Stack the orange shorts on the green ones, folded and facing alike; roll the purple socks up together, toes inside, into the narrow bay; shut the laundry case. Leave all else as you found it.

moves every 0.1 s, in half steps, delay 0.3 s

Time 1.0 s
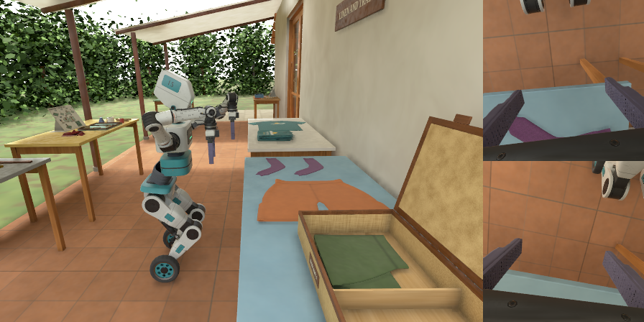C517 R456618629500600500497500600128e386557601 L482607728500600500497500600128e455573790

hold
R503494500498502499500 L501494506501498498500
R510484497498506496500 L504486515501494496500e489476515
R518470496499512492500 L505476528503490492500e478458526
R525458496497516488500 L505468538504486491500e471448531
R532448493495520486500 L509458549505482486500e460438535
R539438491494526484500 L512448563507478483500e449430537
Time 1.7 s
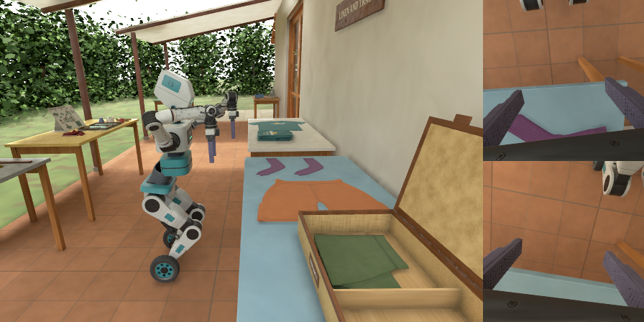C517 R458614629503600499502501600128e386556603 L483604731503600501493499600128e453568793

R541430490493528483500 L511442567507476483500e439428533
R543428489491528481500e510474524 L511440567507474483500e434432526
R543428489492528480500e514482518 L511440570508474481500e436440520
R543428489494528481500e517484517 L511440567508474481500e439448516
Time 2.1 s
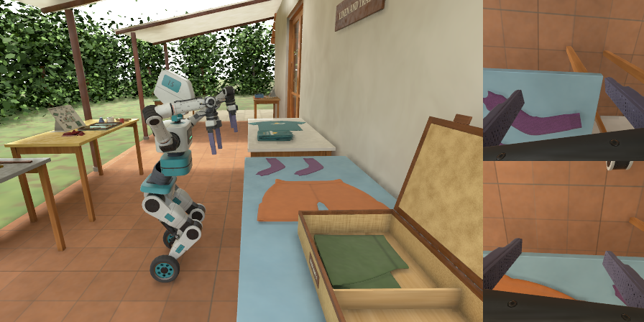C517 R466601627514599493521504598128e386548609 L485594744514599507477496597128e442553800

R543428489494528481500e521482522 L510440569508474481500e445460512
R543428489492528480500e524484522 L511440570508476481500e457472511
R541428488492528480500e530488519 L511440570508476481500e467482511
R541428488492528480500e532486523 L510442569508474481500e471484509
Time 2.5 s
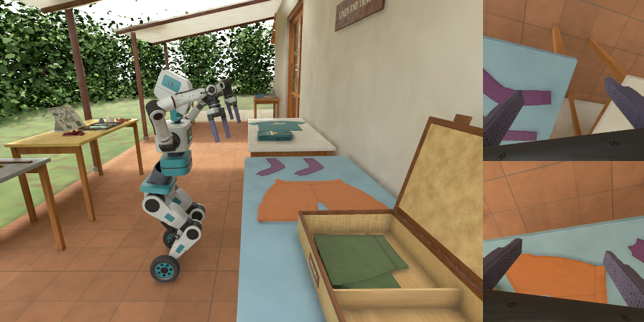C517 R476582624527595482545505589128e390544613 L488579761527595518455496589128e429542804

R538436488493526483500e530484527 L510446561507476483500e475486507
R531444491493522485500e527486524 L509454553506482485500
R523458492495516489500e522492518 L505464541505486489500
R516468494497512490500e516496512 L503474530505488494500
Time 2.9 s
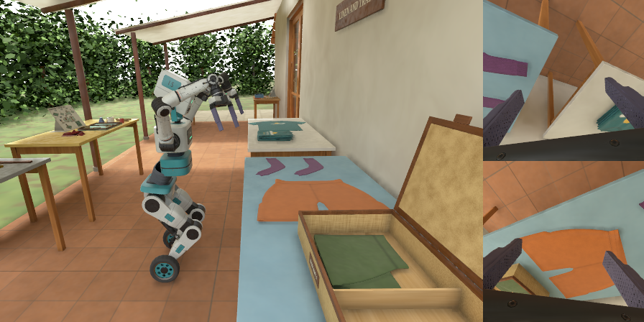C517 R484569621533590471561502579128e397541619 L491568774534590527441498580128e422538807

R511482495e511498505 L503484517504494495500
R506494499500502497500
hold
R500500500 L500500500
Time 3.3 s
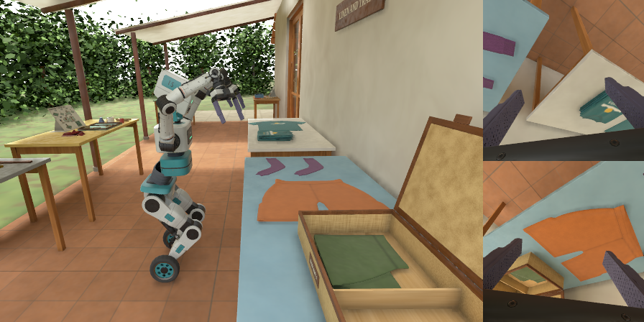C517 R488562620536587466569500573128e401539621 L492561781537587533434500575128e420537807

hold
R500496500 L500496500
R500484500e500484500 L500484500e501484498
R500468500e500466500 L500468500e500466500
R500454500e502456501 L500456500e500456497
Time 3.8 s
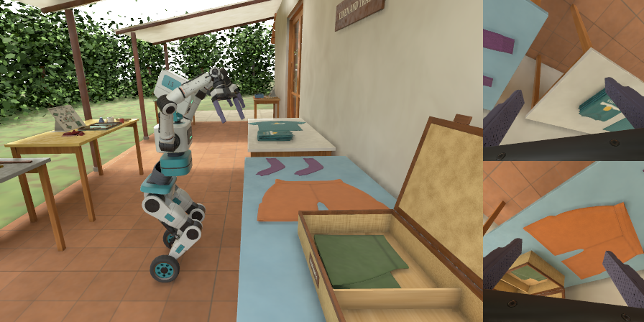C517 R488561620536587466569500573128e401539622 L492561781538587533434500575128e420537807

R500450500e502456504 L500450500e502456494
R500454500e502458504 L500452500e501458496
R500460500e500460500 L500460500e501460498
R500460500e500460500 L500462500e500460500
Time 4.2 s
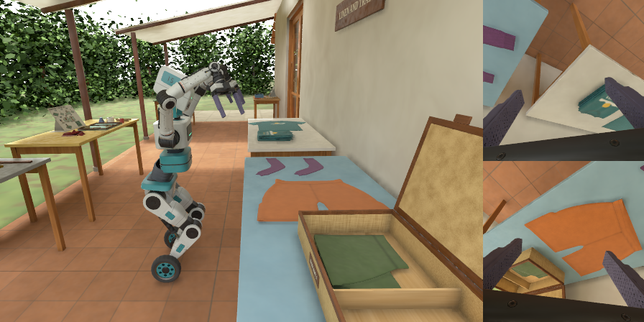C517 R488550620536587466569500573128e402531622 L492550781538587533434500575128e420528806

R500460500e500460500 L500462500e500460500
R500462500e500460500 L500462500e500460500
R500464500e500462497 L500462500e502462501
R500470500e497464493 L500470500e501462506
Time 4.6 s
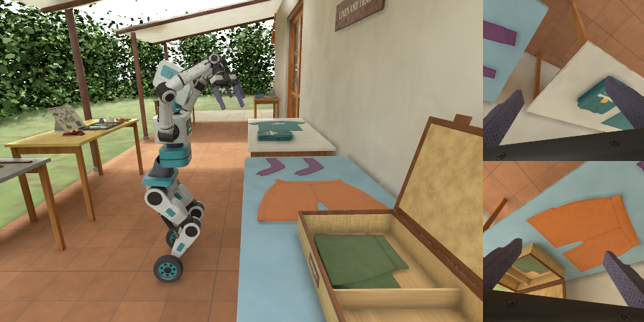C517 R488541620536587466569500573128e402522623 L492542781538587533434500575128e420519806

R500484500e497476493 L500484500e501474506
hold
hold
hold
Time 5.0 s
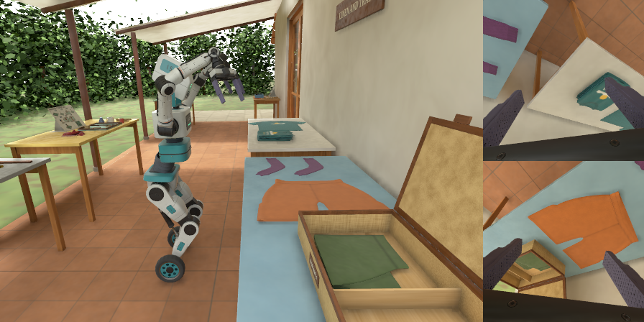C517 R488536620536587466569500573128e401514621 L491536781538587533434500575128e420512807

hold
R500500500 L500500500
B500500497
B500500491
B500500483
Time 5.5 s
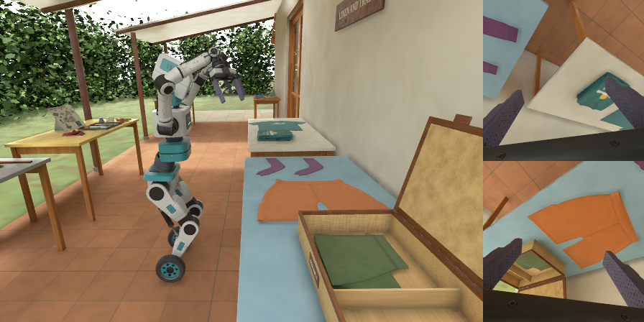C517 R488536620536587466569500573128e401514621 L492536781538587533434500575128e420512807

B500500475
R498500499 B500500467
B500500460
L500500497 B500500453
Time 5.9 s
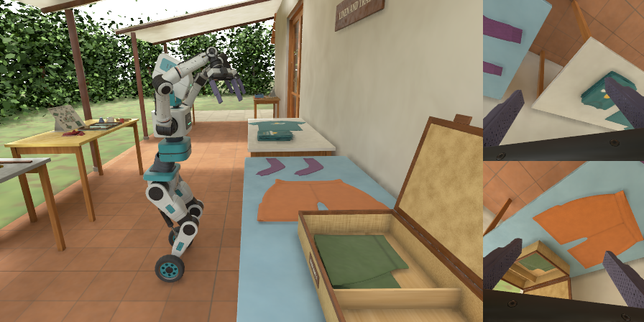C517 R481536613534587464573500568128e396514620 L495536773540587530439500579128e424512805

R500500497 B500500446
B500500440
R498500499 L501498498 B500500436
R497498500 B500500431
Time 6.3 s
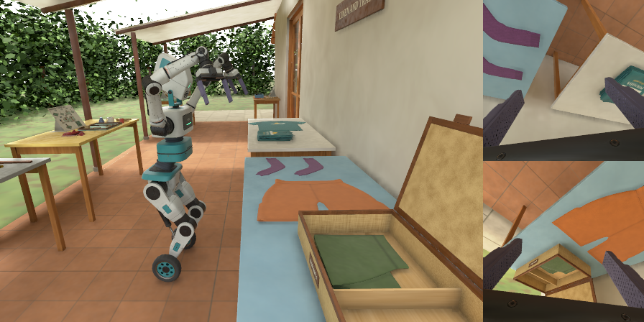C517 R463537597528587459583500556128e381514618 L501537754544587524452500588128e435512796

B500500427
B500500424
B500500421
B500500419
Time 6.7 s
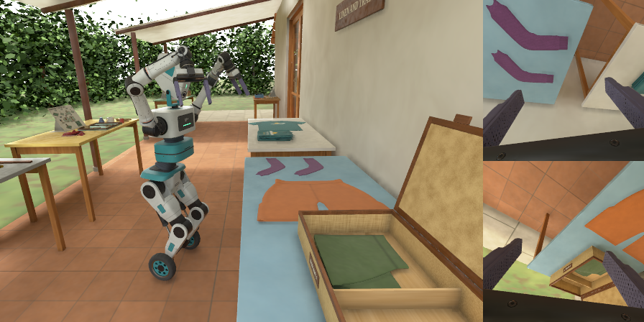C517 R437536583520587454592500540128e358514618 L504536729547587515469500595128e448512781

R498500499 B500500419
B500500419
B500500420
B500500422
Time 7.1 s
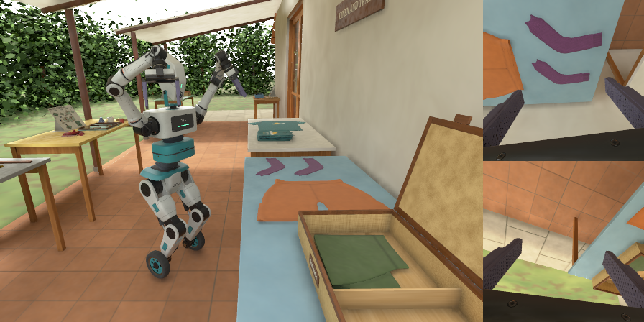C517 R395536570507587451599499513128e332515625 L500536692550587502496500600128e460512761

B500500424
B500500427
R502500501 B500500432
B500500437
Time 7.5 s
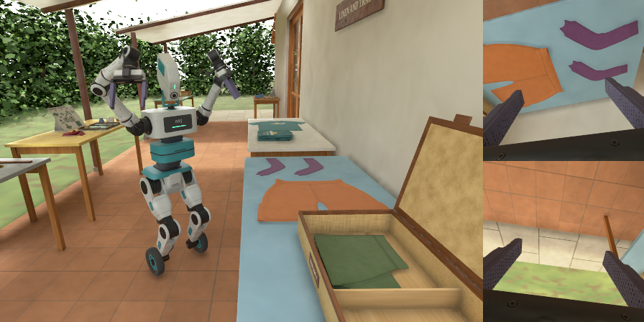C517 R357536569495587450599499489128e309515638 L488536663549587490520500598128e466512738

B500500441
B500500447
B500500454
L502500501 B500500461
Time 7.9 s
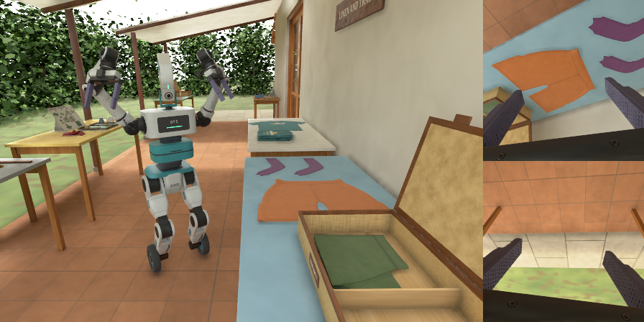C517 R331536574487587452596499472128e293515652 L476536644546587482537500593128e467512719

R503500500 B500500468
L502500501 B500500476
B500500484
R503498500 L502500501 B500500492
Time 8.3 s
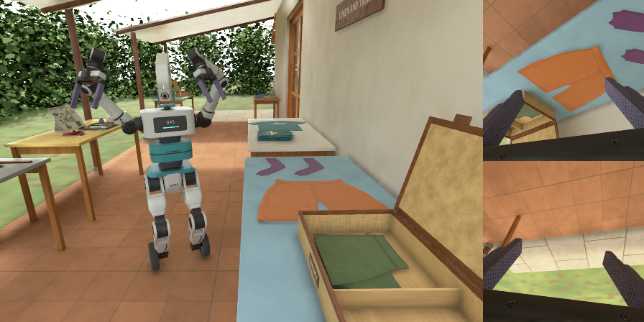C517 R313536580481587454592499460128e284515662 L465536631544587476548500588128e465512708

B503500498
L502500501 B510500501
B519500501
B529500500
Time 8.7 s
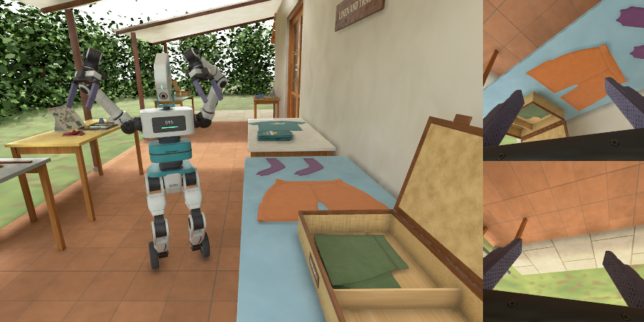C517 R309536582479587455590499457128e283514665 L463536628543587474551500586128e465512705

B538500500
B545500500
B552500500
B558500500
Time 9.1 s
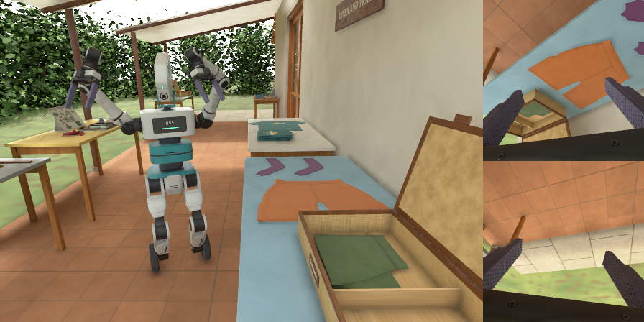C517 R313536571479587455591500458128e287514653 L467536618543587474551500586128e469512694

B562500501
B565500501
B567500500
B567500500
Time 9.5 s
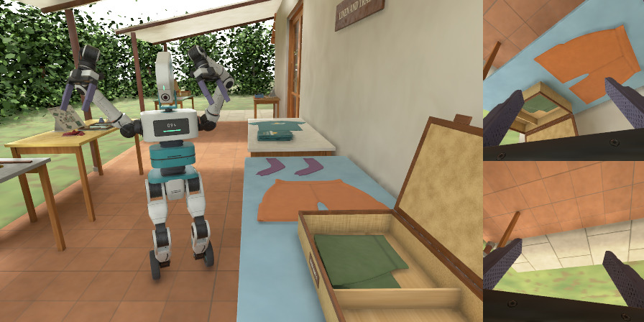C517 R323536543479587455591500458128e296514630 L477536591543587475551500586128e478512670

B566500501
R500500500 B564500501
B560500500
B555500500
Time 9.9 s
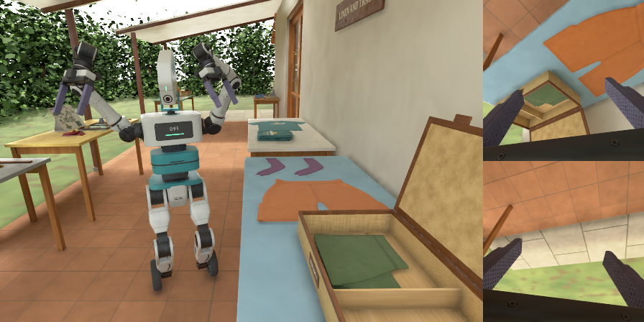C517 R333536515479587455591500458128e306514601 L487536563543587475551500586128e488512642

B549500501
B541500501
B533500500
B524500500
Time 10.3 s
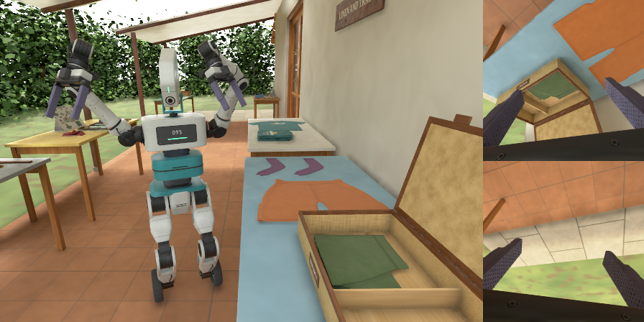C517 R341536495479587455591500458128e315514578 L494536542543587475550500586128e497512619

B515500500
hold
B502500504
B503500512
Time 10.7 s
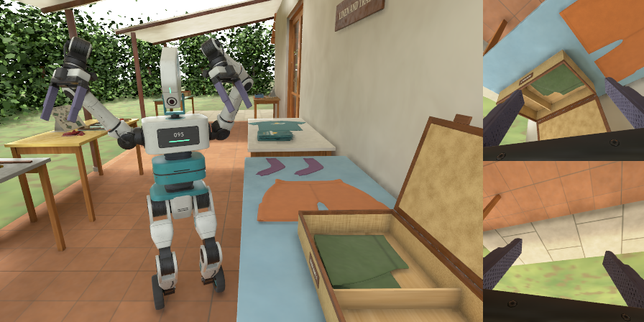C517 R345537484479587455591500458128e319514567 L499537532543587475550500586128e500512608

B507500521
L504502498500498500500 B510500530
R504502498 B512501537
R503500500 B514501545
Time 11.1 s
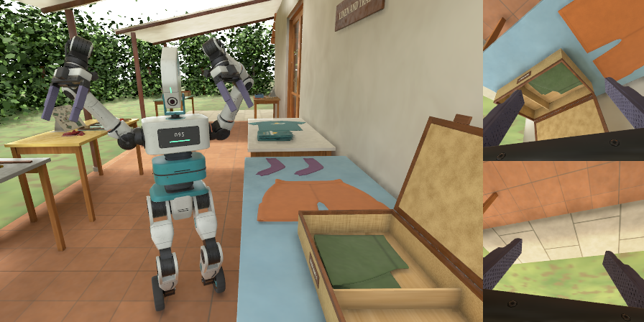C517 R350536481481587454592500461128e321514563 L502536534544587476547500588128e502512610

B516501552
L503502500 B518501558
B519501563
L502500501 B521501569
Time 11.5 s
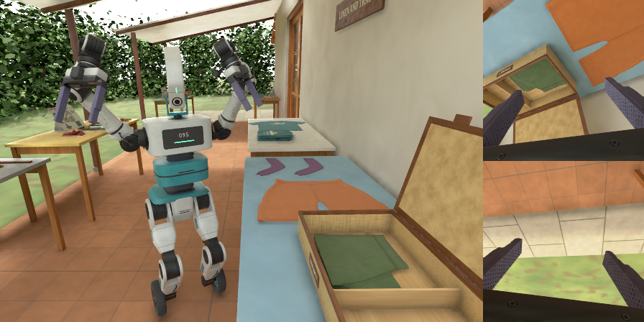C517 R377536467488587452597500476128e334514546 L519536544548586484532500595128e506512618

R502500501 B522501573
R503500500 B523501576
B524502578
B524502580
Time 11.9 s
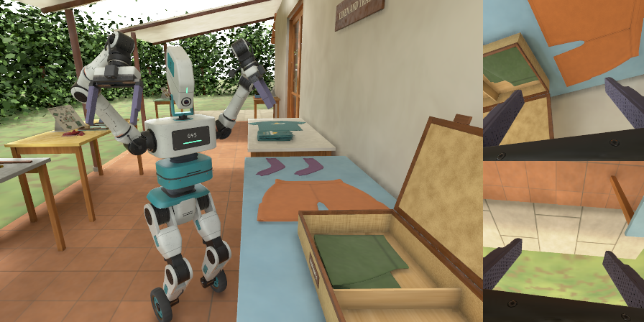C517 R417536456499587450600500498128e356514524 L538536561550587494511500599128e510512630

B524502581
L499500502 B524502580
L499500502 B524502578
B523502576
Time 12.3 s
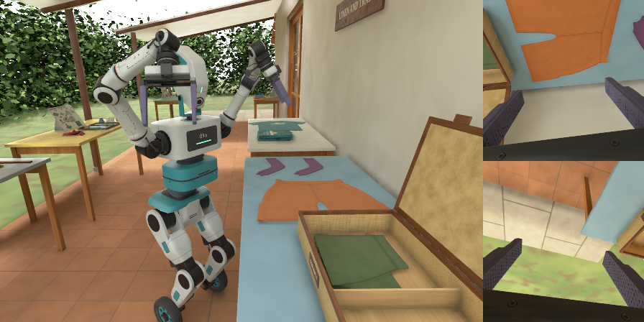C517 R458536454510587451598500519128e388514505 L554536583550587505489500599128e511512646

B522501574
B521501570
B520501565
B518501559
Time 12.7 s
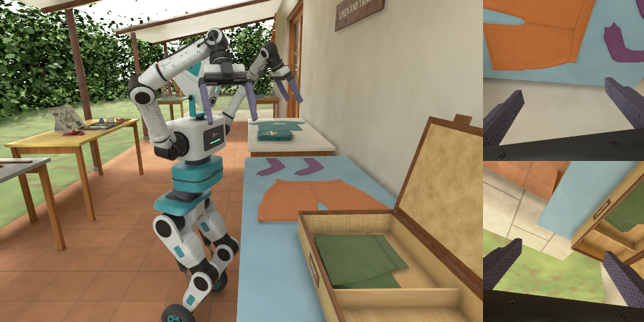C517 R507536463522587455590500544128e422514495 L566536613547587518464500593128e508512660

B516501552
L498500499 B514501545
R498500499 B512500538
R498500499 B509500531
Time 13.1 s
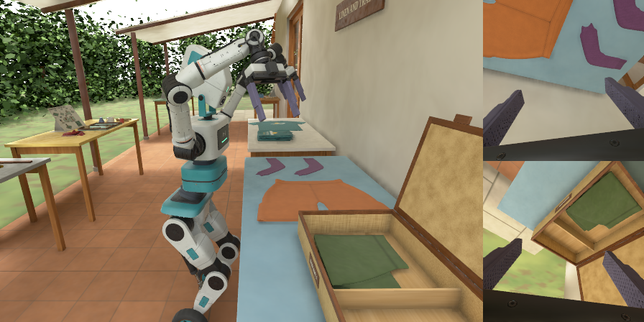C517 R538536476529587460581500559128e450514493 L569536634543587526448500585128e504512671

R497500498 L500498497 B506500522
B504500514
R497500498 L500500497
hold
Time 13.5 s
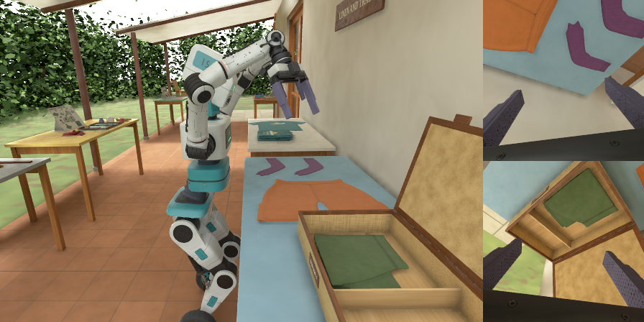C517 R551536484533587463575500566128e465514493 L570536644540587530441500581128e501512676

hold
hold
hold
hold
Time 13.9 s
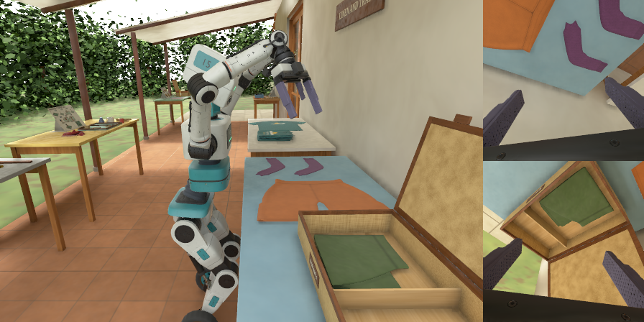C517 R552536484533587463575500566128e466514493 L570536644540587530440500580128e501512676

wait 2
R498500499
R496502495503504500500
R491504489505506496500
R486506482506510495500e480504490
R480508476509514494500e473502490
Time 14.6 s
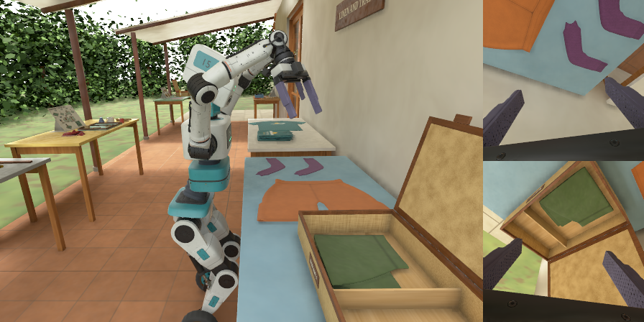C517 R552537484533587463576499565128e466515493 L570536644540587530440500580128e501512676

R475512472515516493500e468506487
R472516467517518493500e464512481
R468522462519522491500e461516479
R463528459521526491500e456520476
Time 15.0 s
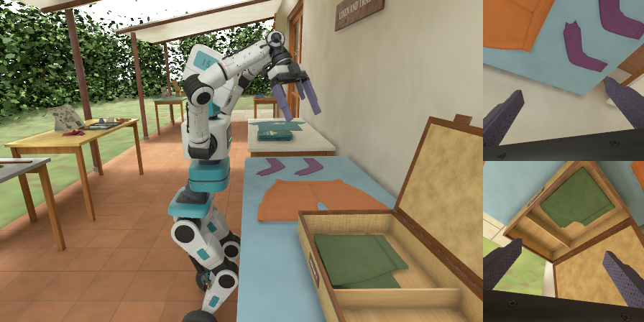C517 R548538480534588465580492559128e460516490 L570536644540587530440500580128e501512676

R460536456523528492500e453524473
R457546454525528493500e452530471
R455556453525530493500e452538468
R456568456526532494500e455546467
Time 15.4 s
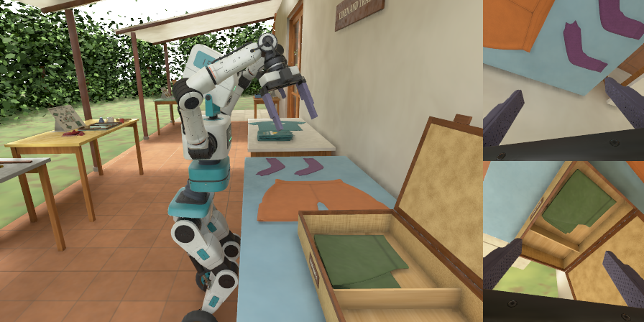C517 R541544471535590473588478541128e450520485 L570536644540587530440500580128e501512676

R458580460528532498500e459552465
R460590466529530501500e464558464
R465600480528528503500
R474610496528526505500
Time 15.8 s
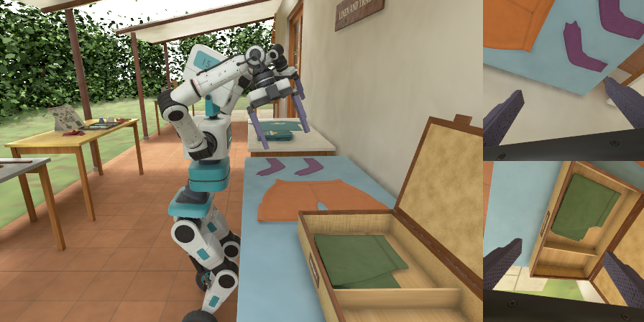C517 R531557461535592484593467514128e439531477 L570537644540587530440500580128e501512676

R483612513530522507500e489572467
R495612531529516508500e499576467
R504610550527512510500e509576470
R510604569526508512500e519570474
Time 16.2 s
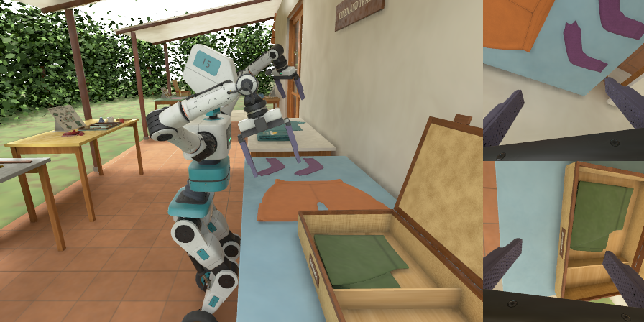C517 R524580458532595498594468487128e433547469 L570536644540587530440500580128e501512676

R516594583523504512500e529570477
R520584596519500511500e540566479
R518574604516496512500e547560482
R517560611513494512500e555550485
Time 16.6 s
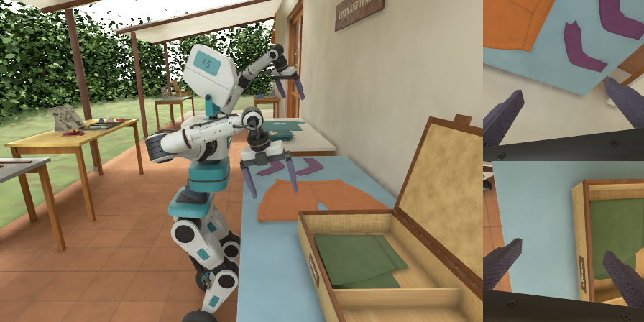C517 R526607473525595518594480473128e437563464 L570536644540587530440500580128e501512676

R513550613509492511500e561536490
R505542610505488511500e562526496
R500534603501488508500e562520500
R494528594497488508500e560510502 Le500500500
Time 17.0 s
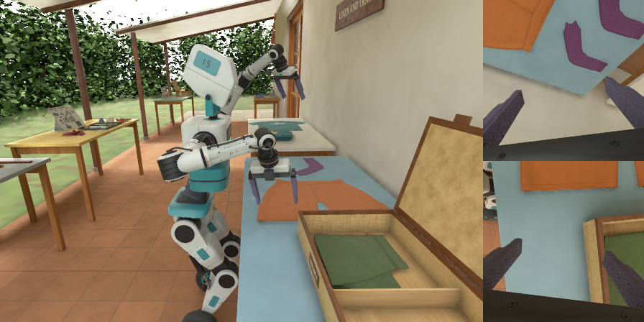C517 R530621497516595528596491475128e449574460 L570536644540587530440500580128e501512676

R487524587494488508500e559500508
R482522583491488506500e563488508 Le500500500
R479520566489488505500e553484511
R477516550488490503500e546482511
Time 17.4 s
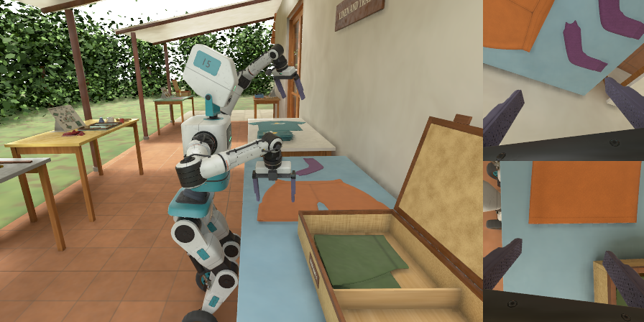C517 R530627515508596528598497482128e462576461 L570537644540586530440500580128e501512676

R475514538488492503500e544476514
R476512530488494503500e535474510
R477512518486494502500e531472512
R477512511486496502500e526472512
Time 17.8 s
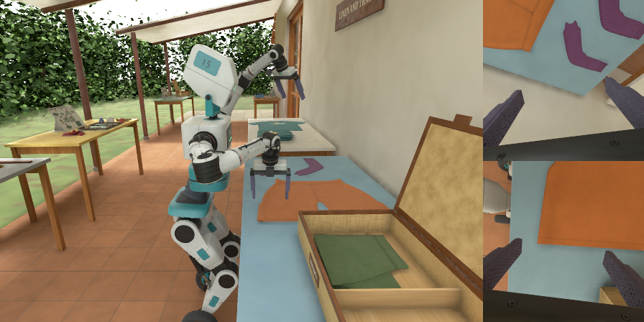C517 R524631531502598518600500492128e474572463 L570537644540587530440500580128e501512676

R480508508487498501500e522474511
R483506503490498500500e516474512
R487506501490498500500e513478507
R490506500493498500500e511484508
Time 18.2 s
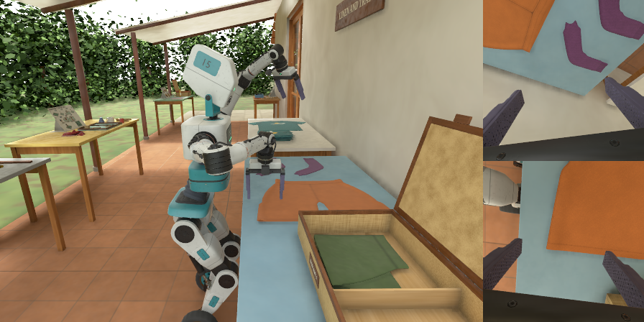C517 R520634534500600507600500495128e480566465 L570536644540587530440500580128e501512676

R491504499494498501500e506488505
R494502498496500499500
hold
hold
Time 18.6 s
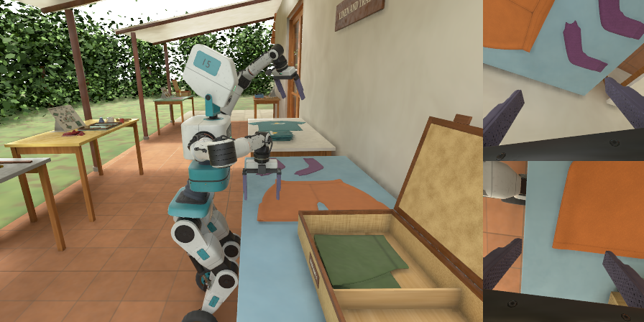C517 R517635534500600501600500496128e482562467 L570537644540587530440500580128e501512676

hold
R500500500502500501460 L498510499502506501460
R500502500500500500460 L498520499500510503460
R500504500500500500460 L496530499502516504460
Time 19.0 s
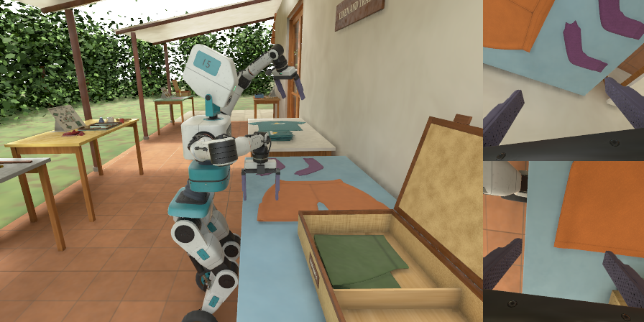C517 R517635534500600500600500496128e483561467 L570536644540587530440500580128e501512676

R499504502 L494538498503522507460
R500506500500500500460 L494550498504528508460
R500506500500500500464 L492560497503534510500
R500506500 L491562499505536511500e503524544
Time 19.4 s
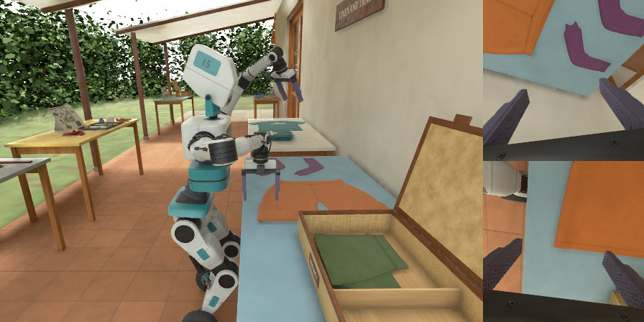C517 R517636534500600500600500496107e483562467 L569542644541587527448497586089e501514682

R500508500 L490562497505536511500e502522538
R498508499 L491562496505534511500
R500506500 L492562497503534510500
R500506500 L491562499503536510500
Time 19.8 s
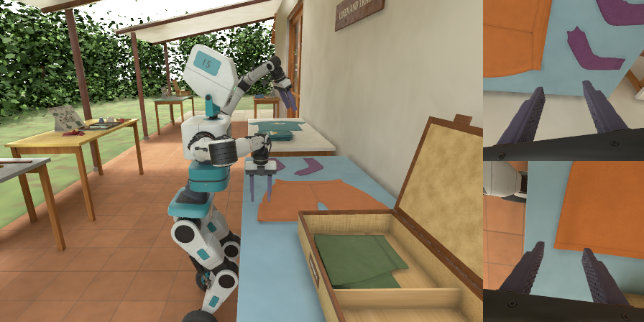C517 R517637534500600500600500496060e483562467 L567555643541589520472491596060e502519691

R500508500 L490562497505536511500
R500508500 L488562496505534511500
R500506500 L490562497505534511500e506528526
R500506500 L491562499505536511500e504526525
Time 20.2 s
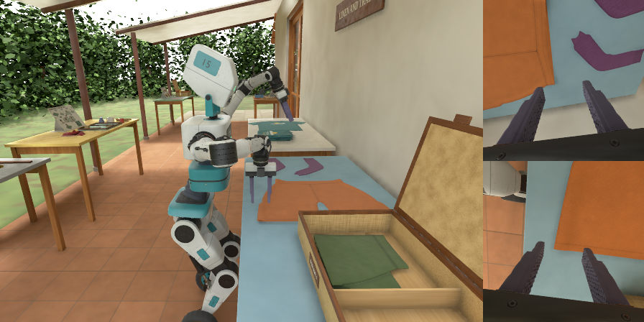C517 R517639534500600500600500496060e483563467 L565569643539591512500487599060e505527699

R500508500 L490562497505536511500
R500508500 L490562497506534509500
R500506500 L488562499504534508500
R500506500 L488562499503536510500
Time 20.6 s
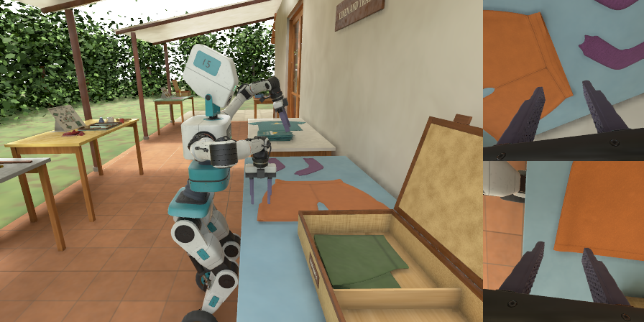C517 R517640534500600500600500496060e483563467 L563582642534594506528484595060e506533705

R500506500 L488562499505536511500
R500508500 L488562499505534511500e507524510
R500508500 L488562499505534511500
R500506500 L488562499504534508500
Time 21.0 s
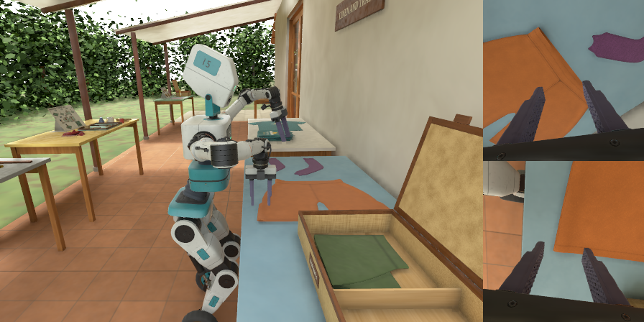C517 R517642534500600500600500496060e483564467 L560598642528596500557484581060e509541709

R500506500 L488562499504534508500
R500506500 L488562499505536511500
R500508500 L488562499505536511500
R500508500 L490562500504534508500e510520500
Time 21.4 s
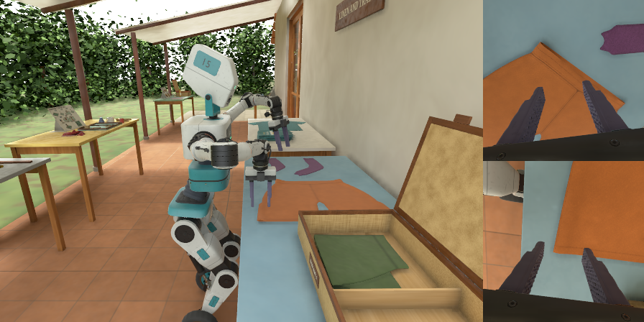C517 R517643534500600500600500496060e484564467 L557612642520598497577486562060e511547711

R500506500499500502500 L487560501504534508500
R500506500 L487560501506536509500
R500508500 L488562499506536509500
R500508500 L488562499503534510500
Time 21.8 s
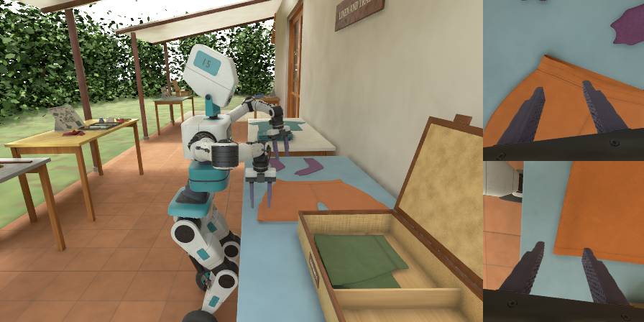C517 R517645534500600500600500496060e484565467 L555624641513599497590489542060e513552711

R500506500 L489560502503534510500
R500506500 L490552503504530508500
R500506500 L492542501504524505500e513510489
L494532501502518504500
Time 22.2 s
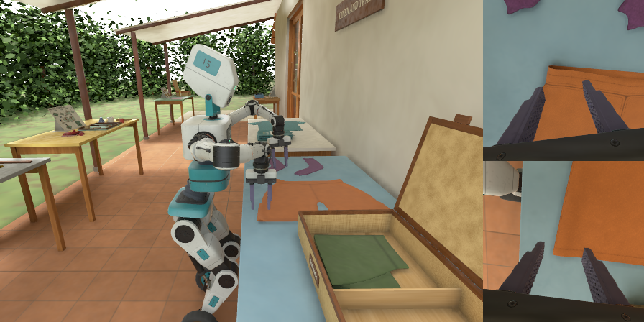C517 R517646534499600500600501496060e485565467 L552640642504600498599496512060e517558709

R500502500 L496522499502512504500
L497510500502506501500
L500502500500502500500
L500500500
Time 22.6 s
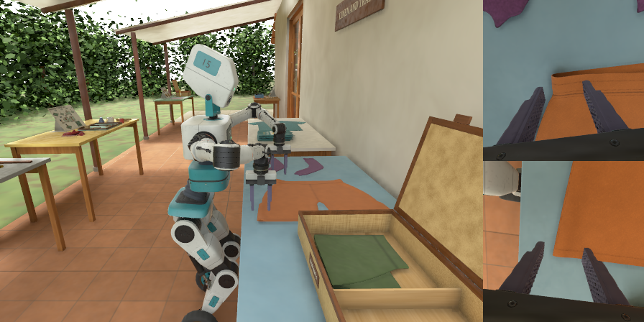C517 R517647534499600500600501496060e485566467 L551647642500600500600500497060e520560707

hold
hold
R500502500 L500502500
R498504499 L500506500
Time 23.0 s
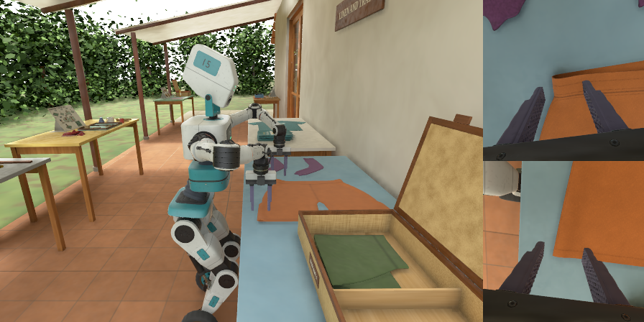C517 R517647534499600500600501496060e485566467 L551648642500600500600500496060e520561707

R498508496 L500510500
R498510496 L498510499
R500512497 L500510497
R498512499 L500510497
R498510496501500498500 L501510498
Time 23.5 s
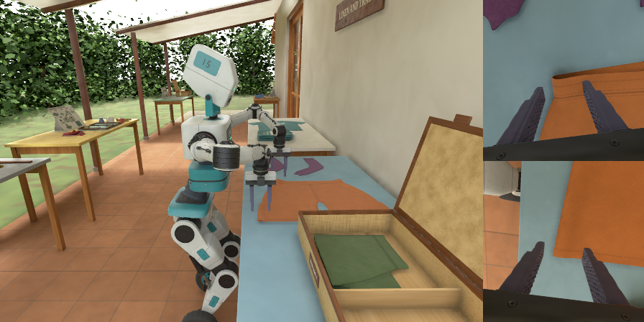C517 R517649533499600500600501496060e485567467 L551649642500600500600500496060e520561707

R498510496 L500512500
R498512499 L498512499
R500512500 L498512499
R498510499 L500510500
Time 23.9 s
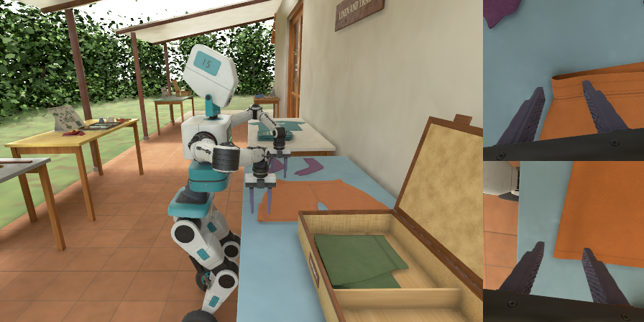C517 R516651532500600500600500496060e484568466 L551652641500600500600500496060e521563707

R500510497 L501510498
R501510498 L501510498
R500512500 L500510500
R499512502 L500512500
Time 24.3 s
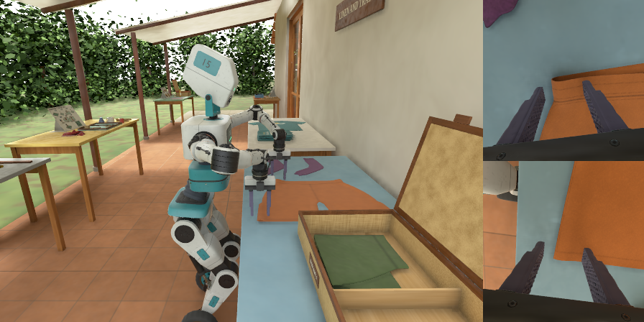C517 R516654532500600500600500496060e484569466 L550654641500600500600500496060e521564706

R500512500e506494505 L500512500
R500510500e505498504 L500510500
R500510500e503504502 L500510500
R500512500 L500512500
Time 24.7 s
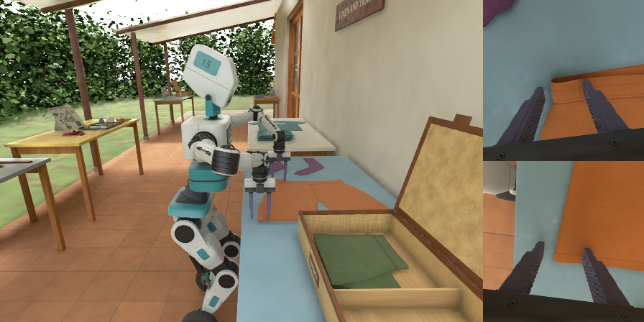C517 R516657532500600500600500496060e485569467 L551657641500600500600500496060e522565706

R500512500 L500512500
R500500500 L500500500
hold
hold
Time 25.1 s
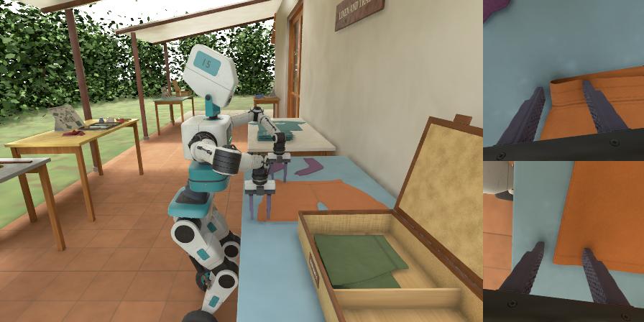C517 R516658532500600500600500496060e485570467 L551658641500600500600500496060e522566706

hold
hold
hold
hold
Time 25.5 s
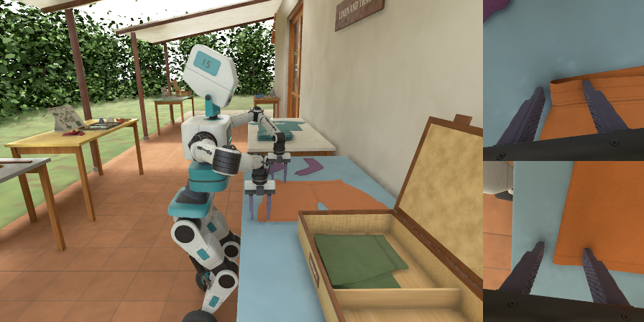C517 R516658532500600500600500496060e485570467 L551658641500600500600500496060e522566706

R500502500 L500502500
R500504500 L500506500
R500506500 L500508500
L499508502
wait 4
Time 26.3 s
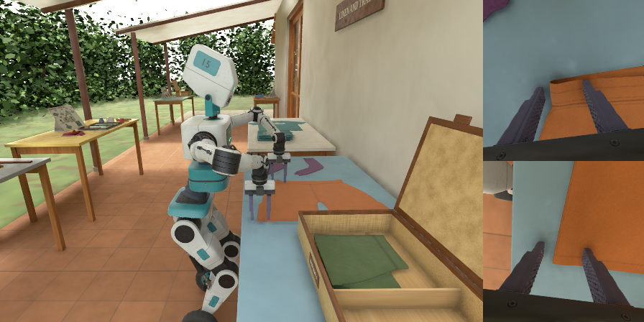C517 R516658532501600500600499496060e485570467 L551658641501600500600499496060e522566706

R500506500
hold
hold
L500506500
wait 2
R500506500500500503460 L499506502499500502460
R500506500500500503460 L499506502499500502460
R500504500500500503460 L500506500502500501460
hold
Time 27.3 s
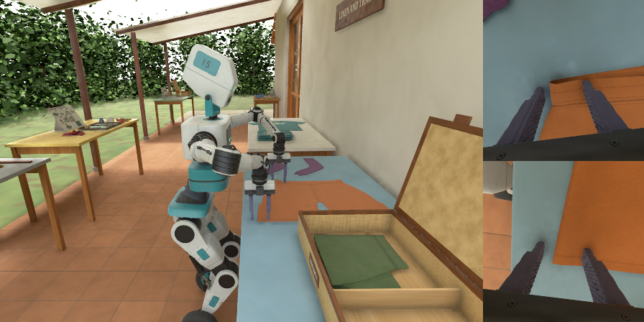C517 R516658532501600500600499496060e485570467 L551658641501600499600499496060e522566706

R497506500500500503460
R496506499499500502490 L496506502500500503490
R495506496499500502495 L496508502500500503490
L499506502500500503490
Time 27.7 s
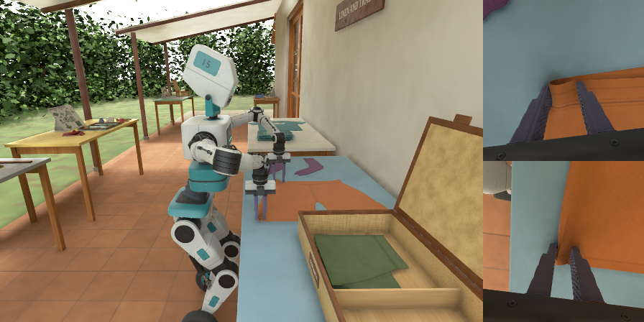C517 R517658533501600501600499496004e485570467 L551658641501600500600499496030e522566706

L499506502500500503490
R498506499 L500508503502500501490
L498508503502500501493
L496506502500500503494
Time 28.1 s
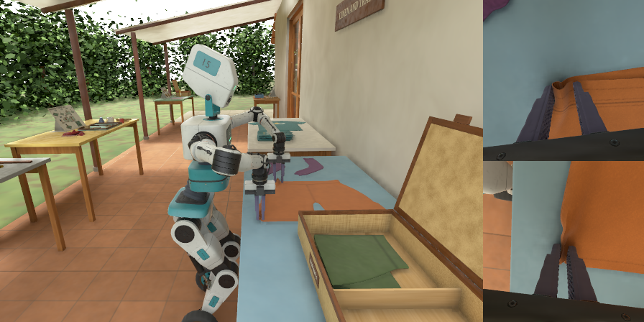C517 R517658532501600501600499496004e485570467 L551658641501600500600499496012e522566706

L500506503499500502490
L500508503502500501490
L496508502502500501495
hold
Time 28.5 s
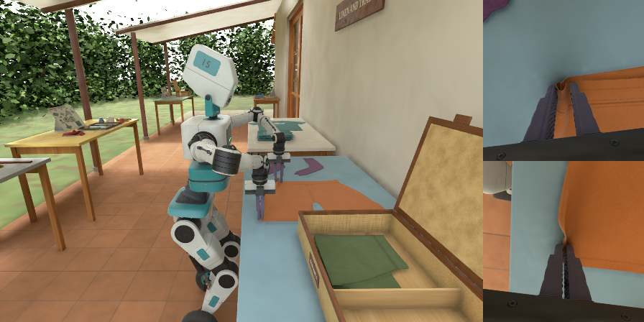C517 R517658532501600500600499496004e485570467 L551658641501600499600499496006e522566706

hold
hold
R497506498
hold
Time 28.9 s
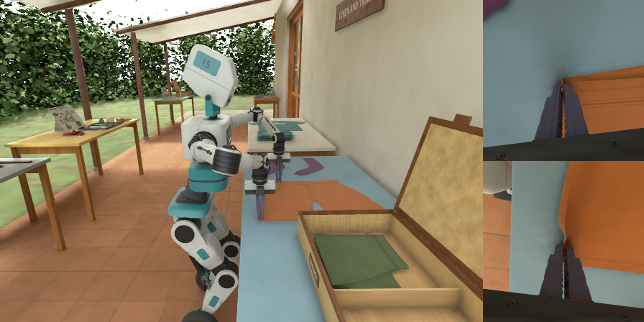C517 R516658532501600501600499496004e485570467 L551658641501600499600499496005e522566706

hold
R497504498
hold
R497506498
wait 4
R497498498 L496504502
R497490498 L493498503502500501500
R498478499 L492490501
R498468499498500499500 L492482501501500498500
R500458500500500497500 L489474502501500496500
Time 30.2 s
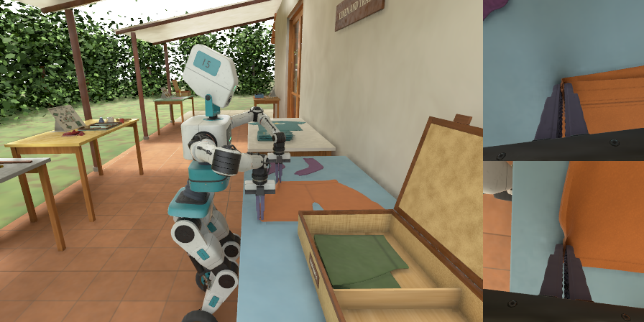C517 R516657532501600501600499496004e485570467 L550658641501600500600499496005e522566706

R500450500500500497500 L487470501
R500448500498500496500 L486470502500500497500
R498448499 L484470501501500496500
R498448499500500497500 L483470500
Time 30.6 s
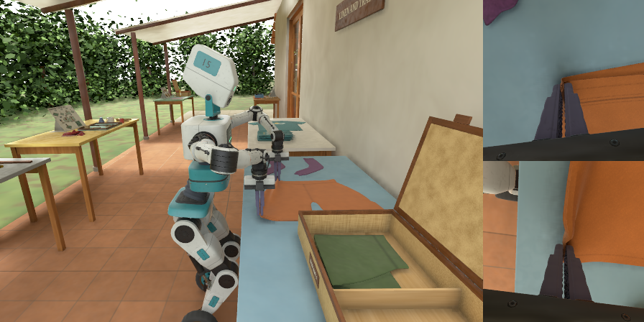C517 R516650532502600501600498496004e482567466 L548654641503600500600497496005e520564708

R500450500500500497500 L486468499501500498500
R500450500500500497500e492480501 L483470500501500498500
R502448501500500497500e493476503 L483470500500500497500
R499448502500500497500 L483470500500500497500
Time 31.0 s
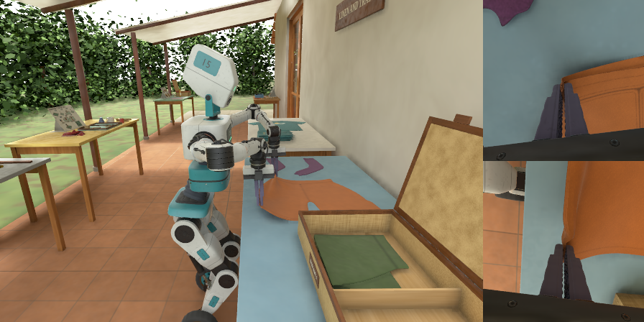C517 R516637532505600500600495496004e479564465 L544646641505600500600495496005e517561710

R499448502500500497500 L483470500501500496500
R500448500 L483472500
R500448500500500497500 L483472500500500497500
R502448501 L483470500500500497500e486482505
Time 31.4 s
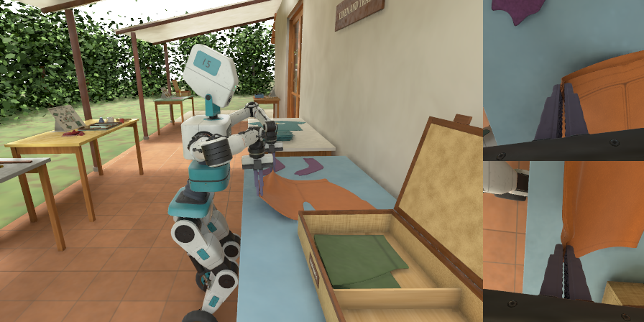C517 R516625533508600500600492496004e477560465 L541639641508600500600492496005e515558712

R499448502500500497500 L480470500e486482505
R499448502500500497500 L480472500500500497500e487484501
R502448501500500497500 L480472500501500496500e488486503
R502448501500500497500 L480472500
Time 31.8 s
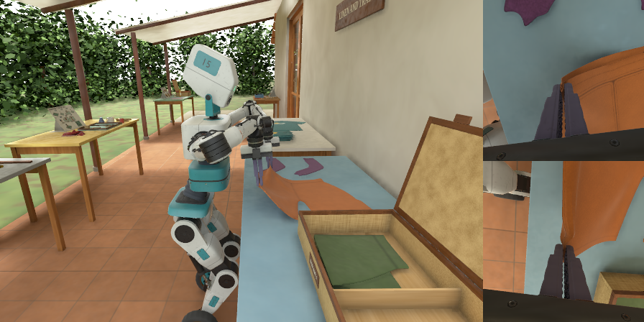C517 R516614533509600500599491496004e476556466 L537633641510599500599490496005e512555713

R499450502498500496500 L480472500500500497500
R499448502498500496500 L480474500500500497500
R500448500500500497500e494474508 L480474500
R502448501500500497500 L478472499501500498500
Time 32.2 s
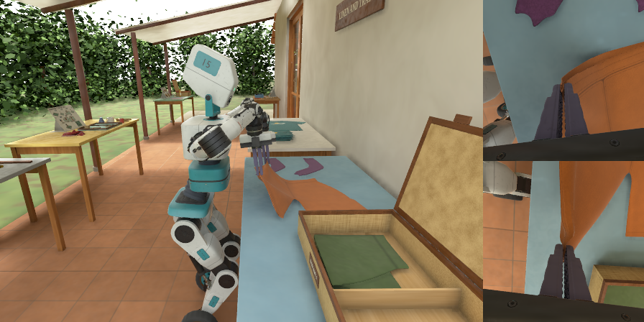C517 R516603533512599500599488496004e476552468 L533627641513599500599487496005e509552715

R500450503501500496500 L478474499501500496500
R499456502 L481478499
R500464500500502497500 L484482498
R502472501 L488486499501500498500
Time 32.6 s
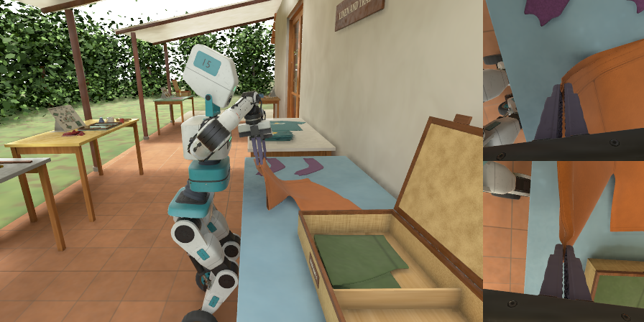C517 R516591533515599499599485497004e476547469 L528621641515599500599485497005e506549716

R502480501 L492490501
R500490500
hold
L500500500
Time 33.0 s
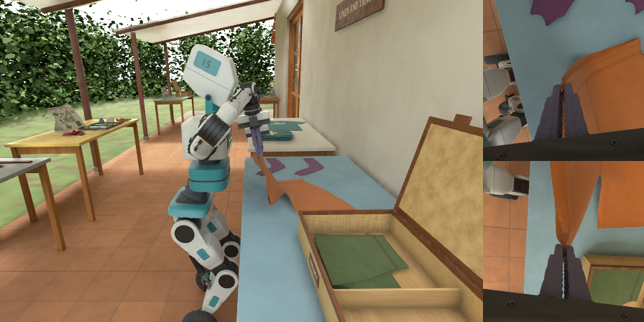C517 R516584534516599499599484496004e476544471 L525617641516599500599484496005e505548716

hold
hold
hold
hold
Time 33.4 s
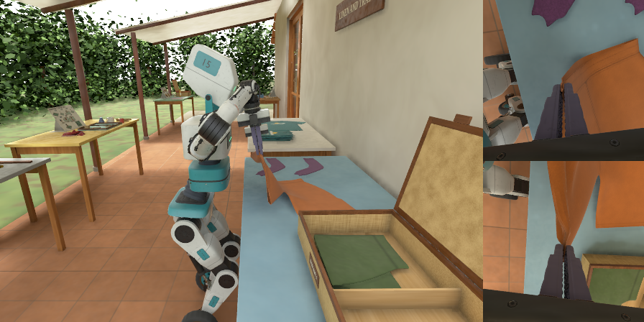C517 R516583534516599499599484496004e476544471 L525617641516599500599484496005e505548716

hold
hold
hold
hold
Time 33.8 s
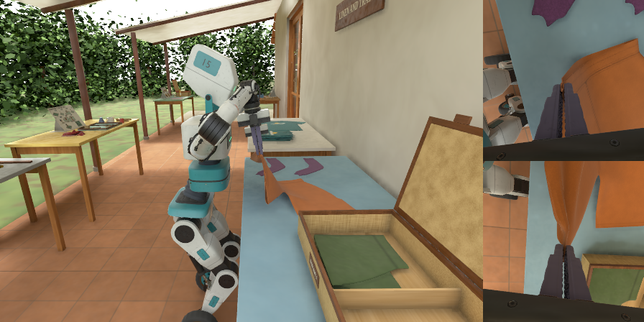C517 R516583534516599499599484496004e476544471 L525617641516599500599484496005e505548716

hold
hold
hold
hold
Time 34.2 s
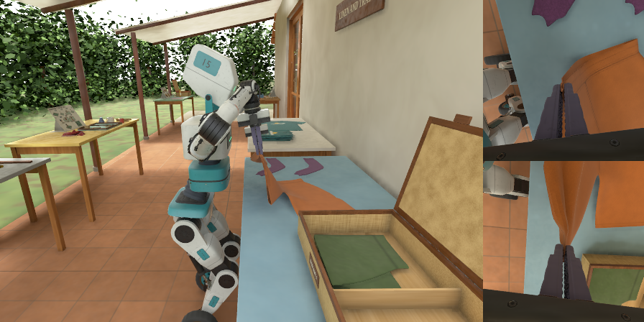C517 R516583534516599499599484496004e476544471 L525617641516599500599484496005e505548716

hold
hold
hold
hold
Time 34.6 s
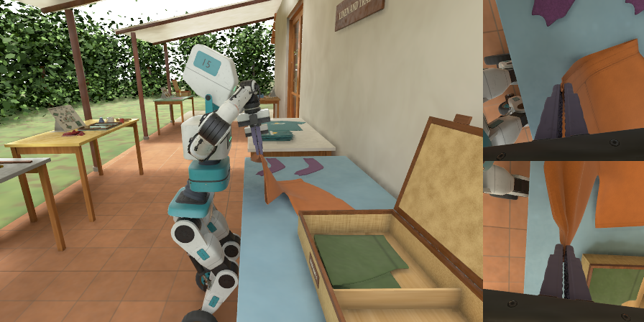C517 R516583534516599499599484496004e476544471 L525617641516599500599484496005e505548716

hold
hold
hold
hold
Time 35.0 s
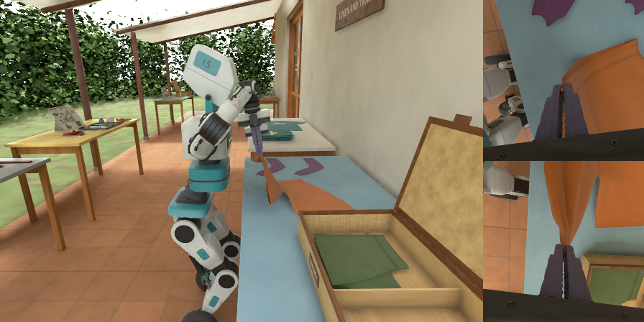C517 R516583534516599499599484496004e476544471 L525617641516599500599484496005e505548716

hold
R503504500498498499500 L500502500
R506512499 L500506500
R510518497499498502500 L500512500499498502500
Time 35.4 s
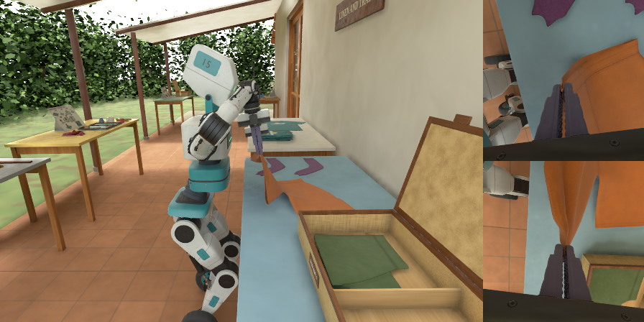C517 R516583534516599499599484496004e476544471 L525617641516599500599484496005e505548716

R514524498500496503500 L500514500
R518530498500496503500 L502518501499496502500
R523534499499496502500 L502520501498496503500
R528532498499494502500 L504520501499494504500
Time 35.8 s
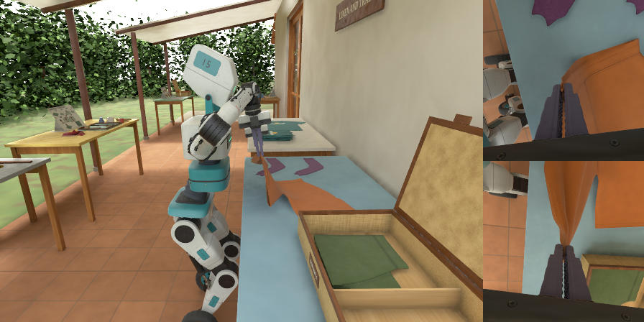C517 R518587533515599499599485498004e477546470 L525619641515599500599485497005e506549716

R531530498500494503500 L506520502499494504500
R536524499499494504500 L507516500499494504500
R539514501498492503500 L509508501498494503500
R541506505498494503500 L513504502499494504500e501498498
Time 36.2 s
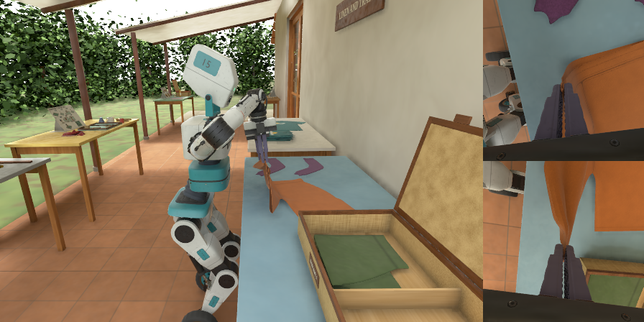C517 R523593533513599499599487501004e480548470 L525623641512599500599488501005e507551716

R542502503500496503500e523488516 L518502503499494504500e502496497
R544500504500496503500 L520500502500494503500
R543498506500494503500 L520500502500496503500
R536500504499496504500 L518500503500498503500
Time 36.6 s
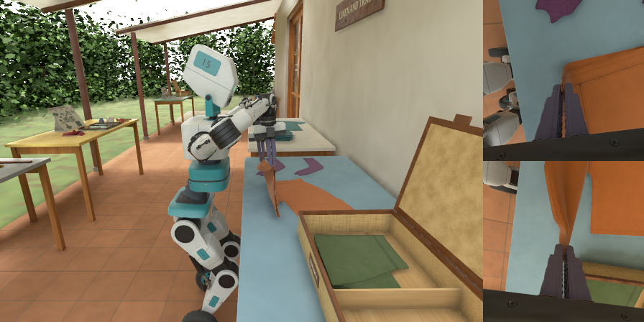C517 R533597533509600499599491506004e486547473 L528625641508600499599492506005e508551715

R530500502499498502500 L516500502500498503500
R522500504500498500500 L512500501
R515500503500498500500 L507500500500498500500
R509498501 L503500502500498500500
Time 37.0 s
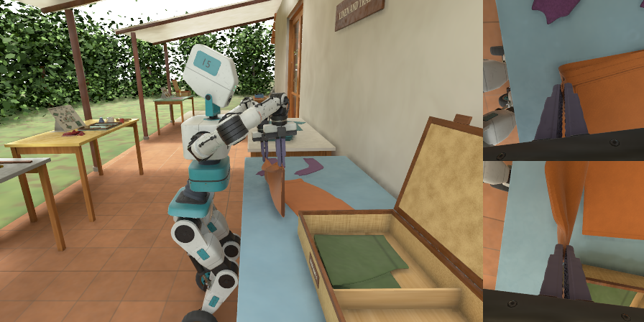C517 R541597534506600499599494509004e492546477 L532625642506600500599494508005e509552714

hold
hold
hold
hold
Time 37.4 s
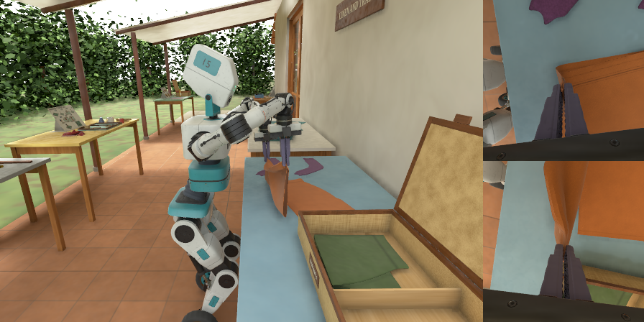C517 R544596534506600499599494510004e493546478 L533626642506600500599494509005e509552714

hold
hold
hold
hold
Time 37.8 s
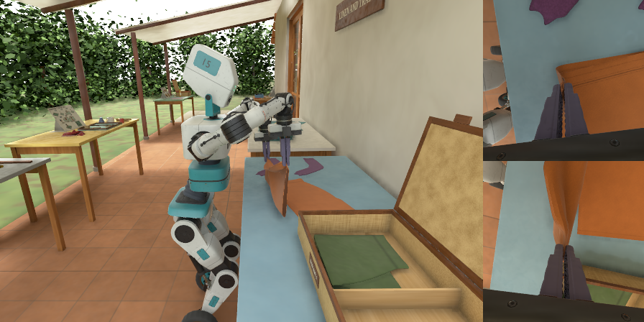C517 R544596534506600499599494510004e493546478 L533626642506600500599494509005e509552714

B502500500
B511500500
B526500500
B538500500
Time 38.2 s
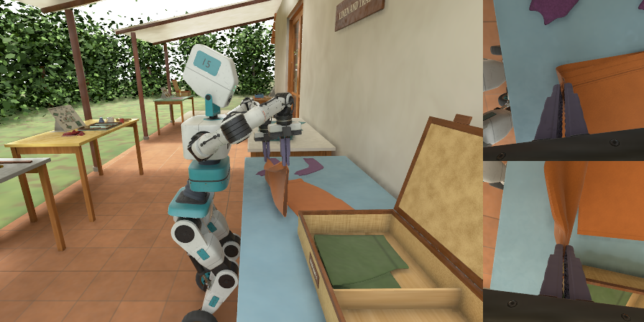C517 R544596534506600499599494510004e494546478 L533626642506600500599494509005e510552714

L506502499 B542500500
B535500500
B519500500
hold
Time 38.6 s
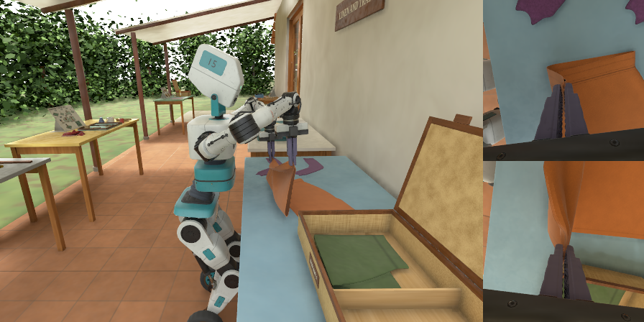C517 R558597534506600499599494510004e508546477 L548626641505600500599495509005e524552713

hold
R497498500
hold
hold
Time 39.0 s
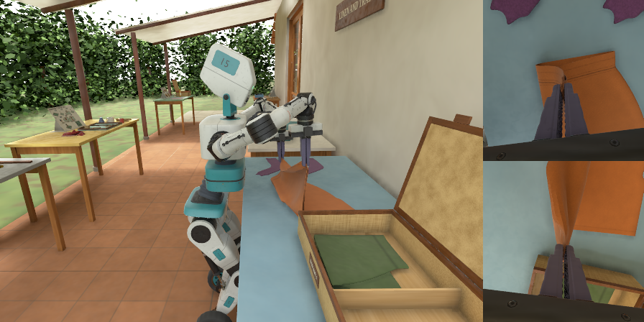C517 R563596533506600499599495510004e513546477 L553625641505600500599495509005e529552713

hold
hold
hold
hold
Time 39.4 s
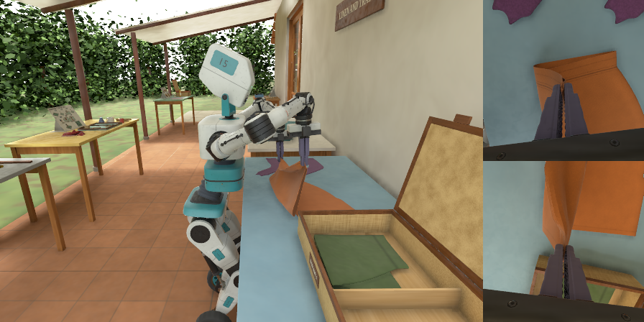C517 R563596533506600499599494510004e513546477 L553625641506600500599494509005e529552713

hold
hold
hold
hold
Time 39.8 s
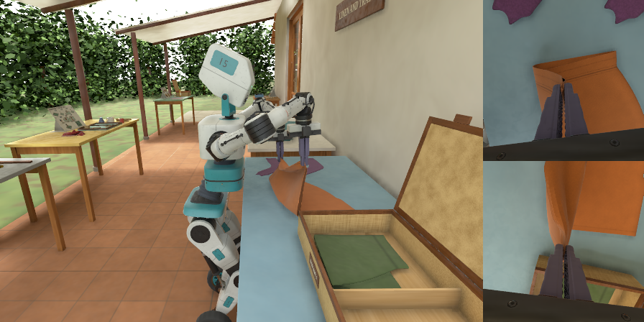C517 R563596533506600499599494510004e513546477 L553625641506600500599494509005e529552713

hold
hold
hold
hold
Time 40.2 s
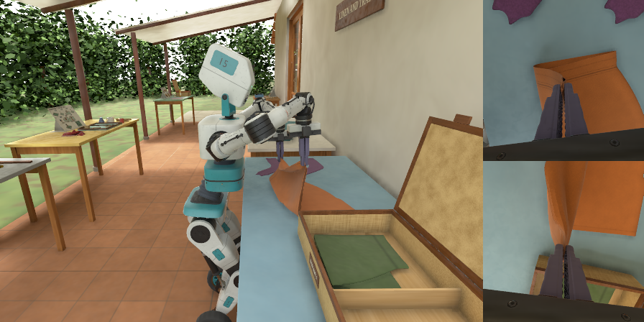C517 R563596533506600499599494510004e513546477 L553625641506600500599494509005e529552713

hold
hold
R506502502 L503500502
R515504503 L506502502
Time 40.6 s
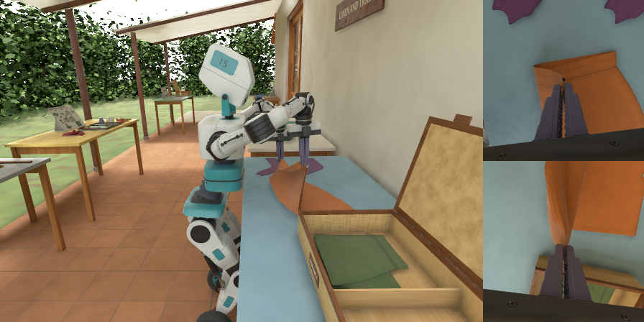C517 R563596533506600499599494510004e513546477 L553625641506600500599494509005e529552713

R524506505 L509506504
R531508508499500502500 L513508507500500503500
R537514510 L516508509
R545516510502500501500 L519510508
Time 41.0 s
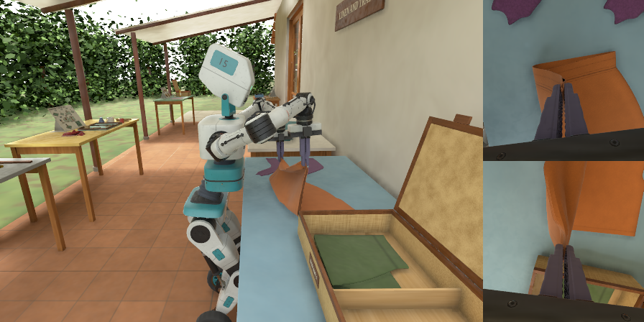C517 R565597534506600499599494510004e515546478 L554626641506600500599494509005e529553713

R545518510502500501500 L519512508499498502500
R545520510 L519514508
R545524510499500502500 L519514508500500503500
R545524510 L517512507
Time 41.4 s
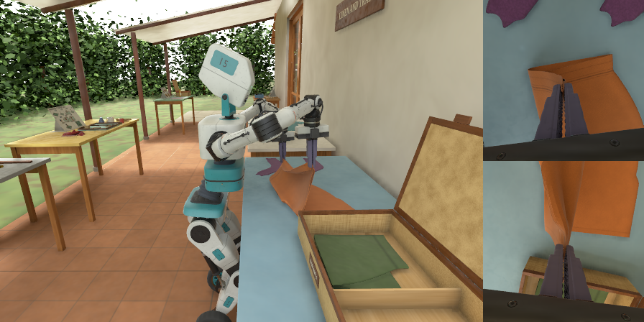C517 R574600536504600500599496510004e521546483 L557628643504600500599496509005e530554713

R544526507499498502500 L518514506
R541526508e526506526 L518514506499498502500
R541528508502500501500e525504528 L516514504500498503500
R541530508e524512525 L516516504500500503500
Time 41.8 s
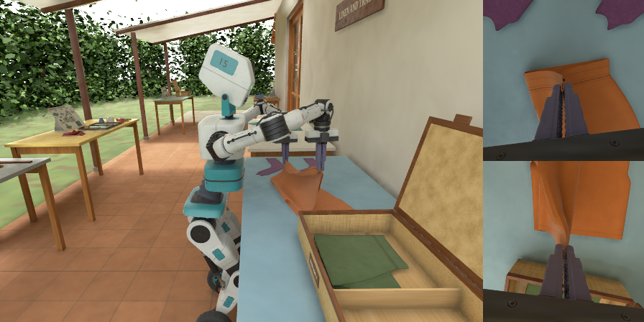C517 R584605538502600500600498510004e528548489 L561631644502600500600498509005e531556713

R540532506502500501500e526516526 L518518503500500503500
R538532505499500502500 L516518502500500503500
R534534505499500502500 L514518501500500503500
R534536505500500503500 L516516502
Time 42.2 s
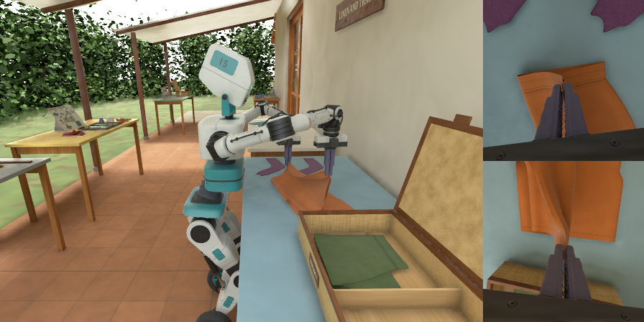C517 R594613539500600500600500510004e534551495 L566635645499600500599501510005e533558712

R532538503500500503500 L515518503500500503500
R532540503499500502500 L513520502
R530542502499500502500 L512518501500500503500
R528542503500500503500 L512518501499500504500
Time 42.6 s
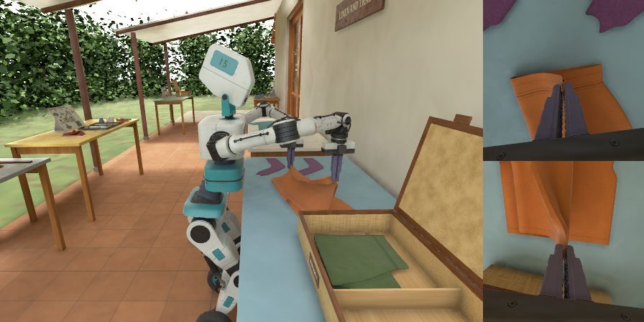C517 R601620540497600500599503510004e540556501 L569639646498600500599502510005e535560710

R525544503 L513520502e509502491
R525544503499498502500 L510522503500498503500
R523544502499498502500 L510520500500500503500
R520546502500500503500 L509522501500500503500
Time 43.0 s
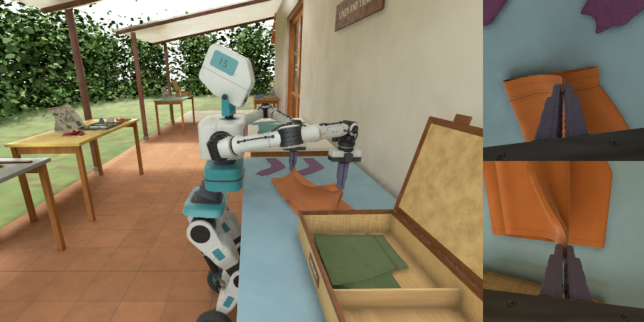C517 R608631541495600501599505510004e544562507 L572644646495600500599505510005e537561708

R519548501500500503500 L509522501
R516548502499500502500 L509522501499500502500
R515548503499500502500 L507522500499500504500
R515546503 L507522500
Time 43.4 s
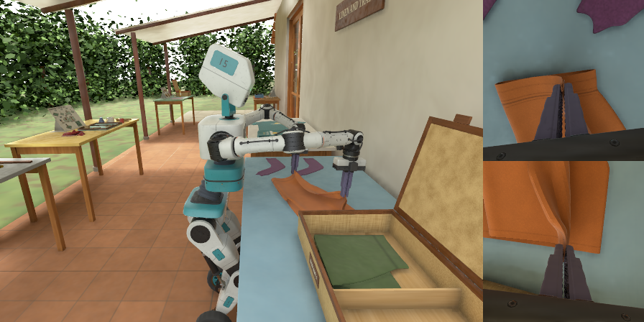C517 R612641541492600501599508510004e548569514 L574648646493600501599507510005e539563707

R512542501499500502500 L504520501
R508534499 L504516501499500502500
R504526501500500503500 L503512500
R504518501 L502508501
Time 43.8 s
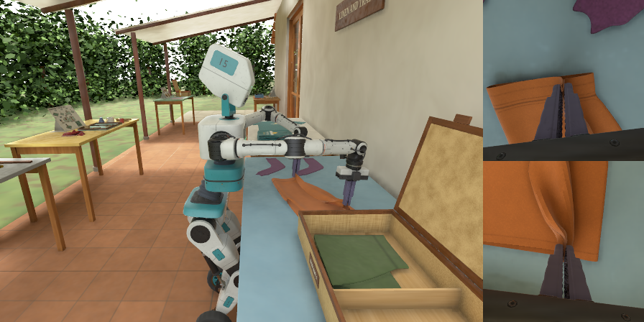C517 R615651542491600500599509510004e550576521 L576653646491600500599509510005e541565705

R502510501500500500500 L500504500
hold
L500500500502500501500
hold
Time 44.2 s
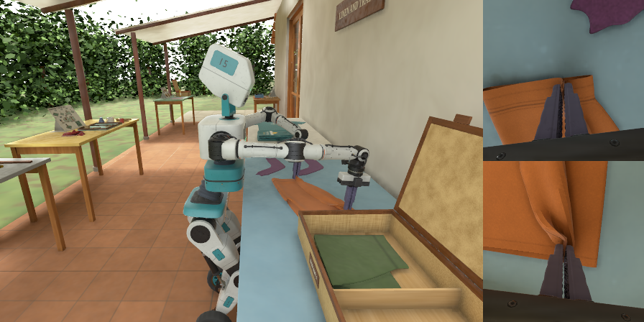C517 R616655542490599500599510510004e551579525 L576655646490600500599510510005e541567705

hold
R498504499500500500515 L500500500500500500514
R498504499500500500509 L500500500500500500508
hold
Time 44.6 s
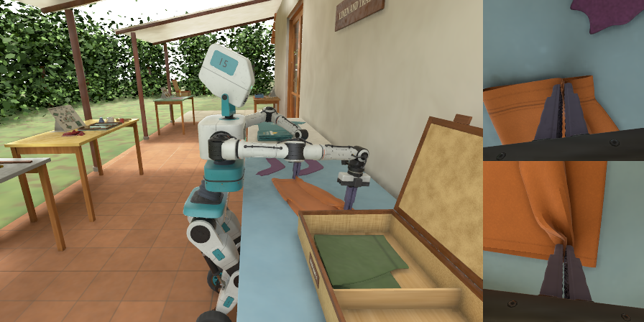C517 R616655542490599500599510510004e551579524 L576655646490599501599510510005e542567705

R499502502
L500500500500500500497
L500500500500500500493
hold
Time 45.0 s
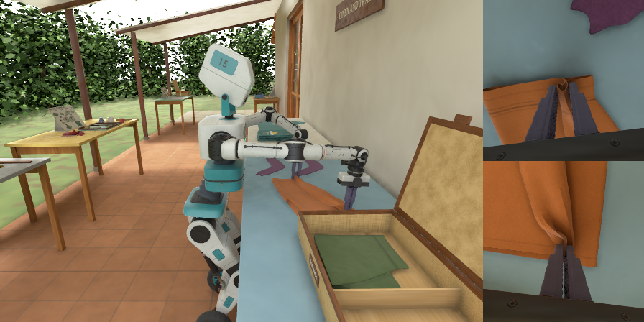C517 R616655542490600500599510510013e551579524 L576655646490599501599510510013e542567705

L500502500500500500507
hold
R503500500 L503500500
R506500499501500498500 L507498500
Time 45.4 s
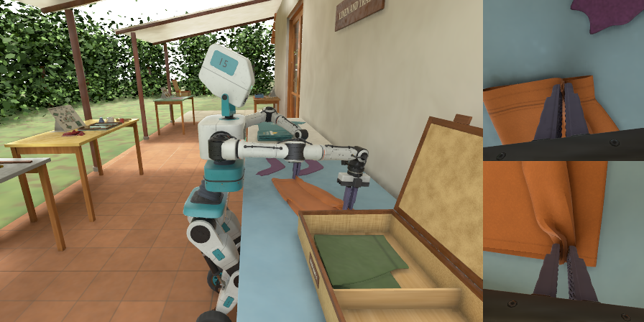C517 R616655542490600500599510510013e551579524 L576655646490599501599510510006e542567705

R509502501501500496500 L512498501
R512500501499500494500 L515500503499500502500
R514500501499500492500 L519500504
R519500501499500492500e498490496 L522500504
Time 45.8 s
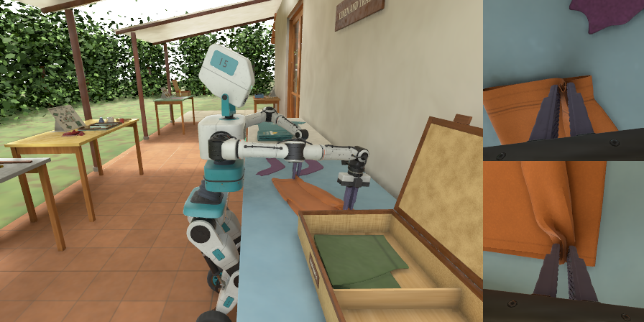C517 R617655542491600501599508510013e551579524 L577655646490599501599510510013e542567704

R521500498500500490500 L522500504500500497500e506494492
R522500501501500491500 L522502504501500496500
R520502500501500491500 L525502503501500496500
R522504501499500492500 L525504503501500496500
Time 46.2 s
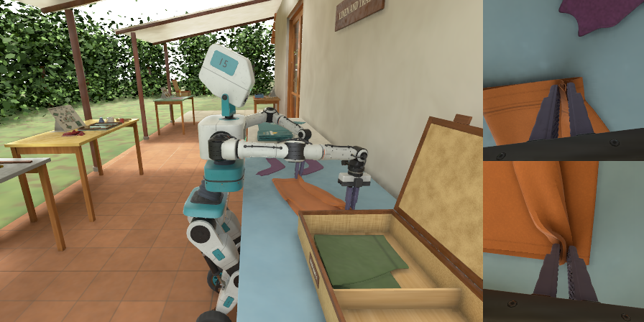C517 R621655542498600500599502510013e550577523 L582655647489599500599510510013e543567703

R522504501499502492500 L525502503499500494500
R520504502500500490500 L525502503499500494500
R522502501500500490500 L525500503501500496500
R523500502500500490500 L525498503501500496500
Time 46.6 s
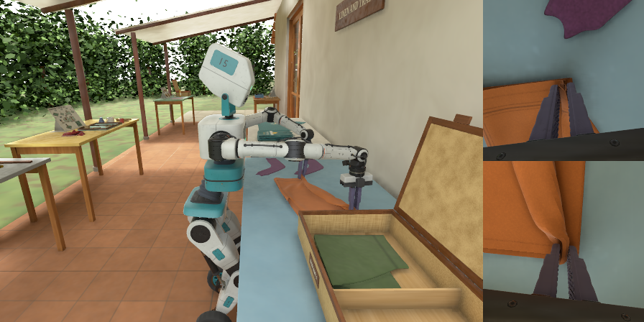C517 R626656542504600500599496510013e551578524 L587656648493600500599507510013e544567702

R522500504500500490500 L525496503499500494500
R523498502500500490500 L522496504499500494500
R522496501499500492500 L522492504501500496500
R520494502499500492500 L523490502501500496500
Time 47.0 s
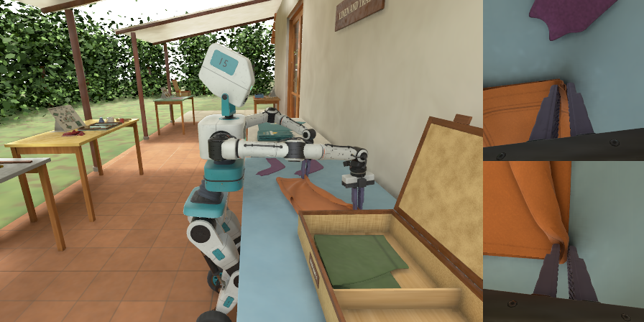C517 R630656542511599500599490510013e551578524 L592655648496600500599504510013e545567700

R519492501500500490500 L519486501501500496500
R514488501501500491500 L512480501
R509484501500500493500 L510478500
R508478503 L508480499
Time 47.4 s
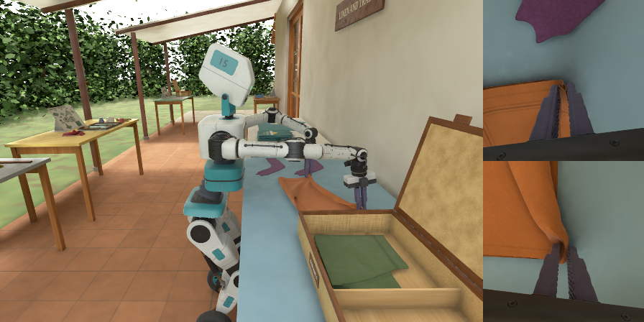C517 R635655543518598499598482510013e551578524 L597653649499600500600501510013e546567700

R506474502 L507480500
R503472502501500498500 L504478501
R500474503 L504476501e497482498
R502474501500500497500 L504476498
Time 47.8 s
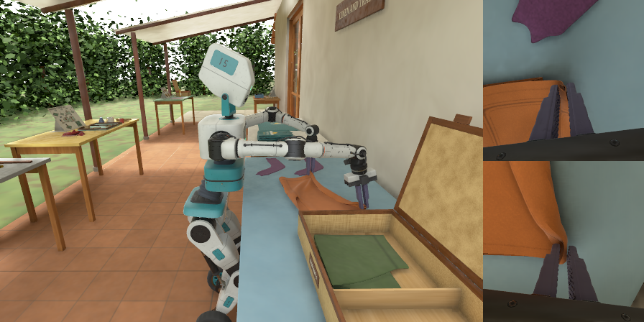C517 R636651543521598499597479510013e550575523 L599649649500600500600500510013e546565699

R500474503 L503478500
R502474501 L503478500
R502474501 L501478498
R500474503 L501478498
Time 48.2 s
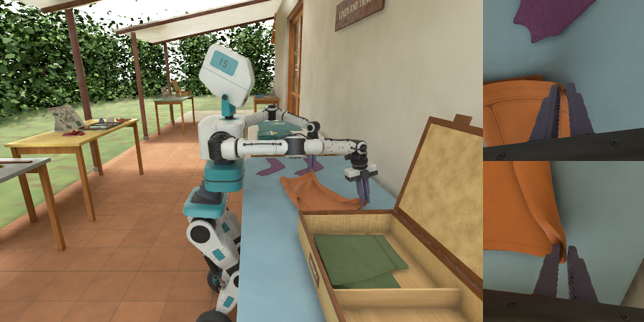C517 R637645543523597499597477510013e550572521 L600644648500600500600500510013e545562698

R499478502 L501480498
R502482501500500497500 L501484498
R502486501 L500488500
R500490500e502488501 L500492500
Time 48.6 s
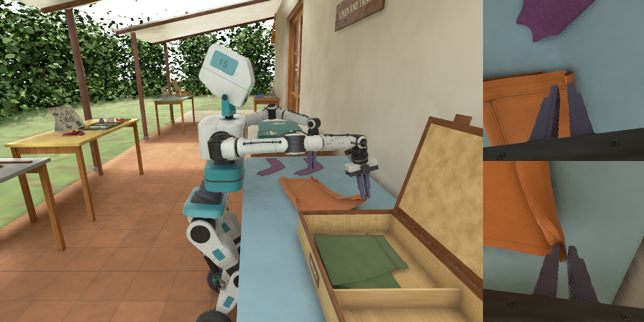C517 R637639544523597499597477510013e550570522 L600639648500600500600500510013e545561698

hold
hold
hold
hold
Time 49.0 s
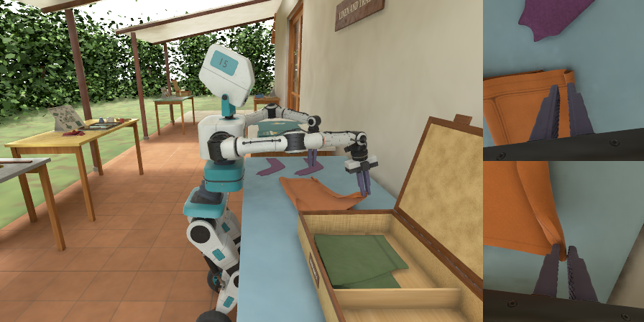C517 R637637544524597499597476510013e550568521 L600637648500600500600500510013e545560698

hold
R500500500500500500494 L503504500500500500526
R500500500500500500494 L506510499
R500500500500500500494 L508518499
L510522500
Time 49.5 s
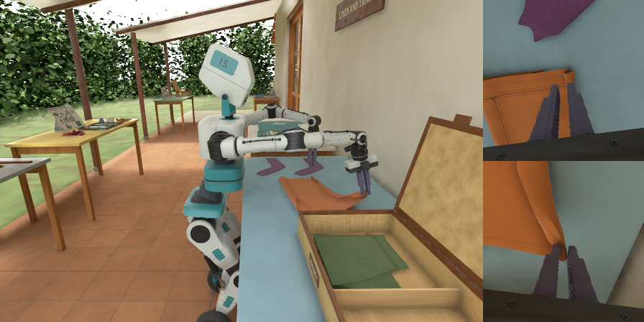C517 R637637544524597499597476510013e550568521 L601637648500600500600500510013e545560698

L511528498
L513534499
L510538500
L506538499
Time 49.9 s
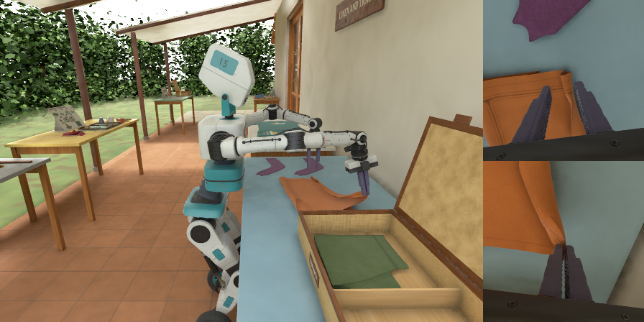C517 R637637544524597499597476510005e550568521 L603642648500600500600500510039e547563696

L503538500
L500536500e502508497
L501532498
L501526498
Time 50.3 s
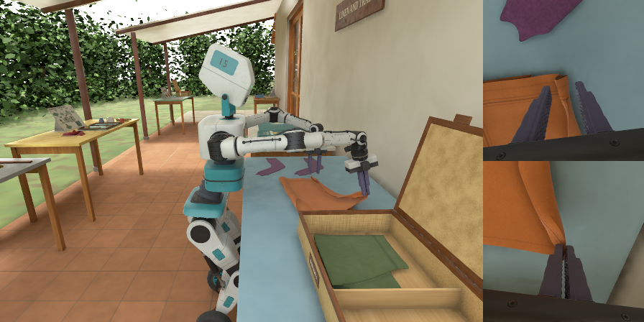C517 R637637544524597499597476510005e550568521 L604650648499600500600501510039e548567695

L500520500
L499514502
L500508500
hold
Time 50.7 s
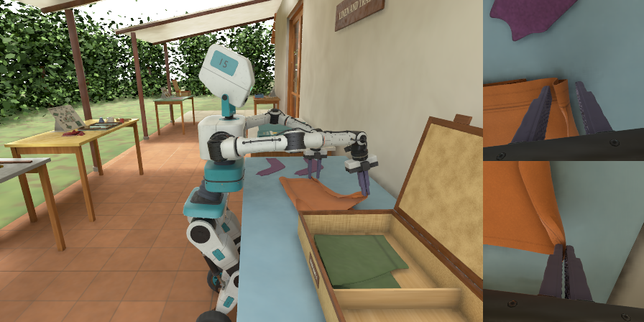C517 R637637544524597499597476510005e549568521 L604657648500600500600500510039e549569694

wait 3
L500502500
L500504500
L499506502
L500506500
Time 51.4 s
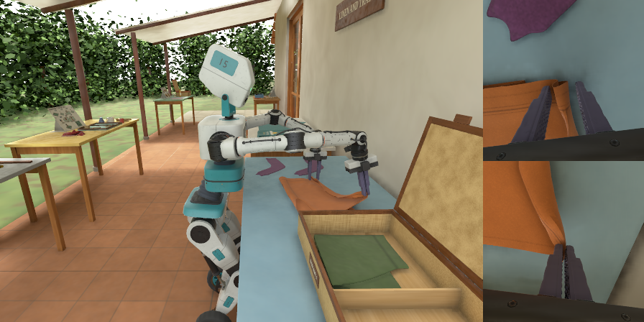C517 R637637544524597499597476510005e549568521 L604657648500600500600500510039e549569694

L500506500
hold
hold
hold
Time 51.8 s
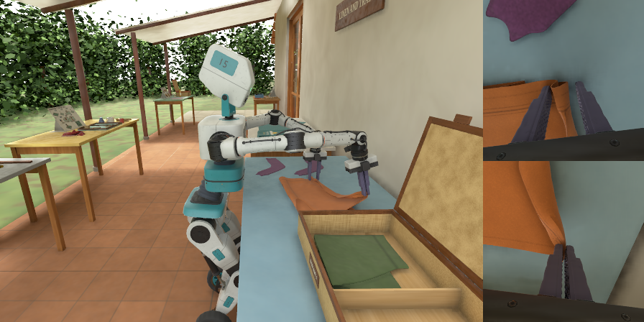C517 R637637544524597499597476510005e549568521 L604658648500600500600500510039e549570694

hold
L500506500500500500461
hold
hold
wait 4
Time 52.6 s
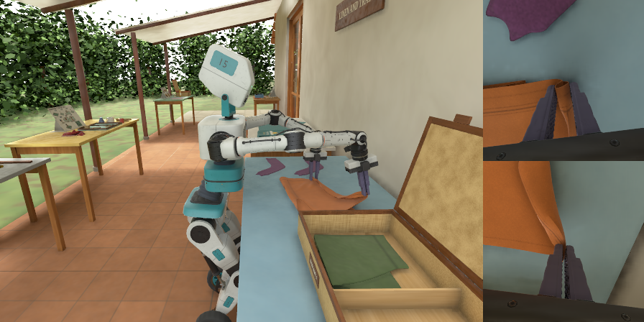C517 R637637544524597499597476510005e549568521 L604658647500600500600500510008e549570694

hold
hold
hold
L499506502
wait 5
R498494499 L498500503
R494486498500500503500 L495494504
R490476497501500506500 L493486503
R486468499501500506500 L492476501
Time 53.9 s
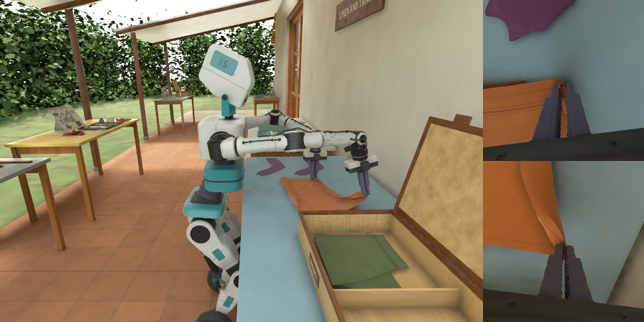C517 R637636544524597499597476510005e549568521 L604658648500600500600500510008e549570694

R480462498499500504500 L489468502
R475458494500500507500 L484466501
R474454496501500508500 L482464502
R471456496501500508500 L480464500500500500500
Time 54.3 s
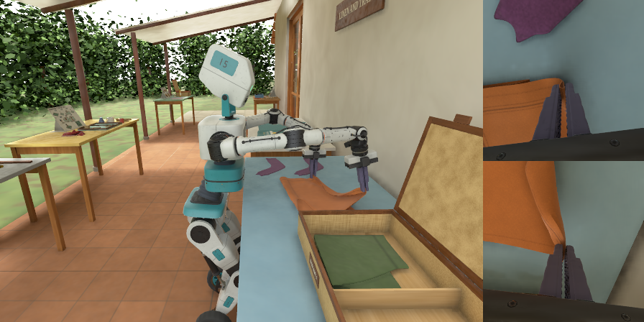C517 R633630544520598499597480510005e549564520 L602653648500600500600500510008e547567696

R469456495500500507500e491468489 L478466499e489476512
R469458495500500507500 L480468498
R466458495500500507500 L477468498
R466460495 L475468497
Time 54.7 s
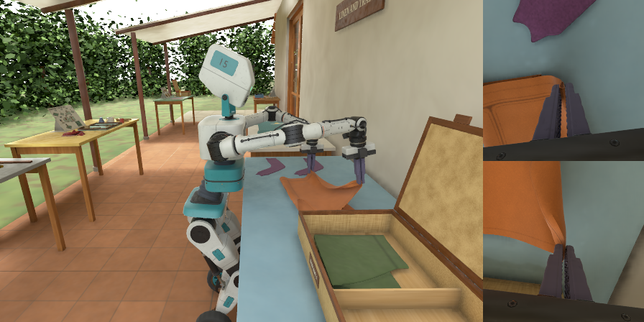C517 R626618543514599500598486510005e547558517 L597644648500600500600500510008e545563700

R465460497499500504500 L475468497
R465460494501500506500 L472470497
R465460494501500506500 L472472497
R462462495498500506500 L471474496
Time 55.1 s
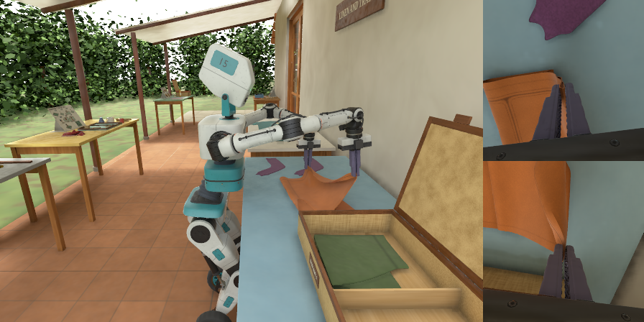C517 R620611542511599500599489510005e544553513 L593638648500600500600500510008e542560702

R461464496498500506500 L471474496
R459468495501500506500 L468476497
R456472496501500506500e480478476 L466480495e486484509
R453474493501500506500e479478475 L464482496
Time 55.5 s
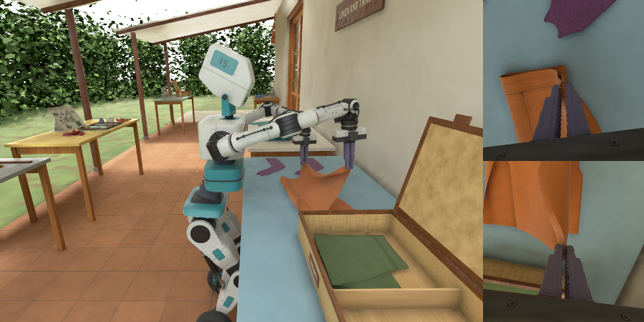C517 R611602541507600499599493510005e540548508 L586632647500600500600500510008e539557705

R450480494501500506500e478484472 L464484496
R450486494499500504500 L464488496
R449488495 L464488496
R447490494500500503500 L461488496
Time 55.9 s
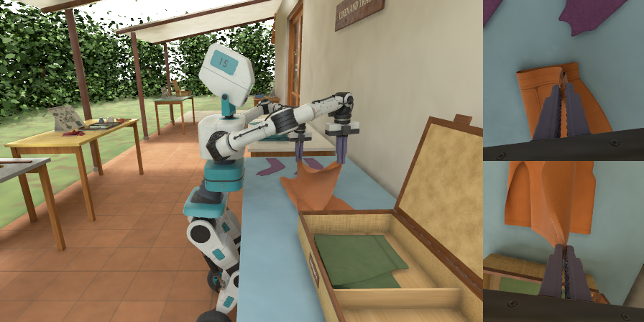C517 R600596540504600500599496510005e535544502 L577628646500600500600500510008e536555708

R449490493 L459490495
R449492493500500503500 L461490496
R449492495 L461492496
R449492495500500503500 L461492496
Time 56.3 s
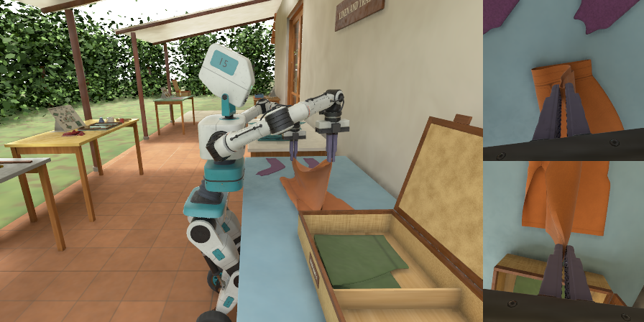C517 R590594539503600500599497510005e529543494 L570625645501600500600499510008e532554711

R447494494e473492476 L462492495
R447496494 L462494495
R447496494500500503500 L459494495e488492506
R447494494 L459496495e489488502
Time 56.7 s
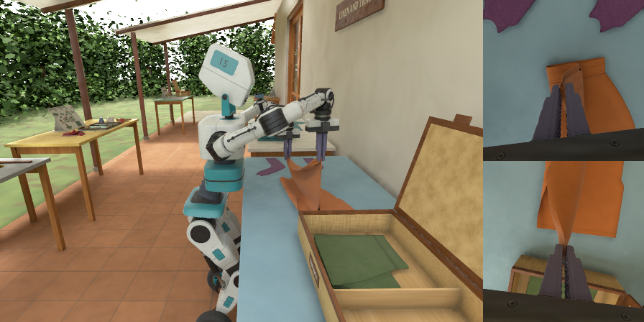C517 R578593538502600500599498510005e523542488 L561624645500600500600500510008e530553713

R447496494 L461496496
R450498494 L461498496
R456498496499500504500 L466498495
R462498498 L472498497
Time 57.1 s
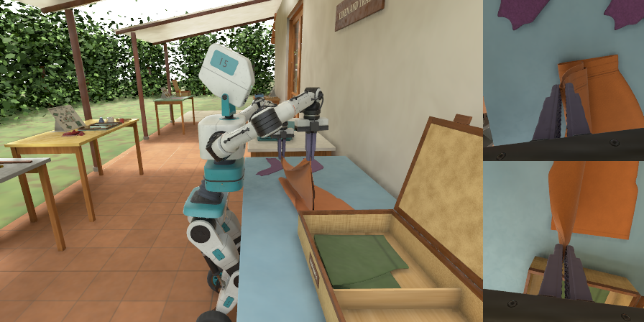C517 R567592537501600500600499510005e517542482 L552623644500600500600500510008e527552715

R472498497 L480500498
R480500498 L484500498
R490500497
hold
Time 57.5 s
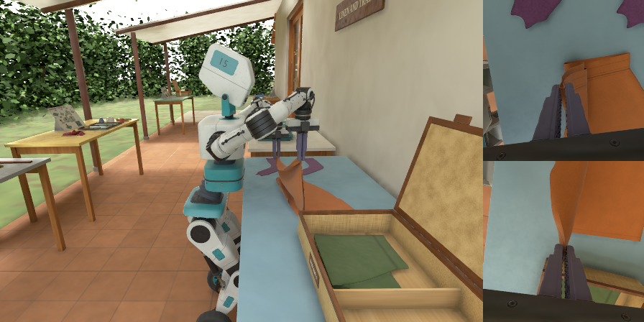C517 R558592536500600500600500510005e513543479 L546622643500600500600500510008e526552716

hold
hold
hold
hold
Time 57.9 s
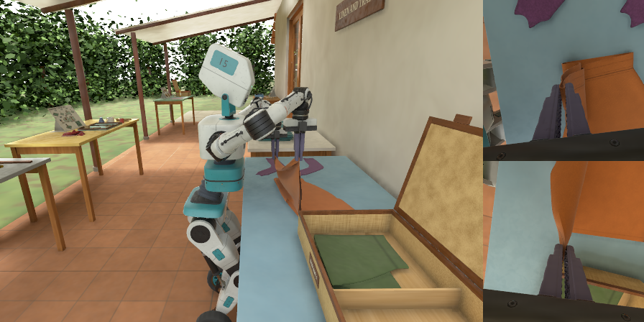C517 R557592536500600500600500510005e512543478 L545622643500600500600500510008e526552716

hold
hold
hold
hold
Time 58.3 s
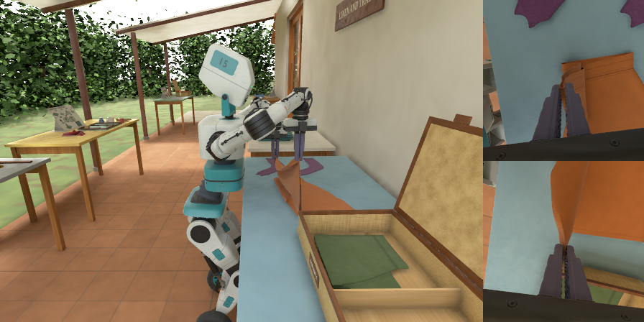C517 R557592536500600500600500510005e513543478 L545622643500600500600500510008e526552716

hold
hold
hold
hold
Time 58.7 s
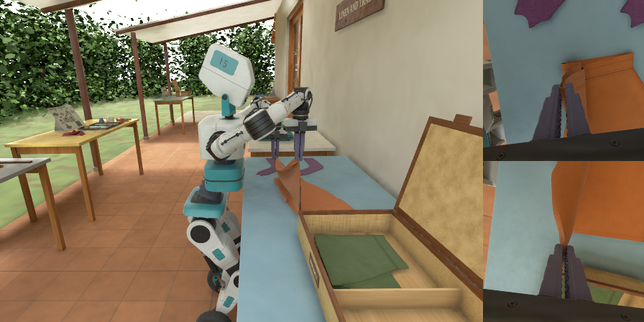C517 R557592536500600500600500510005e513543478 L545622643500600500600500510008e526552716

hold
hold
hold
hold
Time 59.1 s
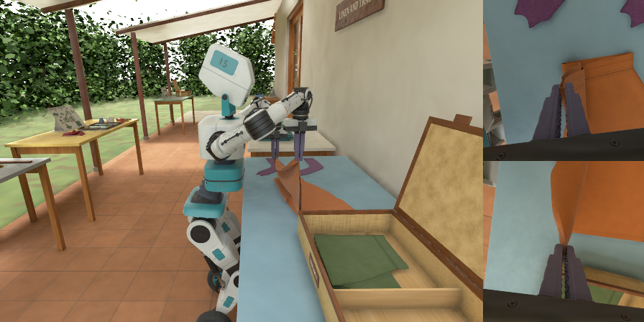C517 R557592536500600500600500510005e513543478 L545622643500600500600500510008e526552716

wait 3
R496496499 L496496499
R490494500499500502500 L493490500500498503500
R486490499500500503500 L488484499501500506500
R483486500501500506500 L487482498501500506500
R475484497500500507500 L480478498501500508500
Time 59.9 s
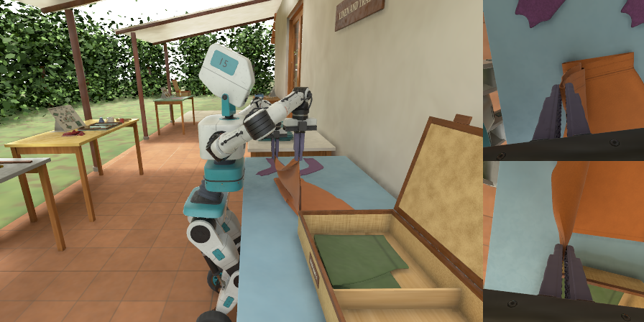C517 R556591536499600500600501510005e512543478 L544621643499600500599501510008e525551716

R471486496500500507500 L474476498501500513500
R467490498500500507500 L472480497501500513500
R465494497500500507500 L470486498501500513500
R465498497500500507500e486496492 L467494498500500510500
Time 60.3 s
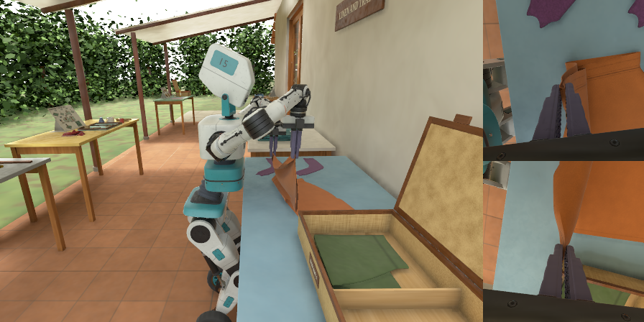C517 R550588535494600501599506510005e511542478 L539616643492600501599508510008e525550715

R466502495 L465502497500500510500
R466506495499500504500 L467510498500500507500
R468510497 L468518497500500507500e497500500
R468512497499500504500 L471522496
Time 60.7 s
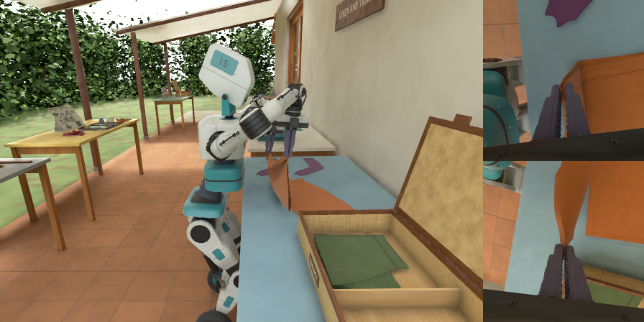C517 R543588535491600500599509510005e508542476 L533615642485599501598515510008e526549715

R470514498499500504500 L474522498501500506500
R475514497 L478522499
R481512499500500503500 L484520498500500503500
R486510499 L488514499
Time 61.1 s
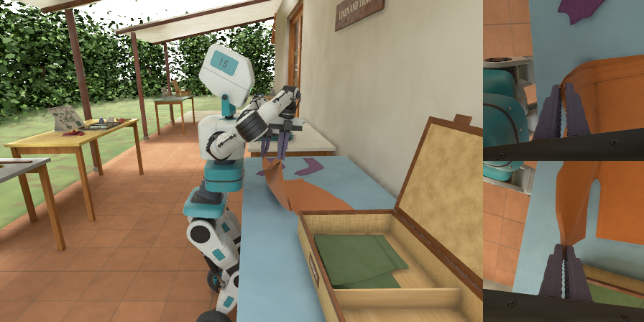C517 R535591534488599500599512510005e505544474 L526620642480598501598519510008e526550715

R491508499 L493510500499500502500
L497506500
R498500499
hold
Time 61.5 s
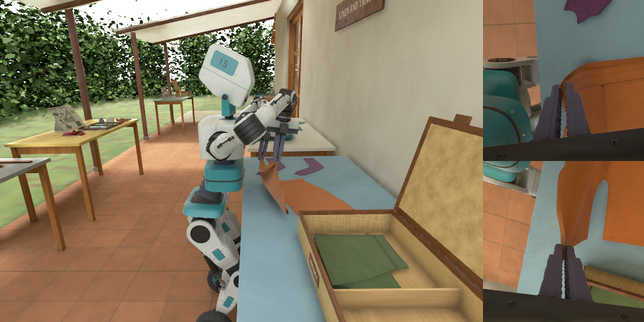C517 R533593534487599500599513510005e504545472 L524623641479598501597520510008e526551715

R500500500
hold
hold
hold
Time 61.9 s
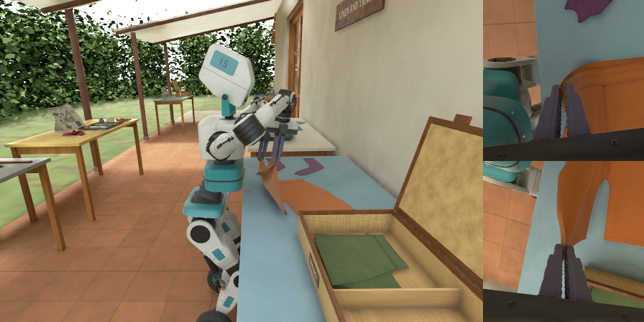C517 R533593534487599500599513510005e504546472 L524623641479598501597520510008e526551715

hold
hold
hold
hold
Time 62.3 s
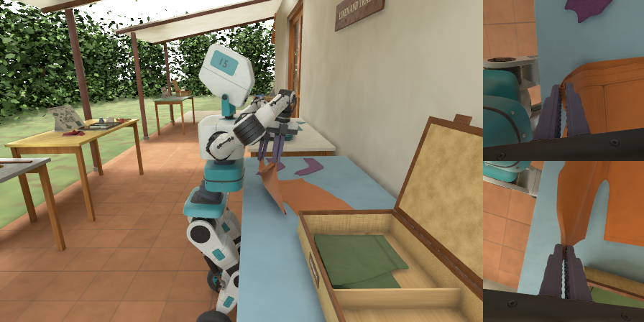C517 R533593534487599500599513510005e504546472 L524623641479598501597520510008e526551715

hold
hold
hold
hold
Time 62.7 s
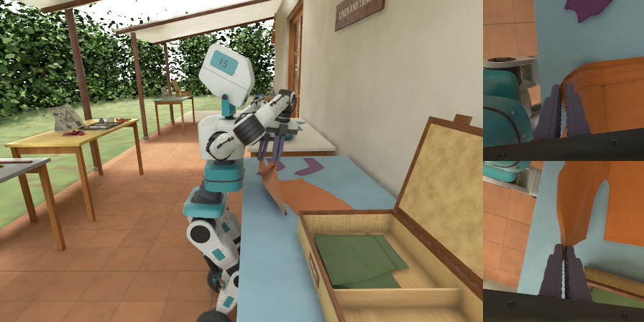C517 R533593534487599500599513510005e504546472 L524623641479598501597520510008e526551715

hold
hold
R507500500500500503500 L504498501
R516498502 L510496503
R528498503500500503500 L516496502
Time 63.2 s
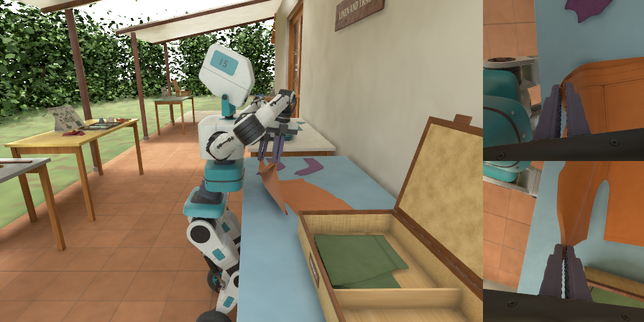C517 R533593534487599500599513510005e504546472 L524623641479598501597520510008e526551715

R535500503500500503500 L520494502
R544500504499498504500 L528492503502500501500
R550500506501500506500e533488526 L534494505500500503500
R554500507501500506500 L536496504
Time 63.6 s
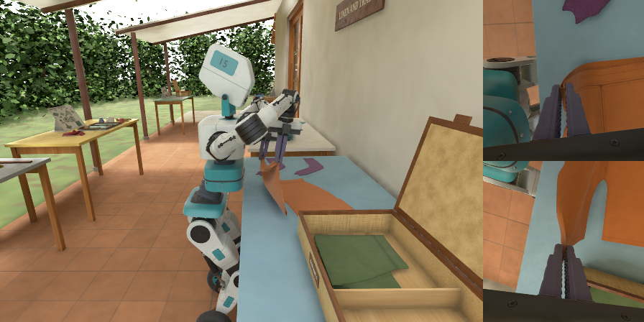C517 R537593534484599501598515510005e507545474 L526623642479598501597521510008e526552715

R554498507499500504500 L536496504
R555500505498500506500 L534496505502500501500
R555500505501500506500 L534496505
R554500507500500503500 L536498504
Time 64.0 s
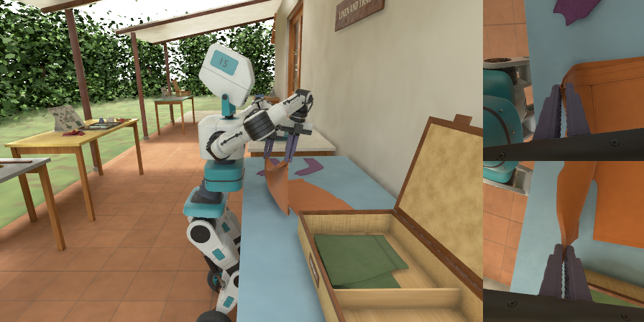C517 R548593536480598501597520510005e515543480 L534621642478597501597522510008e528552714

R554502507e530494534 L536498504499500502500e507498493
R557506507e523484536 L534500505500500503500e509496491
R555512505e521486535 L534502505500500503500e511500491
R554516507e524496532 L534504505499500504500e513504489
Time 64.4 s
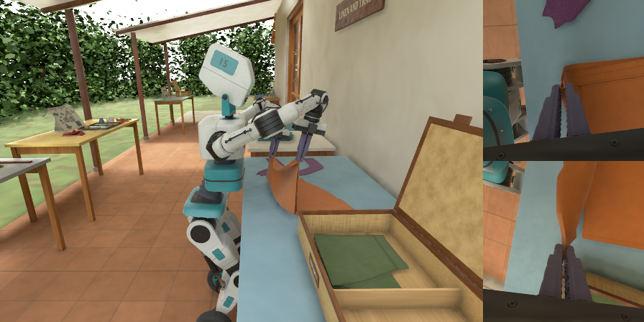C517 R562593537476597501597524510005e523543487 L542621643476597501597524510008e530552712

R554520507 L534506505499500504500
R553522506 L534510505501500506500
R551526505500500497500 L532512503
R549528503 L532514503500500503500
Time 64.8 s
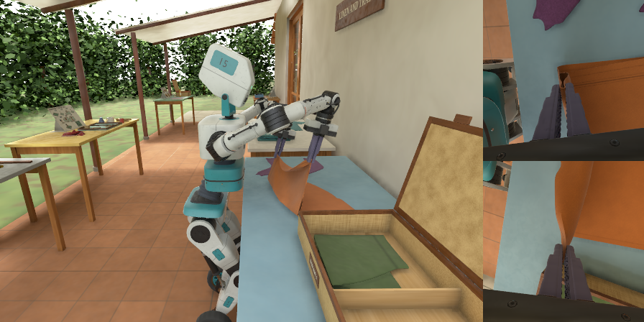C517 R574596538476597501597524510005e530542495 L550621644473596501596527510008e533553710

R548530505500500497500 L531514505499500504500
R547532507 L529516504501500506500
R547532507500500497500 L529518504501500506500
R546534504 L529520504499500504500
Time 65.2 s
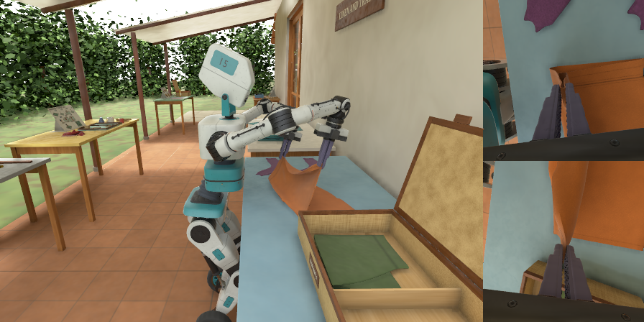C517 R585602539477597501597523510005e536546502 L557624645469595501595531510008e537555707

R544536504501500496500 L528520503499500504500
R541538505499498494500 L528520503502500504500
R541540505499500494500e516518526 L528520503502500504500e515508479
R539544504499500494500e512518524 L526522504499500504500e514508481
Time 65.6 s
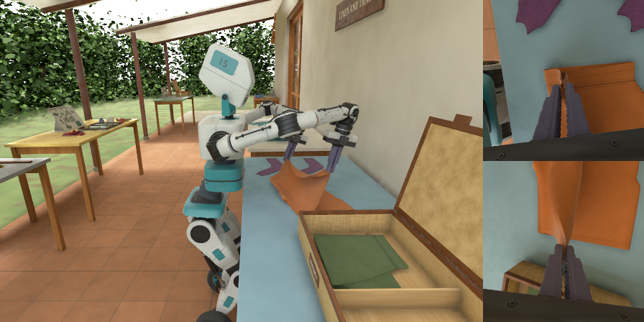C517 R596610540478598501597522510005e542551509 L564629646465594501593535510008e541558703

R535546503500500493500 L525524503498500506500e516510482
R532548503500500493500 L522526504501500506500
R529548504500500493500 L520526502501500506500
R528550505499500494500 L520528502501498506500
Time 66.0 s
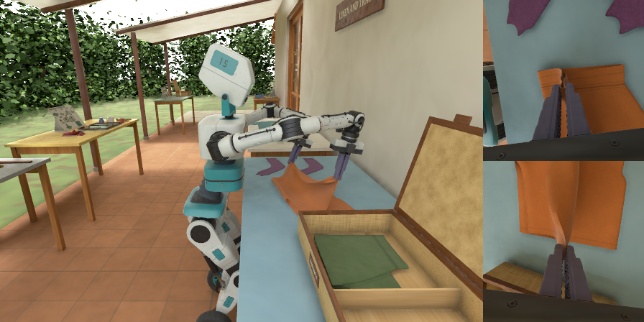C517 R603618541481598501598518510005e545556515 L569633646461592502592539510008e545560699

R528550503499500494500 L519528504499500504500
R525552503500500493500 L518530503499500504500
R523552502500500493500 L516530502501500506500
R522552501 L516530502
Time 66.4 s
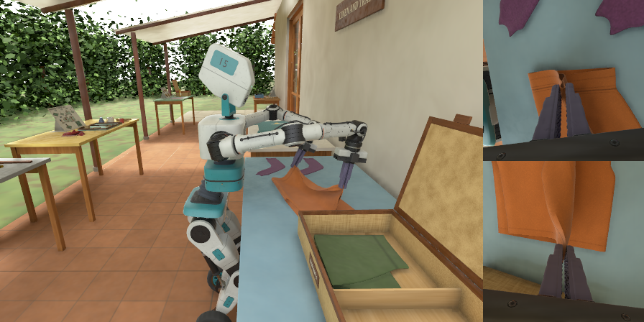C517 R610631542486599501598514510005e548563518 L574640647456590502589543510008e548564694

R520552502500500497500 L516532502500500503500
R518554503500500497500 L513532502500500503500
R515554503500500497500 L512532501500500503500
R512548501500500497500 L510528500500500503500
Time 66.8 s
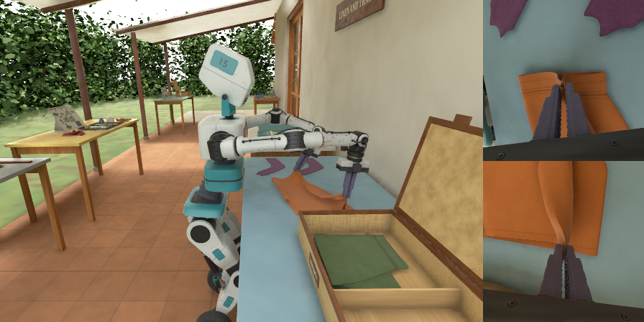C517 R615643542489599501599511510005e550570522 L578647647453588502588547511008e551569690

R509538501 L507524500
R507528500 L504518501
R504520501 L504512501499500502500
R503512500 L503506500
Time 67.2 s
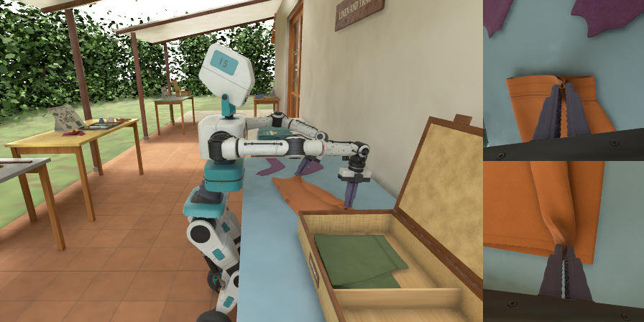C517 R617652542490600501599510510005e551577527 L580652647451587502587549511008e553574686

hold
L500500500
hold
R500504500498500499540 L500500500500500500535
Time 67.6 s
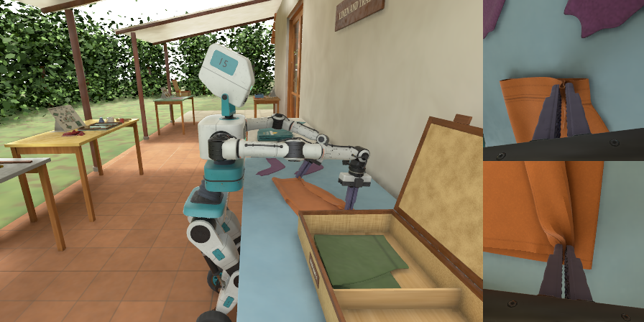C517 R618656542490600501599509510005e551579529 L580655647450587502586550510008e554575685

R500502500498500499540 L500500500
R501502498500500500540
R501502498500500500537
hold
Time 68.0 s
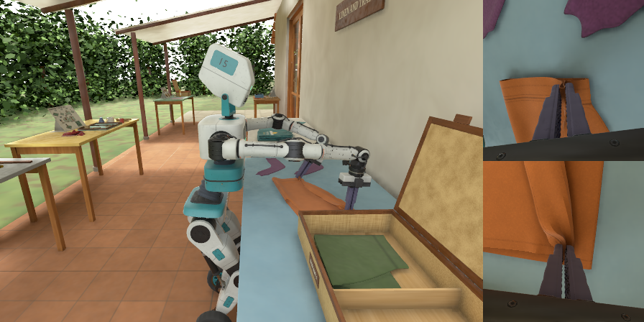C517 R618656542491600500599509510011e551579528 L580655647450587502586549510019e553575686

hold
hold
hold
hold
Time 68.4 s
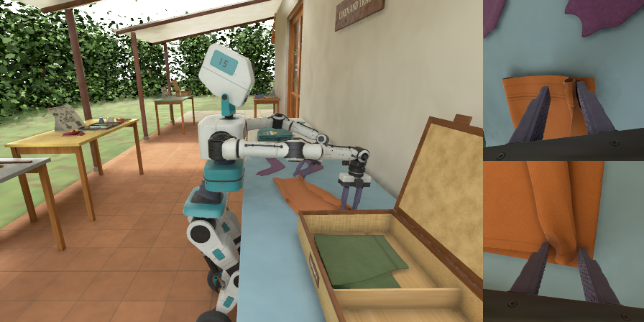C517 R618656542491600500599509510048e551579528 L580654647450587502586549510043e553575686

R503498500 L502502501e498492499
R503496500501500498500 L502500501501498498500
R503494500500500497500 L504496501
R504490498500500497500 L504492501501500496500
R503486500500500497500 L503488500499500494500
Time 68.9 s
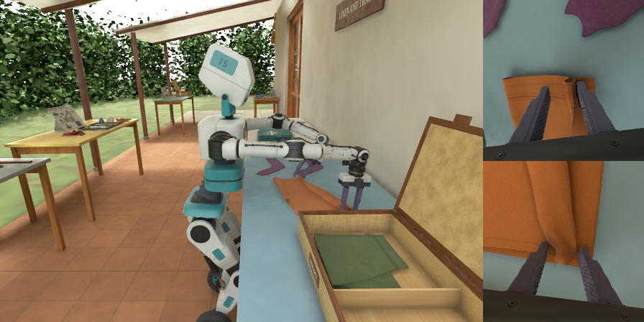C517 R618656542491600500599509510048e551579528 L580654647450587502586549510043e553573686

R500484500501500496500 L503484500499500494500
R500480500501500496500 L506480499500500493500
R503478500500500497500 L506480499500500493500
R502476501500500497500 L506478499500500493500
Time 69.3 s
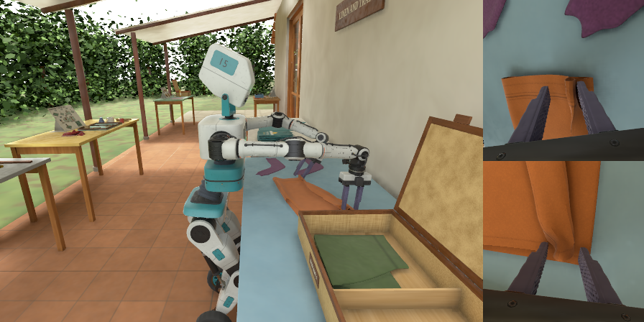C517 R619653542494600500599506510048e551576524 L581651647454589502588546511043e553571687

R502474501501500496500 L506474499500500490500
R503472500501500496500e495474486 L506472499500500490500
R502470501501500496500 L506472499500500490500
R500472503500500497500 L504474501499500492500
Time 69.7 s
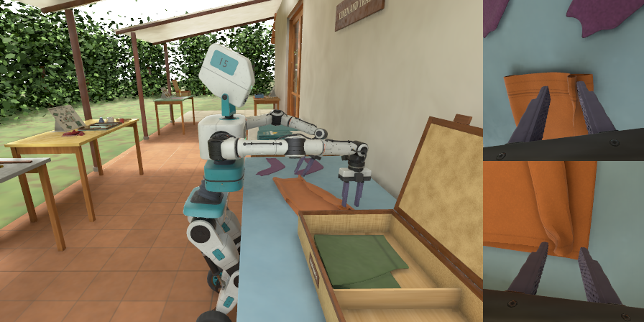C517 R619647542497600500599503510048e550572520 L582646647460592502591540511043e551568690

R502474501500500497500 L504474501499500492500
R500476500501500496500 L503476500500500493500
R500476500501500496500 L504478498500500493500
R502480501500500497500 L503480500500500493500e493484507
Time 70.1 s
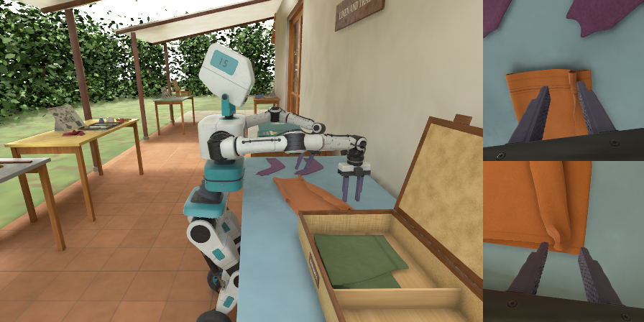C517 R620642542500600500599500510048e549567518 L583641647466594501593534511043e549564693

R502484501 L503484500499500494500e491480506
R500486503500500497500 L501486498501500496500e495490504
R500488500 L502488501501500496500e496496505
R500492500 L500492500e495492504
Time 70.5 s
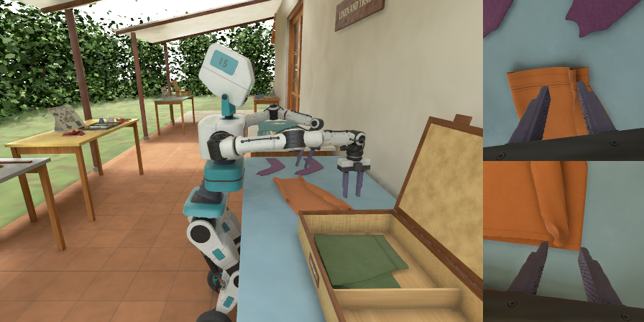C517 R620637542502600500599498510048e548565517 L584636647471596501595528511043e547560695

R500494500 L500494500e497492500
L500498500500500500500e499500502
R500498500
hold
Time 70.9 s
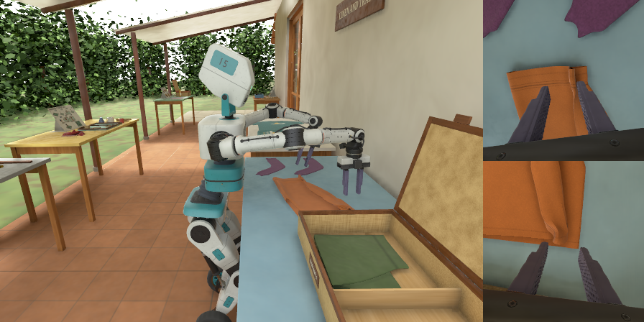C517 R620634543504600500599496510048e548563516 L584634647474596501596526511043e546559696

hold
R497500500500496500540 L500500497501496498540
R495500504500490500540 L498500496501490498540
R492500504500484500540 L496500495502484497540
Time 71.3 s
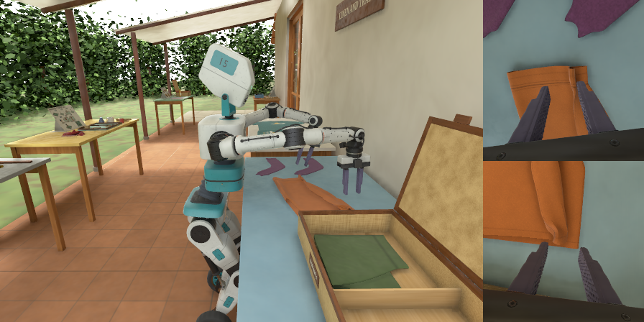C517 R620634543504600500599496510048e548563516 L584634647474597501596526511043e546559696

R491502506500480500540 L495500494502480497540
R487502508500474500539 L494500491502476497534
R484502508499470502500 L493502490504472495500
R484502508499468502500e496494492 L494504488504470495500
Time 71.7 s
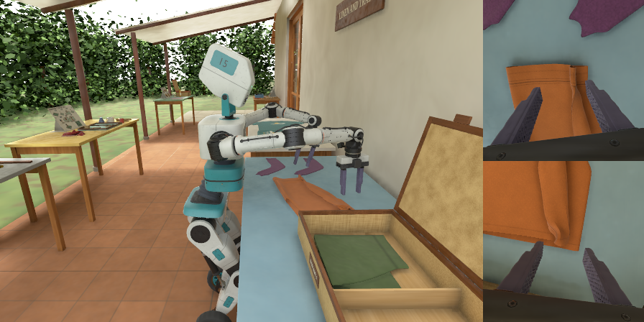C517 R618634544504600500598496521085e547563514 L584634646476597500595523522083e545559697

R483502510500466500500e499492492 L494504488504470495500
R486502509500466500500e497496490 L493504490504468495500
R484504508499468502500e497498493 L493504490504468495500
R483506510499468502500 L494504488504470495500
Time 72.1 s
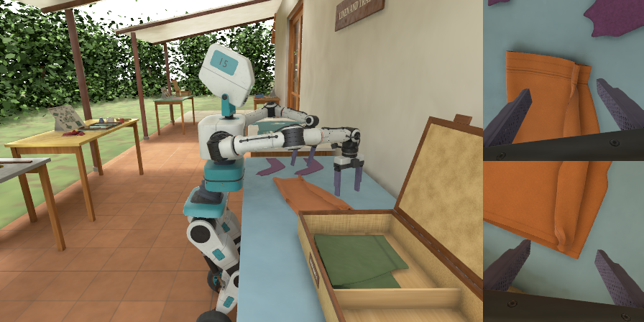C517 R614635546503600500588497547102e546562512 L582635643481598497587518546103e544558699

R485506511499468502500 L495506489504470495500e493486503
R486506509499468502500 L495506489504470495500e493488503
R484506508502468501500 L494506488505470494500
R484506508502468501500 L495508489505470494500
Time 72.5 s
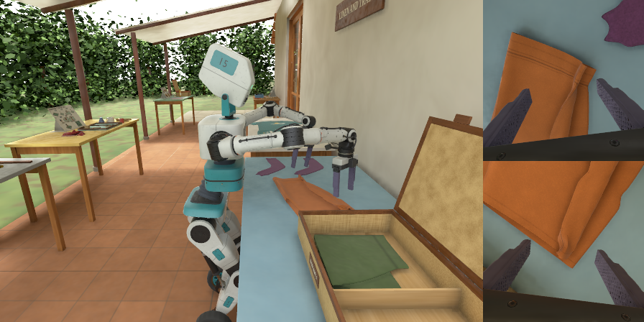C517 R611636548503600500573498568102e545562510 L581636641486599496574514566103e543556700

R487506508499468502500 L495506489504470495500
R486508509499468502500 L497506490504468495500
R485508511499468502500 L495508489504470495500
R486508509499468502500 L495508489504470495500
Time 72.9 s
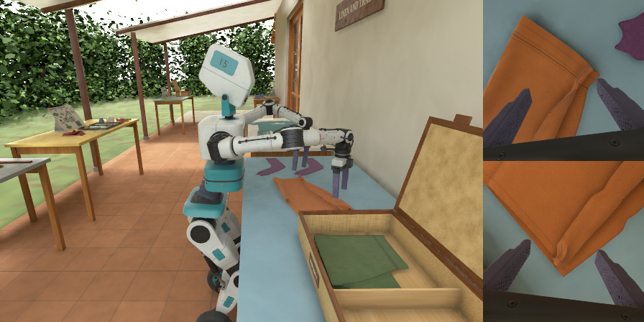C517 R608637550502600501557498582102e545562508 L579637639490599496559509580103e542554700

R486508509500468500500e500496497 L494508491504470495500e499488494
R486508509500468500500 L497510490504470495500
R487508508499468502500 L497510490504470495500
R487510508499468502500 L497510490504468495500
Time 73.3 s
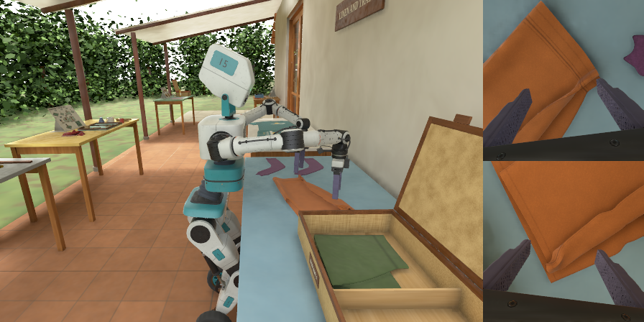C517 R605639552501600500532499595102e545563507 L578639636496600498536504593103e542553699

R487510511500468500500 L497510490504468495500
R486510509500468500500 L495510489502470497500
R485512511500468500500 L494512488500470497500
R486516512500468500500 L495516486500468500500e507494487
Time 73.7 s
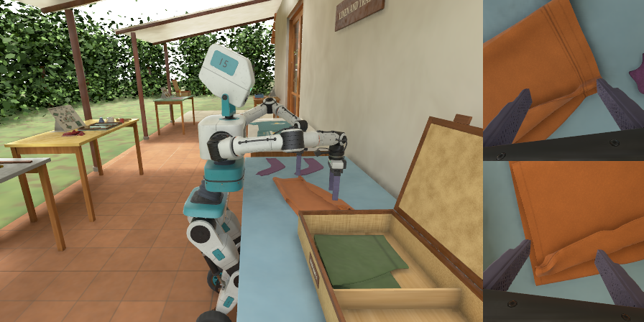C517 R602641554501600500507500600102e544564507 L578641634500600500513500599103e543551697

R486518512499468502500 L497518488500468500500
R486524509499468502500 L497520488500470500500
R489528509500470500500 L496528492500470500500
R494534505500476500500 L499534494500478500500
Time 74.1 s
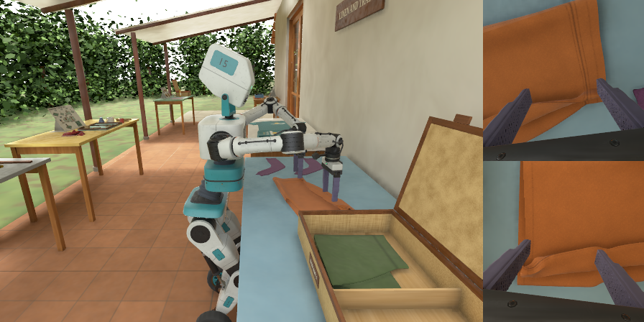C517 R599645557500600500482500598102e545566506 L577645631500600500488500599103e544551694

R498540503500484500500e502516501 L500538497498486499500
R499538502e504512505 L500538500
R500530500e504512505 L500530500500498500500
R500518500e500508500 L500516500
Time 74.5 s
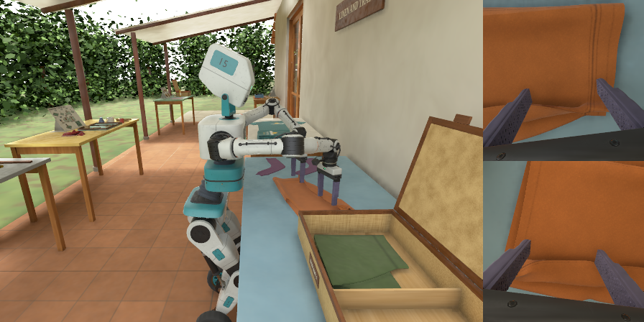C517 R597652558500600500467501594102e545569507 L576652630500600500474500597103e547553692

hold
L500500500
hold
hold
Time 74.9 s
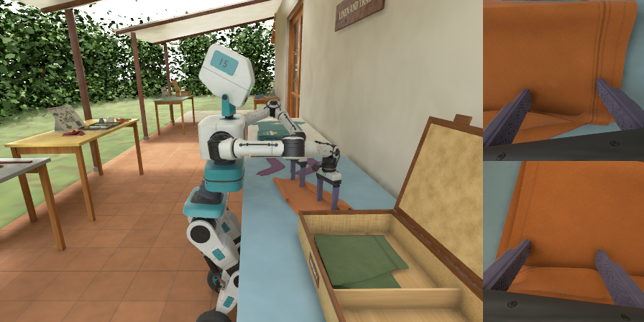C517 R597656558500600500466501594102e546571507 L576656630500600500473500596103e548555691

R504500501 L503500500
R507498500 L507500500
R512500501 L512500501
R513500502 L513498502
R518500503 L516498502
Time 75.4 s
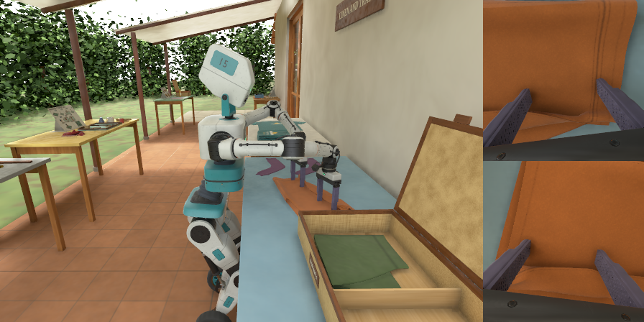C517 R598656558500600500467501594102e546571508 L577656630500600500473500596103e548556691

R522500504 L519500504
R522500504502500501500 L521500505
R522498504 L520500502
R525498503 L520500502e503496492
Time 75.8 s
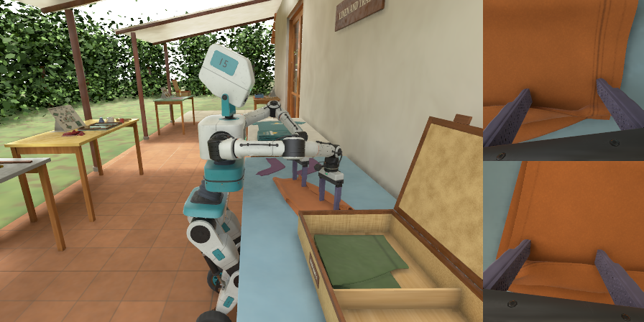C517 R602656559500600500467500594102e547572511 L581656631500600500473500596103e548556691

R524500505 L522500504
R522502504 L522498504
R522500504 L520500502
R520498502 L518500503
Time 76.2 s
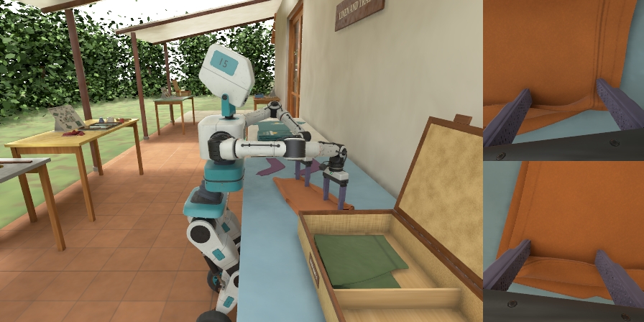C517 R607656559499600500467499594102e549574515 L585656631500600500473500596103e549557689

R516500502 L515500503
R512500501 L513500502
R509500501 L509500501
R506500502
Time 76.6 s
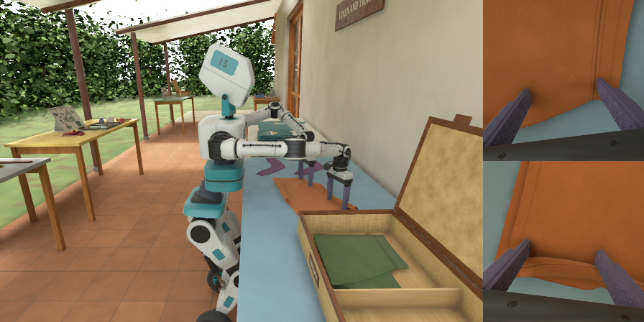C517 R611656560499600500467499594102e550575520 L589656632500600500473500596103e550558688

hold
hold
hold
R500494500 L500492500
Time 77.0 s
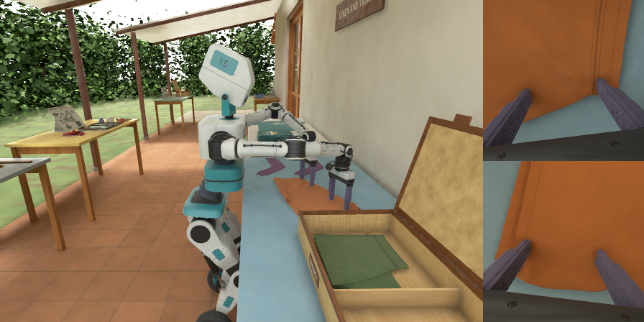C517 R613656560500600500467499594102e550576521 L590656632500600500473500596103e550558688

R500488500 L498482499500502500500
R500482500 L497472498
R499478502500502500500 L495468494499502502500
R499472504500504500500 L486466482499504502500
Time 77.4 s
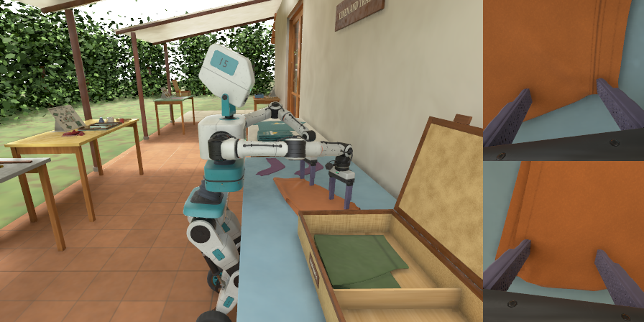C517 R613655560500600500467500594102e550575521 L590654632500600500474500596103e550557688

R499468509498506499500e499476504 L475470470500506500500
R496472522498508499500 L466478455500508500500
R495480531500510500500 L461484452500508500500
R496490522502508501500 L473494469e503488482
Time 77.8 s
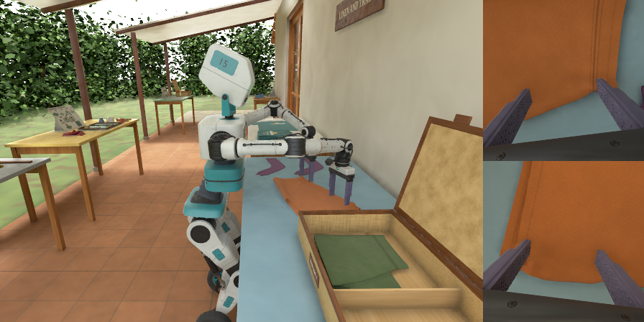C517 R613648562501600500470500595102e550571521 L586646627500600500477500597103e549554688

L491498489e500492493
Le498496499
hold
hold
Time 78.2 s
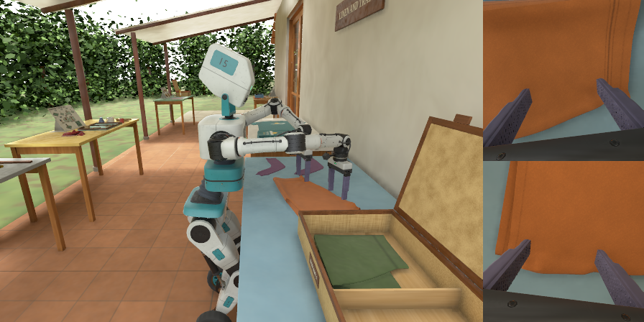C517 R612646566500600500474500597102e550570523 L581644622500600500480500598103e549551685

R498496520500504500465 L482496474500502500464
R495494541500508500500 L462494450500506500500
R492494549498510499500 L454494440500506500500
R493494547498510499500 L456494438500506500500
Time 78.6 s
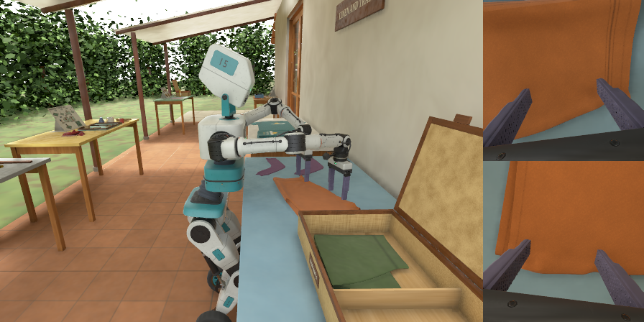C517 R612646567500600500476500597102e550570525 L580644619500600500480500598103e549550683

R495494548500508500500 L456496438
R494496550502508501500e502496538 L457496440499504502500e508488451
R492500549500508500500e499496539 L458498438499506502500
R494504545500508500500e498502538 L461500438498506499500
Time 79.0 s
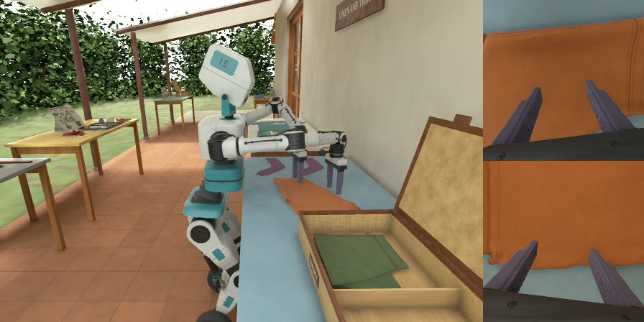C517 R611644578500600500483500598067e551570533 L570643606500600500484500599067e552548674

R496518539500508500500 L464508437498506499500
R498530530 L469518441
R498538516 L477532454499502502500
R501536506 L485540469499502502500
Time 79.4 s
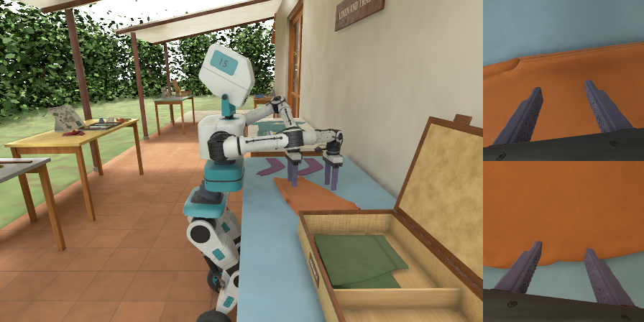C517 R609647589500600499489500599067e551571542 L560644591501600500489500599067e553547662

R500530503 L495542486
R500524500 L500538497
R500520500 L500528500e503510492
R500514500 L498520499e501506491
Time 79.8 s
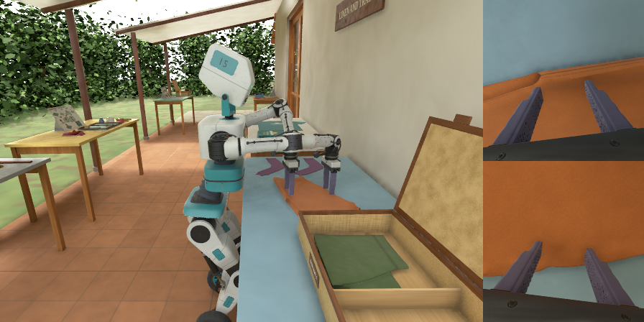C517 R609653590500600500489500599067e551575544 L557651585500600500490500599067e555552654

R500506500 L500510500e501502496
hold
hold
hold
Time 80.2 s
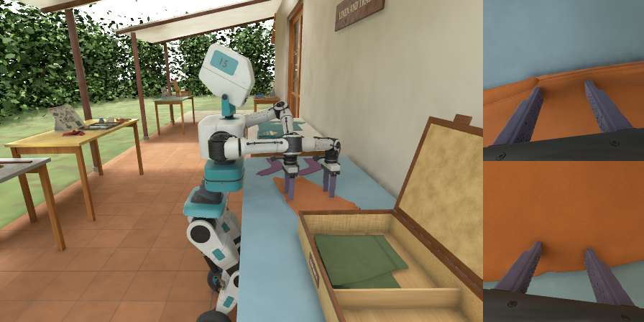C517 R609656590500600500489500599067e551577544 L557656585500600499490501599067e555554652

R500502500 L500502500
R500506500 L500504500
R500508500 L500506500
R500508500 L500506500
R500510500
R500512500 L500506500
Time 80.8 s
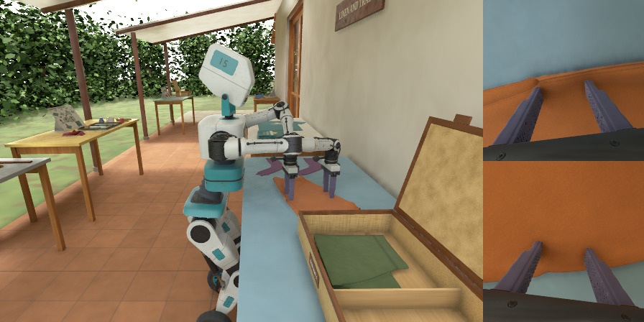C517 R609657590500600500489500599067e551578544 L557657585500600499490501599067e555554652

R500514500500502500500
R500512500 L502506501
R500512500500500500497 L502508501
R500510500500500500509
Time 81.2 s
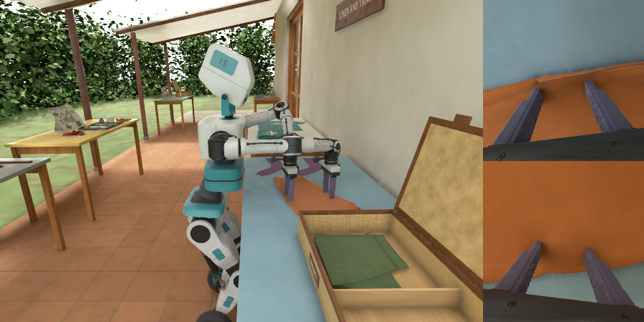C517 R609658590500600500489500599067e551578544 L557658585500600499490501600067e556555652

hold
hold
hold
hold
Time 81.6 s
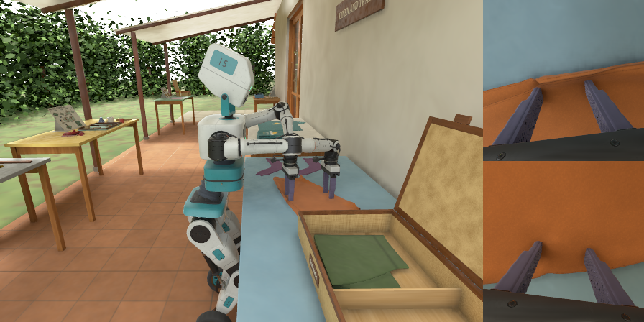C517 R609658590501600500490500599067e551578544 L557658585500600499490501599067e556555652

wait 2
R500510500500500500490 L500506500500502500490
R500510500500500500490 L500506500500502500490
R498510499499500502490 L500504500500500500490
hold
L500506500
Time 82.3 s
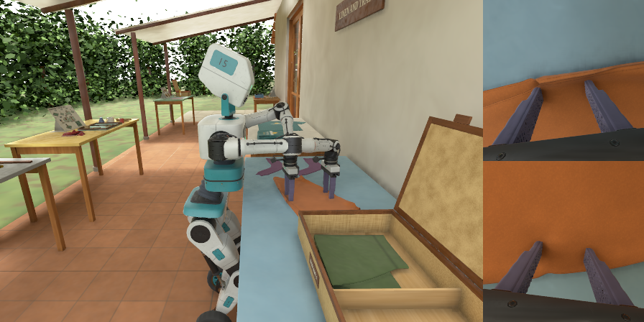C517 R609658590501600500490500599066e551578544 L557658585500600499491501600067e556555652

R500510500500500500490 L499506502500500500490
R500510500500500500490 L499506502500500500490
R500510500500500500490 L500506500502500501490
L500506500502500501490
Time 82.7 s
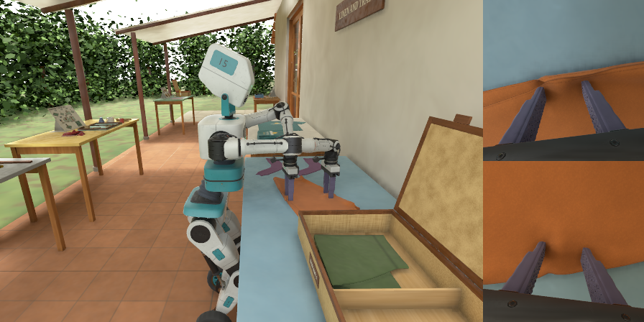C517 R609658590500600500490500599056e551578544 L557658585500600499490501600048e556555652

R498510499499500502490 L499506502499500502490
R500510497499500502490
R500510500500500500490 L500506503500500500490
R501510498500500500490 L500508500502500501490
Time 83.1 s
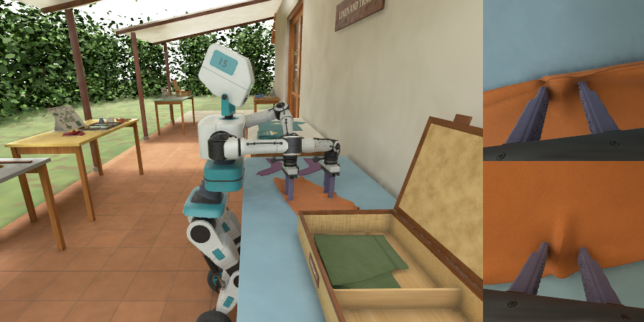C517 R609658590500600500490500599043e551578544 L557658585500600499490501600038e556555652

R501512498500500500490 L500508500502500501490
R500512500500500500490
R500512500500500500490 L500506503500500500490
R500510500499500502490 L500506503500500500490
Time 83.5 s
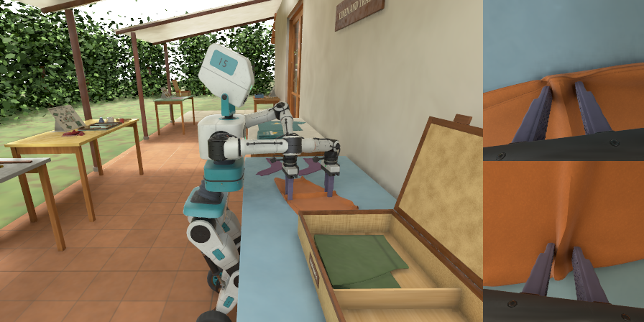C517 R609658590501600500490500599025e551578544 L557658585500600500490500600037e556555652

R500510497499500502492 L500508503500500500490
R500512497500500500494 L500508500500500500490
R500512497500500500494 L500506500502500501491
R500512497499500502495 L500506500500500503493
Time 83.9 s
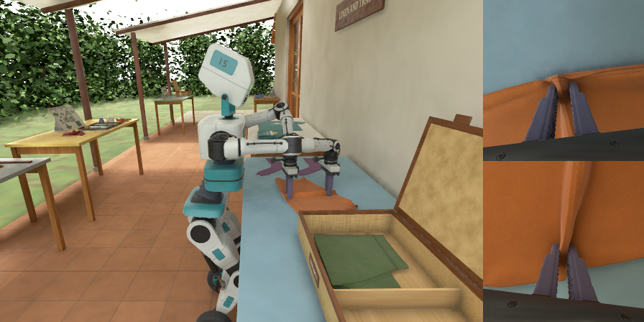C517 R609657590500600500490500599012e551578544 L557658585501600499490501600018e556555652

L500508500499500502494
L499508502500500500500
R500512497
L499506502
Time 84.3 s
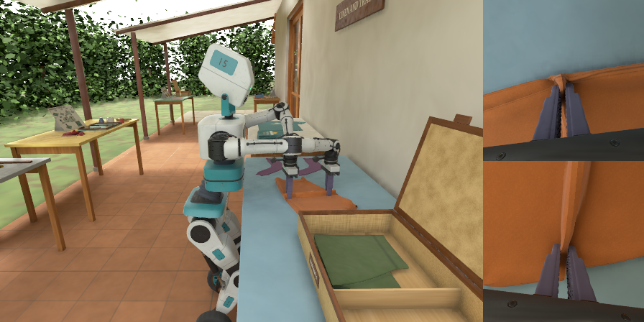C517 R609657590500600500490500599011e551578544 L557658585500600499490501600008e556555652

hold
hold
R500510497
L499508502
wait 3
R500504497 L499500502
R500496497 L499490502
R500484497 L499480502
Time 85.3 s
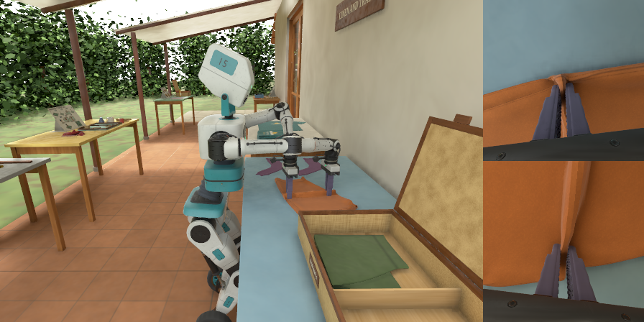C517 R609657590500600500490500599010e551578544 L557658585501600499490501600008e556555652

R501472498 L500468500
R501458498 L500458500
R500448500 L500450500502500501500
R500440500 L500440500
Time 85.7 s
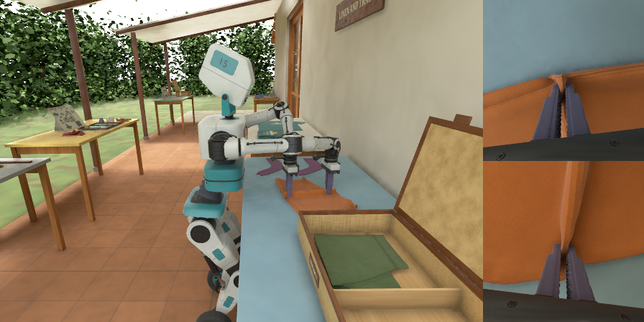C517 R609652590500600500490500599009e551576544 L557652585500600499490501600008e555553653

R500434500 L501432498e486466509
R500430500 L500432500e484464508
R500430500 L500432500
R500430500500502500500 L498430499
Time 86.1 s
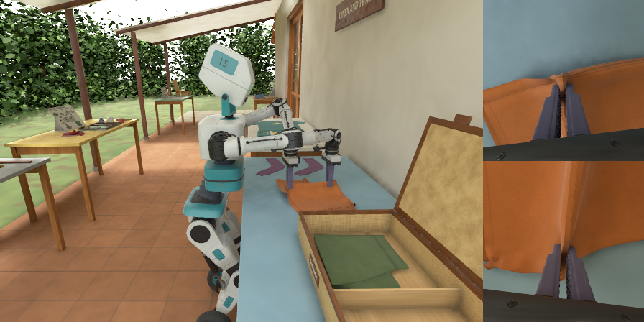C517 R609639590500600500490500599009e551570543 L557638585500600500490500600008e553547656

R497432500500504500500e495462514 L497432500502502501500
R496432499499504502500e489462515 L496432502502504501500
R496430499500504500500 L495432504500504500500
R494430498500504500500 L492430504500504500500
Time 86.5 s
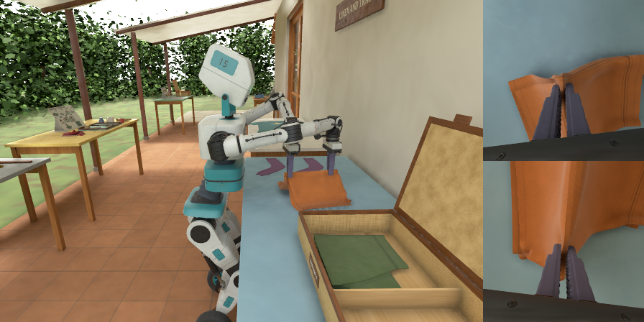C517 R609625590500600500491500600009e550562544 L557625585500600500491500600008e550540658

R494432495500504500500 L492432504500504500500
R494436495500508500500 L494436505500506500500e483474507
R492442494500512500500 L493440510502510501500e483476507
R493448490500516500500 L495446514502518501500e489486512
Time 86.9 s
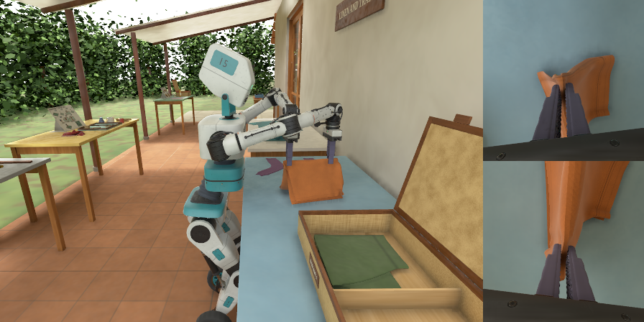C517 R608608589500600500495500600009e548555546 L555608586500600500495500600008e546534660

R492454484500522500500 L497454518500522500500e493492517
R492462480500524500500 L496462522499524502500e492494521
R492464477500524500500 L494464525500524500500
R492466474499524502500 L496466526500524500500
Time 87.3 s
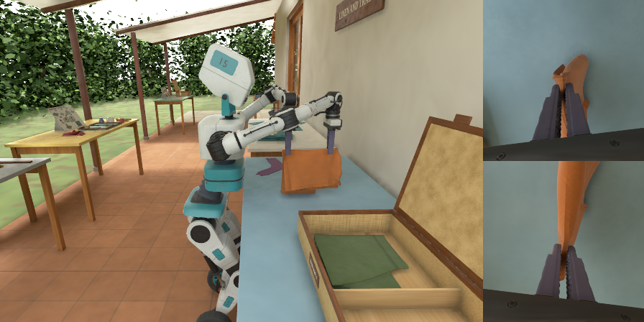C517 R606598587500600500507500600009e546549547 L554597589500600500506500600008e544531663

R490470476500524500500 L497470528502524501500
R491474479500524500500 L498472526502524501500
R491474479500526500500 L499474522502524501500
R488474482500526500500 L502476521500524500500
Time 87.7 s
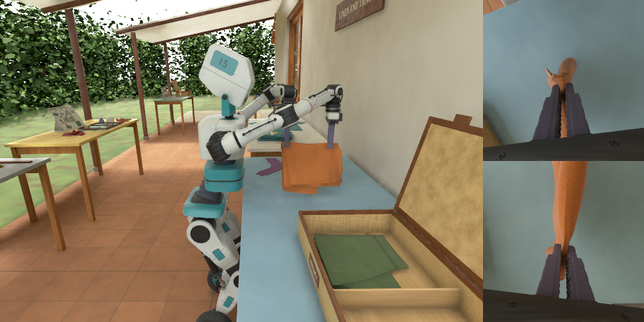C517 R604590582500600500527500596009e545545542 L554589596499600500527500596008e542530669

R488476482500524500500e491480481 L504478522500524500500
R487478481500524500500 L506478522500524500500
R487480481499524502500 L509480521502524501500
R487482483499524502500 L509480521502524501500
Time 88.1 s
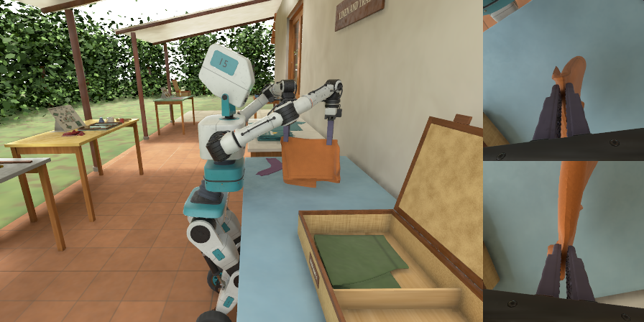C517 R601584577500600500545500589009e543541538 L554584601499600500544500590008e542531673

R487482483500524500500 L511482523500524500500
R484482484500524500500 L512484521500524500500
R484484484500524500500 L511486515500524500500
R486486485500524500500 L511486515500522500500e497500508
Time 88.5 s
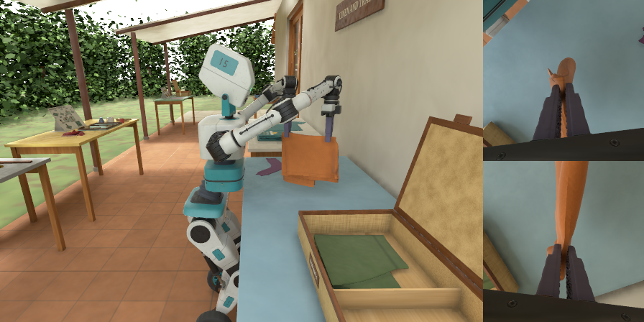C517 R598580574500600500560500580008e541539533 L557580605499600500560500580008e542532676

R484488484500524500500 L513486517500524500500e496498509
R482488484500524500500 L513488517500524500500e493494507
R484488484500524500500 L517490514501524498500e491490506
R483490486500524500500 L517490514501524498500e492492504
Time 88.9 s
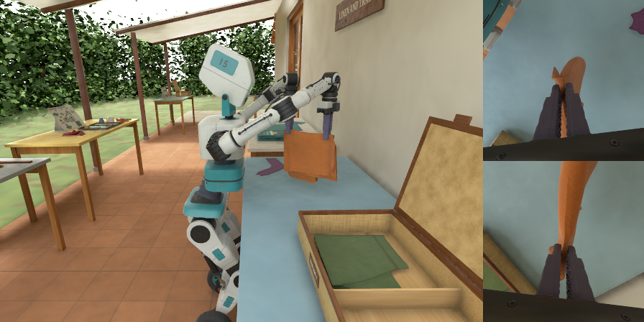C517 R595577570500600500574500567008e540536528 L560577609499600500574501567008e542533678

R482490487500524500500 L517488514500524500500e492492504
R482490487500524500500 L519490514500524500500e492490501
R482490487500524500500 L521492512500524500500e497494500
R481492489500524500500 L520492510500524500500e501500498
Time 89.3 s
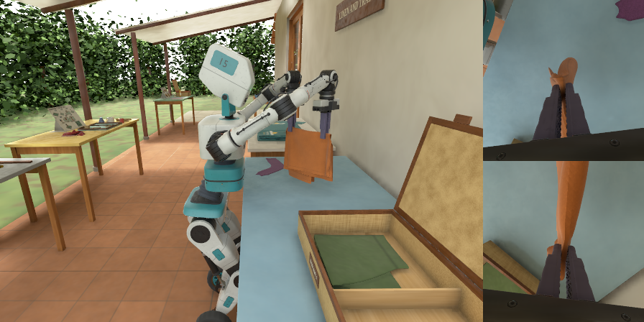C517 R591576568500600500584500555008e537534523 L563575612499600500584500555008e540531679

R480492493499524502500 L520492507500524500500e498496496
R480492493499524502500 L518494506500524500500e495490494
R480492493500524500500 L518492506501524498500e499496494
R479494495500524500500 L521494505501524498500e505502494
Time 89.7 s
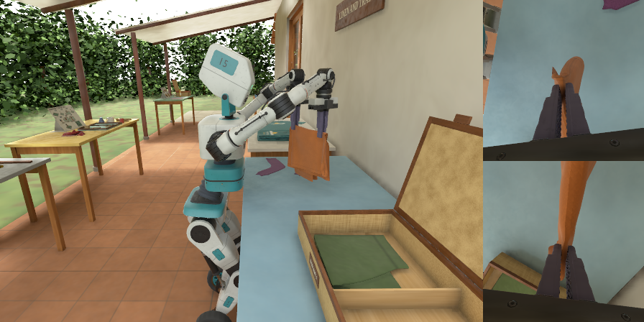C517 R587574565500600499593500536008e535532519 L568573614499600500593501536007e539530679

R479494495500524500500 L521494505500524500500e500496493
R479494495500524500500 L521496505500524500500e496490492
R478494496500524500500 L519494504500522500500e499496492
R480496498500522500500 L518494503500520500500e503502492
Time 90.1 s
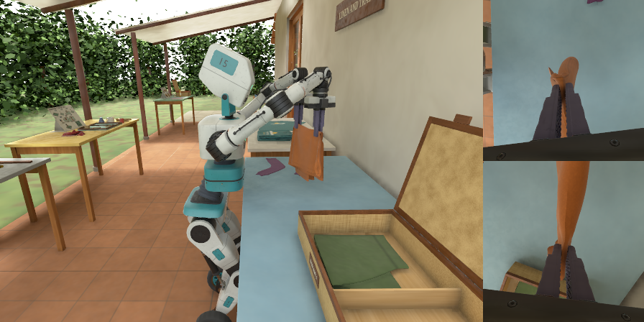C517 R582572564500600500598500518008e533530515 L573572615499600500598501518007e539529677

R482496497500518500500 L518496503500518500500e505504494
R485496497500516500500 L516498502501516498500e502500494
R488498499500514500500 L512498501501514498500e497496493
R490498500500510500500 L509498501500510500500e494492495
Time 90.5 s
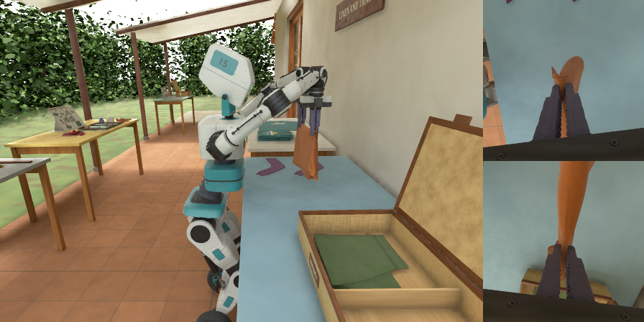C517 R578572564500600500600500504008e530529512 L576571616499600500600501505007e540529676

R493498500500506500500 L507498500500506500500e494492495
hold
hold
hold
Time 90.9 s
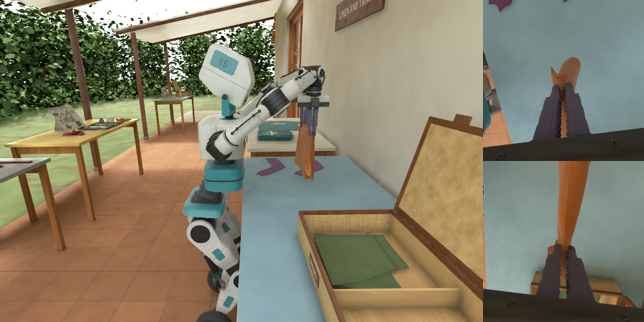C517 R576571564500600500600500497008e529528511 L579571616499600501600501497007e539528674

hold
hold
hold
L499498502
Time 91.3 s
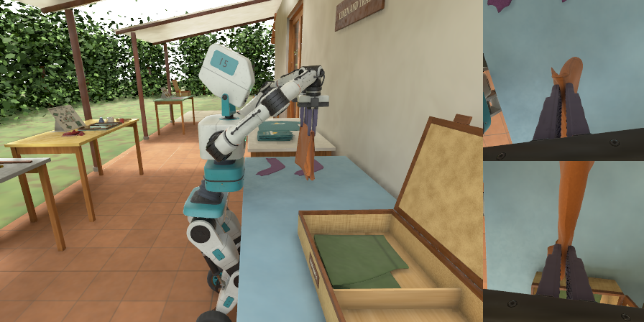C517 R576571563500600500600500496008e529528511 L579571616499600501600501496007e539528674

hold
R500498500500502500500
hold
hold
hold
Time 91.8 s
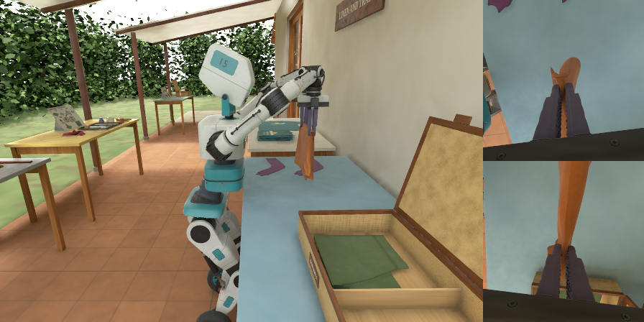C517 R576571564500600500600500496008e529528511 L578571616499600501600501497007e539528674

hold
hold
hold
hold
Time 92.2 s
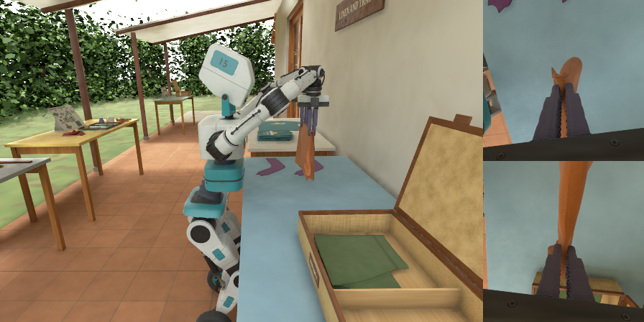C517 R576571564500600500600500496008e529528511 L578571616499600501600501497007e539528674

hold
hold
hold
hold
R508498499498500499500e496494505 L507498500500502497500
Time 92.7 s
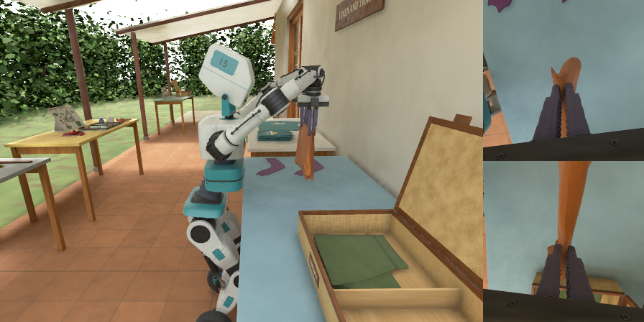C517 R576571564500600500600500496008e529528511 L578571616499600501600501497007e539528674

R518496498498500496500 L517496500499502494500
R527492500499500492500 L527494500499500492500
R536490499501500488500 L537490500500500490500
R546488498501500486500 L548488498501500486500
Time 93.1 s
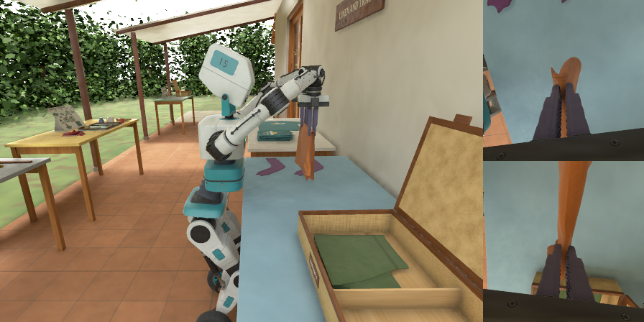C517 R578571563501600499600499496008e529527512 L580571616501600500600499496007e539528674

R556486498499500484500 L556486498500500483500
R558486498499500484500 L557486499500500483500e499496484
R558486498500500483500 L557486499500500483500e499496484
R558484498500502483500 L558484498498502482500e502498484
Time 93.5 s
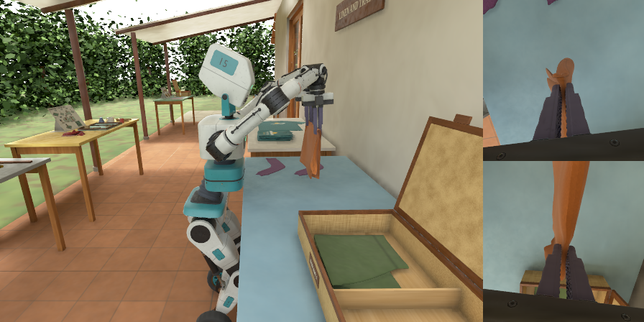C517 R586569563510600499599490496008e530527515 L589569615509600500599491496007e540528671

R557484499498502482500 L557486499498502482500e502500487
R550488499499500484500 L550488499499500484500e502500487
R541488498499500487500 L540488499499500487500
R531490498500500490500 L530490499500500490500
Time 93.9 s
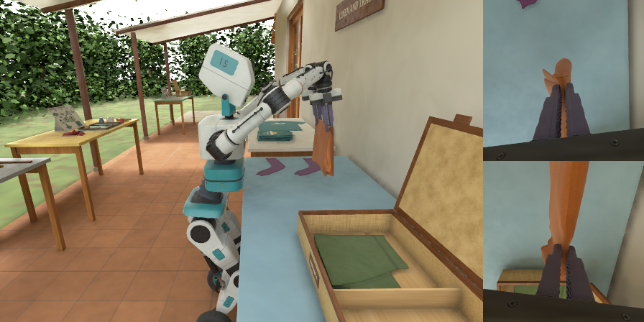C517 R599566562521598499598479496008e532528519 L602566615522598499598478496007e540528667

R520494500500500493500 L520494500500500493500
R510496500499500494500 L510496500501500496500
L503498500
hold
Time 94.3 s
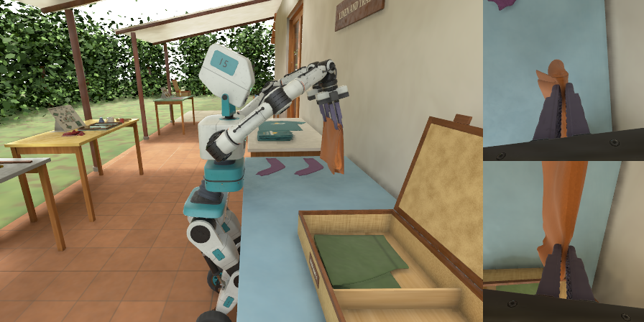C517 R608564562529596498595470496008e533528522 L610563614530595498595470496007e541528665

hold
hold
hold
hold
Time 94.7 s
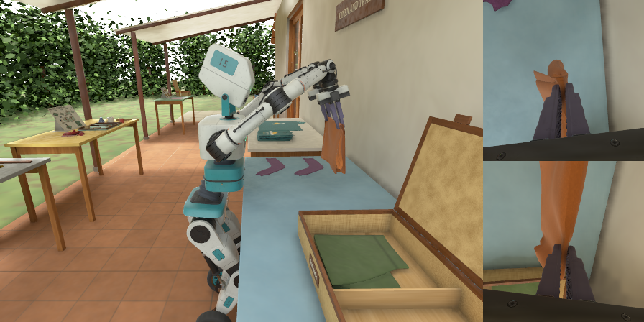C517 R608563562531595498595469496008e532528521 L611563614531595498595469496007e541528665

hold
hold
hold
hold
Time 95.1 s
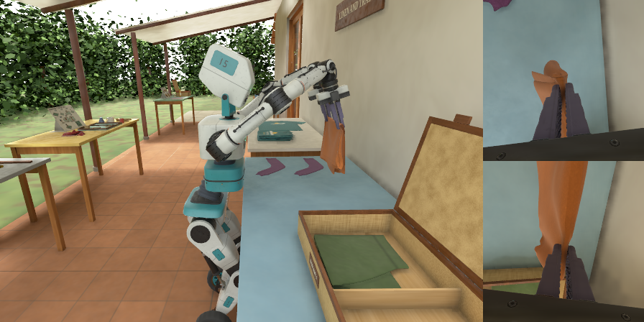C517 R608563562531595498595469496008e532528521 L611563614531595498595469496007e541528665

B498500496
B496500489
B495500482
B493500475
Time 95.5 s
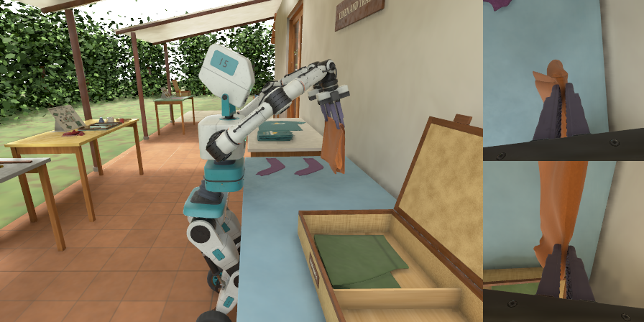C517 R608563562531595498595469496008e532528521 L611563614531595498595469496007e541528665

R501500498 L501500498 B490500469
B488501463
R497498498 B487501456
R498498499 L498498499 B485501450
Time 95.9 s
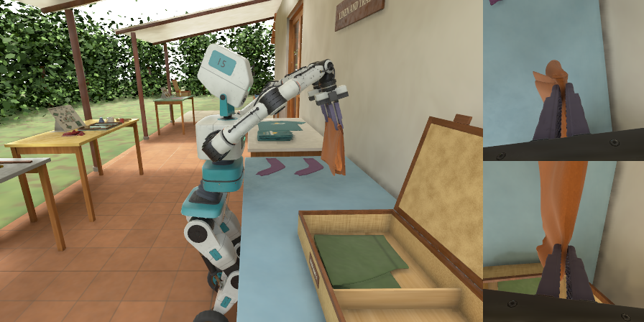C517 R602564551530595496595469489008e523528517 L608564603530595496595469489007e543528659

B484500445
L498498499 B482501440
R498498499 B481501435
B479501431
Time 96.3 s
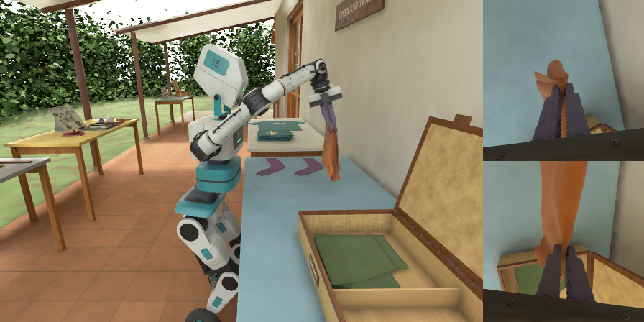C517 R589564535530595492592469477008e504528509 L602564585529595492592469477007e545528647

L498498499 B478501427
B477502424
R497498500 B477502422
B476502420
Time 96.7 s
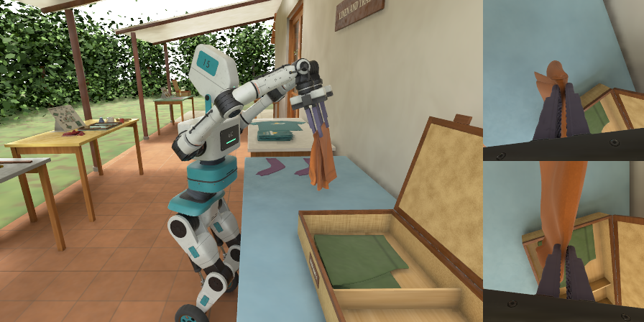C517 R565563512527595486586469459008e475528505 L588563559527595486586469458007e544528630

R500498500500502500500 B476502419
R498498499 B475502418
B475502417
B476502418
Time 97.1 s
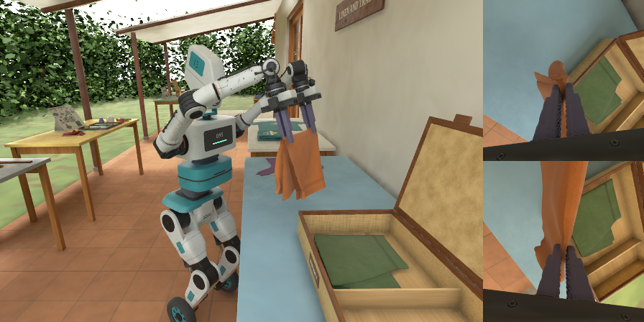C517 R531563492523595480573469439008e441528507 L565563532523595480573469439007e539528612

B476502419
B476502420
B477501423
B478501426
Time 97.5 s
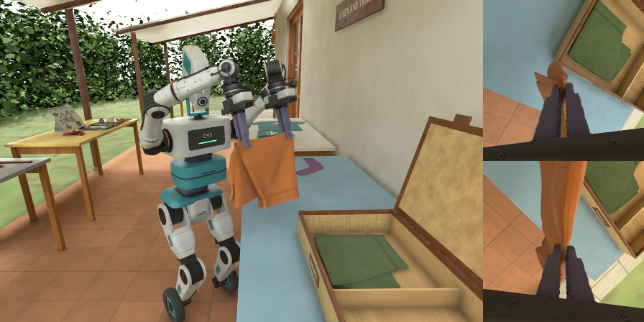C517 R486563480517595474552469420008e409528518 L530563509517595474553469421007e530528595

B479501429
R502500501 L502500501 B480502433
B481501437
B483501442
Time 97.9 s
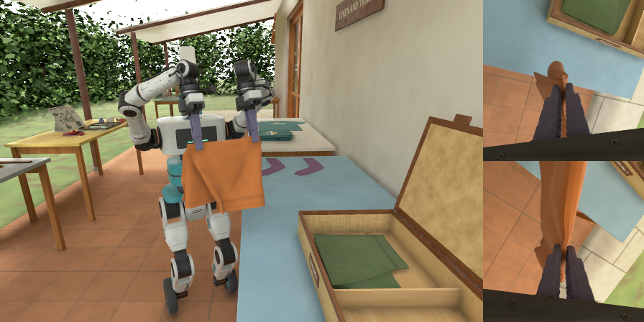C517 R453563480511595471535469411008e382528535 L501563499511595472535469412007e517528582

B484501447
B486501453
R502498501 B488500459
L503500500 B490500465
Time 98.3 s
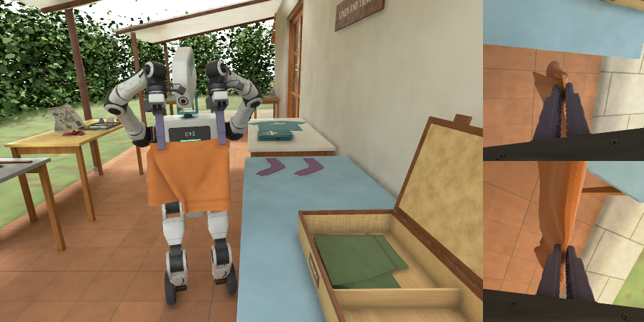C517 R420563486505595470516469406008e364528552 L471563495505595470516469406007e506528574

L503500500 B491500472
R503500500 B493500479
B496500485
R503500500 L503498500 B498500492
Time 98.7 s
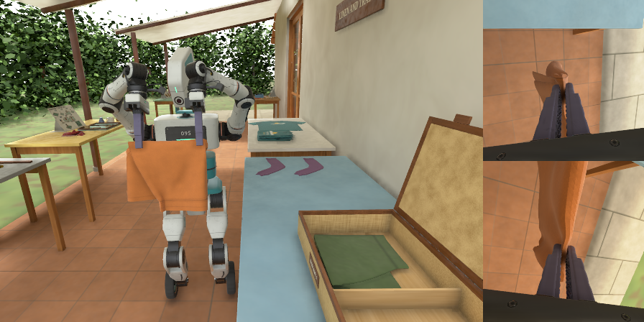C517 R404563492502595469506469405008e355528564 L457563495502595469506469405007e499528570

R501500498 L503500500 B501500498
B507500500
B515500500
B523500500
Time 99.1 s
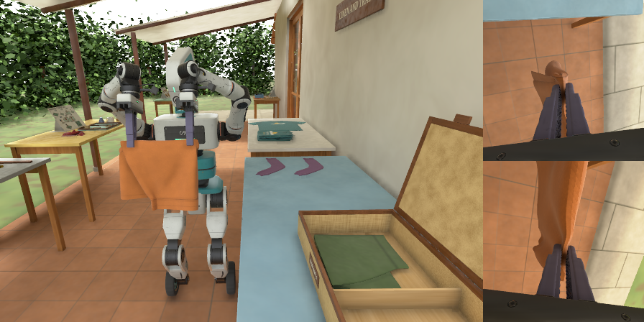C517 R399563494500595469502469405008e353528567 L451563496501595469503469405007e497528569

B531500500
B538500500
B544500500
B550500500
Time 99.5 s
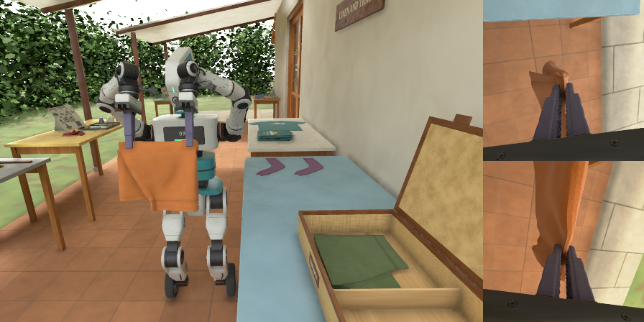C517 R399563485500595469502469405008e354528558 L452563487501595469503469405007e497528559

B555500500
B560500500
B564500500
B566500500
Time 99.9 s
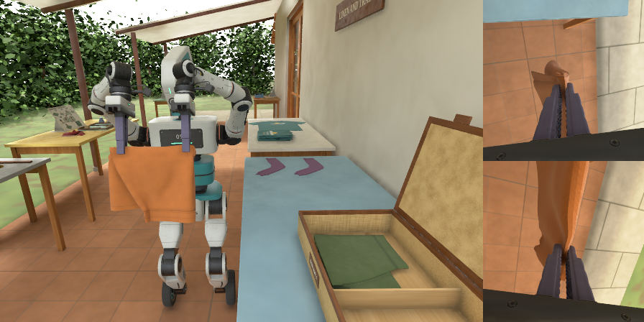C517 R400563466500595469502469405008e354528536 L452563468501595469503469405007e498528538

B568500500
B569500500
B570500500
B569500500
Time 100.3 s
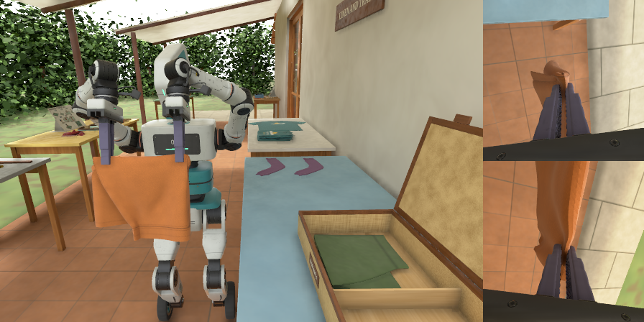C517 R400563437500595469502469405008e354528506 L452563439501595469503469405007e498528508

B567500500
B565500500
B562500500
B557500500
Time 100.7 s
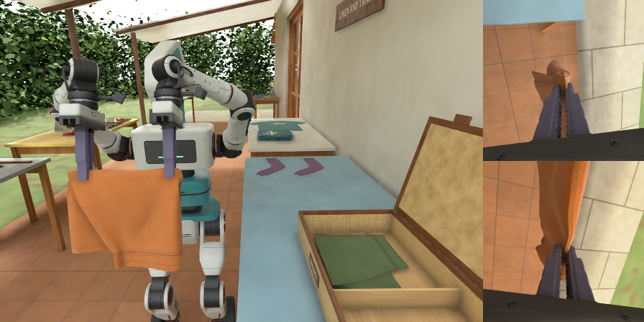C517 R400564406500595469502469405008e355528476 L453564408501595469503469405007e498528478

B552500500
B546500500
B540500500
B534500500
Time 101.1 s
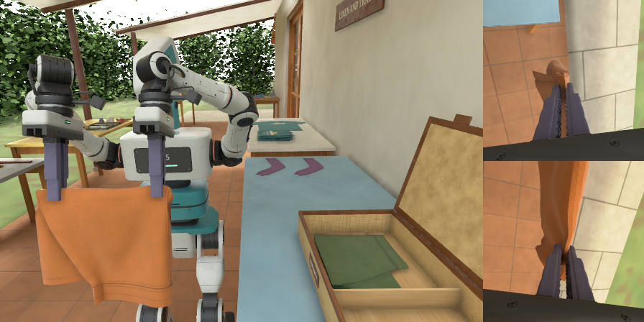C517 R401564377500595469502469405008e355528450 L453564378501595469503469405007e498528452

B527500500
B519500500
B510500500
B504500501
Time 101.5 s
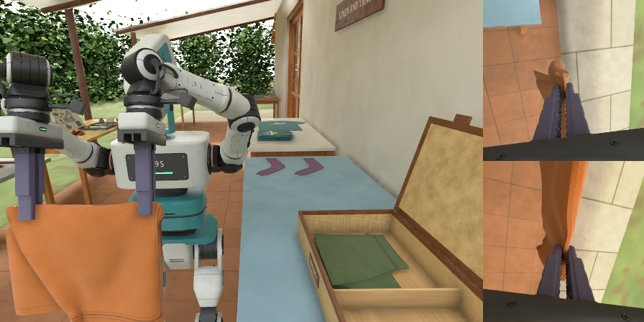C517 R401564362500595469502469405008e355528434 L453564364501595469503469405007e499528436

B501500504
B502500510
B505500518
B507500525
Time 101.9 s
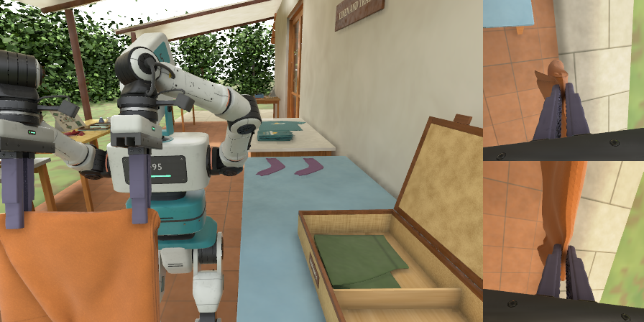C517 R401563359500595469503469405008e355528431 L454563360501595469503469405007e499528434

R503500500500498500500 L503500500 B509500532
B510500538
B511501544
B513501549
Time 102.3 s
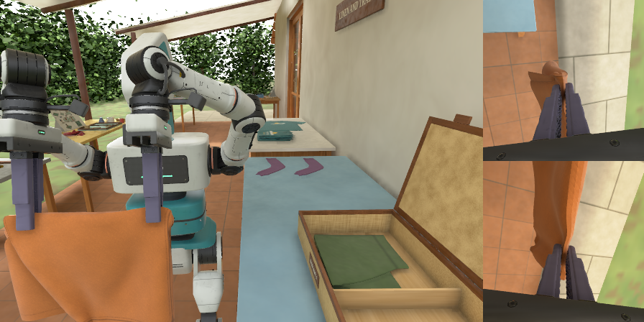C517 R412563354503595469510469405008e361528424 L464563360503595469510469405007e504528437

B515501554
R501500498 L503500500 B516501560
B516501565
L503498502 B517501568
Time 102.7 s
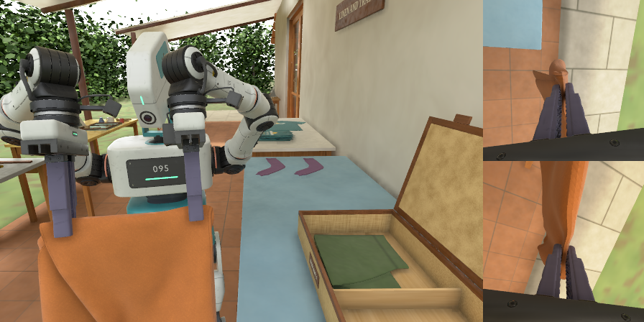C517 R432563349507595470523469408008e374528409 L483563362507595470522469407007e514528443

B518501572
R500498500 B519501575
B520501578
B521502580
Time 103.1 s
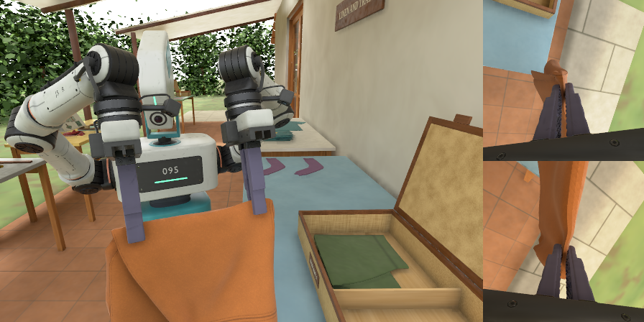C517 R465563346513595472541469414008e397528393 L512563369513595472540469414007e526528456

B521502581
B521502582
B521501583
B521501583
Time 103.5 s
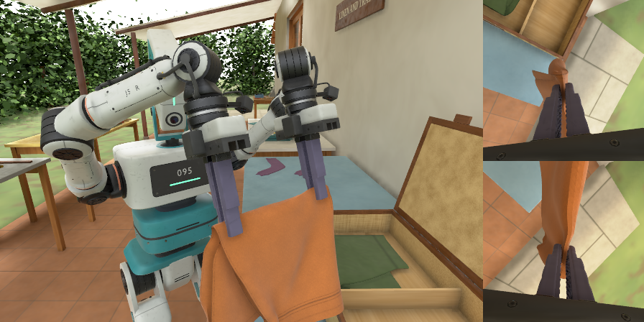C517 R508563353520595477563469428008e426528380 L547563387520595476562469428007e536528473

B521502582
B521502580
B520501578
B519501576
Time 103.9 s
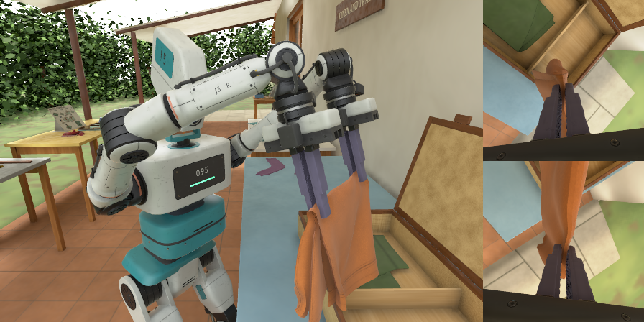C517 R545563369525595483579469447008e459528375 L574563413525595482578469446007e542528492

B519501573
B518501569
B517501565
B516501561
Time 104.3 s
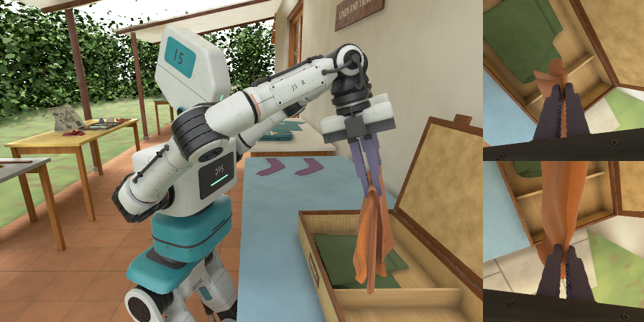C517 R575563392528595489589469467008e490528377 L593563441529595489589469466007e543528511

B514501557
B513501551
R498498499 B512500545
B510500539
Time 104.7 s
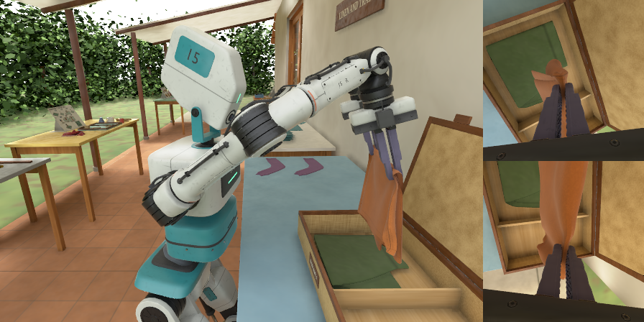C517 R592563413530595494594469482008e514528385 L602563464530595494593469482007e540528526

L500500497 B508500533
R498498499 B507500526
B505500520
R500500497 B503500513
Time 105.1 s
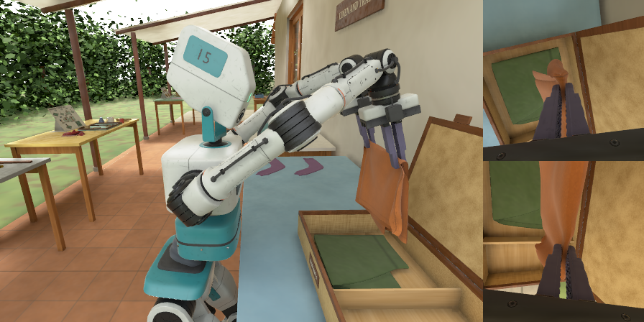C517 R603563431530595498595469495008e528528392 L606563483531595498595469494007e537528536

L500498497 B502500506
R497498498
hold
hold
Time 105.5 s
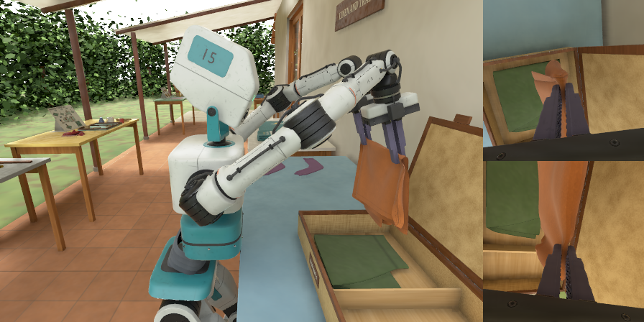C517 R607563438531595500595469500008e533528394 L607563491531595499595469500007e535528538

hold
hold
hold
hold
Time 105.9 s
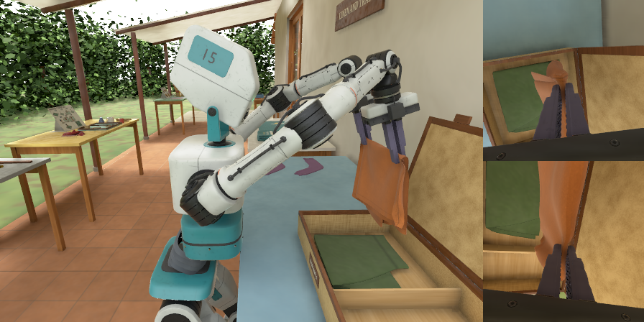C517 R607563438531595500595469500008e533528394 L607563490531595500595469500007e536528538

hold
hold
hold
hold
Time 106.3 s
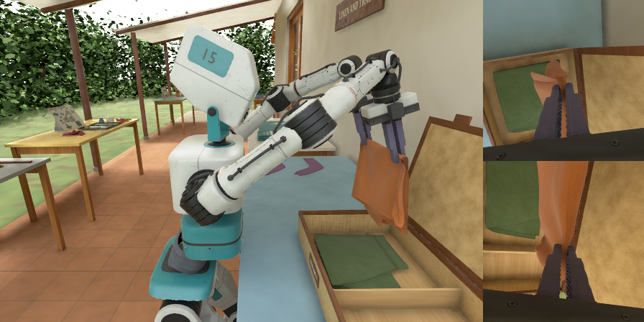C517 R607563438531595500595469500008e533528394 L607563490531595500595469500007e536528538

hold
hold
hold
hold
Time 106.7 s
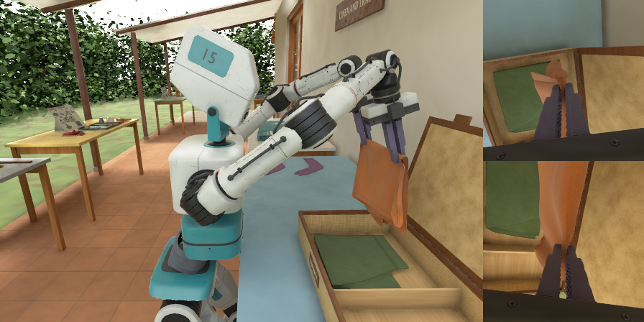C517 R607563438531595500595469500008e533528394 L607563490531595500595469500007e536528538

hold
hold
hold
hold
hold
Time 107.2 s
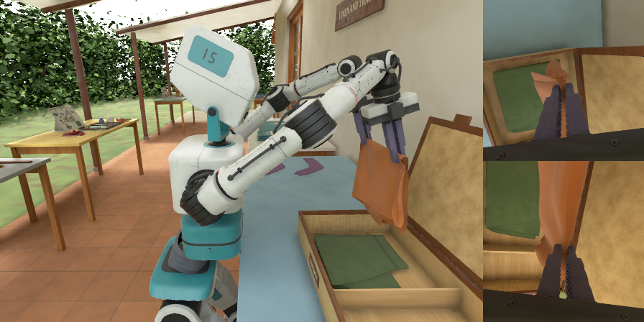C517 R607563438531595500595469500008e533528394 L607563490531595500595469500007e536528538

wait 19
R505502496 L505502496
R512506494500500497500 L512506494500500497500
R519510491 L520510490
R524512488501502496500 L525512489501500496500
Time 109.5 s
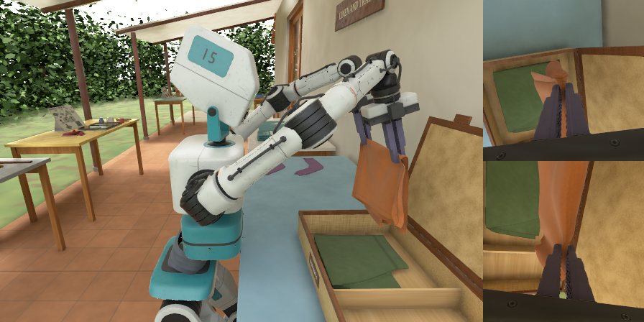C517 R607564438531595500595469500008e533529394 L608564490531595500595469500007e536528537

R531518485500502493500 L532516486502502494500
R534522483500502493500 L536520484500502493500
R537526482500502493500 L539524484499500492500
R536526484499500492500 L536526484499500492500
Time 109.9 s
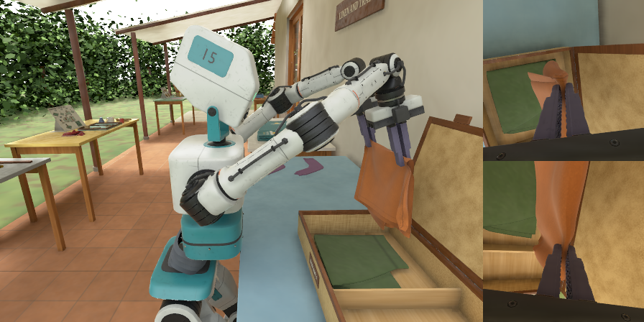C517 R612566436533594500594467499008e534531393 L612566488533594500594467499007e538530534

R532528486499500492500 L535526486500502493500
R530530489501502491500 L534528487501502491500
R531534491501502491500 L534532490500502490500
R529536494499502492500e504512491 L529534494499502492500e508512503
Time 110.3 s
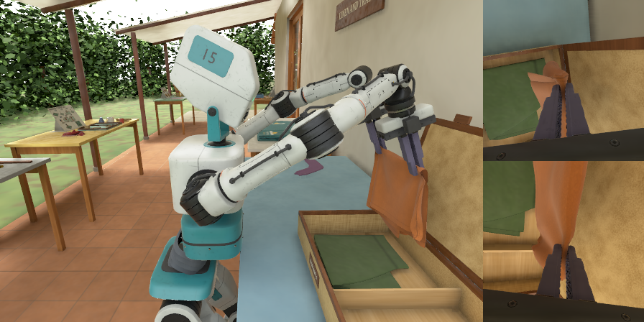C517 R620572432538592499592462499008e536534390 L620572484538593499592462499007e541534531

R526536499e505510496 L528538498499500494500e507512500
R522538501500500497500 L526538499501500496500
R521540498 L523540499
R518542498 L518542498
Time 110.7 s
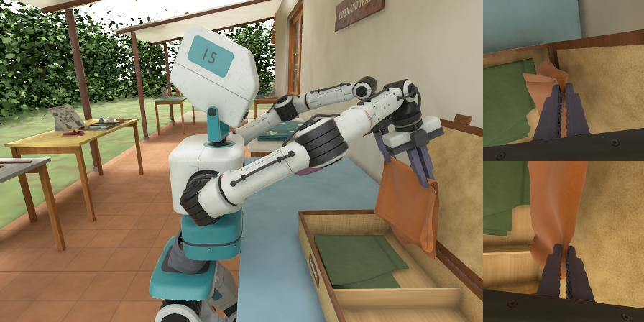C517 R626580430544590498590456497008e538538389 L627579482543590499590457497007e543538530

R517542500500500497500 L517542500500500497500
R514542501 L514542501
R508542499 L509544501
R501544498 L504544501
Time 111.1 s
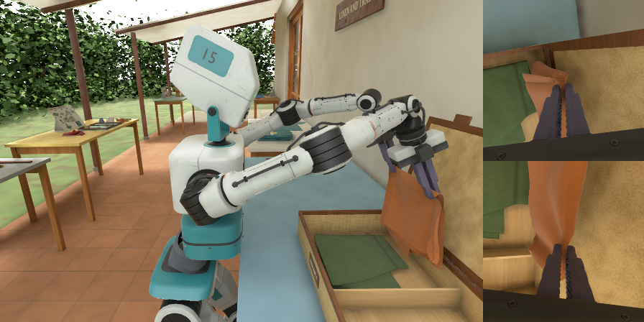C517 R631591430544590498590456497008e541542388 L633590482545589499589455497007e546542530

R487540501e497506483 L490542500
R474536501502500501500e492500477 L476536500499500502500e498498523
R464530501500500503500 L466532503499500504500
R463528500500500503500 L463528500
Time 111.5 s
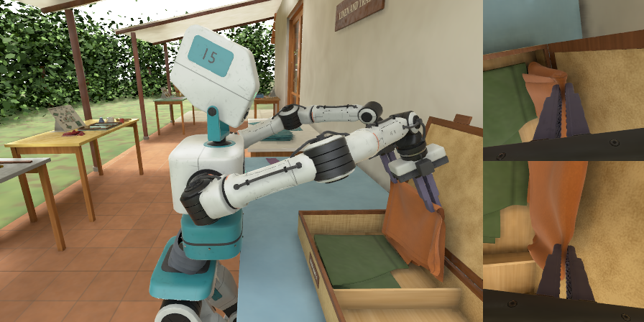C517 R632599430545589498589455497008e541545386 L634599482545589499589455497007e547546533

R463528500499500504500 L462530502500500503500
R463528500499500504500 L463528500499500504500
R463528500501500506500 L461530499501500506500
R463530500501498506500 L460532501501500506500
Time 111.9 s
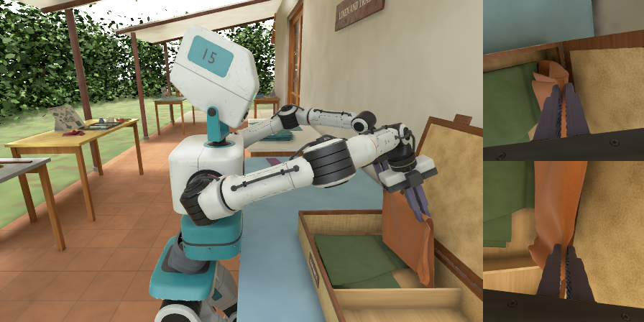C517 R623607430543590498590457497008e539546380 L625607483543590499590457497007e546546539

R461530499501498506500 L462530502500500507500e496498516
R460528501501500506500 L462528502500500507500
R460526501498500506500e493496490 L460526501501500506500
R461526499498500506500e494496491 L460528501501500506500
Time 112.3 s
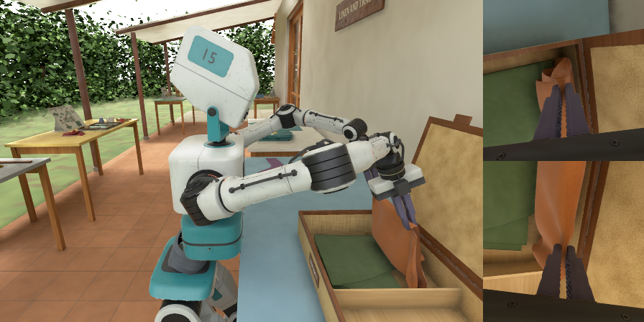C517 R615614431539592499592461497008e538547376 L617614483539592499592461497007e545546544

R467520501e494500488 L464522501499500504500
R473518500502500504500e495502489 L470518501499500504500
R478512499 L478512499
R483508500500500503500 L486508499500500503500
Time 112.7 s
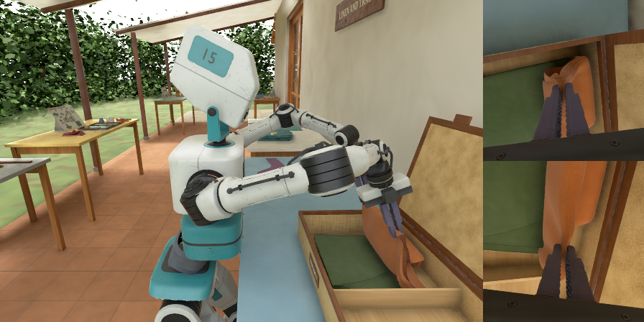C517 R608619431536593499593464497008e536547373 L609619483536593499593464497007e545546547

L492504501
R497502500499500502500
R500500500
L500500500
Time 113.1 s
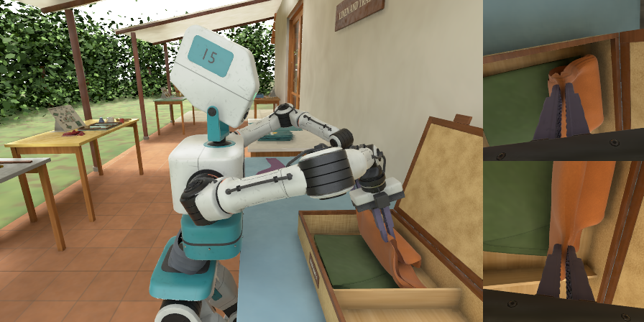C517 R603621431535594499594465497008e536547372 L605621483535594499594465497007e544546548

hold
hold
L501500498
hold
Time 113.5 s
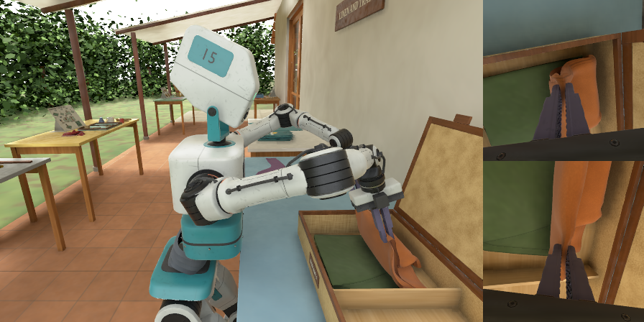C517 R603621431534594499594466497008e536547372 L605621483534594499594466497007e544546548

hold
hold
hold
hold
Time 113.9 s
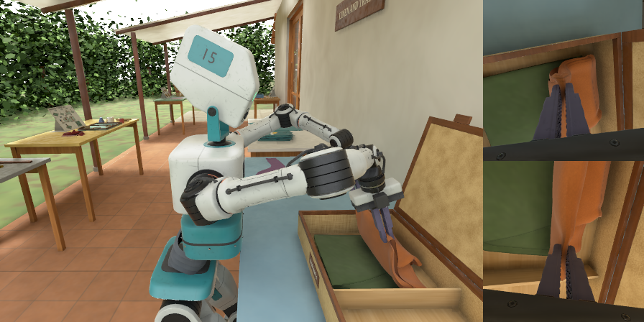C517 R603621431534594499594466497008e536547372 L605622483534594499594466497007e544546548

R494504501 L494504501
R490508500 L490508500500500503500
R484512498500500503500 L483512500
R478516499499500504500 L477516501500498503500
R470522501499500504500 L472522502499498504500
R466526500499500504500 L467526501499500504500
R466526500501500506500 L464526501501500506500
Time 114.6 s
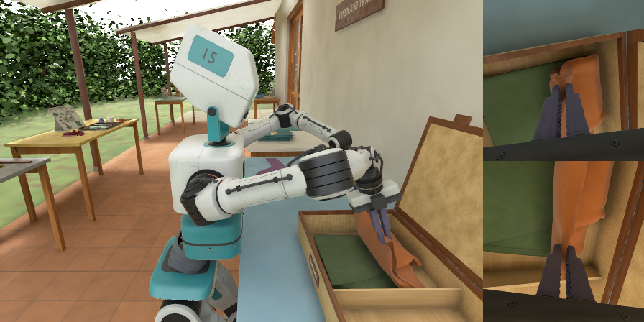C517 R600624431533595499594467497008e536547371 L602624483533594499594467497007e544547549

R466526500501500506500 L464526501501500506500e498498503
R466528500501500506500 L464526501501500506500
R464528501499500504500 L466526500499500504500
R466528503499500504500 L466528500498500506500
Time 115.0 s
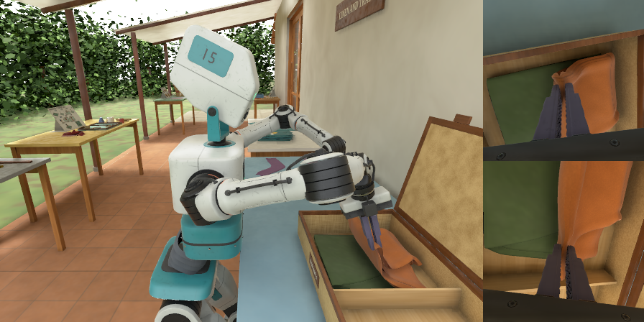C517 R593629431530595499595470497008e535549369 L595629483530595499595470497007e544547550

R466528503501500506500e500502497 L464528501500500507500
R466528500501500506500 L464528501501500506500
R466526500501500506500 L466528500501500506500
R466528500500500507500 L466528500500500507500
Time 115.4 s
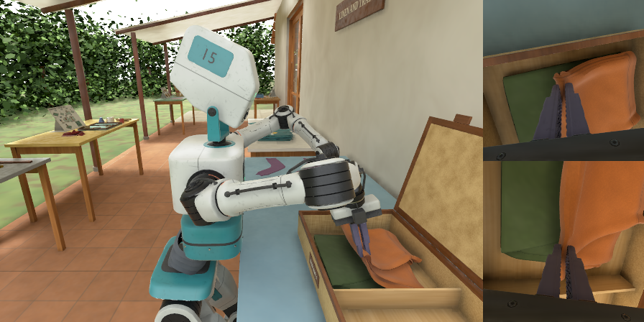C517 R586636432526596499596474497008e535551368 L587636484526597499596474497007e544549552

R466528500500500507500 L467528501500500507500
R466528500500498507500 L467528501501500506500
R467528501 L466528500501500506500
R470526501499500504500 L470526501501500506500e502504501
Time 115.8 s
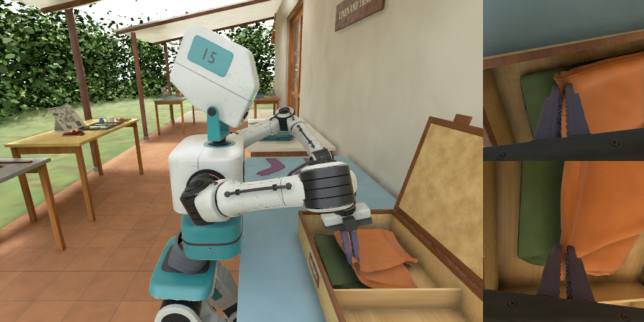C517 R578642432522597499597478496008e535553367 L580642484522598499598478497007e545551552

R476520500501500506500 L476520502499500504500e501502498
R482516502501500506500 L482514502499500504500
R486512499 L486512499
R490508500
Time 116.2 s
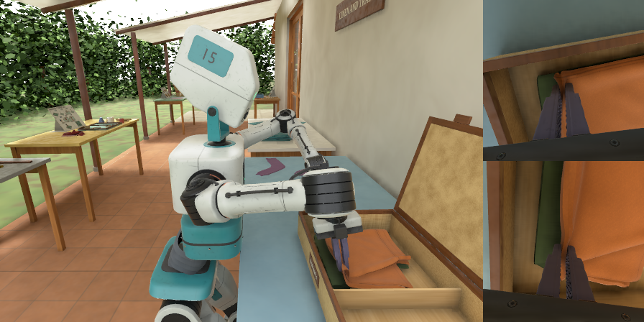C517 R571648432519598500598481497008e536555366 L573648484518598500598482497007e546552552

hold
hold
hold
L497504500
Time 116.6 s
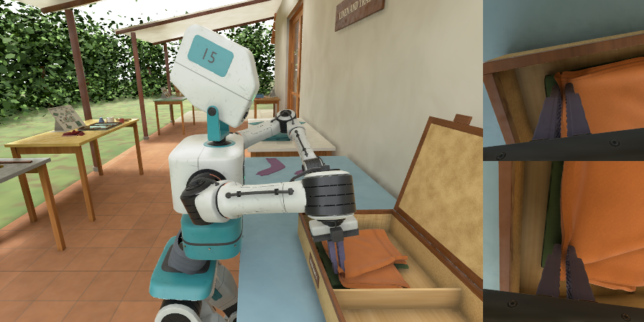C517 R570649432519598500598481497009e536555366 L571649484518598499598482497008e546553552

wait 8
R500500500500500500500 L500500500
hold
hold
hold
R500500500 L500500500
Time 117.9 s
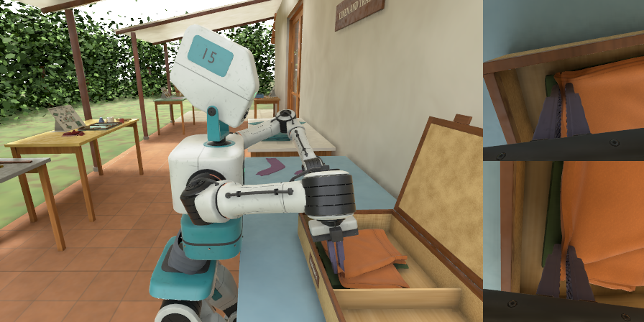C517 R570649432519598500598481497008e536555366 L571649484518598499598482497008e546553552

hold
R500500500500500500500
hold
R500502500500500500529 L500502500500500500529
hold
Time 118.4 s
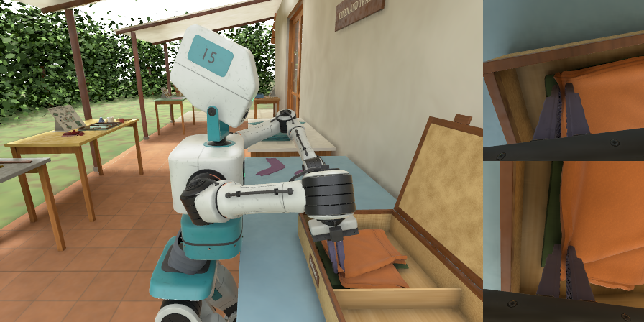C517 R570648432520598500598480497008e536555366 L571649484517598500598483497008e546553552

hold
hold
hold
hold
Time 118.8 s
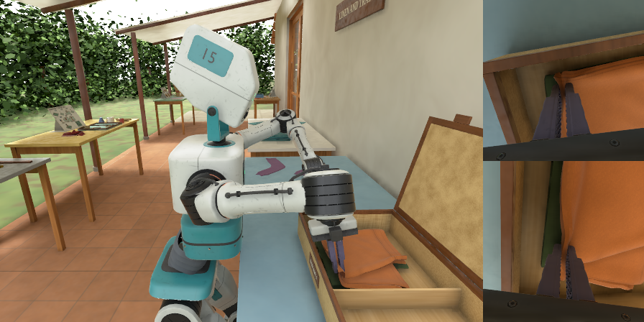C517 R570649432520598500598480497037e536555366 L571649484518598500598482497035e546553552

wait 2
R500500500
R496502499499500504500 L497500500
R494502498500498507500 L494498501500500503500
R496498499498496506500 L496492502499500504500
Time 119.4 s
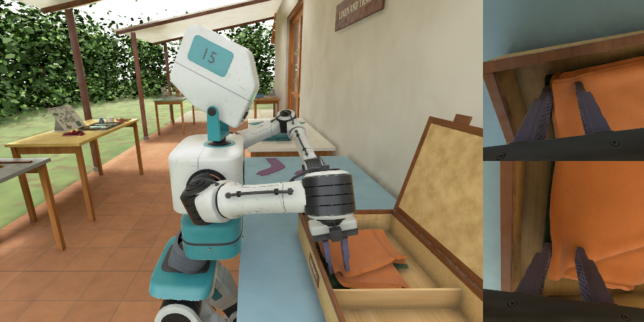C517 R570649432519598500598481497037e536555366 L571649484517598500598483497037e546553552

R496492499499496504500 L497484500499500504500
R497486500499496504500 L497480500
R497480500499494504500 L497476500501500506500
R498474499498494503500 L498472499
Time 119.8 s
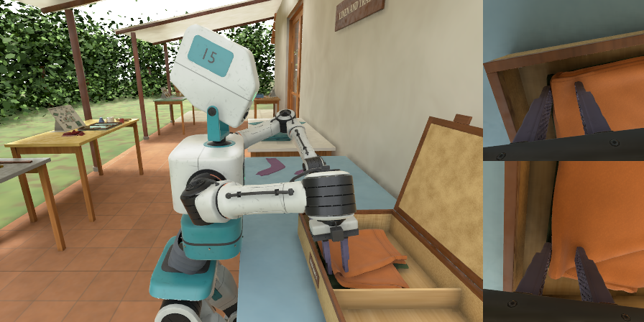C517 R568648432515599500599485499037e536555366 L570646484515599499599485497037e545552553

R498468499499494502500 L498468499501498506500
R500460500500492500500 L497462500
R500456500498492499500 L500458500500500503500
R500452500499494502500 L503454500e489476502
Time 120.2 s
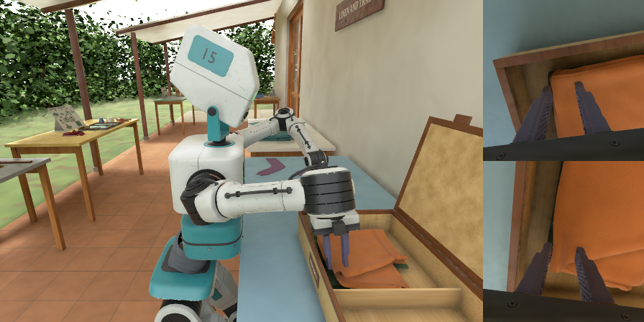C517 R568643432513599499599487504037e535553365 L570641484511599500599489497037e544550554

R503450500499496502500 L504452501
R506448499500496500500e489474502 L506450499
R509448501 L507450500500500497500
R510450500498498499500 L509452501
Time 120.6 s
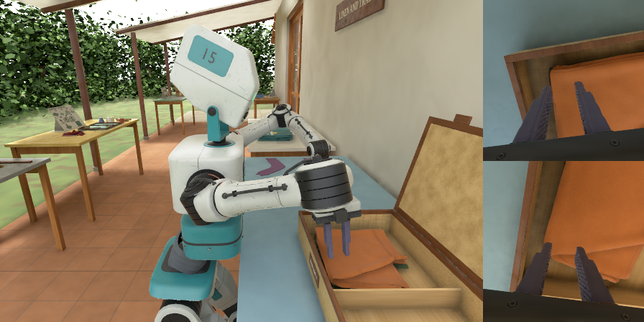C517 R569630432513599500599487509037e532549364 L570629484510599500599490497037e542546554

R512452501497496500500 L513454499
R513452499 L513456499
R513458499500498500500 L513460499501500498500
R513464499500498500500 L513464499
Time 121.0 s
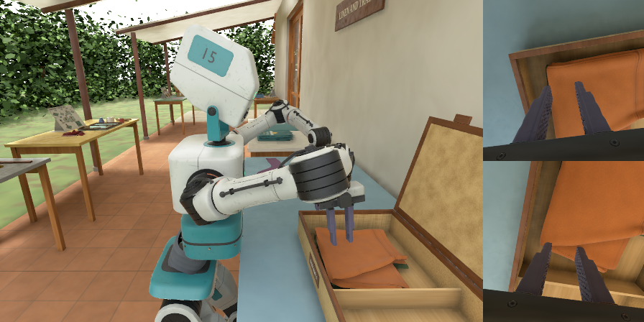C517 R571620432513599499599487511037e530544365 L572620484512599499599488497037e540542555

R512466501500498500500 L512468501e492486497
R512470501500498500500 L510472500e494486495
R510476500 L510476500
R508480499 L508482499
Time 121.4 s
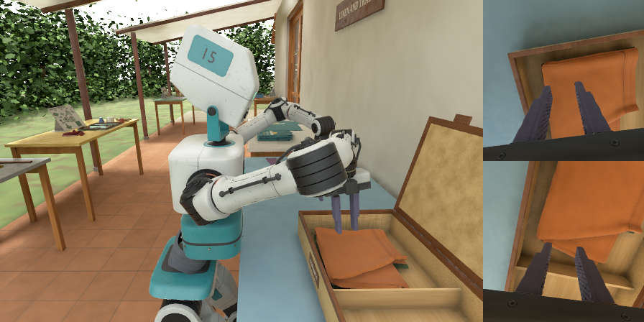C517 R574611432513599499598487513037e529542366 L575611484512599500599488497037e539539554

R507484500500498500500 L508486499500500497500
R507488500 L504488501
R504492501 L504492501
L503496500
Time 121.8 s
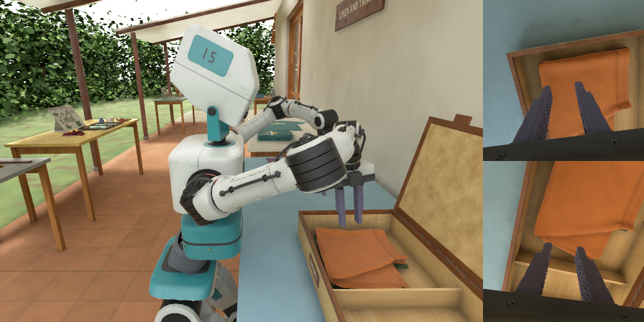C517 R575607432512599500598488514037e529541367 L577607484513599500599487497037e538538553

hold
hold
hold
B498500504
B494500511
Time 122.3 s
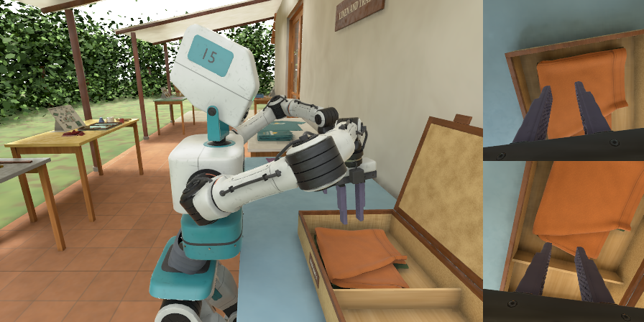C517 R576606432513599500598488514037e529540367 L577606484513599500599487497037e538537553

B490500518
B486500525
L499500502 B483499532
B479499538
B476499544
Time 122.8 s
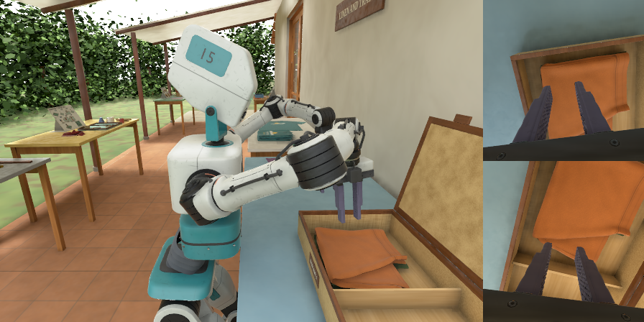C517 R574606436512599500598488518037e531540371 L574606489513599500599487501037e530537557

R499498502 L499498502 B473499550
B470499556
L499500502 B467498561
B465498565
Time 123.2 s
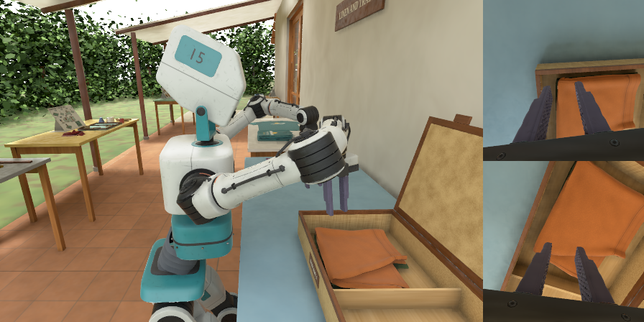C517 R566606453512599502594488532037e533540381 L558606504513599502598487515037e507537565

R500500500 B463497569
B461497573
B459497577
B458497579
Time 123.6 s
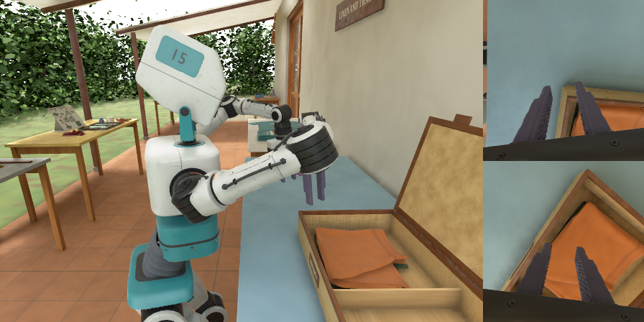C517 R552606472512599504586488550037e533540395 L533606522513599505593487535037e471538571

B457497580
R500500500 B456497581
B455497582
B455497583
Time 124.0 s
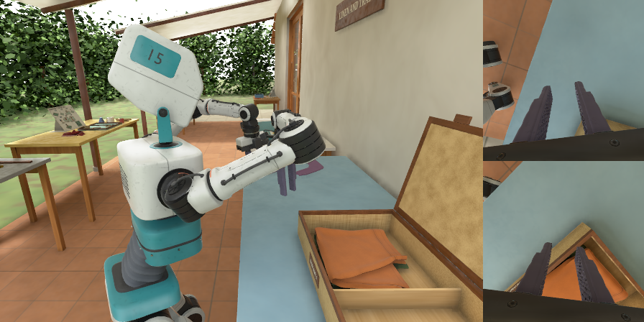C517 R529606492510599507571488569037e530540413 L500606535511599507582487556037e427538568

B456496582
B457496580
B458497579
B459497577
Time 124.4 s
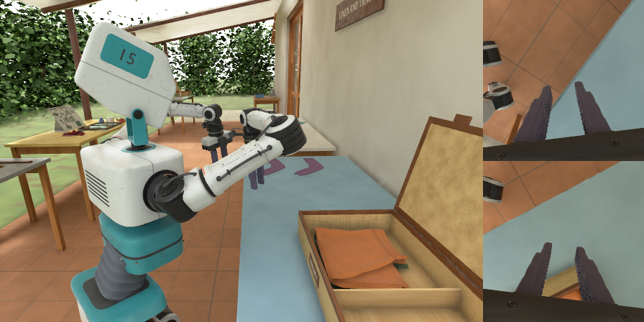C517 R501606506508599509551488585037e522540430 L461606540509599510565487575037e383538553

B461497573
B463498569
B465498565
R500500500 B467498561
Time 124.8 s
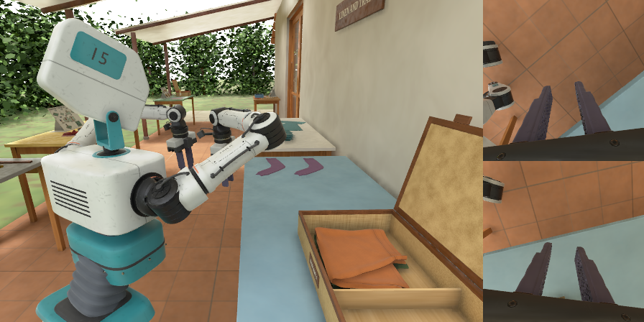C517 R473606512506599511530488595037e511540443 L426606536506599512545486588037e347538531

B470498556
B473499551
L502500501 B476499545
B479500538
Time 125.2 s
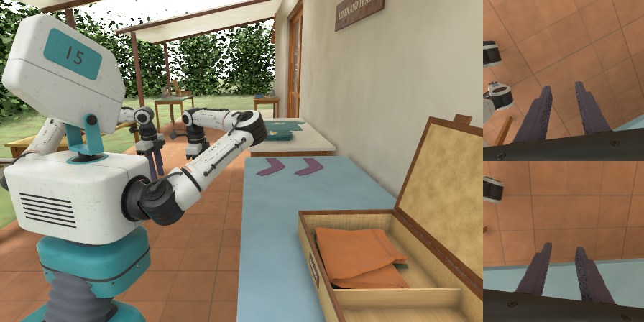C517 R452606512504599512513488598037e500540451 L402606528504599513530486595037e322538506

R503500500 B483500532
B487500525
L502502501 B490500518
B494500511
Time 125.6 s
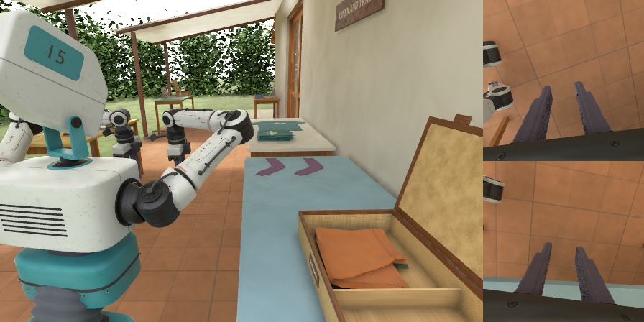C517 R435606510502599512499488599037e492540456 L383606518502599513516486598037e309538489

R503500500 L503500500 B498500505
B502500501
B506500500
B511500500
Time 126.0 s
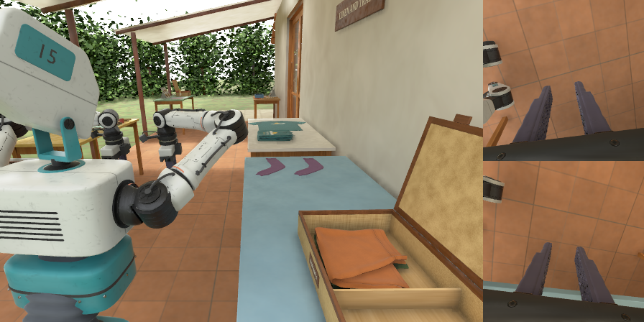C517 R430606509502599513495488599037e490540457 L378606515502599514512486598037e306538483

B516500500
B521500500
B525500500
B529500500
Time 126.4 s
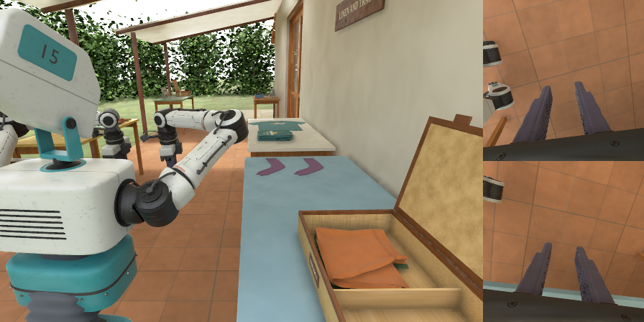C517 R431606513502599513495487599037e491540461 L379606520502599513512486598037e307537487

B533500499
B537500499
B541500500
B545500500
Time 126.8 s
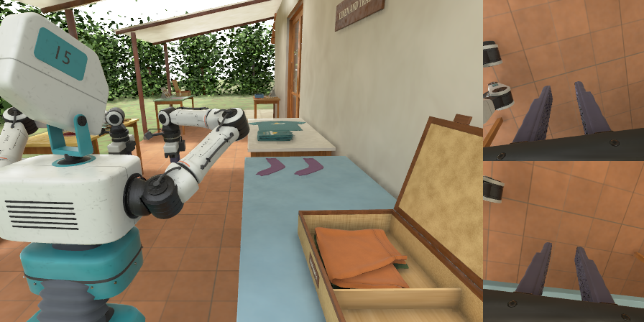C517 R433606526502599513495487599037e492540474 L381606532502599513512486598037e308537500

B549500500
B552500500
B555500499
B558500499
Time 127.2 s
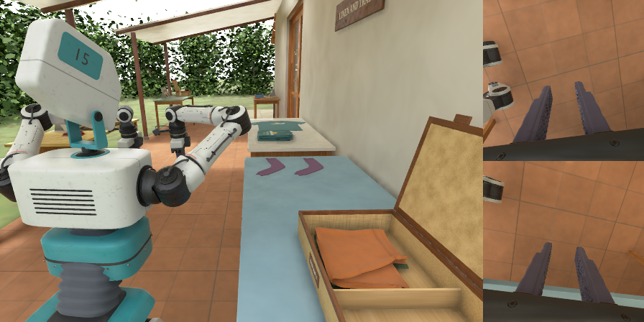C517 R435606545502599513495488599037e495540493 L383606552502599513512486598037e310537520

B561500500
B563500500
B565500499
B568500499
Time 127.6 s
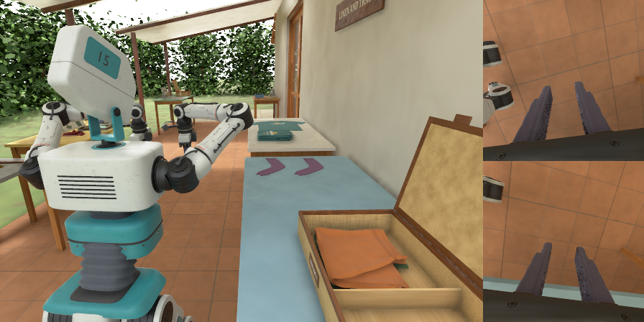C517 R438606571502599513495488599037e498540519 L386606578502599513513486598037e314537545

B570500500
B571500500
B572500499
B572500499
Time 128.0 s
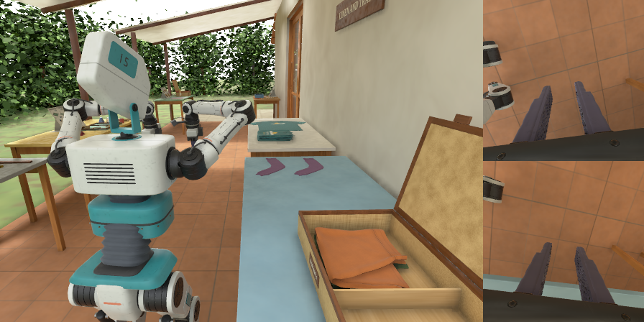C517 R441606597502599513496488599037e501540548 L389606603502599513513486598037e317537575

B573500500
B574500500
B574499499
B573499499
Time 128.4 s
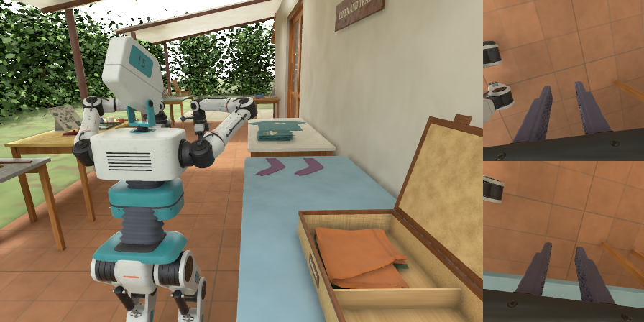C517 R446606633502599512496488599037e505540580 L394606639502599513513487598037e321537607

B573500499
R498500499 B572500500
B571500500
L500500500 B569500500
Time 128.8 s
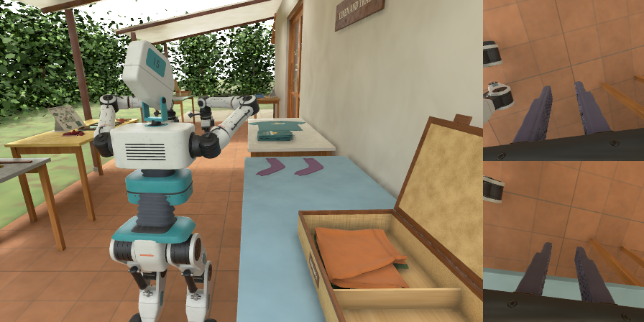C517 R450606665502599512496488599037e510540612 L398606672502599513513487598037e326537640

B567500499
B566500499
B564500499
B561500500
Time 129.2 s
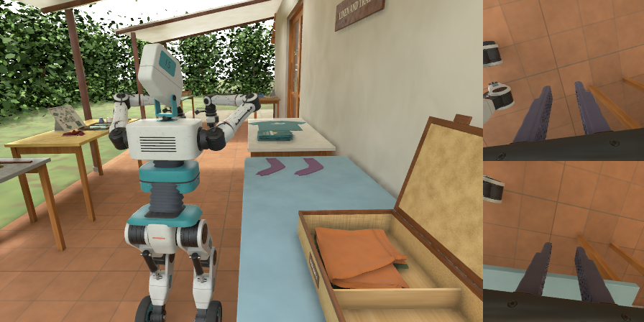C517 R454606696502599512496488599037e513540643 L402606703502599513513487598037e329537671

B558500500
B555500500
B552500499
B549500499
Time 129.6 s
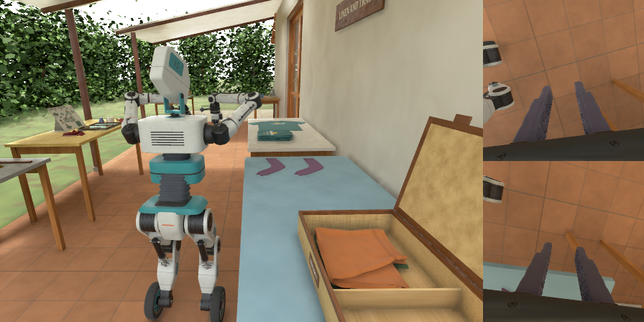C517 R457606720502599512496488599037e517540670 L405606727502599513513487598037e333538698

B545500500
B541500500
B538500500
B534500500
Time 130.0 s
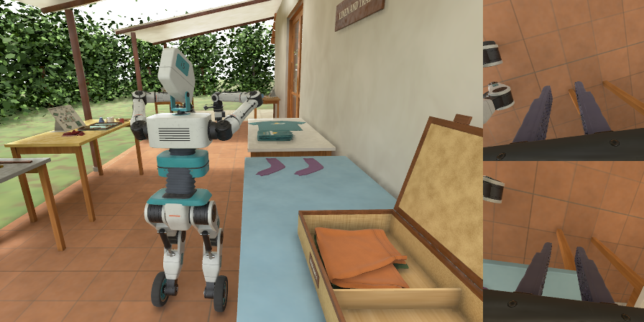C517 R460606742502599512496488599037e520540692 L408606750502599513513487598037e336538720

B529500500
B524500499
B520500499
B516500500
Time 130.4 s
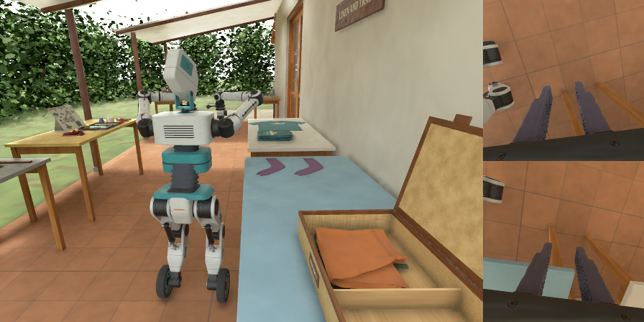C517 R462606760502599512496488599037e522540707 L411606767502599513513487598037e338538735

B512500500
B507500500
hold
B501500496
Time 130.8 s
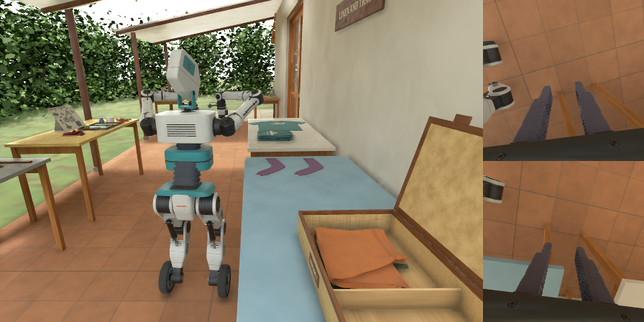C517 R463606767502599512496488599037e523540714 L412606774502599513514487598037e339538743

B502500490
B505500482
B506500475
L502500501 B508500469
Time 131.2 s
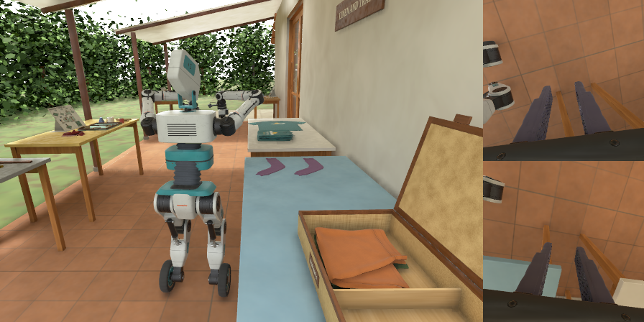C517 R464606767502599512497488599037e524540714 L413606775502599513514487598037e340537745

R501500498 B509500463
R503500500 B510500456
B511499450
L501500498 B513499445
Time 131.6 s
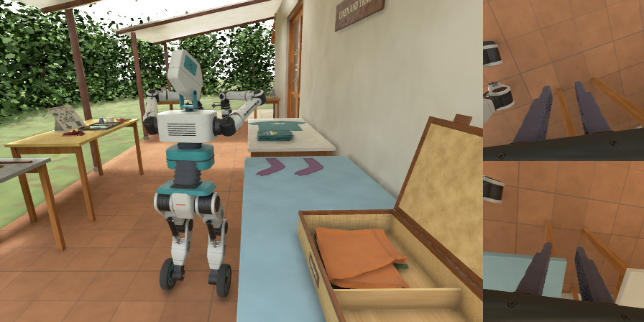C517 R474606766503599512506488599037e529540707 L423606778503599513522486597037e349537755

B514499440
B515499436
B516499432
L503500500 B517499428
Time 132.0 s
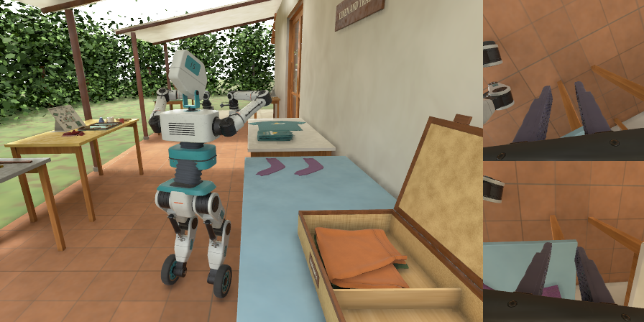C517 R494606759505599512524488596037e537540692 L446606780505599512540487591037e368537770

B518499424
R501500498 B518499422
B518499420
B519498418
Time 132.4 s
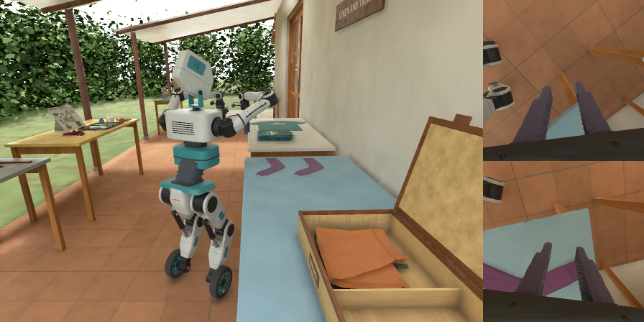C517 R516606747507599510544488589037e543540672 L474606778508599511559487580037e395537785

B519498418
B519499418
B519499418
B519499419
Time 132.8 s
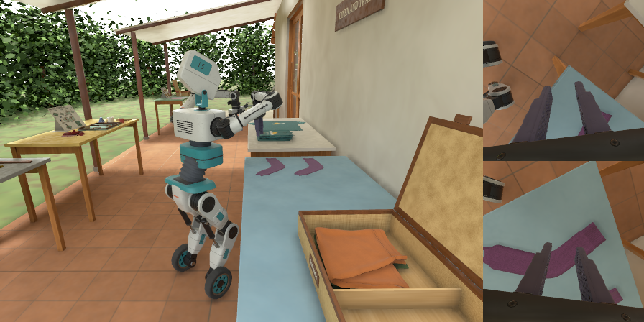C517 R535606729509599508563488577037e544540647 L501606769510599509575487565037e430537794

B519499421
B518499423
B517498425
B516498429
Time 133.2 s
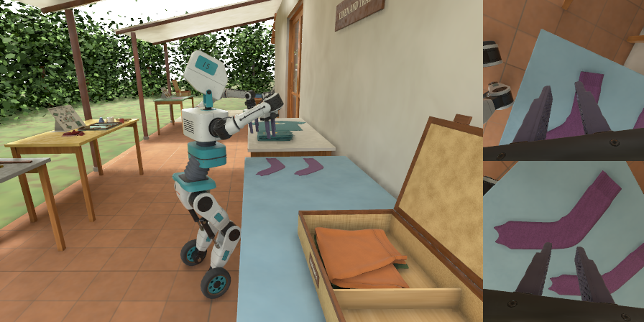C517 R551606706511599506580488559037e539541624 L528606753512599506589487544037e465537795

B516499433
B515500437
B514500441
B512499447
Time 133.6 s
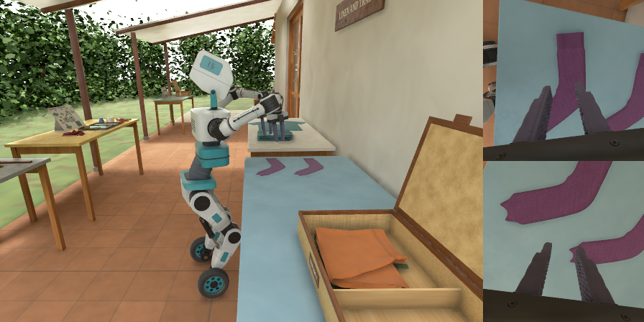C517 R560606678512599503592488537037e530541605 L550606730513599503597487520037e496537788

R500500500 B511499453
L499500502 B510500459
R500500503 B508500464
B506500471
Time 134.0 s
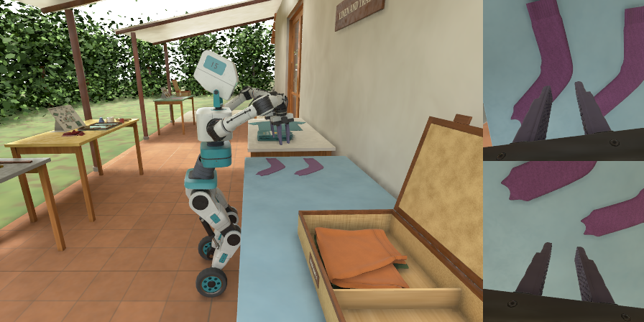C517 R562606662512599501597488523037e521541592 L560606714513599501599487506037e517537778

B505500478
B504500485
R500500503 L500500503 B502500492
hold
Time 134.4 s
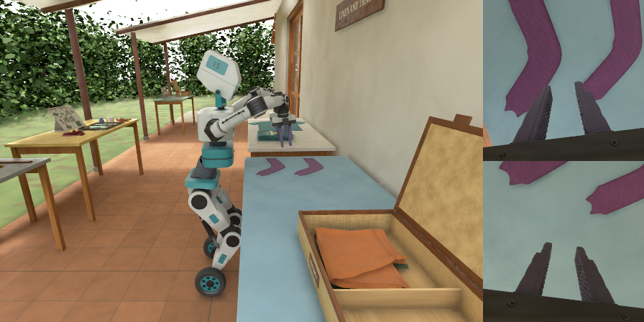C517 R563606649513599500599488512037e515540586 L565606701513599500599487495037e528538771

hold
hold
hold
R503502502500498500505 L500500503500496500506
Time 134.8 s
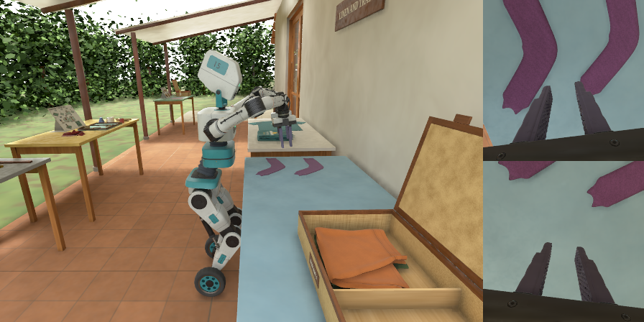C517 R563606648513599499599488511037e514540585 L566606700513599499599487493037e530538771

R505504506500496500500 L501500508500492500500
R509506511499494502500 L504500515497490500500
R512508514499492502500 L504502518497486500500
R514510518500492503500 L506504522497480500500
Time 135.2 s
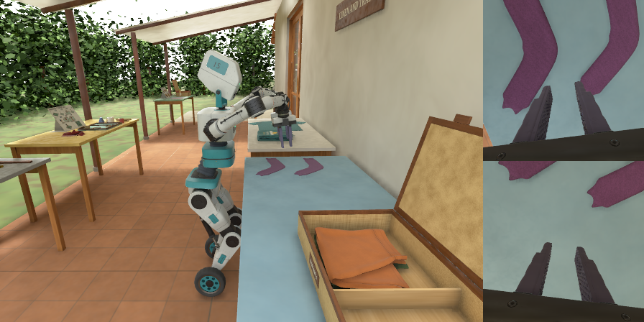C517 R563606648512599499599488512039e515541586 L566606701513599499599487495037e529538771

R518512520500490503500 L510502524497476500500
R521516525499486502500 L513504529497474500500
R523520526499484502500 L517508534496470499500
R523520526500484503500 L519510536494470501500
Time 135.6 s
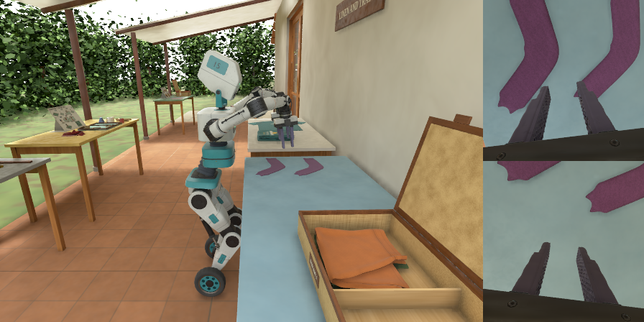C517 R566608652510599500598490519042e518542590 L568606705513599499599487511043e528538775

R523522526499484504500 L520512534494470501500e492502519
R523522526499484502500 L524514532496468499500
R521524525499486502500 L525514533497468500500
R521524525500486503500 L528516533496468502500
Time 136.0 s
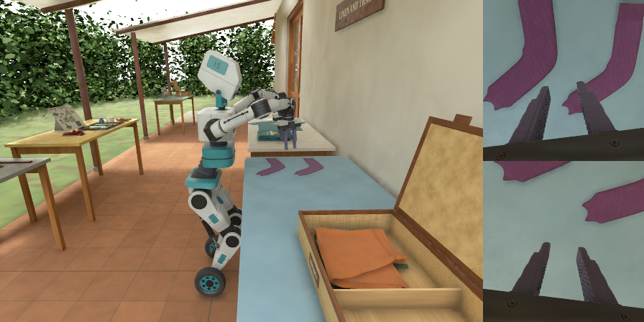C517 R572613658508600500595493531042e524545596 L572609713513599498593488534043e527540780

R522526524500484503500 L531518532494468501500
R522526524500484503500 L531520532496470499500
R521526525499484502500 L532520531496470499500
R520528524499484502500 L535522530496468499500
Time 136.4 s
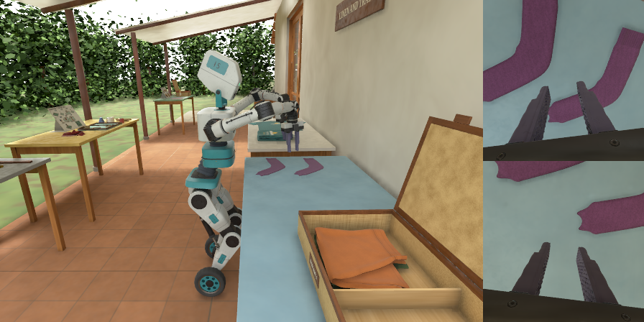C517 R577619664505600501591495542042e528549603 L578612720513599498582491556043e527542783

R521530522500486503500 L537524531496468499500e503508502
R522530521500486503500 L538524530496470499500
R519530521498484503500 L539524528496470499500
R519530521499484502500 L539528528497468500500
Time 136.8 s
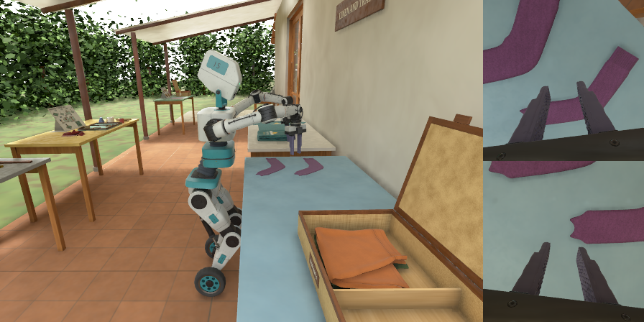C517 R581624668503600500586497551042e532554610 L585616726513599498569493572043e527545784

R519530521499486502500 L541530529496470499500
R519532521500490500500 L542530528496470499500
R522532524500492500500e504520535 L542530530496468499500
R524534522500494500500e505520541 L542532528496468499500
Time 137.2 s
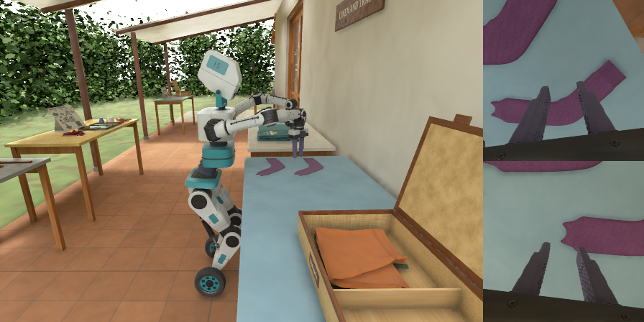C517 R585631673500600500579500561042e535560618 L594622732513599498549495587043e529549784

R522534521500494500500 L545532527496470499500
R519538518501494498500 L551536529497470498500
R517538517501494498500 L558542529498470496500e523526472
R513542512498494499500 L562550527500470497500
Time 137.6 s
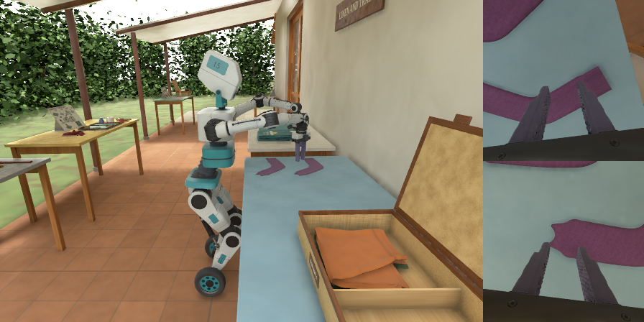C517 R590638678499600500576501565042e536565627 L603629739513599497527499596043e533554781

R507544507498494499500 L560556526501472496500
R503540502 L548558519501476496500
R502534501 L531556512501480496500
R500530500 L515552503501488496500
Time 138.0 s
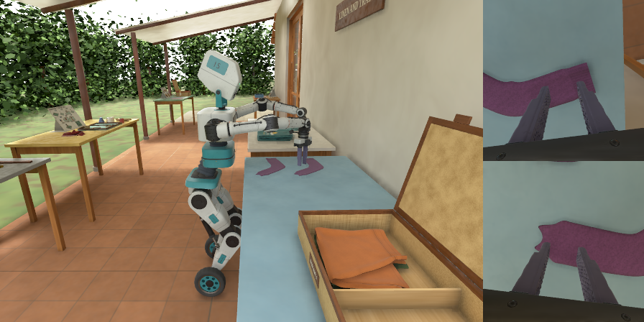C517 R593647681499600500572501569042e537571633 L616639745515599499504500600043e538562773

R500524500 L504546501
R500518500 L502536501
R500512500 L500526500
R500506500 L500512500
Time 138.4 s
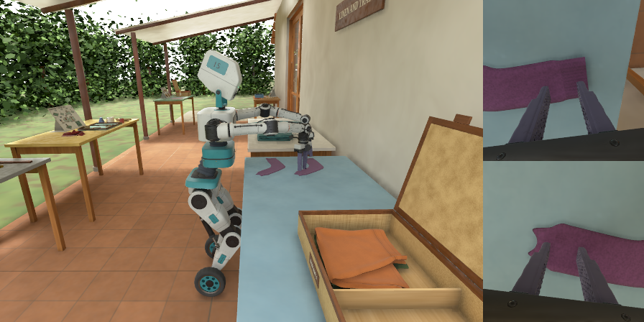C517 R594655681500600500572500570042e537575633 L622653747517599501492500600043e541570769

hold
R500500500
hold
hold
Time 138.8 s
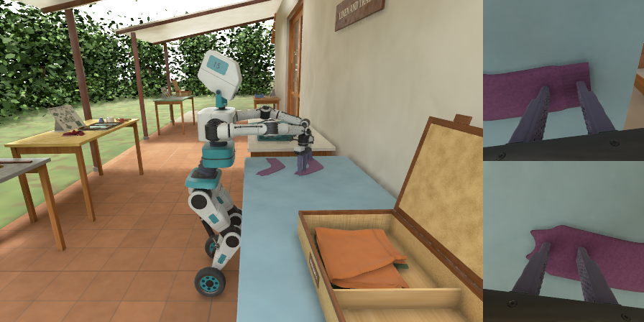C517 R593657681500600499572500570042e537576634 L622656747518598501492500600043e541572769

R500502500 L500504500
R500504500 L500506500
R500506500 L501506498
R500506500 L503504500
R500506500 L502506501
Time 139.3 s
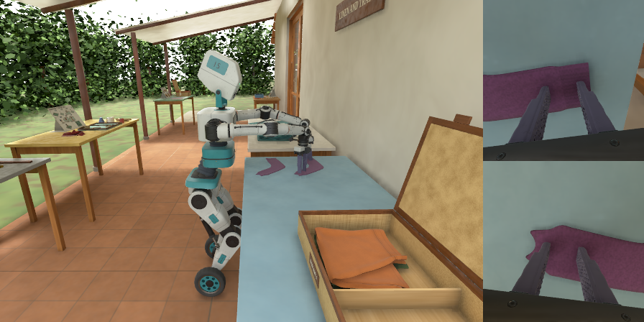C517 R594657681500600500572500569042e537577634 L622657747517598501492500600043e541572769

R500506500 L500506500
R500506500 L500506500
R500508500 L500506500
hold
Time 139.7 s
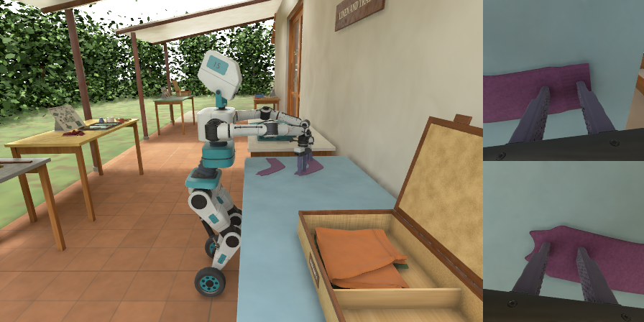C517 R594658681500600500572500570042e537577634 L622658747518598501492500600043e541573769

hold
R503508502502500501490 L501506496500500500490
R509508509500500500490 L502508487500500500490
R512508514500500500490 L504508481499500502490
R514508515500500500490 L502508480
R511508513500500500490 L500508483
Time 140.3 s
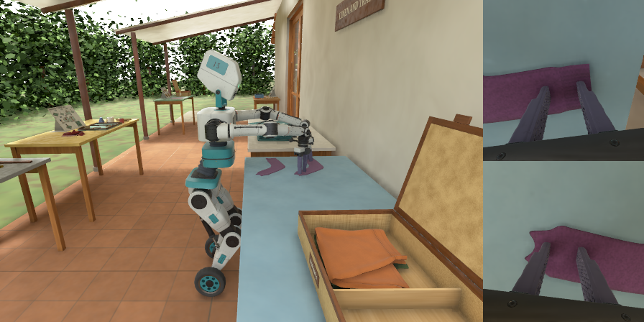C517 R594658681500600500572500569042e537578635 L622658747518598502492500600043e541573768

R505508506500500500490
R500508503499500502490 L501510496
R499508502500500500490 L500510497500500500490
R499508502500500500490 L500510497500500500490
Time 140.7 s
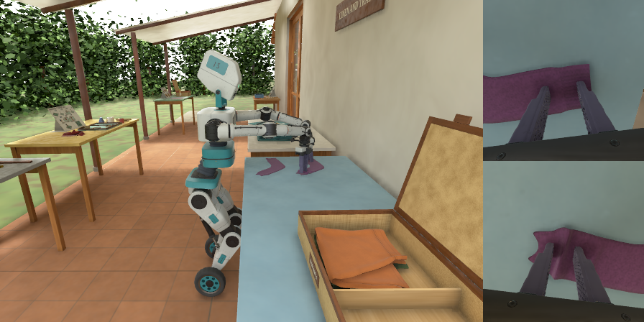C517 R597658684500600500572500569022e536580641 L623658743518598501492500600043e542574766

L500510500500500500490
R500508500500500503494 L500510500499502502490
R500508500500500503494 L500510500500502503490
L498510499502500501493
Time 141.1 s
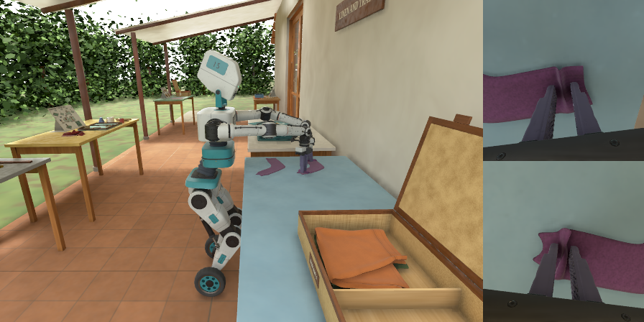C517 R597658684501600500572500569013e536580641 L623658743518598501492500600019e542574766

L498510499500500500495
hold
hold
hold
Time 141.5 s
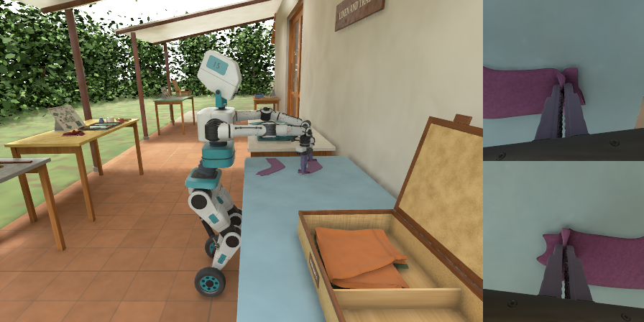C517 R597658684500600500572500569005e536580642 L623658743518598501492500600004e542574766

R500504500500500500500 L499504502502500501490
R500498500 L499498502
R498488499500498497500 L500488500
R497478500 L500478500
R498470499500500497500 L497468500500498500500
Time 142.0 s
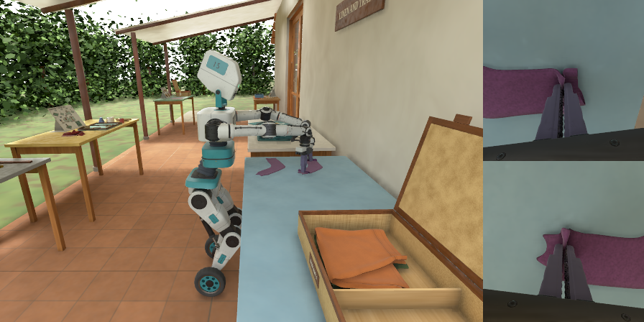C517 R597658684500600500572500569005e536580641 L623658743518598502492500600004e542574766

R497466500500500497500 L499462502
R497460500499500494500 L498456503
R496456499499498494500 L496452502499500502500
R494454498501498496500 L492450504500498503500
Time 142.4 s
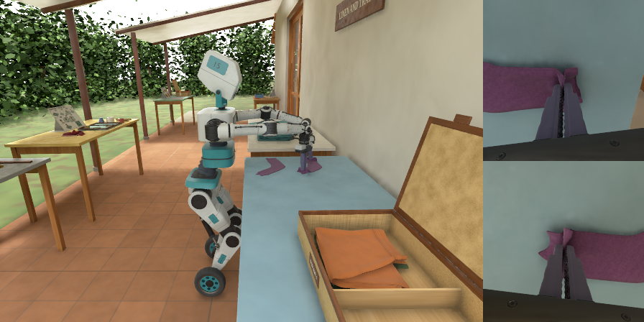C517 R596653684502600500572498570005e537575637 L622652743518598502491500600004e541570767

R490454500 L491450506500498503500
R485456504e497468493 L487454508500498503500e490466510
R481458509500498503500 L480456510
R479460509499498504500 L475458511499498502500
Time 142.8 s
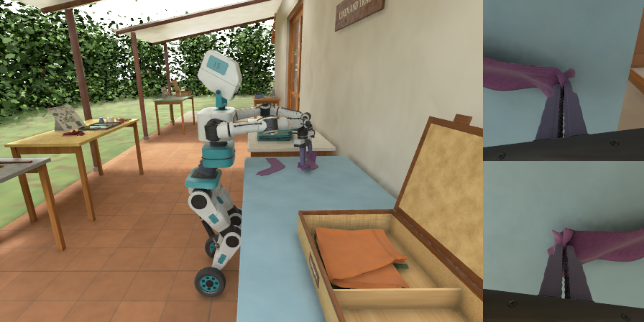C517 R595643684506600500571496570005e537569632 L621642744517599502490500600004e540565769

R476462510499498504500 L470460511499498504500
R473464510499498504500 L465466511499498504500
R469466509499498504500 L461472509
R463472508499498504500 L455482504500498503500
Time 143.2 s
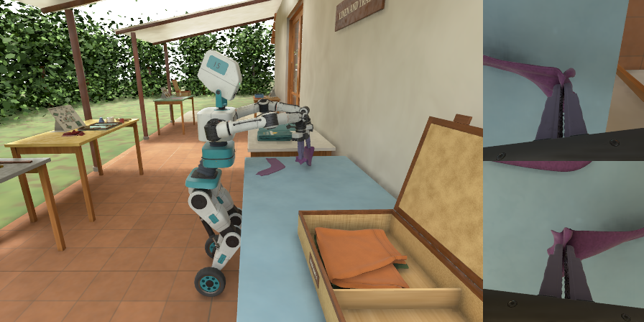C517 R590633686504600500570497571005e536563632 L616631746515599502489500599004e537558774

R459482505501498506500 L450490501499496504500
R454492502501496506500 L450498498499496504500e476482530
R454498496500496503500e497482470 L448502497
R453500493500496500500 L447502494499498504500
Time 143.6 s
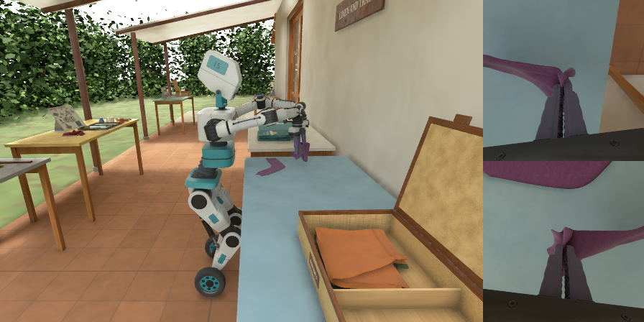C517 R584627688502600500569499572005e535559629 L607627748513599502487500599004e532553783

R453502490 L449502495
R455504490499498502500 L450504494499498504500
R457504488499496502500 L449504493
R455506487 L450504491500498503500
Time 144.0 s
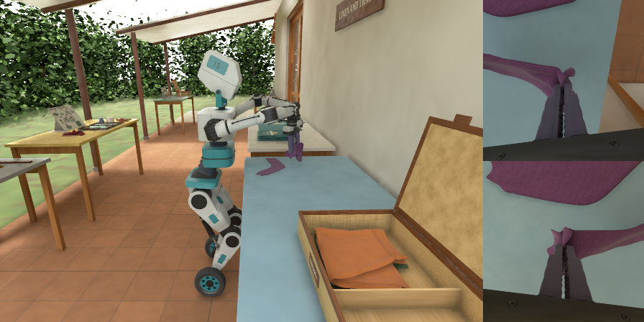C517 R573626687501600500567500574005e534556622 L596627747511599502485500599004e527550789

R456506486502498501500 L450506491500496503500
R462508485 L455506490
R466508485499498502500 L461506492498498503500e487494511
R471506489 L469506492
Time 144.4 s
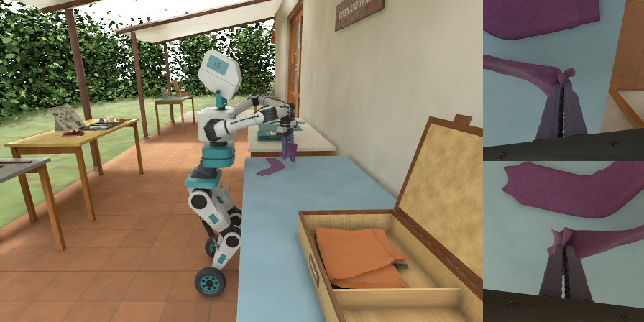C517 R563628685501600500565500576005e533555615 L585628745510599502484499599004e522550794

R477506491 L475506494
R483504493 L481504496
R489504495500498500500 L487502498502500501500
Re497494498 L494502498
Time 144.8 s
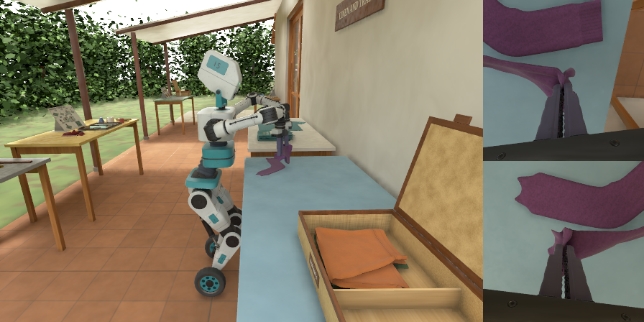C517 R556629682501600500565500576005e532555611 L577629744508600501482500598004e520549797

R498500499 L498502499
hold
hold
hold
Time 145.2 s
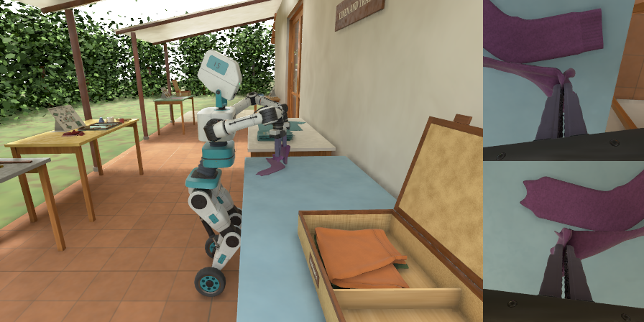C517 R554630681501600500564500577005e532554610 L574630743508600502482499598004e520549797

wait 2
R500506500 L500506500
R499512502 L499512502
R496518502 L496518502
R494524501 L494522501
R492530501502500501500 L492528501498498499500
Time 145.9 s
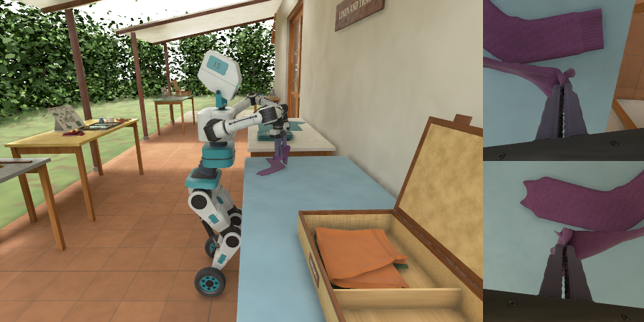C517 R554631681501600500564500577005e532554610 L574631743508600502482499598004e520550797

R489534505 L488532503
R483532507 L481532506499500502500e496508509
R477528508 L477530508499500504500e494504508
R474526506 L474526508499500504500
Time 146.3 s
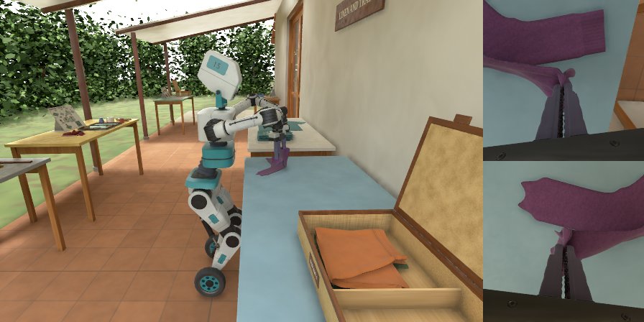C517 R553636681500600500564500577005e533558610 L573636744508600502481500598004e519552799

R473524507 L473524507499500504500
R473522510 L473524507498500506500e493524517
R473524507 L474526508e492530519
R473526507 L474528508499500504500e490522517
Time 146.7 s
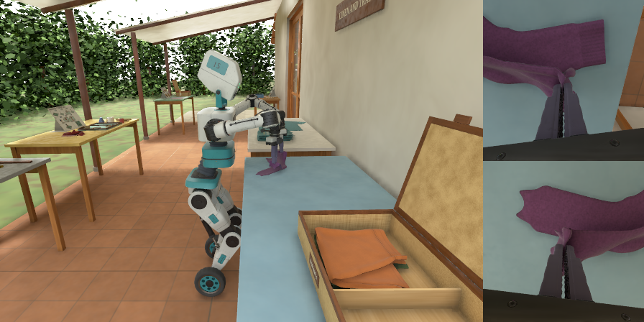C517 R547643683500600500564500577005e534560611 L568642745506600501482500598004e518554801

R475528507 L475528507
R475528507 L475526507500500503500
R477528508 L475528507500500503500
R478524506 L480524508500500503500
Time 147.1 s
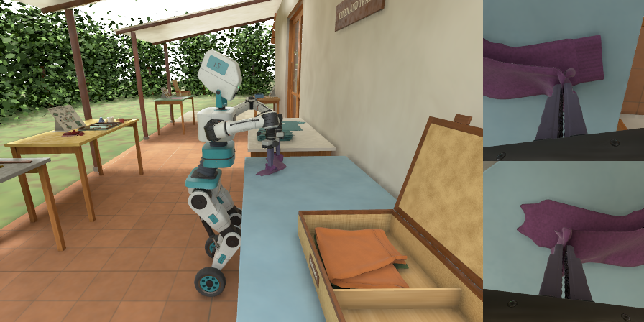C517 R541649685500600500564500577005e535562613 L561649747502600500482500598004e516559805

R482520504e502502511 L481520506
R488514503 L488514503499500502500
R492508504 L492510501
R494506501 L494506501
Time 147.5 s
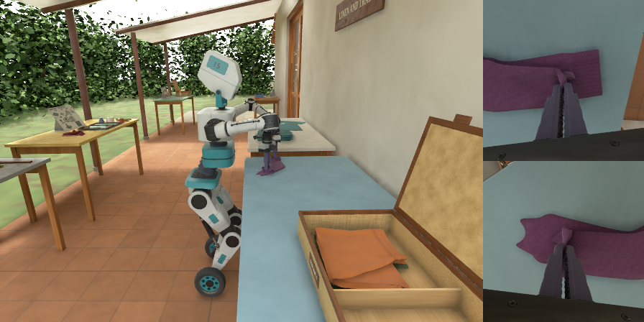C517 R537654687500600500564500577005e535564615 L557654749501600500482500598004e515562807

hold
hold
hold
hold
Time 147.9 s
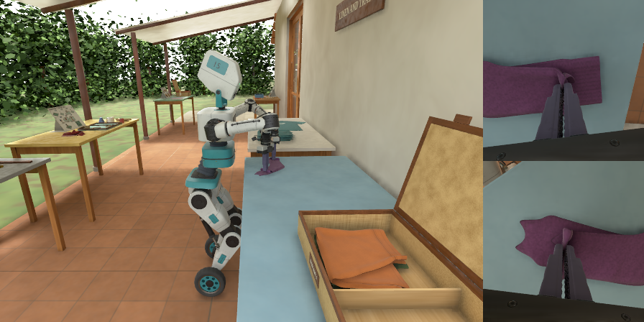C517 R535656687500600500564500577005e535564616 L555656749500600500482500598004e514562807

R500500500499500502540 L500500500500500500540
R500500500499500502540 L500500500500500500540
R500500500500500500540 L500500500500500500540
R500500500500500500540 L500500500500500500540
R500500500500500500531 L500500500500500500540
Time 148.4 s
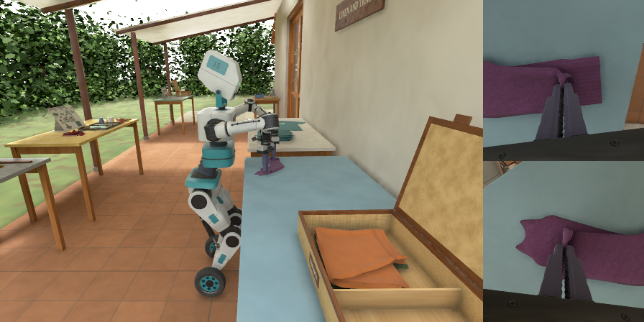C517 R535656687499600500564501577005e535564616 L555656749500600500482500598004e514562807

L502500501500500500530
hold
L500500500
hold
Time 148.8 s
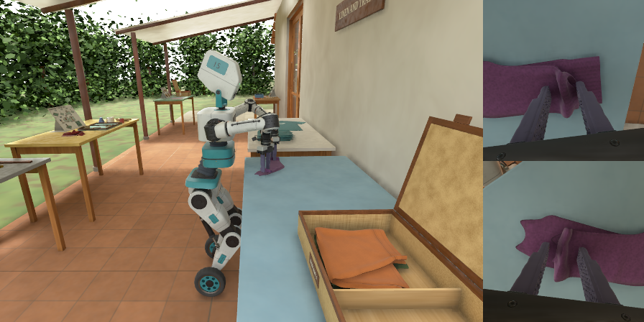C517 R535656687499600500564500577048e535564616 L555656749500600500482500598046e514562807

hold
R498500499 L499500502
R496500495 L497500508
R491500491 L495500514e487510511
R488500489 L493500520e481516516
R488500486 L495498521e481516516
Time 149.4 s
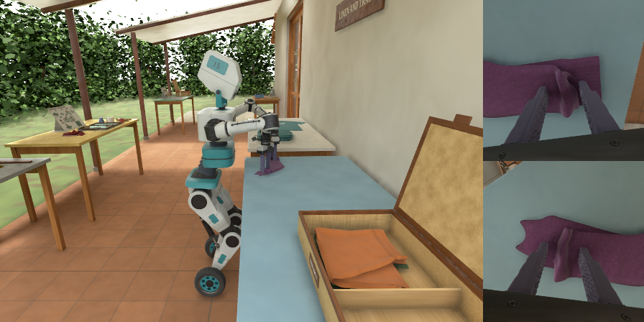C517 R535656687499600500564500577048e535564616 L555656750500600500482500598049e514562808

R488498486 L496492519
R490492490 L495486514
R495486494 L497480508
R496482495 L499476504502500501500
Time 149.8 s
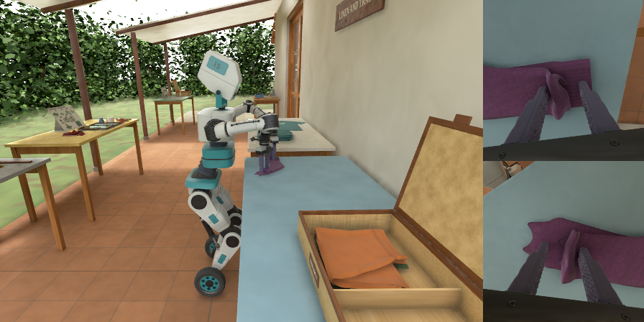C517 R532655684500600500564500577048e535564613 L554655754500600499482501598049e509565811

R498480496 L502476501
R498480496 L500476500
R496480495 L500476500
R496482495 L500476500
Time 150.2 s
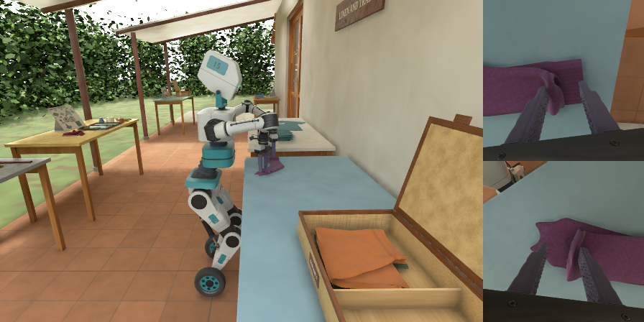C517 R531652683500600500564500577048e534562611 L554650756500600500482500598049e508564812

R496482495 L501476498
R496480495 L501476498
R497480493 L502474501
R497482493 L502474501
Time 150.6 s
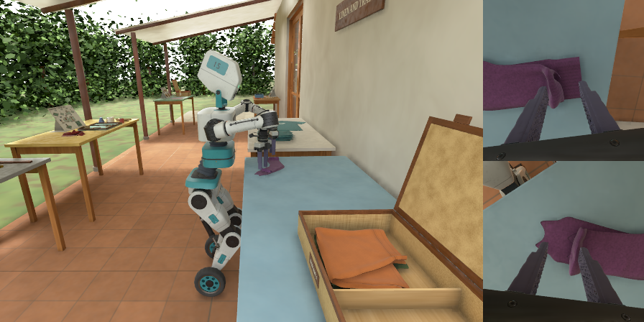C517 R530648682499600500564500577048e533559610 L554645755500600500482500598049e507563812

R495482494 L503476500
R496484495 L503480500
R499488494 L501484498
R500494497 L501490498
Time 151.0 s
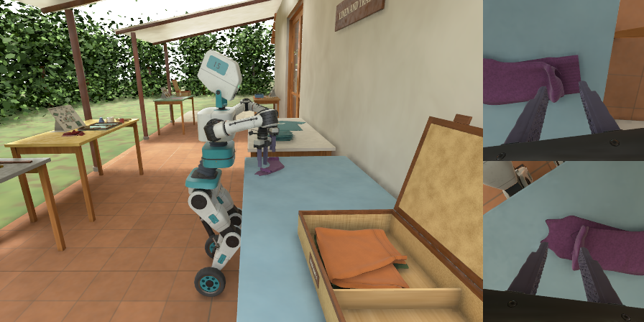C517 R529644680499600500564500577048e532557608 L554640755500600500482500598049e506561812

R498498499
hold
R500500500
hold
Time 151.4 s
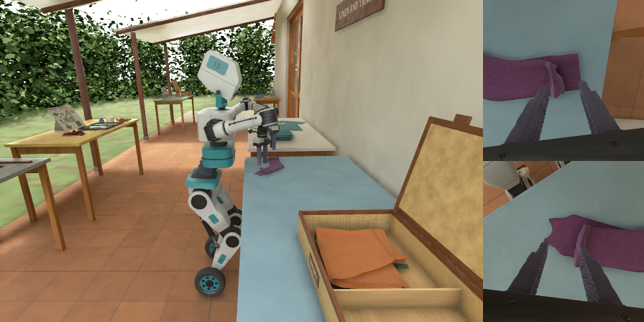C517 R529642680499600500564500577048e532556607 L554637755500600500482500598049e506561812

R500500500500502500534
R500500500
hold
hold
hold
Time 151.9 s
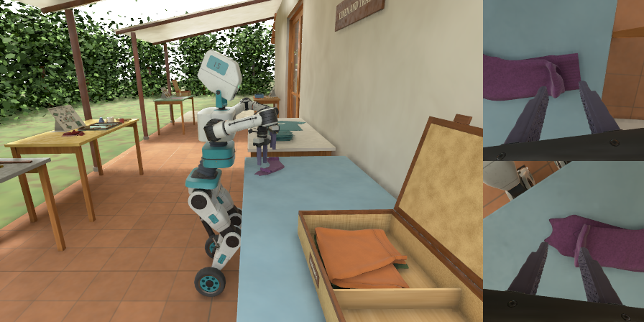C517 R529641680499600500565500576049e532556607 L554637755500600500482500598049e506561812

hold
R500502500
R499506502501500498500
R499510504501502498500
R498514506502502497500
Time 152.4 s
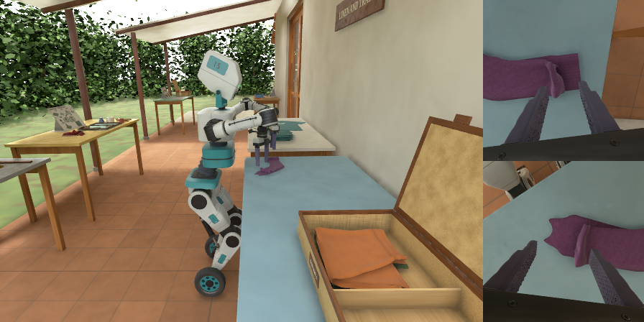C517 R529641680499600500565500576082e532556607 L554637755500600500482500598049e506561812

R497518508504504495500e502500504
R497522508504506495500e503500507
R501526506502504497500
R500528503503502500500
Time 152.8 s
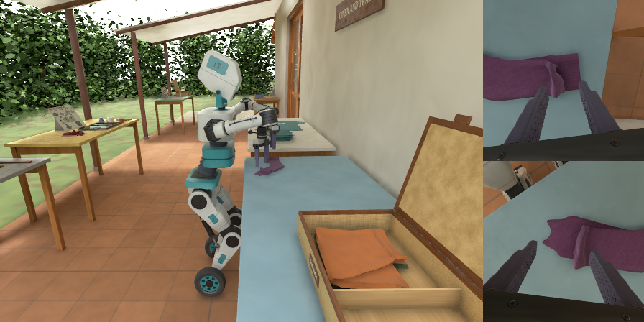C517 R529644681501600501566498575082e532557608 L554637755500600500482500598049e506561812

R500526500
R500526500501500498500 L500498500
R500526500
R500522500
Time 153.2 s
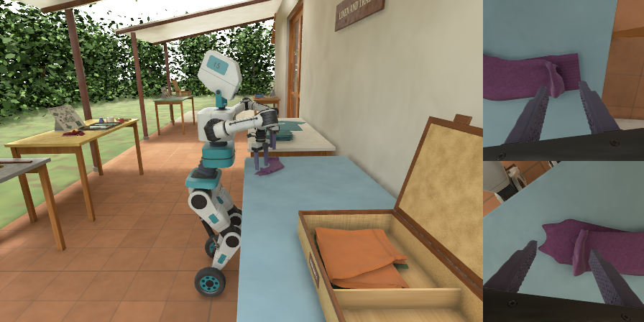C517 R528651681503600503568495573082e533560608 L554637755500600500482500598049e506561812

R500516500
R500512500
R500508500
hold
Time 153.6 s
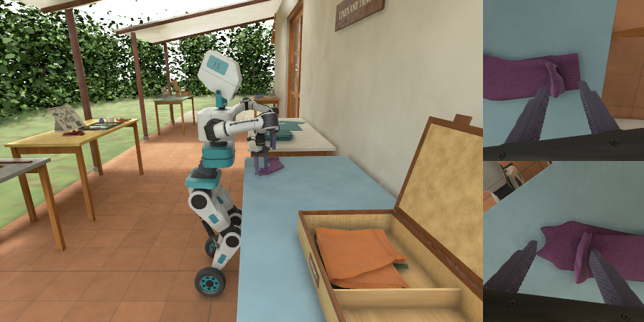C517 R529655682504600503568495573082e534562609 L554636755500600500482500598049e506561812

hold
hold
hold
R500502500
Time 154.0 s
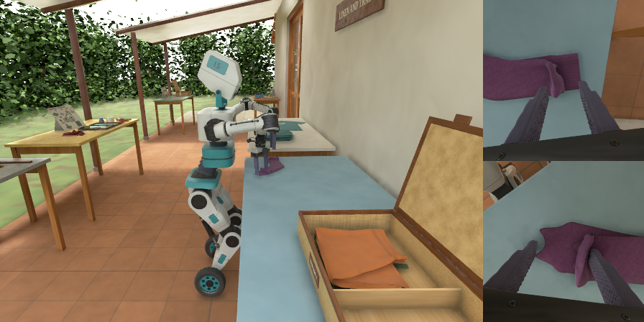C517 R529656682504600504568495573082e534563609 L554636755500600500482500598049e506561812

R500504500
R500506500
R500506500
R500506500
R500504500
R500504500
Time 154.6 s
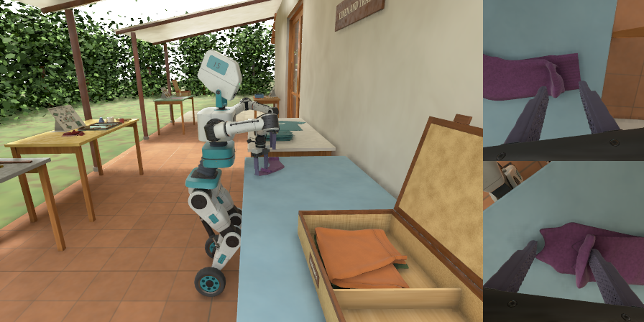C517 R529658682504600504568495573082e534564609 L554636755500600500482500598049e506561812

R500504500
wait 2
R505504506500500500460
R514502515500500500460
R521502522502500501460
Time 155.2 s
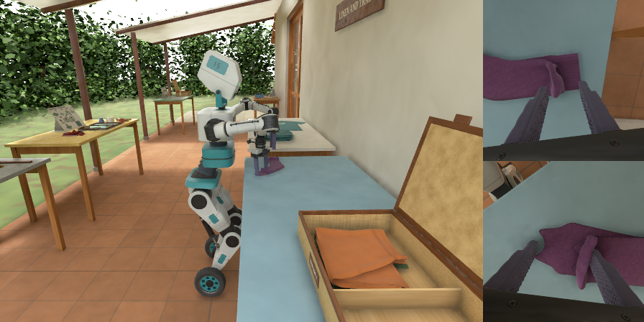C517 R529658682504600503568495573082e534564610 L554636755500600500482500598049e506561812

R521500525
R518500520500500500460
R514500515500500500460
R509500511501500498460
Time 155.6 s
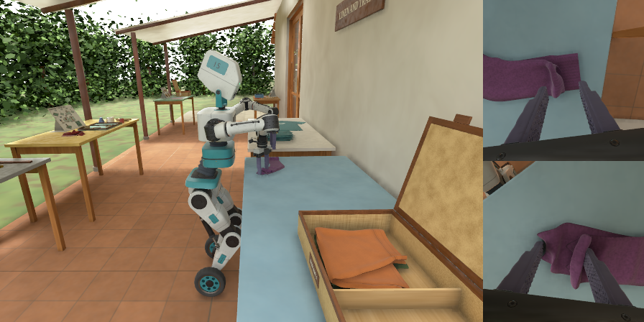C517 R533658686503600503568495573042e535565613 L554636755500600500482500598049e506561812

R504500505501500498460
hold
R498500499500500500474
hold
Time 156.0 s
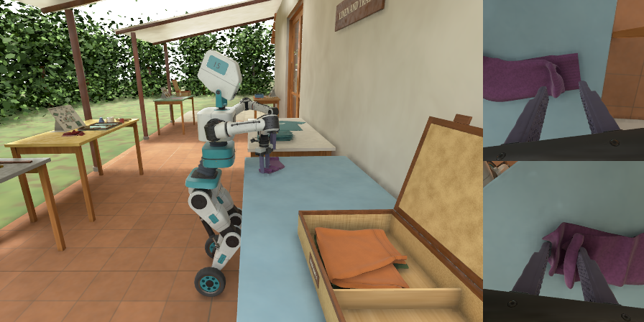C517 R534658688504600504568495573026e535566615 L554636755500600500482500598049e506561812

R501502498
hold
hold
hold
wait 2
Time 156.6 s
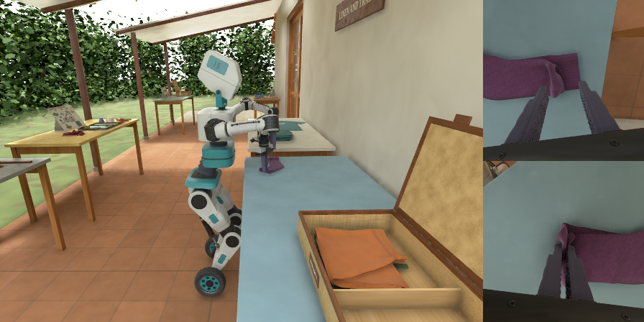C517 R534658688504600504568494573007e535566615 L554636755500600500482500598049e506561812

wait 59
R500500500498500503500 L498496506500498500540
R500498500494500505500 L499492512500494500540
R499498502491500506500 L497488518500490500540
R499496502489500509500 L495484524500486500540
R502494501486500512500 L495478528500482500540
R502492501485498514500 L493476530500480500540
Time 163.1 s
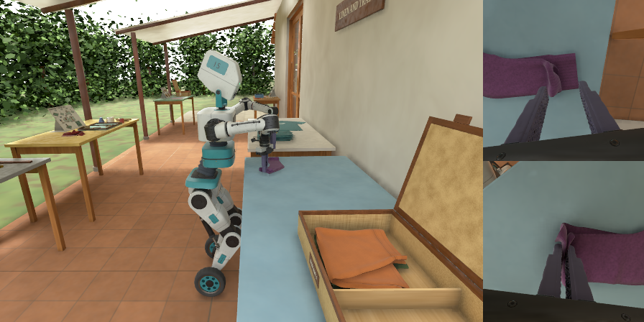C517 R534657688501600500568499573007e536566617 L554635758500600500477500597059e504561814

R500492503485498514500 L491476530500480500529
R500494503485500514500 L489476529500480500500
R500496503484500516500 L490476527500480500500
R503496502482500514500 L491476523500480500500
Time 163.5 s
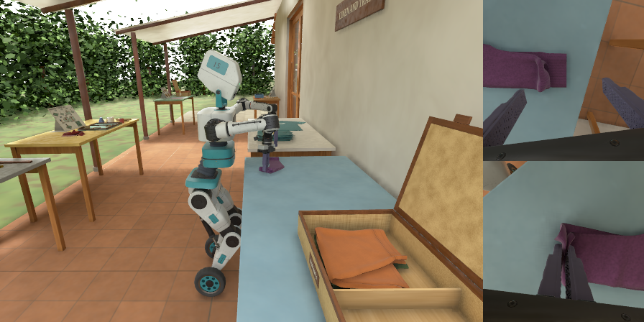C517 R535656688489599488567516573007e537567624 L552629765500600500462500592128e499562817

R503496502483500513500 L490476520502478501500e484496506
R502498504483500513500 L489476519502478501500e484496506
R504498505484500516500 L488476516500480500500e484500506
R504498505484500516500 L487478515500480500500
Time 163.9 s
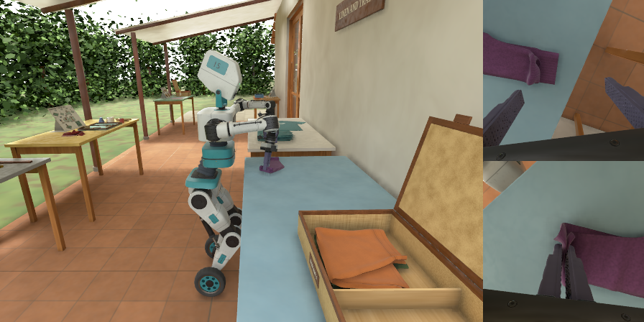C517 R535655689479595477564531570007e537569633 L550624769500600500449500586128e494563819

R505500504483500513500 L487480515500480500500
R505500504483498513500 L486480512500480500500
R504500505487498511500 L487480508500482500500
R504500505491500506500 L488486506502486501500
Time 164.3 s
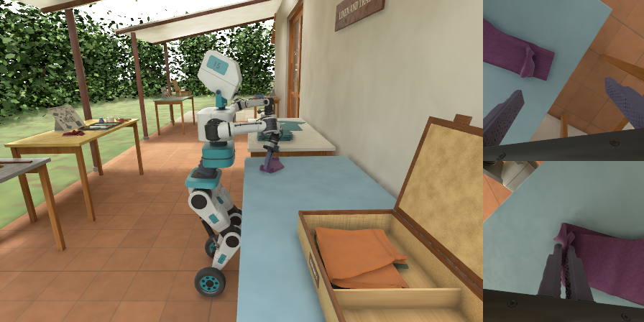C517 R536655690467588465559548565007e535574644 L547619773501600500434501576128e490563820

R502500501495500504500e495520514 L493492503
Re500530497 L497498500499498502500
R500500500e501538491 L500500500
Re500540493 L500500500500500500500
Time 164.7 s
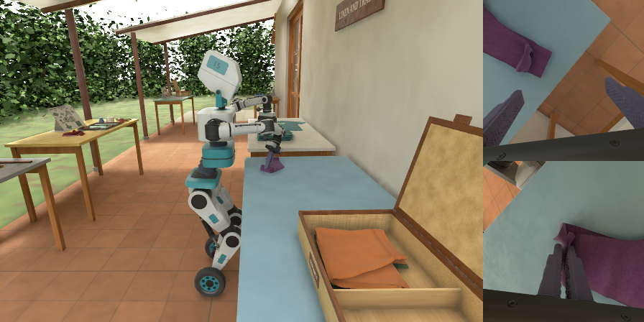C517 R536654691463584460556554562006e534578651 L545616774500600500428500570128e488564821

R500500500497500500500 L500498500500498500500
R502500501495500504500 L497494500500496500500
L496496502500496500500
hold
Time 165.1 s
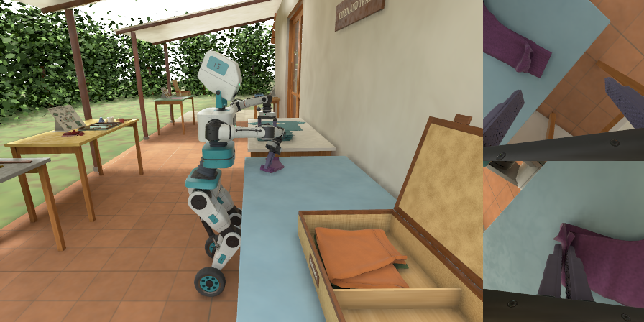C517 R537654691463583459556555562006e534585649 L545616774500600500427500569128e488565821

hold
hold
hold
hold
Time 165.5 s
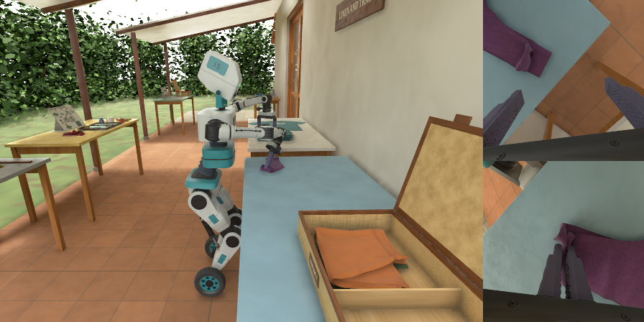C517 R537655691462583459556556561006e533586651 L545615775500600500426500568128e488565821

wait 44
R500498500500500500526
hold
R500500500
hold
hold
hold
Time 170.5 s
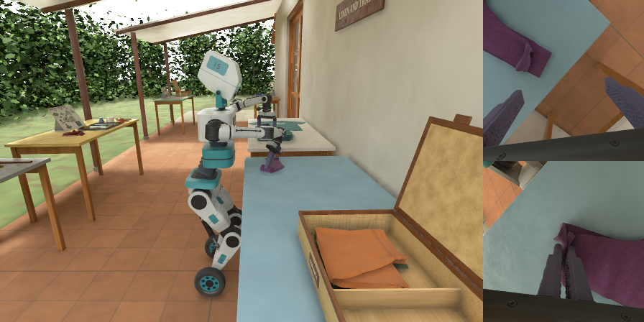C517 R537654691462583459556556561020e533585651 L545615775500600500426500568128e488565821

hold
Re499512502
Re497526498
hold
R502500501
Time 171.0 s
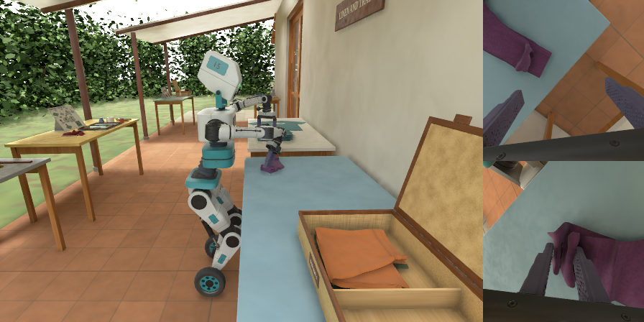C517 R537654691462583458556556561032e533586651 L545615775500600500426500568128e488564821

R503496502
R505494504
R506492505502500497500e503482500
R509492509505500494500e504480495
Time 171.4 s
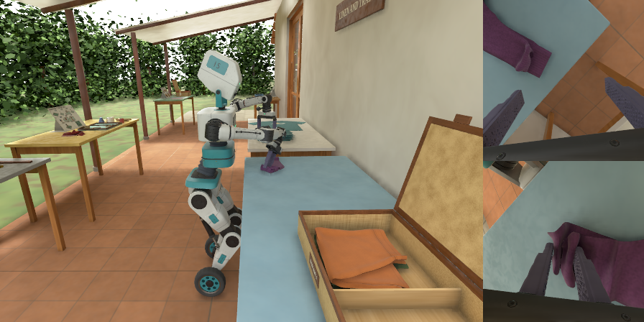C517 R537654691462583459556556561032e533588651 L545615775500600500426500568128e488564821

R510494510506502495500e504480495
R510498510506500495500
R511500513507500493500
R509498511509500491500
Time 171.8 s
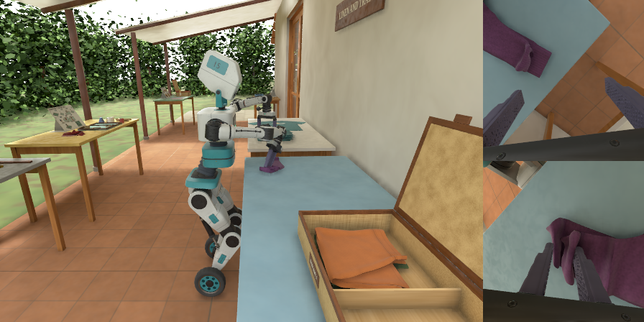C517 R539652693464585461558553562032e533584651 L545615775500600500426500568128e488564821

R507498507509500494500
R505496506509500494500
R505494506507500493500
R504490505507500493500
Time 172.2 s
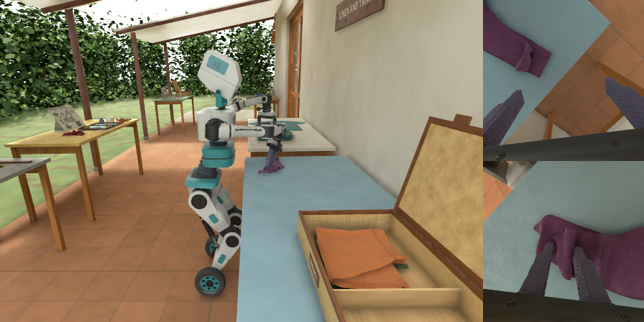C517 R541652695469589465560546565032e534583649 L545615775500600500426500568128e488564821

R504486505507500493500
R503484502507500493500
R502482504507500493500
R503480502507500493500
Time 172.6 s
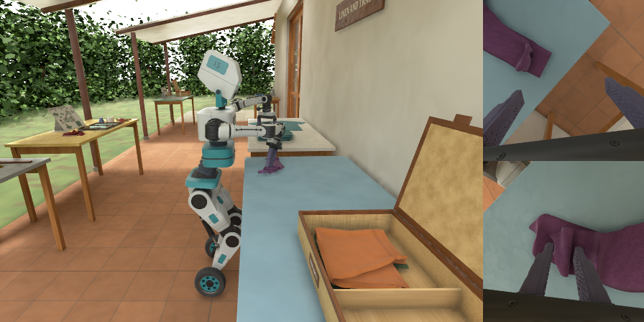C517 R542650696474592471562539568032e535581645 L545615775500600500426500568128e488564821

R503476502506500495500
R502478504508500496500
R500482503506500495500
R502486501
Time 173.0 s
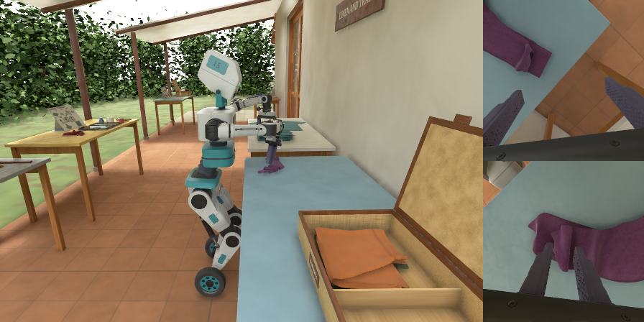C517 R542646697479595476564532570032e536578640 L545615775500600500426500568128e488564821

R503488500503500500500
R503486492504500498500
R504482484506500495500
R510474473509498491500e503476451
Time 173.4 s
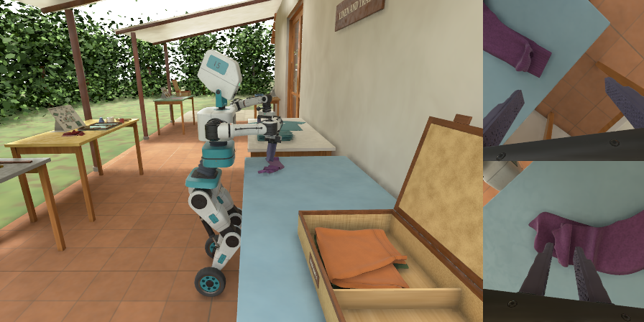C517 R543642697482596480565527571032e537576638 L545615775500600500426500568128e488564821

R515466462511496491500
R517458448515496489500
R520452435518496486500
R518460424517494487500
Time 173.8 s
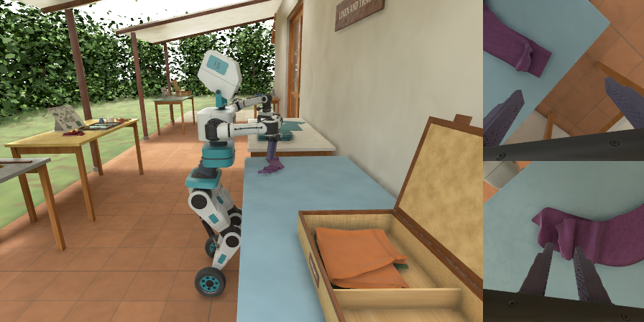C517 R545637693488598485566519573032e537572627 L545615775500600500426500568128e488565821

R514472416513492489500
R510482411506490495500
R507486409503488500500
R503490406499488502500
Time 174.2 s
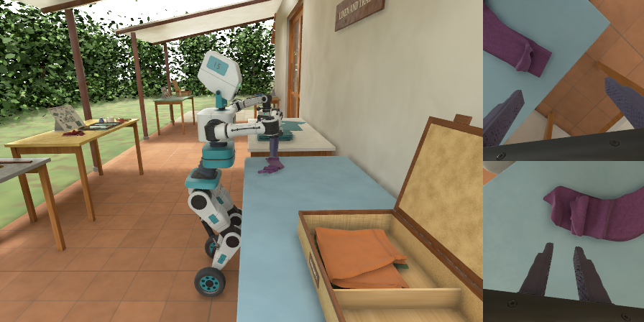C517 R548627675500600499563501578032e533569603 L545615775500600499426500568128e488565821

R503490406499490502500e459500426
R503492406499490502500e454494430
R503492406497488500500e450498432
R501494407497488500500
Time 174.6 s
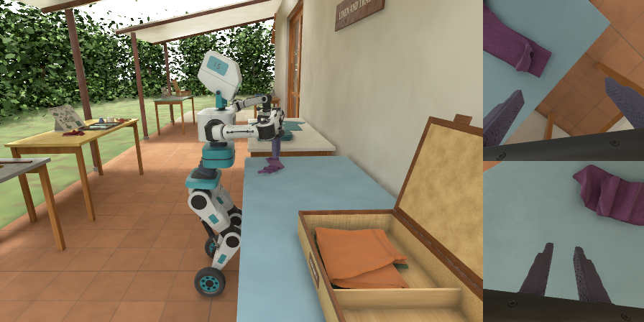C517 R549624654500600500556499583032e524570584 L545615775500600499426500568128e488564821

R501494407499490502500
R501496407499490502500
R499496406499490502500
R499496406497490500500
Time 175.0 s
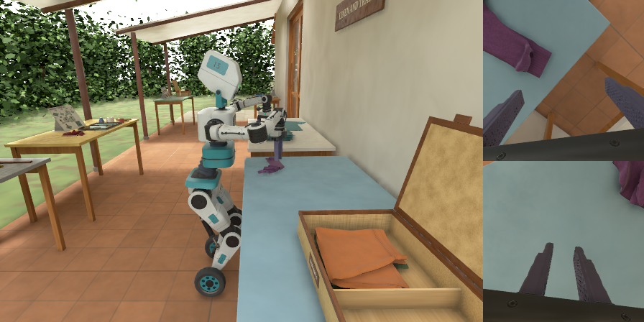C517 R549623636500600500549500587032e512571570 L545615775500600499426500568128e488564821

R498496407498490499500
R495498418500492500500
R496500430499492502500
R497500446497494500500
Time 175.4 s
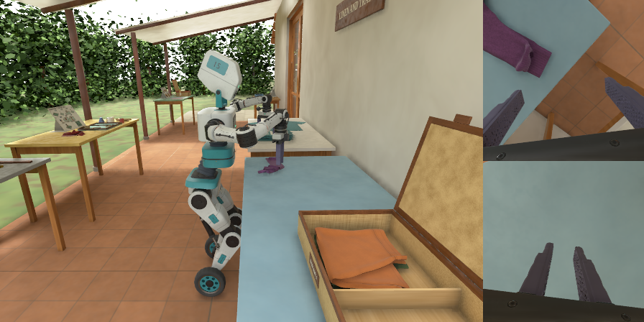C517 R549622615500600500542500591032e498573560 L545615775500600499426500568128e488564821

R498500462
R498500479500498500500
hold
hold
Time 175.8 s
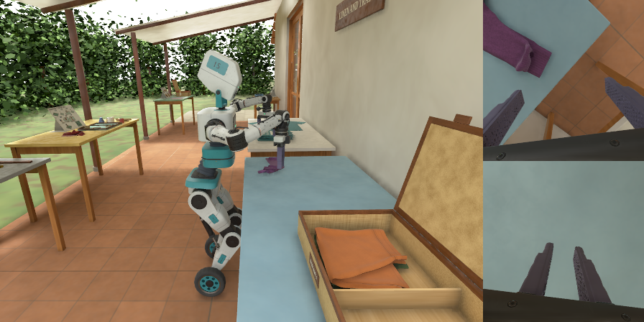C517 R548622600500600500537500593032e490574556 L545615775500600500426500568128e488564821

hold
hold
R498500513498502499514
R495500528498504499500e511492505
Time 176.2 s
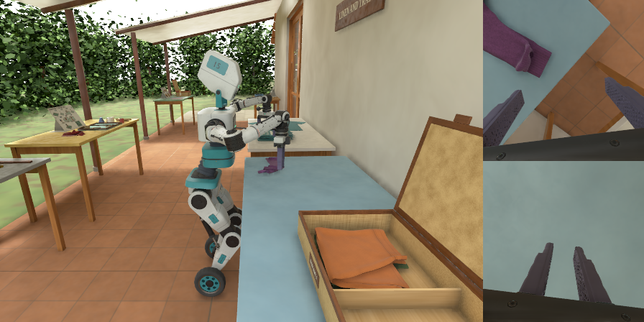C517 R547622599500600500537500593032e490574556 L545615775500600500426500568128e488564821

R491500543500506500500e517492507
R489502556502506501500e528492515
R486504571500508500500
R484504584500510500500
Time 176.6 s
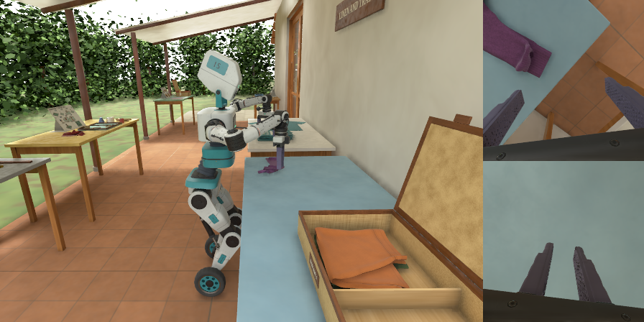C517 R546622605500600499539500592034e492573557 L545615775500600500426500568128e488564821

R483506589500510500500
R481510588502512501500
R481512588502512501500
R481512588500510500500
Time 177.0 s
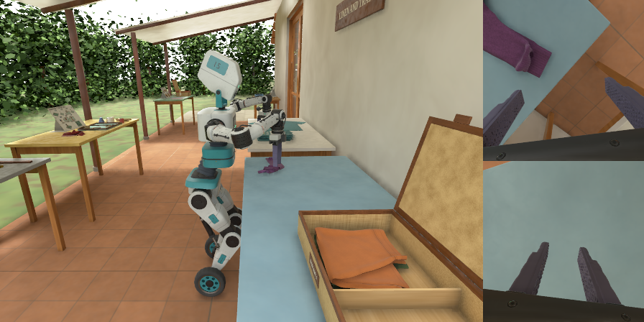C517 R543623623500600499546501589046e502571563 L545615775500600500426500568128e488564821

R481514588501510498500
R481516588503512500500
R482518586502512501500e550494561
R482518586502512501500
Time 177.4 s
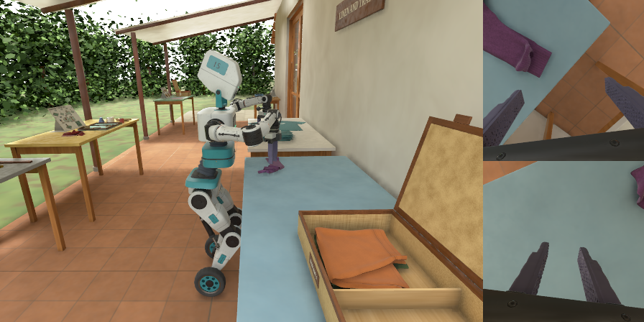C517 R540626642500600499553501585046e515571573 L545615775500600500426500568128e488564821

R482520586501512498500 L500500500
R482528583501510498500
R483536579503510500500
R483544574503508500500
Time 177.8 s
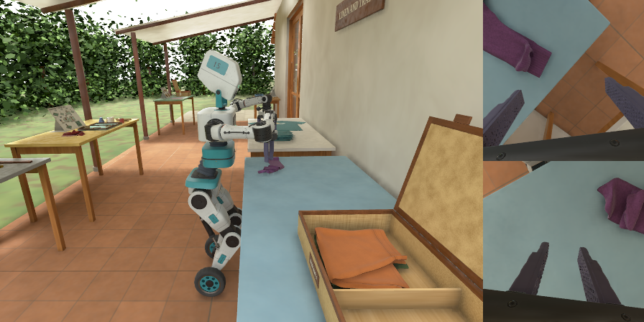C517 R536629659500600499560501580046e527571588 L545615775500600500426500568128e488564821

R487544562500506500500
R490536552500506500500
R491528536503504500500
R494520525503502500500
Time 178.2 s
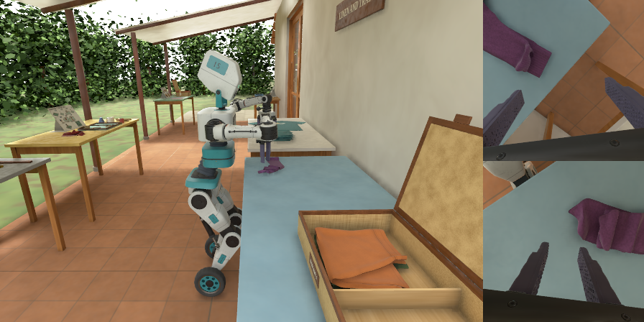C517 R533638676500600499565501576046e534575604 L545615775500600500426500568128e488564821

R498510513
hold
hold
hold
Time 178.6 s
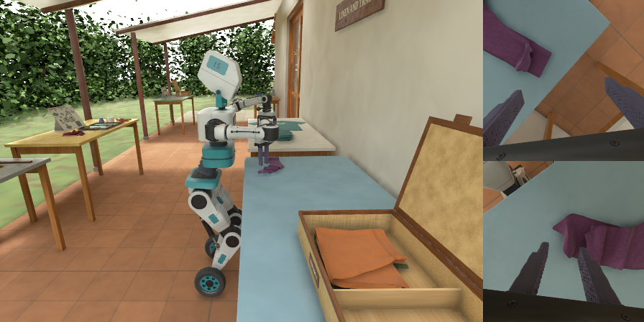C517 R531644684500600499568501574046e535577609 L545615775500600500426500568128e488564821

R501504498500500500494
R500510497
R500516497
R500520497501500498504
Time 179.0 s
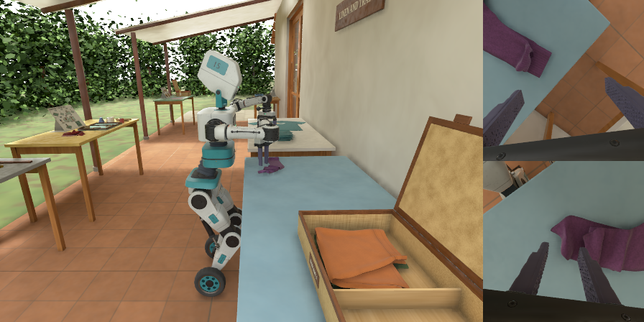C517 R531644684500600499568500574046e535577609 L545615775500600500426500568128e488564821

R501524496
R500528497502500501500
R501530498
R501532498
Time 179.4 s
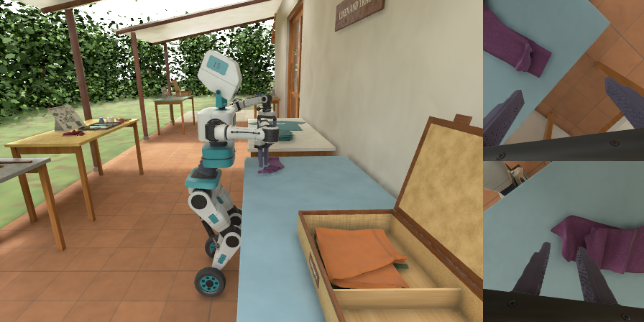C517 R531648683501600500568500574040e535580608 L545615775500600500426500568128e488564821

R502528501e500506500
R500520500
R500514500
R500512500
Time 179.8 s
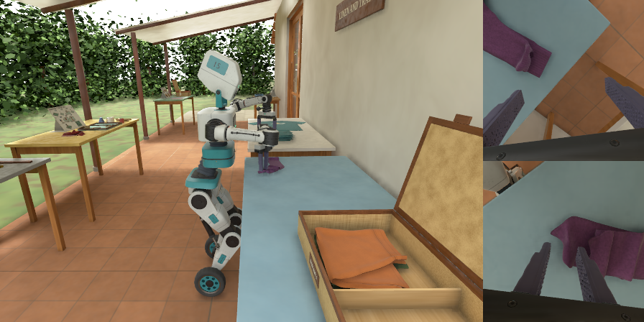C517 R531654683500600500568500574040e535583608 L545615775500600500426500568128e488564821

hold
hold
hold
R505500506500500500460
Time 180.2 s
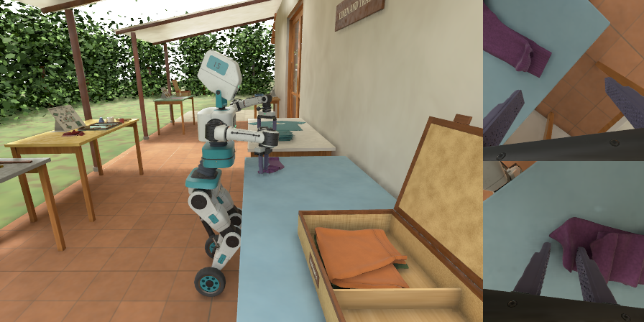C517 R532658683500600500568500574040e534584608 L545615775500600500426500568128e488564821

R509500511
R511500513
R510500510
R505500506
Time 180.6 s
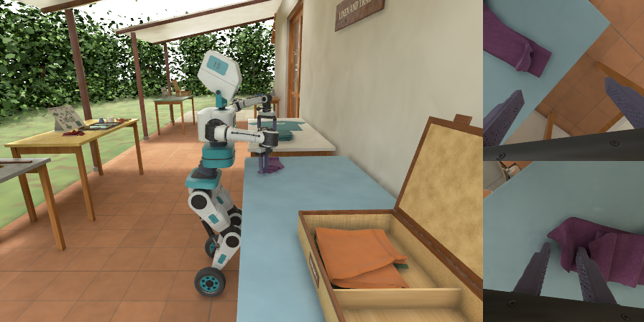C517 R533658684500600500568500574019e535584609 L545615775500600500426500568128e488564821

hold
hold
hold
hold
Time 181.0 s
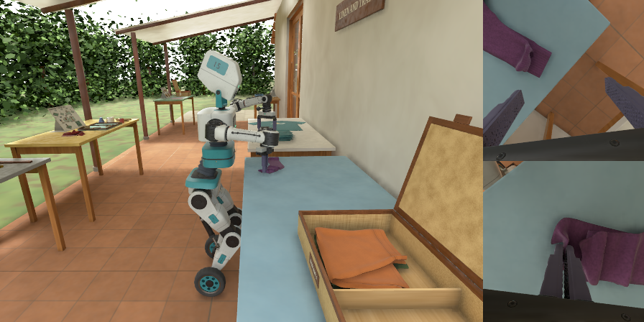C517 R534658685500600500568500574004e535584610 L545615775500600500426500568128e488564821

R502494501
R503486502
R505480506
R506476509
R509476511497500500500
R511478513
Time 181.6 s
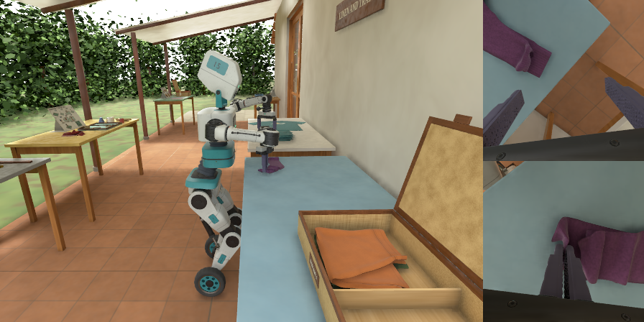C517 R535655686500600500568500574004e535583611 L545615775500600500426500568128e488564821

R512480514495502504500
R512482514493500507500
R514486515493500507500
R516488516494500505500
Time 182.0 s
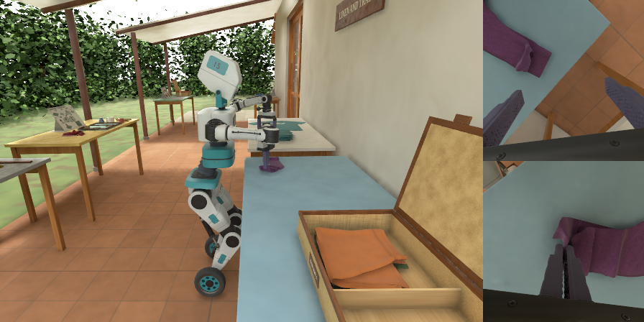C517 R537650689499600498568502573004e536580615 L545615775500600500426500568128e488564821

R516490516493500507500
R516492516493500507500
R516496519491500506500
R516500519492500504500
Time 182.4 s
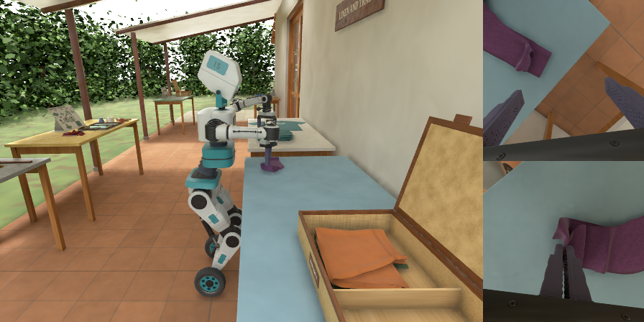C517 R540647692493599492567511573004e537579623 L545615775500600500426500568128e488564821

R516504519494500505500
R517506517493500507500
R517508517493500507500
R514508518493500507500
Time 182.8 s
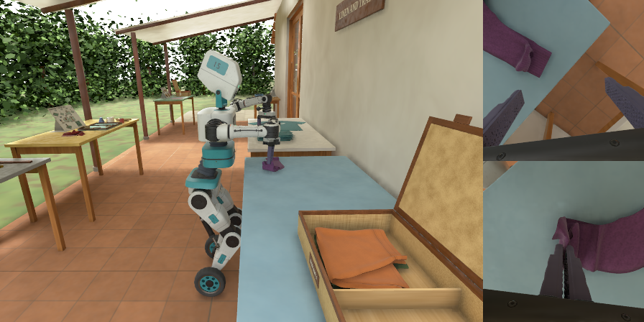C517 R544647696488598487567518572004e537579632 L545615775500600500426500568128e488564821

R513510517494500505500
R512512514492500504500
R512512511491500506500
R510514510493500507500
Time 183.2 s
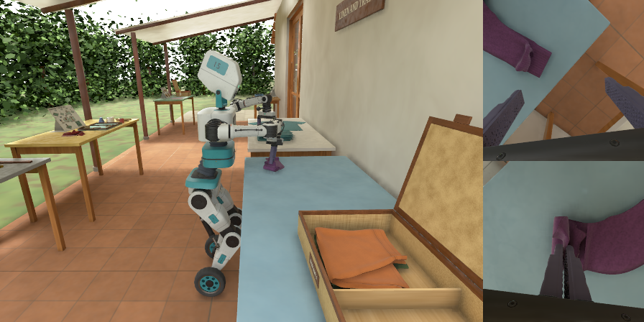C517 R547648700482597482566525571004e536580641 L545615775500600500426500568128e488564821

R507512507495500504500
R504510505496500502500
hold
hold
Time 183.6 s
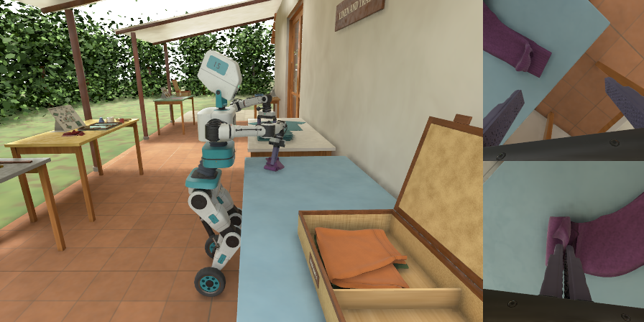C517 R549651702478594476564533569004e534582650 L545615775500600500426500568128e488564821

hold
R502500501
R503500502501500498500
R504500505504500498500
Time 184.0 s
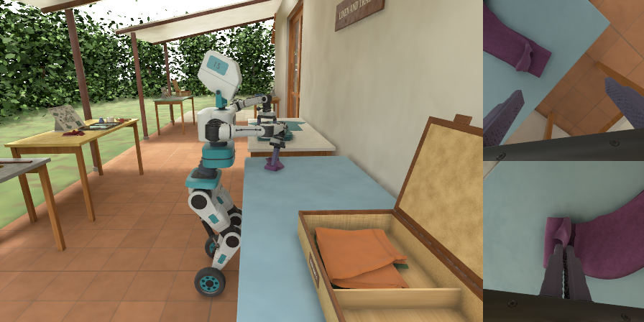C517 R549652702477594475564534569004e533582651 L545615775500600500426500568128e488564821

R505500506505500496500
R505502506506500495500
R505502506506498495500
R505502506505498496500
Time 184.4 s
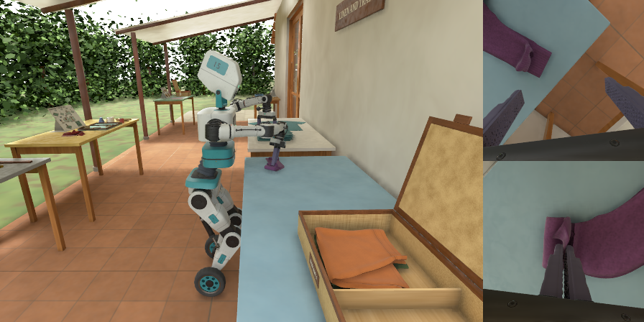C517 R550652703479595477564532570004e534582650 L545615775500600500426500568128e488564821

R505502506505500496500
R504502505505500496500
R505504504505500496500
R505506506505500496500
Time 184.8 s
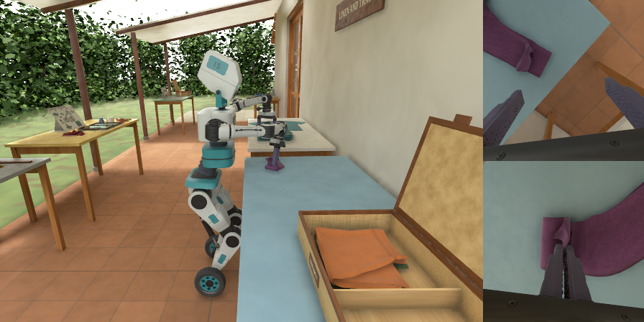C517 R551652704482597481565526571004e534582648 L545615775500600500426500568128e488564821

R505506506505500496500
R504506505504500495500
R503504502502500497500
R502502501
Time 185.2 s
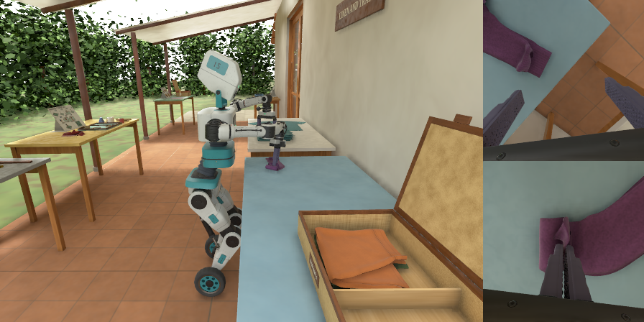C517 R553654706486598485566521572004e535582646 L545615775500600500426500568128e488564821

hold
hold
hold
R500502500500500500527
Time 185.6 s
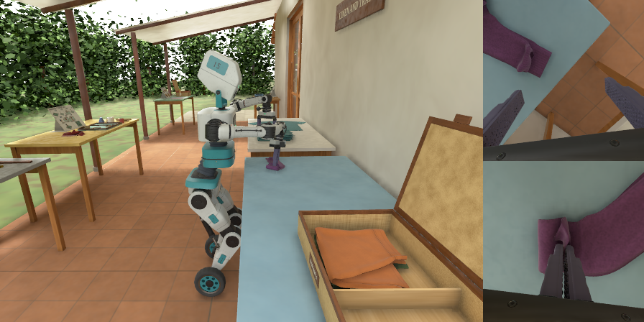C517 R553654706487598486566519573004e535582646 L545615775500600500426500568128e488564821

hold
hold
hold
hold
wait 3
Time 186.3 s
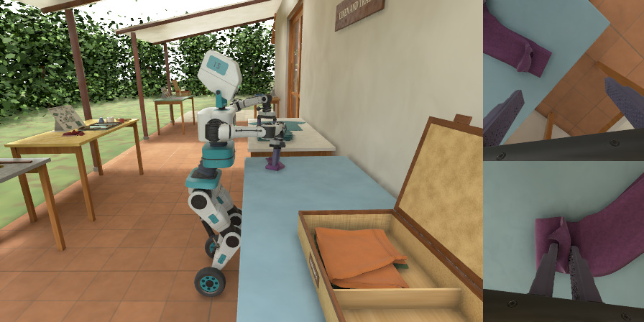C517 R553654706487598486566519573031e535583646 L545615775500600500426500568128e488564821

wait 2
R502498501
R502496501501500498500e501490498
R502492501
R502490501501500498500
R499488502504500498500
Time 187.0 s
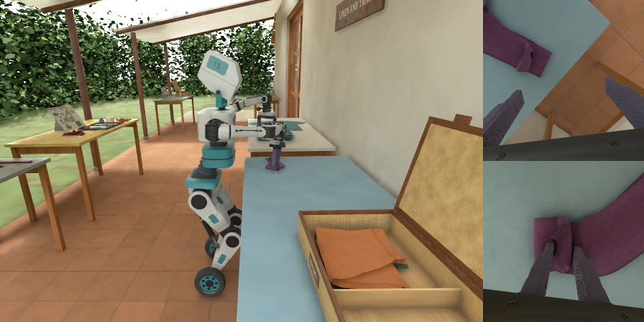C517 R553654706487598486566519573031e535582646 L545615775500600500426500568128e488564821

R500484500505500496500
R502480501505502496500
R503476502506502495500
R502474504506500495500
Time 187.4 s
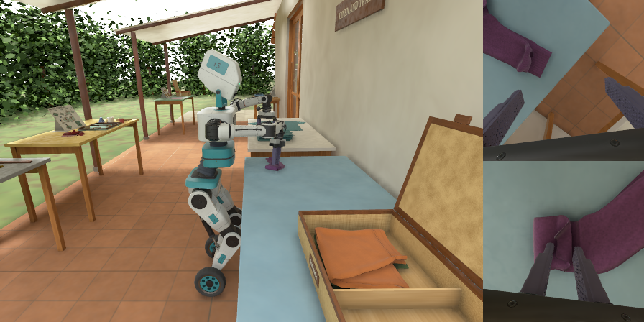C517 R553652707489599488566516573031e535580644 L545615775500600500426500568128e488564821

R502476501506500495500
R502478501505500496500
R500480503505500496500
R500482503504500495500
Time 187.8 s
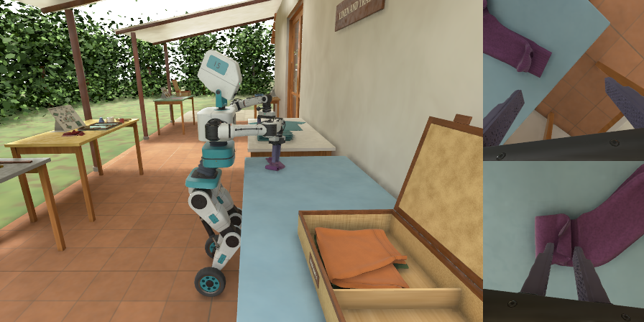C517 R554646707493599493567510573031e536577640 L545615775500600500426500568128e488564821

R502486501502500497500
R500488500503500500500
R500492500503500500500
R500496500
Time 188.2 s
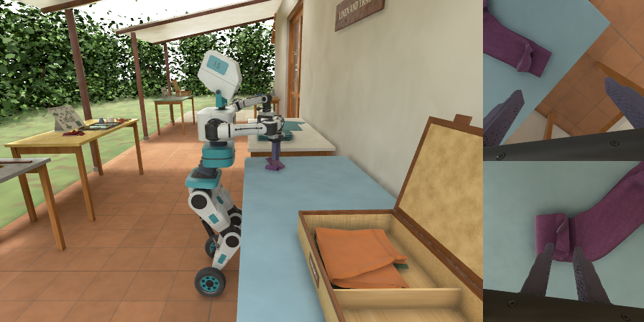C517 R554642707497600496568505573031e537575638 L545615775500600500426500568128e488564821

R500498500
hold
hold
R499492487501498498500
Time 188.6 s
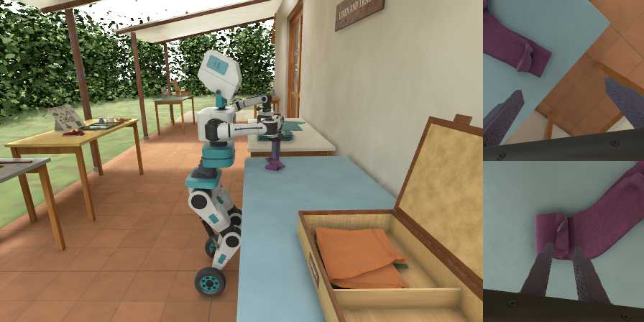C517 R554640707497600498568504573031e537575637 L545615775500600500426500568128e488564821

R499482474
R498470459501498498500e503478455
R495462445501496498500
R495458428501494498500
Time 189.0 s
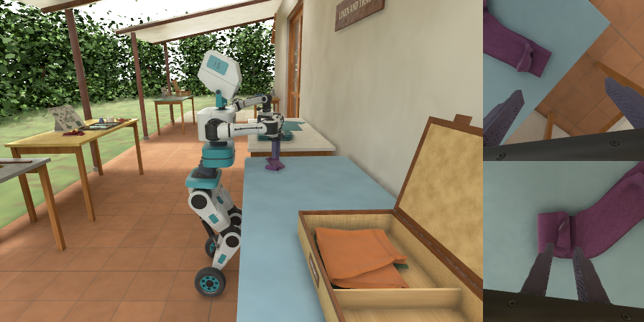C517 R554638704498600498567502574031e537574633 L545615775500600500426500568128e488564821

R496456413503494500500
R497464402501492498500 L501502491
R498474397500490500500 L504504484503498500500
R498480397499488502500 L507506473504498498500
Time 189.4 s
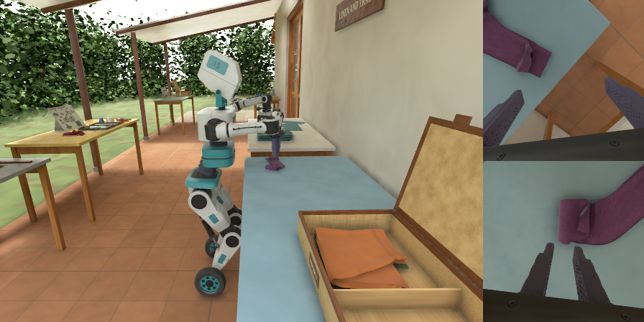C517 R553628687501600500564499577031e536569616 L545615774500600499426500568128e488564821

R497482394499488502500e467492412 L507508466502498497500
R499486396499488502500e460492412 L509512457504496495500
R500488394499488502500 L510514448505496496500
R500490394499488502500 L513516438505496496500
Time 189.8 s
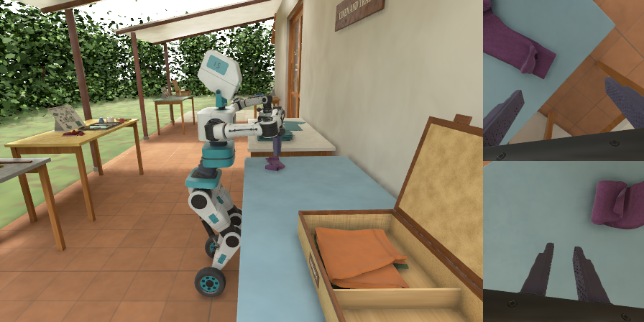C517 R552624667501600501557499582031e530568595 L546617769501600501426500567128e492561820

R500492394497490500500 L511520429506496495500e553462464
R500494394497490500500 L507522429507496493500e557458455
R500494394499488502500 L505520427510496490500
R499498396499490502500 L504522429511496491500
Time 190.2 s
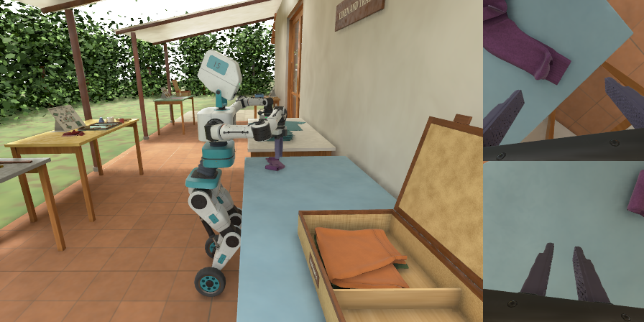C517 R551622640501600500549499587031e518569577 L548621754505600508423499564128e502555813

R499500396499490502500 L504522429511496491500
R500500394497490500500 L501520430513498489500
R500500397498492499500 L500520428513498489500
R499500408498494499500 L499522430513498489500e556476405
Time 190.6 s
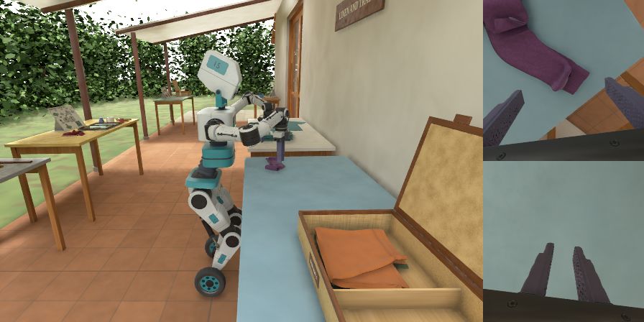C517 R551621620500600501542499591031e504571563 L549625740511598516421499561128e517547799

R499500426499496502500 L497526432513496489500e549480397
R500500446499496502500 L497528432513496489500e546490392
R501500461 L499528433513498489500e539498388
R500500480 L497530439515498486500
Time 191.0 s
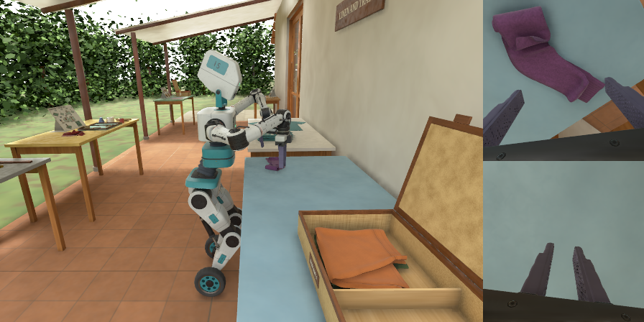C517 R550621600500600501538499593031e492573556 L548630724519594527420499559128e529541777

L497532446518498486500
R500500500 L497534449519500487500
L498534452521502485500
L496536458522502484500
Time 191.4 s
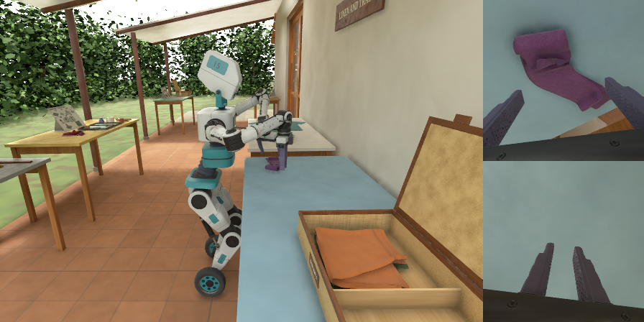C517 R550621594500600500537500593031e489573555 L547638709528587541418500557128e536542750

L496538468522500484500
L500540483518500486500
L504540495515502489500e497546449
L506538505511502491500e506552475
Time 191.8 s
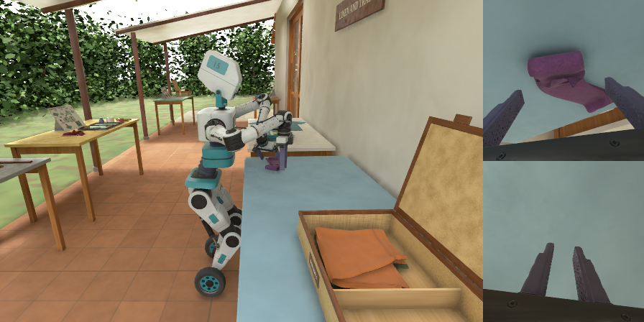C517 R550621594500600500537500593031e489573555 L547645701537576553418500557128e536550725

L507534510506500495500e509546491
L507526510505500496500e505530496
L504518508e504524498
L502510504e503512502
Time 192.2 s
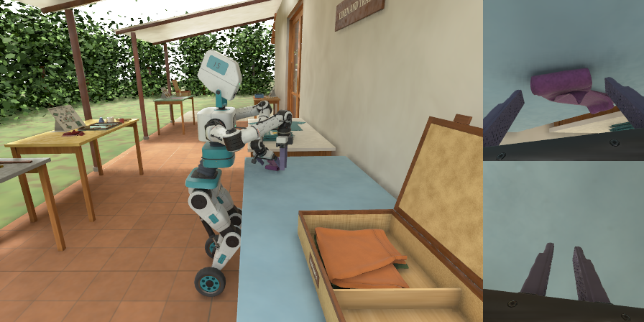C517 R550621594500600500537500593031e489573555 L548654702542568560418500558128e536561718

L500504503500500500500e502504501
Le500502500
hold
L500498500500500500460
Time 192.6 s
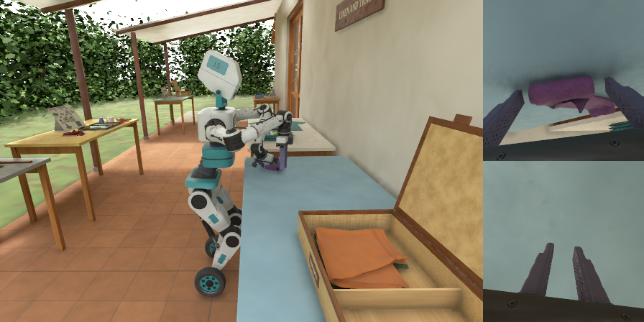C517 R550621594500600500537500593031e489573555 L548656703543567561418500558128e537564718

L500498500500500500460
L500500500500500500460
hold
L500500500500500500466
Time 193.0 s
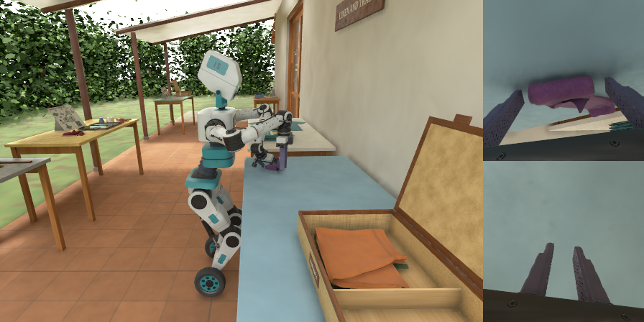C517 R550621594500600500537500593031e489573555 L548656703543567561418500558118e537564718

hold
hold
hold
hold
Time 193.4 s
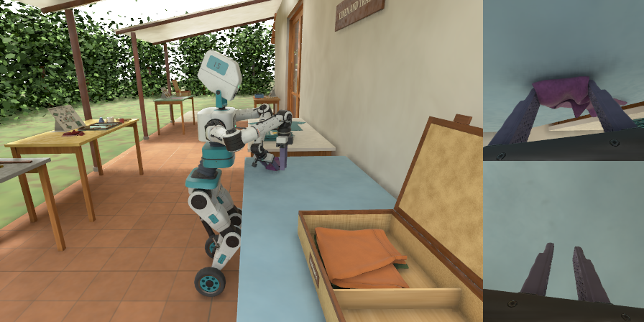C517 R550621594500600500537500593031e489573555 L548656703543567561418500558073e537564718

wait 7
L500500500496500502500
L500498500492500504500
L502498501489500509500
L502496504485498511500
L502496504481498513500
L502494504478498514500
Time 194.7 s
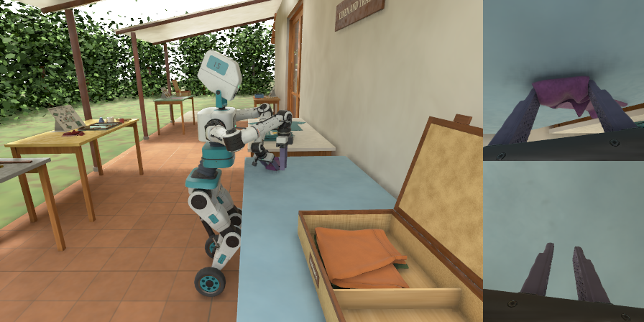C517 R550621594500600500537500593031e489573555 L549656703540571557418500558073e538562722

L500494503477496515500
L502496504476496517500
L503496502476496517500
L503496502476496517500
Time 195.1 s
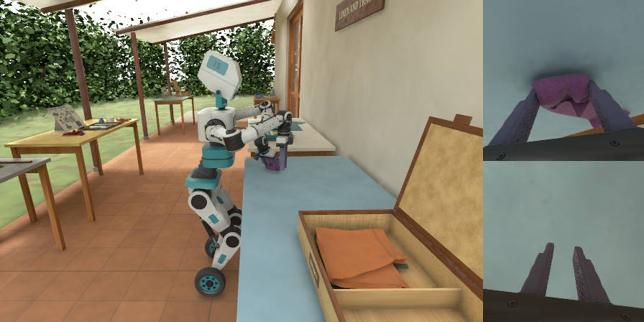C517 R550621594500600500537500593031e489573555 L549655704533582547418500557073e541559736

L502496504477498515500
L502498504475498514500
L502498504474496516500
L502498504474496516500
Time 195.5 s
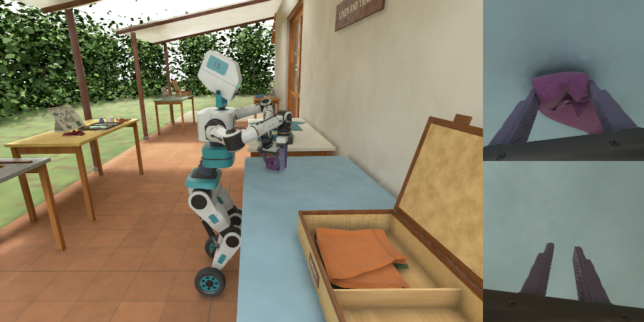C517 R550621594500600500537500593031e489574555 L549654704519594529416500554073e542558753

L502500504475496514500e486510564
L503500502475496514500
L503498502475496514500
R500502500 L504498505475496514500
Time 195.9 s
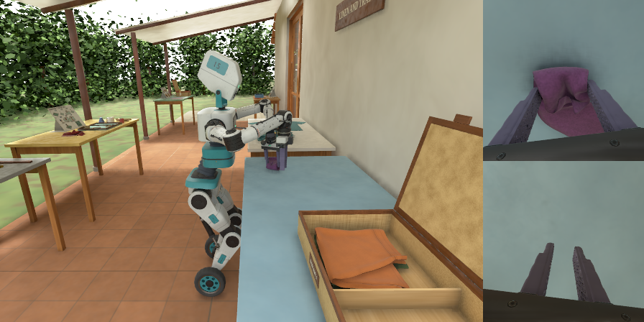C517 R550621594500600500537500593031e489573555 L550653705507599510415501552073e540560769

L504500505475496514500
L504498505475496514500
L504498505475496514500
L503498502475496514500
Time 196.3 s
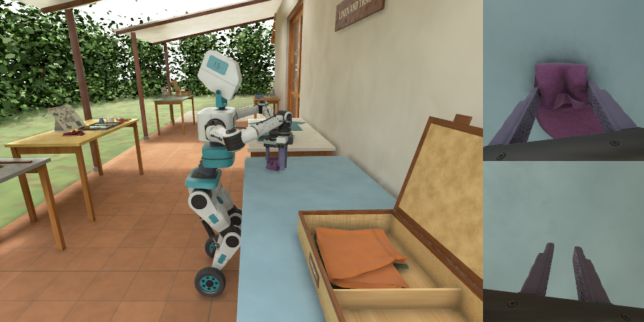C517 R550621594500600500537500593031e489573555 L551653706497600494413500550073e535565782

L503500502475496514500
L503500502473496513500
L502500504473498513500
L502498504473498513500
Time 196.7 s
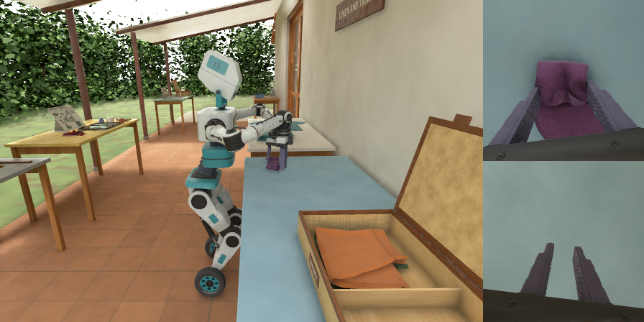C517 R550621594500600500537500593031e489573555 L551652707486596475412500547073e530572792

L503498502473496513500
L503498502473496513500
L503498502473498513500
L502500501475498511500
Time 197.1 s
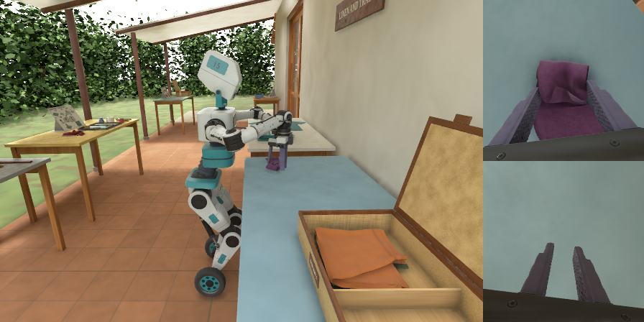C517 R550621594500600500537500593031e489573555 L552652708477585453410500545073e525579799

L500500503475496511500e483526513
L500500503472496512500
R500500500 L503502502472498512500
L503502502473498513500
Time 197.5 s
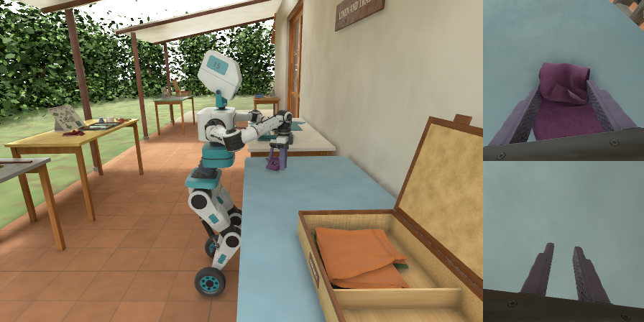C517 R550621594500600500537500593031e489573555 L553652708471574439410500543073e521585802

L502502501475498511500
L502502501475498511500
L502500501476498510500
L502500501480498508500
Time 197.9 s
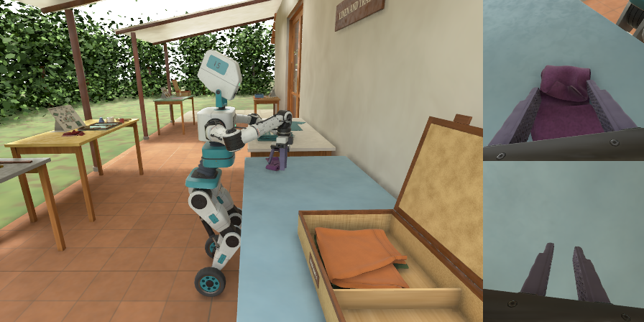C517 R550621594500600500537500593031e489573555 L553652709466556425409500541073e519593803

L500502500486500505500
L500502500492500504500e496522495
L500500500495500504500
hold
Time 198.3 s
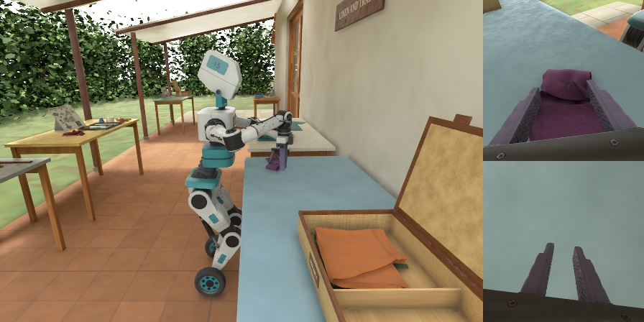C517 R550621594500600500537500593031e489573555 L553652709463540416409500540073e518598801

hold
hold
hold
hold
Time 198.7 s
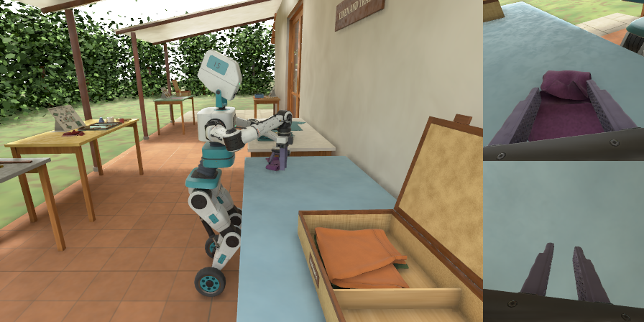C517 R550621594500600500537500593031e489573555 L553652709462537415409500540073e518601801

hold
L502492501504500498476
L500482503509504494500
L499472504515506493500
L499464504519508491500
L501458506523512489500
L500456507525514486500
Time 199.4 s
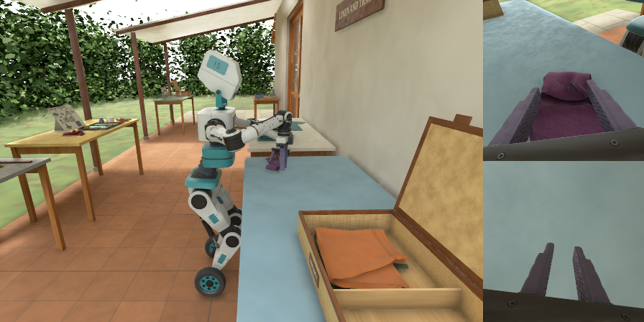C517 R550621594500600500537500593031e489573555 L553650709462542418409500542062e518597802

L500466507524516483500
L500480507520518482500
L498488503514522481500
L498490499508524479500e517474487
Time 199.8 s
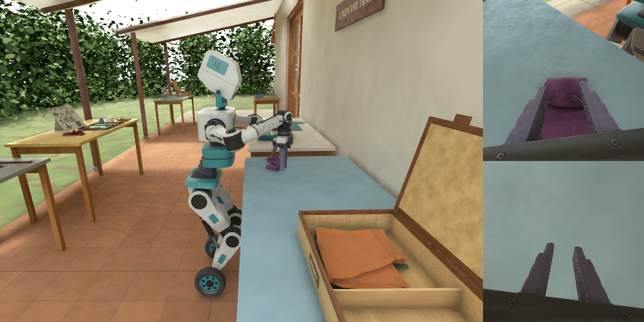C517 R550621594500600500537500593031e489573555 L554640711461562432414502551049e521588802

L498490499504526478500
L498492499504526478500
L498494499505524476500
L498494496506524477500
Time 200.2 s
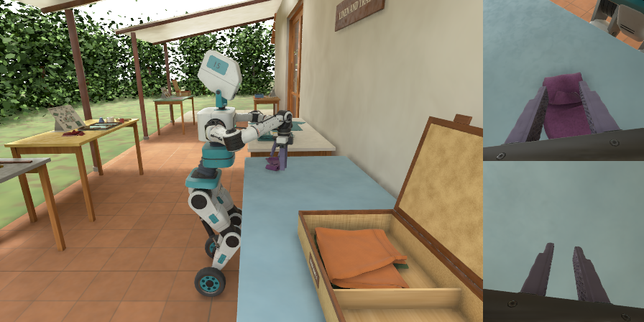C517 R550621594500600500537500593031e489574555 L553638711461573444426511566049e524582799

L496494495506526477500
L497496493506526477500
L499498494505526476500
L499496494504526478500
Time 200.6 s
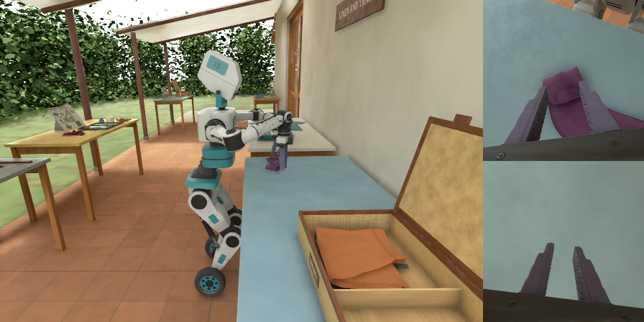C517 R550621594500600500537500593031e489574555 L553636711465582455443519580049e526579797

L497498493505524479500
L496500492506524477500
L499500492505526476500
L499498492505526476500
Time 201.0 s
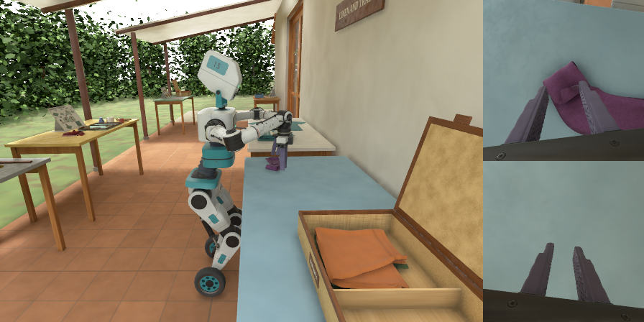C517 R550621594500600500537500593031e489574555 L552636709471589464463525590049e528577795

L499500492506524477500
L497502493507526480500
L495502494511528485500
L495504494514528488500e519478470
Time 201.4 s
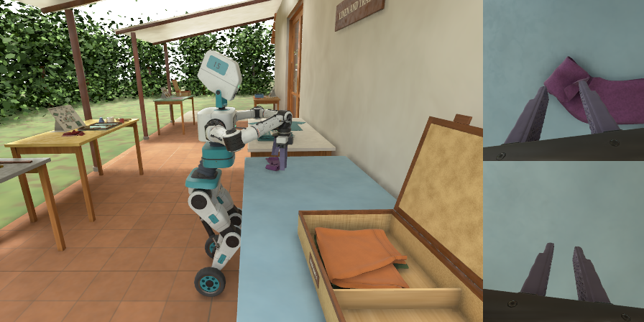C517 R550621594500600500537500593031e489574555 L552636708480594471484526595049e530575793

L494506491514528488500e520480465
Re498496499 L493508493514528488500
L493510493514530488500
L493510490515530489500
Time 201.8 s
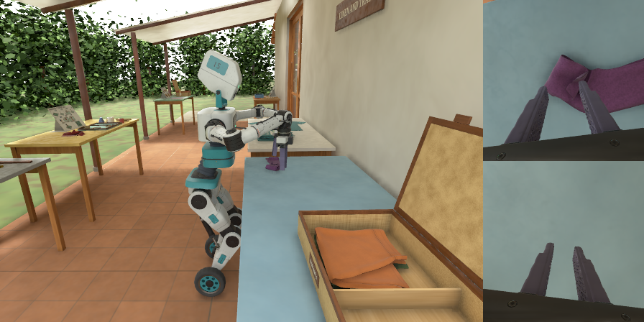C517 R550621594500600500537500593031e489574555 L551637706488598484510517598049e533571787

L491512489515528489500
L491512489514528488500
L491514489514528488500
L492514487514528488500
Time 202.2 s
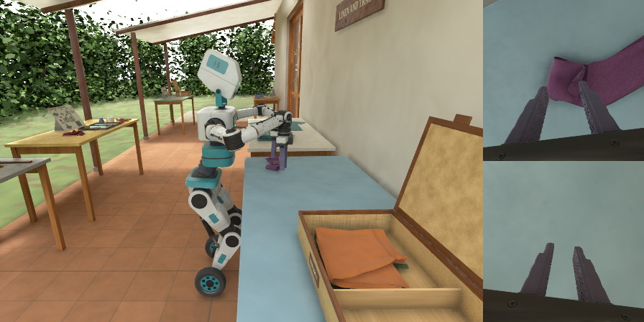C517 R550621594500600500537500593031e489573555 L549639704494600496530506595049e537568779

L494514488513524489500
L494512491510520493500
L495508494506516495500
L496506495505512496500
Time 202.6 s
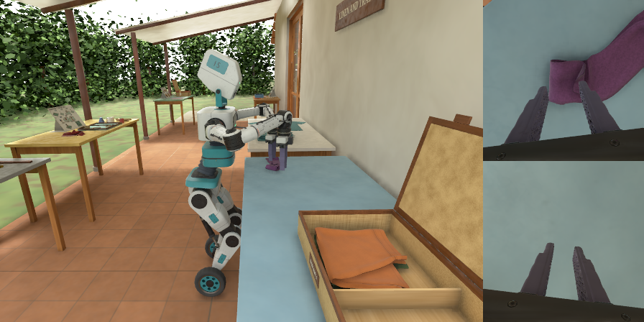C517 R550621594500600500537500593031e489573555 L547642701503600507550492586049e540567770

hold
hold
hold
L500508500
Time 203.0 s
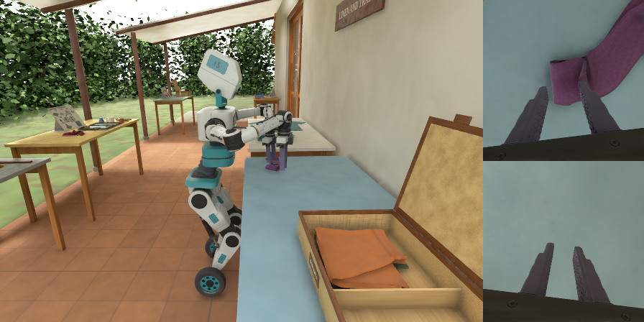C517 R550621594500600500537500593031e489573555 L546644700508599512559486580049e541567767

L500518500
L500528500500502500500
L500534500
L498538499498502499500
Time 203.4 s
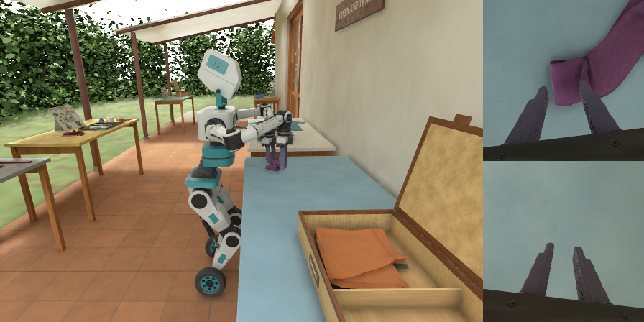C517 R550621594500600500537500593031e489573555 L546645700508599512558486580049e541568767

L500536500
L500530500500502500500
L500522500
hold
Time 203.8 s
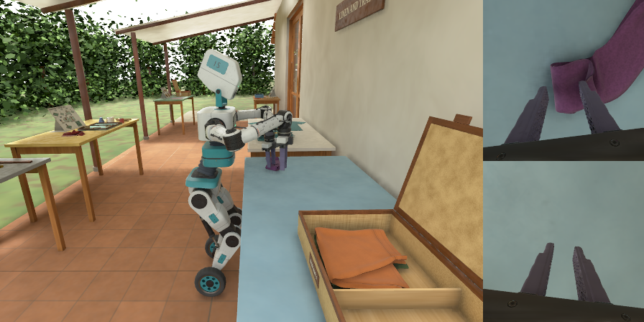C517 R550621594500600500537500593031e489573555 L546653700509599511560486579049e542573766

hold
L500500500
hold
hold
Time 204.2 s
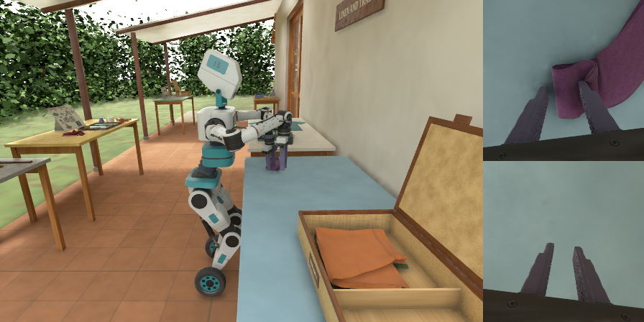C517 R550621594500600500537500593031e489573555 L546656700509599511560486579049e542574766

L500502500
L500504500
L499504502
L499504502
L500504500
hold
L500502500
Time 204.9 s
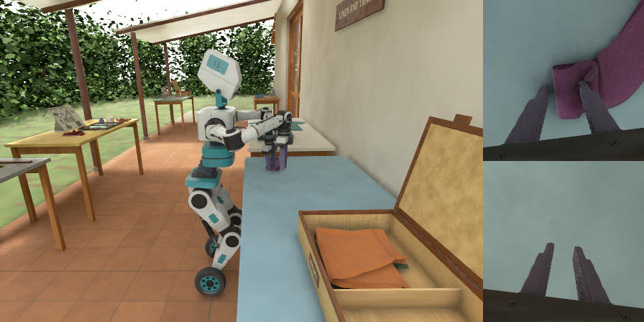C517 R550621594500600500537500593031e489573555 L546657700509599511560486579049e542574766

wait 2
L504502505500500500460
L507502510500500500460
L509502511500500500460
L507500510500500500460
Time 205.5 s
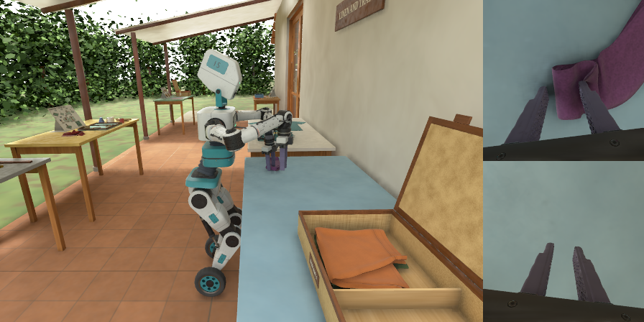C517 R550621594500600500537500593031e489573555 L546657700509599511560486579049e542575766

L504502505
hold
hold
hold
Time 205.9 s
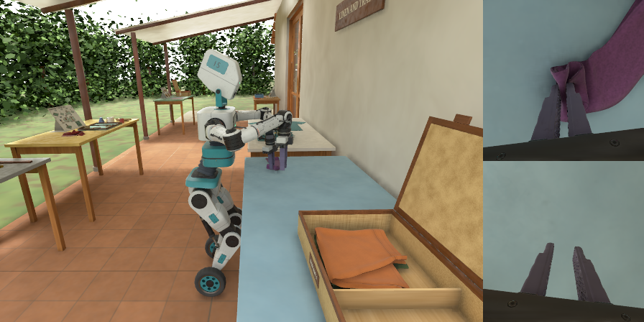C517 R550621594500600500537500593031e489573555 L548657702509599511560486579008e541574768

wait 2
L502498501496500502500
L502494501495500504500
L502490504493500507500
L502486504490498507500
L504482505489496509500
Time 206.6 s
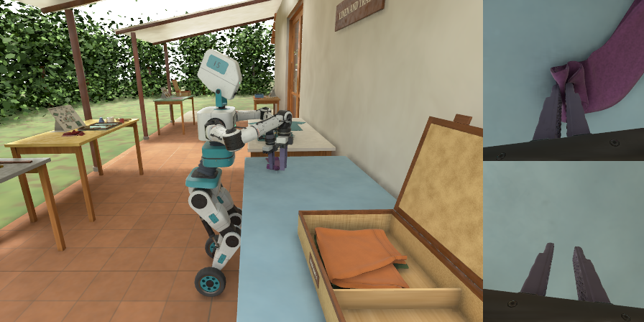C517 R550621594500600500537500593031e489573555 L548656703508599510560488579008e541574770

L505480506487496511500
L505480506485496511500
L505484506483496510500
L507486507483494510500
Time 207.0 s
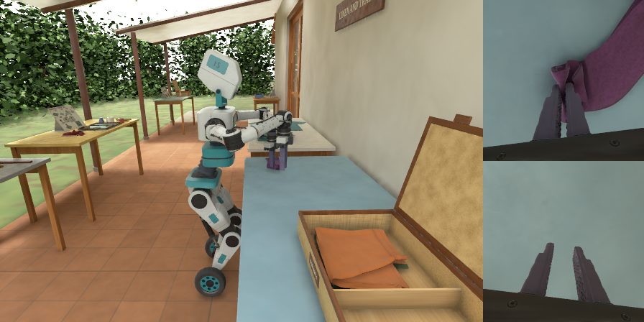C517 R550621594500600500537500593031e489573555 L549652704500600501559499581008e538574777

L507488507485494511500
L506490509485494511500
L506492509485492511500
L509492509484492508500
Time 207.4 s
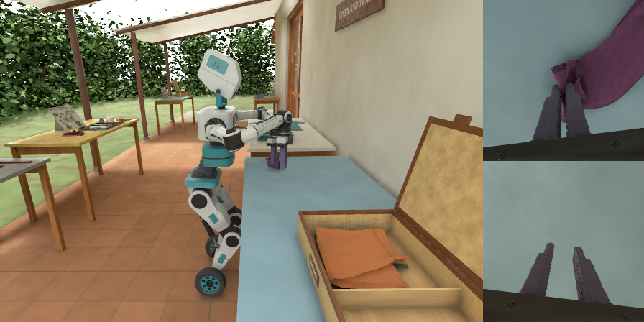C517 R550621594500600500537500593031e489573555 L550649705492599488555514582007e535576785

L507492510484492508500
L507494510484492508500
L509494509484490508500
L506496509483490510500
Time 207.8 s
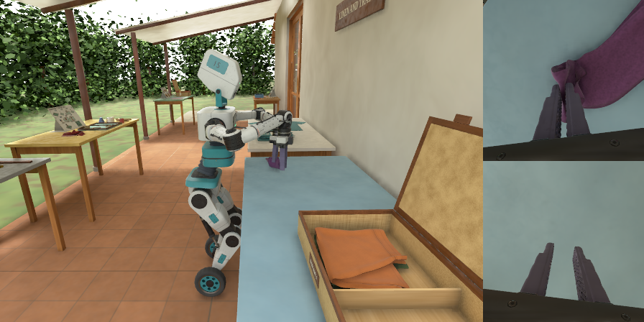C517 R550621594500600500537500593031e489573555 L552648707487597478550526583007e530578792

L506496509484492508500
L507498510484492508500
L509500509484490508500
L507502507484490508500
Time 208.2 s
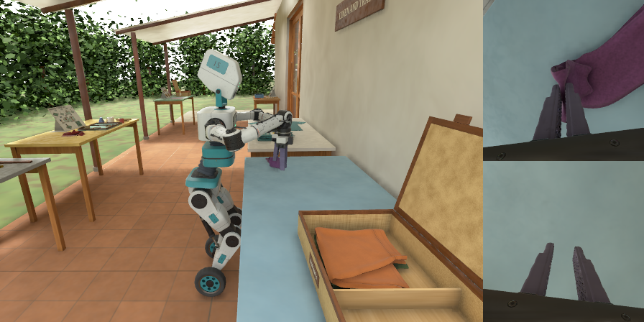C517 R550621594500600500537500593031e489573555 L553646709482592465542539582007e526581798

L504502508484492506500
L506502509484490506500
L506502509483490507500
L505504506483490507500
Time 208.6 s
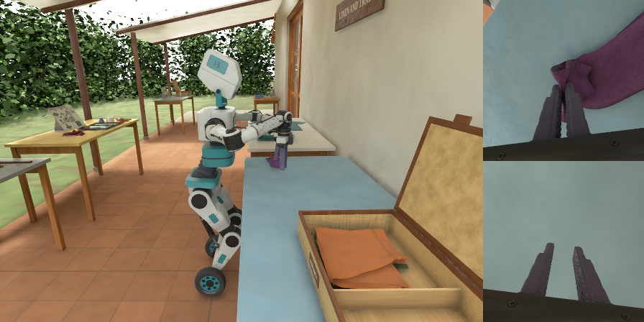C517 R550621594500600500537500593031e489573555 L555646712480585452534552579007e521584802

L507506507484490506500
L506506509484492506500
L506506509484492506500
L504506508482490504500
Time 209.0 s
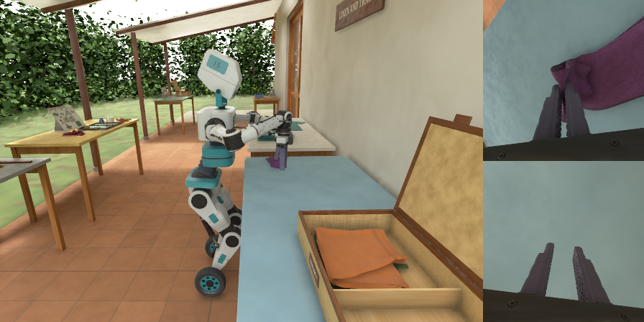C517 R550621594500600500537500593031e489573555 L556647713480579442526562574007e517587806

L506508509482490504500
L506510509482492504500
L504510508482492504500
L503510507485494504500
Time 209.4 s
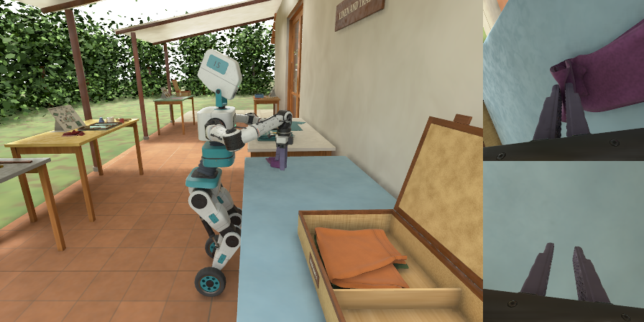C517 R550621594500600500537500593031e489573555 L557648715481570431519572567007e512591809

L504510505488496503500
L504510505490496503500
L500508503493496503500
hold
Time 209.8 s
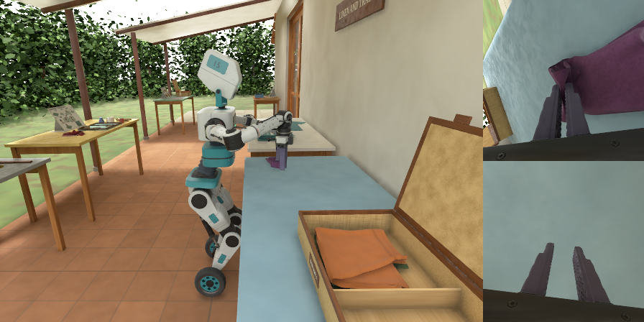C517 R550621594500600500537500593031e489573555 L558651717483560422513580559007e509594810

L500502500500500500500
hold
hold
hold
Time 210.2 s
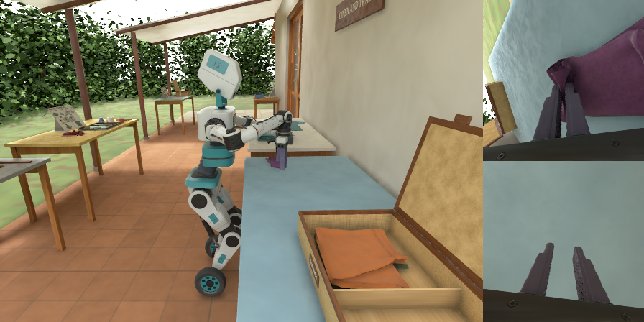C517 R550621594500600500537500593031e489573555 L559652717484557420511582556007e508595810

hold
L500500500
L500500500498500499527
L498494496
L499488492
L499486492
L499488494
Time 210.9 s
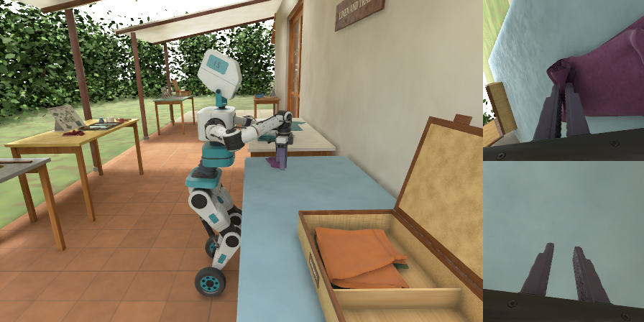C517 R550621594500600500537500593031e489573555 L558651717484557420512582556019e508595810

L502490501
L501490508
L503488517
L505484521
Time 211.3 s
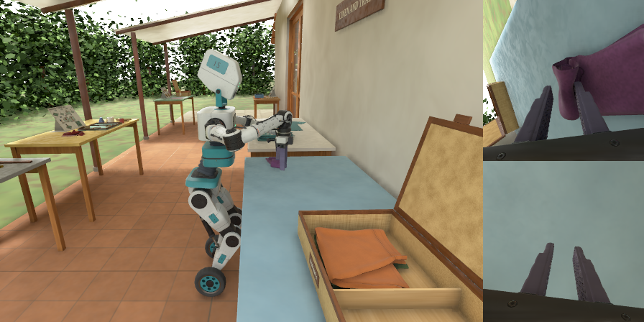C517 R550621594500600500537500593031e489573555 L559649716484557420512582556034e508594811

L505482524
L504482525
L506482526
L504484525
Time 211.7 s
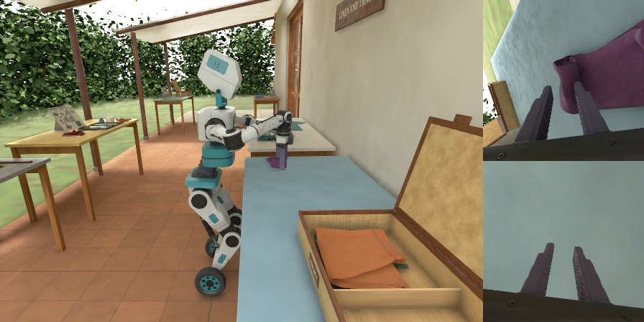C517 R550621594500600500537500593031e489573555 L560645721484557419512582556034e507593812

L502490514
hold
L500500500
hold
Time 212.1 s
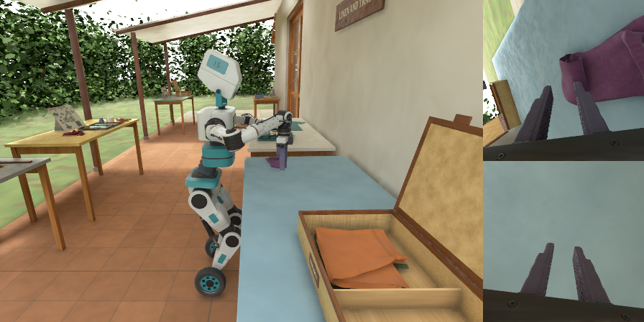C517 R550621594500600500537500593031e489573555 L560642725484557419512582556034e505591813

hold
L500500500504500501514
L500500500507502500500e507488500
Re500500500 L498498499511502498500
L497496500515502496500
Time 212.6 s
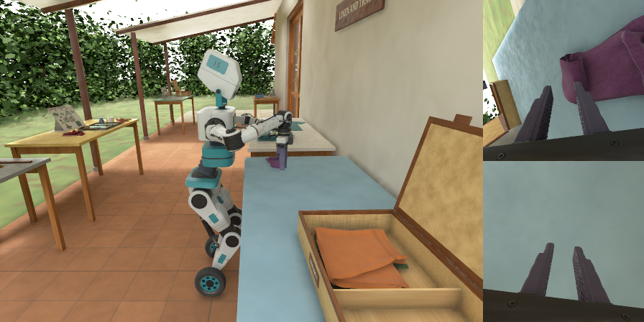C517 R550621594500600500537500593031e489573555 L560642725484559421512581557034e505591813

L497498500518504496500
L497500500521504495500
L498500499524504495500
L497500500524504495500
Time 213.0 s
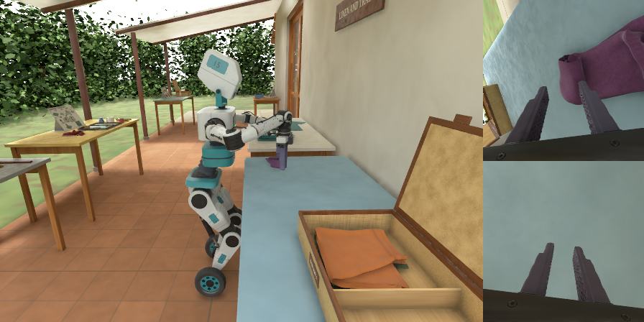C517 R550621594500600500537500593031e489573555 L560642725484568429515573566048e507587813

L497500498524504495500
L498502499524504495500
L498504499524504495500
L497504498524504495500
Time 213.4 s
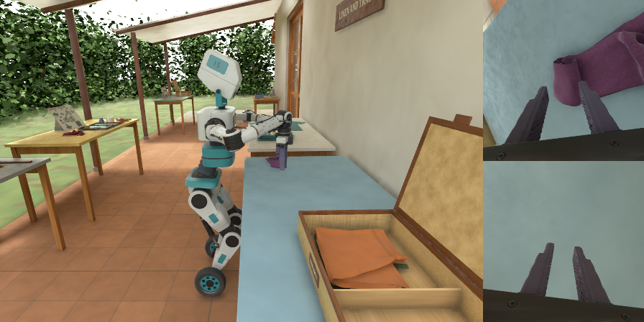C517 R550621594500600500537500593031e489573555 L559642725485581443520559578048e510584811

L497504498524502495500
L497504498522502494500
L497508498522502494500
L498510496524502495500
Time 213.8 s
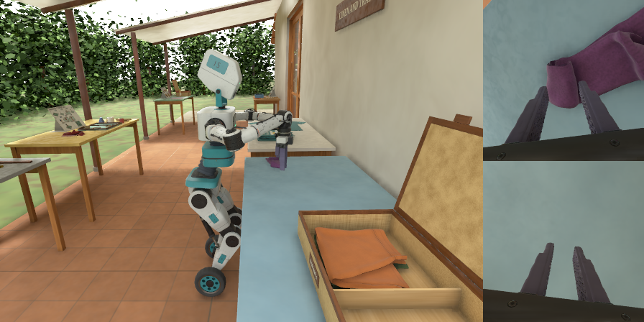C517 R550621594500600500537500593031e489573555 L559643725487589456524545586048e515581808

L499510494524502495500
L499510494522502494500
L498510496519504494500
L496508495515502496500
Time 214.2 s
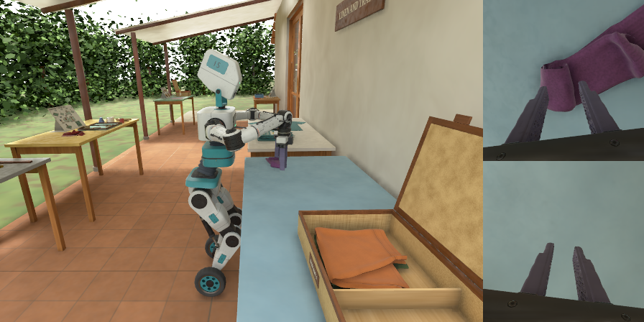C517 R550621594500600500537500593031e489573555 L558645724491596473527529592048e520579803

L498506496512502497500
L500506497510502497500
hold
hold
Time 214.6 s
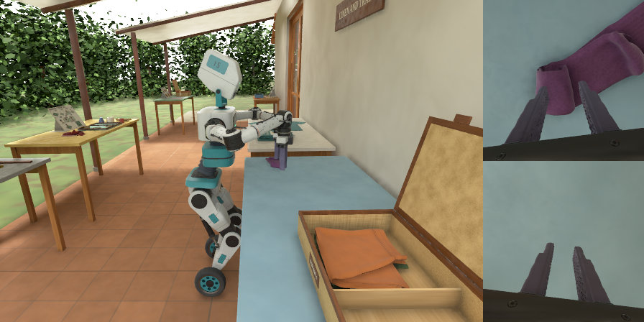C517 R550621594500600500537500593031e489573555 L558647723495599486530515594048e525578799

hold
L500504500
L503512500500498500500
L503520500
L503524500500498500500
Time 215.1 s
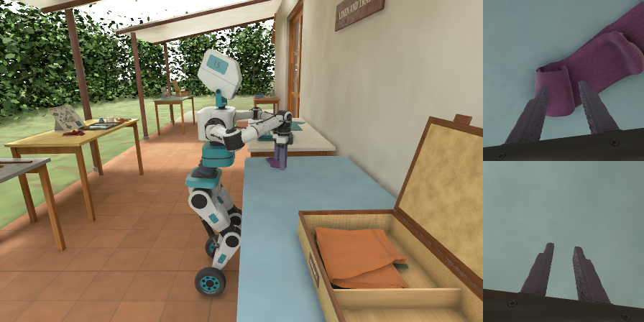C517 R550621594500600500537500593031e489573555 L558647723495599487530514594048e526578798

L503524500
L504524498498498499500
L504520498
L501514498
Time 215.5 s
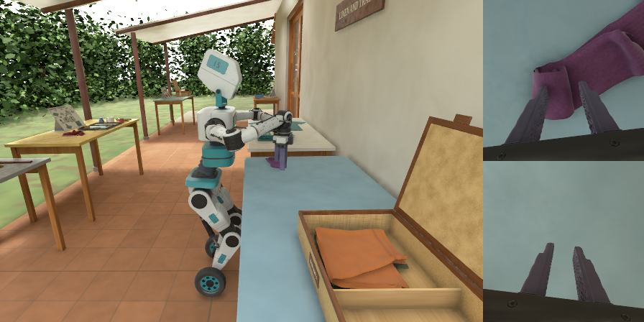C517 R550621594500600500537500593031e489573555 L558652723495599487529514595048e526580797

L501508498
hold
hold
hold
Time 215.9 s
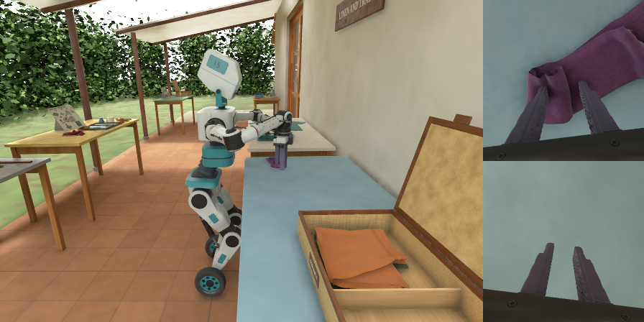C517 R550621594500600500537500593031e489573555 L559655722496599486528514595048e526582797

L497500493500498500460
L496500485500498500460
L496500482500500500460e511492488
L494500484
hold
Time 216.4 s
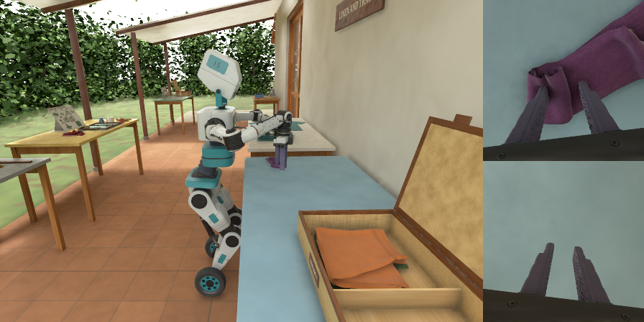C517 R550621594500600500537500593031e489573555 L559655721496599486527514595048e527582796

L500500497500500500490
L500502500500500500495
L500502500500500500495
L500502500500500500491
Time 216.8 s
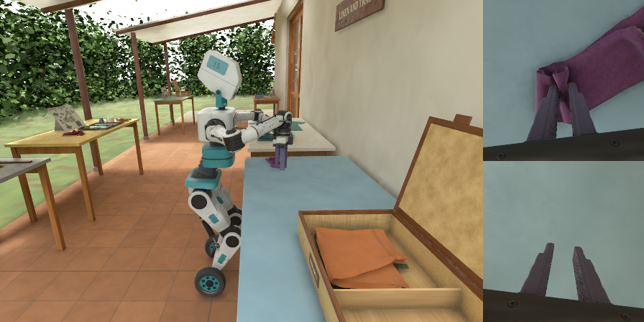C517 R550621594500600500537500593031e489574555 L558655718496599486528514595010e528581795

L500500500500500500491
hold
L500502500500500500495
L500502500500500500495
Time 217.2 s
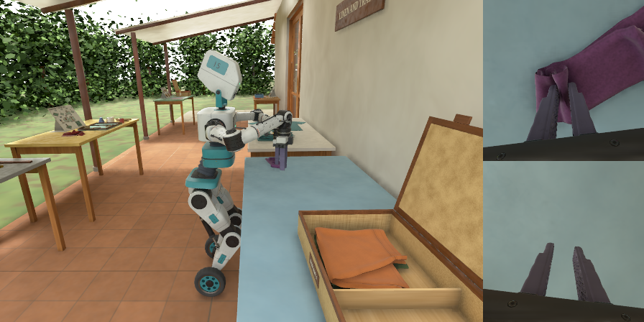C517 R550621594500600500537500593031e489574555 L558655718496599486528514595009e528581795

hold
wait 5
L500498500502502501500
L500492497
L499488494503504500500
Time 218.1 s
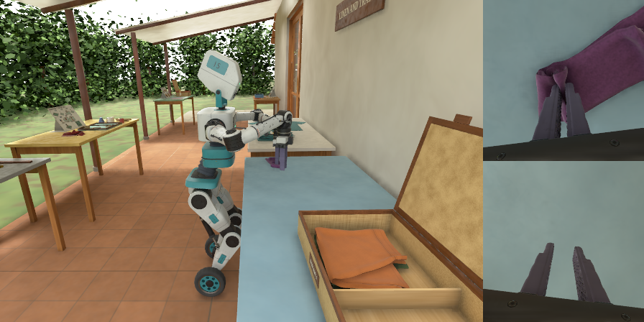C517 R550621594500600500537500593031e489574555 L558655718496599486528514595008e528581795

L497484490503506500500
L496480485504508498500
L494478484504508498500
L494480484504508498500
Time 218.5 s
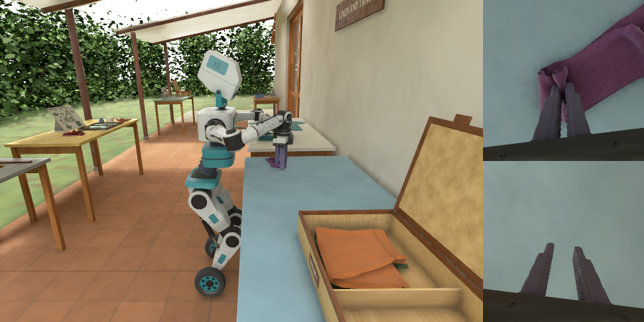C517 R550621594500600500537500593031e489574555 L557652717496599489531512594008e529580793

L494486484503510500500
L494490484504510501500
L494492484504510498500
L493494483504510498500
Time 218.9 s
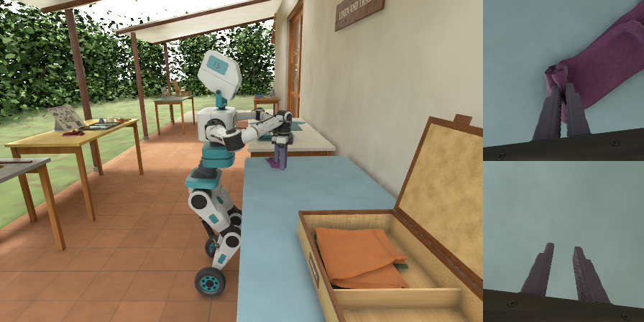C517 R550621594500600500537500593031e489574555 L556649713496600492538509592008e532577789

L492496484504510498500
L492496484504510498500
L493496483504512498500
L493498483504512498500
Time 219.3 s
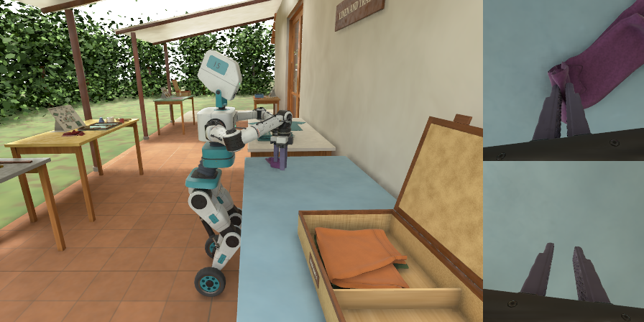C517 R550621594500600500537500593031e489574555 L555647710497600495544505590008e535576785

L492500484504510498500
L491500486503510500500
L492500484501510498500
L492504487501510498500
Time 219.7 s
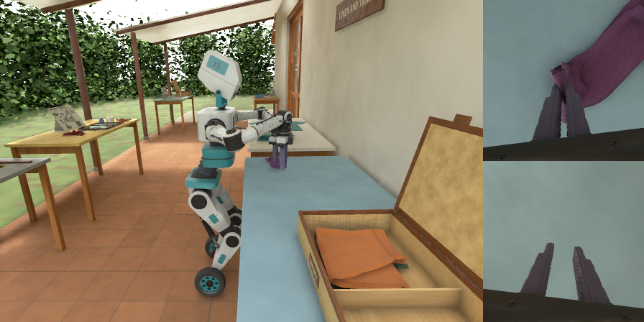C517 R550621594500600500537500593031e489574555 L552647706499600499552502586008e537576780

L491506489501508498500
L493508493500506500500
L496508495500504500500
L498506496
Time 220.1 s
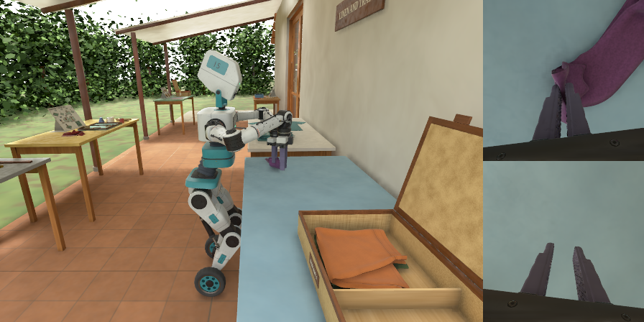C517 R550621594500600500537500593031e489574555 L551648703500600500557500582008e538576777

L498502499500502500500
hold
hold
L498504496500502500500
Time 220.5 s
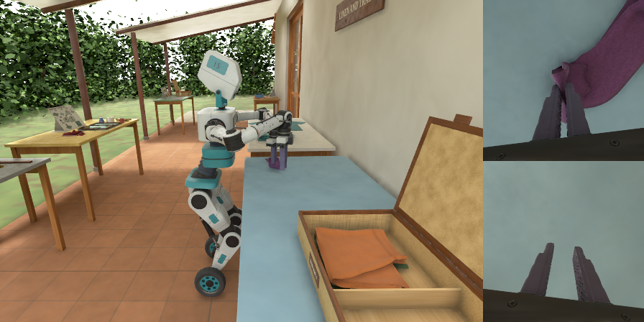C517 R550621594500600500537500593031e489574555 L550649703500600500558500581008e539576777

L496508492501504498500
L493514490501504498500
L489518487500506500500
L489520485
L491520486500504500500
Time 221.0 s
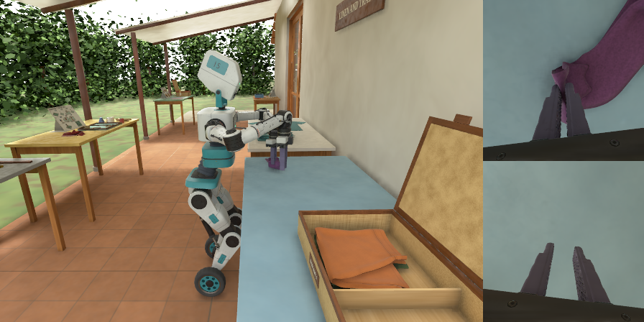C517 R550621594500600500537500593031e489574555 L550650702500600500559499580008e539577775

L493516490500504500500
L495512494
hold
L498502499
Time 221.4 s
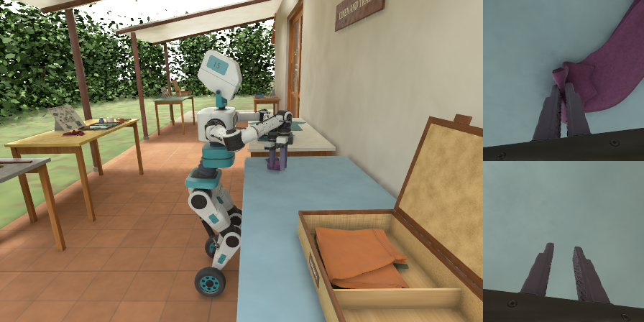C517 R550621594500600500537500593031e489574555 L547654699500600501562499579008e540579773

hold
hold
L500500500500500500540
L500500500500500500540
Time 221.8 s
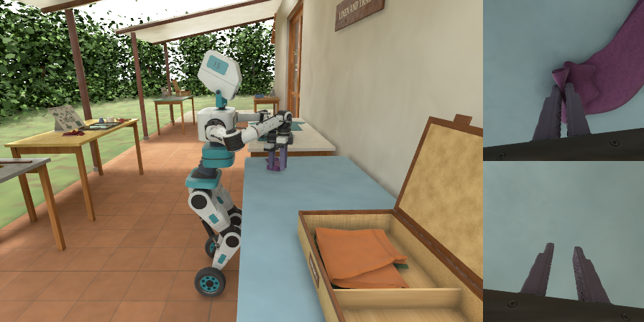C517 R550621594500600500537500593031e489574555 L547655698500600500562499578008e540580772

L500500500500502500540
L500500500500502500540
L500500500500500500540
L501500498500500500540
L501500498500500500540
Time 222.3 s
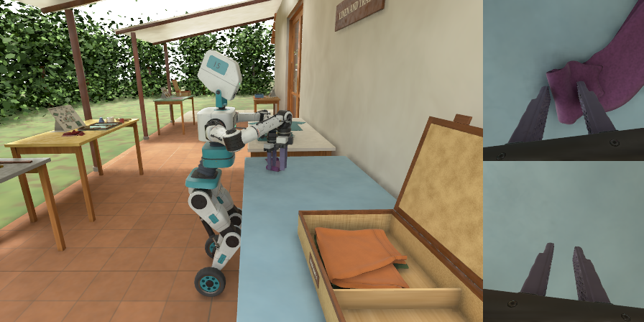C517 R550621594500600500537500593031e489574555 L547655698500600501563499578048e540580772

L500500500500500500538
Le500494500
hold
hold
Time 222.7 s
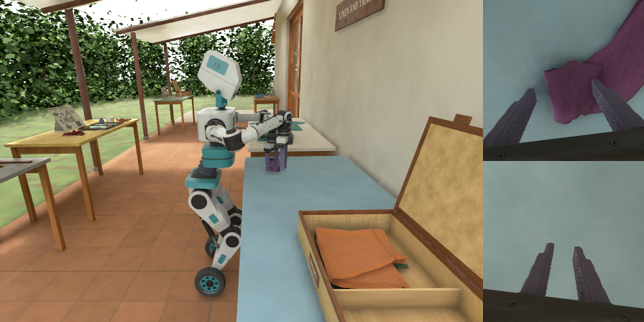C517 R550621594500600500537500593031e489574555 L547655698500600501563499578107e540580772

L502496501
L502488504499500502500
L506484509
L511484515
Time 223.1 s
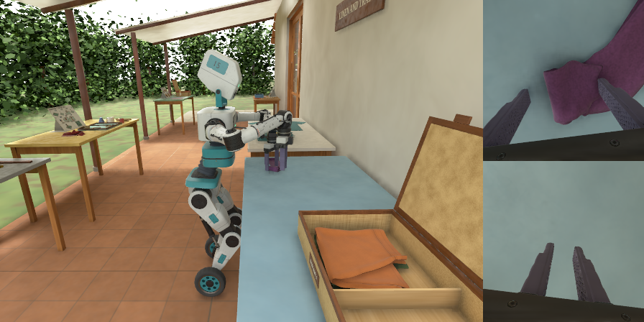C517 R550621594500600500537500593031e489573555 L547655698500600500563500578107e540579772

L513488519
L515492521
L514496518
L511498513
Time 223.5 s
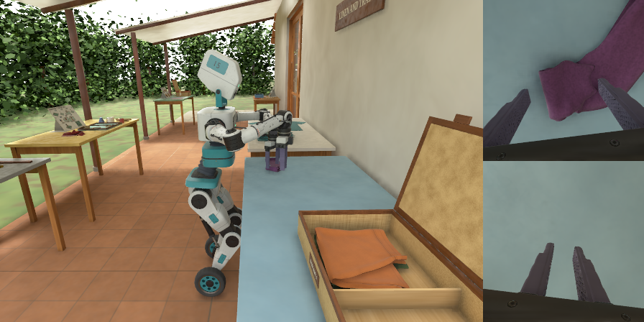C517 R550621594500600500537500593031e489573555 L549651702500600500563500578107e539578775

hold
L502500501
hold
hold
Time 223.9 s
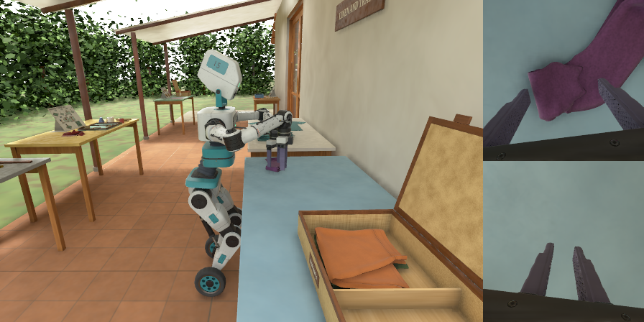C517 R550621594500600500537500593031e489573555 L551651704500600500563500578107e538577778

L500500500500498500500
L498500499
L498500499500496500500
L496500499500494500500
L496502499500494500500
L497502498500492500500
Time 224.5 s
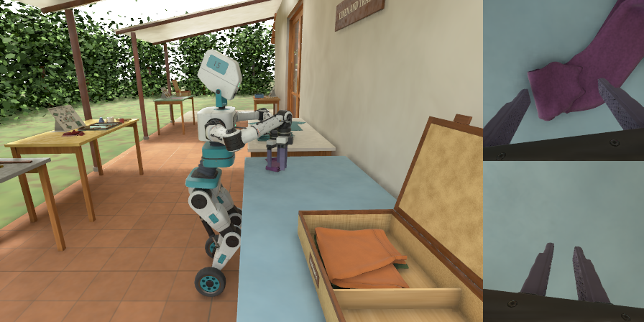C517 R550621594500600500537500593031e489573555 L551651704500600500562500579107e538577777

L497502498500492500500
L497502498500492500500
L497504500500492500500
L497504500500492500500
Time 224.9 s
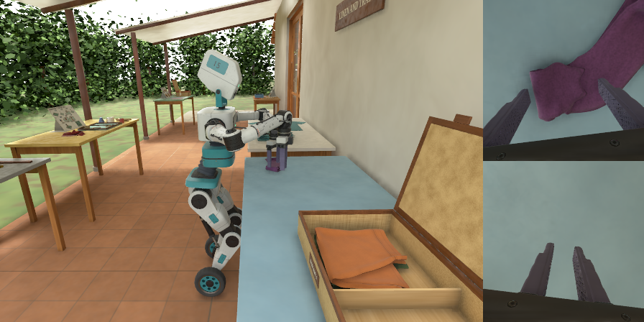C517 R550621594500600500537500593031e489573555 L550651703500600500556500583107e538578777

L500508500500494500500
L500514500500496500500
L500516500
L500516500
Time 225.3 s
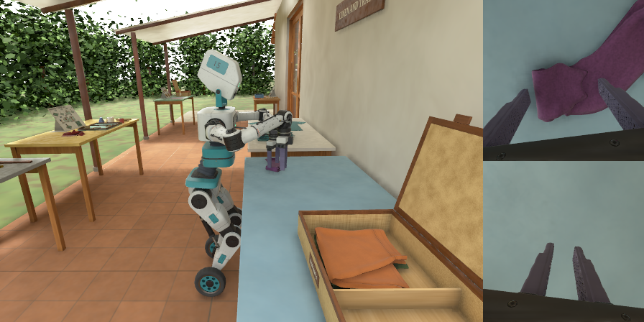C517 R550621594500600500537500593031e489573555 L550652703500600500552500585107e538578777

L500512500
L500508500
L500504500
hold
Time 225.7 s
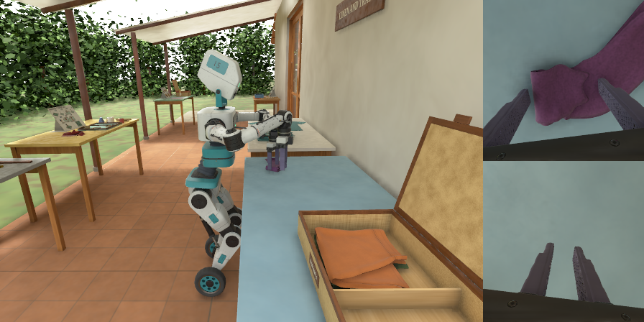C517 R550621594500600500537500593031e489573555 L550656703500600500551500586107e538580777

hold
L494500488500500500460
L488500479500500500460e508492481
L486500475500500500460e508494481
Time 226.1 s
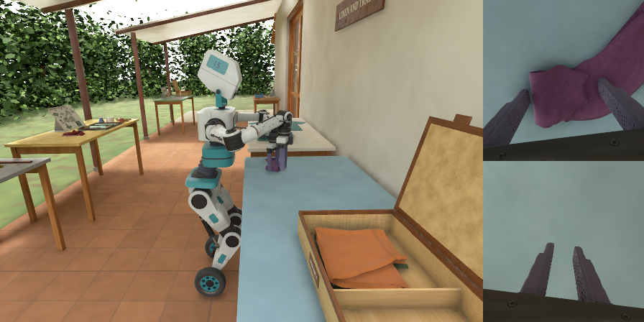C517 R550621594500600500537500593031e489573555 L550656703500600500551500586107e538580777

L488500479
L492500487
hold
L500500500500500500471
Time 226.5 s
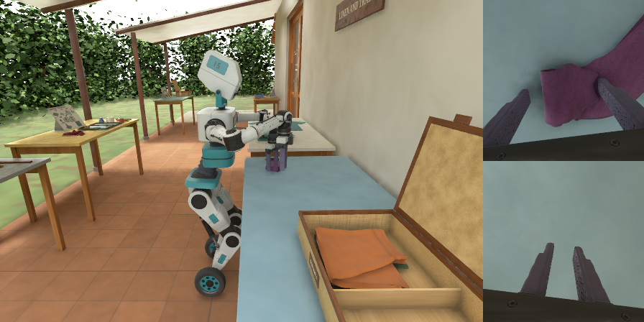C517 R550621594500600500537500593031e489573555 L547656699500600500551500586107e540580773

hold
hold
hold
hold
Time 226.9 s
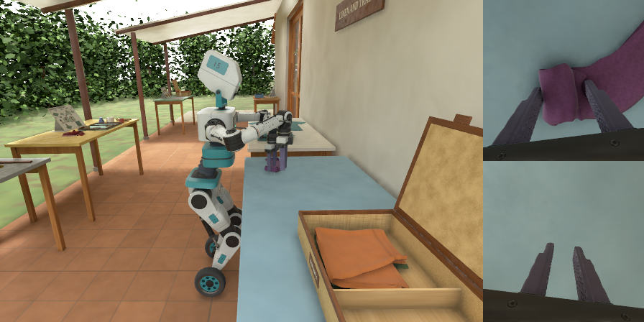C517 R550621594500600500537500593031e489573555 L547656698500600500551500586067e540580772

hold
hold
L495500489500500500490
L490500480500500500490
L488500479500500500490
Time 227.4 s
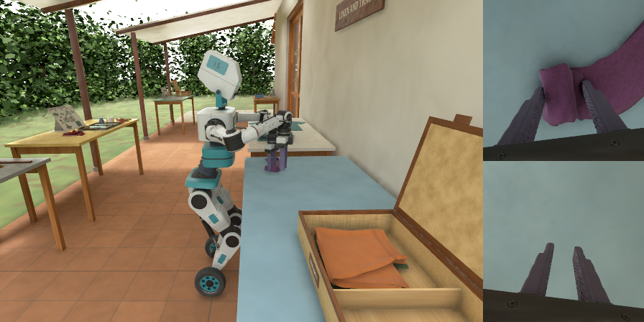C517 R550621594500600500537500593031e489573555 L547656698500600500551500586050e540580772

L490500480500500500490
L492500487500500500490
L498500496500500500490
L500500500500500500490
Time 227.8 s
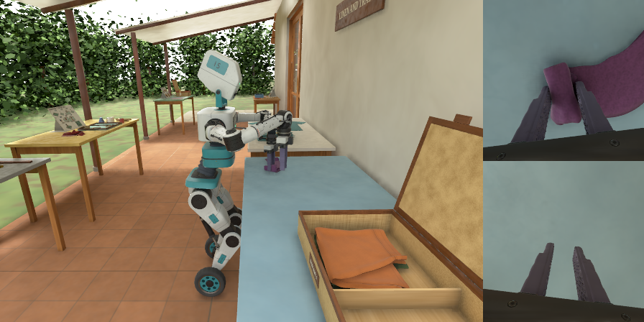C517 R550621594500600500537500593031e489573555 L544656694500600500551500586039e541580768

L500500500500500500490
L500500500500500500490
L500500500500500500490
L500500500500500500495
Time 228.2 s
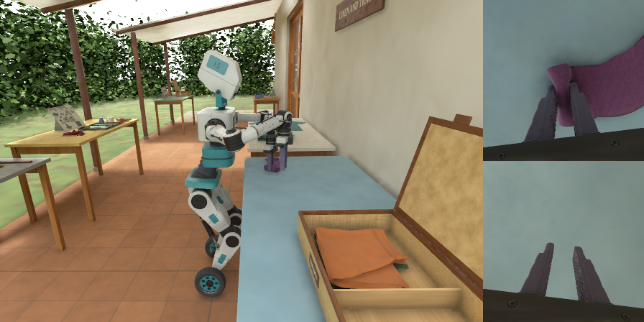C517 R550621594500600500537500593031e489573555 L544656693500600500551500586019e541580768

L500500500500500500495
hold
hold
L500498500496500502500
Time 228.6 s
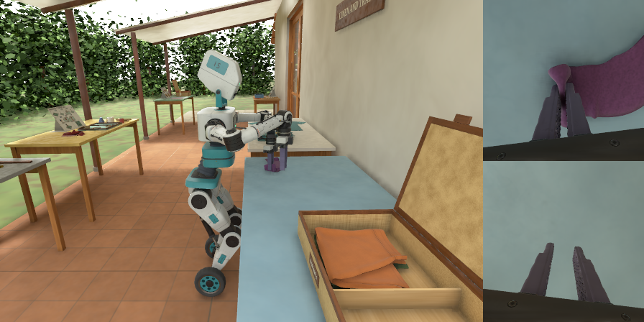C517 R550621594500600500537500593031e489573555 L544656693500600500551500586009e541580768

L502494501492500504500
L500492503488500506500
L500490503485500507500
L502490504483500510500
L505490504479500512500
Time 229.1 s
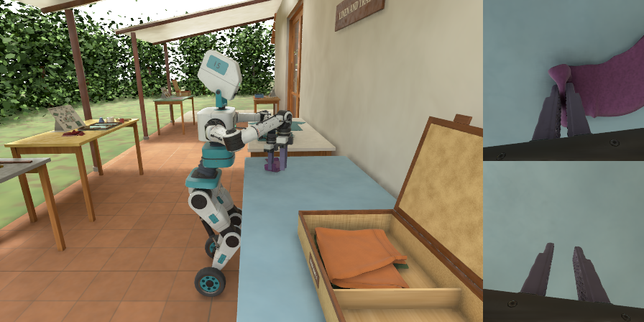C517 R550621594500600500537500593031e489573555 L544655694496600493551507586009e540581772

L505490506478498514500
L504492505476498512500
L504494505476500512500
L503494507478500514500
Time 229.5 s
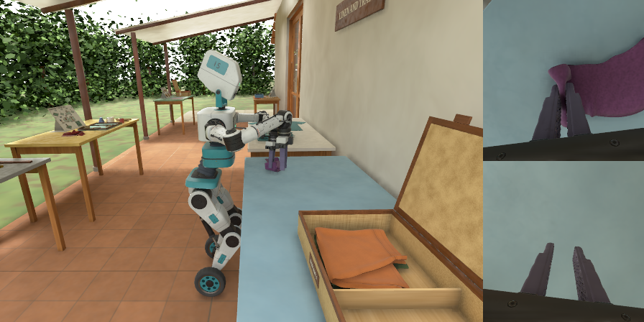C517 R550621594500600500537500593031e489573555 L545653695489597480549523584009e536584781

L505494506478500514500
L505496506476500512500
L504498508476500512500
L504498508476500512500
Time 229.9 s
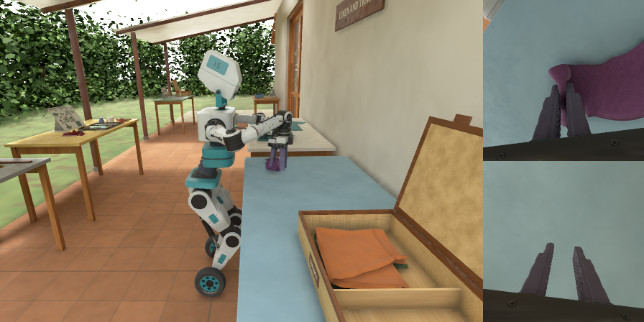C517 R550621594500600500537500593031e489573555 L546652696479591464546542578008e531588789

L505500506478500514500
L504500505478500514500
L504502505476500512500
L504504508476498512500e485518511
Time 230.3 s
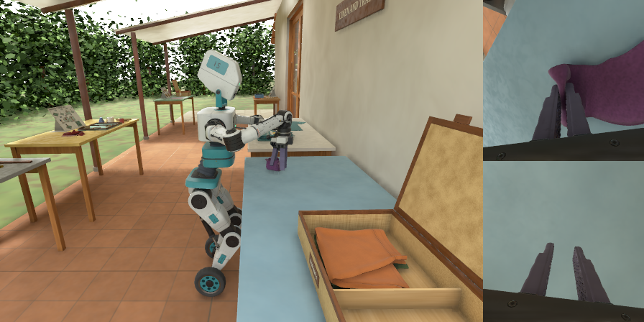C517 R550621594500600500537500593031e489573555 L547651697469579447540561568008e526593795

L504504508478498514500
L505504506479498512500
L504504505480498510500
L504504505484500508500
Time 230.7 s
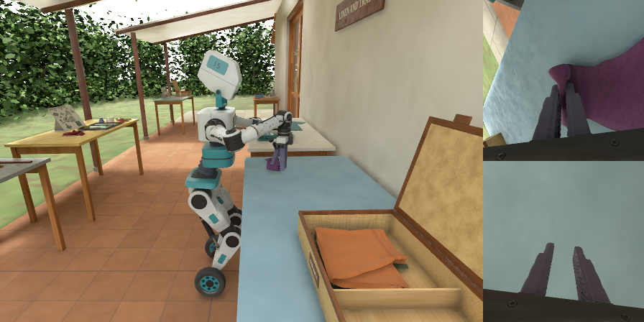C517 R550621594500600500537500593031e489574555 L548652699463567436534574558008e522598797

L503504502488500506500
L502504501491500506500
hold
hold
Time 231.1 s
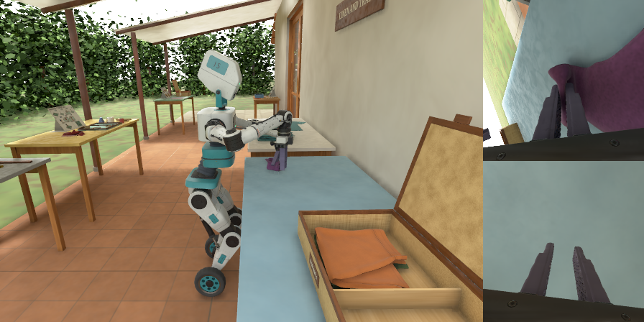C517 R550621594500600500537500593031e489574555 L549653700459555427528583548008e520602797

hold
hold
hold
hold
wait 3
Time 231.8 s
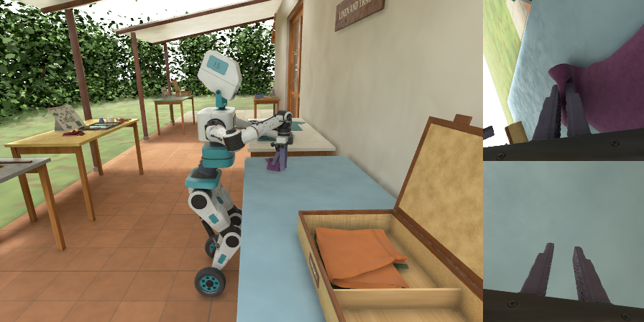C517 R550621594500600500537500593031e489574555 L549653700459554427527584547008e520603797

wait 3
L498494496499500502526
L496488492500500500500
L496486492
L496488495
L500490503
L506490509
L509488514
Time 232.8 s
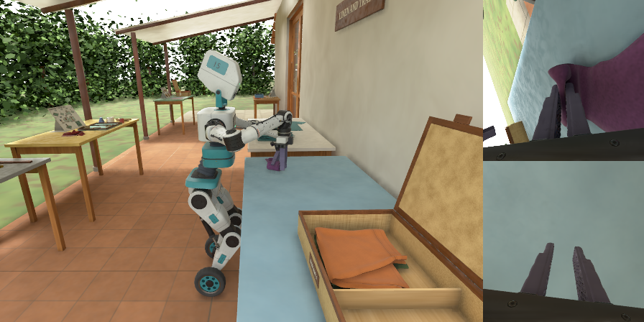C517 R550621594500600500537500593031e489574555 L548651699459555427527584548015e520602797

L512486518
L512484521
L511484523
L512484524
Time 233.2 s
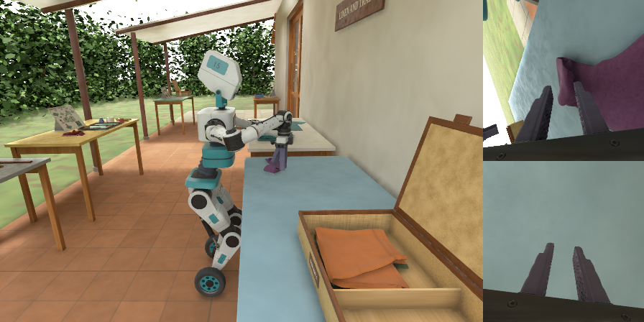C517 R550621594500600500537500593031e489574555 L550648702459555427527584547034e520601798

L512484524
L507490515
hold
hold
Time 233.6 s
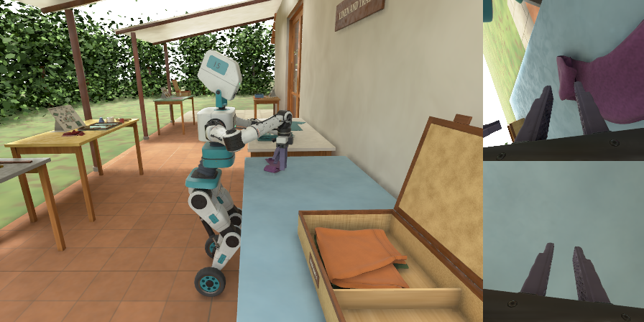C517 R550621594500600500537500593031e489574555 L553644707459554427527584547034e520599799

L499498494504500498512
L497498490506502495500
L497496488510504493500
L494496484514506491500
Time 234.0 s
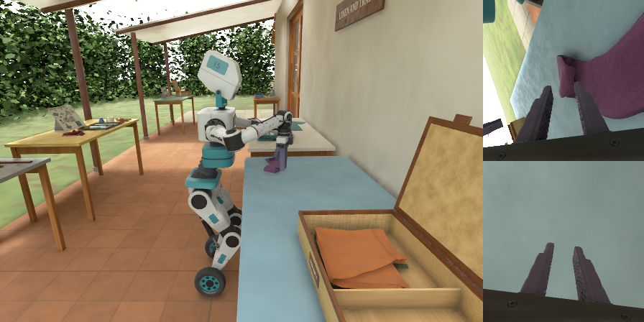C517 R550621594500600500537500593031e489574555 L553644707459555427527584548034e520599800

L492494480519508487500
L491494479523508485500e527466483
Re496490499 L491494479523508485500
L491496479523510485500
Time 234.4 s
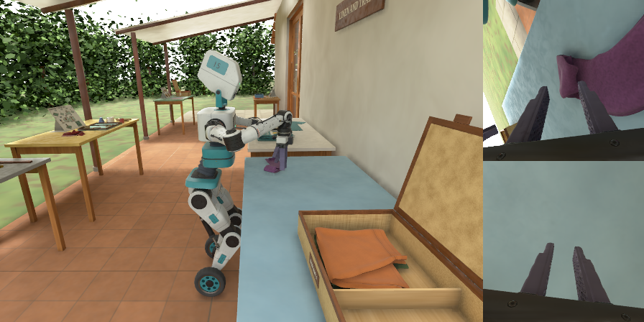C517 R550621594500600500537500593031e489574555 L552643704461566436536575555046e523596798

L490498480524510483500
L491498481524508483500
L490500483523508485500
L492502484523508485500
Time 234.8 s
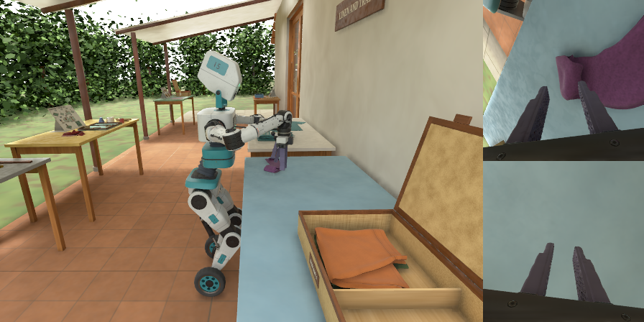C517 R550621594500600500537500593031e489572555 L549642699466581452549559565046e529589793

L493504485524506483500
L492504487524502483500
L491504486523500482500
L492506487521500481500
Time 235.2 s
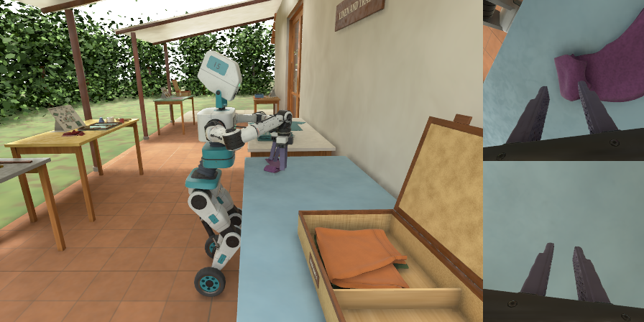C517 R550621594500600500537500593031e489572555 L548642696474591467558542570046e535583785

L491508489523500482500
L491506489524500480500
L493508490524500480500
L491510491523500482500e517470443
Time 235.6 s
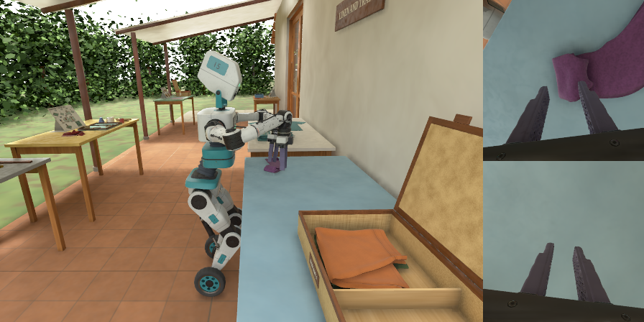C517 R550621594500600500537500593031e489572555 L546644693489598486563517576046e539578775

L493508493521502485500e513474448
L492508494517502487500
L495506496511500491500
L497504498507500493500
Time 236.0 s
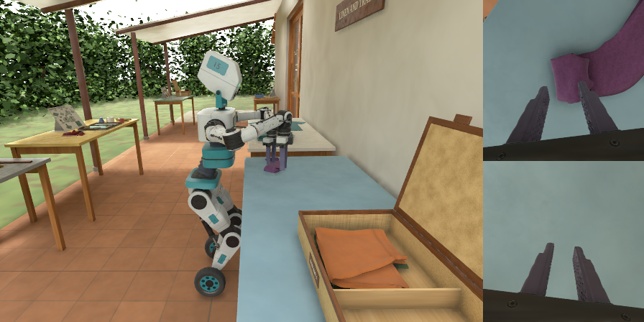C517 R550621594500600500537500593031e489572555 L544645691502600502564497577046e543572763

L498502499
hold
L500500500500500500500
hold
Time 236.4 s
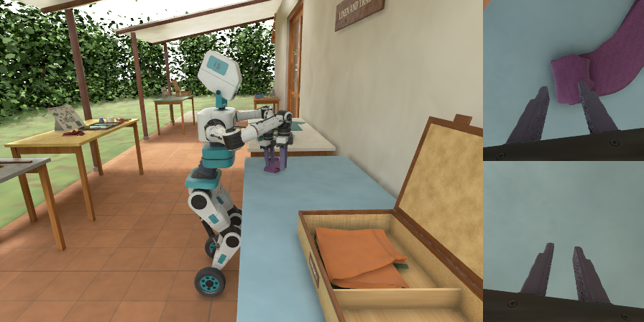C517 R550621594500600500537500593031e489572555 L543646690509599510564486576046e543571757

hold
L499506502
L498514503
L498522503
L498528503502498501500
L498530503
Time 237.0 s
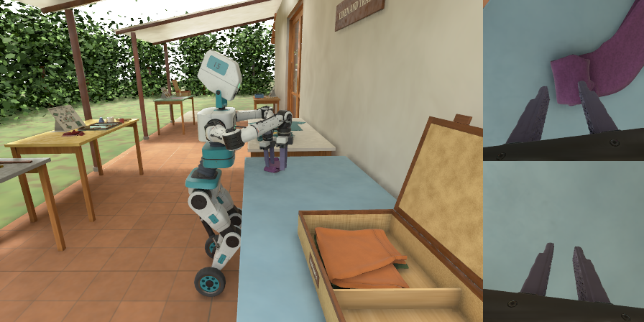C517 R550621594500600500537500593031e489572555 L543648690509599510564486576046e543572758

L498530503
L499524504
L499516504
L499508502
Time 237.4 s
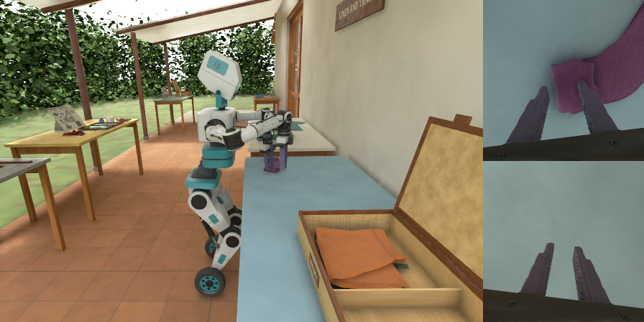C517 R550621594500600500537500593031e489572555 L542655691508599511563486576046e544575757

hold
hold
hold
hold
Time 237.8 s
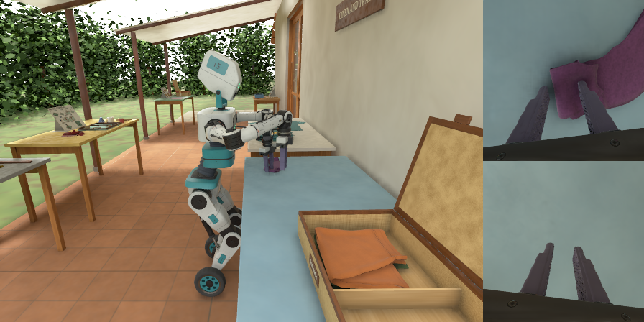C517 R550621594500600500537500593031e489572555 L542657691509599511563486576046e544576758

L500502500
hold
hold
L500502500
hold
hold
L500502500
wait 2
L505502506500500500460
L509502511500500500460
L509502514500500500460
L511502513
L507500507500500500464
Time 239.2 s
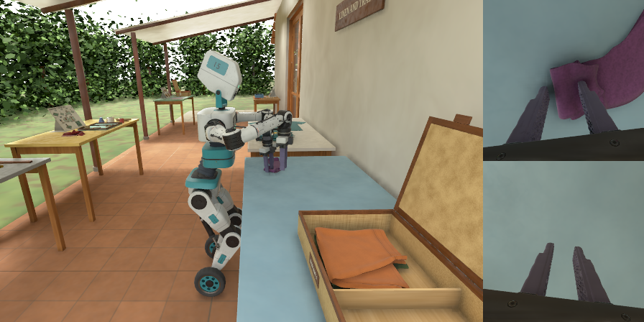C517 R550621594500600500537500593031e489572555 L543657692509599511563486576046e543577759

hold
hold
L498504499
hold
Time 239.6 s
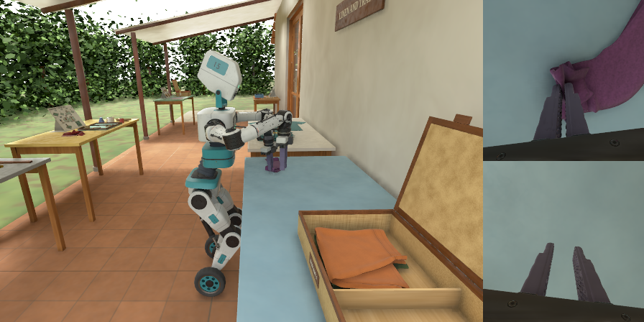C517 R550621594500600500537500593031e489572555 L545657694509599511563485576006e543576761

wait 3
L500498500496500502500
L500494500494500505500
L502490501490498507500
L503486502489498509500
L504482505485500511500
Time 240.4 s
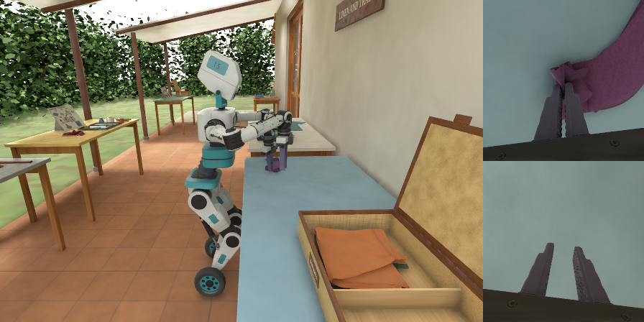C517 R550621594500600500537500593031e489572555 L544656694507599509563488576006e543576762

L505480506482498514500
L507482507482498514500
L507484507482498514500
L506486509482496514500
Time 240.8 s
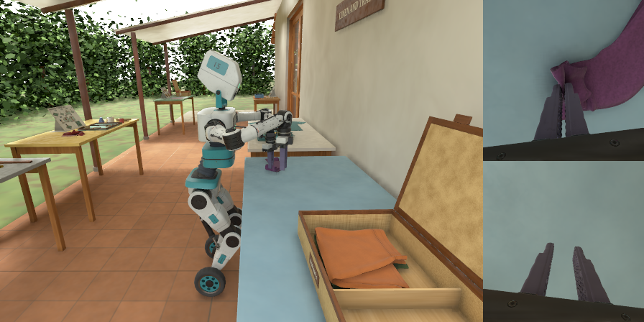C517 R550621594500600500537500593031e489572555 L545652696499600498563502578006e541577771

L507488510481496513500
L507490510481496513500
L507490510482496514500
L509492511482496514500
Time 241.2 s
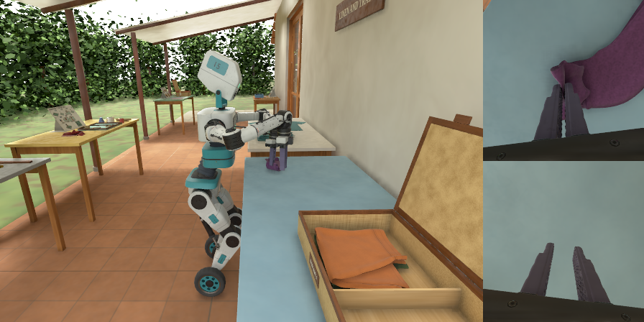C517 R550621594500600500537500593031e489572555 L547649697490599487560517578006e537580781

L509494511481494513500
L507496510481494513500e480512528
Re498502499 L507496510481496513500e480508528
L507500510482496512500e481518523
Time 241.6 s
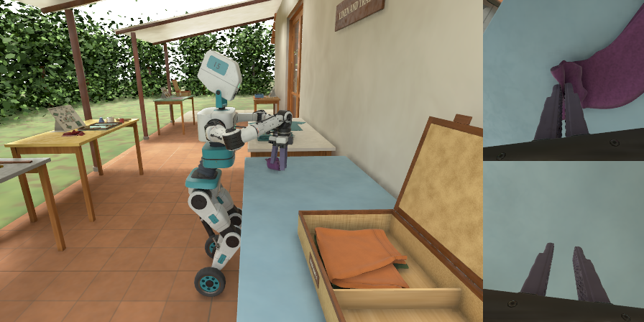C517 R550621594500600500537500593031e489572555 L549647700479593470554536576006e532583788

L507502510482494512500e481520523
L507504510481494513500e482520519
L506504509481496513500
L506506509480496510500
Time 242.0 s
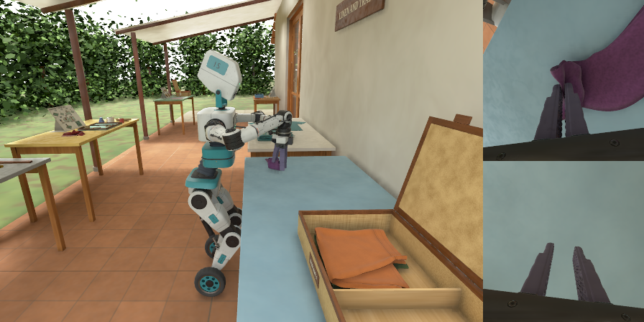C517 R550621594500600500537500593031e489572555 L550647702472587459548550572006e528586794

L506508509480494510500
L507508510482494512500
L506510509482496512500
L507510507480496510500
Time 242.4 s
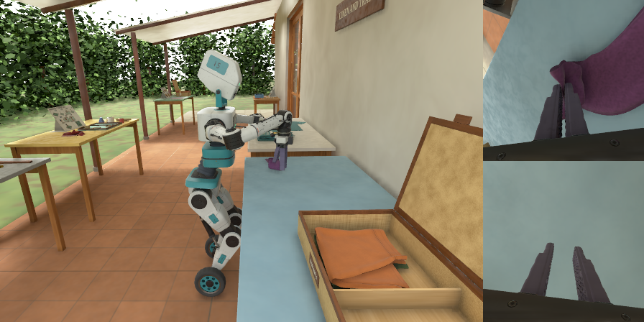C517 R550621594500600500537500593031e489572555 L552648704467577445541564565005e524592797

L507512507480494510500
L505512506483494510500
L504512505487494508500
L502510504489496505500
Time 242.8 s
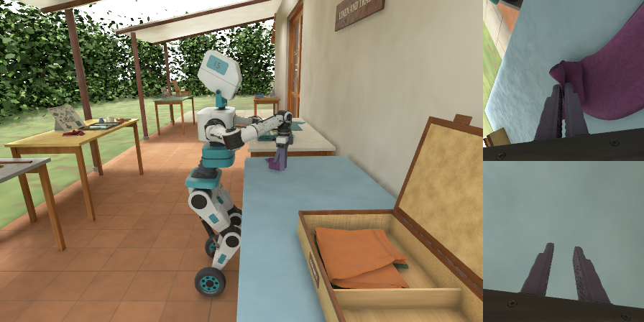C517 R550621594500600500537500593031e489572555 L554650706463565434532576556005e521597799

L500508503493498503500
hold
L500502500499500502500
hold
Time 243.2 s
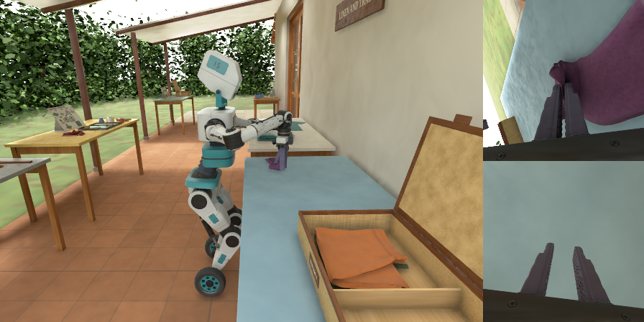C517 R550621594500600500537500593031e489572555 L554652707462556427526583550005e520600799

hold
hold
hold
hold
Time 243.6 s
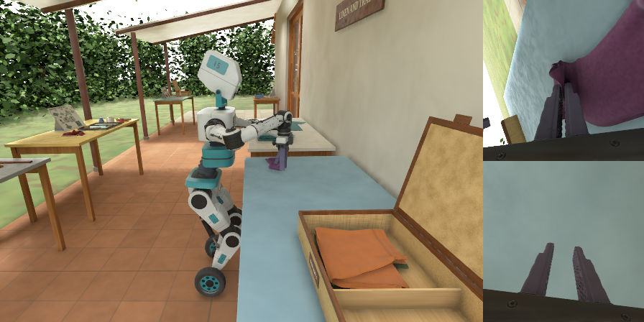C517 R550621594500600500537500593031e489572555 L554653707462555426525583549005e520601799

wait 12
L502498504500498500500
L504498505
L504498508497496500500
L506498509497494500500
L506500512497494500500
L506502512496494502500
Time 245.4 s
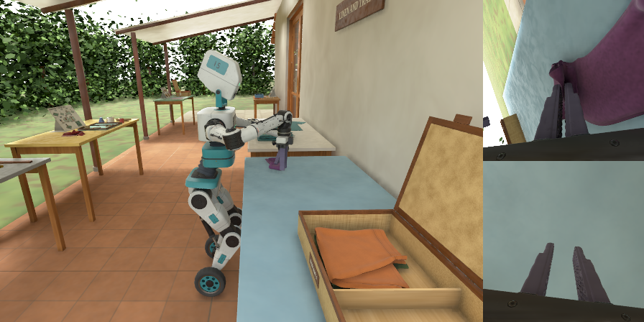C517 R550621594500600500537500593031e489572555 L555652708462555426525583549005e519600800

L506504509
L504506505499496502500
hold
hold
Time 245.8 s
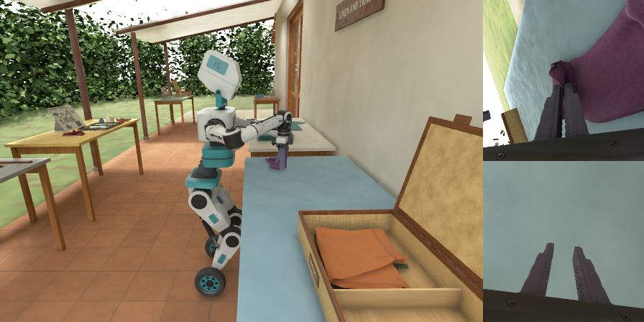C517 R550621594500600500537500593031e489572555 L556653710466553423522585548005e517601801

hold
hold
hold
hold
hold
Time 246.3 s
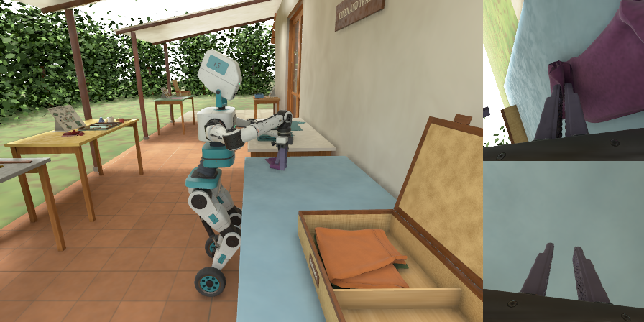C517 R550621594500600500537500593031e489572555 L557653711466553422521585549005e517601802

L498498499500500500529
L498492496
L497488493
L496486492
L496488495
L500490503
L505492511
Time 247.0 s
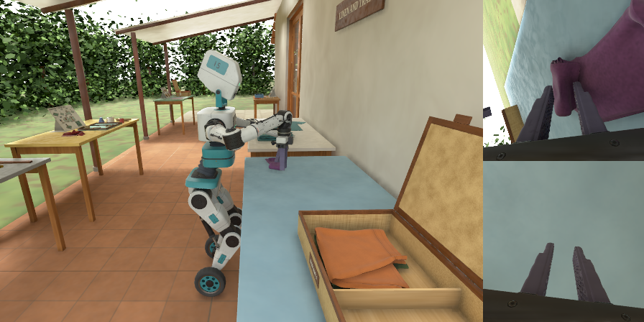C517 R550621594500600500537500593031e489572555 L556651709466553422521585549034e517600802

L508490516
L509486519
L508484523
L511484525e501484506
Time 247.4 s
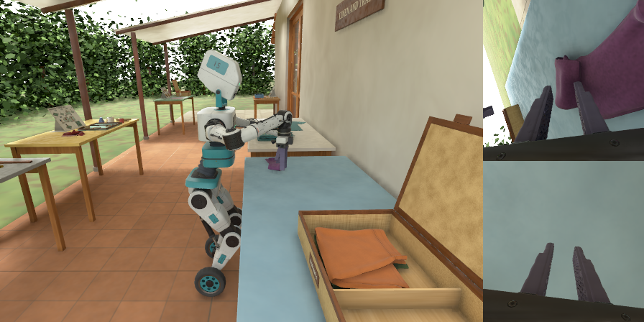C517 R550621594500600500537500593031e489572555 L557648712466553422521585549034e516599802

L511482525
L508484523
L505490514
hold
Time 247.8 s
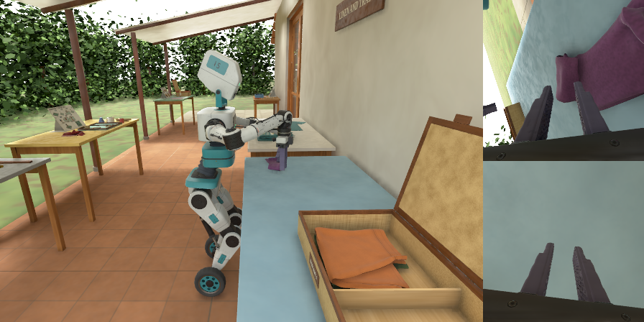C517 R550621594500600500537500593031e489572555 L559645717466553422521585549034e516597804

L500500500
hold
L500500500500500500513
L500500497504502498500
L499498492508502496500
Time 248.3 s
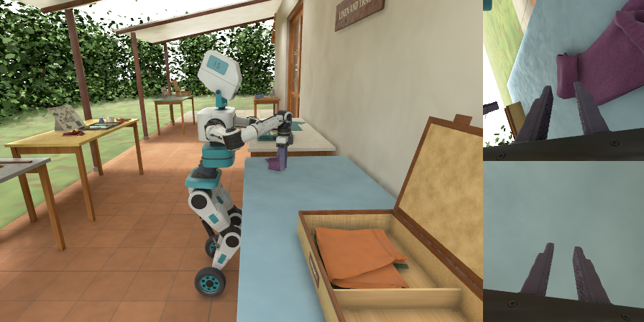C517 R550621594500600500537500593031e489572555 L560644718466553422521585549034e516596804

L498494486512502494500
L497494483517502493500
L495494479523504489500
L495494476525506486500
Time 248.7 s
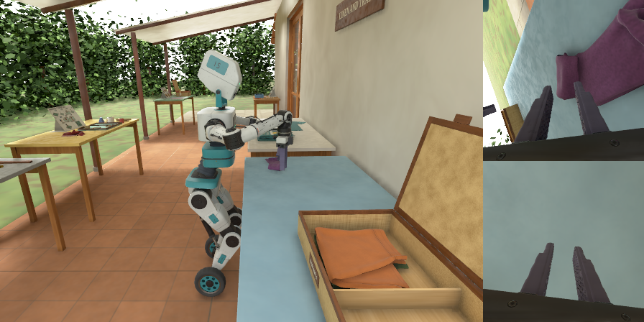C517 R550621594500600500537500593031e489572555 L559643717467558426524581553047e517595804

L496494475527506487500
L495494476527504487500
L494496478527504487500
L492498480527506487500
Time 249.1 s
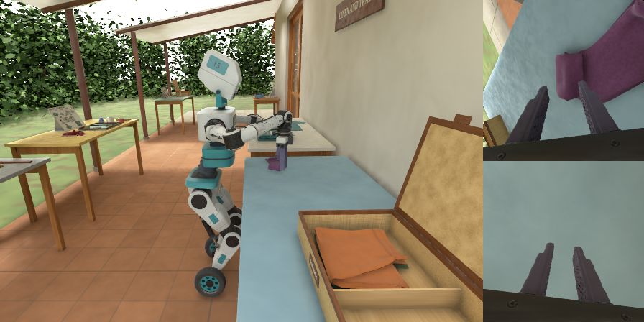C517 R550621594500600500537500593031e489572555 L558642712471574439533568566047e521590801

L492500480527506487500
L494502481527506487500e531470468
L494502484527504487500
L493502485525504486500
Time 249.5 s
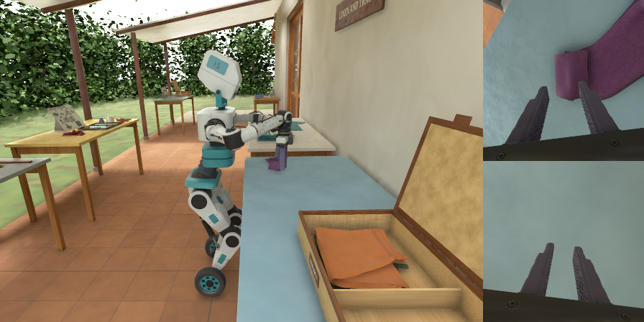C517 R550621594500600500537500593031e489572555 L557641706478589459543547577047e527585796

L492504484525504486500
L492506484526504484500
L491508486526504484500
L491508486525504486500
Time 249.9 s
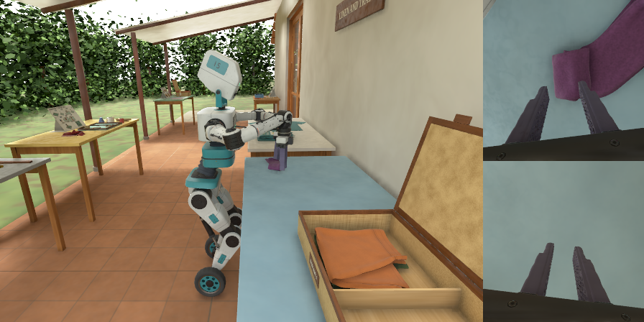C517 R550621594500600500537500593031e489572555 L555642703486596475549528582047e533579788

L492508487525502486500
L491508489525504486500
L491508491522504486500
L493508493518502488500
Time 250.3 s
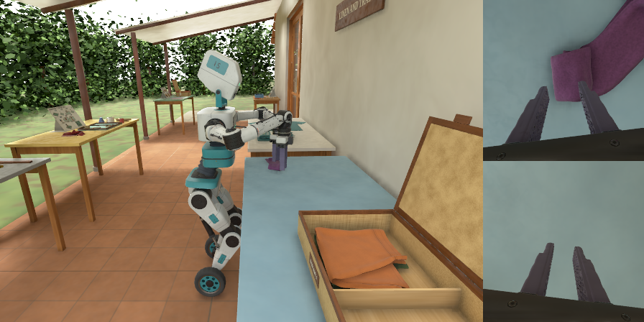C517 R550621594500600500537500593031e489572555 L553644700498600495553505585047e538574777

L495508494513502492500e509484467
L495506496509502494500e506488475
hold
hold
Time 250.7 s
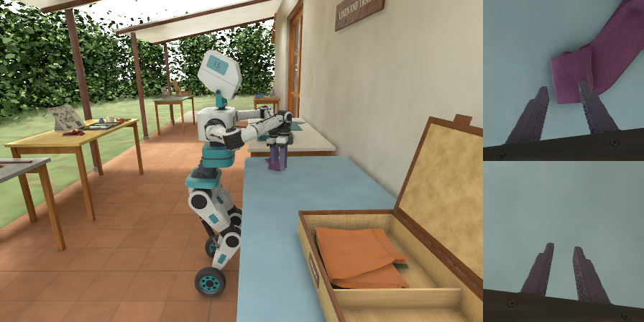C517 R550621594500600500537500593031e489572555 L552646699507599509555489583047e542571767

hold
hold
L500506500502500501507
L499514502
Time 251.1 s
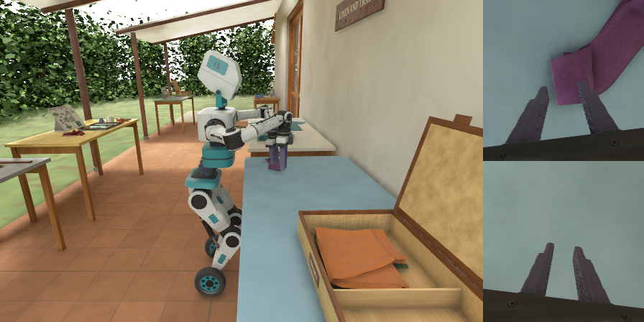C517 R550621594500600500537500593031e489572555 L551646699508599511555486582047e542570766

L499522504
L498528506
L498530506
L499530504
L499524504
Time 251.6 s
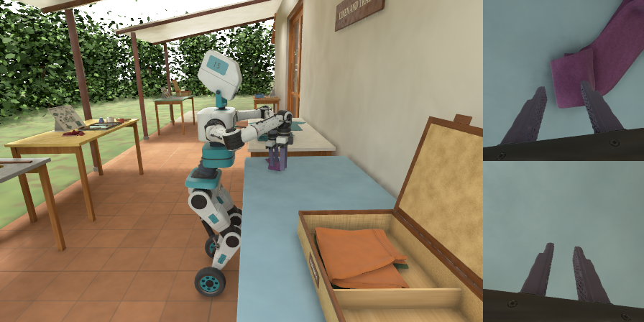C517 R550621594500600500537500593031e489572555 L551651699507599512555486582054e542573766

L498518503
hold
hold
hold
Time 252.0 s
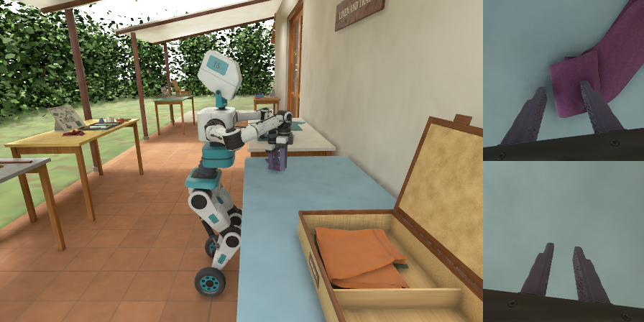C517 R550621594500600500537500593031e489572555 L551656700507599512555486582054e542576766

L500502500
hold
L502504501
hold
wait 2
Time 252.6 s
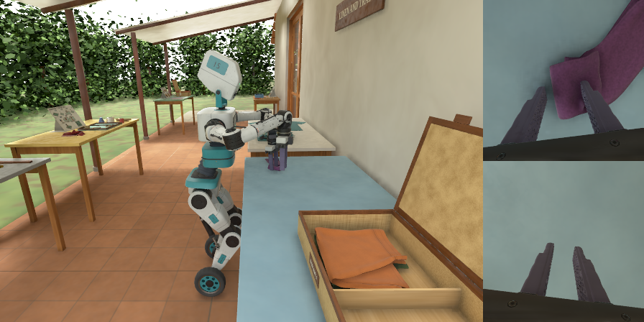C517 R550621594500600500537500593031e489572555 L551656700508599512555486582054e542576766

L499504502
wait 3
L503502507500500500460
L508502513500500500460
L510502517499498502460
L510502517
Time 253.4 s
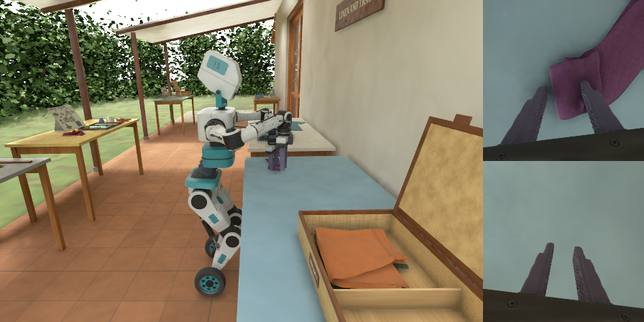C517 R550621594500600500537500593031e489572555 L551656701508599512555485582054e542576767

hold
L502500501500500500490
L501502498500500500492
L500502500500500500492
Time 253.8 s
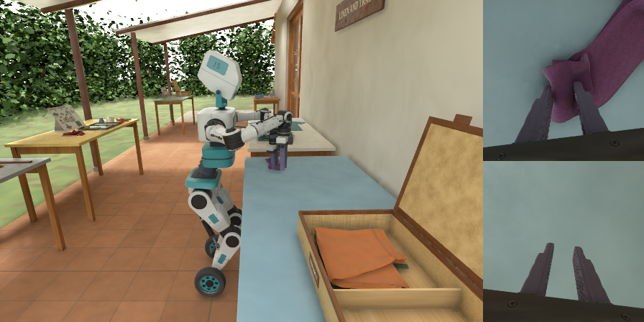C517 R550621594500600500537500593031e489572555 L553656704507599512554486583015e541576770

L498502499500500500492
L500502500500500500490
L500502500500502500490
L500502500500500500495
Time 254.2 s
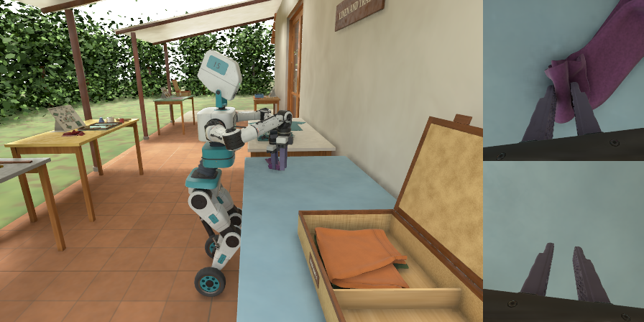C517 R550621594500600500537500593031e489572555 L553657704507599512554486583022e541576769

L500502500500500500495
L500502500500500500495
L500502500500500500493
L500502500500500500495
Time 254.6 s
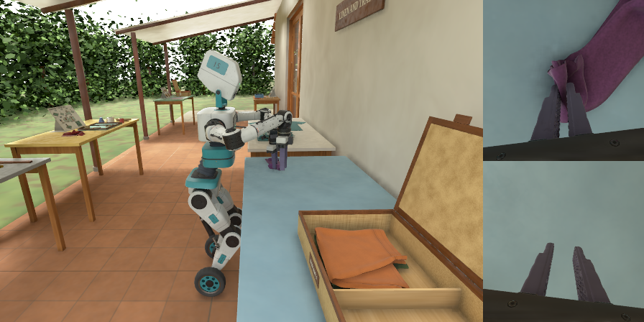C517 R550621594500600500537500593031e489572555 L553657704508599512555486582010e541576769

L498502499500500500495
L498502499500500500495
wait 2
L502496501496500502500
L502492501494498505500
L502488504491498506500
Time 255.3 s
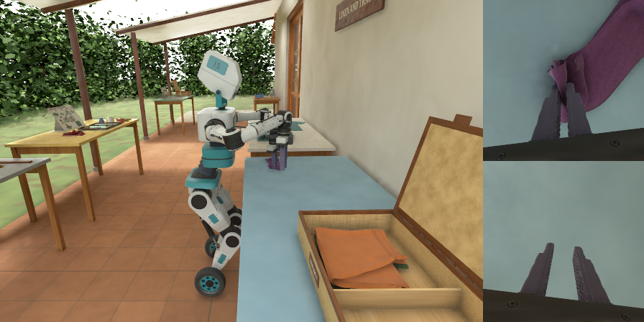C517 R550621594500600500537500593031e489572555 L553656704507599512555486583010e541576769

L504482505488498506500
L504480508484496508500
L506480509482492512500
L505482511479492512500
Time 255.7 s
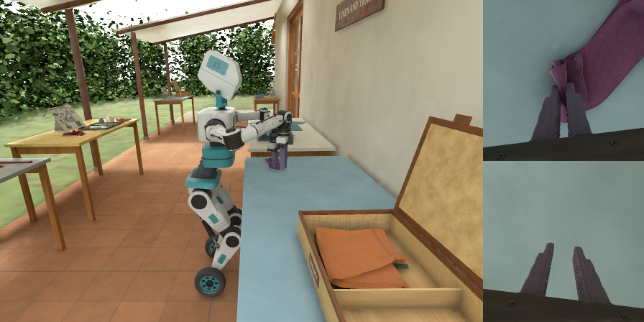C517 R550621594500600500537500593031e489572555 L554653705502600504554496584010e539576775

L505484511480492510500
L505486511480490510500
L505488514480488510500
L505490514481486509500
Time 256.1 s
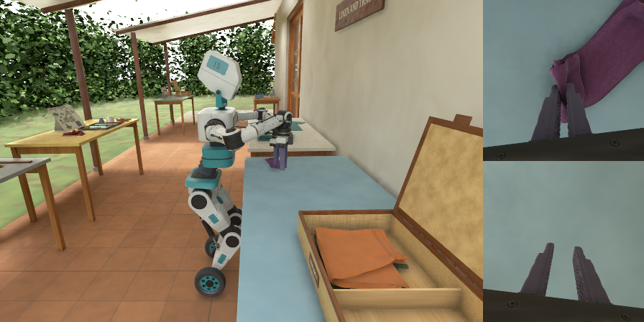C517 R550621594500600500537500593031e489572555 L554650707495599490549511587010e535578785

L505490514481486509500
L506490512481486509500
L505494514481486509500
L504496515481486506500
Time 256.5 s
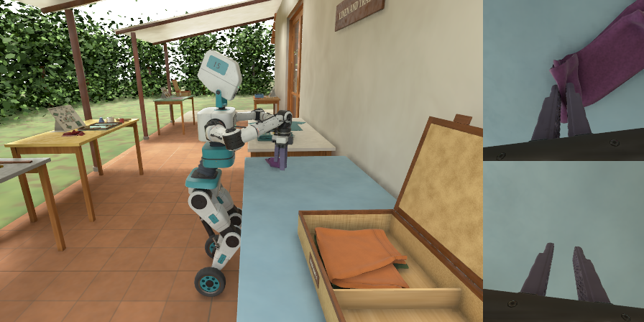C517 R550621594500600500537500593031e489572555 L556647710489596474538529588010e529580793

L504496515481486506500
L502498514481486506500
L501500513481486506500e464508533
L501502513481486506500e462508532
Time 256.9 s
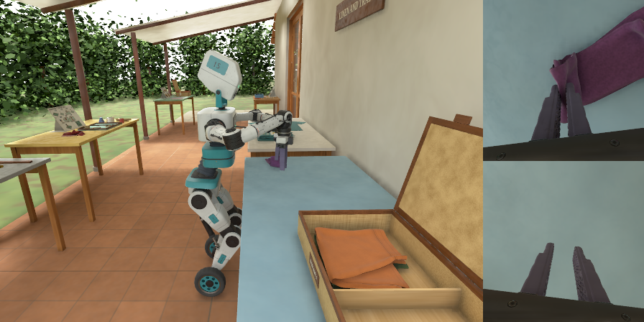C517 R550621594500600500537500593031e489572555 L557646713488590459527543586009e522583801

Re498502499 L501502513479486505500e466506527
L502504514479486505500e463510528
L499504514479486505500
L499504514479486502500
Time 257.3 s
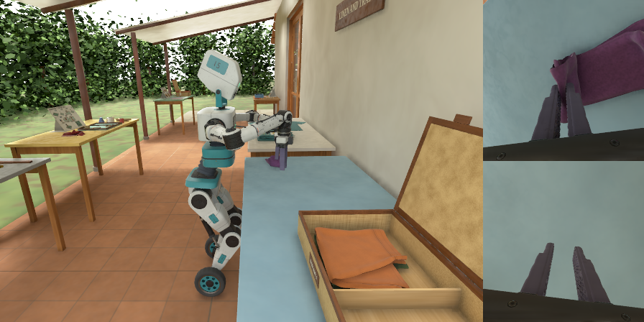C517 R550621594500600500537500593031e488572555 L557646716489583445516556581009e515584808

L501506513479486502500
L501506513479486502500
L501508516479486502500
L498508516479486502500
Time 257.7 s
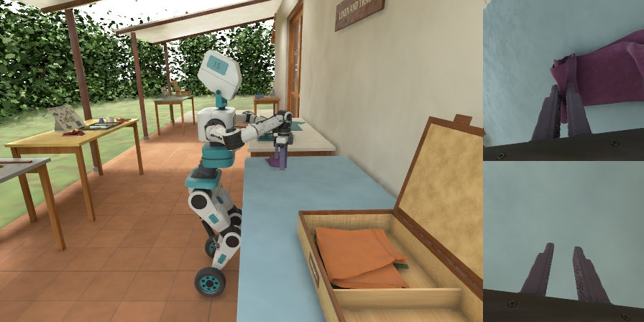C517 R550621594500600500537500593031e489572555 L557647719493574433508567574009e506587813

L499510514480486500500
L499512512483488500500
L499512512486490499500
L500510510488492499500
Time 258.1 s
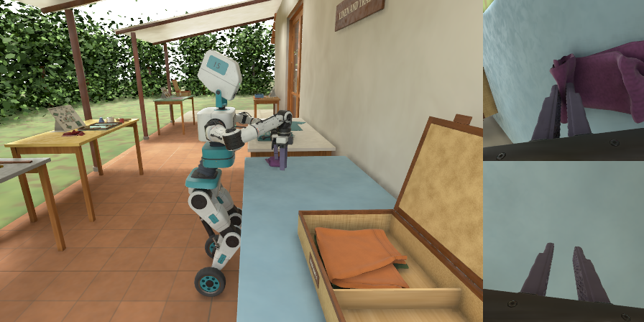C517 R550621594500600500537500593031e489572555 L557649722500563423500577563009e498589818

L498508506492494501500
L498504503
hold
hold
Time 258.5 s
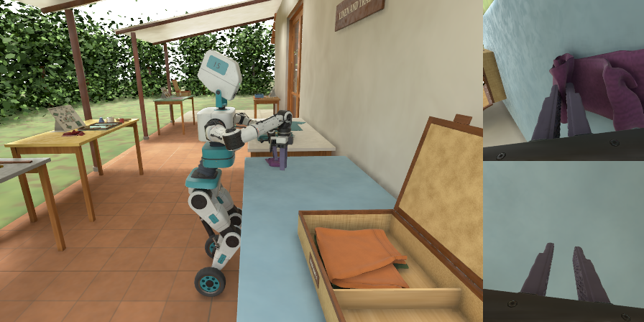C517 R550621594500600500537500593031e489572555 L557652724505556417496583556009e494590819

hold
L501494496498500499527
L501488491
L501486491500500500500
L500488493
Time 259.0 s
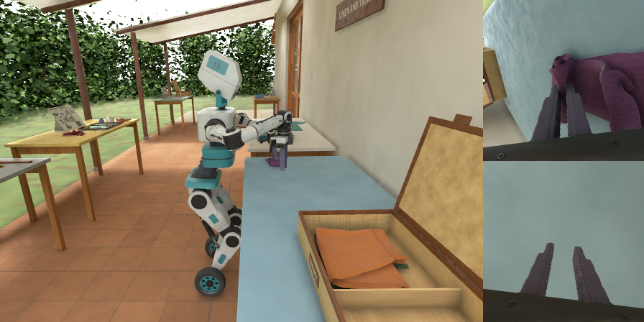C517 R550621594500600500537500593031e489572555 L557651724505556417496583556009e494590819

L499490502
L499490509
L498488516
L498486520
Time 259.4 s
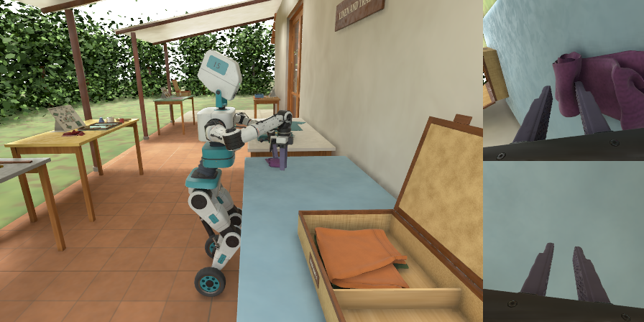C517 R550621594500600500537500593031e489572555 L557649723505556417496583556036e494589819

L498484526
L498482526
L498482526
L498484526
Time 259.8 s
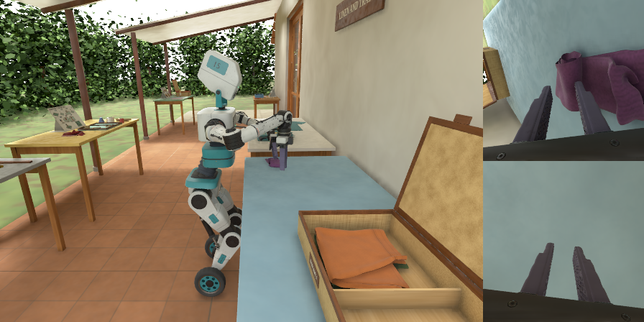C517 R550621594500600500537500593031e489572555 L557645728505556417496583556036e491587821

L498490516
L499496504
hold
hold
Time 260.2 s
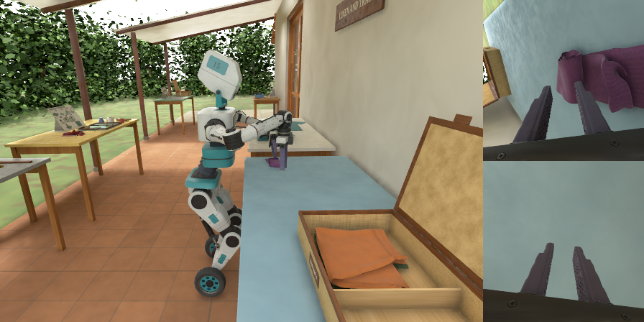C517 R550621594500600500537500593031e489572555 L556642733505556417496583556036e488585822

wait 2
L499500504504500501500
L499498509509500501500
L498496513513498502500
L498498516516498502500
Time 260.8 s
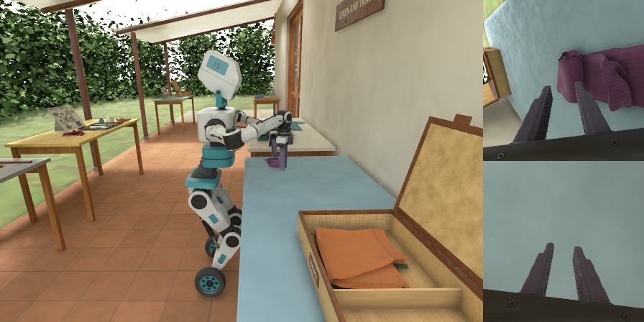C517 R550621594500600500537500593031e489572555 L556642733505556418496583556036e488585822

L498498520520498502500
L495498524526496504500
L496498526528496503500
L496500526528496503500
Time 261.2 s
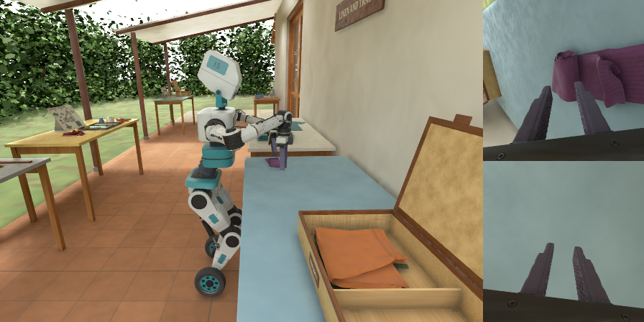C517 R550621594500600500537500593031e489572555 L556642736505565424495576565036e488583822

L497502525528496503500
L498502523528498503500
L498502523528498503500
L498504523528496503500
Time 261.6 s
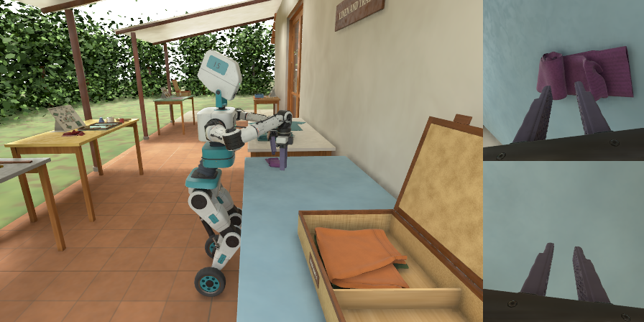C517 R550621594500600500537500593031e489572555 L555641742506580440491560579036e488581822

L496504522526496504500
L496504522528496505500e527490493
L496508522528498505500e529492491
L495510524528498505500
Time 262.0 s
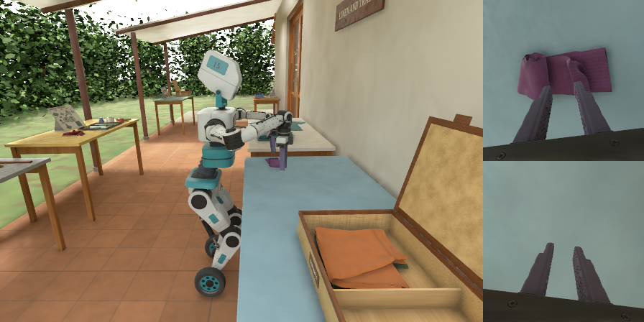C517 R550621594500600500537500593031e489572555 L555642747506591458488542590036e492581821

L494516523528498505500
L496518519526498504500
L497522518526498504500
L498526516526498504500
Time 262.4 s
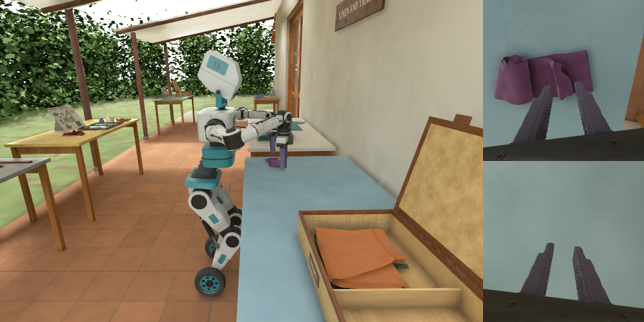C517 R550621594500600500537500593031e489572555 L554644753503598481484519597036e499580818

L499534509518498503500
L498542503509500501500
L499538502
L500530500500500500500
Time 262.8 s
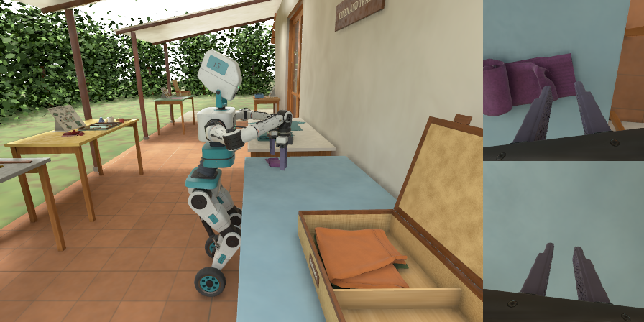C517 R550621594500600500537500593031e489572555 L553649755501600498483502598036e505582815

L500516500
hold
hold
hold
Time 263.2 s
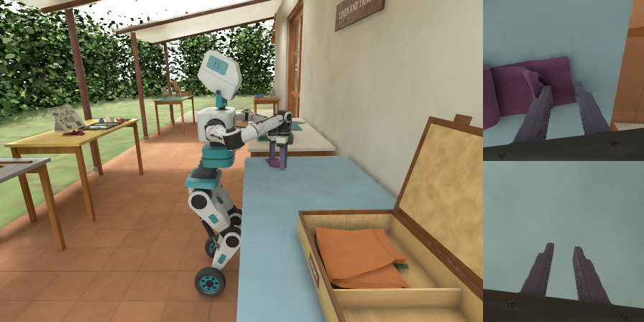C517 R550621594500600500537500593031e489572555 L553657756500600500482500598036e506584814

hold
L499500504
L497500510
L496500516
L495500521
L495500524
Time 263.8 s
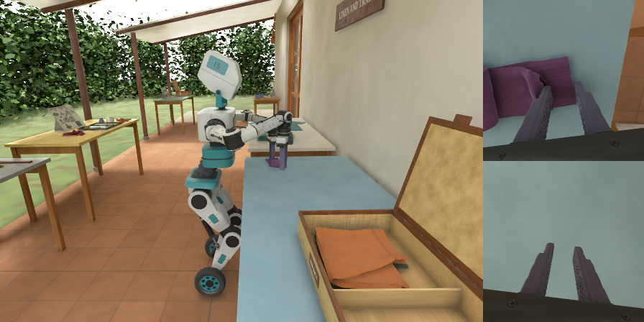C517 R550621594500600500537500593031e489572555 L553657757500600500482500598036e505584815

L495500524500498500500
L496496522
L496490519
L498482513
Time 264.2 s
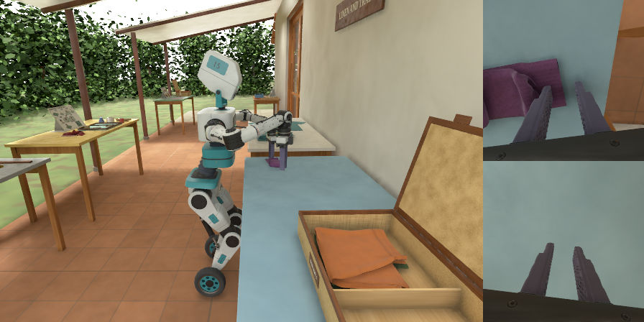C517 R550621594500600500537500593031e489572555 L552657762500600500482500598036e501583817

L498478506
L499476502
L500476500
L502478497
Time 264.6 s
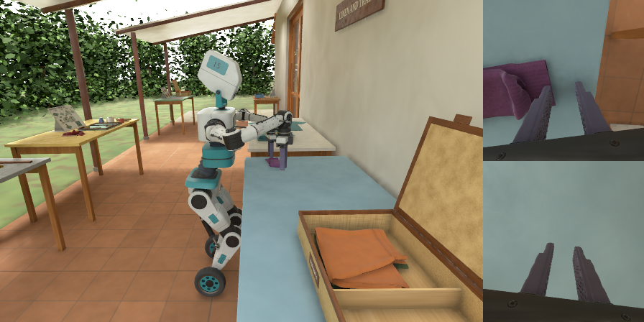C517 R550621594500600500537500593031e489572555 L551653765500600500482500598036e498582818

L502478494
L501478491
L502480487
L503484490
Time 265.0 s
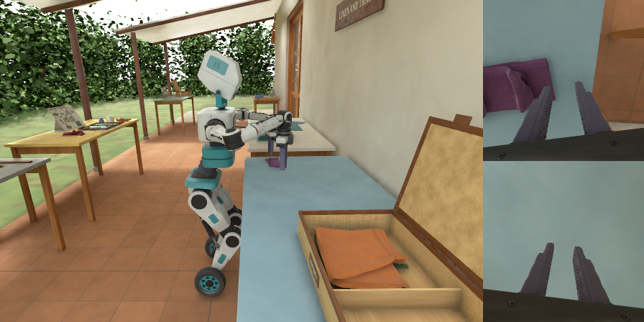C517 R550621594500600500537500593031e489572555 L552649765500600500481500598036e499581818

L503490492
L501496496
hold
hold
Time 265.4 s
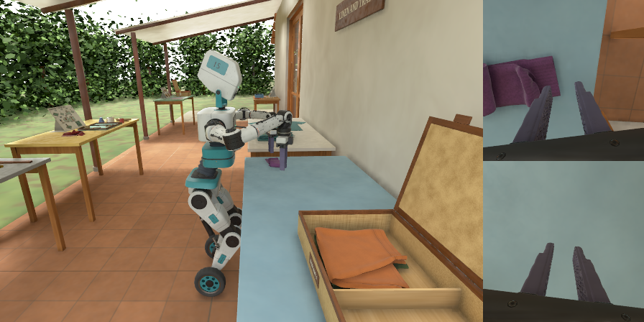C517 R550621594500600500537500593031e489572555 L552645762500600500481500598036e501580817

L503496490500502500520
L504492478502506501500
L506490465502508501500
L510490453503510500500e541496478
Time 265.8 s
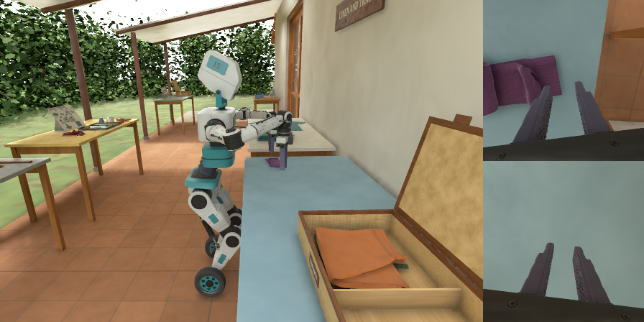C517 R550621594500600500537500593031e489572555 L552644761500600500482500598036e502580817

Re500502500 L510490441504514501500e559490463
L511490429504518501500e564498455
L511492424504518501500e565500451
L509496423504518501500e565500441
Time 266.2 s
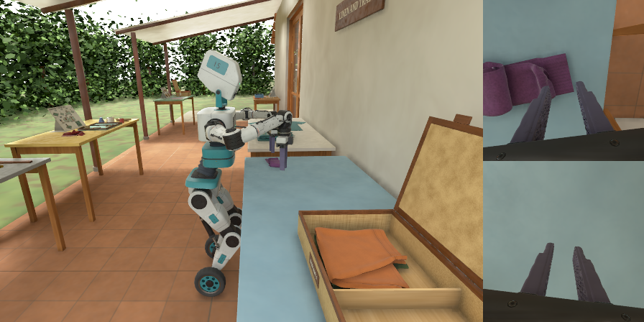C517 R550621594500600500537500593031e489572555 L553642753500600502489498599056e511579811

L511498424506520499500e560500440
L511502424506522499500
L508510427506522499500
L508514427506522499500
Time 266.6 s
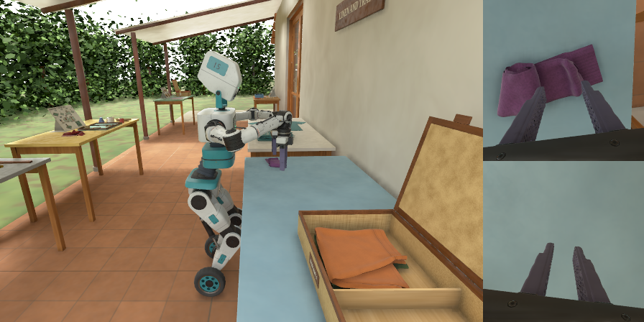C517 R550621594500600500537500593031e489572555 L556641734500600506505494600056e526579798

L506520437506520499500
L505518449504518498500
L504514464502514497500
L502512474501508498500
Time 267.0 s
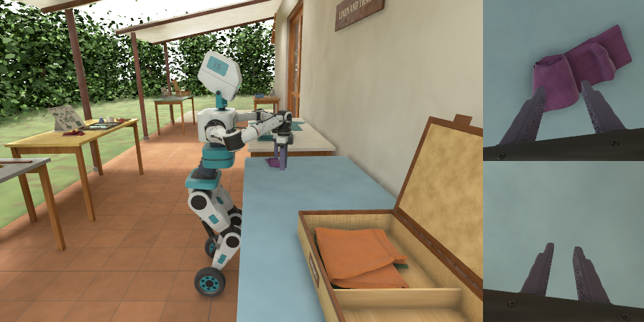C517 R550621594500600500537500593031e489573555 L557644718502599512521488597056e536581783

L501506486500504500500
L501502496
hold
hold
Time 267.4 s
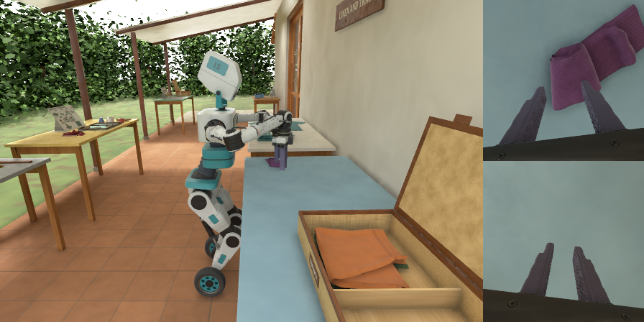C517 R550621594500600500537500593031e489573555 L558646712504599513528486595056e538582777

L500506500
L500514500
L502522501
L502526501
L500530500
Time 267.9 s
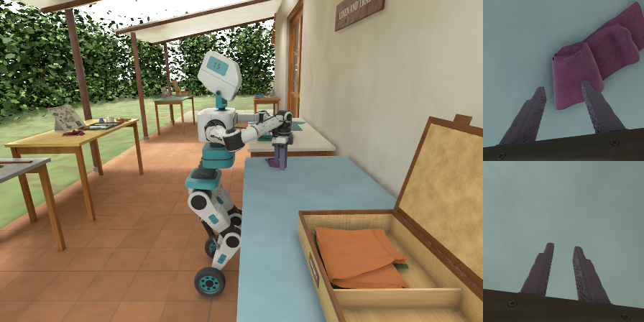C517 R550621594500600500537500593031e489573555 L558647712504599513528487595056e538583777

L500530500
L500524500
L500516500501500498500
L500508500
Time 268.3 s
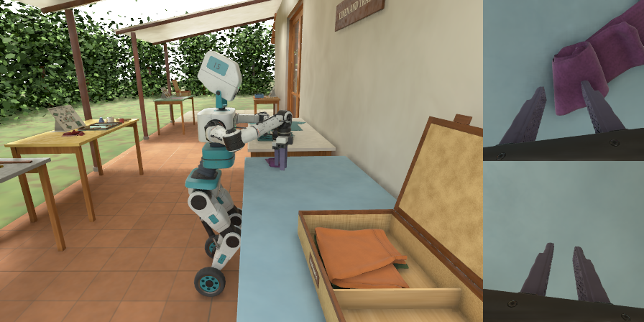C517 R550621594500600500537500593031e489573555 L558653712504599513528487595056e538586777

hold
L500502500
hold
hold
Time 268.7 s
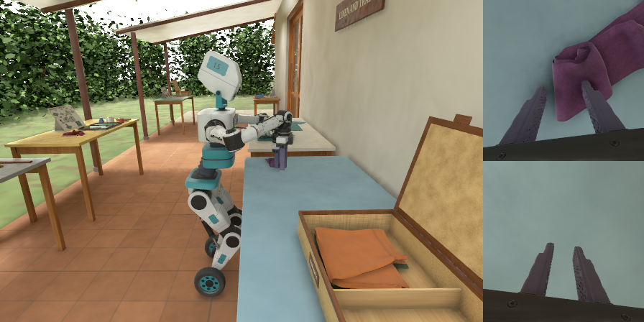C517 R550621594500600500537500593031e489573555 L558656712504599514528486595056e538587776

hold
hold
L500502500
hold
hold
L500504500
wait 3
L504502508499500502460
L506502516499500502460
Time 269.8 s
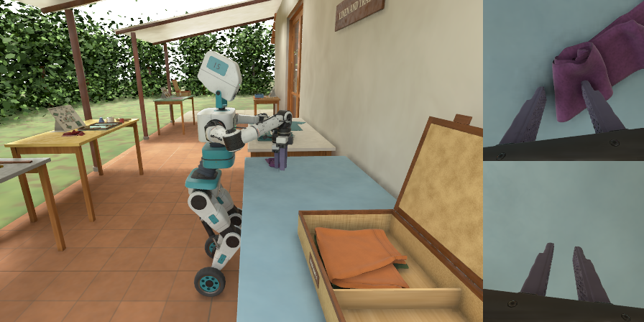C517 R550621594500600500537500593031e489573555 L558656712504599514528486595056e538587776

L506502519500500500460
L504502518
L503502512500500500460
L500502503497500500490
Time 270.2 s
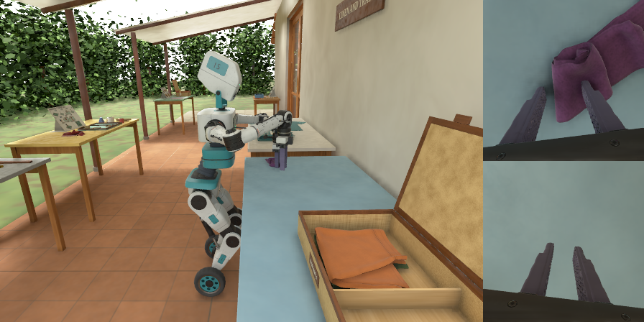C517 R550621594500600500537500593031e489573555 L559656715504599514528485595037e537587778

L500502500497500500495
L500504500500500500495
L500504500500500500495
L500502500500500500493
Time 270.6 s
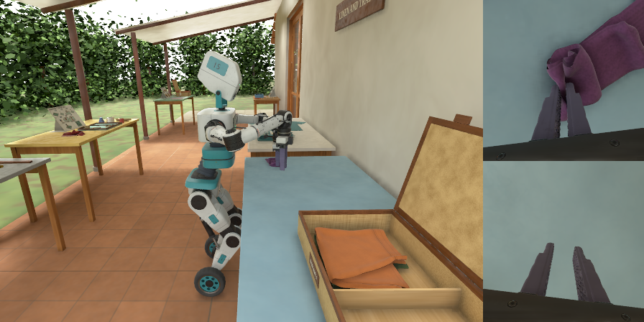C517 R550621594500600500537500593031e489573555 L559656716504599513528486595009e537587780

hold
hold
hold
hold
hold
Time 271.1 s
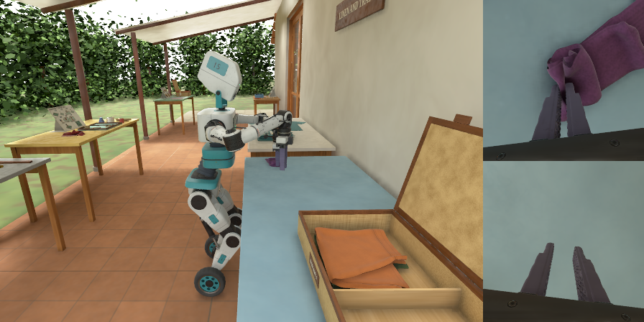C517 R550621594500600500537500593031e489573555 L559656716504599513528486595009e537587780

L499498502496500502500
L500492503493498503500
L499488504489498505500
L498484506485496504500
L499480509482494504500
L500480510479494505500
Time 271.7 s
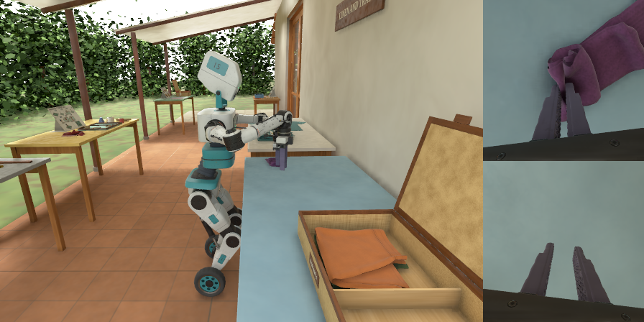C517 R550621594500600500537500593031e489573555 L559654717502600507527493596009e535587783

L499482512476492505500
L498484513476492505500
L497484515479492505500
L497484515479490505500
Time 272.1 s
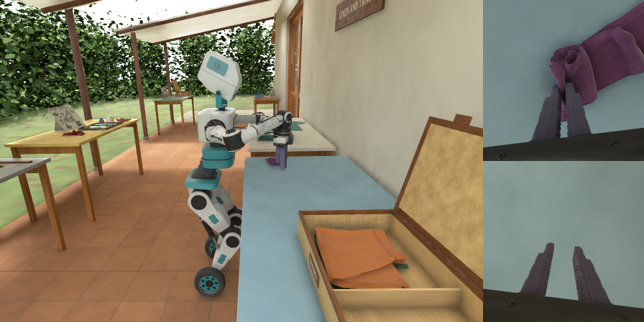C517 R550621594500600500537500593031e489573555 L559650719498600491522509597009e529587792

L497486515478490504500
L496488516478490504500
L496492516478490504500
L496494516479490502500
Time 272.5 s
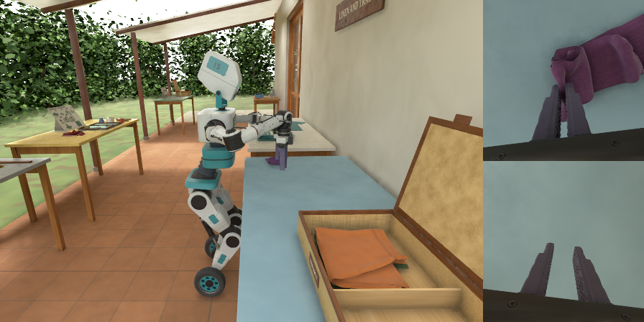C517 R550621594500600500537500593031e489573555 L558647723496597474514526595008e521588802

L494494518479490502500
L496494516477490501500
L496500516477488501500
L496502516479488502500
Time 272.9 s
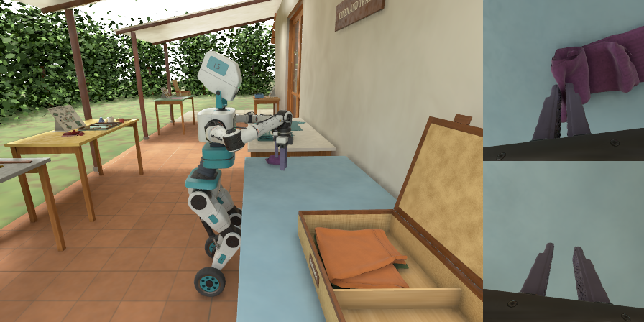C517 R550621594500600500537500593031e489573555 L557645727497591459507542591008e511588810

L496504516477490501500
L496506516477490501500
L496506516478490499500
L496506516478490499500
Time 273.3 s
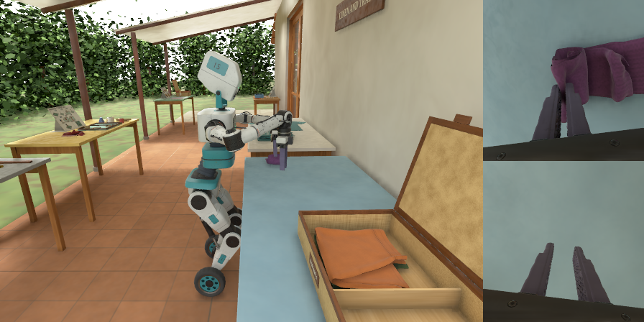C517 R550621594500600500537500593031e489573555 L556645730500584445500555584008e500589817

L496506516478490499500
L496508516477490498500
L496510516478490496500
L496512516480492498500
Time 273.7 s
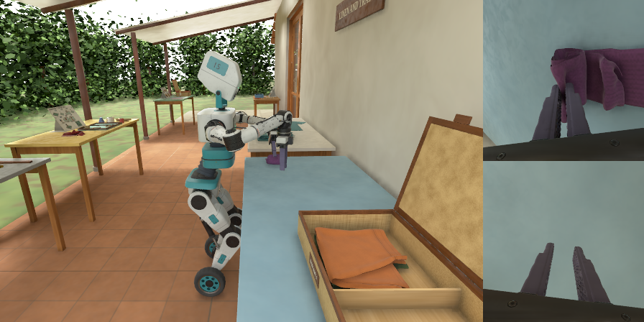C517 R550621594500600500537500593031e489573555 L555647734506572431493570572008e490587821

L495512514481492499500
L496510512484494498500
L497510510488496496500
L500508507491496499500
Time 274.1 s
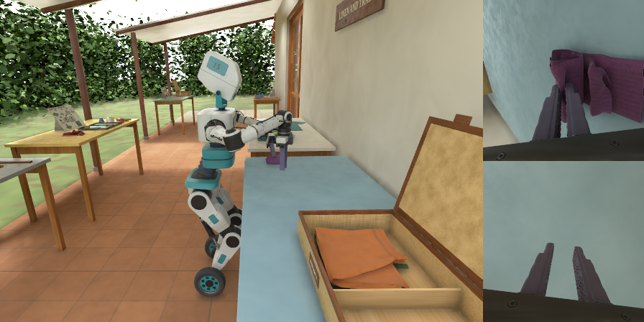C517 R550621594500600500537500593031e489573555 L554650737511560421490580560008e483586823

hold
hold
L500500500
hold
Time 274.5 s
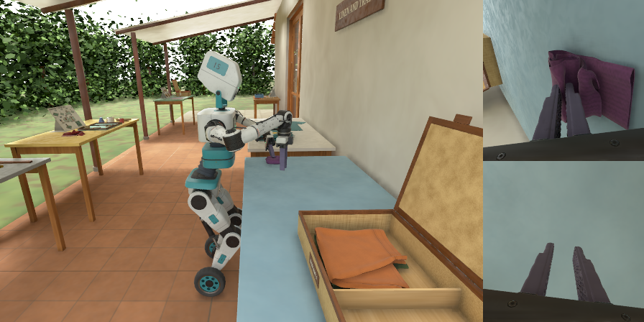C517 R550621594500600500537500593031e489573555 L554651739514556418490583555008e482585823

L500500500500500500530
L501494496
L501486491
L503484490
L502488494
L499490502
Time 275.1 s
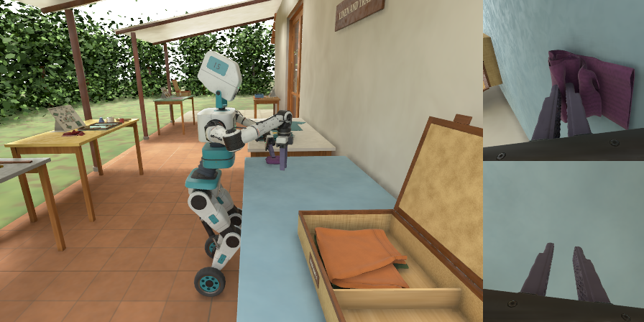C517 R550621594500600500537500593031e489573555 L554649738514556418490583555038e482585823

L497490510
L497488515
L496486519
L497484525
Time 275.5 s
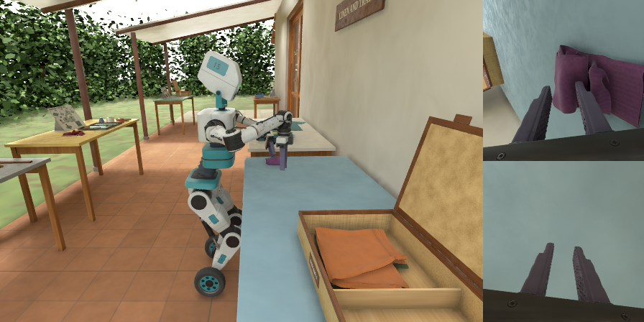C517 R550621594500600500537500593031e489573555 L554647738514556418490583555038e481584824

L496482526
L496482526
L495484524
L497490515
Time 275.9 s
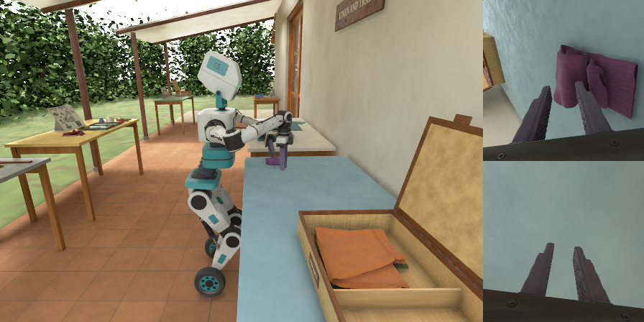C517 R550621594500600500537500593031e489573555 L554644742514556418490583555038e478581824

hold
hold
hold
hold
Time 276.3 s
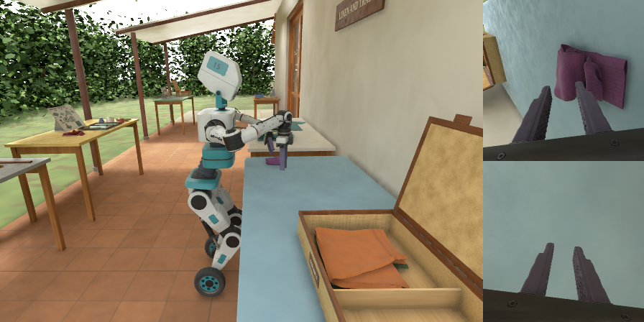C517 R550621594500600500537500593031e489573555 L553641747514556418490583555038e476580825

hold
L500500497503502500520
L500498493509502501500
L501496488514502501500
L501494486519504501500
L500494483522504504500
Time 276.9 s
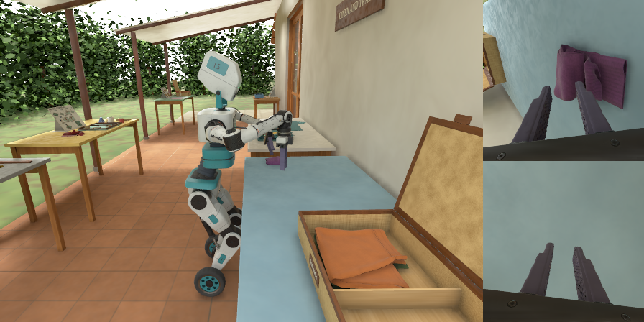C517 R550621594500600500537500593031e489573555 L553641746513559420490581558038e477580825

L500494480526504504500
L500496480529506504500
L501496481529506504500
L500498480529504504500e551510487
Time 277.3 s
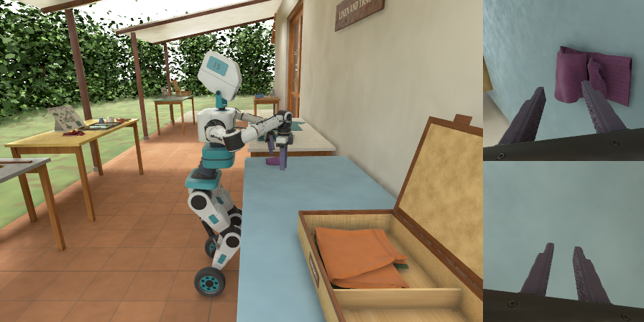C517 R550621594500600500537500593031e489573555 L553640743510569429491572569058e481582824

L500498480529504504500
L501500481529506504500
L501504481528506503500
L500504480529506501500
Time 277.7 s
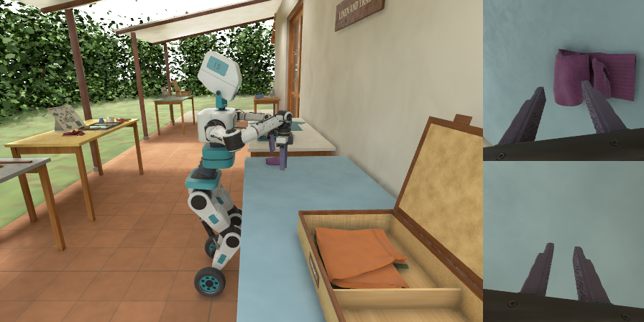C517 R550621594500600500537500593031e489573555 L553639738505586448492552585058e492585821

L500504480529506501500
L501506481529506501500
L501508481529506501500
L502508480527506500500
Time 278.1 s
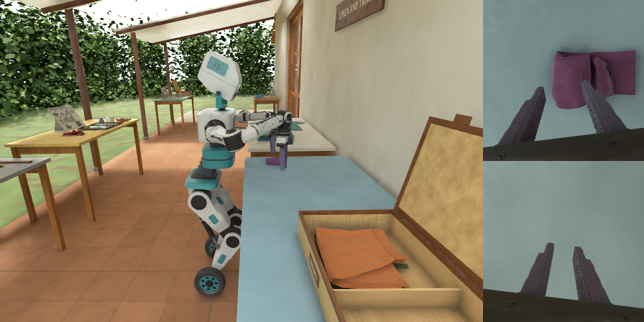C517 R550621594500600500537500593031e489573555 L553640733502595468496532595058e506587814

L502508480527508500500
L501508481529508501500
L501510481529506501500
L502510484524506500500
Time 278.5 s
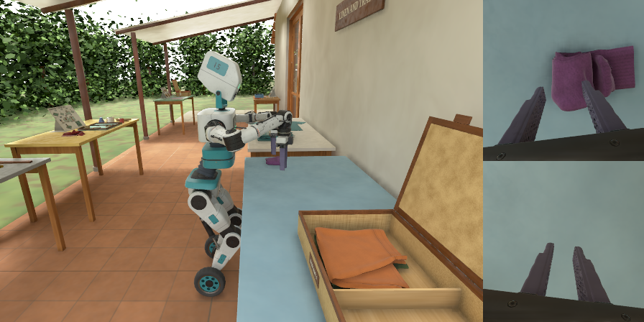C517 R550621594500600500537500593031e489573555 L553641729501599490501510599058e520587803

L501508486520504500500e536488454
L501506488516504499500e526478467
L500504493510502500500e518480476
L500502497504502501500
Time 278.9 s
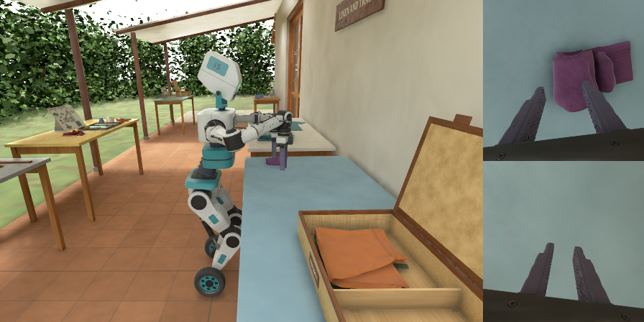C517 R550621594500600500537500593031e489573555 L553643725501600509505491599058e531586790

hold
hold
L494516508506502499500
L488528516510506500500e501496498
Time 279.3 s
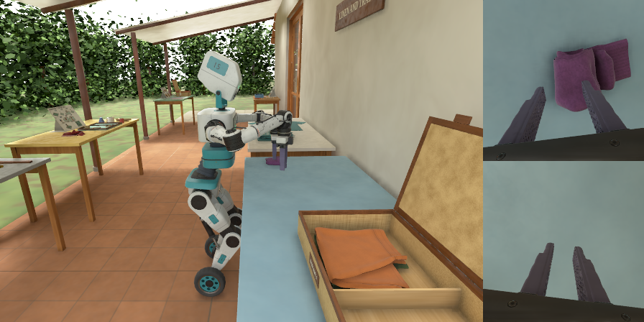C517 R550621594500600500537500593031e489573555 L553644725501599514507486599058e533583787

L492520511
L498506503
hold
hold
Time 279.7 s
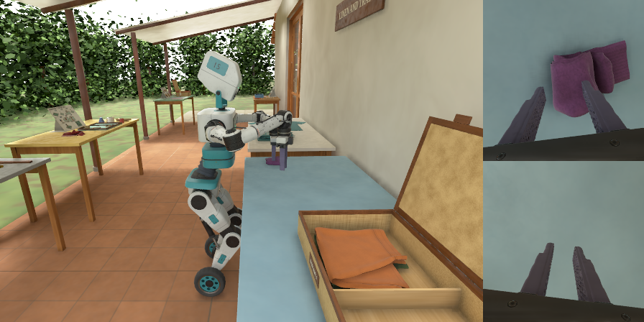C517 R550621594500600500537500593031e489573555 L552648727502598518509482598058e533583787

L500514500503500500500
L500528503
L500532503503500500500
L502530501503500500500
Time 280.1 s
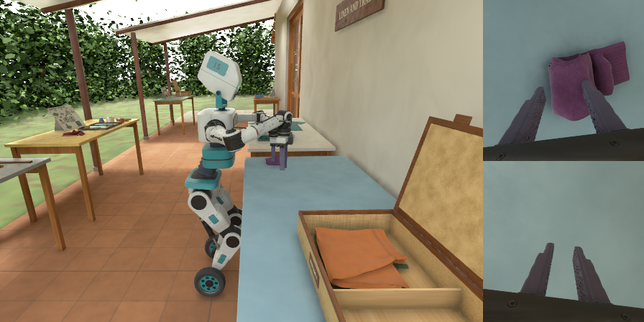C517 R550621594500600500537500593031e489573555 L552649727502598519509481598058e533584787

L498518499
L500506500
hold
hold
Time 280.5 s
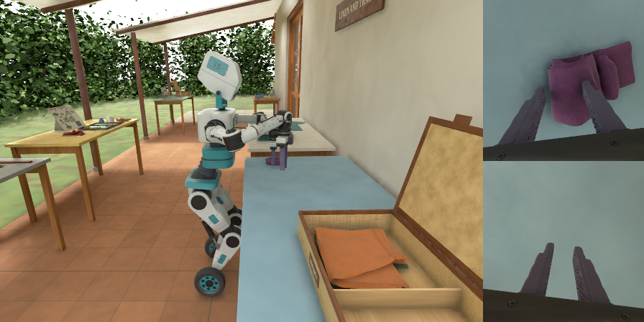C517 R550621594500600500537500593031e489573555 L552655727502598521509479597058e533586786

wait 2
L500502500
L500504500
hold
L500504500
L500506500
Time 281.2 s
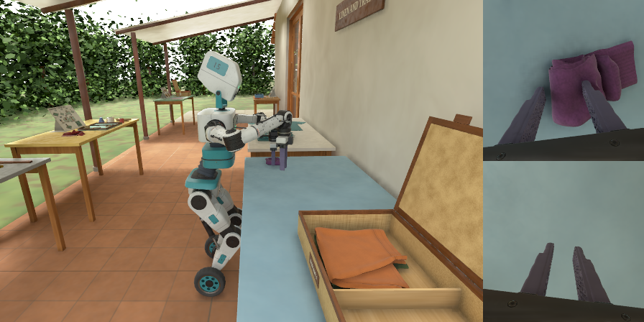C517 R550621594500600500537500593031e489573555 L552655727502598521509479597058e533587786

hold
hold
L499504502500500500500
hold
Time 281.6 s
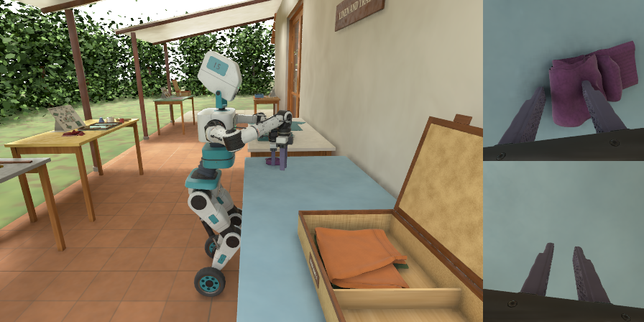C517 R550621594500600500537500593031e489573555 L552656727502598521509479597058e533587786

L500502500
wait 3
L501504508500500500460
L500504517500500500460
L500502520499500502460
L502502521
L501502513500500500460
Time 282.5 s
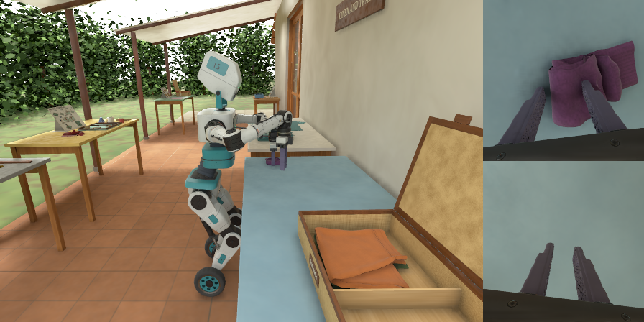C517 R550621594500600500537500593031e489573555 L552656729502598522509478597058e533587787

L500504503500500500490
L500506500500500500490
L500506500500500500494
L500506500499500502494
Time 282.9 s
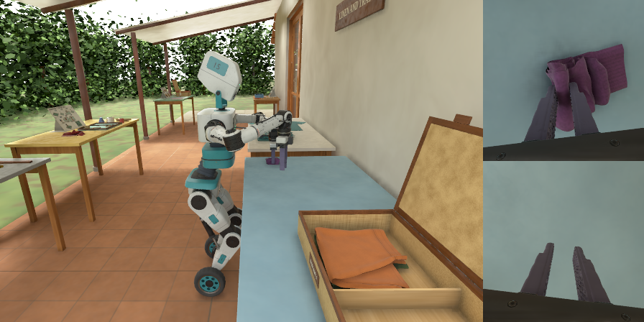C517 R550621594500600500537500593031e489573555 L552655732502598522509478597015e531586789

L500506500499500502492
L500506503500500500491
L499506502498500499494
L500506500498500499494
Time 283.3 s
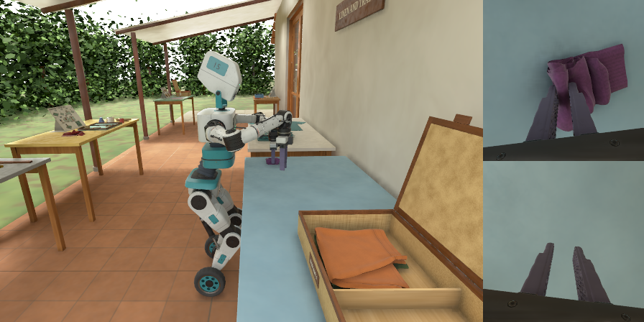C517 R550621594500600500537500593031e489573555 L552655731502598522509478597014e531586789

L500506500499500502494
hold
hold
L500506500500500500500
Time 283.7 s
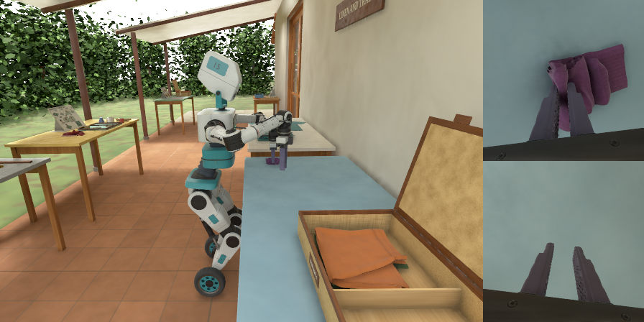C517 R550621594500600500537500593031e489573555 L552655731502598521509479597013e531586790

hold
hold
L500506500500500500494
L500506500500500500494
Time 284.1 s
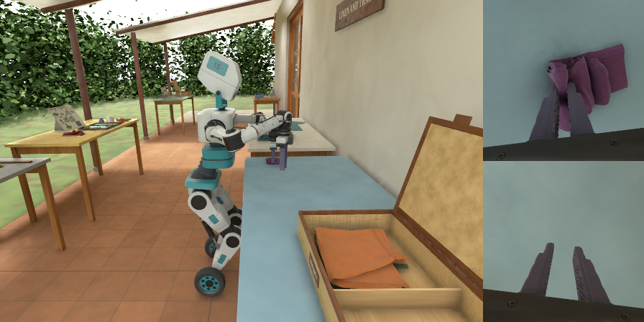C517 R550621594500600500537500593031e489573555 L552656731502598521509479597012e531586789

L500506503499500502494
hold
L500506500
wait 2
L500502500496500499500
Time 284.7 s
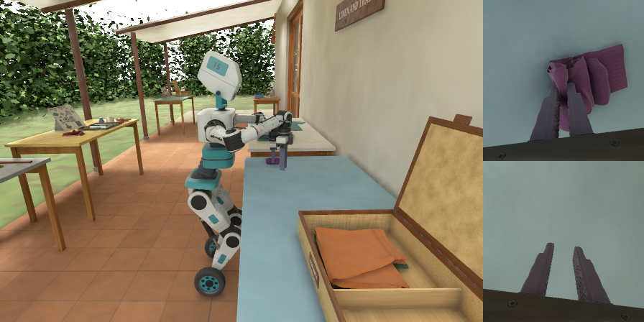C517 R550621594500600500537500593031e489573555 L552655731502598521509479597012e531586790

L500498503493500500500
L500494503489498502500
L500488503483496503500
L499484504480496500500
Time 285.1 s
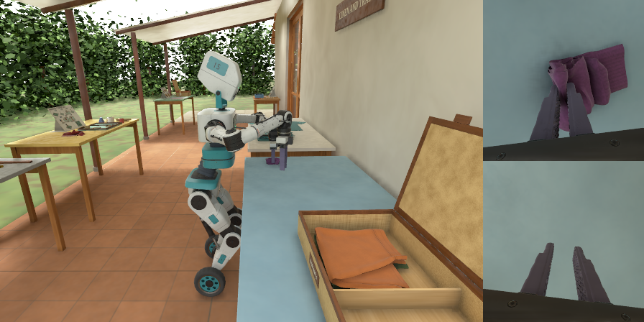C517 R550621594500600500537500593031e489573555 L552655732502598518509482598012e530586791

L498482506477496501500
L499482509476496502500
L499482512474496501500
L499484512476494500500
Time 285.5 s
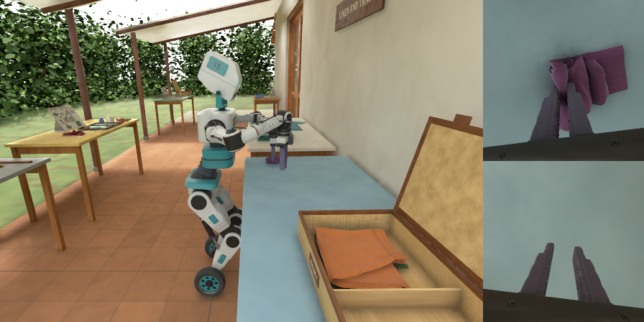C517 R550621594500600500537500593031e489573555 L552652733501600505507495600011e524586799

L499486512476494500500
L498486513476494500500
L498486516476494500500
L498488516474494501500
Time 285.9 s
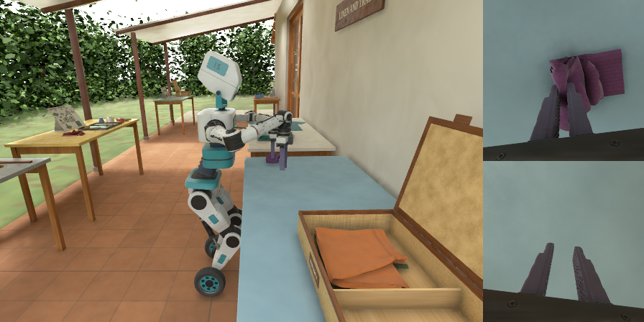C517 R550621594500600500537500593031e489573555 L552648735500599486503514599011e514585809

L497492518476494502500
L497494518477494501500
L497496518477494498500
L497498518475494497500
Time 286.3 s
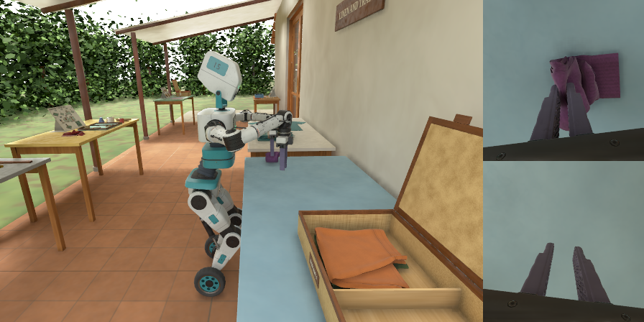C517 R550621594500600500537500593031e489573555 L552645739500595468498532595011e502585817

L498498516474496498500
L498502516476496500500
L498504516476494500500
L497504515477494498500
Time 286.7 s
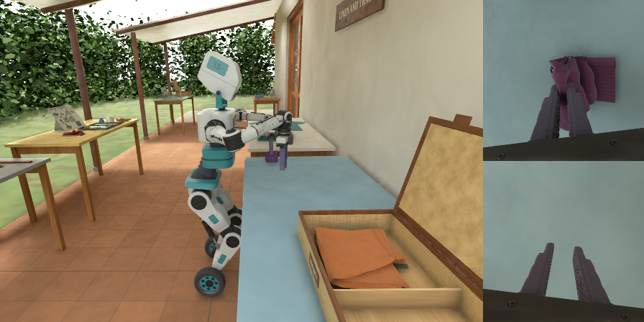C517 R550621594500600500537500593031e489573555 L551645743503587452495549587011e490583821

L496504516475496497500
L496506516475496497500
L497508518477494498500
L497510518477494498500
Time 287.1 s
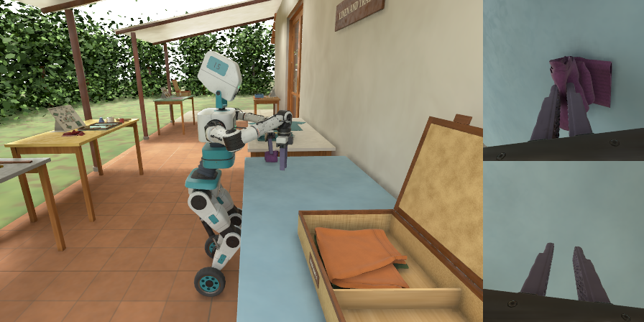C517 R550621594500600500537500593031e489573555 L550646747506576435493566575011e481581824

L497510518477496498500
L497510515480496498500
L499510512482496497500
L499510509487498498500
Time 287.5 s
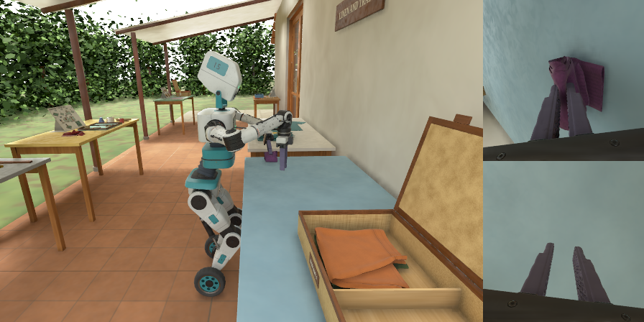C517 R550621594500600500537500593031e489573555 L550648751510563423491578562011e476580825

L500508507491498499500
L499504504
hold
hold
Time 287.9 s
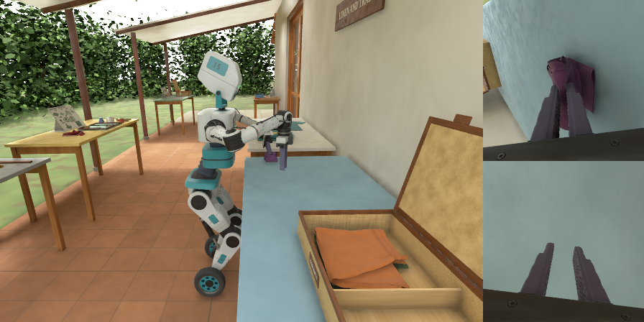C517 R550621594500600500537500593031e489573555 L550650753512556418492583556011e475580825

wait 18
L501500498498500499529
L499494494
L500488490
L501484491
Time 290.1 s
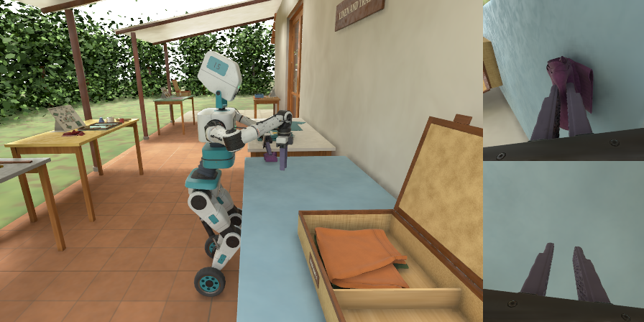C517 R550621594500600500537500593031e489573555 L550650753513556418492583555011e475580825

L502486494
L500490503
L497490510
L497488518
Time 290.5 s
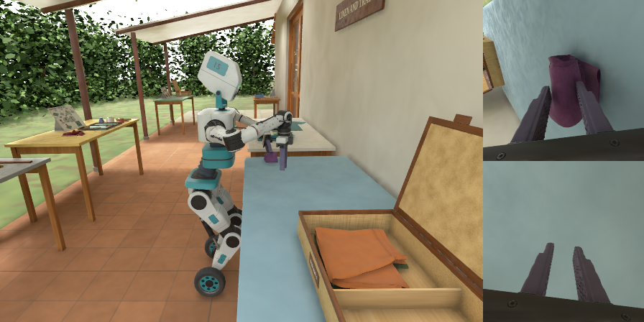C517 R550621594500600500537500593031e489573555 L550647751513556418492583555040e475579825

L496484522
L497482525
L496482526
L496482526
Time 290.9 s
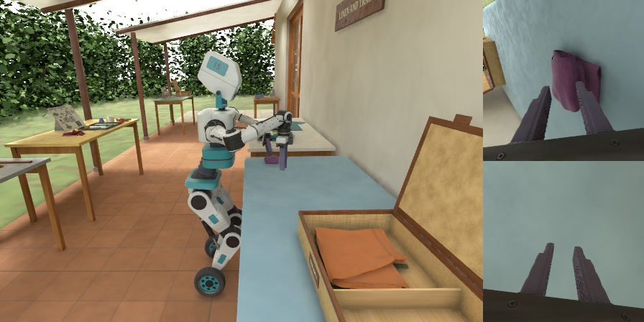C517 R550621594500600500537500593031e489573555 L549644755513556418492583555040e473578825

L497484525
L497490515
L499496504
hold
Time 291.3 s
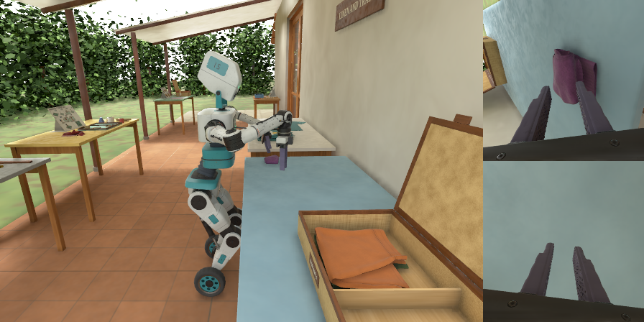C517 R550621594500600500537500593031e489573555 L548640760513556418492583555040e470576825

L500500500
hold
R500500503500498500529 L499500502502500501500
R499500514 L499498504504500501500
R501500530501498498500 L500494507507500500500
R499500549503498500500 L499490512509502501500
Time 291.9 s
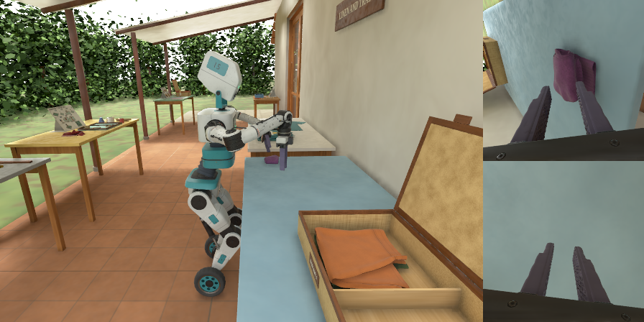C517 R550621595500600500536500593031e489573555 L548640761512556418491583555040e470576825

R499500566504496501500 L498486516512502504500
R501502584504494501500 L499482522518500503500
R499502598506494499500 L497480525520500502500
R500502603506494499500e553492533 L496480526519500504500
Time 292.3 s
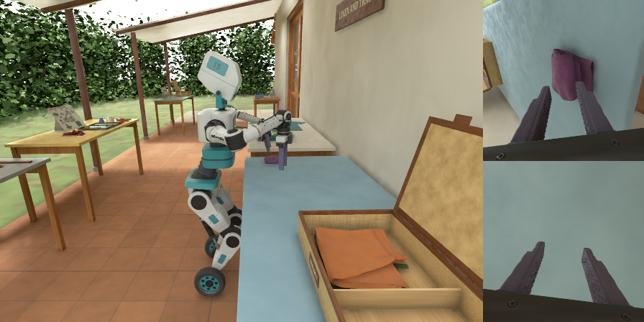C517 R550621603501600501535499594060e494573558 L548638763511561421491580560040e469575825

R500502603506494499500e555490540 L497480525519500504500e494500501
R500504603506492499500e556492545 L495480524522500504500
R500504603507492500500 L495480524522500504500
R498502605507494500500 L495480524519500504500
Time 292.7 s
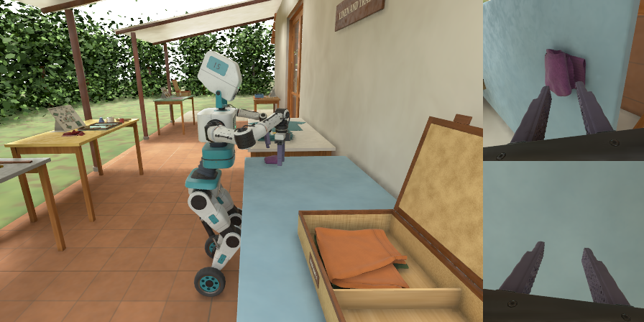C517 R551622627501600505530495595060e506572565 L548633769510573433489568572040e467573825

R497504604506494499500 L495484524519502504500
R498504605507494497500 L495482524520502502500
R498506602507492500500 L494482523522500504500
R498506602507492500500e541496566 L494482523522500504500
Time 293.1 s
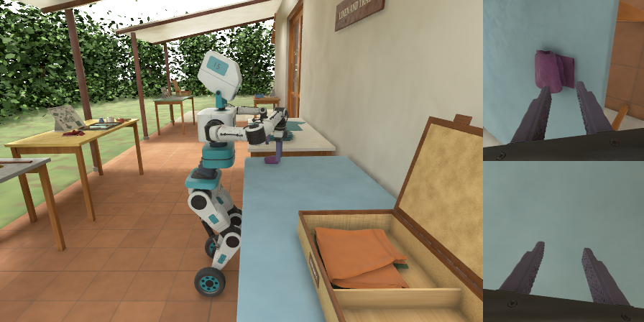C517 R551622647500600508525492596060e519571578 L547629774508582444488557581040e467574825

R498506602507494497500 L494482523519500504500
R497508604507494497500 L494482523519500504500
R497514604507492497500 L492482521522500504500
R499520600507492497500 L492482521522500504500
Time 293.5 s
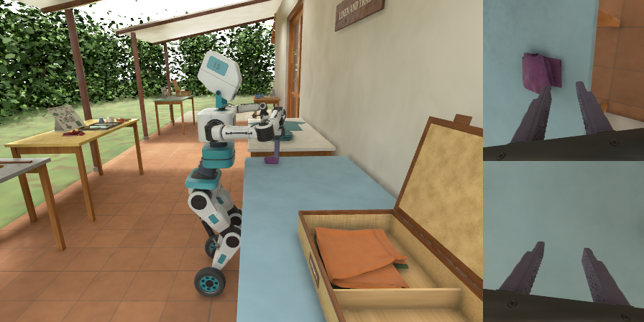C517 R550624670500599513520488597060e529570593 L545625779506591458487542590040e469574825

R497524599507494497500 L492482521519500504500
R497528599507494497500e515512575 L491484523519500504500
R497532599507492497500e510508579 L491484523522500504500
R497534596507492497500 L490484520522502504500
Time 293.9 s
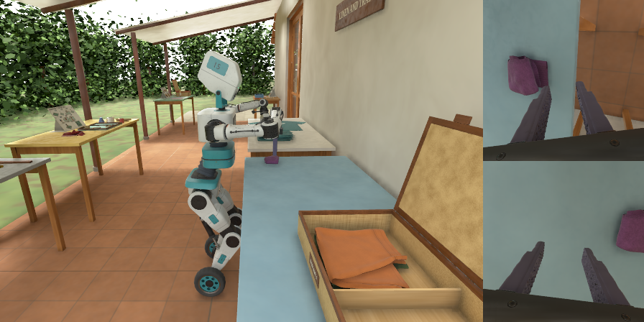C517 R550627693501599517515483598060e536573611 L544621784504596473486527595040e472575825

R497534594507494497500 L490484520519500504500
R498530582507496497500 L493486517518500503500
R499528566505496496500 L494490515515500503500
R502522548504496498500 L495492511510500503500e508496499
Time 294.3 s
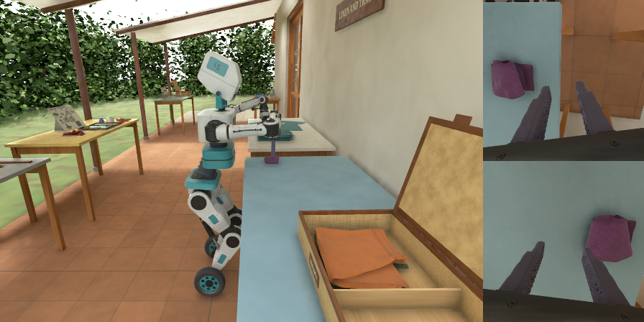C517 R550634715500598521509479597060e537576629 L542617789502599489486511598040e477577825

R500514534504496498500 L495494506508500503500e507496497
R500508517 L498498503504500501500
R501504506
hold
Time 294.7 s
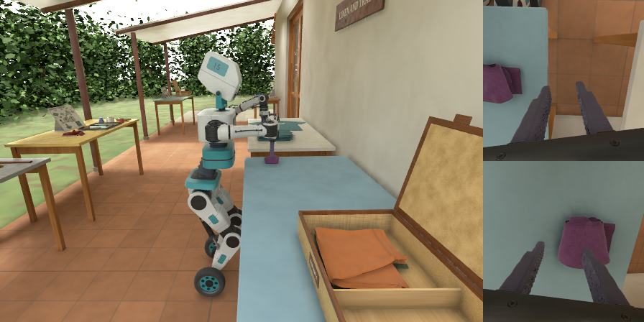C517 R549640729501597524505476597060e536578639 L540615792500600500485500599040e479576824

hold
R500504500
R502510501
R502516501
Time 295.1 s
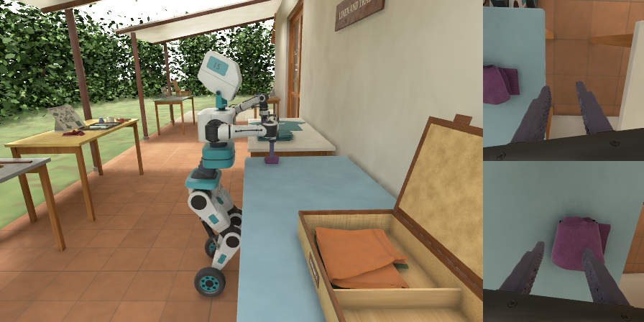C517 R550641730502597524505476597060e536579640 L540615792500600500485500599040e479577824

R500520503497502500500
R501526506
R503530507497500500500
R504534505
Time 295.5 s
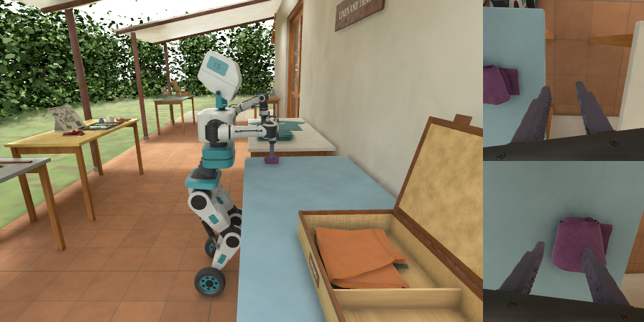C517 R550644730502597523506477597060e536580641 L540615792500600500485500599040e479577824

R502532504
R501528506498500499500
R502522504
R500518503
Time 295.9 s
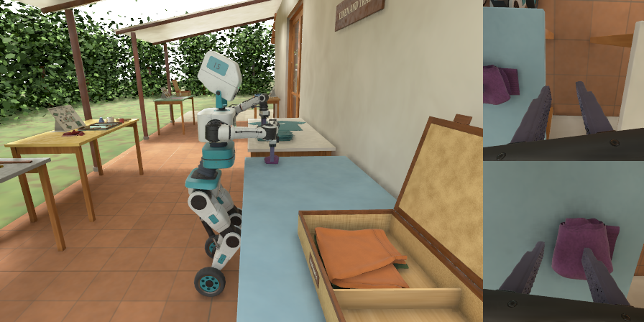C517 R550651732501598522506478597060e535584643 L540615792500600500485500599040e479577824

R502512501500502500500
R500506500
hold
R500502500
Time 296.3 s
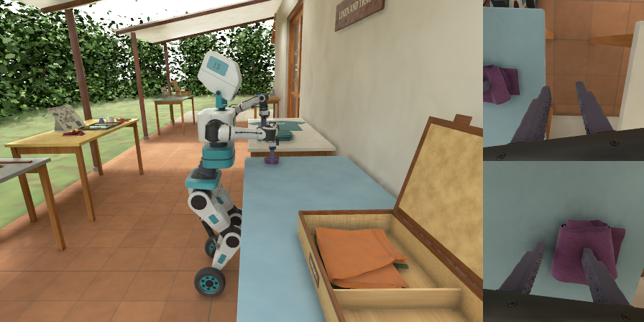C517 R551655732502598521506479598060e535586644 L540615792500600500485500599040e479577824

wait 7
R500502500
R502504501
R502506501
R499508502
R499508502
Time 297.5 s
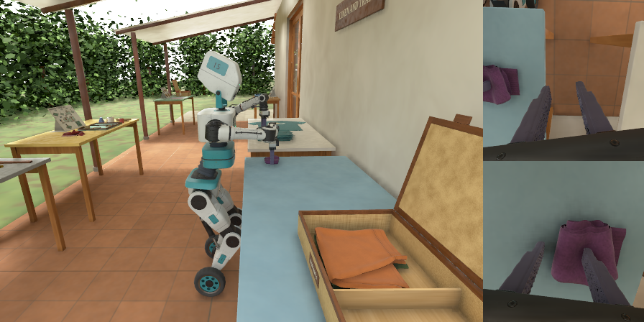C517 R550655732502598521507479597060e535586644 L540615792500600500485500599040e479577824

hold
R500506500
hold
hold
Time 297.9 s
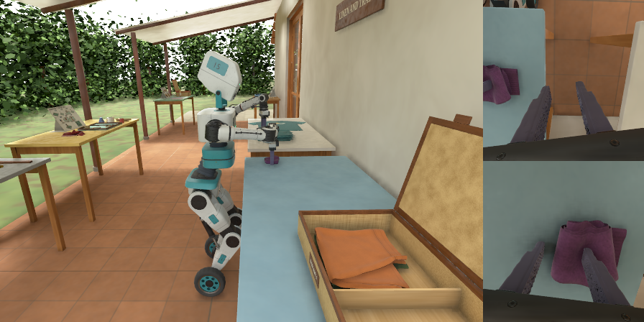C517 R550656733502598522507478597060e535587645 L540615792500600500485500599040e479577824

R501504508497500500460
R501504516497500500460
R502504518499500502460
R500506517
R499506509498500499460
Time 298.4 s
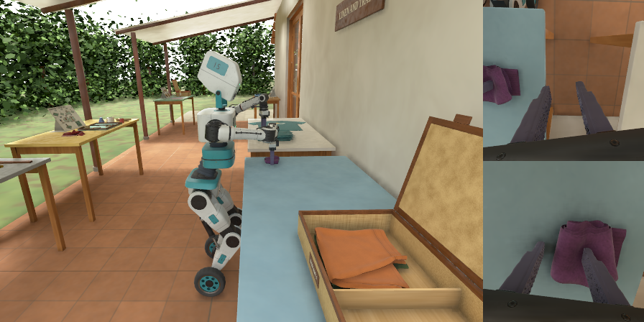C517 R551656734502598521506479598060e534587647 L540615792500600500485500599040e479577824

R500506500498500499490
R500508497497500500490
R500508500497500500495
hold
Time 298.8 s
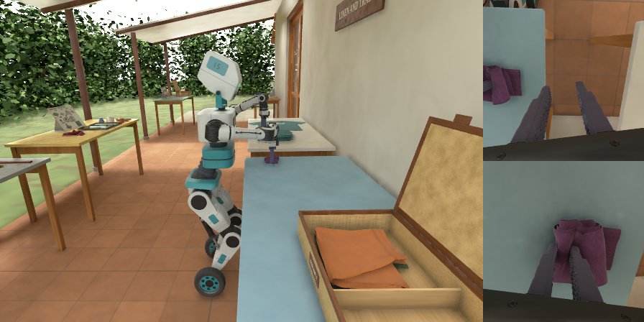C517 R551656737502598522507478597009e534587649 L540615792500600500485500599040e479577824

R500508500499500502493
R498506499499500502493
hold
R500508500500500500495
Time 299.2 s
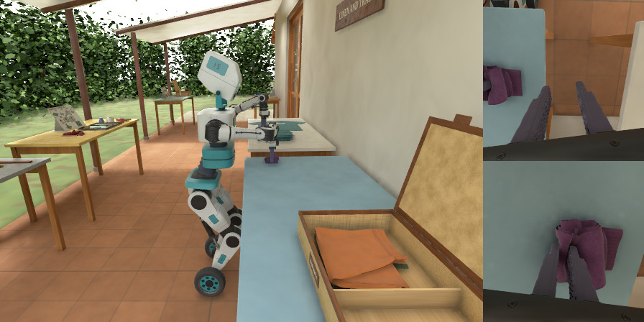C517 R551656737501598521507479597009e533587649 L540615792500600500485500599040e479577824

R500508500500500500495
hold
hold
hold
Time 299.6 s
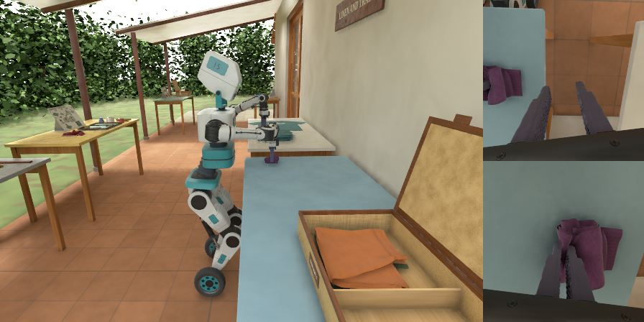C517 R551656737502598522507478597008e534587649 L540615792500600500485500599040e479577824

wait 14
R499500502497498500500
R499494504494498501500
R499494504
hold
hold
hold
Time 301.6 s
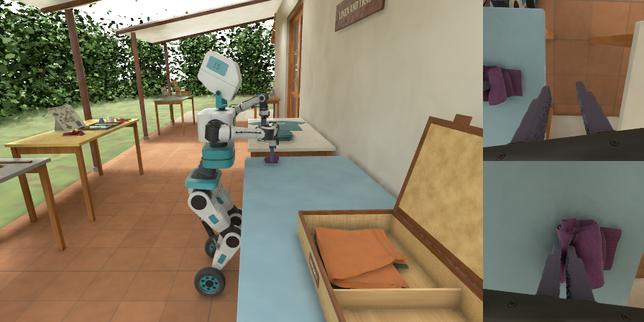C517 R551654737501598519506481598008e533586651 L540615792500600500485500599040e479577824

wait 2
R500498500503498500500
R500492500506498499500
R501486498507498500500
R502480497510498500500
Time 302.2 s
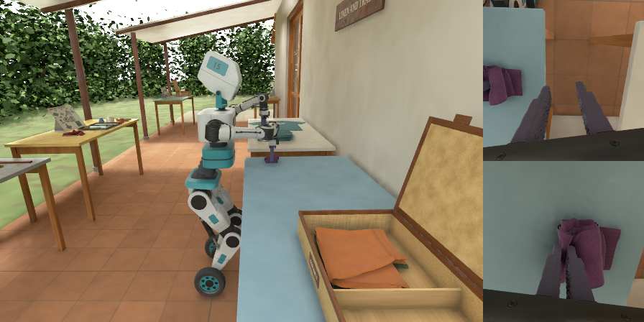C517 R551654737501598521505479598008e533586651 L540615792500600500485500599040e479577824

R501472496514498501500
R502464494516496499500
R501462491510494500500
R503458490503492500500
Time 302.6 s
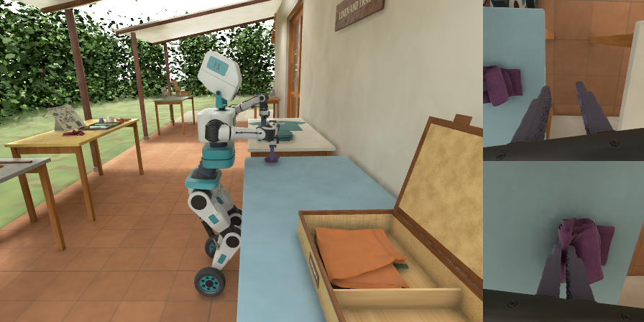C517 R551649737501596529504471596008e535586645 L540615792500600500485500599040e479577824

R503456485497490500500e504470495
R504454484494490501500
R506454482493490500500
R503454482491490499500
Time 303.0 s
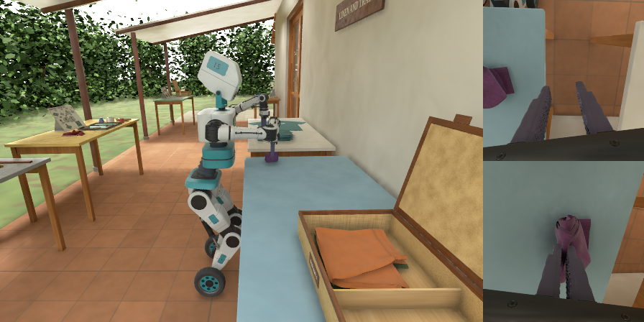C517 R552639734500595530497470595008e536582640 L540615792500600500485500599040e479576824

R503454482491490499500
R504456484493490500500
R503460485494492501500
R504468488494494501500
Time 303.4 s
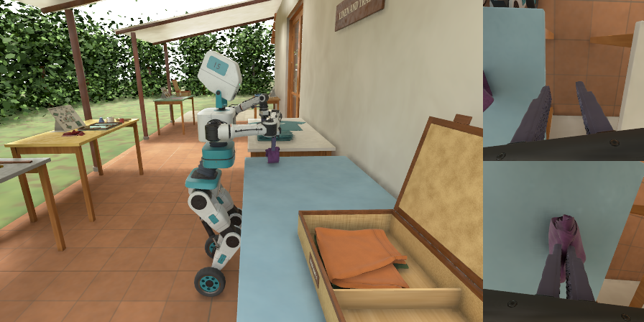C517 R552630730499597525491475596008e536575641 L540615792500600500485500599040e479576824

R503476492496494499500
R502484494
R501492496
R501496498500498500500
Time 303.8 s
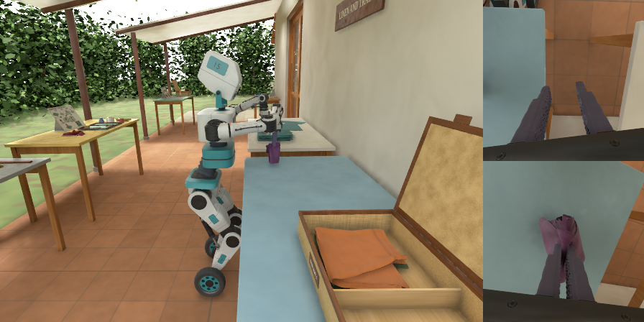C517 R553623727497598521486479597008e536571642 L540615792500600500485500599040e479576824

hold
hold
hold
hold
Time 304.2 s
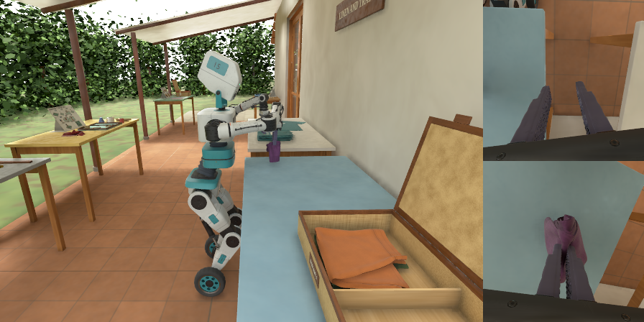C517 R553621727497598521485479597008e535570642 L540615792500600500485500599040e479576824

hold
hold
hold
hold
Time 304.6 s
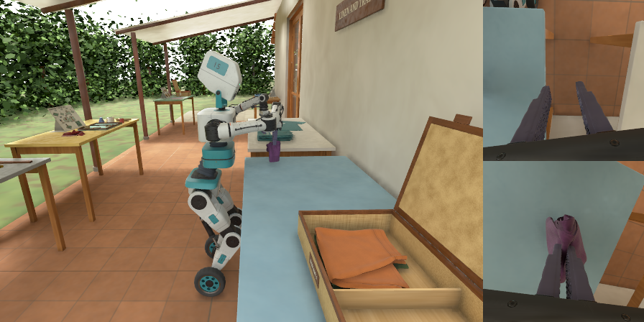C517 R553622727497598521485479597008e535570642 L540615792500600500485500599040e479576824

hold
hold
L501500498500500500540
R502492494498496499500 L500494493500502497540
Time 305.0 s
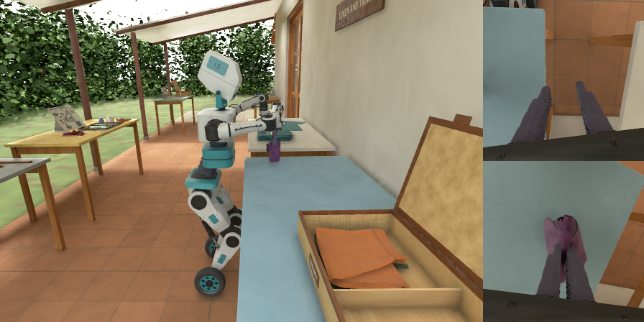C517 R553622727497598521485479597008e535570642 L540615792500600500485500599040e479576824

R505484486498492499500 L503488485500504497540
R508474479498488499500 L506482477499506494540
R510466473496484499500 L509476470499508492540
R511456464494480498500 L510470463498508489540
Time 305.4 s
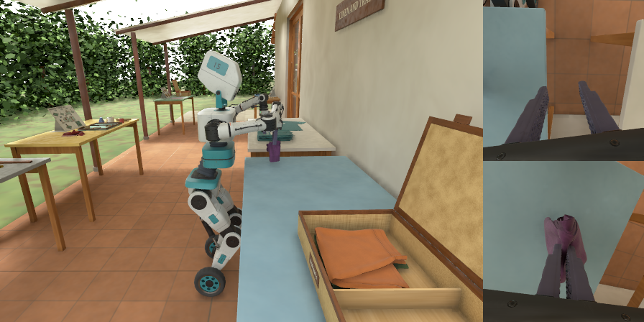C517 R554620726497598520482480596008e536569642 L541614791501600500487500599070e480576824

R514450456492476497500e496466485 L512464457497510488500
R513452451492474497500e496464482 L512462452495512486500
R512456449492476497500 L512462452497512488500
R510462448494476498500 L512462452498510486500
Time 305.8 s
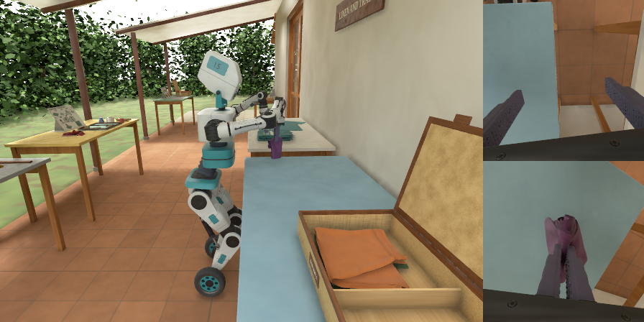C517 R556611718496599516468484593008e535564639 L543607783509600498494502600128e484577823

R509468447494474498500 L513462451498510486500e530490489
R508476444492474497500e496472468 L512462452495512486500
R506484440492476497500e493470458 L512462452495512486500
R504490436495476496500e491470447 L512462452497510488500e530480489
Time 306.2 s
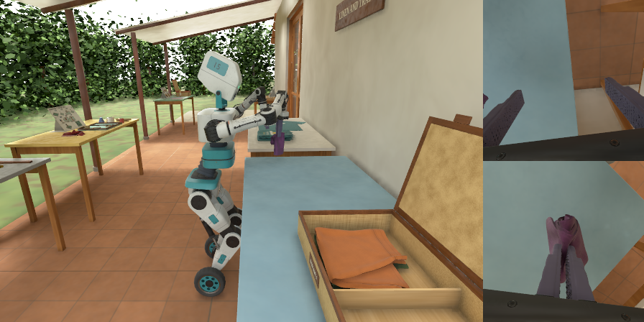C517 R559601705495599510449489585008e535559634 L546597770521598494504505600128e492576821

R505492432496474495500e492478440 L513462451497510488500e523470489
R503490428496474495500e494490439 L512460452498512486500e518474488
R500492428496476495500e490488439 L512462452498512486500e521474488
R501494427496476495500e484480437 L512462452495512486500e521478485
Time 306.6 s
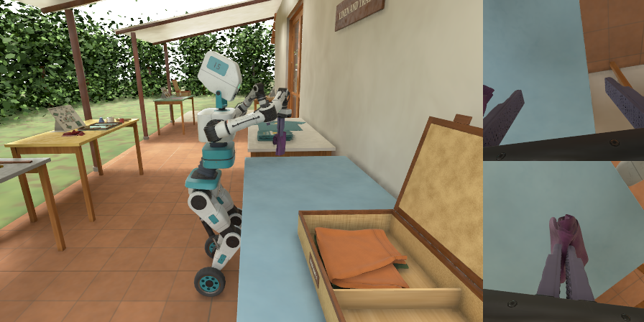C517 R559599692498600506435494576008e533553622 L548590761529595490511507599128e498572818

R499494426495476496500e483488438 L512460452495512486500e524480483
R499494426495476496500e484500439 L512460452497510488500e522472484
R499494426496476495500e477494439 L512460452498510486500e519468484
R498494427498478496500e470486439 L511460451496512485500e520474482
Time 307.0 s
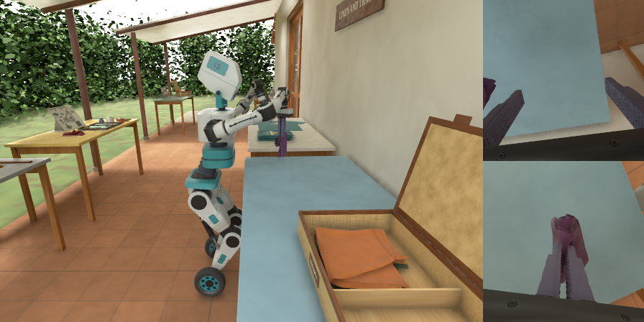C517 R559598674501600502421500561008e530550608 L551580749538591484522508597128e503566815

R495494428498478496500e470490442 L511460451496512485500
R495496428495478496500 L512460452497510488500
R495498425495480496500 L513460451497510488500
R494498427498480496500 L512460452496512485500
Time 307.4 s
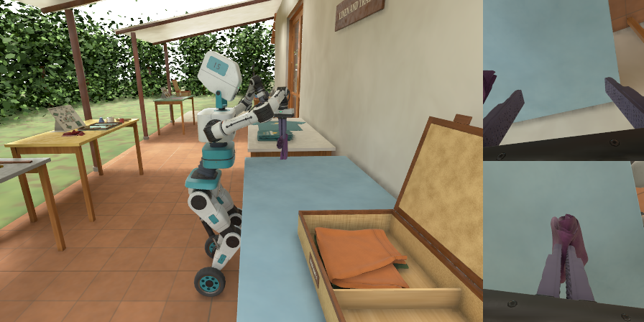C517 R558596658505600501412504546008e523549594 L553571738546586479531507595128e508560811

R494496427498480496500e461502445 L511460451496512485500
R491496427495480496500e454492447 L511460451498512486500
R491498427495480496500e456504448 L512460452498510486500
R491498427498482496500e457516450 L511460451495510486500
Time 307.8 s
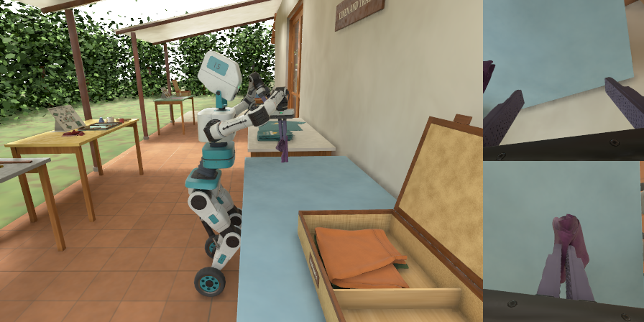C517 R557596643508600500406507534008e516551581 L555563729552581473539506592128e514556805

R491498427498482496500e457516454 L511460451495512486500
R488498427497482498500 L511460451498512486500
R489498430497482498500 L510460453498510486500
R490500439498484496500 L510466458497510488500
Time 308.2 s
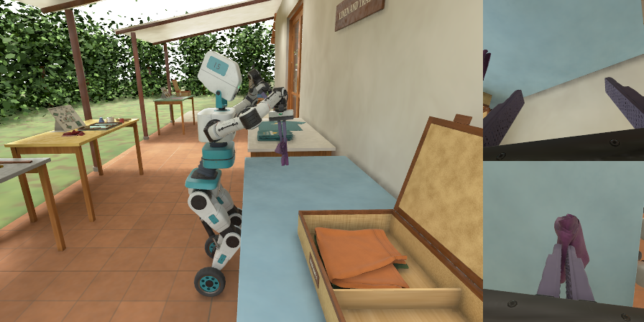C517 R554595625511599500402511519008e505553570 L558553717558574466548503588128e518551799

R490500449497488498500 L507472466497508490500
R492498463497490498500 L505480476499506492500
R496500475498492499500 L504486484497504493500
R497500488 L501492491
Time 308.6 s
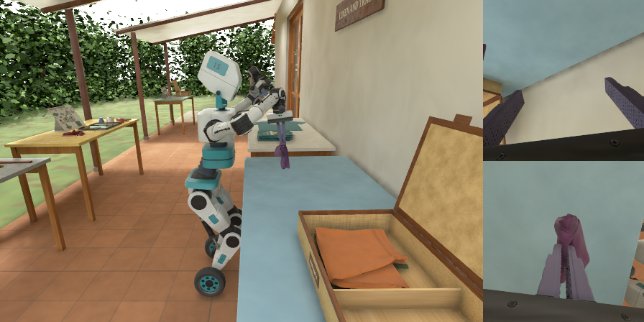C517 R552595613513599500401513509008e497557562 L559547708561569461553501585128e521547793

R500500497
L500500500
hold
hold
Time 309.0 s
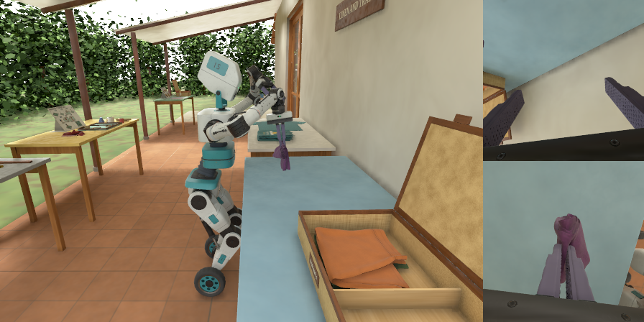C517 R551595610514599499401514505008e494559560 L560545706562567459555500584128e522547792

hold
hold
hold
hold
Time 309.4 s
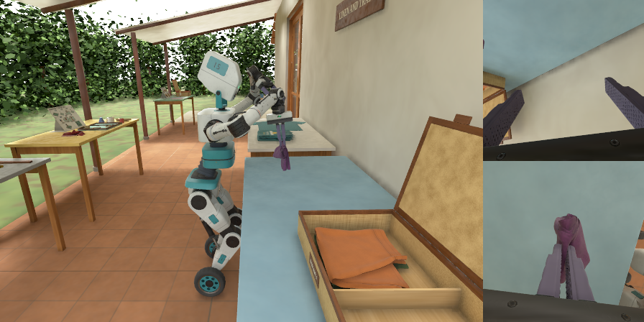C517 R551595610514599499401514506008e494559560 L560545706562567459555500584128e522547792

hold
B499500497
B498500491
B497500483
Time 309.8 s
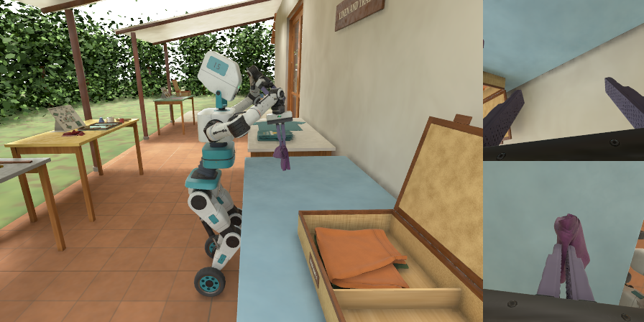C517 R551595610514599499401514506008e494559560 L560545706562567459555500584128e522547792

B496500476
R500500497 L501500498 B495500470
B494500464
B493500458
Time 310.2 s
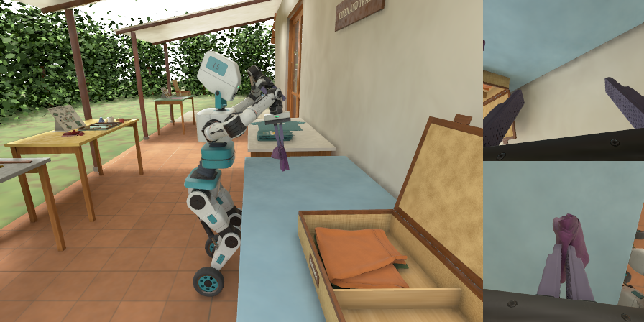C517 R546595605514599499402514510008e487558559 L559545701560567456559500581128e526547789

B492501452
B490501447
B489501442
R497498500 L498498499 B489500437
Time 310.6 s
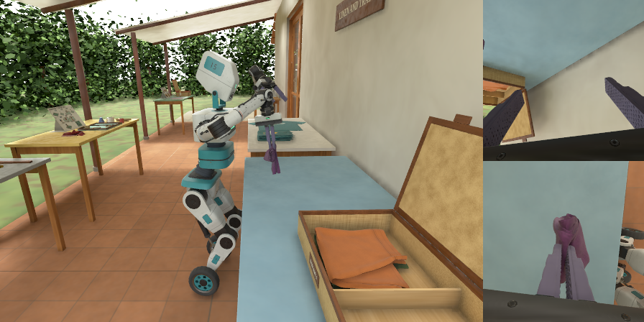C517 R532595594514599497404514523008e467559555 L557545687554567449569500573128e535547779

R498500499 B489500433
R498500499500502500500 B488501429
B487501426
L499500502 B487501423
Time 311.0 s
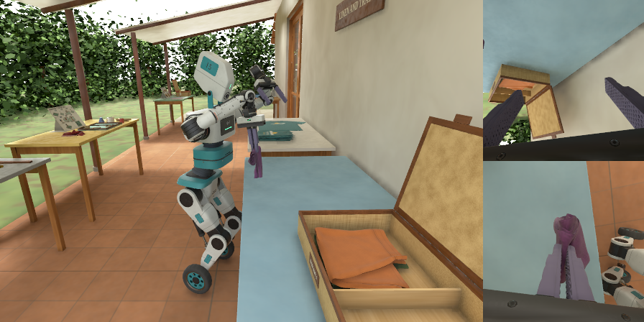C517 R503595579513599494411514543008e436559555 L549545665541567438583500556128e546547761

L498500499500502500500 B486501421
B486501419
B486501418
B486501417
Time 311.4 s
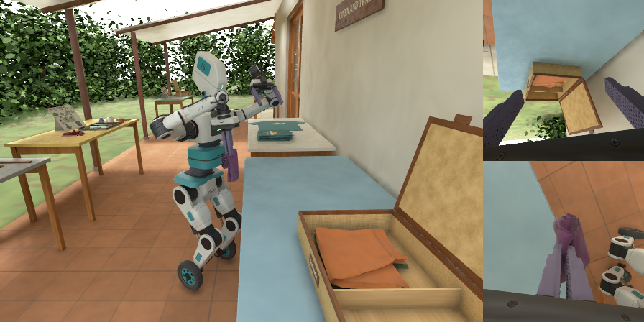C517 R470595571511599491424514564008e399559563 L534545643525567430594500534128e555547738

B485501417
B485501418
B486501419
R500500500 B487501421
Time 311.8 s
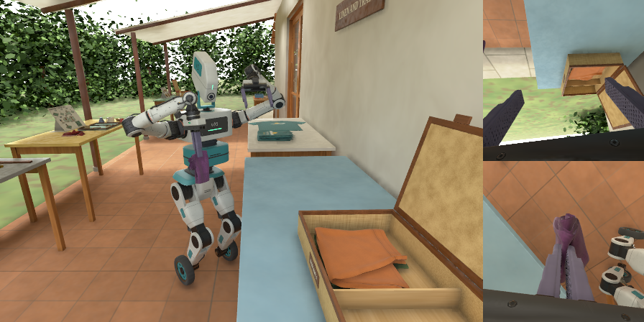C517 R437595570509599489440514579008e363559582 L516545626508567426599500512128e558547711

B487501423
B487501426
B487501429
B488501433
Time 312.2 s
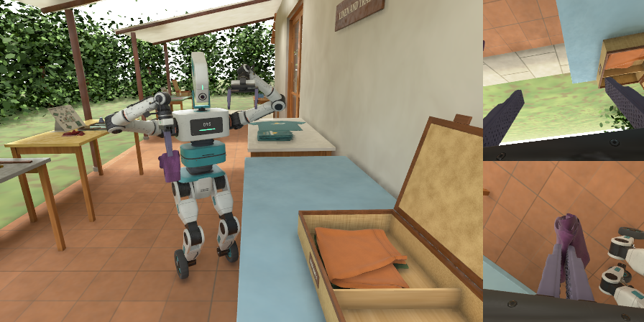C517 R399595580505599487464514592008e334559608 L490545612488567427599500484128e554547685

B489501437
B490501442
B491500447
R501500498 L502500501 B492500453
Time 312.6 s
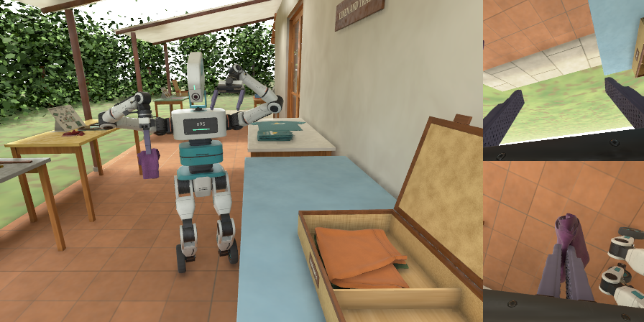C517 R373595593503599486483514598008e314559635 L469545606474567431594500465128e546547665

R501500498 B493500458
L503500500 B494500464
B495500471
B496500477
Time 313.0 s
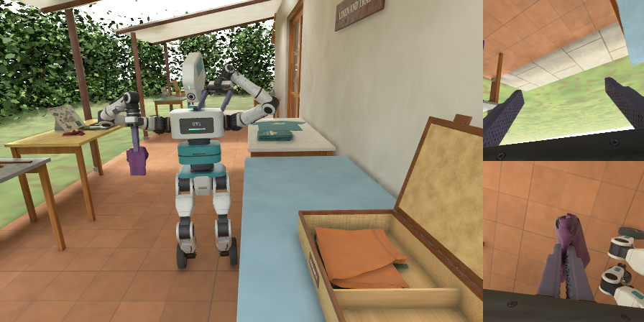C517 R357595605501599486497514599008e304559656 L454545605464567435588500452128e538547651

R501500498 L502500501500498500500 B497500484
B498500490
R503500500 B500500497
L501500498 B504500500
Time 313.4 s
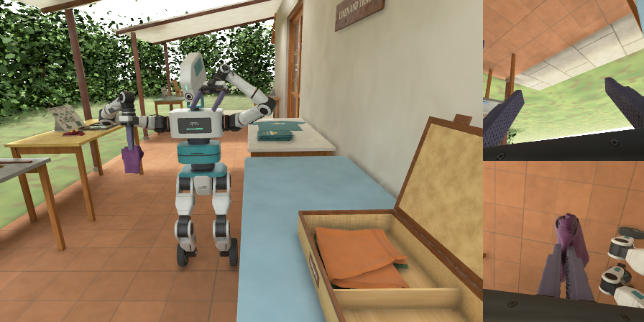C517 R351595612500599486504514599008e300559667 L447545605461567437585500447128e533547645

B510500500
B516500500
L500502497 B522500500
B527500500
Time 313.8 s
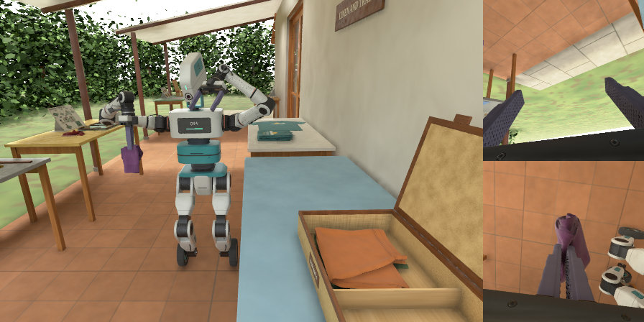C517 R351595609499599486504514599008e300559666 L447545603460567437585500447128e532546643

B533500500
B538500500
B543500500
B547500501
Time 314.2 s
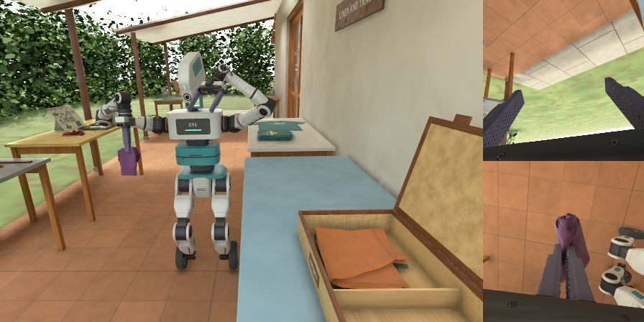C517 R350595598499599486504514599008e300559654 L447545592460567437585500447128e532547631

B552500501
B556500500
B559500500
B562500501
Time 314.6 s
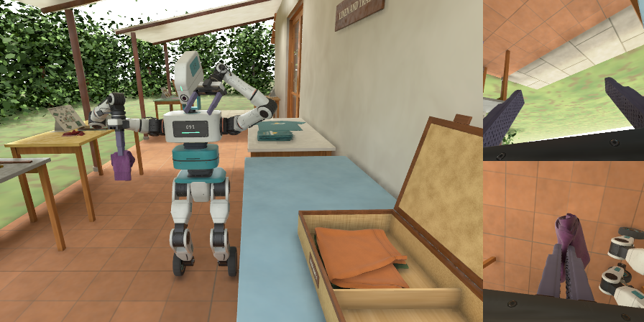C517 R350595577499599486504514599008e299559633 L446545571461567437585500447128e531547610

B565500501
B568500500
B570500500
B571500501
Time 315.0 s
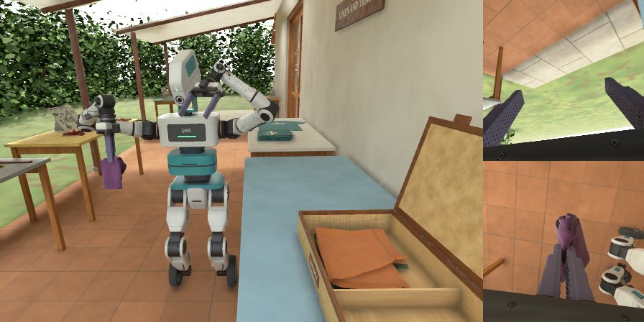C517 R349595550500599486503514599008e298559605 L445545543461567437585500447128e530547583

B572501501
B572500500
B572500500
B571500501
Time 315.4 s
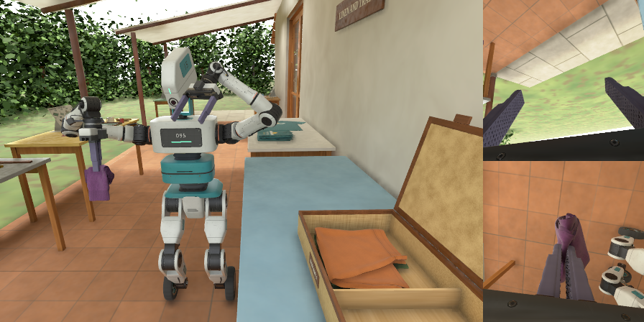C517 R348595518500599486503514599008e297559573 L444545512461567437585500447128e529547552

B570500501
B568500500
B566500500
B564500500
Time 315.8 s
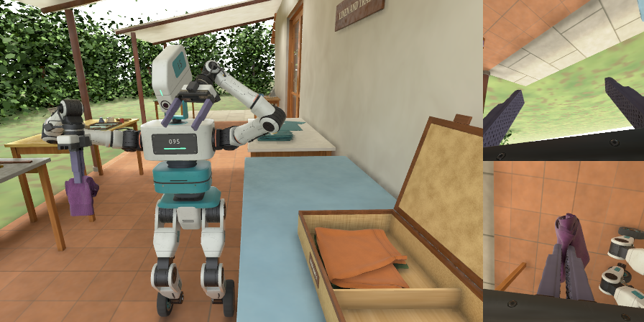C517 R347595486500599486503514599008e296559541 L444545480461567437585500447128e529547520

B561500501
B558500501
B554500500
B549500500
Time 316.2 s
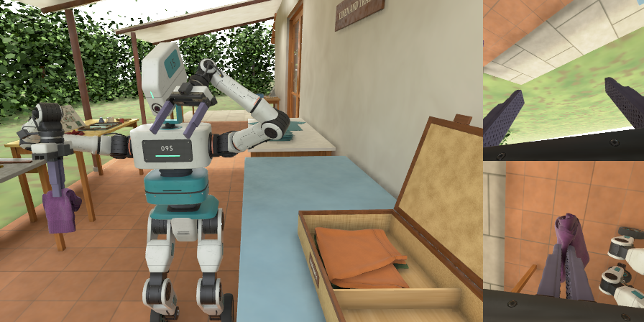C517 R346595454500599486503514599008e295559513 L443545448461567437585500448128e528547491

B545500500
B540500501
B535500501
B529500500
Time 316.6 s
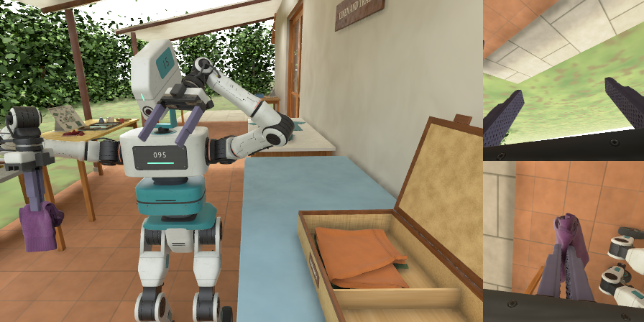C517 R346595435500599486503514599008e295559490 L442545429461567437585500448128e527547469

B524500500
B518500500
B513500500
B507500500
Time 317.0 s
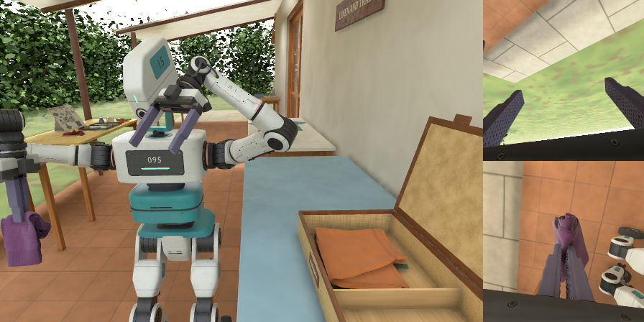C517 R345595421500599486503514599008e295559477 L442545415461567437585500448128e527547456

B502500501
B501500506
B502500513
B505500520
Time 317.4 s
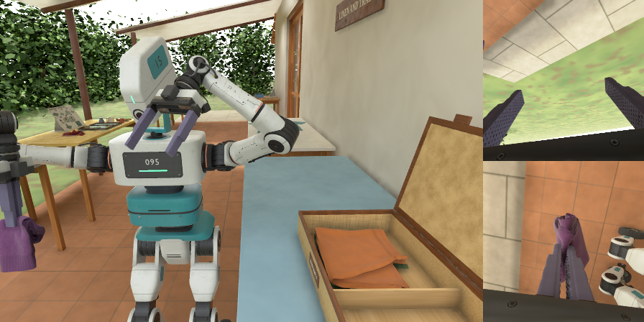C517 R346595417500599486503514599008e294559473 L442545412461567437585500448128e527547452

B506500526
R501500498 B508500532
L502500501 B509501539
B510501545
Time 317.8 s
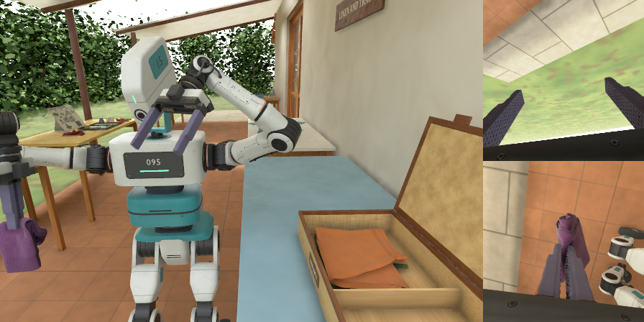C517 R351595412500599486497514599008e297559464 L448545412465567435588500453128e530547457

B511500550
B513500555
L500500500 B514501560
R503500500 B514501565
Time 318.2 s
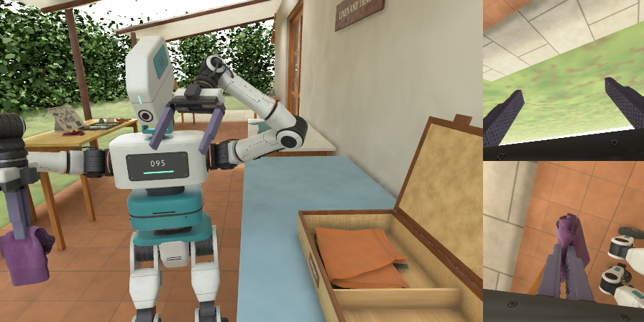C517 R367595399502599486484514598008e307558443 L463545412474567431594500465128e538547468

B515501569
R500498500500498500500 B516501572
R501500498 B517501575
B518501578
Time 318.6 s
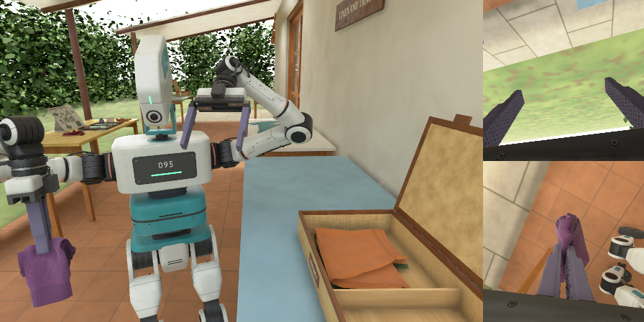C517 R393595385505599487465514593008e325558416 L484545416488567427599500484128e547547486

L502500501 B518502580
B518502581
B518501582
B518501583
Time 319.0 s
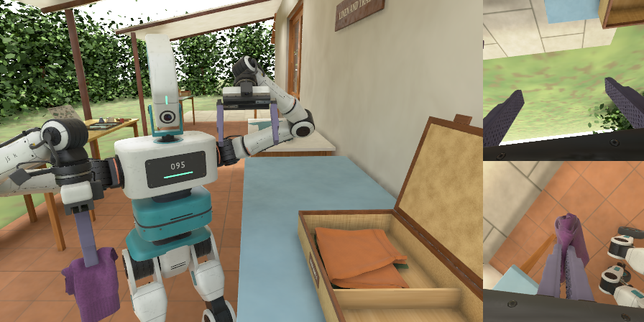C517 R427595374508599489444514581008e353558388 L508545427506567426600500508128e553547509

R500500500498498499500 B519501583
B519502582
B518502580
B517501578
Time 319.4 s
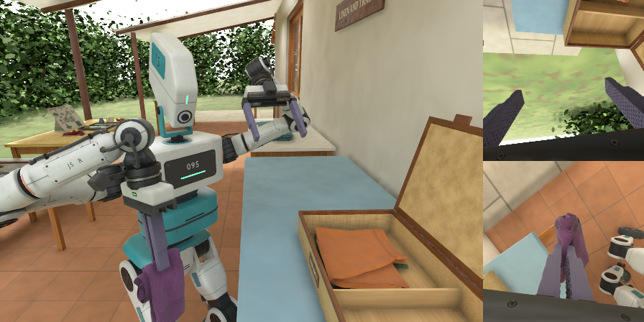C517 R465595372511599491425514564008e390558367 L530545444525567430594500533128e552547535

B517501576
R498500499 B517501574
B516501571
B515501567
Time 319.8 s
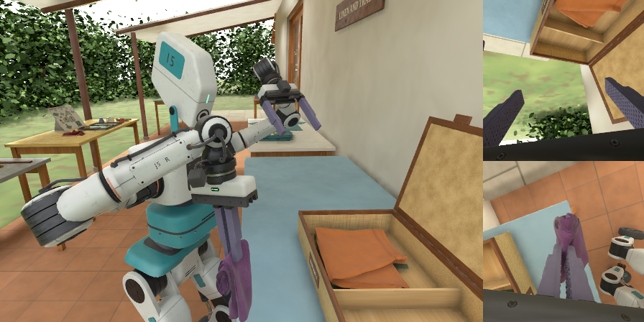C517 R500595379513599494411514544007e429558356 L546545465541567438583500555128e545547559

B514501562
B513501557
B511500552
R498498499 L498500499 B510500547
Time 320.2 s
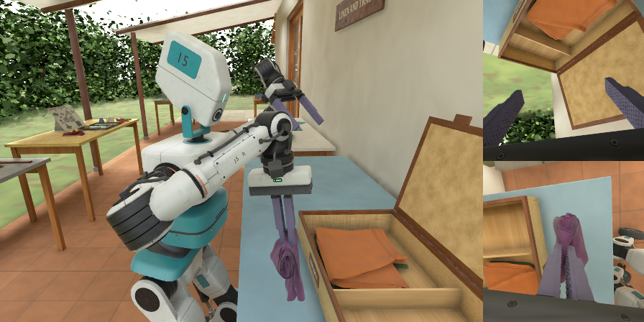C517 R529595392514599496404514524007e463558355 L556545485553567448570500571128e535547577

B509500541
R498500499500500500500 B508501535
B507500529
L500500500 B505500523
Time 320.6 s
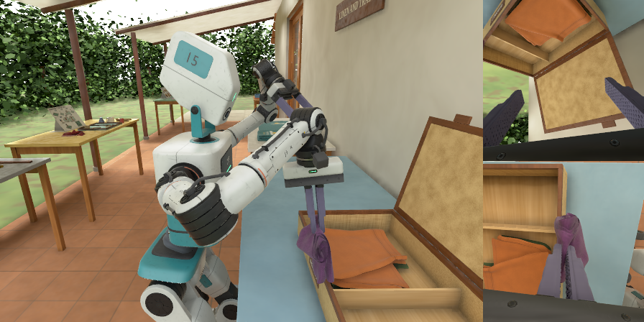C517 R546595405514599499402514510007e487559358 L559545501560567456559500581128e526547588

B503500516
R498500499 L500500497 B502500509
hold
hold
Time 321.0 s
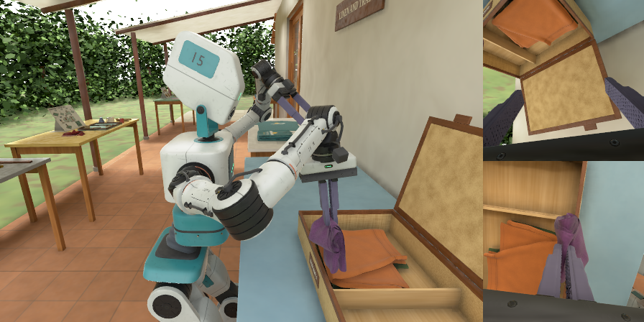C517 R555595412514599499401514503007e499559361 L561545509563567461553500585128e521547593

hold
hold
hold
hold
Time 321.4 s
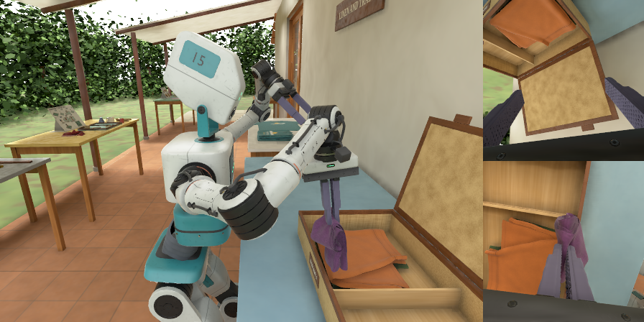C517 R555595412514599500401514502007e500559361 L561545509563567461552500585128e520547593

hold
hold
hold
hold
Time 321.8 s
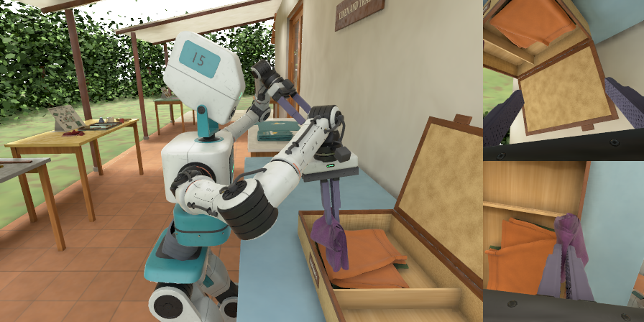C517 R555595412514599500401514502007e500559361 L561545509563567461552500585128e520547594

hold
hold
hold
hold
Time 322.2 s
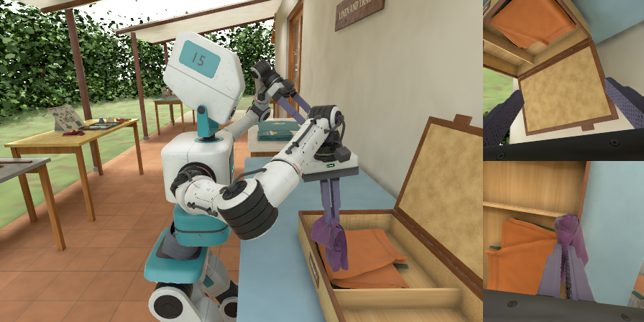C517 R555595412514599500401514502007e500559361 L561545509563567461552500585128e520547594

hold
R505500494
R508500486
R514500478
R520500472
R526502464
R529502459
R532500459500498497500
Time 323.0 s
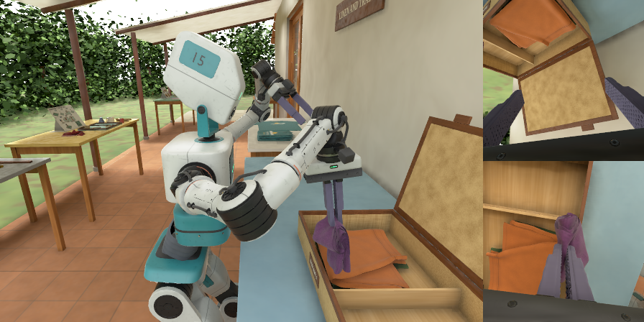C517 R558595408514599500401514502007e499560361 L561545509563567461552500585128e520547594

R536502460
R538502461
R539504464
R539504466
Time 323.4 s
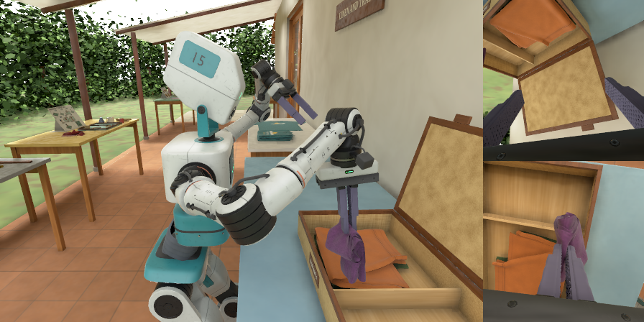C517 R564596400515599500401515502007e499561360 L561545509563567461552500585128e520547594

R542504469
R545506471
R546506474e519494514
R548508478498498496500e515492513
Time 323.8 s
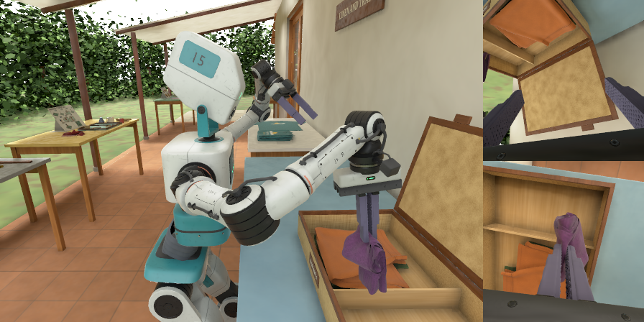C517 R574597391514599500401514502007e502561362 L561545509563567461552500585128e520547594

R550508482
R551514485499500494500
R548518488
R547522490
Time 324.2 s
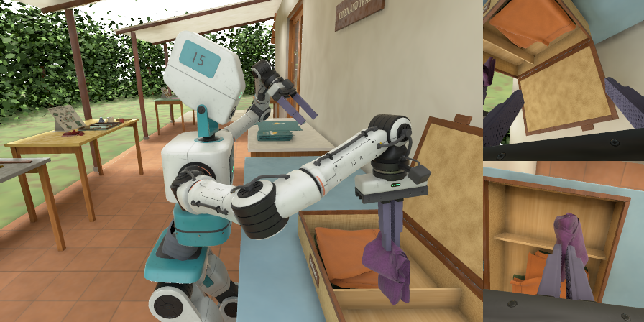C517 R584598385516599500401516501007e507560366 L561545509563567461552500585128e520547594

R547524492500500497500
R546528494499500494500
R544530497
R540534499
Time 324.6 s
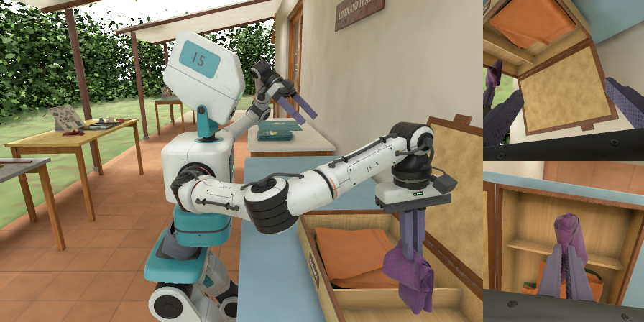C517 R595603383517599500402517502007e513561370 L561545509563567461552500585128e520547593

R536538499500498497500
R528536498
R522530501500500497500
R514522501500500497500
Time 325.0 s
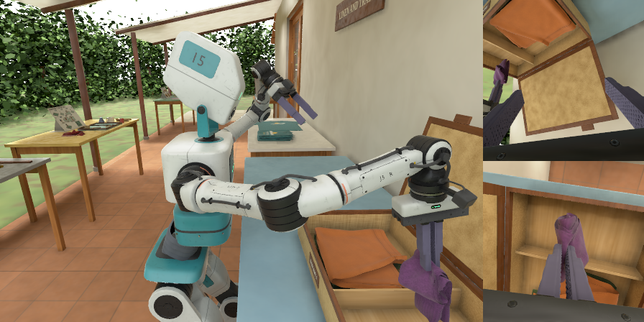C517 R603610382519598500402519502007e519564374 L561545509563567461552500585128e520547593

R510516500
hold
R502502501
hold
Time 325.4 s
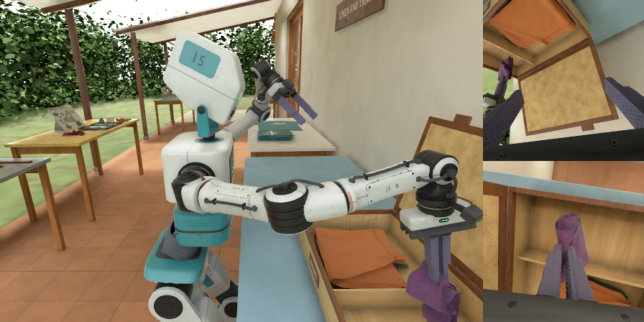C517 R607616382521598500402521501007e520566376 L561545509563567461552500585128e520547593

hold
hold
hold
hold
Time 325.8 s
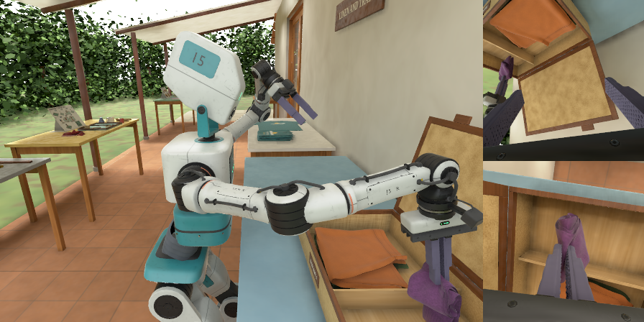C517 R607617382521598500402521501007e520567376 L561545509563567461552500585128e520547593

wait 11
R503504502
R506508502500500497500
R510512503
R512514504501500496500
R518518506501500496500
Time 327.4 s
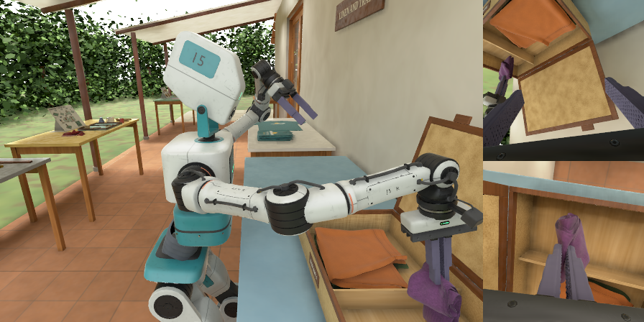C517 R608618383522598499402522501007e521567376 L561545509563567461552500585128e520547593

R521522505499500494500e508504506
R522524504499500494500e504504505
R523524502500500493500
R524522500501498491500
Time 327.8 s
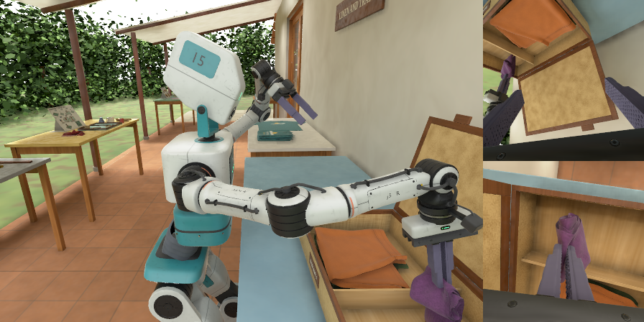C517 R611621383524597500403524502007e522569377 L561545509563567461552500585128e520547594

R524520500500498490500
R524522500500500490500
R526522502500500490500
R524522500500500490500
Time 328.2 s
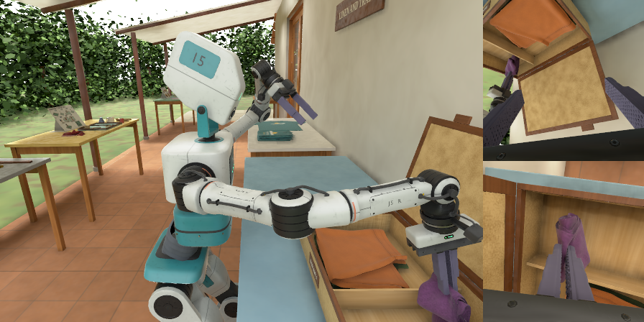C517 R617627384530595500405530502007e523571378 L561545509563567461552500585128e520547593

R523524499500500490500
R521524498500500490500
R520524500500500490500
R517522500500500490500
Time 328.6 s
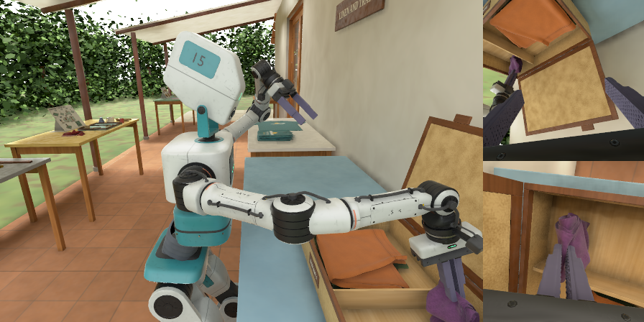C517 R622631384536593499407536502007e523574378 L561545509563567461552500585128e520547593

R513520499499500492500
R508514499499498494500
R504510501501498496500
hold
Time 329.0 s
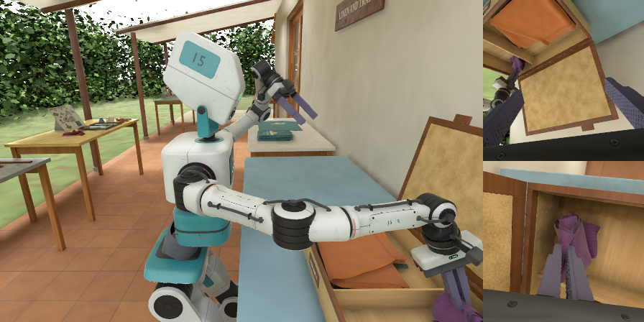C517 R626636383542591499409542502007e523577377 L561545509563567461552500585128e520547593

hold
R501500498
hold
hold
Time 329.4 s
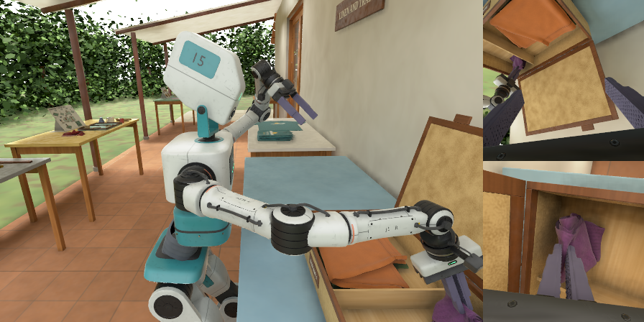C517 R627638384544590500410544501007e522578377 L561545509563567461552500585128e520547593

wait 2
R497500500
R494500501500500497500
R491500499499500494500
R486502499500500493500
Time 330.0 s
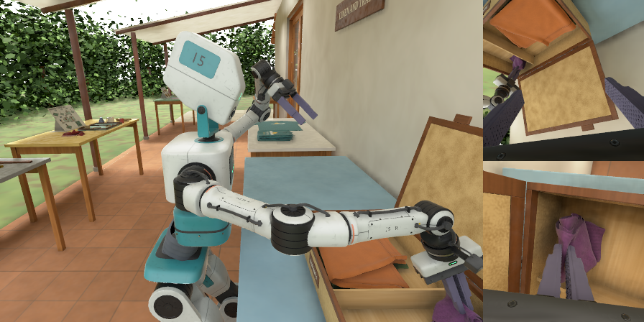C517 R627638383544590500410544501007e522578377 L561545509563567461552500585128e520547593

R483504500500500490500
R481504499500500490500
R481504499501500491500
R480506500501500491500
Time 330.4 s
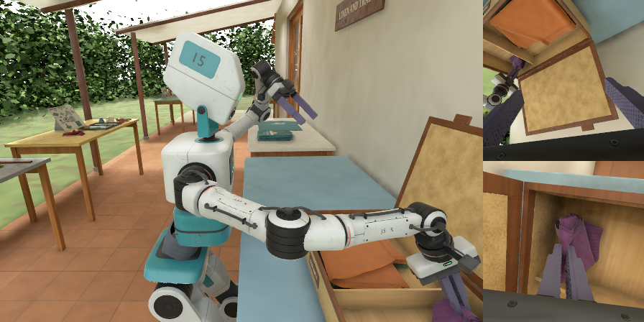C517 R624639383549587499413549501007e517579371 L561545509563567461552500585128e520547593

R482508502500500490500e467498474
R482508502501500488500
R483508500501500488500
R483510500500498490500
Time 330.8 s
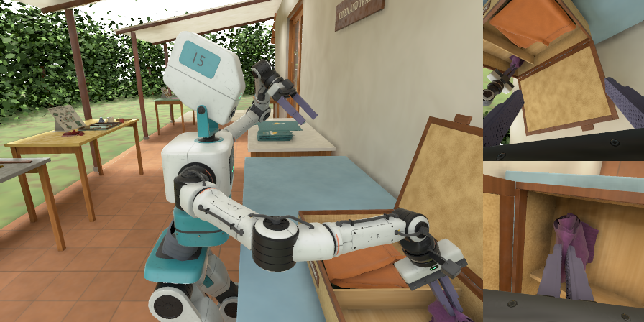C517 R620640383554584499416554502007e510580365 L561545509563567461552500585128e520547594

R483510500500498490500
R481512499500500490500
R481512499500500490500
R482512502501500488500
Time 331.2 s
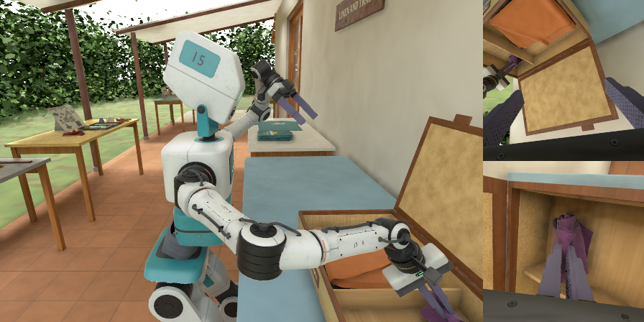C517 R616642384562578499422562501007e503581361 L561545509563567461552500585128e520547594

R482512502501500488500
R483514500500500490500
R486514499499500492500
R486512502500500493500
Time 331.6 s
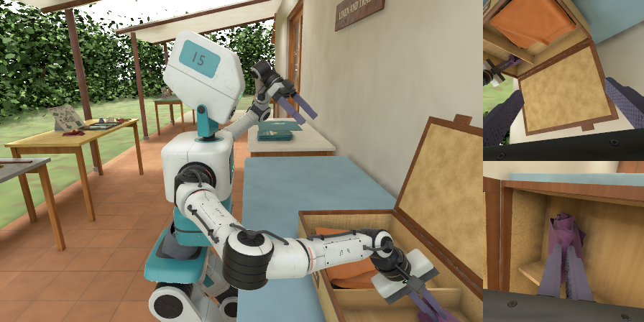C517 R611645384568573499427568502007e497583357 L561545509563567461552500585128e520547594

R490508500500500493500
R493506500
hold
hold
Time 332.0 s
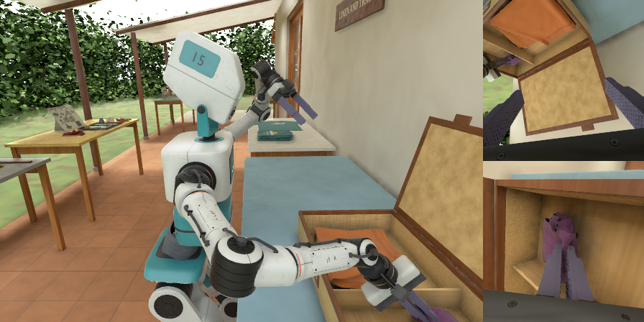C517 R609647384572569498431573502007e493584355 L561545509563567461552500585128e520547594

hold
R507492500500500500531
R512486501
R513486499
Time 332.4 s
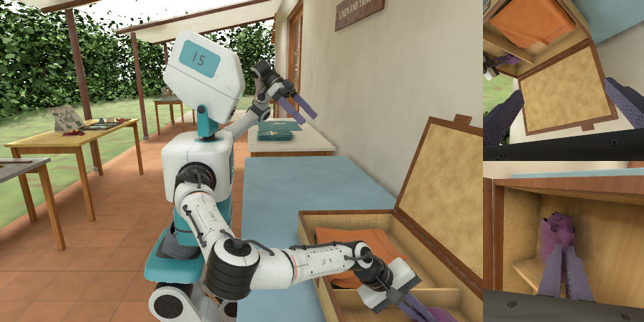C517 R608648384573569498431573502007e492584355 L561545509563567461552500585128e520547594

R510490500
R500490500
R490488500
R484484498
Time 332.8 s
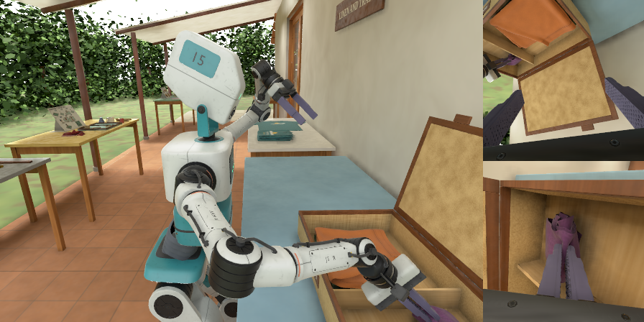C517 R611645384573569498431573502037e494584356 L561545509563567461552500585128e520547594

R481482499
R478480499
R477478501
R477476501
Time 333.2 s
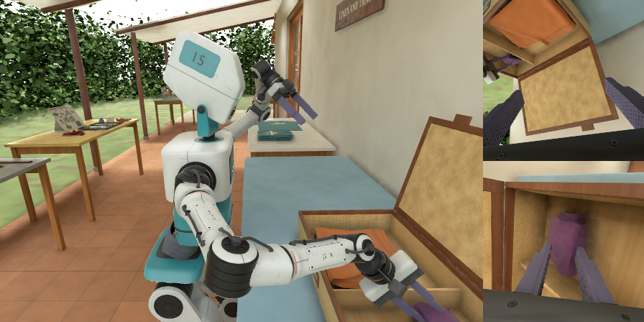C517 R607641384573569498431573501038e491583355 L561545509563567461552500585128e520547594

R477478501
R483482500500500503500
R493486500500500507500
R496484499499500512500
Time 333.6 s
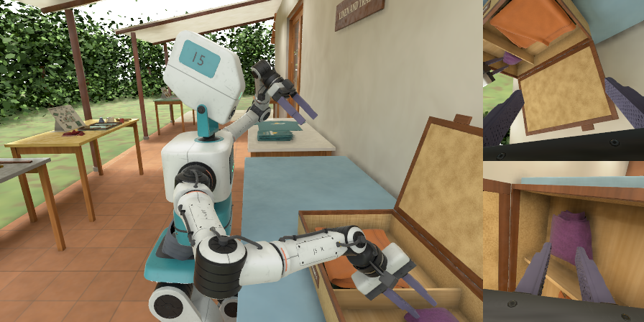C517 R602636384573569498431573502038e486581353 L561545509563567461552500585128e520547594

R494480501501500513500
R494476498499500514500
R493478500501498516500
R493476500501498516500
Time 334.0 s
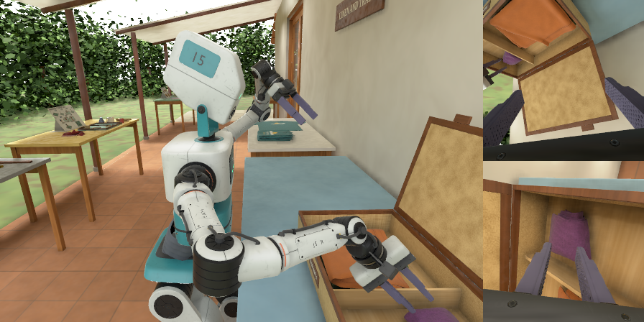C517 R601633384568574498426568502038e487579353 L561545509563567461552500585128e520547594

R493476500499500514500
R493476500499500514500
R493478500501500516500
R493482500501500513500
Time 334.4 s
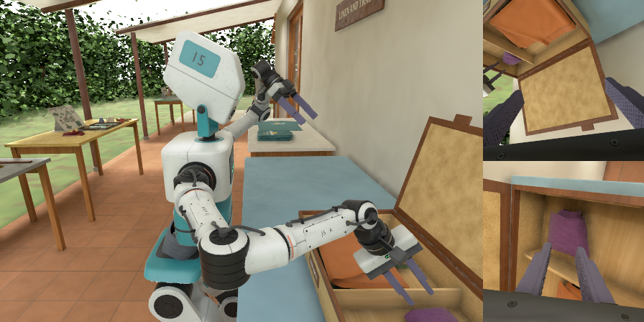C517 R599627384558582499418558501038e491577354 L561545509563567461552500585128e520547594

R494486501499500509500e513488507
R497492500499500504500e509490504
Re503492502
R500502500
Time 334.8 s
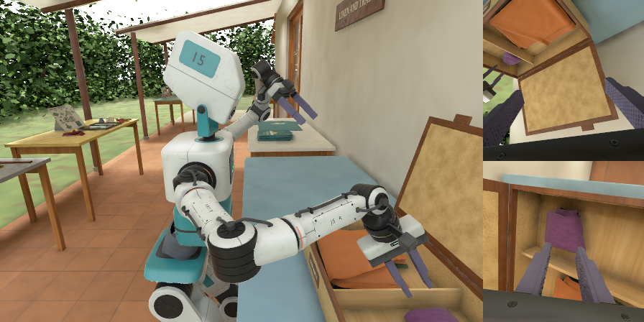C517 R597623384551586499414551501038e494575356 L561545509563567461552500585128e520547594

hold
L500498500
R500492500e502494501 L500492500e500492500
R500478500e502478501 L500478500e500476500
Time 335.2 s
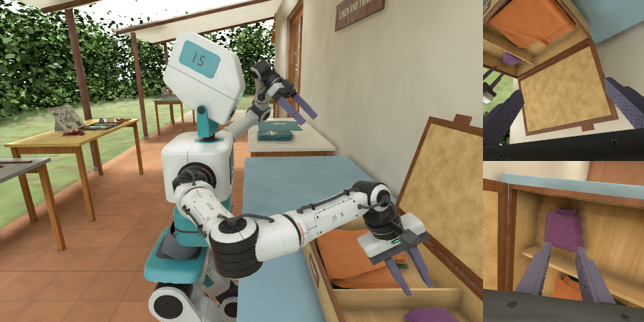C517 R597623384550586499414550501038e494574356 L561545509563567461552500585128e520547593

R500462500e502464501 L500462500e500462500
R500452500e502456501 L500452500e500454497
R500450500e502456501 L500450500e501454496
R500454500e502458501 L500454500e501458498
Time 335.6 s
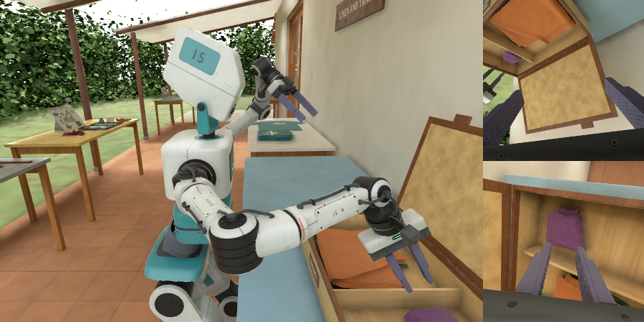C517 R597618384550586499414550501038e494570356 L561540509563567461552500585128e520542593

R500458500e502460501 L500458500e500458500
R500460500e500460500 L500460500e499460502
R500462500e500460500 L500462500e500460500
R500462500e500460500 L500462500e500460500
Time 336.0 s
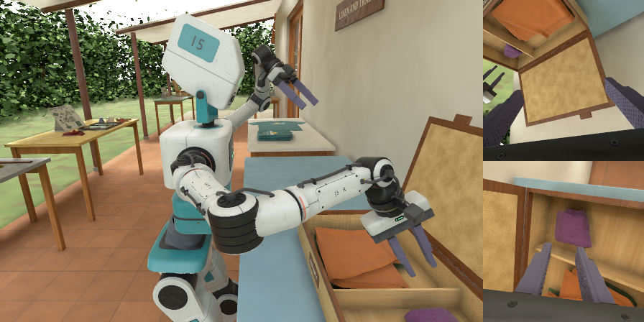C517 R597607384550586500414550501038e495560356 L561529509563567461552500585128e521532593

R500466500e500460500 L500468500e500464503
R500480500e500470500 L500480500e499476504
L500494500
hold
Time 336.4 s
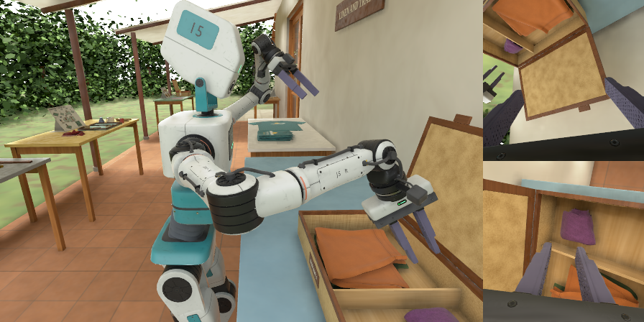C517 R597598384550586499414550501038e495551356 L561520509563567461552500585128e521523593

hold
hold
hold
R500494503503502500540 L499504504
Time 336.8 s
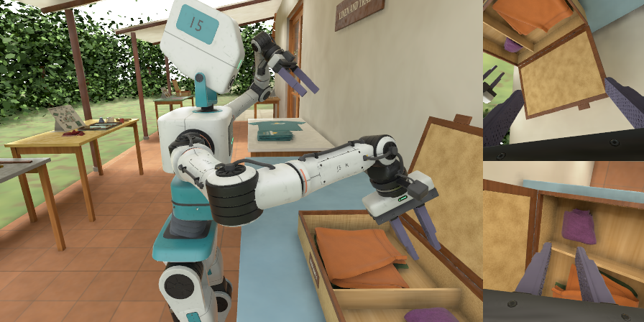C517 R597598384550586499414550501038e494550356 L561520509563567461552500585128e520522593

R501488506507506497540 L501508508500502500500
R500482510511508495540 L502514514498504499500
R501478516512510494540 L500518517498506499500
R503470520516514492533 L501524523498506499500
R505464521520518490500 L504528525498506499500
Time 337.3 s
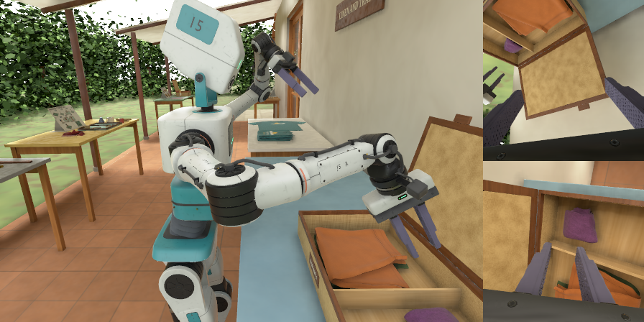C517 R597597385552586501414552506049e494550356 L561522510563567460553500585128e520525596

R507464525521518491500 L503530527498506499500
R507466527521518491500 L501528526498508499500
R508466530520516490500 L501528526498508499500
R511464530520516490500 L503530527498506499500
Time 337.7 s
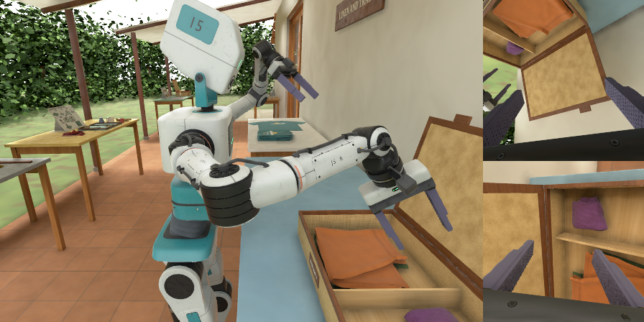C517 R598590389558581506420555522092e492549355 L561527515562566456557501582128e516532603

R511464533520518490500 L503528527500506497500
R510466534521518491500 L502528528500508497500
R513466534521516491500 L502530528498508499500
R514466535520516490500 L503530527498506499500
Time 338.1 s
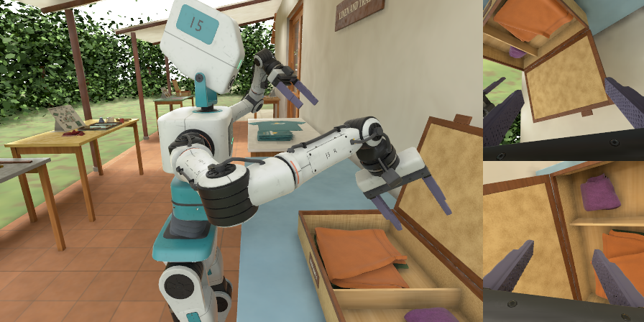C517 R600582396565575510429557541092e492549355 L562534521560564452561501579128e510540610

R513468537520518490500 L501530526498506499500
R513466537520518490500 L501528526498508499500
R515466538520518490500 L503528527498508499500
R516466539521518491500 L503530527498508499500
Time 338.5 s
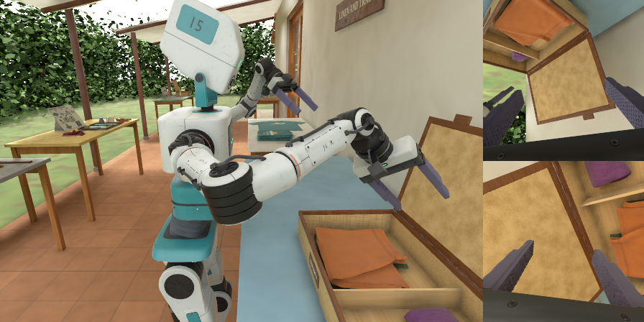C517 R603575403572568512440554559092e494548356 L563540527558563448566501575128e501547616

R516468539521516491500e519488511 L502530528498506499500
R516468539520516490500 L502528528498506499500
R520466541519516487500 L501528526498508499500
R524466545521514485500 L503528527498508499500
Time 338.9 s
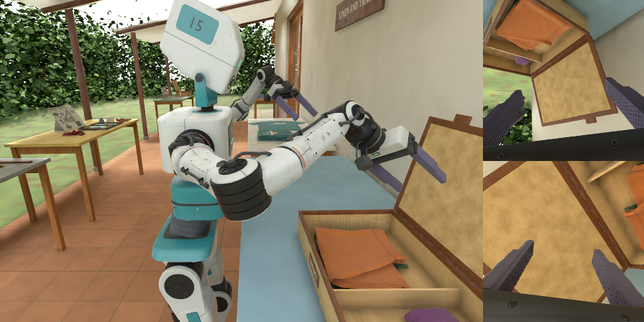C517 R607566413579560511454546576092e499547358 L563548534555561444571501571128e491551621

R532468548520512482500 L503530527500506497500
R538468550520512482500 L502530528498506496500
R543466553520512482500 L502530528497506498500
R546466556520512482500 L502528528498506499500
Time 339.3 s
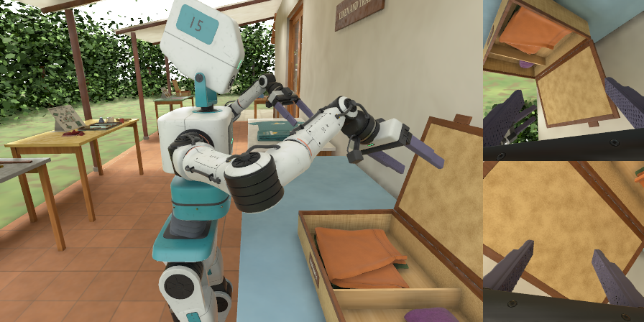C517 R613559422587549510468538587092e505546362 L564554539553560440575501567128e480552624

R552468557520510482500 L503528527498508499500
R555468557519510484500 L501530526498508499500
R556470555519512484500 L503530527498506499500
R556470555517512483500e547504558 L502530528498506499500
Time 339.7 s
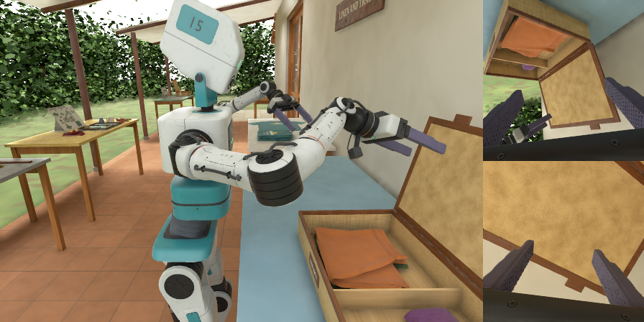C517 R624551434593535509481527594092e517547371 L564561545550558436578501562128e471551625

R556474555516510484500 L500530527498508499500
R556474555516510484500 L500528527500506497500
R556474555516510484500 L503530527500506497500
R556476553515508486500 L503530527498506499500
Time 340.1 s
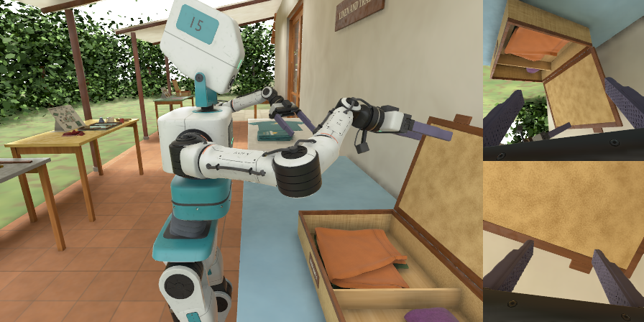C517 R635546445597525505491517598092e528548385 L565566551548556433581501558128e466549625

R550480546514508488500 L501526523498506499500
R541482539513506489500 L500520520500506500500
R529486528509504491500 L501514516500504500500
R520492517505504494500 L501510508
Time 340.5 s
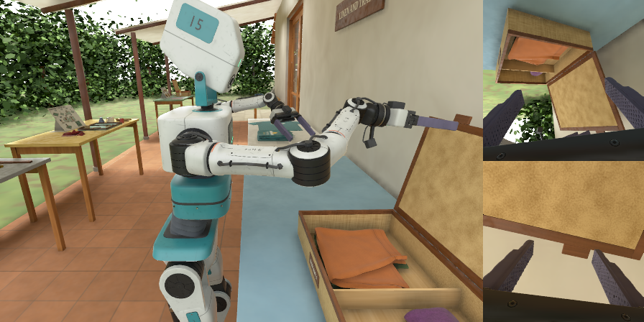C517 R648541457599514500499506600092e536550402 L565573557545555430584500554128e463548625

R511496508 L499506504
L499502502500500500500
hold
hold
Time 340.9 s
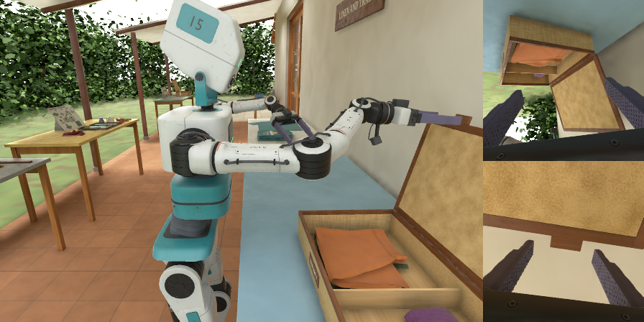C517 R654538463600509497503500600092e539551410 L565576559544554428585500552128e463548625

R503500500500500500484
R507500500e499490502
R512500501e503488510
R516500502e502494511
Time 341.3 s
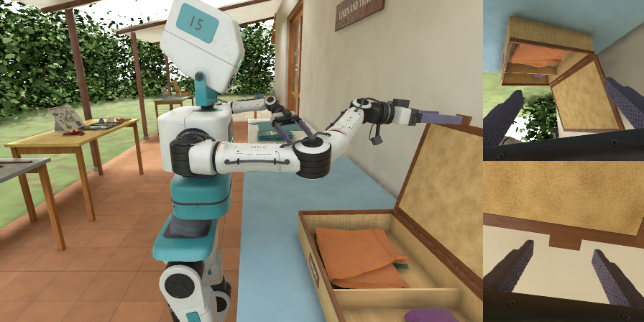C517 R654538463600509497503500600089e539551410 L565576560544554428585500552128e463548625

R520502502e503498517
R524502500
R526500502
R526500502500498500500
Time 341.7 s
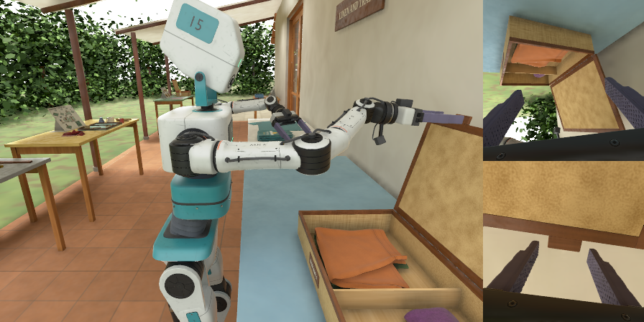C517 R658538463600509497503500600076e539549412 L565576559544554428585500552128e463549625

R524500500
R524500500
R522500501
R517500500
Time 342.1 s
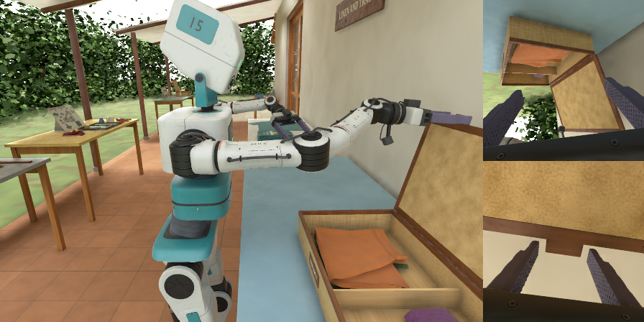C517 R664538463600509498502500600076e540549417 L565576559544554428585500552128e463549625

R512500501
R509500501
R504500501
hold
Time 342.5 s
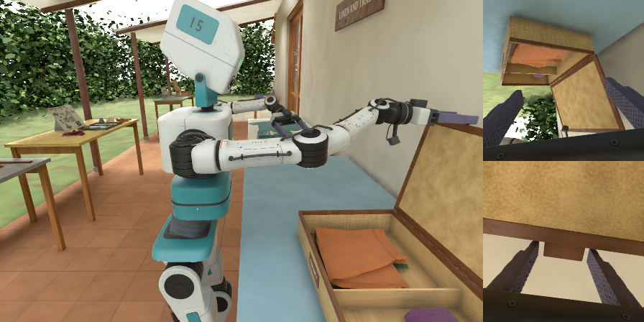C517 R668538463600509498502500600076e540548422 L565576559544554428585500552128e463549625

hold
hold
R500500500500500500492
hold
hold
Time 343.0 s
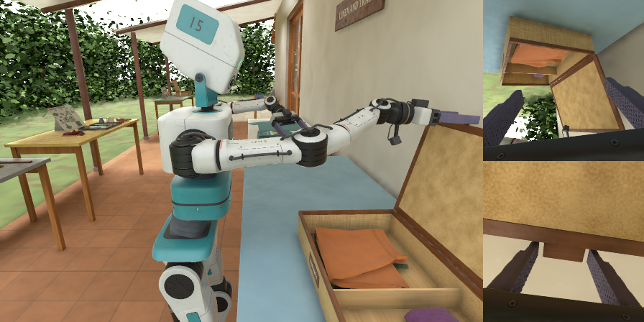C517 R668538463600509498502500600076e540548423 L565576560544554428585500552128e463549625

R500500500500500500492
hold
R500500500500500500492
hold
hold
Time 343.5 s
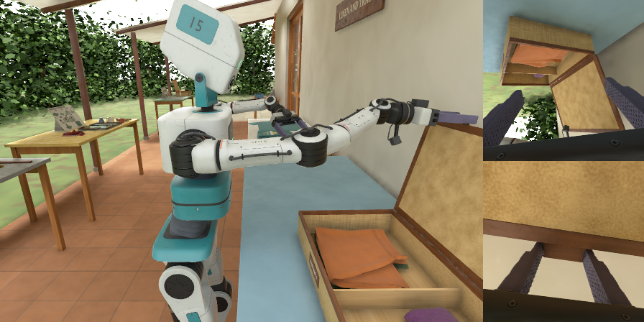C517 R668538463600509498502500600062e540548423 L565576560544554428585500552128e463549625

hold
R500500500500500500492
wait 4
R493498500500500503500
R483496500499498504500
R471494499500498507500
R463494500501498508500
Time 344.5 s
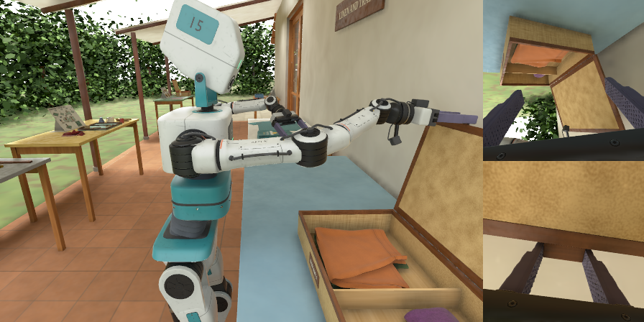C517 R668538463600509498502500600060e540548422 L565576560544554428585500552128e463549625

R456492500500498510500
R451494499499500512500e495486466
R451494499500500510500e493484468
R450496498500498510500
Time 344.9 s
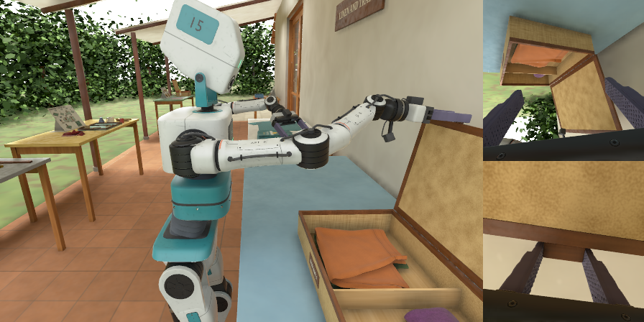C517 R660537463599515499501500600060e539547415 L565576560544554428585500552128e463549625

R448496500499498512500
R450498498499500512500
R450498498499498512500
R450498498499500512500
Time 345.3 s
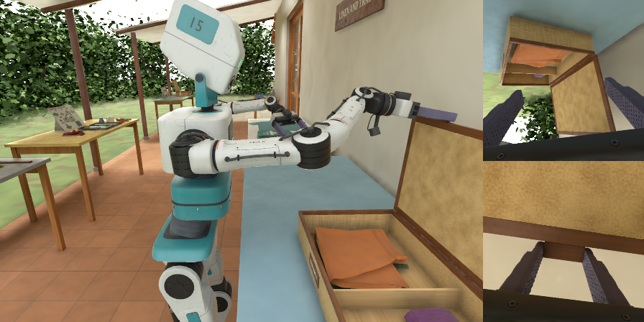C517 R650536463598521499502500600060e538545409 L565576560544554428585500552128e463549625

R450500498500500510500
R448500497500498510500e494488481
R447502499499500512500e493486483
R448502497499500512500e493486485
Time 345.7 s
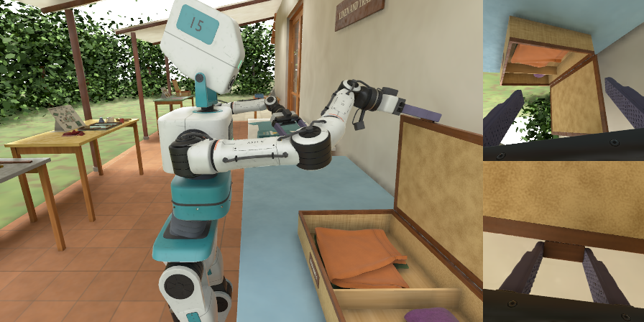C517 R639537463596529499502500600060e537544404 L565576560544554428585500552128e463549625

R448504497500498510500
R448504497500498510500
R450508498500500510500
R450508498500500510500
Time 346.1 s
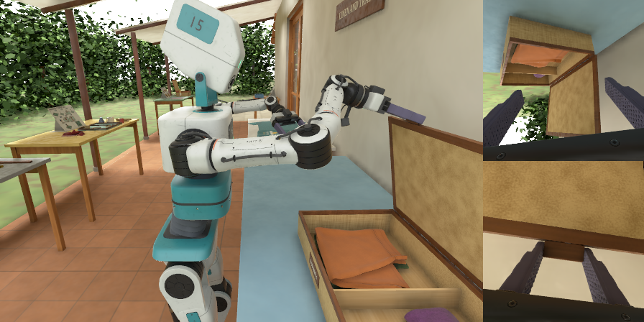C517 R628539464593537498502500600060e535542401 L566576560543554428585500552128e463549625

R452508498500498510500
R458508497500498510500
R465504497500500507500
R475502497501500506500
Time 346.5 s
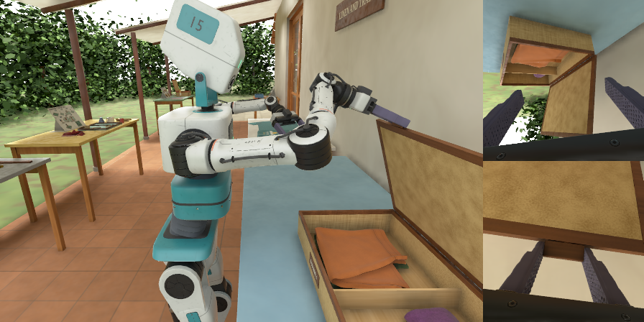C517 R616542464590544499501500600060e534542399 L566576560543554428585500552128e463549625

R485498497
hold
hold
hold
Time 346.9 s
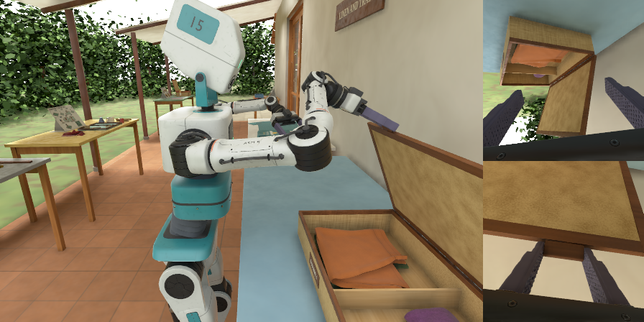C517 R611544464588548499501500600060e534542398 L566576560544554428585500552128e463549625

R490496497500500503500
R480500498501500506500e496492492
R468506497500500507500
R461510496500500510500
R455514497500500510500
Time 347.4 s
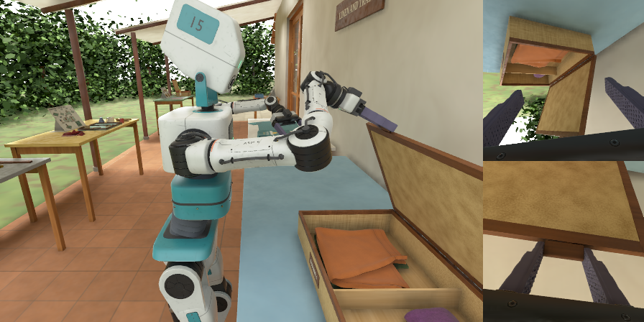C517 R610544464587549499501500600060e534541398 L566576560544554428585500552128e463549625

R451518497499500512500
R448520497501500513500
R451522497501500513500
R451524497499500514500e494488491
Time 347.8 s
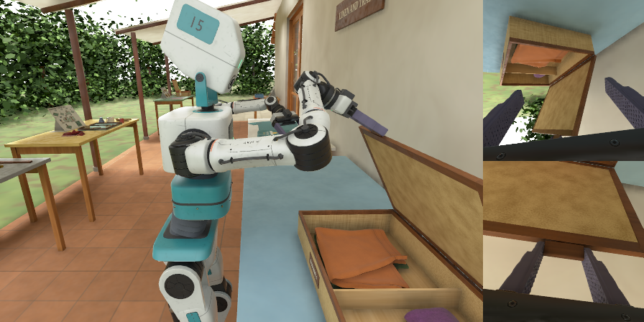C517 R600549464583555499501500600060e534542397 L566576560543554428585500552128e463549625

R451526497499500514500e491476489
R452526498499500514500e489472487
R454528499499500514500e489474487
R454530499499500514500e490476490
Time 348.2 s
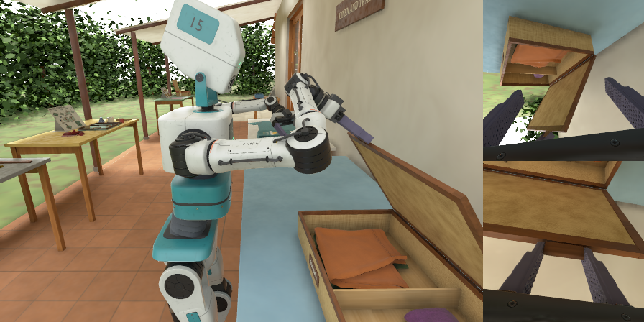C517 R590555464578562499501500600060e532540395 L566576560544554428585500552128e463549625

R454532499499500514500e491480491
R454534499499500514500e493486493
R456536500499500514500e495490494
R458536500499500514500e494486495
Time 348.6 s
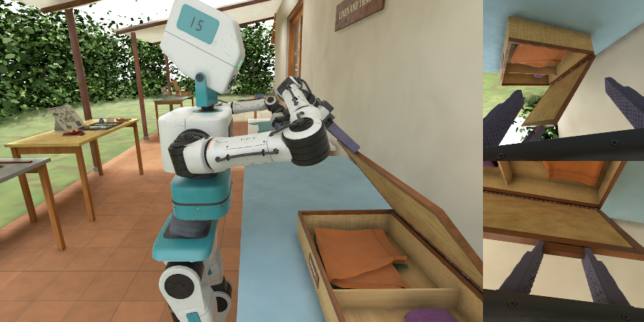C517 R582561464574568499501500600060e530536392 L566576560543554428585500552128e463549625

R458536500499500514500e496492495
R458538500499500514500e501506498
R460540501499500514500e504512498
R461540499499500514500e504514501
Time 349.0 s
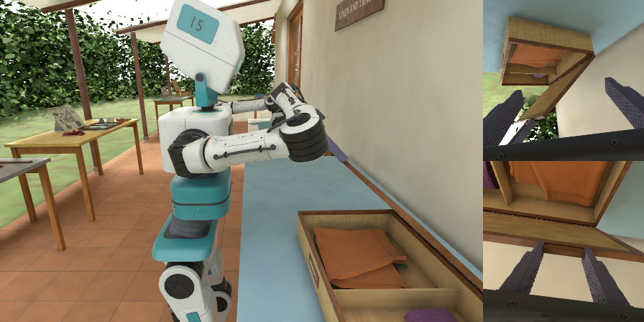C517 R573570464567574499501500600060e529534391 L566576560544554428585500552128e463549625

R463542500499500514500e504516501
R463544500499500514500e504516501
R464544501501500513500e504518501
R469540502501500513500e504518501
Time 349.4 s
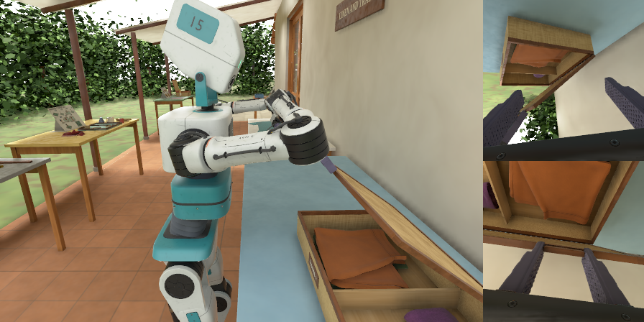C517 R566580464560580499501500600060e530537391 L566576560543554428585500552128e463548625

R472540502501500513500e503516502
R477530501499500512500
R482522502
R487512501500500507500
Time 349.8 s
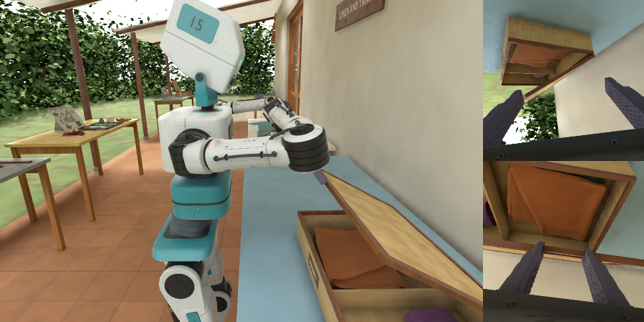C517 R560589464555584500501500600060e531541391 L566576559544554428585500552128e463548625

R492504501
hold
hold
R490508503
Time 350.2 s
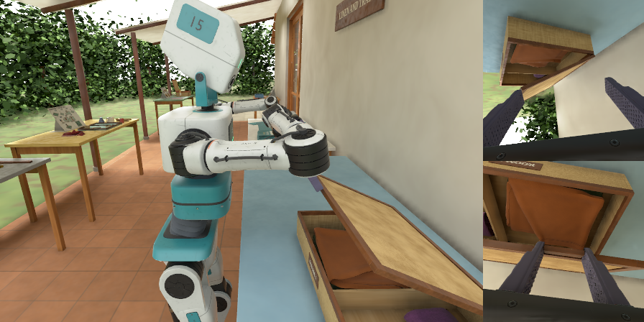C517 R558591464552585500501500600060e531542391 L566576560544554428585500552128e463548625

R486516502500500507500
R482526502500500510500
R479534502499500512500
R476540502499500512500
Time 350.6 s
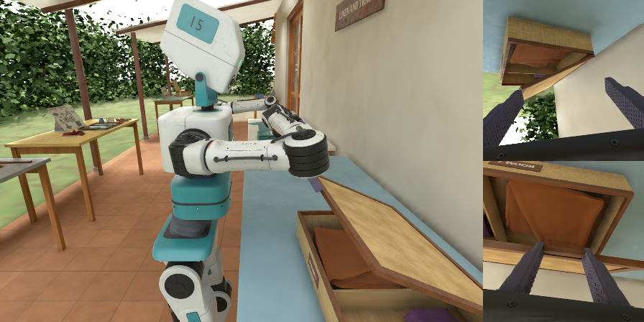C517 R557594464551586500501500600060e531543391 L566576559544554428585500552128e463548625

R476546502499500514500
R476550502499500514500
R478552504500500517500
R480552503500500517500
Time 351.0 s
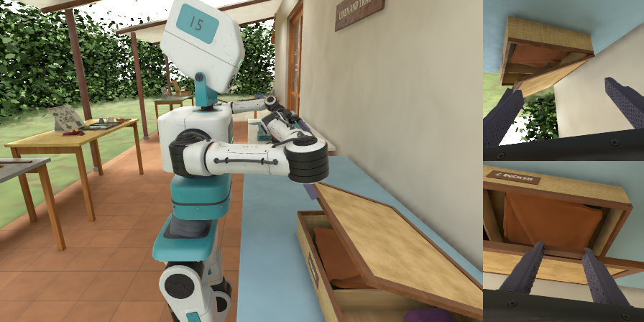C517 R554602464548588499501500600059e531548391 L565576559544554428585500552128e463548625

R483550503501500516500
R486550502499500514500
R486550502500500510500e499524502
R488548503500500510500e498522499 Le503506500
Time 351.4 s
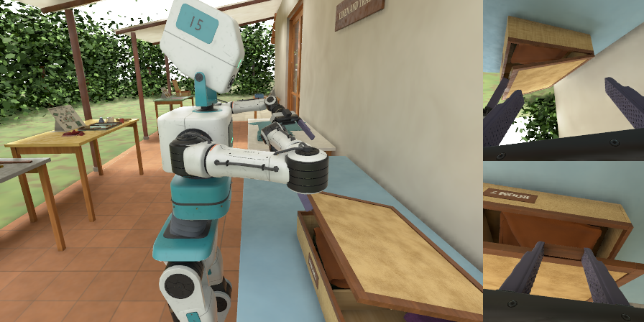C517 R550613465540592500501500600060e531554390 L565576559544554428585500552128e463548625

R490548503500500510500e499524502
R490544503500500510500e499520502
R493538503500500510500
R495530504500500510500
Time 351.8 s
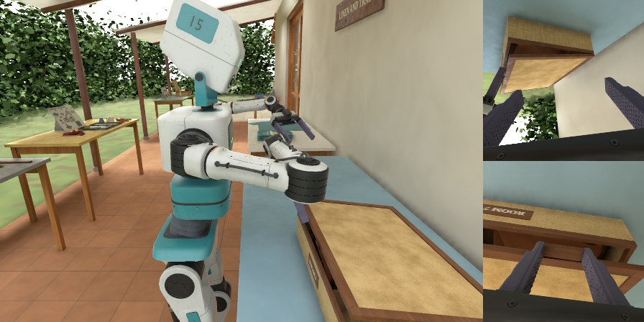C517 R548623465535594500501500600060e531559390 L565576559544554428585500552128e463549625

R495522504
R495512504 L500500500
hold
hold
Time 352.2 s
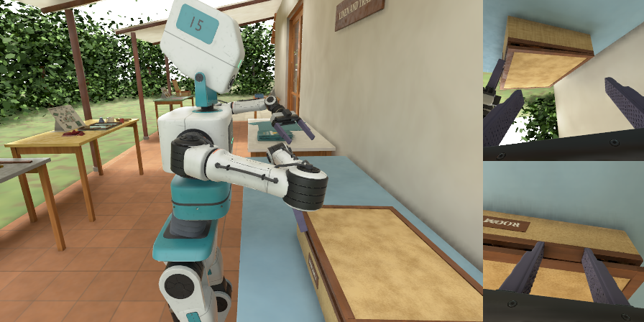C517 R548629465532595500501500600060e531562390 L565576559544554428585500552128e463549625

hold
R496502502
R496506502
R496510502
R498510503
R498510503
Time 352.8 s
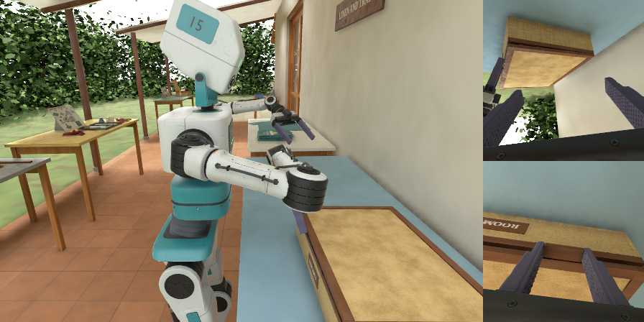C517 R548630465532595500501500600060e531563390 L565576559544554428585500552128e463549625

R498510503
R498510503
R499498502500500500500
R499498502500500503500
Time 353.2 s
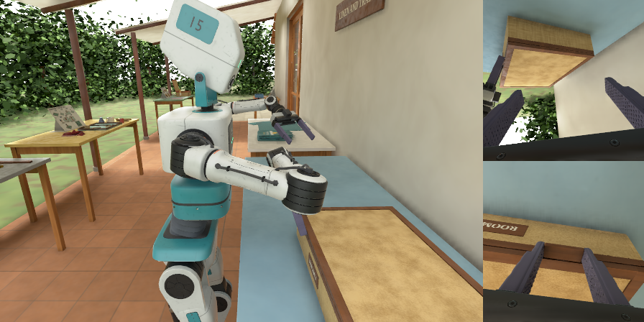C517 R547632465532595500501500600060e530564390 L565576559544554428585500552128e463549625

hold
hold
hold
hold
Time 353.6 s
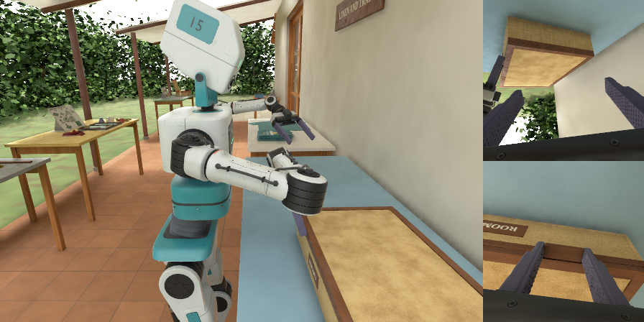C517 R547632465531595500501500600060e530564390 L565576559544554428585500552128e463549625

R500498500500500500500
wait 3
R500500500500500500540
R500500500500500500540
R500500500500500500540
R500500500500500500540
R500500500500500500540
R500500500500500500540
hold
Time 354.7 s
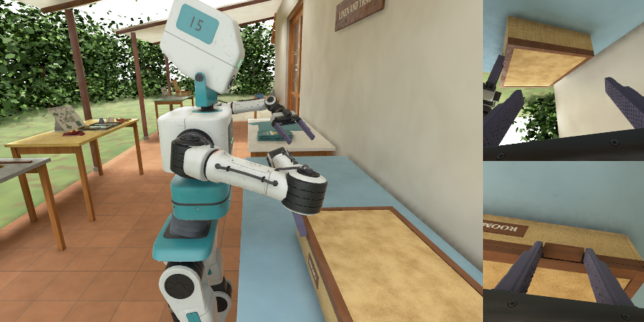C517 R547632465531595500501500600098e530564390 L565576559544554428585500552128e463549625

hold
hold
hold
hold
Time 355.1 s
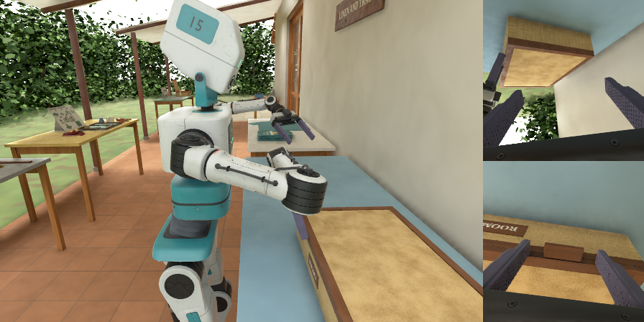C517 R547632465531595500501500600128e530564390 L565576559544554428585500552128e463549625

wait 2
R497494500
R493486503500500503500
R493476503
R494466501
R494456498
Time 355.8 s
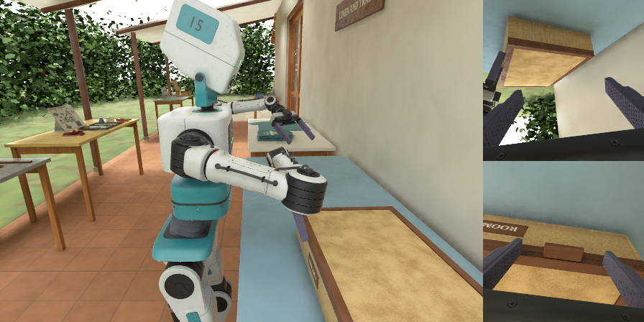C517 R547630465530595500501500600128e531563390 L565576559544554428585500552128e463549625

R495450496499500502500
R497446490499500504500
R497446488
R499448484500502503500
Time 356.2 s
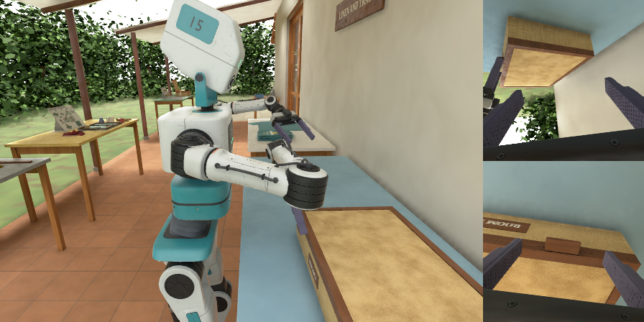C517 R545622465530595500501500600128e531559390 L565576559544554428585500552128e463549625

R498448482
R500450480498500503500
R501452478499500504500e487466481
R502458477e485474479
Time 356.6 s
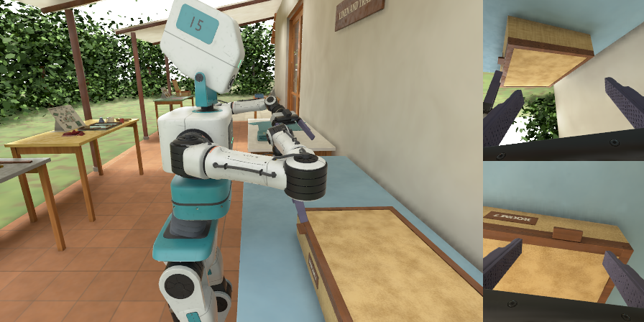C517 R545609461528596500502499600128e529553387 L565576559544554428585500552128e463549625

R501464478e487484483
R499476484499500502500e493490490
R501484488e493488493
R502490494e496494495
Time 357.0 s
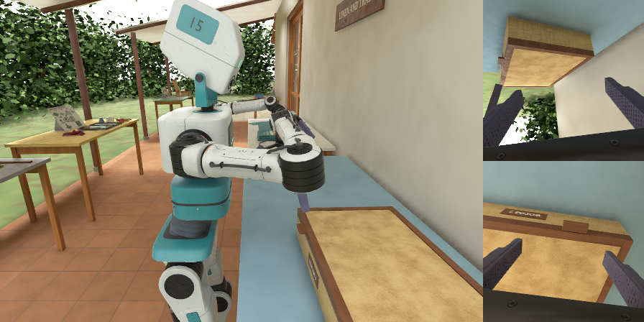C517 R545600457526597500502500600128e526547383 L565576559544554428585500552128e463549625

hold
hold
hold
hold
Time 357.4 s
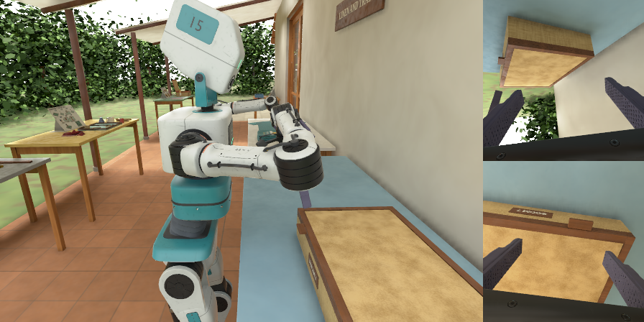C517 R545597455525597500502500600128e525546381 L565576559544554428585500552128e463549625

hold
hold
hold
hold
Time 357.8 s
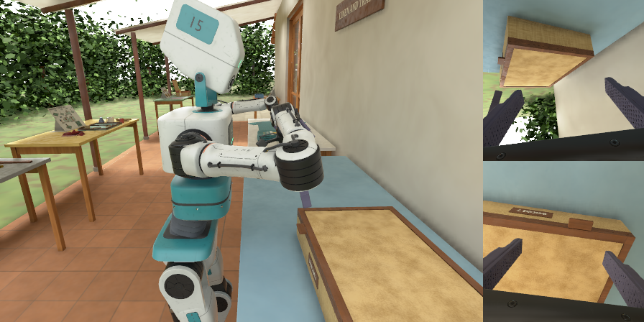C517 R545597455525597500502500600128e526546382 L565576559544554428585500552128e463549625

hold
hold
hold
hold
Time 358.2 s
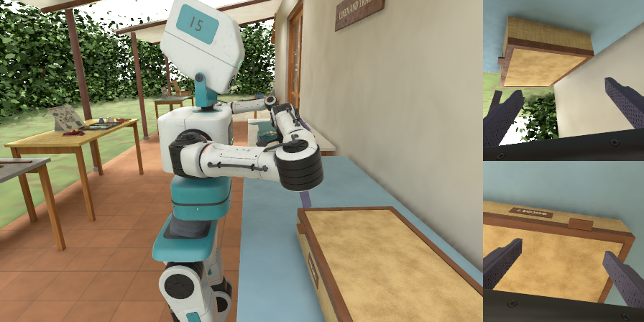C517 R545597455525597500502500600128e526546382 L565576559544554428585500552128e463549625

done
